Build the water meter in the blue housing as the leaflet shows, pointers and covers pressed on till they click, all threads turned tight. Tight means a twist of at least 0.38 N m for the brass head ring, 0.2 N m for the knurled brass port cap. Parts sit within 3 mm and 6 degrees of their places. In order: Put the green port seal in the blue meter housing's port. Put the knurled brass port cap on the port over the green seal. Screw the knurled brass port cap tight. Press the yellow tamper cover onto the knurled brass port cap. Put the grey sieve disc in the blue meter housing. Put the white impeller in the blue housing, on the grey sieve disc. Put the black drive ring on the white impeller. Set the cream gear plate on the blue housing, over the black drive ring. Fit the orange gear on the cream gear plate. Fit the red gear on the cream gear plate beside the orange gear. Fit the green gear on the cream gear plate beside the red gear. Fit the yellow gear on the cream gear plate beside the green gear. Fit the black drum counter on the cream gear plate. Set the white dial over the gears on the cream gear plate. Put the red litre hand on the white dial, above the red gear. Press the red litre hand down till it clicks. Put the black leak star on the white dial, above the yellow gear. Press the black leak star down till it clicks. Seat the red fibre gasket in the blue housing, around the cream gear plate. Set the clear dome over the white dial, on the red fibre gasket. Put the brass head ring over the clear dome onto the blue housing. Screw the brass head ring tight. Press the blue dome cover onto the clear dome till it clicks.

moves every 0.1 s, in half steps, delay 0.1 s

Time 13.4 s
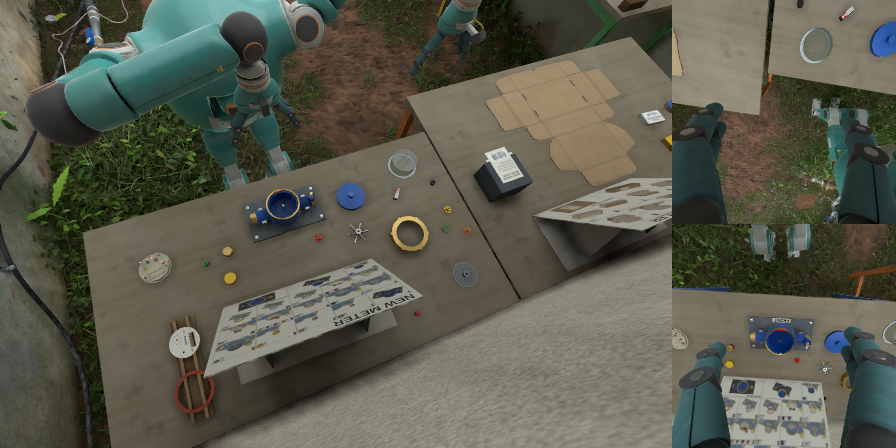C569 R472653364500600501589500546126t500425646i512574647m488574647e405607333 L577646419500600500411500454126t500575645i512426647m488426647e547606485

hold
R500494500e502504496 L500494500
R500480502e513512489 L500480502e510498505
R500464502498500500500e517506490 L498464502498500500500e517490508
R500452502e514494495 L498450502e518480506
R498440502498500498500e512482501 L498440502498500498500e516474501
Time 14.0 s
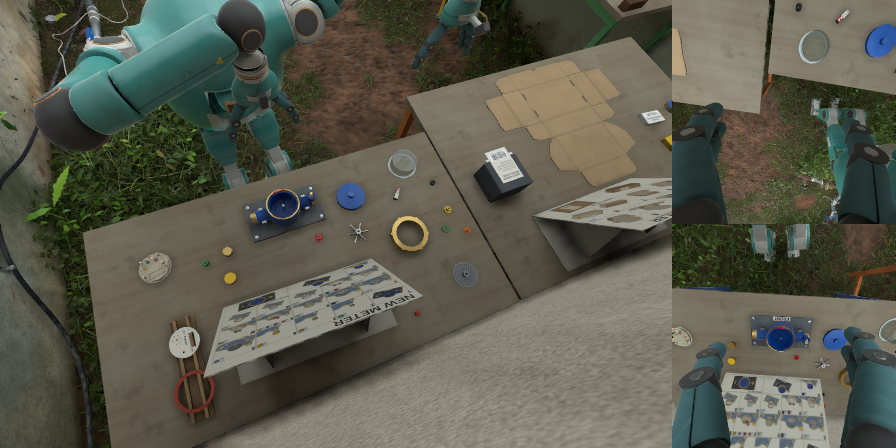C569 R472647364500600500589500546126t500425646i512574647m488574647e407608331 L577640419500600499411499455126t500575645i512426647m488426647e548605486

R498448502e508478505 L500450502e514474501
R500456502498500500500e503472508 L500458502e512472503
R500460502e501470510 L500460502e508466503
R500458500e497468512 L500458502e500454504
R500456500e497470516 L500456502e485436507
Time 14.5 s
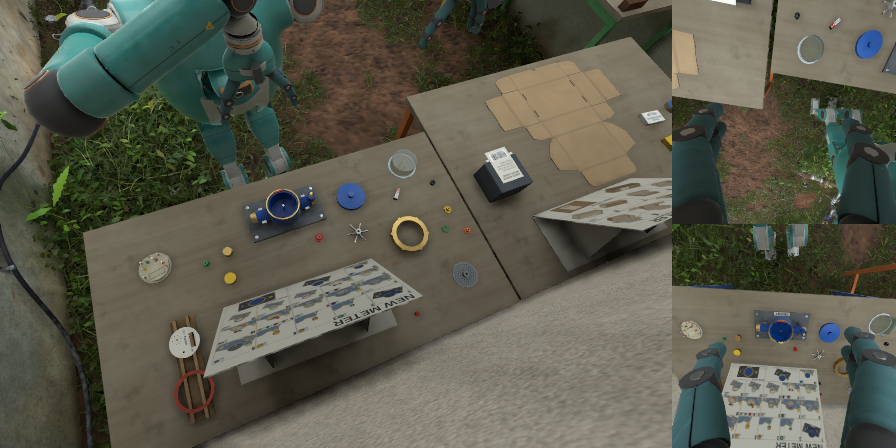C569 R472633365501600498589500546126t500425646i512574647m488574647e409602333 L576627420501600498411500455126t500575645i512426647m488426647e552597486

R500462498e496474518 L502460500e474420504
R500476496502500500500e494482520 L502474498e466412499
R503494494504500502500e497500514 L505494494502500502500e473432491
R503508494504500502500e504516502 L505508492504500502500e489472487
Le501500492
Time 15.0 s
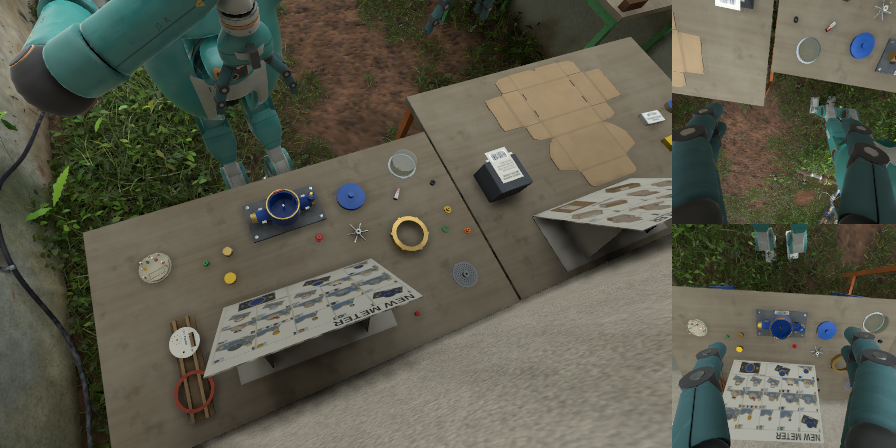C569 R472626364500600500589500546126t500425646i512574647m488574647e408596338 L576619419500600499411500455126t500575645i512426647m488426647e545577486

hold
hold
hold
B502501498
B509506492
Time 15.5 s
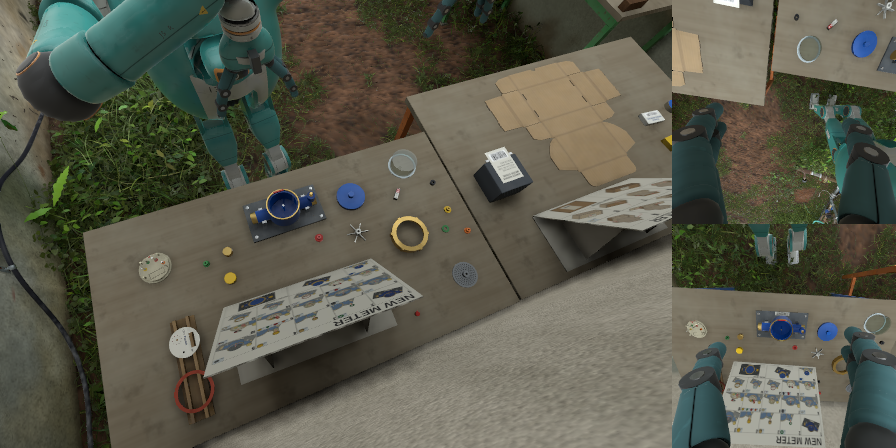C569 R472627364500600501589500546126t500425646i512574647m488574647e408598337 L577620419500600500411500455126t500575645i512426647m488426647e545576485

B519513483
B530520474
B539525465
B545529460
B549531457
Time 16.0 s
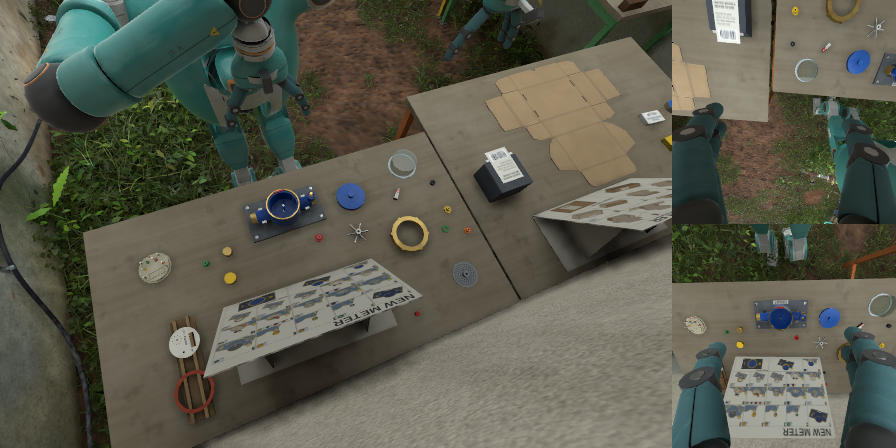C569 R479627352500600501593500537126t500425646i512574647m488574647e412598332 L589621397500600500407500463126t500575645i512426647m488426647e560577469

B551531456
B549530457
B544527461
B538524466
B528519474
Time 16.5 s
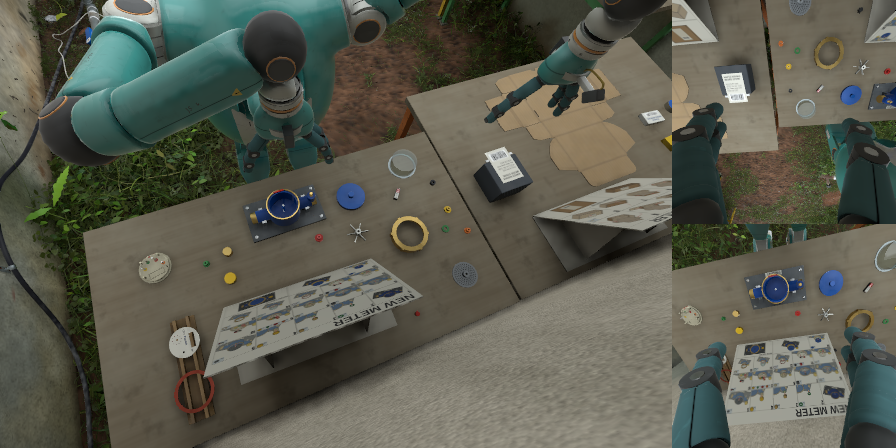C569 R490627328500600501597500522126t500425646i512574647m488574647e420598319 L605621355499600501402500478126t500575645i512426647m488426647e588577431

B518512483
B508505493
hold
R496498504
hold
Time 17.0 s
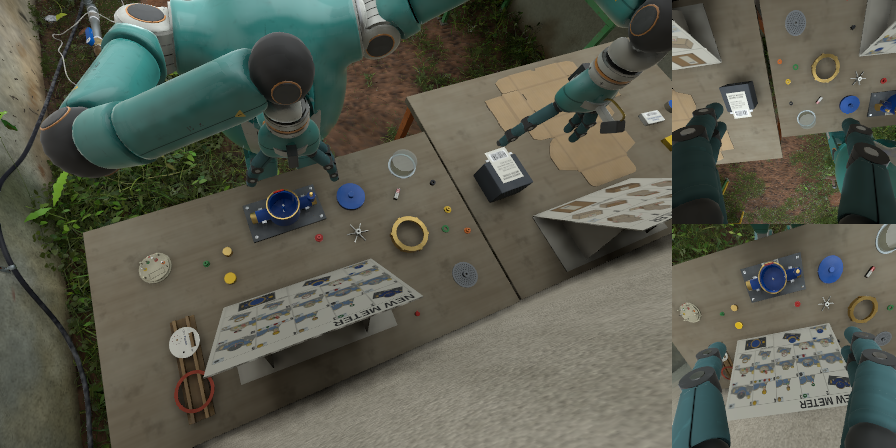C569 R491627322500600501598500518126t500425646i512574647m488574647e423598314 L608620345500600500402500482126t500575645i512426647m488426647e596576417

hold
L502502498
hold
hold
hold
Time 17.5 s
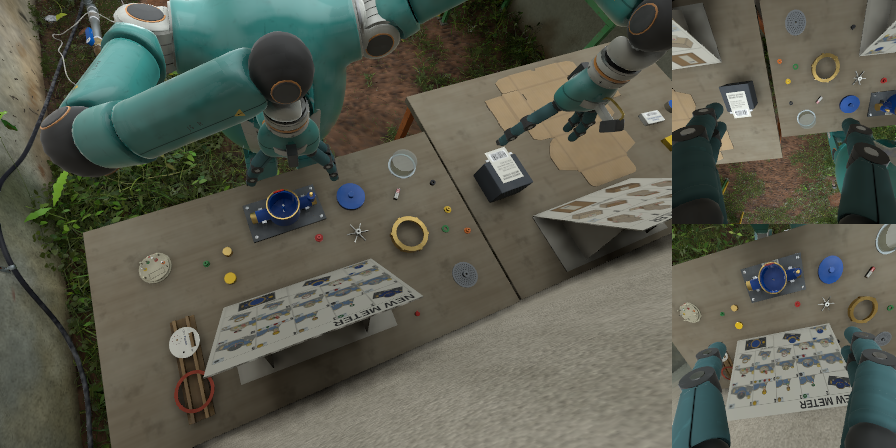C569 R491627322500600501598500518126t500425646i512574647m488574647e423598315 L608620345500600500402500482126t500575645i512426647m488426647e596577417

hold
hold
B498504500
B496512500
B493520499
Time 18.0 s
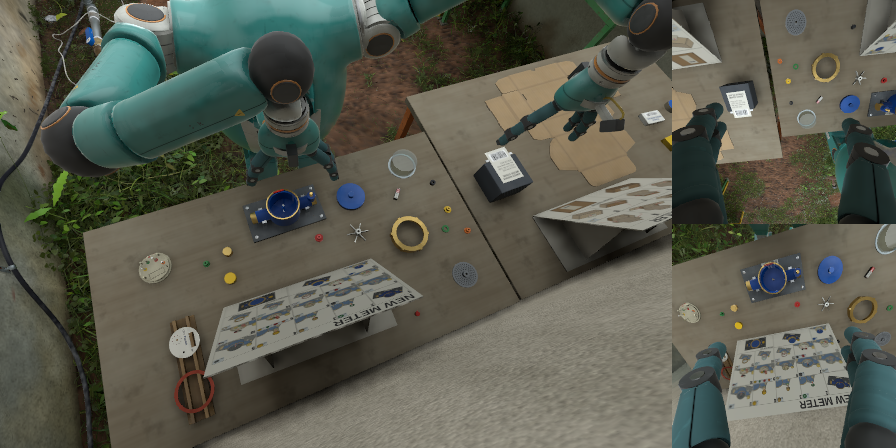C569 R492627322500600501598500518126t500425646i512574647m488574647e423598315 L608620345500600501402500482126t500575645i512426647m488426647e596577417

B491526499
B490528500
B491524500
B494517499
B497509499
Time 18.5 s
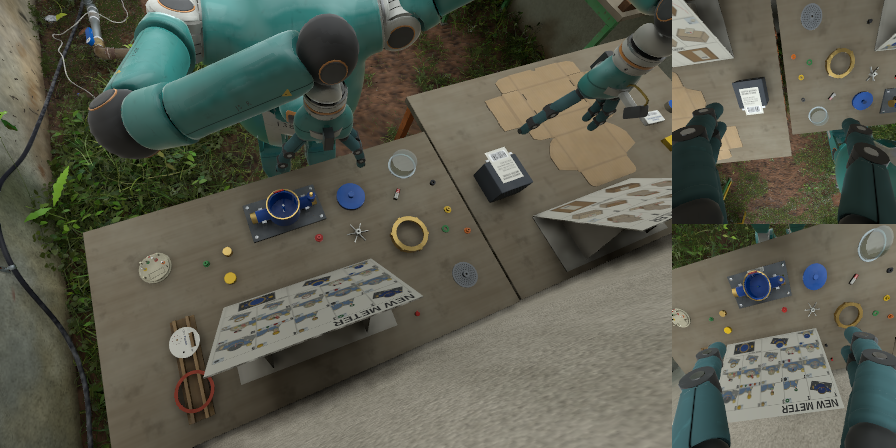C569 R505627330500600501598500518126t500425646i512574647m488574647e435598322 L621621353499600500402499482126t500575645i512426647m488426647e608577424

hold
hold
hold
hold
hold
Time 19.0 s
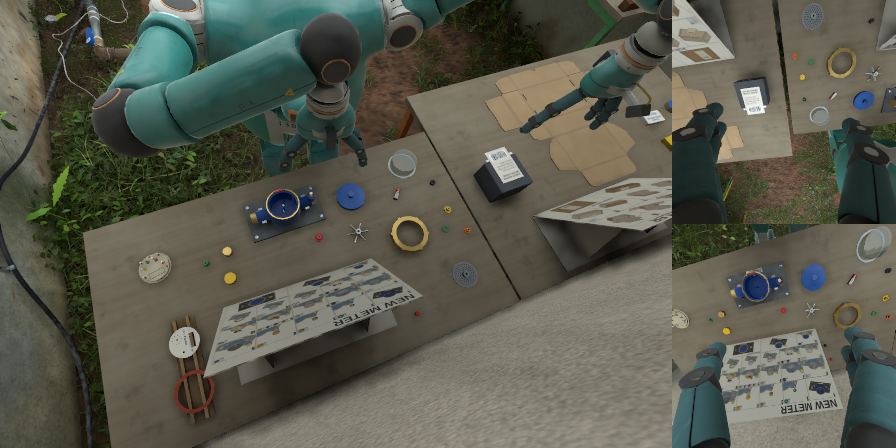C569 R505627330500600501598500518126t500425646i512574647m488574647e436598323 L621620352500600500402500483126t500575645i512426647m488426647e610577425

hold
hold
hold
B499503500
B498511500
B497519501
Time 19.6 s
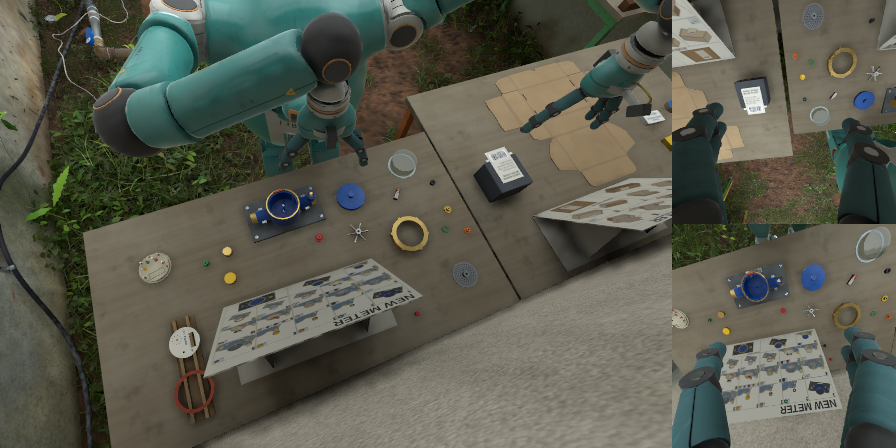C569 R506627330500600501598500518126t500425646i512574647m488574647e437598323 L622620353500600500402500482126t500575645i512426647m488426647e610577425

B497522501
B497520501
B498514500
hold
hold
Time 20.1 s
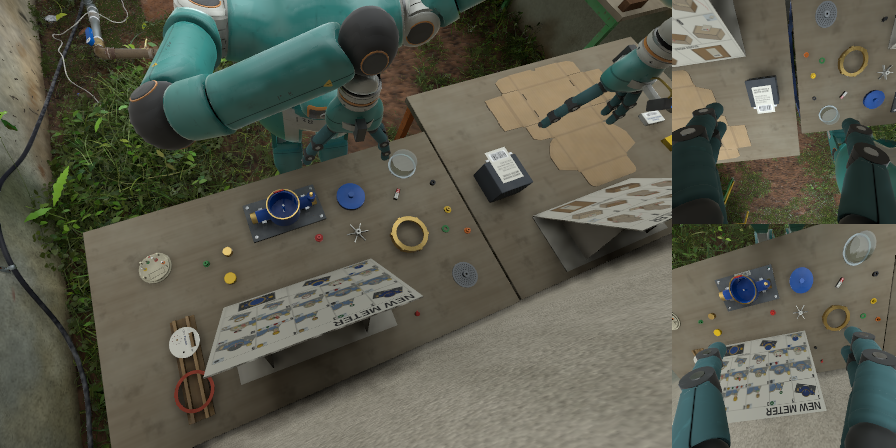C569 R516627334500600501598500518126t500425646i512574647m488574647e446598326 L632621357499600500402499482126t500575645i512426647m488426647e620577429

hold
hold
hold
hold
hold
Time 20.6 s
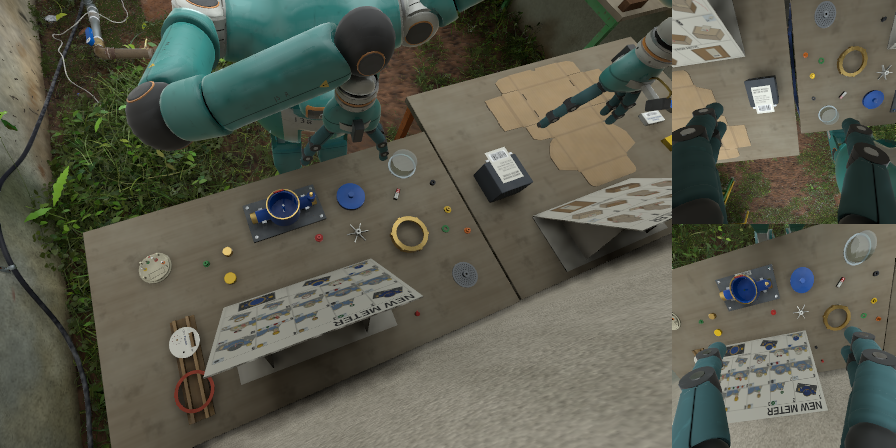C569 R515627333500600501598500518126t500425646i512574647m488574647e446598326 L631620356500600500402500482126t500575645i512426647m488426647e620577429

hold
B499500497
B494498484
B487496466
B481495452
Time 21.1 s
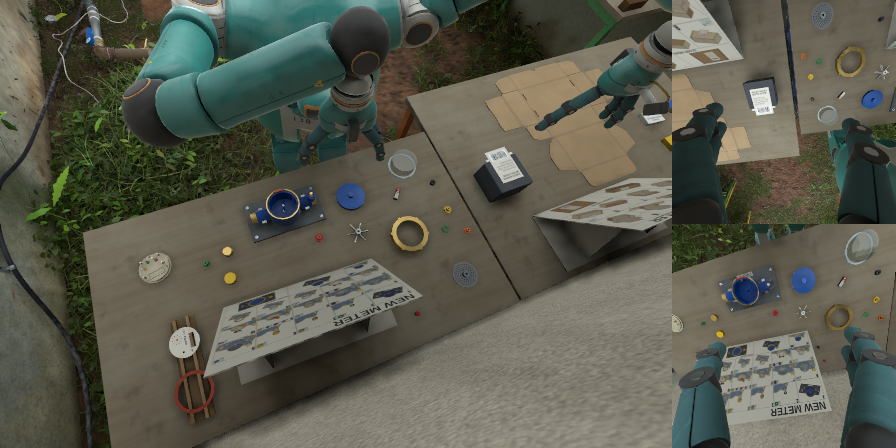C569 R512627334500600501599500515126t500425646i512574647m488574647e444598328 L629621353499600501401499485126t500575645i512426647m488426647e619577427

B480495449
B483495455
B489497472
hold
hold
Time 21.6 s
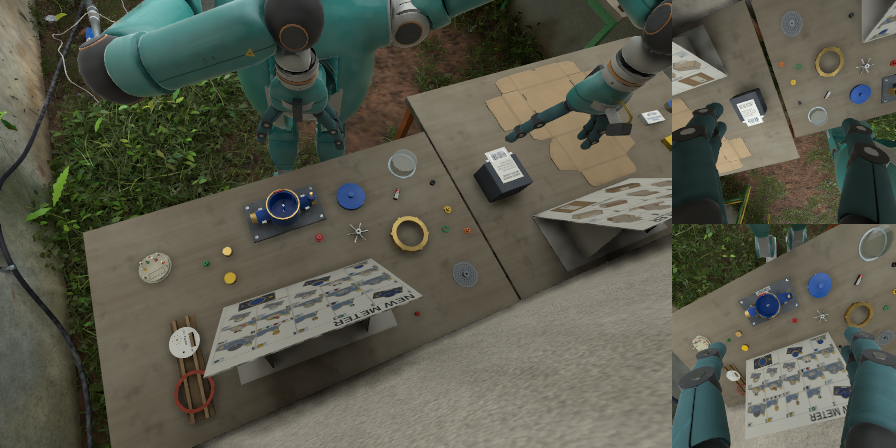C569 R494627341500600500600500500126t500425646i512574647m488574647e426598346 L613620343500600500400500500126t500575645i512426647m488426647e614576416

hold
hold
hold
hold
hold
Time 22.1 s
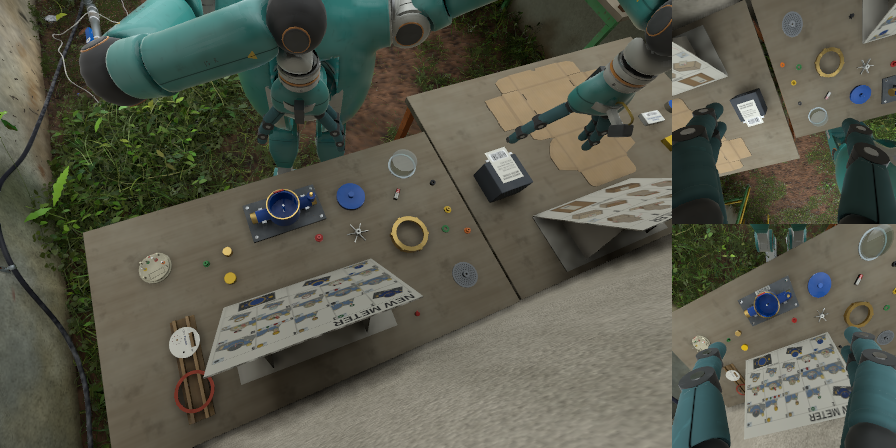C569 R495627341500600501600500501126t500425646i512574647m488574647e426598346 L613620343500600500400500500126t500575645i512426647m488426647e615577416

hold
hold
hold
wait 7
R490492483e489486505
R477486464e477472512
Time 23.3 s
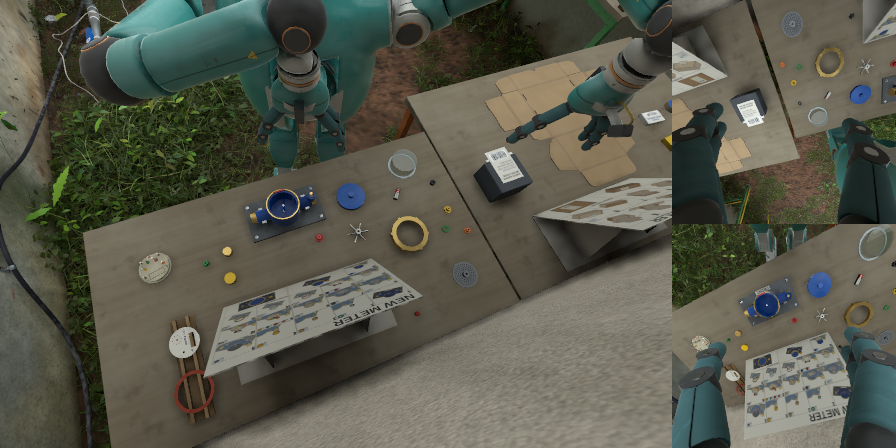C569 R495627340500600501600500501126t500425646i512574647m488574647e426598346 L613620343500600500400500500126t500575645i512426647m488426647e615577416

R463488440e466462519
R455494426e464460523
R456500428e472466520
R463506438e478474516
R474510455e487484509
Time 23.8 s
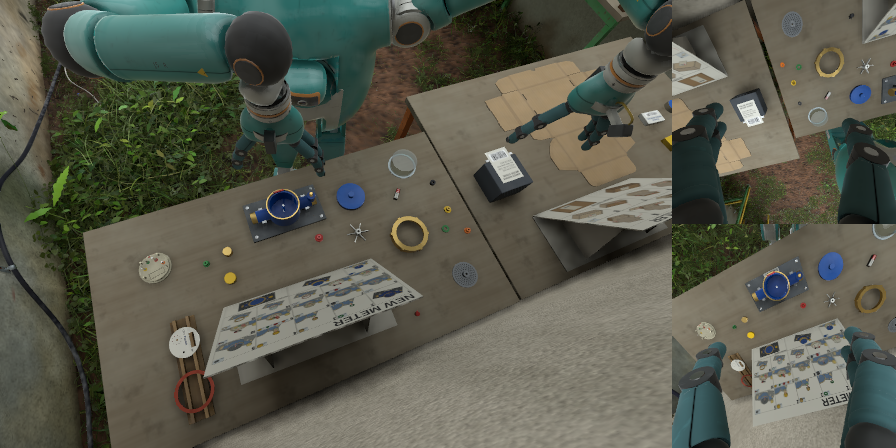C569 R485625324500600501600500501126t500425646i512574647m488574647e419589350 L613620343500600500400500500126t500575645i512426647m488426647e614576416

R484510472e491492505
R493506489e498496502
hold
R500500500
hold
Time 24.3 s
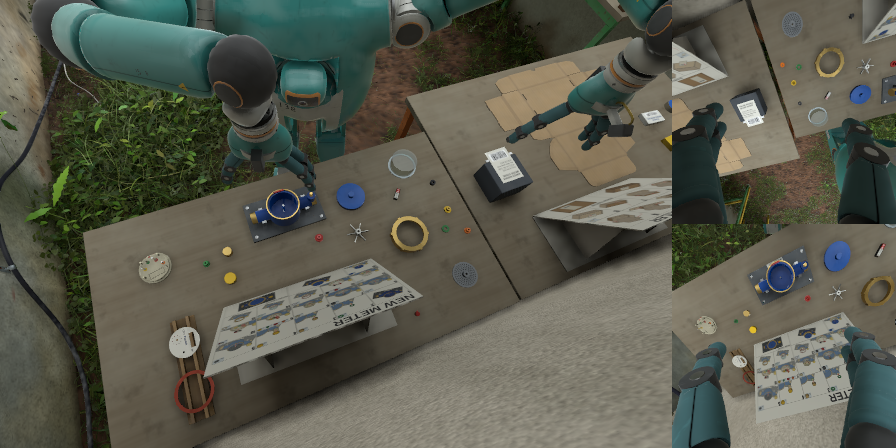C569 R481627318500600500600500501126t500425646i512574647m488574647e417586352 L613620343500600500400500500126t500575645i512426647m488426647e615577416

hold
L502500500
L506502503500496500500
L511508507498490500500
L517512510498486502500
L521516512498484502500e513512513
L523522512500480502500
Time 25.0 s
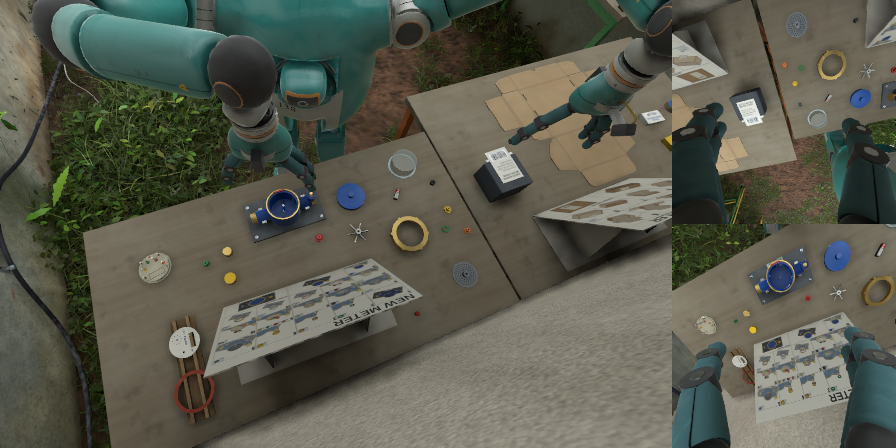C569 R481627318500600500600500501126t500425646i512574647m488574647e417587352 L616622344499600499400499493126t500575645i512426647m488426647e617579418

L523528512500478502500
L521534510500476504500
L517540508500474504500
L514546505500474504500e524536506
L506550501502474504500e524542500
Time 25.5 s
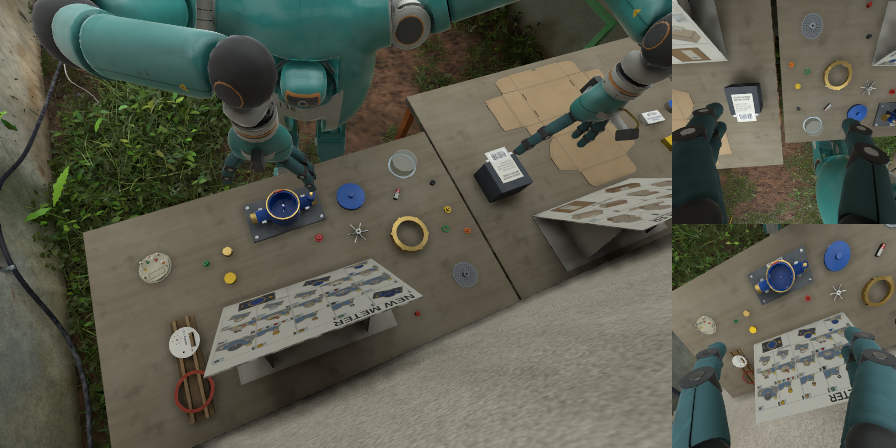C569 R482627318500600500600500501126t500425646i512574647m488574647e417587352 L622630347497600498404496472126t500575645i512426647m488426647e622586421

L497552494502476504500e523544492
L487556487504478504500e521546486
L480554480504480502500e516544477
L472554477504482502500e515542471
L462548472502486500500e509534467
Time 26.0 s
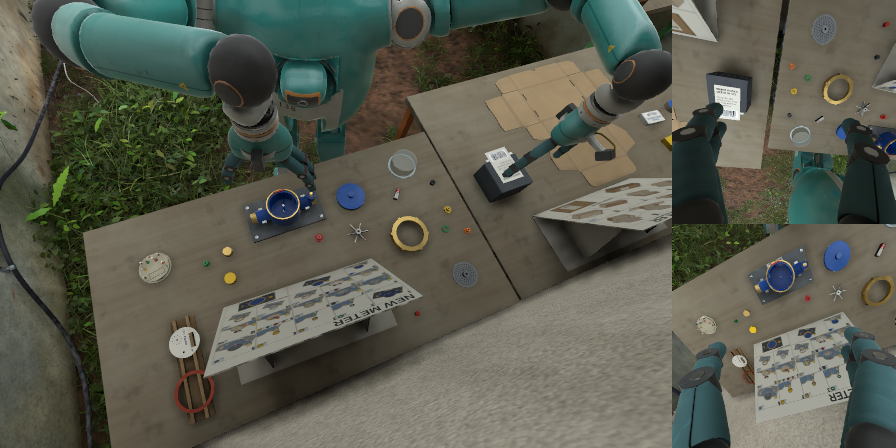C569 R482627318500600500600500501126t500425646i512574647m488574647e417586352 L620644345493600499413494451126t500575645i512426647m488426647e628598419

R500496500498500500500 L457536470500488498500e505528464
L454536472502490498500e502528458
L452532472502492496500e498520458
L452526472500494496500e496512461
L456516474498496496500e495510465
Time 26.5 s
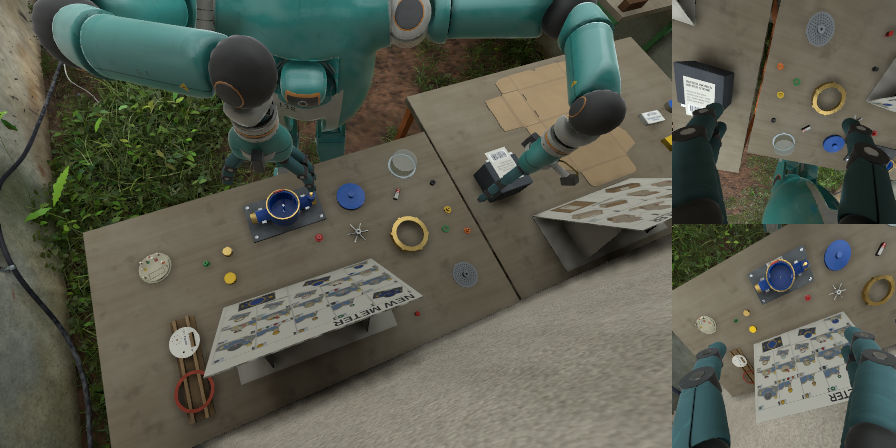C569 R482627318500600500600500501126t500425646i512574647m488574647e417587352 L609655338495600501419496442126t500575645i512426647m488426647e629606409

L462514478499496494500e493506465
L465512483e493506469
L471506485498498496500e494502477
L479504490e495498486
L489502493
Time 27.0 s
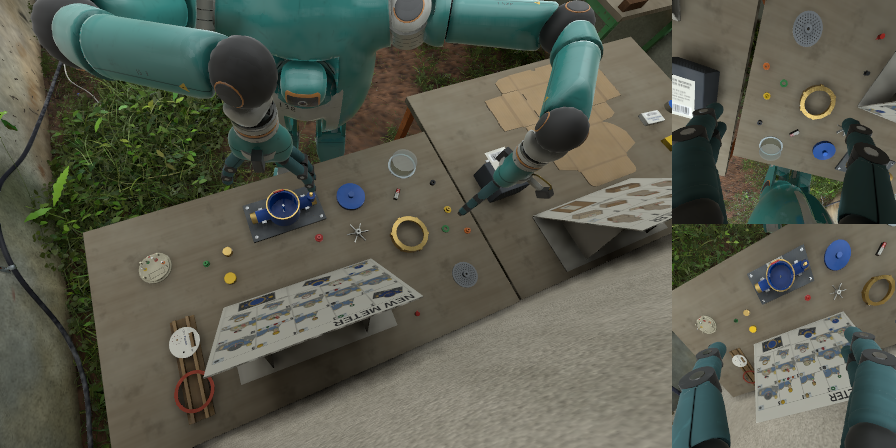C569 R482627318500600500600500501126t500425646i512574647m488574647e417586352 L599659332499600500421499439126t500575645i512426647m488426647e627608401

hold
L498502500
L500502500500500498500
L500500500
L500500500500500500500t500499500i500501500m500501500
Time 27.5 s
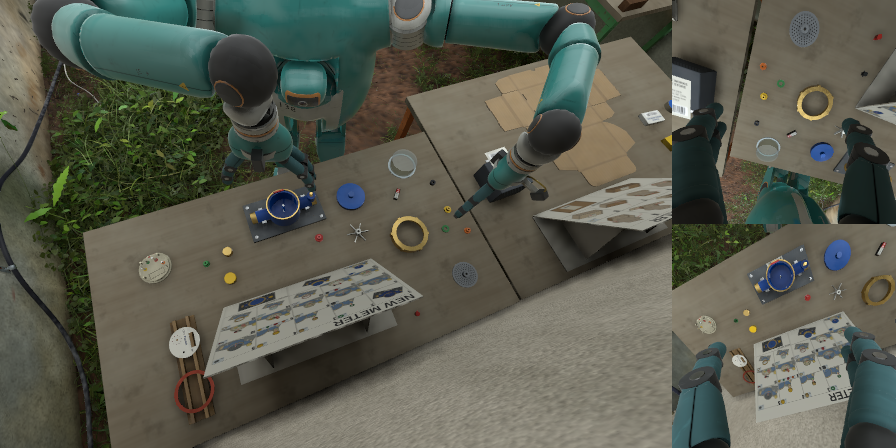C569 R482627318500600500600500501126t500425646i512574647m488574647e417587352 L598659331500600500421500439126t500575645i512426647m488426647e627608399

L500502500t500491500i500509500m500509500
L502506500t500488500i500512500m500512500
L502512500t500489500i500511500m500511500
L502518500t500492500i500511500m500511500
L502522500t500494500i500511500m500511500
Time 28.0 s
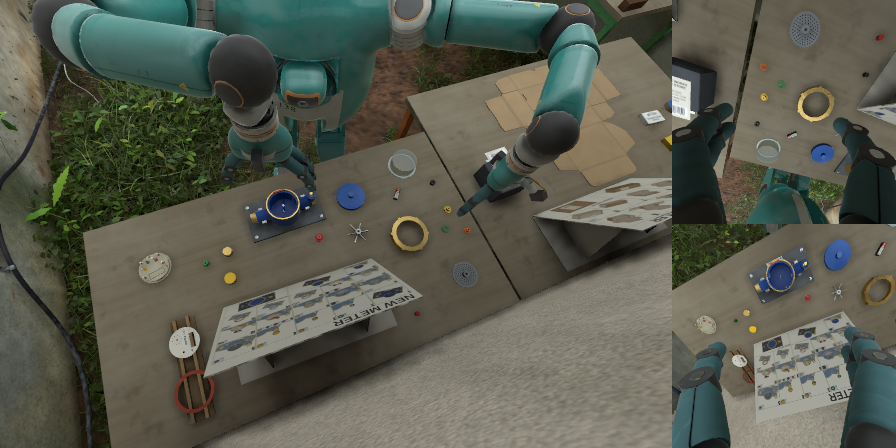C569 R482627318500600500600500501126t500425646i512574647m488574647e417587352 L598660331500600500421500439109t500563646i512438647m488438647e627608399

L502526500t500494500i500511500m500511500
L502530500t500494500i500511500m500511500
L502532498t500493500i500511496m500511496
L502536500t500492499i500511491m500511491
L502536500t500492500i500513485m500513485
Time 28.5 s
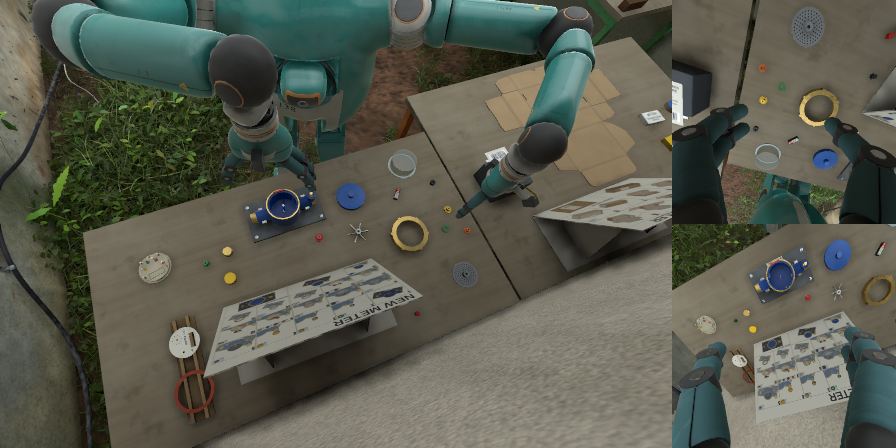C569 R482627318500600500600500501126t500425646i512574647m488574647e417587352 L598668331500600500421500439082t500554646i512455646m488455646e627610399

L502536500t500491496i500511488m500511488
L502538500t500491493i500511493m500511493
L502538500t500491489i500509497m500509497
L502536500t500488487i500506499m500506499
L502536498t500490491i500504500m500504500
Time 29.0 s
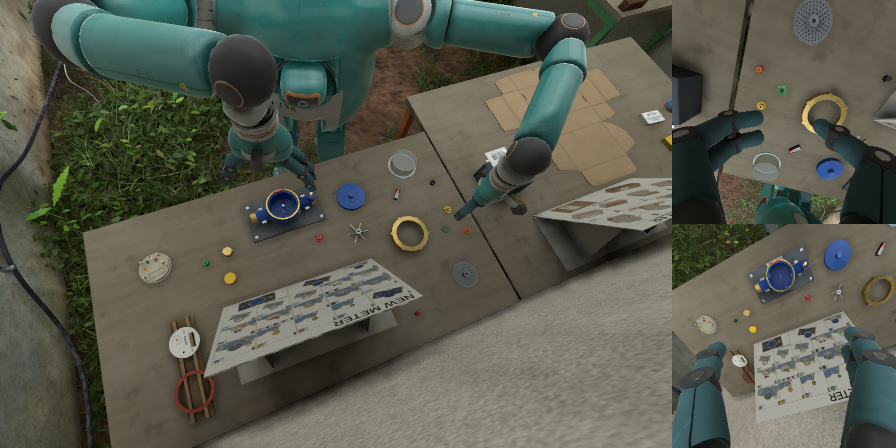C569 R482627318500600500600500501126t500425646i512574647m488574647e417587352 L599678331500600500421500439048t500539639i512474631m488474631e628612399

L502538500t500492495i500502500m500502500
L500538500t500494499
L500538500t500495500
L500536500t500496500
L502536500
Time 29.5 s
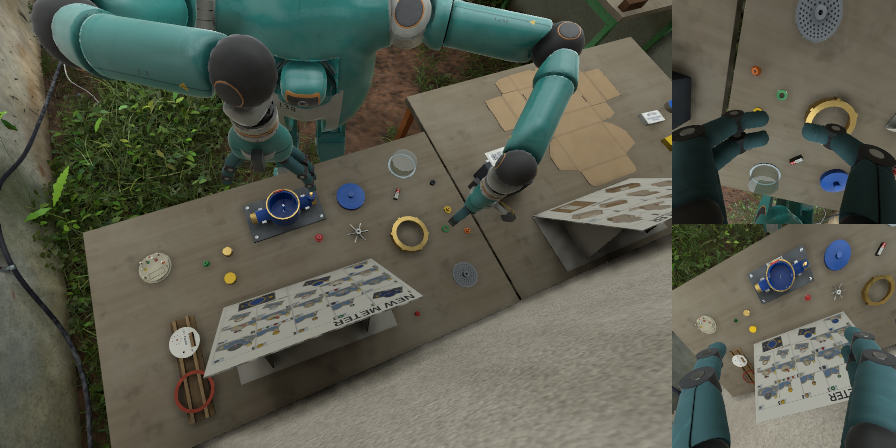C569 R482627318500600500600500501126t500425646i512574647m488574647e417587352 L599688331500600500421500439032t500526630i512477631m488477631e628616398

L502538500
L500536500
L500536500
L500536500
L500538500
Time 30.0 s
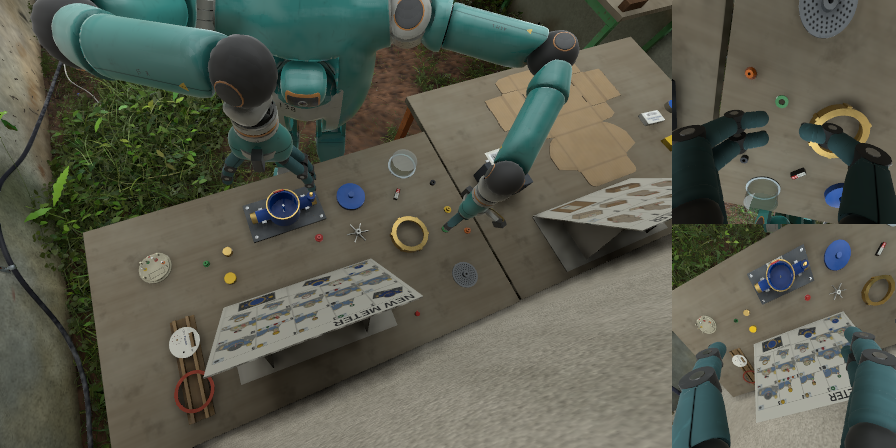C569 R482627318500600500600500501126t500425646i512574647m488574647e417587352 L599698331500600500421500439030t500524629i512477631m488477631e628620397

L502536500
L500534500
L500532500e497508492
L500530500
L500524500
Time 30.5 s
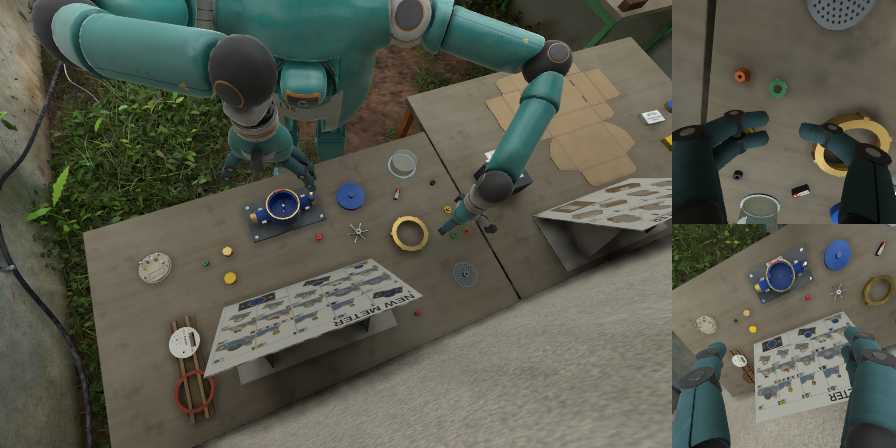C569 R482627318500600500600500501126t500425646i512574647m488574647e417586352 L599708331500600500421500439030t500524629i512477631m488477631e627624395

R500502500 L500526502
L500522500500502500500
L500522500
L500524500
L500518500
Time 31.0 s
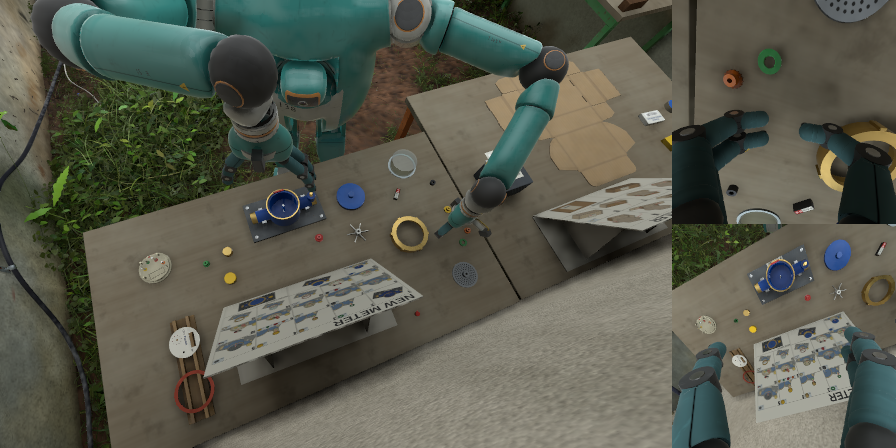C569 R482627318500600500600500501126t500425646i512574647m488574647e417587352 L599714331500600500421500439030t500524629i512477631m488477631e627627394

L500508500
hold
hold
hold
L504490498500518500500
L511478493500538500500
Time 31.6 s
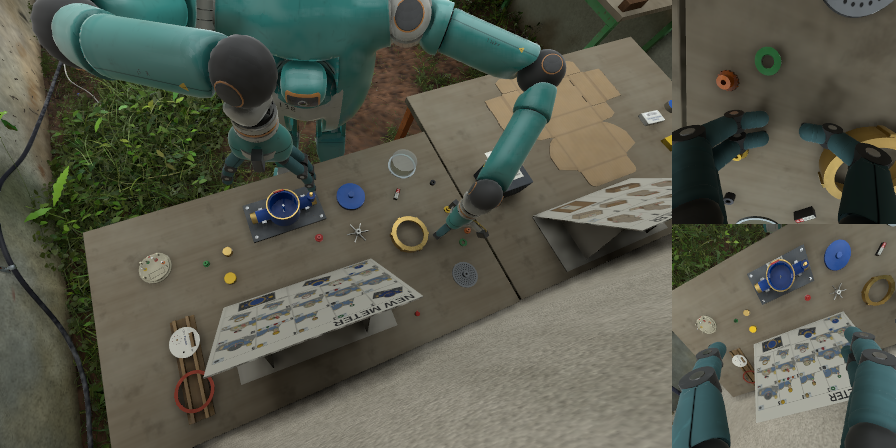C569 R482627318500600500600500501126t500425646i512574647m488574647e417587352 L599716331500600500420500441030t500524629i512477631m488477631e627628393

L524472482500554500500
L534474475500566500500
L543484470500572500500
L545498466502572500500
L537514473502562498500
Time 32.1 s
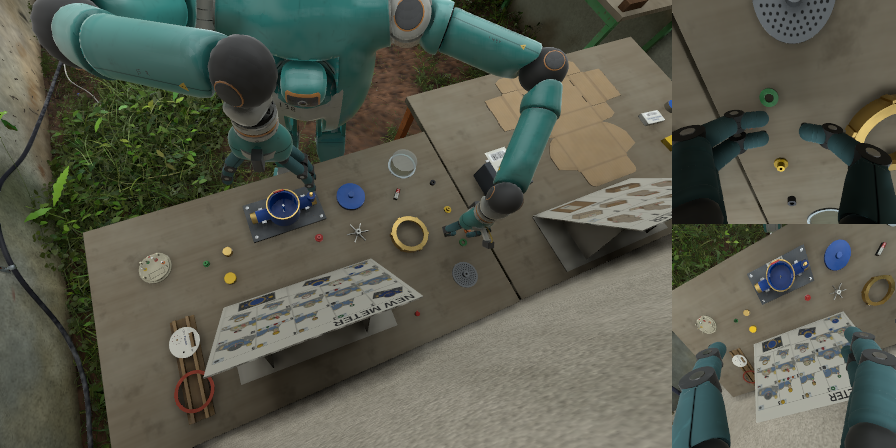C569 R481627318500600500600500501126t500425646i512574647m488574647e417586352 L608711325500600500400500493030t500524629i512477631m488477631e626627393

L524524482500548498500
L513526491500526500500
L504522498500508500500
L500514500
hold
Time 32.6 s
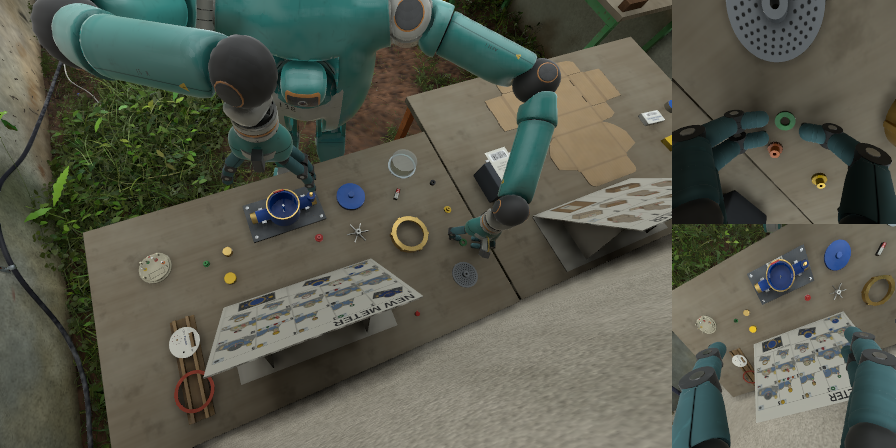C569 R482627318500600500600500501126t500425646i512574647m488574647e417587352 L612716321500600501402500521030t500524629i512477631m488477631e625631389

L500500500
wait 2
L498500500
L498502498
L498502498
L500504498
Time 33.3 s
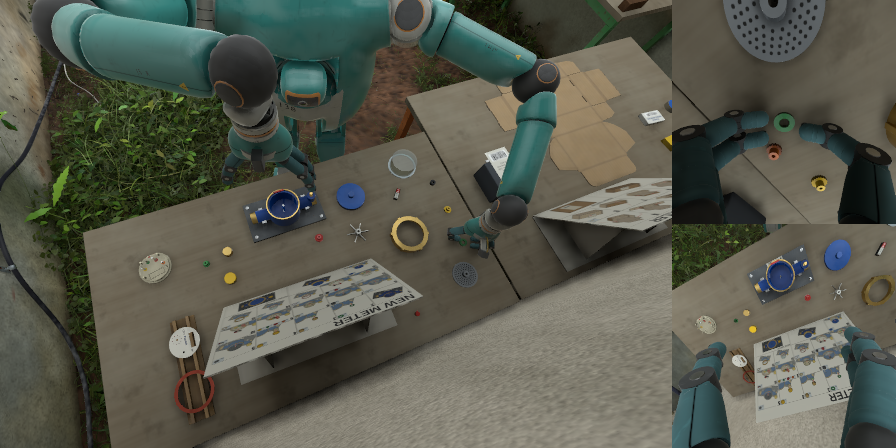C569 R482627318500600500600500501126t500425646i512574647m488574647e417587352 L612717321500600500402500521030t500524629i512477631m488477631e625631389

L500506500
L500510500
L500510500
L500508500
hold
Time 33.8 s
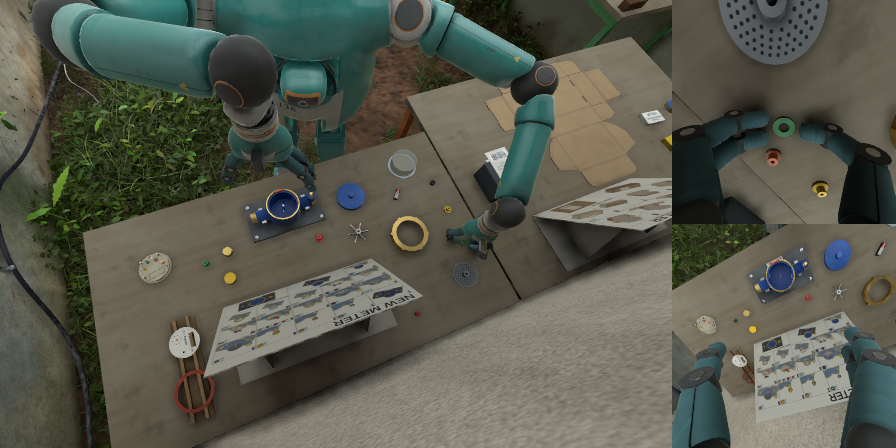C569 R482627318500600500600500501126t500425646i512574647m488574647e417587352 L612718321500600500402500521029t500524629i512477631m488477631e624632389

hold
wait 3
Lt500496500i500505500m500505500
L500502502
Li500505500m500505500
L500500500t500497500i500505500m500505500
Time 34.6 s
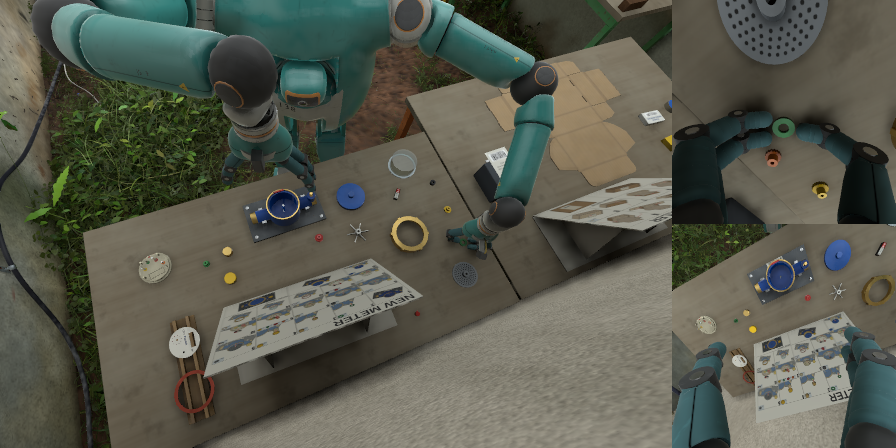C569 R481627318500600500600500501126t500425646i512574647m488574647e417587352 L612719321500600500402500521022t500520629i512481630m488481630e624633389

Li500505500m500505500
Lt500497500i500505500m500505500
Lt500497500i500505500m500505500
Lt500501500i500500501m500501500
Lt500500499i500500499
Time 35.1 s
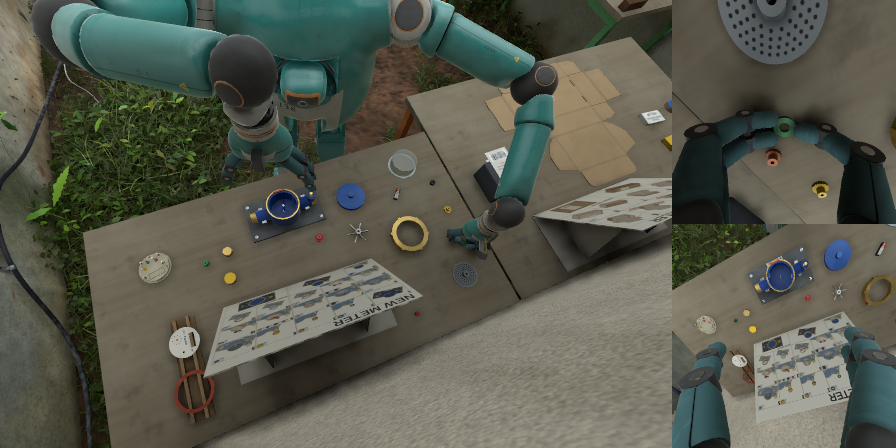C569 R482627318500600500600500501126t500425646i512574647m488574647e417587352 L612718321500600500402500521015t500518630i512487631m488486631e624632389

hold
Lt500498499i500502499m500502499
Lt500498500
hold
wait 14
L500498500
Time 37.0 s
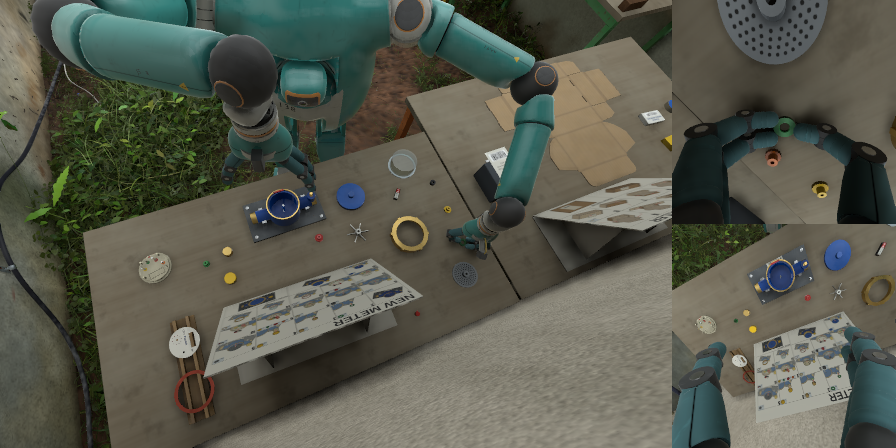C569 R481627318500600500600500501126t500425646i512574647m488574647e417587352 L612718321500600500402500521015t500518629i512487631m488487631e624632389

L500494500
L500488500
L500486500
L500484500
L500486500
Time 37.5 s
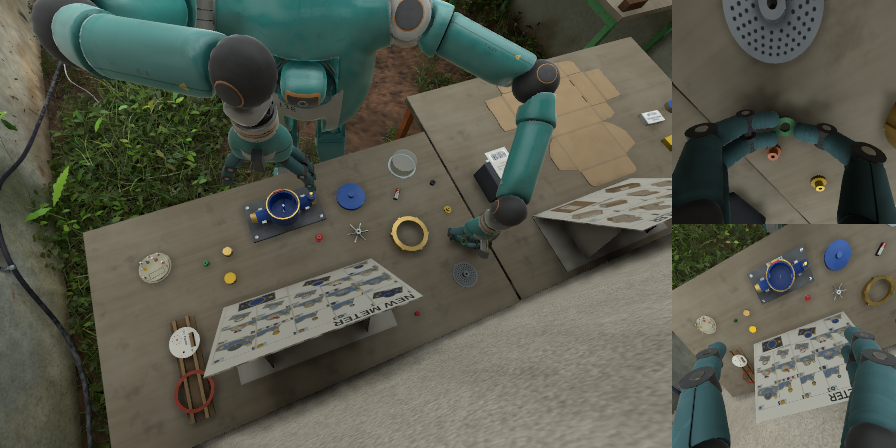C569 R482627318500600500600500501126t500425646i512574647m488574647e417587352 L612716321500600500402500521014t500518630i512487631m488487631e625631389

hold
L500500500
hold
hold
R476500496500496500500t500508500i500492500m500492500 L486482503
R451502489500490500500t500512500i500488500m500488500 L467464507
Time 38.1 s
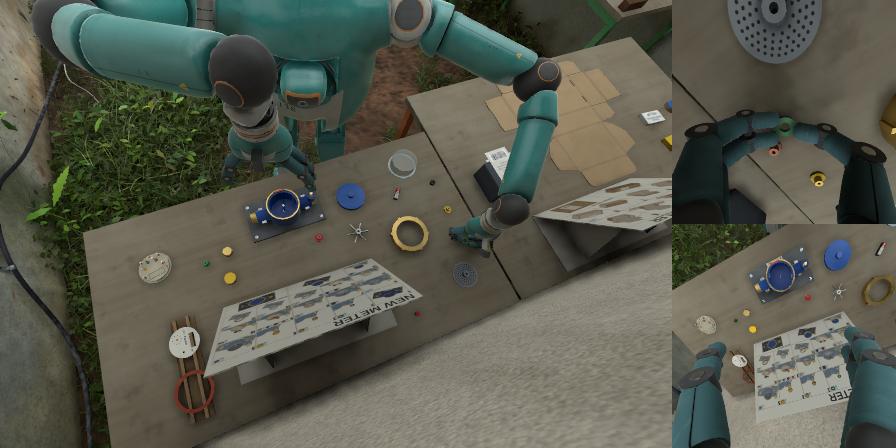C569 R481627318500600500600500501126t500425646i512573647m488573647e417587352 L612714321500600500402500521014t500518630i512487631m488487631e625630390

R425522485500480500500t500511500i500489500m500489500 L441452513
R413546482500474500500t500508499i500490499m500490499 L418452519
R413566482500470500500t500507500i500489500m500489500 L404456521500502500500
R421576483500466500500t500506500i500489500m500489500e434540516 L399462523e493484487
R429586485500464502500t500506500i500488500m500488500e442540517 L397470525e490490479
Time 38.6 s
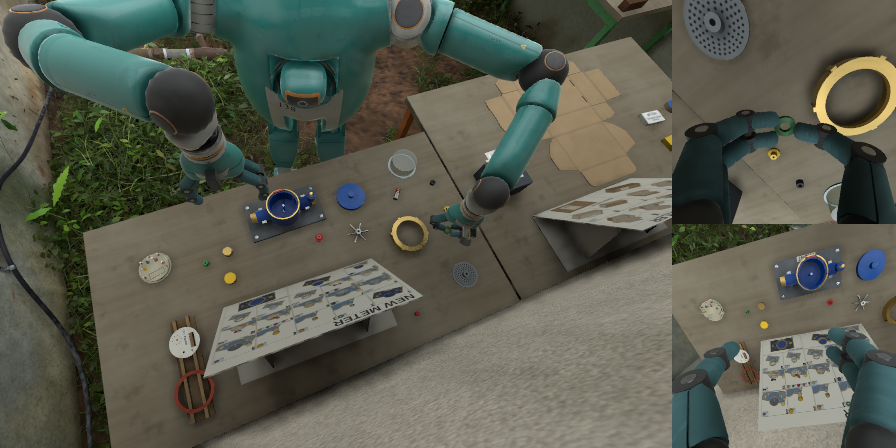C569 R461638314500600500597500523096t500442646i512554647m488554647e401594354 L592702326501600500402501522014t500518630i512487631m488487631e625626390

R439590486500466502500t500507500i500489500m500489500e451544514 L397476525500500502500
R447600489502466500500t500508500i500489500m500489500e457550510 L395482525
R455600490500466500500t500508500i500488500m500488500e465548511 L395480523
R463602493500466500500t500509500i500490500m500490500e473548508 L395484523
R472604493500468500500t500509500i500495500m500495500e480546504 L395486525500502500500
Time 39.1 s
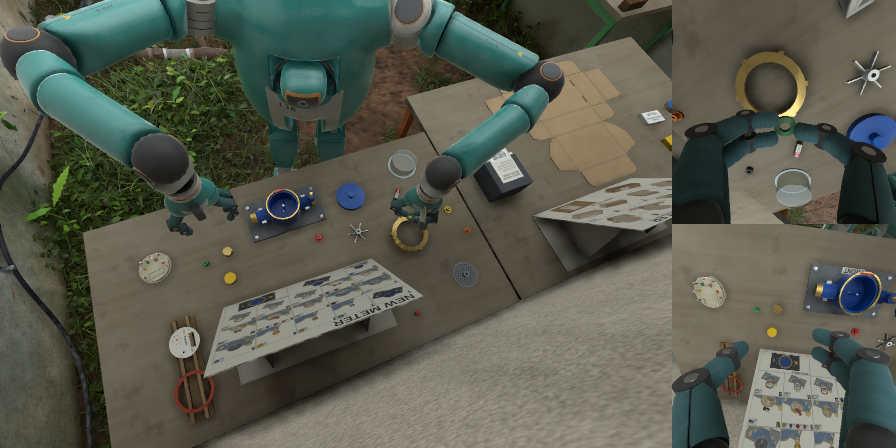C569 R446664311500600500585500553067t500452646i512537647m488537647e388606358 L564696333500600499403500522014t500518630i512487631m488487631e621626382

R480598496500468500500t500509500i500496500m500496500 L393490526
R486580497498470500500t500510500i500498500m500498500 L393490524
R492558497498478500500t500508499i500491499m500491499 L393492524
R496540500500486500500t500503500i500499500m500499500 L393494526
R498518500t500502500i500501500m500501500 L393496526500502502500
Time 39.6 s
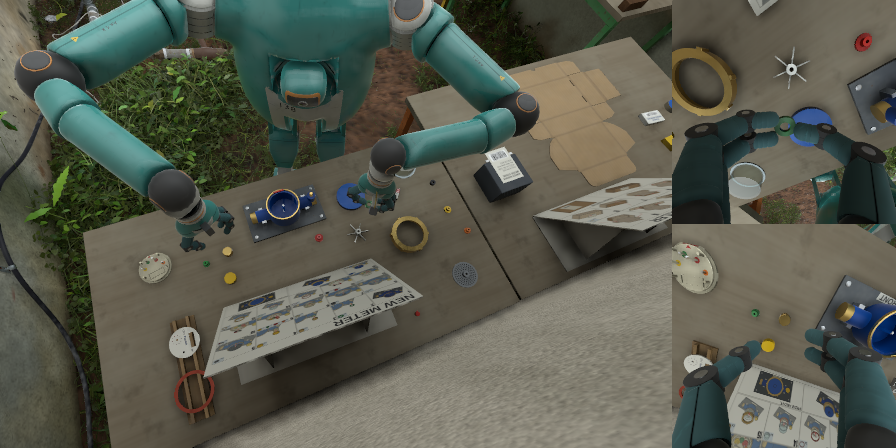C569 R441685310500600500569500573046t500466645i512529647m488529647e384617358 L536694340501600500403501523014t500518630i512487631m488487631e607632366

L393498526e415514444
Rt500501500 L395502525
L395504525
R500502500 L407510524
L426512517
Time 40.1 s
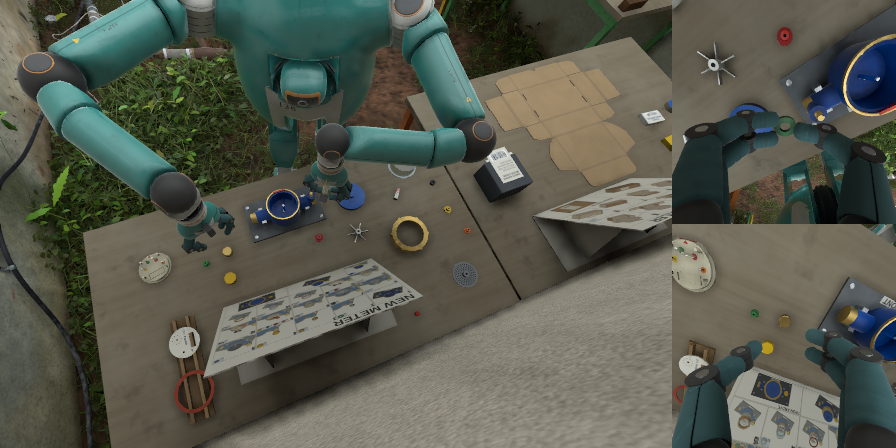C569 R441687310500600500568500574047t500467646i512531647m488531647e384618358 L507694347500600500403500524014t500518630i512487631m488487631e584636351

L453518512
L479520506
L494512501
hold
hold
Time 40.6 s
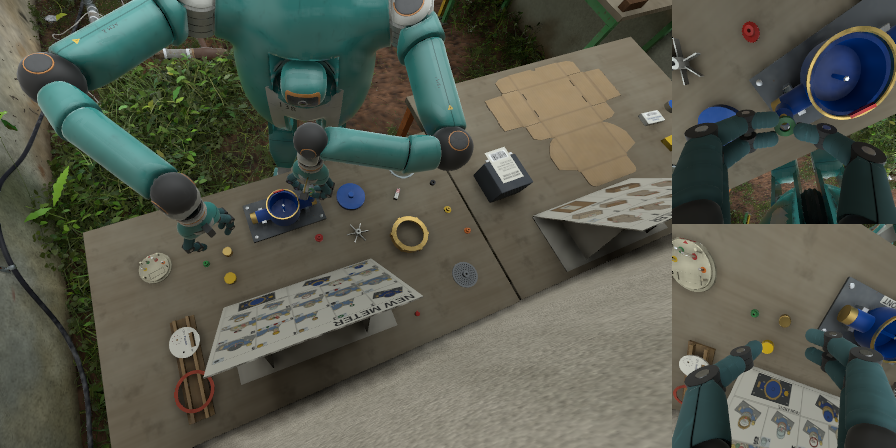C569 R441687310500600500568500574047t500467646i512532647m488532647e384618358 L499698349500600500403500524014t500518630i512487631m488487631e573640348

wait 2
L502502500t500496498i500502499m500503498
L504504498t500494497i500504498m500504498
L504506498t500493496i500505497m500505497
L502508500
L500508502t500492496i500506497m500506497
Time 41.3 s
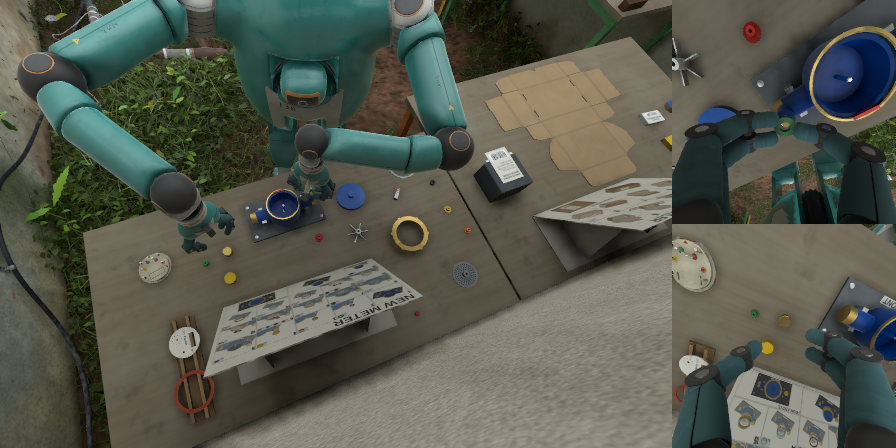C569 R441687310500600500568500574047t500467646i512532647m488532647e384618358 L499699349500600500403500524014t500518629i512487630m488487631e573640348

L498508500
L498508500
L500506500
hold
hold
hold
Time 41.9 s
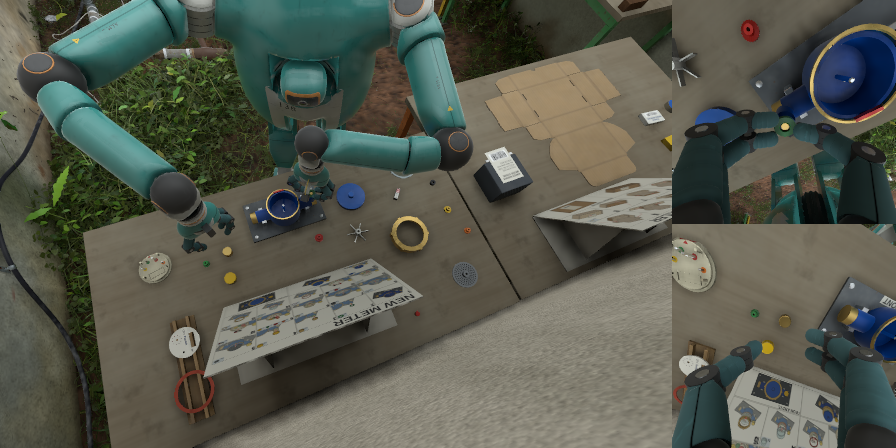C569 R441687310500600500568500574047t500467646i512532647m488532647e384618358 L499700349500600500403500524014t500518630i512487630m488487631e573641348

Lt500496498i500503499m500503499
Lt500500499i500501500m500501500
L500502500t500502500i500498500m500498500
Lt500503500i500497500m500497500
L500496500t500503500i500496500m500496500
L500492500t500501500i500496500m500496500
L496488502t500499500
L492488503
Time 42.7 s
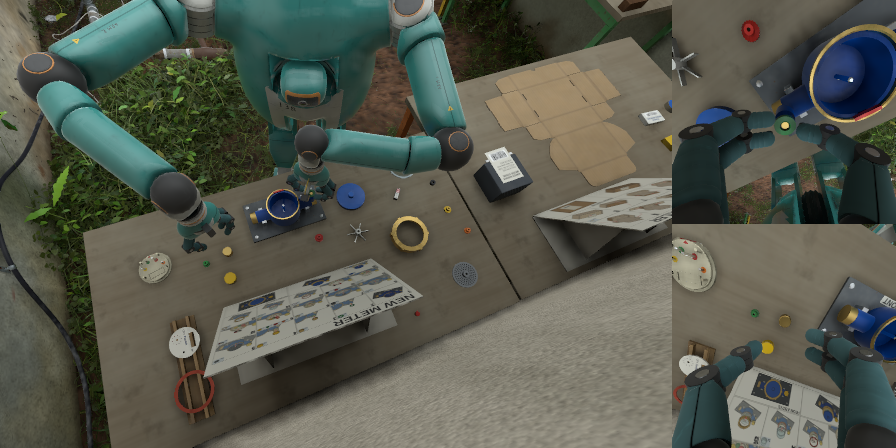C569 R441687310500600500568500574047t500467646i512532647m488532647e384618358 L499699349500600500403500524021t500521629i512483630m488483631e573641348

hold
L498496500
hold
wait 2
Lt500494500i500505500m500505500
hold
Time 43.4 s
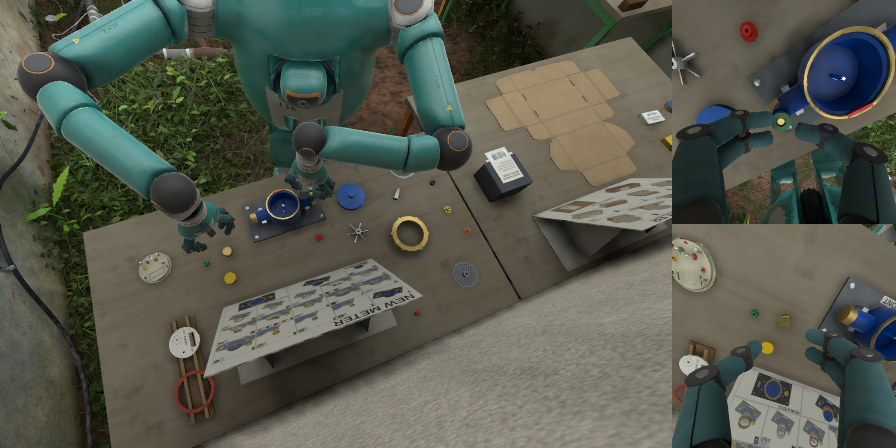C569 R441687310500600500568500574047t500467646i512532647m488532647e384618358 L498697349500600500403500524021t500520629i512482631m488482631e572640348

Li500505500m500505500
L500502500t500497500i500505500m500505500
Lt500497500i500504500m500504500
Lt500497500
Lt500498498i500503498m500503498
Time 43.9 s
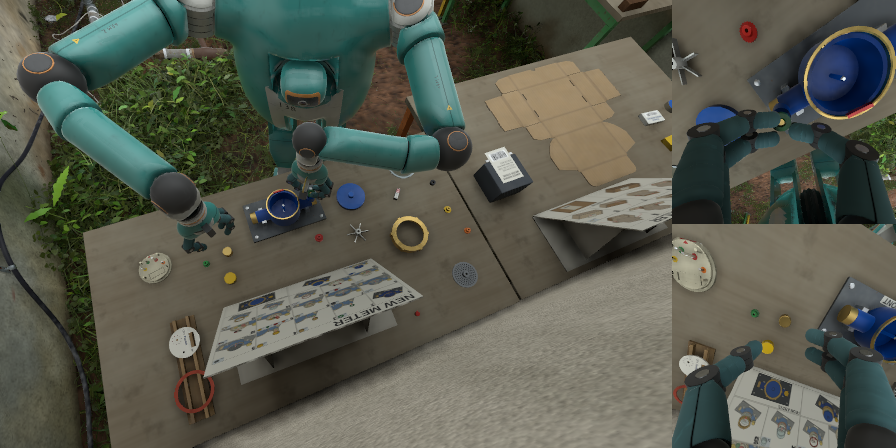C569 R441687310500600500568500574047t500467646i512532647m488532647e384618358 L498698349500600500403500524007t500513629i512489631m488489631e572640348

Lt500499500i500501500m500501500
Lt500498499i500502499m500503499
Lt500501501i500499501m500499501
Lt500500501
Li500499501
L500502500
L500508500
L500512500
L500514500
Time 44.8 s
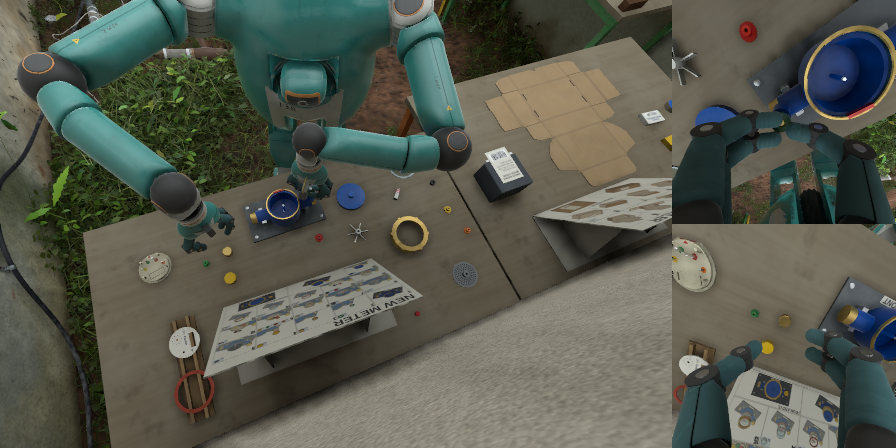C569 R441687310500600500568500574047t500467646i512532647m488532647e384618358 L498698349500600500403500524003t500511630i512490631m488490631e572641348

L500514500
L500518500
L500520500
L500520500
L500518502m500500501
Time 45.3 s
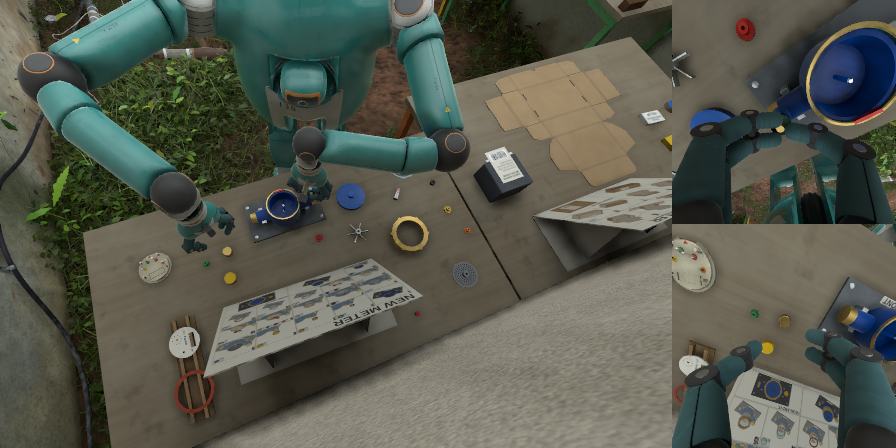C569 R441687310500600500568500574047t500467646i512532647m488532647e384618358 L498701349500600500403500524002t500510629i512491630m488491630e572642348

L500520502t500501501
L500522502
Li500499501m500499501
L500518502t500499500i500501500m500501500
L500510502t500496499i500503500m500503500
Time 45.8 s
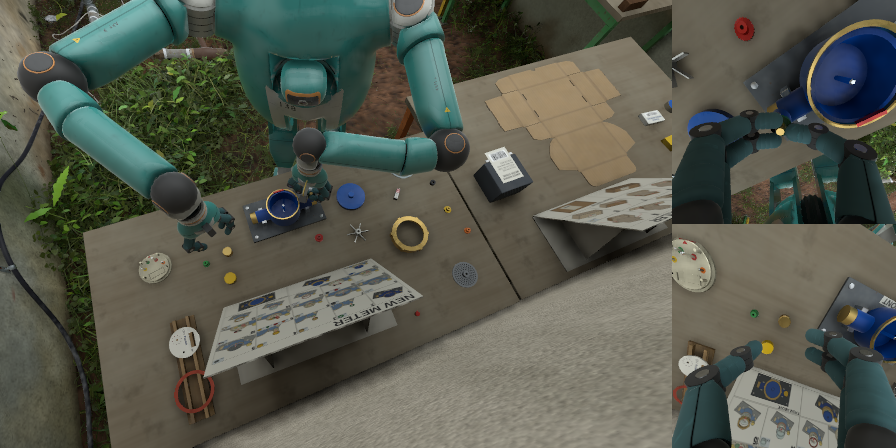C569 R441687311500600500568500574047t500467646i512532647m488532647e384618358 L498702349500600499403500524003t500510628i512490629m488490629e572643349

R500498498 L502504502t500494498i500506499m500505499
L502498500t500493497i500506499m500506499
L500494500t500495498i500504499m500504499
Lt500496499i500502500m500502500
Lt500500501i500499501m500498502
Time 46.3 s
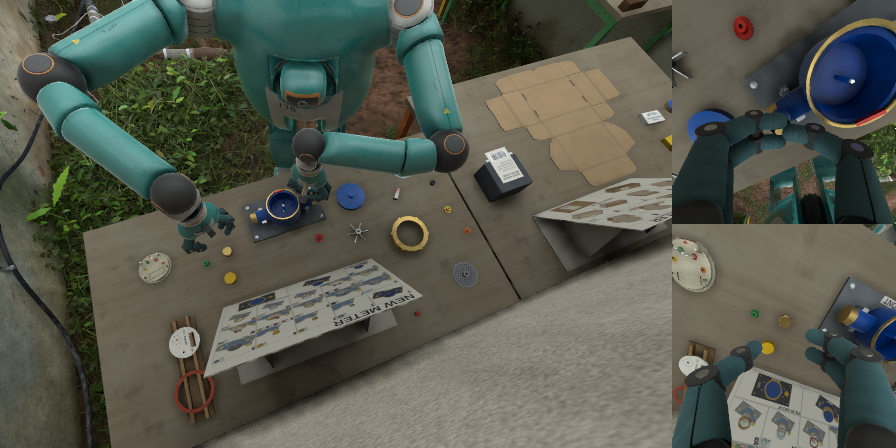C569 R441687310500600500568500574047t500467646i512532647m488532647e384618358 L498702349500600500403500524000t500507627i512495628m488495628e572643348

Lt500503502i500496502m500496503
hold
L502496500i500496502m500496502
L502490500t500505501i500494502m500494501
L500484500t500509501i500491501m500491500
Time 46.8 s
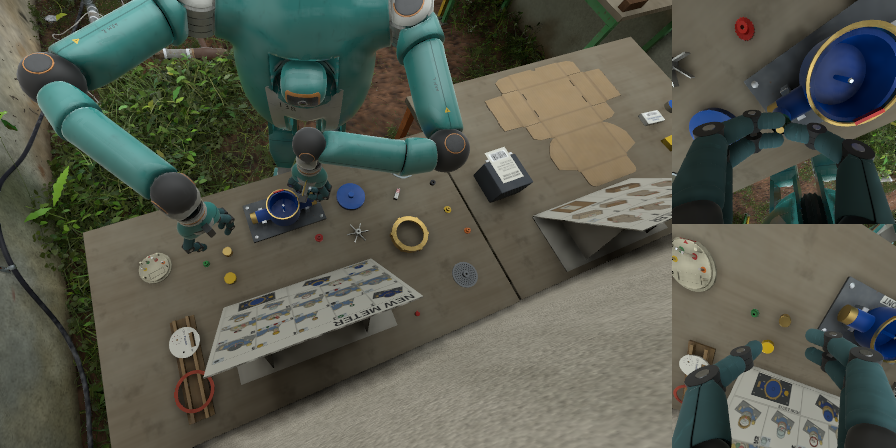C569 R441687310500600500568500574047t500467646i512532647m488532647e384618358 L498701349500600500403500524000t500509629i512492630m488492630e572642348

L500482500t500509500i500491500m500491500
L500484500m500494500
L500490500
L500494500
hold
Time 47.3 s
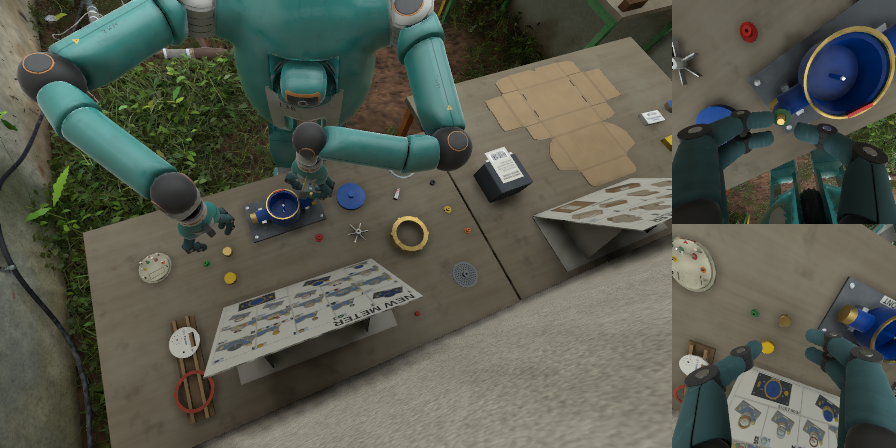C569 R441687310500600500568500574047t500467646i512532647m488532647e384618358 L498697349500600500403500524020t500519629i512482630m488482631e572640348

hold
hold
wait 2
R500518500500494500500t500505500i500495500m500495500 L521490494
R500540500500488500500 L545482488
R500562500500484500500t500505500i500495500m500495500 L574480481
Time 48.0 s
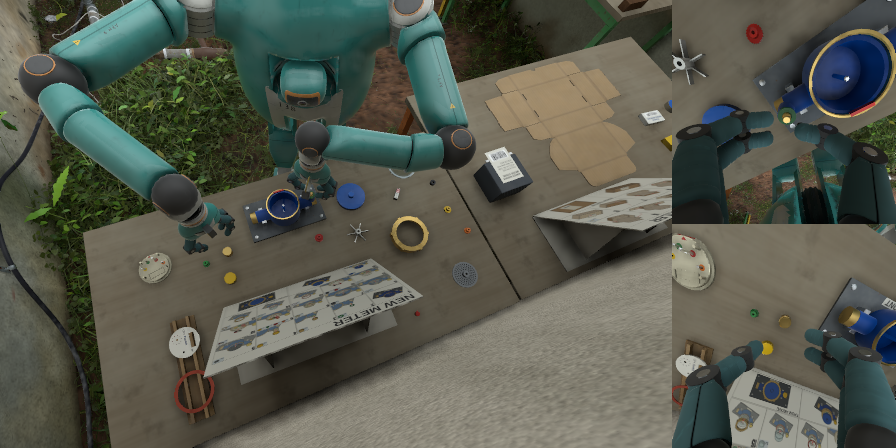C569 R441689310500600500565500576043t500469646i512529647m488529647e384619358 L501695348500600500403500524020t500519629i512482630m488482631e574639348

R502576498500482500500t500504499i500497499m500497499 L595484477
R500572500500482500500t500512497i500492498m500492498 L605490474
R500560500500486500500t500504499i500497499m500497499 L605494474
R500544500t500508498i500493499m500493499 L607498472
R500528500t500495501i500503501m500503501e504508496 L607502472
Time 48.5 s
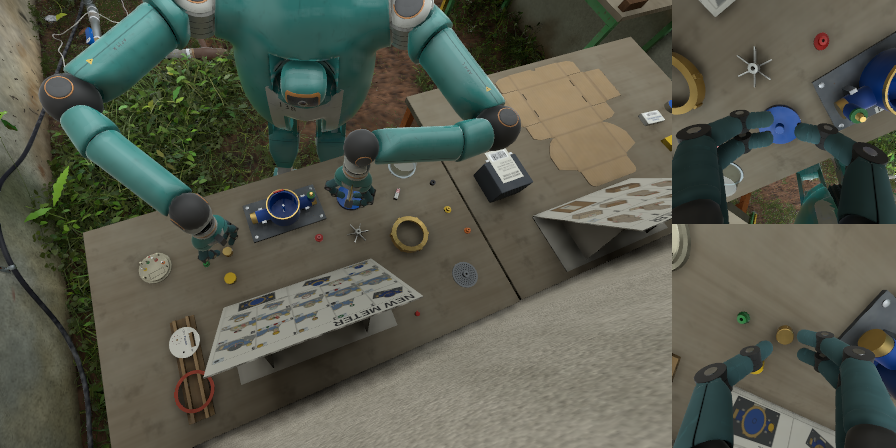C569 R441707310500600501554499584026t500479644i512522645m488522645e386628357 L527692341499600500403500524020t500519629i512482630m488482631e597634358

R500512500 L607506472
R500504500t500494502 L603510473
R500500500 L593512476
L578516481
L554516485500500498500
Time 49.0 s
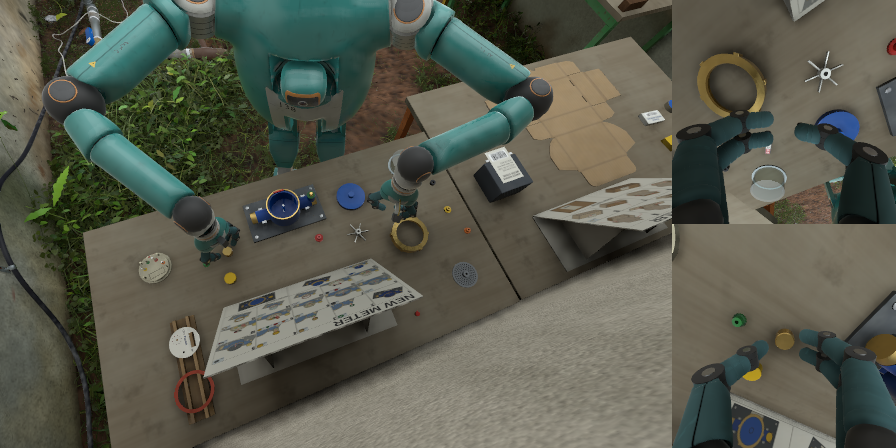C569 R441709310500600500554500584034t500474646i512525646m488525646e386629357 L553694334499600500403499524020t500519629i512482630m488482631e615629374

L531514491
L514510495
hold
hold
hold
R502502496
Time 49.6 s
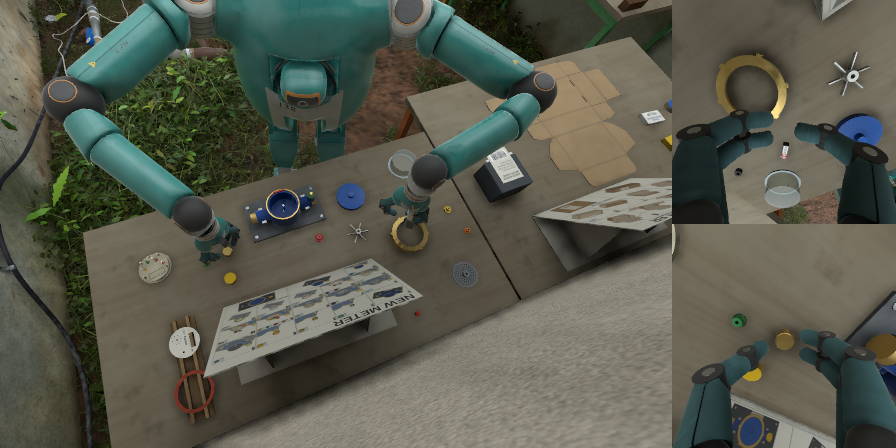C569 R441709310500600500554500584034t500474646i512525646m488525646e386629357 L560697333500600500403500524020t500519629i512482630m488482631e618629378

R505506494
R504508496
R500510500
R500520500
R500528500
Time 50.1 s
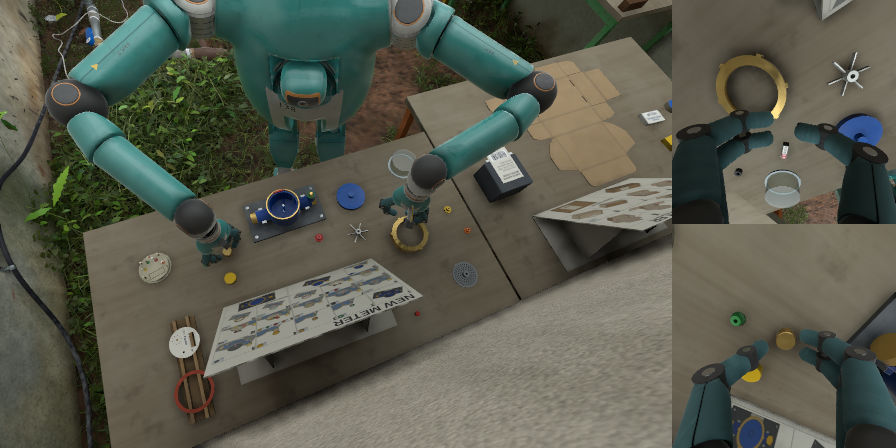C569 R442711310500600500554500584034t500474646i512525646m488525646e387630356 L560697333500600500403500524020t500519629i512482630m488482631e618629378

R500524500
R500514500
R500508500
hold
hold
R500502500500498500500
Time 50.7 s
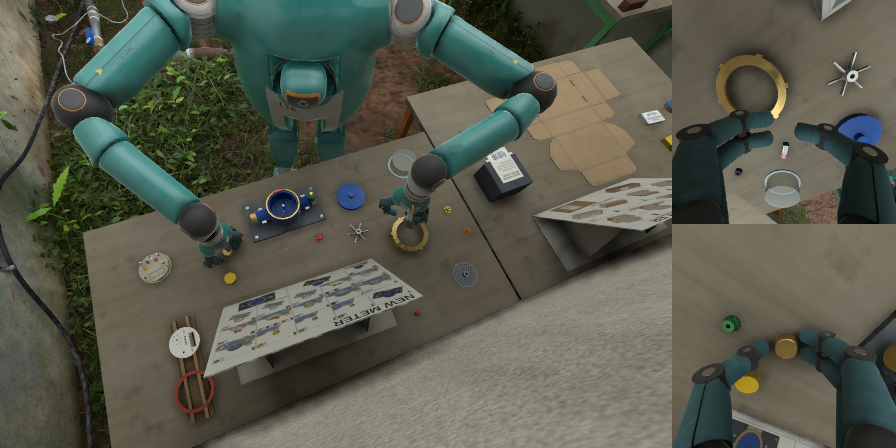C569 R442716309500600500554500584034t500474646i512525646m488525646e388633356 L559697333500600500403500524020t500519629i512482630m488482631e618629378

hold
R500502500500500500500
hold
Ri500500501m500500501
Rt500504500i500497501m500497501
Rt500505500i500496500m500496500
Rt500505500i500495500m500495500
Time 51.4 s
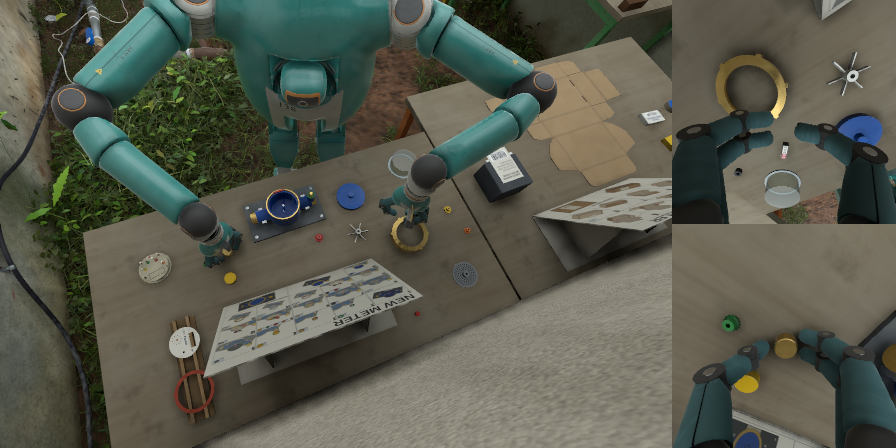C569 R442715310500600500554500584031t500476646i512524647m488524647e388633356 L559697333500600500403500524020t500519629i512482630m488482631e618629378

Rt500505500i500494500m500494500
Rt500505500i500495500m500495500
Rt500505500i500495500m500495500
Rt500505500i500495500m500495500
Rt500501500i500499500m500499500
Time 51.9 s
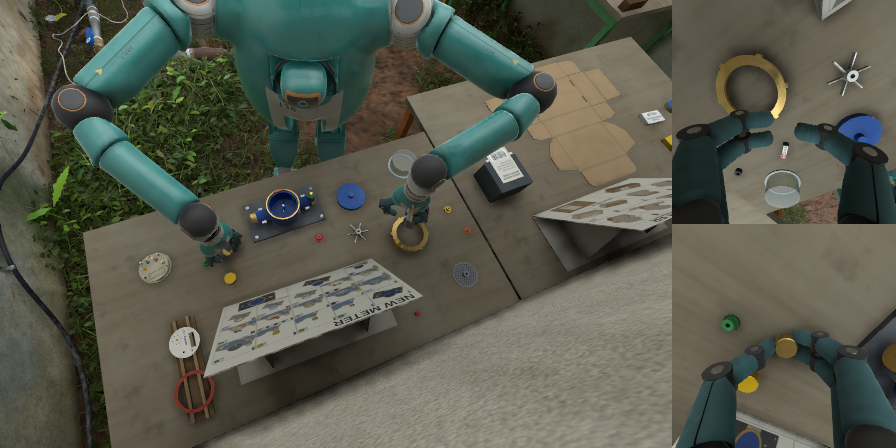C569 R442715310500600500554500584019t500482646i512518647m488518647e388633356 L559697333500600500403500524020t500519629i512482630m488482631e618629378

Rt500512495i500491497m500491497
Rt500523488i500482492m500482492
Rt500530482i500476488m500476488
R498498500t500528484i500476489m500477489
R500494500m500477490
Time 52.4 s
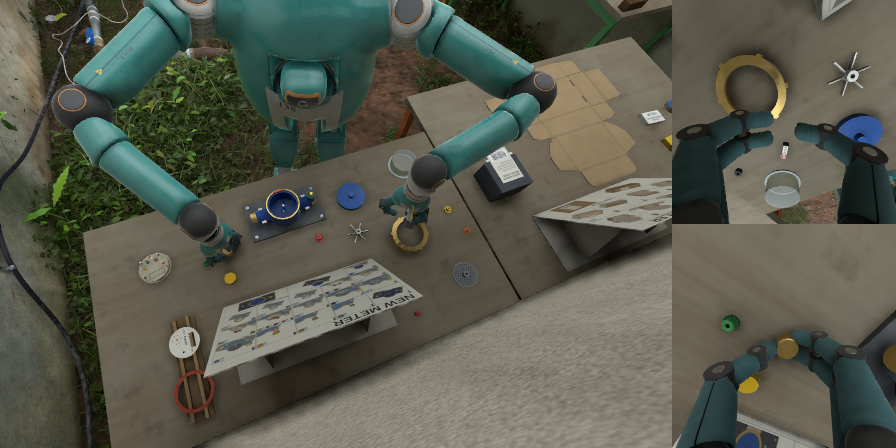C569 R442716310500600500554500584013t500486644i512517646m488516646e388633356 L560697333500600500403500524020t500519629i512482630m488482631e618629378

R500488500
R500486500i500476489
R500484500
R500484500
R500490500
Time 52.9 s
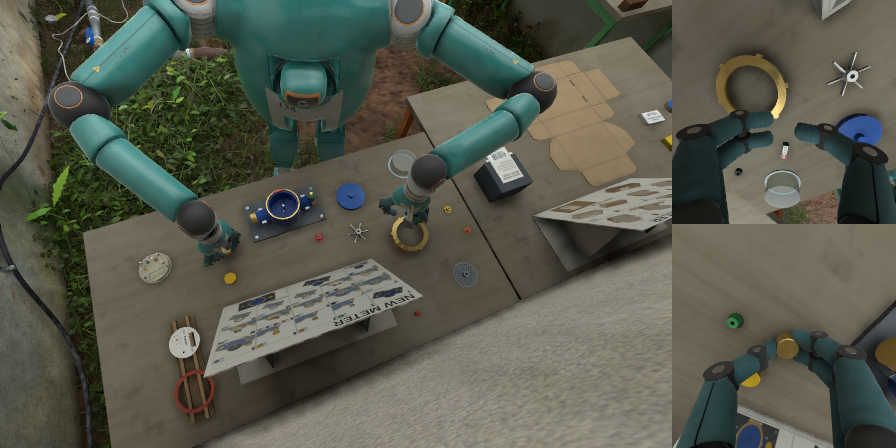C569 R442712310500600500554500584013t500486644i512517646m488516646e387632356 L559697333500600500403500524020t500519629i512482630m488482631e618629378

hold
hold
R508482505500490500500
R519462512500476500500
R536448523500456500500
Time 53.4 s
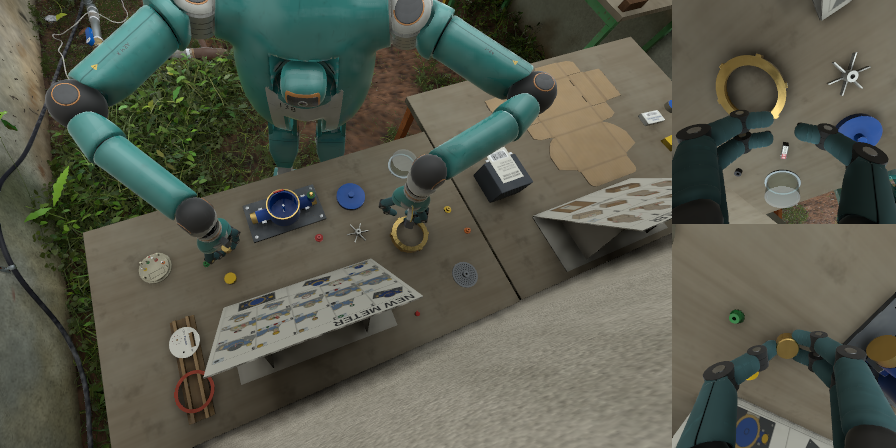C569 R443709310500600500549500587013t500486644i512517646m488516646e387630356 L559697333500600500403500524020t500519629i512482630m488482631e618629378

R553444537500438500500e513468491
R566446546500426500500e521468486
R572456549500422502500
R576466551502420500500
R577470553502420500500
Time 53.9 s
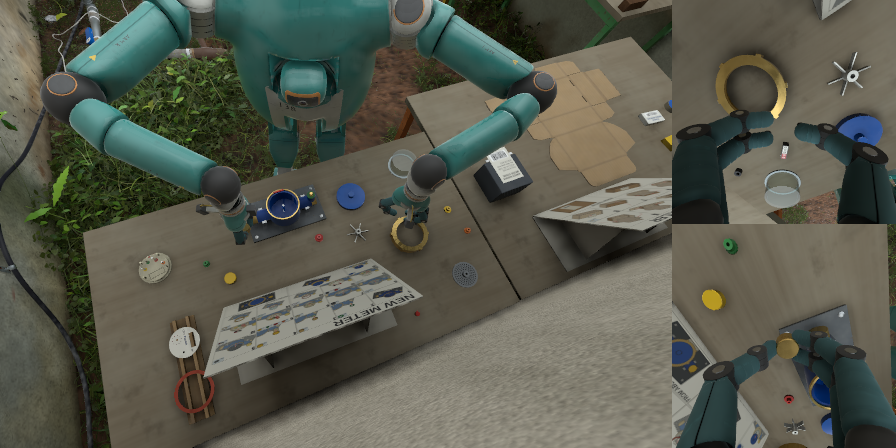C569 R459696321500600499489501599013t500486644i512517646m488516646e391623353 L559697333500600500403500524020t500519629i512482630m488482631e618629378

R579476556502420500500
R581482556500420500500
R581486556500420500500e562492476
R581490556500420500500e568492476
R579496554500424500500e570498478
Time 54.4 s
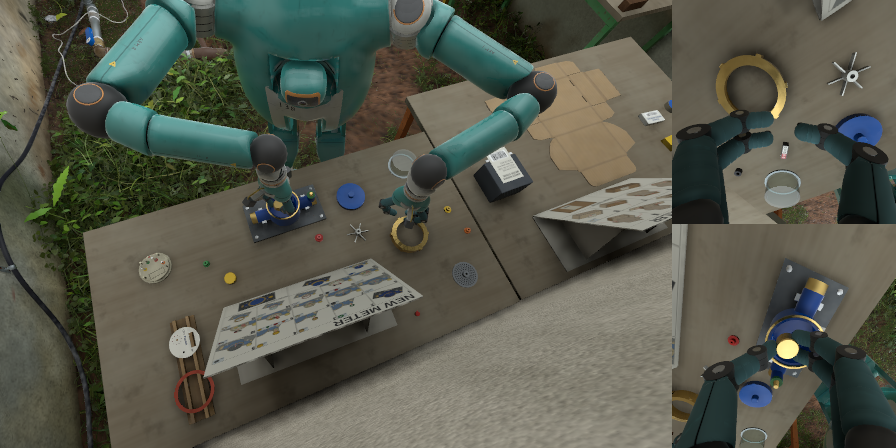C569 R481690336500600500424500565013t500486644i512517646m488516646e405621347 L559697333500600500403500524020t500519629i512482630m488482631e618629378

R577502553502428500500
R568506546502442500500
R553514537500460498500
R532520523500480498500
R513520509
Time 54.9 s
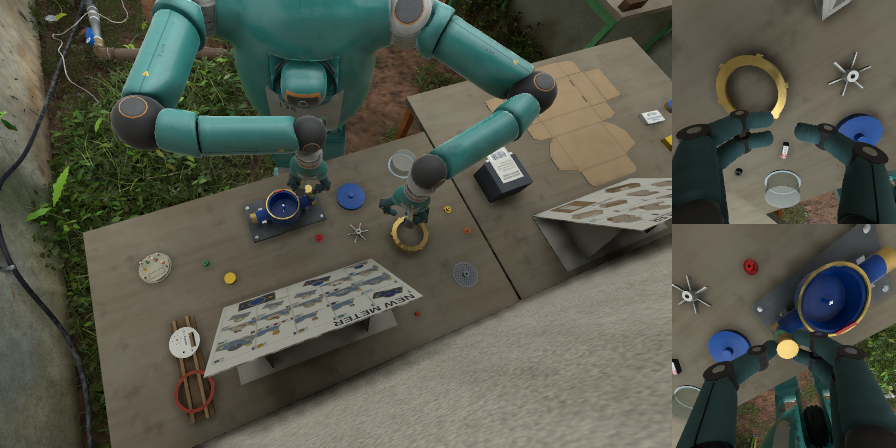C569 R498692348500600500401500517013t500486644i512517646m488516646e423623342 L560697333500600500403500524020t500519629i512482630m488482631e618629378

R504514500 L500500500
hold
R500500500500500500500
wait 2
R500506500
R500512502
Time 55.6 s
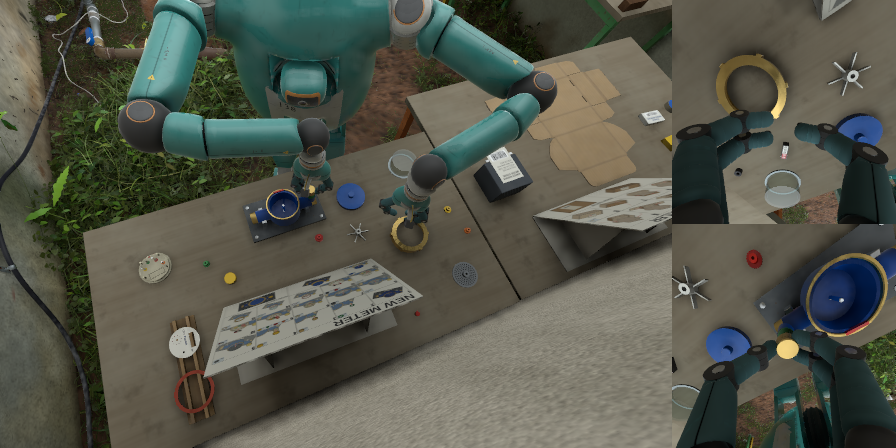C569 R499694349500600500401500516013t500486644i512517646m488516646e425625342 L560697333500600500403500524020t500519629i512482630m488482631e618629378

R500514502
R502512500
R502510498
R500506500
hold
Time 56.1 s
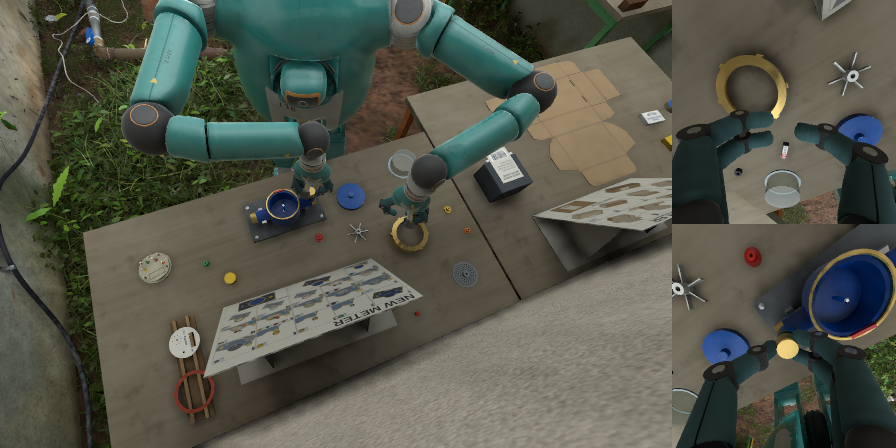C569 R500698349500600500401500516013t500486644i512517646m488515646e426627342 L560697333500600500403500524020t500519629i512482630m488482631e618629378

hold
R498502500500528500500
R496502498500560500500
R496502498500584500500
R496502498500600500500
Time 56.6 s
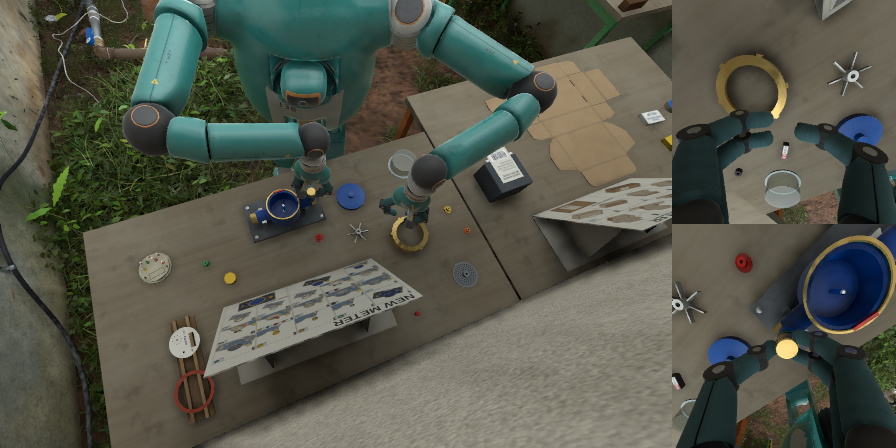C569 R500698349500600500407500536013t500486644i512516646m488515646e426627342 L560697333500600500403500524020t500519629i512482630m488482631e618629378

R496502500498606500500e496504502
R496502500498608500500
R496502500500608498500
R496502502500608498500
R496502502500608500500
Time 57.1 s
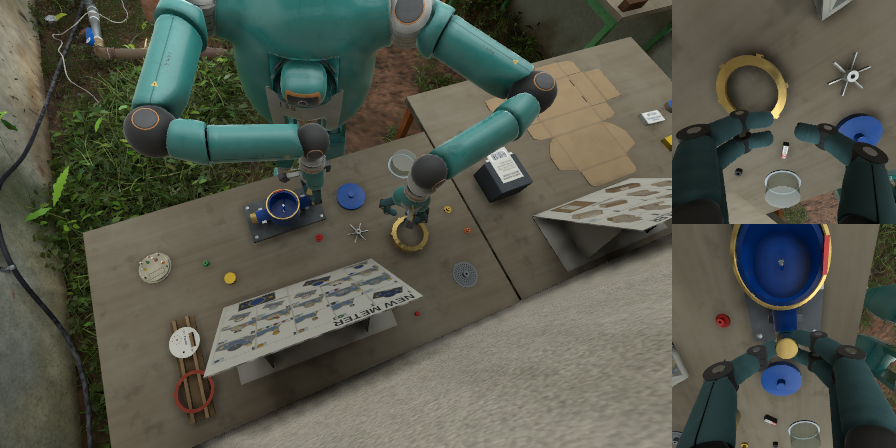C569 R499698348500600500475500597013t500485644i512516646m488515646e425629342 L560697333500600500403500524020t500519629i512482630m488482631e618629378

R496502502500608500500e498506500
R498502504500608500500
R498502504500608500500
R498502504500608500500 L500498500
R500502504498608500500
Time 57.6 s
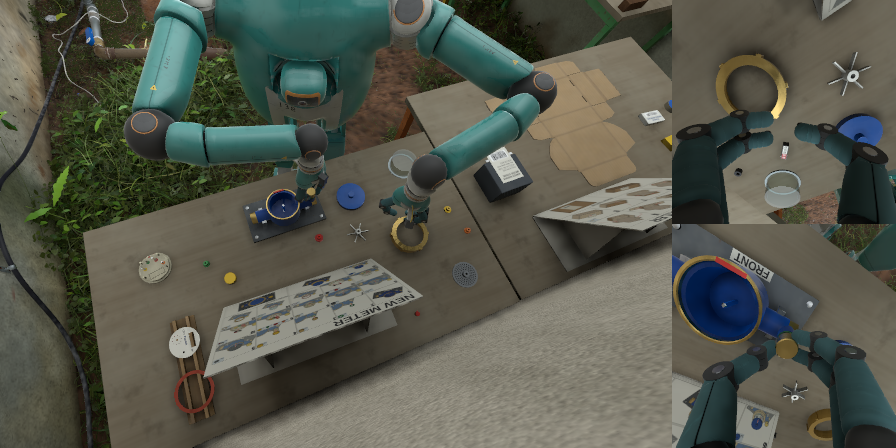C569 R498698348500600500568500574013t500485644i512516646m488515646e424632343 L560697333500600500403500524020t500519629i512482630m488482631e618629378

R500502504498608500500
R500502504500608500500
R502502504500608500500e502510502
R502502502500606500500
R502502502500606498500
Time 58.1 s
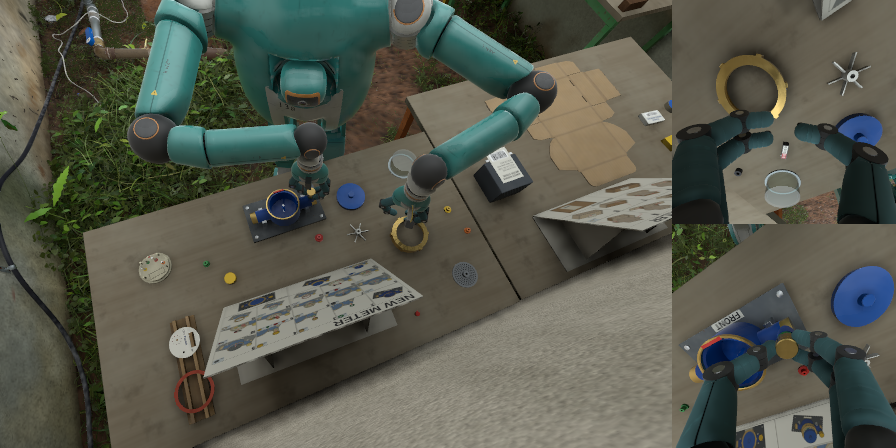C569 R498698349500600500599500483013t500485644i512516646m488515646e423636343 L560697333500600500403500524020t500519629i512482630m488482631e618629378

R504502502500606498500
R504502500500608500500
R504502500500608500500
R504502498500608500500
R504502498500608500500e504514502
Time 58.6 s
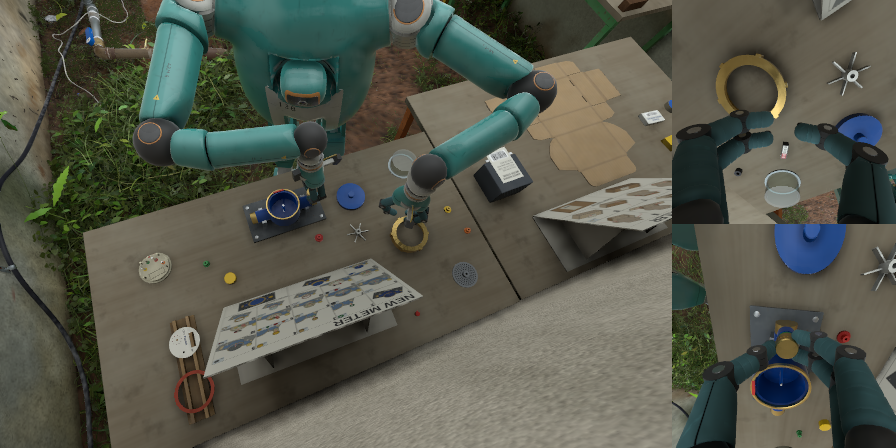C569 R498698350500600500540500408013t500485644i512516646m488515646e423641344 L559697333500600500403500524020t500519629i512482630m488482631e618629378

R502502498500606500500
R502502496500606500500
R502502496500608500500
R500502496498606500500
R500502496498592500500
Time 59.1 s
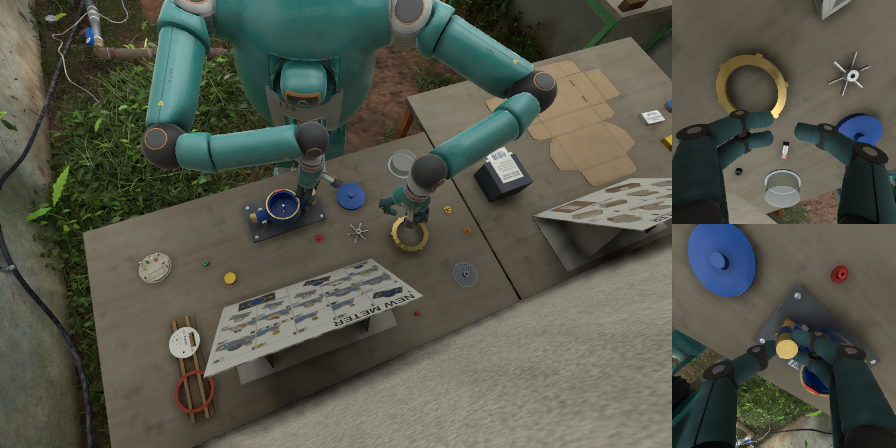C569 R499698350500600500445500416013t500485644i512516646m488515646e424645345 L560697333500600500403500524020t500519629i512482630m488482631e618629378

R500502496500572500500e500512502
R498502496500542500500
R498502496500516500500
hold
hold
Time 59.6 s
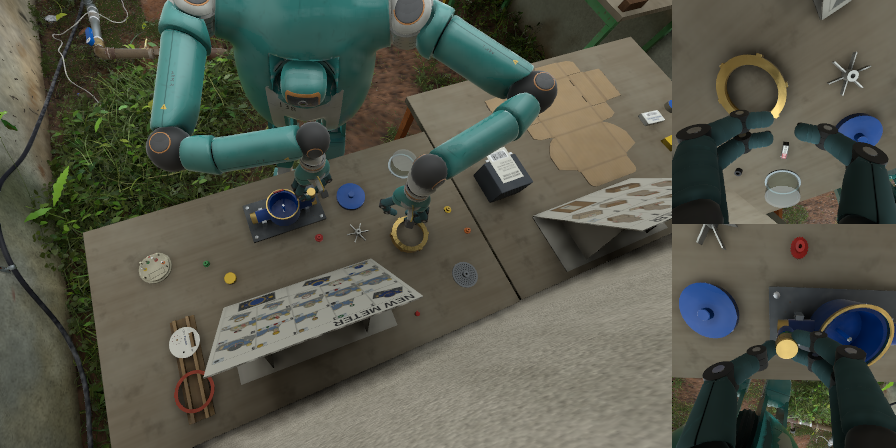C569 R500698349500600500410500456013t500485644i512516646m488515646e425648346 L560697333500600500403500524020t500519629i512482630m488482631e618629378

Rt500521490i500481492m500484493
Rt500507497i500493498m500494498
Rt500499500i500501500m500501500
R498502498t500498500i500502500m500502500
Rt500498500i500504500m500503500
Rt500498500m500504500
Ri500503500
Ri500501500
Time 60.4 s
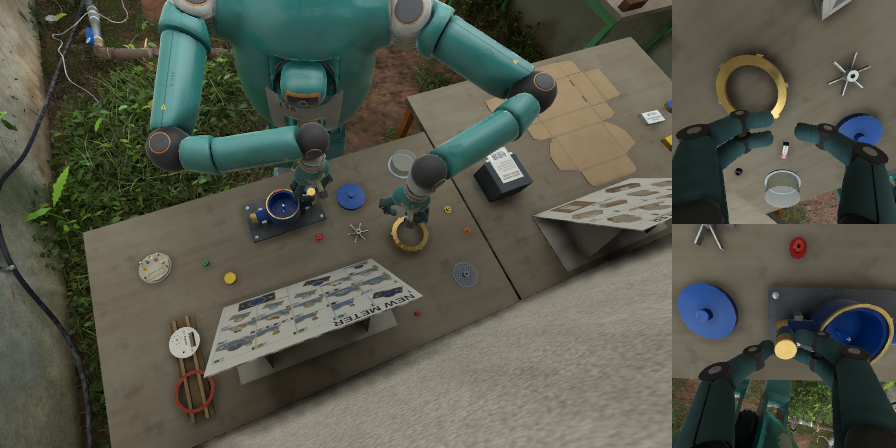C569 R499698349500600500410500457021t500481645i512520646m488518646e425648346 L560697333500600500403500524020t500519629i512482630m488482631e618629378

R500500500500494500500
R500500500500470500500
R500500500500442500500
R500500500500418500500
R498500502500402500500
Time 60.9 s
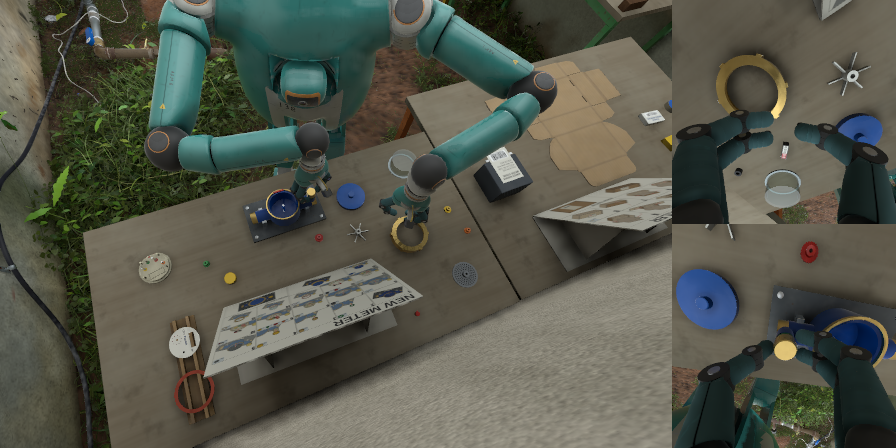C569 R499698349500600500422500438023t500480645i512521646m488520646e425647346 L560697333500600500403500524020t500519629i512482630m488482631e618629378

R498500502500394500500
R498500500500392500500t500499500
R498500500500392502500t500498500e499474494
R498500500500392502500
R500500500502392500500i500501500m500501500
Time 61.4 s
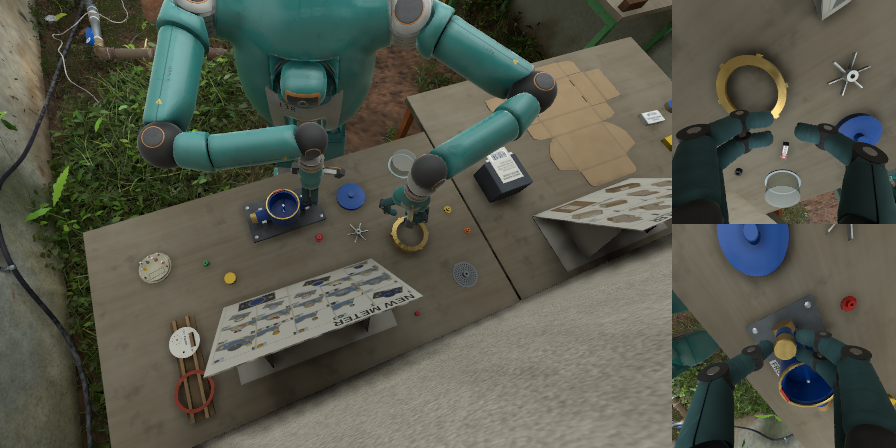C569 R499698349500600500506500400024t500479645i512521646m488520646e424642344 L560697333500600500403500524020t500519629i512482630m488482631e618629378

R498500500502392500500t500499501m500501501
R498500498500394500500i500501501m500501501
R498500498500392500500t500499500
R500500498500392502500m500501500
R500500500500392502500
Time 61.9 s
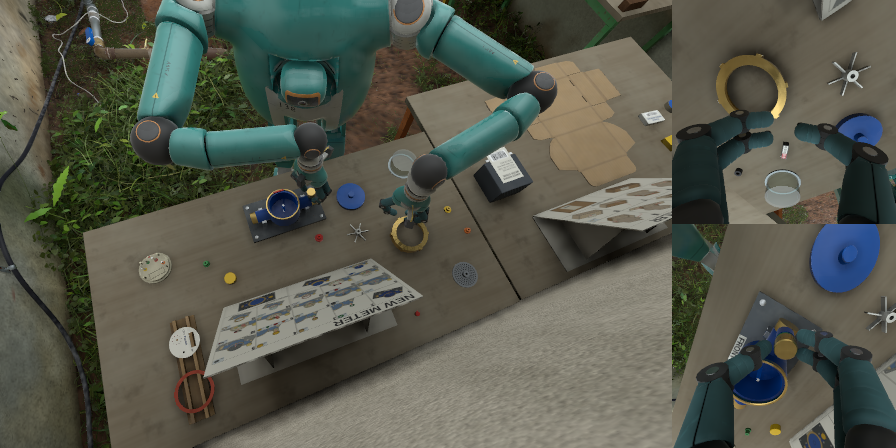C569 R498698349500600500587500451027t500478646i512522647m488521647e423638344 L560697333500600500403500524020t500519629i512482630m488482631e618629378

R500500500500392500500e502480498
R500500498500392500500
R500498498500392500500
R502500498502392502500
R502500498500392502500
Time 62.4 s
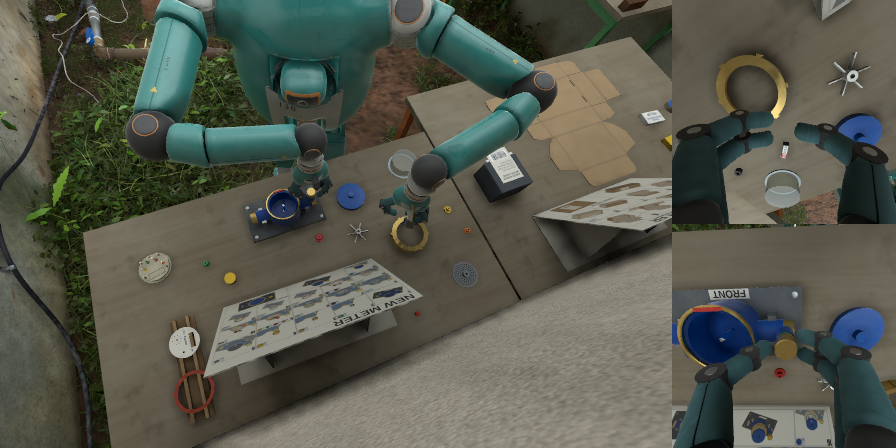C569 R498698349500600500588500547028t500477645i512522647m488522647e423633343 L560697333500600500403500524020t500519629i512482630m488482631e618629378

R502500498500390500500
R500500500500392500500
R502500500500396500500
R502500500500408500500
R502500498500426500500
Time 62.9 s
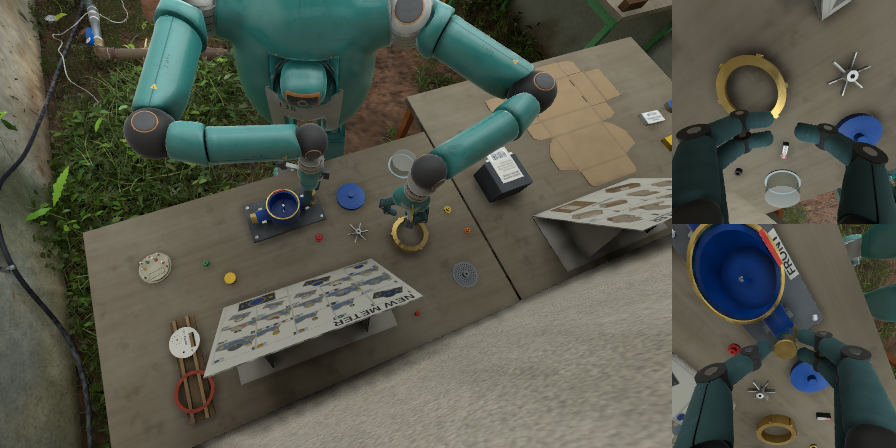C569 R499698348500600500509500600028t500477645i512522647m488522647e424631343 L560697333500600500403500524020t500519629i512482630m488482631e618629378

R500500500500456502500
hold
R500500500500498500500
hold
Rt500504500i500495500m500496500
Ri500494500m500495500
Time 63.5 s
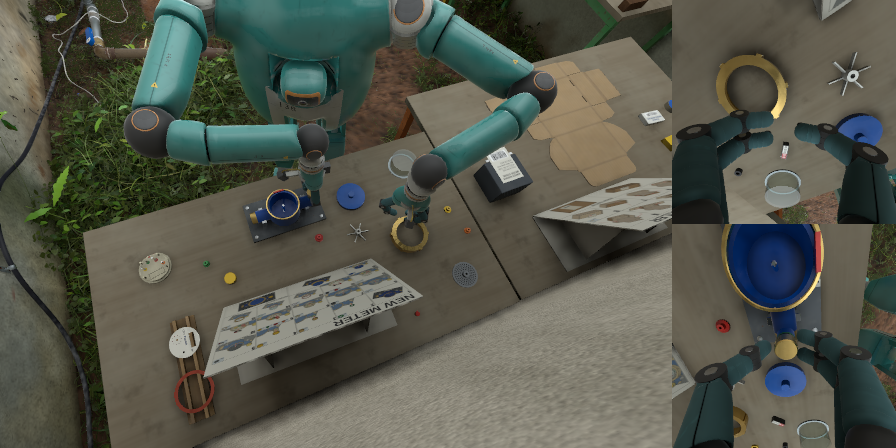C569 R499698348500600500474500596028t500477645i512522647m488522647e425630342 L560697333500600500403500524020t500519629i512482630m488482631e618629378

Rt500504500i500494500m500495500
Rt500504500i500497499m500495500
Rt500504500i500499499m500495500
Rt500504499i500494498m500496499
Rt500515493i500485495m500488495
Rt500521489i500480492m500483492
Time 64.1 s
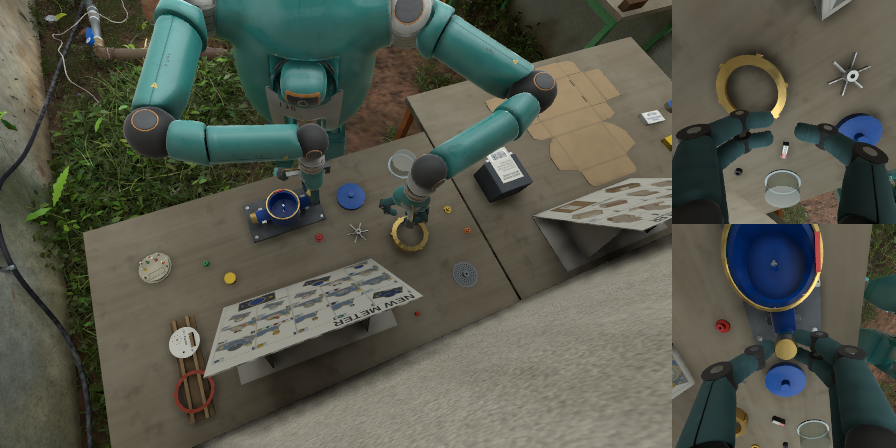C569 R499698348500600500474500597018t500482646i512518647m488517647e425630342 L560697333500600500403500524020t500519629i512482630m488482631e618629378

R500500500500504500500i500482493m500484493e500492498
R500500500500530500500t500520490m500483493
R500498500500558500500
R500498500500584498500t500520491
R500500500498600498500
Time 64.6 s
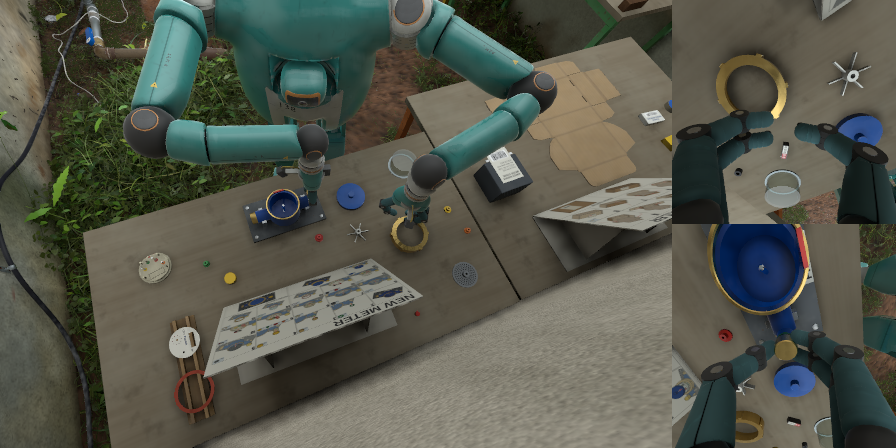C569 R499698348500600500495500600014t500484644i512515646m488515646e425630342 L560697333500600500403500524020t500519629i512482630m488482631e618629378

R498500500498608500500t500521490i500482493m500482493
R500498500500608500500t500524487i500479491m500480491
R500500500500608500500
R500500500500608500500t500526487i500479491m500479491e498506502
R500498500500610500500t500528484i500477489m500477489
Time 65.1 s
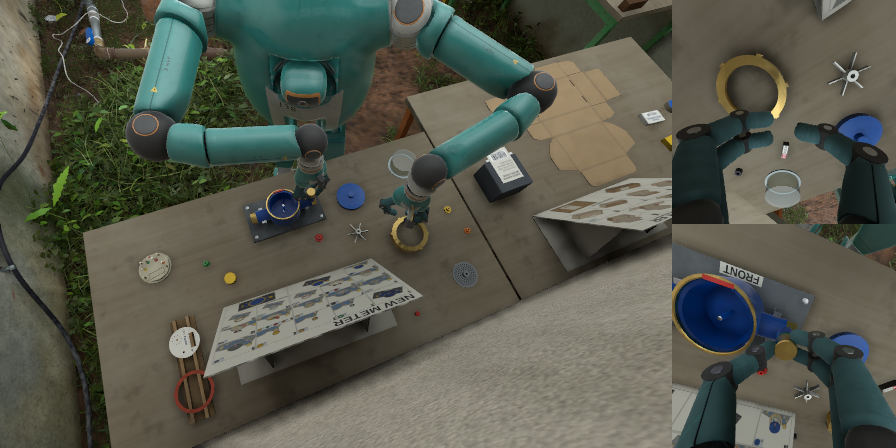C569 R498699349500600500580500560014t500484644i512515646m488515646e424634343 L560697333500600500403500524020t500519629i512482630m488482631e618629378

R500500500498610500500
R500500500498610500500
R500498500500610498500t500528485
R500498500500608498500
R500498500500610500500
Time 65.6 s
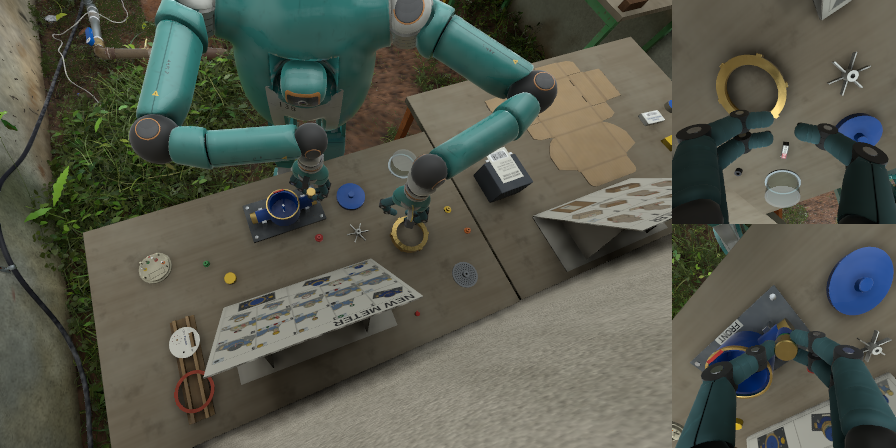C569 R498699349500600500593500464013t500484644i512514646m488515646e423637343 L560697333500600500403500524020t500519629i512482630m488482631e618629378

R502500500500608500500e504510500
R502500500500610500500
R500498498500608500500
R500498498500608500500
R500500498500610500500
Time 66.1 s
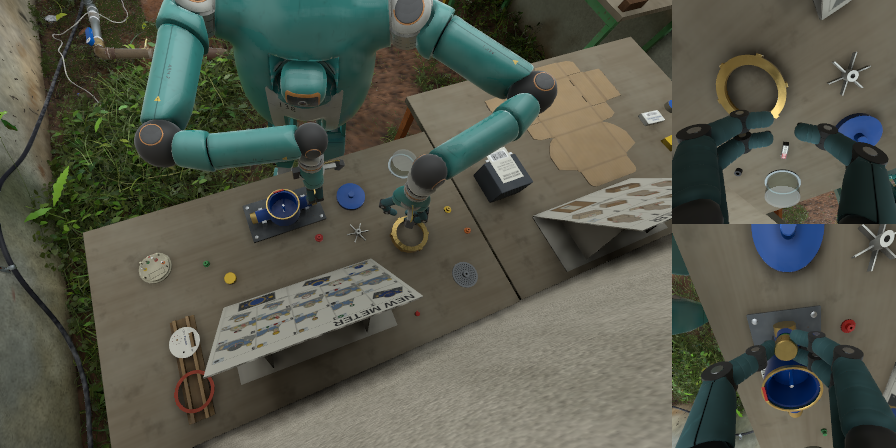C569 R499699349500600500520500402013t500484644i512514646m488515646e424641344 L560697333500600500403500524020t500519629i512482630m488482631e618629378

R500500498500610500500
R500500498500608500500
R500500498500606500500e504514504
R500500498500594500500
R498500498500574500500
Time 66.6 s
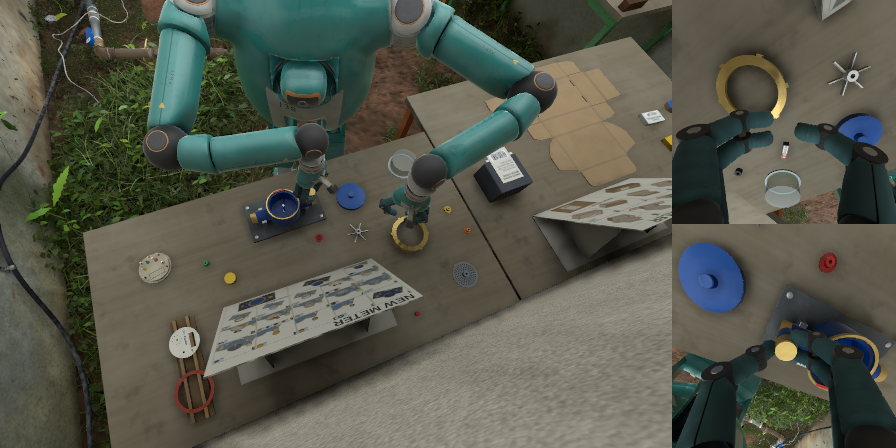C569 R499699349500600500428500431013t500484644i512514646m488515646e424647345 L560697333500600500403500524020t500519629i512482630m488482631e618629378

R498500500500544500500
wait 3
Rt500515494i500488496m500488496
Rt500501500i500499500m500499500
Rt500499500i500501500m500501500
R500500500t500498500i500502500m500503500
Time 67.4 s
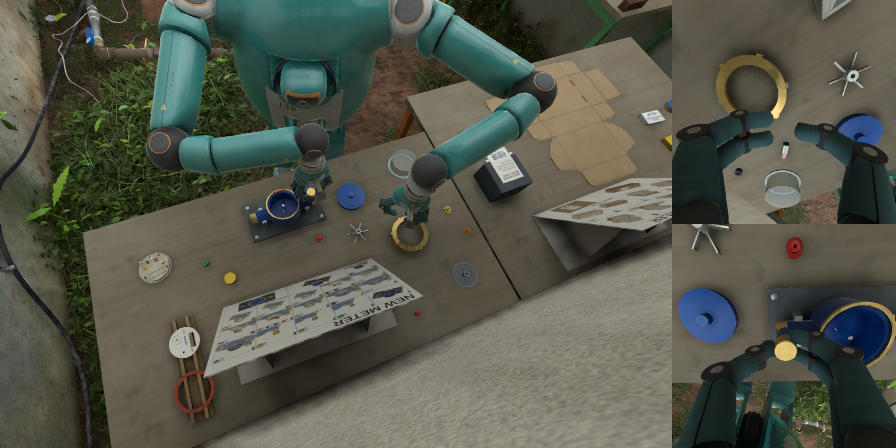C569 R499699349500600500408500461016t500482645i512515647m488516646e425649346 L560697333500600500403500524020t500519629i512482630m488482631e618629378

Rt500498499i500503499m500504499
Rt500498499
Ri500503500m500502500
Rt500499500i500503500m500502500
R500500500500484500500t500499501m500502501
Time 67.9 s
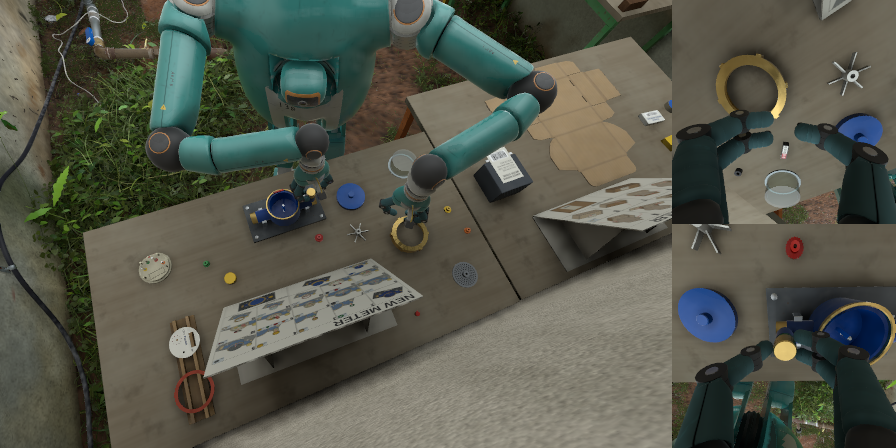C569 R499699349500600500408500460023t500479644i512519646m488520646e425649346 L560697333500600500403500524020t500519629i512482630m488482631e618629378

R500500500500456500500t500498501i500502501
R500500502500428500500
R498500502500408500500
R498500500500398500500i500501500
R498498500500394500500
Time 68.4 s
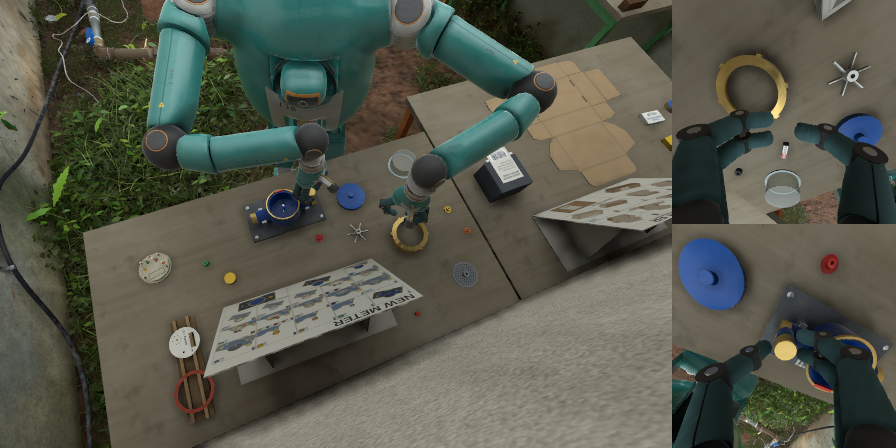C569 R499699349500600500445500416027t500478645i512522647m488522647e424646345 L560697333500600500403500524020t500519629i512482630m488482631e618629378

R498498502500392502500e499474494
R498500500500390502500
R500500500500390500500
R498500500502390500500
R498500500500392500500
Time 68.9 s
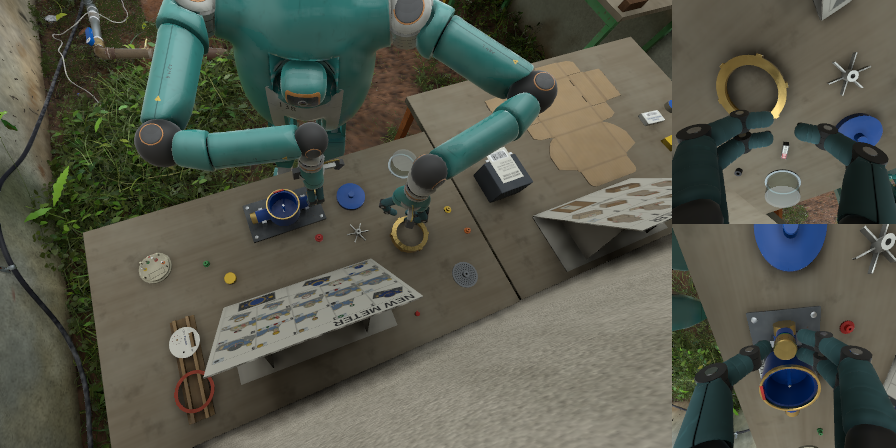C569 R499699349500600500542500409027t500477645i512522647m488522647e424641344 L560697333500600500403500524020t500519629i512482630m488482631e618629378

R498500498500392500500
R500500498500390502500
R500500498500392502500e502478496
R500500498500392500500
R500500498500392500500
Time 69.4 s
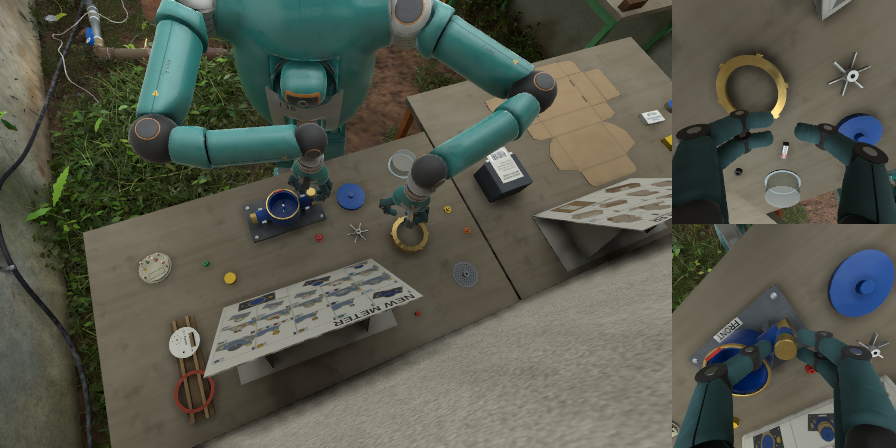C569 R498699349500600500599500487027t500477645i512522647m488522647e424636343 L560697333500600500403500524020t500519629i512482630m488482631e618629378

R500500498500392502500
R502498498500392502500
R502500500502392500500
R500500500502390500500
R500500498500392500500
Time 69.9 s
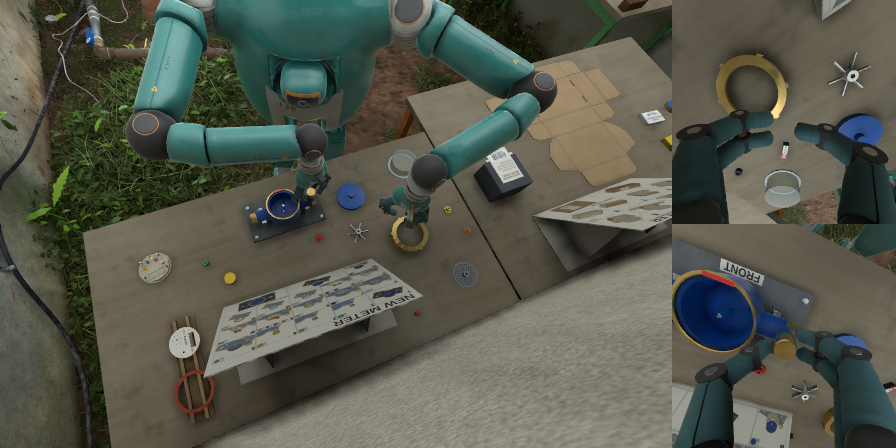C569 R499699349500600500564500577027t500477645i512522647m488522647e424633343 L560697333500600500403500524020t500519629i512482630m488482631e618629378

R502500498498392500500e504482496
R502500498500400500500
R502500500500416502500
R502500500500442500500
R500500500500470500500
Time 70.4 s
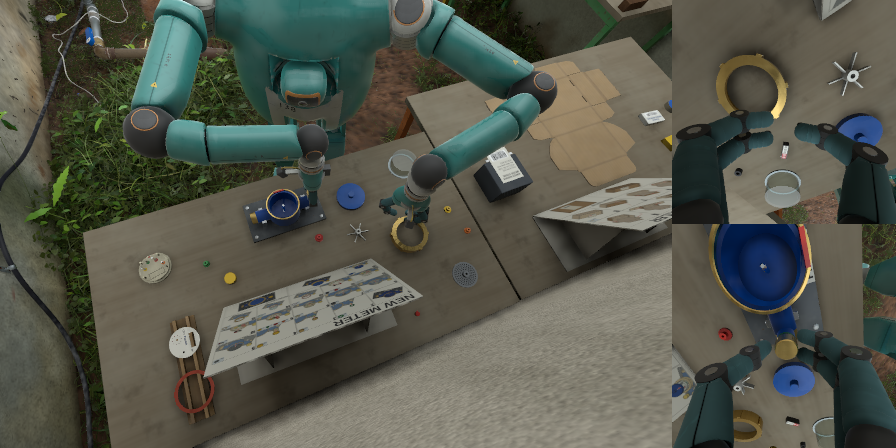C569 R499699348500600500481500598027t500477645i512522647m488522647e425629342 L560697333500600500403500524020t500519629i512482630m488482631e618629378

hold
hold
hold
Rt500504500i500495500m500495500
hold
Rt500504500i500495500m500495500
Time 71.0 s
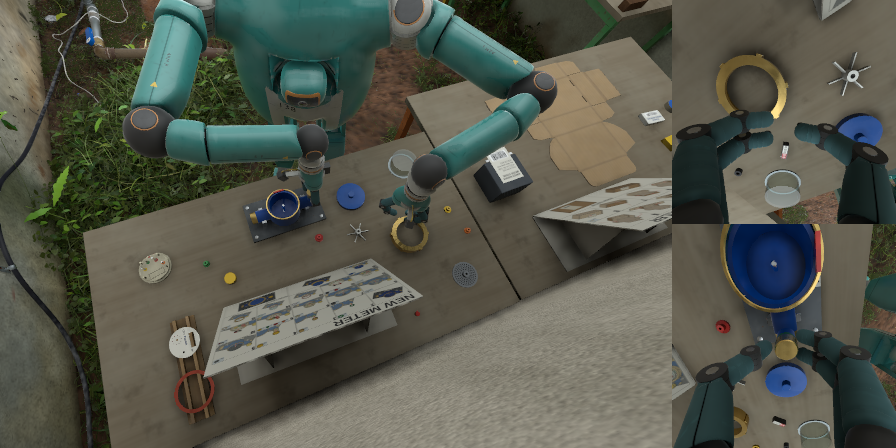C569 R499699348500600500474500597023t500479645i512520647m488519647e425629342 L560697333500600500403500524020t500519629i512482630m488482631e618629378

Rt500504500i500494500m500495500
Rt500504501i500494500m500500499
Rt500501500i500498499m500498499
Rt500511495i500491496m500490496
Rt500522489i500482492m500481493
hold
Rt500521490i500482492m500482493
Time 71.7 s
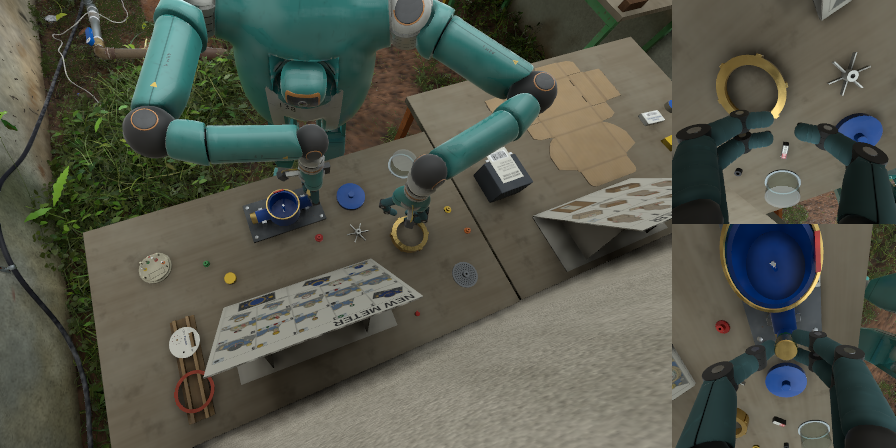C569 R499699348500600500474500597014t500484645i512516646m488516646e425629342 L560697333500600500403500524020t500519629i512482630m488482631e618629378

R500500500500516500500m500482493
R500500500500544500500t500522489i500481492m500481492
R500500500500572500500
R498500500500594500500t500523488i500481492m500480492
R498498500500604500500t500524488i500480492
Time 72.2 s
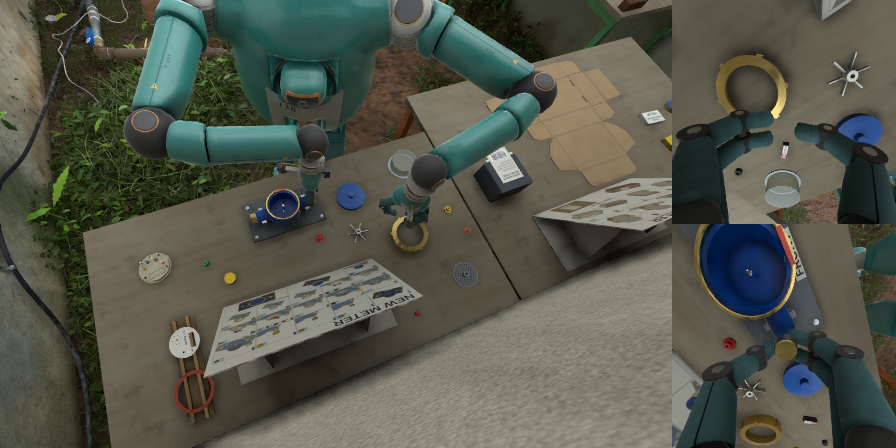C569 R499699348500600500514500599014t500484645i512515646m488516646e425630342 L560697333500600500403500524020t500519629i512482630m488482631e618629378

R498500500498606500500i500480491e498506502
R500500502498608500500t500524487i500479491m500479491
R500500502500610498500t500525487
R500500500500610498500t500527485i500478490m500478490
R500500502500608500500t500528484i500476489m500477490
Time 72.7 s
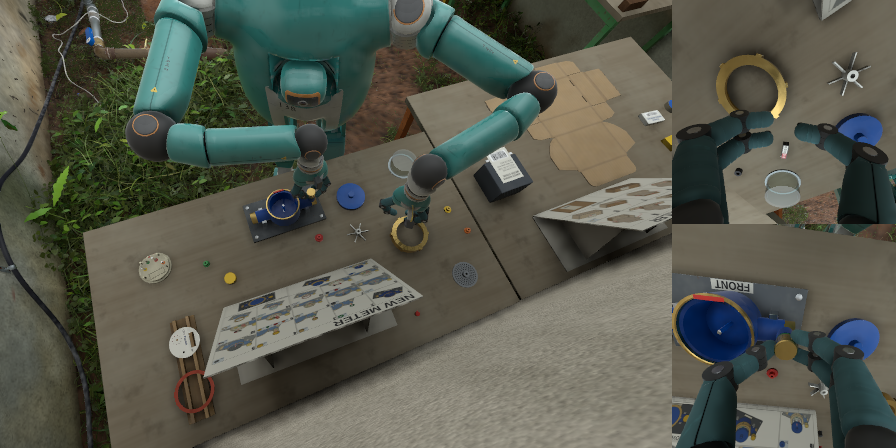C569 R498699349500600500591500542014t500484645i512515646m488515646e424633343 L560697333500600500403500524020t500519629i512482630m488482631e618629378

R500500502500608500500e500508502
R500500502500610500500
R500500500500610500500
R502500500500608500500
R502500500500610500500
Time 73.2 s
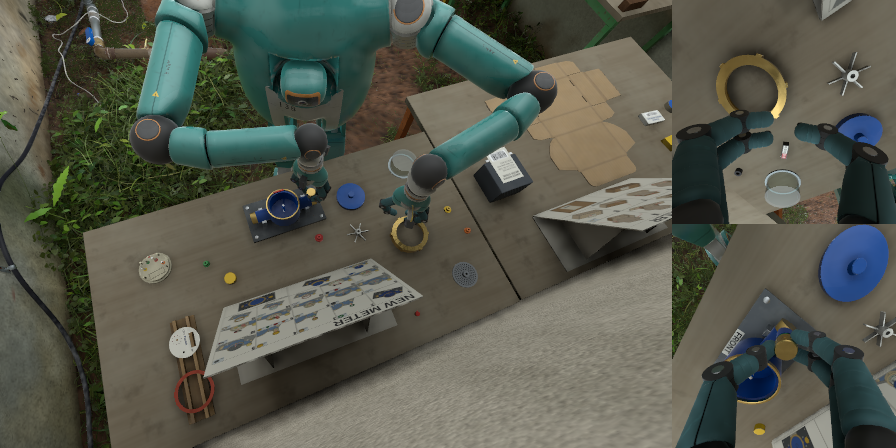C569 R498699349500600500584500446013t500484645i512515646m488515646e423637344 L560697333500600500403500524020t500519629i512482630m488482631e618629378

R502500500500610500500
R502500500500610500500
R502500500498610500500e502512502
R502500498498610500500
R500500498500608498500
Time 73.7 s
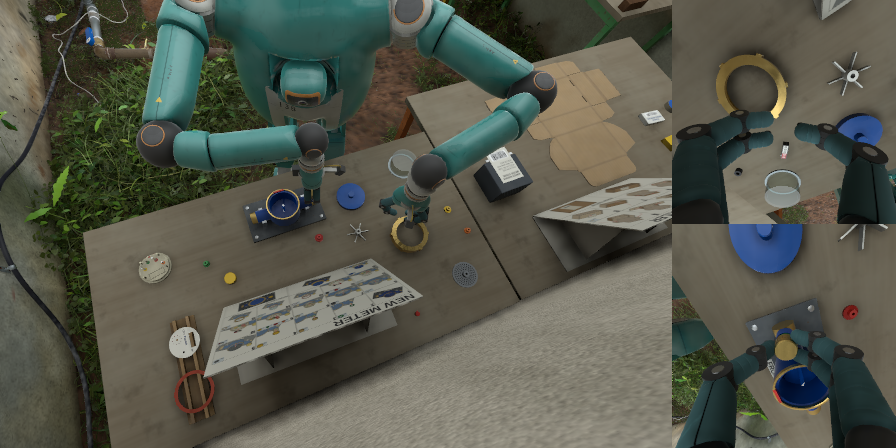C569 R499699349500600500499500400013t500484645i512515646m488515646e424642344 L560697333500600500403500524020t500519629i512482630m488482631e618629378

R500500498500610498500
R500500498500608500500
R500500498500602500500e504516502
R500500498500586500500
R500500498500560500500
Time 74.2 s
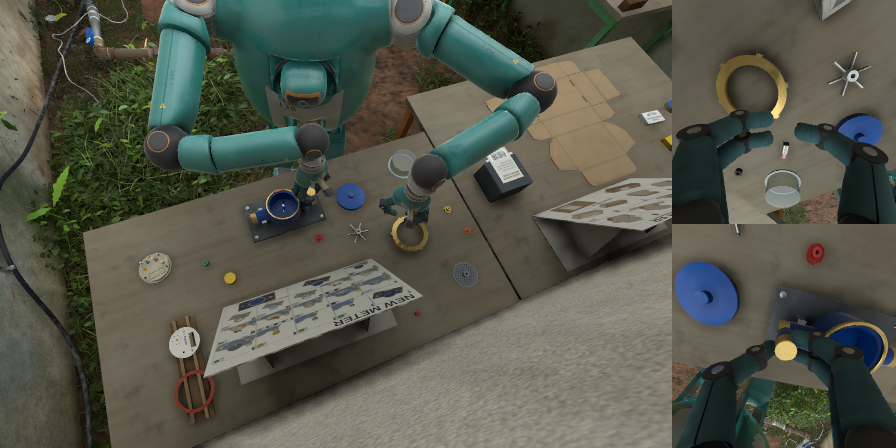C569 R499699349500600500417500444013t500484645i512515646m488515646e425647346 L560697333500600500403500524020t500519629i512482630m488482631e618629378

R498500498500528500500
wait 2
Rt500522489i500482493m500482493
Rt500508497i500494498m500494498
Rt500499500i500501500m500501500
R500500500t500498500i500502500m500502500
R500500500t500498500i500503500m500503500
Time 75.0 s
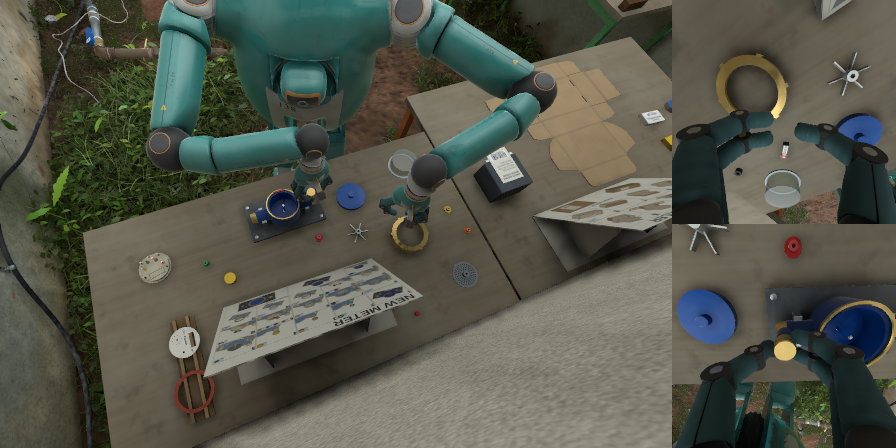C569 R499699349500600500408500462017t500482645i512516647m488516646e425649346 L560697333500600500403500524020t500519629i512482630m488482631e618629378

Rt500497500i500504500m500504500
hold
hold
Ri500502500m500502500
Rt500499500
R500500500500494500500
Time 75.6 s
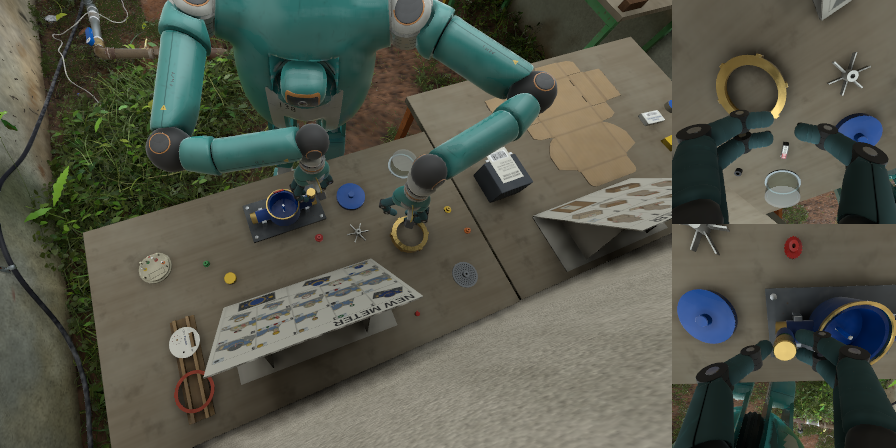C569 R499699349500600500408500461025t500478645i512521647m488521646e425649346 L560697333500600500403500524020t500519629i512482630m488482631e618629378

R500500500500470500500t500499500i500501500
R500500502500442500500
R500500502500416500500
R500500502500402500500
R498500500500396500500
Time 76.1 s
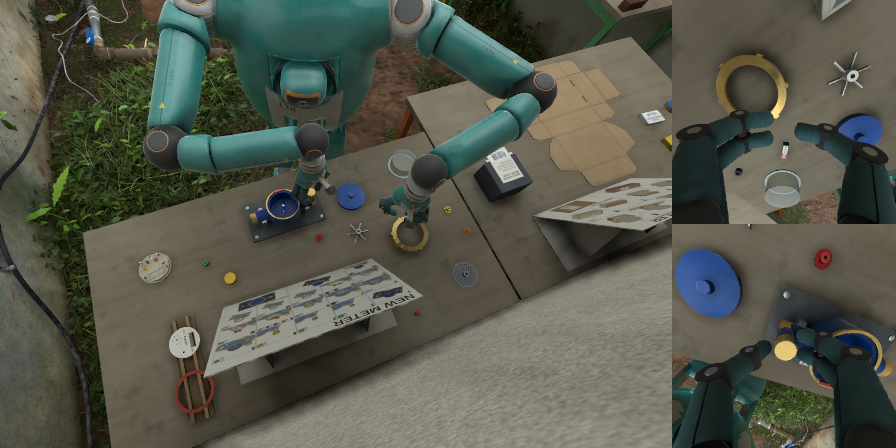C569 R499699349500600500436500423027t500477645i512522647m488522647e424647345 L560697333500600500403500524020t500519629i512482630m488482631e618629378

R498500500500392502500e497472494
R498500500500392502500
R498498500500392500500
R498500500502392500500
R498500500502392502500
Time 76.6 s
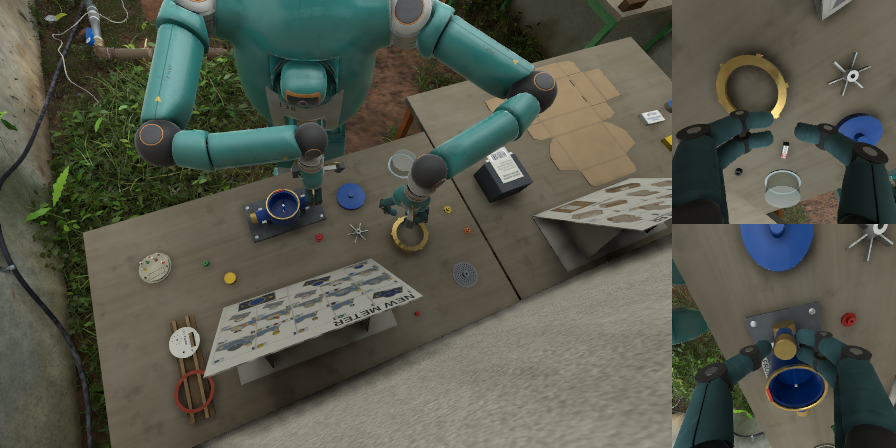C569 R499699349500600500530500405027t500477645i512522647m488522647e424641344 L560697333500600500403500524020t500519629i512482630m488482631e618629378

R498500498500392502500
R500500498500394500500
R500500500500392500500
R500500498500392500500
R500500498500392500500e500478496
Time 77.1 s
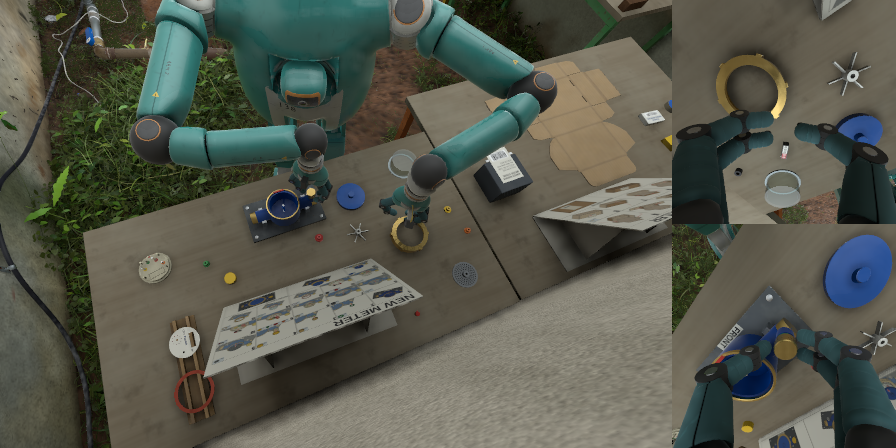C569 R498699349500600500597500474027t500477645i512522647m488522647e423637343 L560697333500600500403500524020t500519629i512482630m488482631e618629378

R500500498500392502500
R500498498500392502500
R500500500502392502500
R500500498500394500500
R502500498500394500500
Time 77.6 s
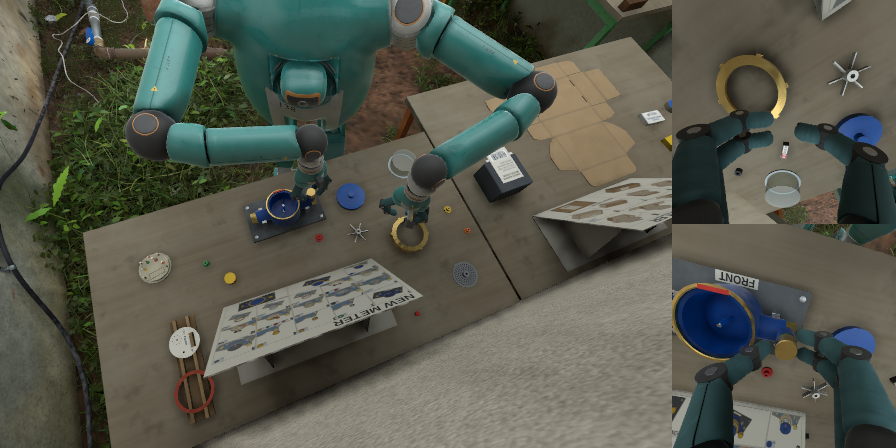C569 R498699349500600500574500568027t500477645i512522647m488522647e424632343 L560697333500600500403500524020t500519629i512482630m488482631e618629378

R502500498500392500500
R502500500500392502500
R502500500500394502500
R502500500500392500500
R502500500500392500500e502484500
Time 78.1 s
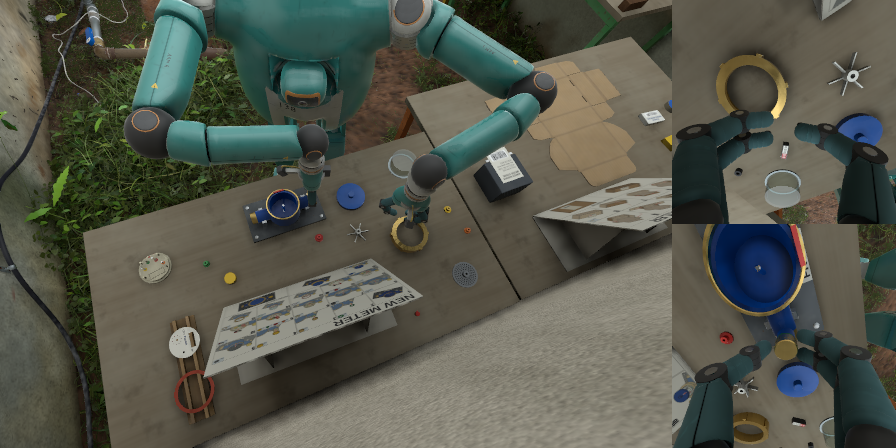C569 R499699348500600500483500599027t500477645i512522647m488522647e425630342 L560697333500600500403500524020t500519629i512482630m488482631e618629378

R502500502500392500500
R502500502500392502500
R502500502500396502500
R500498500500406500500
R500500500500426500500
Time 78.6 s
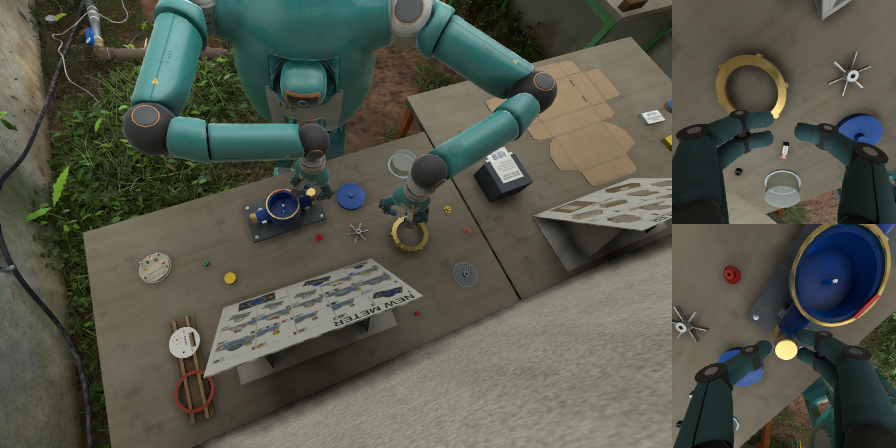C569 R499699349500600500409500541027t500477645i512522647m488522647e426627342 L560697333500600500403500524020t500519629i512482630m488482631e618629378

R500500500500458500500
R500500500
R500500500500498500500
hold
Rt500504500i500496500m500496500
Ri500495500m500495500
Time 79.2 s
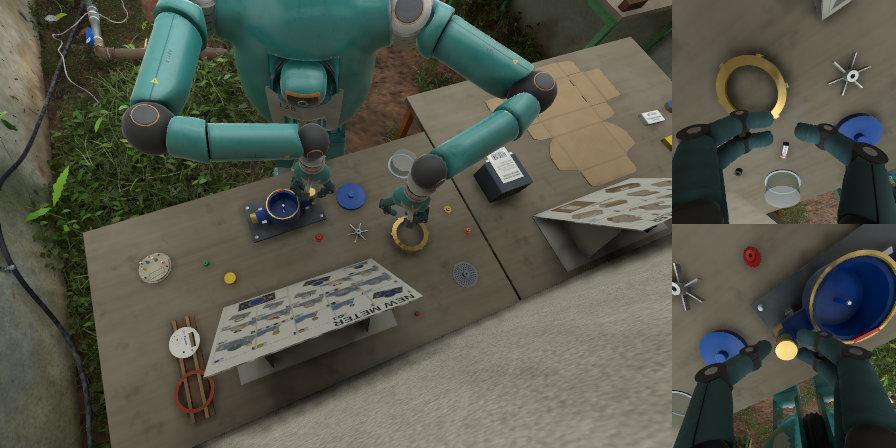C569 R499699349500600500401500515027t500478645i512522647m488522647e426627342 L560697333500600500403500524020t500519629i512482630m488482631e618629378

Rt500504500i500495500m500495500
Rt500504500i500495500m500495500
Rt500504500i500494500m500500499
Rt500501500i500498499m500499499
Rt500513495i500489496m500489496
Rt500525487i500480490m500479491
R500500500500504500500i500480491m500480492
R500500500500528500500t500524487i500480491m500480492
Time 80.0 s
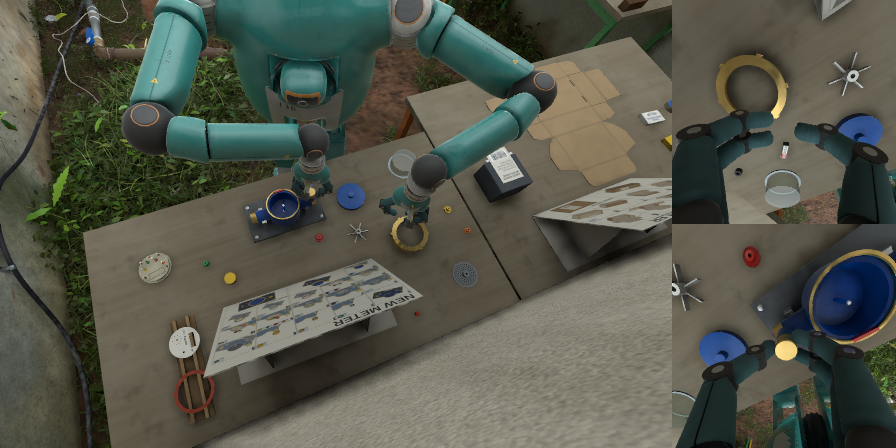C569 R499699349500600500401500515015t500484645i512516646m488516646e426627342 L560697333500600500403500524020t500519629i512482630m488482631e618629378

R500500500500558500500t500524487i500479491m500479492
R500500498500584500500t500525487e498502500
R498500498500600498500m500478491
R498500500500608498500t500526486i500478490
R498500500500610500500t500527485i500477490m500477490
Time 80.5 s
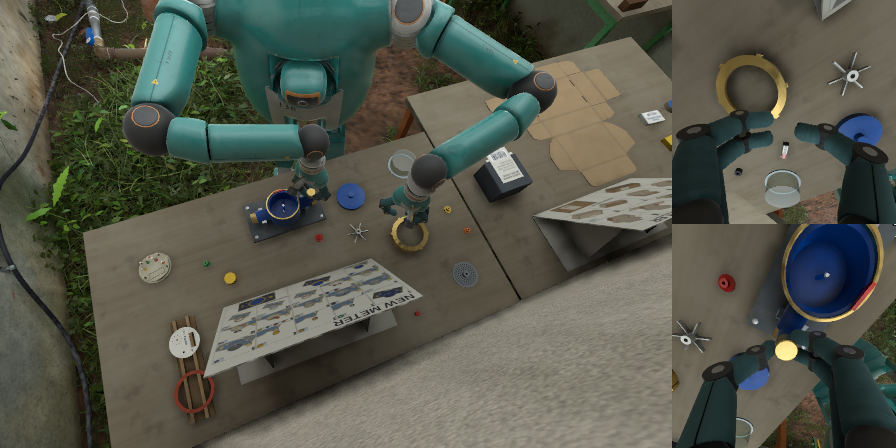C569 R499699349500600500426500567014t500485645i512515646m488516646e425628342 L560697333500600500403500524020t500519629i512482630m488482631e618629378

R498500500500608500500
R498500500500610500500t500528484i500477489e496504500
R498500500498608498500i500476489m500476489
R498500500498610500500t500529483
R498500500500610500500t500530483i500475489m500475489
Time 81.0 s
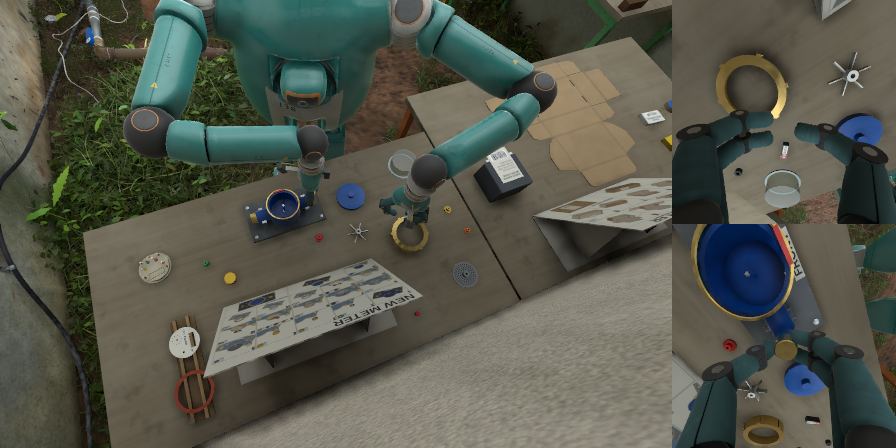C569 R499699348500600500517500599014t500485645i512515646m488515646e424630342 L560697333500600500403500524020t500519629i512482630m488482631e618629378

R500500500500610500500t500530482i500475488m500475488
R500500502500608500500t500531482i500474488m500474488
R500500502498608500500t500531481i500473487
R500500502498610500500t500532481e498508502
R500500502500610498500t500532480m500473487
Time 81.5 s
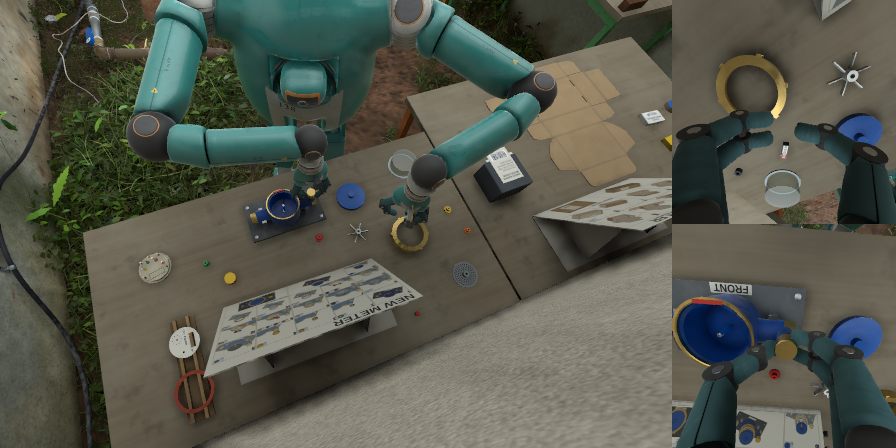C569 R498699349500600500592500538013t500485644i512515646m488515646e424634343 L560697333500600500403500524020t500519629i512482630m488482631e618629378

R500500500500610498500
R500500500500610500500
R502500500500608500500
R502500500500610500500e504510500
R502500500500610500500
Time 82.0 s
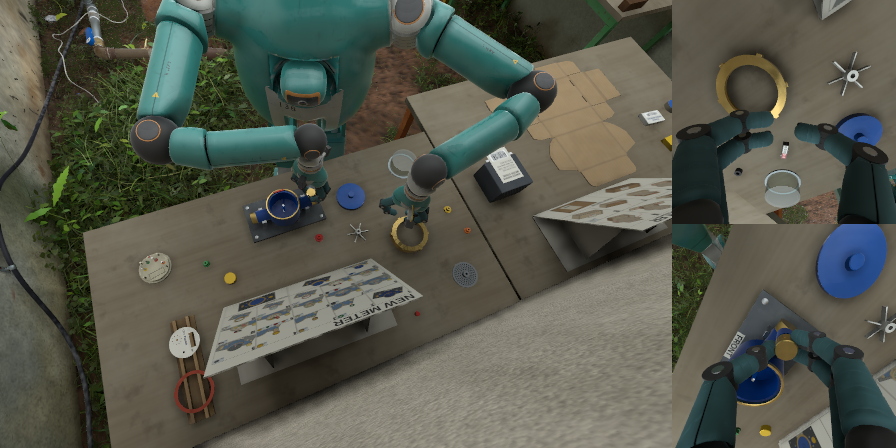C569 R498699349500600500581500442013t500485644i512515646m488515646e423638344 L560697333500600500403500524020t500519629i512482630m488482631e618629378

R502500500500606500500
R502500498500594500500
R500500498500574500500
R500500498500544500500
hold
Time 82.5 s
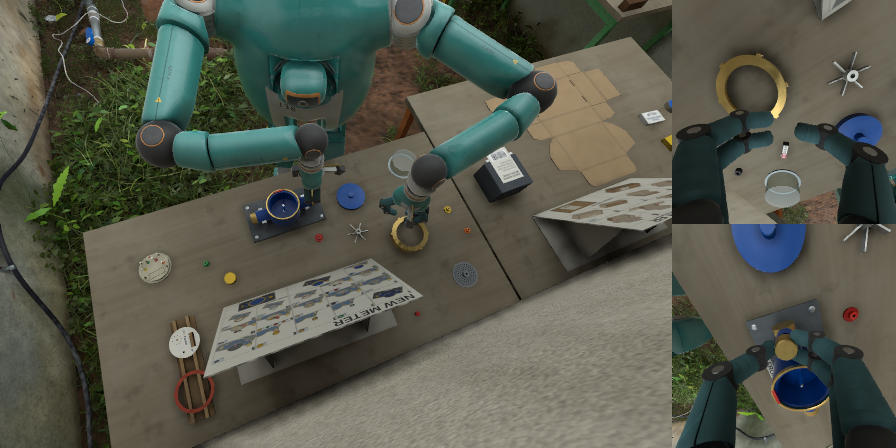C569 R499699350500600500506500400013t500485644i512515646m488515646e424642344 L560697333500600500403500524020t500519629i512482630m488482631e618629378

hold
hold
R500500498500518500500
R500500498500536500500
R500500498500544500500
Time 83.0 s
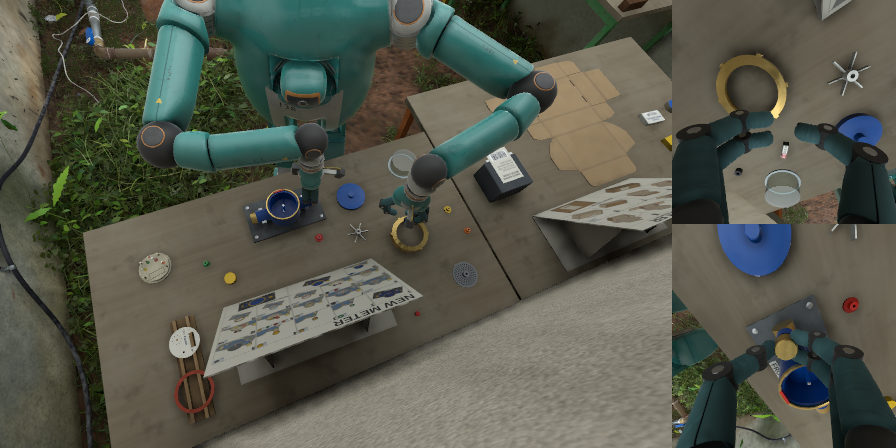C569 R499699350500600500494500400013t500485644i512515646m488515646e424643344 L560697333500600500403500524020t500519629i512482630m488482631e618629378

R500500498500544500500
R500500498500528500500
hold
hold
R496500500500520500500
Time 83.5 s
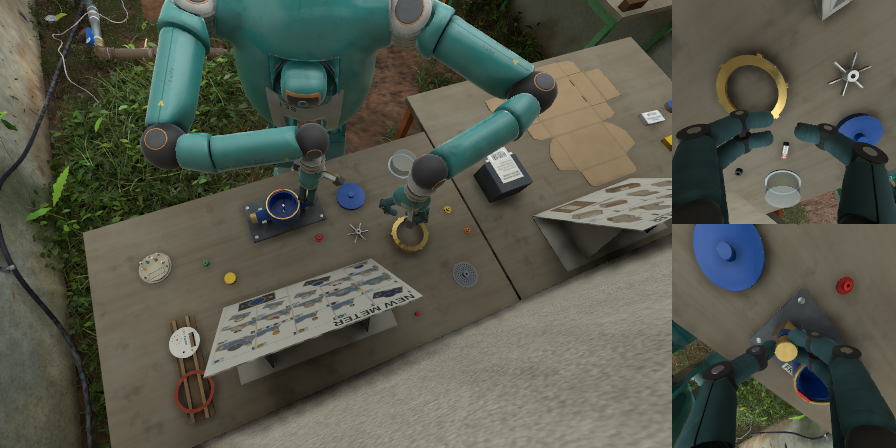C569 R499699349500600500467500406012t500485644i512513646m488516646e424644345 L560697333500600500403500524020t500519629i512482630m488482631e618629378

R496500500500538500500
R496500500502544500500i500477488m500472486
R496500500502542500500e500500502
R494500499500528502500i500480489m500470485
Ri500483491m500468485
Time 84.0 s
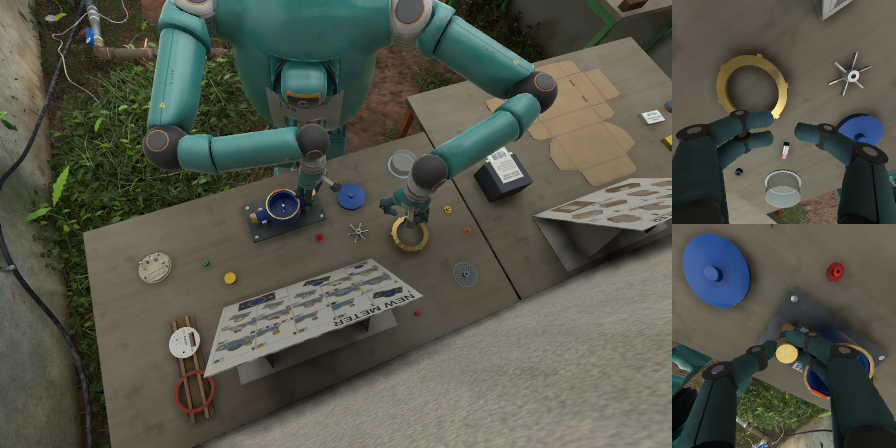C569 R500699349501600500441500419011t500485644i512509645m488518647e425646345 L560697333500600500403500524020t500519629i512482630m488482631e618629378

hold
hold
R492500503502500500500t500525487i500488494m500475489
Rt500509496i500496498m500491497
Rt500499500i500501500m500501500
Rt500498500i500502500m500502500
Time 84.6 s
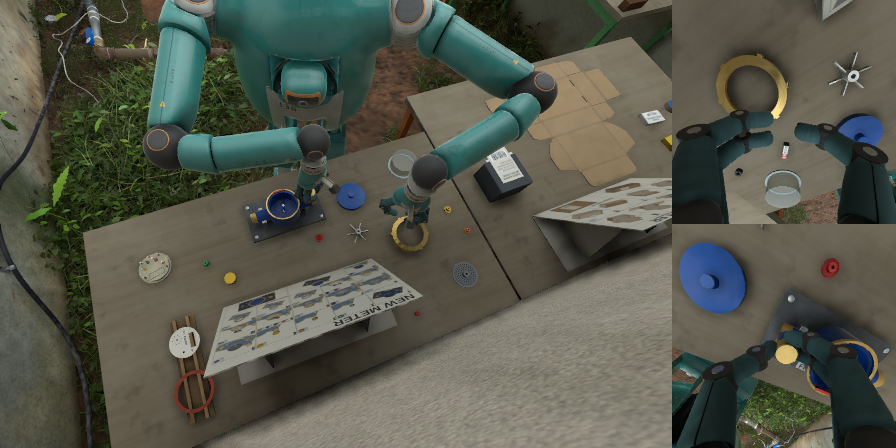C569 R500699349500600500438500422011t500485644i512509645m488518647e425645345 L560697333500600500403500524020t500519629i512482630m488482631e618629378

Rt500498500i500503500m500503500
Rt500497500i500504500m500504500
Rt500495501i500511501
Rt500495501i500514501m500501500
Rt500498501i500513501
Ri500504501
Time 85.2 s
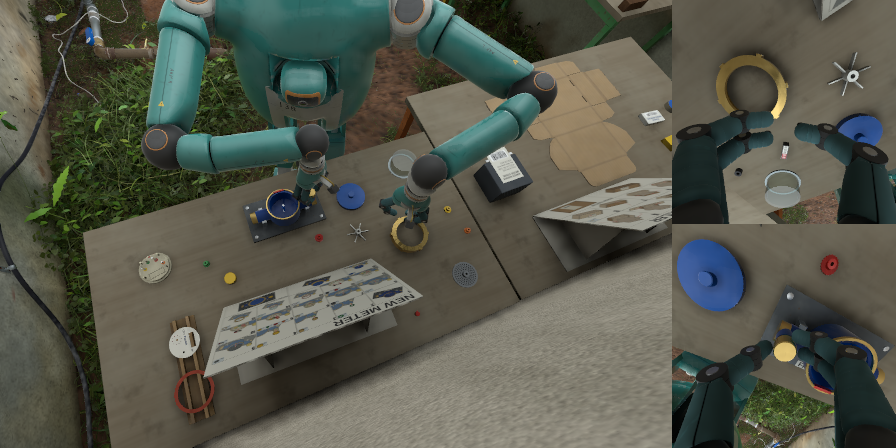C569 R499699349500600500437500422026t500478645i512519646m488523647e424646345 L559697333500600500403500524020t500519629i512482630m488482631e618629378

R502498500
R500492500i500498500
R500486500i500498500
R500478500t500499500
R500474500
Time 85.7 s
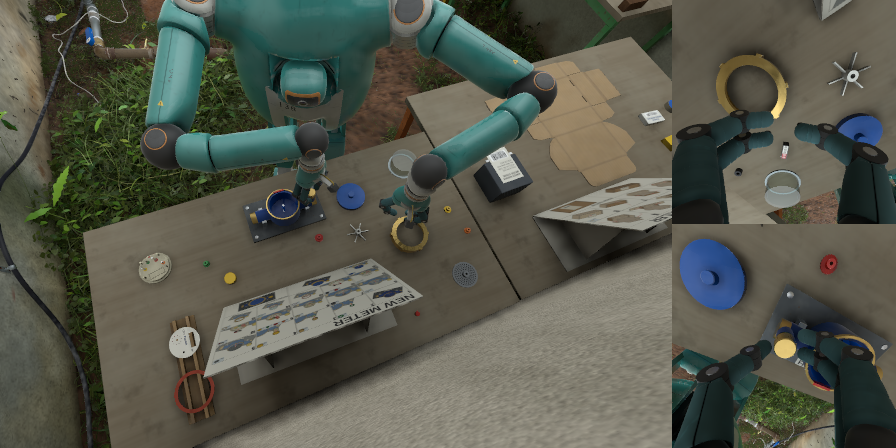C569 R499698349500600500438500422028t500477646i512523647m488523647e424645345 L560697333500600500403500524020t500519629i512482630m488482631e618629378

R500476500
R500482500
R500490500
R500496500
hold
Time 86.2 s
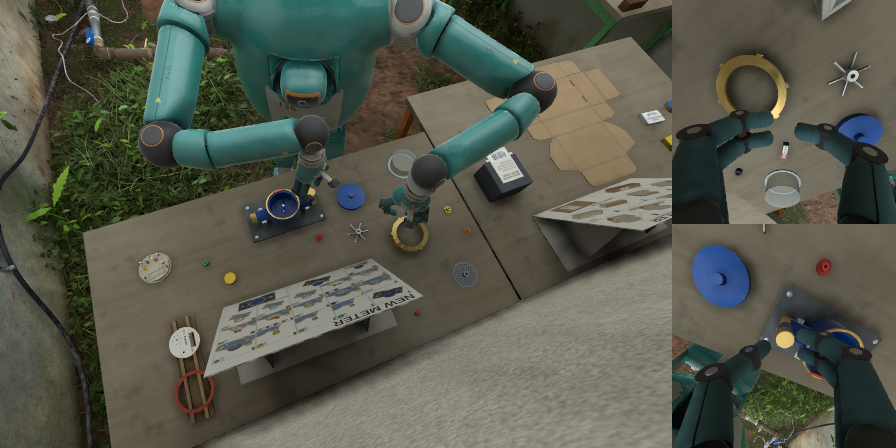C569 R499692349500600500438500422029t500477646i512522647m488523647e425642344 L560697333500600500403500524020t500519629i512482630m488482631e618629378

hold
R485492485t500494500i500506500m500505500
R469484467
R449486447500502500500
R436492432
R427496423500504500500
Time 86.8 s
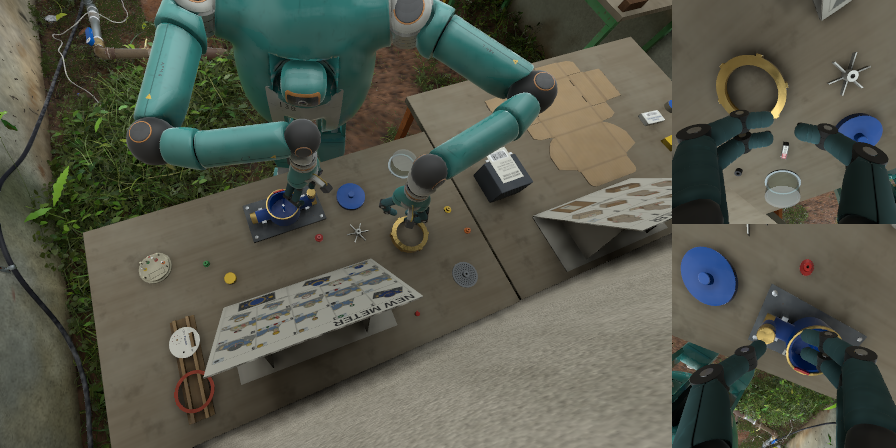C569 R493690343500600500437500422039t500471646i512527647m488527647e418640345 L560697333500600500403500524020t500519629i512482630m488482631e618629378

R429500423
R429506423500502500500
R429510423500504500500
R429514425
R429518425
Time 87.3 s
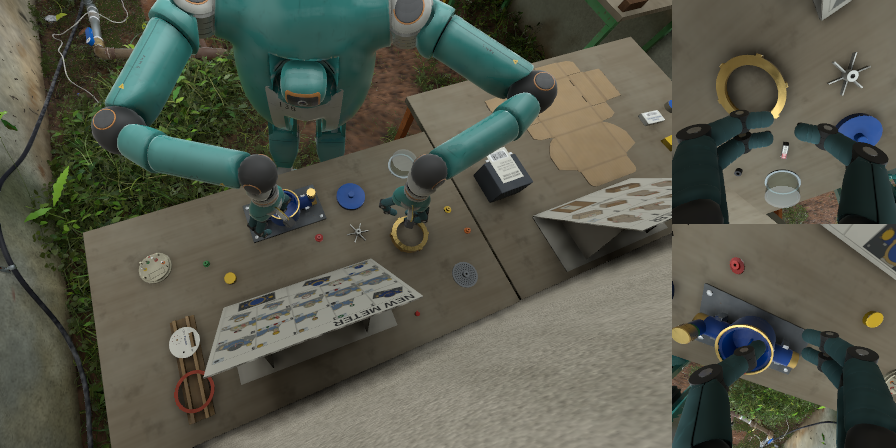C569 R473691322500600501435501424040t500471646i512528647m488528647e403638349 L560697333500600500403500524020t500519629i512482630m488482631e618629378

R429522425498502502500
R431526425498504502500
R432536427
R438542434500502500500e498506502
R451548447500502500500
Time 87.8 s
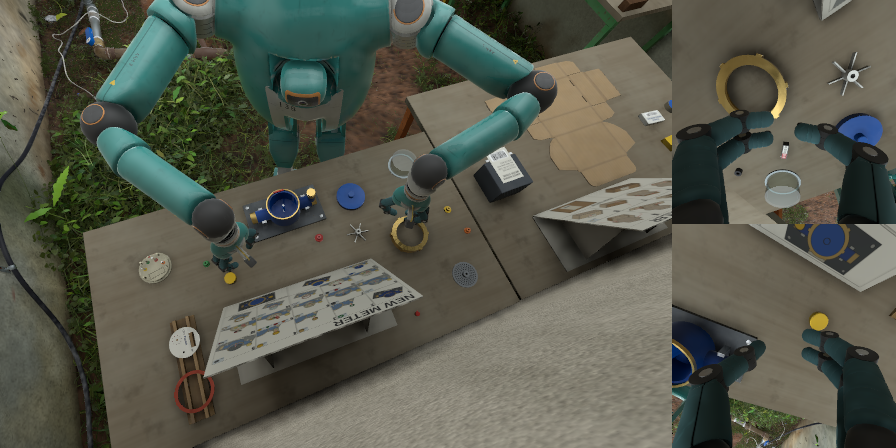C569 R454698301500600500433500426040t500471646i512528647m488528647e398639351 L560697333500600500403500524020t500519629i512482630m488482631e618629378

R464548458
R480542478
R493530493
R500518500
hold
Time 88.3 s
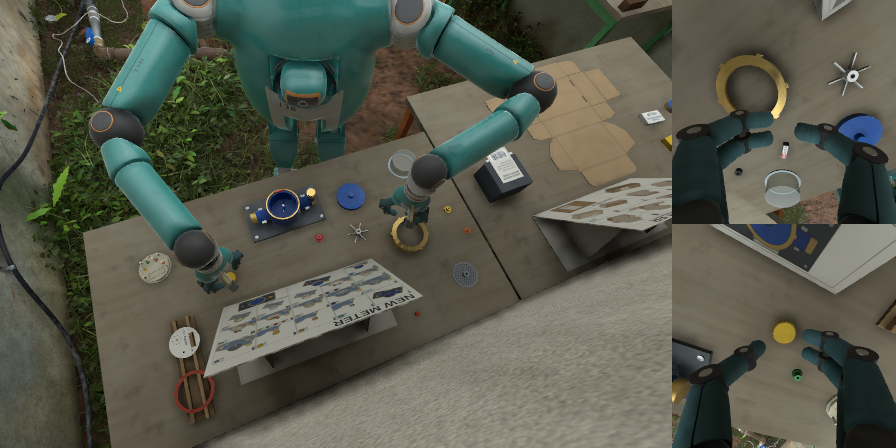C569 R446709292500600500433500426040t500471646i512528647m488528647e400642351 L560697333500600500403500524020t500519629i512482630m488482631e618629378

hold
hold
hold
R504502496500520500500
R509504493500536500500
R508508497500528500500
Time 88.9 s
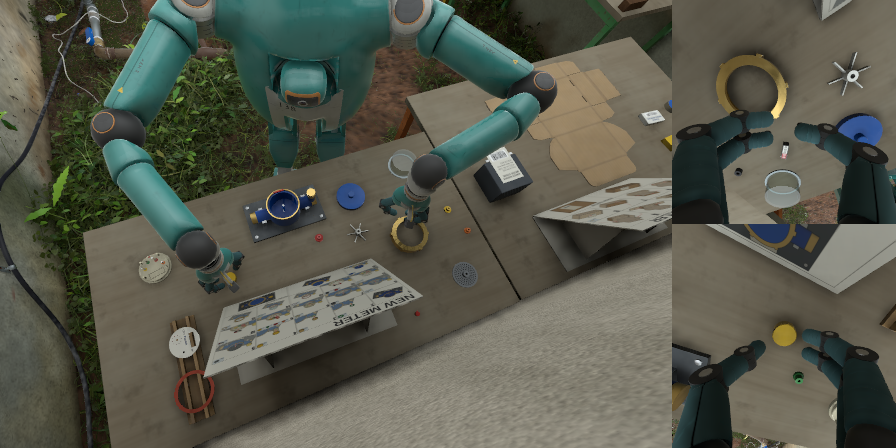C569 R446710292500600500429500430040t500471646i512528647m488528647e401643351 L560697333500600500403500524020t500519629i512482630m488482631e618629378

R502512498
R500518500
R500522500
R500520500
R500514500
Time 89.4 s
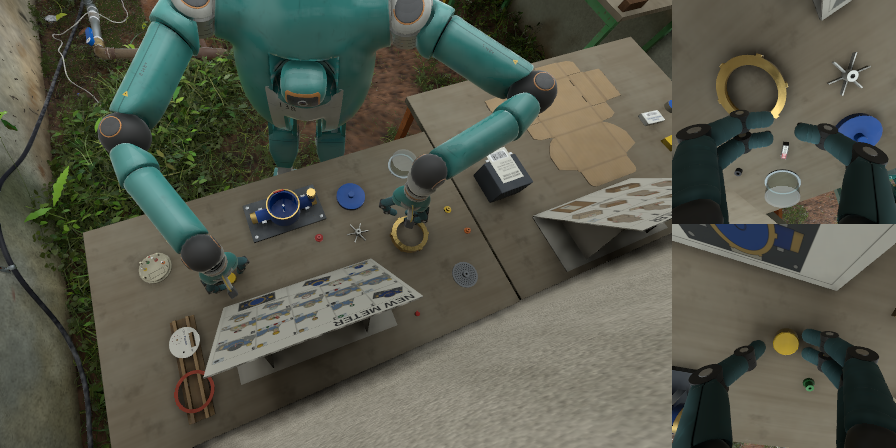C569 R447714292500600500421500439040t500471646i512528647m488528647e402646351 L560697333500600500403500524020t500519629i512482630m488482631e618629378

R500508500
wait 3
Rm500501500
hold
hold
Rt500505500i500495500m500495500
R498502502
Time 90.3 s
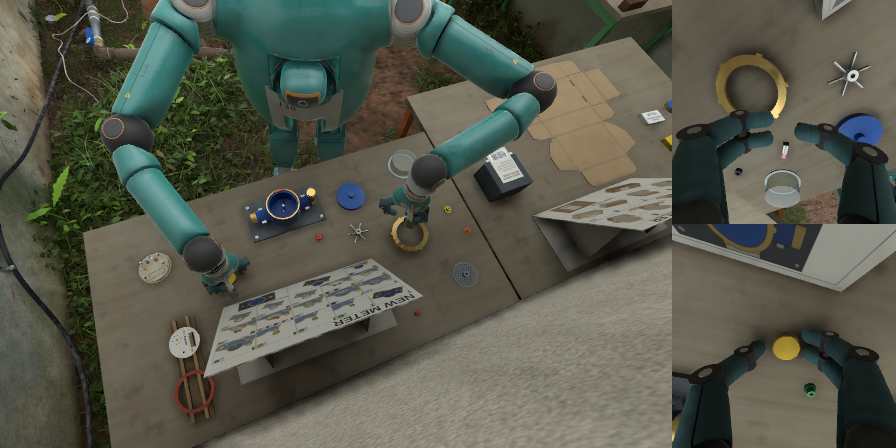C569 R447716292500600500421500439040t500471646i512528647m488528647e403646351 L560697333500600500403500524020t500519629i512482630m488482631e618629378

Rt500505500i500495500m500495500
Rt500505500i500495500m500495500
Rt500506500i500495500m500495500
Ri500495500m500495500
Rt500506500i500495500m500495500
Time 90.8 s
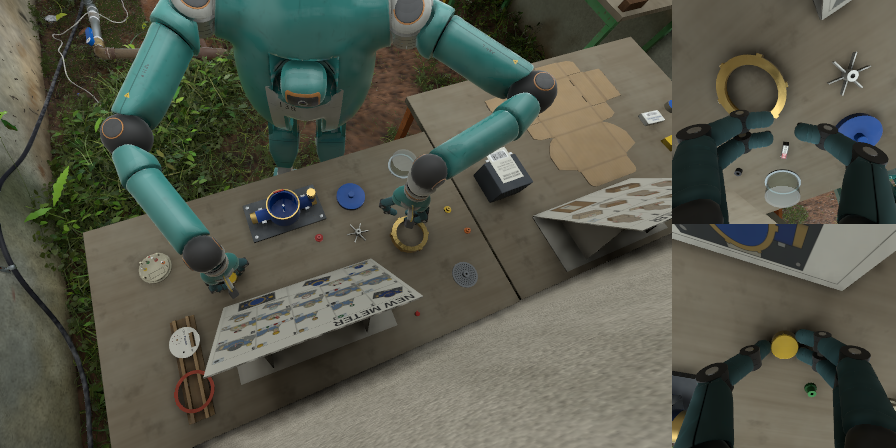C569 R447715292500600500421500439026t500477646i512520647m488520647e403646351 L560697333500600500403500524020t500519629i512482630m488482631e618629378

Rt500506498i500496499m500496499
Rt500518492i500488495m500487495
Rt500529486i500479491m500479491
R498500500t500531484i500476489m500476489
R500496500
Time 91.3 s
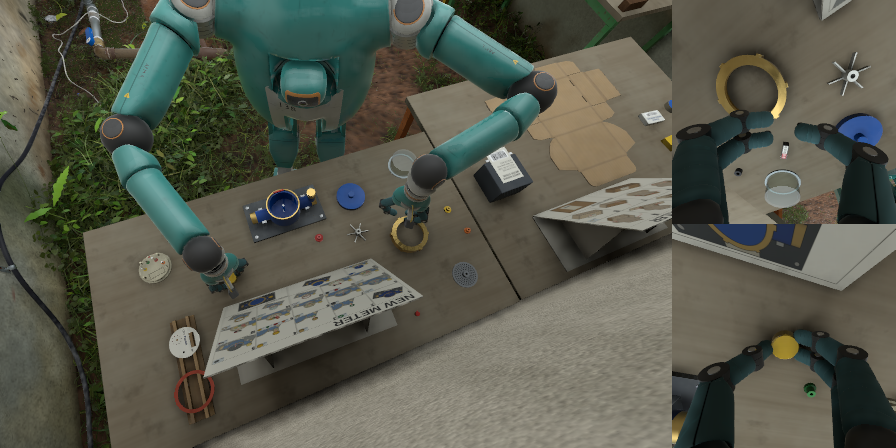C569 R447716292500600500421500439021t500480645i512518646m488518646e402647351 L560697333500600500403500524020t500519629i512482630m488482631e618629378

R500490500
R500486500i500475489
R500486500
R500484500
R500488500
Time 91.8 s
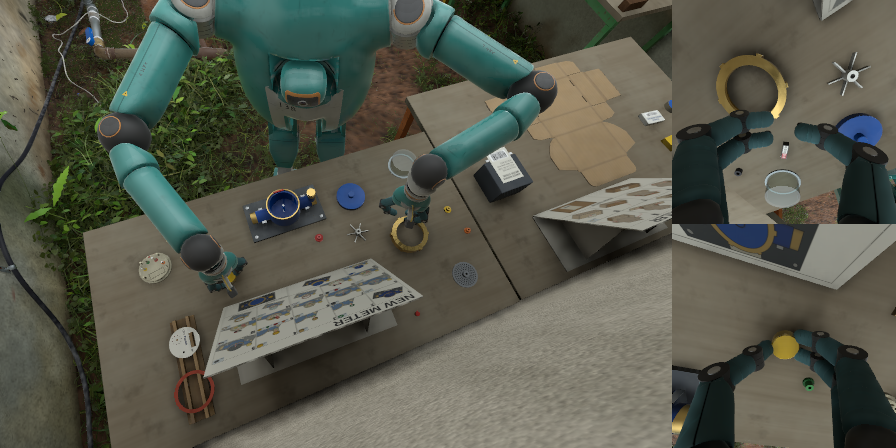C569 R447713292500600500421500439020t500481645i512518646m488518646e402645351 L560697333500600500403500524020t500519629i512482630m488482631e618629378

R500494500
hold
hold
hold
R507480509500498500500
R518458520e490476499
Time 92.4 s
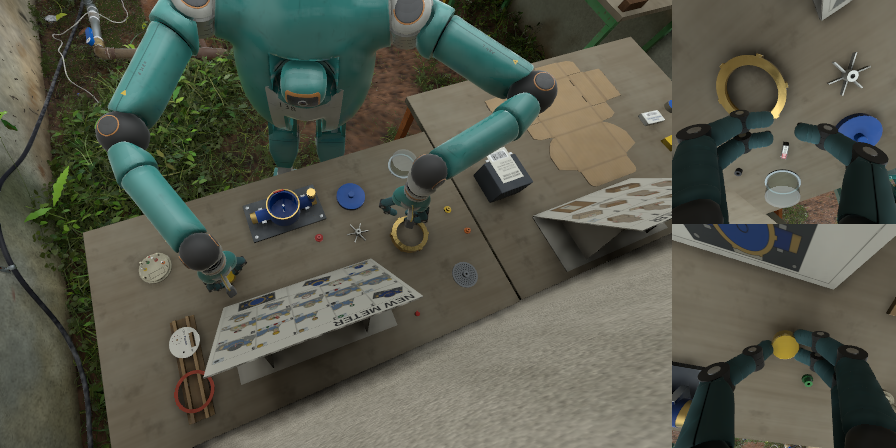C569 R447711292500600500421500439020t500481645i512518646m488518646e402645351 L560697333500600500403500524020t500519629i512482630m488482631e618629378

R535442535500496500500e486470499
R547440553500492500500e490474499
R558448566500490500500e496482498
R564450570500490500500
R567466576502490500500
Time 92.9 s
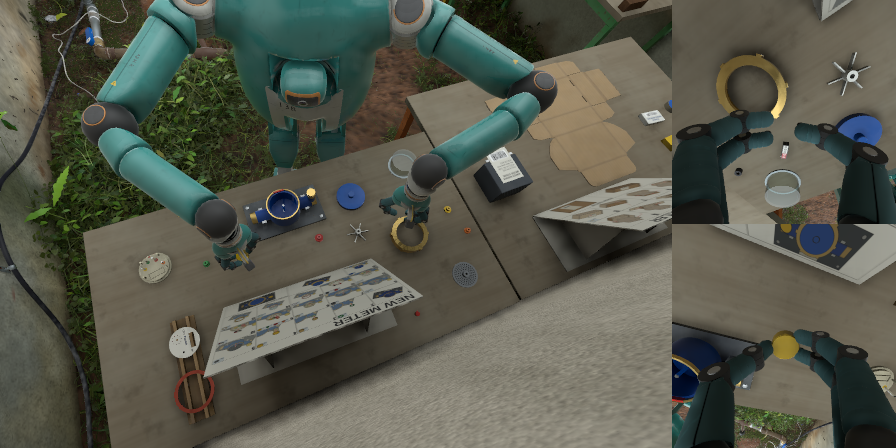C569 R459696305500600499425499434020t500481645i512518646m488518646e399638351 L560697333500600500403500524020t500519629i512482630m488482631e618628378

R569470577502492500500
R569474577502492500500
R571480577500490500500
R573486579500490500500
R571490579502490500500
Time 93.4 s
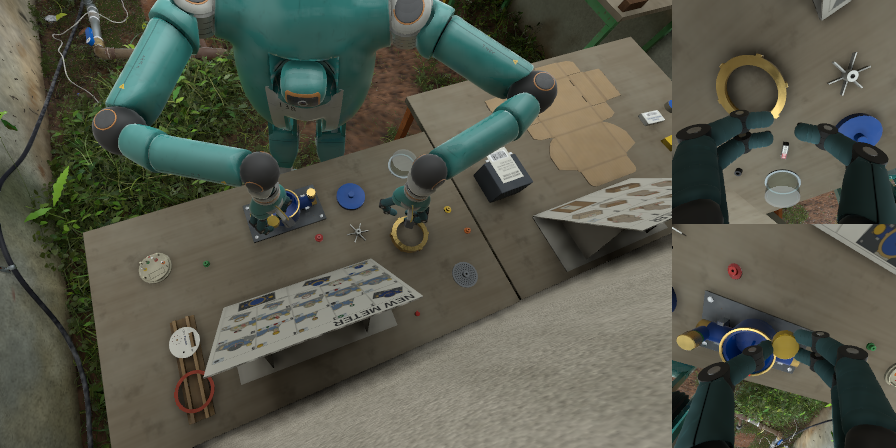C569 R478689326500600499431499428020t500481645i512518646m488518646e405638348 L560697333500600500403500524020t500519629i512482630m488482631e618629378

R571494579502490498500
R569500577502492498500e558504485
R562506568500494500500e557504489
R551512555500494500500
R531518535
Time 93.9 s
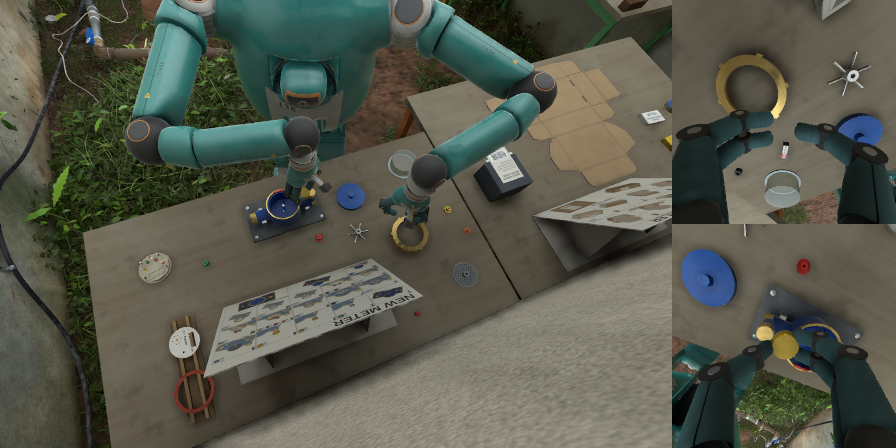C569 R496689346500600500436499423020t500481645i512518646m488518646e420639344 L560697333500600500403500524020t500519629i512482630m488482631e618629378

R513524515
R504514504
hold
R500500500
hold
hold
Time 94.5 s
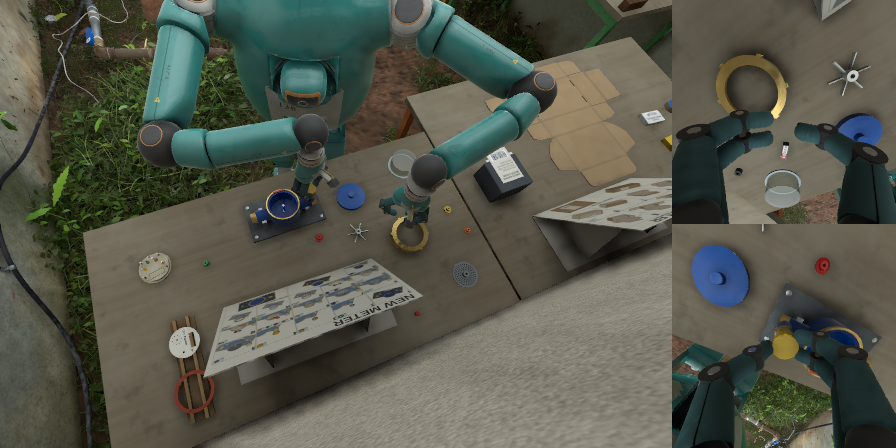C569 R499692349500600500437500422020t500481645i512518646m488518646e424642344 L560697333500600500403500524020t500519629i512482630m488482631e618629378

R502504500
R502508500
R502510500
R500510500
R500514500
R500516500
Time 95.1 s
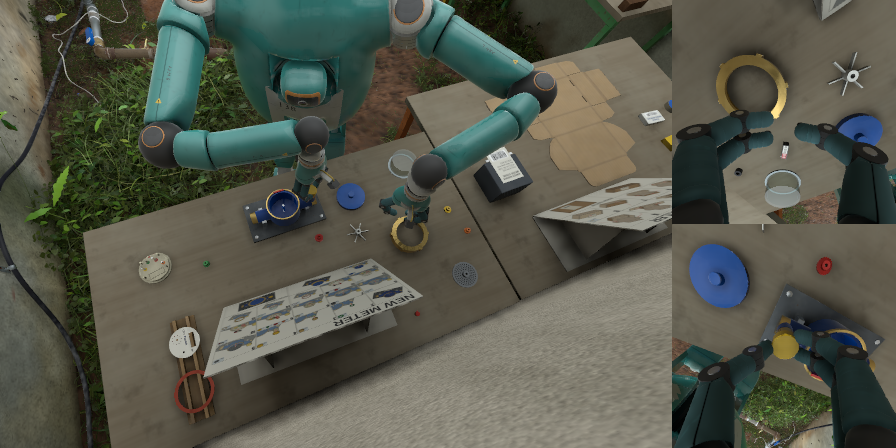C569 R499694349500600500437500422020t500481645i512518646m488518646e424643345 L560697333500600500403500524020t500519629i512482630m488482631e618629378

R500512500
R500508500
Rt500529486
hold
hold
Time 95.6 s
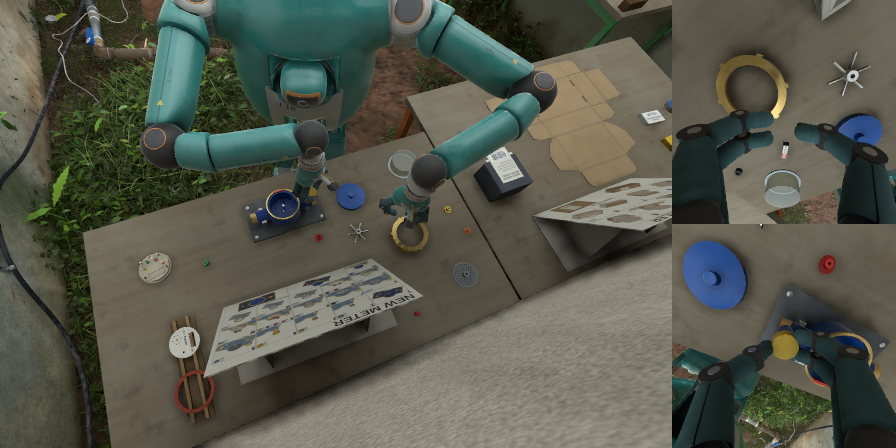C569 R499697349500600500437500422020t500481645i512518646m488518646e424644345 L560697333500600500403500524020t500519629i512482630m488482631e618629378

R500510500
R500516500
R500520500
R500524500
R500526500t500530484i500477490
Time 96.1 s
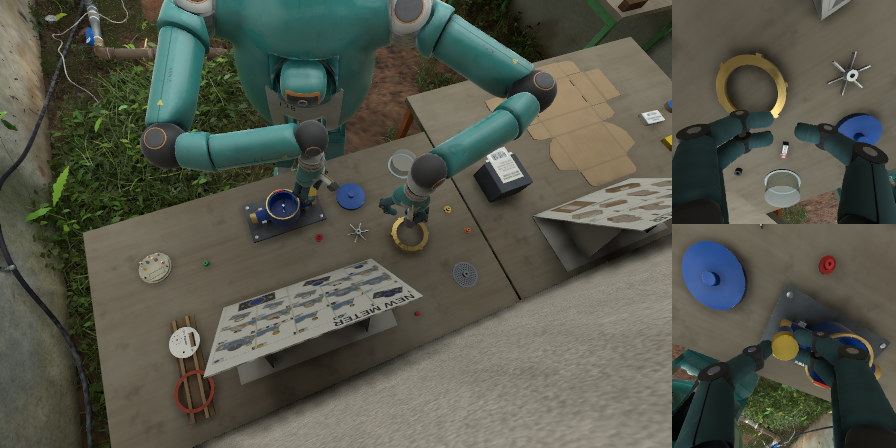C569 R499697349500600499437500422020t500481645i512518646m488517646e424645345 L559697333500600500403500524020t500519629i512482630m488482631e618629378

hold
R500524500
hold
R498516498
R498508498
R498502498
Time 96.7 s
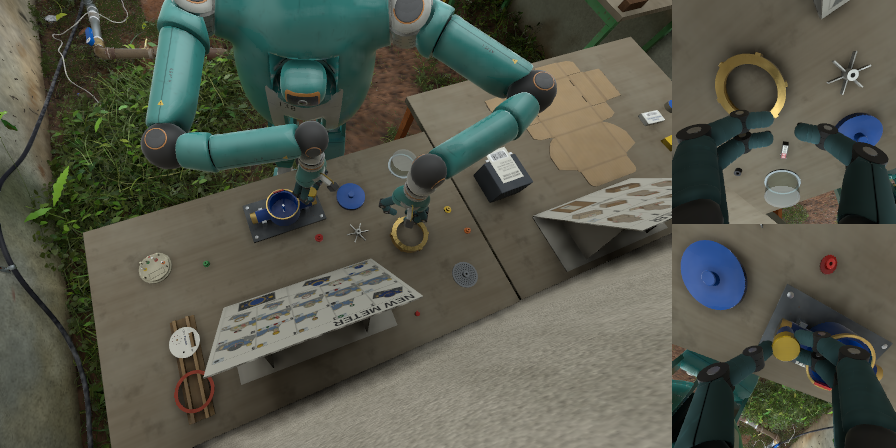C569 R499698349500600499437500422020t500481644i512519645m488518645e424645345 L559697333500600500403500524020t500519629i512482630m488482631e618629378

R500498498
R500498498
hold
hold
hold
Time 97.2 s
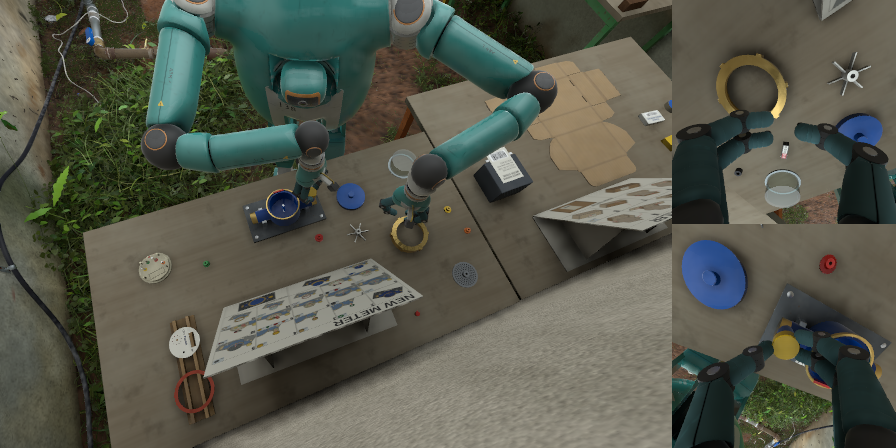C569 R499697349500600500437500422020t500481644i512519646m488518646e424645345 L560697333500600500403500524020t500519629i512482630m488482631e618629378

Rt500527487i500477491m500478491
R500498498t500521491i500482494m500483494
R500496498t500515494i500487496m500487496
R500494498t500509497i500491498m500492498
Rt500503500i500496500m500497500
R500496500t500501500i500499500m500499500
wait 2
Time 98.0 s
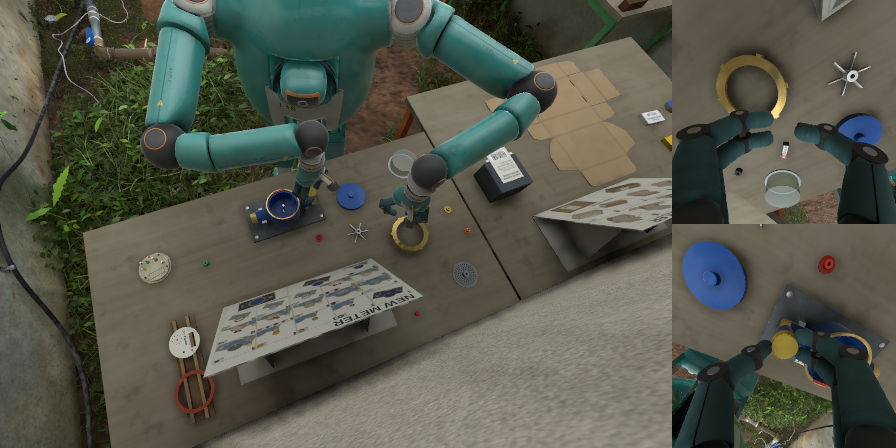C569 R499697349500600500437500422024t500479646i512520647m488519647e424645345 L560697333500600500403500524020t500519629i512482630m488482631e618628378

hold
Rt500501500i500499500m500499500
Rt500499500i500499500m500499500
Rt500498500i500501500m500501500
Rt500497500i500503500m500503500
Rt500496500i500504500m500504500
Rt500496500i500506500m500506500
hold
Ri500502499m500503499
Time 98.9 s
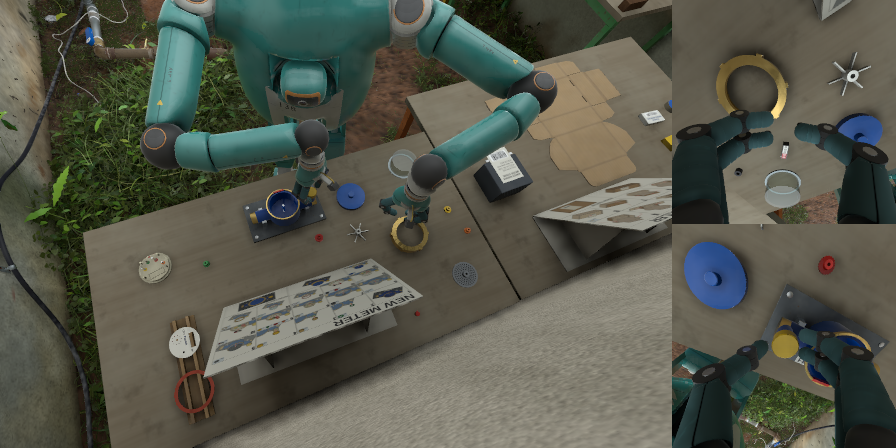C569 R499696349500600500437500422035t500473646i512525647m488525647e424644345 L560697333500600500403500524020t500519629i512482630m488482631e618629378

Rm500501499
hold
R500496500
R500488500
R500480500
R500478500
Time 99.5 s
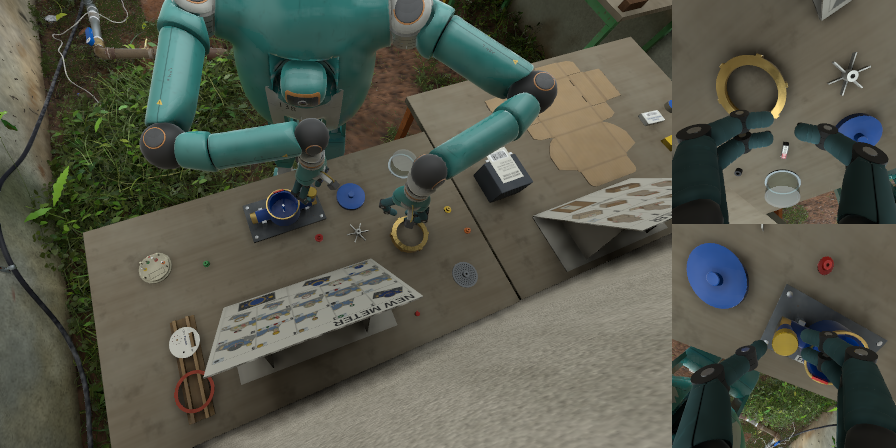C569 R499695349500600500437500422037t500472646i512526646m488527646e424644345 L560697333500600500403500524020t500519629i512482630m488482631e618629378

R500482500
hold
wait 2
Lt500502502i500498502m500498502
Lt500512511i500486511m500486511
Lt500534518i500466517m500466517
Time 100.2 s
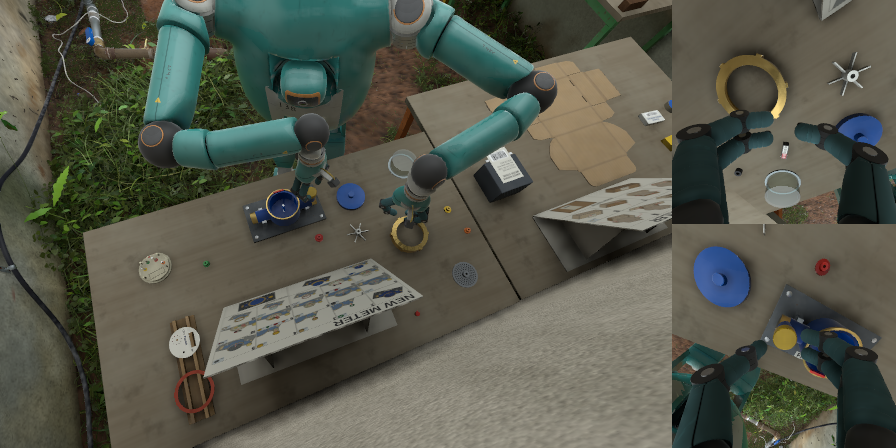C569 R499692349500600500437500422037t500472646i512526646m488527646e425642344 L560697333500600500403500524021t500520630i512482631m488482631e618629378

Lt500544514i500457513m500457513
Lt500538505i500463505m500463505
Lt500525498
Li500488498m500488498
hold
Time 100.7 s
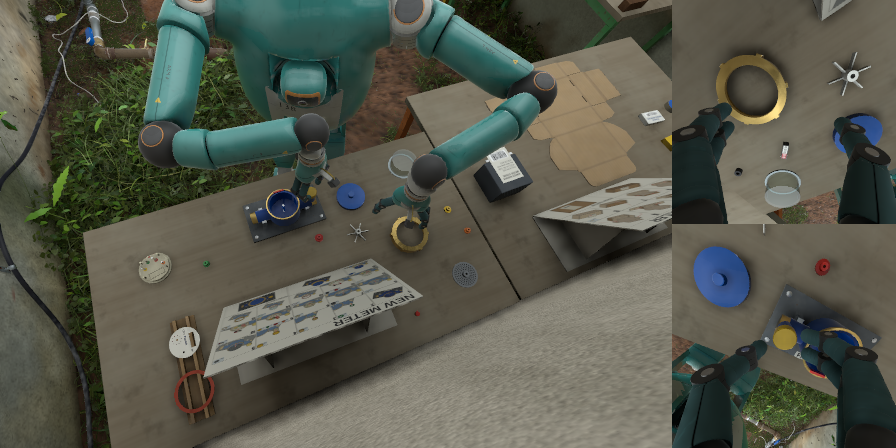C569 R499692349500600500437500422037t500472646i512526646m488527646e425642344 L560697333500600500403500524121t500570647i512432648m488432648e618629378

Li500496499
hold
R490494495t500506499i500495500m500495500 L502498498t500491500i500509500m500508500
R473486483 L504496496t500487500i500513500m500512500
R449482469t500505500 L509492493t500488500i500512500m500511500
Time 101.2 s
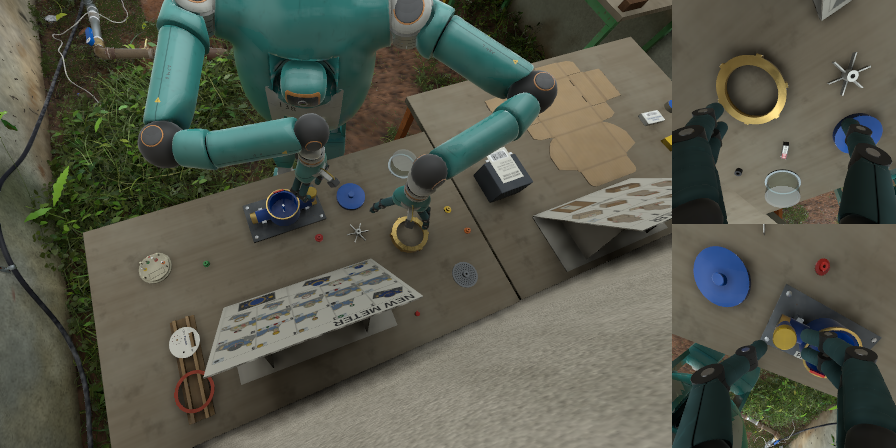C569 R498691349500600500437500422035t500474646i512525646m488526646e424642344 L560697333500600500403500524126t500573646i512429647m488429647e618629378

R426484457t500503500 L515490489t500492500i500511500m500510500
R412486450t500510497i500493498m500493498 L522490484t500494500i500512500m500511500
R408490447t500503499i500498499m500498499 L526492480t500495500i500512500m500511500
R409494445t500498501i500500501m500500501e421480525 L530494479t500494500i500511500m500510500
R409498445t500495502e427480527 L532496477t500493500i500512500m500511500
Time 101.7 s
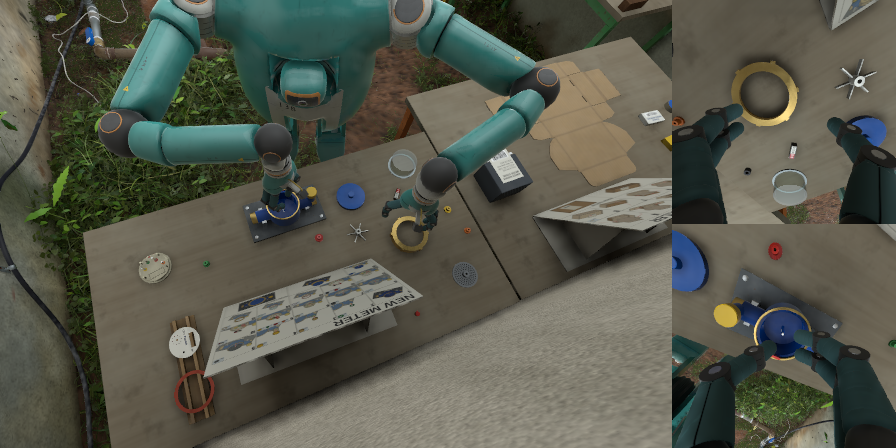C569 R479687338501600500437500422018t500484644i512518645m488519645e405638348 L564695329500600500403500524092t500557646i512449647m488448647e619627379

R409500445m500501501e433484530 L534496475t500492500i500512500m500511500
R409500445e441486533 L534496475t500491500i500512500m500511500
R411504446 L534498475t500491500i500512500m500512500
R410508448 L534500475500498500500t500491500i500512500m500512500
R416512450 L534504475t500491500i500512500m500513500
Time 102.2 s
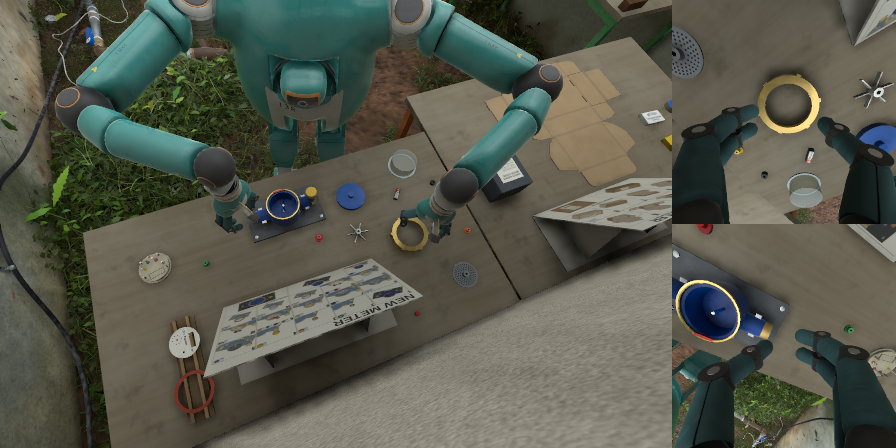C569 R454687323501600500437500422024t500479646i512520647m488521647e387634357 L573693322500600500403500524063t500545646i512467647m488464647e620626380

R428512457 L535502473t500489500i500506500m500512500
R447514467500500502500 L534502475t500488500i500506500m500506500
R464516479 L534504475t500487500m500504500
R481512488 L534506475t500497499i500502499m500503499
L534506475t500492498i500507498m500508498
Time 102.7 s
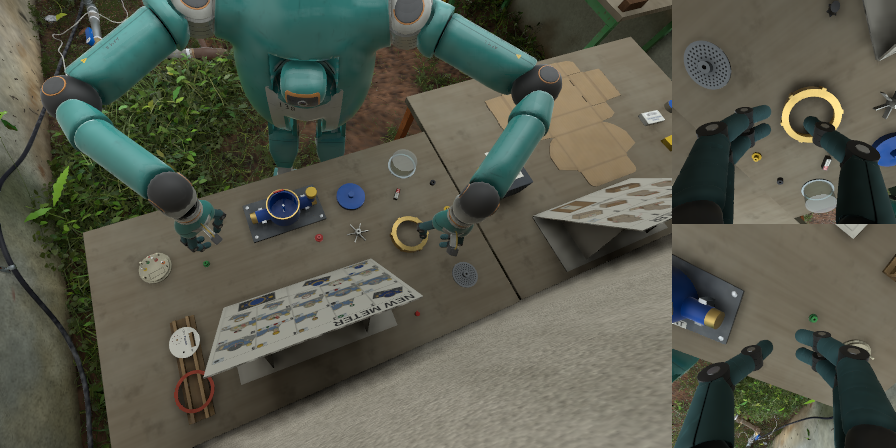C569 R437691313500600500437500422024t500479646i512520647m488521647e381634362 L583694315500600500403500523034t500529646i512478647m488478647e619627380

L534506475500498498500t500495500i500501500m500501500
L532506475t500493498i500504499m500504499
L532506475t500486495i500509497m500508497
L534508475500500500500t500500501i500498501m500497501
L534510477m500495501
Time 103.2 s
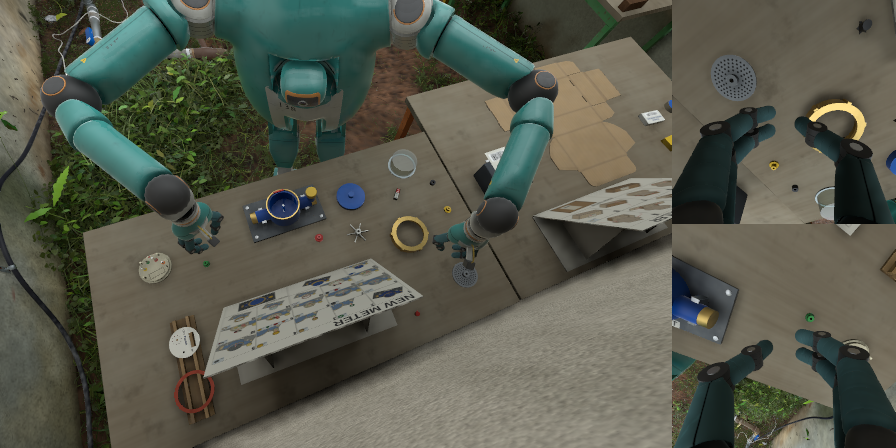C569 R436692312500600500437500422024t500479646i512520647m488521647e380634362 L592696308500600500403500522016t500518643i512485645m488485645e618628377

L534512477t500506503
L532512475
L530514475
L530516479i500499500
L528518480
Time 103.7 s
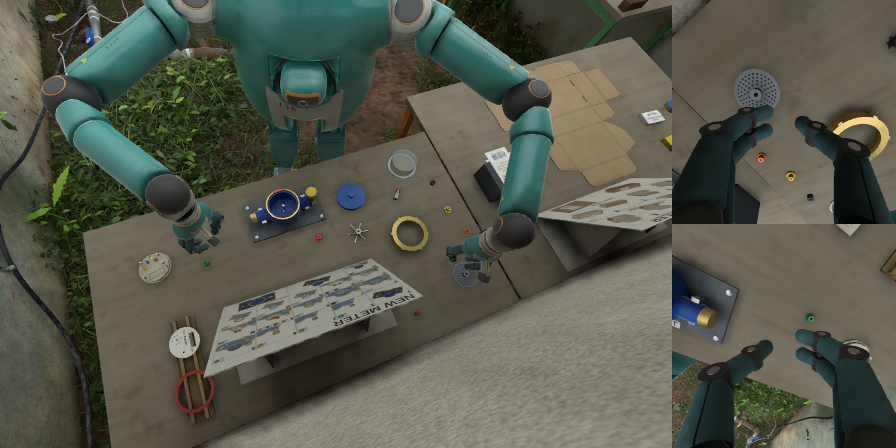C569 R436692312500600500437500422024t500479646i512520647m488521647e380634362 L601699302500600500403500522024t500521646i512480647m488480646e615631374

L526518482500498500500
L522518484
L517520486
L513520489
L509522495
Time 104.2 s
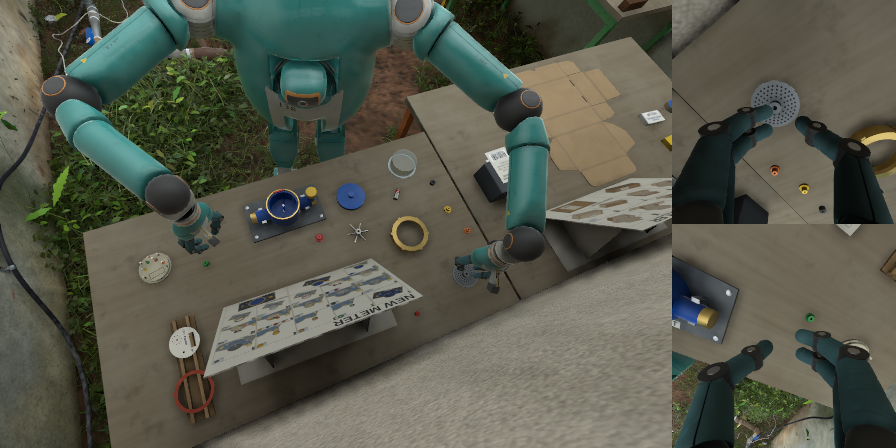C569 R436692312500600500437500422024t500479646i512520647m488521647e380634362 L607704297499600500402499521024t500521646i512480647m488480646e611634370

L504524498
L500520500
L500510500
hold
hold
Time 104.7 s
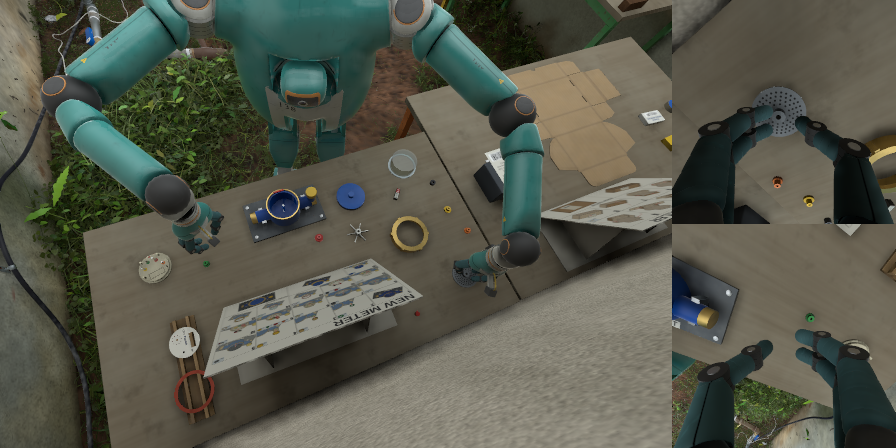C569 R436692312500600500437500422024t500479646i512520647m488521647e380634362 L608709296499600500402499521024t500521646i512480647m488480646e610637369

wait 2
L504502502
L508506503
L506508503
L502510500
L500514500
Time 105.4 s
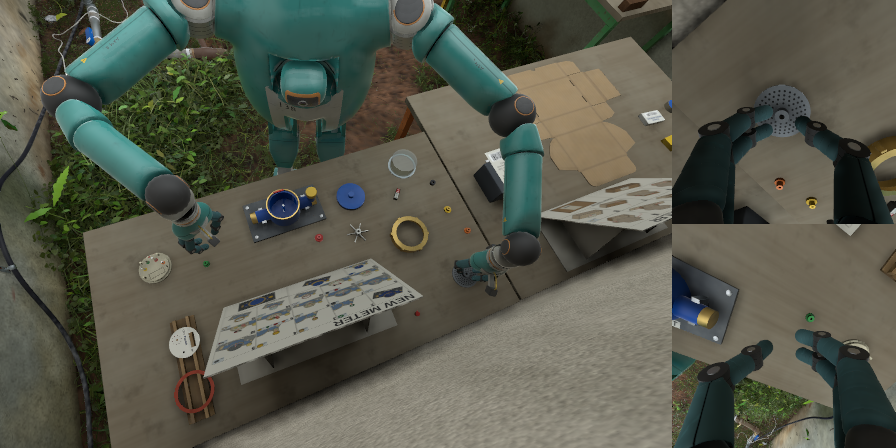C569 R436692312500600500437500422024t500479646i512520647m488521647e380634362 L609710297500600500402500521024t500521646i512480647m488480646e610637370

L500518500
L500516500
L500510500
hold
hold
Lt500501500
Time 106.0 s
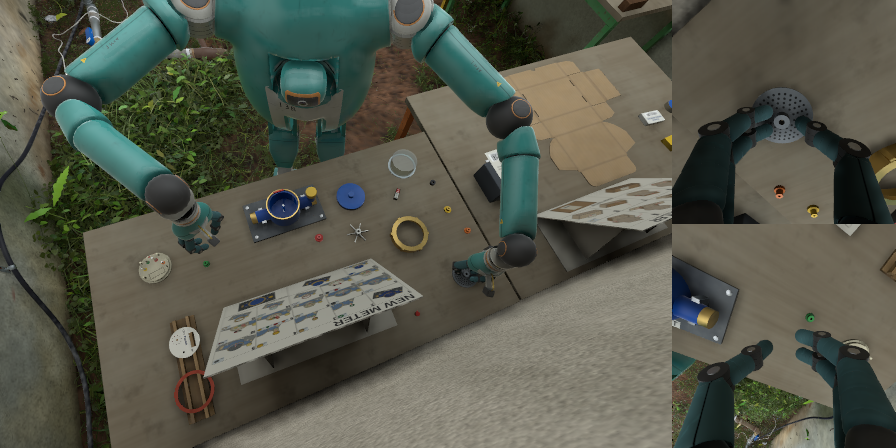C569 R436692312500600500437500422024t500479646i512520647m488521647e380634362 L609713297499600500402500521024t500521646i512480647m488480646e609639369

R500500500
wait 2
Lt500495500i500505500m500504500
hold
Li500505500m500504500
Lt500495500i500505500m500504500
Lt500496500i500505500m500504500
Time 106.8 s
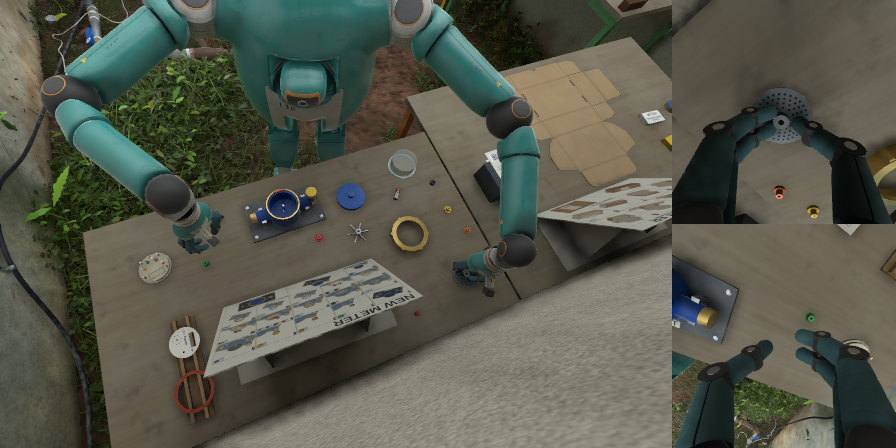C569 R436692312500600500437500422024t500479646i512520647m488521647e380634362 L609714297499600500402500521015t500516645i512485647m488484646e609639369

Lt500496500i500501500m500504500
Lt500501500i500499500m500505500
Lt500498499i500502499m500501499
Lt500495498i500505498m500503498
Lt500493497i500506498m500503498
L500500500t500494498m500504499
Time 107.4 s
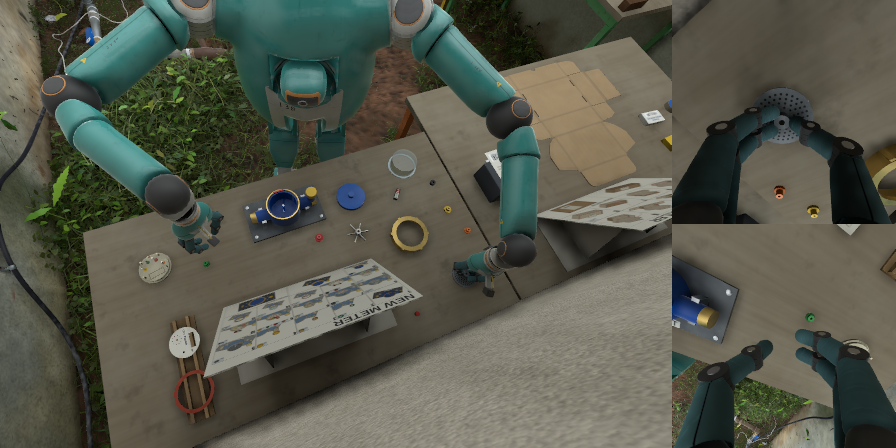C569 R436692312500600500437500422024t500479646i512520647m488521647e380634362 L609714297499600500402500521010t500514645i512488646m488486646e609639369

L500496500i500504499
L500490500m500505499
L500486500m500505498
L500486500
L500484500
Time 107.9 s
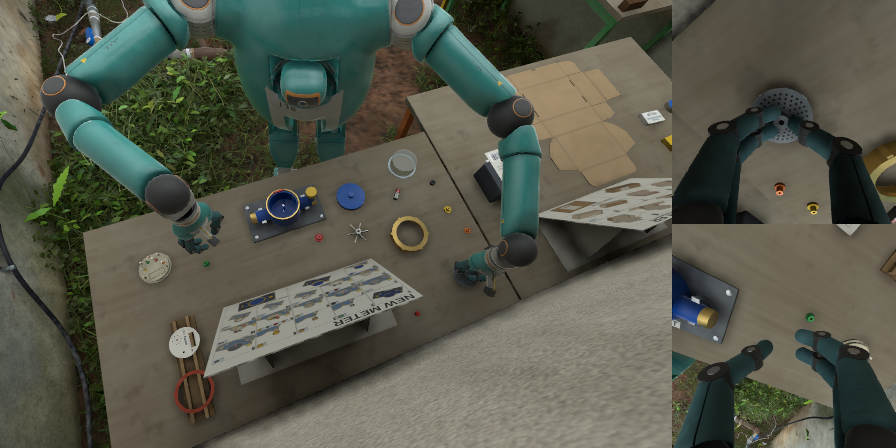C569 R436692312500600500437500422024t500479646i512520647m488521647e380634362 L609712297500600500402500521008t500513645i512488646m488487646e610638370

L500486500
hold
hold
hold
L486484505
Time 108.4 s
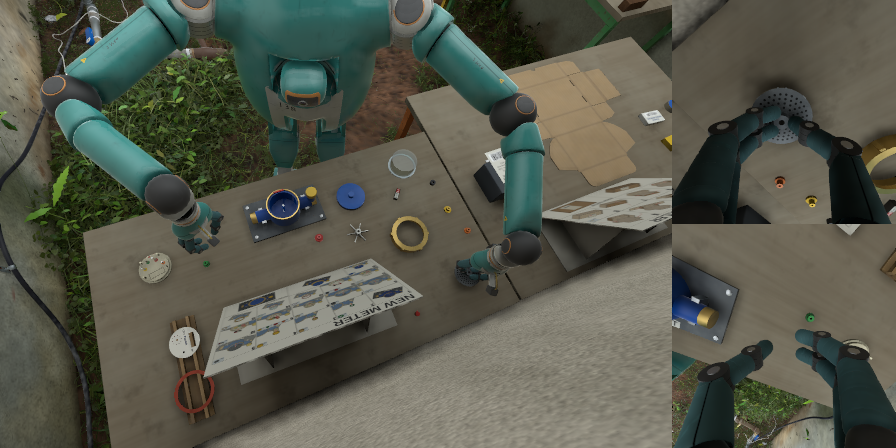C569 R436692312500600500437500422024t500479646i512520647m488521647e380634362 L609709297500600500402500521008t500513645i512489646m488487646e610637370

L467464509
L442452517
L421452525e515466513
L411458530
L403462533
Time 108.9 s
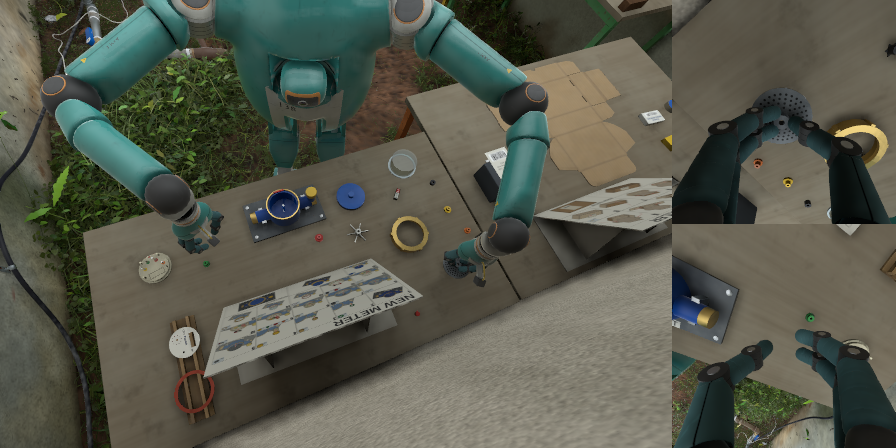C569 R436692312500600500437500422024t500479646i512520647m488521647e380634362 L595699301500600500402500521008t500513645i512489646m488487646e613631372

L403472533
L403476531500502500500
L399478533
L397480533
L399484533
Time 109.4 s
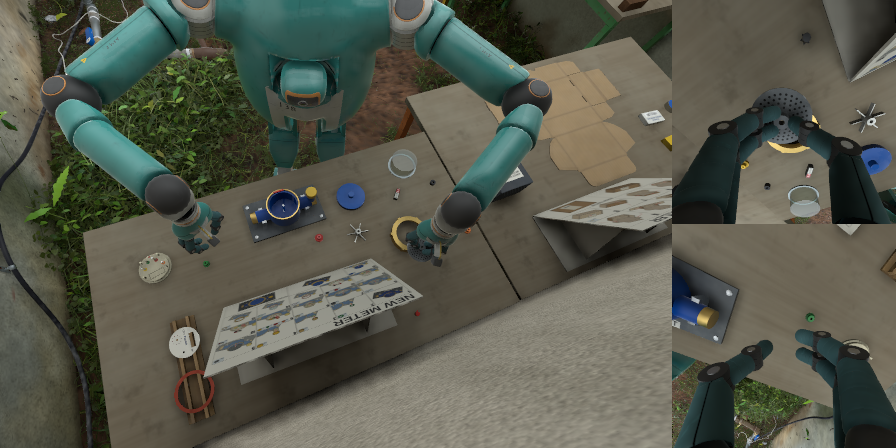C569 R436692312500600500437500422024t500479646i512520647m488521647e380634362 L569692311501600500403501522008t500513645i512489646m488487646e613628371

L399486533
L399488533
L396490535500500502500
L396492535
L399494533
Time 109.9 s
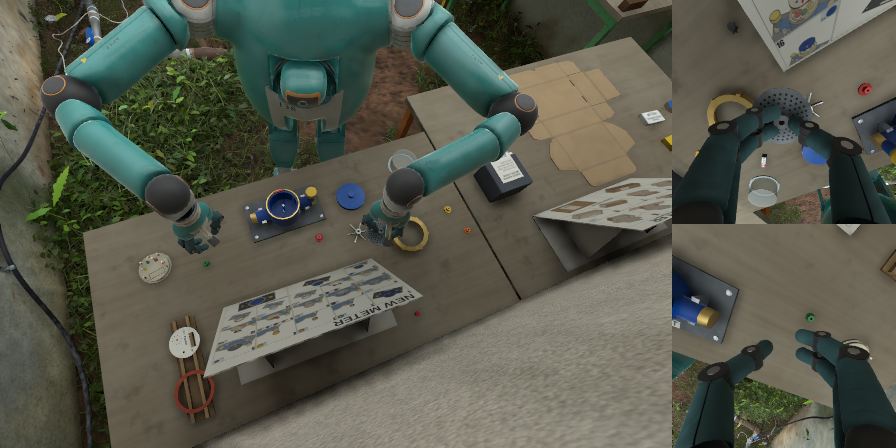C569 R436692312500600500437500422024t500479646i512520647m488521647e380634362 L541689320500600500403500522008t500513645i512489646m488487646e604629363

L399494533e440502458
L398496535
L396498535500502502500
L396500535
L398502535
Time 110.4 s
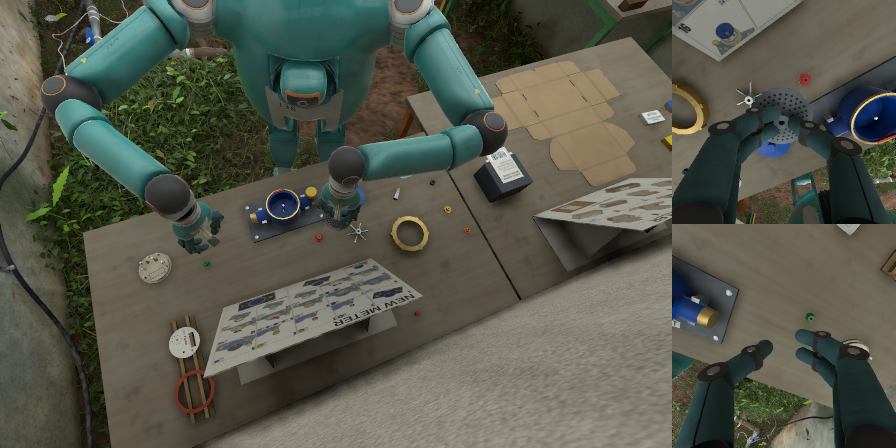C569 R436692312500600500437500422024t500479646i512520647m488521647e380634362 L514688329500600500403500523008t500513645i512489646m488487646e587631352

L398504535
L398508535
L401512533
L413516528
L432520524
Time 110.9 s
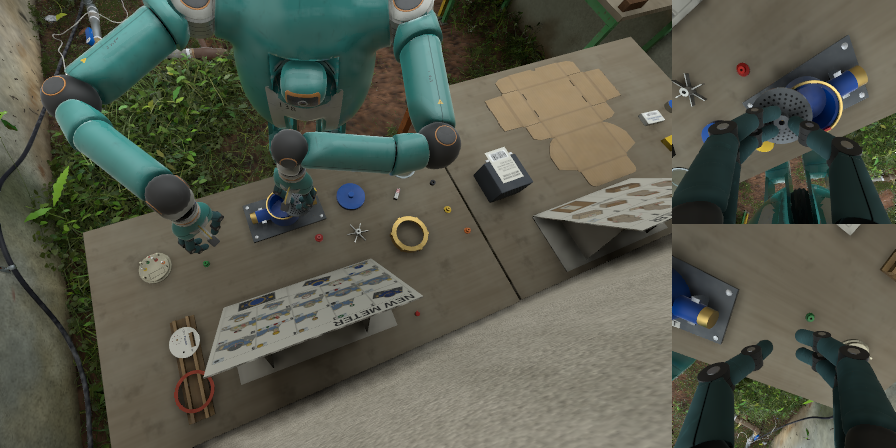C569 R436692312500600500437500422024t500479646i512520647m488521647e380634362 L486690339500600500403500523008t500513645i512489646m488487646e563634345

L459524514
L481522506
L496514502
L500506500500502500500
hold
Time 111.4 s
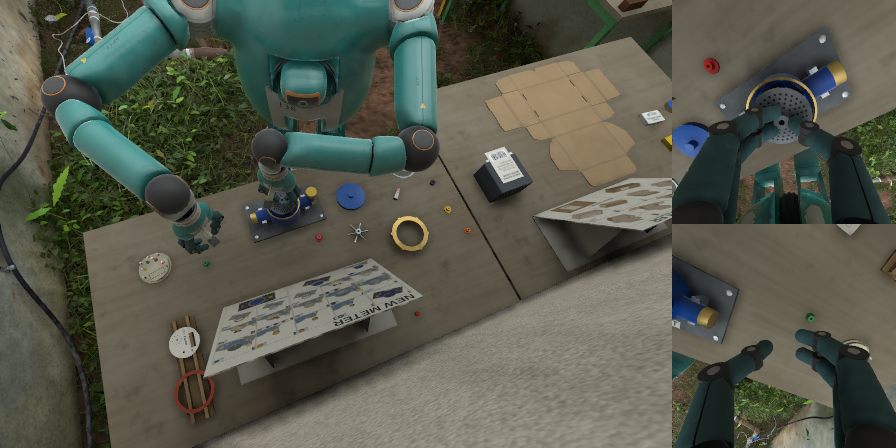C569 R436692312500600500437500422024t500479646i512520647m488521647e380634362 L479695341500600500403500523008t500513645i512489646m488487646e553637345

hold
hold
L500506500
L500514500
L500522500
L500524500
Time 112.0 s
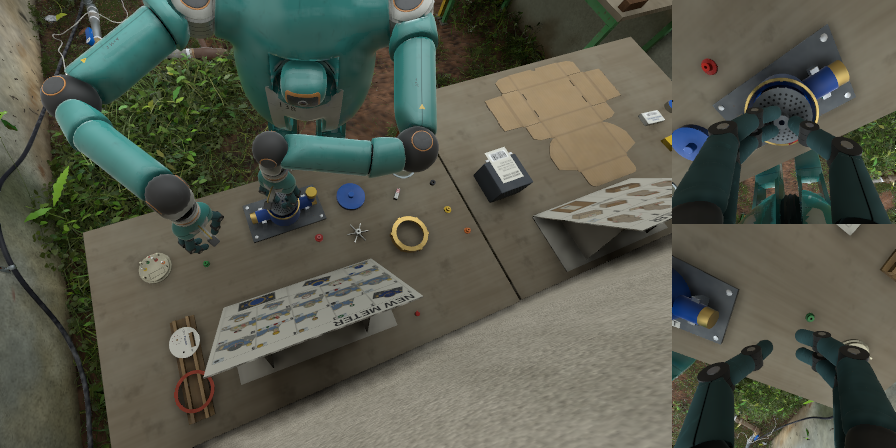C569 R436692312500600500437500422024t500479646i512520647m488521647e380634362 L479697341500600500403500524008t500513645i512489646m488487646e553638345

L500524500
L500524500
L500520500
L500512500
hold
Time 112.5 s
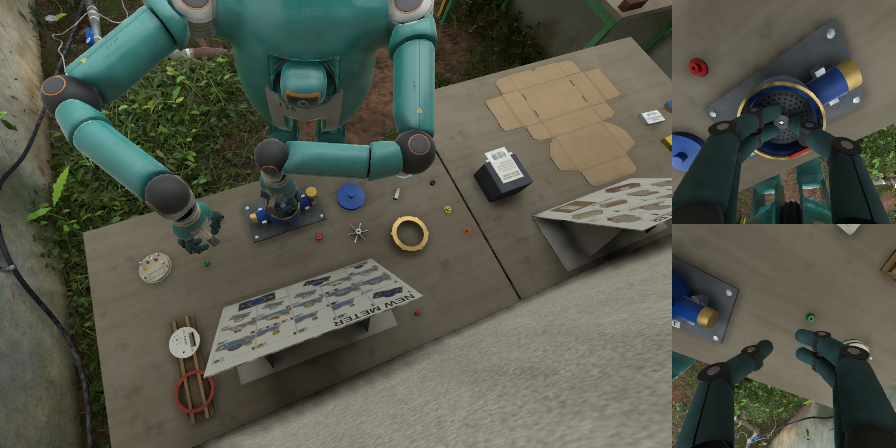C569 R436692312500600500437500422024t500479646i512520647m488521647e380634362 L479703341500600500403500524008t500513645i512489646m488487646e553641345

L500502500
hold
hold
Lt500496499i500503499m500503499
Lt500499500i500501500m500501500
Lt500501500i500499500m500499500
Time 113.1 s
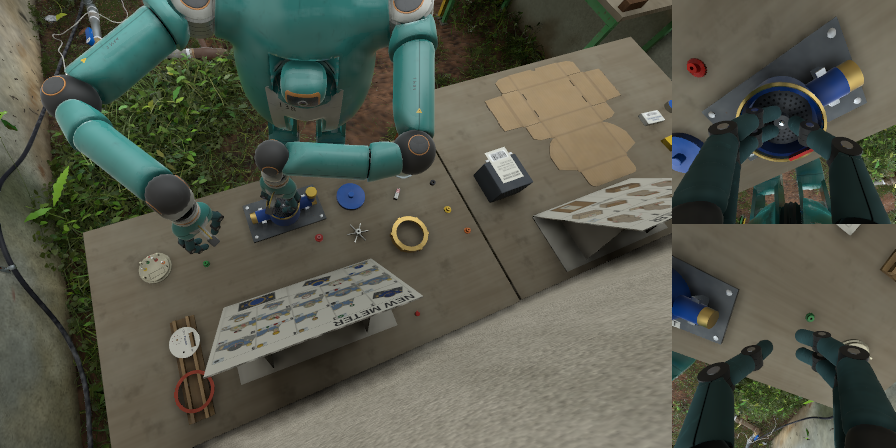C569 R436692312500600500437500422024t500479646i512520647m488521647e380634362 L479703341500600500403500524009t500513645i512489646m488487646e553641345

Lt500502500i500498500m500498500
Li500498500m500498500
hold
L500498500i500498500
L500492500t500501500i500498500
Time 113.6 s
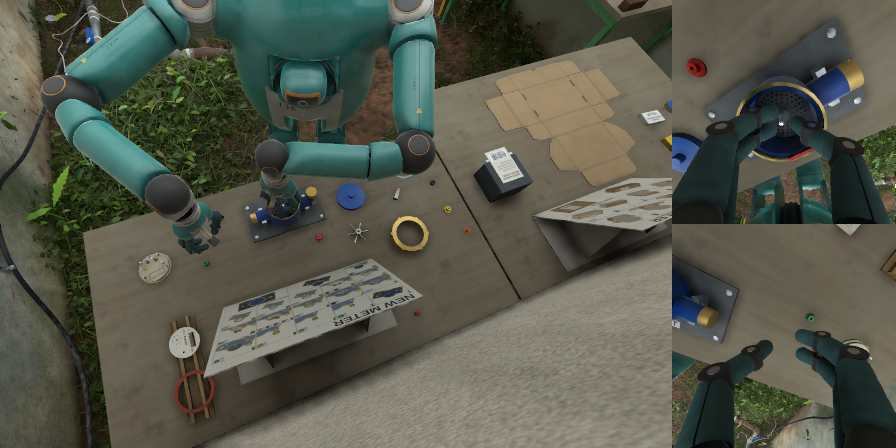C569 R436692312500600500437500422024t500479646i512520647m488521647e380634362 L479703341500600500403500524013t500515645i512486646m488485646e553641345

L500486500i500498500
L500478500t500501500
L500470500t500501500
L500472500
L500480500m500499500
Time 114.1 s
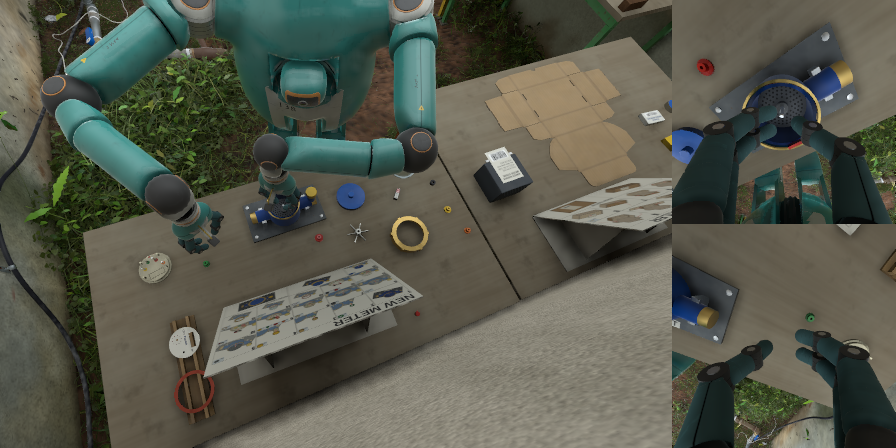C569 R436692312500600500437500422024t500479646i512520647m488521647e380634362 L479698341500600500403500524015t500517645i512484646m488484646e553639345

L500490500
hold
hold
L519490494t500504500i500496500m500496500
L541482488500498500500
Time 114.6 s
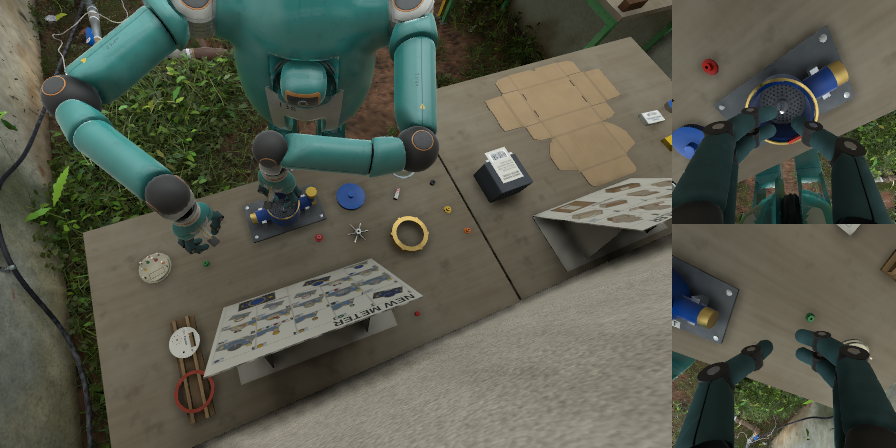C569 R436692312500600500437500422024t500479646i512520647m488521647e380634362 L479696341500600500403500524016t500517645i512484646m488483646e553637345

L570484480500496500500
L593490476
L601496473500496500500
L601504473
L601512473502498500500
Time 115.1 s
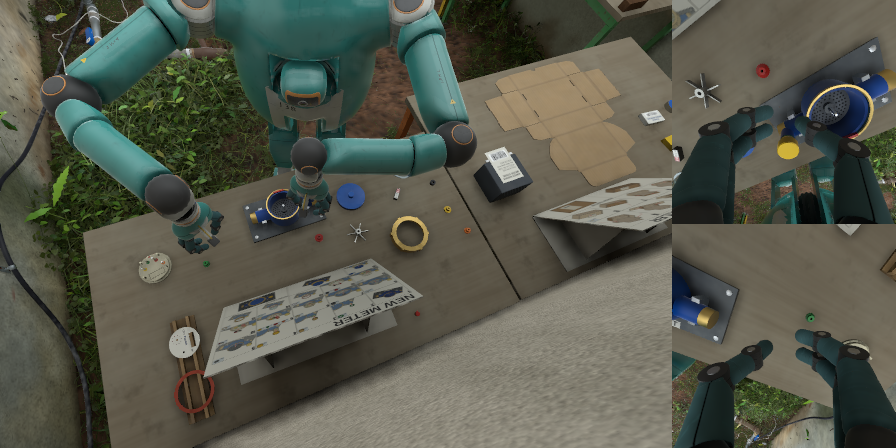C569 R436692312500600500437500422024t500479646i512520647m488521647e380634362 L501693335500600500402500521024t500521646i512480646m488480646e572635347

L599518475502496498500
L599526473500496498500
L593534474
L576542481500498500500
L553544487
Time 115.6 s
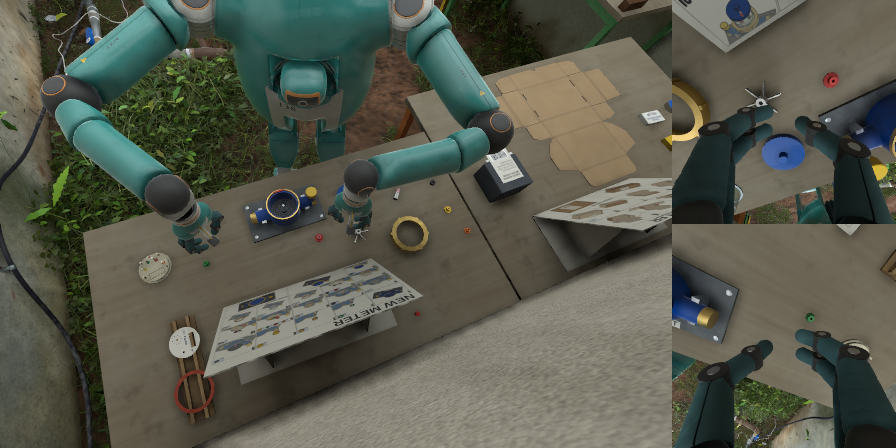C569 R436692312500600500437500422024t500479646i512520647m488521647e380634362 L527699328500600500402500519024t500521646i512480646m488480646e593635356

L529540491
L510530497
L500516500
L500504500
L500500500500498500500
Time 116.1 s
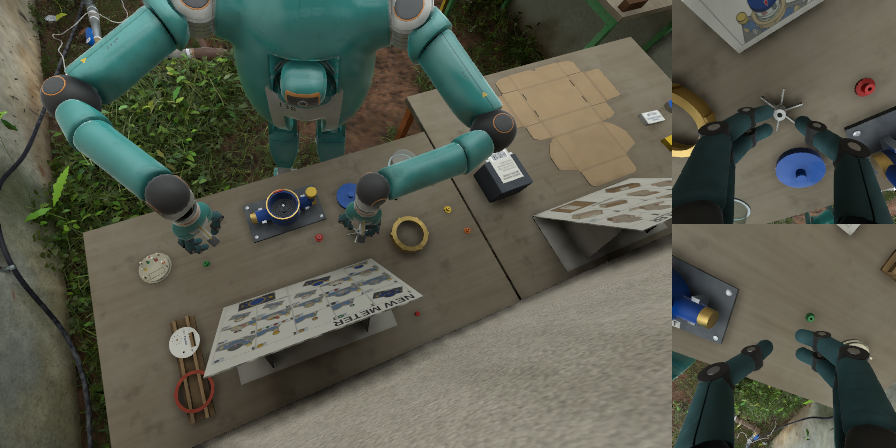C569 R436692312500600500437500422024t500479646i512520647m488521647e380634362 L532707327500600500402500518024t500521646i512480646m488480646e598639360

hold
hold
L502504500500494500500
L504508500500488500500
L504510500
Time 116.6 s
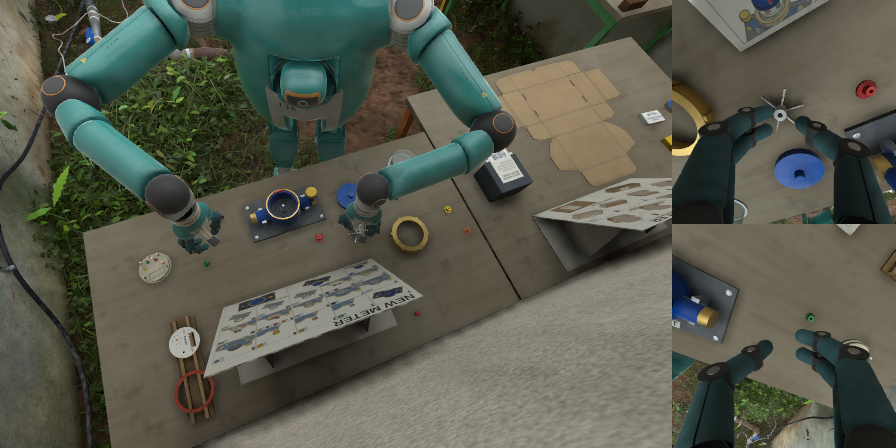C569 R436692312500600500437500422024t500479646i512520647m488521647e380634362 L532708327500600500401500514024t500521646i512480646m488480646e598639360

L502512500500496500500
L500516500
L500520500
L500516500
L500510500
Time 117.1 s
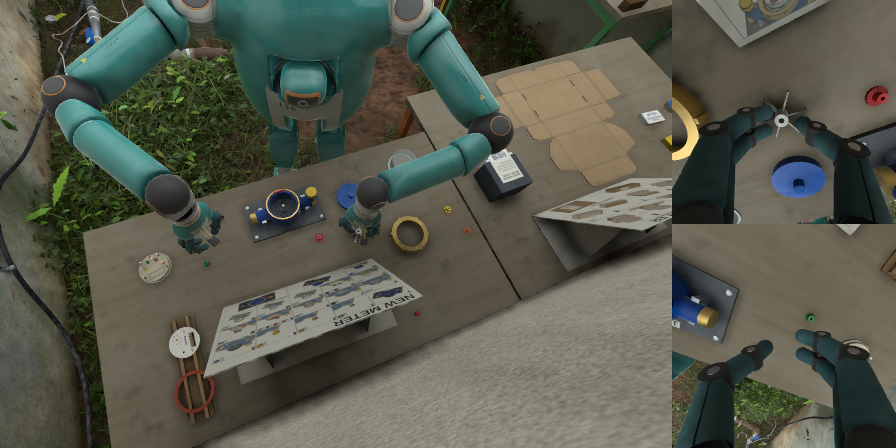C569 R436692312500600500437500422024t500479646i512520647m488521647e380634362 L533712327500600500401500511024t500521646i512480646m488480646e598641360

L500506500
hold
hold
Lm500500501
Li500499501
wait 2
Lt500495500i500504500m500505500
Li500505500
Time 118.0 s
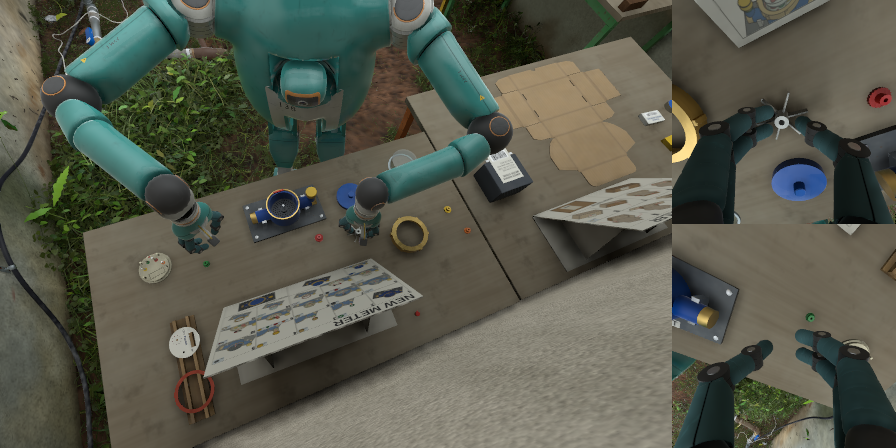C569 R436692312500600500437500422024t500479646i512520647m488521647e380634362 L533712327500600500401500511023t500521645i512481646m488480646e598641360

Lt500495500i500505500m500505500
Lt500495500i500504500m500504500
Lt500500499i500504501m500504501
Lt500501500i500503501m500504500
Li500503501m500505500
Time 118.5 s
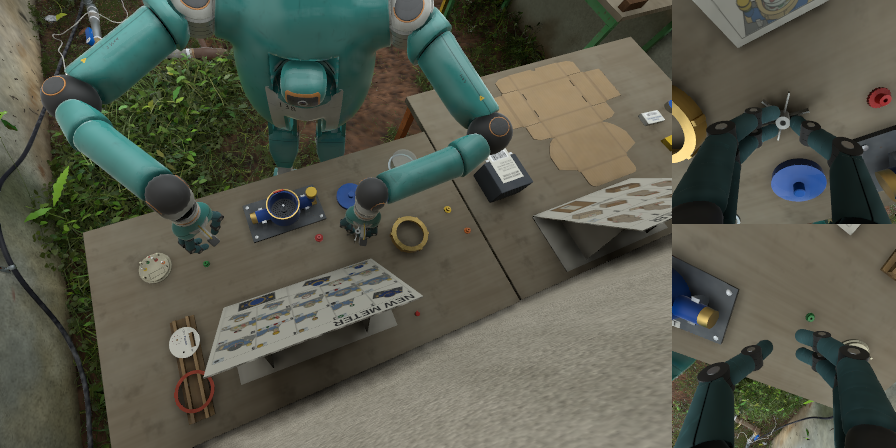C569 R436692312500600500437500422024t500479646i512520647m488521647e380634362 L532712327500600500401500511010t500515646i512488646m488487647e598642360

Li500504500m500505500
Li500504501m500505500
Li500504501m500501500
Lt500496499i500499500m500502499
Lt500493498i500500499m500503498
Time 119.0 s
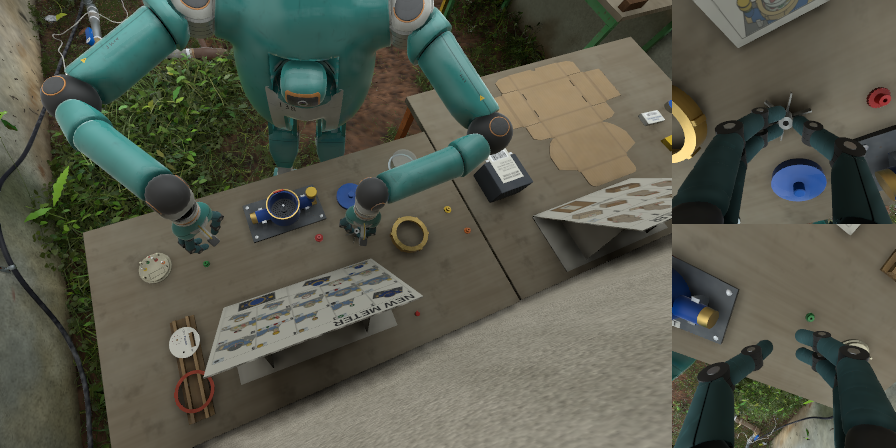C569 R436692312500600500437500422024t500479646i512520647m488521647e380634362 L532712327500600500401500511008t500518646i512494647m488492647e598642360

L500500502
L500496500t500495498
L500492500i500502499m500504498
L500488500
L500486500
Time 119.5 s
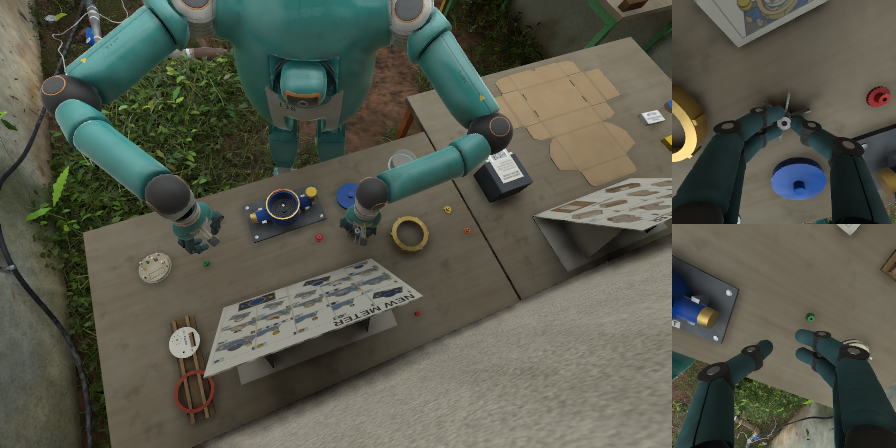C569 R436692312500600500437500422024t500479646i512520647m488521647e380634362 L532712327500600500401500511007t500515645i512492646m488491647e598641360

L500484500
L500486500
hold
hold
hold
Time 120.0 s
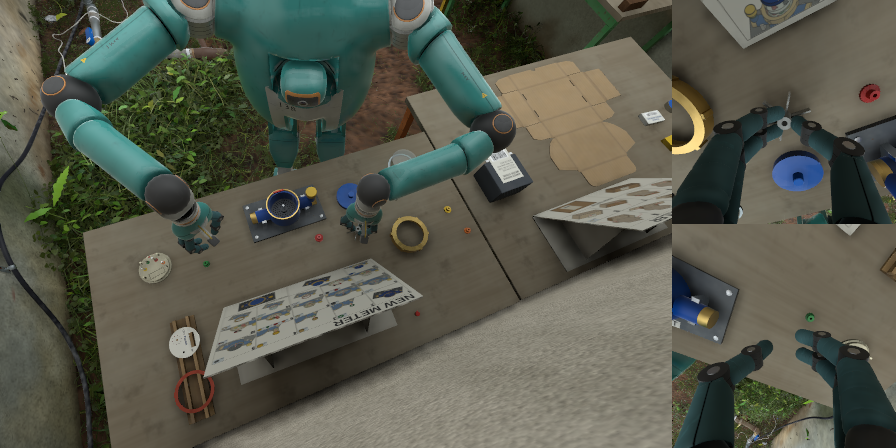C569 R436692312500600500437500422024t500479646i512520647m488521647e380634362 L533708327500600500401500511006t500516645i512493646m488492646e598640360

L492478501
L478452504
L453432512500498500500
L432430520500496500500
L416436522500494500500
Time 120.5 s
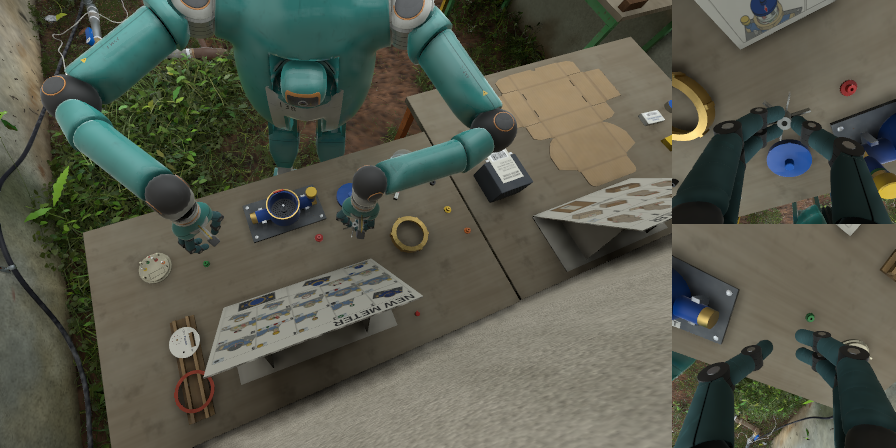C569 R436692312500600500437500422024t500479646i512520647m488521647e380634362 L527700328500600500401500511006t500516645i512493646m488492646e596636357

L405450525
L397464527500496500500
L393474528500496500500
L391486530500496500500
L395500528500496500500
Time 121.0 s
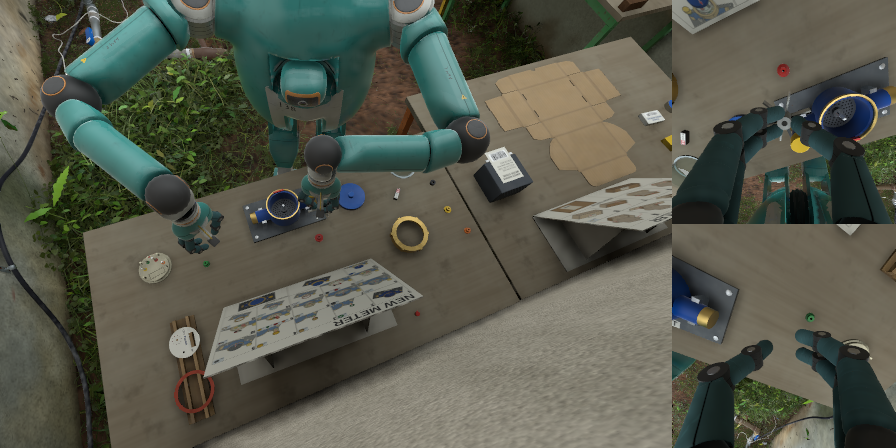C569 R436692312500600500437500422024t500479646i512520647m488521647e380634362 L502687335500600500400500507006t500516645i512493646m488492646e575632347

L407516526
L426526521500498502500
L457530512500498502500
L482528504
L496518500
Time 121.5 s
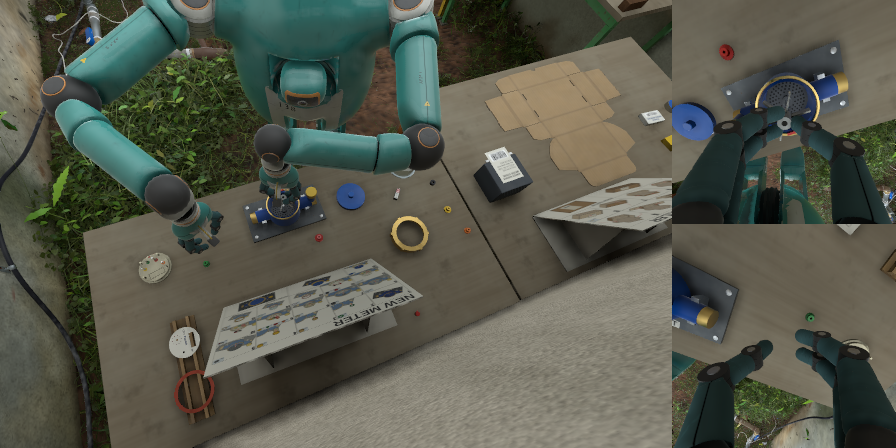C569 R436692312500600500437500422024t500479646i512520647m488521647e380634362 L480691341500600500400500504006t500516645i512493646m488492646e554635344

L500506500
hold
hold
L500500500
Lt500497499i500503498m500504499
hold
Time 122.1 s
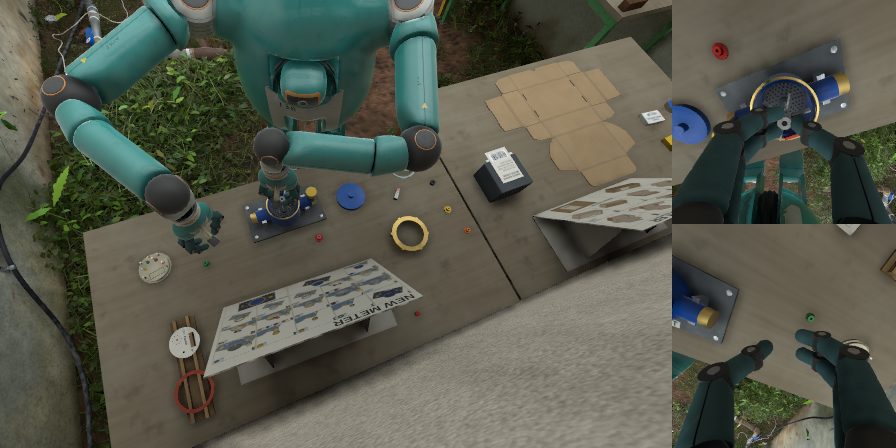C569 R436692312500600500437500422024t500479646i512520647m488521647e380634362 L479693341500600500400500504006t500516645i512493646m488492646e554636345

hold
L500508500
L500516500500498500500
L500520500
L500520500
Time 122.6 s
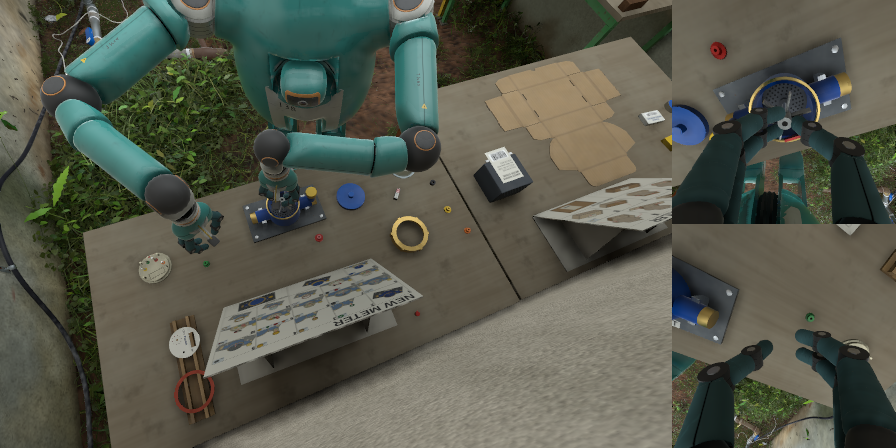C569 R436692312500600500437500422024t500479646i512520647m488521647e380634362 L479695341500600500400500503006t500516646i512493645m488492647e554637345

L500522500
L500522500
L500522500
L500520500
L500516500
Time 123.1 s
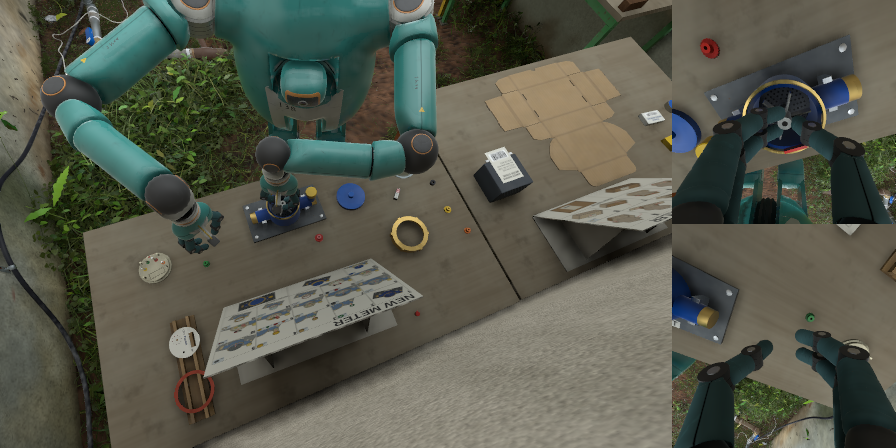C569 R436692312500600500437500422024t500479646i512520647m488521647e380634362 L479701341500600500400500503006t500516646i512493645m488492647e554641345

L500510500
L500506500
hold
hold
hold
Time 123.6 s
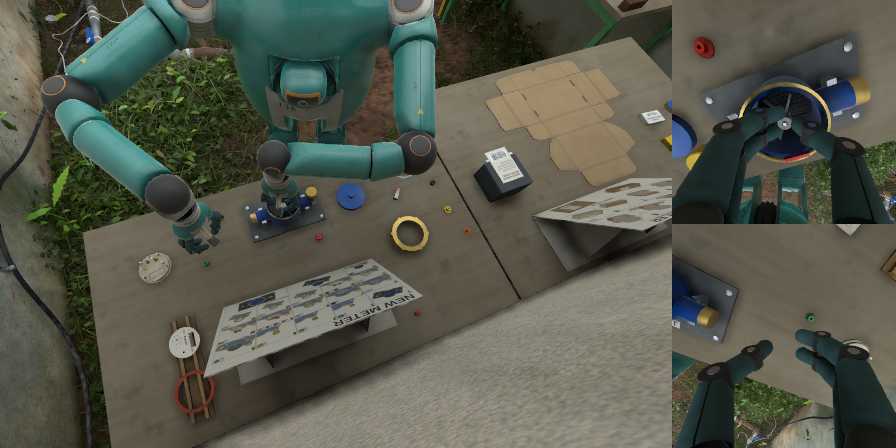C569 R436692312500600500437500422024t500479646i512520647m488521647e380634362 L479703341500600500400500503006t500516645i512493645m488492647e554642346

Lt500498499i500501500m500502499
Lt500501500i500501500m500501500
Lt500502500i500498500m500498500
Lt500503500i500497500m500497500
Lt500504500i500496500m500496500
Lt500503500i500496500m500496500
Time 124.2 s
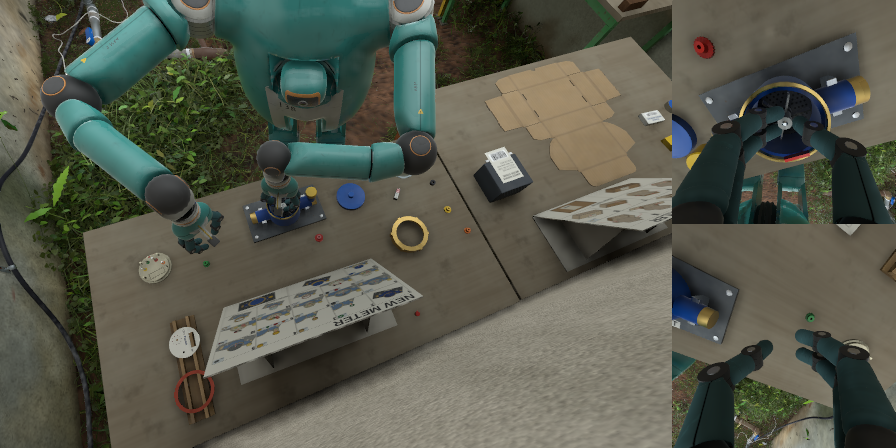C569 R436692312500600500437500422024t500479646i512520647m488521647e380634362 L480703341500600500400500503010t500518646i512492645m488490647e554642346

Lt500499500i500497500
Li500495501m500494500
L500496500i500496500m500493500
L500490500i500497500m500493500
L500482500m500494500
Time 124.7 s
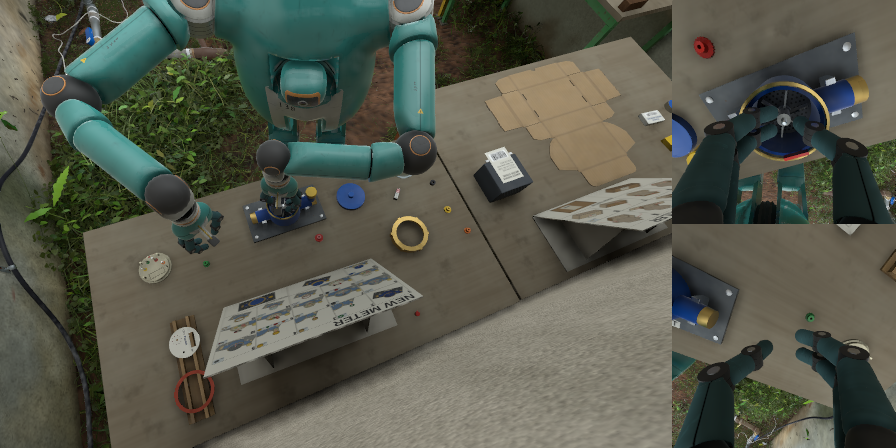C569 R436692312500600500437500422024t500479646i512520647m488521647e380634362 L479703341500600500400500503017t500519646i512485646m488484646e554642346

L500472500m500498500
L500468500i500499501m500501500
L502474500
L500484500i500499501m500502500
L500492500i500499500
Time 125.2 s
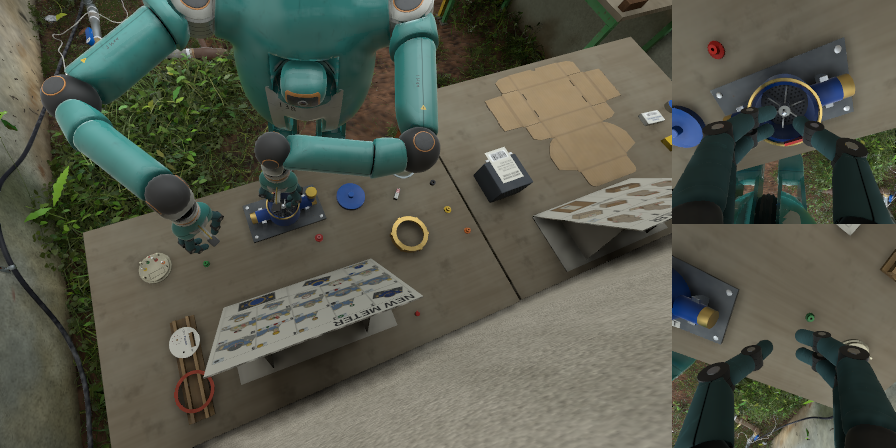C569 R436692312500600500437500422024t500479646i512520647m488521647e380634362 L480696341500600500400500503019t500519646i512484646m488482646e554638345

hold
hold
hold
L518488498t500502500i500498500m500498500
L541476496
L570470486t500501500m500499500
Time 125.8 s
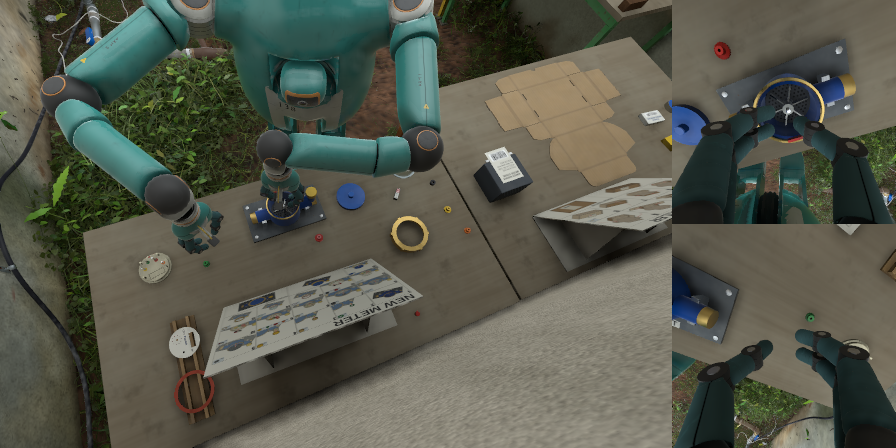C569 R436692312500600500437500422024t500479646i512520647m488521647e380634362 L482694341500600500400500503021t500520646i512482646m488482646e555637345

L592474480
L603480477
L606486478
L606490482
L608492486
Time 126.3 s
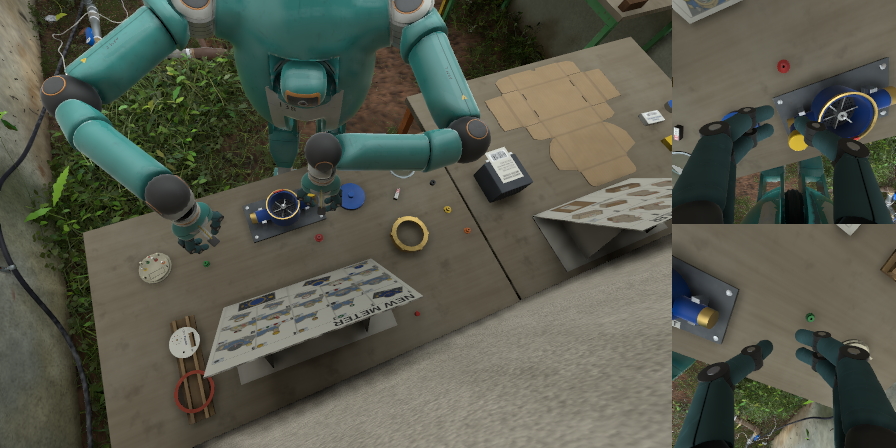C569 R436692312500600500437500422024t500479646i512520647m488521647e380634362 L507688336499600500400499503022t500520646i512481646m488481646e578633348

L609496492
L608500500
L608502508
L607504516500502498500
L606508524
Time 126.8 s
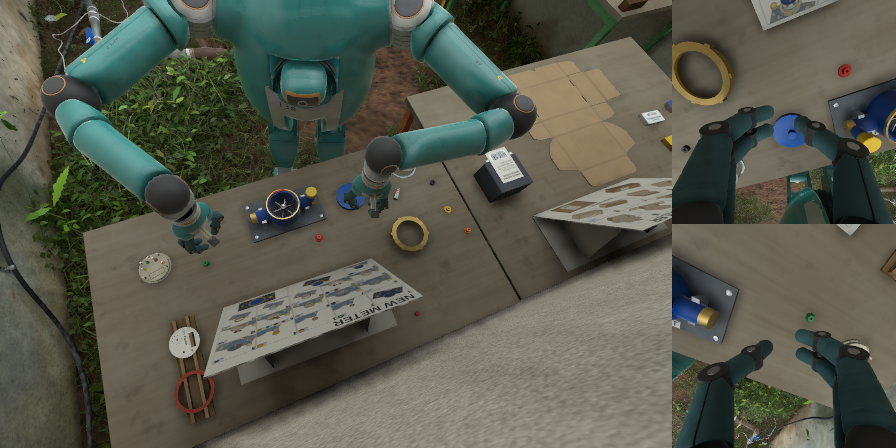C569 R436692312500600500437500422024t500479646i512520647m488521647e380634362 L536688335499600500400499503022t500520646i512481646m488481646e603629362

L604510532e575470583
L599512541
L596514551
L591516557
L589520560
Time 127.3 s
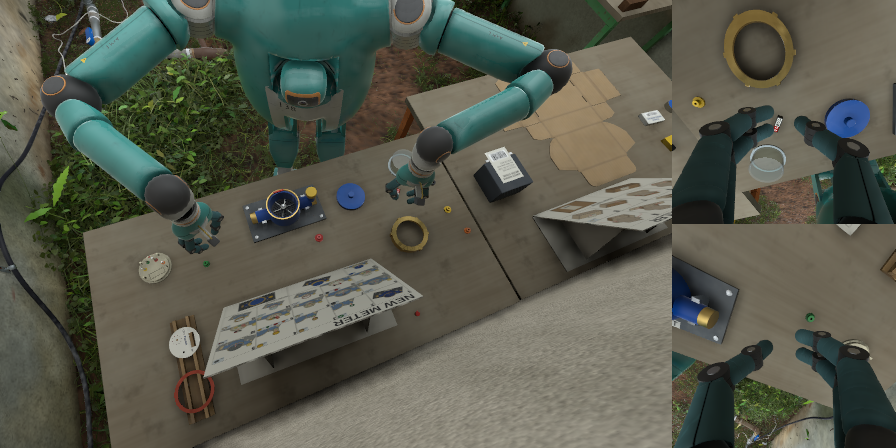C569 R436692312500600500437500422024t500479646i512520647m488521647e380634362 L564691346500600499400500504022t500520646i512481646m488481646e623622385

L584524564
L580530566
L578536567
L573542563
L560546550502502500500
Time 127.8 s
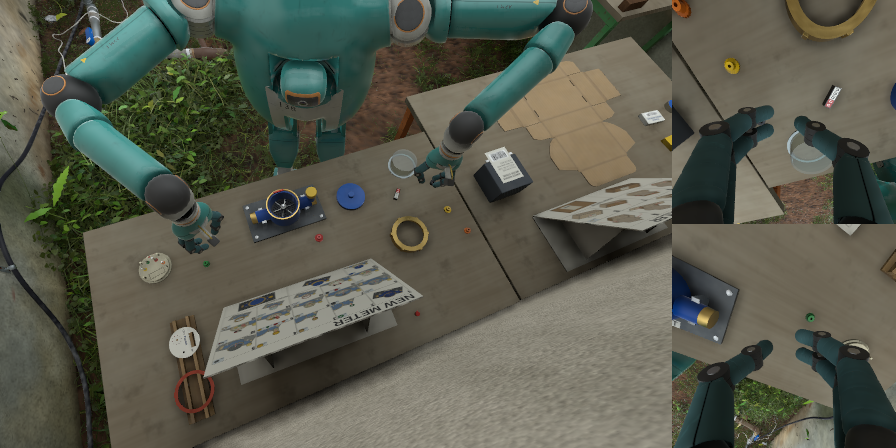C569 R436692312500600500437500422024t500479646i512520647m488521647e380634362 L586699364500600499400500504022t500520646i512481646m488481646e630609411

L545548534
L526542519500500500500
L509532507
L502518500
hold
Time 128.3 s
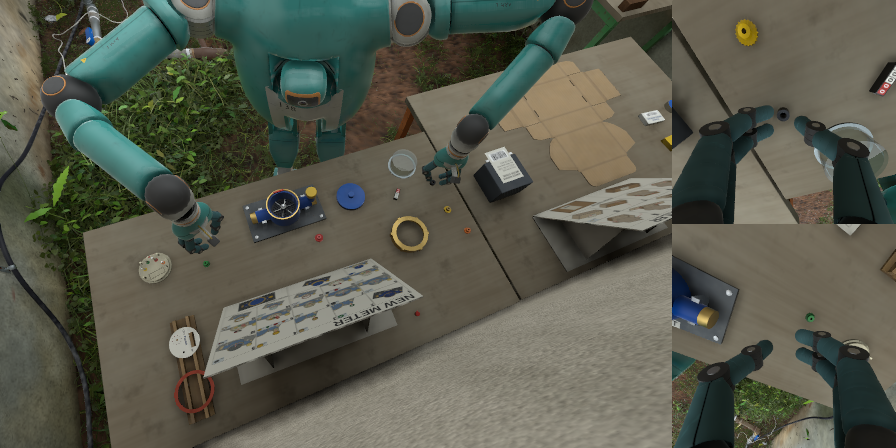C569 R436692312500600500437500422024t500479646i512520647m488521647e380634362 L594709370500600500400500504022t500520646i512481646m488481646e630606417

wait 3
L498502502
L495506506
L498510504
L500512502
L500516500
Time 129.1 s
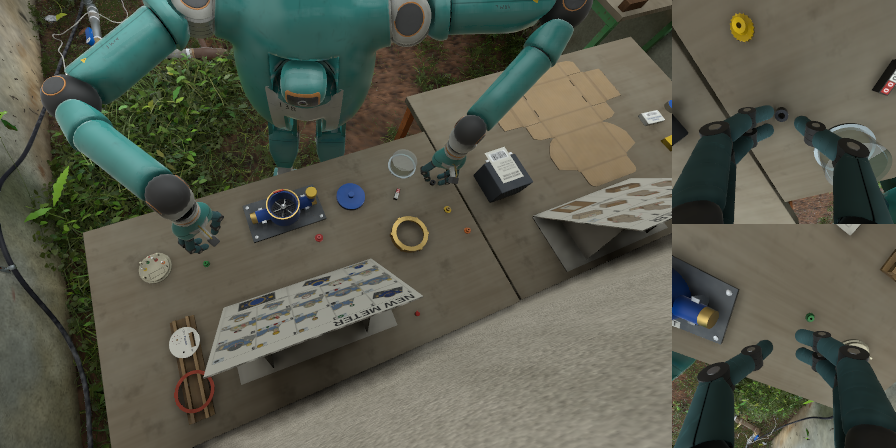C569 R436692312500600500437500422024t500479646i512520647m488521647e380634362 L593711371500600500400500504022t500520646i512481646m488481646e631607417

L500518500
L500516500
L500510500
hold
hold
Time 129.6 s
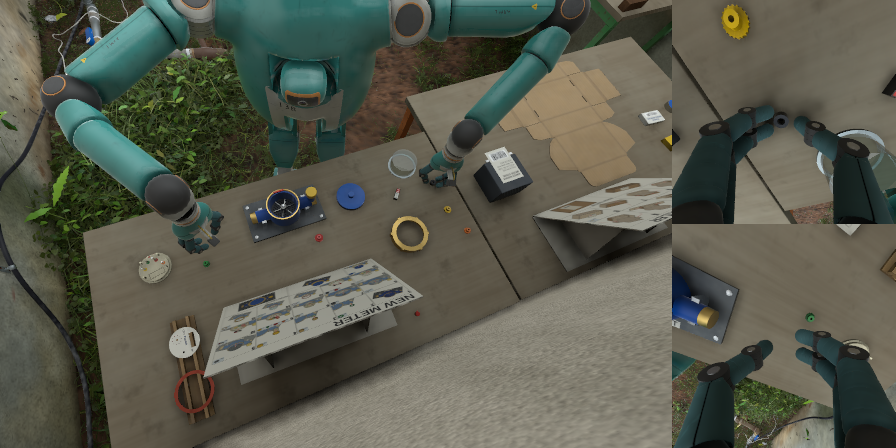C569 R436692312500600500437500422024t500479646i512520647m488521647e380634362 L593714371500600500400500504022t500520645i512481646m488481646e631610415

hold
Lt500501500
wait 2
L502502498t500496500i500504500m500504500
L502500498
Li500504500m500504500
Lt500496500i500504500m500504500
Lt500496500i500504500m500504500
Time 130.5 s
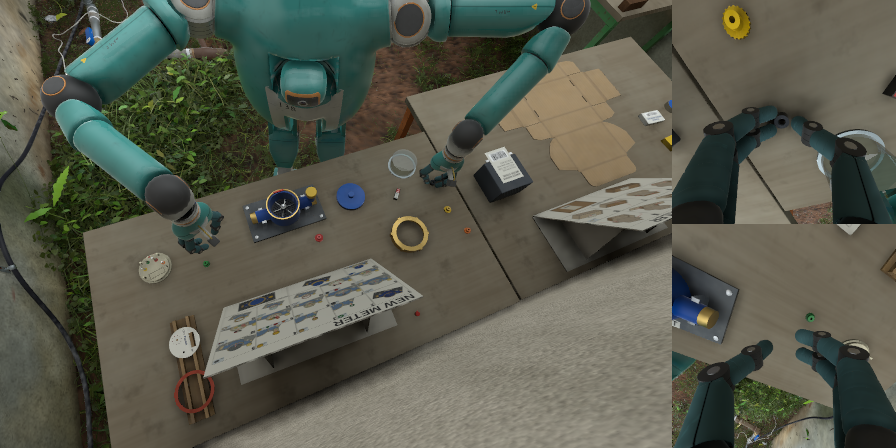C569 R436692312500600500437500422024t500479646i512520647m488521647e380634362 L593714370500600500400500504014t500516645i512485646m488485646e631610415

Lt500496500i500504500m500504500
Lt500498500i500505500m500504500
Lt500499500i500501500m500501500
Lt500498499m500501499
Li500500499
hold
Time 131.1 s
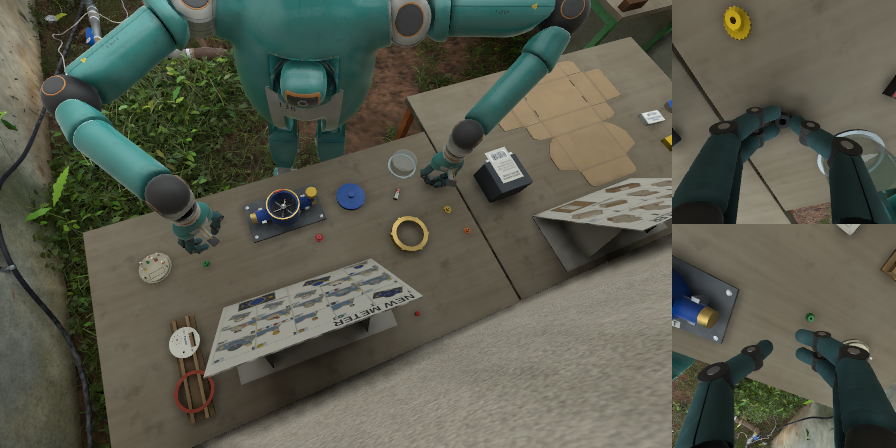C569 R436692312500600500437500422024t500479646i512520647m488521647e380634362 L594714370500600500400500504009t500514646i512488647m488488647e631610415

hold
hold
hold
L500498500
L500496500
L500490500
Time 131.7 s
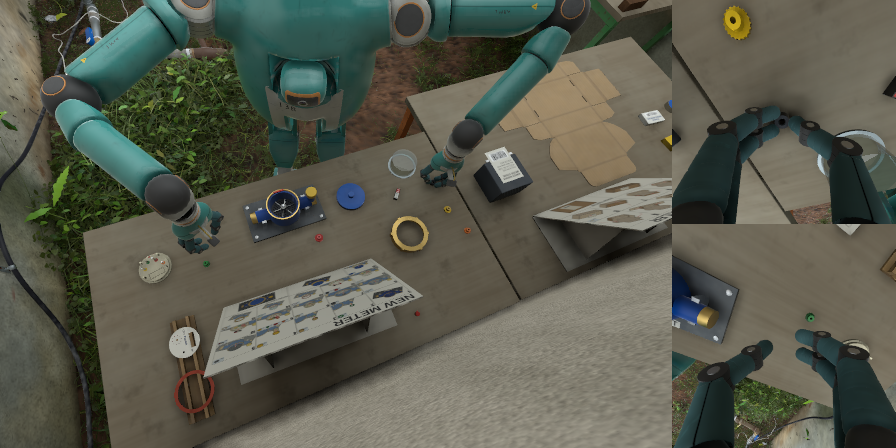C569 R436692312500600500437500422024t500479646i512520647m488521647e380634362 L594714370500600500400500504009t500514645i512488646m488488646e631610415

L500486500
L500484500
L498486500
L500492500
hold
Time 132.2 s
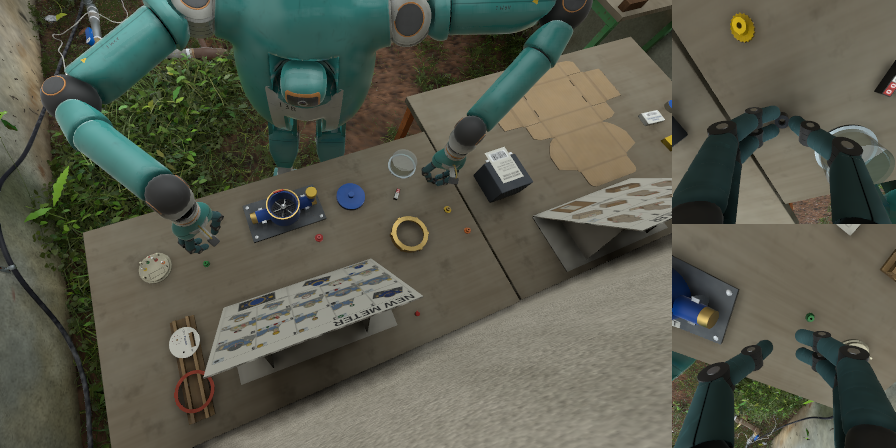C569 R436692312500600500437500422024t500479646i512520647m488521647e380634362 L593711370500600500400500504009t500514645i512488646m488488646e631607417

hold
hold
L487484493
L470466481
L450456459
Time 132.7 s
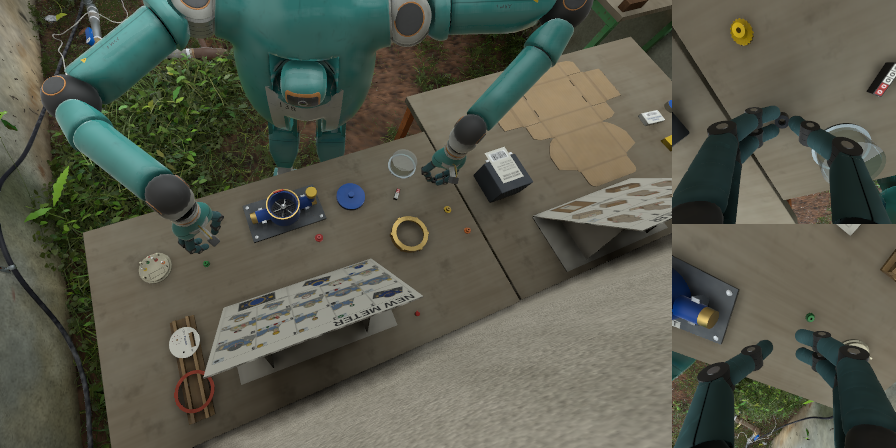C569 R436692312500600500437500422024t500479646i512520647m488521647e380634362 L592708369500600500400500504009t500514645i512488646m488488646e631607417

L435458444
L426464435e493546425
L422470433e484548412
L418472432
L414478436
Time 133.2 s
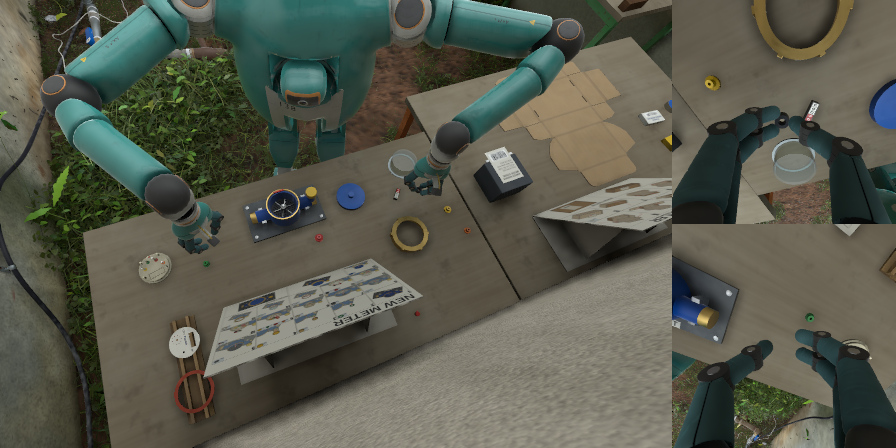C569 R436691312500600500437500422024t500479646i512520647m488521647e381634362 L573698354500600500400500505009t500514645i512488646m488488646e629616401

L413482442
L411482446
L406484451
L401486459498502500500
L400488469e427518419
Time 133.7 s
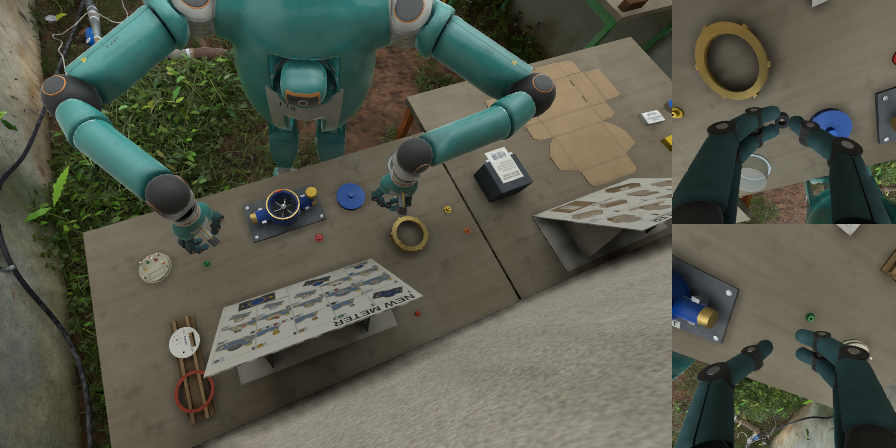C569 R436692312500600500437500422024t500479646i512520647m488521647e381634362 L549693339500600500400500505009t500514645i512488646m488488646e616628376

L398490477e423512425
L395492484
L394492492
L393496502
L393498508
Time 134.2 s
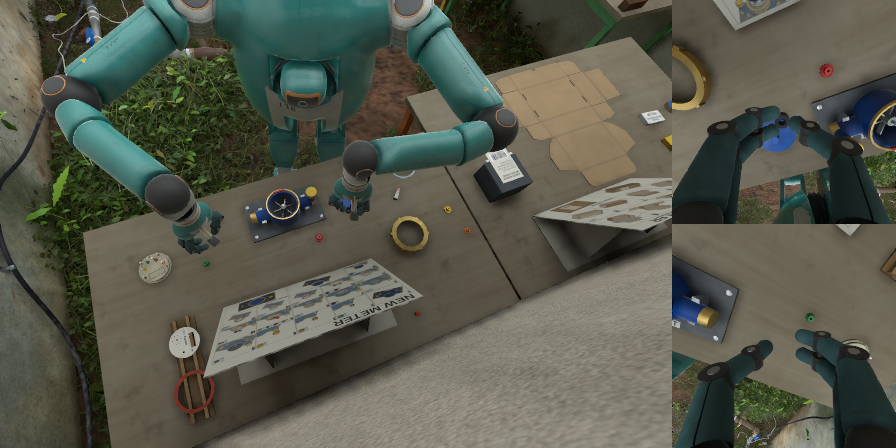C569 R436692312500600500437500422024t500479646i512520647m488521647e380634362 L521691335500600500400500505009t500514645i512488646m488488646e594633356

L392498512500502502500
L394500518
L395504523
L399506523
L410508518
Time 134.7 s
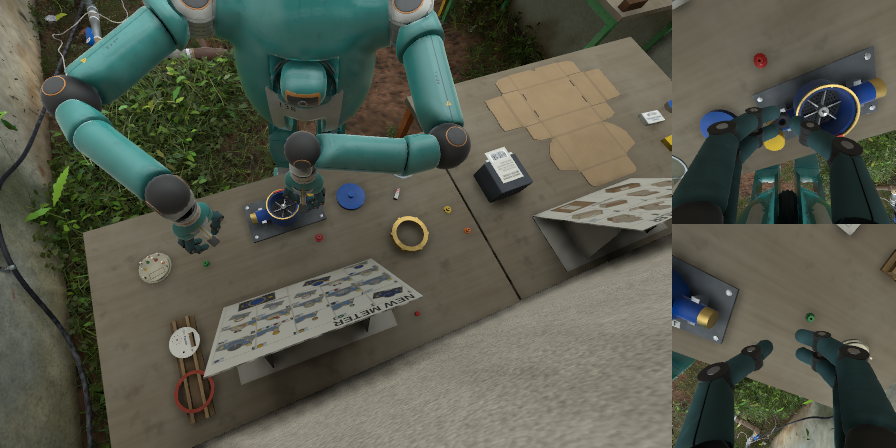C569 R436692312500600500437500422024t500479646i512520647m488521647e380634362 L492691339500600500400500506009t500514645i512488646m488488646e569635346

L428512513
L455518508
L480520502
L494512497
L500504498
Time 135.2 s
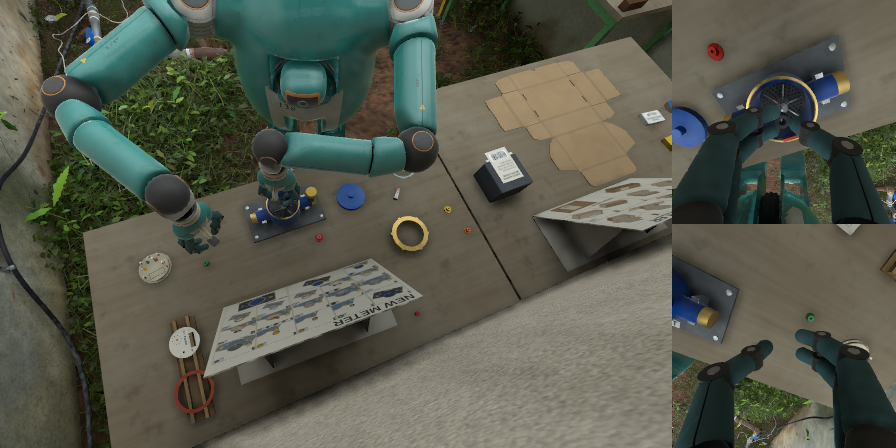C569 R436692312500600500437500422024t500479646i512520647m488521647e380634362 L479695342500600500400500506009t500514645i512488646m488488646e553638345

hold
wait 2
L502508500
L502516500
L502524500
L500526500
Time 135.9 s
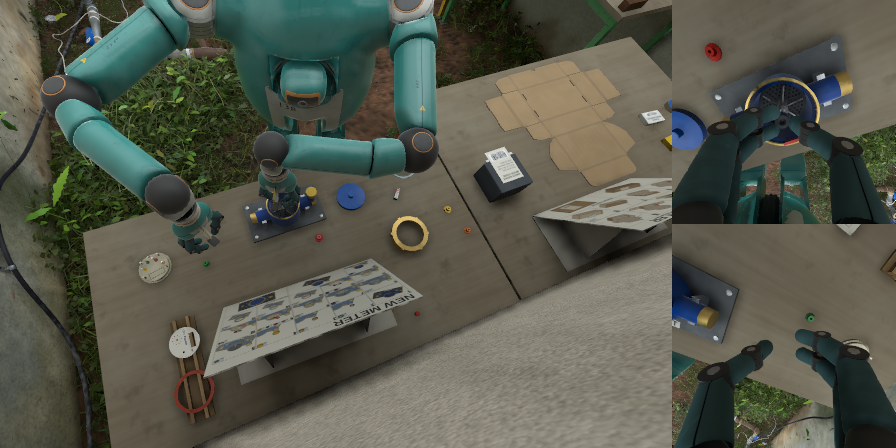C569 R436692312500600500437500422024t500479646i512520647m488521647e380634362 L479697341500600500400500506009t500514645i512488646m488488646e553639345

L500522500
L500514500
hold
L500502500
hold
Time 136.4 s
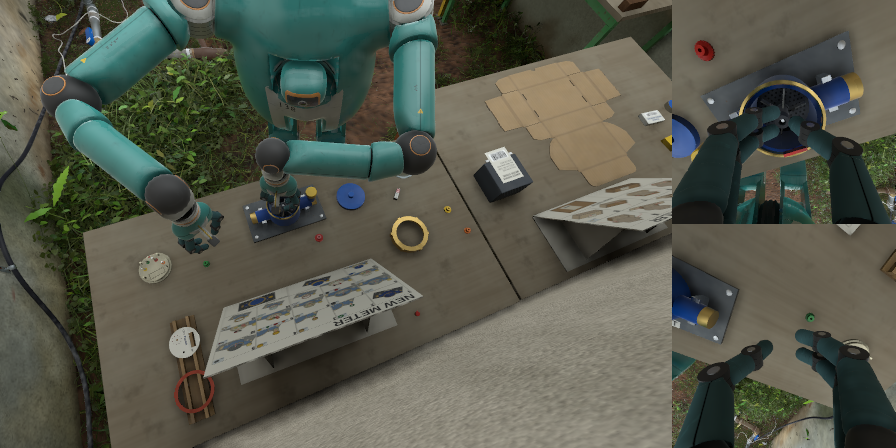C569 R436692312500600500437500422024t500479646i512520647m488521647e380634362 L479702341500600500400500506009t500514645i512488646m488488646e553641345

hold
Lt500499500m500501500
Lt500499500i500501500m500500501
Lt500502500i500498500m500498500
Lt500503500i500497500m500497500
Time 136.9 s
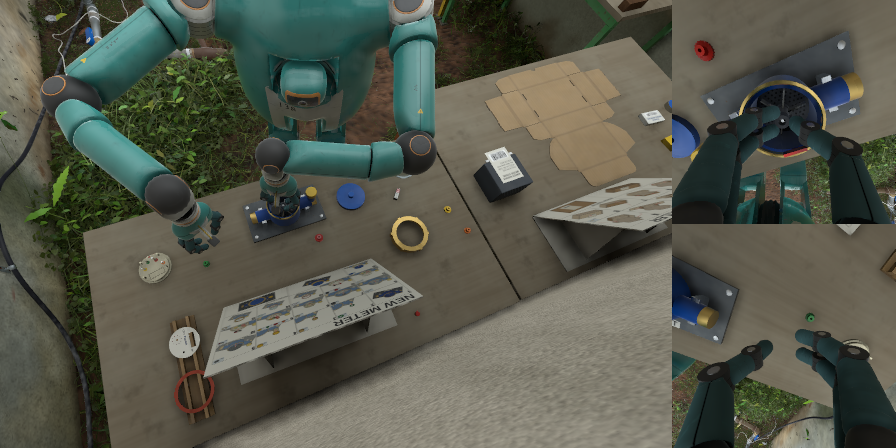C569 R436692312500600500437500422024t500479646i512520647m488521647e380634362 L479702341500600500400500506010t500514645i512488646m488487647e553642345

Lt500504500i500496500m500496500
Li500496500
Lt500502500m500497500
hold
L500494500
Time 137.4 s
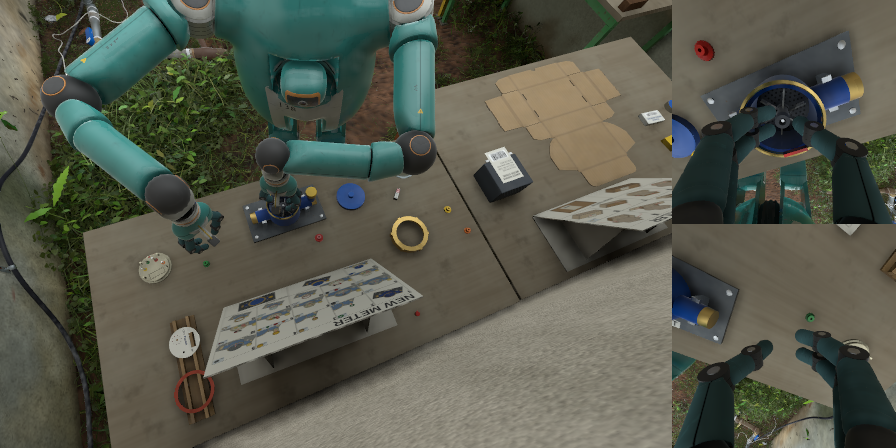C569 R436692312500600500437500422024t500479646i512520647m488521647e380634362 L479702341500600500400500506019t500518645i512483646m488483647e553642345

L500484500
L500476500
L500472500
L500476500
L500488500
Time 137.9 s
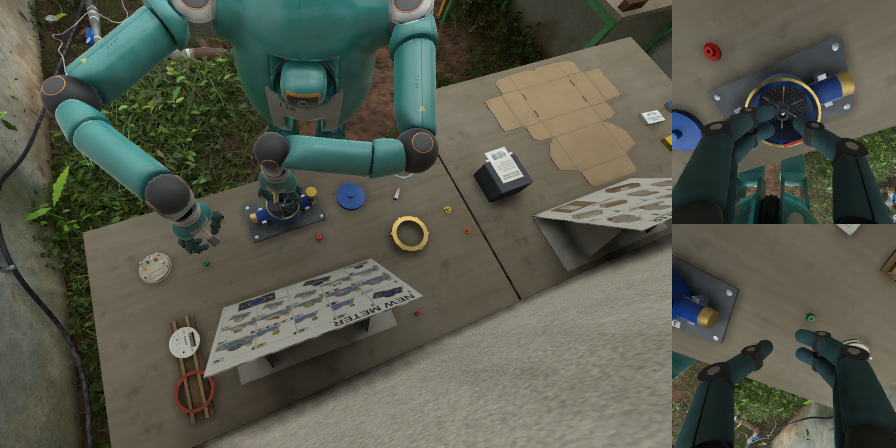C569 R436692312500600500437500422024t500479646i512520647m488521647e380634362 L479696341499600500400499506020t500519645i512482646m488482647e553639345

hold
hold
R484492497500486500500 L512478499
R467484493500468500500 L528458499
R443484487500444500500 L556446499
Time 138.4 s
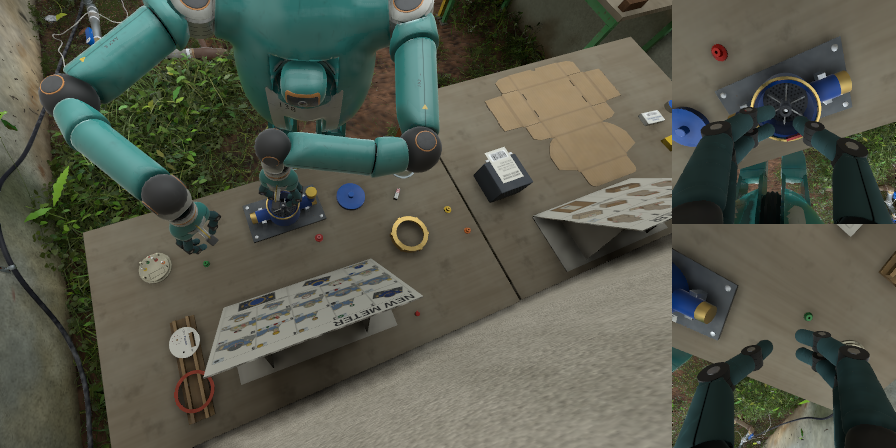C569 R434691311500600500443500418024t500479646i512520647m488521647e380634362 L481692341500600500400500506020t500519645i512482646m488482647e554637345

R425492483500426500500 L582450500
R415500480500418500500 L599458497
R411506480502414500500 L607468498
R411512480502414502500e480488522 L609480498
R413518480500414500500 L607490498
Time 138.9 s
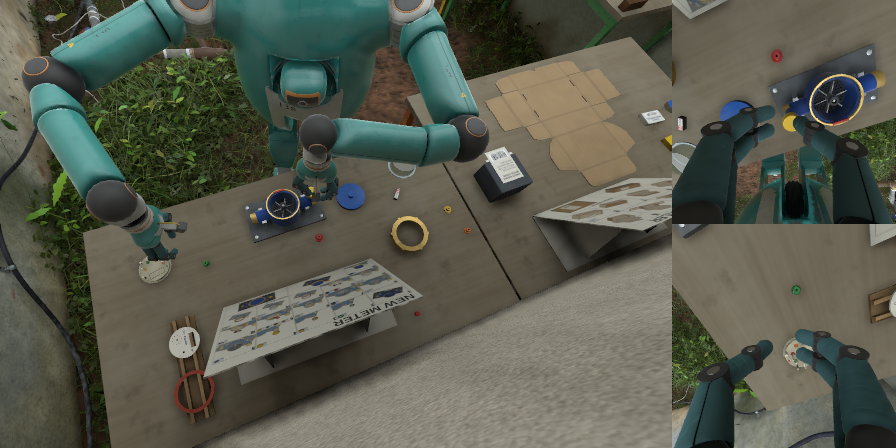C569 R413690307500600501509500400024t500479646i512520647m488521647e373630369 L505681341499600499400499506020t500519645i512482646m488482647e576630347

R415526480500412500500 L599500499502500498500
R423536481500416502500 L580508499
R439540484500430502500 L556512499
R457542490500448500500 L534512499
R476538496500470500500 L516508497
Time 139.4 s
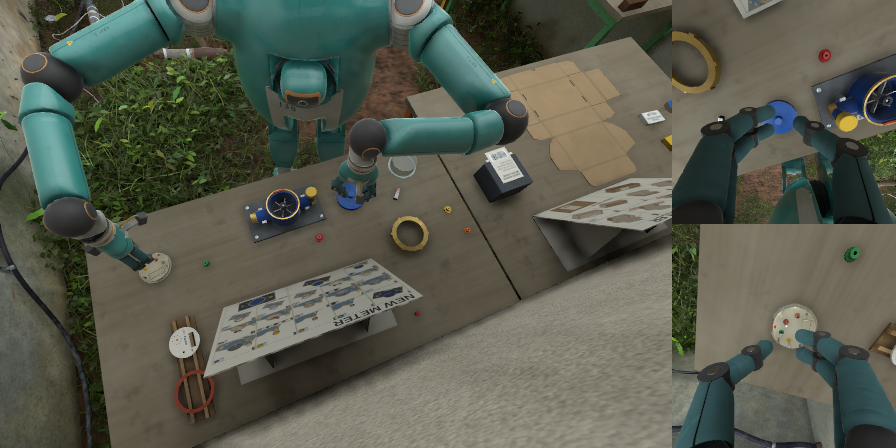C569 R393699302500600500572500431024t500479646i512520647m488521647e370631373 L526682341500600500400500506020t500519645i512482646m488482647e598629358

R490530499
R500516500
hold
hold
hold
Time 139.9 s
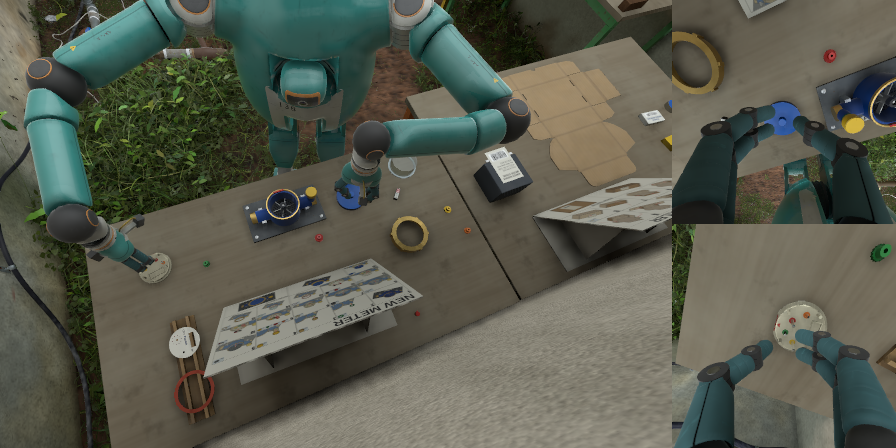C569 R391704302500600500578500438024t500479646i512520647m488521647e370634373 L527683340500600500400500506020t500519645i512482646m488482647e599629359

hold
R505504494500504500500
R509508491500506500500
R507512493
R502514496500502500500
R500520500
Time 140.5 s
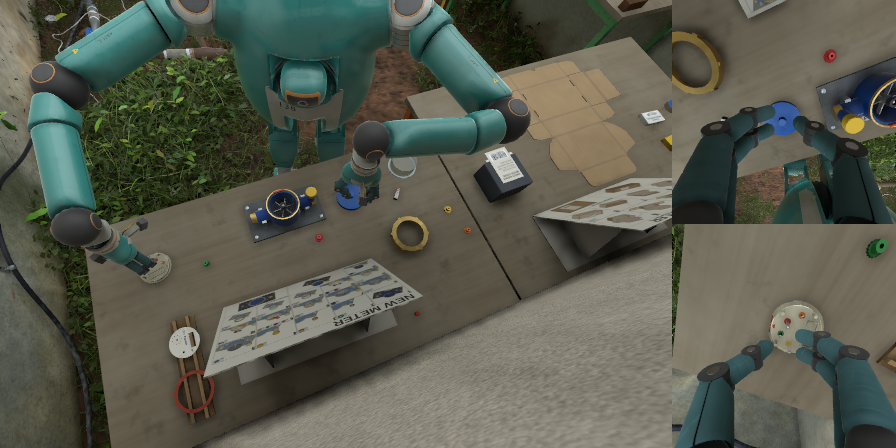C569 R392705300500600500576500436024t500479646i512520647m488521647e372635371 L527683340500600500400500506020t500519645i512482646m488482647e599629359

R500524500
R500528500
R500526500
R500520500
R500514500
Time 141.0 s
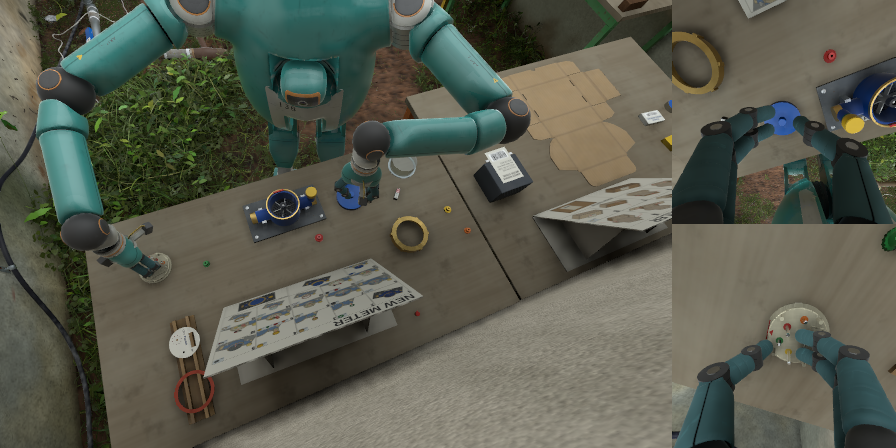C569 R392712300500600501576500435024t500479646i512520647m488521647e373639371 L527683340500600500400500506020t500519645i512482646m488482647e599629359

hold
hold
Ri500501500
hold
Rm500502501
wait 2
R498504502t500505500i500496500m500496500
hold
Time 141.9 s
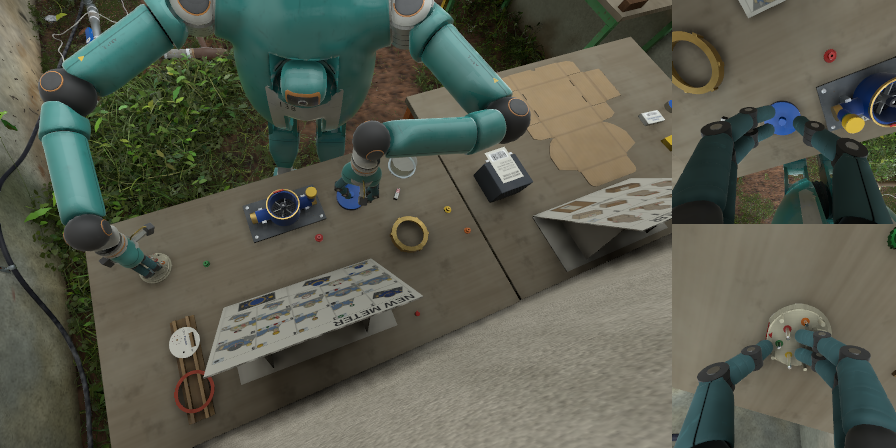C569 R393713300500600500576500435024t500479646i512520646m488519646e373639371 L527683340500600500400500506020t500519645i512482646m488482647e599629359

Rt500505500i500496500m500496500
R498504502t500505500i500496501m500496501
Rt500506500i500496501m500496501
Rt500503500i500495500m500495500
Rt500500499i500494500m500494500
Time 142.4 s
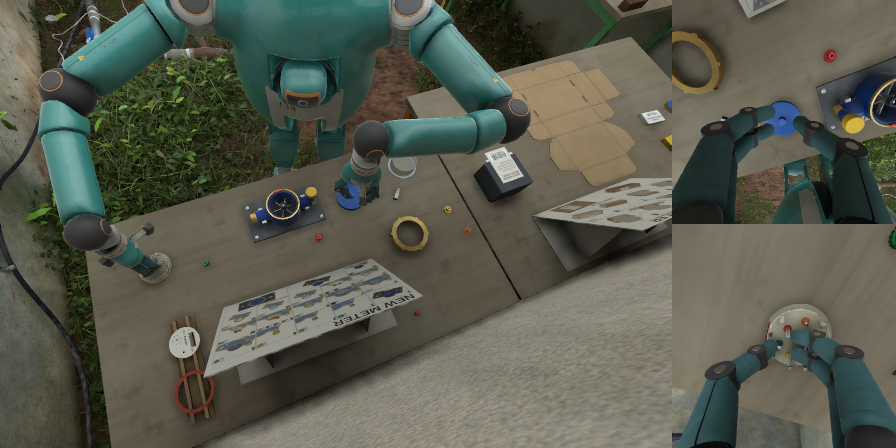C569 R392713300500600500576500435013t500485646i512515647m488514647e373639371 L527683340500600500400500506020t500519645i512482646m488482647e599629359

Ri500494500m500499500
Rt500505498i500499499m500498499
Rt500509497i500498498m500498498
Rt500511496m500496498
Rt500509497i500496498
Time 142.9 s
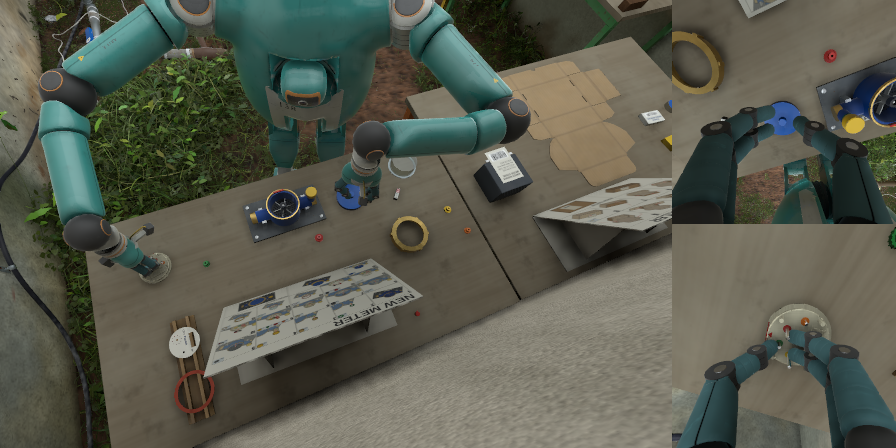C569 R392713300500600500576500435009t500485646i512512646m488512646e373639371 L527683340500600500400500506020t500519645i512482646m488482647e599629359

hold
R500502500t500507498
R500500500
R500496500
R500490500
R500486500
R500484500
R500484500
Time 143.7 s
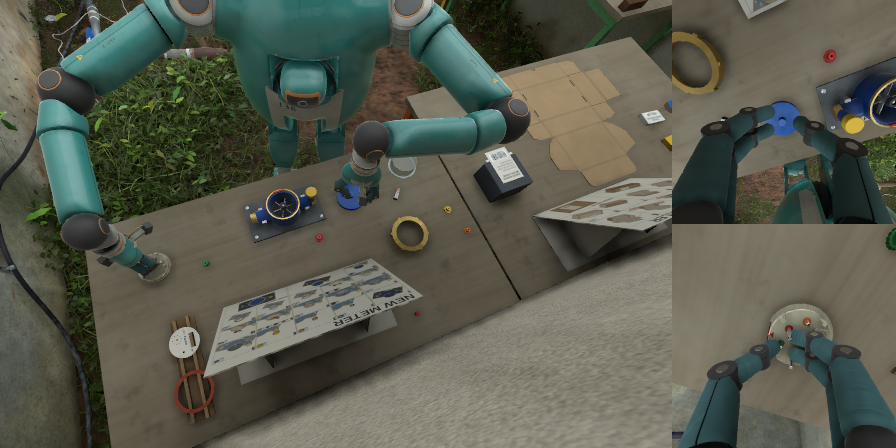C569 R392711301500600500576500435008t500487646i512512646m488512646e372638371 L527683340500600500400500506020t500519645i512482646m488482647e599629359

hold
hold
R500500500
hold
R502496502e498490500
R513482507
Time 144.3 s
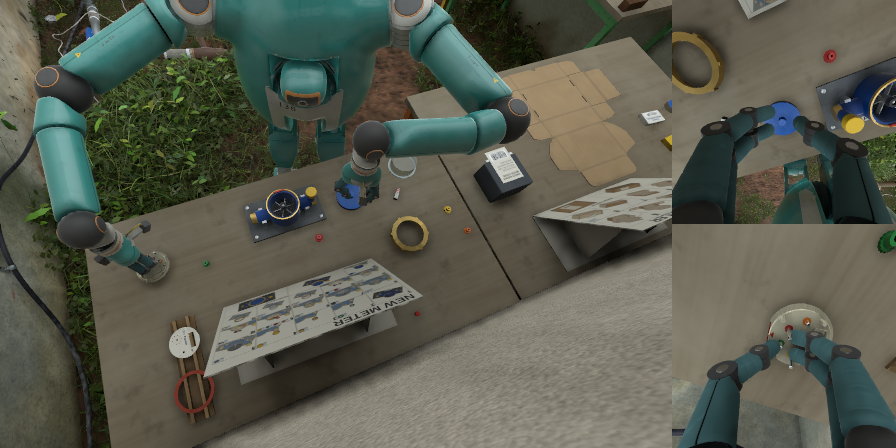C569 R392709301500600500576500435008t500487646i512512646m488512646e372637371 L527683340500600500400500506020t500519645i512482646m488482647e599629359

R529462515498502500500
R554452529500504500500
R575450541500506500500
R588456546500506500500
R592462549500508500500
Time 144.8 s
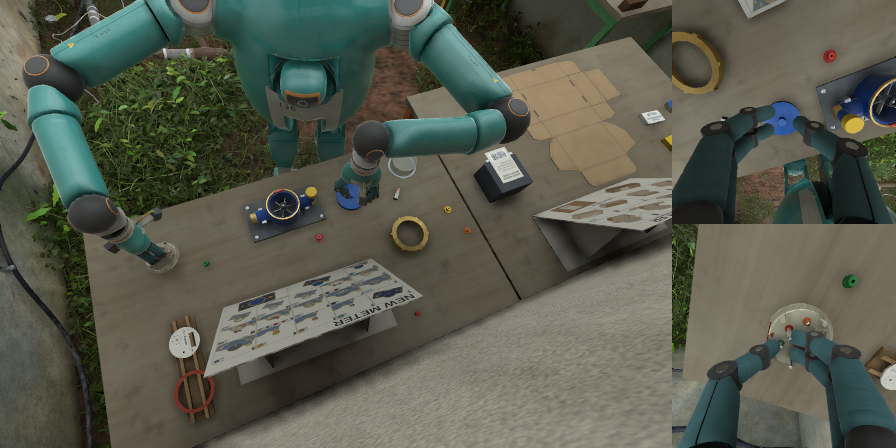C569 R403700306500600500575500433008t500487646i512512646m488512646e370632373 L527683340500600500400500506020t500519645i512482646m488482647e599629359

R596470549502508500500
R596476549502508498500
R596482549500508498500e520498476
R598484551500508498500
R598486551502508500500
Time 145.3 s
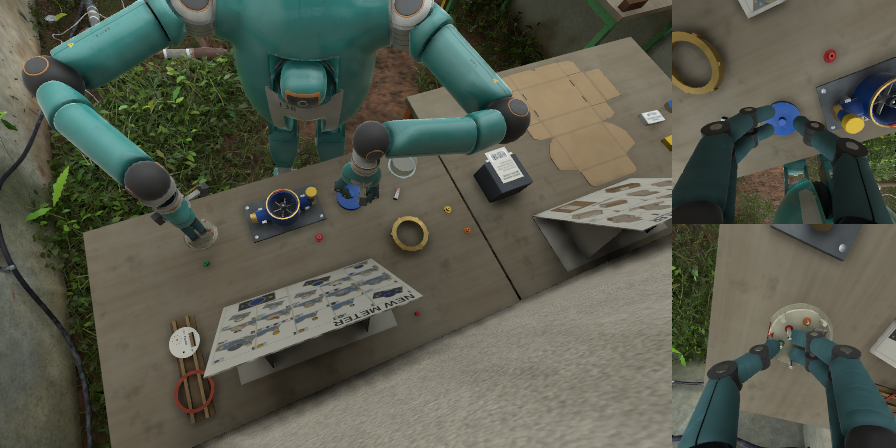C569 R429692320500600499570500428008t500487646i512512646m488512646e372631370 L527683340500600500400500506020t500519645i512482646m488482647e599629359

R598490551500508500500 L500500500
R598494551500508498500
R598496551500508498500
R596498551500506500500i500495499m500494498
R598504551502506500500
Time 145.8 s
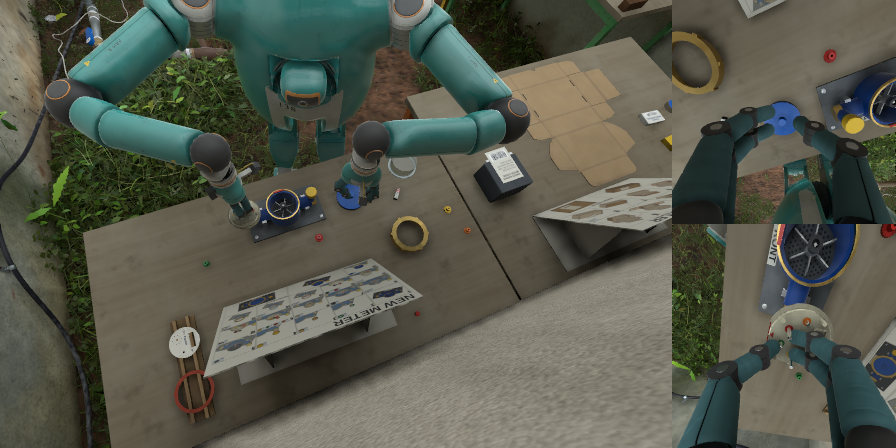C569 R455689334500600499564500423008t500487646i512512646m488512646e385634359 L527683340500600500400500506020t500519645i512482646m488482647e599629359

R586508544502506498500
R569514536500504498500
R542518522
R521520510e519508494
R508514505
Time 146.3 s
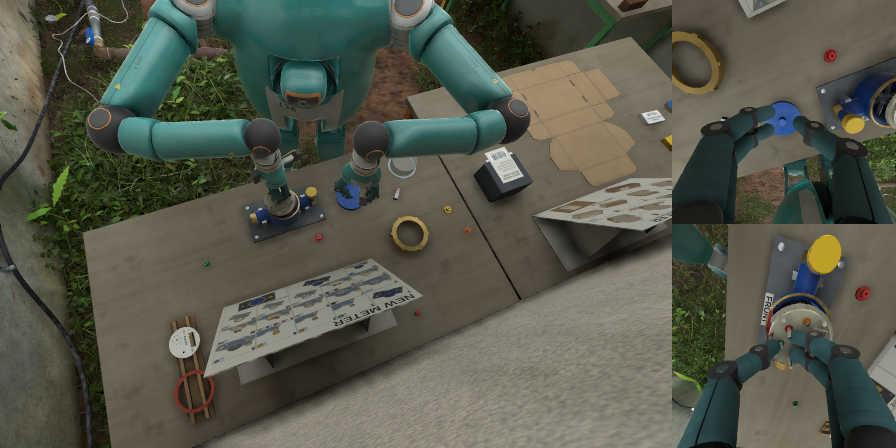C569 R476692344500600500561500421008t500487646i512513647m488512646e401640350 L527683340500600500400500506020t500519645i512482646m488482647e599629359

R502506500
hold
R498500500
hold
hold
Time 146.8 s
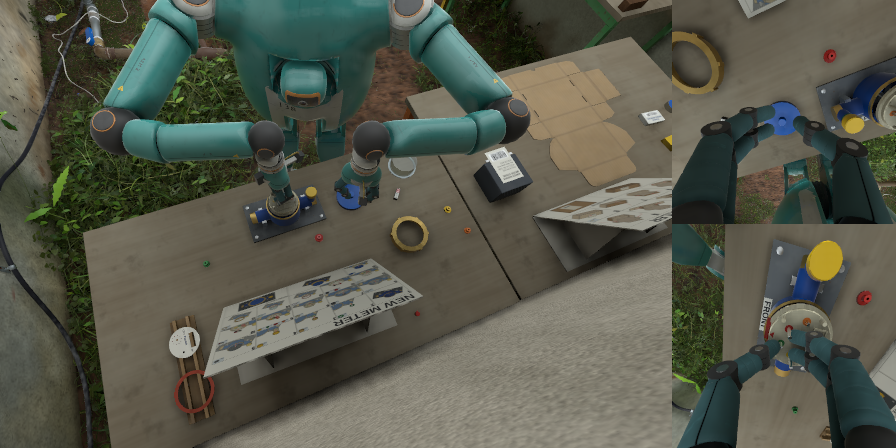C569 R477693345500600500561500421008t500487646i512513647m488512646e402640350 L527683340500600500400500506020t500519645i512482646m488482647e599629359

hold
R500506500
R498514498
R498516500500498500500
R500512500
R500508500
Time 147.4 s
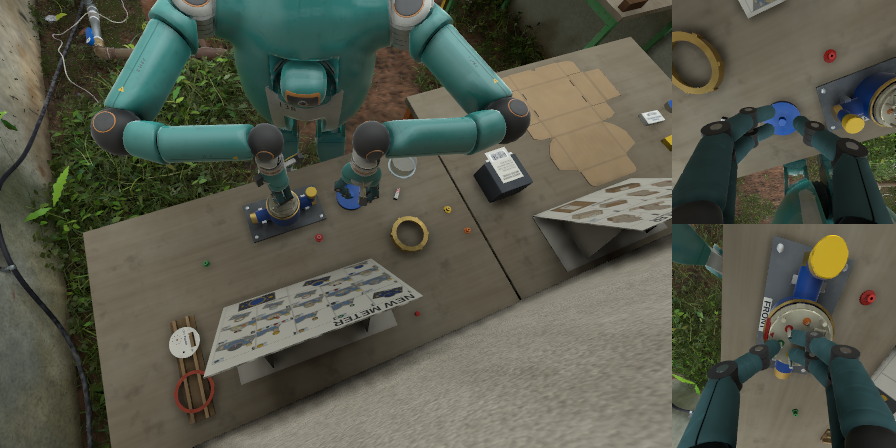C569 R476696345500600500562500421008t500487646i512513647m488512646e401642350 L527683340500600500400500506020t500519645i512482646m488482647e599629359

R500506500
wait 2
Rt500505498i500495498m500496499
Rt500502499i500498499m500499499
Rt500499500i500501500m500501500
Rt500498500i500502500m500502500
Rt500497500i500504500m500503500
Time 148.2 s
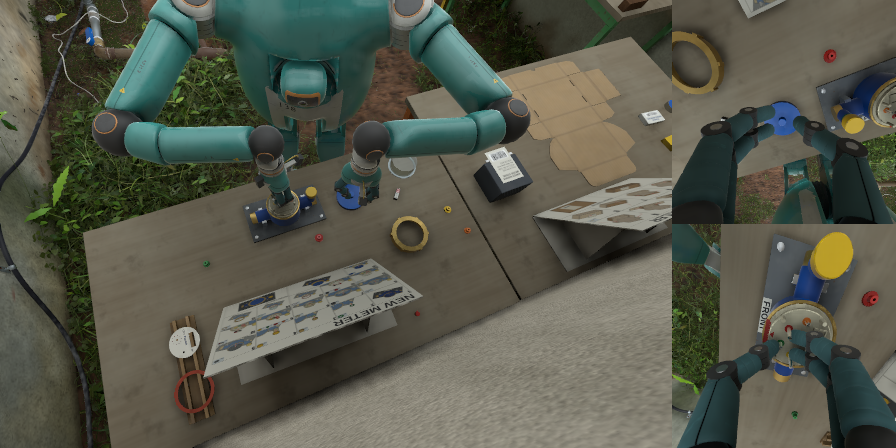C569 R476697345500600500562500421010t500486646i512514647m488513647e401642350 L527683340500600500400500506020t500519645i512482646m488482647e599629359

Rt500496500i500505500m500504500
Rt500495500i500505500m500505500
Ri500503500
Ri500501500m500502500
hold
hold
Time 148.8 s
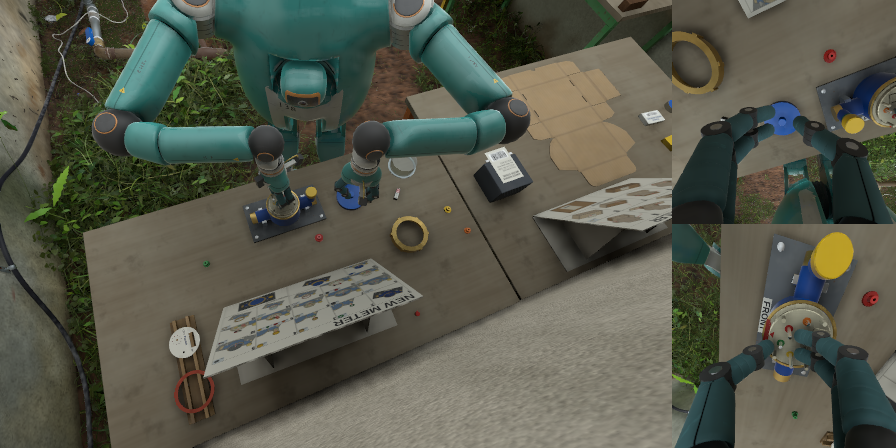C569 R476697345500600500562500421022t500480646i512519647m488519647e401642350 L527683340500600500400500506020t500519645i512482646m488482647e599629359

R500494500
R500486500
R500474500
R500466500
R500468500
R500476500
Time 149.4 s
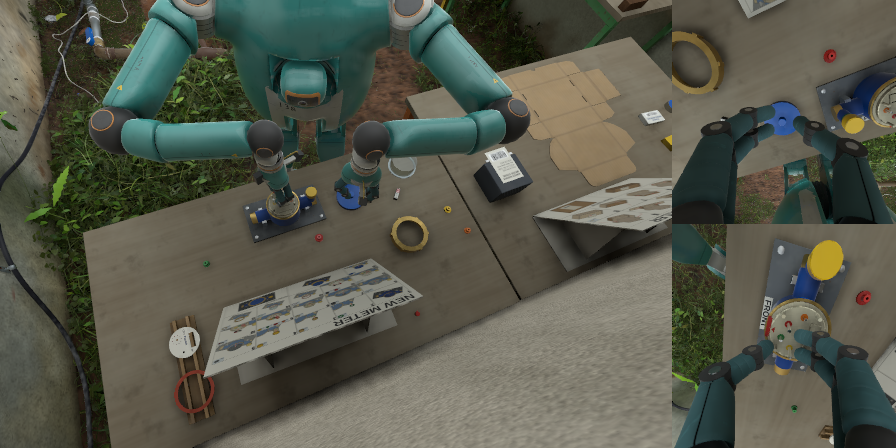C569 R476692345500600500562500421022t500480646i512519647m488519647e402639350 L527683340500600500400500506020t500519645i512482646m488482647e599629359

R500488500
R500496500
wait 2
R500500500 Lt500503501i500497501m500497501
Lt500517505i500484504m500484504
Lt500536505i500467504m500467504
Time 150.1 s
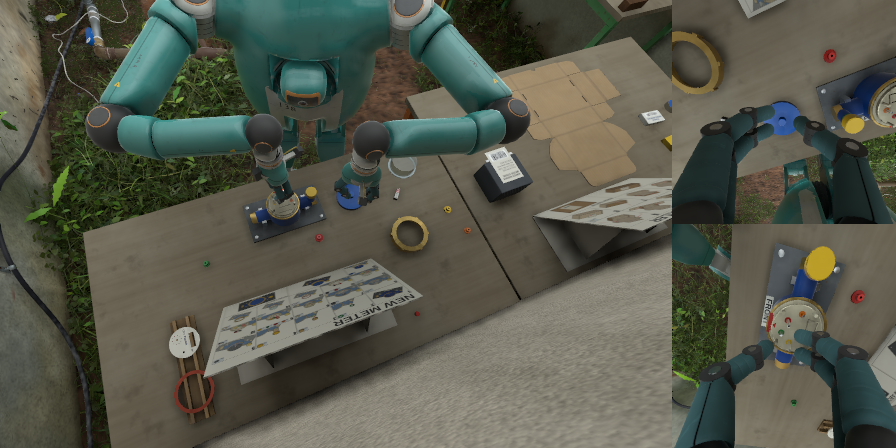C569 R476689345500600500562500421022t500480646i512519647m488519647e402638349 L527683340500600500400500506023t500521646i512481647m488480647e599629359

Lt500543500i500454500m500453499
Lt500537496i500463497m500463497
Lt500523495i500475495m500475495
Lt500513496i500488497
Lt500506498
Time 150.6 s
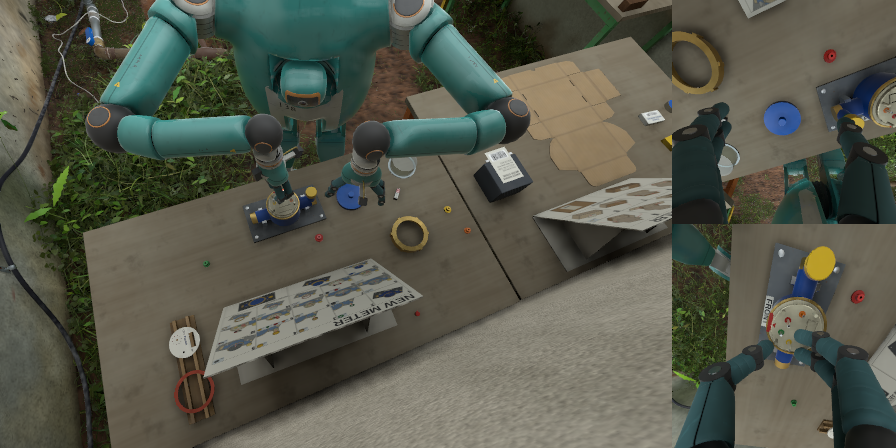C569 R476689345500600500562500421022t500480646i512519647m488519647e402638349 L527683340500600500400500506126t500572647i512430648m488429648e599629359

Lt500502499
R488496501 L504498500t500491500i500509500m500508500
R466486503 L512494499t500487500i500512500m500512500
R437482506 L522492498500498500500t500488500i500511500m500511500
R409482510 L532492497500496500500t500491499i500510499m500511499
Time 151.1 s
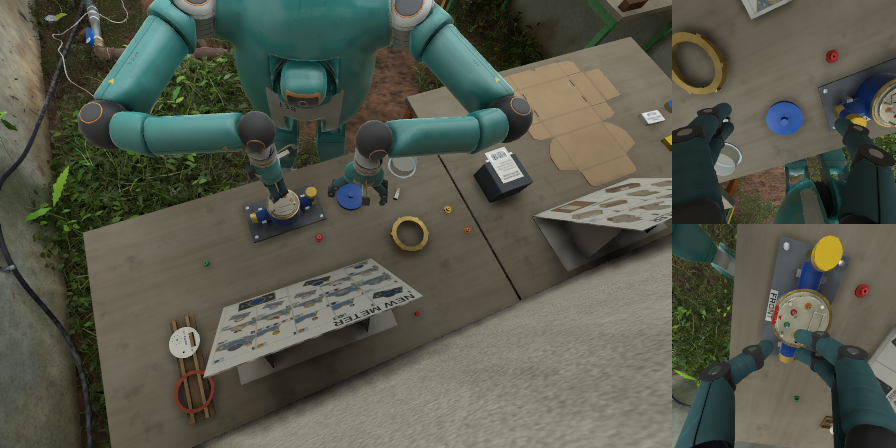C569 R471687345500600500562500421022t500480646i512519647m488519647e398637351 L529682340500600500400500506111t500565646i512436647m488436647e600629360

R393486510 L543494496500494500500t500494500i500510500m500511500
R389492510 L553496495500494500500t500495500i500511500m500511500
R386496512 L559498493500492500500t500494500i500511500m500512499
R390496512 L559500493500490500500t500493500i500511497m500512496
R389498510 L559502493500490500500t500492500i500511492m500512490
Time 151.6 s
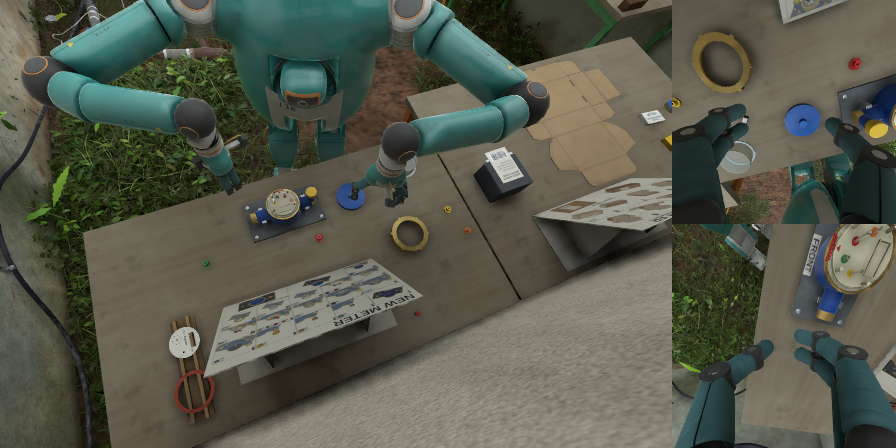C569 R442684348501600500562499421022t500480646i512519647m488519647e373630369 L542681339500600500400500500084t500554646i512452647m488454646e609626368

R387502510 L559502493500490500500t500492500i500513486m500513486
R389506510502500502500 L557504493500490498500t500491496i500512487m500511488
R389508510 L559506491500490498500t500491493i500510492m500510494
R397510509 L559508491500490500500t500491489i500510497m500510498
R407512507 L559508493500488500500t500488487i500506499m500506499
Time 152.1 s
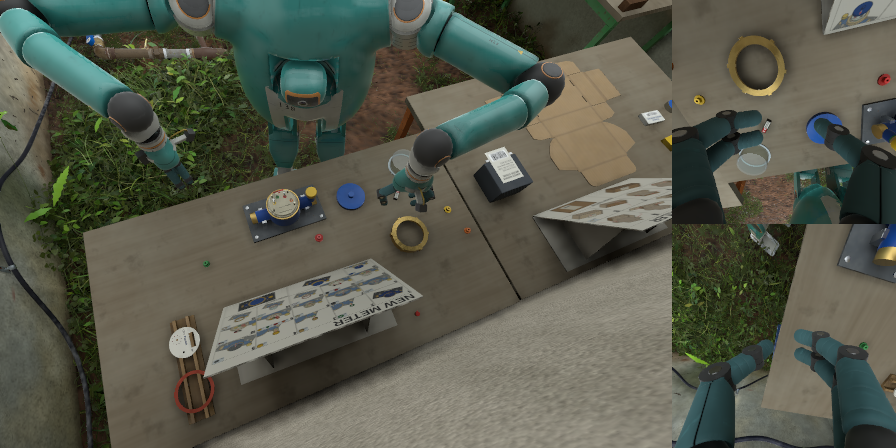C569 R412685351500600500562500421022t500480646i512519647m488519647e357616397 L558682337500600500400500490051t500540641i512472631m488473631e618624378

R429514508 L559510493500488500500t500490491i500506500m500506500
R453514506 L559510493500490500500t500492495i500505500m500504500
R476510502 L557512493500490500500t500494499
R490506499 L557512493500490498500t500495500
L557514493500490498500t500496500e512484527
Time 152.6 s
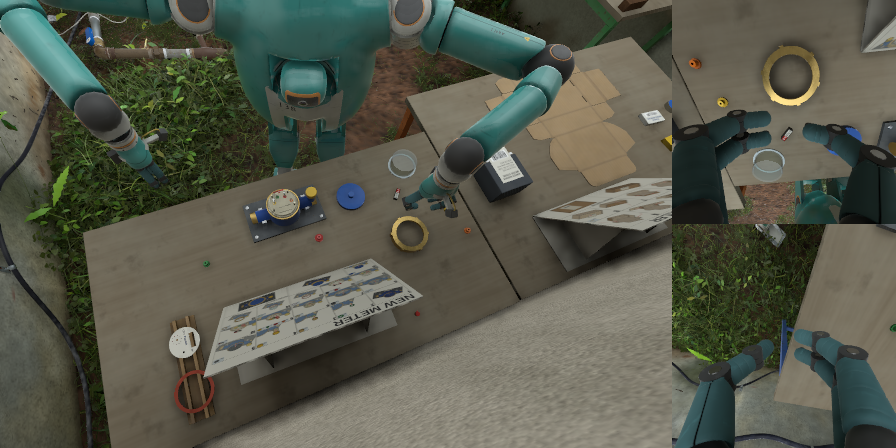C569 R398689352500600500562500421022t500480646i512519647m488519647e355607409 L574685335500600500402500480030t500526630i512480631m488480631e624621388

R500500500 L557514493500490500500t500495499i500502499m500502499
L557516493500488500500t500497500i500500499m500500499
L557520495500488500500t500498499i500502499m500502499
L557520495500490500500t500499500i500499500m500499500
L553520495500490500500m500499501
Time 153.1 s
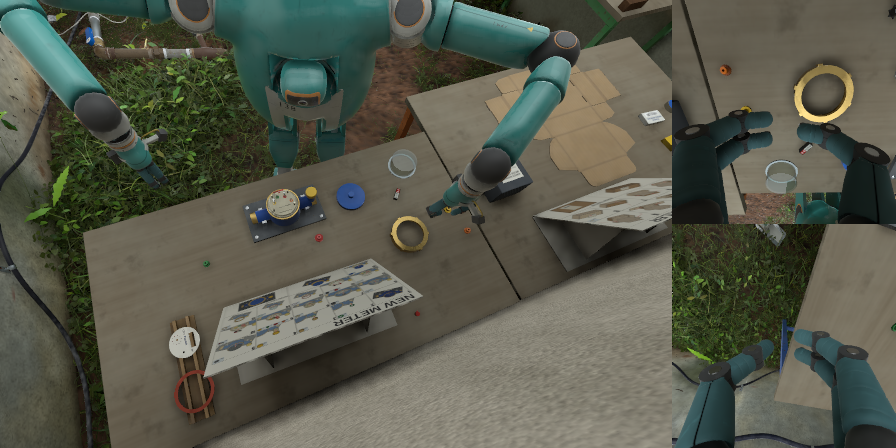C569 R398689352500600500562500421022t500480646i512519647m488519647e355607409 L589689333500600500405500470023t500521629i512481630m488481630e627618395

L553522495500490500500
L553524495498490498500
L553528493498490498500
L551530495500490500500
L549534494500490500500
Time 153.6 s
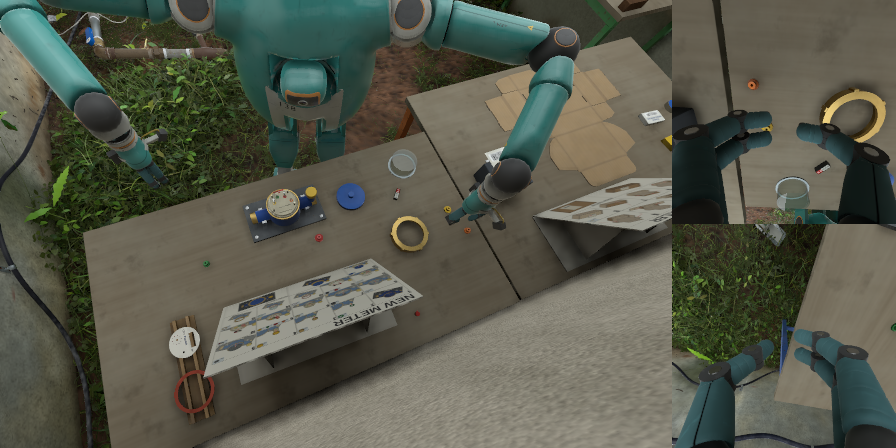C569 R398689352500600500562500421022t500480646i512519647m488519647e355607409 L603696331500600500408500461024t500521629i512480630m488480631e628619399

L545536496500490500500
L539538496500492500500
L532538497500494498500
L526538496500496498500
L518534498
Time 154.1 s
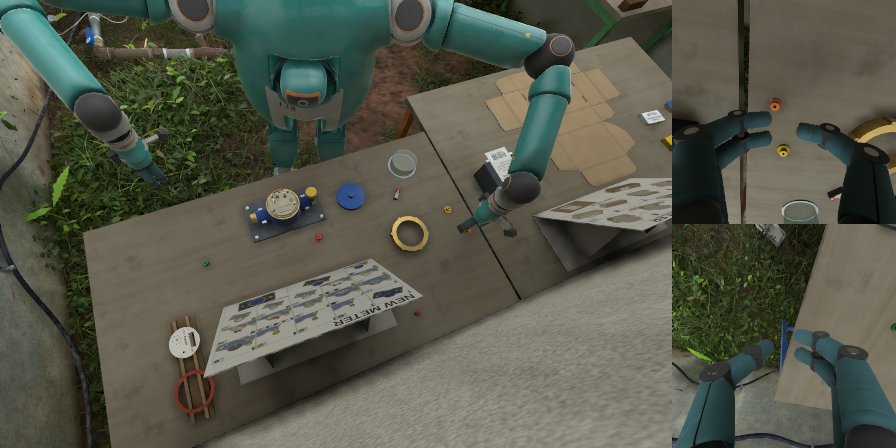C569 R398689352500600500562500421022t500480646i512519647m488519647e355607409 L614706330500600500411500454024t500521629i512480630m488480631e629623399

L512532499
L504528500
L500520500
L500510500
hold
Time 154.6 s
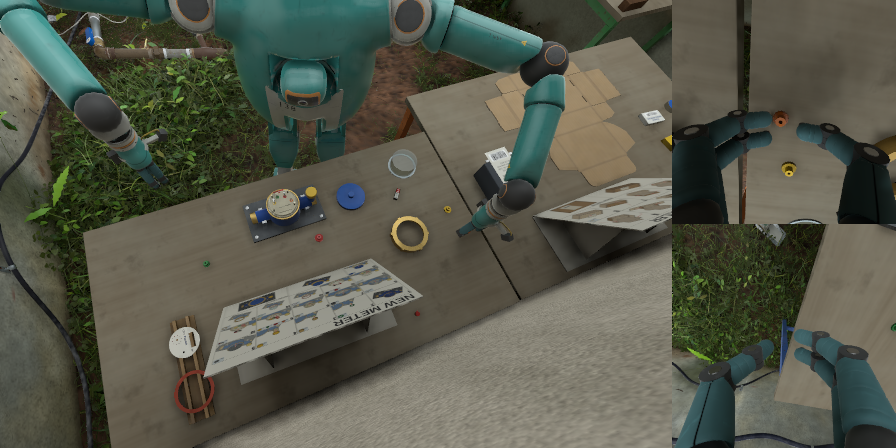C569 R398689352500600500562500421022t500480646i512519647m488519647e355607409 L616713330500600500411500454024t500521629i512480630m488480631e628627397

L500500500
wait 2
L502502502
L504506504
L504508504
L502510502
L500516500
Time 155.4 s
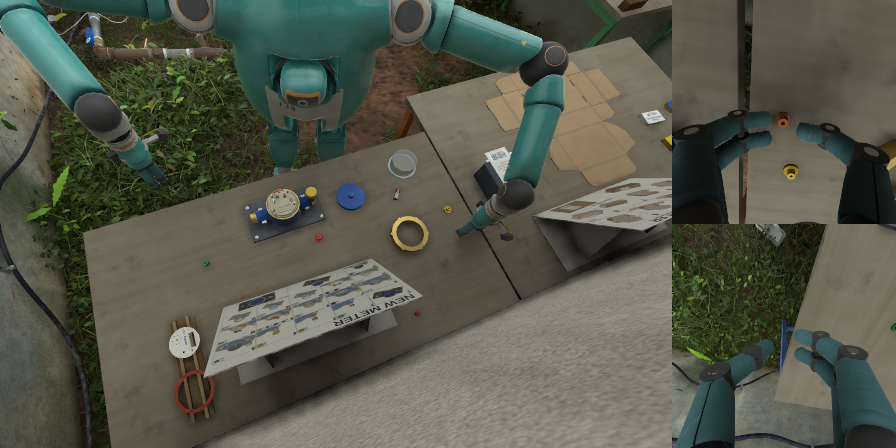C569 R398689352500600500562500421022t500480646i512519647m488519647e355607409 L617714330500600500411500454024t500521629i512480630m488480631e628627398

L500522500
L500520502
L500514500
hold
L500502500
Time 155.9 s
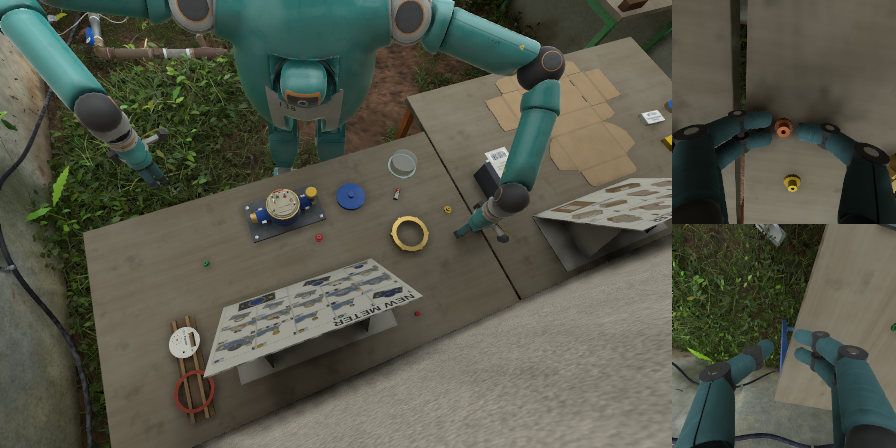C569 R398689352500600500562500421022t500480646i512519647m488519647e355607409 L617719330500600500411500454024t500521629i512480630m488481630e628629397

hold
hold
Lt500500501
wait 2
Lt500495500i500505500m500505500
hold
Lm500505500
Lt500497500i500505500m500505500
Lm500505500
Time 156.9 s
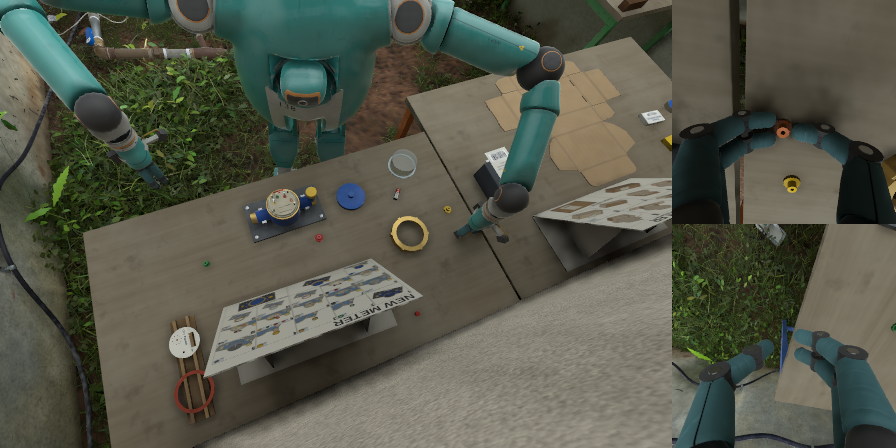C569 R398689352500600500562500421022t500480646i512519647m488519647e355607409 L617719330500600500411500454015t500516629i512485630m488485630e628629397

Lt500497500i500505500m500505500
Lt500497500i500505500m500505500
Lt500501500i500500499m500501500
Lt500499499i500501499m500501499
hold
L500500500t500497499i500502499m500502499
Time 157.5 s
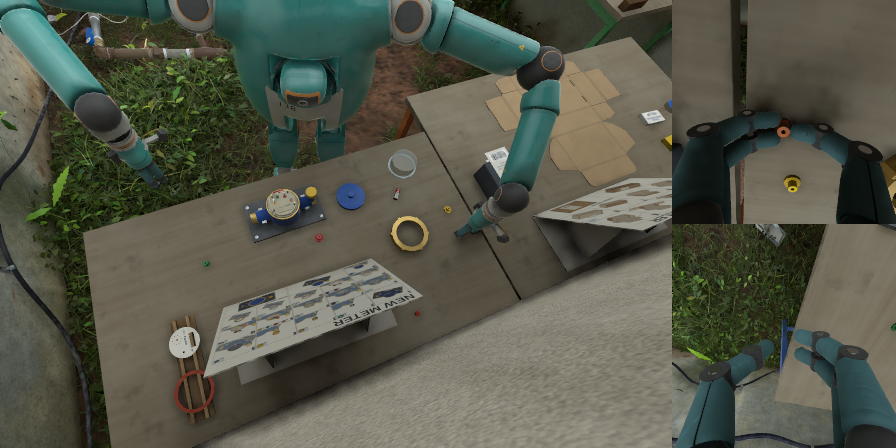C569 R398689352500600500562500421022t500480646i512519647m488519647e355607409 L617719330500600500411500454010t500515629i512488630m488489631e628629397

L500498500
L500492500
L500488500
L500486498
L500484500
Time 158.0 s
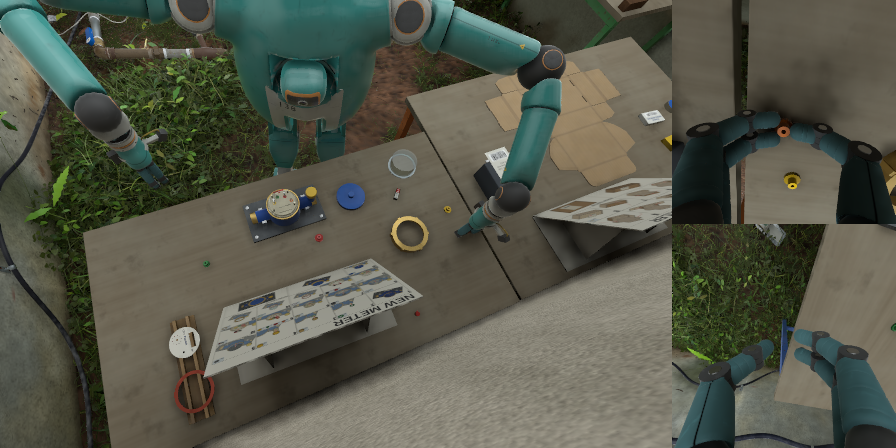C569 R398689352500600500562500421022t500480646i512519647m488519647e355607409 L617717330500600500411500454009t500514629i512488630m488489630e628629397

L500488500
L500494500
hold
hold
L500482500
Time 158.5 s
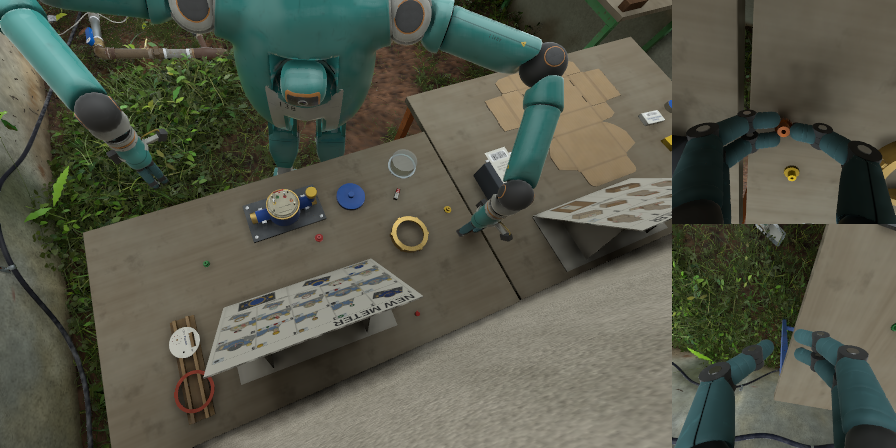C569 R398689352500600500562500421022t500480646i512519647m488519647e355607409 L617715330500600500411500454009t500514629i512488630m488489630e628627398

L500464500
L500452500
L500452500
L500462500
L500474500
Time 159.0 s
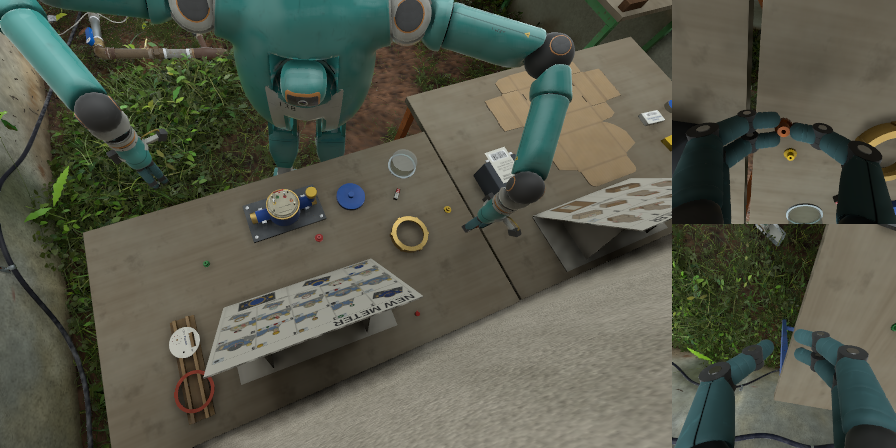C569 R398689352500600500562500421022t500480646i512519647m488519647e355607409 L617705330500600500411500454009t500514629i512488630m488489630e629623399

hold
L500496500
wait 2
B500499501
B501495505
B503490510
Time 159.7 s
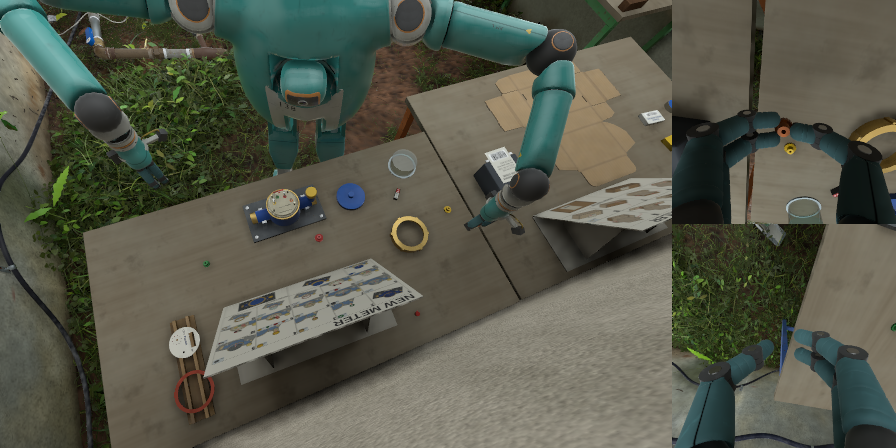C569 R398689352500600500562500421022t500480646i512519647m488519647e355607409 L617702331500600500411500454009t500514629i512488630m488489630e629621400

B504484516
B505479520
B506474524
B507471528
B508468532
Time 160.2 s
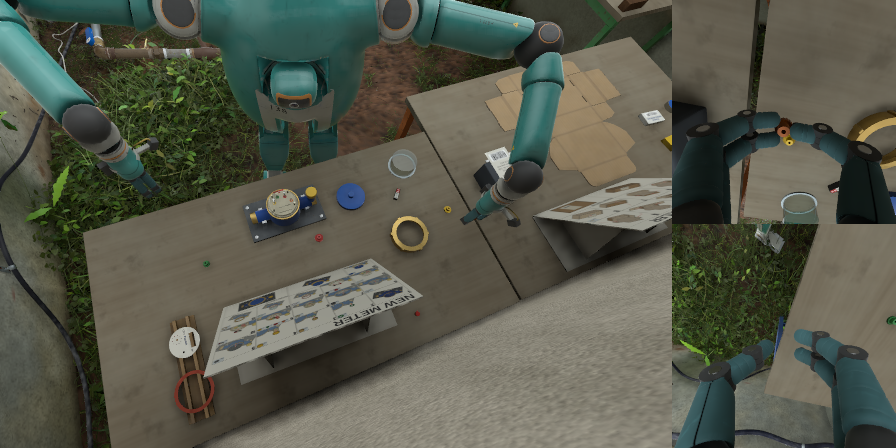C569 R394689344500600500566500425022t500480646i512519647m488519647e348607398 L614702336500600500414500449009t500514629i512488630m488489630e622621406

B509466534
B509464534
B509464535
B509464535
B509465534
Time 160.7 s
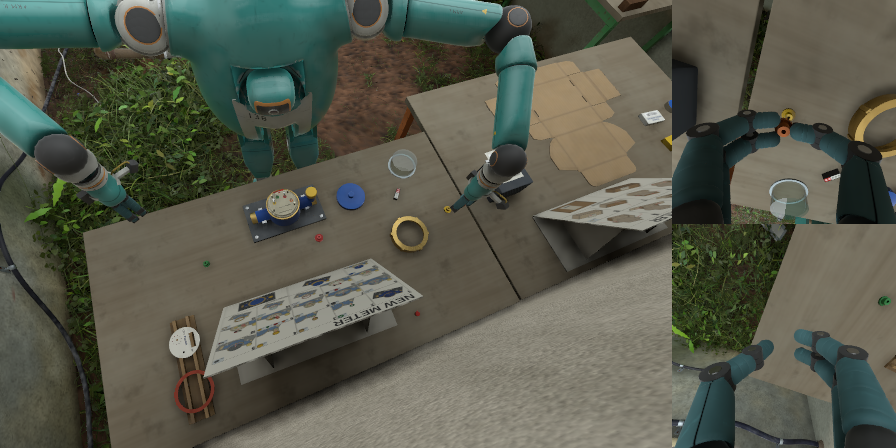C569 R388689327500600500575500434022t500480646i512519647m488519647e335607375 L607702347500600500421500438009t500514629i512488630m488489630e606621417

B509468532
B508471529
B506474526
L502500500 B505478522
B504483517
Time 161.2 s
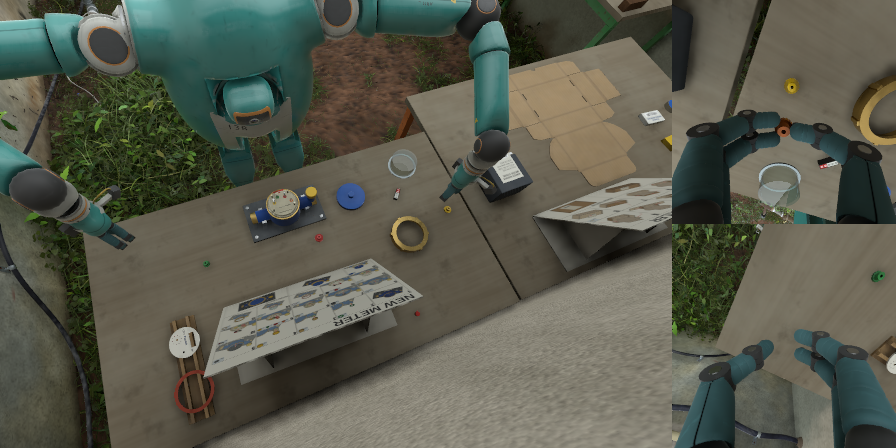C569 R384689310500600500582500443022t500480646i512519647m488519647e326607351 L599702355500600500429500429009t500514629i512488630m488489630e590621425

B503488512
B502493506
hold
hold
hold
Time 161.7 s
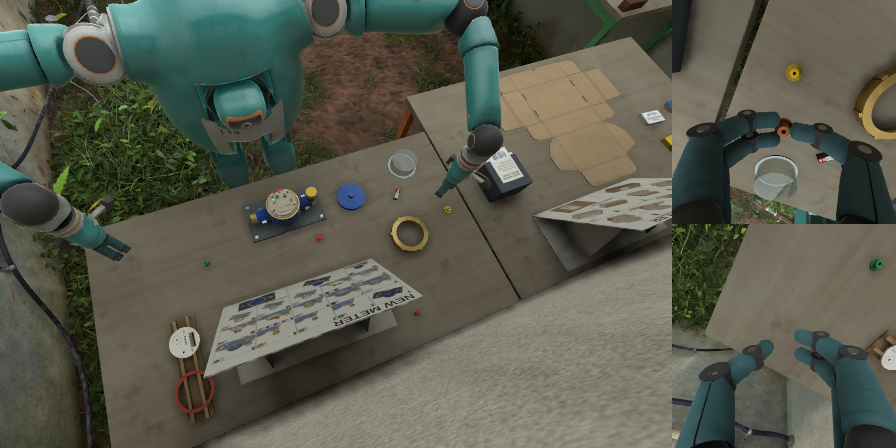C569 R383689304500600500585500447022t500480646i512519647m488519647e324607344 L596702358500600500432500427009t500514629i512488630m488489630e585621427

hold
hold
L480484496
L458468494
L431460490498496500500
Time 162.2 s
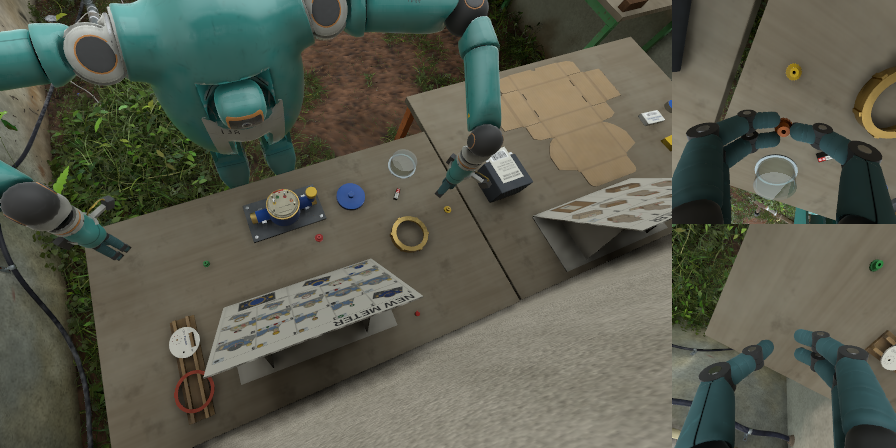C569 R384689304500600500585500447022t500480646i512519647m488519647e324607344 L595701357500600500432500427009t500514629i512488630m488489630e585621428

L407462487
L393466484500496500500
L391474484500494502500
L389480484500494502500
L387482484500494502500
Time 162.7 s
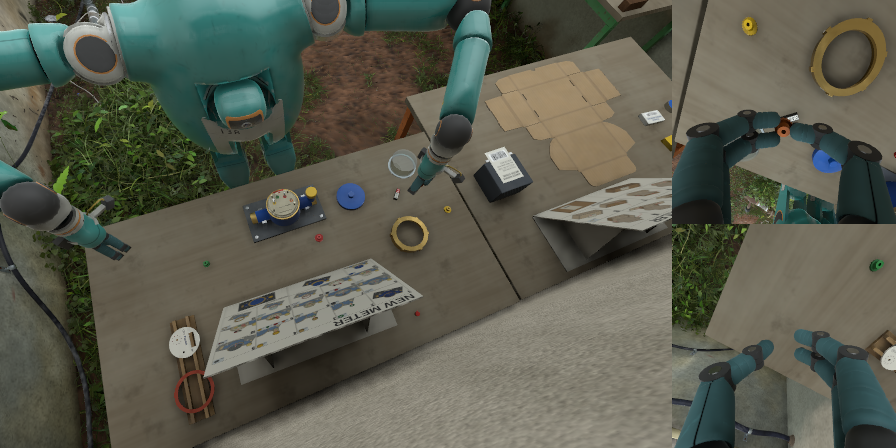C569 R383689305500600500585500447022t500480646i512519647m488519647e324607344 L571692354500600500435500424009t500514629i512488630m488489630e585618426

L387484484500494502500
L387488484500494500500e496522435
L387490484e491524425
L385492485502494502500e484528416
L385492483500494502500
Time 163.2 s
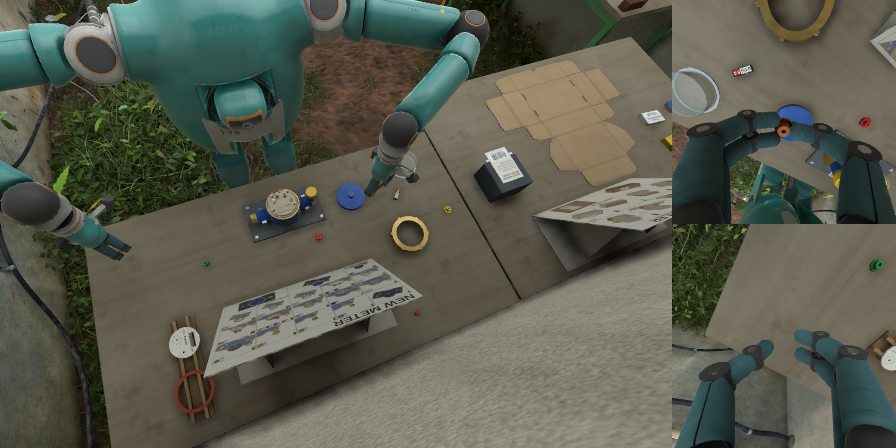C569 R384689305500600500585500447022t500480646i512519647m488519647e324607344 L540688350501600500438500422009t500514629i512488630m488489630e584624411

L385498483500494502500
L387498486500494502500
L387500486500494500500
L387504486500496500500
L387506486500496502500
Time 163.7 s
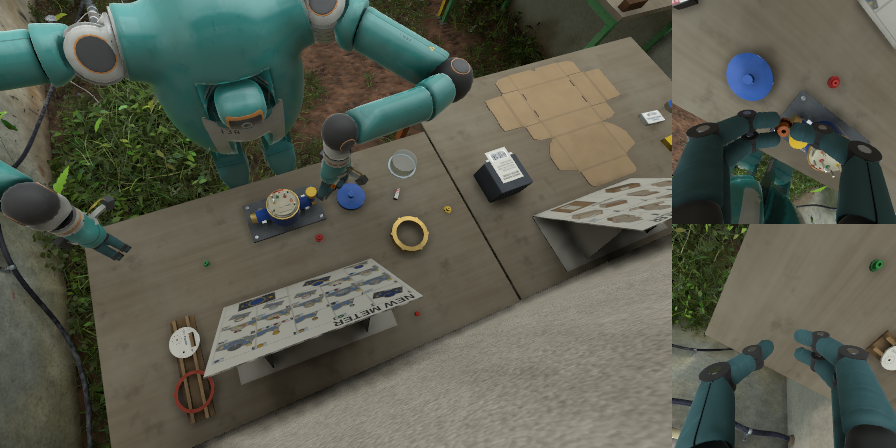C569 R384689304500600500585500447022t500480646i512519647m488519647e324607344 L510687347500600500442500418009t500514629i512488630m488489630e573633384

L401510487500496502500
L419514488500496500500
L446520493
L476520498
L494514499
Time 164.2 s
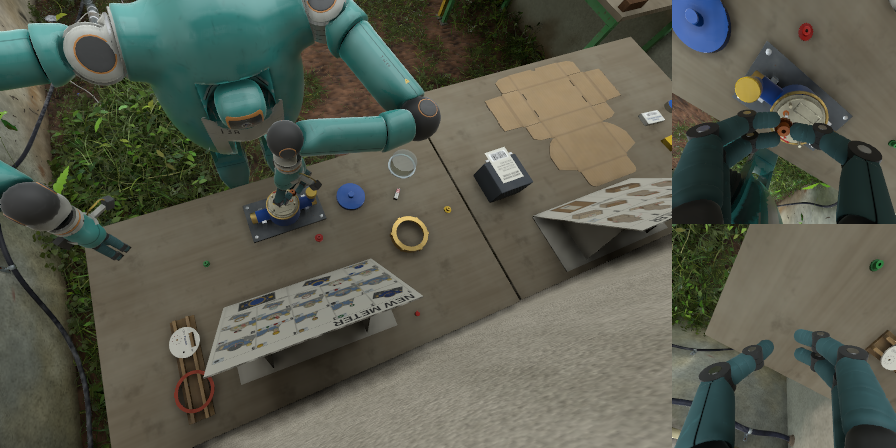C569 R383689304500600500585500447022t500480646i512519647m488519647e324607344 L486690343500600500445500416009t500514629i512488630m488489630e556639365

hold
hold
hold
hold
L500506502
L500514502
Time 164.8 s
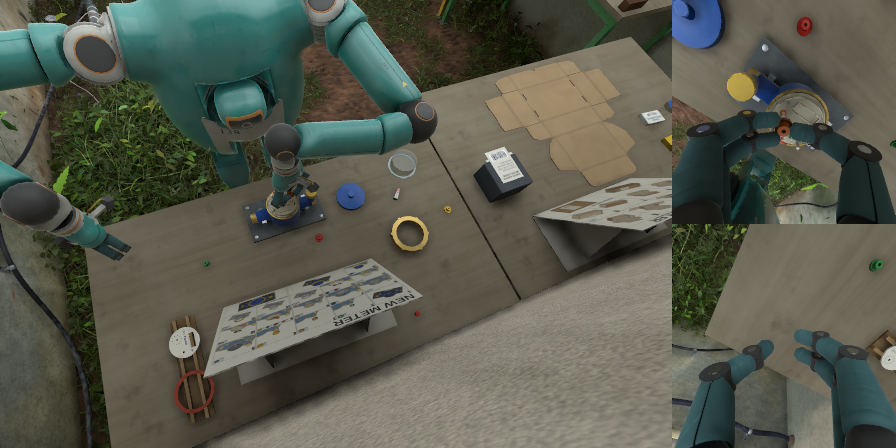C569 R383689304500600500585500447022t500480646i512519647m488519647e324607344 L485692343500600500445500416009t500514629i512488630m488489630e556640365

L498524502
L500530500
L500526500
L500516500
L500508500
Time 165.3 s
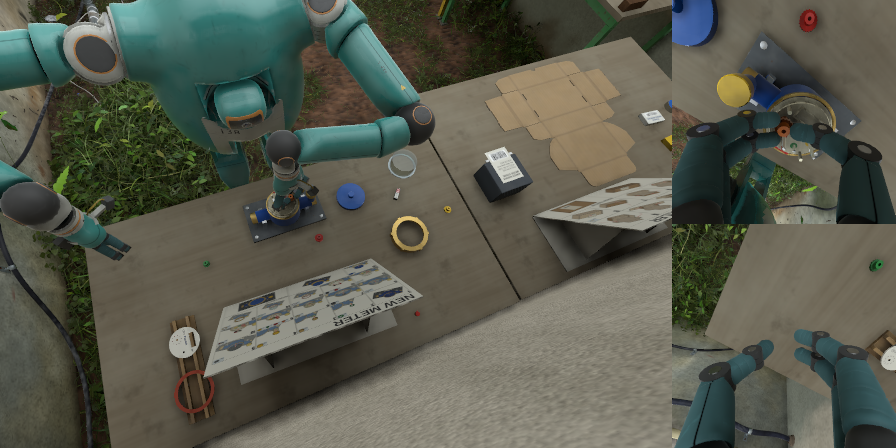C569 R384689304500600500585500447022t500480646i512519647m488519647e324607344 L485698344500600500445500416009t500514629i512488630m488489630e556644366

hold
hold
hold
Lt500499499i500501500m500501499
Lt500500501i500501500m500501500
Lt500502500i500498500m500498500
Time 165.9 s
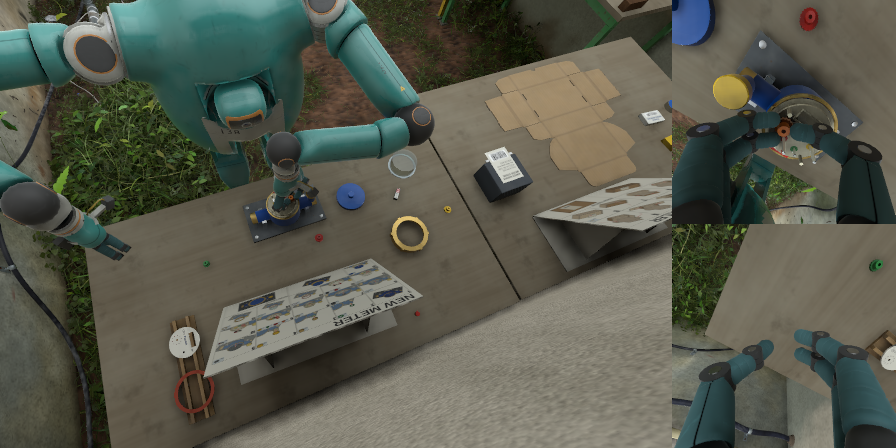C569 R384689304500600500585500447022t500480646i512519647m488519647e324607344 L485699344500600500445500416009t500514629i512488630m488489630e556644366

Lm500497500
Li500497500m500496500
hold
L500498500
L500492500
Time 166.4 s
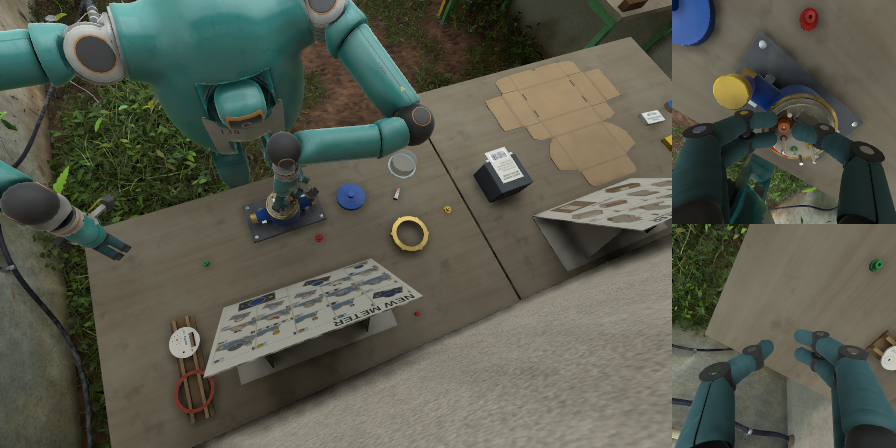C569 R384689304500600500585500447022t500480646i512519647m488519647e324607344 L485699344500600500445500416014t500516629i512486630m488486630e556644366

L500482500
L500472500
L500472500
L500476500e501478494
L500484500
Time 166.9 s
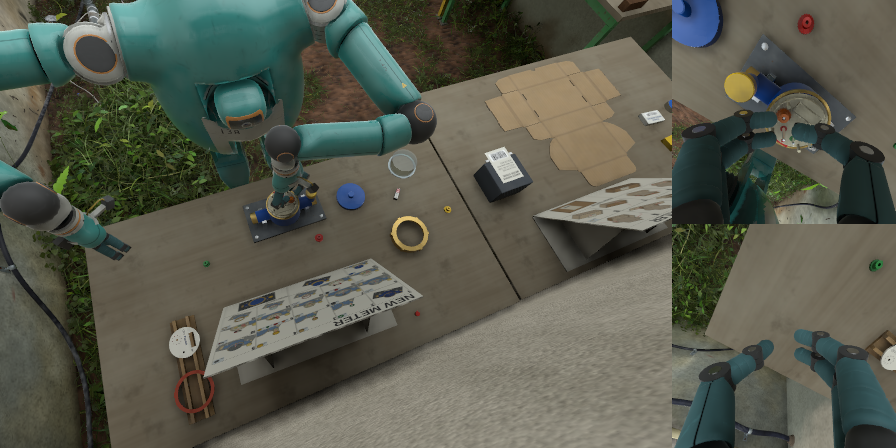C569 R384689304500600500585500447022t500480646i512519647m488519647e324607344 L485693344500600500445500416014t500516629i512485631m488485630e556642365

hold
hold
hold
L516498483500504500500t500507500i500493500m500492500
L534496463500508500500
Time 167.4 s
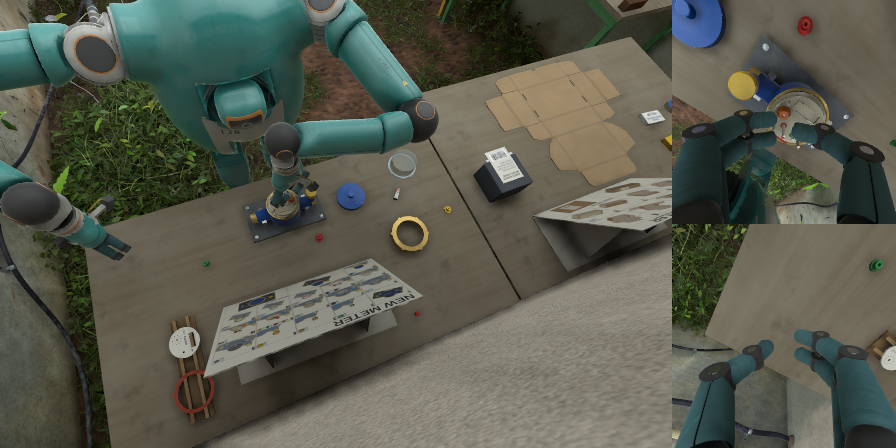C569 R384689305500600500585500447022t500480646i512519647m488519647e324607344 L485692343500600500445500417015t500517629i512485631m488485630e556639365

L553510445500510500500i500494500m500494500
L564528434500510500500
L565550432500512500500
L556564439500514498500
L540572457500512498500
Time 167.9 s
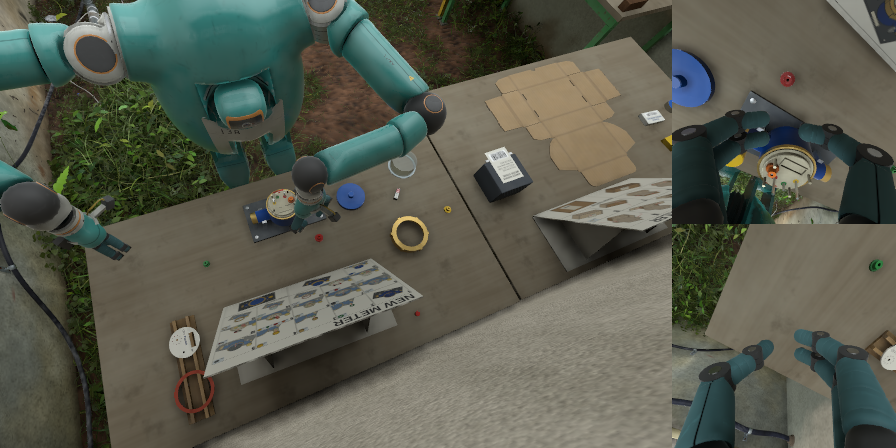C569 R384689304500600500585500447022t500480646i512519647m488519647e324607344 L500699327500600501437500423028t500523629i512478631m488478631e561639369

L524570474498510500500
L513556489
L504536496
L500516500
hold
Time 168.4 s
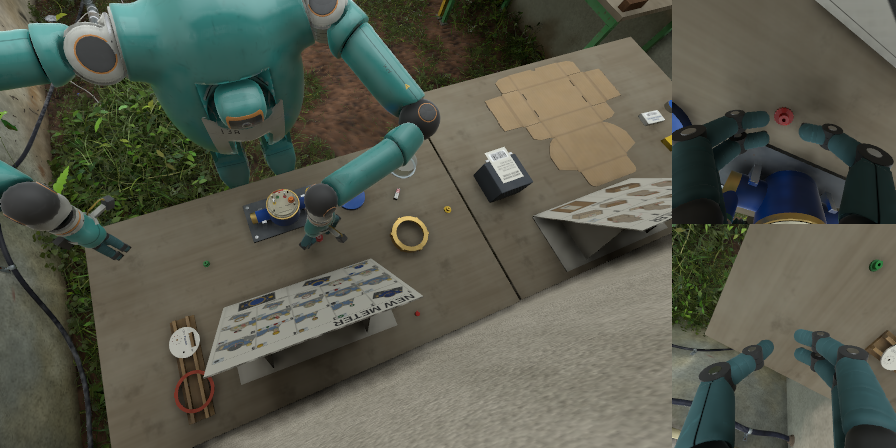C569 R384689305500600500585500447022t500480646i512519647m488519647e324607344 L505713322500600500432500426029t500523629i512478631m488478631e560646371

hold
L500500500
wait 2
L500508500
L502516500
L502522500
L500524500
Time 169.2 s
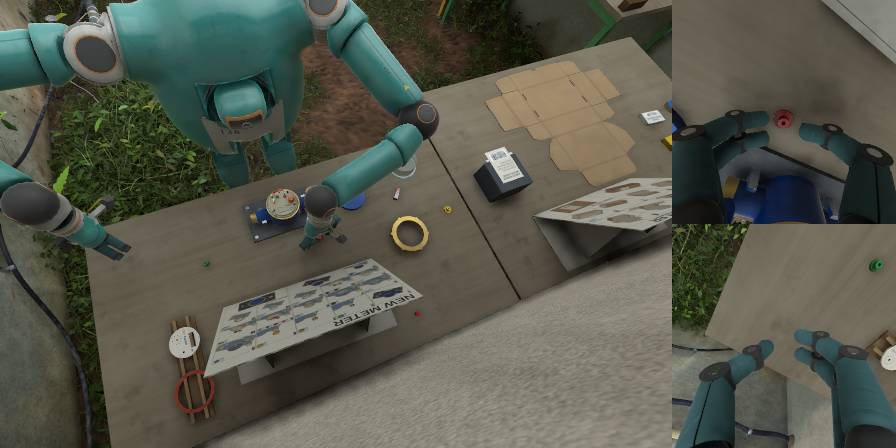C569 R383689304500600500585500447022t500480646i512519647m488519647e324607344 L505715322500600500433500426029t500523629i512478631m488478631e560647371

L500520500
L500512500
L500506500
hold
hold
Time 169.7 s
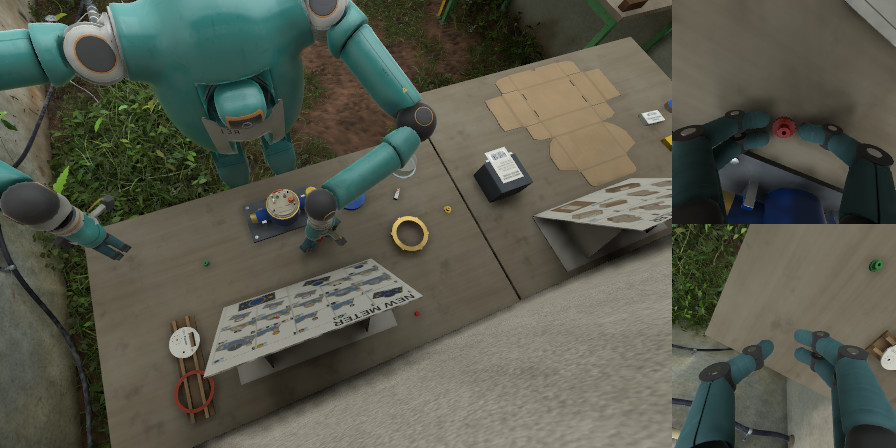C569 R383689305500600500585500447022t500480646i512519647m488519647e324607344 L505719322500600500433500426028t500523629i512478630m488478630e559649372

Lt500500501m500500501
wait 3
Lt500495500i500505500m500505500
L500502500
hold
Lt500497500i500504500m500504500
Li500504501m500504501
Lt500498501i500504501m500504501
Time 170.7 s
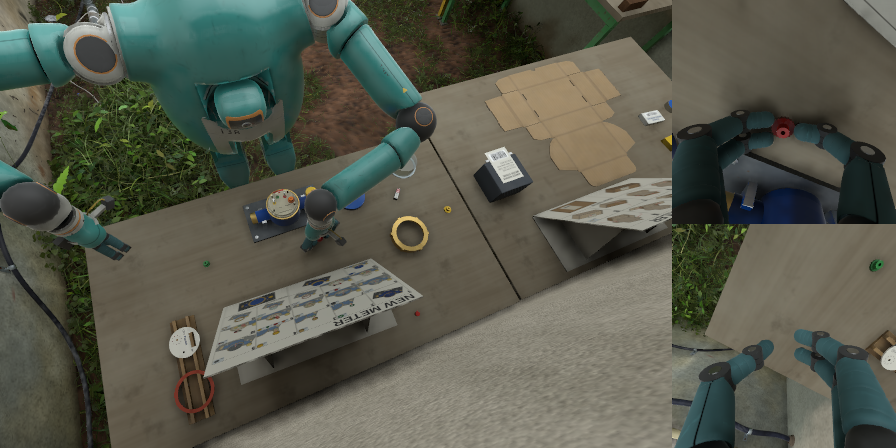C569 R383689305500600500585500447022t500480646i512519647m488519647e324607344 L505719322500600500433500426018t500518629i512483630m488483630e559649371

Lt500497500i500505500m500504500
Lt500501500i500501500m500501500
Lt500500499i500501499
hold
Li500500499
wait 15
L500500500
L500498500
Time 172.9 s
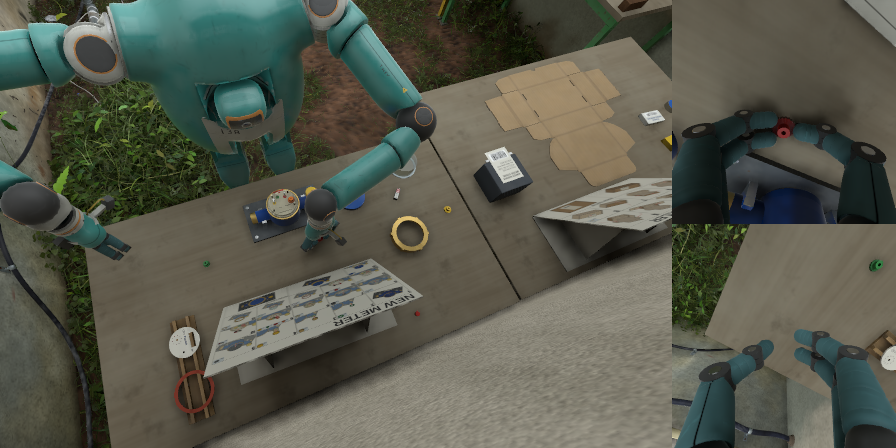C569 R384689305500600500585500447022t500480646i512519647m488519647e324607344 L505719322500600500433500426015t500518629i512486630m488485630e559649372

L500494500
L500488500t500499500i500501500m500501499
L500486500m500501500
L500484500
L500488500i500501500
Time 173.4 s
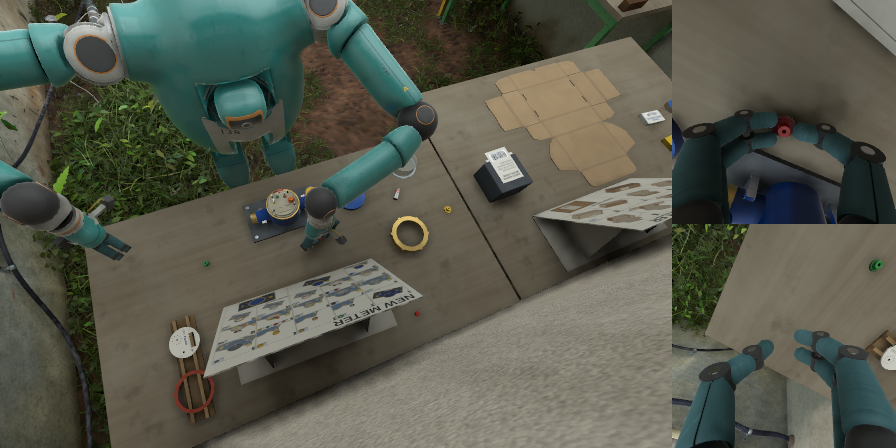C569 R384689305500600500585500447022t500480646i512519647m488519647e324607344 L505716322500600500433500426015t500517629i512486630m488486630e560648371

Lt500499500
hold
L500500500i500502500
Lt500498499m500501499
L498488502500498500500
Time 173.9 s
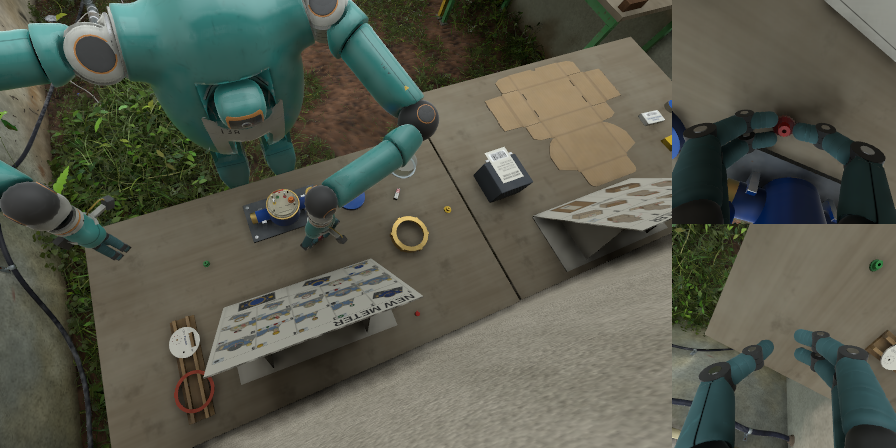C569 R384689304500600500585500447022t500480646i512519647m488519647e324607344 L505715322500600500433500426015t500517630i512486631m488486631e560647371

L493468505500494500500
L485444513500488500500m500501500
L474424524500482500500
L462420537500480500500
L449426550500480500500
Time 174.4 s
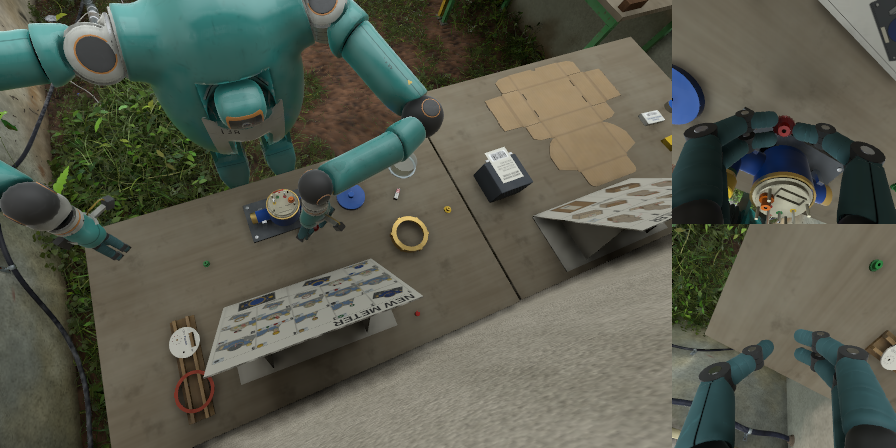C569 R384689304500600500585500447022t500480646i512519647m488519647e324607344 L501701326500600499441500420014t500517629i512486631m488486631e561643370

L441440557502478500500
L434452564502478500500
L436468562500480502500
L443486555500484502500
L458504540502488500500
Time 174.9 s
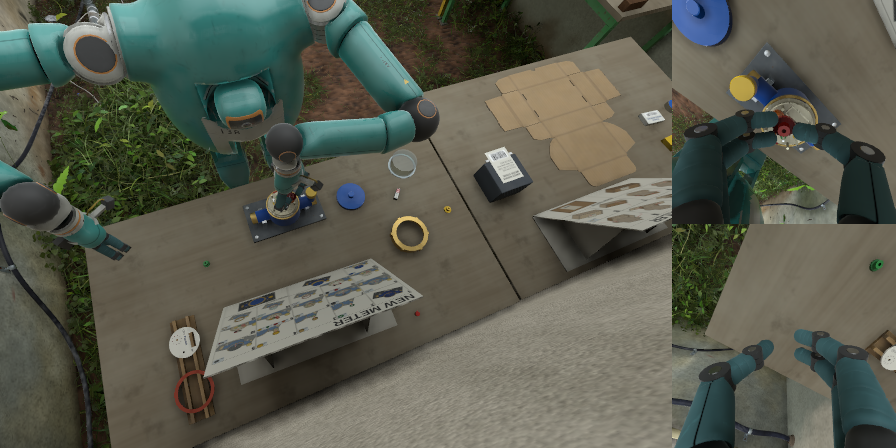C569 R383689304500600500585500447022t500480646i512519647m488519647e324607344 L485688342500600499456499410014t500517629i512486631m488486631e556639365

L476516522
L491518509
hold
hold
hold
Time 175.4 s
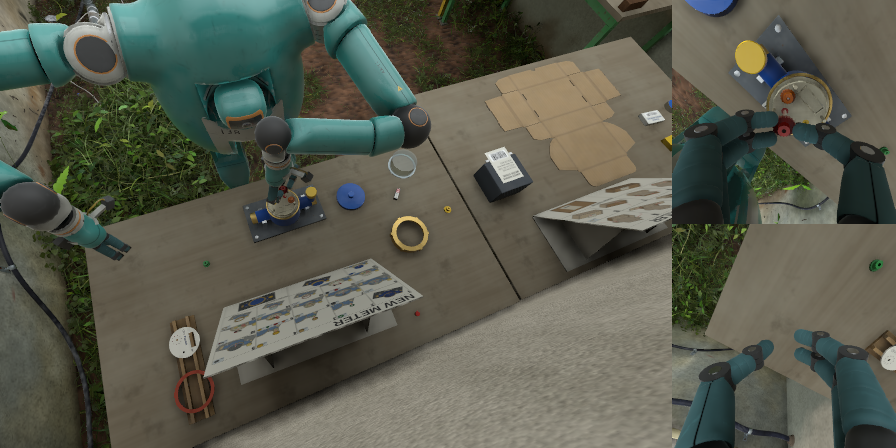C569 R384689305500600500585500447022t500480646i512519647m488519647e324607344 L480691347500600500460500408014t500517629i512486631m488486631e552642362

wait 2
L502504498
L502508496
L502510496
L500512498
L500518500
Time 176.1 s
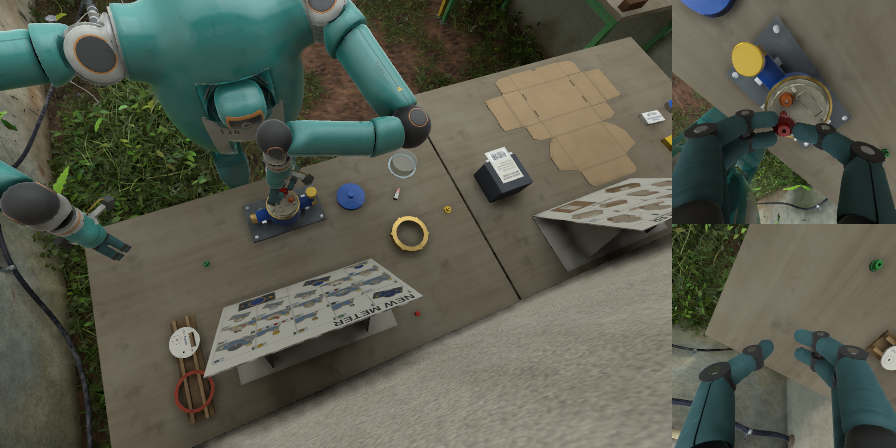C569 R384689304500600500585500447022t500480646i512519647m488519647e324607344 L481693346500600500460500408014t500517629i512486631m488486631e552642363

L500522502
L500518500
L500512500
L500506500
hold
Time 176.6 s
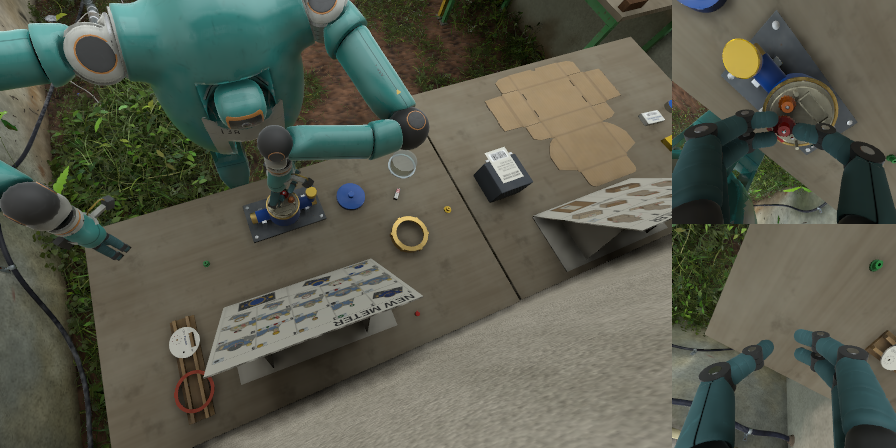C569 R384689304500600500585500447022t500480646i512519647m488519647e324607344 L481697346500600500460500408014t500517629i512486631m488486631e552645364

hold
Lt500499500i500501499
Lt500501500i500501500m500501500
Lt500502500i500498500m500498500
Lt500503500i500497500m500497500
Lt500501500i500496500
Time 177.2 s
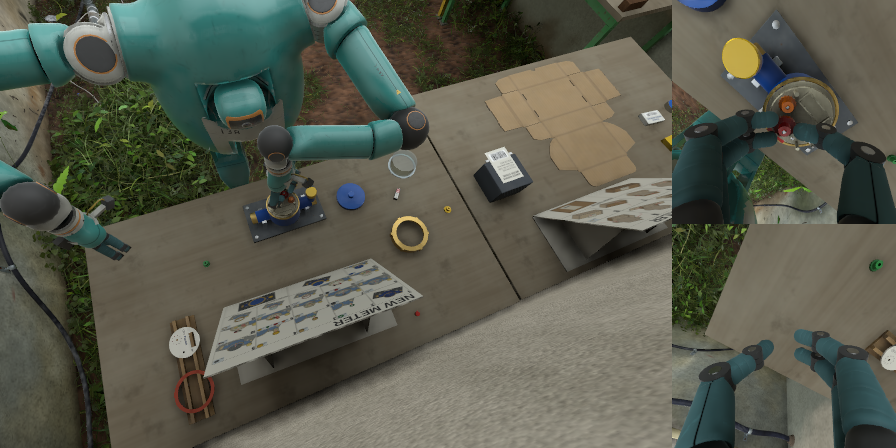C569 R384689304500600500585500447022t500480646i512519647m488519647e324607344 L481697346500600500460500408015t500518630i512486631m488486631e552645364

Lm500498500
L500496500t500499500
L500486500
L500478500
L500474500
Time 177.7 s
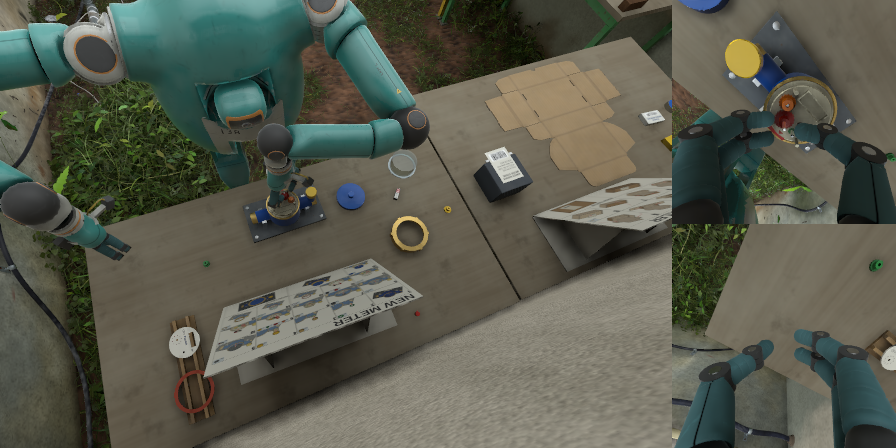C569 R384689304500600500585500447022t500480646i512519647m488519647e324607344 L481695346500600500460500408019t500519630i512483631m488483631e552644363

L500478500
hold
hold
hold
L481492484500498500500t500501500i500499500m500499500
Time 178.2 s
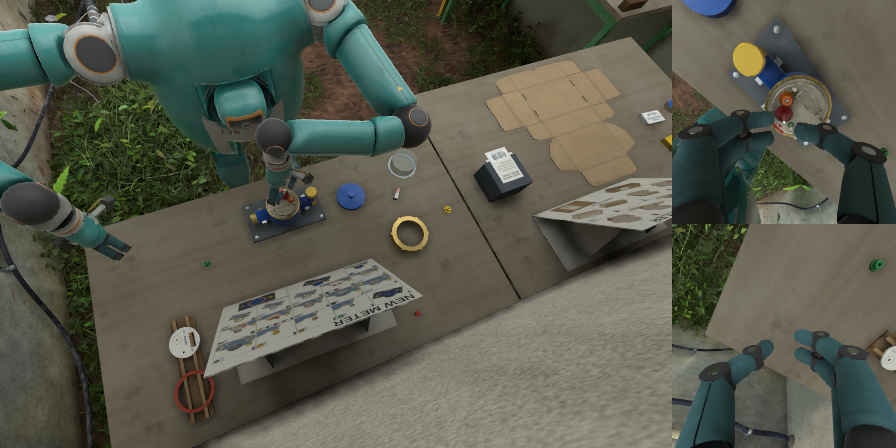C569 R384689304500600500585500447022t500480646i512519647m488519647e324607344 L481692346500600500460500408019t500519630i512482631m488483631e552642363

L461486468
L440488448500494500500
L424494435500492500500
L416502430498492500500
L416508428498492500500
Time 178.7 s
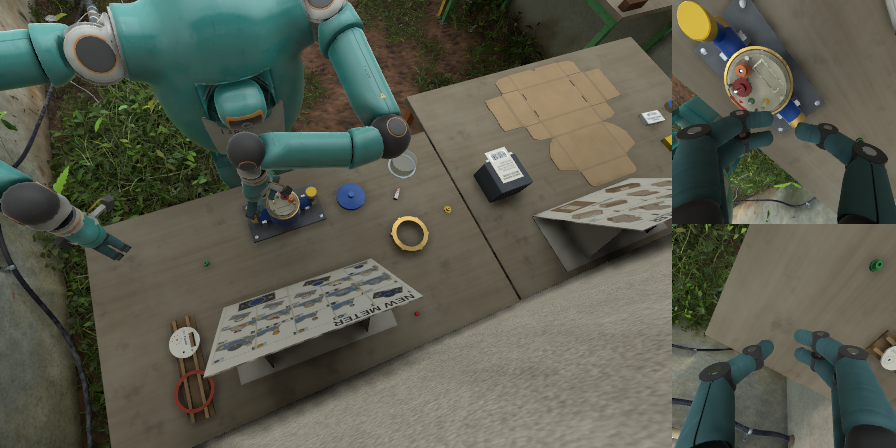C569 R383689304500600500585500447022t500480646i512519647m488519647e324607344 L466689334500600501464501407021t500520630i512482631m488482631e540640354

L416516428498490500500
L416522428498490500500
L418528430498492502500
L420534430498492502500
L424546433498492500500
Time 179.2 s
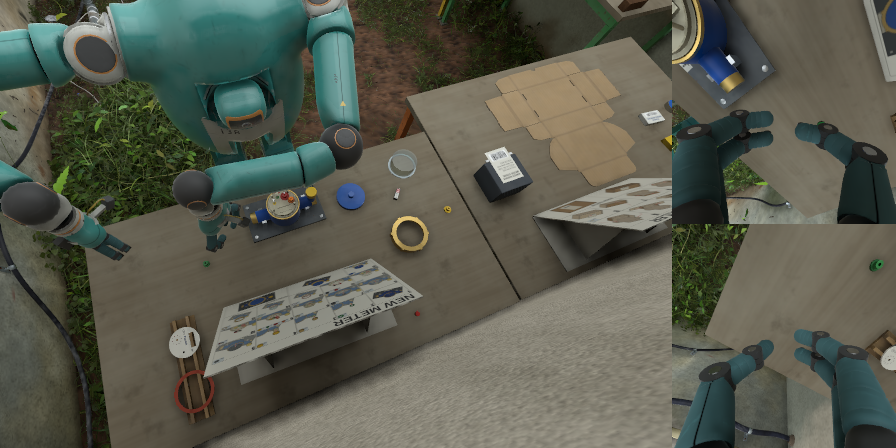C569 R383689304500600500585500447022t500480646i512519647m488519647e324607344 L444695315500600501472501404021t500520630i512482631m488482631e514640346

L429554439498492500500
L446560453498492502500
L463560466
L480550480498498500500
L493536491
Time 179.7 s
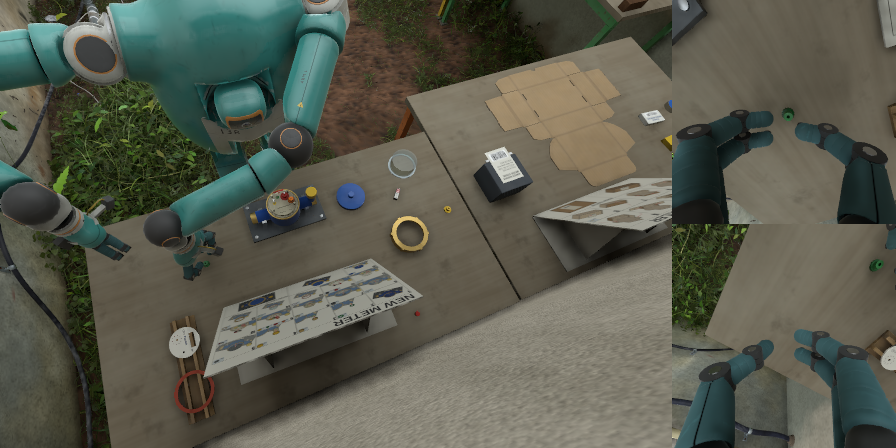C569 R384689304500600500585500447022t500480646i512519647m488519647e324607344 L429710302500600501478501402021t500520630i512482631m488482631e488643348

L498518498
L500506500
hold
hold
hold
L500504498500480500500
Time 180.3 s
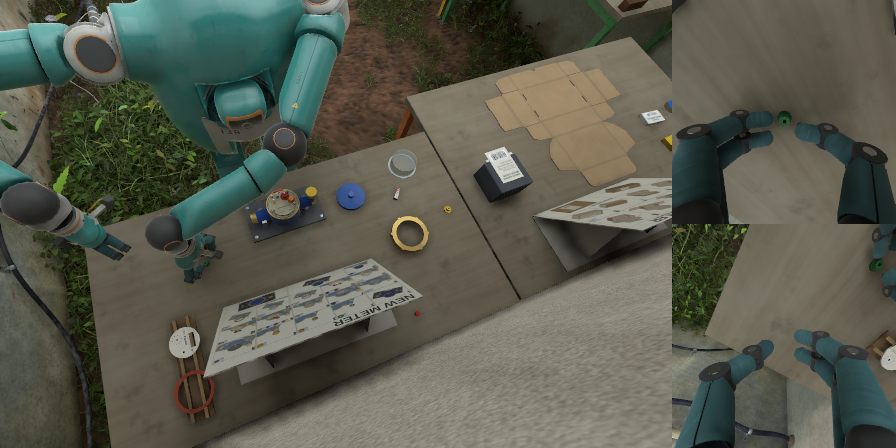C569 R384689304500600500585500447022t500480646i512519647m488519647e324607344 L428713302500600500478500402021t500520630i512482631m488482631e484645349

L500508498498464502500
L500510500498474502500
L502510500
L500516500
L500522500
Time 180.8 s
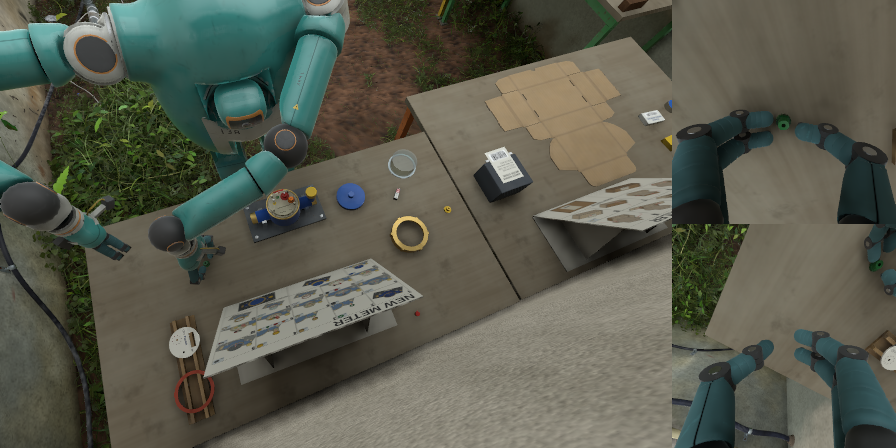C569 R384689305500600500585500447022t500480646i512519647m488519647e324607344 L428716301500600499496499400021t500520630i512482631m488482631e485646349

L500520500
L500512500
L498506500
Lm500499500
Li500499500
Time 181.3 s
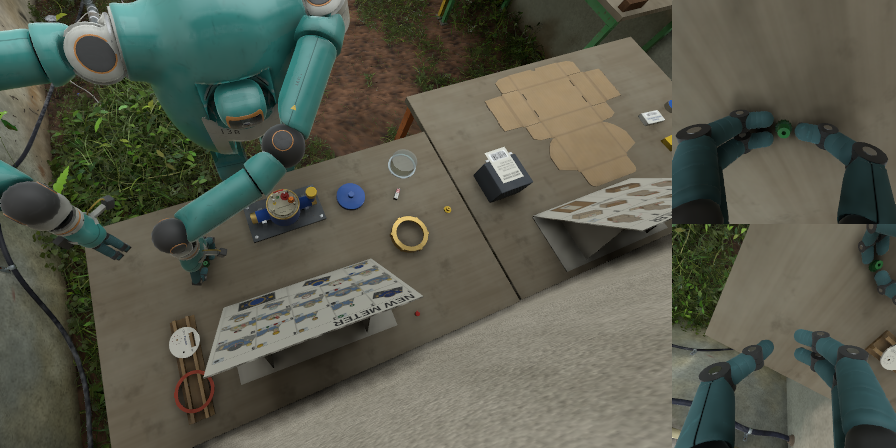C569 R384689305500600500585500447022t500480646i512519647m488519647e324607344 L428719301500600500495500400021t500520630i512482630m488482630e483647350

L500504500
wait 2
Lt500495500i500504501m500504501
hold
L498502500i500504500
Lt500497500i500505500m500505500
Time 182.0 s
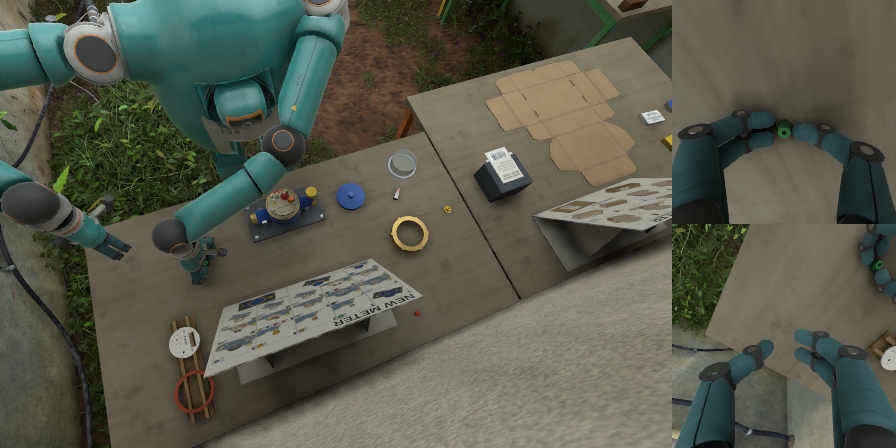C569 R384689305500600500585500447022t500480646i512519647m488519647e324607344 L428719302500600500495500400015t500516629i512484630m488484630e483648350

Lt500497500i500505500
Lt500497500m500504500
Lt500499500m500504500
Lt500500499i500501500m500501500
Lt500499498i500501499
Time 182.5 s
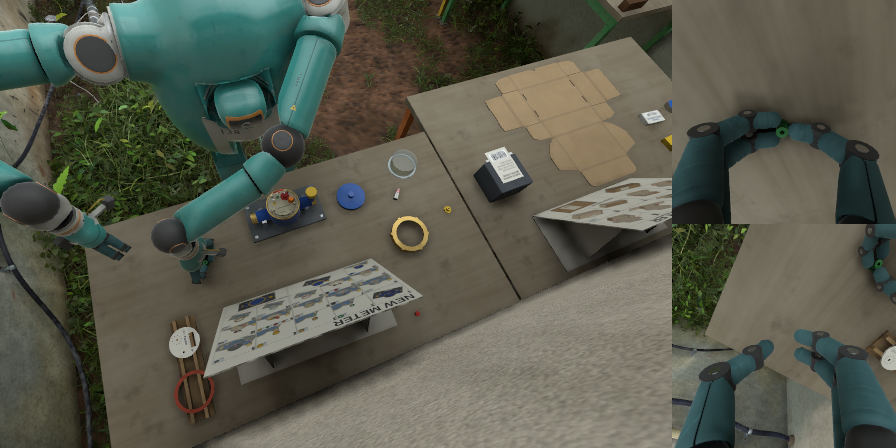C569 R384689305500600500585500447022t500480646i512519647m488519647e324607344 L428719301500600499495499400007t500513630i512489630m488489630e483647350

hold
Lt500498499i500502499m500501499
L502498500t500498500
L502492500
L500488500m500502500
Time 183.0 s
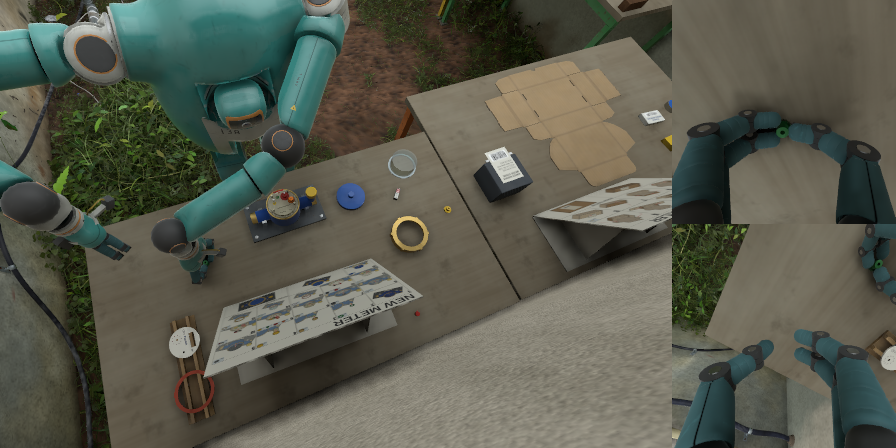C569 R384689305500600500585500447022t500480646i512519647m488519647e324607344 L428719302500600500495499400007t500513628i512489630m488489630e483647350

L498486500
L500484500
L500488500m500502499
L500494500
hold
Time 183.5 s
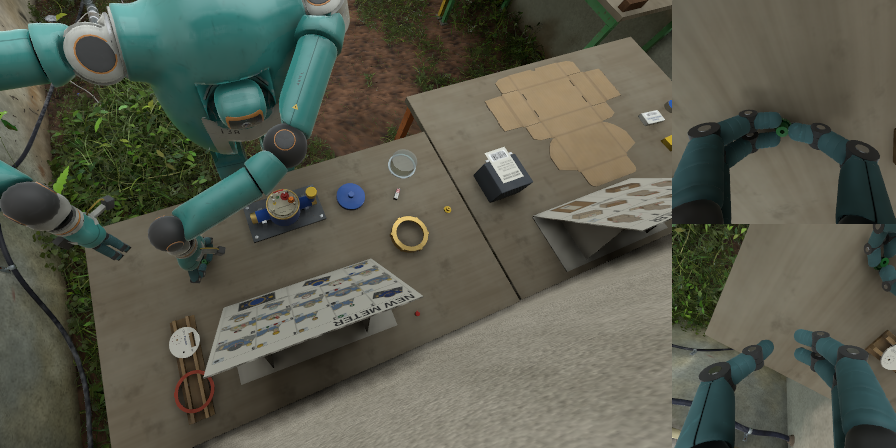C569 R383689304500600500585500447022t500480646i512519647m488519647e324607344 L428715301500600499495499400006t500513629i512489630m488489631e485646349

hold
hold
L508478505500496500500
L515454513500494500500
L529436529500492500500
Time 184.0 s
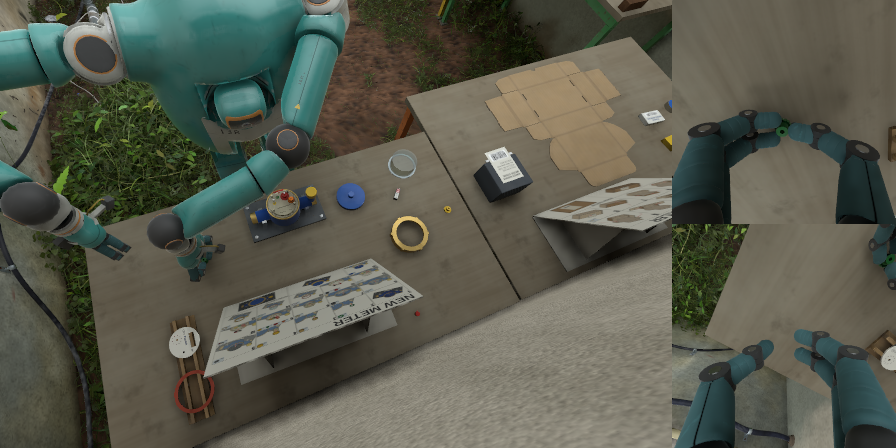C569 R383689304500600500585500447022t500480646i512519647m488519647e324607344 L429712302500600499497499400006t500513629i512489630m488489630e486645349

L546428544502488500500
L561432556502484500500
L567440562502484500500
L572452567502484500500e596502507
L576462571502484500500
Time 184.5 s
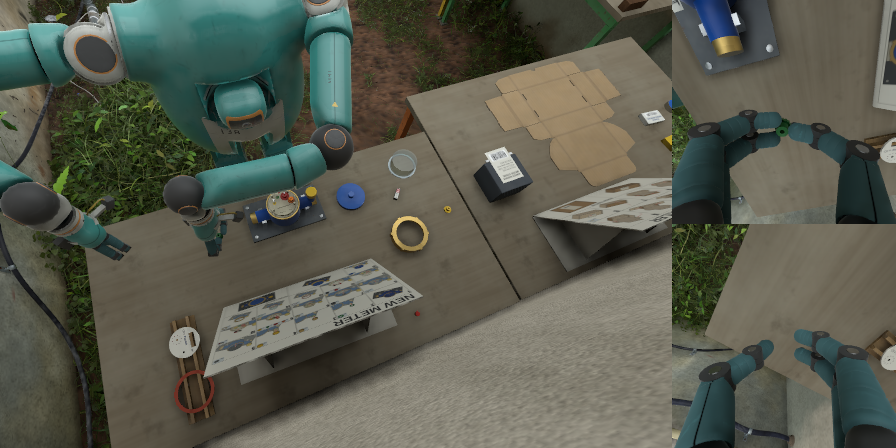C569 R384689304500600500585500447022t500480646i512519647m488519647e324607344 L443694316500600499509499400006t500513629i512489630m488489630e509640346

L578470573502484500500
L578474573502484500500e590478522
L578484573502484500500e590476528
L578492573504486500500e585490536
L570504567504488500500
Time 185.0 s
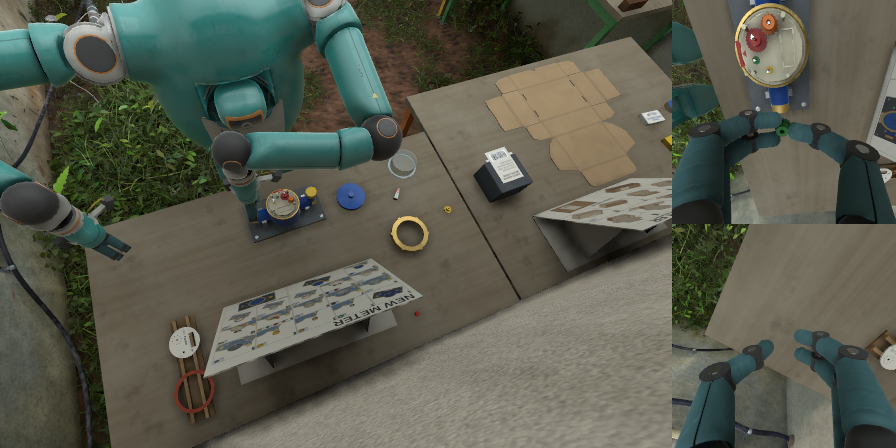C569 R383689304500600500585500447022t500480646i512519647m488519647e324607344 L464687335500600499523499403006t500513629i512489630m488489630e534638351

L559512554502490500500i500502500m500503498
L535520533
L515522515
L504514504m500502499
hold
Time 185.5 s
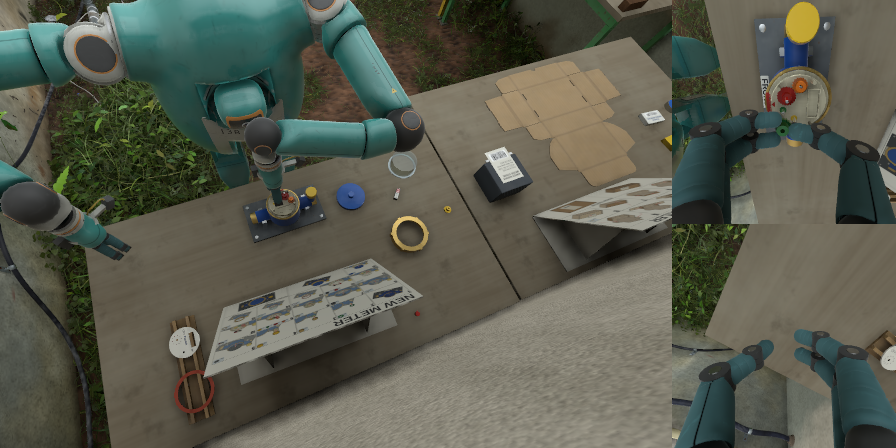C569 R384689305500600500585500447022t500480646i512519647m488519647e324607344 L475691345500600500529500404006t500513629i512490631m488489630e548641359

hold
L500500500
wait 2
L502502500494500518500
L506506501489500533500
L508510501492500525500
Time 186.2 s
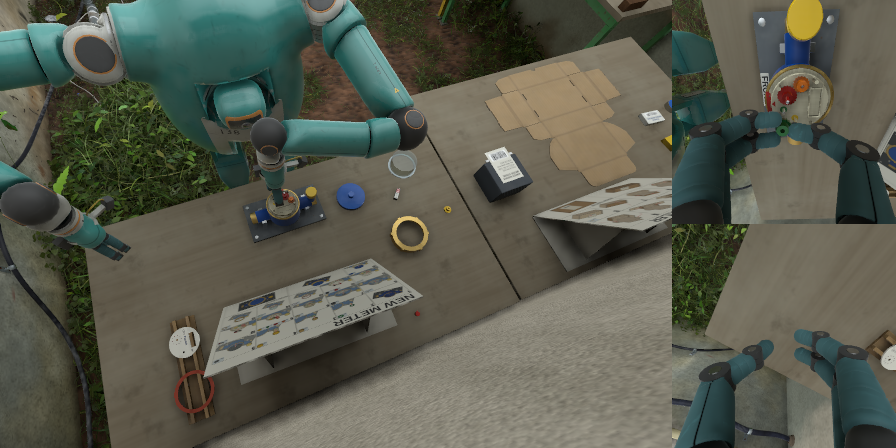C569 R383689304500600500585500447022t500480646i512519647m488519647e324607344 L475692345491600497529500404006t500513629i512490631m488489630e550642361

L502512500
L498520500500500502500
L498528500
L500524500
L500516500
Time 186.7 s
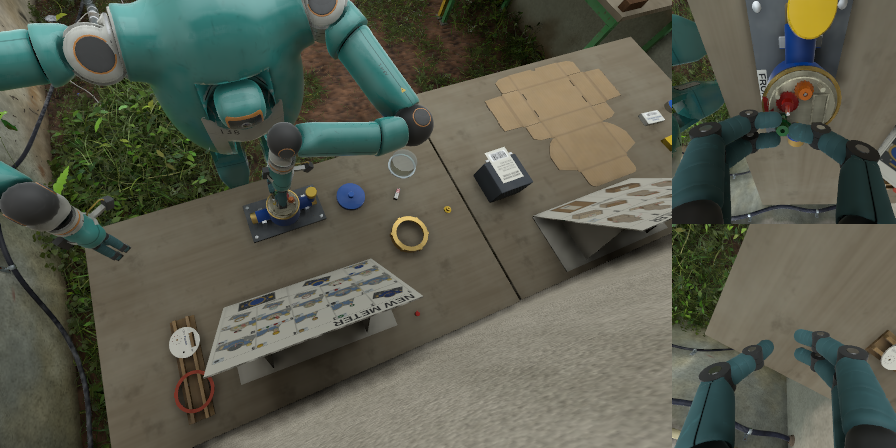C569 R383689304500600500585500447022t500480646i512519647m488519647e324607344 L475697345483598495529500404006t500513629i512490631m488489630e556647368

hold
hold
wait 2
Lt500499499m500501500
Lt500500499i500501500m500501500
Lt500502500i500498500m500498500
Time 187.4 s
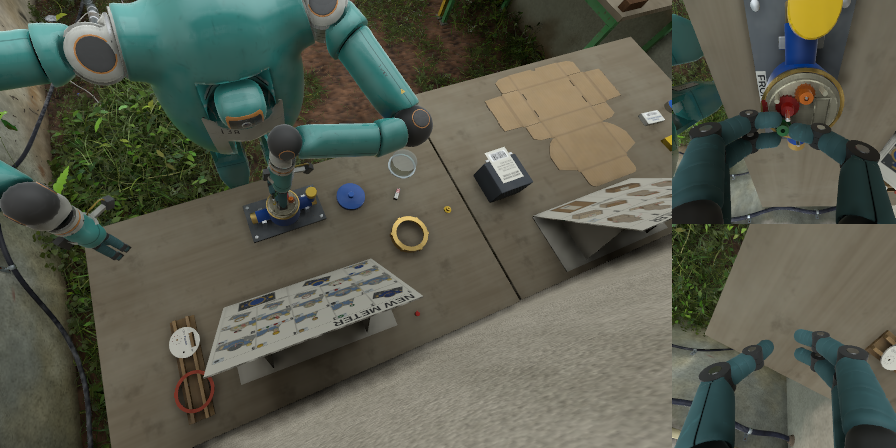C569 R384689305500600500585500447022t500480646i512519647m488519647e324607344 L475698345483598495529500404006t500513629i512490631m488490630e556649368

Lt500503500i500497500m500497500
Li500497500
Lt500501500i500497500
L500494500m500498500
L500484500
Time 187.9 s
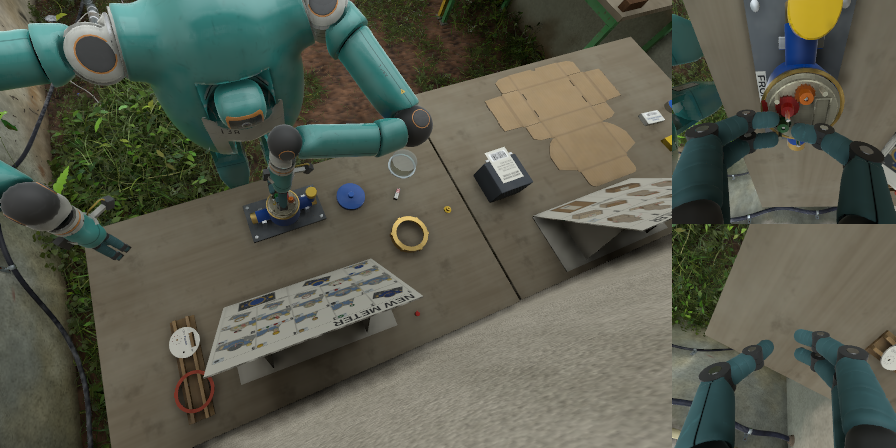C569 R384689305500600500585500447022t500480646i512519647m488519647e324607344 L475698345483598495529500404012t500516629i512487631m488487630e556649368

L500474500503500490500m500499501
L498468498509500473500
L496474498509500469500
L496486500506500482500
hold
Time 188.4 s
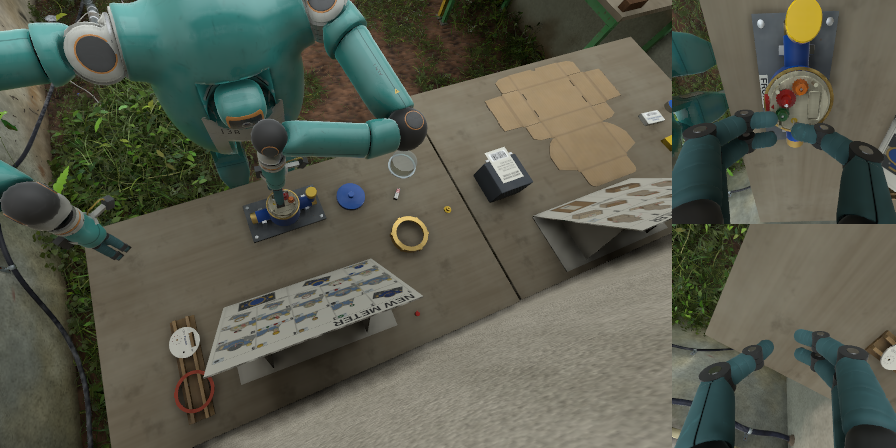C569 R383689304500600500585500447022t500480646i512519647m488519647e324607344 L475692345498600499528500404013t500516629i512486631m488486631e549642360

L502500500
hold
L512498499t500507500i500493500m500493500
L532492501500504500500
L562488502500508500500i500494500
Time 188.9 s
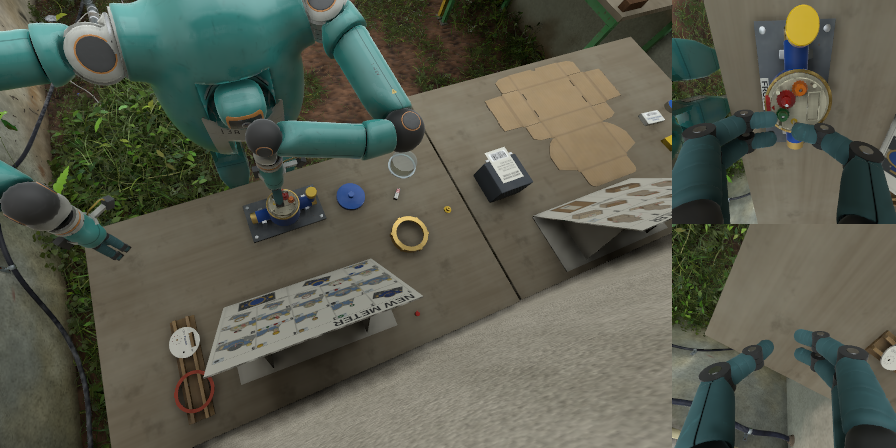C569 R383689304500600500585500447022t500480646i512519647m488519647e324607344 L476692345500600500529500404016t500517629i512484631m488484631e549641360

L590490500500514500500
L604494502500518500500
L608496502500524500500
L608500502500526500500
L610502500500528498500
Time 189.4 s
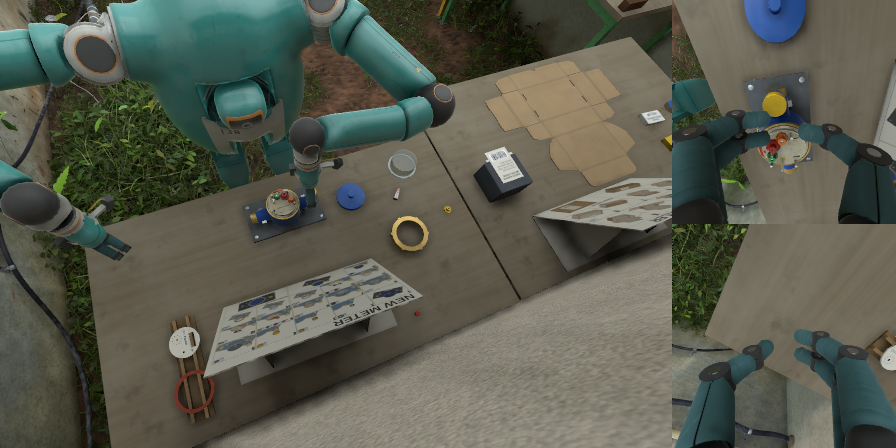C569 R384689304500600500585500447022t500480646i512519647m488519647e324607344 L500689346500600500514500401027t500523629i512479631m488479631e567636376

L610504502500528498500
L608506502500528500500
L608508502500530500500
L608508502500530498500
L608510502502530498500
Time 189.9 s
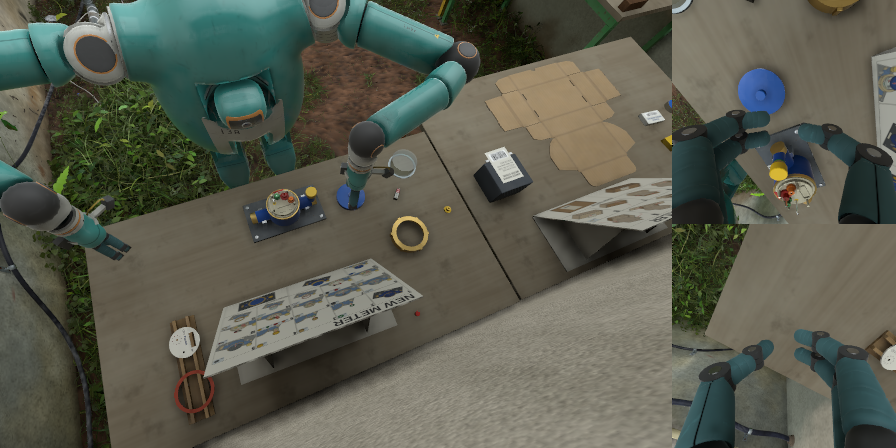C569 R384689305500600500585500447022t500480646i512519647m488519647e324607344 L529690346499600499488499401027t500523629i512478631m488479631e581630400

L608512502500528498500
L608514502500528498500e510476549
L608516502500530500500
L608518502500530500500
L608520504500530498500
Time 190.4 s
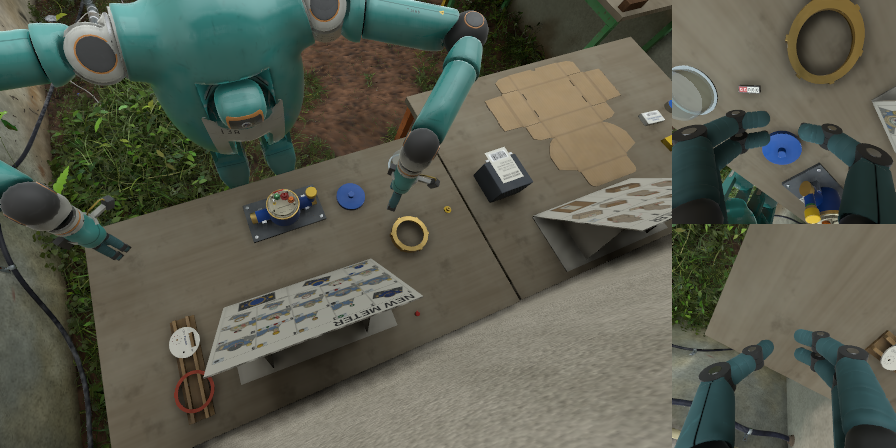C569 R384689305500600500585500447022t500480646i512519647m488519647e324607344 L558694346500600500463500407027t500523629i512478631m488479631e584624415

L604524504500528498500
L606528502500528500500
L604532502500526500500
L600538503500524498500
L588544502500518498500
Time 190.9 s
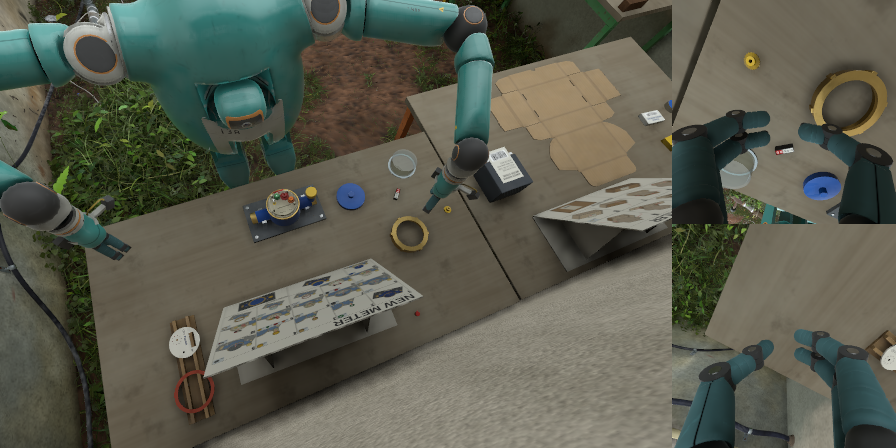C569 R384689305500600500585500447022t500480646i512519647m488519647e324607344 L587701346499600500441499420027t500523629i512478631m488479631e585625419

L570548502500512498500
L544546502500508498500
L522536500
L506524499
hold
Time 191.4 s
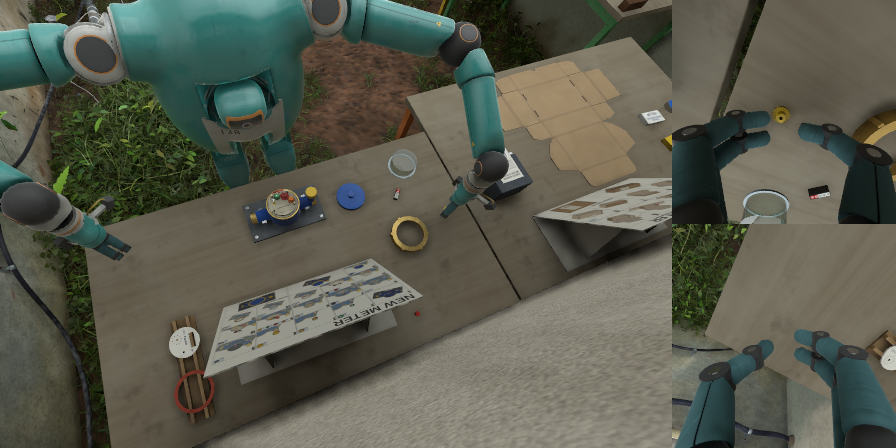C569 R384689304500600500585500447022t500480646i512519647m488519647e324607344 L603712347500600500432500426027t500523629i512478631m488479631e584632415

L500502500
hold
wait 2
L502502502
L504504504
L502506504
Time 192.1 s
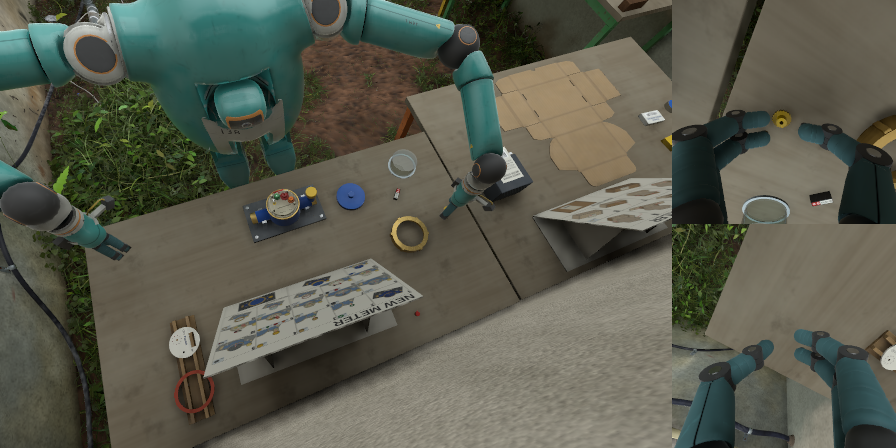C569 R383689304500600500585500447022t500480646i512519647m488519647e324607344 L603714347500600500432500426027t500523629i512478631m488479631e584633415

L500510502
L500516500
L500522500
L500520500
L500514500
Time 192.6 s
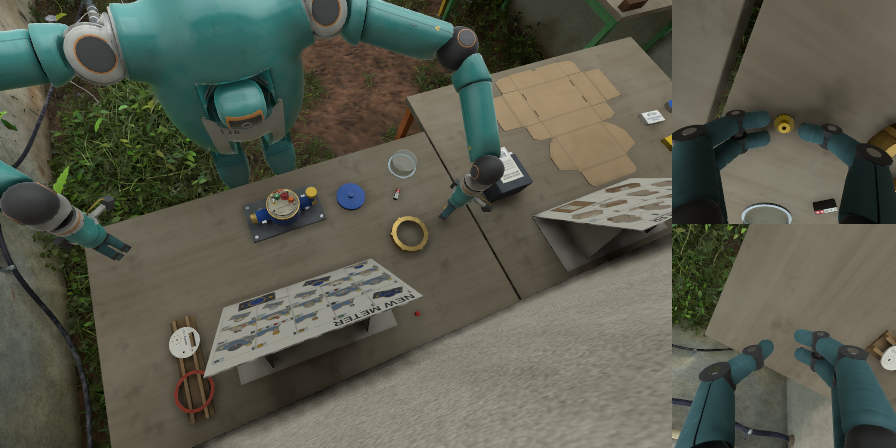C569 R384689304500600500585500447022t500480646i512519647m488519647e324607344 L604717347500600500433500426027t500523629i512478631m488479631e584635415

hold
hold
Lm500499500
hold
Lt500500501
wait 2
Lt500495500i500505500m500505500
hold
Li500505500
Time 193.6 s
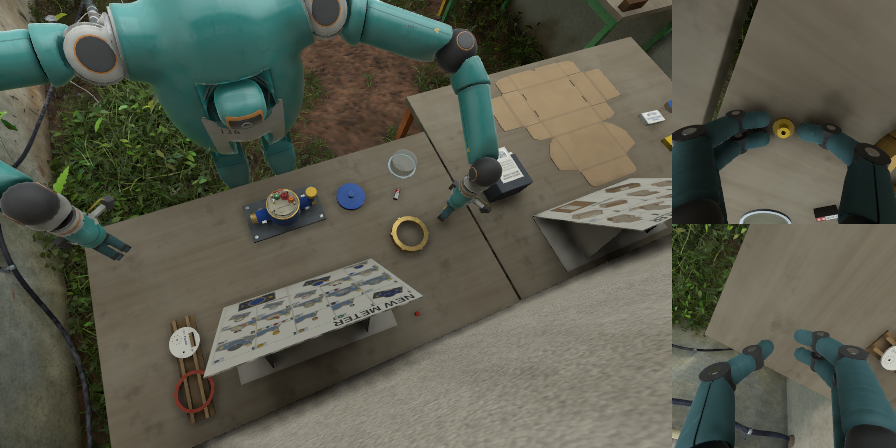C569 R383689305500600500585500447022t500480646i512519647m488519647e324607344 L604719347500600500433500426026t500522629i512479631m488479630e583636414

Lt500497500i500505500m500505500
Li500505500
Lt500498500i500505500m500505500
Lt500497500i500505500m500505500
Lt500501500i500501500m500500501
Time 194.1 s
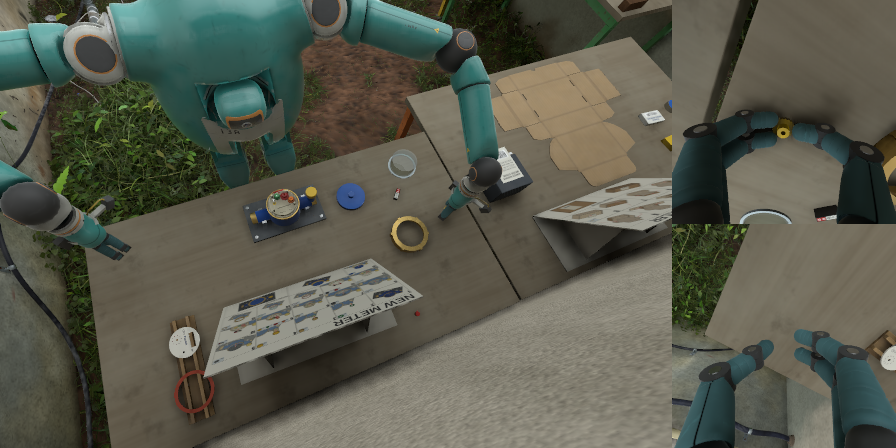C569 R383689305500600500585500447022t500480646i512519647m488519647e324607344 L604718347500600500433500426013t500517629i512487631m488486631e583635414

Lt500500499m500500499
Li500500499
Lt500498499i500501499m500501499
Lt500498500
hold
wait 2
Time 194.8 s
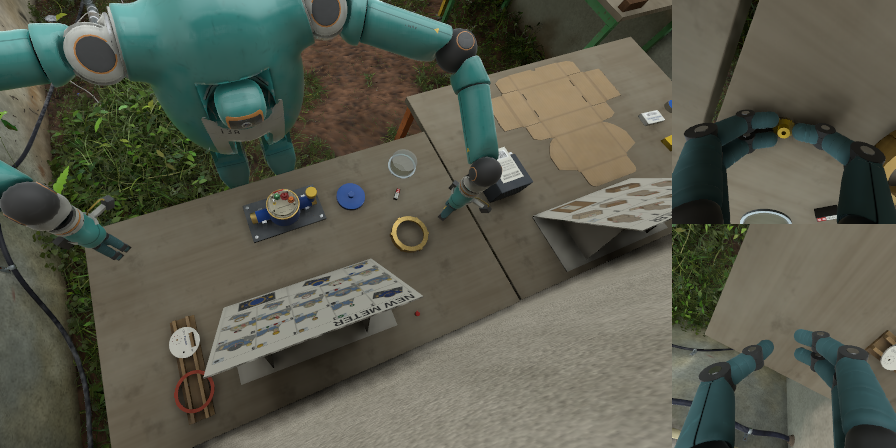C569 R383689305500600500585500447022t500480646i512519647m488519647e324607344 L604719347500600500433500426013t500517629i512487630m488486630e583635414

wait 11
L500500500
L500498500
L500494500
L500488500
L500484500
L500484500
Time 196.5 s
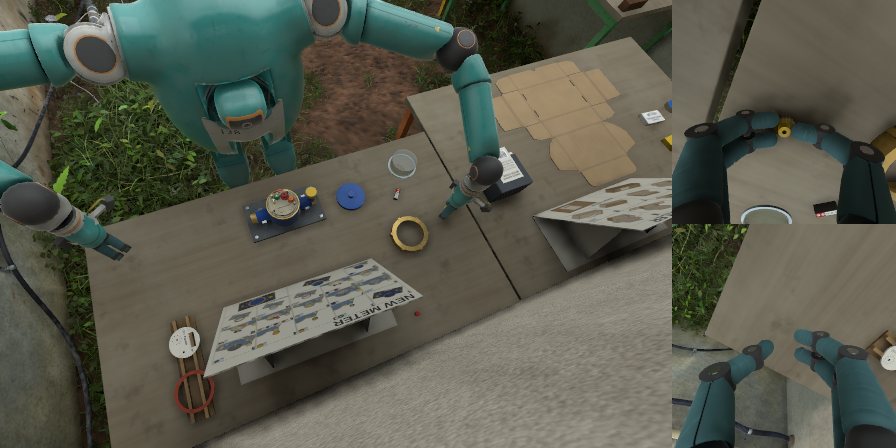C569 R384689304500600500585500447022t500480646i512519647m488519647e324607344 L604717347500600500433500426013t500517629i512487630m488486630e584635415

L500488500
hold
hold
hold
L486480499500502500500
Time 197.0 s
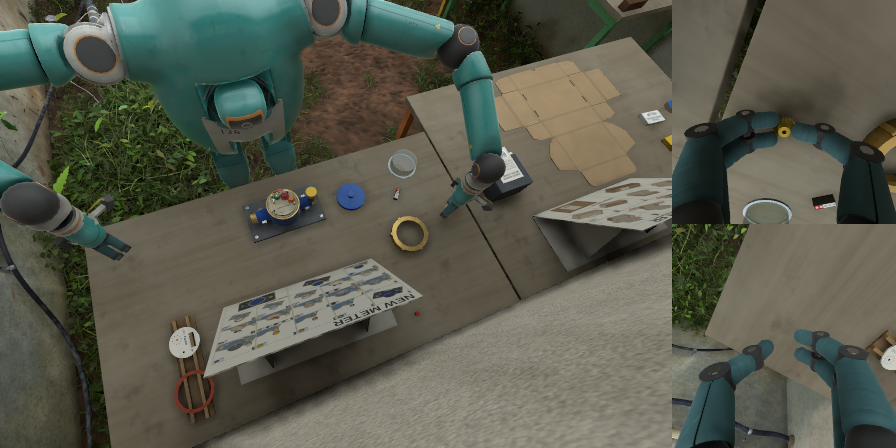C569 R384689304500600500585500447022t500480646i512519647m488519647e324607344 L604715347500600500432500426013t500517629i512487630m488486630e584633415

L468460497500506500500
L442446495500512500500
L420444495500518502500
L404448495500524502500
L398456493500528500500e500474500
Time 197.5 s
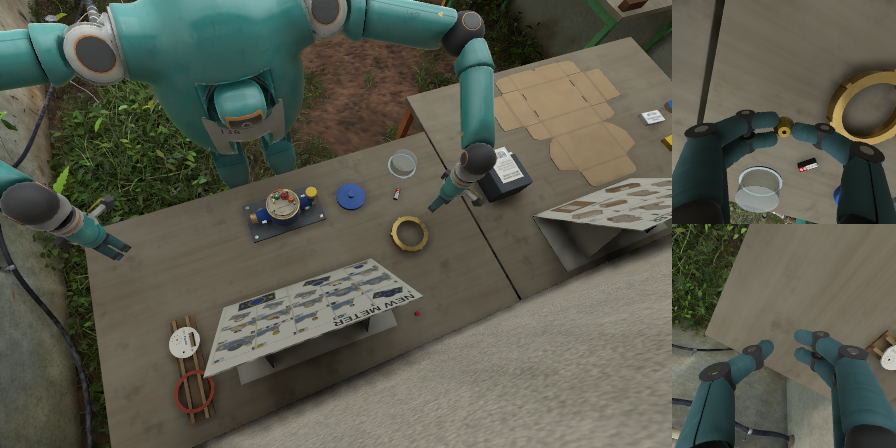C569 R383689304500600500585500447022t500480646i512519647m488519647e324607344 L589703347500600500425500434013t500517629i512487630m488486630e584628418

L394464492500530500500
L394470492502530502500
L390474494502532502500
L392476494500532502500
L390478492500532502500
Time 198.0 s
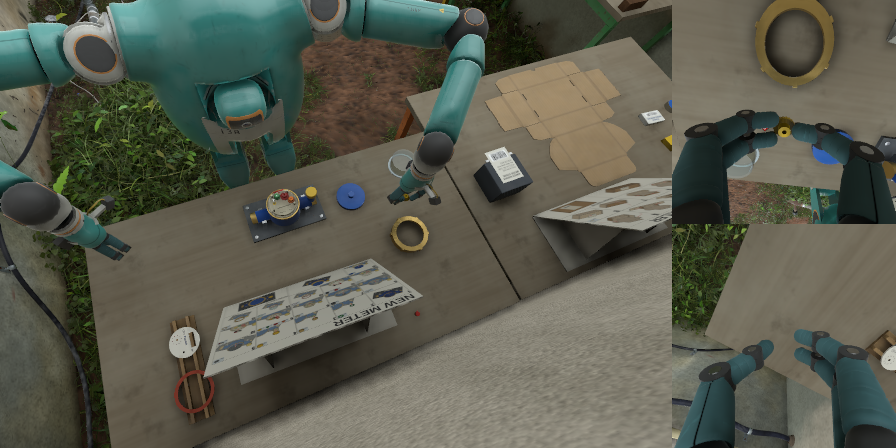C569 R384689304500600500585500447022t500480646i512519647m488519647e324607344 L561694345500600500409500458013t500517629i512487630m488486630e584624416

L390482492500530502500
L390484492500530500500
L388484494502532500500
L390488494502532500500e475514423
L390490494500530502500
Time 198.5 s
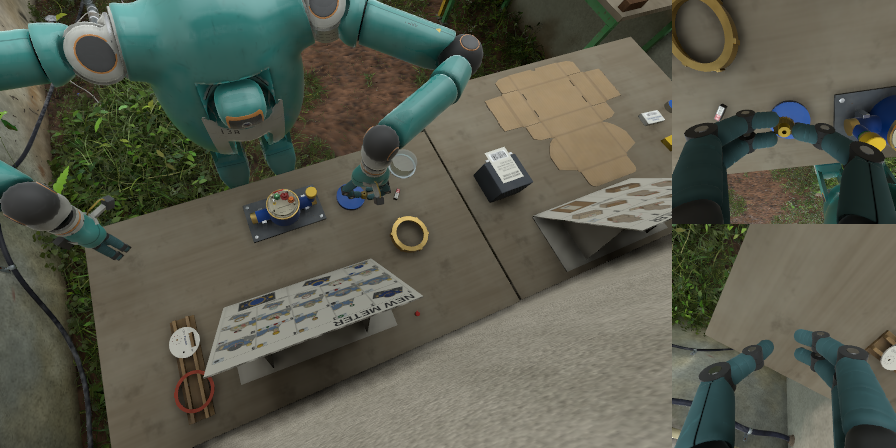C569 R384689305500600500585500447022t500480646i512519647m488519647e324607344 L531689344500600500401500487013t500517629i512487630m488486630e581628401

L388490494500530502500
L386492496500532502500
L388496494500532500500
L388498494500530500500
L390500494500526500500
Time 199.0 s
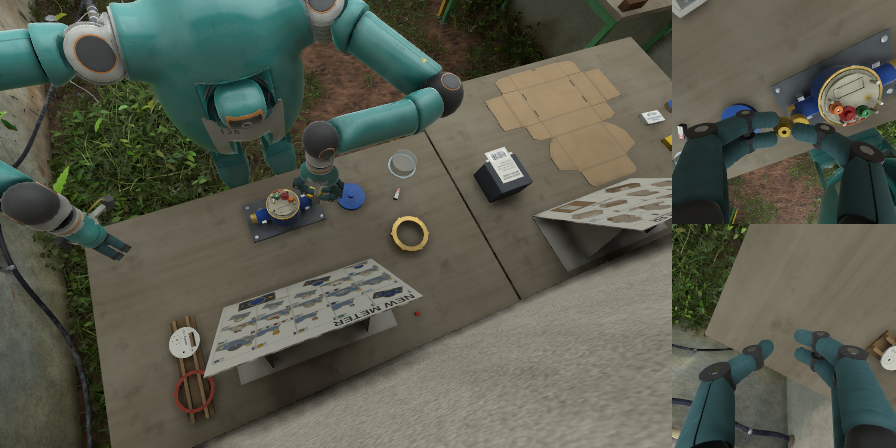C569 R384689304500600500585500447022t500480646i512519647m488519647e324607344 L501688342500600500401500516013t500517629i512487630m488486630e569633378

L392502494500522502500
L404508495500516502500
L420512497500510500500
L450516497
L478518498500502500500
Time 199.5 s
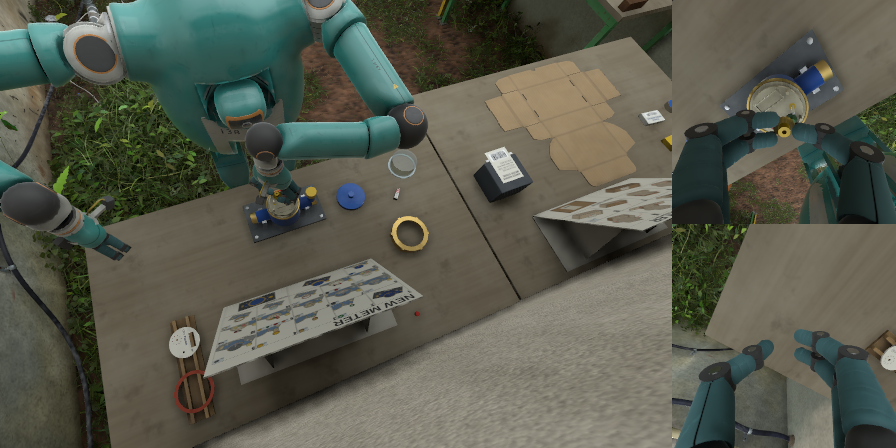C569 R383689304500600500585500447022t500480646i512519647m488519647e324607344 L475689341500600500405500531013t500517629i512487630m488486630e548637359

L494514499
hold
L500500500
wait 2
L500508500
L500516498
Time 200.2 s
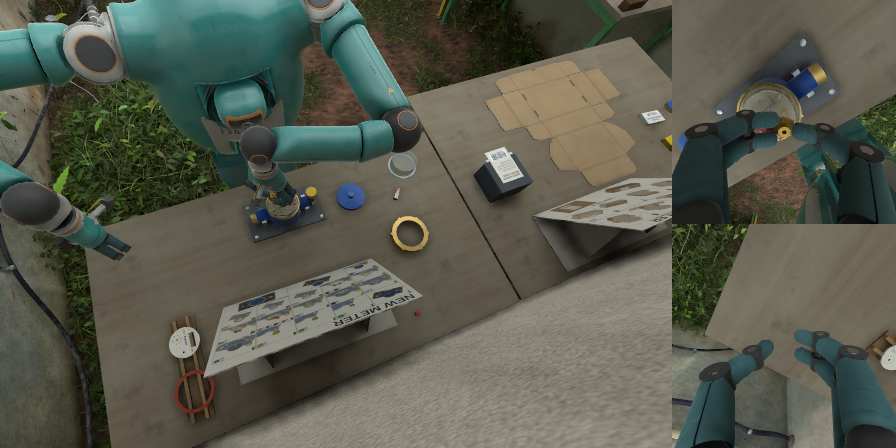C569 R383689304500600500585500447022t500480646i512519647m488519647e324607344 L474691341500600500405500532013t500517629i512487630m488486630e546639357

L500522498
L500522500
L498520500
L498514500
hold
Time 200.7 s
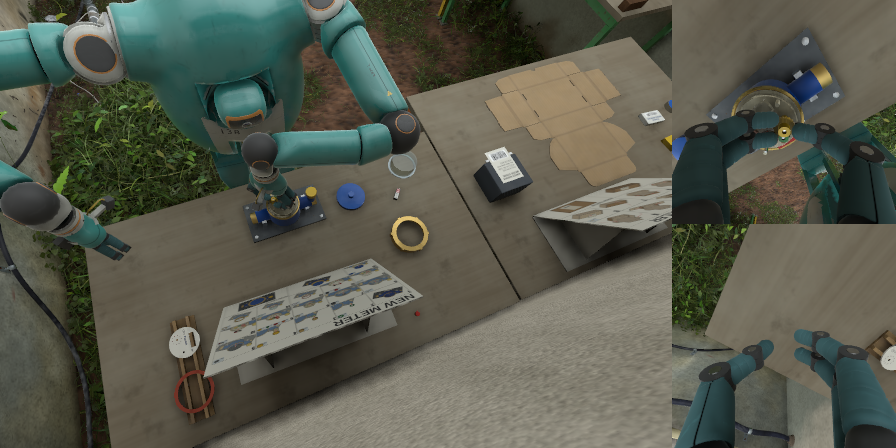C569 R384689305500600500585500447022t500480646i512519647m488519647e324607344 L474697341500600500405500532013t500517629i512487630m488486630e545642358

hold
hold
Li500501500m500501500
Lt500500499i500501500m500501500
Lt500502500i500498500m500498500
Lt500503500i500497500
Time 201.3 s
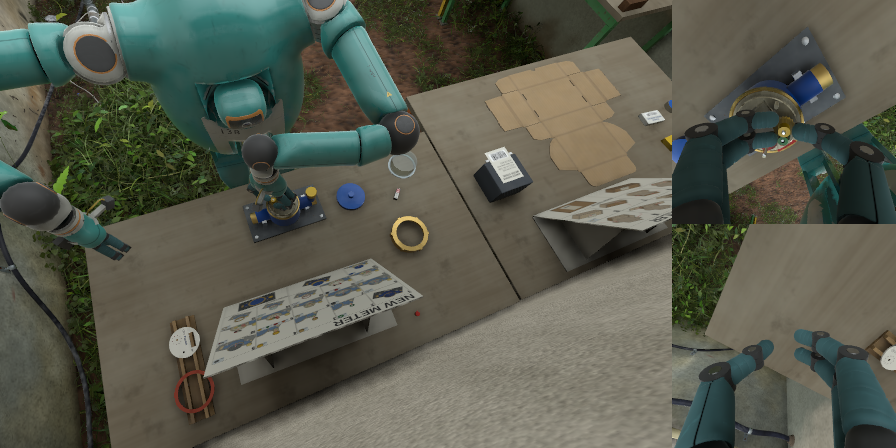C569 R384689304500600500585500447022t500480646i512519647m488519647e324607344 L473697341500600500405500532013t500517629i512487631m488486631e545642358

Lt500501501i500496500m500497500
hold
L500496500
L500486500
L500476500
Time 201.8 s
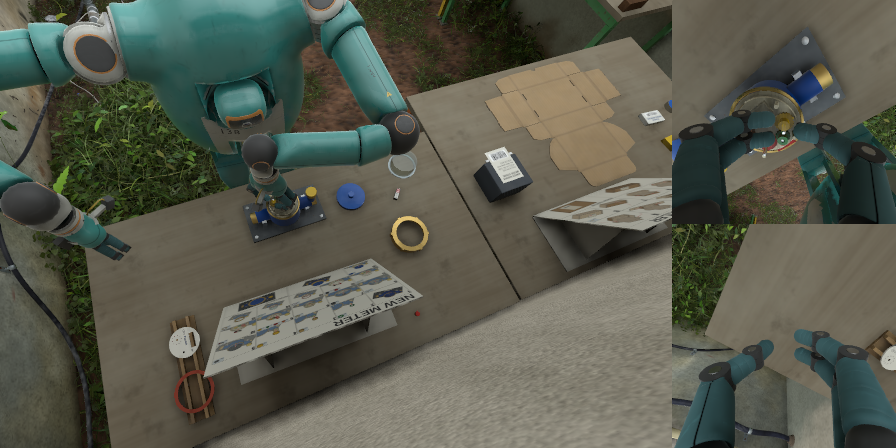C569 R384689304500600500585500447022t500480646i512519647m488519647e324607344 L473697341500600500405500532018t500518630i512483631m488483631e545642358

L500472500
L500478500
hold
L500498500
hold
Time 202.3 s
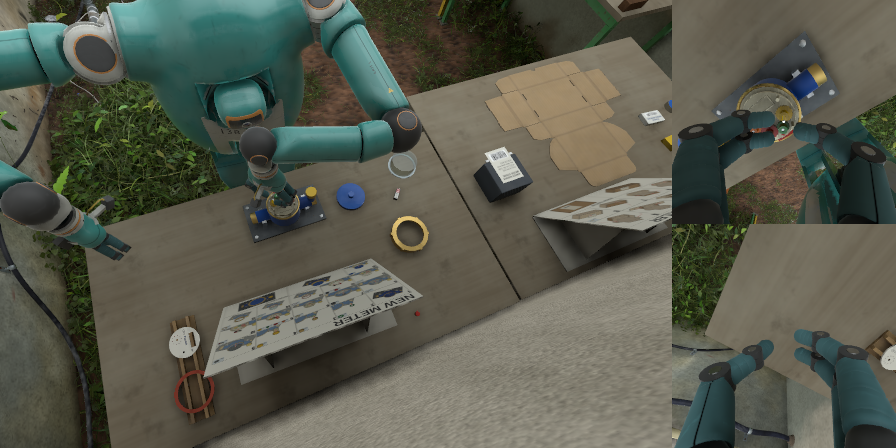C569 R383689304500600500585500447022t500480646i512519647m488519647e324607344 L473692341500600500405500532018t500518630i512483631m488483631e546639357

hold
Lt500502502i500498502m500498502
Lt500513511i500486511m500486511
Lt500534517i500465517m500465517
Lt500547513i500456513m500456513
Lt500541504i500463505m500462505
Lt500525498
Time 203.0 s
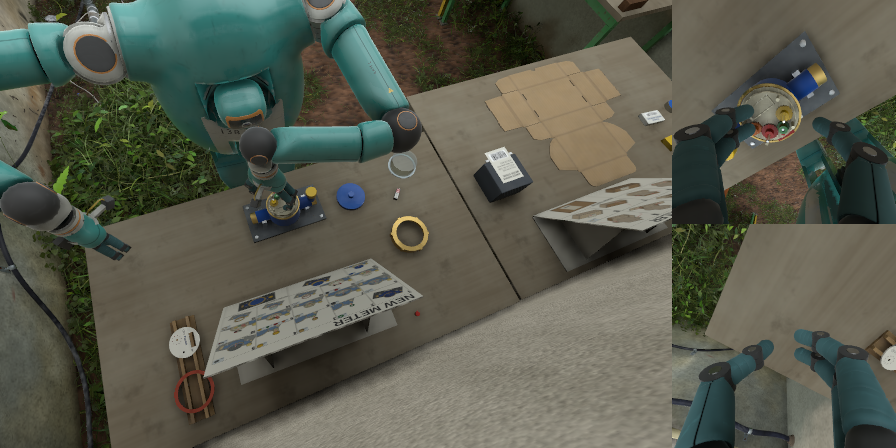C569 R384689304500600500585500447022t500480646i512519647m488519647e324607344 L474692341500600500405500532081t500550647i512451648m488452648e546639357

Lt500511498i500487498m500487498
hold
hold
hold
L508494501500496500500t500491500i500508500m500509500
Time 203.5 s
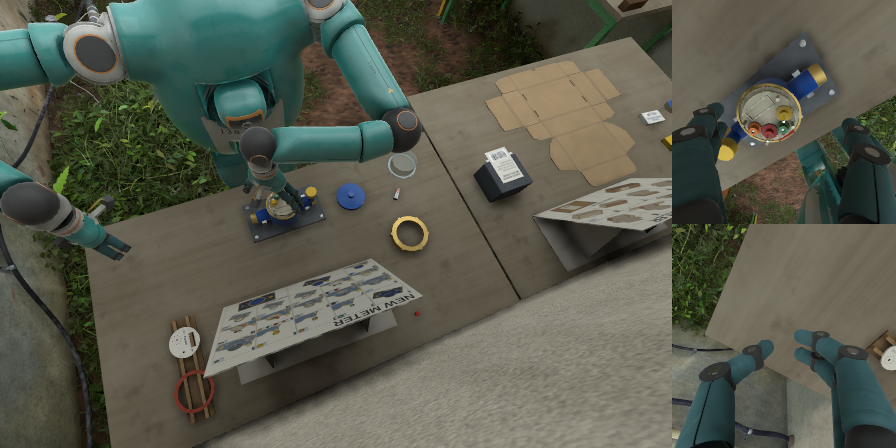C569 R384689304500600500585500447022t500480646i512519647m488519647e324607344 L473692341500600500405500532126t500575646i512426647m488427647e545639357

L518488504500490500500t500488500i500512500m500512500
L530484507500482502500t500489500i500511500m500511500
L539484508500472502500t500492499i500510499m500511499
L549486509500462500500t500493500i500511500m500511500
L557488511500454500500t500494500i500511500m500511500
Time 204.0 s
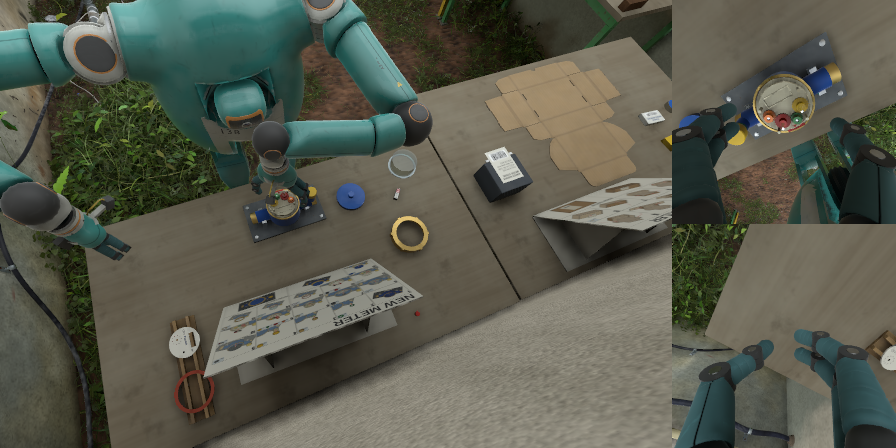C569 R384689305500600500585500447022t500480646i512519647m488519647e324607344 L481688342499600500401499515101t500560646i512442647m488443647e551637361

L561492512500446500500t500494500i500512500m500512500
L561494512500440500500t500493500i500511500m500512500
L561496512500436500500t500492500i500511500m500512500e546488546
L561498512500436500500t500492500i500512500m500512500
L561500512500436500500t500491500i500512500m500512500
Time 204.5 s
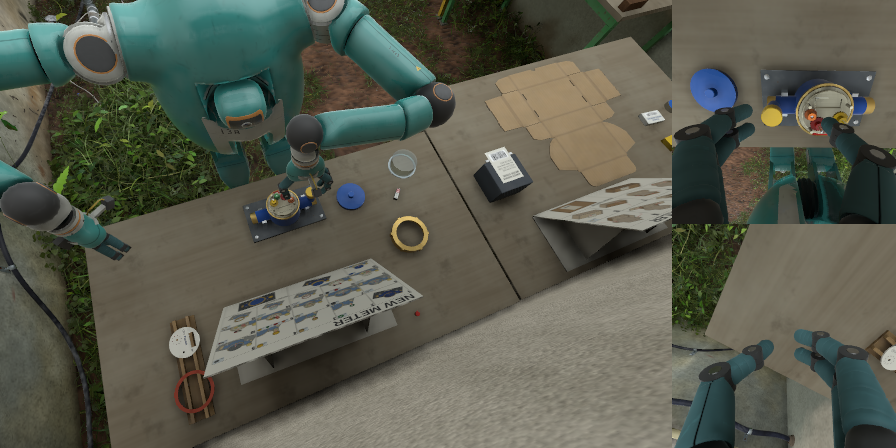C569 R383689305500600500585500447022t500480646i512519647m488519647e324607344 L497686345500600499408499462073t500550646i512459647m488461647e564635372

L561500512502436500500t500491500i500512500m500512500
L561502512502436500500t500491500i500512500m500512500
L561504514500436500500t500489500i500513500m500511500
L561506514500436500500t500488500i500506500m500505500
L561506512500436500500t500488500i500505500m500504500
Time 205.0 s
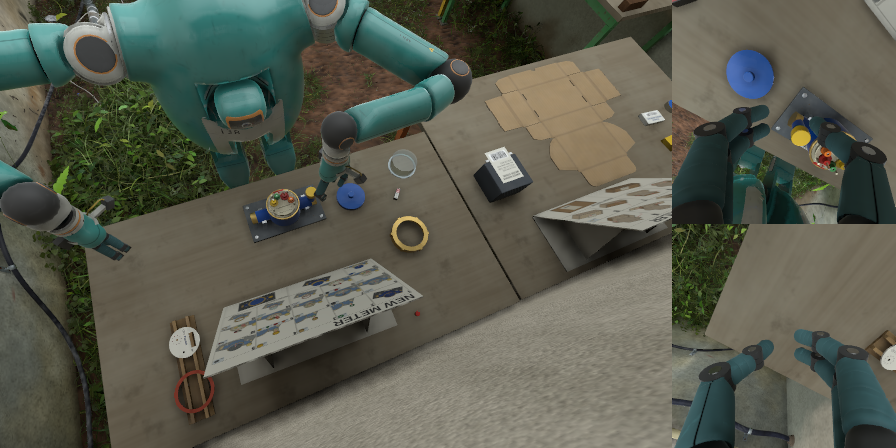C569 R384689304500600500585500447022t500480646i512519647m488519647e324607344 L514687348500600500445499416041t500535646i512478647m488478647e575633388

L561506512500436500500t500487500
L561508512500436500500t500496499i500505499m500505499
L561510512500436498500t500488495i500511496m500511496
L561512512500436498500t500495499i500503499m500502499e515480552
L559512511500436500500t500490498i500505499m500505499
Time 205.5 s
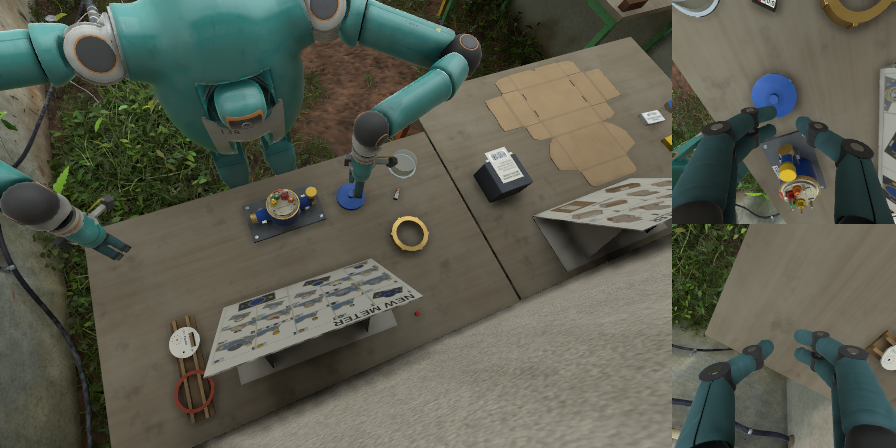C569 R384689305500600500585500447022t500480646i512519647m488519647e324607344 L530689352500600500503500400016t500519643i512486645m488486645e582630403

L559514511500436500500t500502502i500494502m500495502
L559516511500436500500m500495502
L561516512500436500500
L559520511500436500500
L557522513500438500500
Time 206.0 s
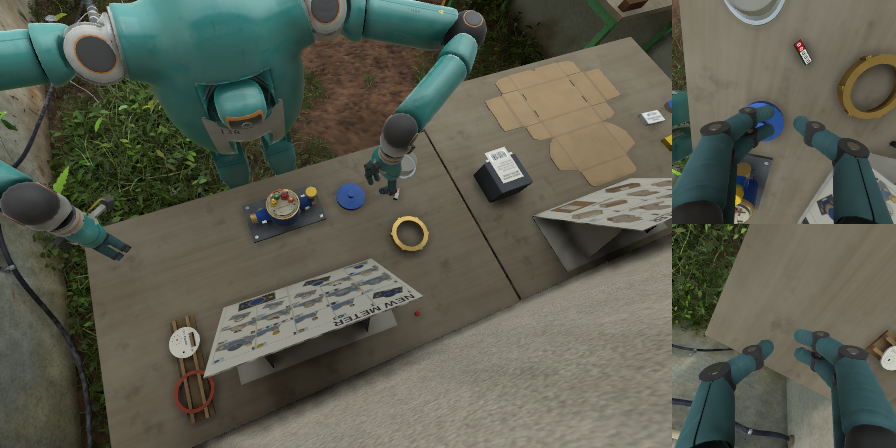C569 R384689305500600500585500447022t500480646i512519647m488519647e324607344 L546693355500600500559500419021t500519645i512481646m488482647e584626417

L555526513500442500500
L553530511500448500500
L547532510500456498500
L541534508500464498500
L531534507500476500500
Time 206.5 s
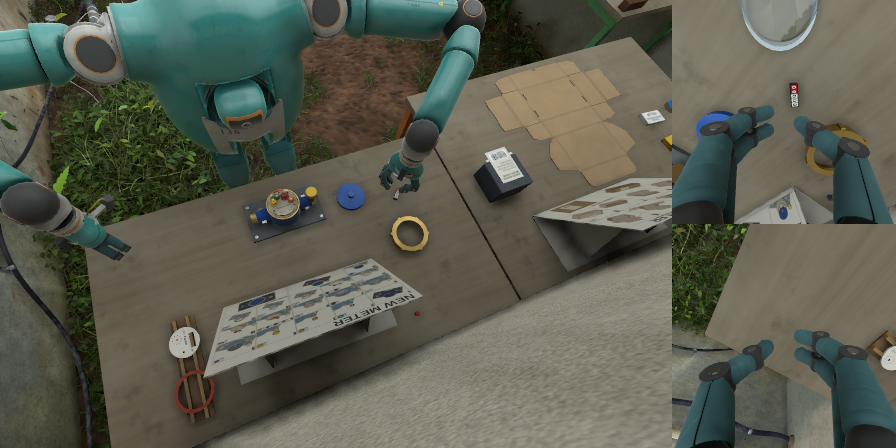C569 R384689305500600500585500447022t500480646i512519647m488519647e324607344 L560701357500600500590500457022t500520645i512481647m488481647e585625425

L522532504498486500500
L512530503
L504526502500498500500
L500516500
hold
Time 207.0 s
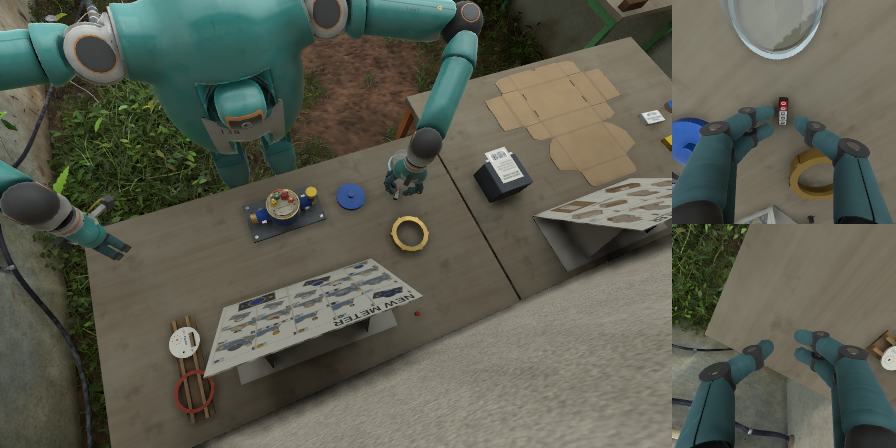C569 R383689305500600500585500447022t500480646i512519647m488519647e324607344 L564709358500600500594500466022t500520645i512481647m488481647e585628426

hold
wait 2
L500502502
L500504504500498500500
L500508504
L500510502
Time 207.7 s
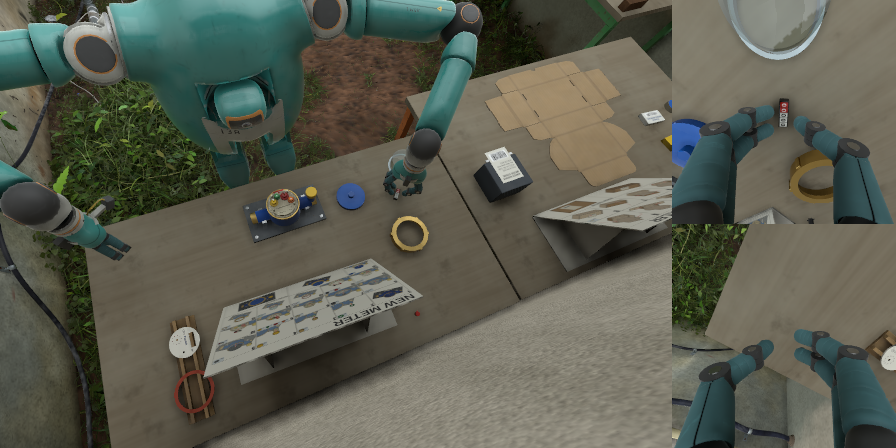C569 R384689304500600500585500447022t500480646i512519647m488519647e324607344 L564710359500600500594500467022t500520645i512481647m488481647e585628426

L500518502e500502496
L500522502
L500518500
L500512500
L500506500
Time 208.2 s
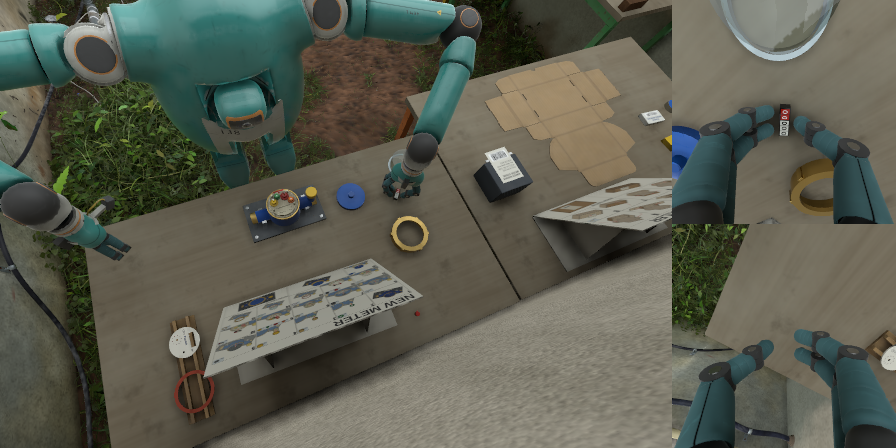C569 R384689304500600500585500447022t500480646i512519647m488519647e324607344 L564714359500600500594500467022t500520645i512481647m488481647e585629425

hold
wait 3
Lt500496500i500504500m500505500
L502502500
Lt500496500i500505500
Lt500496500i500505500m500505500
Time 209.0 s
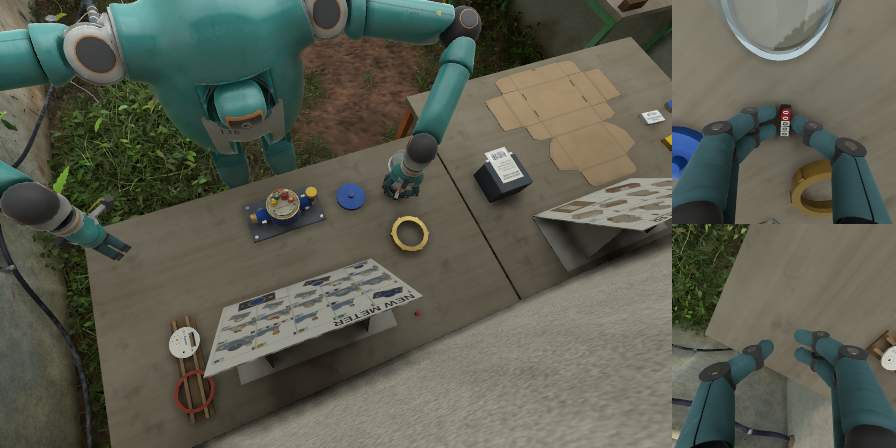C569 R383689305500600500585500447022t500480646i512519647m488519647e324607344 L564714359500600500594500467015t500516645i512484646m488485646e585630425

Lt500496500i500505500m500505500
L502502500t500496500i500505500m500505500
Lt500499500i500501500m500501500
Lt500496499i500502499m500502499
Lt500493497i500504498m500504498
Lt500494497m500505498
L500500500t500493497i500506498m500506498
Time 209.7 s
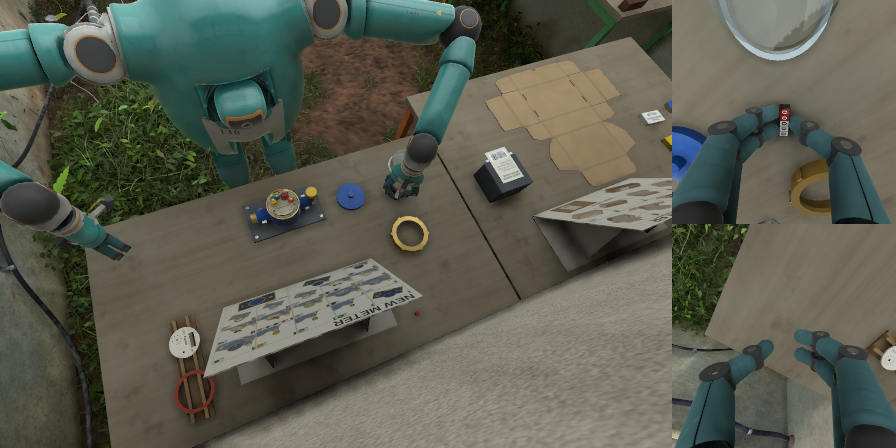C569 R383689305500600500585500447022t500480646i512519647m488519647e324607344 L564714359500600500594500467009t500513646i512487647m488488647e585630425

L500496500
L500492500
L502488500
L500486500
L500484500
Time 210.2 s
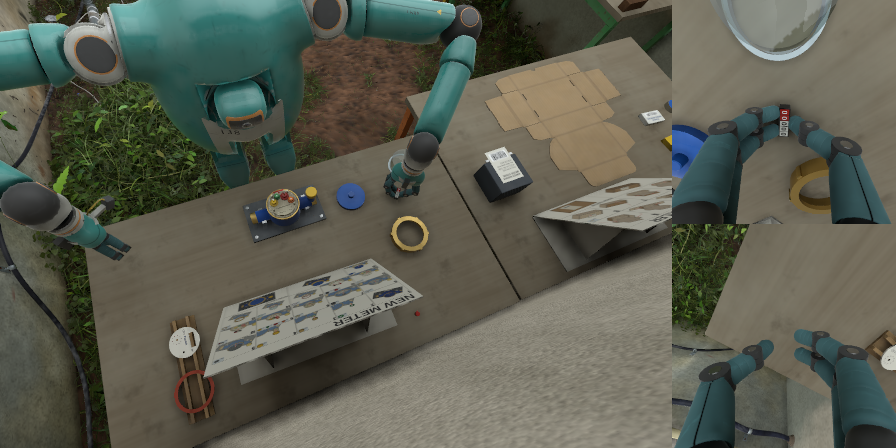C569 R384689304500600500585500447022t500480646i512519647m488519647e324607344 L564713359500600500594500467008t500513645i512488646m488488647e585629426

L500488500
L500494500
hold
hold
L496492500500506500500
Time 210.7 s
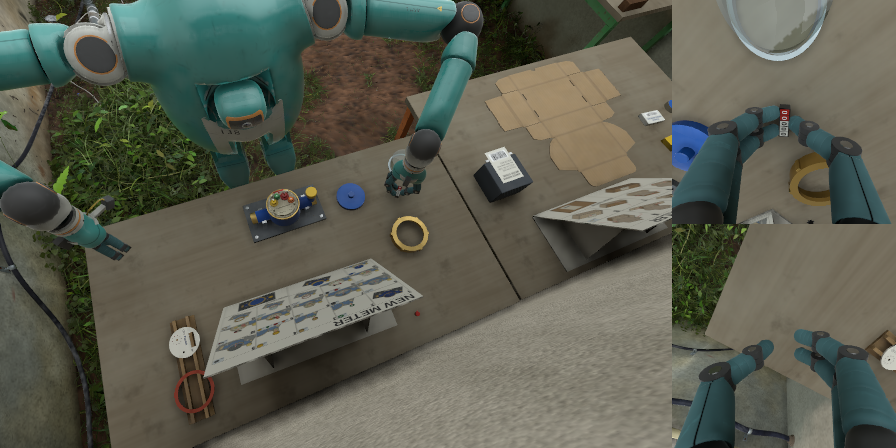C569 R384689304500600500585500447022t500480646i512519647m488519647e324607344 L564710359500600500594500467008t500513645i512488646m488488647e585628426

L492480497500514500500
L484468495500526500500
L476462494500540500500
L465458491500554500500
L457458488500566500500
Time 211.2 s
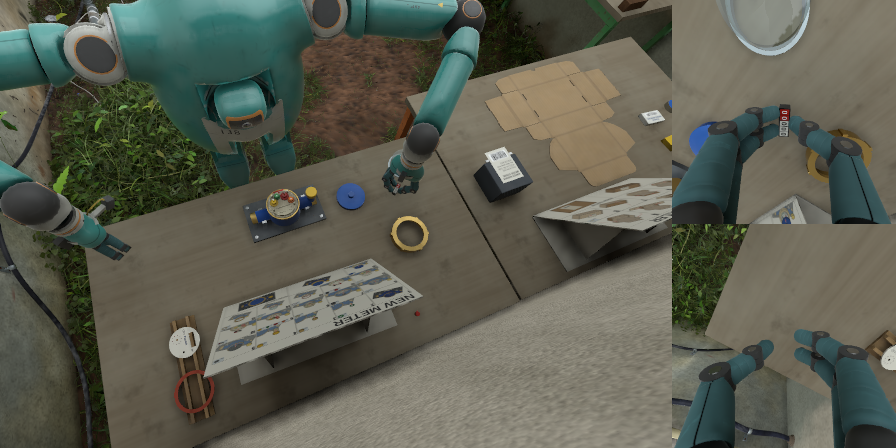C569 R384689304500600500585500447022t500480646i512519647m488519647e324607344 L560703358500600500583500445008t500513645i512488646m488488647e585625425

L451462485500576500500
L447466485502584500500
L445472485502588500500
L443474485500588500500
L443476485500586500500e494504457
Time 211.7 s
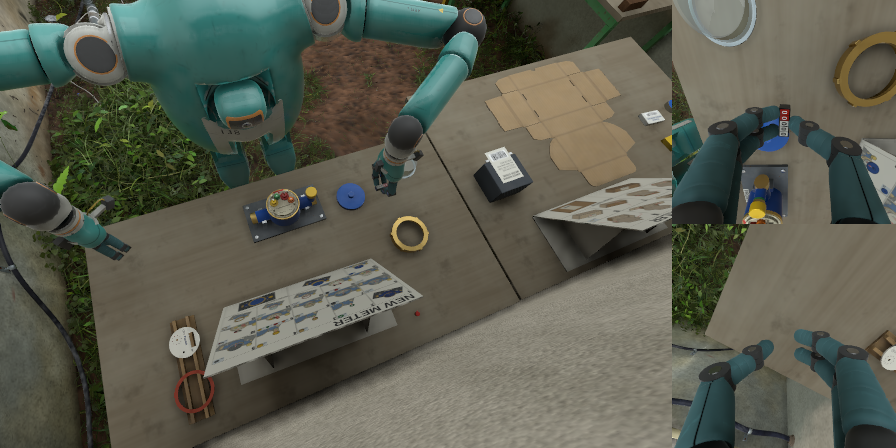C569 R384689304500600500585500447022t500480646i512519647m488519647e324607344 L546694354500600500523500403008t500513645i512488646m488488647e585626418

L441478485500588500500e492504451
L441480483500588500500e491508449
L439484484502586500500
L439482482500588500500
L439486484500588500500
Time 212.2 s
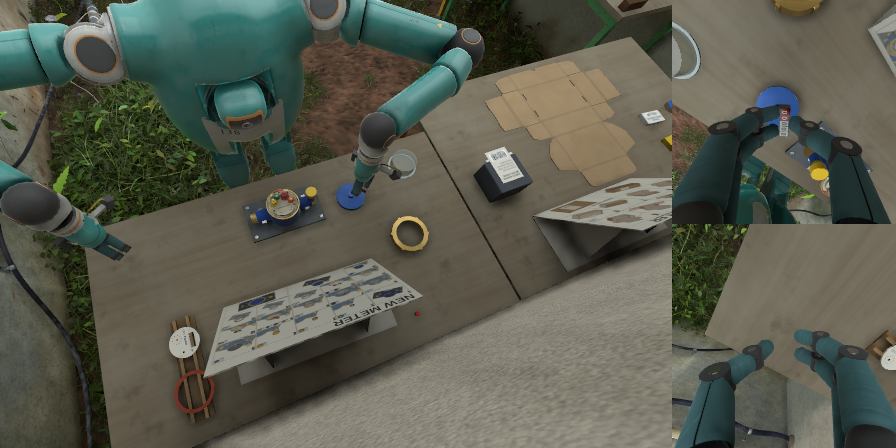C569 R384688304500600500585500447022t500480646i512519647m488519647e324607344 L530688350500600500445500416008t500513645i512488646m488488647e582628405

L439486484500588500500
L439488484500588500500
L437490484500588500500
L439492482500586500500
L439492482502588500500
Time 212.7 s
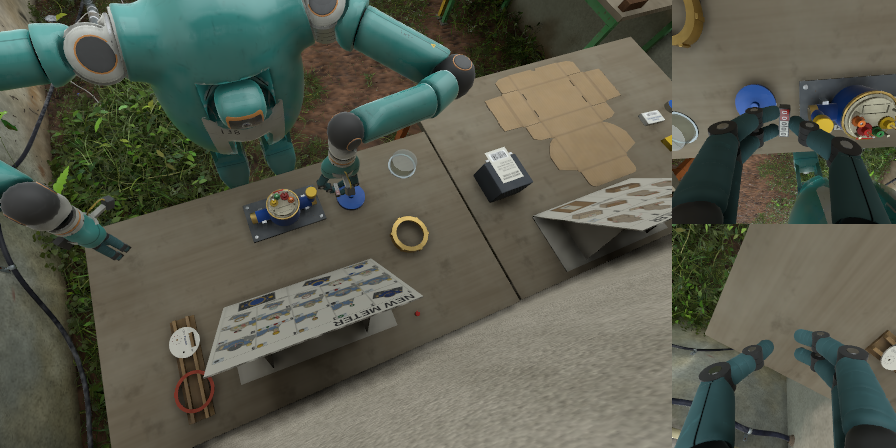C569 R384689304500600500585500447022t500480646i512519647m488519647e324607344 L514685346500600500401500484008t500513645i512488646m488488647e576631389

L439494484502586500500
L437496484500586500500
L439496484500586502500
L439498484500584500500
L439500484500578500500
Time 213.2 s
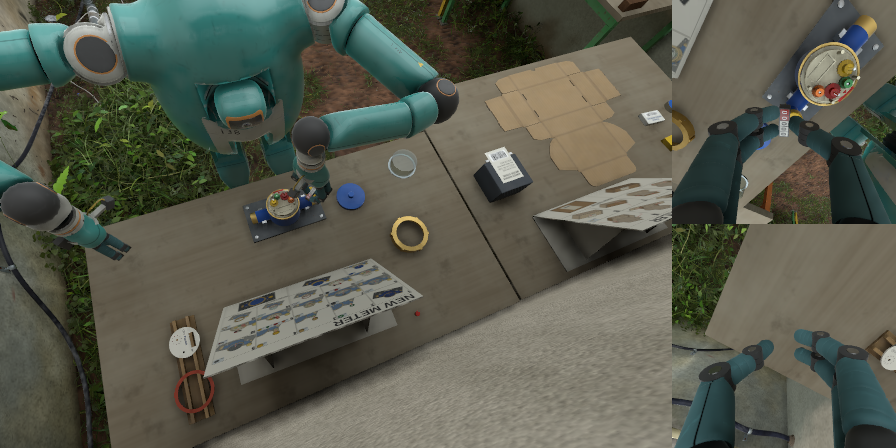C569 R384689304500600500585500447022t500480646i512519647m488519647e324607344 L497683341500600500421500561008t500513645i512488646m488488647e566633373

L443502485500566500500
L449504487500552500500
L455508488498538500500
L465510491498524502500
L478516494500512502500
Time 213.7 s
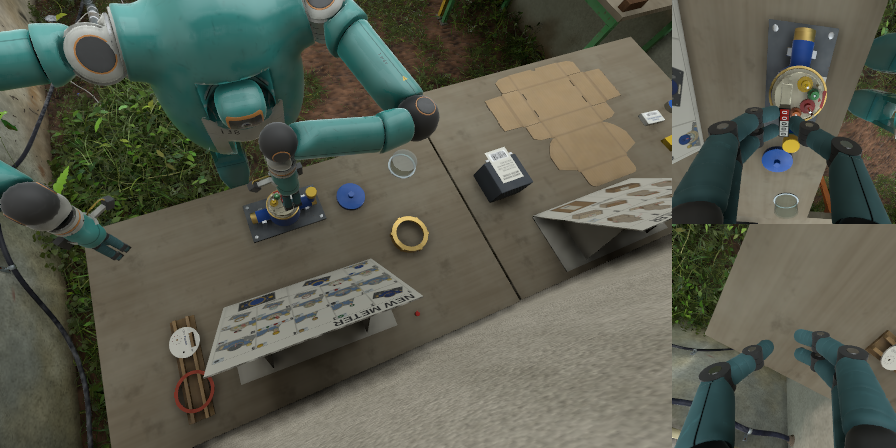C569 R383689304500600500585500447022t500480646i512519647m488519647e324607344 L483685338500600500460500592008t500513645i512488646m488488647e554634362

L488518497
L496512500500500500500
hold
L500502500
hold
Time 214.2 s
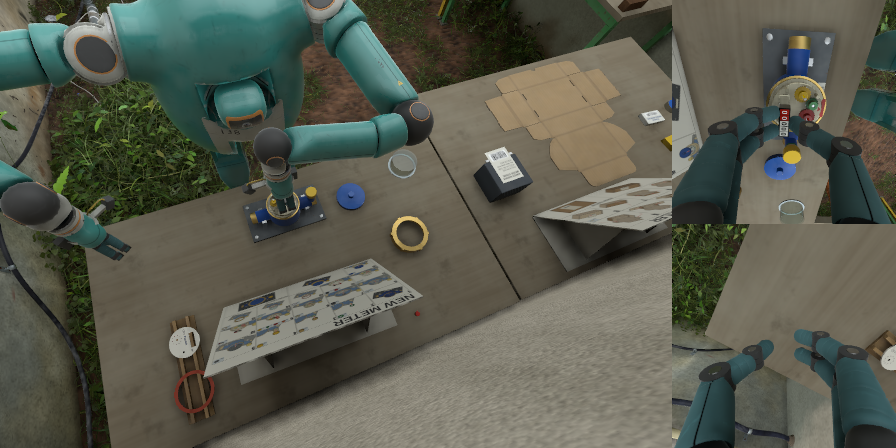C569 R384689304500600500585500447022t500480646i512519647m488519647e324607344 L481687337500600500463500593008t500513645i512488646m488488647e551636360

hold
hold
L500508500
L502516500500502500500
L502526500
L500530498
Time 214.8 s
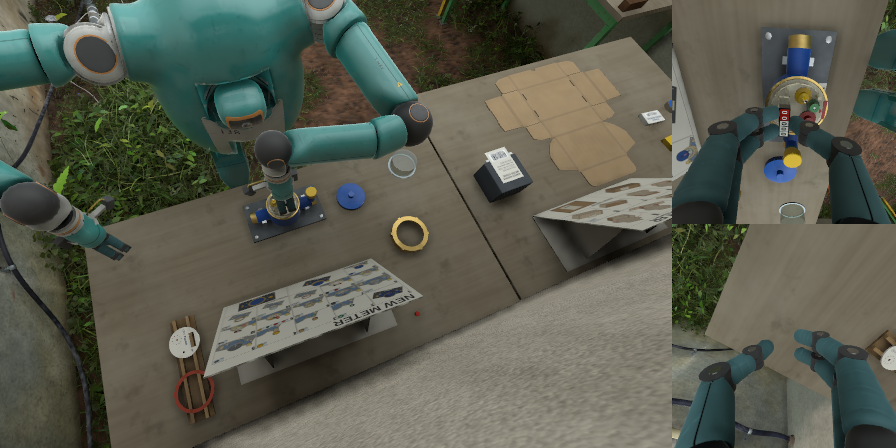C569 R383689304500600500585500447022t500480646i512519647m488519647e324607344 L481690337500600500464500593008t500513645i512488646m488488647e551637361

L500524500
L500516500
L500508500
hold
hold
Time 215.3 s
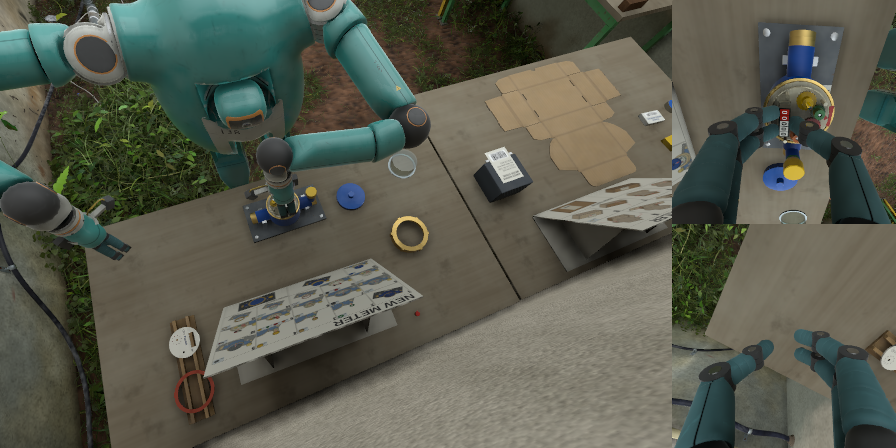C569 R384689304500600500585500447022t500480646i512519647m488519647e324607344 L481695337500600500464500593008t500513645i512488646m488488647e551640361

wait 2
L500502500
L502504498
L502506498
L500506500
L500506500
L500506500
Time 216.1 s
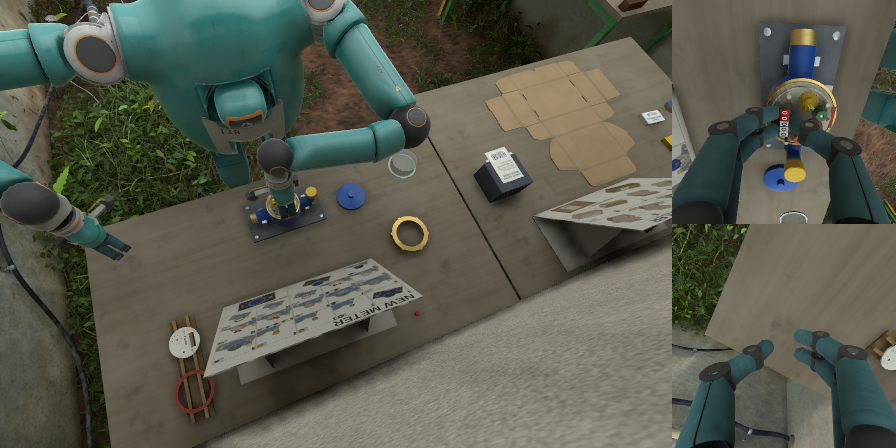C569 R384689305500600500585500447022t500480646i512519647m488519647e324607344 L481696337500600500464500593008t500513645i512488646m488488646e551641361

hold
hold
L500498500
L500492500
L500492500
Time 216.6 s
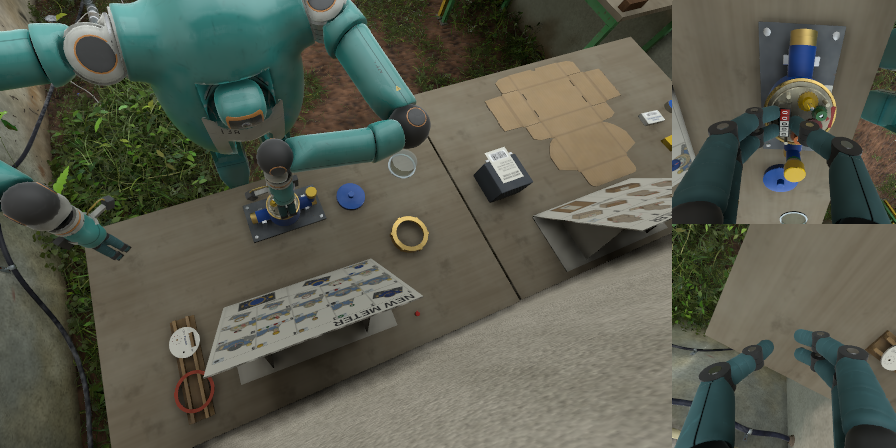C569 R383689305500600500585500447022t500480646i512519647m488519647e324607344 L481695337500600500464500593008t500513645i512488646m488488646e551641361

hold
hold
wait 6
L500502500
L500506500
L500508500
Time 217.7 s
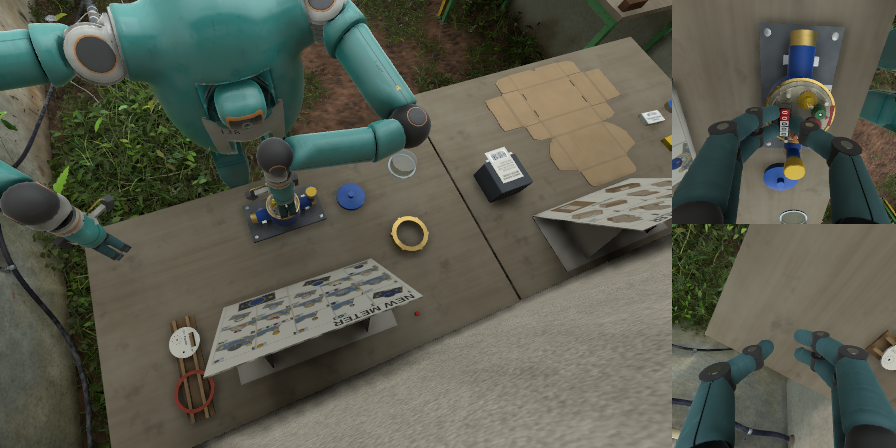C569 R384689304500600500585500447022t500480646i512519647m488519647e324607344 L481695337500600500464500593008t500513645i512488646m488488646e551640361

L500508500
L500506500
hold
hold
L500496500
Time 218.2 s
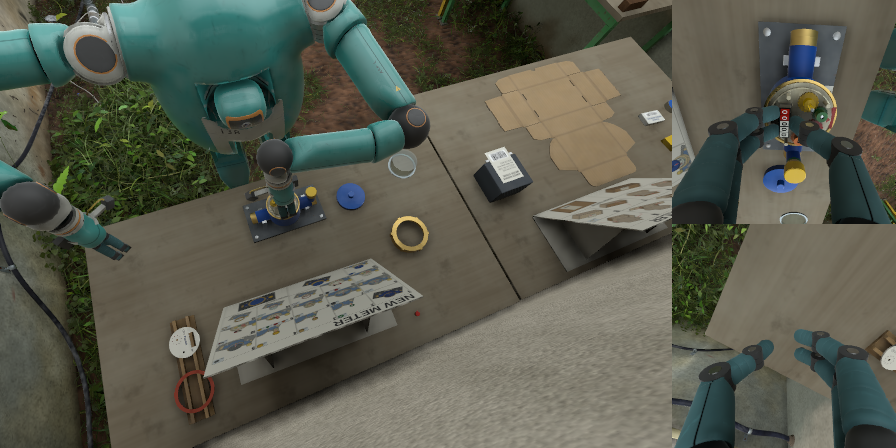C569 R383689305500600500585500447022t500480646i512519647m488519647e324607344 L481696337500600500464500593008t500513645i512488647m488489646e551641361

L500490500
L500492500
hold
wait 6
L500502500
L500504502
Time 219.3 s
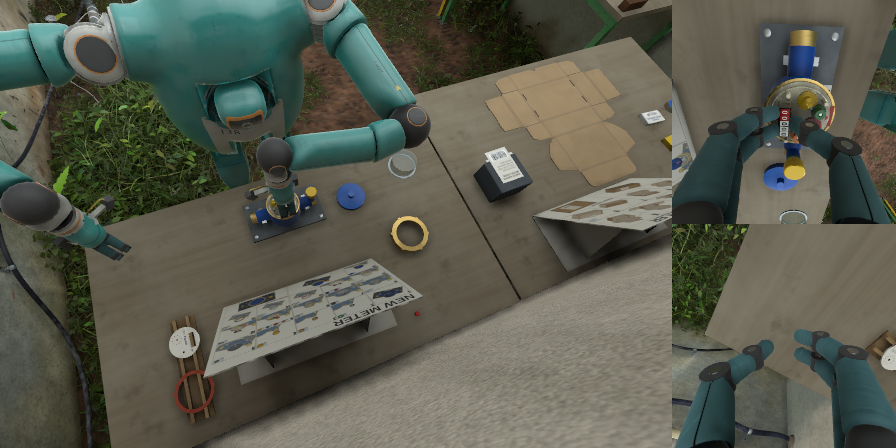C569 R384689304500600500585500447022t500480646i512519647m488519647e324607344 L481695337500600500464500593008t500513645i512488647m488488646e551640361

L500508502
L500508500
hold
L500506500
Lt500495499
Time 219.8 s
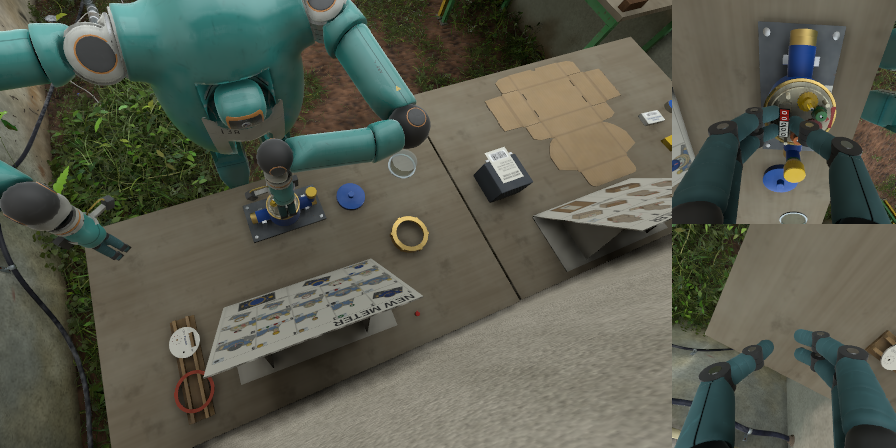C569 R384689305500600500585500447022t500480646i512519647m488519647e324607344 L481696337500600500464500593008t500513645i512488646m488488647e551641361

hold
hold
L500496500
L500490500
hold
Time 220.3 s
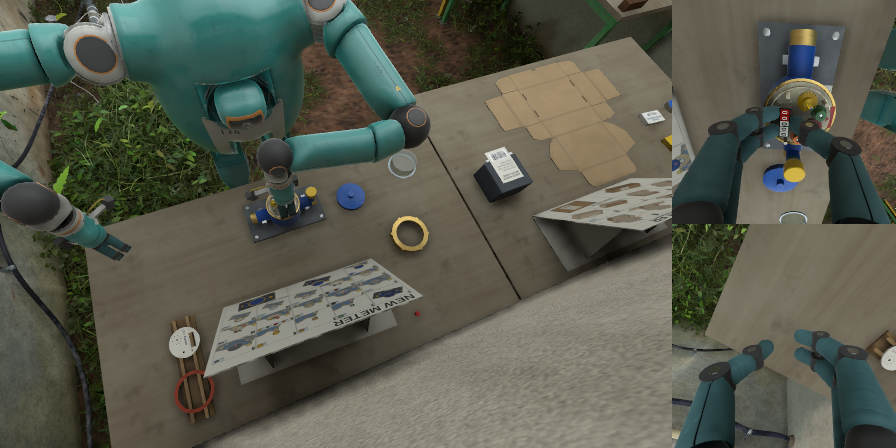C569 R384689305500600500585500447022t500480646i512519647m488519647e324607344 L481695337500600500464500593008t500513646i512488646m488488647e551641361

hold
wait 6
L500502500
L500504500500498500500
L500504500
L500504500
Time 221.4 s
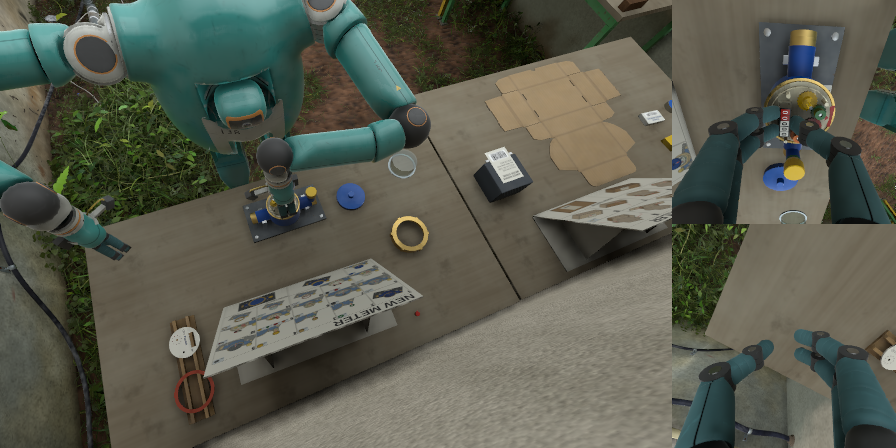C569 R383689304500600500585500447022t500480646i512519647m488519647e324607344 L481695337500600500463500593008t500514646i512488646m488488647e551640361

hold
L500502500t500493497
hold
hold
hold
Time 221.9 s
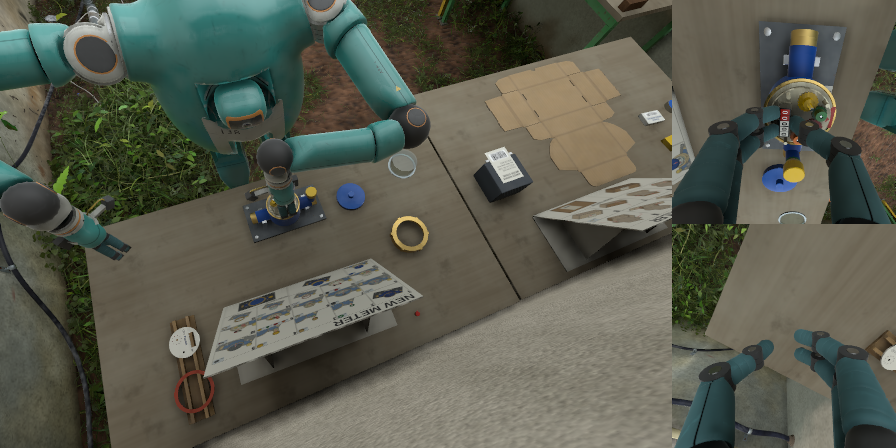C569 R384689304500600500585500447022t500480646i512519647m488519647e324607344 L481696337500600500463500593008t500513646i512488646m488488647e551641361

hold
hold
L500502500
hold
L500504500
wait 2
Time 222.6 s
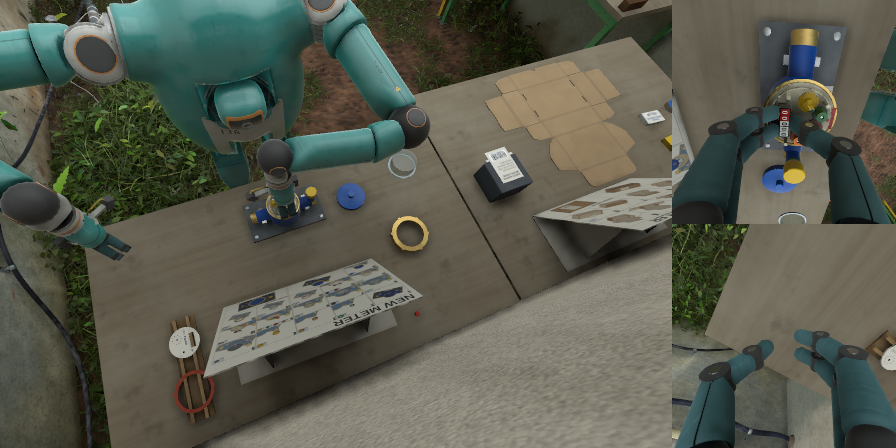C569 R384689305500600500585500447022t500480646i512519647m488519647e324607344 L481696337500600500463500593008t500513645i512488646m488488647e551641361

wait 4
Lt500497499i500503499m500503499
Lt500501500i500501500m500501500
Lt500502500i500499500m500499500
Lt500503500i500497500m500497500
Lt500504500i500496500m500496500
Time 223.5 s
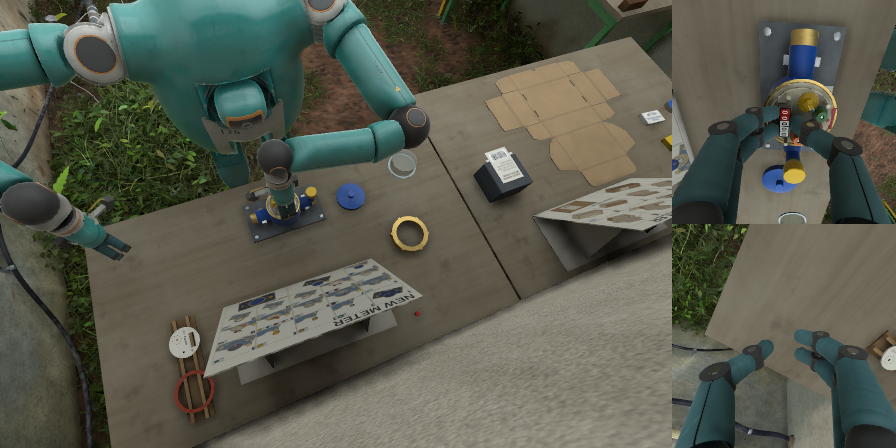C569 R384689305500600500585500447022t500480646i512519647m488519647e324607344 L481696337500600500463500593010t500514645i512487647m488488647e551641361

Li500496500m500496500
Lt500503500i500496500m500496500
Lt500503500
L500498500
L500490500i500498500
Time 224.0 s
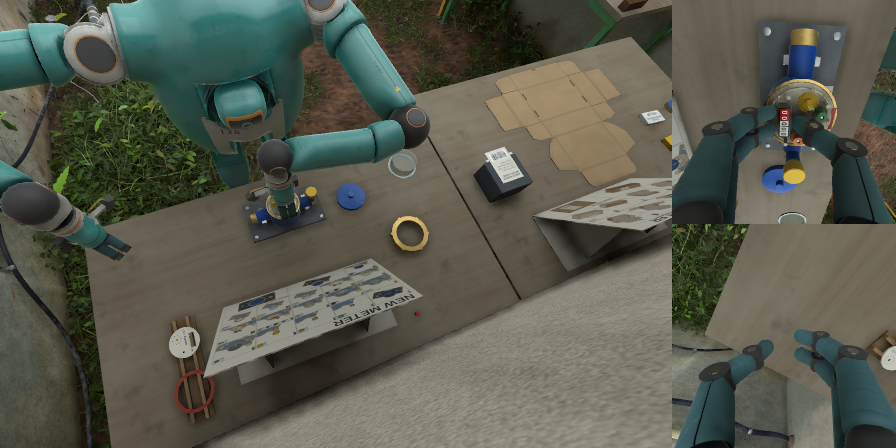C569 R384689305500600500585500447022t500480646i512519647m488519647e324607344 L481696337500600500463500593018t500518645i512483646m488483647e551641361

L500478500i500499500
L500468500t500499500i500501500
L500466500i500501500
L500472500
L500480500
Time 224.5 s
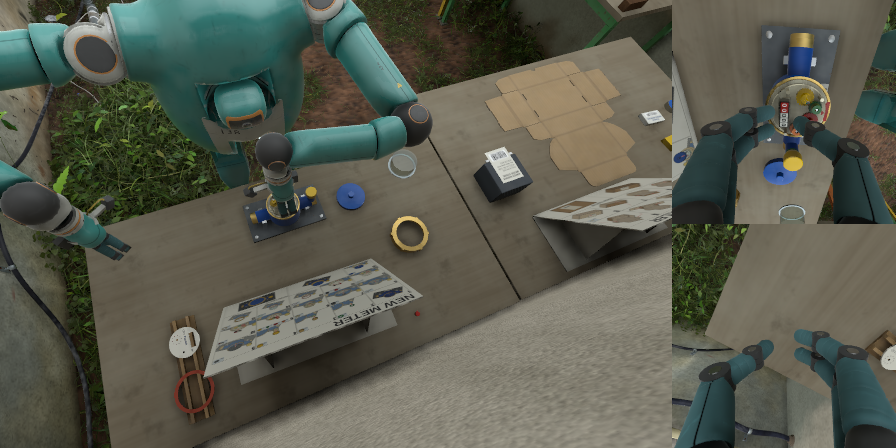C569 R383689304500600500585500447022t500480646i512519647m488519647e324607344 L481690337500600500463500593020t500519645i512482646m488482647e551637361

hold
hold
hold
R514492483500494500500t500492500i500508500m500508500 L510482497
R527484464500486500500t500484500i500516500m500516500 L523462492
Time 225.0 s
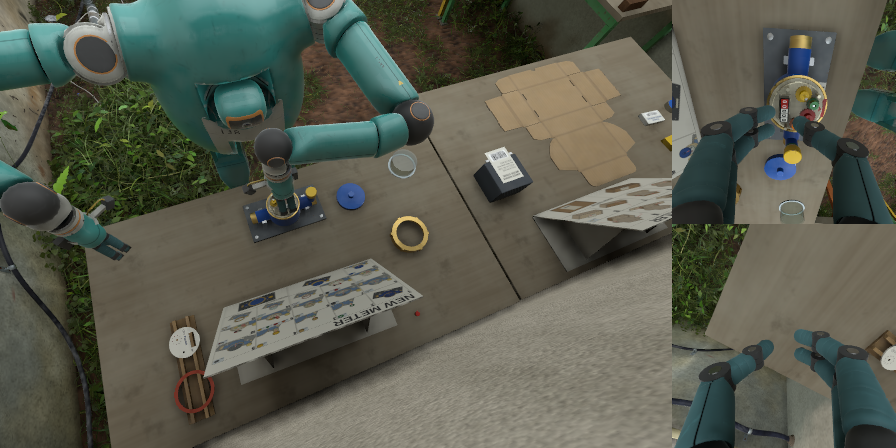C569 R384689304500600500585500447022t500480646i512519647m488519647e324607344 L481688337500600500463500593019t500518645i512482646m488482647e551636360

R544486440500474500500t500484500i500516500m500516500 L548450484
R555494423500464500500m500511500 L572450477
R562502415500460500500 L589456472
R564506414500458500500 L595468471
R564514416500456502500 L597480471
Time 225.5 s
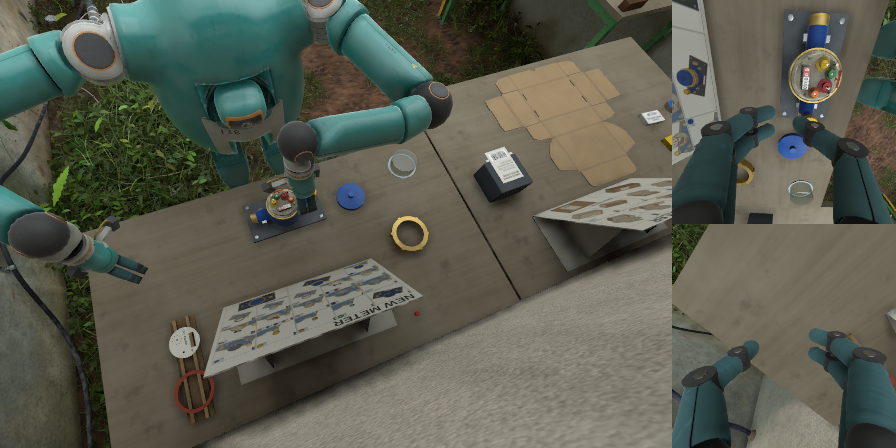C569 R395686288500600501595500470056t500463646i512536647m488536647e333621329 L496676332500600500463500593019t500518645i512482646m488482647e561628367

R562520417498458502500i500501500 L595490471
R560526417498458500500e579532447 L587498474500500498500
R558532419498458500500 L570506478
R557540421498458500500 L548510484
R553552429498460500500 L529512491
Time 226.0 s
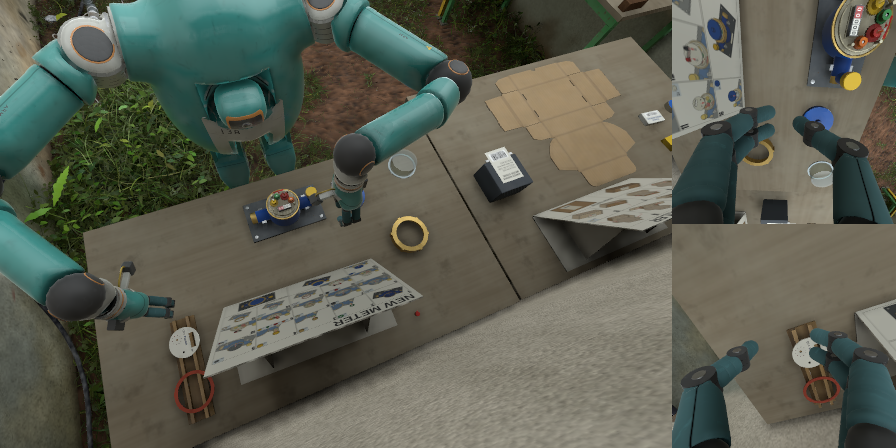C569 R412692265500600501600500510057t500462646i512537647m488536647e354632312 L519674325500600500463500593019t500518645i512482646m488482647e570625378

R541558444498468500500 L512508497
R526558460498478500500 L504504500
R512546479
R503532492
R500518498
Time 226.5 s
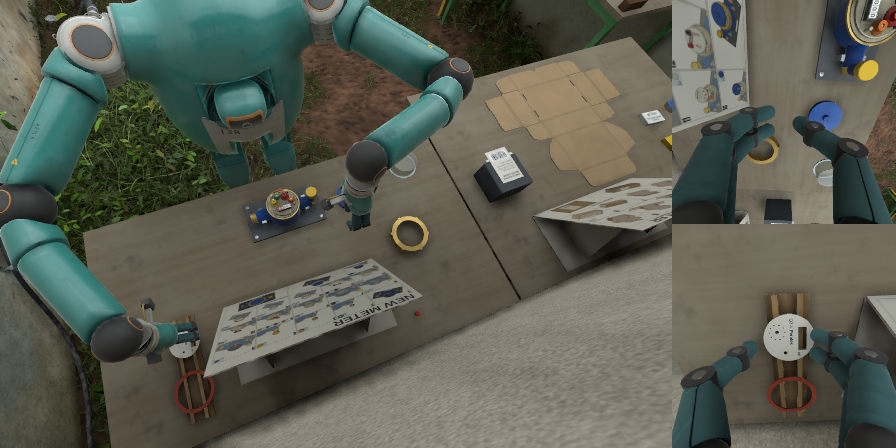C569 R422706252500600501594500534057t500462646i512537647m488536647e371640307 L523675324500600500463500593019t500518645i512482646m488482647e571626380

hold
hold
hold
hold
R502502500500518500500
R506502499500538500500
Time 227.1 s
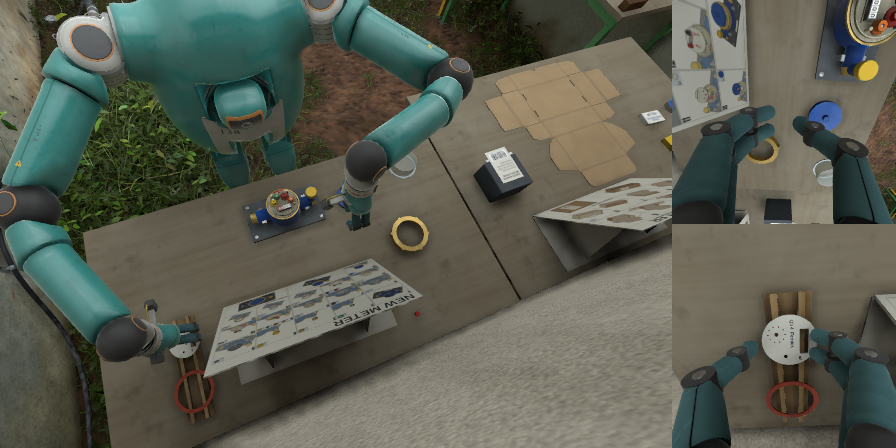C569 R422708252500600500595500532057t500462646i512537647m488536647e371641307 L523675324500600500463500593019t500518645i512482646m488482647e571626380

R508504499500546500500
R506504499500546500500
R506506499500546500500
R506506499500542498500
R504506498500526500500e504498498
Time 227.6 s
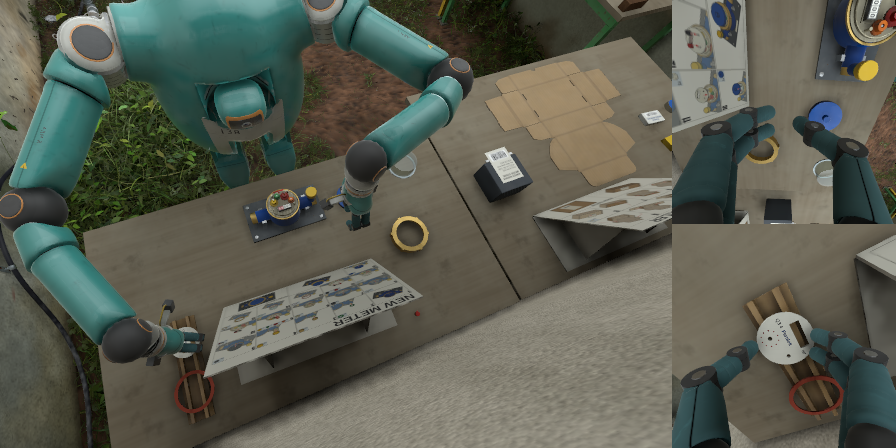C569 R424710252500600500600500491057t500462646i512537647m488536647e373643307 L523675324500600500463500593019t500518645i512482646m488482647e571626380

R502506498
R500508498
R500510500
hold
R500504500
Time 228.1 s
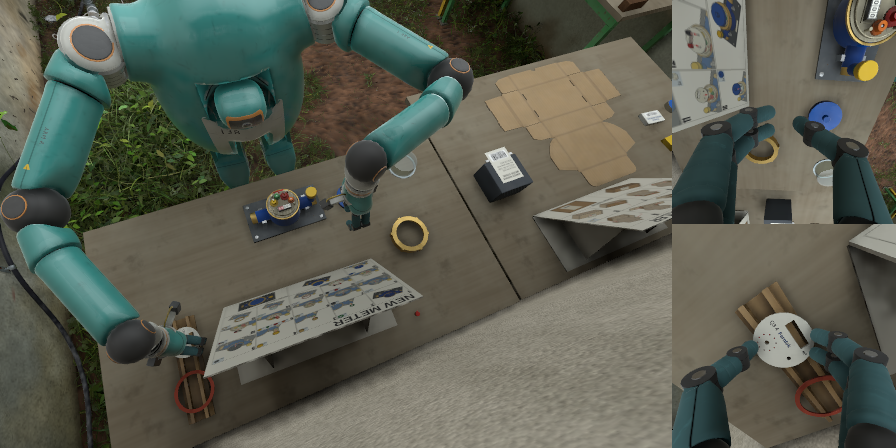C569 R424711251500600500599500483057t500462646i512537647m488536647e375643307 L523675324500600500463500593019t500518645i512482646m488482647e571626380

hold
hold
Rm500501500
Rt500500499
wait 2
Rt500505500i500495500m500495500
hold
R500502502500500500500i500495500m500495500
Rt500505500i500495500m500495500
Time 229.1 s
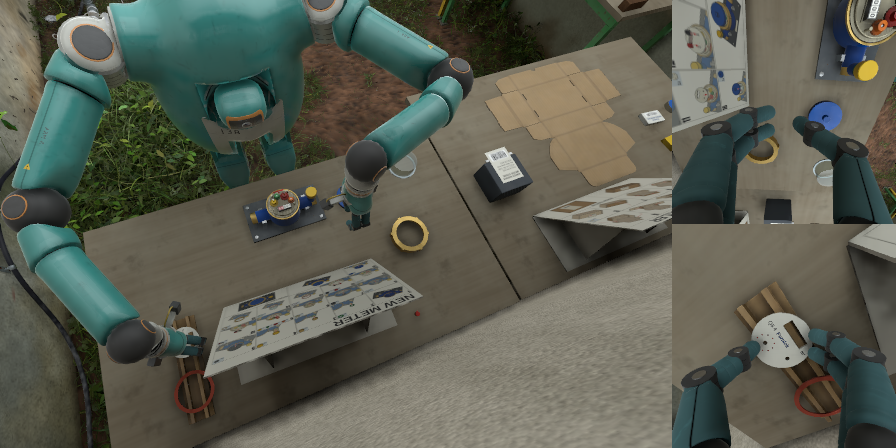C569 R424712251500600500599500483052t500465645i512534647m488534647e375644307 L523675324500600500463500593019t500518645i512482646m488482647e571626380

Rt500500501i500495500m500495500
Ri500495500m500495500
Rt500503499i500498499m500498499
Rt500507498i500497499m500497499
Rt500511498i500494499m500494499
hold
Ri500493499m500493499
hold
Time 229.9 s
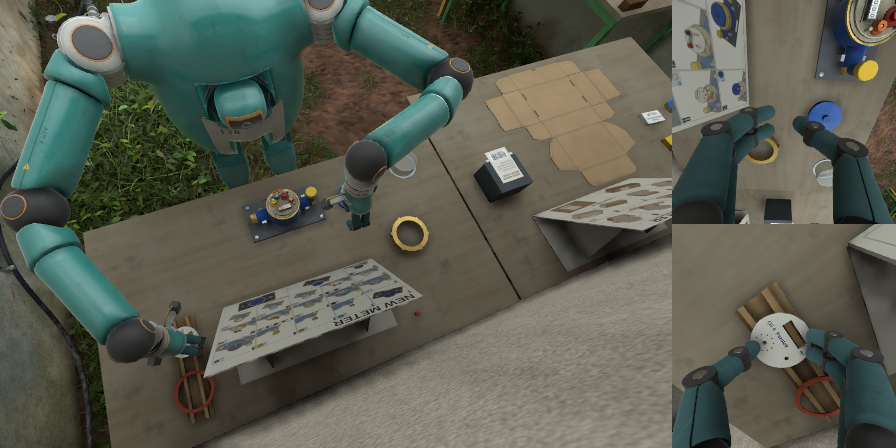C569 R424711251500600500599500483050t500465646i512532647m488532647e374644307 L523675324500600500463500593019t500518645i512482646m488482647e571626380

R500502500
R500498500
R500494500
R500488500
R500484500
R500484500
R500488500
hold
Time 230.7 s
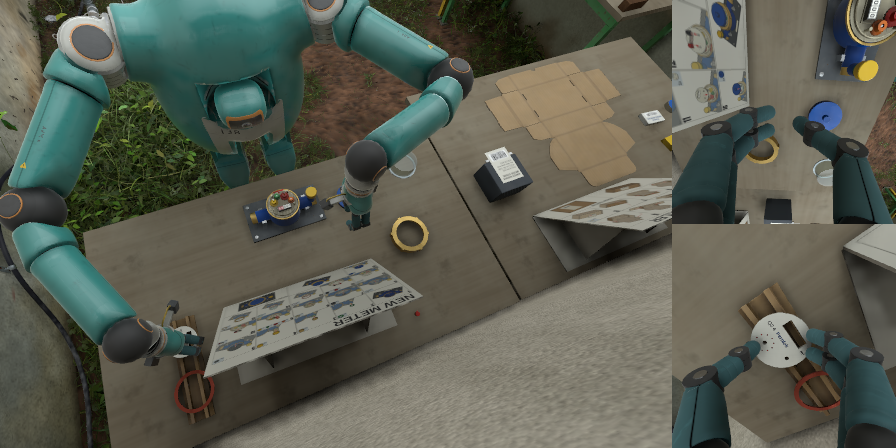C569 R424708251500600500599500483050t500465646i512532647m488532647e374642306 L523675324500600500463500593019t500518645i512482646m488482647e571626380

hold
L500500500
hold
R503490506500504500500
R506470521500508500500
R512452543500516500500
R518446570500528500500
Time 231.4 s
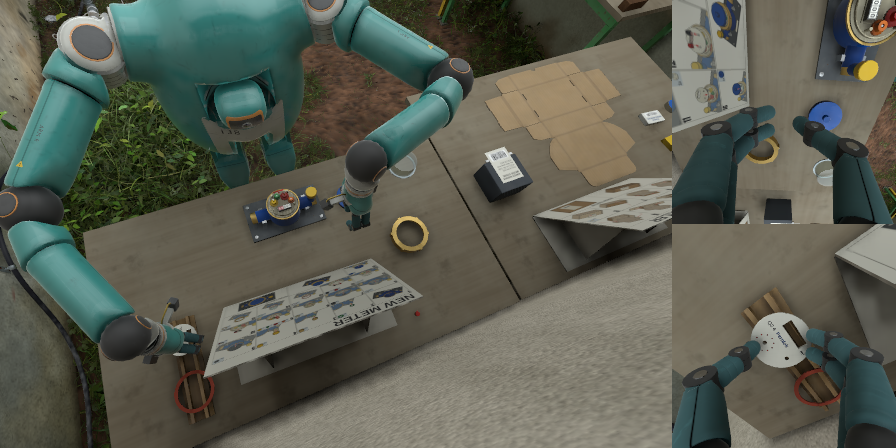C569 R425705253500600500598500481050t500465646i512532647m488532647e372641306 L523675324500600500463500593019t500518645i512482646m488482647e571626380

R522448588500538500500
R523456599500546500500
R527464603502550498500e475488508
R532468605502550498500
R539472602500550500500
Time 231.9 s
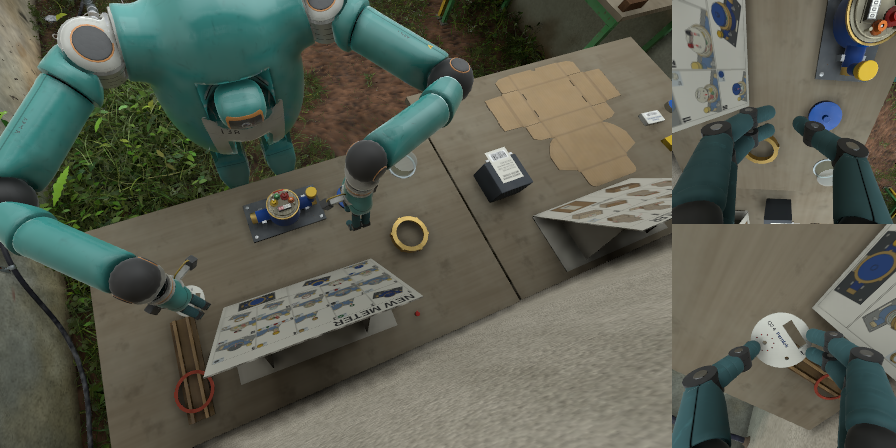C569 R431692277500600499585500447050t500465646i512532647m488532647e363637309 L523675324500600500463500593019t500518645i512482646m488482647e571626380

R543480600502552500500
R549482597502552498500
R555484595502550498500
R562486594500552500500e562496482
R568488589500552500500e572484479
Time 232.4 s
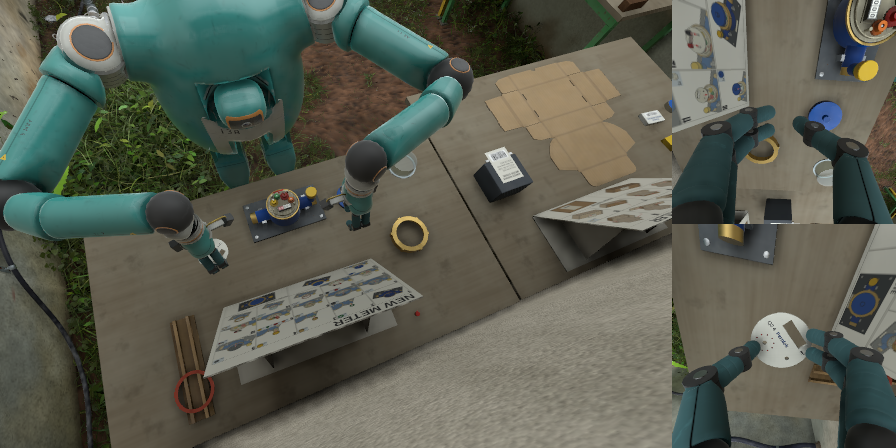C569 R443686304500600500552499415050t500465646i512532647m488532647e369639307 L523675324500600500463500593019t500518645i512482646m488482647e571626380

R575490585502552498500e586490482
R577494581502552498500e594484487
R579498578502550500500e601486493
R584500574500546500500e606498502
R580506570500538498500
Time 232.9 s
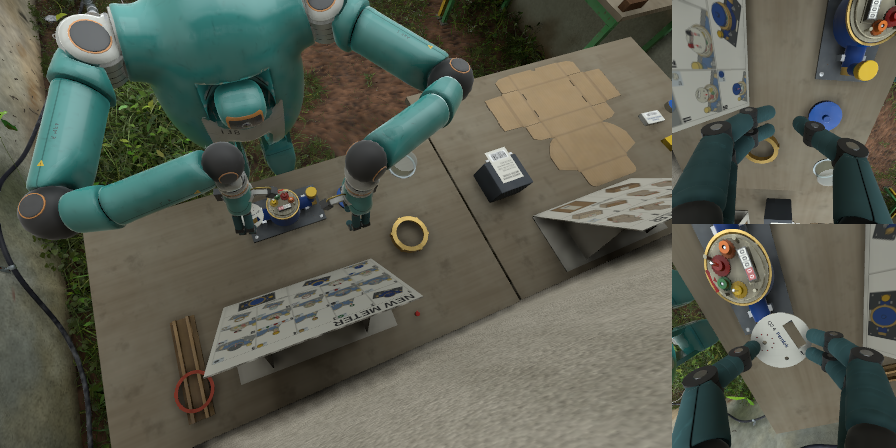C569 R463683326500600500508500400050t500465646i512532647m488532647e393635303 L523675324500600500463500593019t500518645i512482646m488482647e571626380

R569510561500526498500
R550514545502516498500
R526520526502508498500
R509518511
R502510502
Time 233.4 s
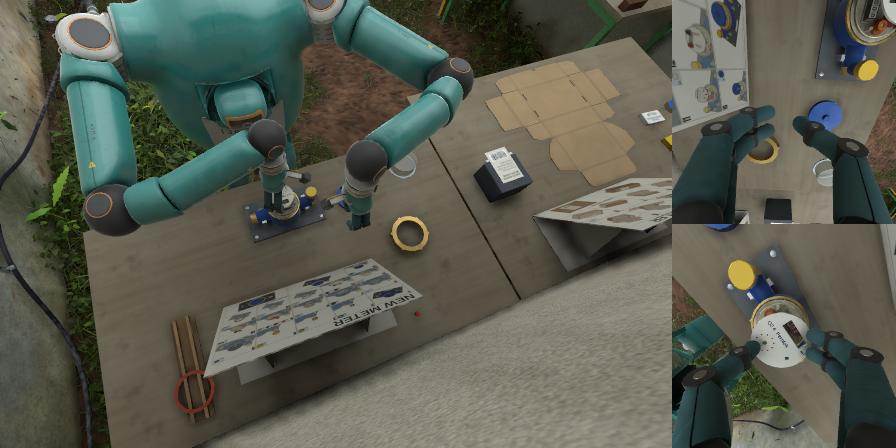C569 R479687341500600500486500401050t500465646i512532647m488532647e413638306 L523675324500600500463500593019t500518645i512482646m488482647e571626380

hold
hold
hold
hold
R500508498
R500516498
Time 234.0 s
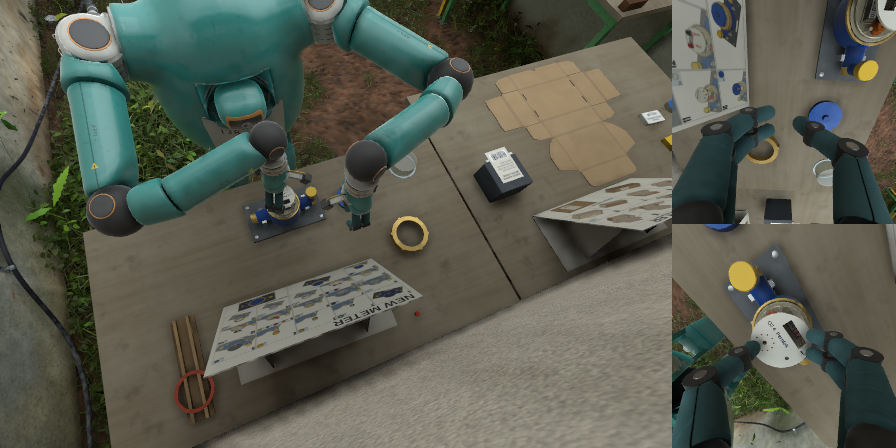C569 R479688341500600500486500401050t500465646i512532647m488532647e413639306 L523675324500600500463500593019t500518645i512482646m488482647e571626380

R500520498
R500522498
R500518500
R500512500
R500506500
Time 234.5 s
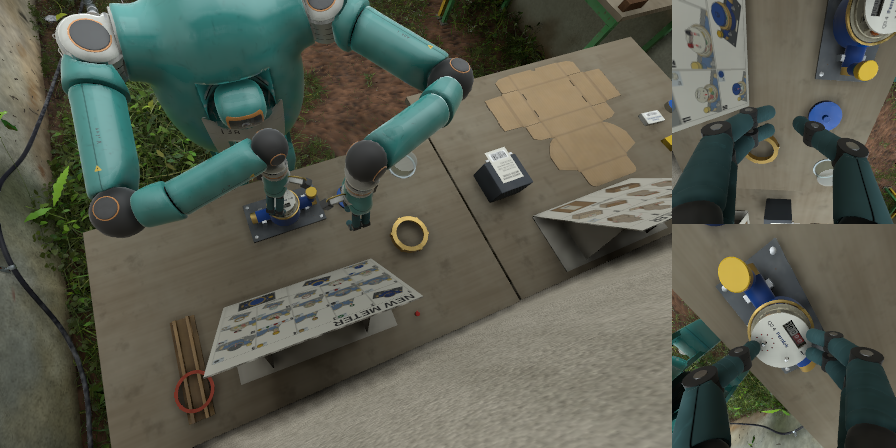C569 R479693341500600500486500401050t500465646i512532647m488532647e412642307 L523675324500600500463500593019t500518645i512482646m488482647e571626380

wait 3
Rt500507499i500496499m500496499
Rt500501500i500502500m500502500
Rt500497500i500505500m500505500
Rt500496500i500506500m500506500
Rt500495500
Rt500496500i500502500
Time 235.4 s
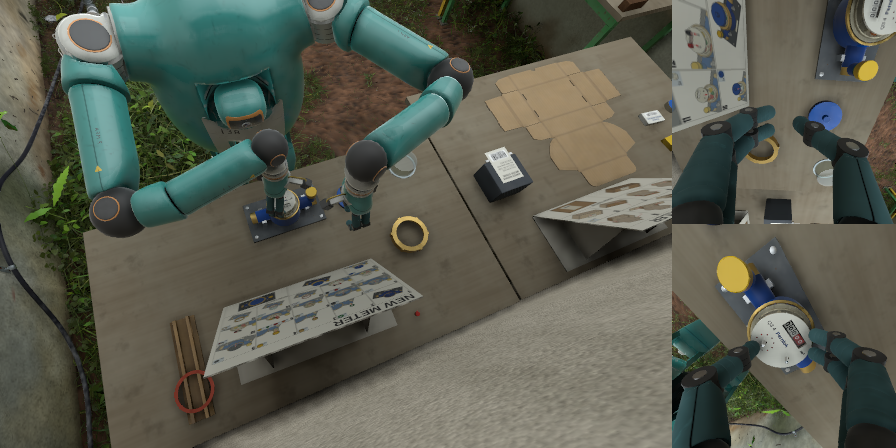C569 R479694341500600500486501401055t500463645i512536647m488536647e412642307 L523675324500600500463500593019t500518645i512482646m488482647e571626380

Rt500496500m500501500
R500498500
R500492500
R500484500t500499500
R500478500t500502500
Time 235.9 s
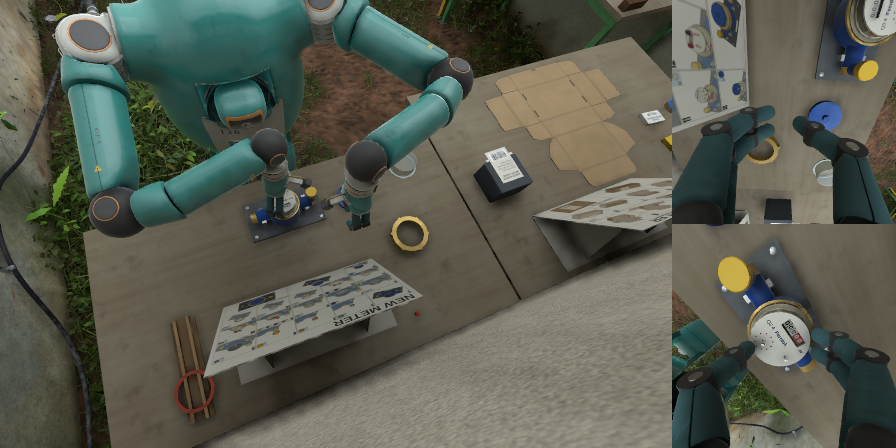C569 R479692341500600500486500401062t500459645i512538647m488538647e412642307 L523675324500600500463500593019t500518645i512482646m488482647e571626380

R500478500
R500486500
R500494500
hold
hold
B500501499
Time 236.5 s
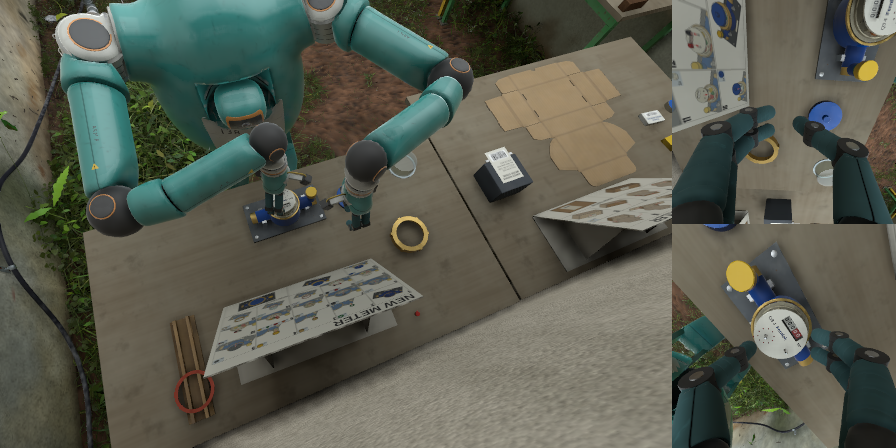C569 R479689341500600500486500401060t500460645i512538647m488538647e412639306 L523675324500600500463500593019t500518645i512482646m488482647e571626380

B499504492
B499510479
B498517464
B498523451
B498528441
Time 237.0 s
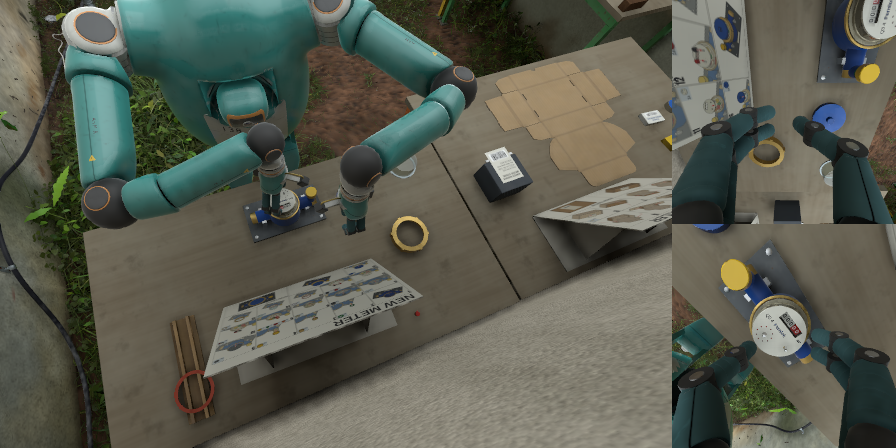C569 R478689340501600500478501402060t500460645i512538647m488538647e410639310 L520675320500600500471500596019t500518645i512482646m488482647e572626374

R502500500 B498531433
B498533429
B498534427
B498534428
B498530435
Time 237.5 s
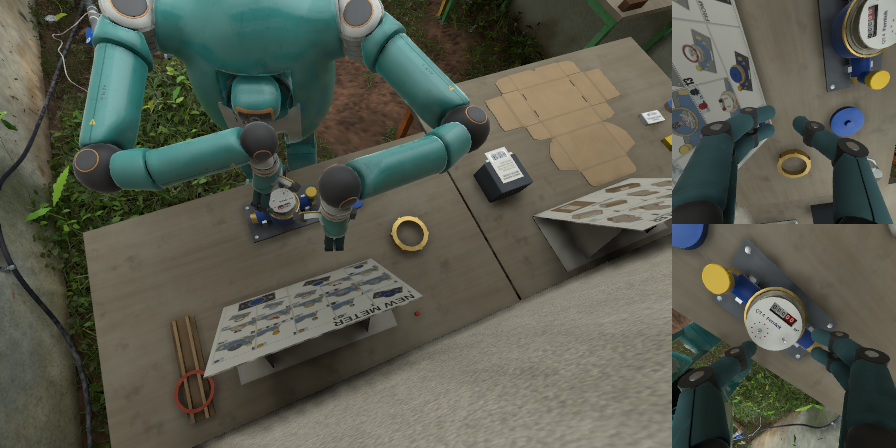C569 R474689341501600500454500411060t500460645i512538647m488538647e401639328 L511675310500600500496500600019t500518645i512482646m488482647e575626350

B498526443
B498521455
B498515468
B499508482
hold
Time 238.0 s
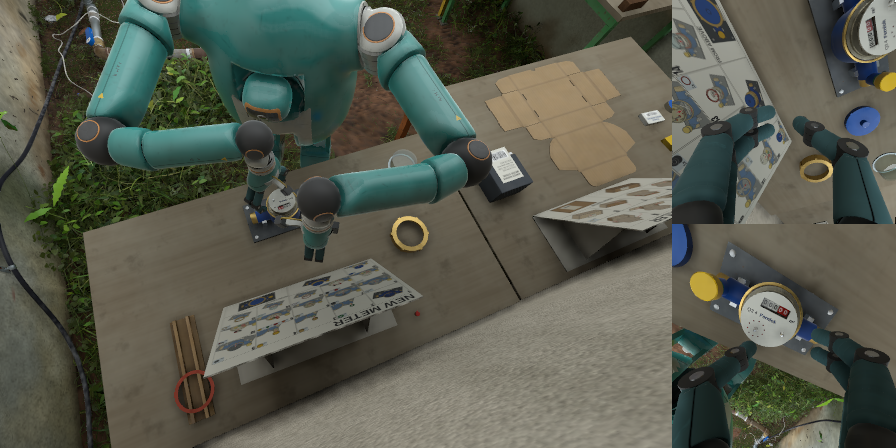C569 R473689341500600500439500421060t500460645i512538647m488538647e398639343 L503675305500600500514500599019t500518645i512482646m488482647e572626331

hold
hold
hold
hold
hold
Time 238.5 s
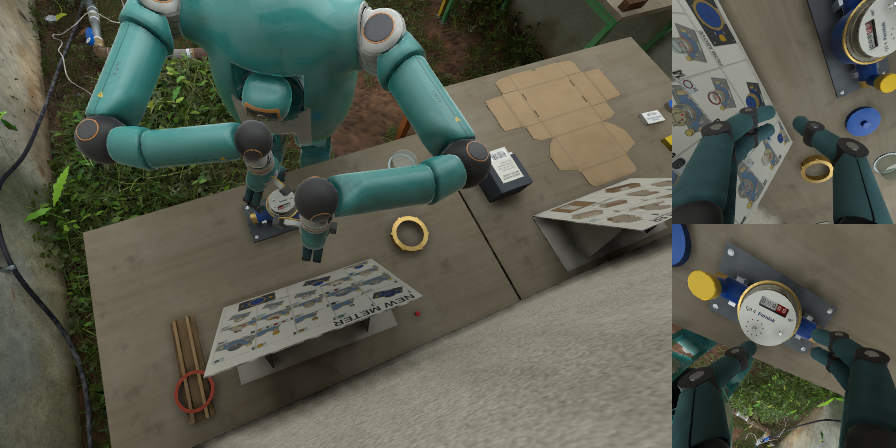C569 R472689341500600500439500421060t500460645i512538647m488538647e397639344 L502675305500600500514500599019t500518645i512482646m488482647e572626330

hold
L500492500500494500500t500505500i500495500m500495500
L502484498500486500500t500510500i500491500m500491500
L505476494500472500500
L505470494502460500500
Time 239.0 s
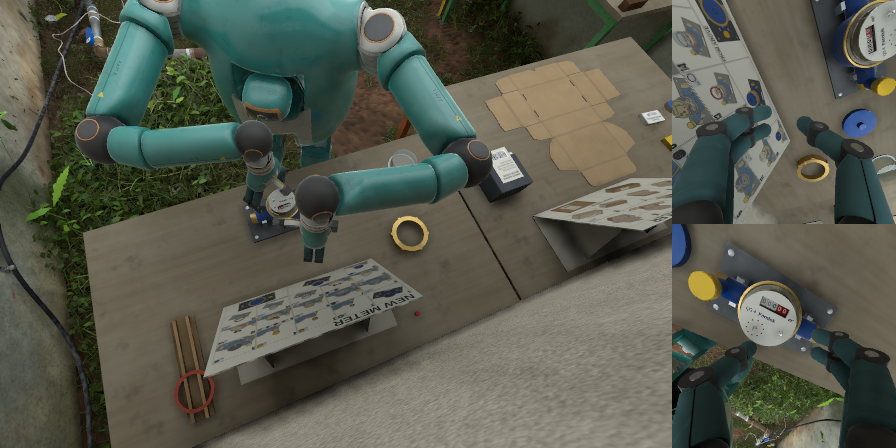C569 R472689341500600500439500421060t500460645i512538647m488538647e397639344 L503673305500600500507500600031t500525645i512477647m488477647e572625330

L507462491500444500500
L511456487500432500500i500499500
L516456483500422500500
L518456482500418500500
L520458480500416500500e505464507
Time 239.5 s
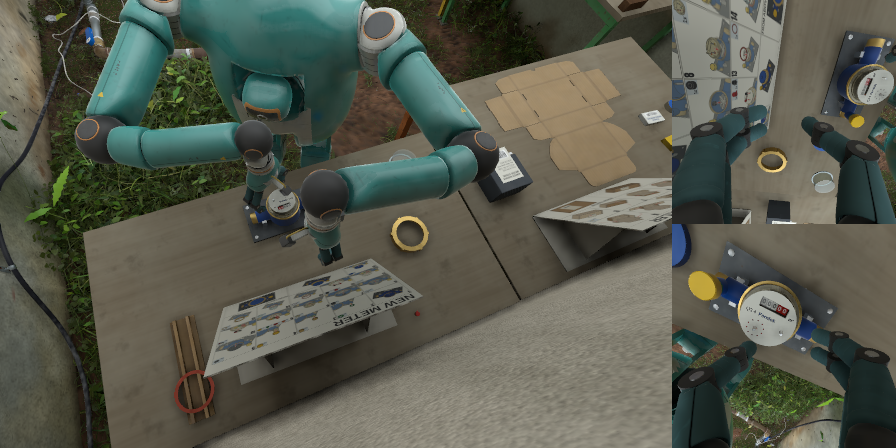C569 R472689341501600500439500421060t500460645i512538647m488538647e397639344 L506662301500600500449500586038t500528645i512474647m488473647e572620330

L522460476498414500500e509452509
L524462474498414500500e507458509
L527468472500416500500
L527466468500416500500
L529472469500414500500
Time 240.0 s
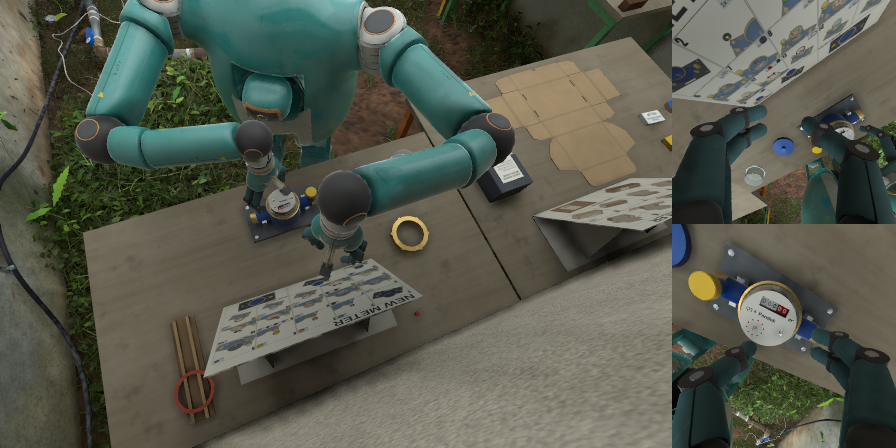C569 R472689341501600500439500421060t500460645i512538647m488538647e397639344 L512652294500600500403500524038t500528645i512473647m488473647e574611332

L529472469498416500500
L531474469498414500500
L531478467498416500500
L531480465500416500500
L531482465500416500500
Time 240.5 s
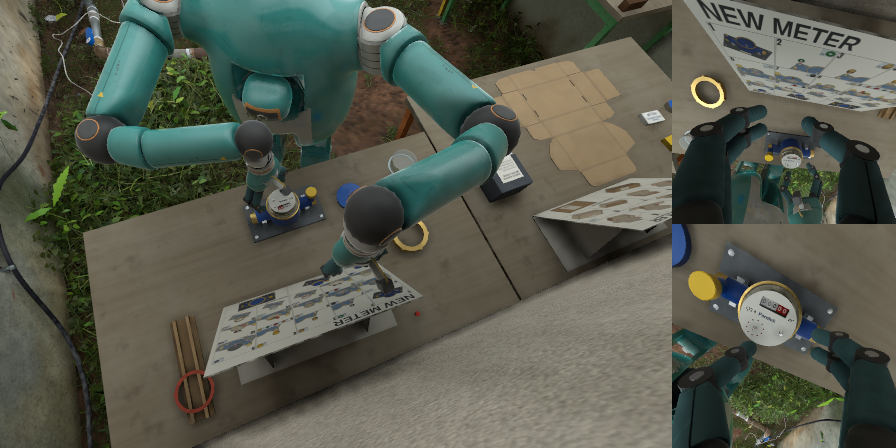C569 R472689341500600500439500421060t500460645i512538647m488538647e397639344 L520645285500600500415500448038t500528645i512473647m488473647e574607333

L531484465498416500500
L533486465498416500500
L536490463498416500500
L534492463500418500500
L531494465500422500500e488488497
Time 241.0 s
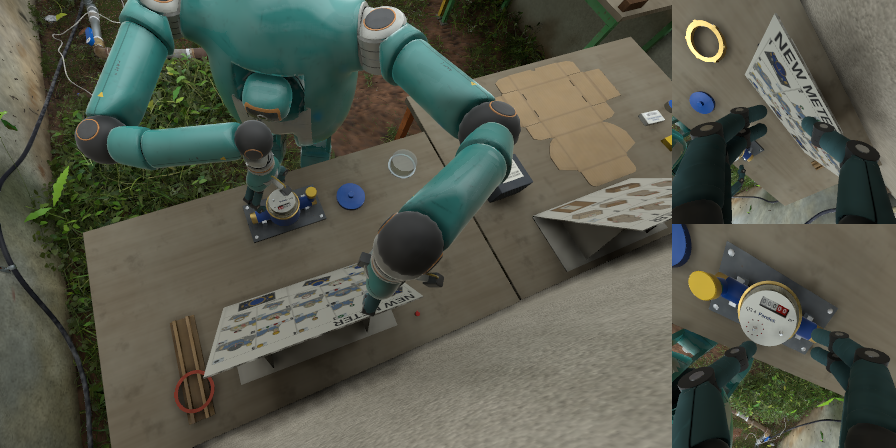C569 R472689341500600500439500421060t500460645i512538647m488538647e397639344 L529641275500600500478500403038t500528645i512473647m488473647e572605332

L529498469498432498500
L527502472498444498500
L522506478500462500500
L518510482500476500500
L511516487498488500500
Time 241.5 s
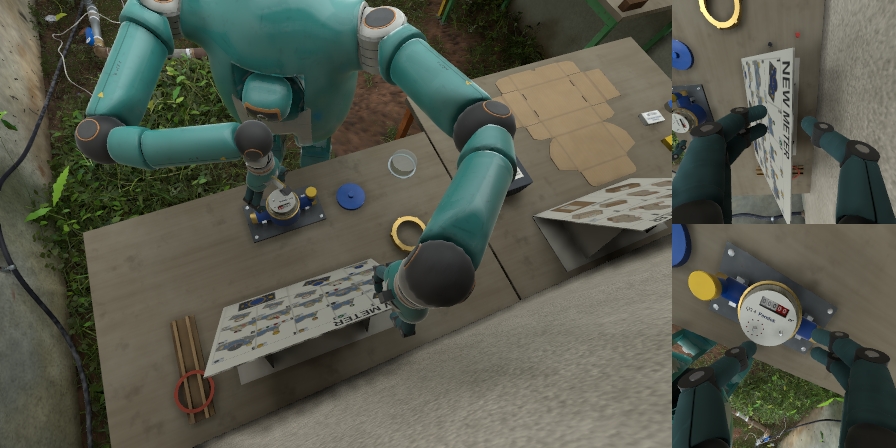C569 R472689341500600500439500421060t500460645i512538647m488538647e397640344 L536642268500600500529500404038t500528645i512473647m488473647e569603331

L507520495
L502514498500500500500
L500504500
hold
hold
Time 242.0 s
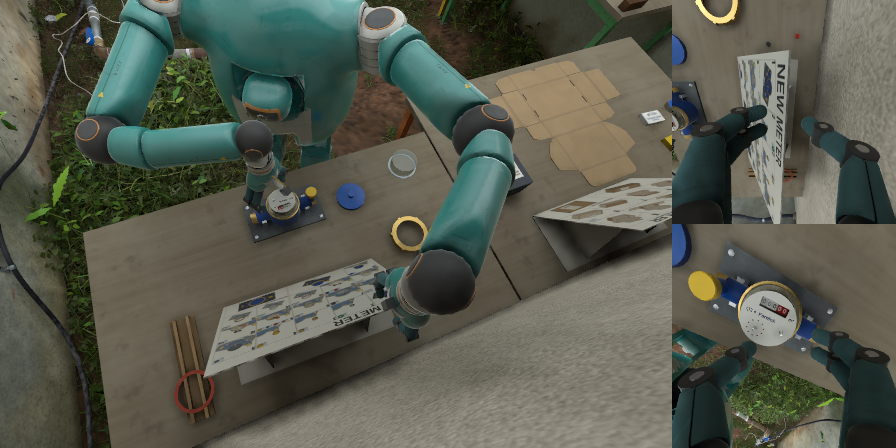C569 R472689341501600500439500421060t500460645i512538647m488538647e397640344 L537645267500600500532500405038t500528645i512473647m488473647e569605331

hold
L502504502
L501510506
L500514504
L500516502
L500526500
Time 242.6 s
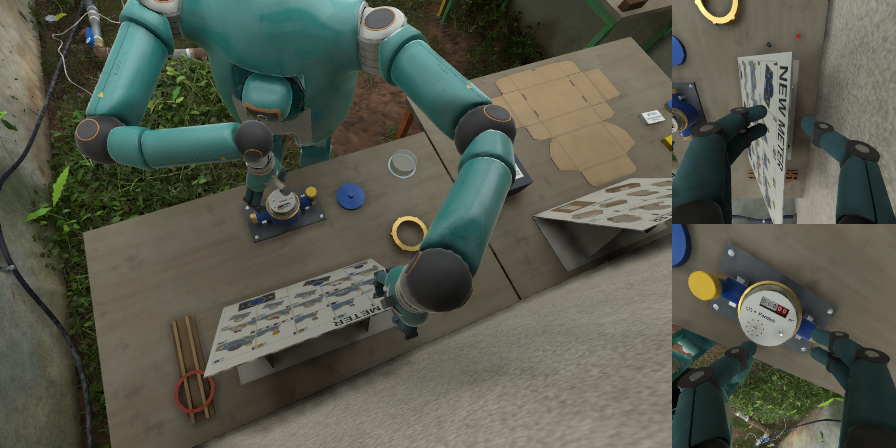C569 R472689341501600500439500421060t500460645i512538647m488538647e397640344 L537647267500600500532500405038t500528645i512473647m488473647e571606331

L500534500
L500532500
L500520500
hold
hold
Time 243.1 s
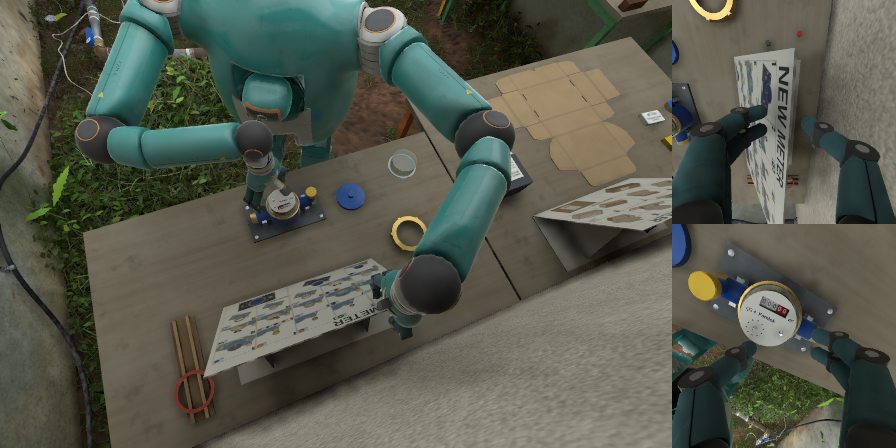C569 R472689341501600500439500421060t500460645i512538647m488538647e397640344 L537654267500600500532500405038t500528645i512473647m488473647e572609332

L500500500
hold
Lt500497500i500504500m500504500
Lt500496500i500505500m500505500
Li500505500m500505500
Lt500496500i500505500m500505500
Lt500496500i500505500m500505500
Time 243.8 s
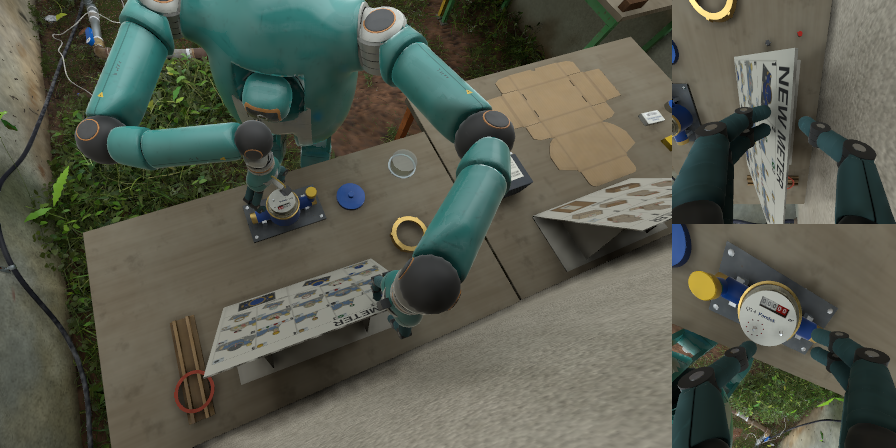C569 R472689341501600500439500421060t500460645i512538647m488538647e397640344 L537654267500600500532500405029t500525645i512478647m488478647e572609332

Lt500496500i500505500m500505500
Lt500496501i500505500m500505500
Lt500496501i500505500m500505500
Lt500496500i500505500m500505500
Lt500494500i500505500m500505500
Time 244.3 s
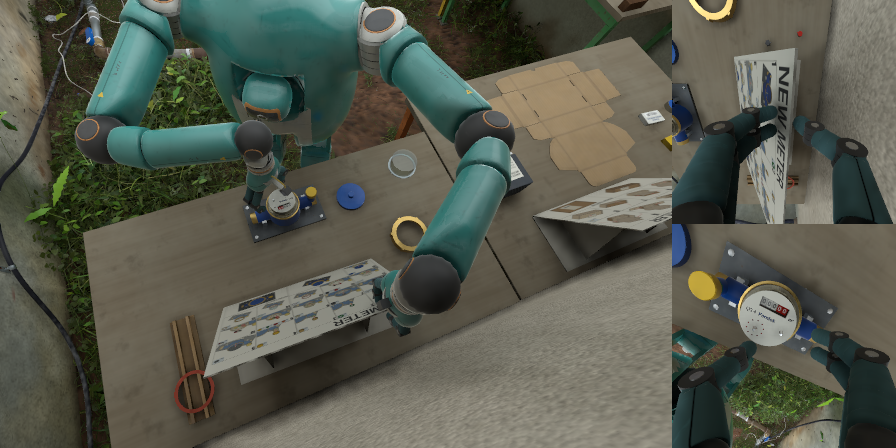C569 R472689341501600500439500421060t500460645i512538647m488538647e397640344 L537654267500600500532500405016t500518646i512485647m488485647e572609332

Lt500494500i500505500m500505500
Lt500495500i500505500m500505500
Lt500495500i500505500m500505500
Lt500499500i500501500m500501500
Lt500496498i500502498m500503498
hold
L498502500t500495498i500504499m500504499
L490500495
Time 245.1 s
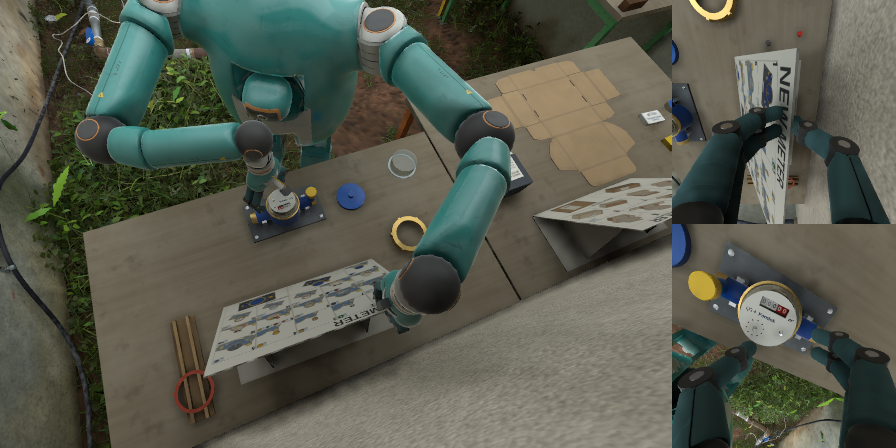C569 R472689341501600500439500421060t500460645i512538647m488538647e397640344 L537654267500600500532500405004t500512646i512491646m488491647e572609332

L483500492500502500500
L477500490500506500500
L477500490500506500500
L479500490498504500500
L483500490498504500500
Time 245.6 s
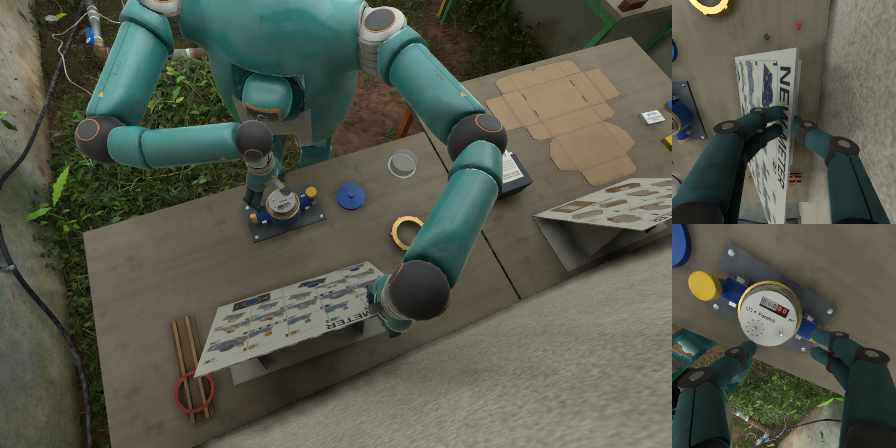C569 R472689341500600500439500421060t500460645i512538647m488538647e397640344 L533654266500600500529501404003t500512646i512492647m488492647e568609329

L489500493
hold
hold
hold
Lt500496499i500502499m500502499
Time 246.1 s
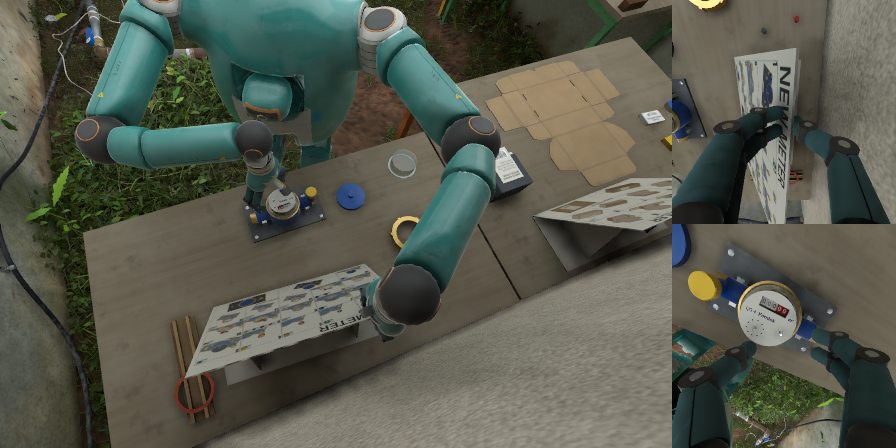C569 R472689341500600500439500421060t500460645i512538647m488538647e397640344 L531654264500600500527500404003t500512646i512492647m488492647e566609328

Lt500499500i500501500m500501500
Lt500501500i500499500m500499500
Lt500502500i500498500m500498500
Lt500503500i500496500m500496500
Lt500504499i500495500m500495500
Lt500511500i500488500m500487500
Lt500509500i500489500
hold
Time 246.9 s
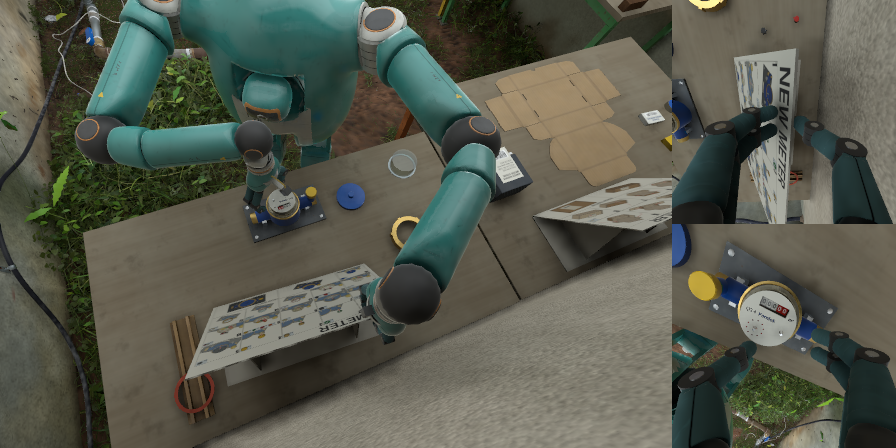C569 R472689341501600500439500421060t500460645i512538647m488538647e397640344 L531654264500600500527500404021t500521646i512483647m488483647e566609328

hold
hold
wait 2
L500492500
L500486500
L498480500
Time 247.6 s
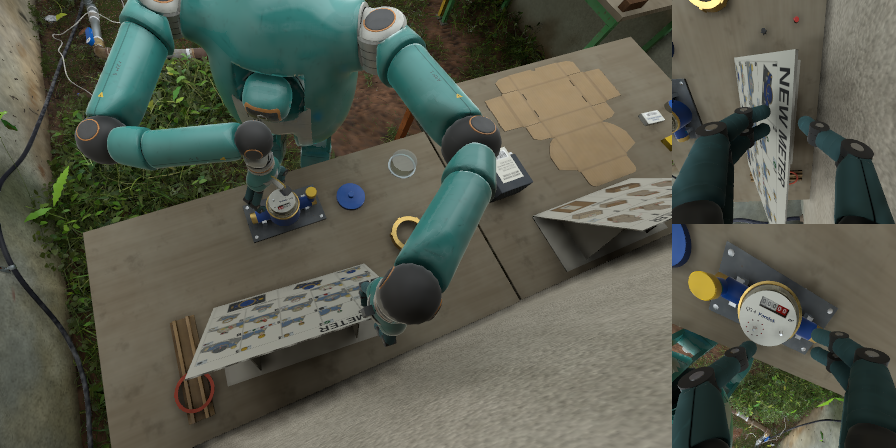C569 R472689341500600500439500421060t500460645i512538647m488538647e397640344 L531653264500600500527500404031t500525646i512477647m488477647e566609328

L500478502
L500466502
L500458500
L500462500
L500474500
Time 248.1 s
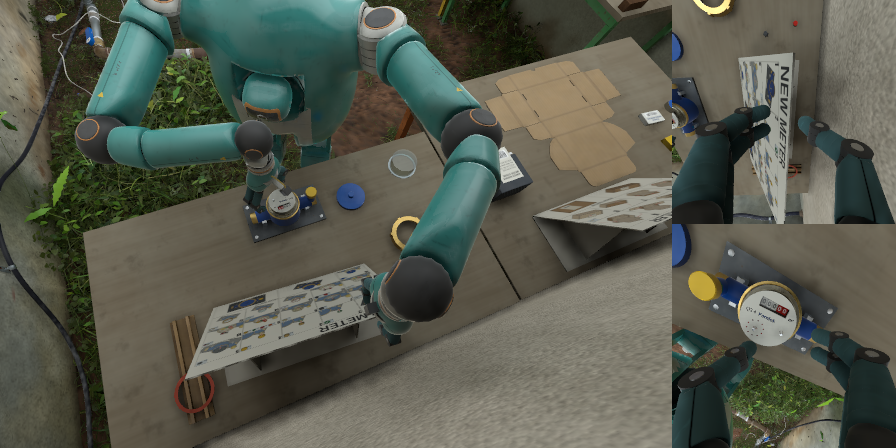C569 R472689341500600500439500421060t500460645i512538647m488538647e397639344 L531644264500600499527500404031t500525646i512477647m488477647e564605329

L500488500
hold
hold
R491480493 L510496517500494500500t500494500i500505500m500506500
R477460484e480456498 L524496540500488500500t500494498i500504499m500504499
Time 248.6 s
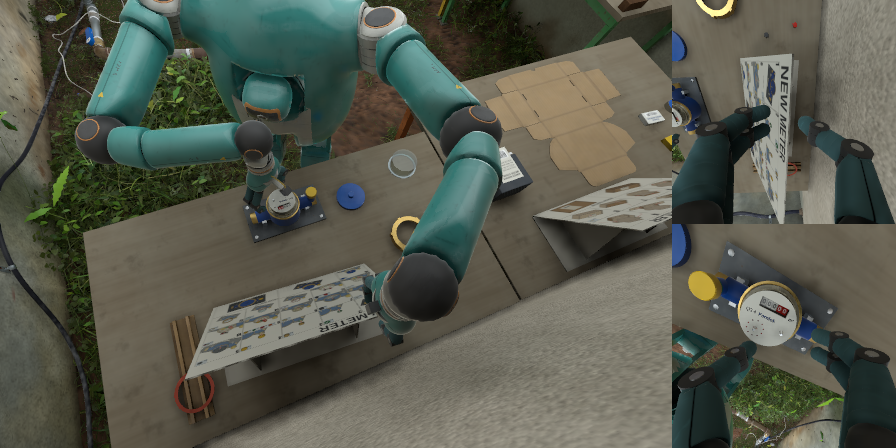C569 R472688341500600500439501421060t500460645i512538647m488538647e397640344 L531642265500600500528500404030t500524646i512477647m488477647e563604328

R457448470500500502500e460436502 L540506564500478500500t500485494i500512496m500512496
R438448454e447444513 L549522579500468500500t500496499i500503499m500503499
R427456445 L555538577500462500500t500490497i500508498m500508498
R417468440 L562550564502458502500t500505503i500497502m500497502
R415482438 L567566536502456502500i500497502
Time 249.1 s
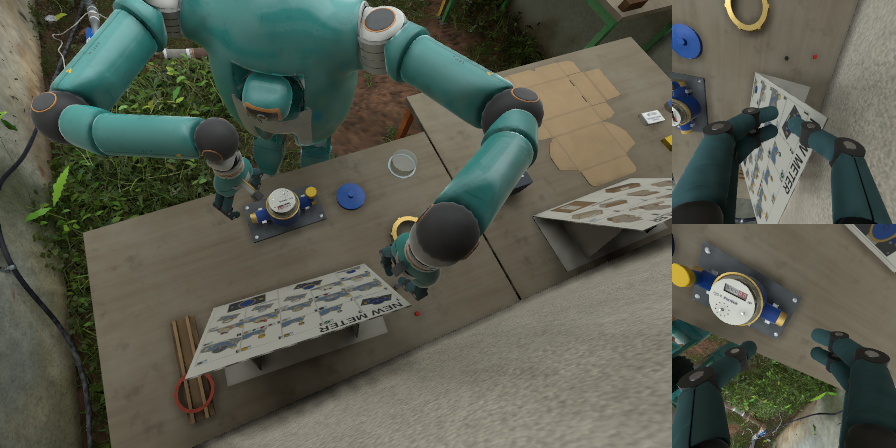C569 R457676330500600500439500421060t500460645i512538647m488538647e386627346 L543647283501600499552499415008t500511643i512487645m488487645e584605340

R416488436 L570576508502456500500
R427498445 L564580484502456500500
R438506454 L559584467500456500500
R457512468 L552586459500456500500
R474514481 L546588454500456500500
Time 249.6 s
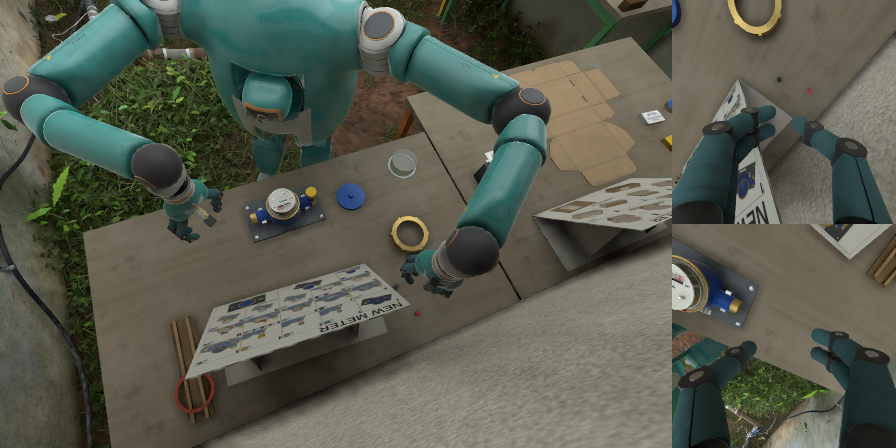C569 R437675315500600500439500421060t500460645i512538647m488538647e374626353 L560668281500600500582500443018t500518645i512483647m488483647e593611347

R487508491 L540590457498456500500
L534592461498458498500
L527596468498460498500e480538478
L522598476498464500500
L515588485498472500500
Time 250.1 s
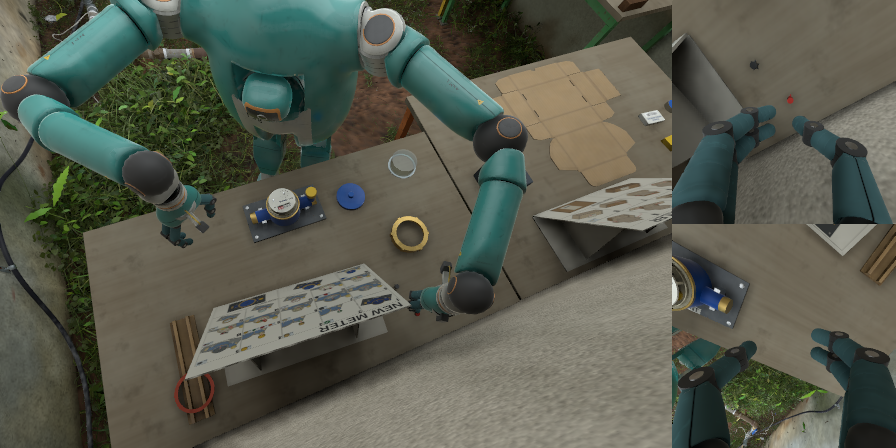C569 R435676314500600500439500421060t500460645i512538647m488538647e372627354 L570693270500600501598500480018t500518646i512483647m488483647e589622342

L511574493498482500500
L506556497
L502536498500498500500
L498516500
hold
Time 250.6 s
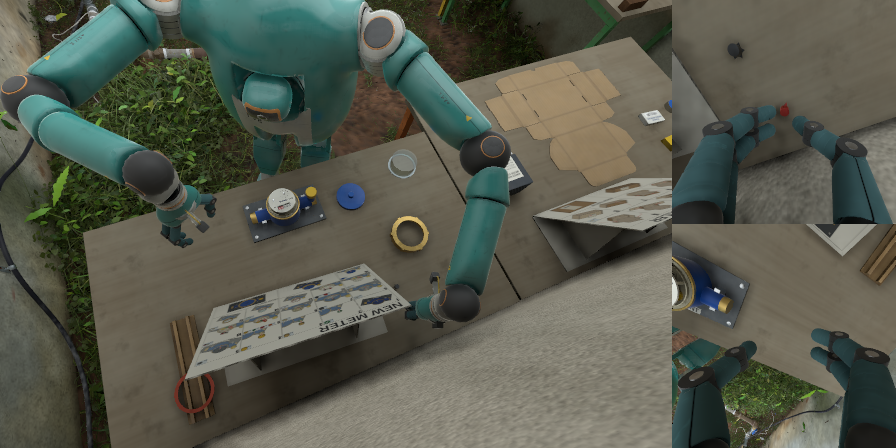C569 R435676314500600500439500421060t500460645i512538647m488538647e372627354 L572709269500600500600500492018t500518646i512483647m488483647e586631339

hold
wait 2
L506502501
L510506501500498500500
L508510503
L502512500
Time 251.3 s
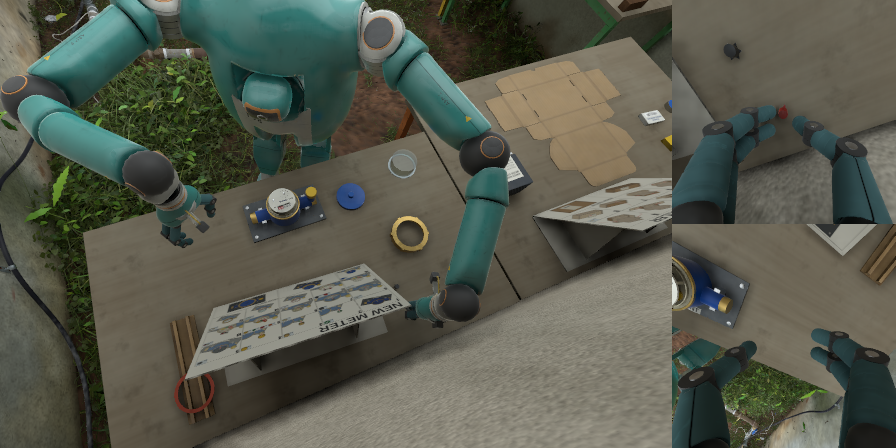C569 R435676314500600500439500421060t500460645i512538647m488538647e372627354 L572710269500600500600500492018t500518646i512483647m488483647e586632339

L500516500
L500520500
L500518500
L498512500
L500506500
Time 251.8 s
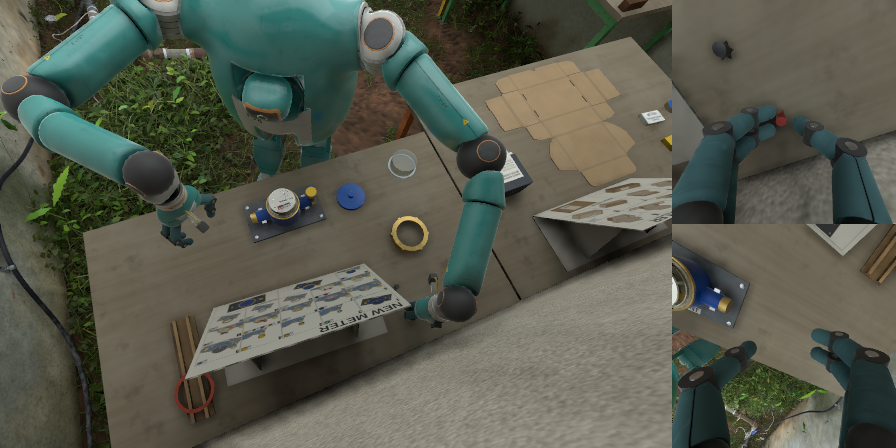C569 R435676314500600500439500421060t500460645i512538647m488538647e372627354 L573714269500600500600500492018t500518646i512483647m488483647e585634339

hold
L500504500
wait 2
L500502502t500495500i500505500m500505500
L500500502
Lt500495500i500505500m500505500
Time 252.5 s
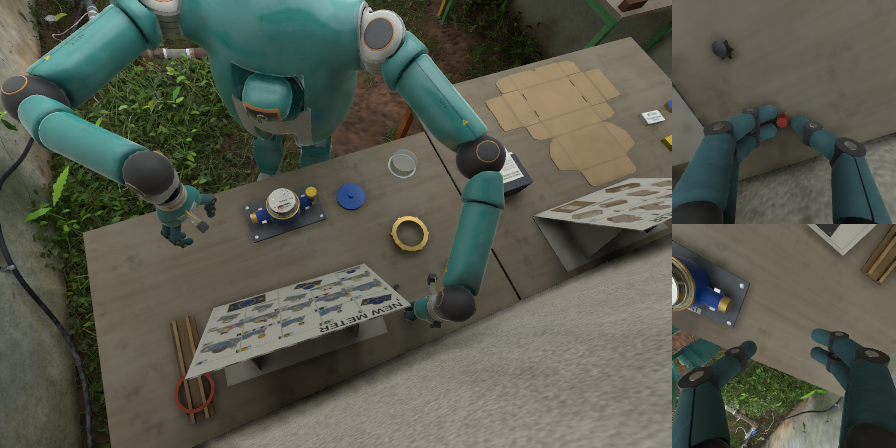C569 R435676314500600500439500421060t500460645i512538647m488538647e372627354 L572714269500600500600500492013t500516646i512485647m488485647e585634339

L500500500t500495500i500505500m500505500
R500500500 Lt500495500i500505500m500505500
Lt500495500i500505500m500505500
Lt500500499i500505500m500501500
Lt500499499i500501499m500501499
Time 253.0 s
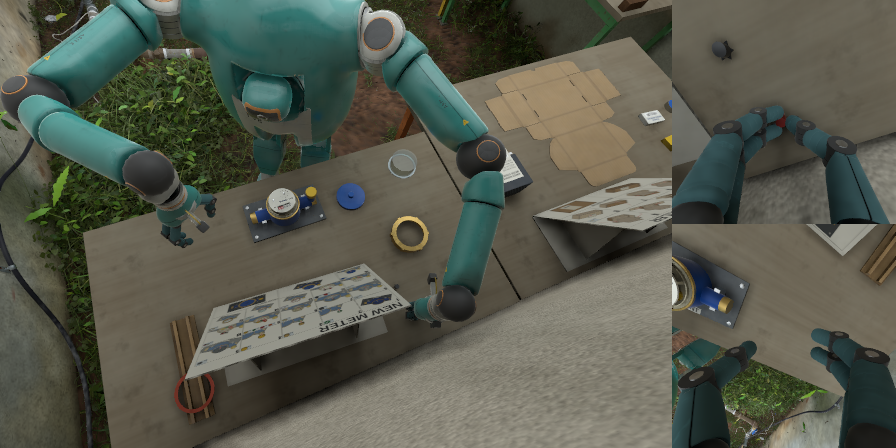C569 R435676314500600500439500421060t500460645i512538647m488538647e372627354 L573714269500600500600500492002t500510646i512492647m488491647e585634339

Li500499499
hold
Li500499500
hold
hold
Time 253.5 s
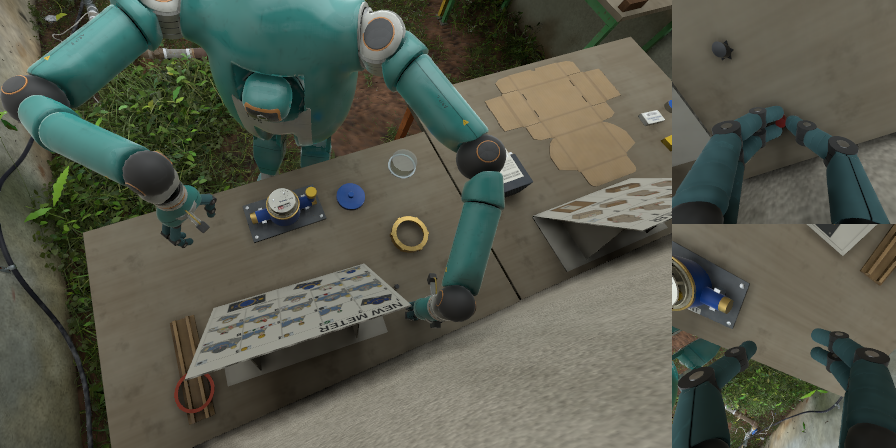C569 R435676314500600500439500421060t500460645i512538647m488538647e372627354 L573714269500600500600500492003t500510645i512491646m488491647e585634339

hold
L500498500
L500494500
L500490500
L500488500
L500484500
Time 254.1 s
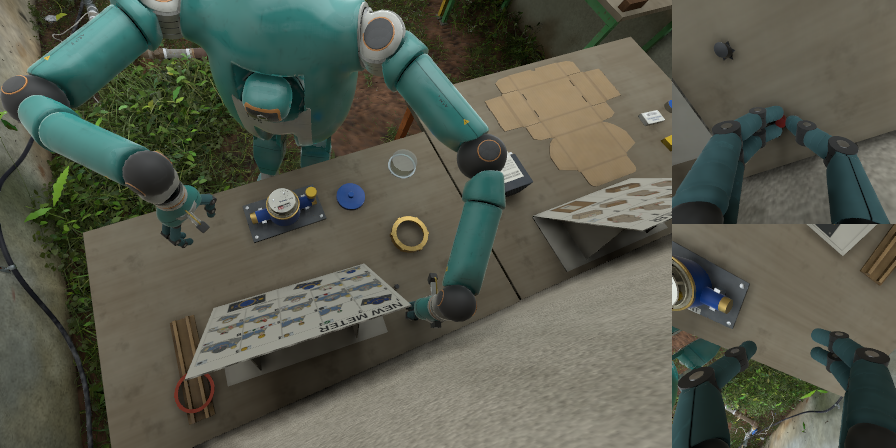C569 R435676314500600500439500421060t500460645i512538647m488538647e372627354 L573713269500600500600500492003t500510645i512491646m488491647e585633339

L500484500
hold
hold
L500500500
hold
L500496500
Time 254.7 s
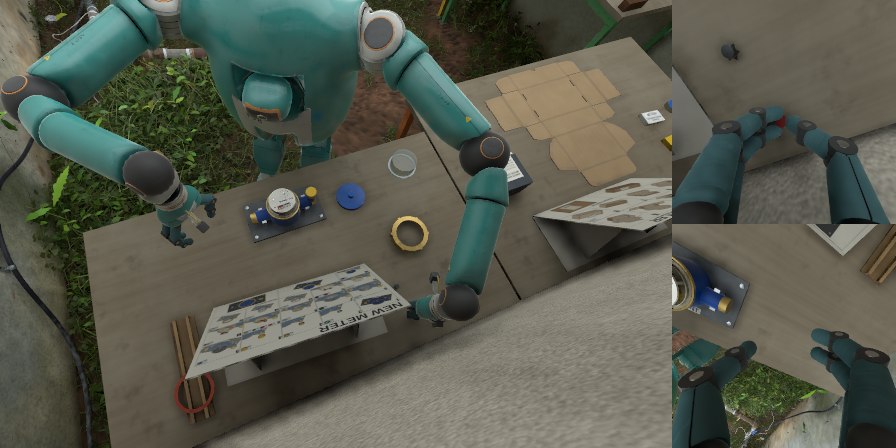C569 R435676314500600500439500421060t500460645i512538647m488538647e372627354 L572710269500600500600500492003t500510645i512491646m488491647e586632339

L495488506500506500500
L489476511500512500500
L480462524500524500500
L472454538500536500500
L465456549500548500500
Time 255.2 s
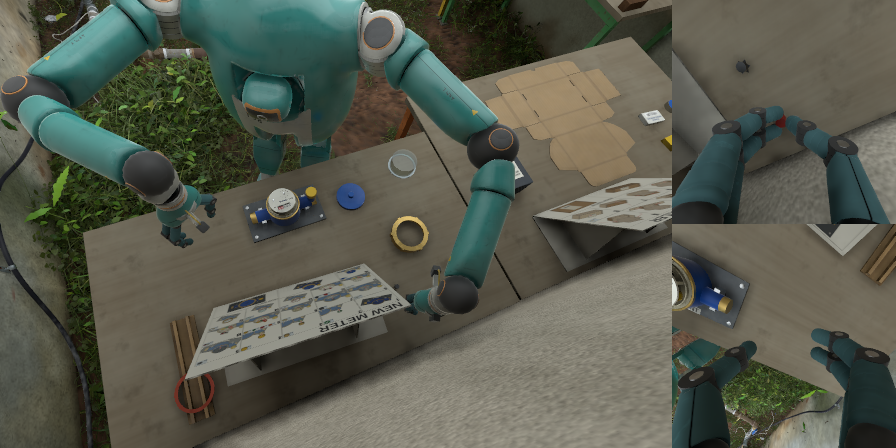C569 R435676314500600500439500421060t500460645i512538647m488538647e372627354 L569704273500600500598500479003t500510645i512491646m488491647e589628342

L463462557502560500500
L460466559502572500500
L456470558502578502500
L454472560502582502500
L454476562502584500500
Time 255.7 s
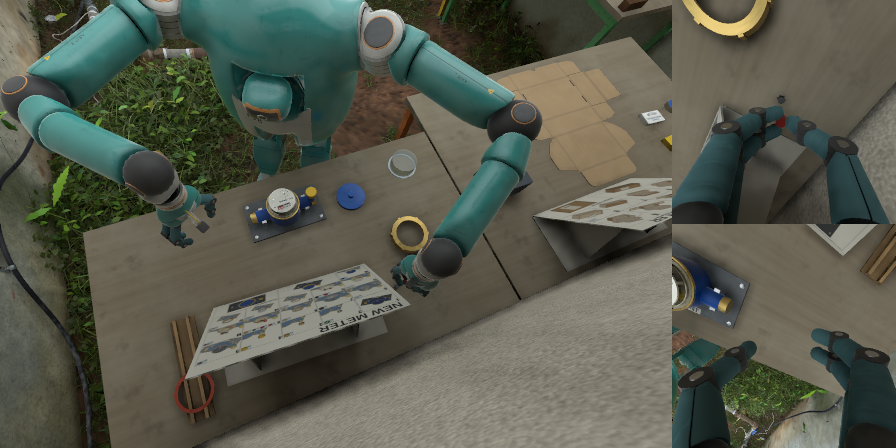C569 R435676314500600500439500421060t500460645i512538647m488538647e372627354 L559694289500600500567500426003t500510645i512491646m488491647e597621350

L454478562502584500500
L450480560502584500500e507480513
L448482560502584500500
L445482557502584500500
L445486555502584500500
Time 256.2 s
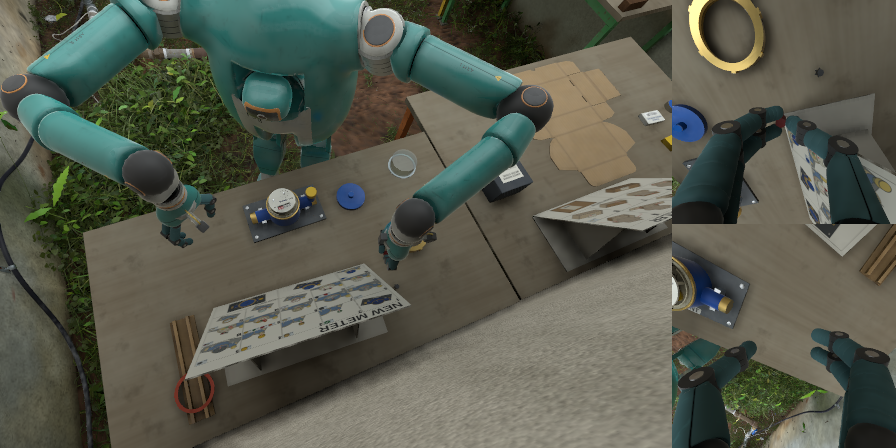C569 R435676314500600500439500421060t500460645i512538647m488538647e372626354 L546689305501600500494500400003t500510645i512491646m488491647e600616354

L443486553500584502500
L441488553500582500500
L439488551502582500500
L435490548502584500500e475502470
L435490548502584500500e471502465
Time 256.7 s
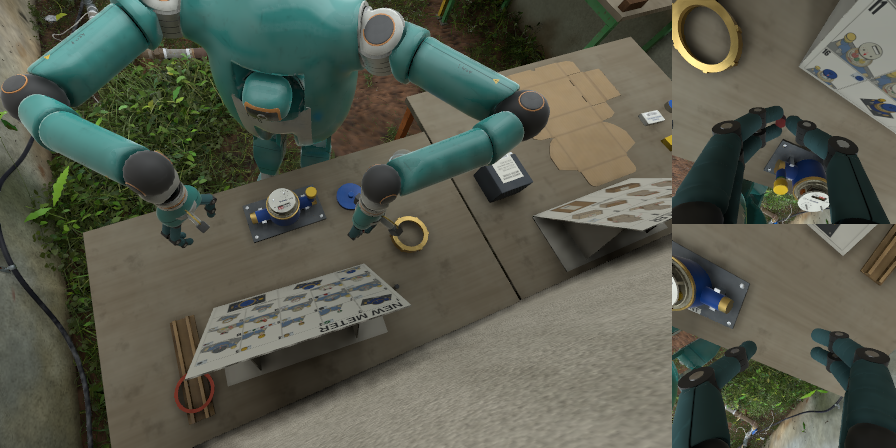C569 R435676314500600500439500421060t500460645i512538647m488538647e372627354 L530685320500600500425500434003t500510645i512491646m488491647e597616351

L434492544500584500500e465508461
L432492544500584500500e458512458
L430492540500584500500e450512455
L430496538502582500500e444512453
L428500538502582500500
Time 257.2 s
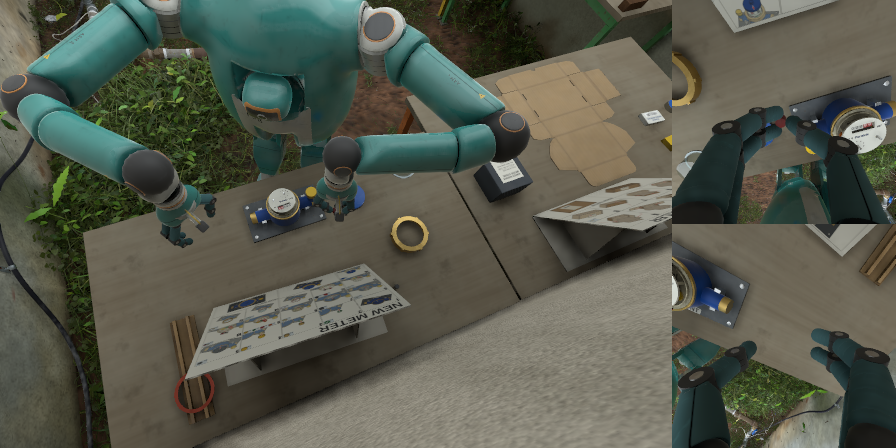C569 R435676314500600500439500421060t500460645i512538647m488538647e372626354 L512683332500600499400500507003t500510645i512491646m488491647e587618340

L426498537502582500500
L426496535500578500500
L427500533500570500500
L429504532500558502500
L433506530500546500500
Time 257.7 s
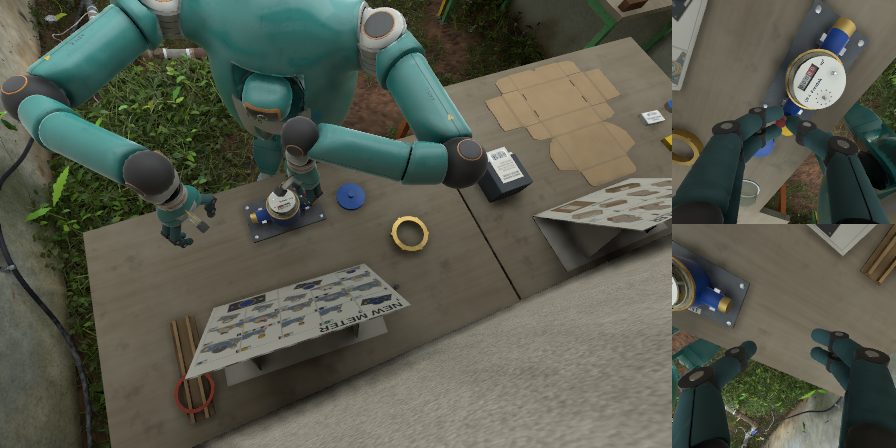C569 R435676314500600500439500421060t500460645i512538647m488538647e372627354 L492683341500600500429500570003t500510645i512491646m488491647e567622328

L443506527500532500500
L456510522500522500500e445504487
L472516516
L487518507
L498514502
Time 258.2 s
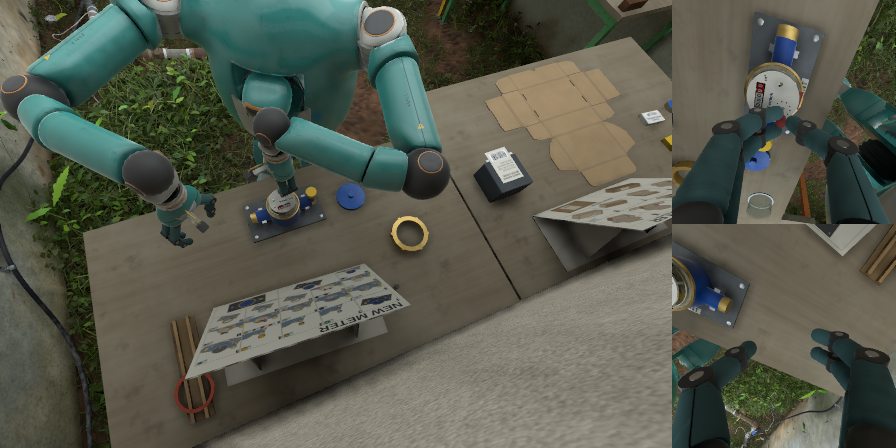C569 R435676314500600500439500421060t500460645i512538647m488538647e372626354 L480686347500600500447500585003t500510645i512491646m488491647e550624323

hold
L500500500
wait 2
L500508498500502500500
L500516498
L500520498
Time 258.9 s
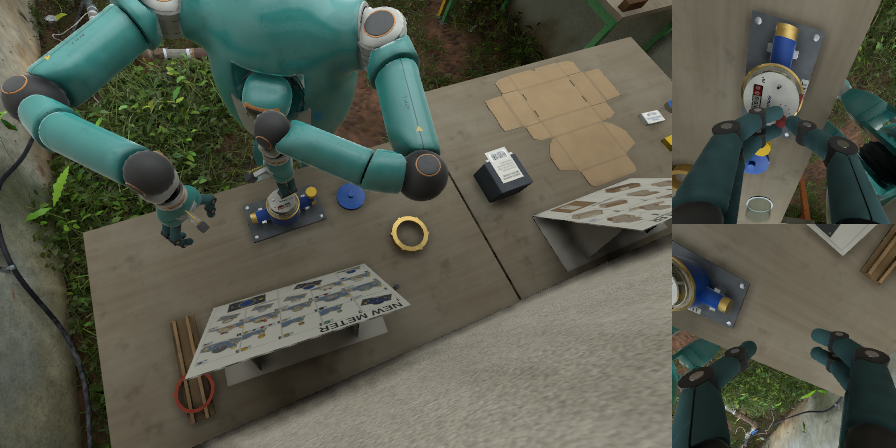C569 R435676314500600500439500421060t500460645i512538647m488538647e372627354 L480688347500600500447500585003t500510645i512491646m488491647e550626323

L500518500
L500514500
L500510500
hold
hold
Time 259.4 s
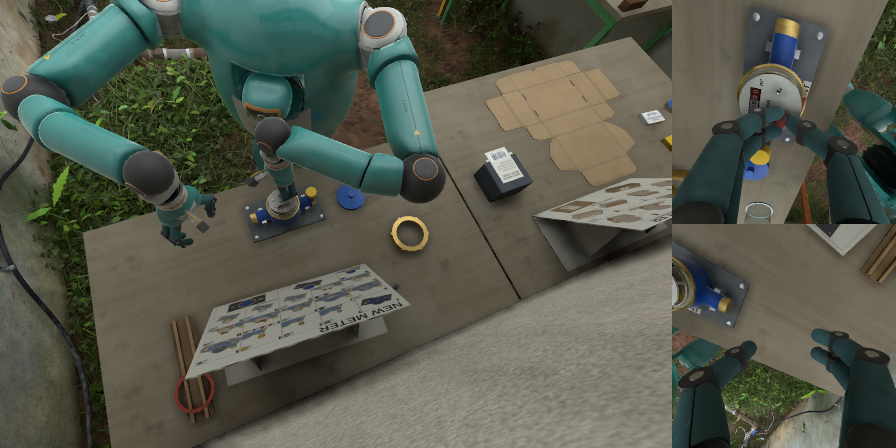C569 R435676314500600500439500421060t500460645i512538647m488538647e372627354 L480692347500600500447500585002t500510645i512491646m488491646e550629323

hold
Lt500499500
Lt500501500m500501500
Lt500502500i500498500m500498500
Lt500503500i500497500m500497500
Lt500504500i500495500m500495500
Lt500507500i500492500m500493500
hold
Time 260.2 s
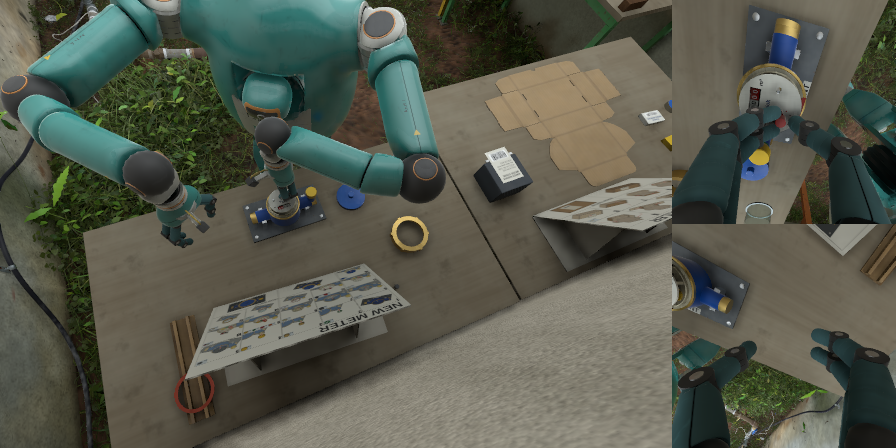C569 R435676314500600500439500421060t500460645i512538647m488538647e372627354 L480692347500600500447500585010t500514646i512488646m488487646e550629323

Lm500496500
hold
hold
L500496500
L500486500
L503480494
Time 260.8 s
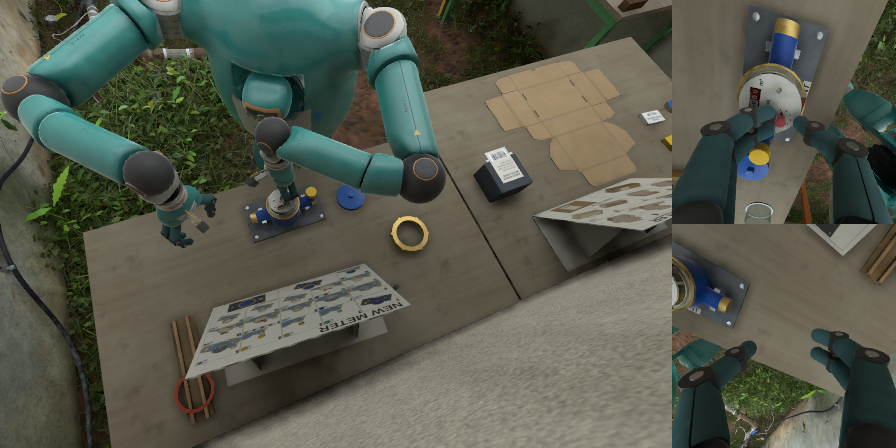C569 R435676314500600500439500421060t500460645i512538647m488538647e372627354 L480692347500600500447500585020t500519646i512482646m488482646e550629323

L509480485
L514486477
L516494477
L512500483
L507502493
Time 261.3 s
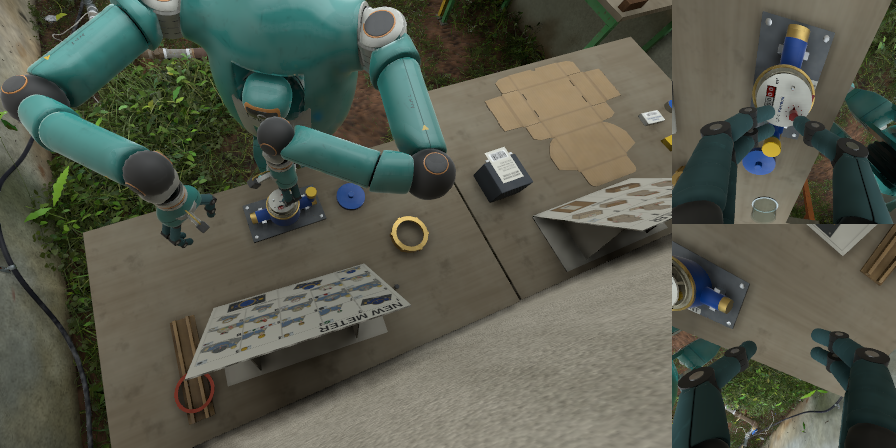C569 R435676314500600500439500421060t500460645i512538647m488538647e372627354 L483688343500600500447500585020t500519646i512482646m488482647e554626323

hold
L500500500
hold
hold
L491500511
L484500523
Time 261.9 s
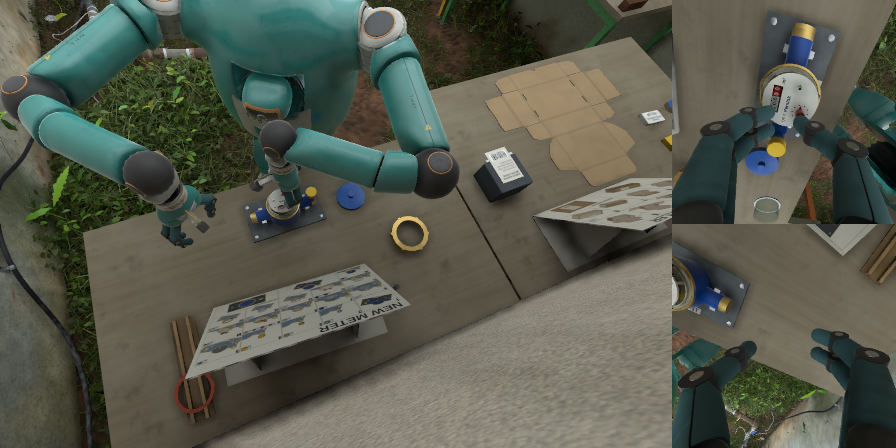C569 R435676314500600500439500421060t500460645i512538647m488538647e372627354 L483688342500600500447500585020t500519646i512482646m488482647e555626324

L484508525
L488516517
L493520509
L498518504
L500510500
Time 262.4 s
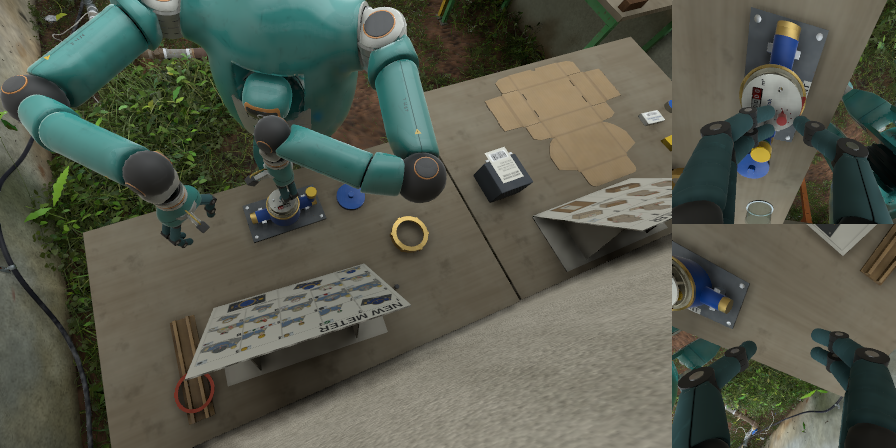C569 R435676314500600500439500421060t500460645i512538647m488538647e372627354 L480691346500600500447500585020t500519646i512482646m488482647e550628323

L500504500
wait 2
Lt500496500i500504500m500504500
Lt500495500m500505500
Lt500495500i500505500m500505500
Lt500495500i500505500m500505500
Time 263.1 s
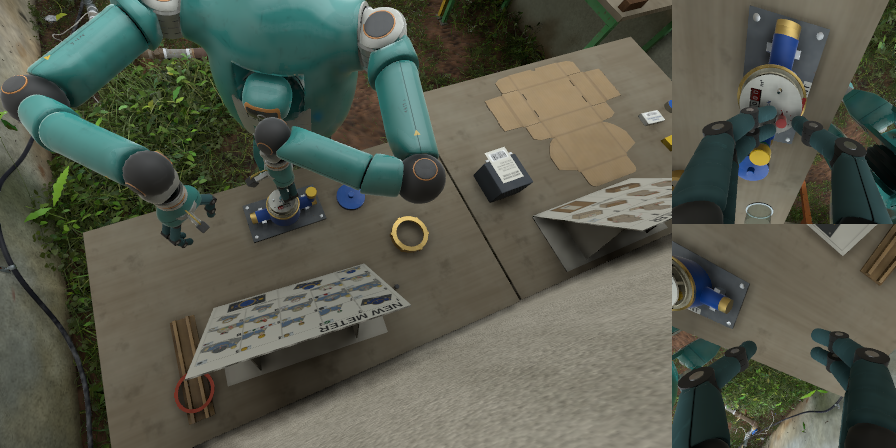C569 R435676314500600500439500421060t500460645i512538647m488538647e372627354 L480692346500600500447500585015t500516646i512485646m488485647e550629323

Lt500498500i500502500m500501500
Lt500499500m500501500
Lt500499500i500502500m500502500
Li500501500m500501500
hold
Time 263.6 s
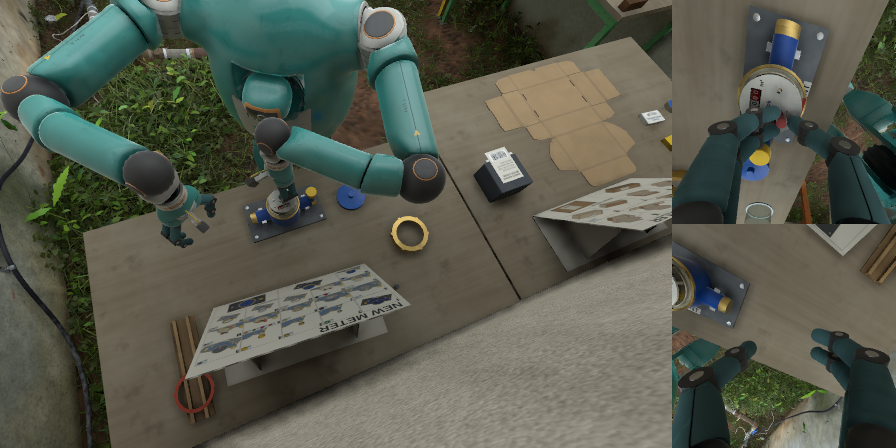C569 R435676314500600500439500421060t500460645i512538647m488538647e372627354 L480692346500600500447500585007t500512646i512488646m488488647e550629323

hold
Lt500499500i500501500m500501500
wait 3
L500500500500502500500t500498500m500501500
L500500500500512500500
L502500500500522500500i500501500
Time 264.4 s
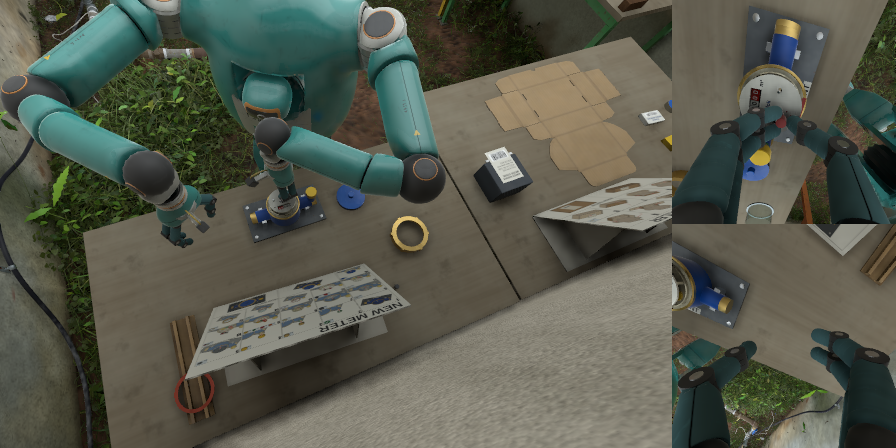C569 R435676314500600500439500421060t500460645i512538647m488538647e372627354 L480692347500600500448500586004t500511646i512490646m488489647e550629323

L502500500500516500500t500499499m500502499
L500500500500506500500
hold
Lm500501500
hold
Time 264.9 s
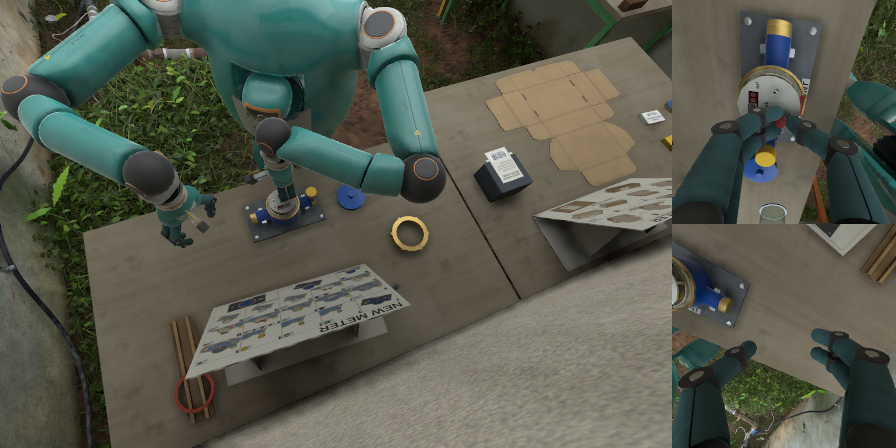C569 R435676314500600500439500421060t500460645i512538647m488538647e372627354 L480692347500600500457500590003t500510645i512491646m488490646e550629323

Lt500501500i500498500m500499500
Lt500506500i500494500m500495500
Lt500508500i500492500m500493500
Lt500507500m500493500
Lm500496500
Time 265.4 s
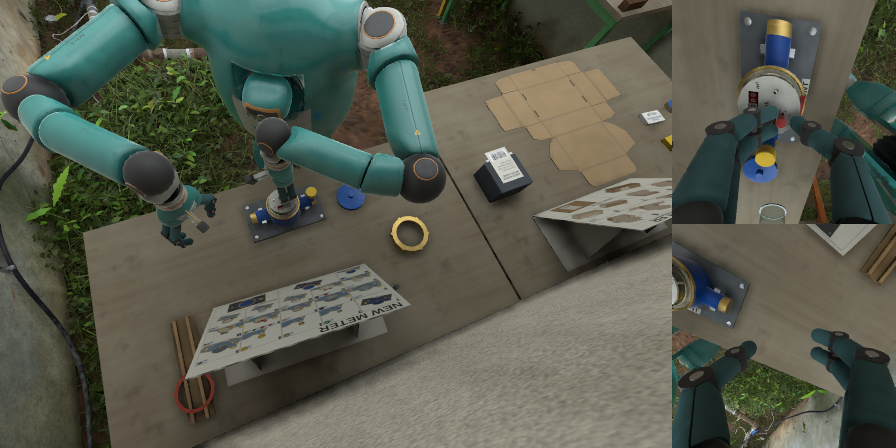C569 R435676314500600500439500421060t500460645i512538647m488538647e372627354 L480692347500600500457500590015t500517645i512485646m488485647e550629323

Li500498500
hold
L500498500
L500490500
L500482498
L505482490
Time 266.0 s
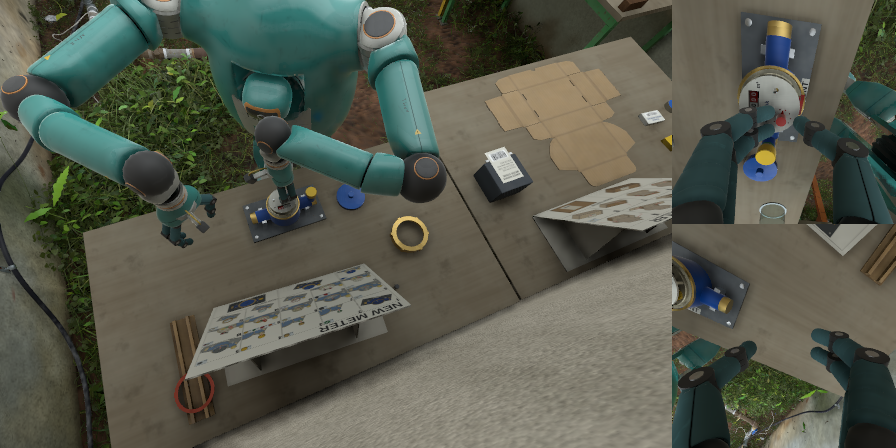C569 R435676314500600500439500421060t500460645i512538647m488538647e372627354 L480691347500600500457500590020t500519645i512482646m488482647e550628323

L512484481
L514490475
L512498479
L507502487
hold
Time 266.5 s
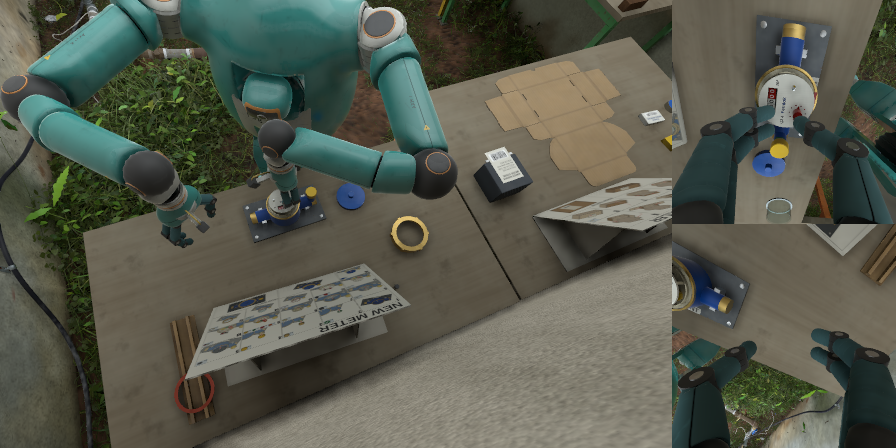C569 R435676314500600500439500421060t500460645i512538647m488538647e372627354 L483688342500600500457500590020t500519645i512482646m488482647e554626324

hold
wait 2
L500504500
L500510500
L500512500
L500512500
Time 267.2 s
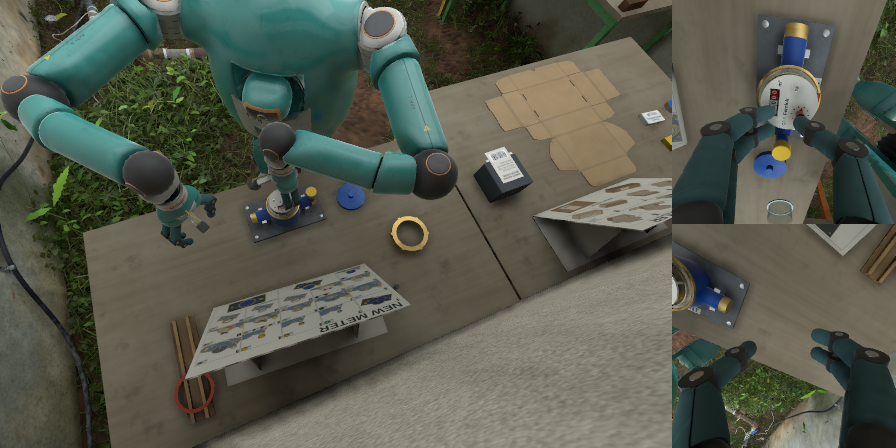C569 R435676314500600500439500421060t500460645i512538647m488538647e372627354 L483689342500600500457500590020t500519645i512482646m488482647e555627324

L500518500
L500522500
L500524498t500502502
L502524496t500504503
L503524494
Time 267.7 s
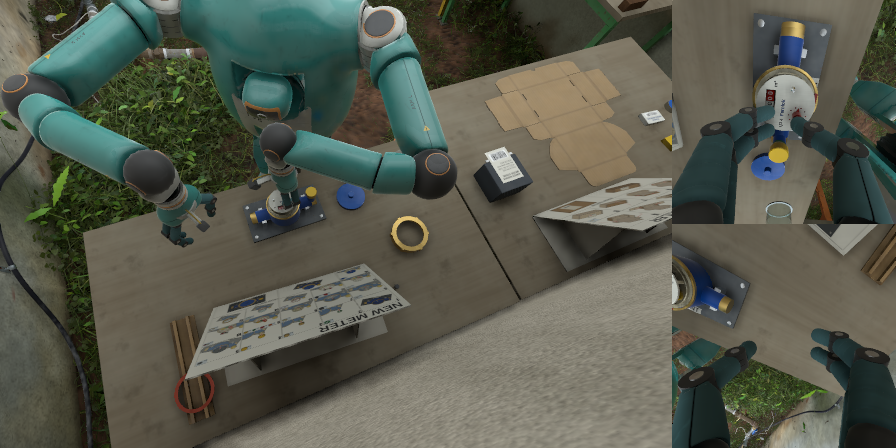C569 R435676314500600500439500421060t500460645i512538647m488538647e372627354 L482690342499600501457499590016t500515643i512482646m488482647e555627324

Lt500506504
Lt500507505
Lt500508505
Lt500509505
hold
L503524494t500510505
L503516494t500511505
L503508494t500511505
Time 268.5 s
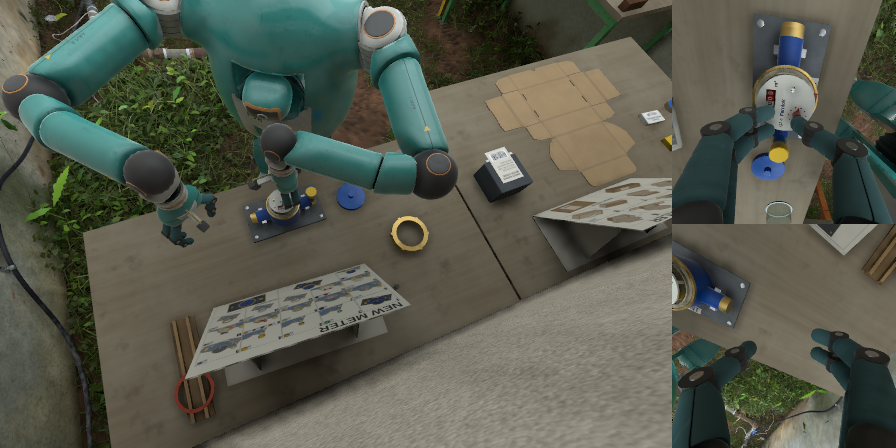C569 R435676314500600500439500421060t500460645i512538647m488538647e372627354 L483690342499600501457498590017t500516644i512482646m488482647e555628324

L500500498
L500492500t500509504
L498488502
L500484500t500500499
L500488500t500494497
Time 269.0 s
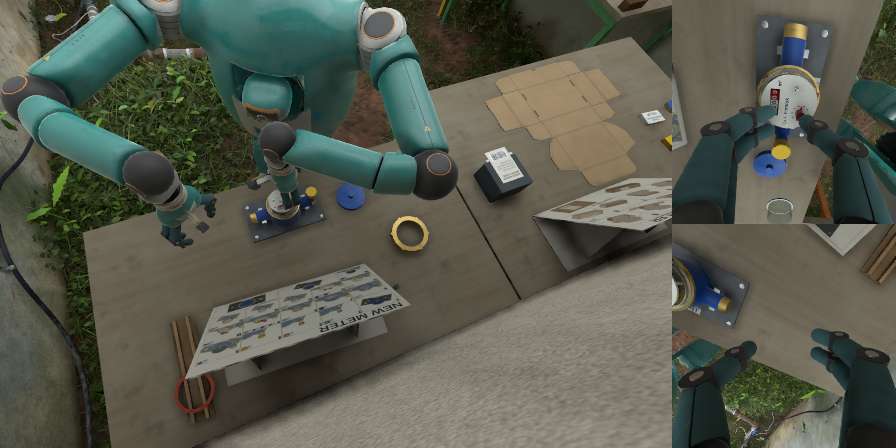C569 R435676314500600500439500421060t500460645i512538647m488538647e372627354 L483688342500600500457500590027t500527649i512482646m488482647e555626324

L500494500t500493497
Lt500495498
hold
hold
L495504514
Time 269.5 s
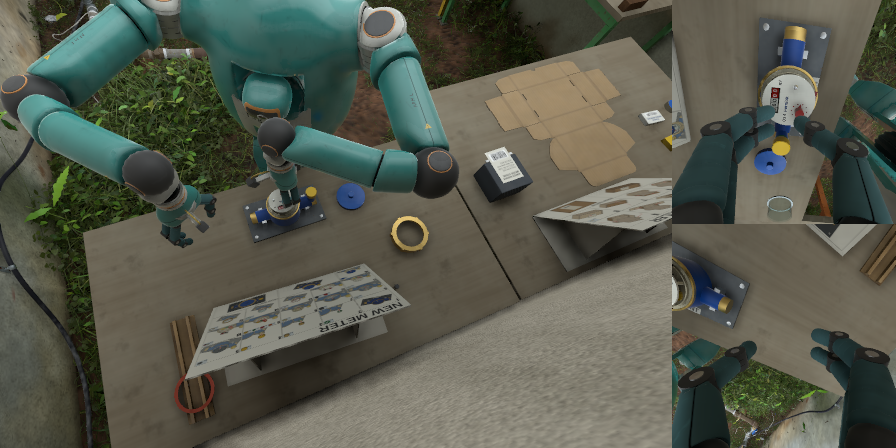C569 R435676314500600500439500421060t500460645i512538647m488538647e372627354 L483686342500600500457500590020t500519646i512482646m488482647e555625324

L488510525
L488518525
L490522519e484510497
L495522512e490508497
L498520504
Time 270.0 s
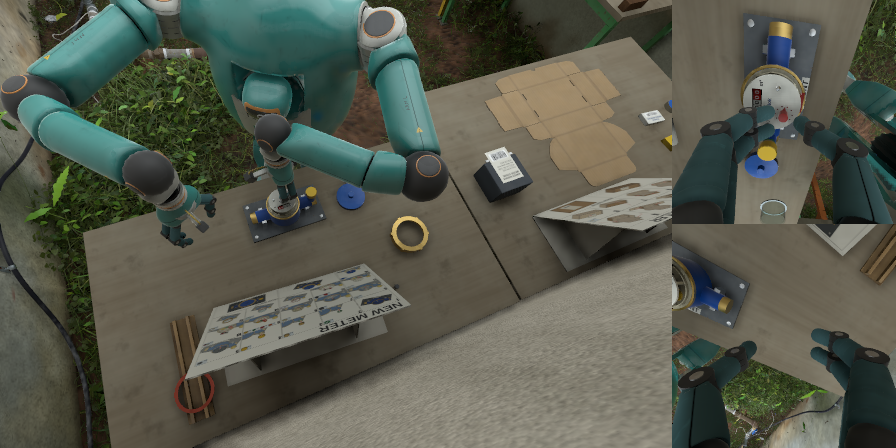C569 R435676314500600500439500421060t500460645i512538647m488538647e372627354 L480690347500600500457500590020t500519646i512482646m488482647e551627323

hold
L500504500
hold
hold
Lt500495500i500504500m500505500
Lt500494500i500505500
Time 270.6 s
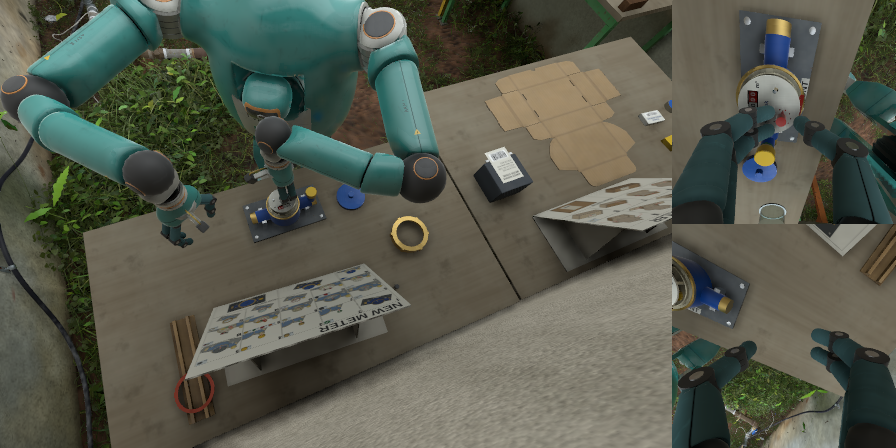C569 R435676314500600500439500421060t500460645i512538647m488538647e372627354 L480692347500600500457500590020t500519646i512482646m488482647e550628323

Lt500494500m500505500
Lt500495500i500505500m500505500
Lt500498500i500501500m500501500
Lt500496498i500503499m500503499
Lt500499500i500503500m500502500
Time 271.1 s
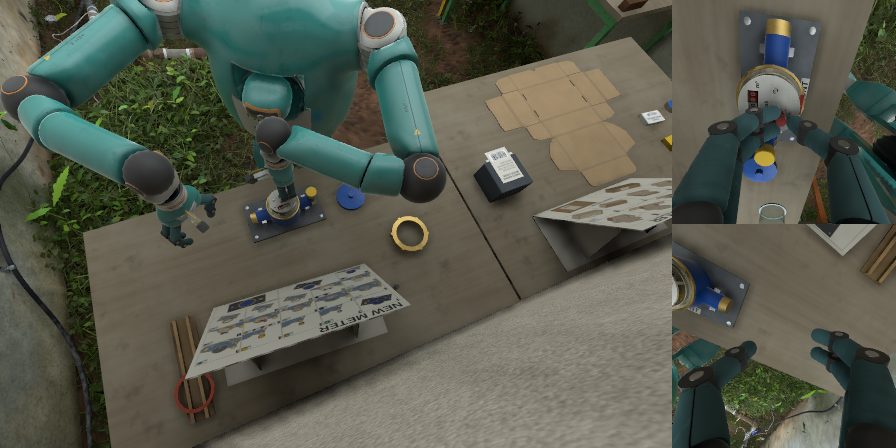C569 R435676314500600500439500421060t500460645i512538647m488538647e372627354 L480692347500600500457500590006t500512646i512488647m488489647e550628323

Lt500497499i500502499m500503499
hold
Lt500497499i500501499m500502499
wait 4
L500500500500498500500
L500500500500494500500
L500500500500490500500
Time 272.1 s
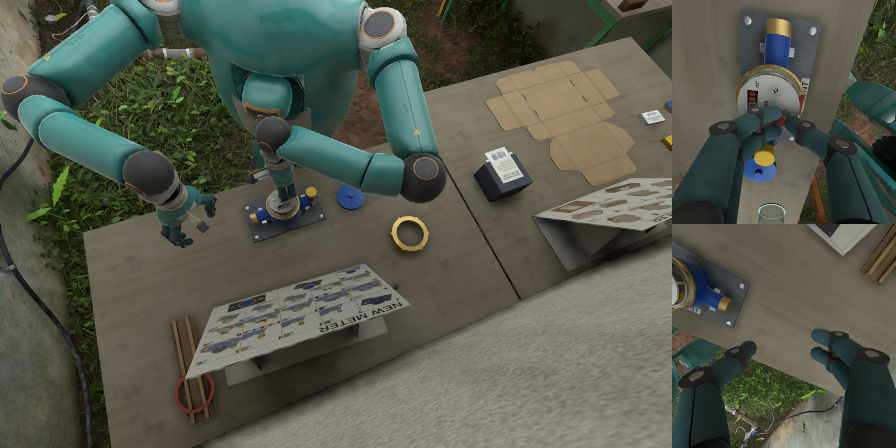C569 R435676314500600500439500421060t500460645i512538647m488538647e372627354 L480692347500600500456500590002t500509645i512490646m488490646e550628323

L500500500500486500500
L500500500500486500500
hold
hold
hold
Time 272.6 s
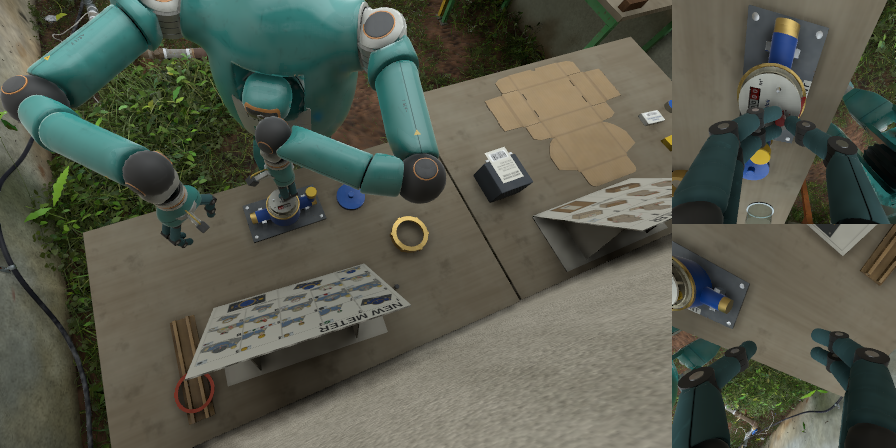C569 R435676314500600500439500421060t500460645i512538647m488538647e372627354 L480692347500600500448500585002t500509645i512490646m488490646e550629323

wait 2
L500500500500494500500t500496499i500503500m500503499
L500500500500488500500m500504499
L500500500500486500500t500496498i500503499
L500500500500486500500i500502499
L500500500500486500500t500498499m500502499
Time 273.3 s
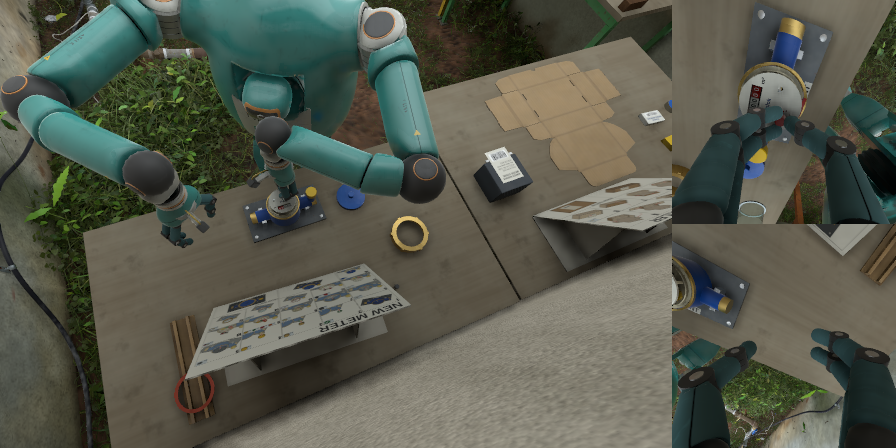C569 R435676314500600500439500421060t500460645i512538647m488538647e372627354 L480692347500600500441500581000t500508645i512491646m488491646e550629323

L500500500500486500500i500501500
Lt500499500
Li500501500m500501500
Li500501500
Lt500499500i500499500
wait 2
Lm500501500
Lt500500499i500501500m500499500
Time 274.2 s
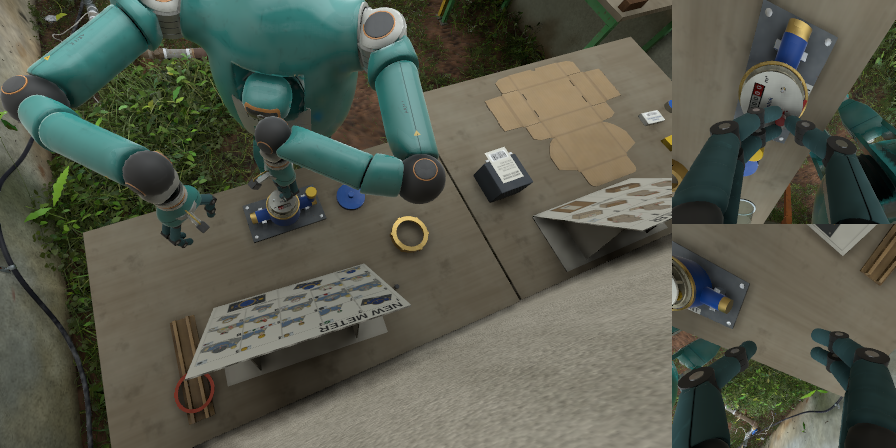C569 R435676314500600500439500421060t500460645i512538647m488538647e372627354 L480692347500600500435500576003t500510645i512490646m488490647e550629323

Lt500502500i500499500m500498500
Lt500503500i500497500m500497500
Lt500504500i500495500m500496500
Lt500507500i500493500m500494500
Li500496500
Lm500497500
hold
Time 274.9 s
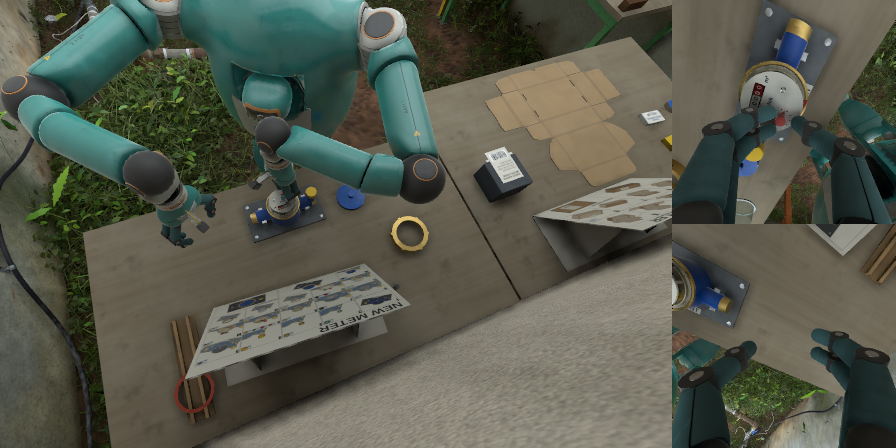C569 R435676314500600500439500421060t500460645i512538647m488538647e372627354 L480692347500600500435500576017t500517645i512483646m488483647e550629323

hold
L500496500
L500488500
L500482500
L500478500
L500482498
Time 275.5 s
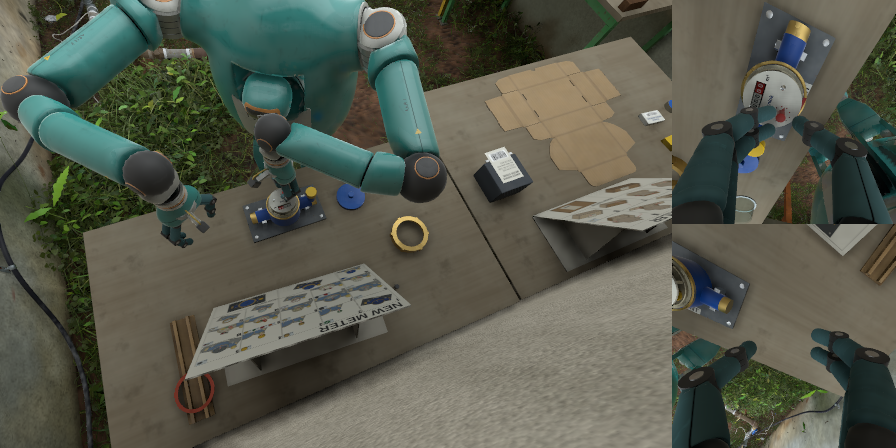C569 R435676314500600500439500421060t500460645i512538647m488538647e372627354 L480689347500600500435500576018t500518645i512483646m488483647e550628323

hold
hold
hold
L502478498500496500500
L504450496500492500500
L512424495500486500500
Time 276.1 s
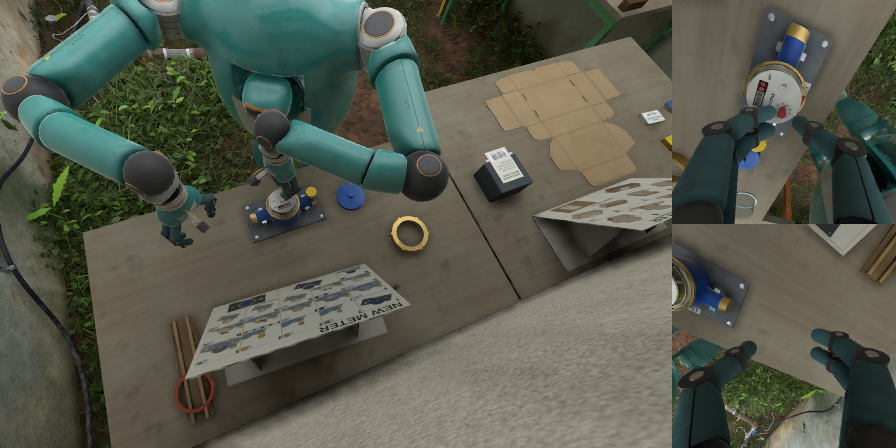C569 R435676314500600500439500421060t500460645i512538647m488538647e372627354 L480686346500600500434500575018t500518645i512483646m488483647e551626323

L521408492500480500500
L529400489500474500500e537430515
L537400487502468500500e544430522
L546404484502462500500
L554412481500458500500
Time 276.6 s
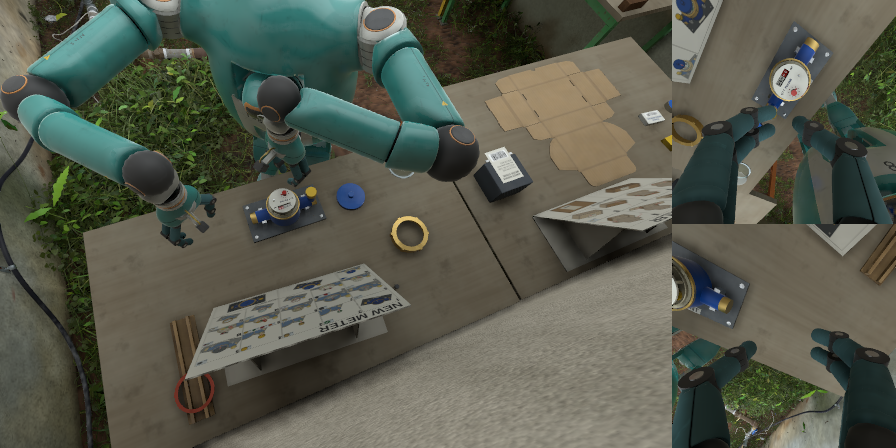C569 R435676314500600500439500421060t500460645i512538647m488538647e372627354 L487661344500600500420500560018t500518645i512483646m488483647e559609326

L562416478500456500500
L571424474500456500500
L579436469500454498500
L586448464500454498500
L588464458502456500500
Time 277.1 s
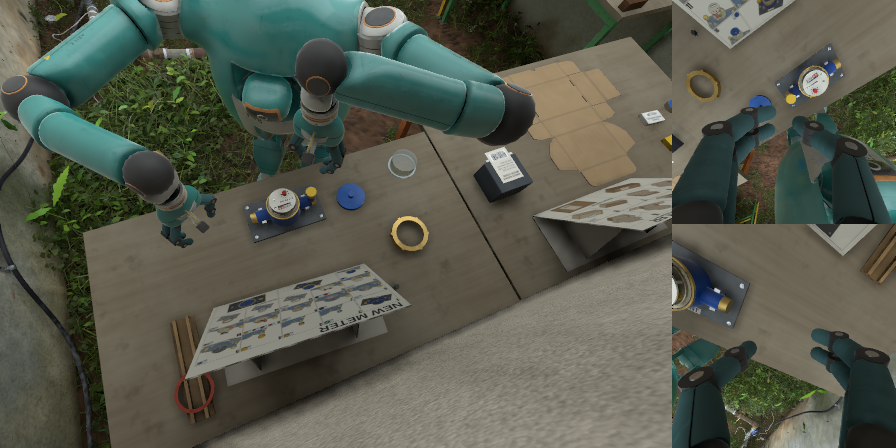C569 R435676314500600500439500421060t500460645i512538647m488538647e372627354 L505640338500600499403500523018t500518645i512483646m488483647e577598337

L591476450500456500500e565494560
L590492444500456498500e555498555
L586508438500456498500
L580526433500456498500
L573540432498456500500
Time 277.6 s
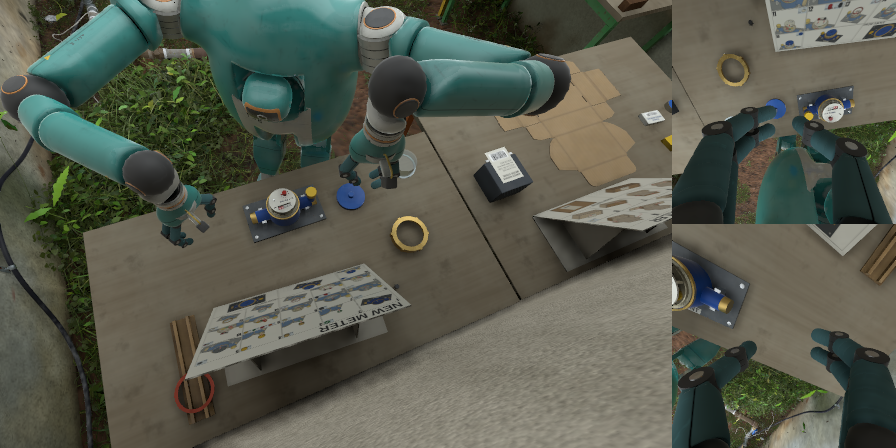C569 R435676314500600500439500421060t500460645i512538647m488538647e372627354 L528635324499600500402500482018t500518645i512483646m488483647e594598352

L565550432498456500500
L558560433498456498500
L550572438500456498500
L544578442498456500500
L537582445498456500500
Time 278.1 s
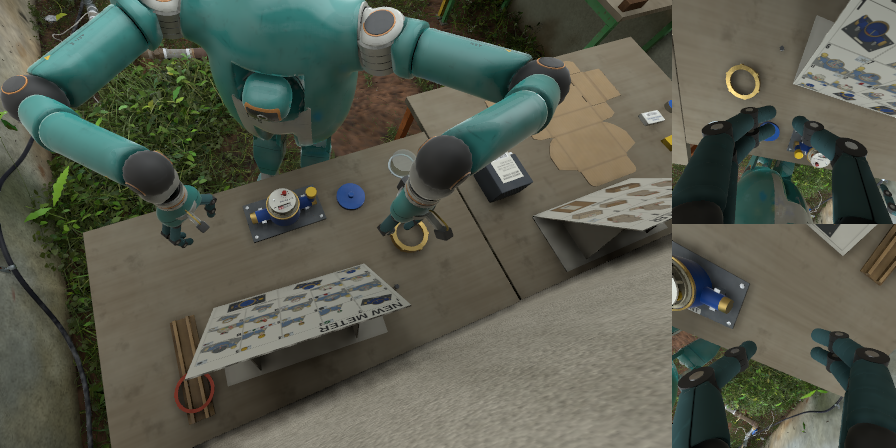C569 R435676314500600500439500421060t500460645i512538647m488538647e372627354 L545650306500600501418500443018t500518645i512483646m488483647e598604356

L535588451498456500500
L528594456498456500500e497526488
L526596462498458498500
L523600468498460498500
L519600474498464500500
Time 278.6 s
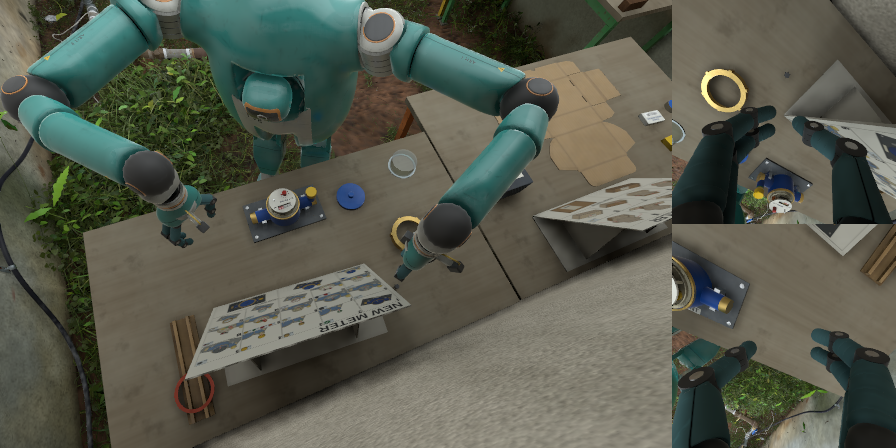C569 R435676314500600500439500421060t500460645i512538647m488538647e372627354 L554674293500600500447500415018t500518645i512483646m488483647e598611352

L516604479500470500500
L514600483500478500500
L511590489498486500500
L507574493498492500500
L504556496
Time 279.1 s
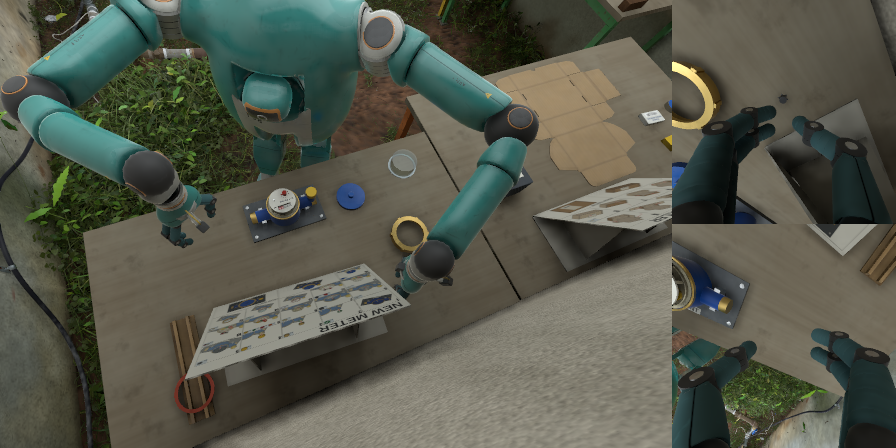C569 R435676314500600500439500421060t500460645i512538647m488538647e372627354 L558701287500600500470500405018t500518645i512483646m488483647e596623348

L502536498500498500500
L500516500
hold
hold
hold
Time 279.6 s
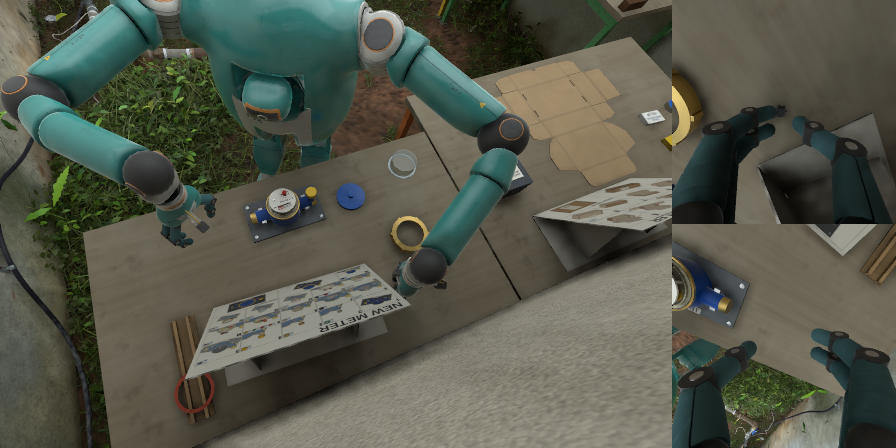C569 R435676314500600500439500421060t500460645i512538647m488538647e372627354 L558709287500600500472500404018t500518645i512483646m488483647e594627347

L500500500
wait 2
L502504502500504500500
L506506503500506500500
L506508501
L502510500500502500500
L500516500
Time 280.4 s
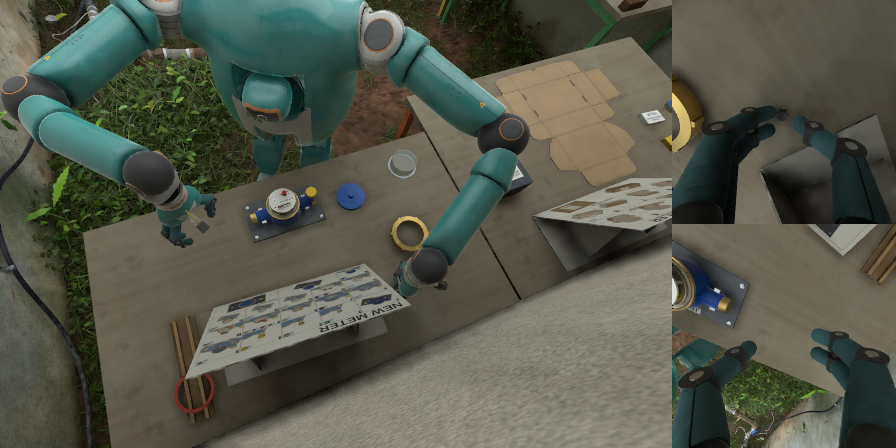C569 R435676314500600500439500421060t500460645i512538647m488538647e372627354 L559710287500600500470500405018t500518645i512483646m488483647e595627347

L500520500
L500518500
L500512500
L500506500
hold
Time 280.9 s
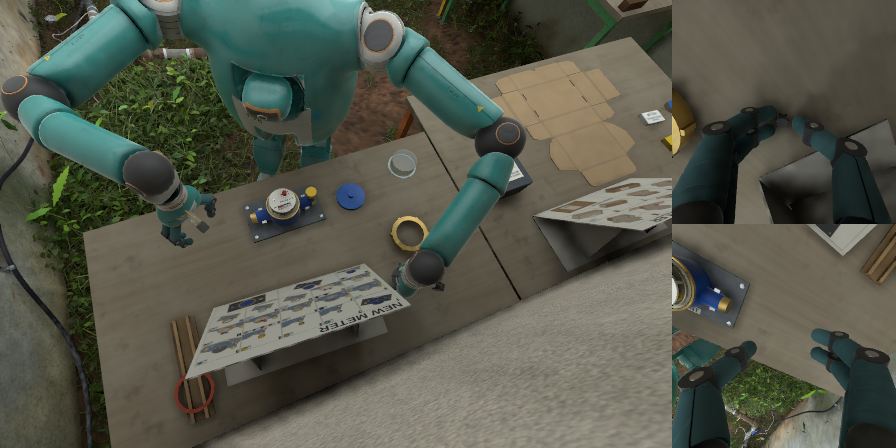C569 R435676314500600500439500421060t500460645i512538647m488538647e372627354 L559714287500600500469500405018t500518645i512483646m488483647e594630347

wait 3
Lt500495500i500504500m500505500
L500502500
Lt500495500i500504500m500505500
Lt500495500i500504500m500505500
Lt500495500i500504500m500505500
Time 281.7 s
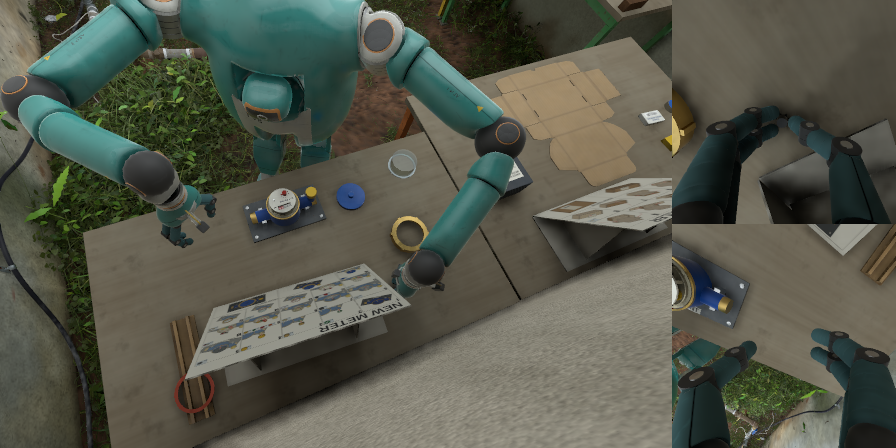C569 R435676314500600500439500421060t500460645i512538647m488538647e372627354 L559714287500600500469500405009t500513645i512487646m488487647e594630347

Lt500495500i500504500m500505500
L500502500t500495500i500504500m500505500
Lt500499500i500501500m500501500
Lt500499499m500501499
Li500500499
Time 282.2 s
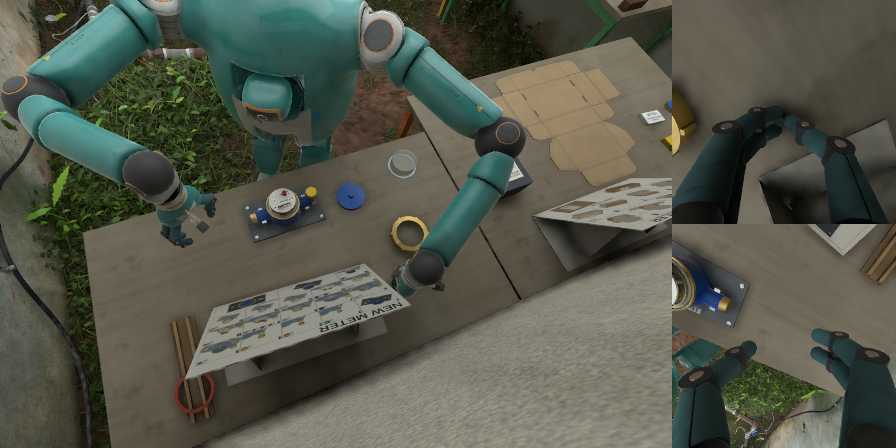C569 R435676314500600500439500421060t500460645i512538647m488538647e372627354 L559714287500600500469500405002t500509646i512490647m488491647e594629347

hold
hold
hold
hold
L500500500
L500496500
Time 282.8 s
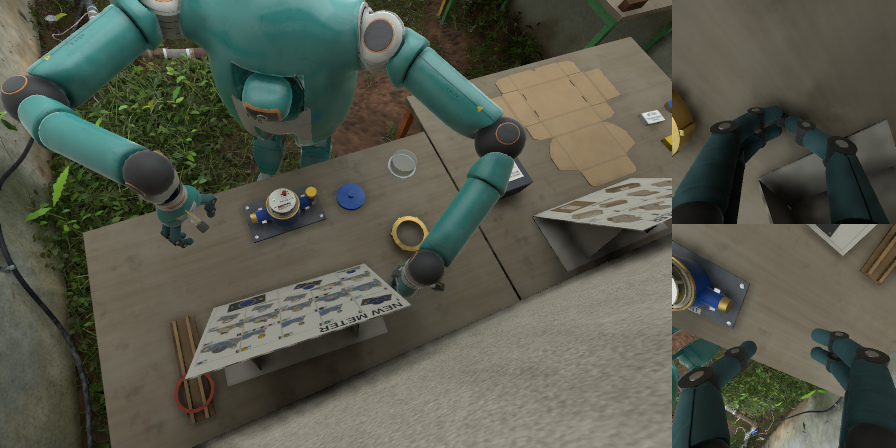C569 R435676314500600500439500421060t500460645i512538647m488538647e372627354 L559714287500600500469500405003t500510645i512490646m488490647e594630347

L500490500
L500486500
L500484500e502484502
L500486500
L500490500
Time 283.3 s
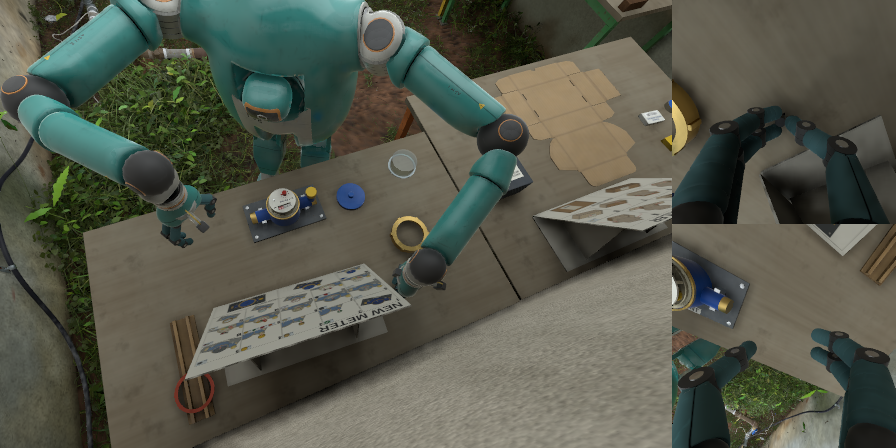C569 R435676314500600500439500421060t500460645i512538647m488538647e372627354 L559711287500600500469500405003t500510645i512490646m488490647e595628347

hold
hold
hold
L498476500500502500500
L496448504500506500500
L491420507500512500500
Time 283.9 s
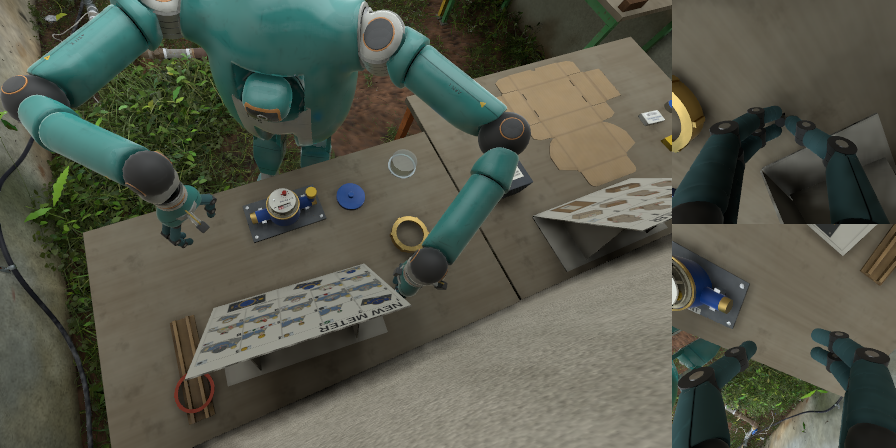C569 R435676314500600500439500421060t500460645i512538647m488538647e372627354 L559709287500600500468500405003t500510645i512490646m488490647e595626347

L487404511500516500500
L483396514500522500500
L482394520500530500500
L480396526502534500500
L475396530502538500500
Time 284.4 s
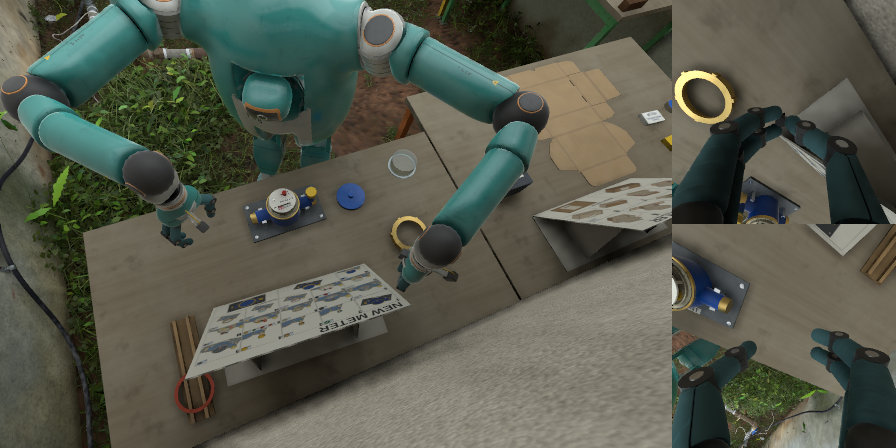C569 R435676314500600500439500421060t500460645i512538647m488538647e372627354 L555683291500600499452499412003t500510645i512490646m488490647e598615351

L469400535502540500500
L466404539502540500500
L462410545500540500500e497466508
L457414548500538500500e495468506
L451418554502538500500e492468501
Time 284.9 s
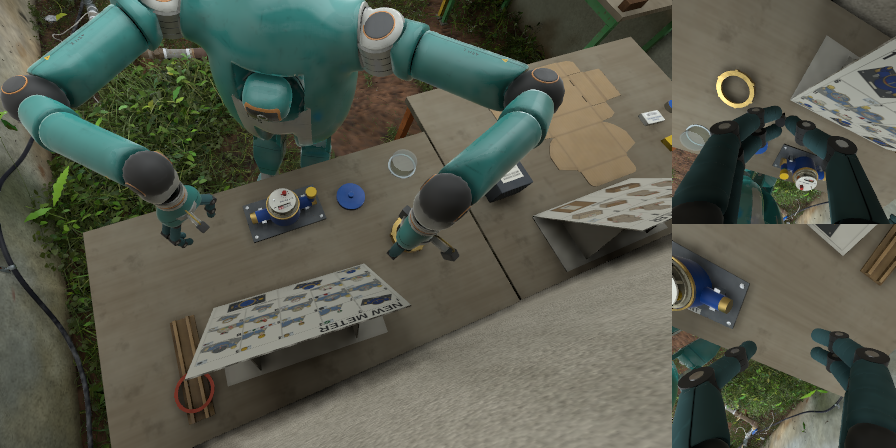C569 R435676314500600500439500421060t500460645i512538647m488538647e372627354 L547657301500600499423500436003t500510645i512490646m488490647e598606355

L445424557502540500500e488474495
L436434560502540500500
L428442562502540500500
L422458561502540500500
L416470559502540500500
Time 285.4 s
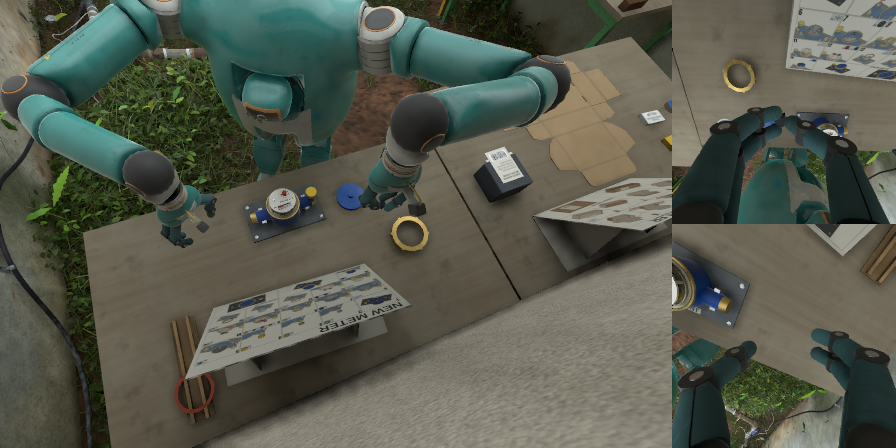C569 R435676314500600500439500421060t500460645i512538647m488538647e372627354 L532637317500600500405500468003t500510645i512490646m488490647e594599352

L409484554502538502500
L403498551500540502500e438488450
L401516545500540500500e431492447
L404532537502540500500
L409550532502540500500
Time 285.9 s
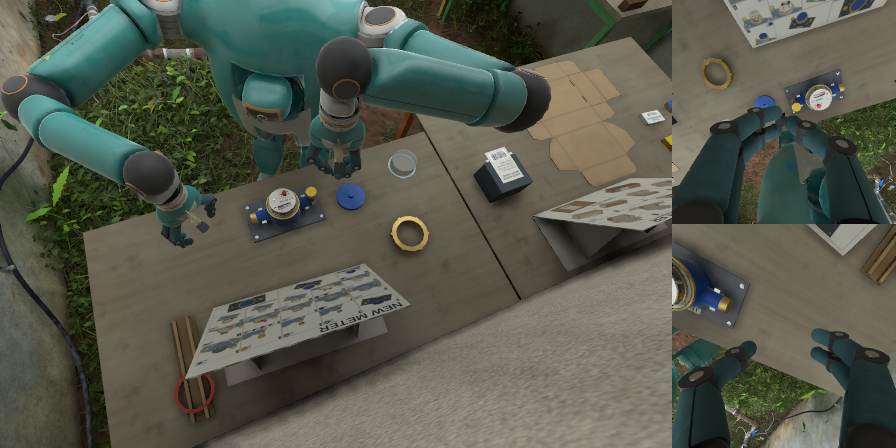C569 R435676314500600500439500421060t500460645i512538647m488538647e372627354 L507635331500600499400500506003t500510645i512490646m488490647e578596339

L413562526500540502500
L422572521500538502500
L430580518500538502500
L440590515500536500500i500501500
L449596513500534500500
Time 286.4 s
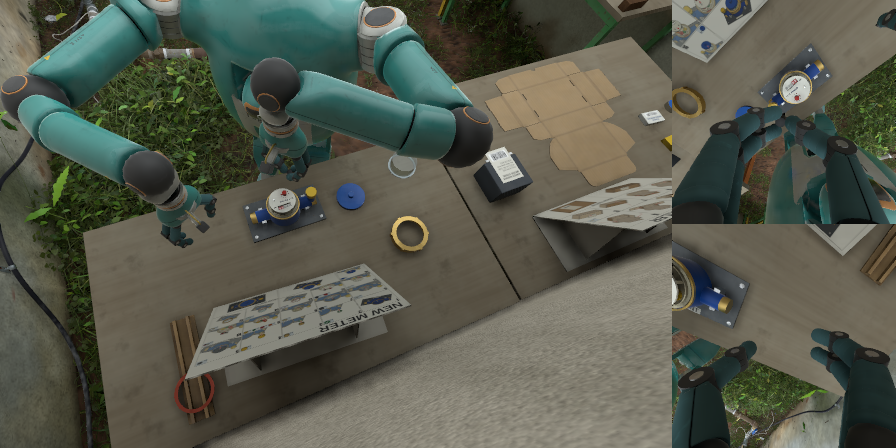C569 R435676314500600500439500421060t500460645i512538647m488538647e372627354 L485652338500600500409500542003t500510645i512490646m488490647e557604326

L459600510500528502500e459556482
L469600509500522502500e471556489
L481592508500516500500
L488578505500510500500
L494556501
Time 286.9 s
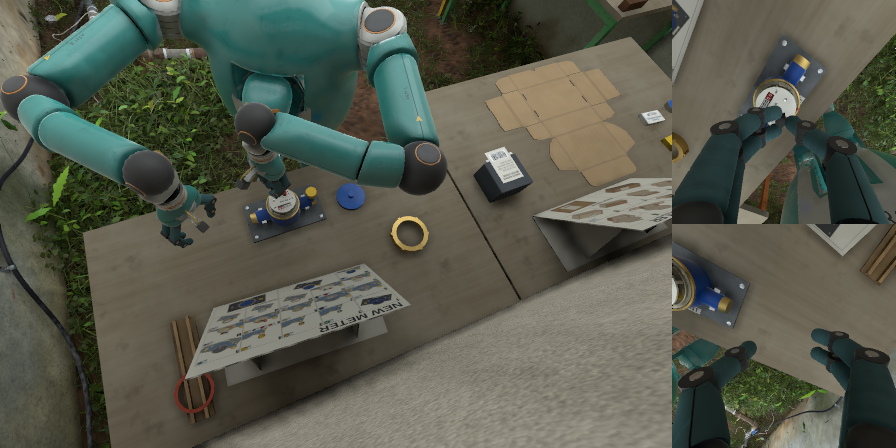C569 R435676314500600500439500421060t500460645i512538647m488538647e372626354 L474678341500600500422500562003t500510645i512490647m488490647e546620322

L496536502
L500518502
hold
L500500500
hold
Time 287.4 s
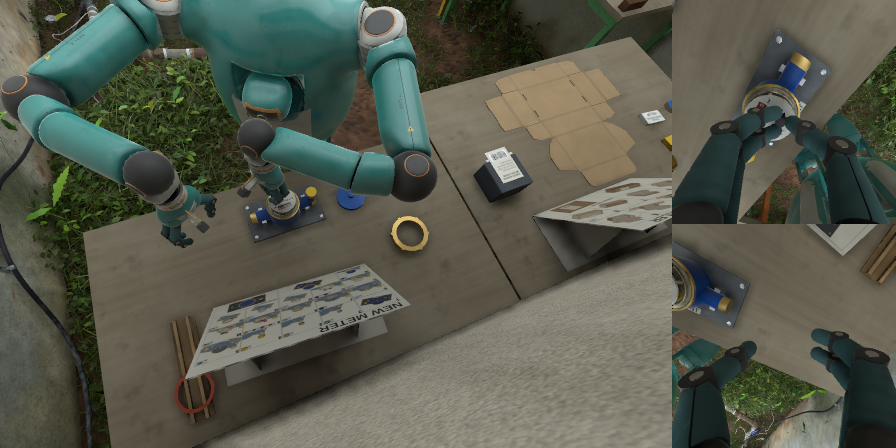C569 R435676314500600500439500421060t500460645i512538647m488538647e372627354 L474687342500600500423500564003t500510645i512490647m488490647e545626322

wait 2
L500502498
L500506496
L500508496
L500510498
L500514500
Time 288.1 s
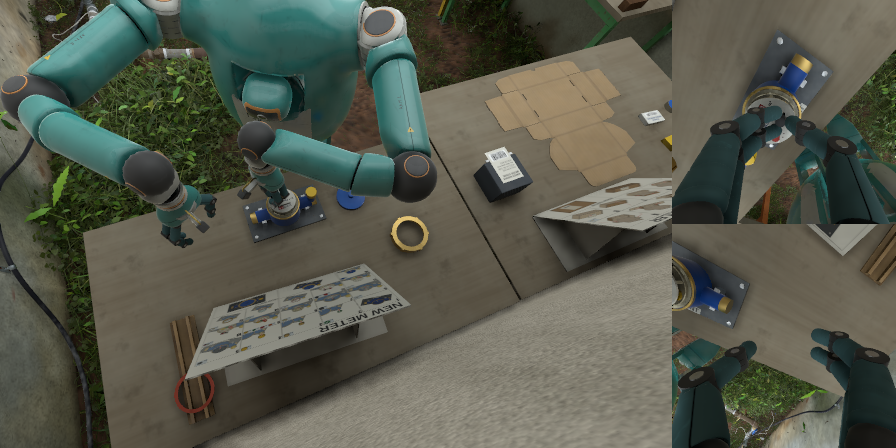C569 R435676314500600500439500421060t500460645i512538647m488538647e372627354 L473688341500600500423500563003t500510645i512490647m488490647e545626322

L500516500
L500514500
L500510500
hold
L500502500
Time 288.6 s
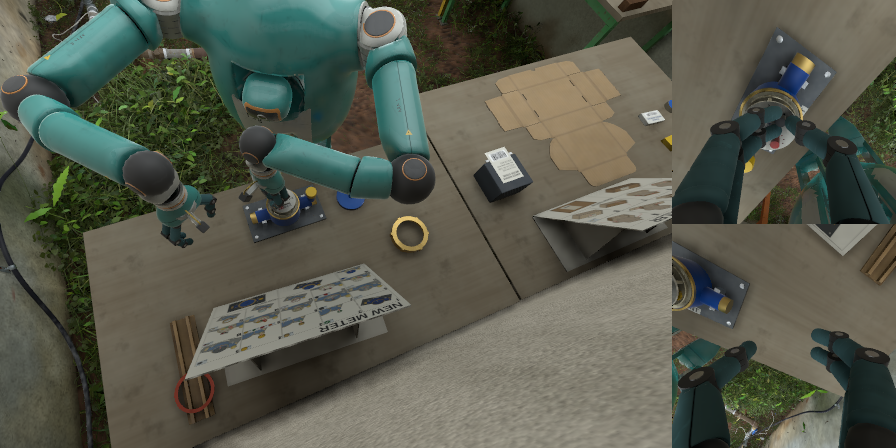C569 R435676314500600500439500421060t500460645i512538647m488538647e372627354 L473692341500600500423500563003t500510645i512490647m488491647e545628322

hold
hold
Lt500499500m500501500
Lt500499500m500501500
Lt500501500i500499500m500499500
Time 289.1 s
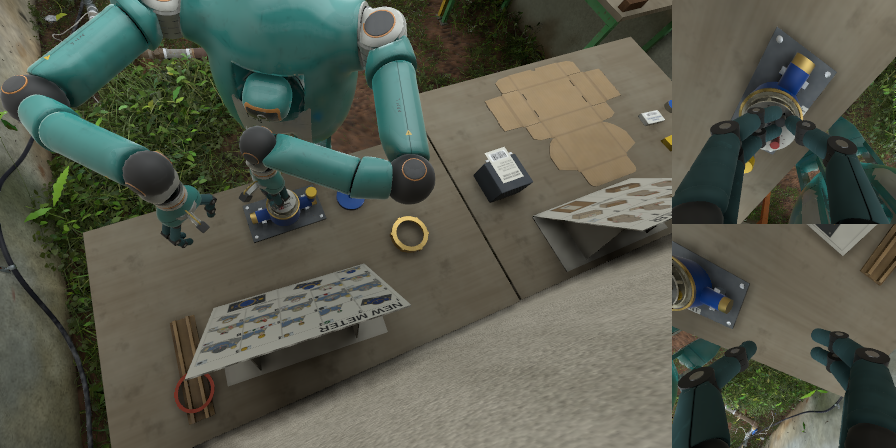C569 R435676314500600500439500421060t500460645i512538647m488538647e372627354 L473692341500600500423500563003t500510646i512490646m488490647e545629322

Lt500502500i500497500m500498500
Lt500504500i500496500m500496500
Lt500505500i500495500m500495500
Lt500507500i500495500m500493500
Li500496500
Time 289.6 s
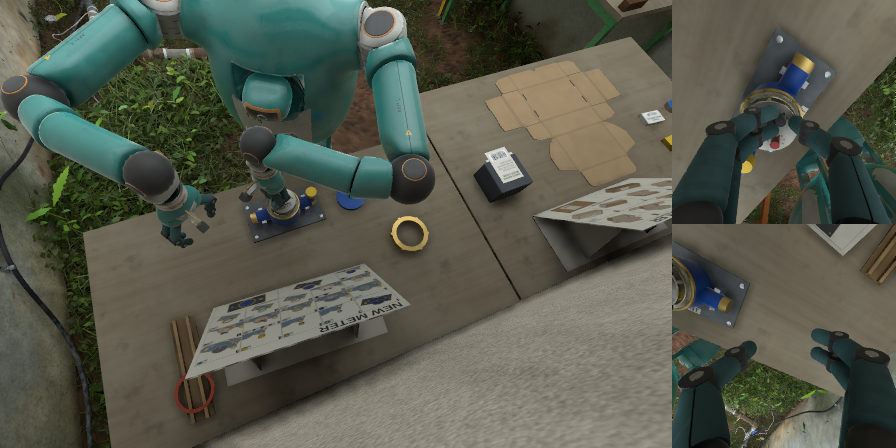C569 R435676314500600500439500421060t500460645i512538647m488538647e372627354 L473692341500600500423500563012t500515646i512485646m488486647e545629322

Lm500497500
hold
L500498500
L500490500
L500482498
L509480491
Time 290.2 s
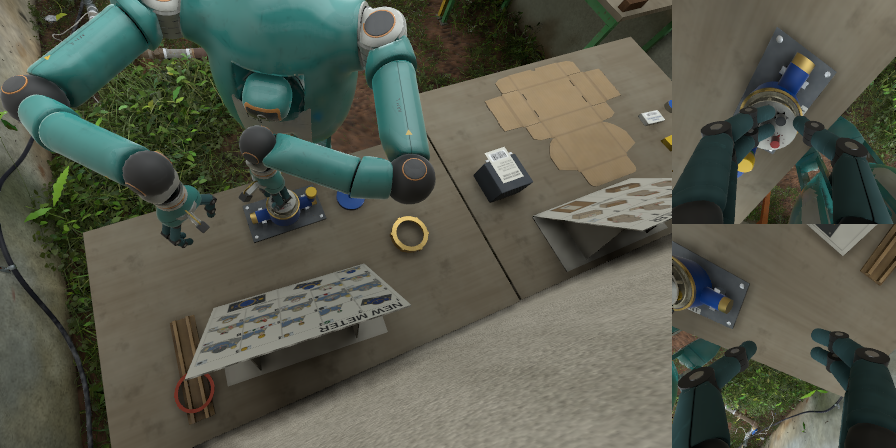C569 R435676314500600500439500421060t500460645i512538647m488538647e372627354 L473691341500600500423500563020t500519646i512482647m488482647e545628322

L519484486
L524492482
L520498484
L511500491
hold
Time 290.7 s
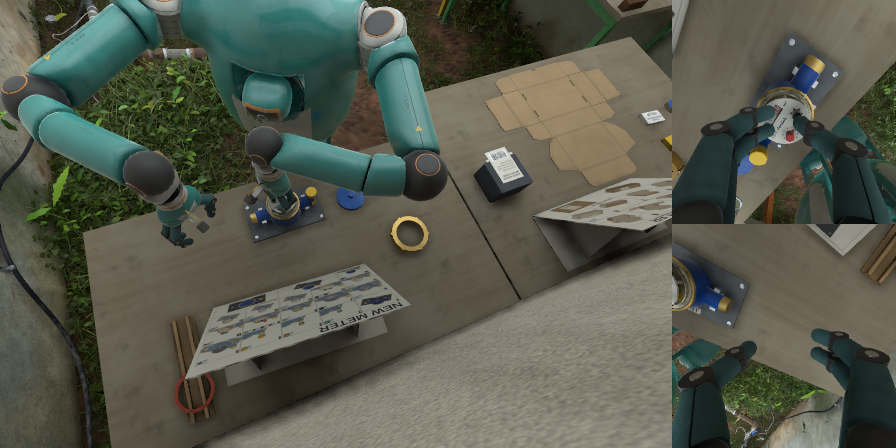C569 R435676314500600500439500421060t500460645i512538647m488538647e372627354 L478688338500600500423500564020t500519646i512482647m488482647e550626323

hold
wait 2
L500504500
L500510500
L500514500
L500514500
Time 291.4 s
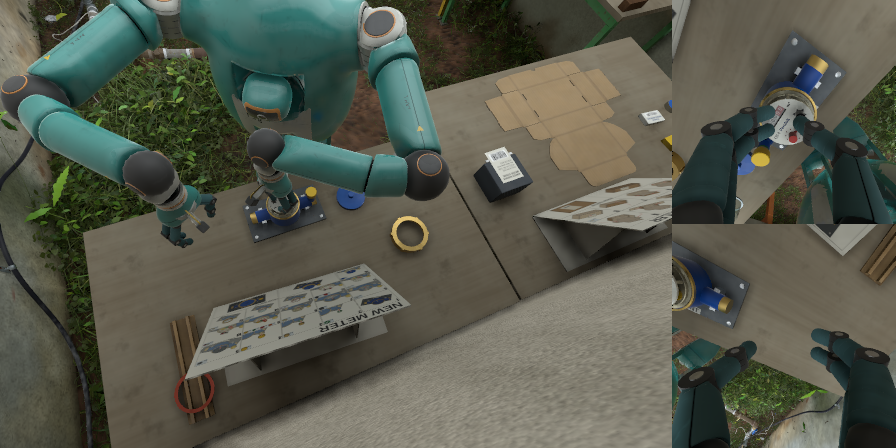C569 R435676314500600500439500421060t500460645i512538647m488538647e372627354 L478689337500600500423500563020t500519646i512482647m488482647e551626323

L500516500
L502520498t500502501
L502522498t500503501
L504524496498500498500t500505502
L504524496t500506503
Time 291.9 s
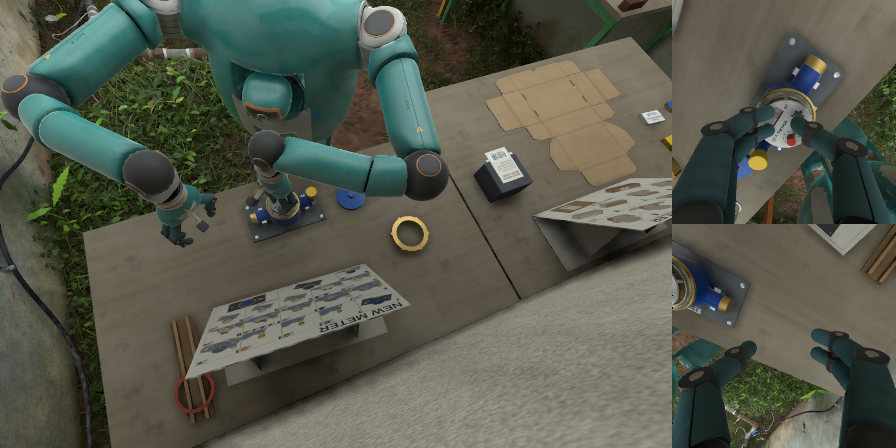C569 R435676314500600500439500421060t500460645i512538647m488538647e372627354 L477690338499600501423499564016t500516643i512482647m488482647e551627323

Lt500507504
Lt500508504
Lt500509505
hold
Lt500510506
Lt500511506
L504516496t500512506
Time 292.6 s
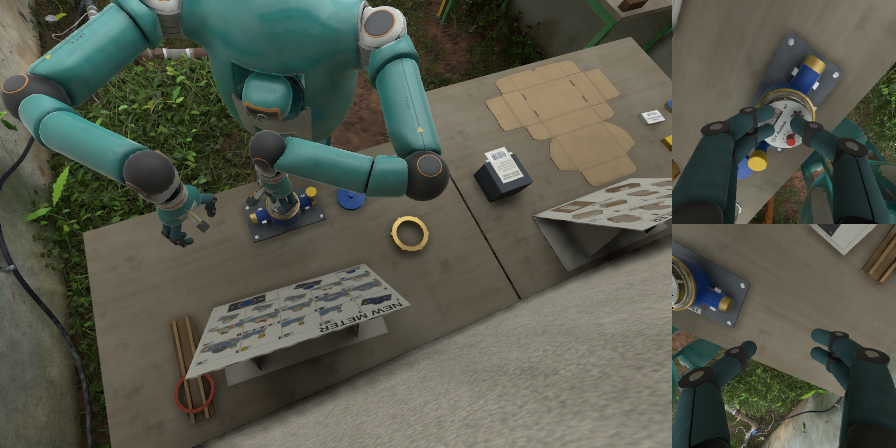C569 R435676314500600500439500421060t500460645i512538647m488538647e372627354 L477690338498600501423498564016t500515644i512482647m488482647e551628323

L504508496
L504500496t500512505
L502492498t500511504
L498488502t500509502
L498486502t500501499
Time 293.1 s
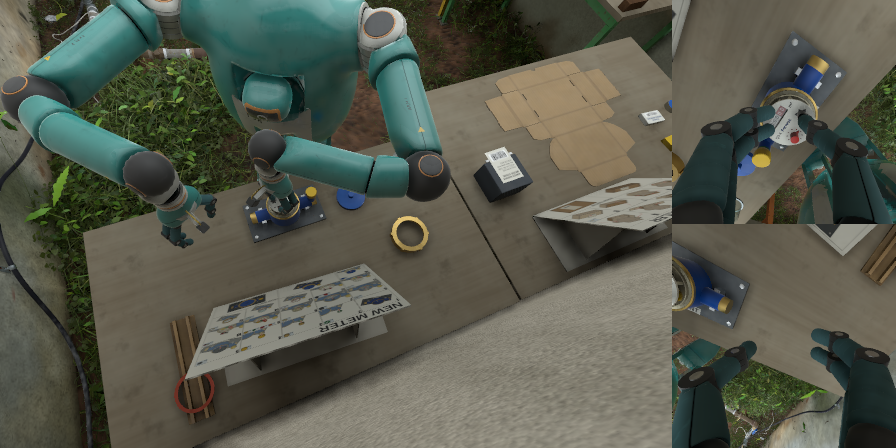C569 R435676314500600500439500421060t500460645i512538647m488538647e372627354 L478688337500600500423500564027t500526649i512482647m488482647e551626323

L500488500t500494497
L502492500t500492497
hold
hold
hold
L487506509
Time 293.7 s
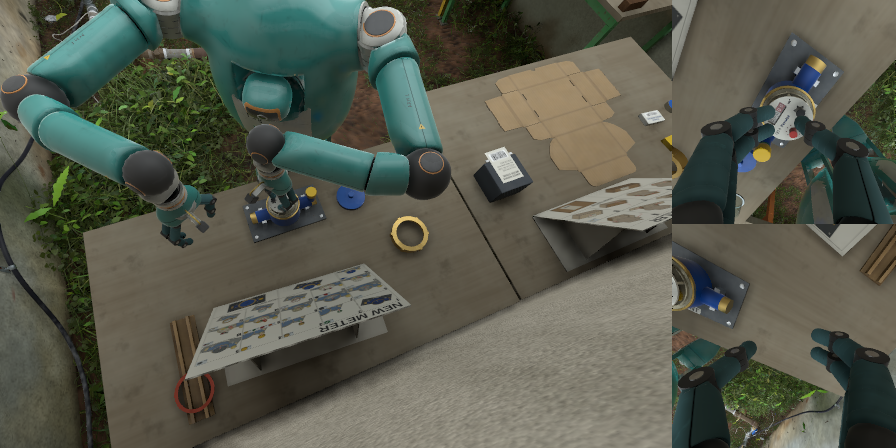C569 R435676314500600500439500421060t500460645i512538647m488538647e372627354 L478686337500600500423500564021t500520646i512482647m488482647e551625323

L476510518
L476516518
L483522514
L491524509
L498520504
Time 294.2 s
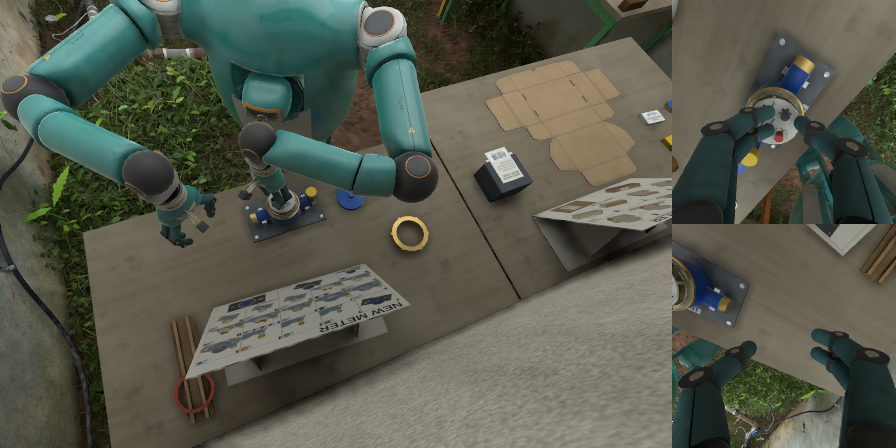C569 R435676314500600500439500421060t500460645i512538647m488538647e372627354 L474689341500600500423500564021t500520646i512482647m488482647e545627322

L500512500
hold
L500502500
hold
Lt500494500i500504500m500505500
Li500505500m500506500
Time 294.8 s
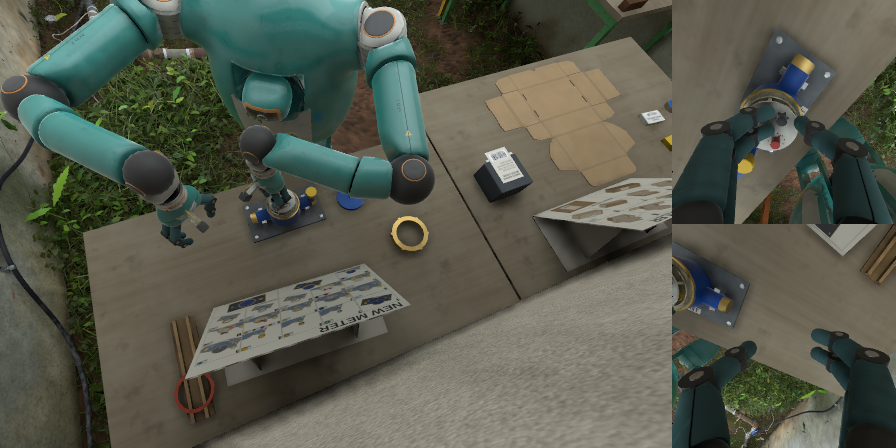C569 R435676314500600500439500421060t500460645i512538647m488538647e372627354 L473692341500600500423500564020t500520646i512482647m488482647e545629322

Lt500494500i500505500m500506500
Lt500495500i500505500m500505500
Lt500497499i500501500m500502499
Lt500497499i500501500m500502499
Lt500499500i500502500m500501500
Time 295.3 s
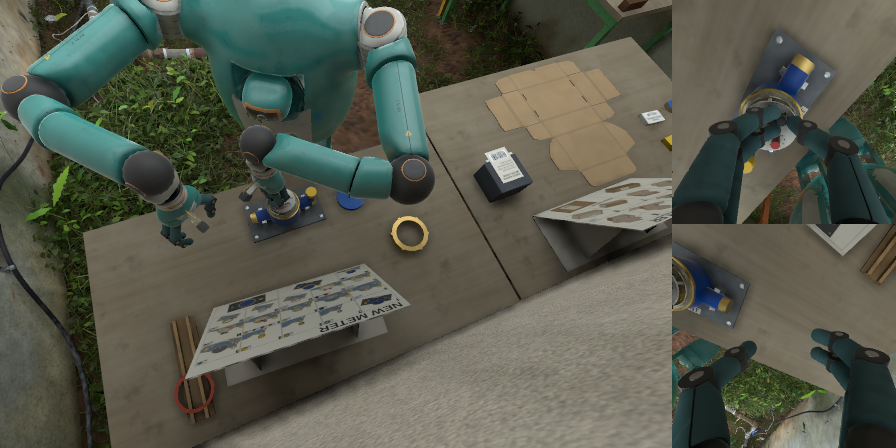C569 R435676314500600500439500421060t500460645i512538647m488538647e372627354 L473692341500600500423500564006t500511646i512488647m488490646e545629322

hold
Lt500498500m500501500
Lt500498499
Lt500498499
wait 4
L500498500
Lt500499500
L500496500
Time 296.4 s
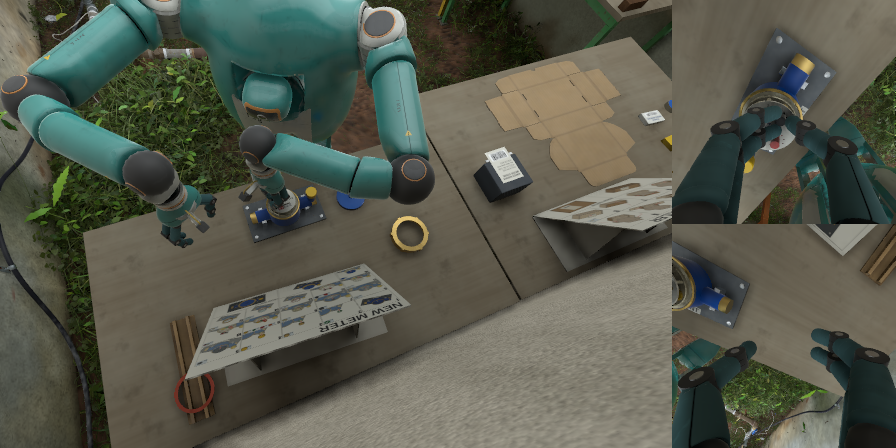C569 R435676314500600500439500421060t500460645i512538647m488538647e372627354 L473692341500600500423500564003t500510645i512489647m488490647e545629322

hold
L500498500
hold
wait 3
L500502500
L500504500
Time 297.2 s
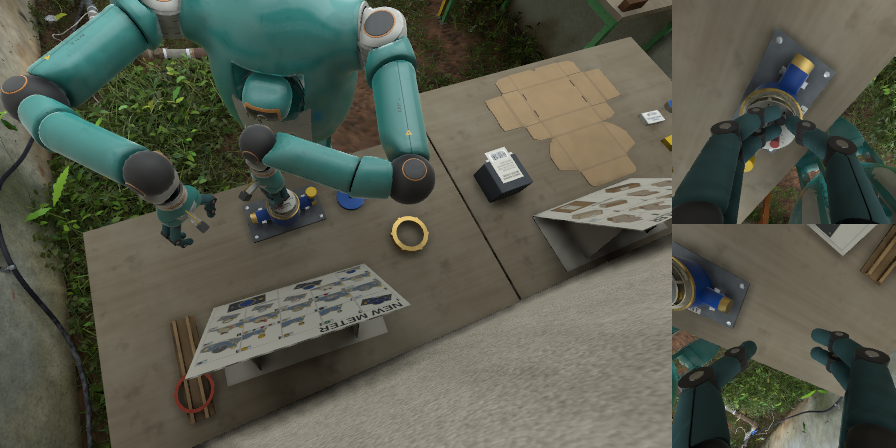C569 R435676314500600500439500421060t500460645i512538647m488538647e372627354 L473691341500600500423500564003t500510646i512489647m488490647e545629322

L500504500
hold
L500502500
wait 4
Lt500501500i500501500
Lt500502500i500498500m500498500
Lt500503500i500497500m500497500
Lt500504500i500495500m500495500
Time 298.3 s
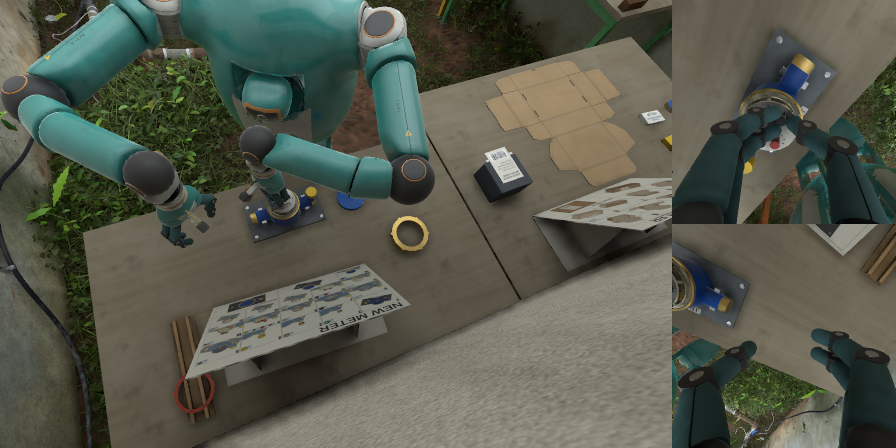C569 R435676314500600500439500421060t500460645i512538647m488538647e372627354 L473692341500600500423500564005t500511646i512489647m488490646e545629322

Lt500508500i500493500m500493500
Li500495500
Lt500504500
hold
hold
L500496500
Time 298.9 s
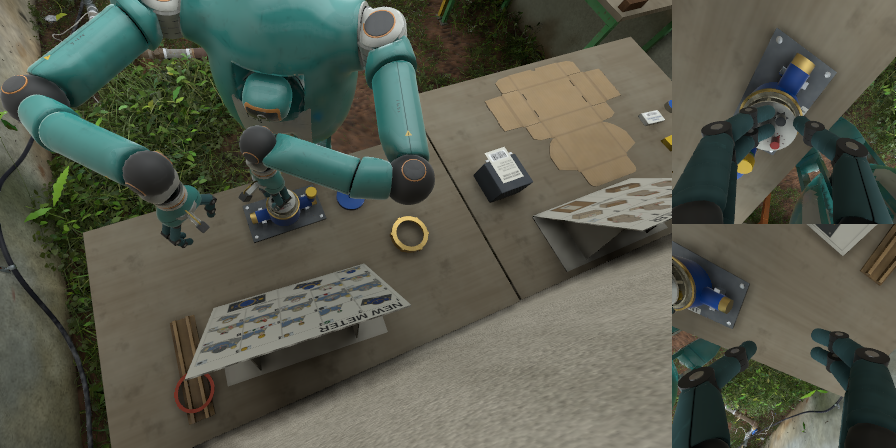C569 R435676314500600500439500421060t500460645i512538647m488538647e372627354 L473692341500600500423500564020t500519646i512482647m488482646e545629322

L500488500
L500480500
L500478500
L500482500
hold
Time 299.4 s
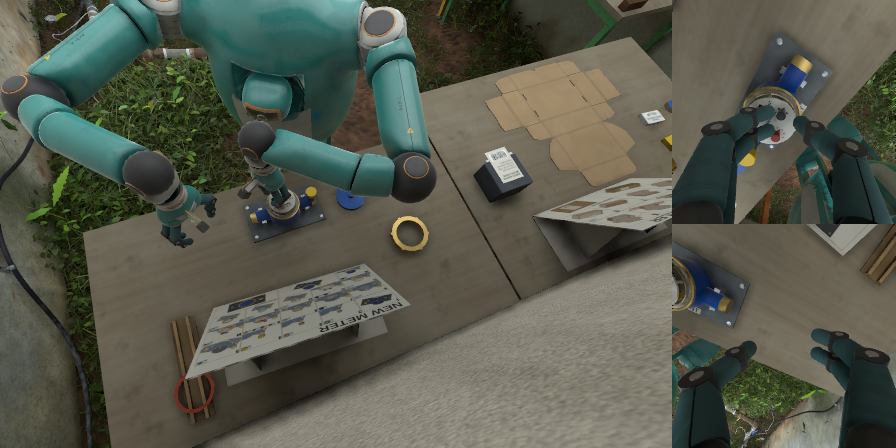C569 R435676314500600500439500421060t500460645i512538647m488538647e372627354 L473688341500600500423500564020t500519646i512482647m488482646e545627322

L500498500
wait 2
B500499502
B501496509
B501491519
B502486528
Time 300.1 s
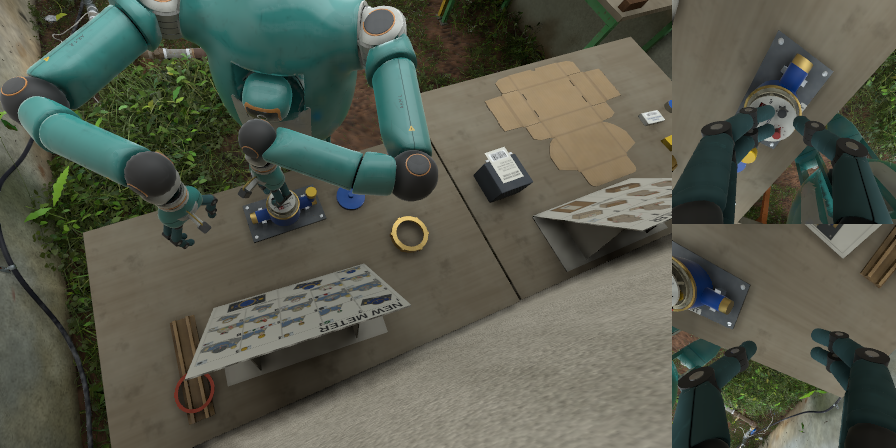C569 R436676313500600500440500420060t500460645i512538647m488538647e372627353 L474687341500600500422500562020t500519646i512482647m488482646e545626322

B503481537
B504477546
B505474554
B506471560
B506468566
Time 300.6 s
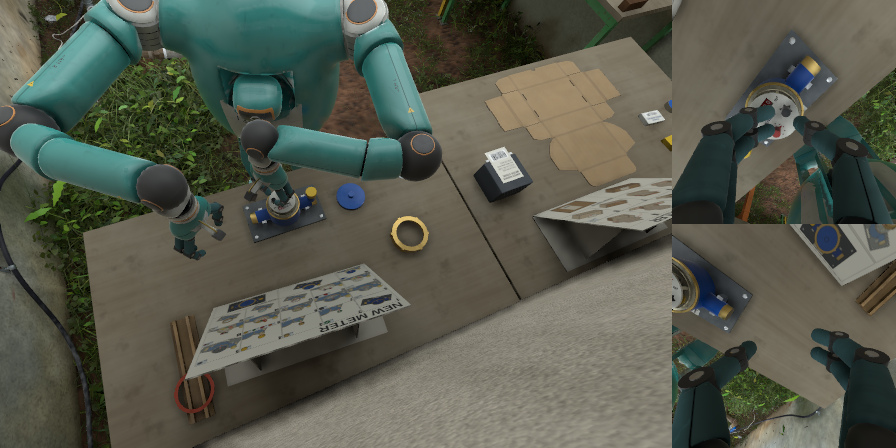C569 R442676307500600500454500411060t500460645i512538647m488538647e373627337 L475687341500600500413500549020t500519646i512482647m488482646e549626333

B507466570
B507464573
B508463576
B508463577
B508463577
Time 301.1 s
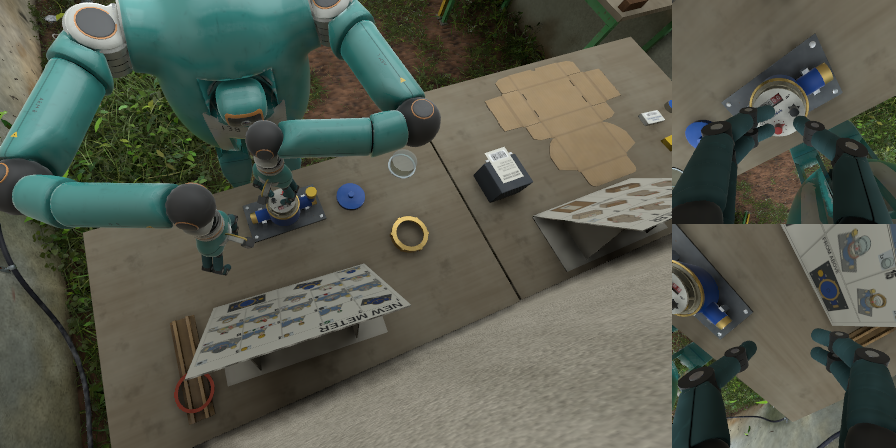C569 R455676299500600500480500402060t500460645i512538647m488538647e380627310 L477687341500600500403500523020t500519646i512482647m488482646e550626353

B507465574
B507466571
B506468567
B506470562
B505473555
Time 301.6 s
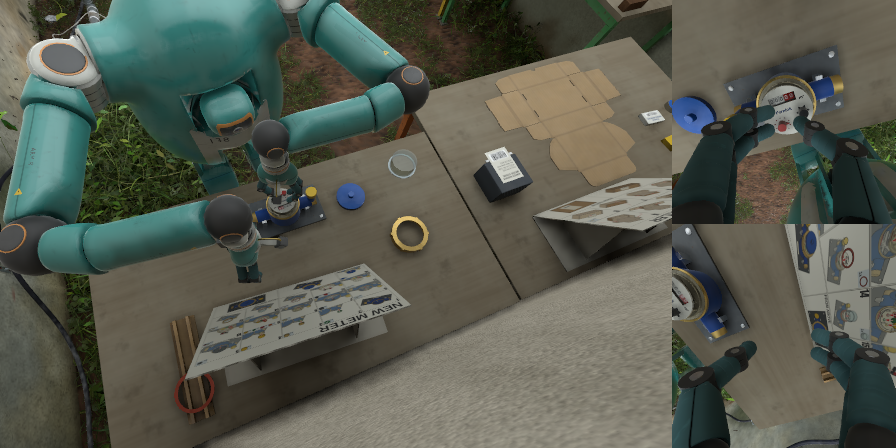C569 R470676296500600500507500400060t500460645i512538647m488538647e395627286 L480687341500600500400500496020t500519646i512482647m488482646e547626373

B504477547
B503481539
B503485531
B502490521
B501495511
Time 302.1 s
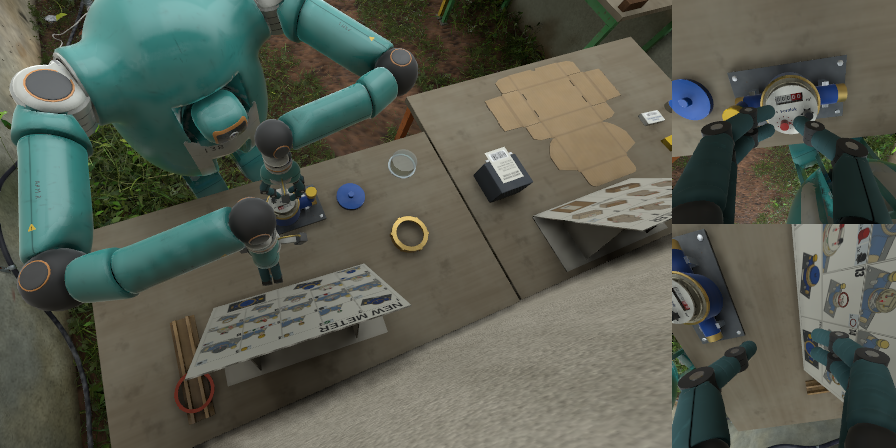C569 R478676295500600500522500402060t500460645i512538647m488538647e407627273 L481687342500600500402500481020t500519646i512482647m488482646e542626384

hold
hold
hold
hold
hold
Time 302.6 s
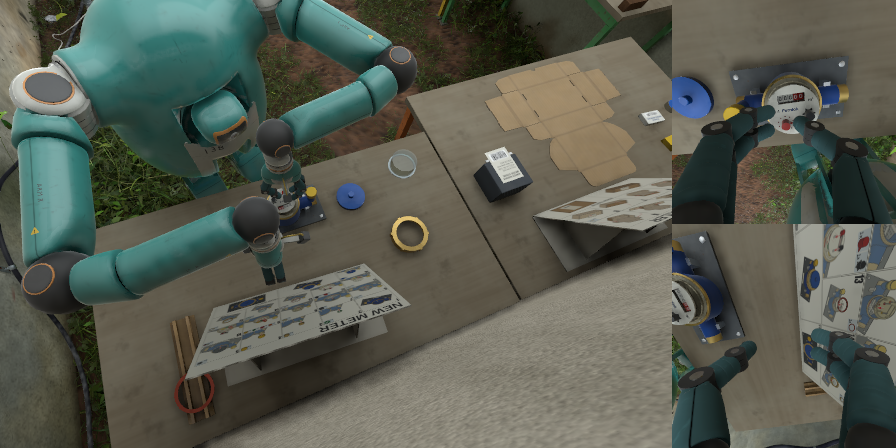C569 R479676295500600500523500403060t500460645i512538647m488538647e408627271 L482687342500600500402500480020t500519646i512482647m488482646e542626386

R498476498500502500500t500492500i500508500m500508500 L515490511
R499446494500506500500 L534482525
R501418484500510500500t500494500 L557480539
R504404474500514500500e500428504 L571484553
R507398463500520500500e497408508 L581488558
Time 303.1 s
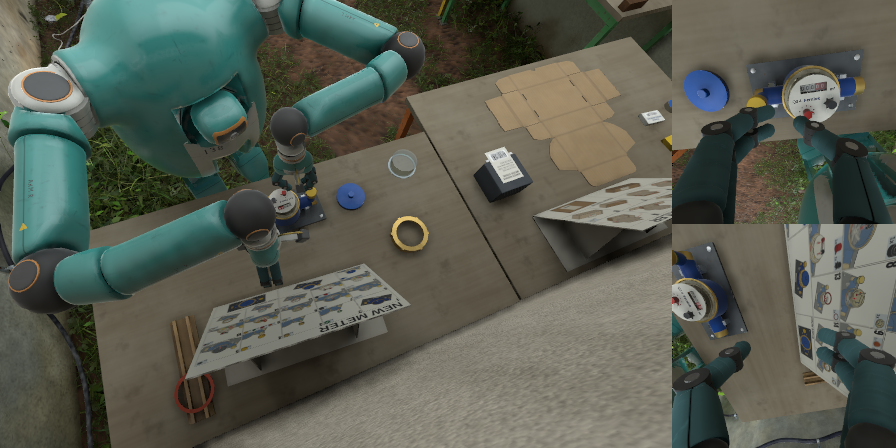C569 R479663293500600500518500402075t500453645i512545647m488545647e408621271 L490684348500600500402500480020t500519646i512482647m488482646e546624394

R513398451500526500500e501412512 L585492560
R515410441502530500500e508428517 L583500560
R518412431500532500500e514434521 L585502560
R521422424500532500500e522446524 L581504560
R520436415500534500500e532454525 L577510557
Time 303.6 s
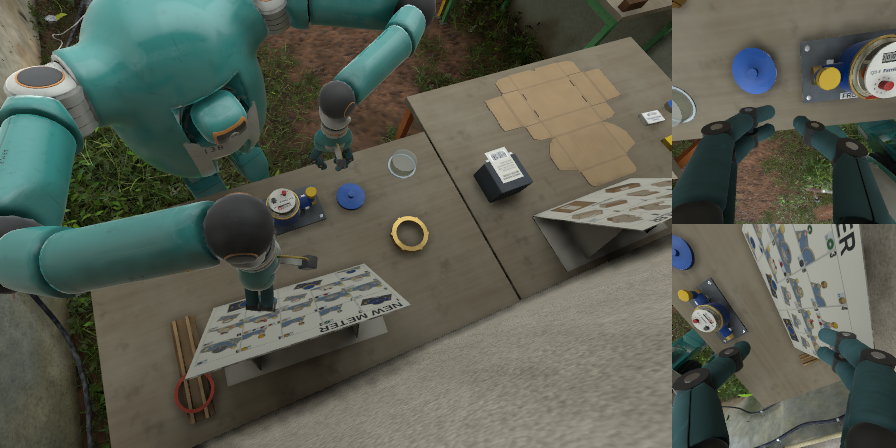C569 R483638277500600500492500400075t500453645i512545647m488546647e409600275 L513683364500600500402500480020t500519646i512482647m488482646e553619424

R517444405498534500500e542460528 L570512549
R511452403498534500500e547472532 L557514539
R501468406498532500500 L538514528
R490486413498528500500 L521512516
R477502418500526500500 L511510507
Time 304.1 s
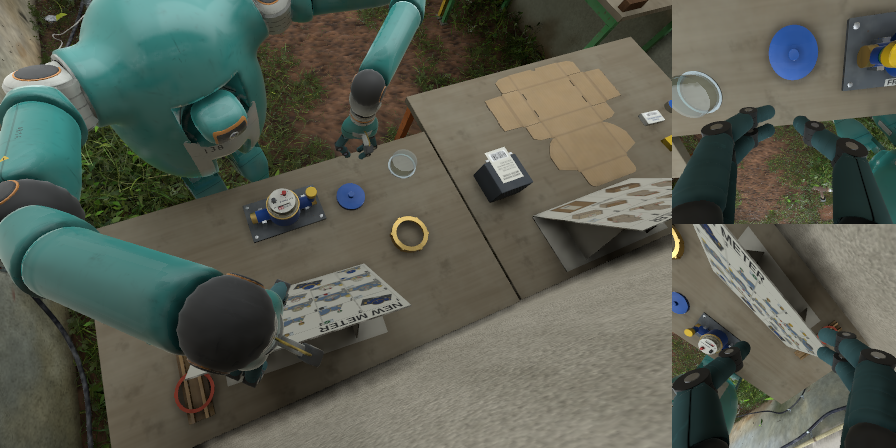C569 R485625252500600501462501408075t500453645i512545647m488546647e421591283 L528686375500600500402500480020t500519646i512482647m488482646e552616444

R457516418500530500500 L506504503
R439532422498534500500
R423548437498534500500
R418560454498534500500
R417568468500534500500e388528450
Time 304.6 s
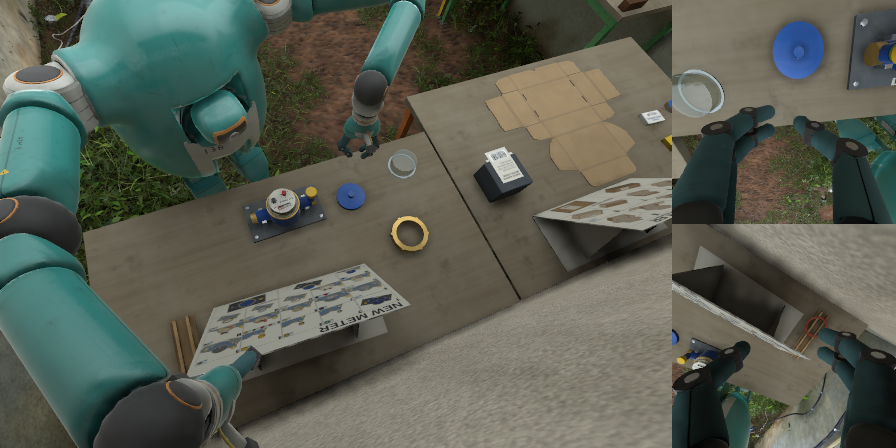C569 R470633233500600500437500423075t500453645i512545647m488546647e418595280 L529687376500600500402500480020t500519646i512482647m488482646e552616446

R422572479500534500500e395526464
R423578485500534500500e404530473
R427582487500534500500e411530482
R431590490500534500500 L500502500
R438594492500534500500
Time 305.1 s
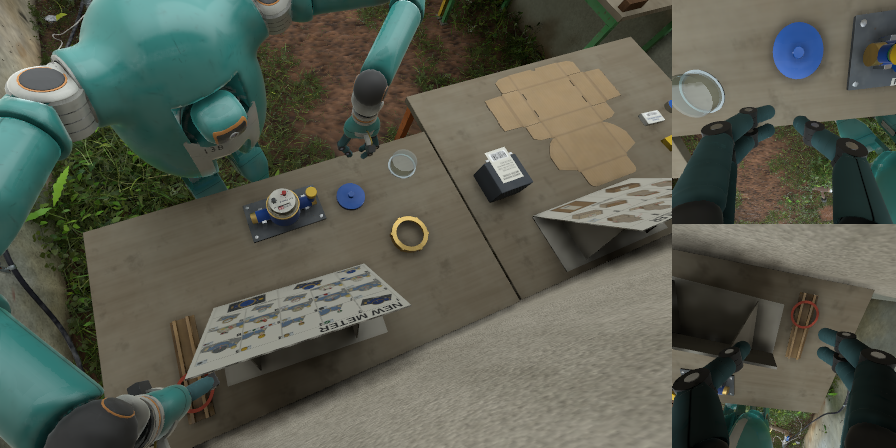C569 R449655228500600500415500447075t500453645i512545647m488546647e390603271 L529687376500600500402500480020t500519646i512482647m488482646e552616446

R446592493500534500500
R452600496502532500500
R458604496500530500500
R465604493500528500500
R472606493500522500500
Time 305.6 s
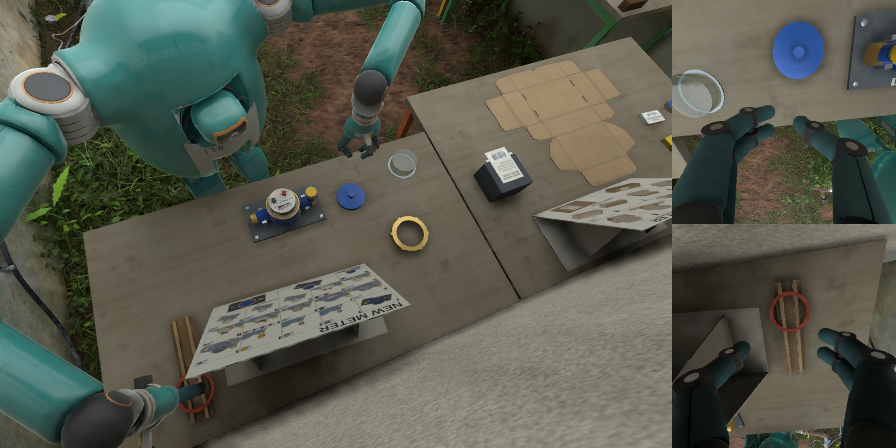C569 R436681226500600500403500474075t500453645i512545647m488546647e375613269 L529687376500600500402500480020t500519646i512482647m488482646e552616446

R480604494500516500500
R486594495500512500500
R492578495500508500500
R496554498
R500532500
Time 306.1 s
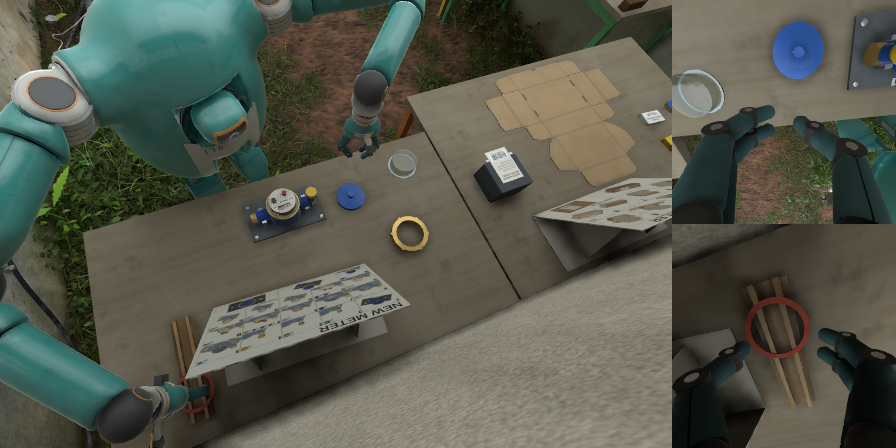C569 R431706225500600501401500487075t500453645i512545647m488546647e374625269 L529687376500600500402500480020t500519646i512482647m488482646e552616445

hold
hold
R500500500
hold
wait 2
R504502496500490500500
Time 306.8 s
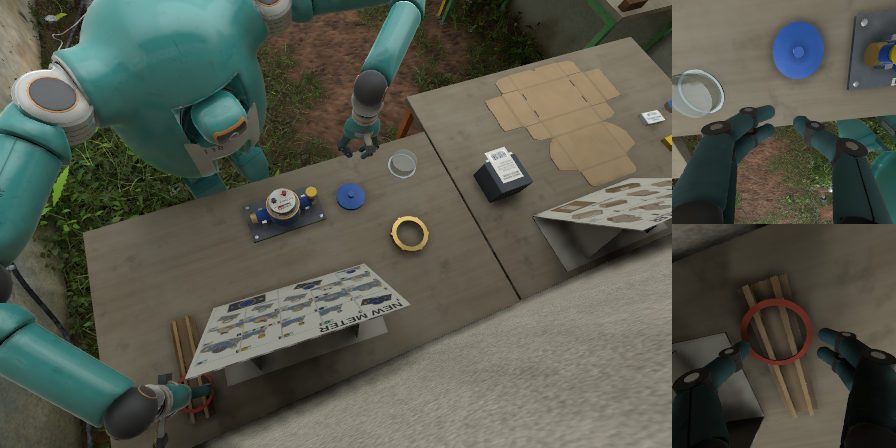C569 R431709225500600500401500487075t500453645i512545647m488546647e375627269 L529687376500600500402500480020t500519646i512482647m488482646e552616445

R509504495500480500500
R511506495500476500500
R511506495500478500500
R506506497
R502506500498496500500
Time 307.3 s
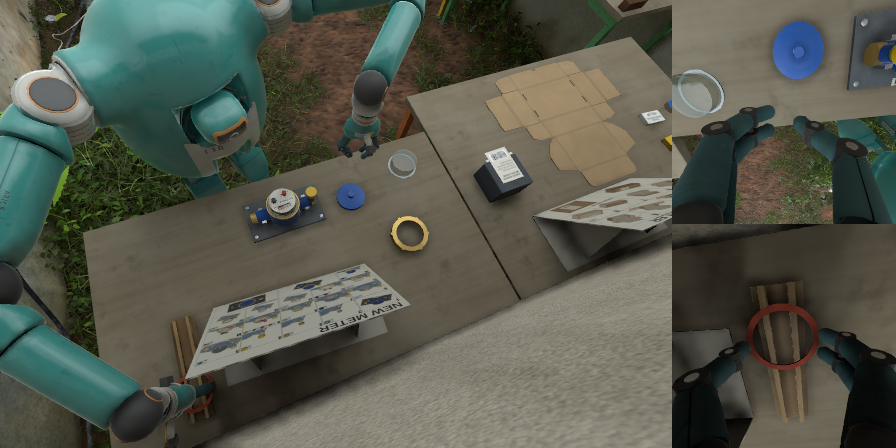C569 R434710224500600501405500470075t500453645i512545647m488546647e378628268 L529687376500600500402500480020t500519646i512482647m488482646e552616445

R500510500
R500510500500500500500
R500506500
R500502500
hold
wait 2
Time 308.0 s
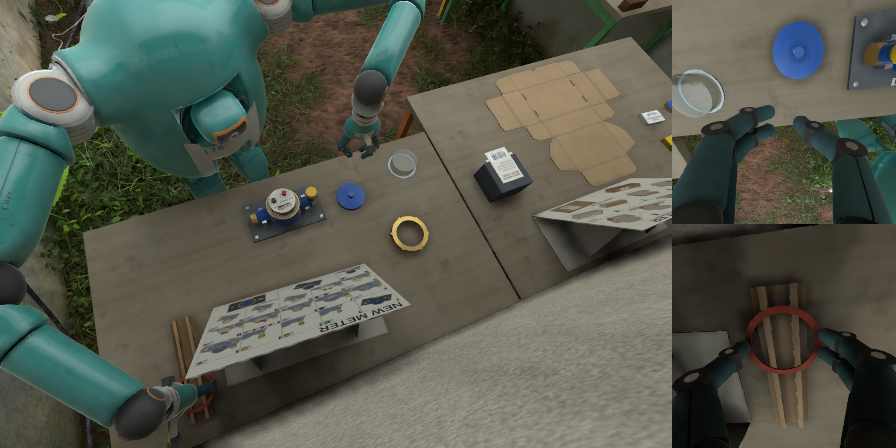C569 R434712224500600500405500470075t500453645i512546647m488546647e378629268 L529687376500600500402500480020t500519646i512482647m488482646e552616445

R500502502t500505500i500495500m500495500
hold
Rt500505500m500495500
Rt500505500i500495500m500495500
Rt500505500i500495500m500495500
Rt500499500i500495500m500499500
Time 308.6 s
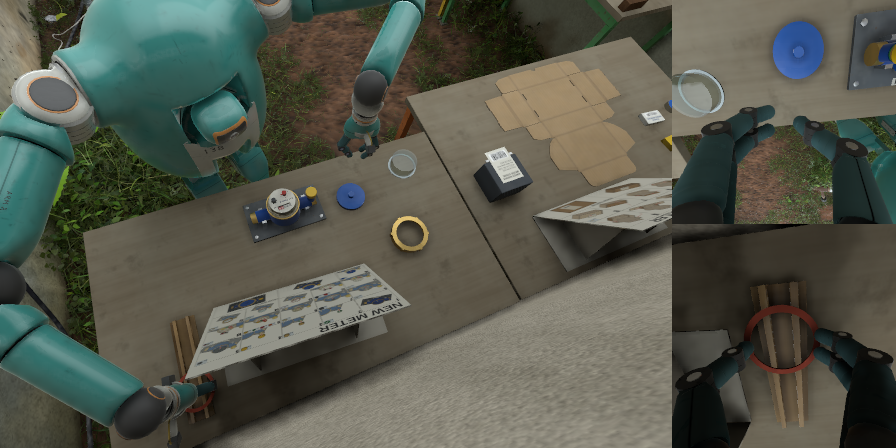C569 R434712224500600500405500470067t500457646i512540647m488541646e378629268 L529687376500600500402500480020t500519646i512482647m488482646e552616445

Rt500503500i500498500m500498500
Rt500507500i500495500m500495500
Rt500508500
hold
hold
Rt500507499
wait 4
R500500500
R500496500
R500490500
R500486500
R500484500
R500486500e500486500
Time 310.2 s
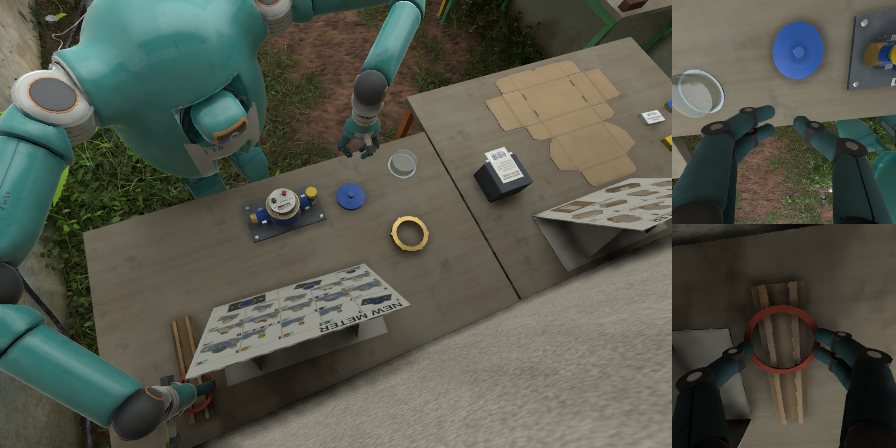C569 R434710224500600500405500470067t500457645i512541647m488541647e377629268 L529687376500600500402500480020t500519646i512482647m488482646e552616445

R500490500
hold
hold
hold
R486490503
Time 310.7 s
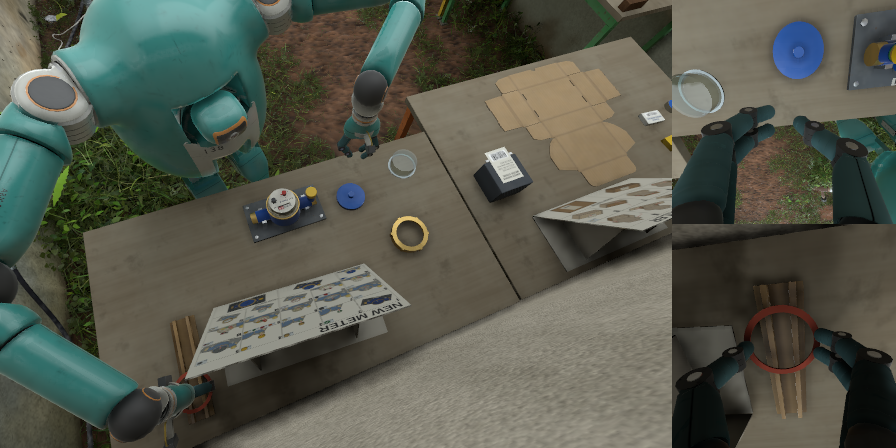C569 R434708224500600500405500470067t500457645i512541647m488541647e377627268 L529687376500600500402500480020t500519646i512482647m488482646e552616445

R471480509
R462478519
R463478527
R467480533
R468480541
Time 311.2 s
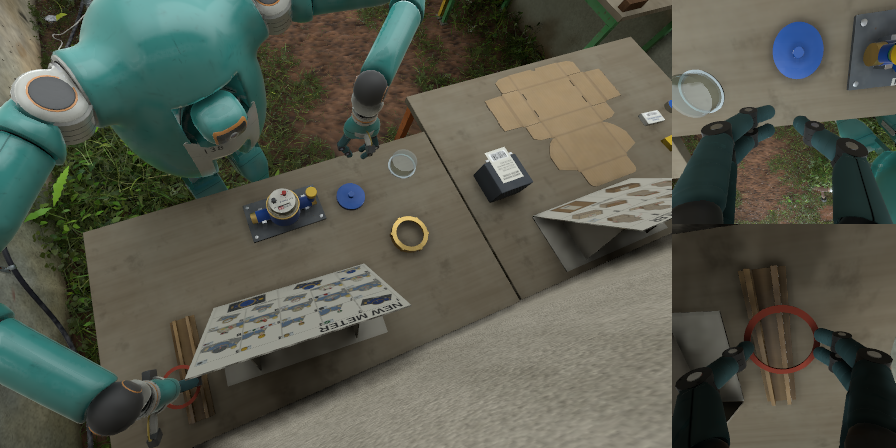C569 R427703228500600500405500470067t500457645i512541647m488541647e368622270 L529687376500600500402500480020t500519646i512482647m488482646e552616445

R465476557500496500500
R465472575500490500500
R470470590502482500500
R479472598502476500500
R491474602502470500500
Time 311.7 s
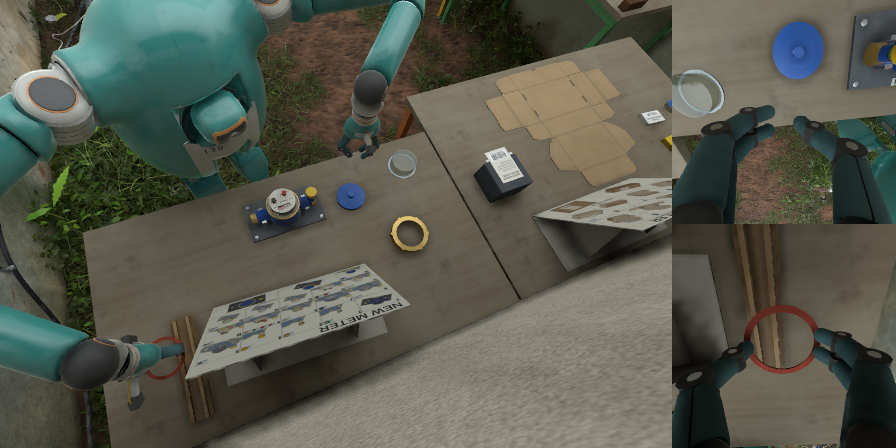C569 R418696245500600499407500463067t500457645i512541647m488541647e353614275 L529687376500600500402500480020t500519646i512482647m488482646e552616446

R503476603502464502500
R515476604502462502500
R523478601500462500500e504484500
R531480599502460500500
R539482598502460500500
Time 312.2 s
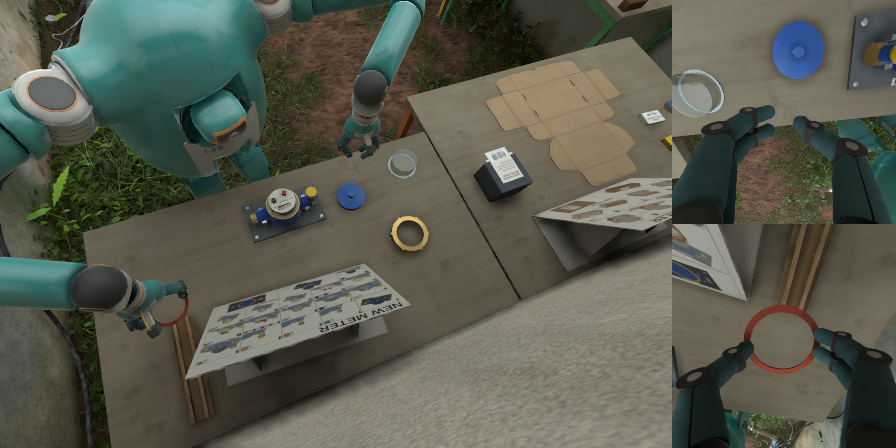C569 R419690273500600499424500435067t500457645i512541647m488541647e348609279 L529687376500600500402500480020t500519646i512482647m488482646e552616445

R548486593502462500500
R554486591502460500500
R558488588500460500500
R563488584500462500500
R567490582502462500500e614514478
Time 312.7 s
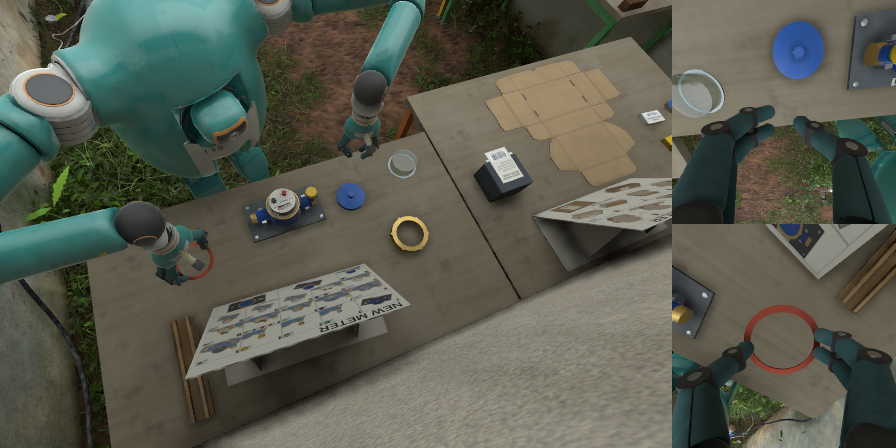C569 R432685298500600500453500412067t500457645i512541647m488541647e364612272 L529687376500600500402500480020t500519646i512482647m488482646e552616445

R571492581502462500500e622510487
R575494577500460500500
R578494573500460500500
R580498572502462500500
R580500568502464500500
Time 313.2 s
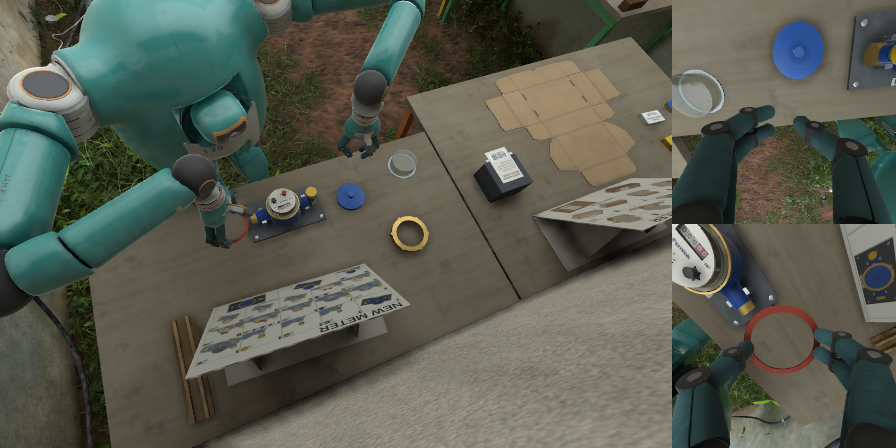C569 R452683320500600500488500401067t500457645i512541647m488541647e397616269 L529687376500600500402500480020t500519646i512482647m488482646e552616445

R584502566500466498500
R583506562500472498500
R573512553500478500500
R560514542500486500500e565506536
R542516528500494498500
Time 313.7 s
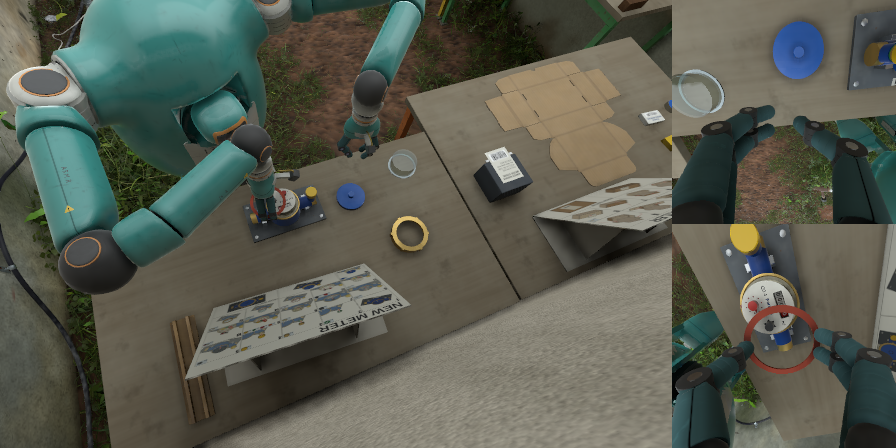C569 R473685337499600500517500401067t500457645i512541647m488541647e426620279 L529687376500600500402500480020t500519646i512482647m488482646e552616445

R523516516
R509510507
hold
R500500500
hold
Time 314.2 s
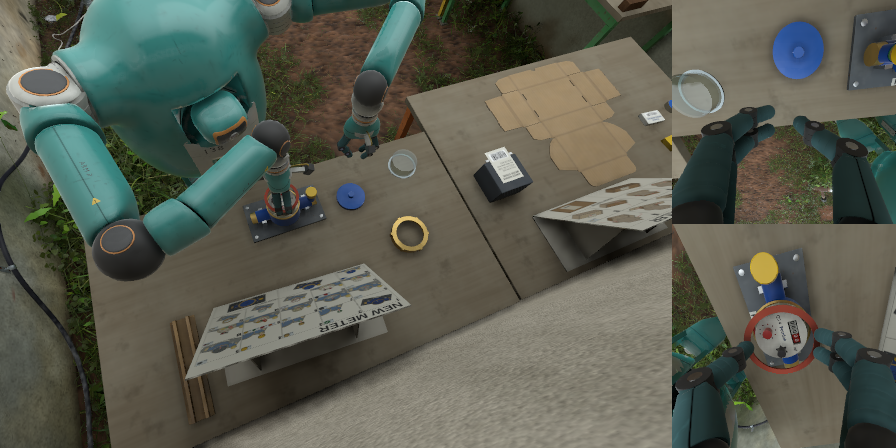C569 R479688341500600500519500402067t500457645i512541647m488541647e432621283 L529687376500600500402500480020t500519646i512482647m488482646e552616445

hold
R500504502
R498506502
R498510502
R500512500
R500518500
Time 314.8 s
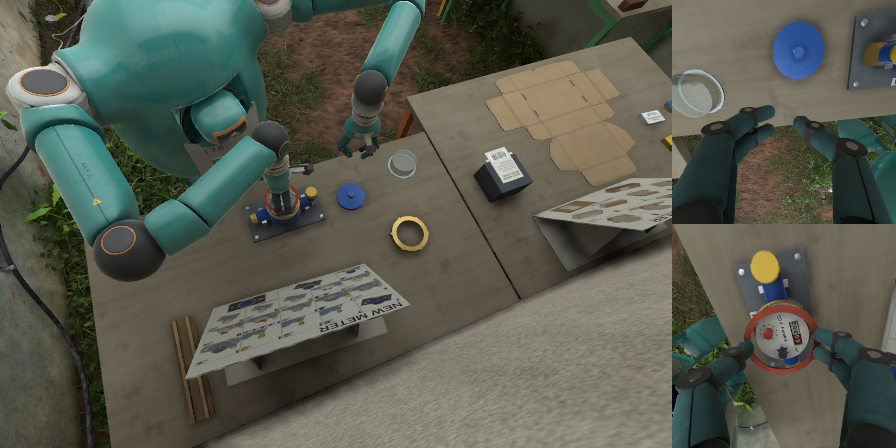C569 R479689341500600500519500402067t500457645i512541647m488541647e432622283 L529687376500600500402500480020t500519646i512482647m488482646e552616445

R500522500
R500520500
R500512500
R500506500
hold
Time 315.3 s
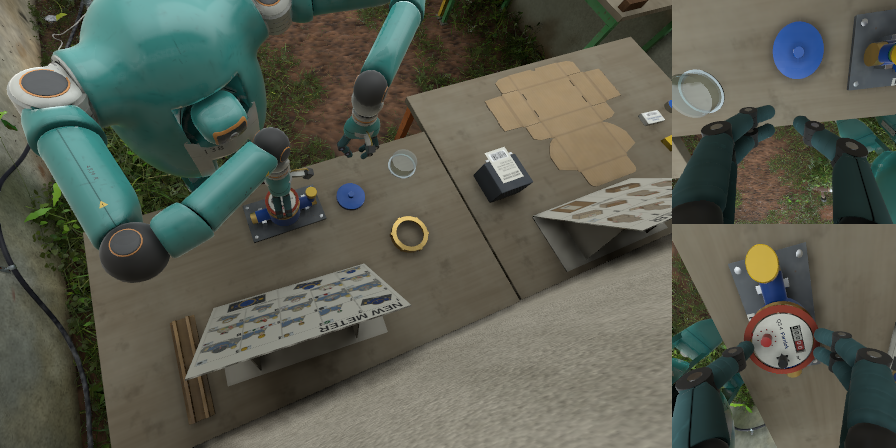C569 R479693341500600500519500402067t500457645i512541647m488541647e432625283 L529687376500600500402500480020t500519646i512482647m488482646e552616445

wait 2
Rt500506500i500495500m500495500
Rt500501500i500499500m500499500
Rt500496500i500504500m500504500
Rt500495500i500506500m500506500
Rt500495500
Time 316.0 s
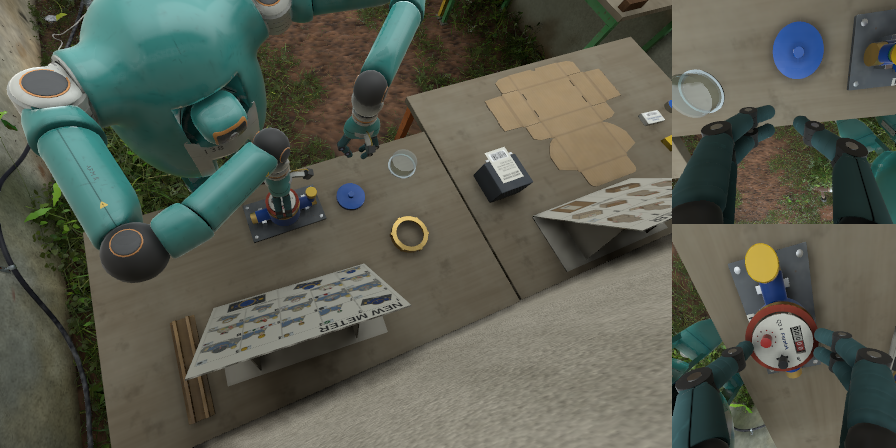C569 R479694341500600500519500402070t500456646i512542647m488543647e432625283 L529687376500600500402500480020t500519646i512482647m488482646e552616445

hold
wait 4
R500500502
R497504506
R497508506
R500514504
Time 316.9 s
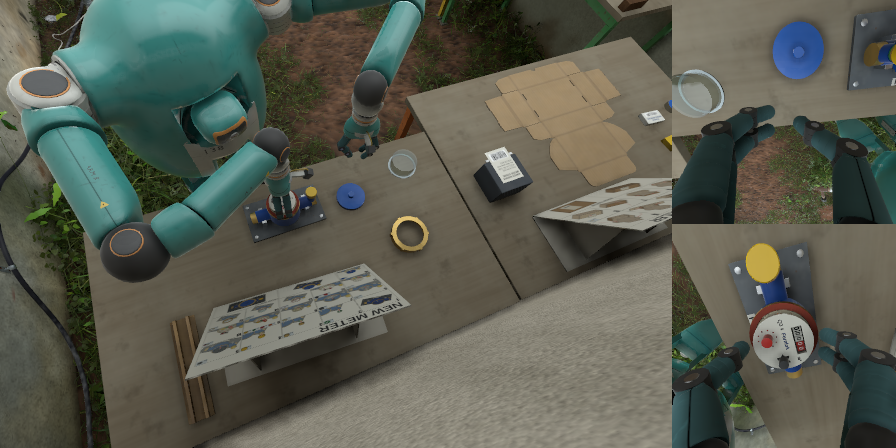C569 R479694342500600500519500402077t500452646i512547647m488547647e433625283 L529687376500600500402500480020t500519646i512482647m488482646e552616445

R500518500
R500518500
R500516500
R500516500
R500518500
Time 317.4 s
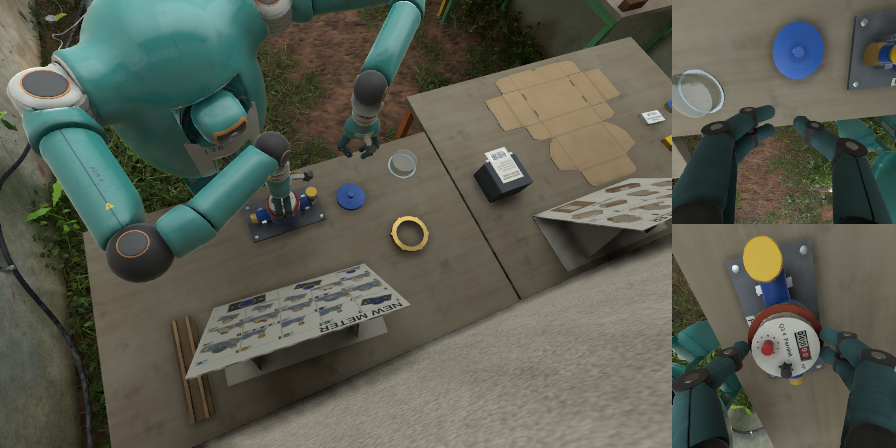C569 R479698342500600500519500402078t500452646i512547647m488547647e433628284 L529687376500600500402500480020t500519646i512482647m488482646e552616445

R500516500
R498516498m500499500
Ri500499500
Rt500502500
Rm500498501
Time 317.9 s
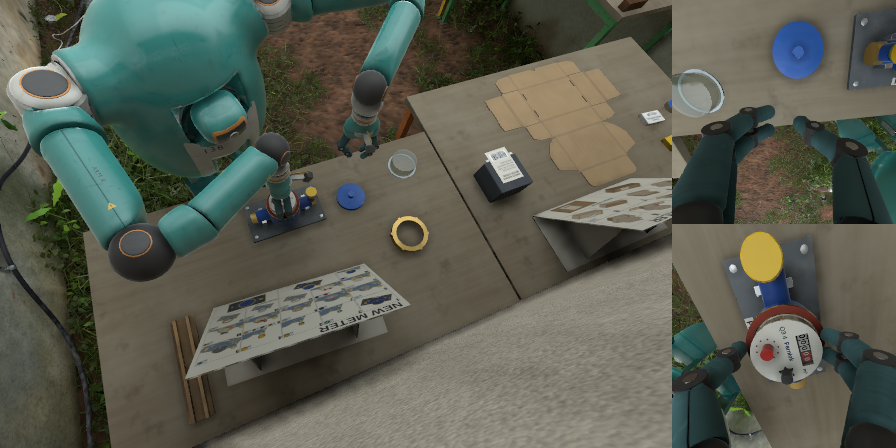C569 R479699342501600499519498402081t500450645i512548646m488548646e433628284 L529687376500600500402500480020t500519646i512482647m488482646e552616445

Rt500503500
hold
Rt500504500
R498506498t500501501i500502501m500501502
R498498498t500500501
R500492498i500502501m500501501
R500486498i500502500m500501500
R500480498t500499500
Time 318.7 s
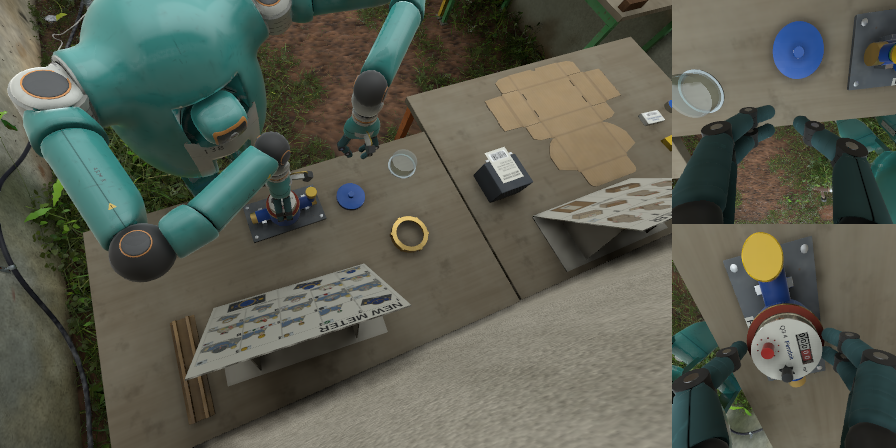C569 R479699342500600499519499402082t500450646i512550647m488549647e433628284 L529687376500600500402500480020t500519646i512482647m488482646e552616445

R498476500i500500499
R498474502
R500470500
R502470500t500500499
R500476500
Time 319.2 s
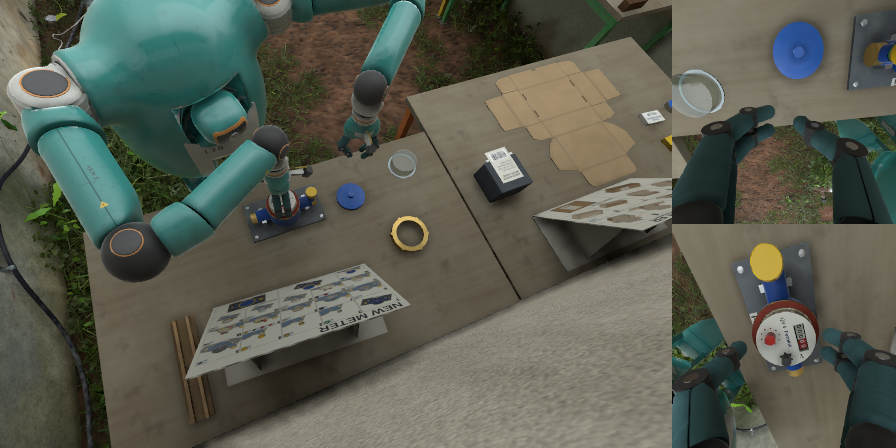C569 R479692342500600500519500402084t500449646i512550646m488550647e433624283 L529687376500600500402500480020t500519646i512482647m488482646e552616446

R500484500i500500501
R500492500
hold
R500500500
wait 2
R500480496e496480498 L504496500t500508500i500492500m500492500
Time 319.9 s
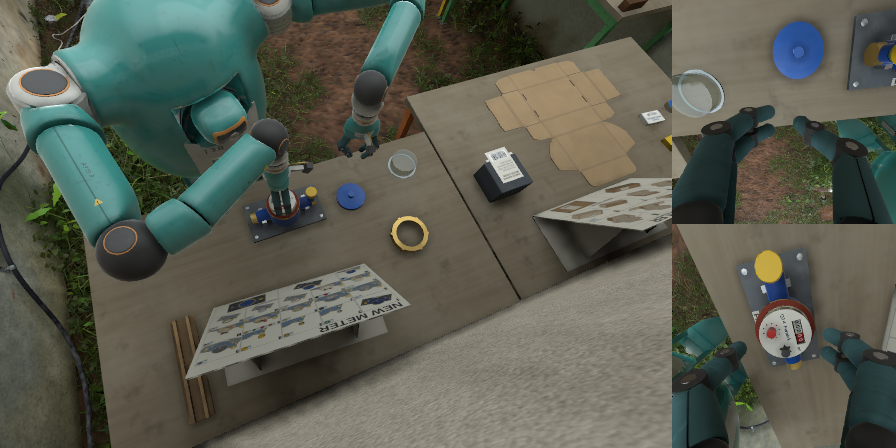C569 R479688342500600500519500402083t500449645i512550647m488550647e433622283 L529687376500600500402500480020t500519646i512482647m488482646e552616445

R499456488 L510494501t500516500i500484500m500484500
R498432474 L516492503t500523500i500477500m500477500
R498420458 L522494506t500526500i500474500m500474500
R497418442 L530494507500502500500t500523500i500476500m500476500
R496428429 L535496509t500515499i500484499
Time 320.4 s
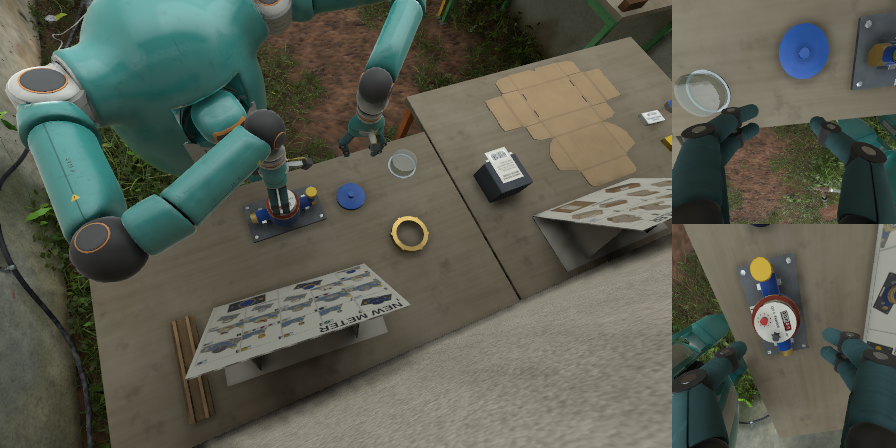C569 R479675336500600500519500402083t500449645i512550647m488550647e428613281 L532686376500600500402500480065t500542646i512460647m488460647e551615447

R498438417 L539500510502502500500
R498446409 L541502510
R497460405 L543504510500502500500
R497472405 L543504510
R498484415 L543506510500502500500
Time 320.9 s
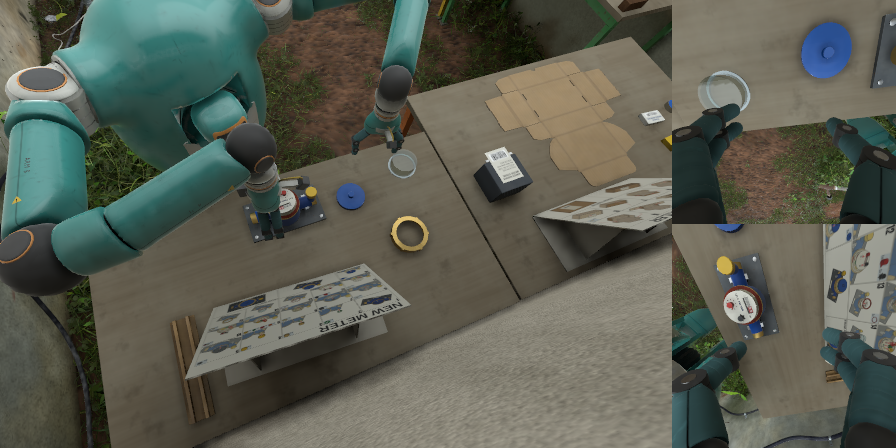C569 R478659314500600500519500402083t500449645i512550647m488550647e414607275 L542685379500600500402500482095t500557645i512444647m488445647e550614452

R498496430 L543508510
R499506450 L541510510500502500500
R499510470 L539512510
R499506484 L541516512500502498500
L541518512
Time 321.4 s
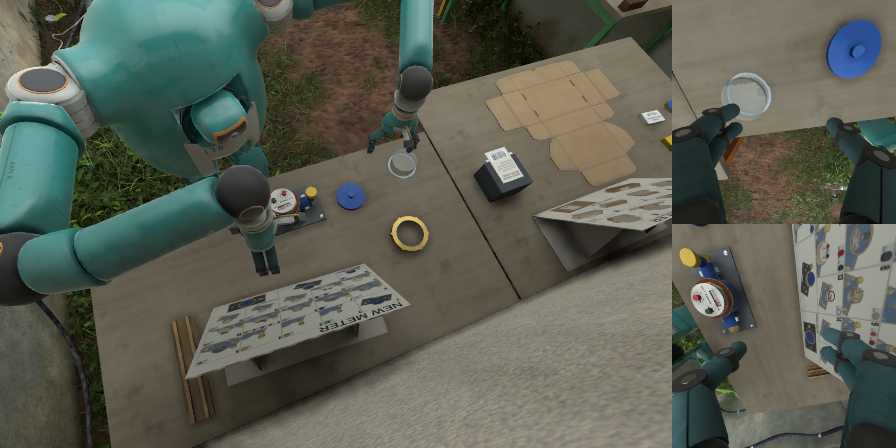C569 R477658297500600500519500402083t500449645i512550647m488550647e407608272 L554688381499600500401499484096t500557645i512444647m488445647e549614454

L539520510500502500500
L535522507500504500500
L531524507
L530524507
L524524506
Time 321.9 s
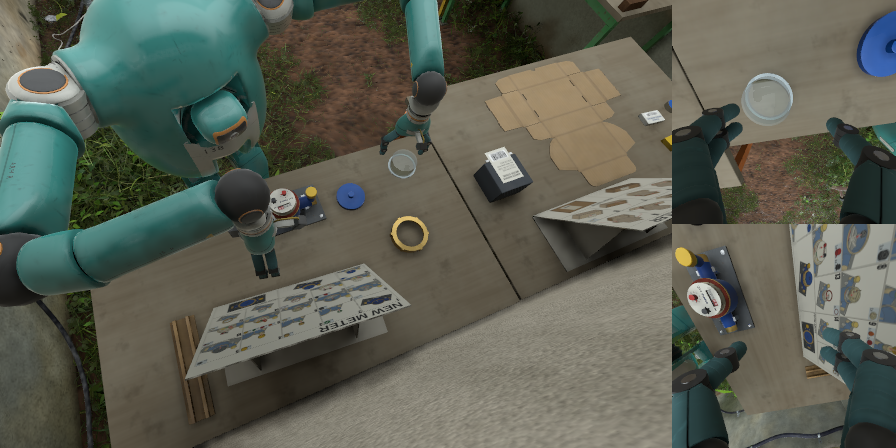C569 R477658297500600500519500402083t500449645i512550647m488550647e407608272 L564693384500600500401500486096t500557645i512444647m488445647e549616454

L518524504500502500500
L512524503
L510524503
L506524503
L502522500
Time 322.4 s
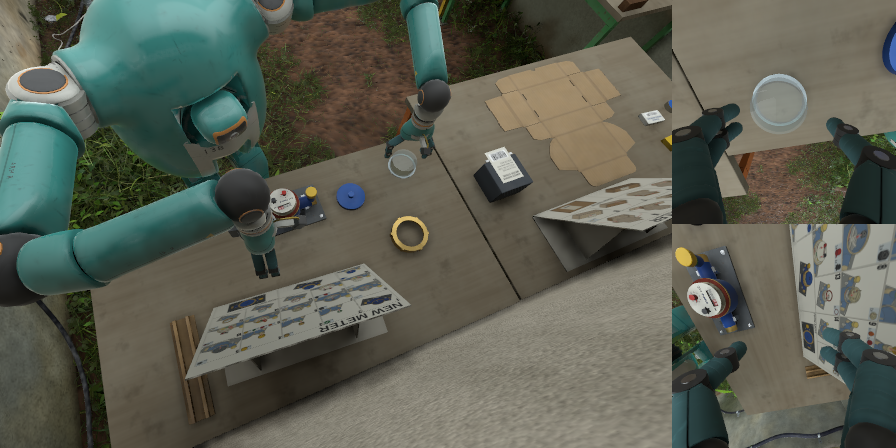C569 R477658297500600500519500402083t500449645i512550647m488550647e407608272 L569700385500600500401500487096t500557645i512444647m488445647e550619453

L500514500
hold
hold
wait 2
L502504500
L506506501
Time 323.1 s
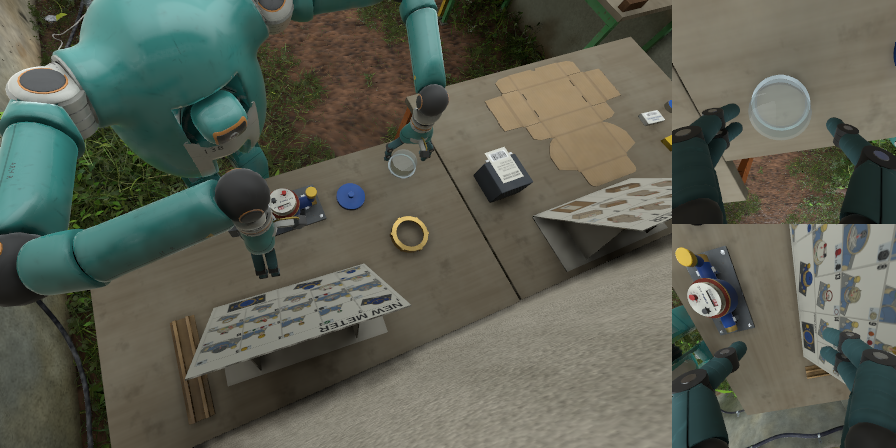C569 R477658297500600500519500402083t500449645i512550647m488550647e407608272 L569703385500600500401500487096t500557645i512444647m488445647e550621453

L504508500e503498492
L502510498
L500514500
L500518500
L500522500
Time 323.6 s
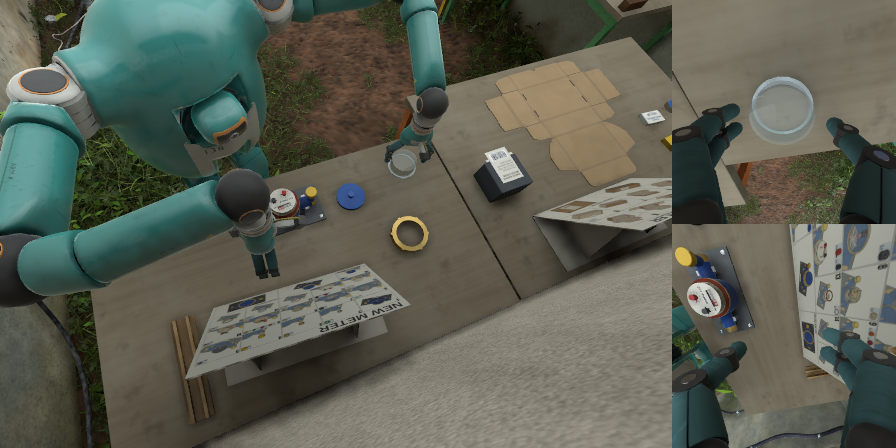C569 R477658297500600500519500402083t500449645i512550647m488550647e407608272 L570705385500600500401500487096t500557645i512444647m488445647e551621452

R500502500 L500520500
L500514500
L500510500
hold
L500502500
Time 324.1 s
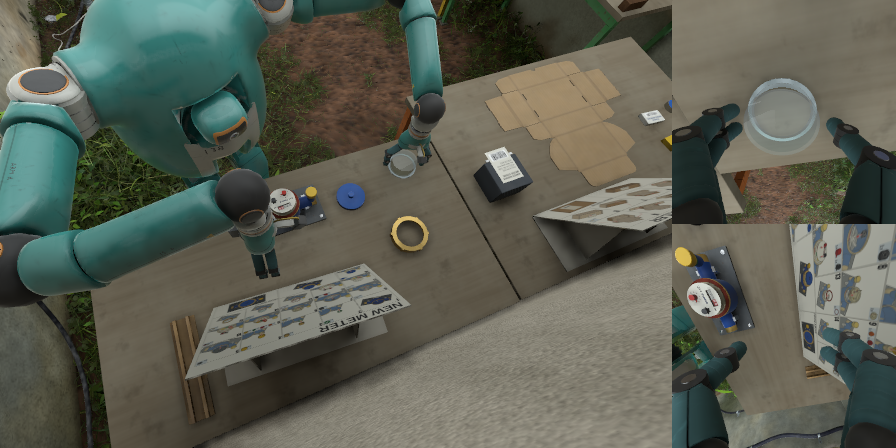C569 R477658297500600500519500402083t500449645i512550647m488550647e407608272 L570710385500600500401500487096t500557645i512444647m488445647e551623451

hold
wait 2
Lt500493500i500505500m500504500
L502500502
Li500505500m500504500
Li500505500m500505500
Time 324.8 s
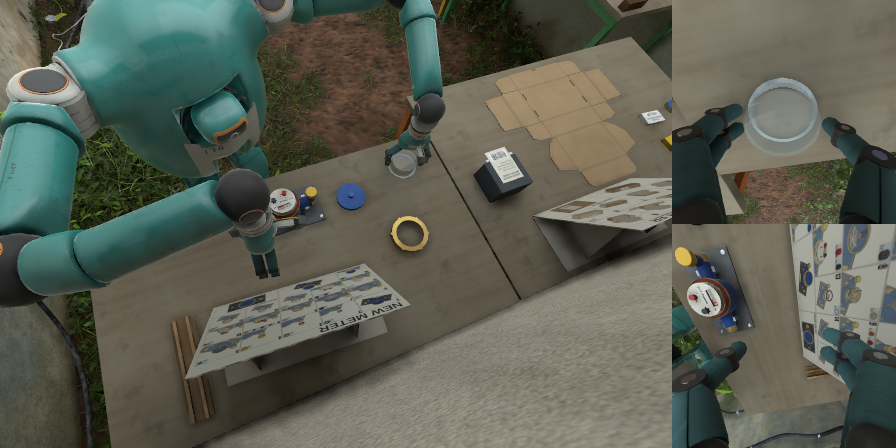C569 R477658297500600500519500402083t500449645i512550647m488550647e407608272 L570710385500600500401500487086t500551645i512448646m488448647e551623451

Li500505500
Lt500499500i500505500m500505500
Lt500498500i500505500m500505500
Lt500497500i500505500m500505500
Lt500496500i500505500m500505500
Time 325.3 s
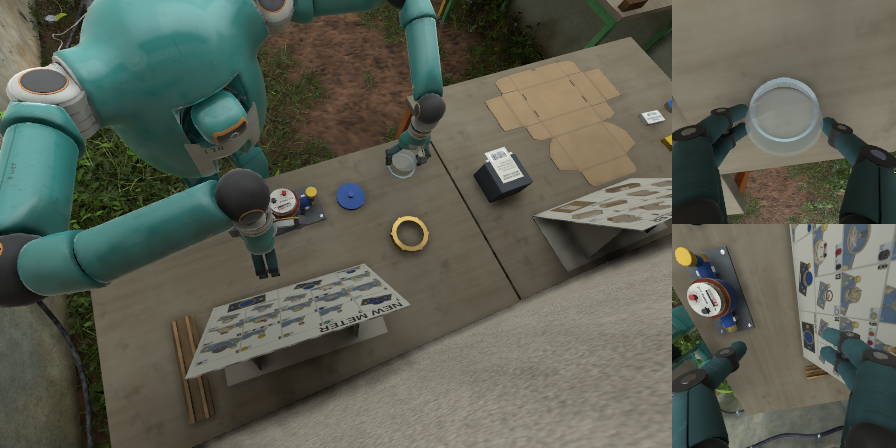C569 R477658297500600500519500402083t500449645i512550647m488550647e407608272 L570710385500600500401500487078t500549645i512455646m488454647e551623451

Lt500501500i500501500m500505500
Lt500497500i500503500m500502500
Lt500489500i500508500m500507500
Lt500482499i500513499m500511499
Lt500482499i500513499m500512499
Lt500481498i500515498m500514498
L500498500
L500492500
L500488498i500515499m500514499
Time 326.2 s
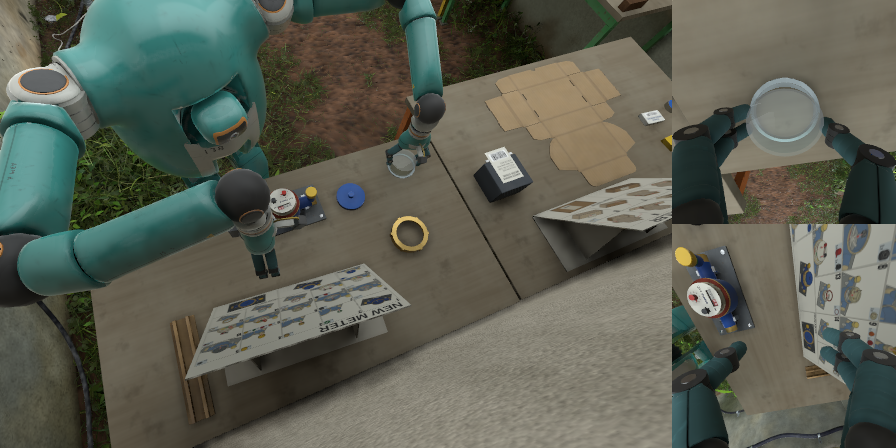C569 R477658297500600500519500402083t500449645i512550647m488550647e407608272 L570710385500600500401500487073t500547645i512457646m488457646e551623451

L500486500
L500484500
L500486500
hold
hold
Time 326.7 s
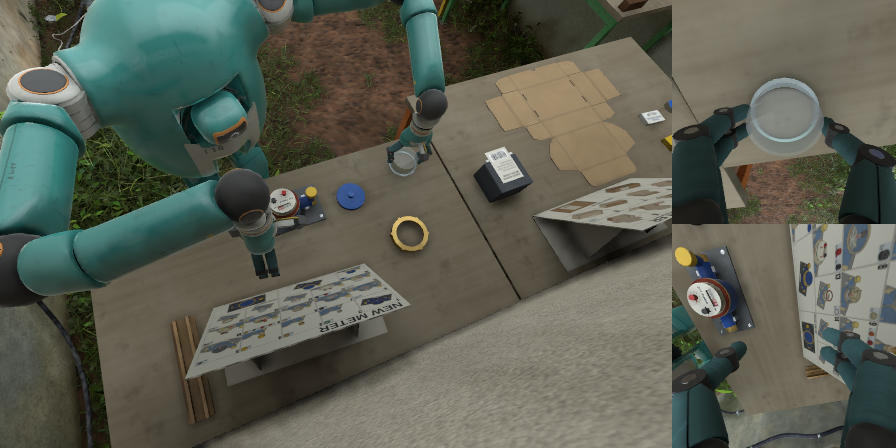C569 R477658297500600500519500402083t500449645i512550647m488550647e407608272 L570706385500600500401500487073t500547645i512457646m488457647e551622452

hold
L490480495
L477458488
L456442476
L435438468
R500500500 L421442461
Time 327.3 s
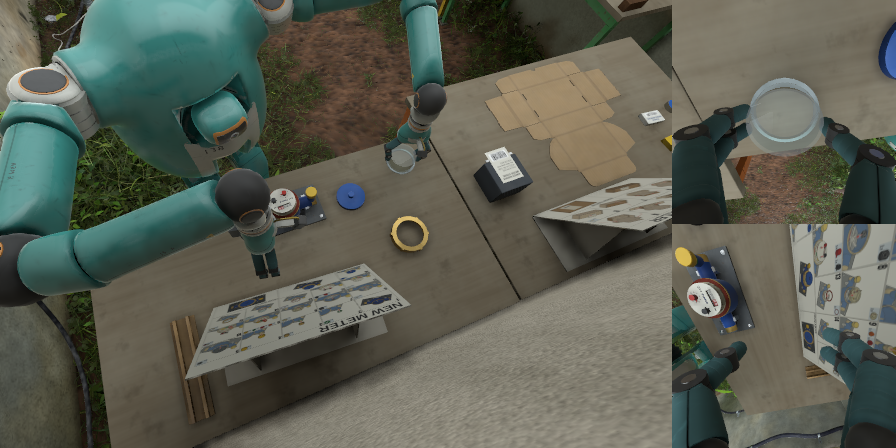C569 R477658297500600500519500402083t500449645i512550647m488550647e407608272 L565699382500600500401500487073t500547645i512457647m488457647e550619452

L413450458
L410458456
L408464453e511494451
L406470451500502500500
L406474453
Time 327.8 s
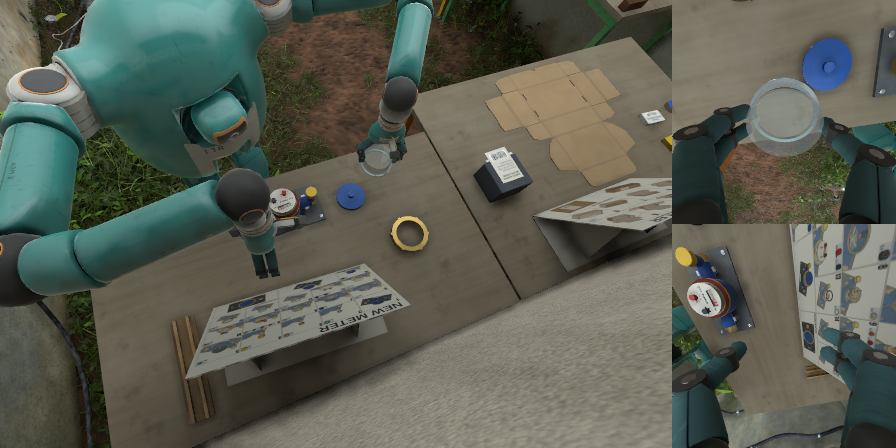C569 R477658297500600500519500402083t500449645i512550647m488550647e407608272 L541686371500600500401500487073t500547645i512457647m488457647e552616444

L404478453
L404482453500500502500
L402484451
L404486453e491502403
L404490453
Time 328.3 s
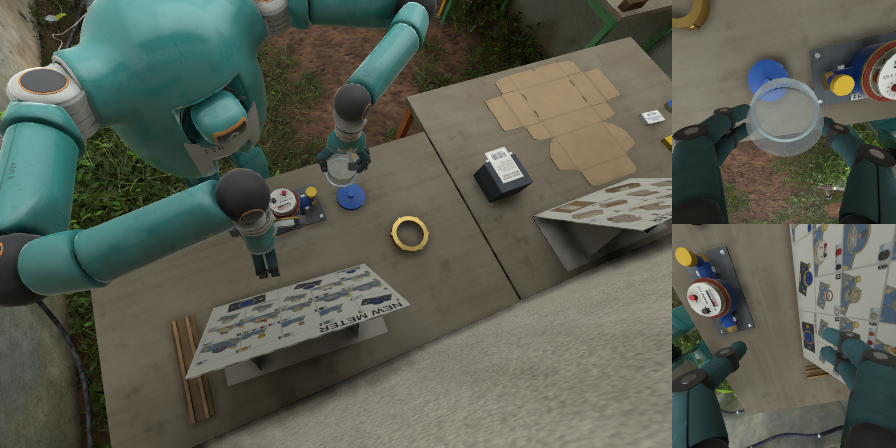C569 R477658297500600500519500402083t500449645i512550647m488550647e407608272 L516680359500600500401501488073t500547645i512457647m488457647e554619422

L402492453500502502500
L402498453
L406500453
L415506458498500500500
L433512468
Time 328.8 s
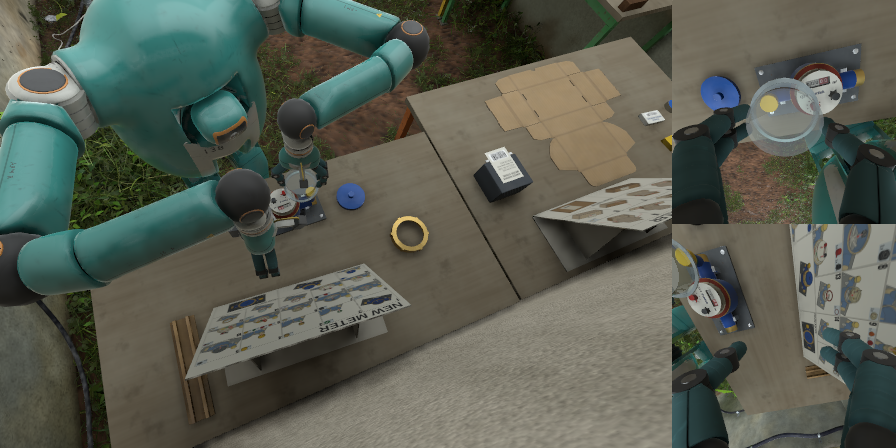C569 R477658297500600500519500402083t500449645i512550647m488550647e407608272 L489679346500600501401500489073t500547645i512457647m488457647e546620394

L458518480
L483520490
L496514498
hold
hold
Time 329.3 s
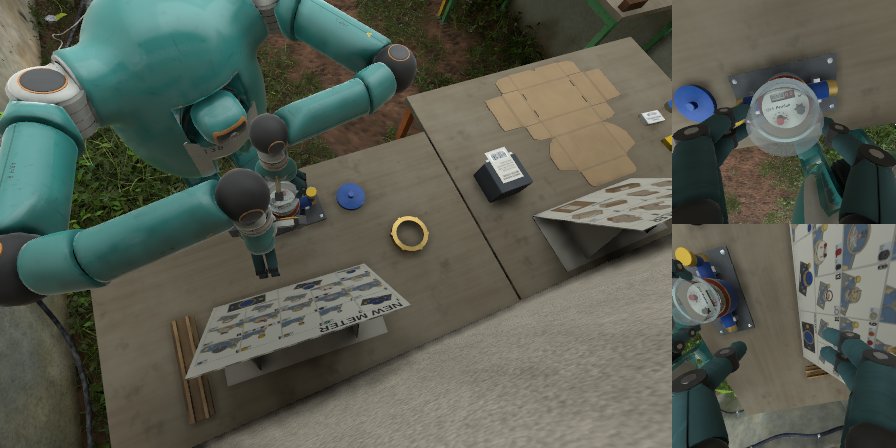C569 R477658297500600500519500402083t500449645i512550647m488550647e407608272 L479683341500600500401500489073t500547645i512457647m488457647e540624384

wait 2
L498502502
L496506504
L496510504
L498512502
L500516500
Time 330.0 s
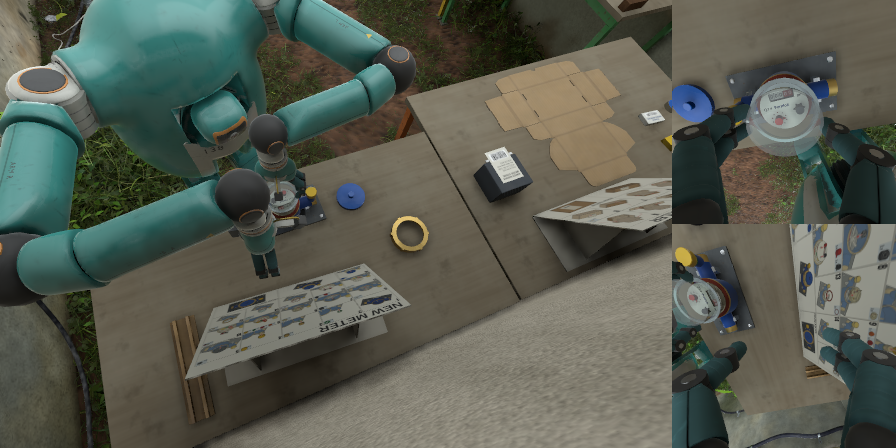C569 R477658297500600500519500402083t500449645i512550647m488550647e407608272 L479684342500600500401500489073t500547645i512457647m488457647e540624384

L500520500
L500522500
L500524500
L500524500e500506500
L500522500
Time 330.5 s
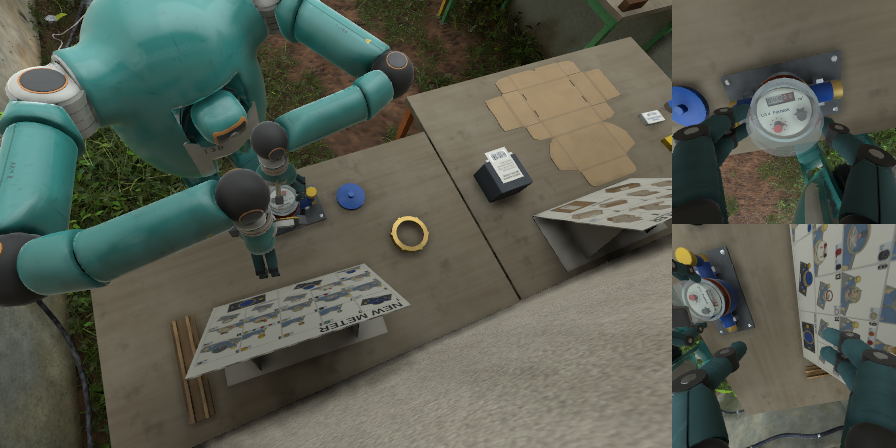C569 R477658297500600500519500402083t500449645i512550647m488550647e407608272 L479689342500600500401500488073t500547645i512457647m488457647e540628384

L502516500
L500510500
L500506500
hold
hold
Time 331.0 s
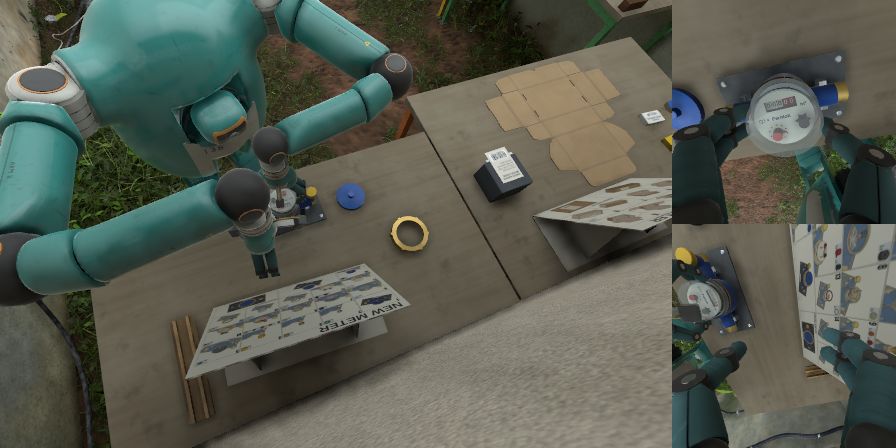C569 R477658297500600500519500402083t500449645i512550647m488550647e407608272 L479693341500600499401500488073t500547645i512457646m488457647e540629384

hold
Lt500487499i500512499m500511499
Lt500495500i500504500m500504500
Lt500501500i500499500m500499500
Lt500502500i500498500m500498500
Lt500503500i500497500m500497500
L500502502t500504500i500496500m500496500
Lt500506500i500492500m500493500
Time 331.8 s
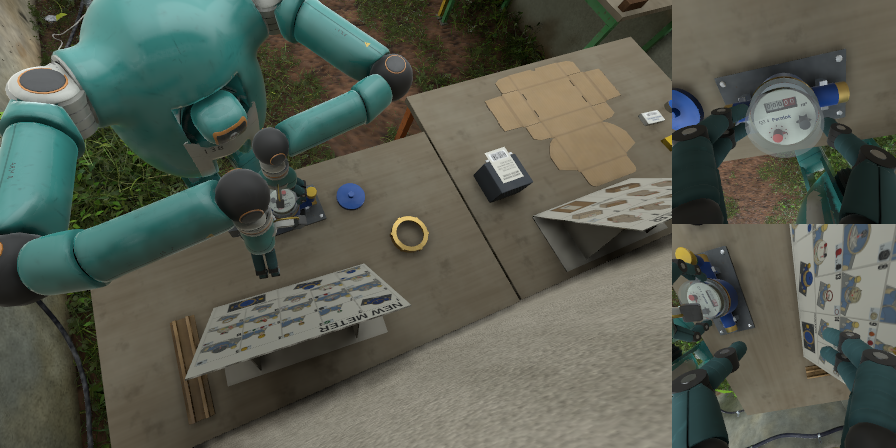C569 R477658297500600500519500402083t500449645i512550647m488550647e407608272 L479693342500600500401500488079t500550645i512454647m488454646e540629384

Lt500504500i500494500
hold
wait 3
L500498500
L500494500
L500486500
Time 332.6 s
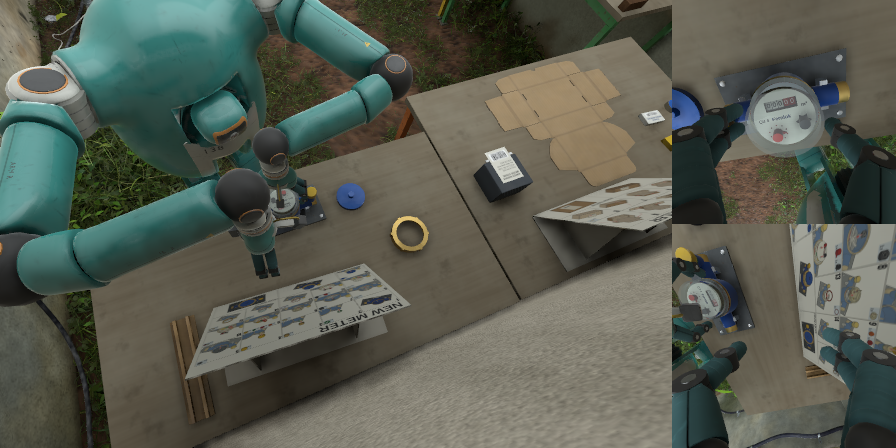C569 R477658297500600500519500402083t500449645i512550647m488550647e407608272 L479693342500600500401500488090t500554645i512448647m488448646e540629384

L500478500
L500470500
L500472500
L500480500
hold
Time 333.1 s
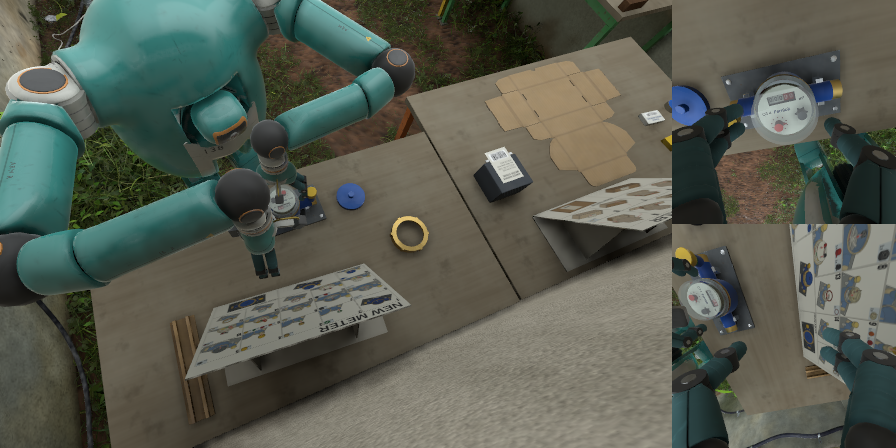C569 R477658297500600500519500402083t500449645i512550647m488550647e407608272 L479687342500600500401500489090t500554645i512448647m488448646e540626384

hold
L500500500
hold
R498498500 L504498498t500501500i500498500m500498500
R482490496 L522492496t500510500i500489500m500489500
R463482491 L547488492500496500500t500514500i500484500m500484500
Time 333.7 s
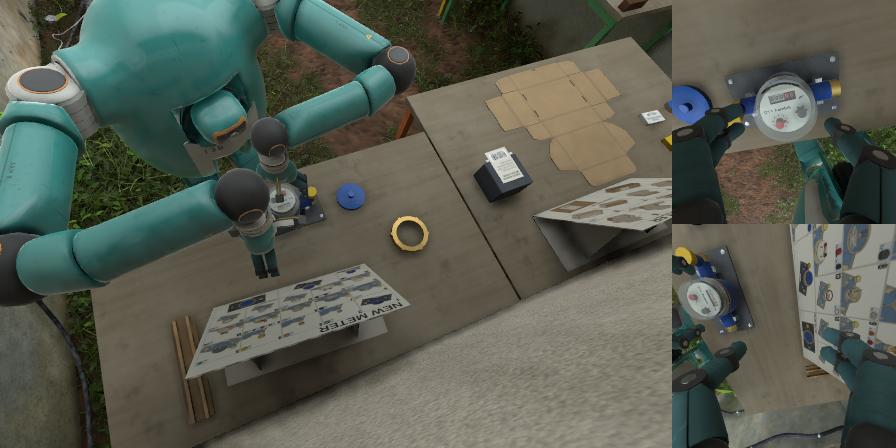C569 R477658297500600500519500402083t500449645i512550647m488550647e407608272 L480686341500600500401500489092t500555645i512446647m488446647e540625384

R437480484 L576488487500494500500t500513500
R417486480e417484490 L596492483500490500500
R408490477 L606496482500488500500
R404492475 L610502482500488500500
R402498477 L610508482500488498500
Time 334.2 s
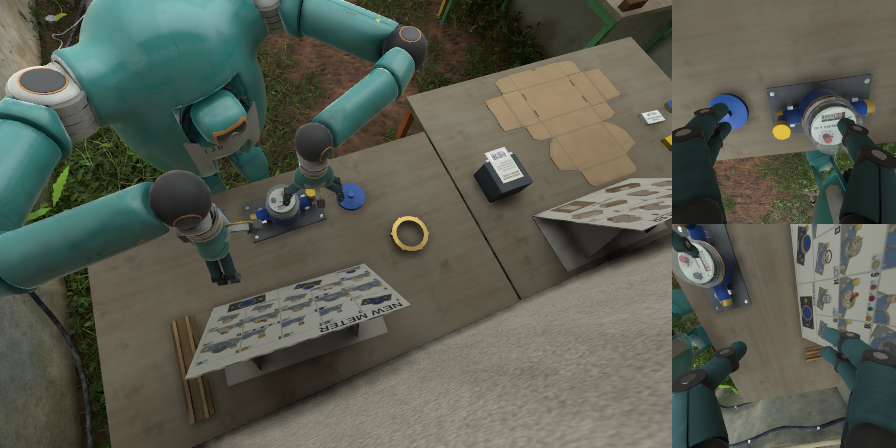C569 R457653292501600500519500402083t500449645i512550647m488550647e388604270 L503683337499600500402499481122t500570645i512431647m488432647e547622396

R404502477 L608508482500488498500
R404506477 L610512482500486498500
R410508478 L608514482500486498500
R423512481 L606518484500488498500
R437516484 L606522484500488500500
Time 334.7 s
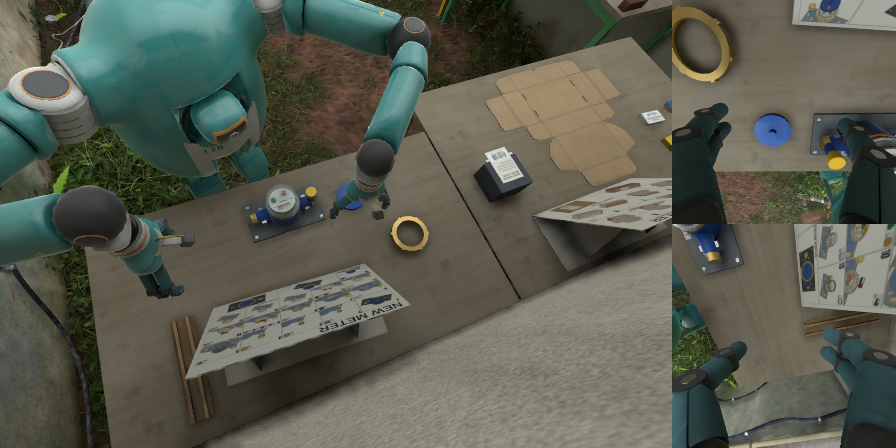C569 R432655286501600500519500402083t500449645i512550647m488550647e360603275 L532686332500600500405500469122t500570645i512431647m488431647e550623404

R457516488500500502500 L604526483500488500500
R474514494 L604530481500488498500
R488508497 L602540483500488498500
L594546485500488498500
L578552487498492498500
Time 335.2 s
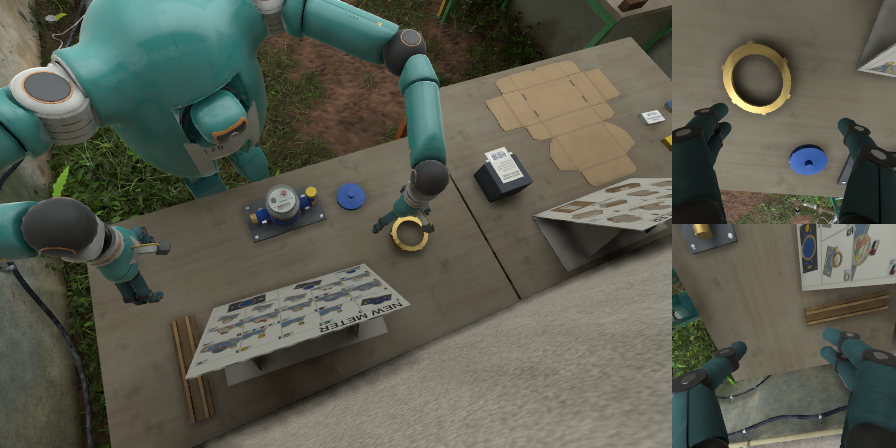C569 R423658284500600500519500402083t500449645i512550647m488550647e348602280 L560695328499600501409500458122t500570645i512431647m488431647e549628401

L555552489498494498500
L531544495
L512532497
L502518498
L500506500
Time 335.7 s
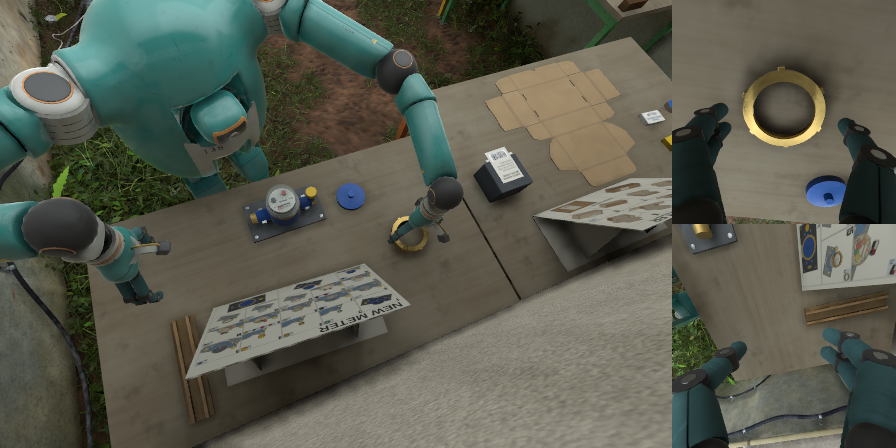C569 R423658284500600500519500402083t500449645i512550647m488550647e348602280 L571706326500600500411500455122t500570645i512431647m488431647e545635394

hold
hold
hold
L500504500500488500500
L498508500500478500500
L498510500500484500500
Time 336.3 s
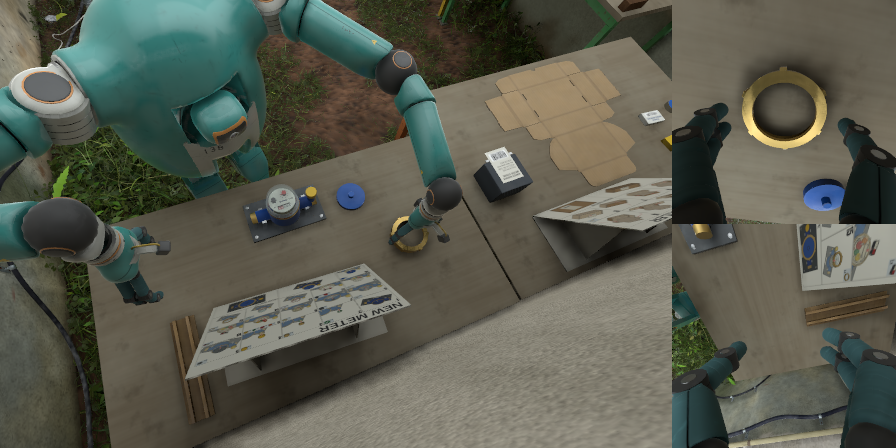C569 R423658284500600500519500402083t500449645i512550647m488550647e348602280 L571707326500600500414500450122t500570645i512431647m488431647e545635394

L498512500
L500520500
L500528500
L500524500
L500516500
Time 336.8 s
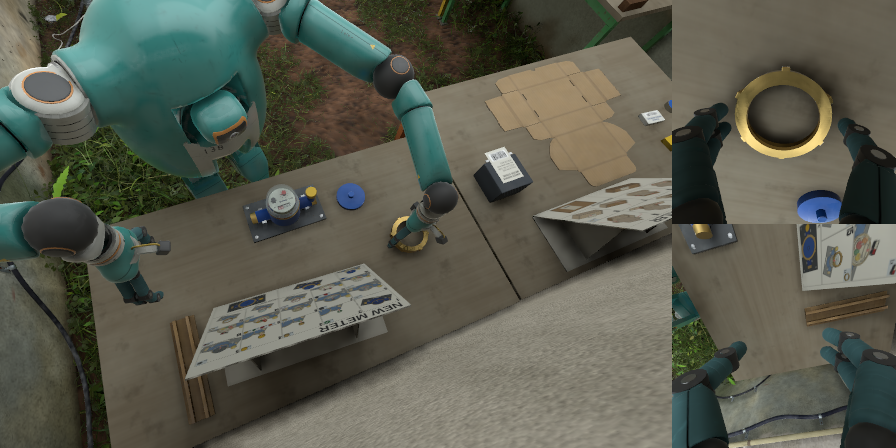C569 R423658284500600500519500402083t500449645i512550647m488550647e348602280 L570712326500600500416500446122t500570645i512431647m488431647e544638393

hold
hold
L500500500
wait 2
Lt500493500i500505500m500505500
hold
Li500505500m500505500
Lt500498500i500504500m500505500
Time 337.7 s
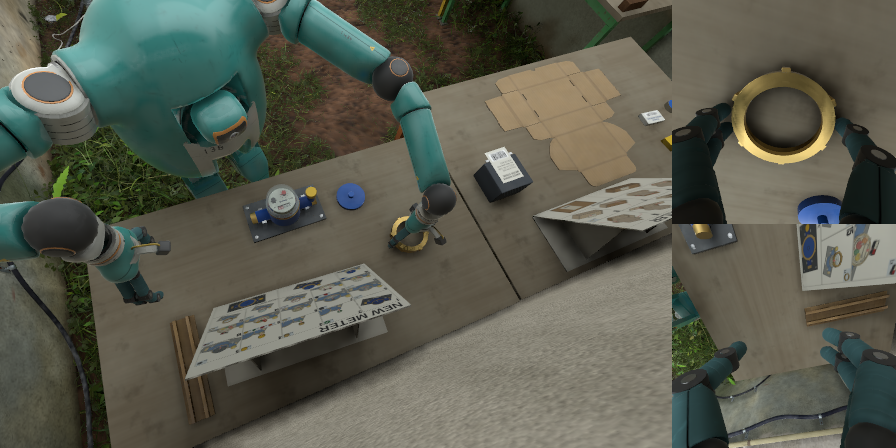C569 R423658284500600500519500402083t500449645i512550647m488550647e348602280 L570714326500600500416500446112t500565646i512435647m488435647e544639393

Lt500499500i500504500m500505500
Lt500498500i500504500m500505500
Lt500497500i500505500m500505500
Lt500497500i500505500m500499500
Lt500500501i500501500m500501500
Lt500492502i500505501m500507501
Lt500483501i500512501m500514501
Lt500478501i500517501m500517501
Lm500517501
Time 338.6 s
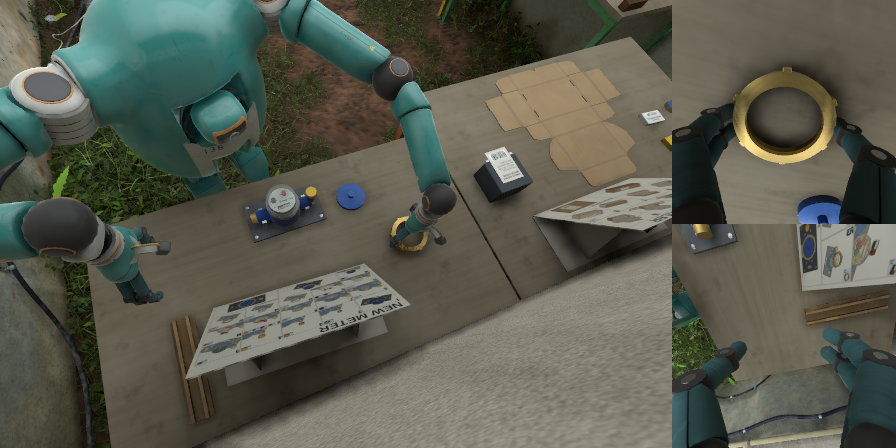C569 R423658284500600500519500402083t500449645i512550647m488550647e348602280 L570714326500600500416500446100t500560646i512442647m488442647e544639393

L500498500t500478501i500518501m500519501
L500494500t500478500
L500488500
L500484498
L500482498
L500484500
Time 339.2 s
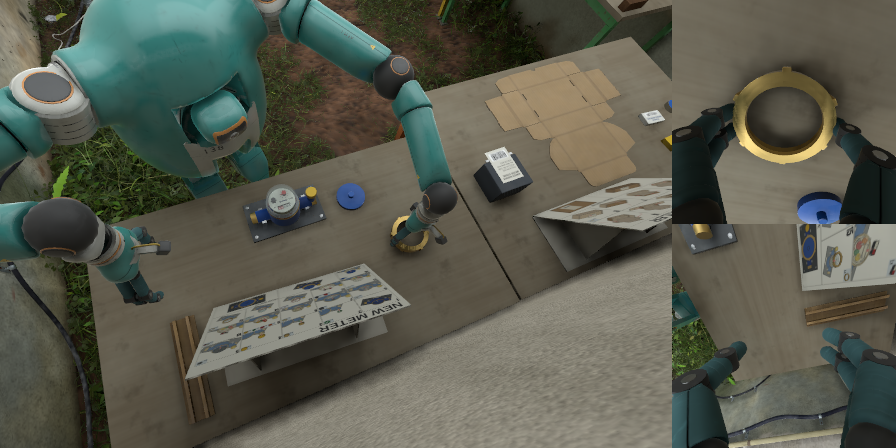C569 R423658284500600500519500402083t500449645i512550647m488550647e348602280 L570712325500600500416500446100t500560646i512443647m488443647e544638393

hold
hold
hold
L490480501500492500500
L478458504500480500500
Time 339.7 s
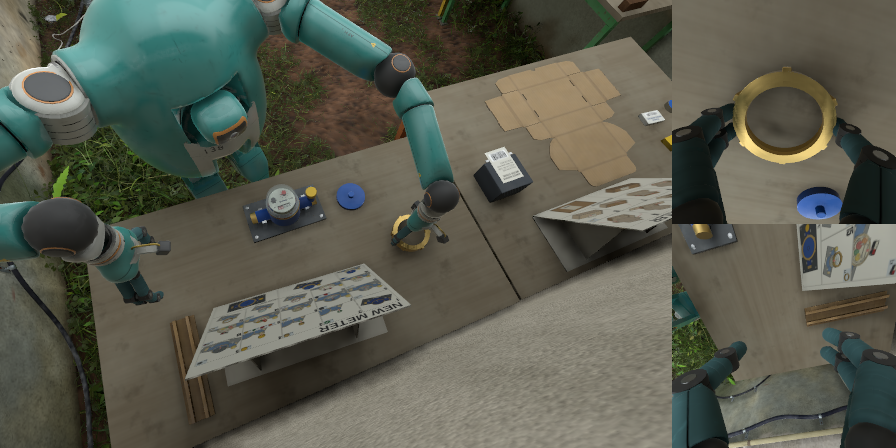C569 R423658284500600500519500402083t500449645i512550647m488550647e348602280 L570710325500600500416500446100t500560646i512443647m488443647e545637394

L459440506500464500500
L439436510500446500500
L422438513498432500500
L414446514498422500500
L408456514500418502500
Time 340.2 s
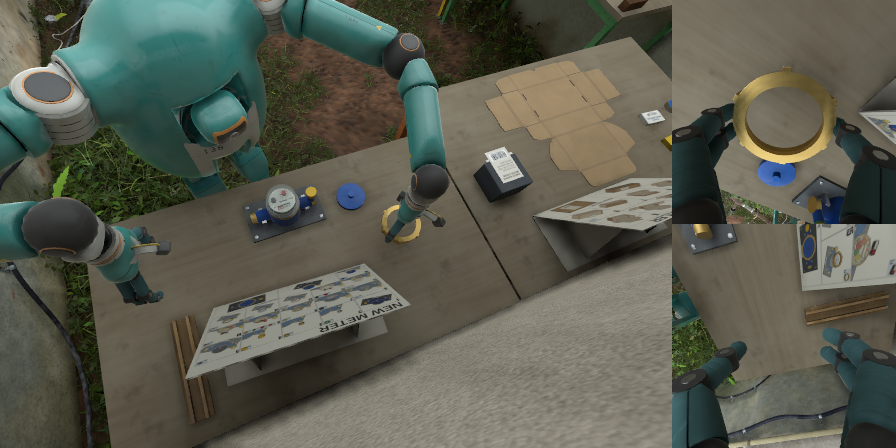C569 R423658284500600500519500402083t500449645i512550647m488550647e348602280 L557696328501600500443500418100t500560646i512443647m488443647e549629401

L404460515500418502500e505474511
L404466515500418502500
L402470517500416502500
L400474515500418500500
L400478515500418500500
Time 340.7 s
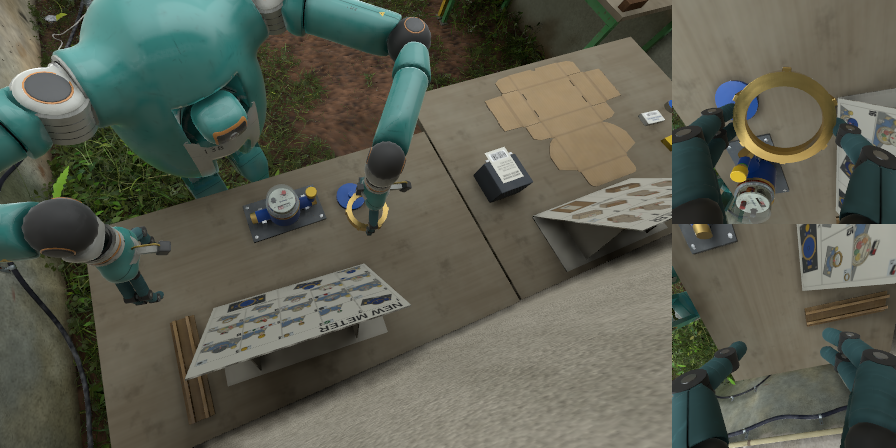C569 R423658284500600500519500402083t500449645i512550647m488550647e348602280 L532686332500600500516500401100t500560646i512443647m488443647e550623404

L400482515498418502500
L398484517498416502500
L398488517500418502500e485490463
L396490517500418502500
L398494517500422502500
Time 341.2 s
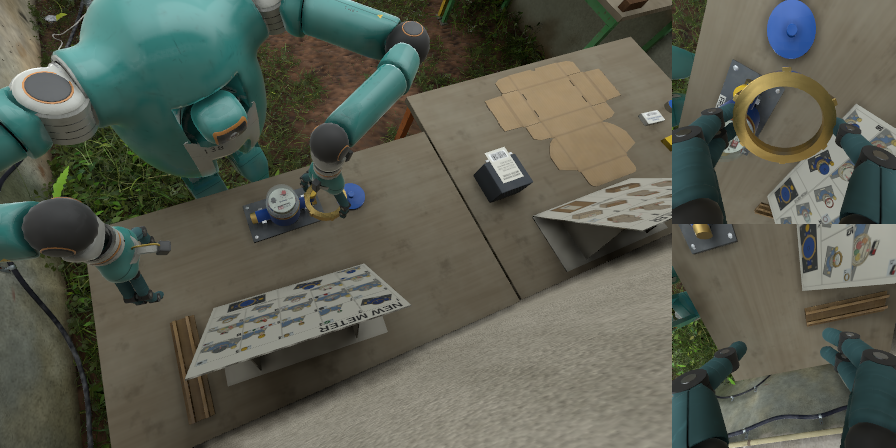C569 R423658284500600500519500402083t500449645i512550647m488550647e348602280 L505681337500600500579499439100t500560646i512443647m488443647e548621398

L402500517500430502500
L414506514500448502500
L431510512500466502500
L457516506500482500500
L482518502
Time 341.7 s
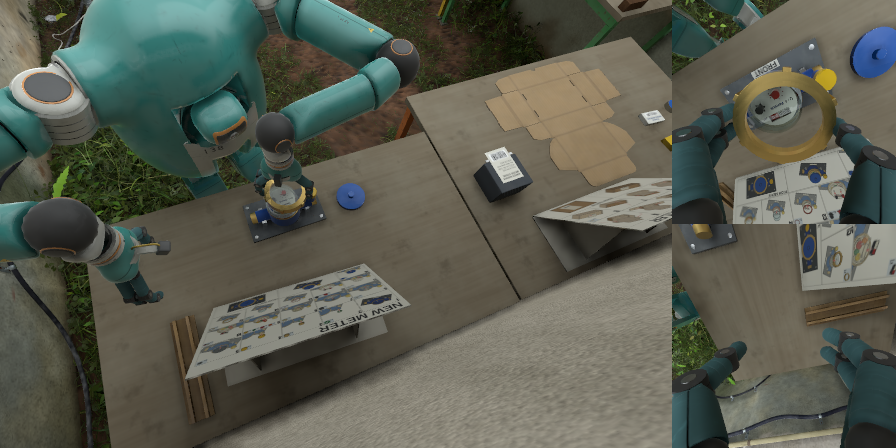C569 R423658284500600500519500402083t500449645i512550647m488550647e348602280 L481682341500600500599500489100t500560646i512443647m488443647e541622385

L494512501
L500504502500500502500
hold
hold
hold
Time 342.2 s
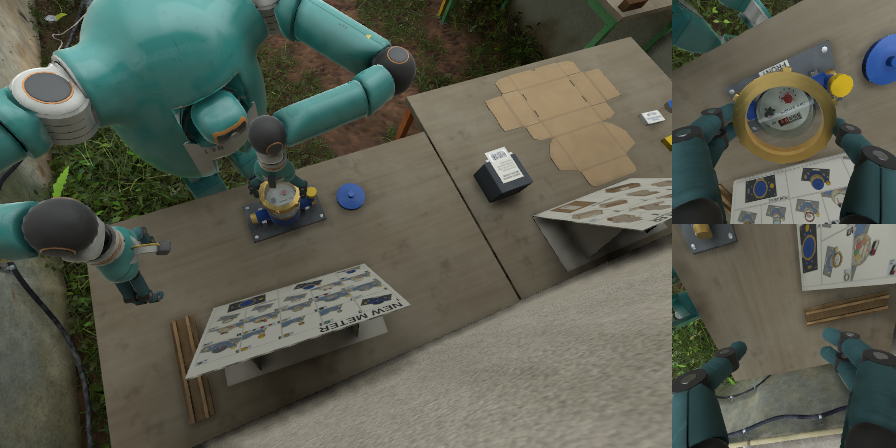C569 R423658284500600500519500402083t500449645i512550647m488550647e348602280 L478685342500600500600500492100t500560646i512443647m488443647e540624383

L500508498
L502516496
L502520498
L500520500
L500522500
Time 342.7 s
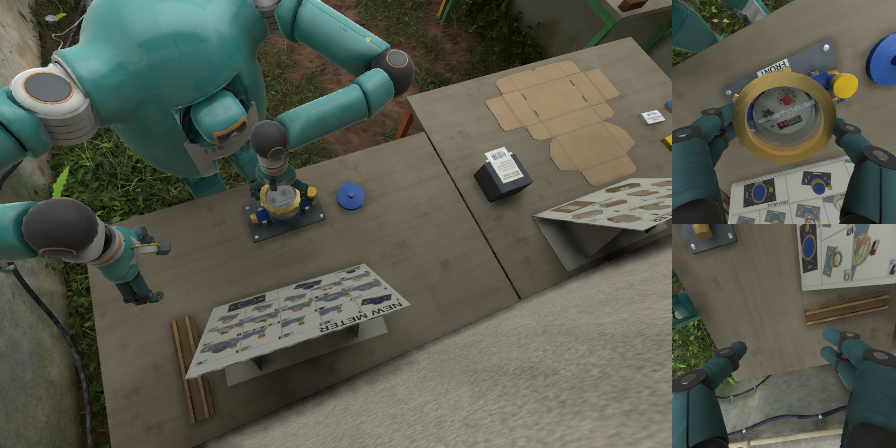C569 R423658284500600500519500402083t500449645i512550647m488550647e348602280 L479688341500600500600500492100t500560646i512443647m488443647e540626383

L500522500
L500522500
L500522500
L500522500
L500522500
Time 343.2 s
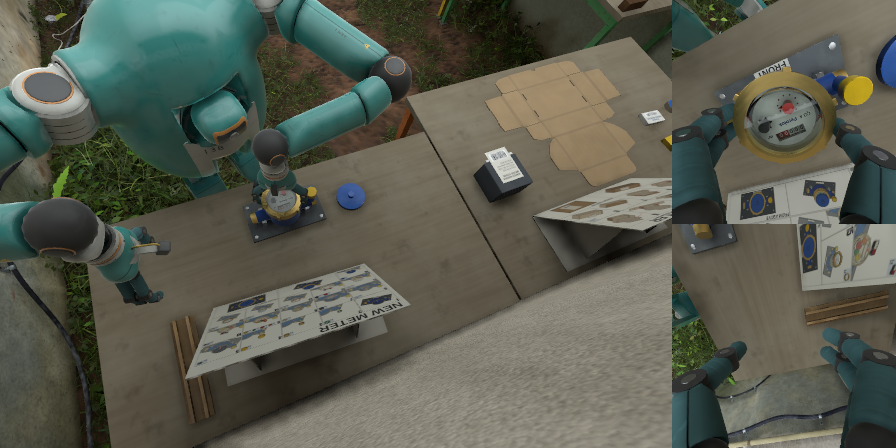C569 R423658284500600500519500402083t500449645i512550647m488550647e348602280 L479694341500600500600500492100t500559646i512443647m488443647e540630383

L500516500
L500510500
L500504500
hold
hold
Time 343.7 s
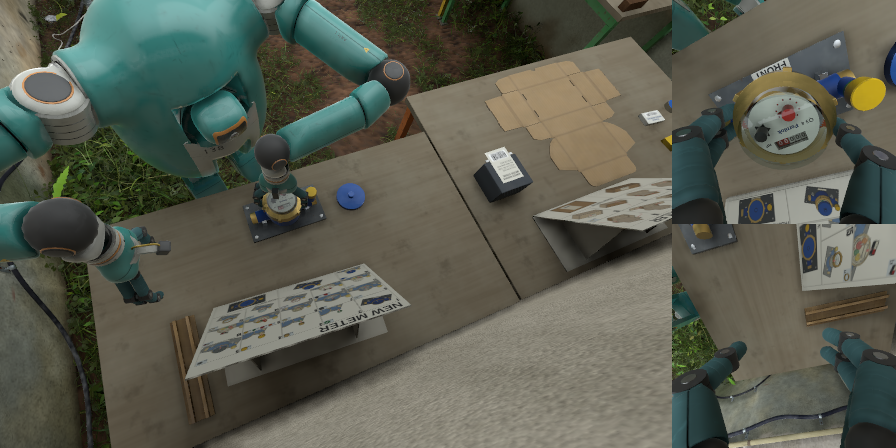C569 R423658284500600500519500402083t500449645i512550647m488550647e348602280 L479698341499600500600501492100t500560646i512443647m488443647e540633384

L500500502500530498500t500480501i500516501m500516501
L502500502500562496500t500481501i500515501m500515501e499484494
L502500502500586496500t500483501i500514501m500514501
L502500502500602496500m500513501
L502500502500610498500t500484501i500513501
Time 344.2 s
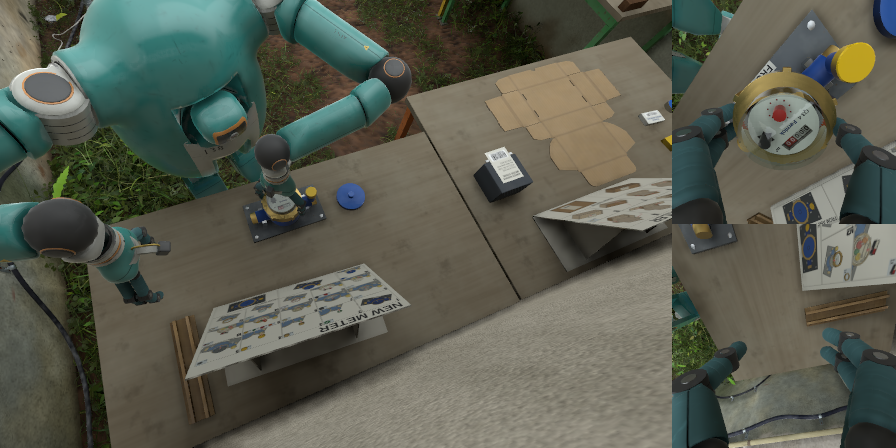C569 R423658284500600500519500402083t500449645i512550647m488550647e348602280 L479698341499600500584501446100t500560646i512443647m488443647e540631383

L502500502500610498500
L502500500498610496500m500512501
L502500500498612496500t500485501i500512501e497482494
L502500500498610498500
L502500500498608500500
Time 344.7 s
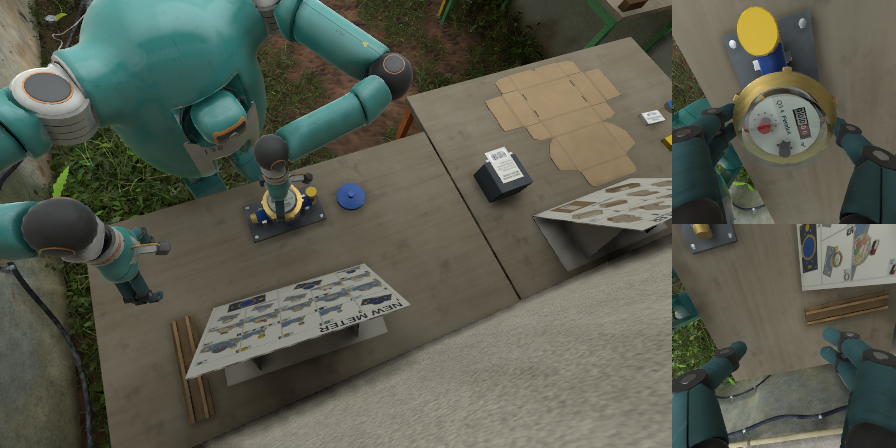C569 R423658284500600500519500402083t500449645i512550647m488550647e348602280 L479698342500600501497501400100t500560646i512443647m488443647e539627382

L502500500498594500500
L500500500498576500500
L500500500498544500500
L500500498498516500500
hold
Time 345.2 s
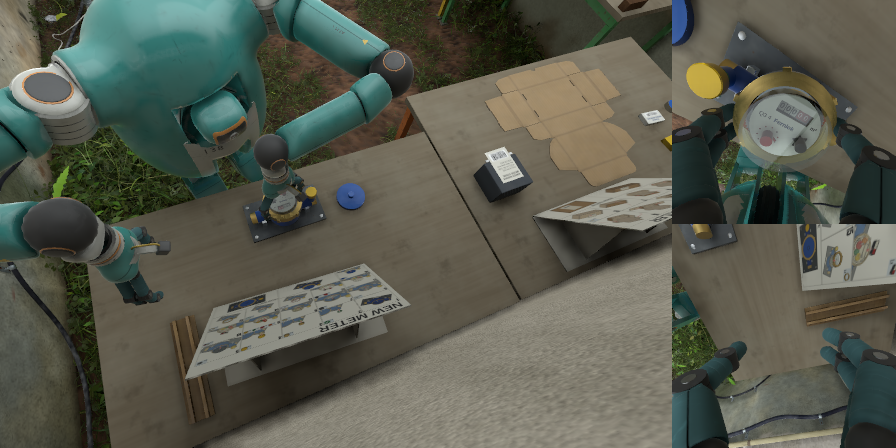C569 R423658284500600500519500402083t500449645i512550647m488550647e348602280 L479698342500600501437501423100t500560646i512443647m488443647e539625382

hold
Lt500493501i500506501m500506501
Lt500501500i500501500m500501500
L500502500t500502500i500499500m500499500
Lt500503500i500498500m500498500
Lt500503500i500496500m500496500
L500500500t500506500i500492500m500492500
Li500494500
Lt500502500m500496500
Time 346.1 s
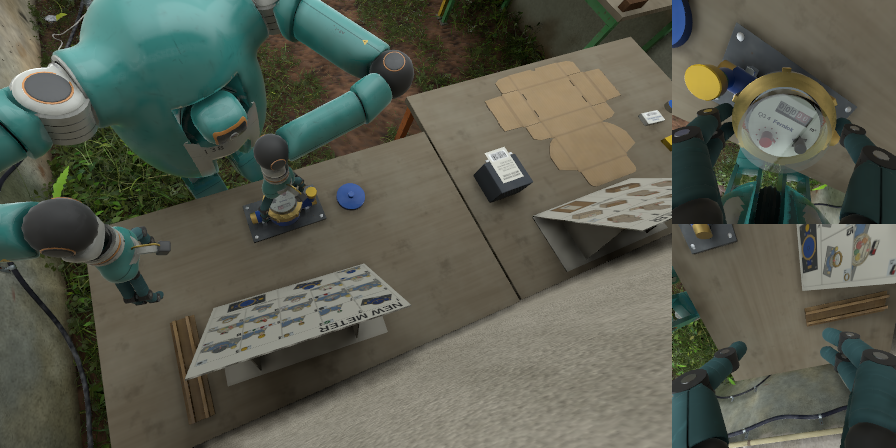C569 R423658284500600500519500402083t500449645i512550647m488550647e348602280 L479698341500600500436500423115t500567645i512435647m488436647e539625382

hold
hold
L500500500500484500500
L500500500500456500500e500498500
L500500500500426500500
L500500498500404500500
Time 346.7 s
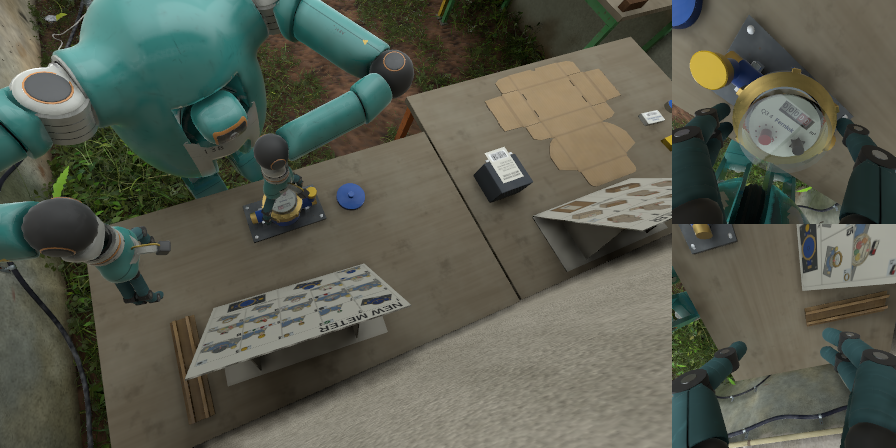C569 R423658284500600500519500402083t500449645i512550647m488550647e348602280 L479698342500600500455500411117t500568645i512434647m488433647e539625382

L500500500500392502500
L500500500498390500500e502508502
L502500500498388500500
L500500500500388500500
L500500500500390502500
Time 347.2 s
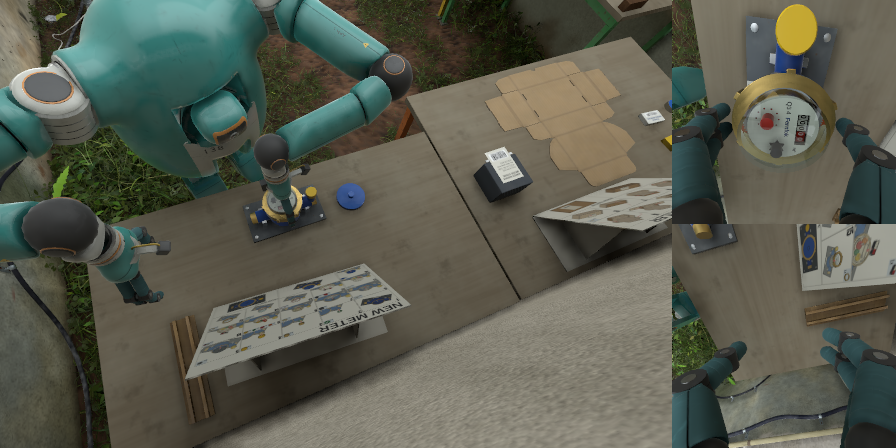C569 R423658284500600500519500402083t500449645i512550647m488550647e348602280 L479698341500600500551500414117t500568645i512434647m488433647e540628383

L500500500500388500500e500510502
L500500502500396500500
L500500500498412500500
L500500500498440500500
L500500500500472500500
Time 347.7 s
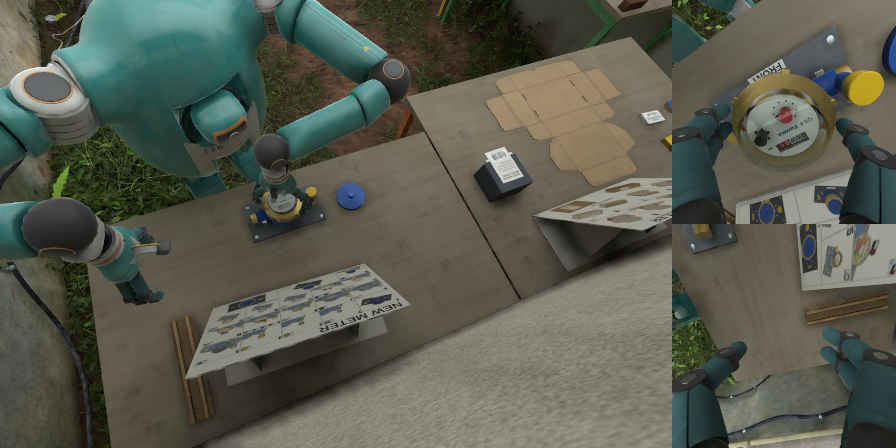C569 R423658284500600500519500402083t500449645i512550647m488550647e348602280 L479698341500600500599500487117t500568645i512434647m488433647e540632384

hold
hold
hold
Lt500494500i500505500m500505500
hold
Li500505500m500505500
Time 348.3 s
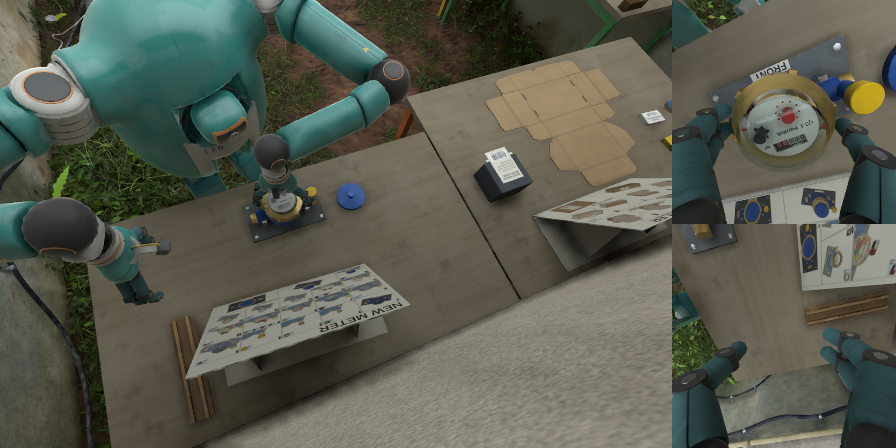C569 R423658284500600500519500402083t500449645i512550647m488550647e348602280 L479698342500600500600500494111t500564646i512436647m488436647e540632384

Lt500498500i500505500m500505500
Li500505500m500505500
Lt500498500i500505500m500505500
Lt500497500i500501500m500500501
Lt500496501i500504501m500504501
Lt500491502i500508501m500509501
Lt500487502i500513501m500513501
L500500500500516500500i500512501
L500500500500544500500t500486501i500513501m500513501
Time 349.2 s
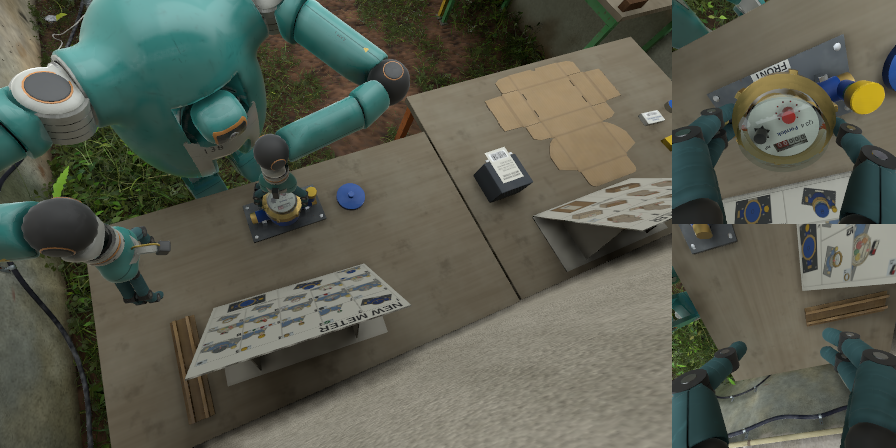C569 R423658284500600500519500402083t500449645i512550647m488550647e348602280 L479698342500600500600500494101t500560646i512443647m488442647e540632384

L500500500500574500500
L502500500502596500500
L500500500502608500500e500482496
L500500498500612500500
L500500500500612500500
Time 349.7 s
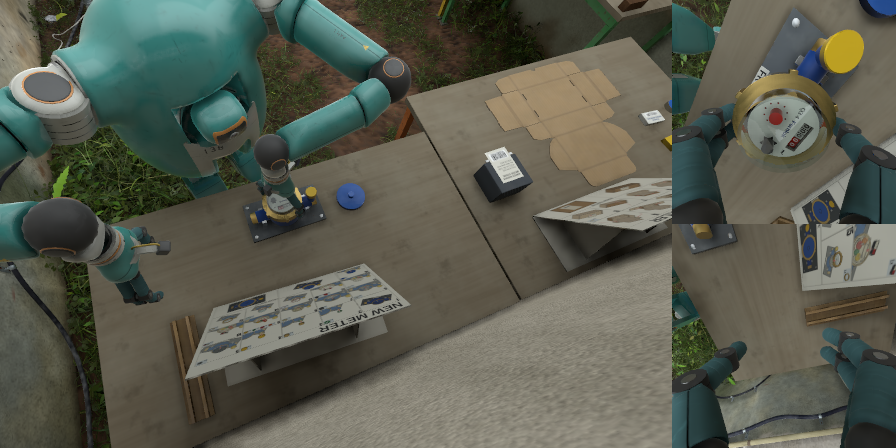C569 R423658284500600500519500402083t500449645i512550647m488550647e348602280 L479698342500600500573500431100t500560646i512443647m488442647e540630383

L500500500502614500500
L500500500502614500500
L498500500500612500500
L498500500500602500500
L498500500502588498500e497484494
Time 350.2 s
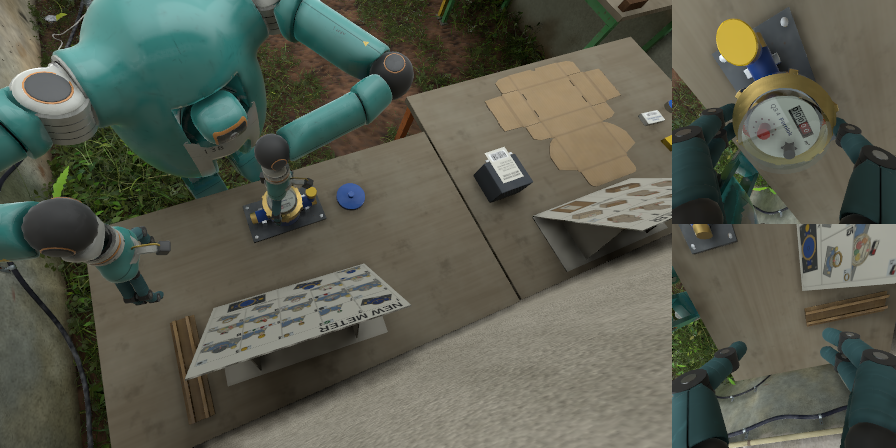C569 R423658284500600500519500402083t500449645i512550647m488550647e348602280 L479698341500600499477499403100t500560646i512443647m488443647e540627383

L498500500502560498500
L498500500502528500500
hold
hold
L498500500500500498500t500489501i500509501m500509501
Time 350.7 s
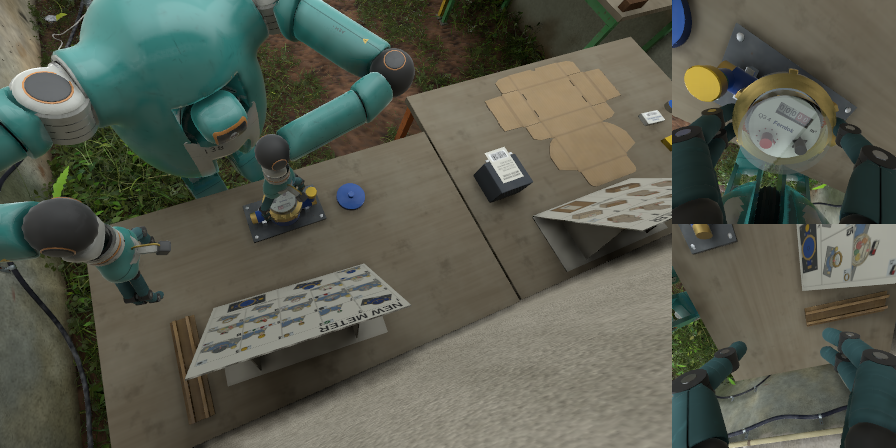C569 R423658284500600500519500402083t500449645i512550647m488550647e348602280 L479698341499600500437499423100t500560646i512443647m488442647e539625382

Lt500496500i500503500m500503500
Lt500501500i500499500m500499500
Lt500502500i500498500m500498500
Lt500503500i500497500m500497500
Lt500504500i500496500m500496500
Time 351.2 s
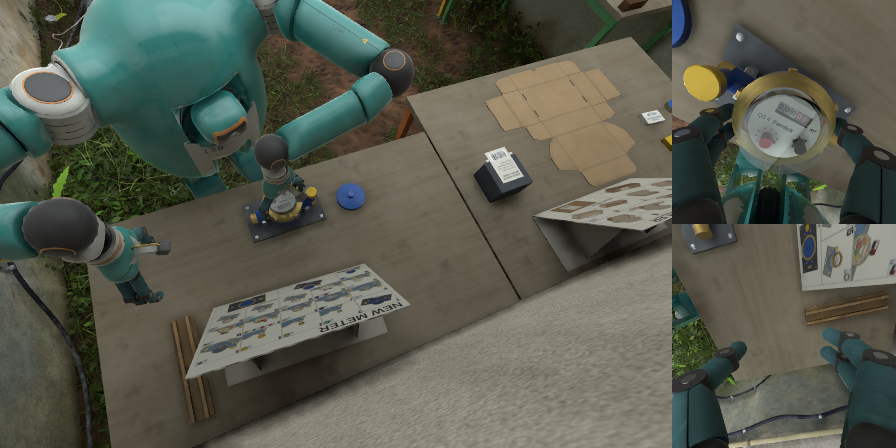C569 R423658284500600500519500402083t500449645i512550647m488550647e348602280 L479698341500600500436500423105t500562646i512440646m488440647e539625382

Lt500506500i500493500m500494500
Lt500504500
Li500497500
hold
L500500500500496500500
L500500500500472500500
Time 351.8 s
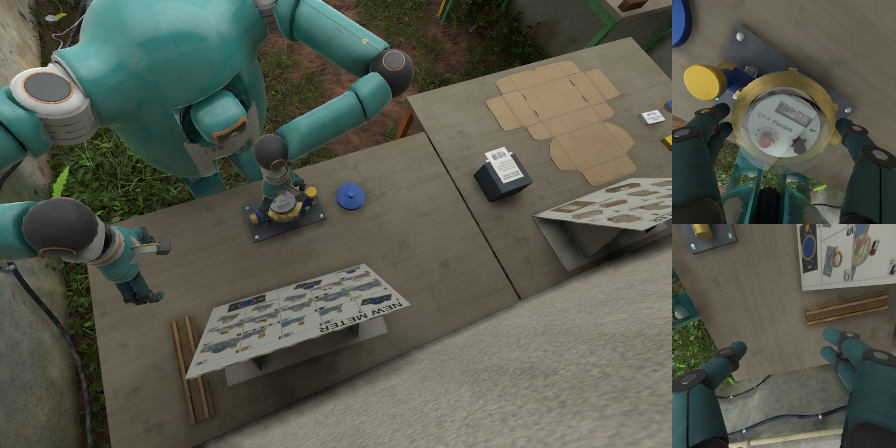C569 R423658284500600500519500402083t500449645i512550647m488550647e348602280 L479698341500600500437500423117t500568645i512433646m488434647e539625382

L500500500500444500500
L500500500500418502500
L500500500498402502500
L502500500498396500500e502506502
L502500502500392500500
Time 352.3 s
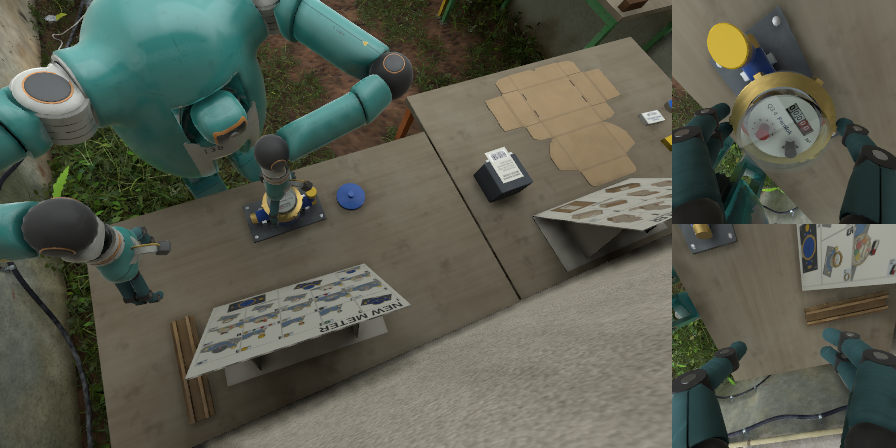C569 R423658284500600500519500402083t500449645i512550647m488550647e348602280 L479698341500600500488500401117t500568645i512433646m488434647e539627383

L500500502500394500500
L500500500500396502500
L500500500500394502500e500510502
L500500500500396500500
L500500500500410500500
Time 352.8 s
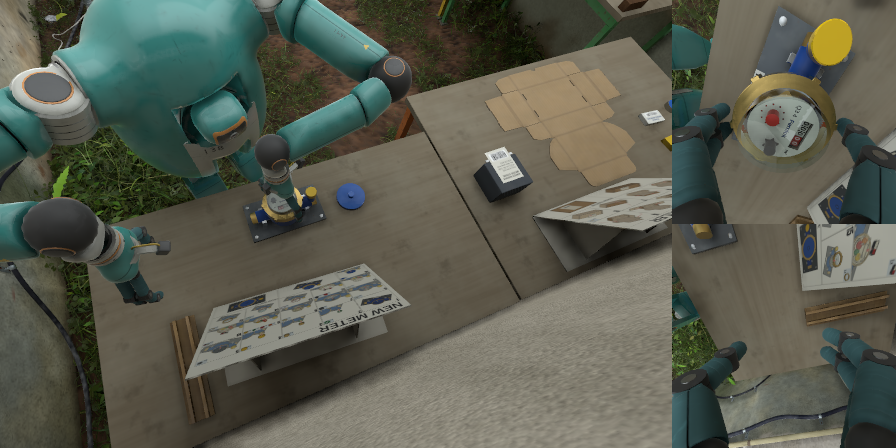C569 R423658284500600500519500402083t500449645i512550647m488550647e348602280 L479698342500600500577500436117t500568645i512433646m488434647e540630383

L500500500500428500500
L500500500498460500500
L500500500498484500500
L500500500500498500500
hold
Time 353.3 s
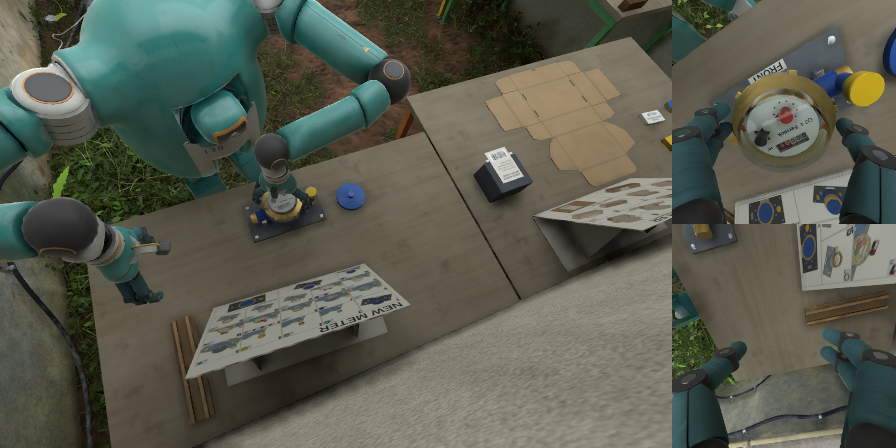C569 R423658284500600500519500402083t500449645i512550647m488550647e348602280 L479698342500600500599500483117t500568645i512433646m488434647e540632384

hold
Lt500494500i500505500m500504500
Lt500493500m500505500
Li500505500m500505500
Li500505500m500505500
Lt500499500i500505500m500505500
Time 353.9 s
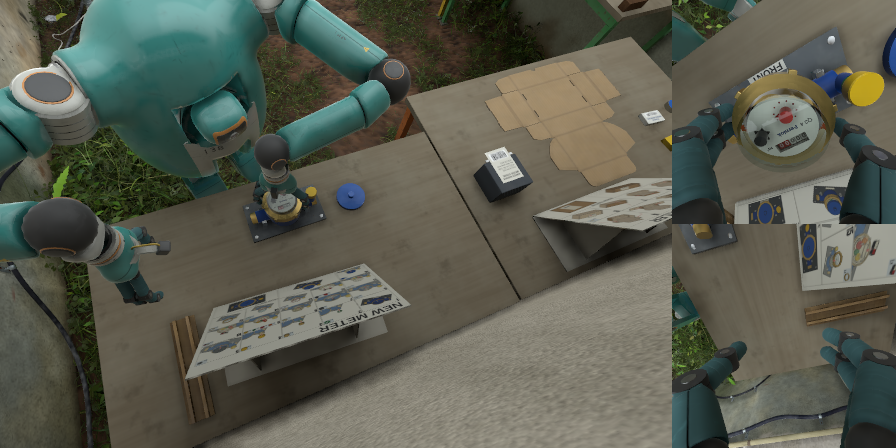C569 R423658284500600500519500402083t500449645i512550647m488550647e348602280 L479698342500600500599500483105t500561645i512440647m488440647e540632384

Lt500504500i500505500m500505500
Lt500501500i500501500m500501500
Lt500494501i500505501m500504501
Lt500488501i500509501m500508501
Lt500486502i500511502m500511502
L500500500500504500500i500511501m500512501
L500500500500528500500t500486501i500513501m500513501
L500502500500556500500
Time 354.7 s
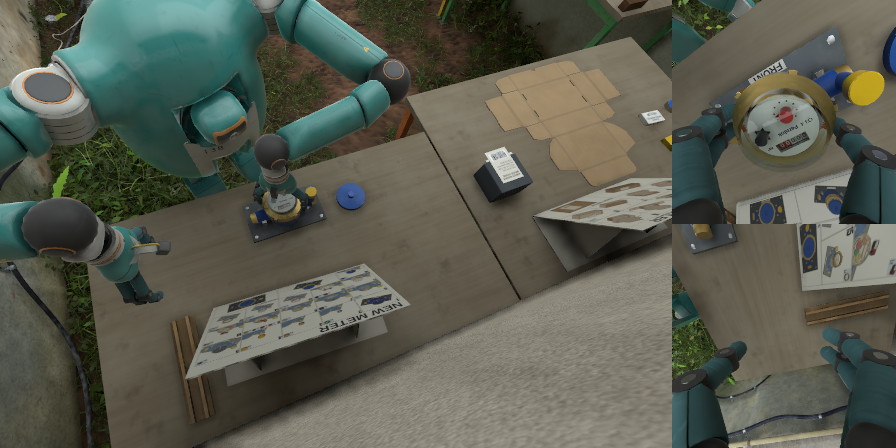C569 R423658284500600500519500402083t500449645i512550647m488550647e348602280 L479698342500600500598500479100t500560646i512443647m488442647e540632383

L502502500500582500500
L500500500502598498500
L500500498502606498500e499480494
L500500498500608500500
L500500500500606500500
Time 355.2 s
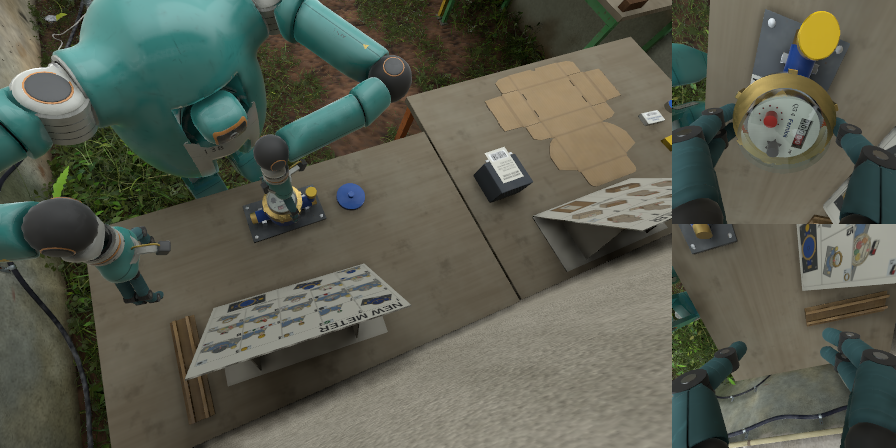C569 R423658284500600500519500402083t500449645i512550647m488550647e348602280 L479698342500600500551500414100t500560646i512443647m488442647e539629383

L500500500500606500500
L500500500500608500500
L498500500500606500500
L498500500502590498500
L498500500502572498500
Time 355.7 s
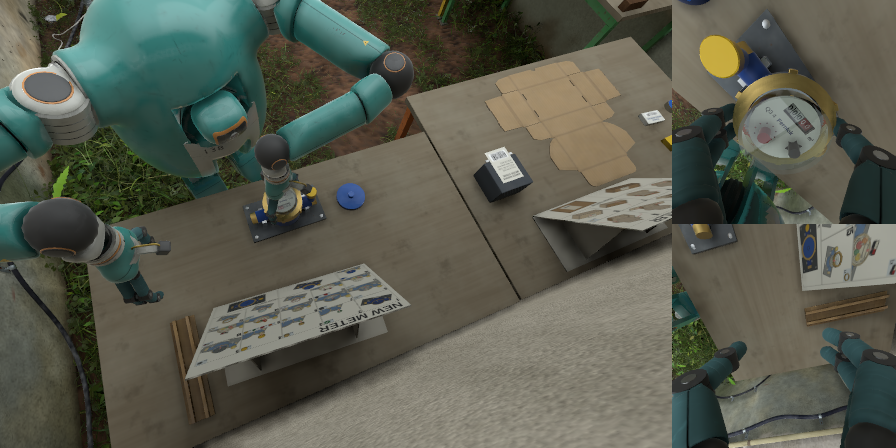C569 R423658284500600500519500402083t500449645i512550647m488550647e348602280 L479698341500600500458500409100t500560646i512443647m488443647e540626383

L498500500500542500500
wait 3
Lt500493501i500506501m500506501
Lt500501500i500501500m500501500
Lt500502500i500499500m500499500
Lt500503500i500497500m500497500
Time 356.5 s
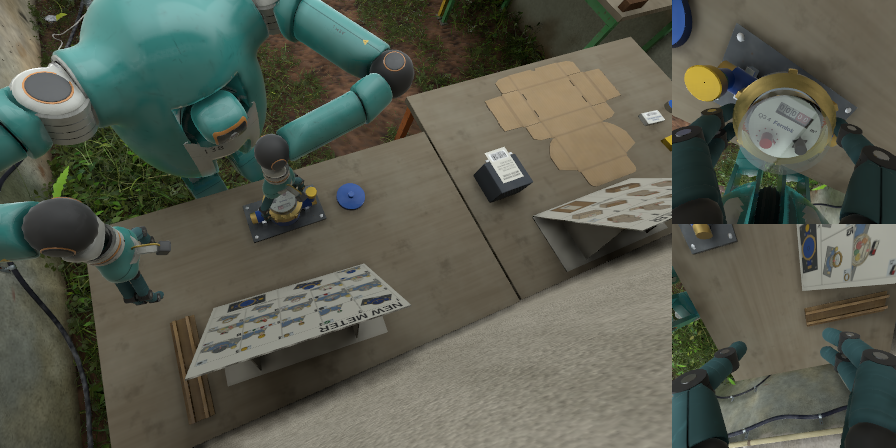C569 R423658284500600500519500402083t500449645i512550647m488550647e348602280 L479698341500600500437500423103t500561646i512442647m488441647e539626382

Lt500503500i500496500m500496500
L500500500t500506500i500492500m500493500
Lt500504500i500494500m500495500
hold
Lm500499500
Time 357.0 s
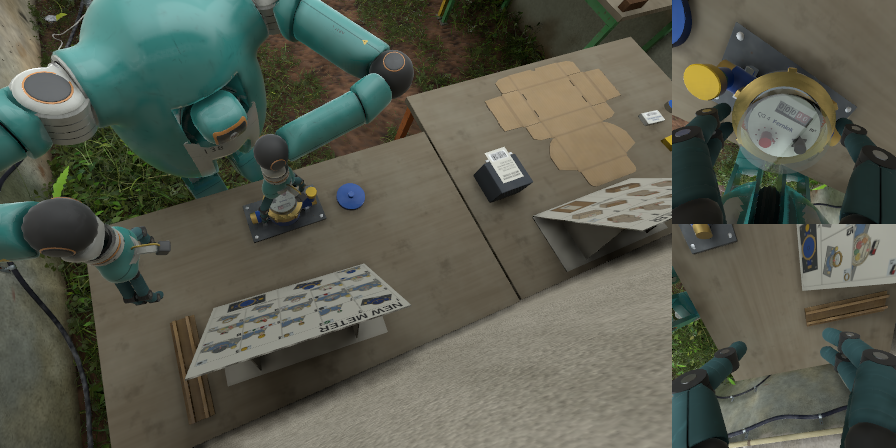C569 R423658284500600500519500402083t500449645i512550647m488550647e348602280 L479698341500600500437500423117t500568645i512434647m488434647e539626382

hold
L500500500500486500500e500494498
L500500500500458500500
L500500500500430500500
L500500500500410500500
L500500500498398500500
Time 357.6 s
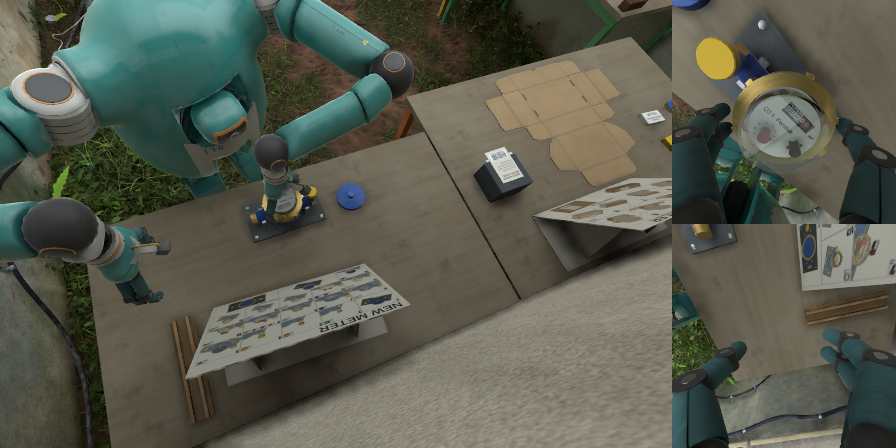C569 R423658284500600500519500402083t500449645i512550647m488550647e348602280 L479698341500600500470500405117t500568645i512434647m488434647e539626382

L500500500498394500500e502508504
L500500500500394502500
L500500500500392502500
L500502500500394500500
L500500500498394500500e500508500
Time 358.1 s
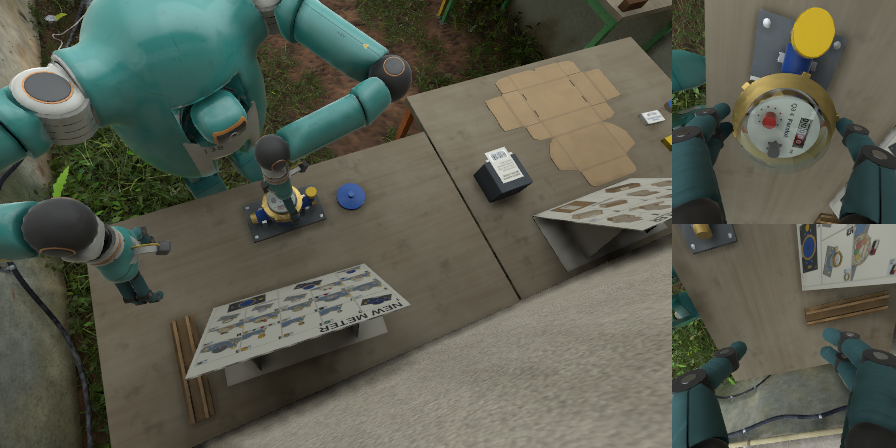C569 R423658284500600500519500402083t500449645i512550647m488550647e348602280 L479698342500600500563500422117t500568645i512434647m488433647e540629383

L500500500498402500500
L500500500500416500500
L500500500500444502500
L500500500500474500500
hold
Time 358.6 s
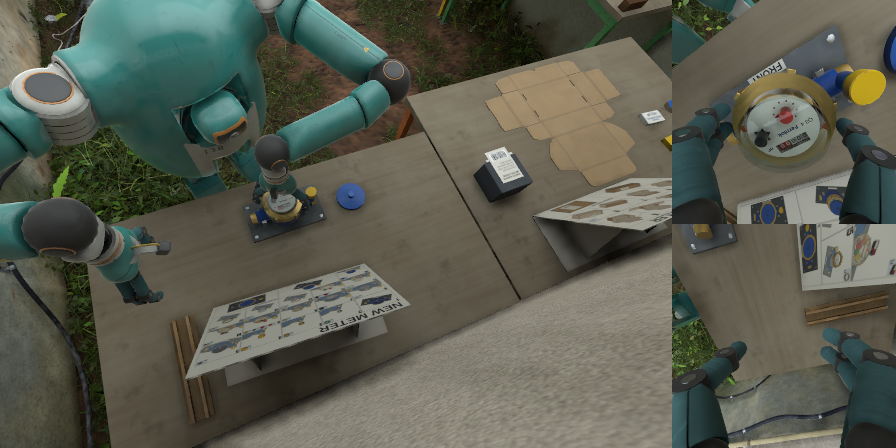C569 R423658284500600500519500402083t500449645i512550647m488550647e348602280 L479698341500600500599500483117t500568645i512434647m488433647e540632383

L500500500500500500500
hold
Lt500494500i500505500m500505500
hold
Li500505500m500505500
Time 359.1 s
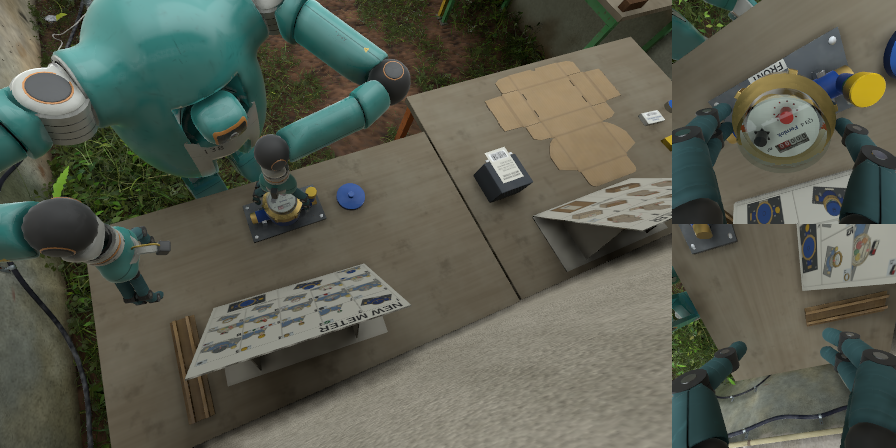C569 R423658284500600500519500402083t500449645i512550647m488550647e348602280 L479698341500600500599500484111t500564646i512436647m488436647e540632383

Lt500498500i500504500m500505500
Li500504500m500505500
Lt500498500i500505500m500505500
Li500505500m500499500
Lt500498501i500502501m500502501
Lt500492502i500505501m500507501
Lt500487502i500510501m500512501
L500500500500514500500t500486501i500511501m500512501
L500500500500542500500t500486501i500512501m500513501
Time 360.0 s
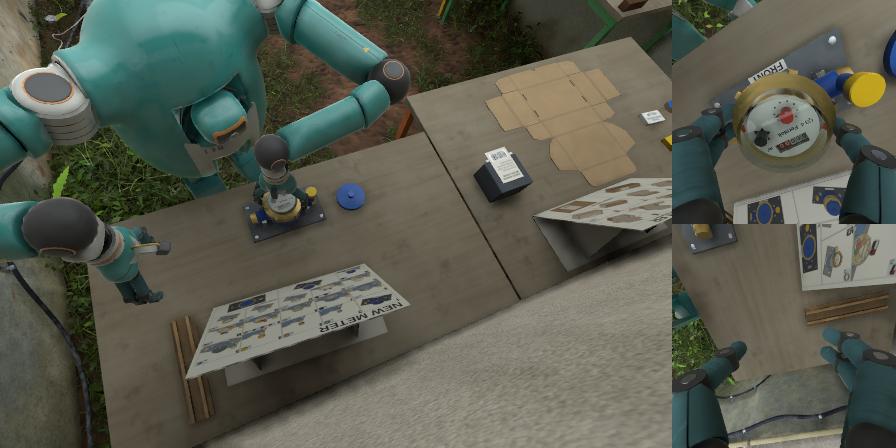C569 R423658284500600500519500402083t500449645i512550647m488550647e348602280 L479698342500600500599500483101t500560646i512443647m488442647e540632383

L500500500500570500500
L500500500500592500500
L500500500502604500500
L500500500502606500500e498482496
L500500500500608500500
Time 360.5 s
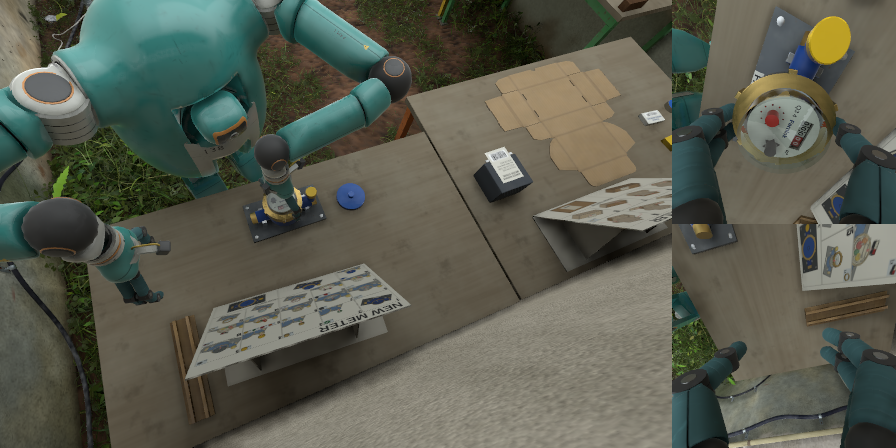C569 R423658284500600500519500402083t500449645i512550647m488550647e348602280 L479698342500600500560500420100t500560646i512443647m488442647e540630383

L500500500500606500500
L500500500502608498500
L500500500502608498500
L498500500500598500500
L500500500500584500500
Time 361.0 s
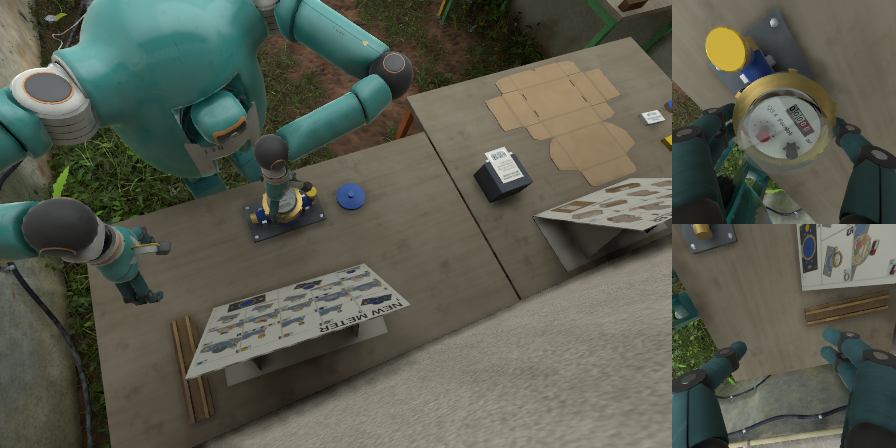C569 R423658284500600500519500402083t500449645i512550647m488550647e348602280 L479698341500600500467500406100t500560646i512443647m488442647e539627382

L500500500502558500500
L498500500502526500500
hold
hold
Lt500490501i500509501m500509501
Lt500497500i500503500m500503500
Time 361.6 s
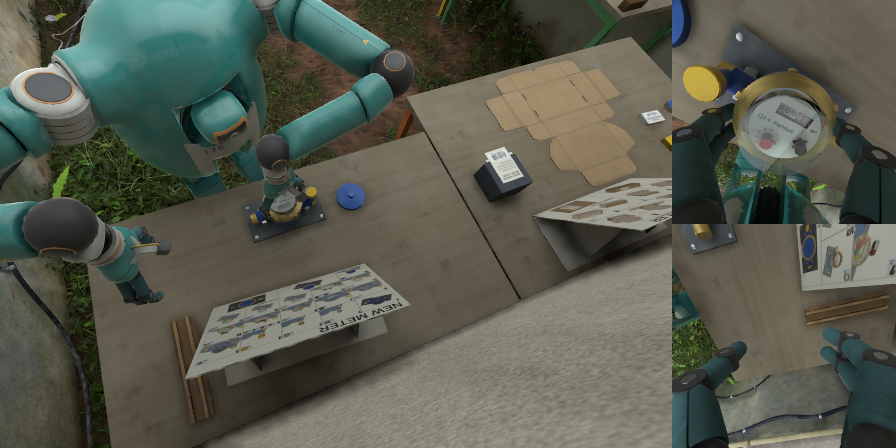C569 R423658284500600500519500402083t500449645i512550647m488550647e348602280 L479698341500600500437499423102t500561646i512442647m488442647e540626382

Lt500501500i500499500m500499500
Lt500502500i500498500m500498500
Lt500503500i500497500m500497500
L500500500t500504500i500496500m500496500
Lt500505500i500493500m500494500
Li500495500
hold
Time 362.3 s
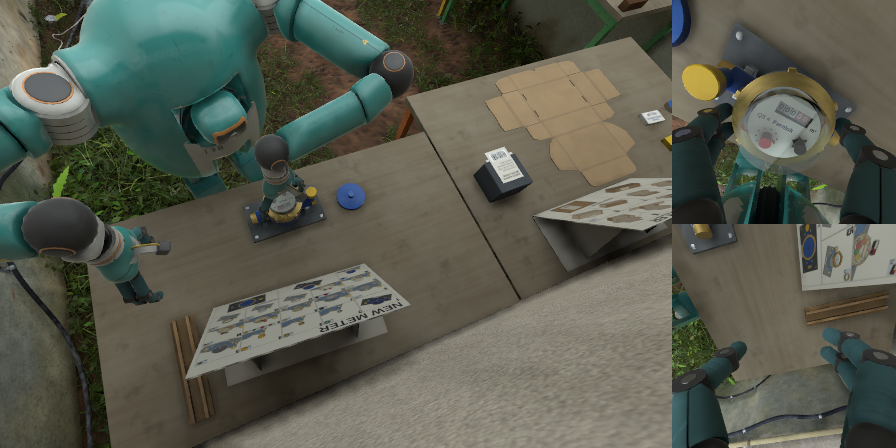C569 R423658284500600500519500402083t500449645i512550647m488550647e348602280 L479698341500600500437500423114t500567646i512435647m488435647e539626382

hold
L500500500500496500500
L500500500500472500500e498494498
L500500500500444500500
L500500500500418500500
L500500500500402500500
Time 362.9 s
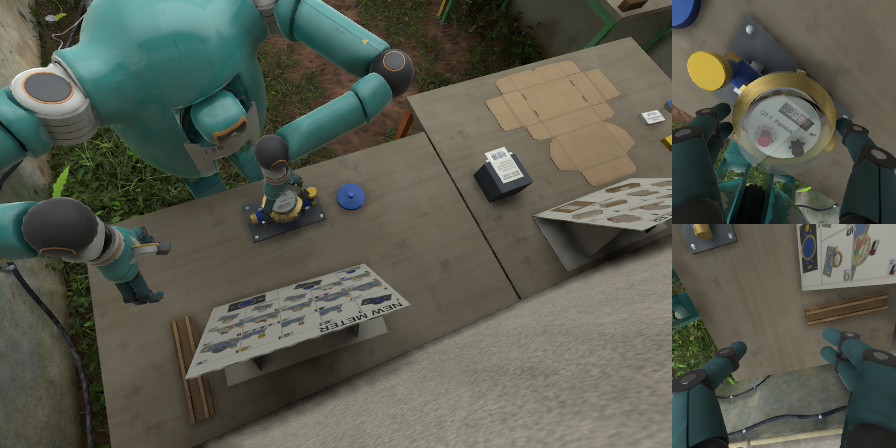C569 R423658284500600500519500402083t500449645i512550647m488550647e348602280 L479698341500600500454500411117t500568646i512434647m488434647e539625382

L500500500498394500500
L500500500498392500500
L500500500500394500500e502508502
L500500500500394502500
L500500500498392500500
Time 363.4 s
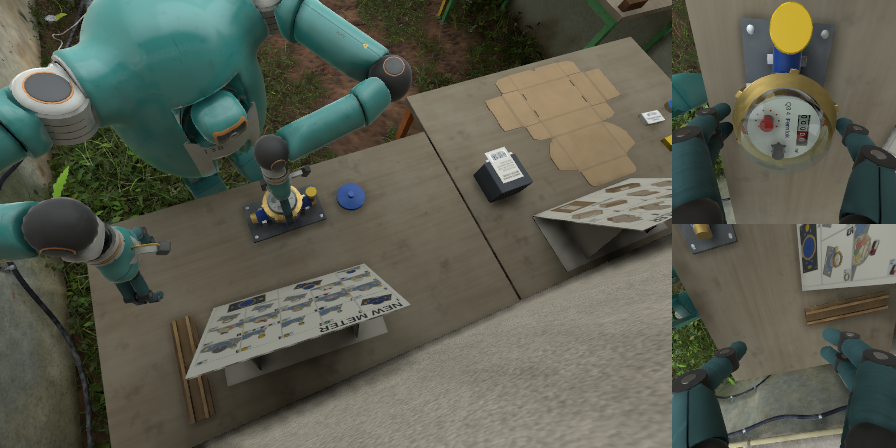C569 R423658284500600500519500402083t500449645i512550647m488550647e348602280 L479699342500600500545500411117t500568646i512434647m488434647e539629383

L500500500500396500500
L500500500500410500500e500508502
L500500500500428500500
L500500500500458500500
hold
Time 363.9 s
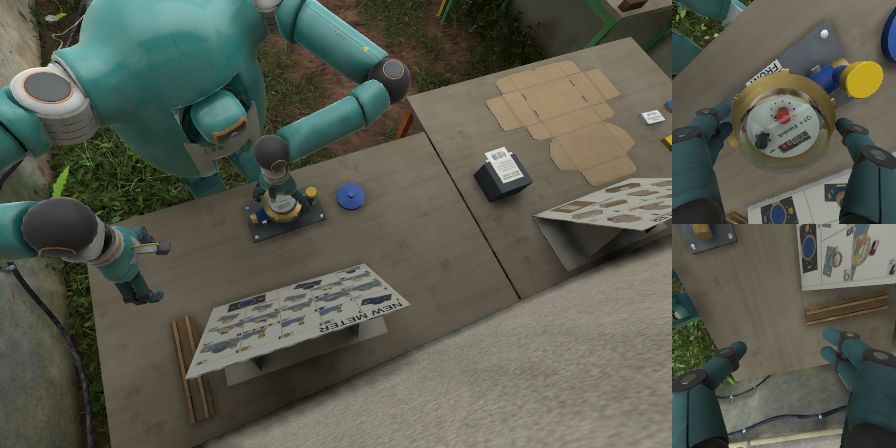C569 R423658284500600500519500402083t500449645i512550647m488550647e348602280 L479698341500600500597500477117t500568646i512434647m488434647e539632383

hold
hold
Lt500495500i500505500m500505500
hold
Lt500496500i500504500m500505500
Lt500498500i500504500m500505500
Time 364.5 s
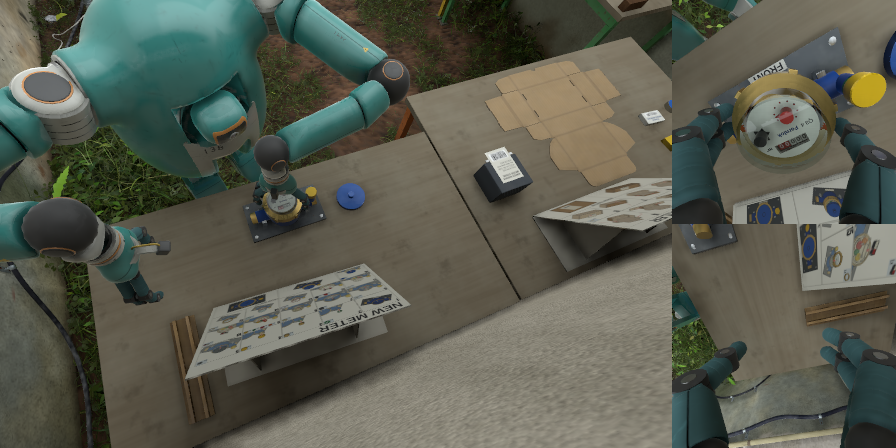C569 R423658284500600500519500402083t500449645i512550647m488550647e348602280 L479699341500600500599500484107t500563646i512439647m488439647e539632383

Lt500498500i500504500m500505500
Lt500498500i500504500m500505500
Lt500497500i500505500m500499500
Lt500498500i500502500m500503500
Lt500493501i500505501m500507501
Lt500487501i500510501m500512501
L500500500500516500500i500511501m500512501
L500500500500542500500t500485501i500512501m500514501
L500500500500570500500i500512501
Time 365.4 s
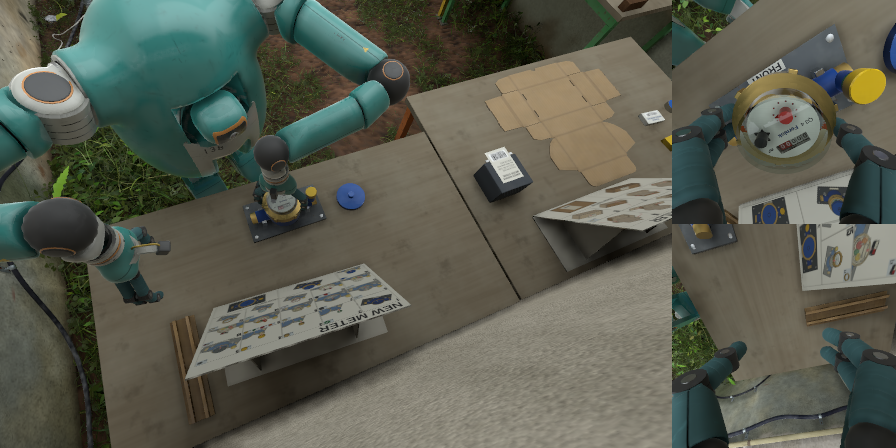C569 R423658284500600500519500402083t500449645i512550647m488550647e348602280 L479699341500600500597500475100t500560646i512443647m488442646e539632383

L500500500500592500500
L500500500500604500500
L500500500500606500500e500482496
L500500500500606500500
L500500500500608498500
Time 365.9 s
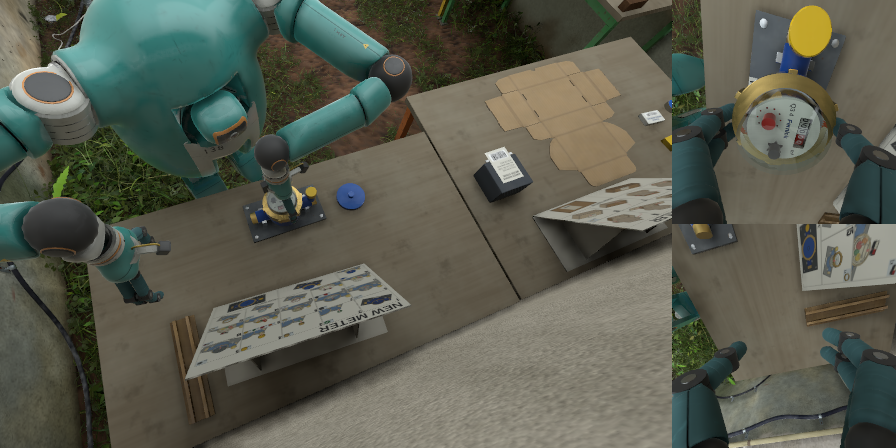C569 R423658284500600500519500402083t500449645i512550647m488550647e348602280 L479699341500600500543500410100t500560646i512443647m488442646e540629383

L500500500502606498500
L500500500502606500500
L500500500500598500500
L500500500500584500500
L498500500502558500500
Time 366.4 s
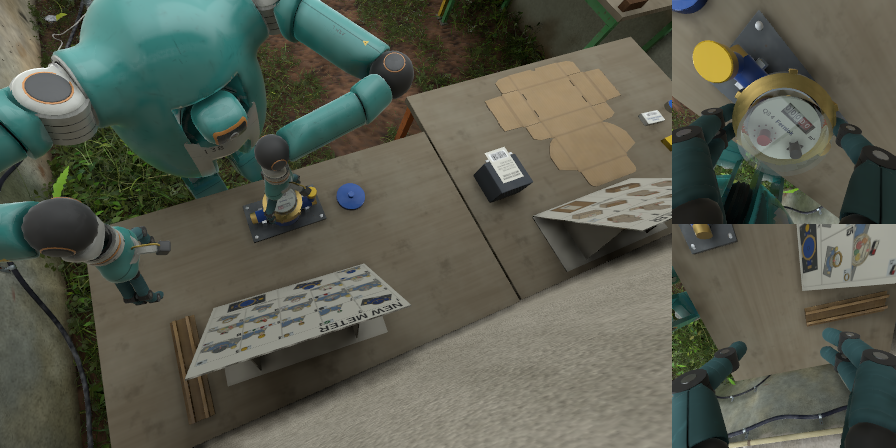C569 R423658284500600500519500402083t500449645i512550647m488550647e348602280 L479699341500600499452499412100t500560646i512443647m488442646e540626382

L498500500502528500500
hold
hold
L500500500500500498500t500489501i500509501m500510501
Lt500496500i500503500m500503500
Lt500501500i500499500m500499500
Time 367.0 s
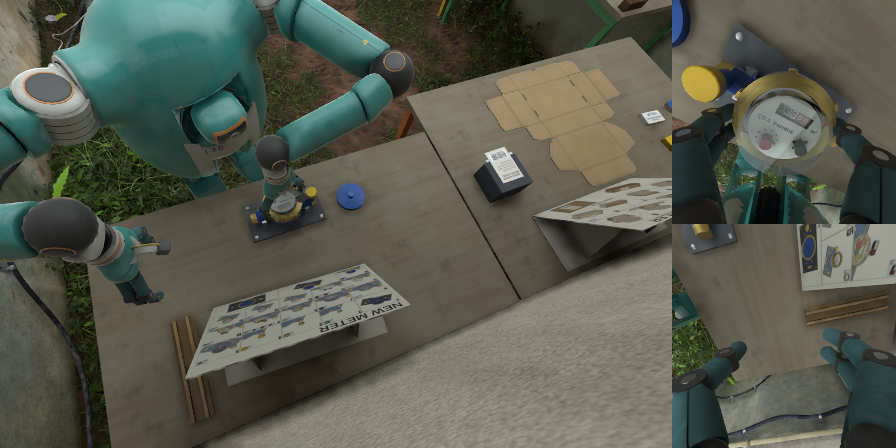C569 R423658284500600500519500402083t500449645i512550647m488550647e348602280 L479699341500600500436500423100t500560646i512443647m488442646e539626382

Lt500502500i500498500m500498500
Lt500503500i500497500m500497500
Lt500504500i500496500m500496500
Lt500505500i500493500m500493500
Lm500495500
hold
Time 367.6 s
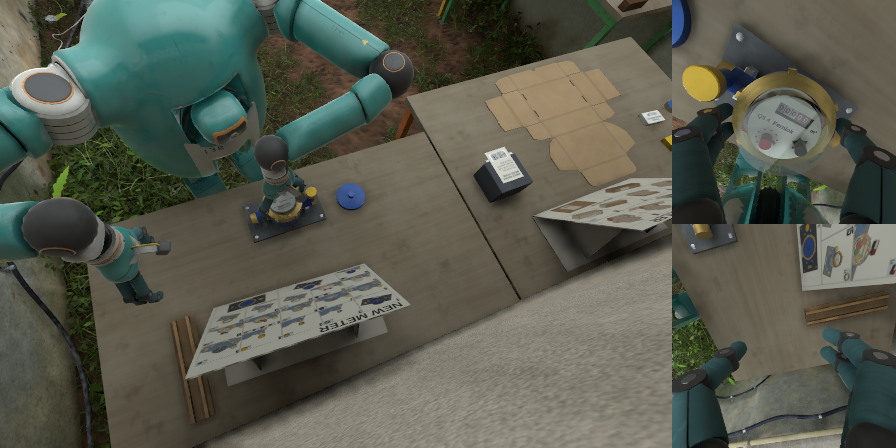C569 R423658284500600500519500402083t500449645i512550647m488550647e348602280 L479699341500600500436500423115t500567645i512435647m488435646e539626382

hold
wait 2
L500500500500496500500
L500500500500472500500e500496500
L500500500500442502500
L500498500500418502500
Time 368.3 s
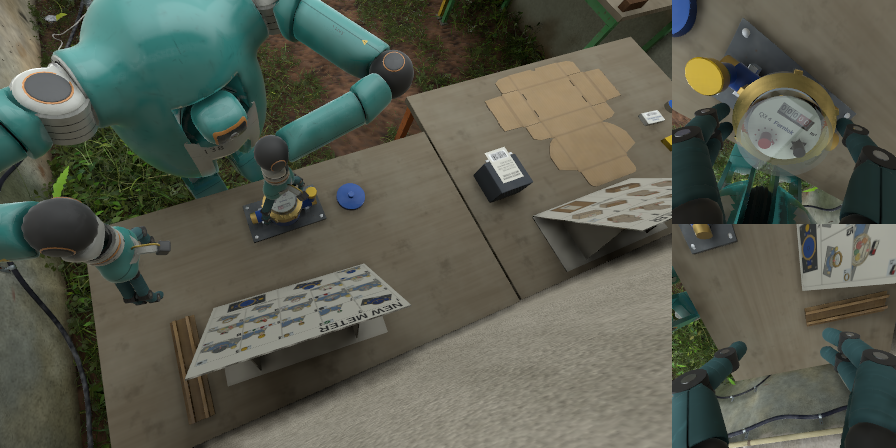C569 R423658284500600500519500402083t500449645i512550647m488550647e348602280 L479699341500600500448500414117t500568645i512433647m488434646e539625382

L500500500500404500500
L500500500498394500500
L500500500498394500500e500508500
L500500502500394500500
L500500500500392500500
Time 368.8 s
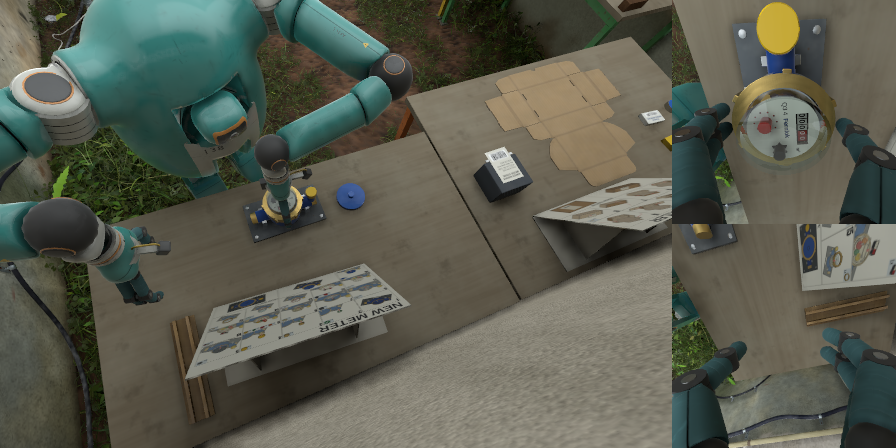C569 R423658284500600500519500402083t500449645i512550647m488550647e348602280 L479699341500600500537500407117t500568645i512433647m488434646e540628383

L500500500500394502500
L500500500500398502500e500510504
L500500500500408500500
L500500500498428500500
L500502500500458500500
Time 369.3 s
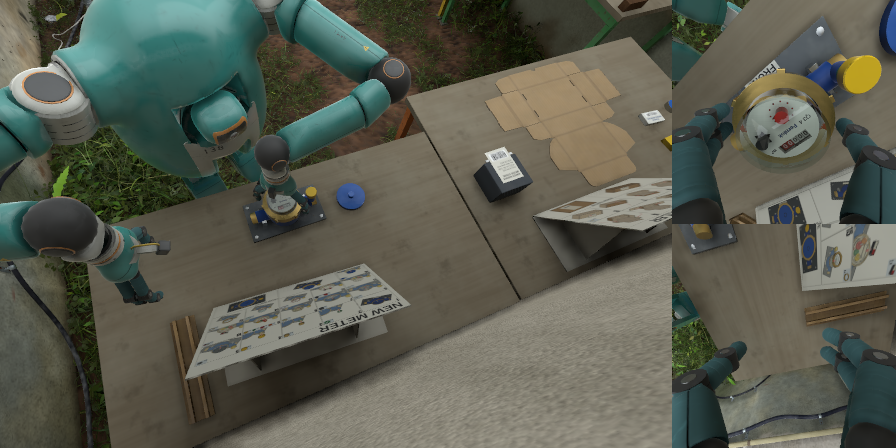C569 R423658284500600500519500402083t500449645i512550647m488550647e348602280 L479699341500600500596500472117t500568645i512433647m488434646e540631383

hold
L500500500500498500500
hold
hold
Lt500494500i500504500m500505500
Lt500493500i500505500m500506500
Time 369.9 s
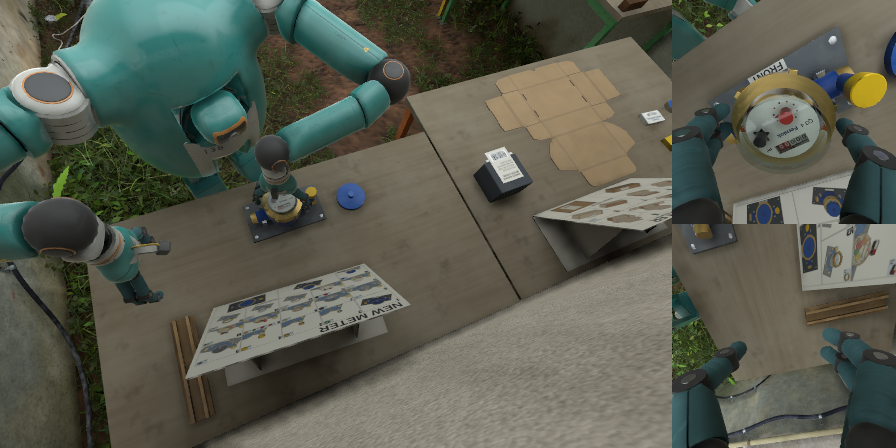C569 R423658284500600500519500402083t500449645i512550647m488550647e348602280 L479699341500600500599500484117t500567645i512433647m488434646e540632384

Li500505500m500506500
Li500505500m500506500
Lt500499500i500505500m500506500
Lt500503500i500505500m500501500
Li500501500
Lt500495501i500504501m500506501
Lt500488502i500508501m500510501
Lt500484502i500512502m500513502
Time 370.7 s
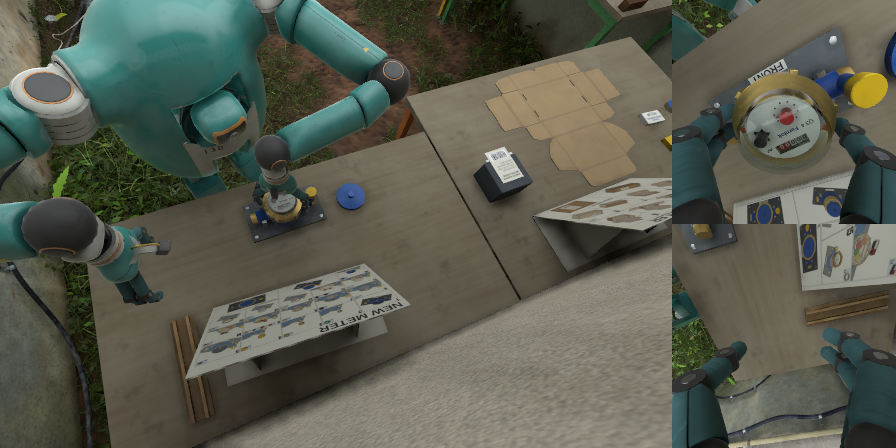C569 R423658284500600500519500402083t500449645i512550647m488550647e348602280 L479699342500600500599500484104t500563645i512442647m488441646e540632384

L500500500500504500500t500487501i500511501m500513501
L500500500500528500500t500486501i500512501m500514501
L500500500500558500500
L500500500500582500500
L500500500500600498500
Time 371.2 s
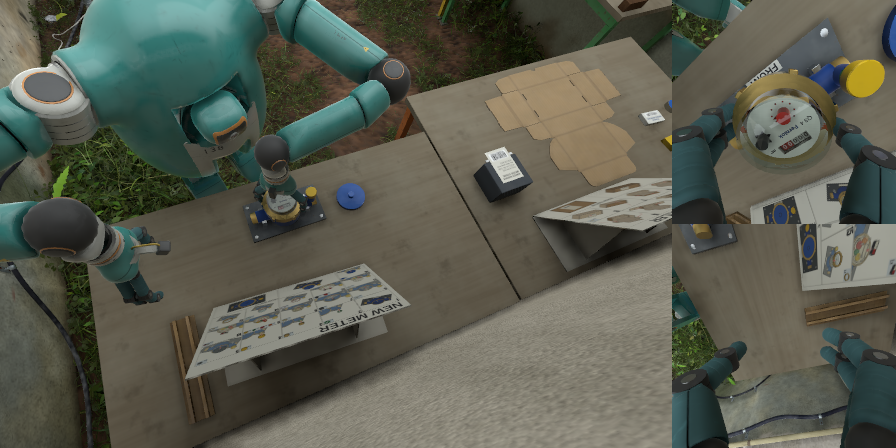C569 R423658284500600500519500402083t500449645i512550647m488550647e348602280 L479699342500600500593500464100t500560646i512443647m488443646e540632383

L500500500500606498500
L500500500502608500500e498480496
L500500498502608500500
L500500498500606500500
L500500500500606500500
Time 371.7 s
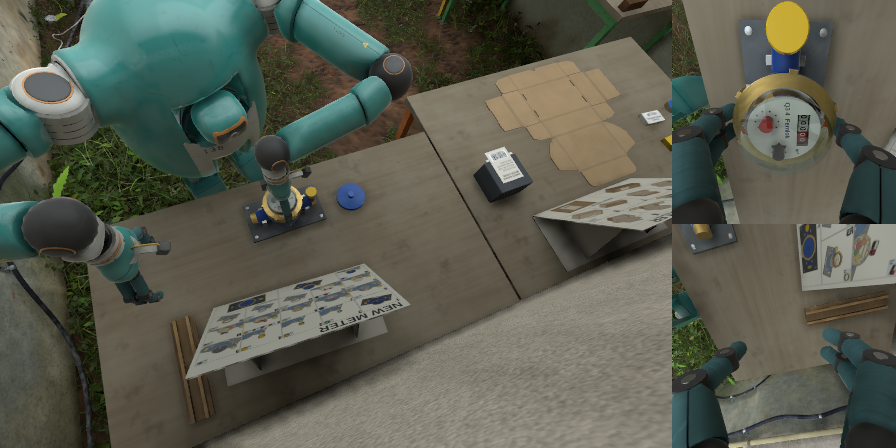C569 R423658284500600500519500402083t500449645i512550647m488550647e348602280 L479699342500600500524500403100t500560646i512443647m488443646e539628383

L500500500500604500500
L498500500500594498500
L498500500500574498500
L498500500502544500500
hold
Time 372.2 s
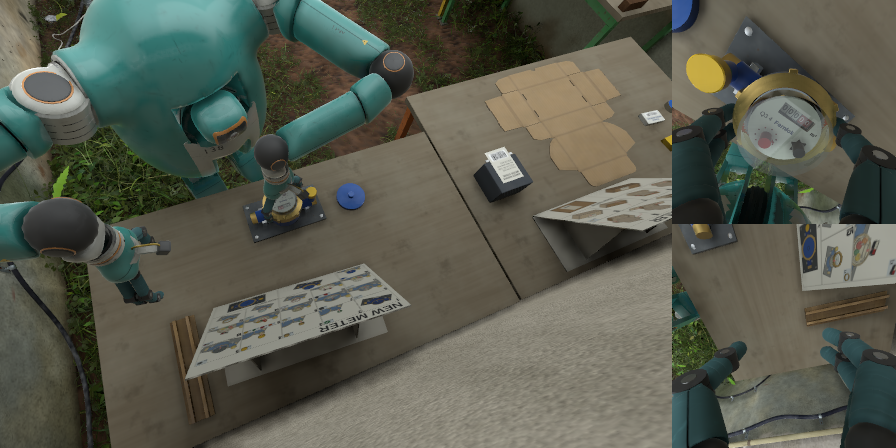C569 R423658284500600500519500402083t500449645i512550647m488550647e348602280 L479699341500600499442500419100t500560646i512443647m488443646e539625382

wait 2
Lt500493501i500506501m500507501
Lt500501500i500500501m500500501
Lt500502500i500499500m500499500
Lt500503500i500498500m500498500
Lt500503500i500497500m500497500
Lt500506500i500493500m500492500
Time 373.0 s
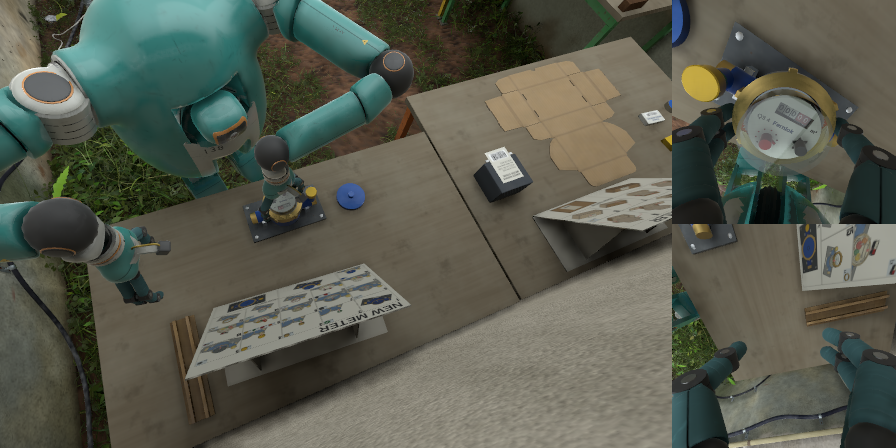C569 R423658284500600500519500402083t500449645i512550647m488550647e348602280 L479699341500600500436500423105t500562646i512441647m488440647e539625382

Lm500494500
Lt500502500
hold
hold
L502500500500484500500
L502500500498458500500
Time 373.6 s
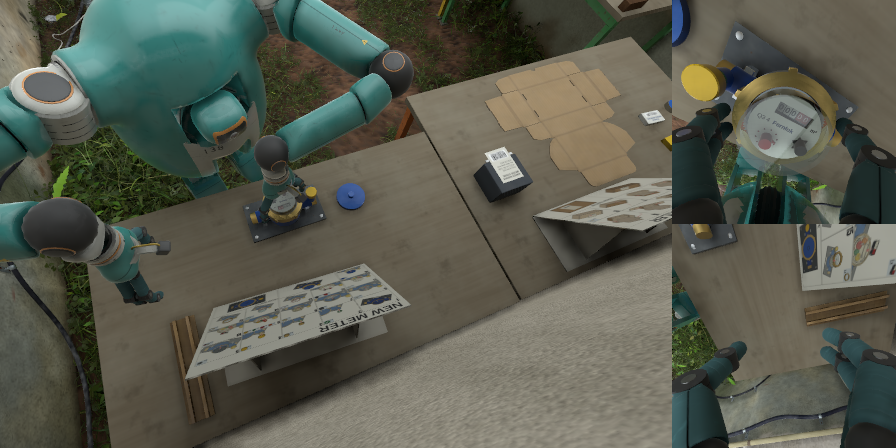C569 R423658284500600500519500402083t500449645i512550647m488550647e348602280 L479699341500600500436500423117t500567646i512434647m488434647e539625382

L500500500498430500500e500502500
L500500500500408500500
L500500500500398500500
L500500500500394502500
L500500500498392502500e502510502
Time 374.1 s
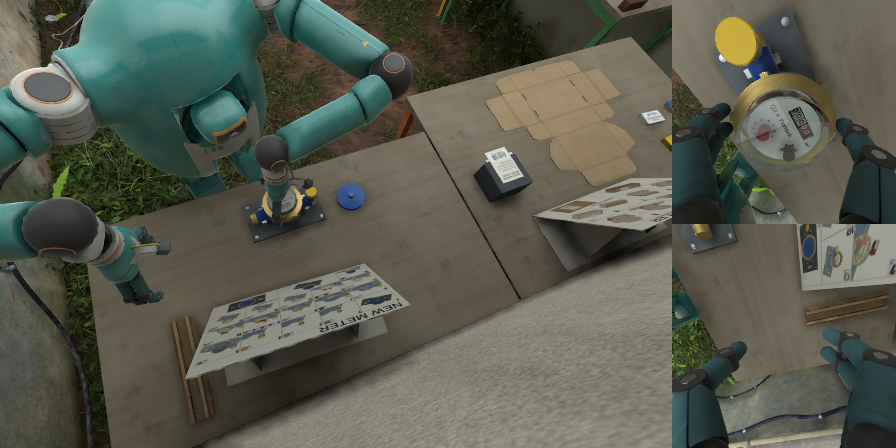C569 R423658284500600500519500402083t500449645i512550647m488550647e348602280 L479699341500600500498500400117t500568646i512434647m488434647e539627382

L500500500500394500500
L500500500500394500500
L500500500500394500500
L500500500498402500500
L500500500498416500500e500506502
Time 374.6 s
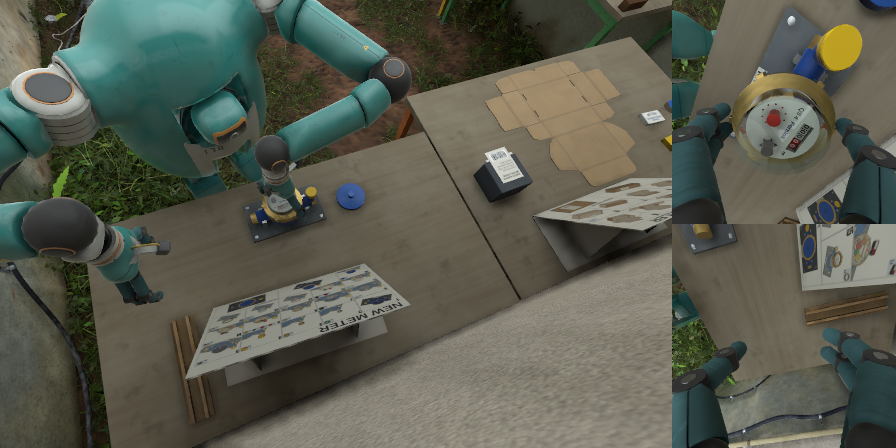C569 R423658284500600500519500402083t500449645i512550647m488550647e348602280 L479699341500600500582500443117t500568646i512434647m488434647e540631383

L500500500500442500500
L500500500500474500500
hold
L500500500500500500500
hold
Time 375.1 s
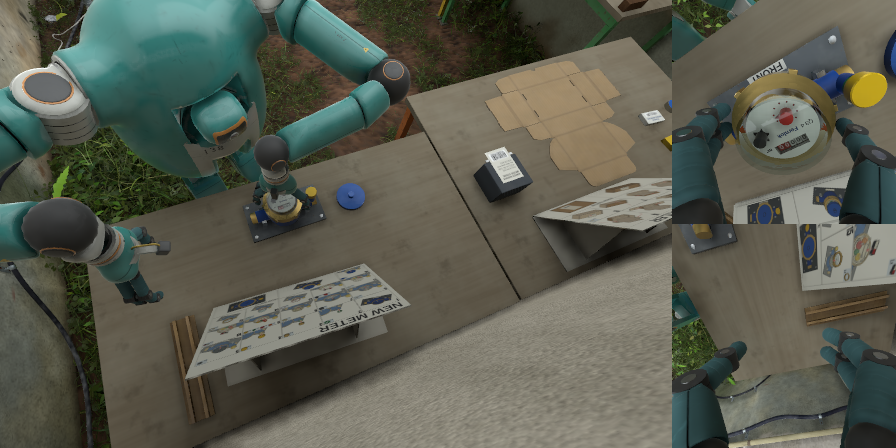C569 R423658284500600500519500402083t500449645i512550647m488550647e348602280 L479699341500600500599500484117t500568646i512434647m488434647e540632383

Lt500495500i500504500m500505500
hold
Lt500496500i500504500m500505500
Lt500498500i500504500m500505500
Lt500498500m500505500
Lt500498500i500504500m500505500
Lt500497500i500504500m500499500
Lt500502500m500499500
Lt500498501i500501500m500504501
Lt500491501i500505501m500509501
Lt500485501i500510501m500513501
Li500511501
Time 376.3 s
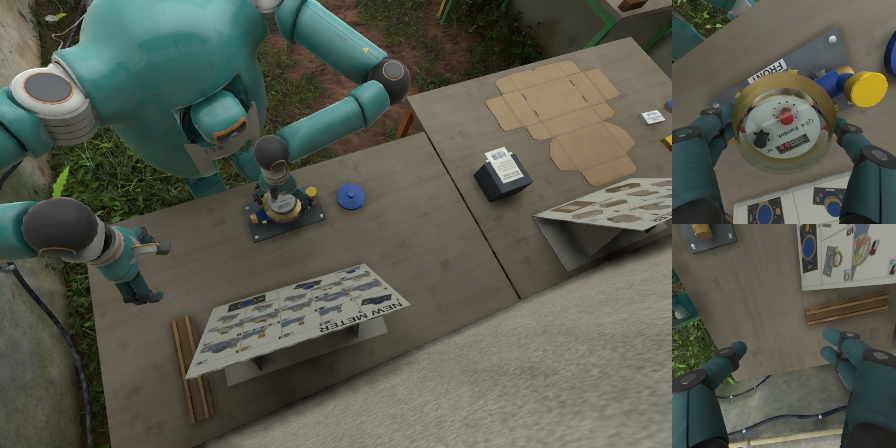C569 R423658284500600500519500402083t500449645i512550647m488550647e348602280 L479699341500600500599500483101t500560646i512442647m488442647e540632383

L500500500500516500500t500486501i500512501m500514501
L500500500500542500500
L500500500500570500500
L500500500502590500500
L500500500502602500500
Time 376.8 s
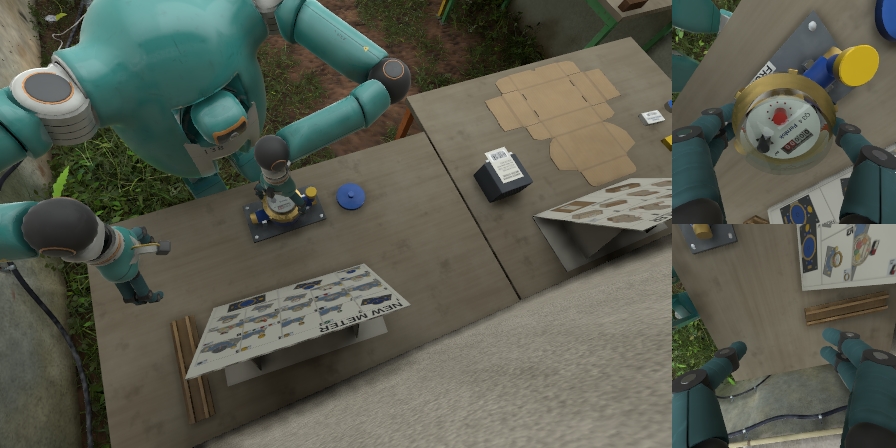C569 R423658284500600500519500402083t500449645i512550647m488550647e348602280 L479699341500600500586500448100t500559646i512442647m488442647e540631383

L500500500500606500500
L500500500500608500500
L500500500500608500500e498480496
L500500500502606500500
L500500500502606498500
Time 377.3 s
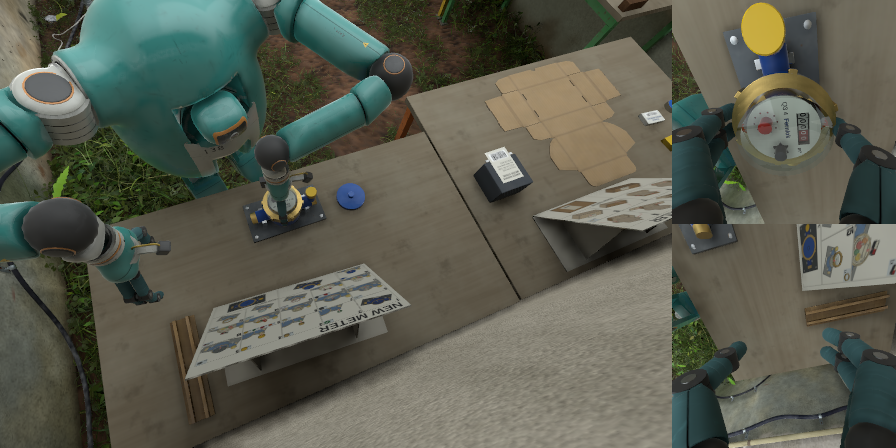C569 R423658284500600500519500402083t500449645i512550647m488550647e348602280 L479699341500600500504500400100t500560646i512443647m488442647e540628383

L500500500500598498500
L500500500500584500500
L500500500502560500500
L500500500502528500500
hold
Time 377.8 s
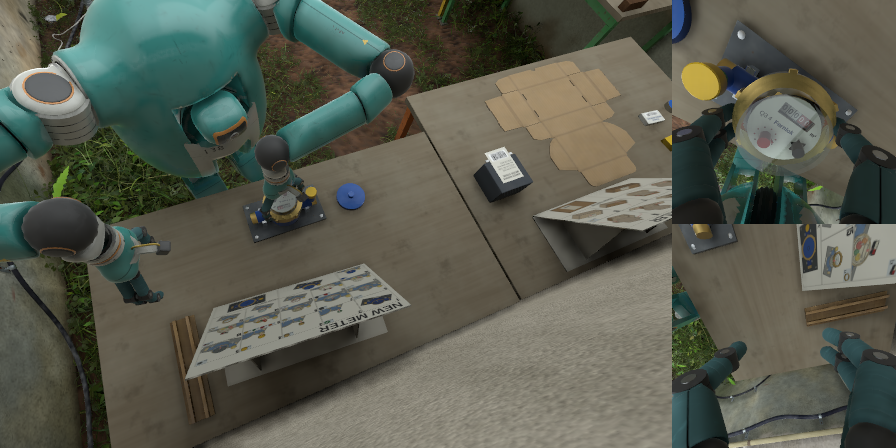C569 R423658284500600500519500402083t500449645i512550647m488550647e348602280 L479699341500600500437500422100t500560646i512443647m488442647e539625382

hold
Lt500489501i500508501m500510501
Lt500496500i500503500m500503500
Lt500501500i500499500m500499500
Lt500502500i500498500m500498500
Lt500503500i500497500m500497500
Lt500504500i500496500m500496500
Lt500505500i500494500m500493500
Li500495500m500495500
hold
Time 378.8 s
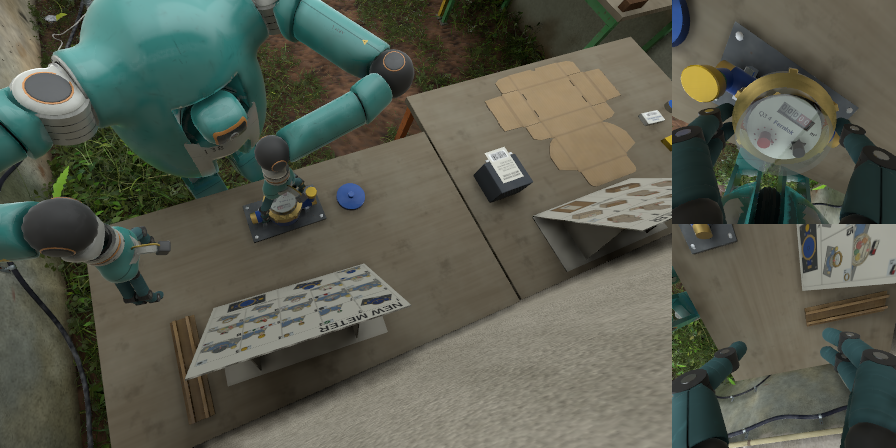C569 R423658284500600500519500402083t500449645i512550647m488550647e348602280 L479699341500600500436500423112t500566645i512437647m488437647e539625382

hold
L500498500500496500500i500499500
L500498500500472500500
L500500500500444500500
L500502500500418500500
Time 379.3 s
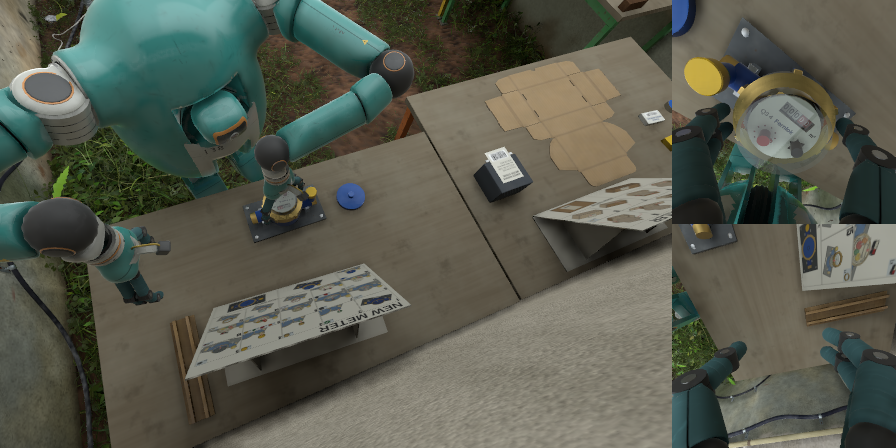C569 R423658284500600500519500402083t500449645i512550647m488550647e348602280 L479699341500600500448500414117t500568645i512433647m488434646e539625382

L500502500500402500500e500506500
L500500500498394500500
L500498500498394500500
L500500502500396502500
L500500500500394502500
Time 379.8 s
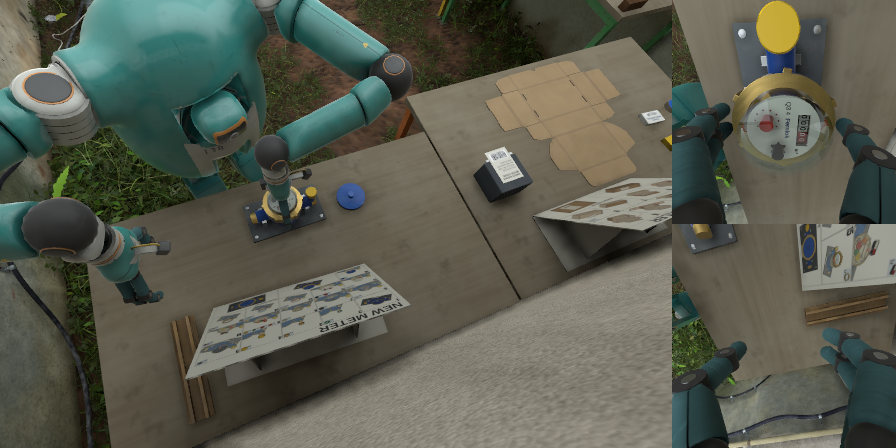C569 R423658284500600500519500402083t500449645i512550647m488550647e348602280 L479699341500600500537500407117t500568645i512433647m488434646e540628382

L500500500500394500500e500510502
L500500500500394500500
L500500500500408500500
L500502500500428500500
L500500500500458500500
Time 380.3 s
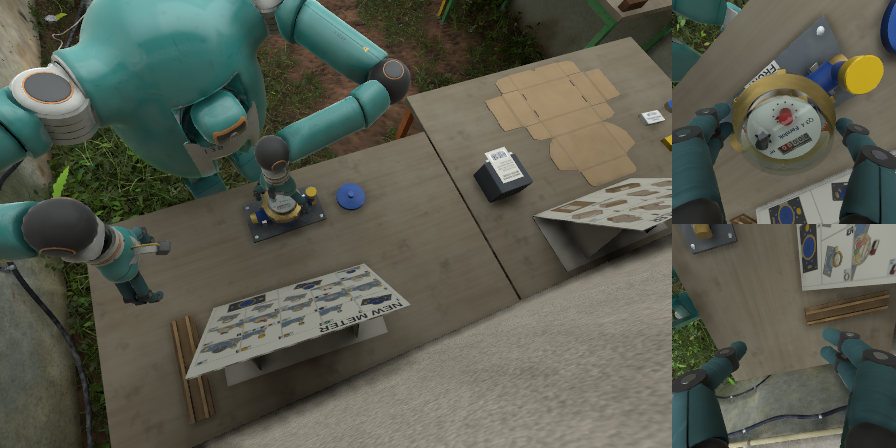C569 R423658284500600500519500402083t500449645i512550647m488550647e348602280 L479699341500600500596500472117t500568645i512433647m488434646e540632383

hold
hold
Lt500495500i500504500m500505500
hold
Lt500495500i500504500m500505500
Li500504500m500505500
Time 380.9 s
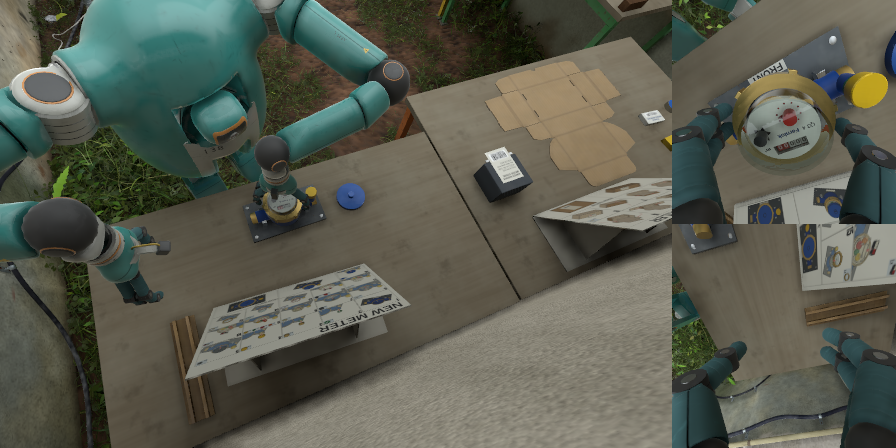C569 R423658284500600500519500402083t500449645i512550647m488550647e348602280 L479699342500600500599500483110t500564646i512437647m488438647e540633384

Lt500498500i500504500m500505500
Lt500498500i500504500m500505500
Li500504500m500500501
Lt500502500i500504500
Lt500498500i500501500m500504500
Lt500492502i500505501m500508501
Lt500486502i500509501m500512501
Lt500485501i500511501m500513501
L500500500500504500500i500512501m500514501
L500500500500528500500
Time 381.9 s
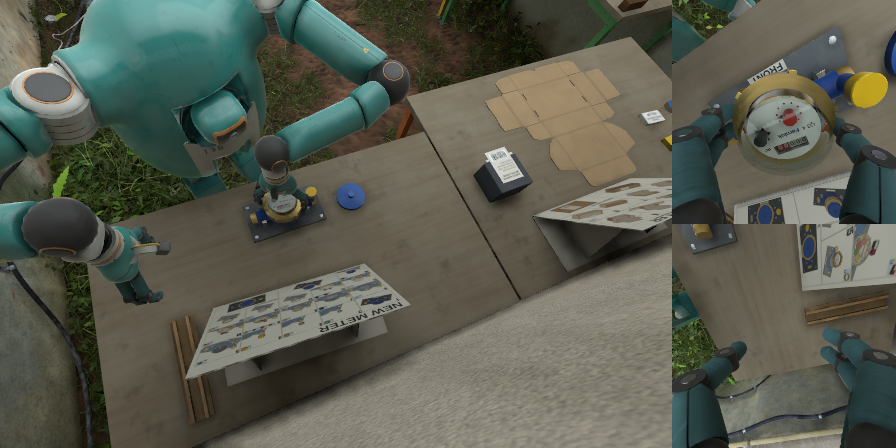C569 R423658284500600500519500402083t500449645i512550647m488550647e348602280 L479699342500600500599500483100t500560646i512442647m488442647e540633383

L500500500500556500500
L500500500500582500500e500482496
L500500500500598500500
L500500498500606500500
L500500498500606498500
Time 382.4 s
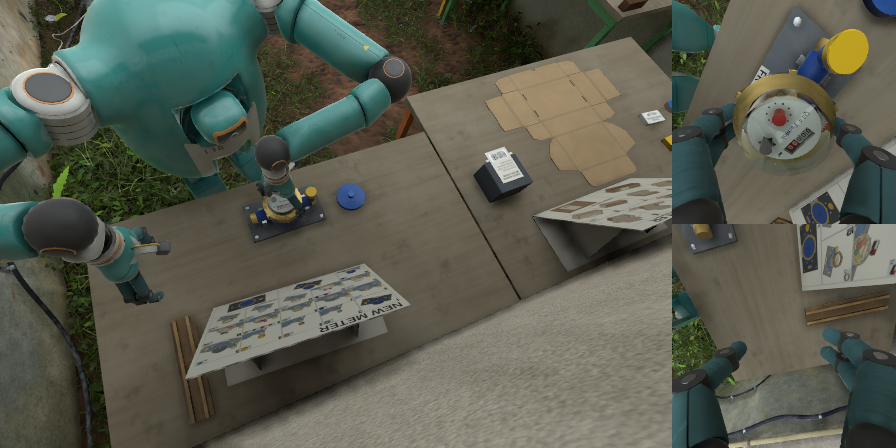C569 R423658284500600500519500402083t500449645i512550647m488550647e348602280 L479699342500600500574500433100t500560646i512443647m488442647e540630383

L500500500500608498500
L500500500500606500500
L500500500502606500500
L498500500500606500500
L498500500500592500500e498484496
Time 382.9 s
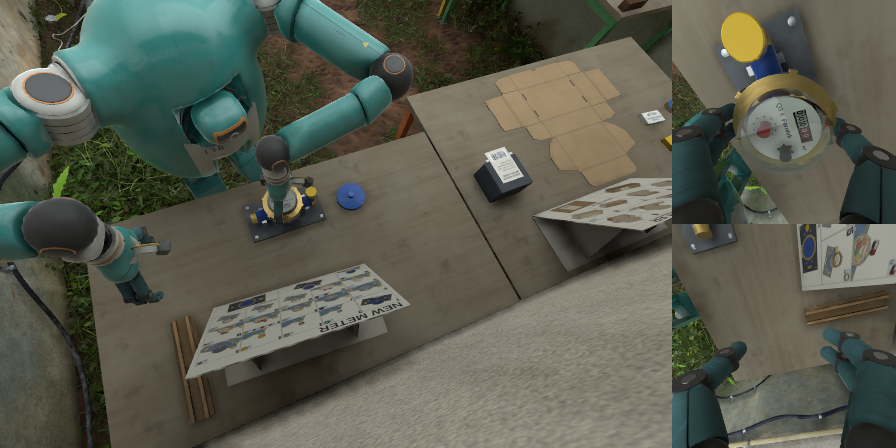C569 R423658284500600500519500402083t500449645i512550647m488550647e348602280 L479699341500600500485500401100t500560646i512443647m488443647e540627382

L498500500500574500500
L498500500500542500500
L498500500500516500500
hold
hold
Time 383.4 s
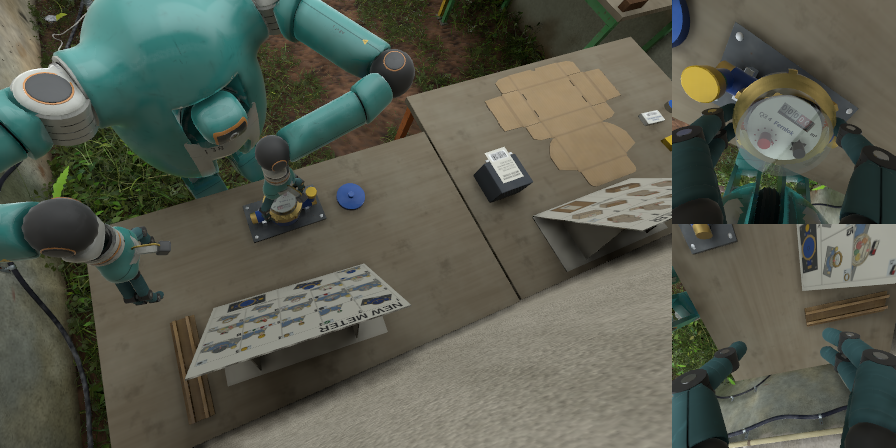C569 R423658284500600500519500402083t500449645i512550647m488550647e348602280 L479699341500600500436500423100t500560646i512443647m488442647e539625382

Lt500489501i500508501m500510501
Lt500496500i500503500m500503500
Lt500501500i500499500m500499500
Lt500502500i500498500m500498500
Lt500503500i500497500m500497500
Lt500504500i500496500m500496500
Lt500506500i500493500m500494500
Lt500504500
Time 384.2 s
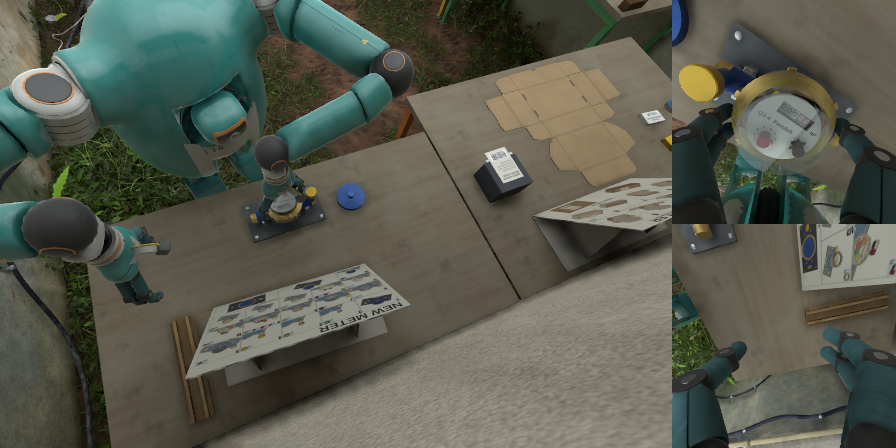C569 R423658284500600500519500402083t500449645i512550647m488550647e348602280 L479699341500600500436500423110t500565645i512438647m488438647e539625382

Li500497500
hold
L500500500500496500500
L500500500500472500500
L500500500500442500500
L500500500500418500500
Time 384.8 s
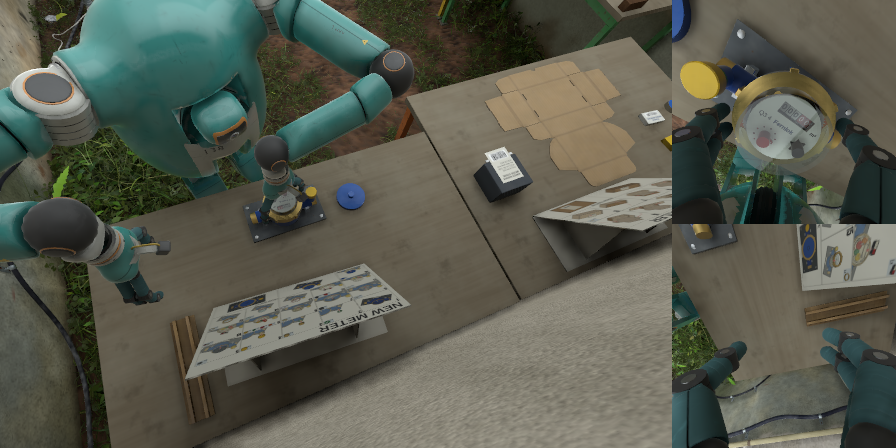C569 R423658284500600500519500402083t500449645i512550647m488550647e348602280 L479699341500600500443500418117t500568645i512434647m488434646e539625382

L502500500500402500500
L502500500500394500500e500508504
L500500500500394500500
L500500500498394500500
L500502502498394502500
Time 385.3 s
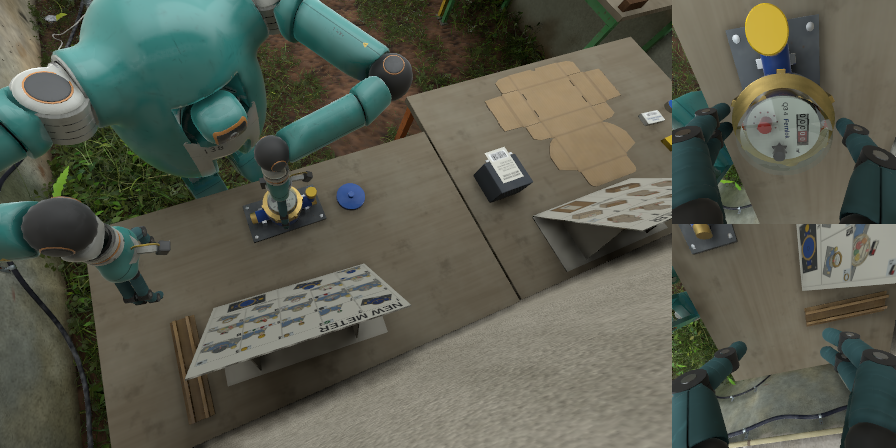C569 R423658284500600500519500402083t500449645i512550647m488550647e348602280 L479699341500600500528500404117t500568645i512434647m488434646e539628382

L500500500498394502500e502508502
L500500500500394500500
L500500500500408500500
L500500500500428500500
L500500502500458500500
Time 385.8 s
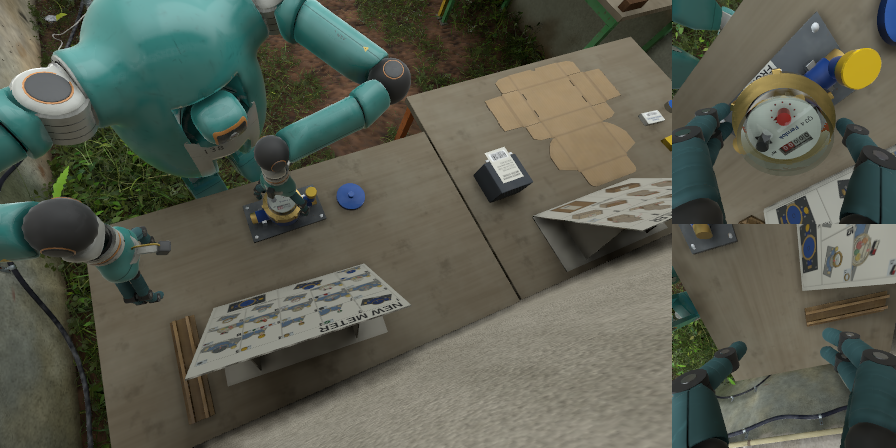C569 R423658284500600500519500402083t500449645i512550647m488550647e348602280 L479699341500600500594500466117t500568645i512434647m488434646e540631383

hold
L500500500500498500500
hold
Lt500494500i500504500m500505500
Lt500493500i500505500
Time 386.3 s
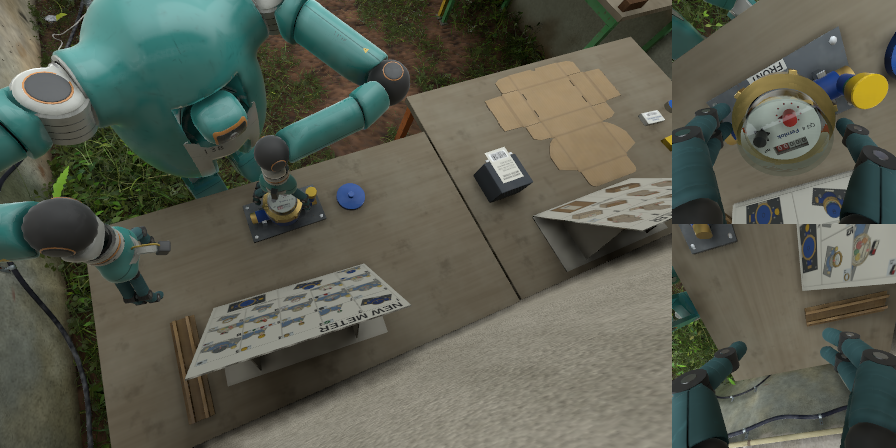C569 R423658284500600500519500402083t500449645i512550647m488550647e348602280 L479699342500600500599500484117t500568645i512434647m488434646e540632383

Li500505500m500505500
Li500504500m500505500
Lt500499500i500504500m500505500
Lt500498500i500505500m500505500
Lt500502500i500505500m500500501
Lt500498501i500501500m500503501
Lt500492502i500504501m500507501
Lt500486502i500509501m500512501
L500500500500504500500t500486501i500512501m500513501
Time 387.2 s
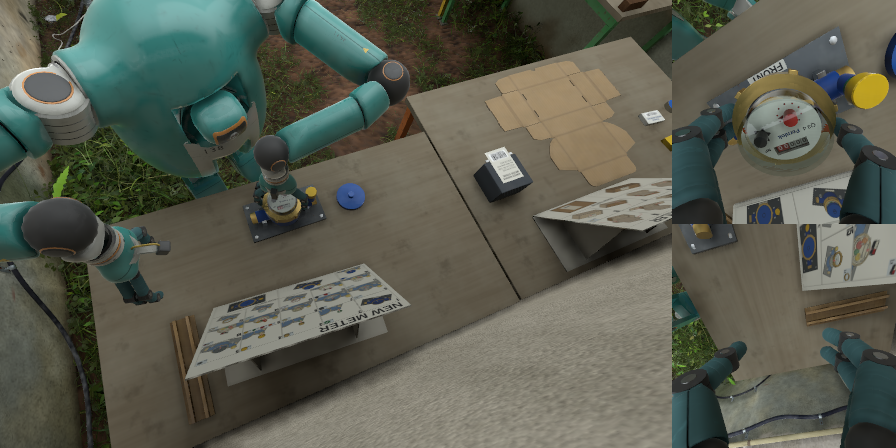C569 R423658284500600500519500402083t500449645i512550647m488550647e348602280 L479699342500600500599500484102t500560646i512442647m488442647e540632383

L500500500500528500500t500486501i500513501m500513501
L500500500500556500500
L500500500502582500500i500512501m500513501
L500500500502598500500
L500500500500604500500e500482498
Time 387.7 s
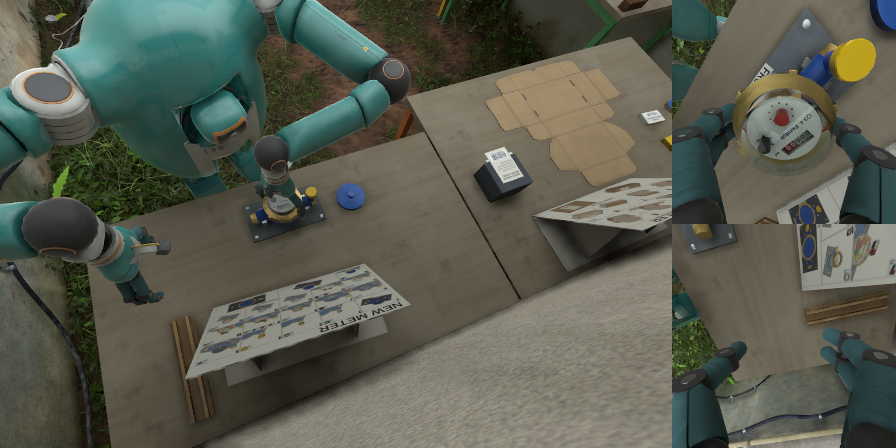C569 R423658284500600500519500402083t500449645i512550647m488550647e348602280 L479699342500600500581500441100t500560646i512443647m488442647e540631383

L500500500500604500500
L500500498502606500500
L500500498502606500500
L500500500500606500500
L498500500500602500500
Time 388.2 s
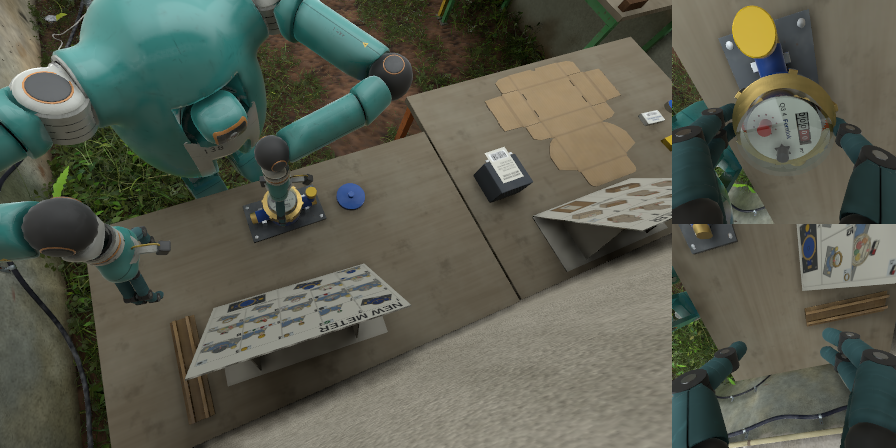C569 R423658284500600500519500402083t500449645i512550647m488550647e348602280 L479699341500600500497500400100t500560646i512443647m488442647e539628382

L498500500502592498500
L498500500502574498500
L498500500502544500500
hold
L502500498500506500500
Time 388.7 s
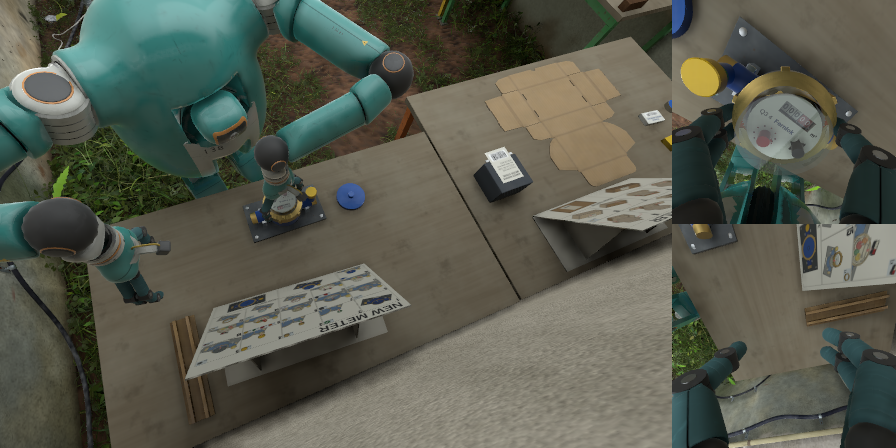C569 R423658284500600500519500402083t500449645i512550647m488550647e348602280 L479699342500600500441500420100t500560646i512442647m488443647e539626382

L502500498
hold
Lt500490501i500509501m500509501
Lt500497500i500503500m500503500
Lt500501500i500499500m500499500
Lt500502500i500498500m500498500
Lt500503500i500497500m500497500
Lt500504500i500496500m500496500
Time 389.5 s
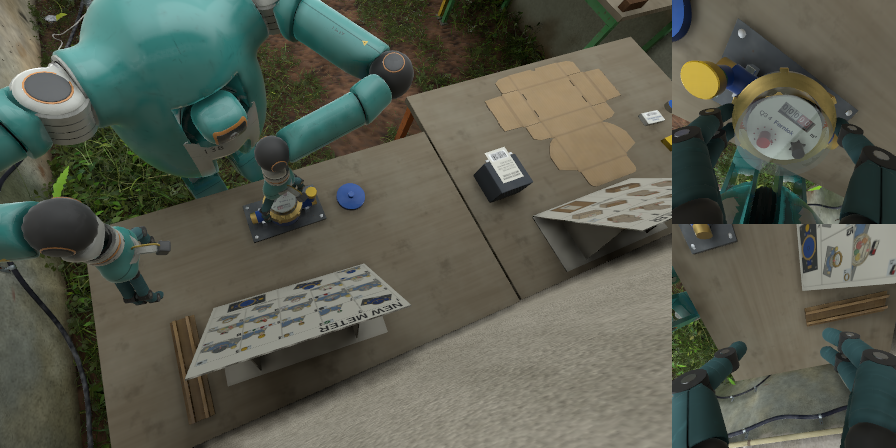C569 R423658284500600500519500402083t500449645i512550647m488550647e348602280 L479699341500600500439500420105t500562646i512440646m488441647e539626382

Lt500505500i500494500m500493500
Li500495500
hold
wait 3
L500498500
L500488500
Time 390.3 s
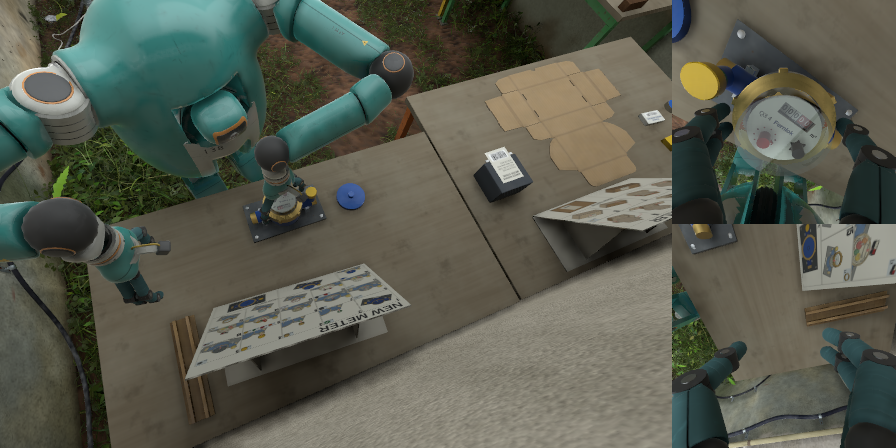C569 R423658284500600500519500402083t500449645i512550647m488550647e348602280 L479699341500600500439500421117t500568645i512434646m488434647e539626382

L500476500e500478500
L500458500e500466500
L500444500
L500450500
L500464500
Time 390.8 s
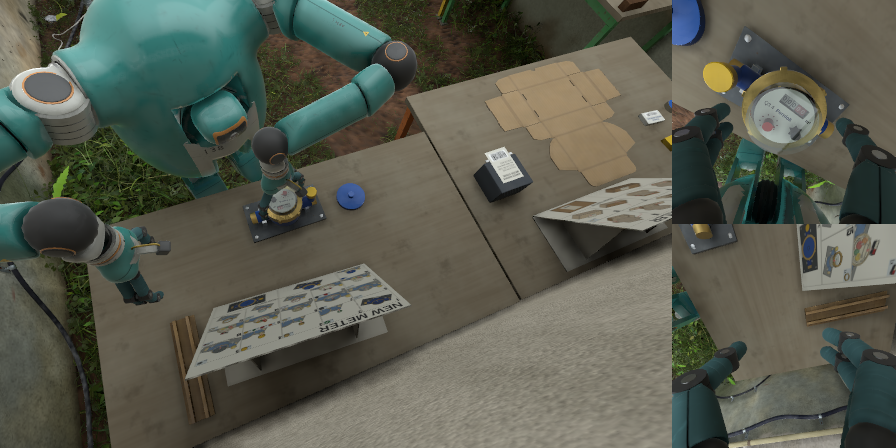C569 R423658284500600500519500402083t500449645i512550647m488550647e348602280 L479691341500600500439500421117t500568645i512434646m488434647e540620382

L500482500
L500494500
hold
hold
L504498500t500495500i500505500m500504500
L510494503t500487500i500512500m500512500
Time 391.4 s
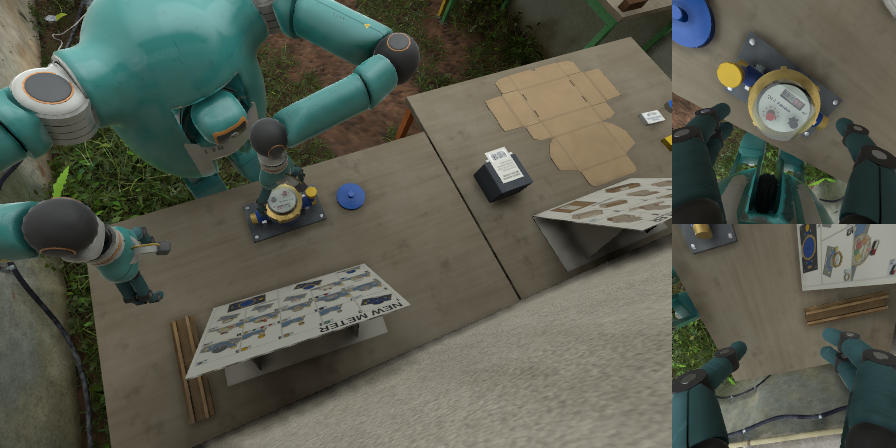C569 R423658284500600500519500402083t500449645i512550647m488550647e348602280 L479686341500600500439500421117t500568645i512434646m488434647e540617383

L516490505i500512500m500512500
L522490506t500492500i500512500m500512500
L529492509500502500500t500496500i500512500m500512500
L537496509t500496500i500512500m500512500
L541498510500502500500t500494500i500512500m500512500
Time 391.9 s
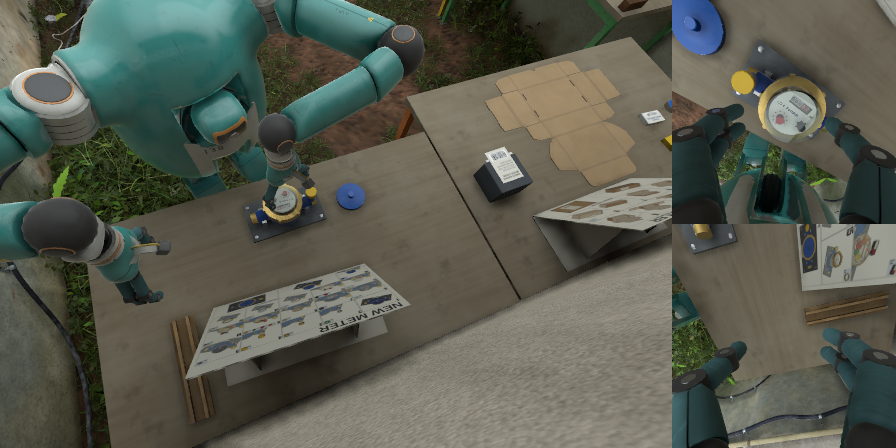C569 R423658284500600500519500402083t500449645i512550647m488550647e348602280 L484684343500600500438500421088t500555646i512450646m488450647e542615387

L543500512500502500500t500492500i500512500m500512500
L543500512t500491500i500512500m500512500
L543502512500502500500t500491500i500512500m500512500
L543506512t500491500i500512500m500512500
L545508512500502498500t500489500i500506500m500506500
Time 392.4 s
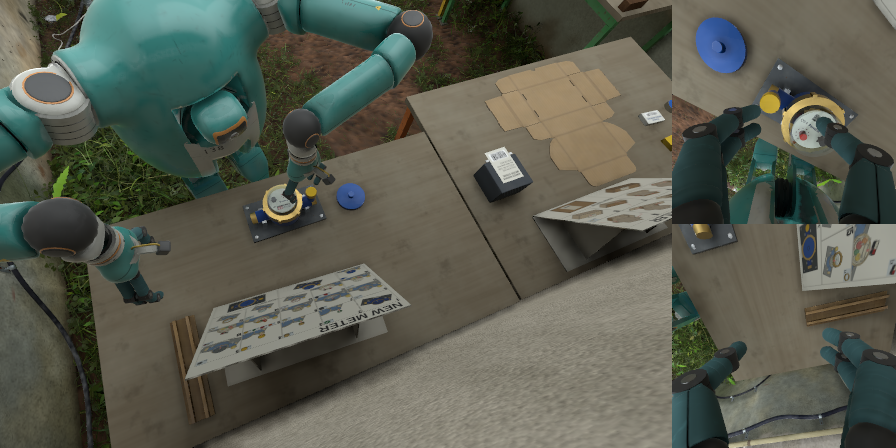C569 R423658284500600500519500402083t500449645i512550647m488550647e348602280 L495684346500600500437500422059t500544646i512468647m488468647e548615398

L543508512500502498500t500488500i500505500m500505500
L541510512500502500500t500488500i500504500m500504500
L541512512500502500500t500498500i500501500m500502500
L543512512t500492498i500508498m500509498
L543514512500502500500t500496500i500501500m500501500
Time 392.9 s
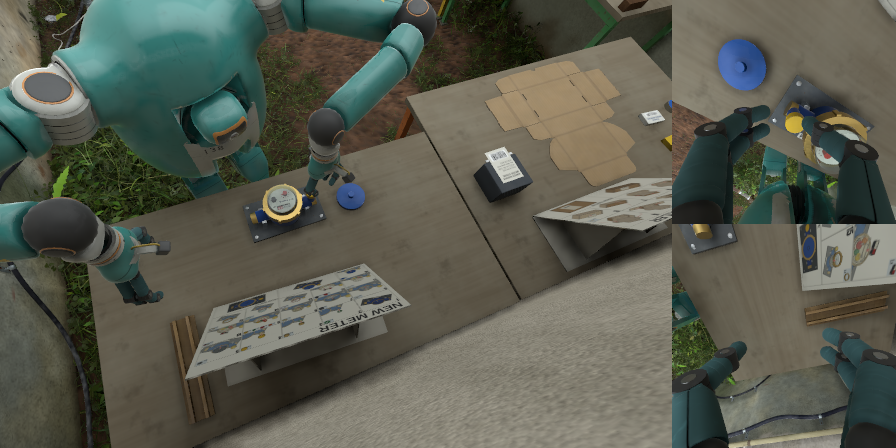C569 R423658284500600500519500402083t500449645i512550647m488550647e348602280 L507686349500600500436500424035t500529646i512477647m488477647e551616408

L541516512t500493498i500504499m500504499e505498529
L539518510500502500500t500485495i500510497m500509497
L537520509t500499501i500498501m500498501
L535524509500502500500
L535526511500504498500
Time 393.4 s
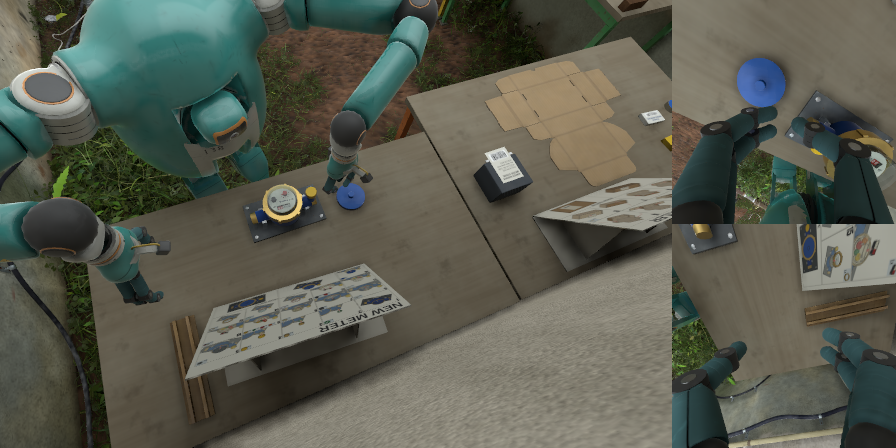C569 R423658284500600500519500402083t500449645i512550647m488550647e348602280 L518691352500600500434499424015t500517643i512485645m488485645e553617416

L533528511
L527528509500502500500t500501500
L522528506
L518528504
L514526503
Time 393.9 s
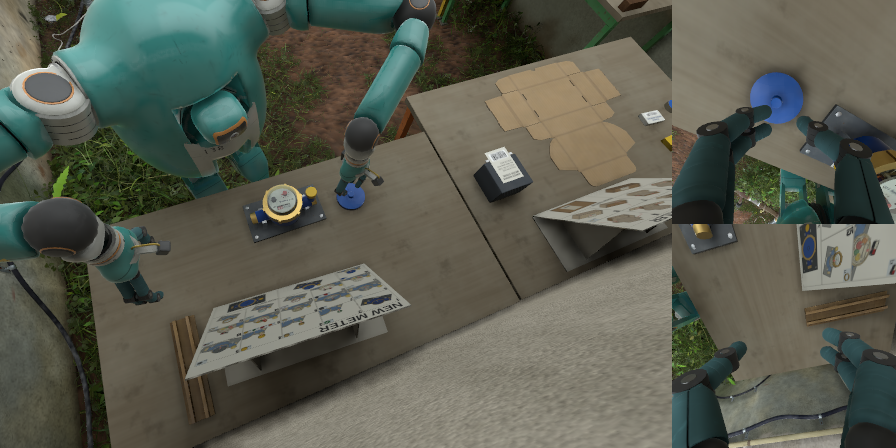C569 R423658284500600500519500402083t500449645i512550647m488550647e348602280 L526698354500600500433500426027t500523646i512478647m488479647e553620420

L508524503
L504524502
L502524500
L500516500
hold
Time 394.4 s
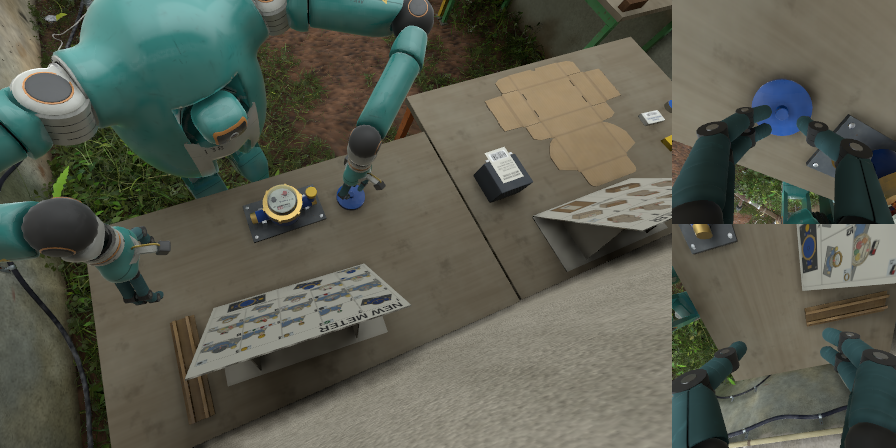C569 R423658284500600500519500402083t500449645i512550647m488550647e348602280 L528705355500600500433500426028t500523646i512478647m488479647e554624421

hold
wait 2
L500504502
L498508504
L498510504
L498512500
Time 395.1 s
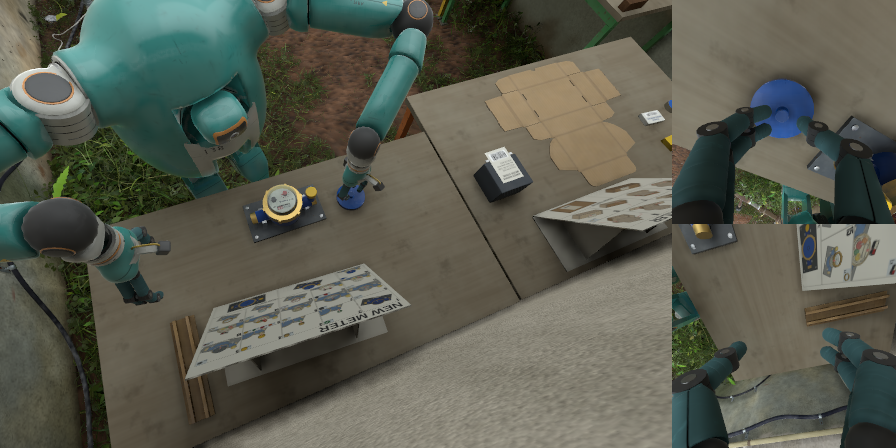C569 R423658284500600500519500402083t500449645i512550647m488550647e348602280 L528706355500600500433500426028t500523646i512478647m488479647e554624421

L500518500
L500524500
L500520500500502500500
L500512500
L500506500m500499500
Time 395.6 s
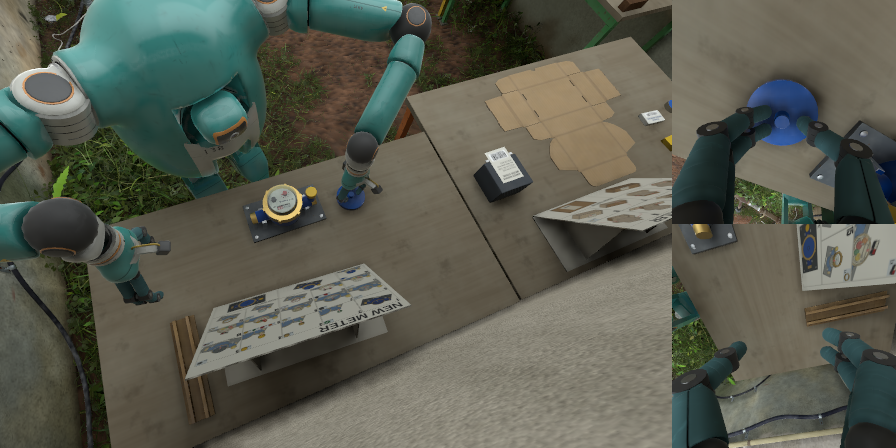C569 R423658284500600500519500402083t500449645i512550647m488550647e348602280 L527711355500600500432500426027t500523646i512478647m488479647e553627420

hold
Lm500499500
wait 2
Lt500495500i500505500m500504500
L500502502
Li500505500m500505500
Lt500495500i500505500m500505500
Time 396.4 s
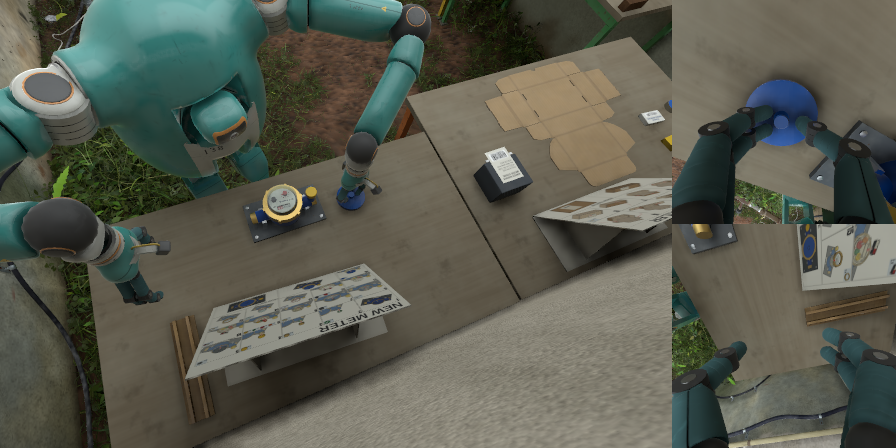C569 R423658284500600500519500402083t500449645i512550647m488550647e348602280 L527711355500600499432499427023t500521646i512481647m488481646e553627420

Lt500495500i500505500m500505500
Lt500495500i500505500m500505500
Lt500494500i500501500m500505500
Lt500494500m500505500
Lt500494500m500501500
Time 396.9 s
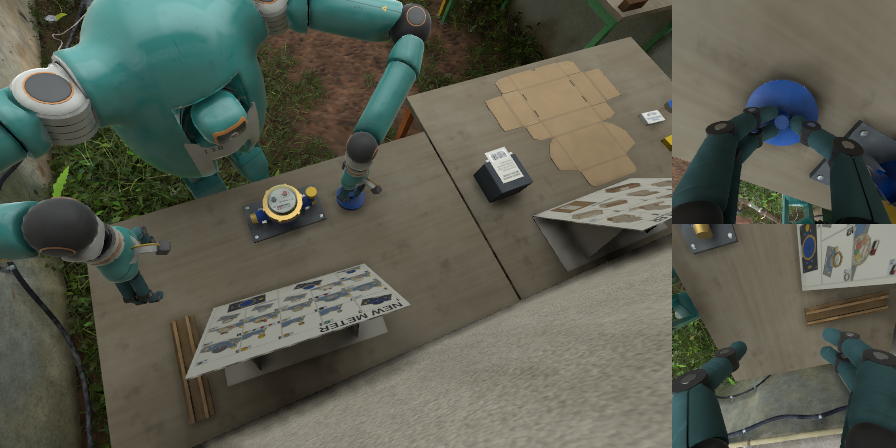C569 R423658284500600500519500402083t500449645i512550647m488550647e348602280 L527711355500600499432500427012t500515646i512485647m488487647e553627420

L502504500t500497499i500505499m500503499
Lt500494497i500509497m500507497
Lt500491495i500512496m500510496
Lt500490495m500510496
Lt500489495
hold
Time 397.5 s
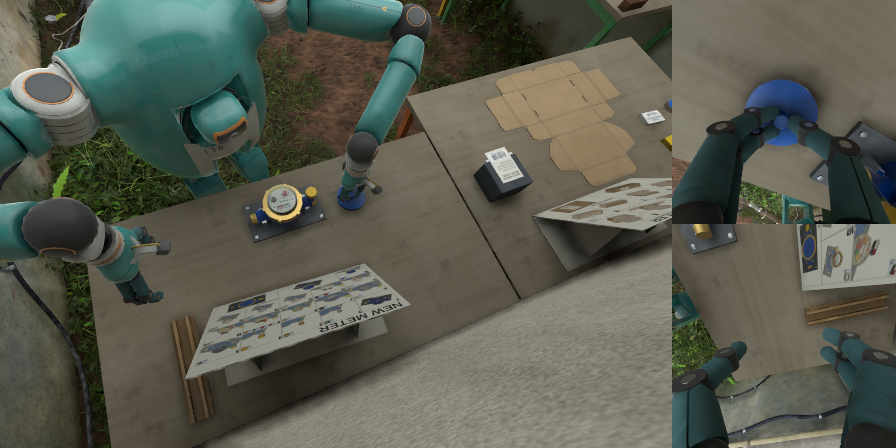C569 R423658284500600500519500402083t500449645i512550647m488550647e348602280 L527711355500600499432500427008t500512645i512486647m488489646e553627420

hold
L500498502
L500494502
L500490500
L500486498
L500484498
L500484500
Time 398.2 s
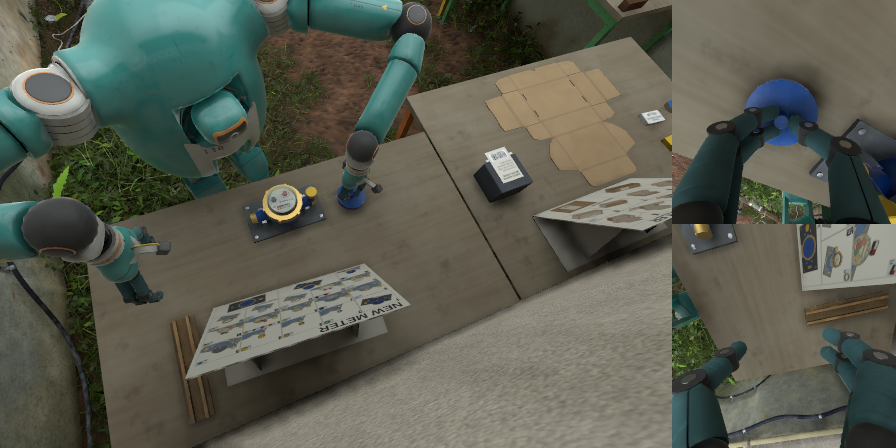C569 R423658284500600500519500402083t500449645i512550647m488550647e348602280 L527709355500600500432500426008t500512645i512486647m488489646e554626420

hold
hold
hold
hold
L496480500
L488456497e498472496
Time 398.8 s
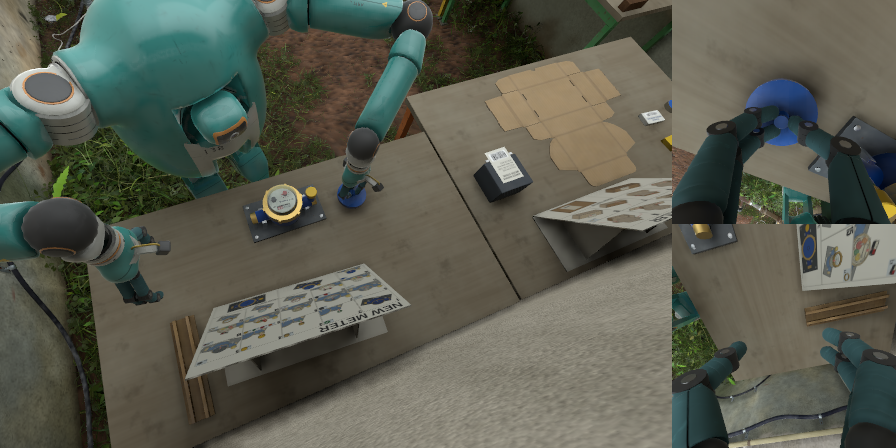C569 R423658284500600500519500402083t500449645i512550647m488550647e348602280 L527707355500600500432500426008t500512645i512486647m488489646e554625421

L477432492
L461420488
L445420483
L436428480
L426438477
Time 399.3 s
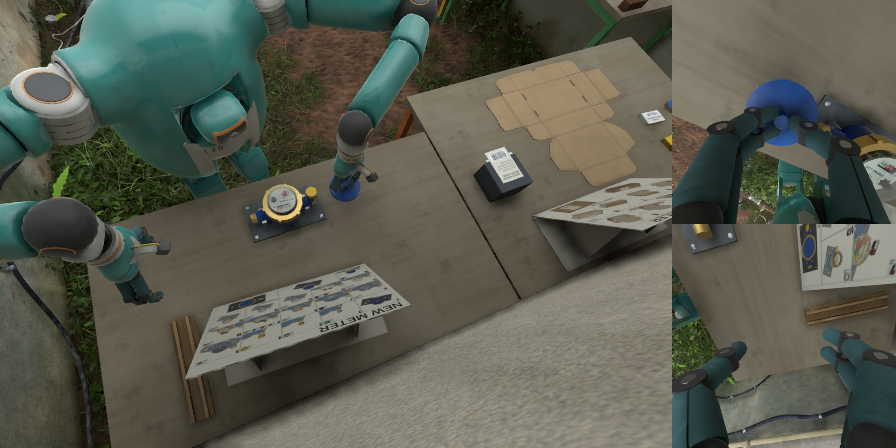C569 R423658284500600500519500402083t500449645i512550647m488550647e348602280 L519690353500600500432500427008t500512645i512486647m488489646e553616417

L418448476e484472436
L410460474e479476426
L408470473500502500500e473484421
L406482473e465490418
L408494473e461496418
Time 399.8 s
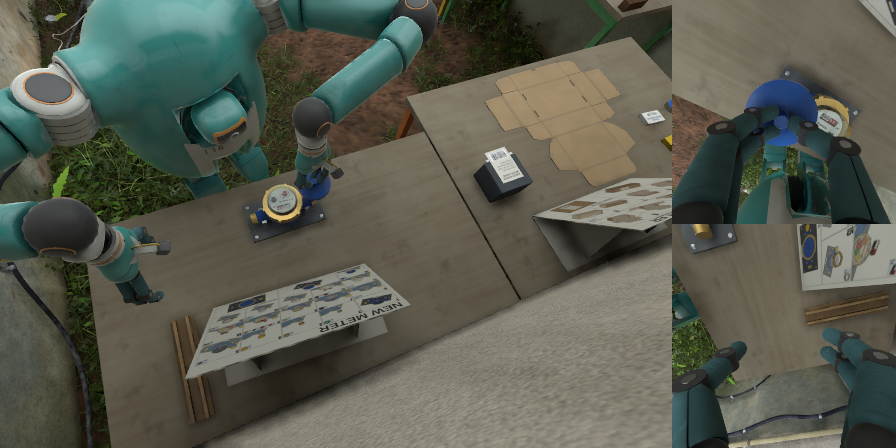C569 R423658284500600500519500402083t500449645i512550647m488550647e348602280 L497677346501600500432500427008t500512645i512486647m488489646e548610400

L420512477e464506428
L439526482
L467526489
L488524497
L498516500
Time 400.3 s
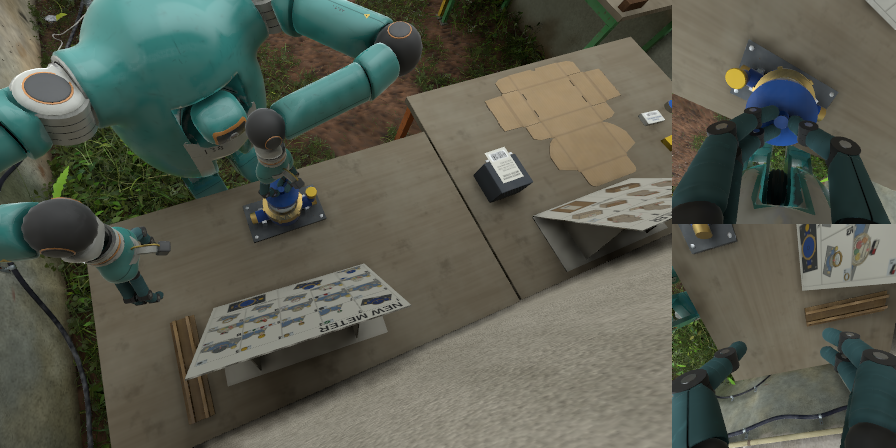C569 R423658284500600500519500402083t500449645i512550647m488550647e348602280 L478680341501600500431501427008t500512645i512486647m488489646e539612383

L500506500500502502500
L500500500
hold
hold
L500506500
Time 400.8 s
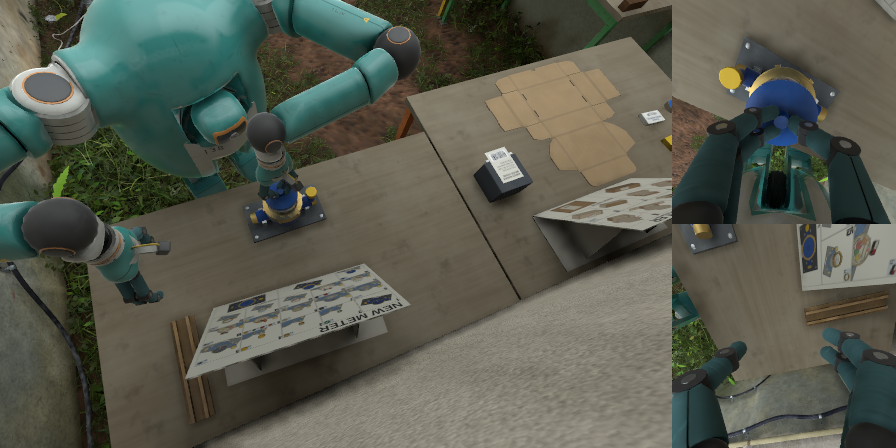C569 R423658284500600500519500402083t500449645i512550647m488550647e348602280 L478682341500600500431500428008t500512645i512486647m488489646e539613383

L500514498
L500520498
L500520500
L500516500
L500510500
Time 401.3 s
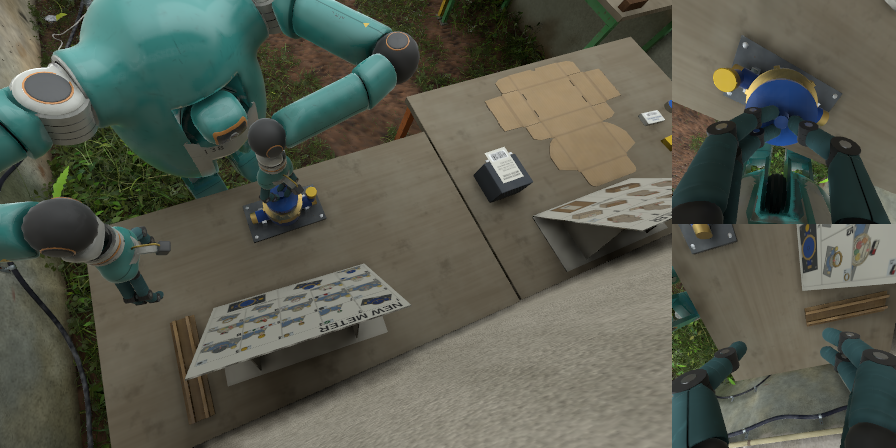C569 R423658284500600500519500402083t500449645i512550647m488550647e348602280 L478686341500600500431500428008t500512645i512487647m488489646e539616382

hold
hold
L500500500
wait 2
L500506500
L500514500
L500516500
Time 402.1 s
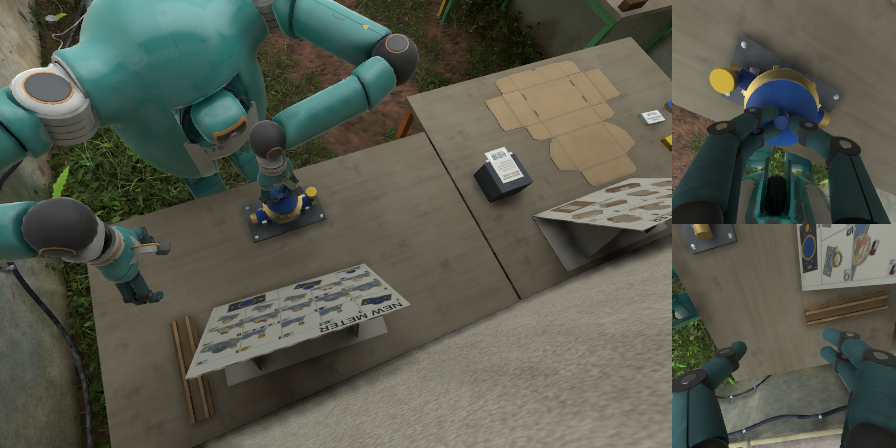C569 R423658284500600500519500402083t500449645i512550647m488550647e348602280 L478687341500600500431500428008t500512645i512487647m488489646e539617382

L500520500
L500524500
hold
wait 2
L500516502
L500510502
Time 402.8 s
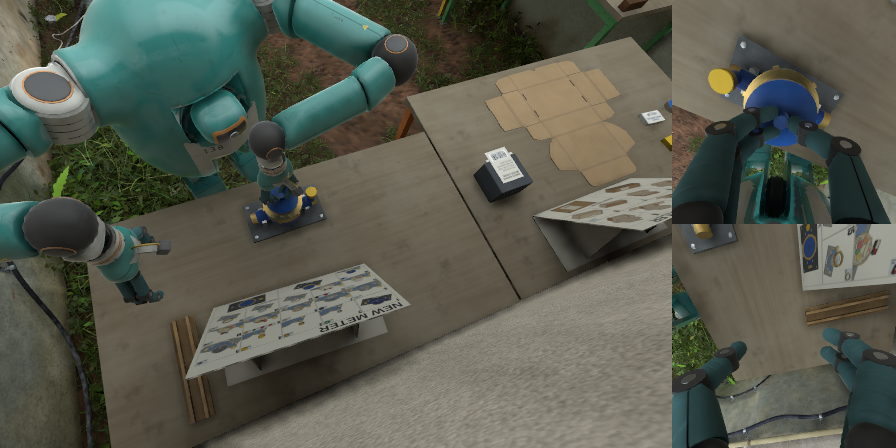C569 R423658284500600500519500402083t500449645i512550647m488550647e348602280 L478688341500600500431500428008t500512645i512486646m488489646e539617382

L500502502
L500496500
L500496500
hold
hold
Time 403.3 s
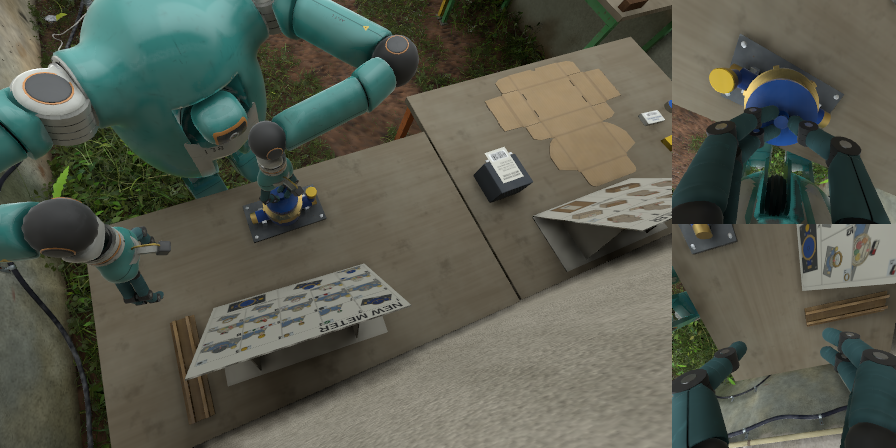C569 R423658284500600500519500402083t500449645i512550647m488550647e348602280 L478687341500600500431500428008t500512645i512487647m488489646e539617382

hold
Lt500490496i500508497m500507498
L500496500t500493497i500506498m500505498
L500494500t500494498i500505499m500504499
L500492500t500495498i500504499m500503499
Lt500496498
Li500504498m500503499
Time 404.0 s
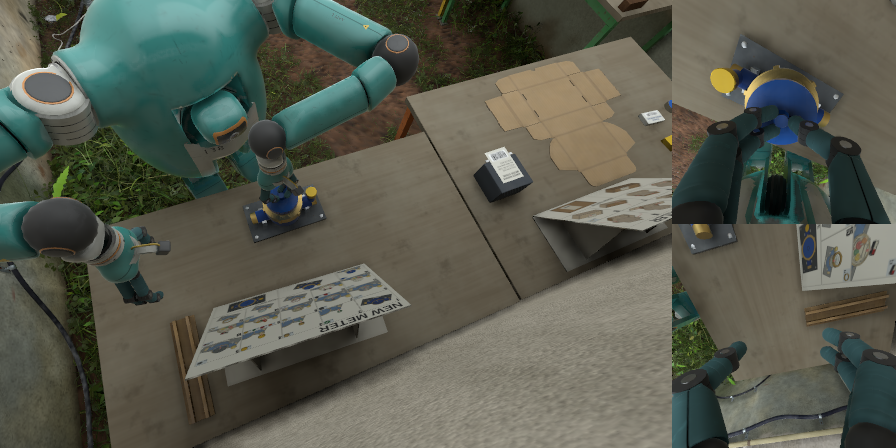C569 R423658284500600500519500402083t500449645i512550647m488550647e348602280 L478686341500600500431500428009t500513646i512486647m488488647e539617382

Lt500497499m500502499
Li500503499
hold
Lt500499500i500501500
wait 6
Lm500501500
L500502500t500500501i500501500m500500501
Lt500502500i500498500m500498500
Lt500503500i500497500m500497500
Lt500505500i500495500m500495500
Lt500509500i500491500m500491500
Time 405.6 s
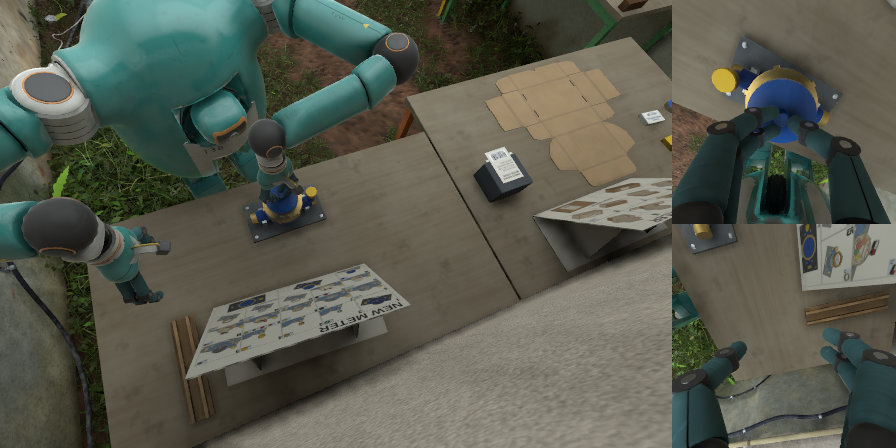C569 R423658284500600500519500402083t500449645i512550647m488550647e348602280 L478686341500600500431500428009t500513645i512486647m488488646e539616382

Lt500516500i500485500m500484500
Lt500517500i500485500m500483500
hold
hold
Lm500497500
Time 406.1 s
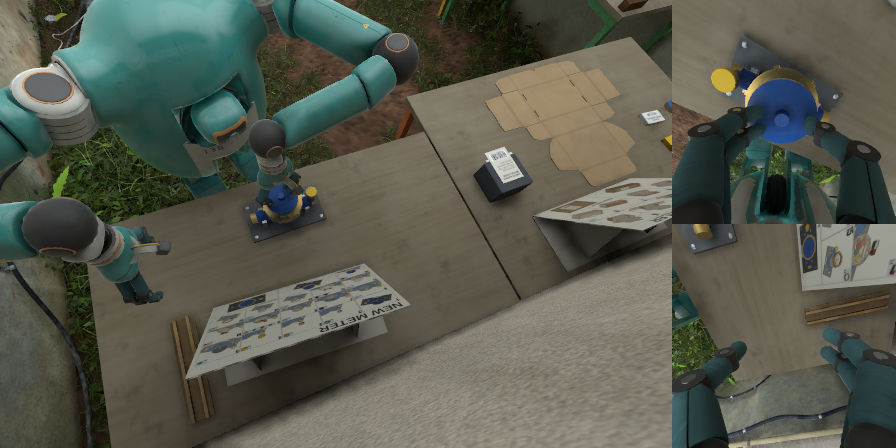C569 R423658284500600500519500402083t500449645i512550647m488550647e348602280 L478686341500600500431500428046t500532646i512469647m488470647e539616382

hold
L500496500
L500488502
L500472500
L500452500
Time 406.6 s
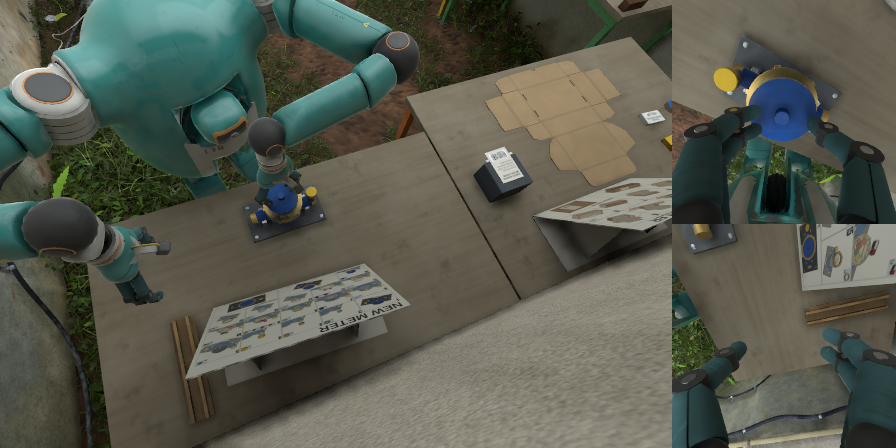C569 R423658284500600500519500402083t500449645i512550647m488550647e348602280 L478684341500600500431500428050t500534646i512467647m488467647e539616382

L500440500
L500436500
L500444500
L500460500
L500478500e498480502
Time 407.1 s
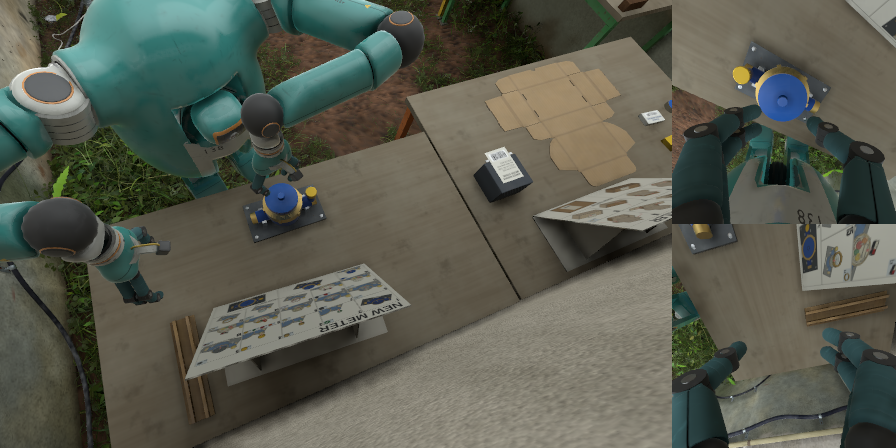C569 R423658284500600500519500402083t500449645i512550647m488550647e348602280 L478669341500600500431500428050t500534646i512467647m488467647e539607384

L500490498
hold
hold
hold
hold
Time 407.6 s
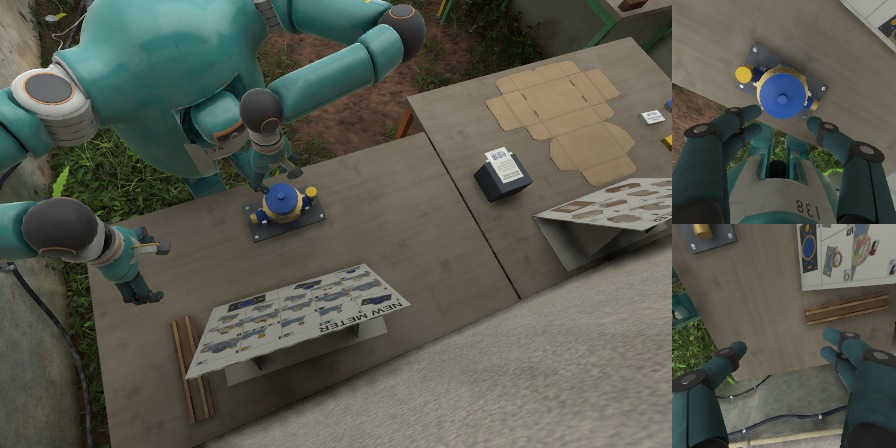C569 R423658284500600500519500402083t500449645i512550647m488550647e348602280 L478667341500600500431500428050t500534646i512467647m488467647e539604384

hold
hold
hold
hold
hold
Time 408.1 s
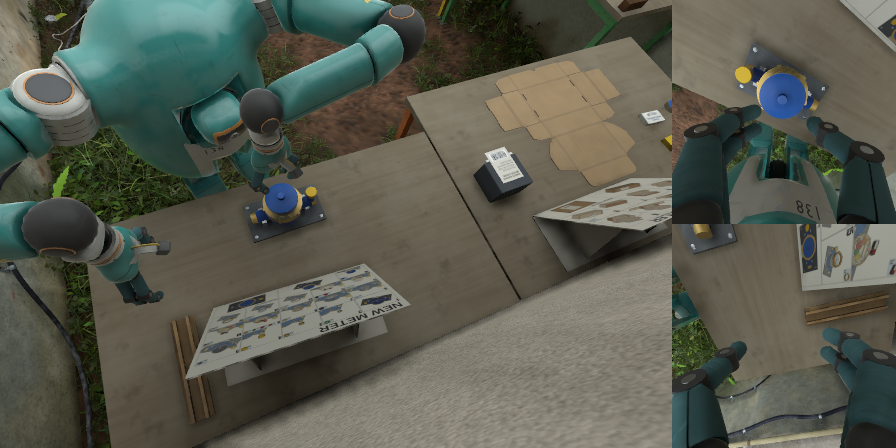C569 R423658284500600500519500402083t500449645i512550647m488550647e348602280 L478667341500600500431500428050t500534646i512467647m488467647e539604384

done
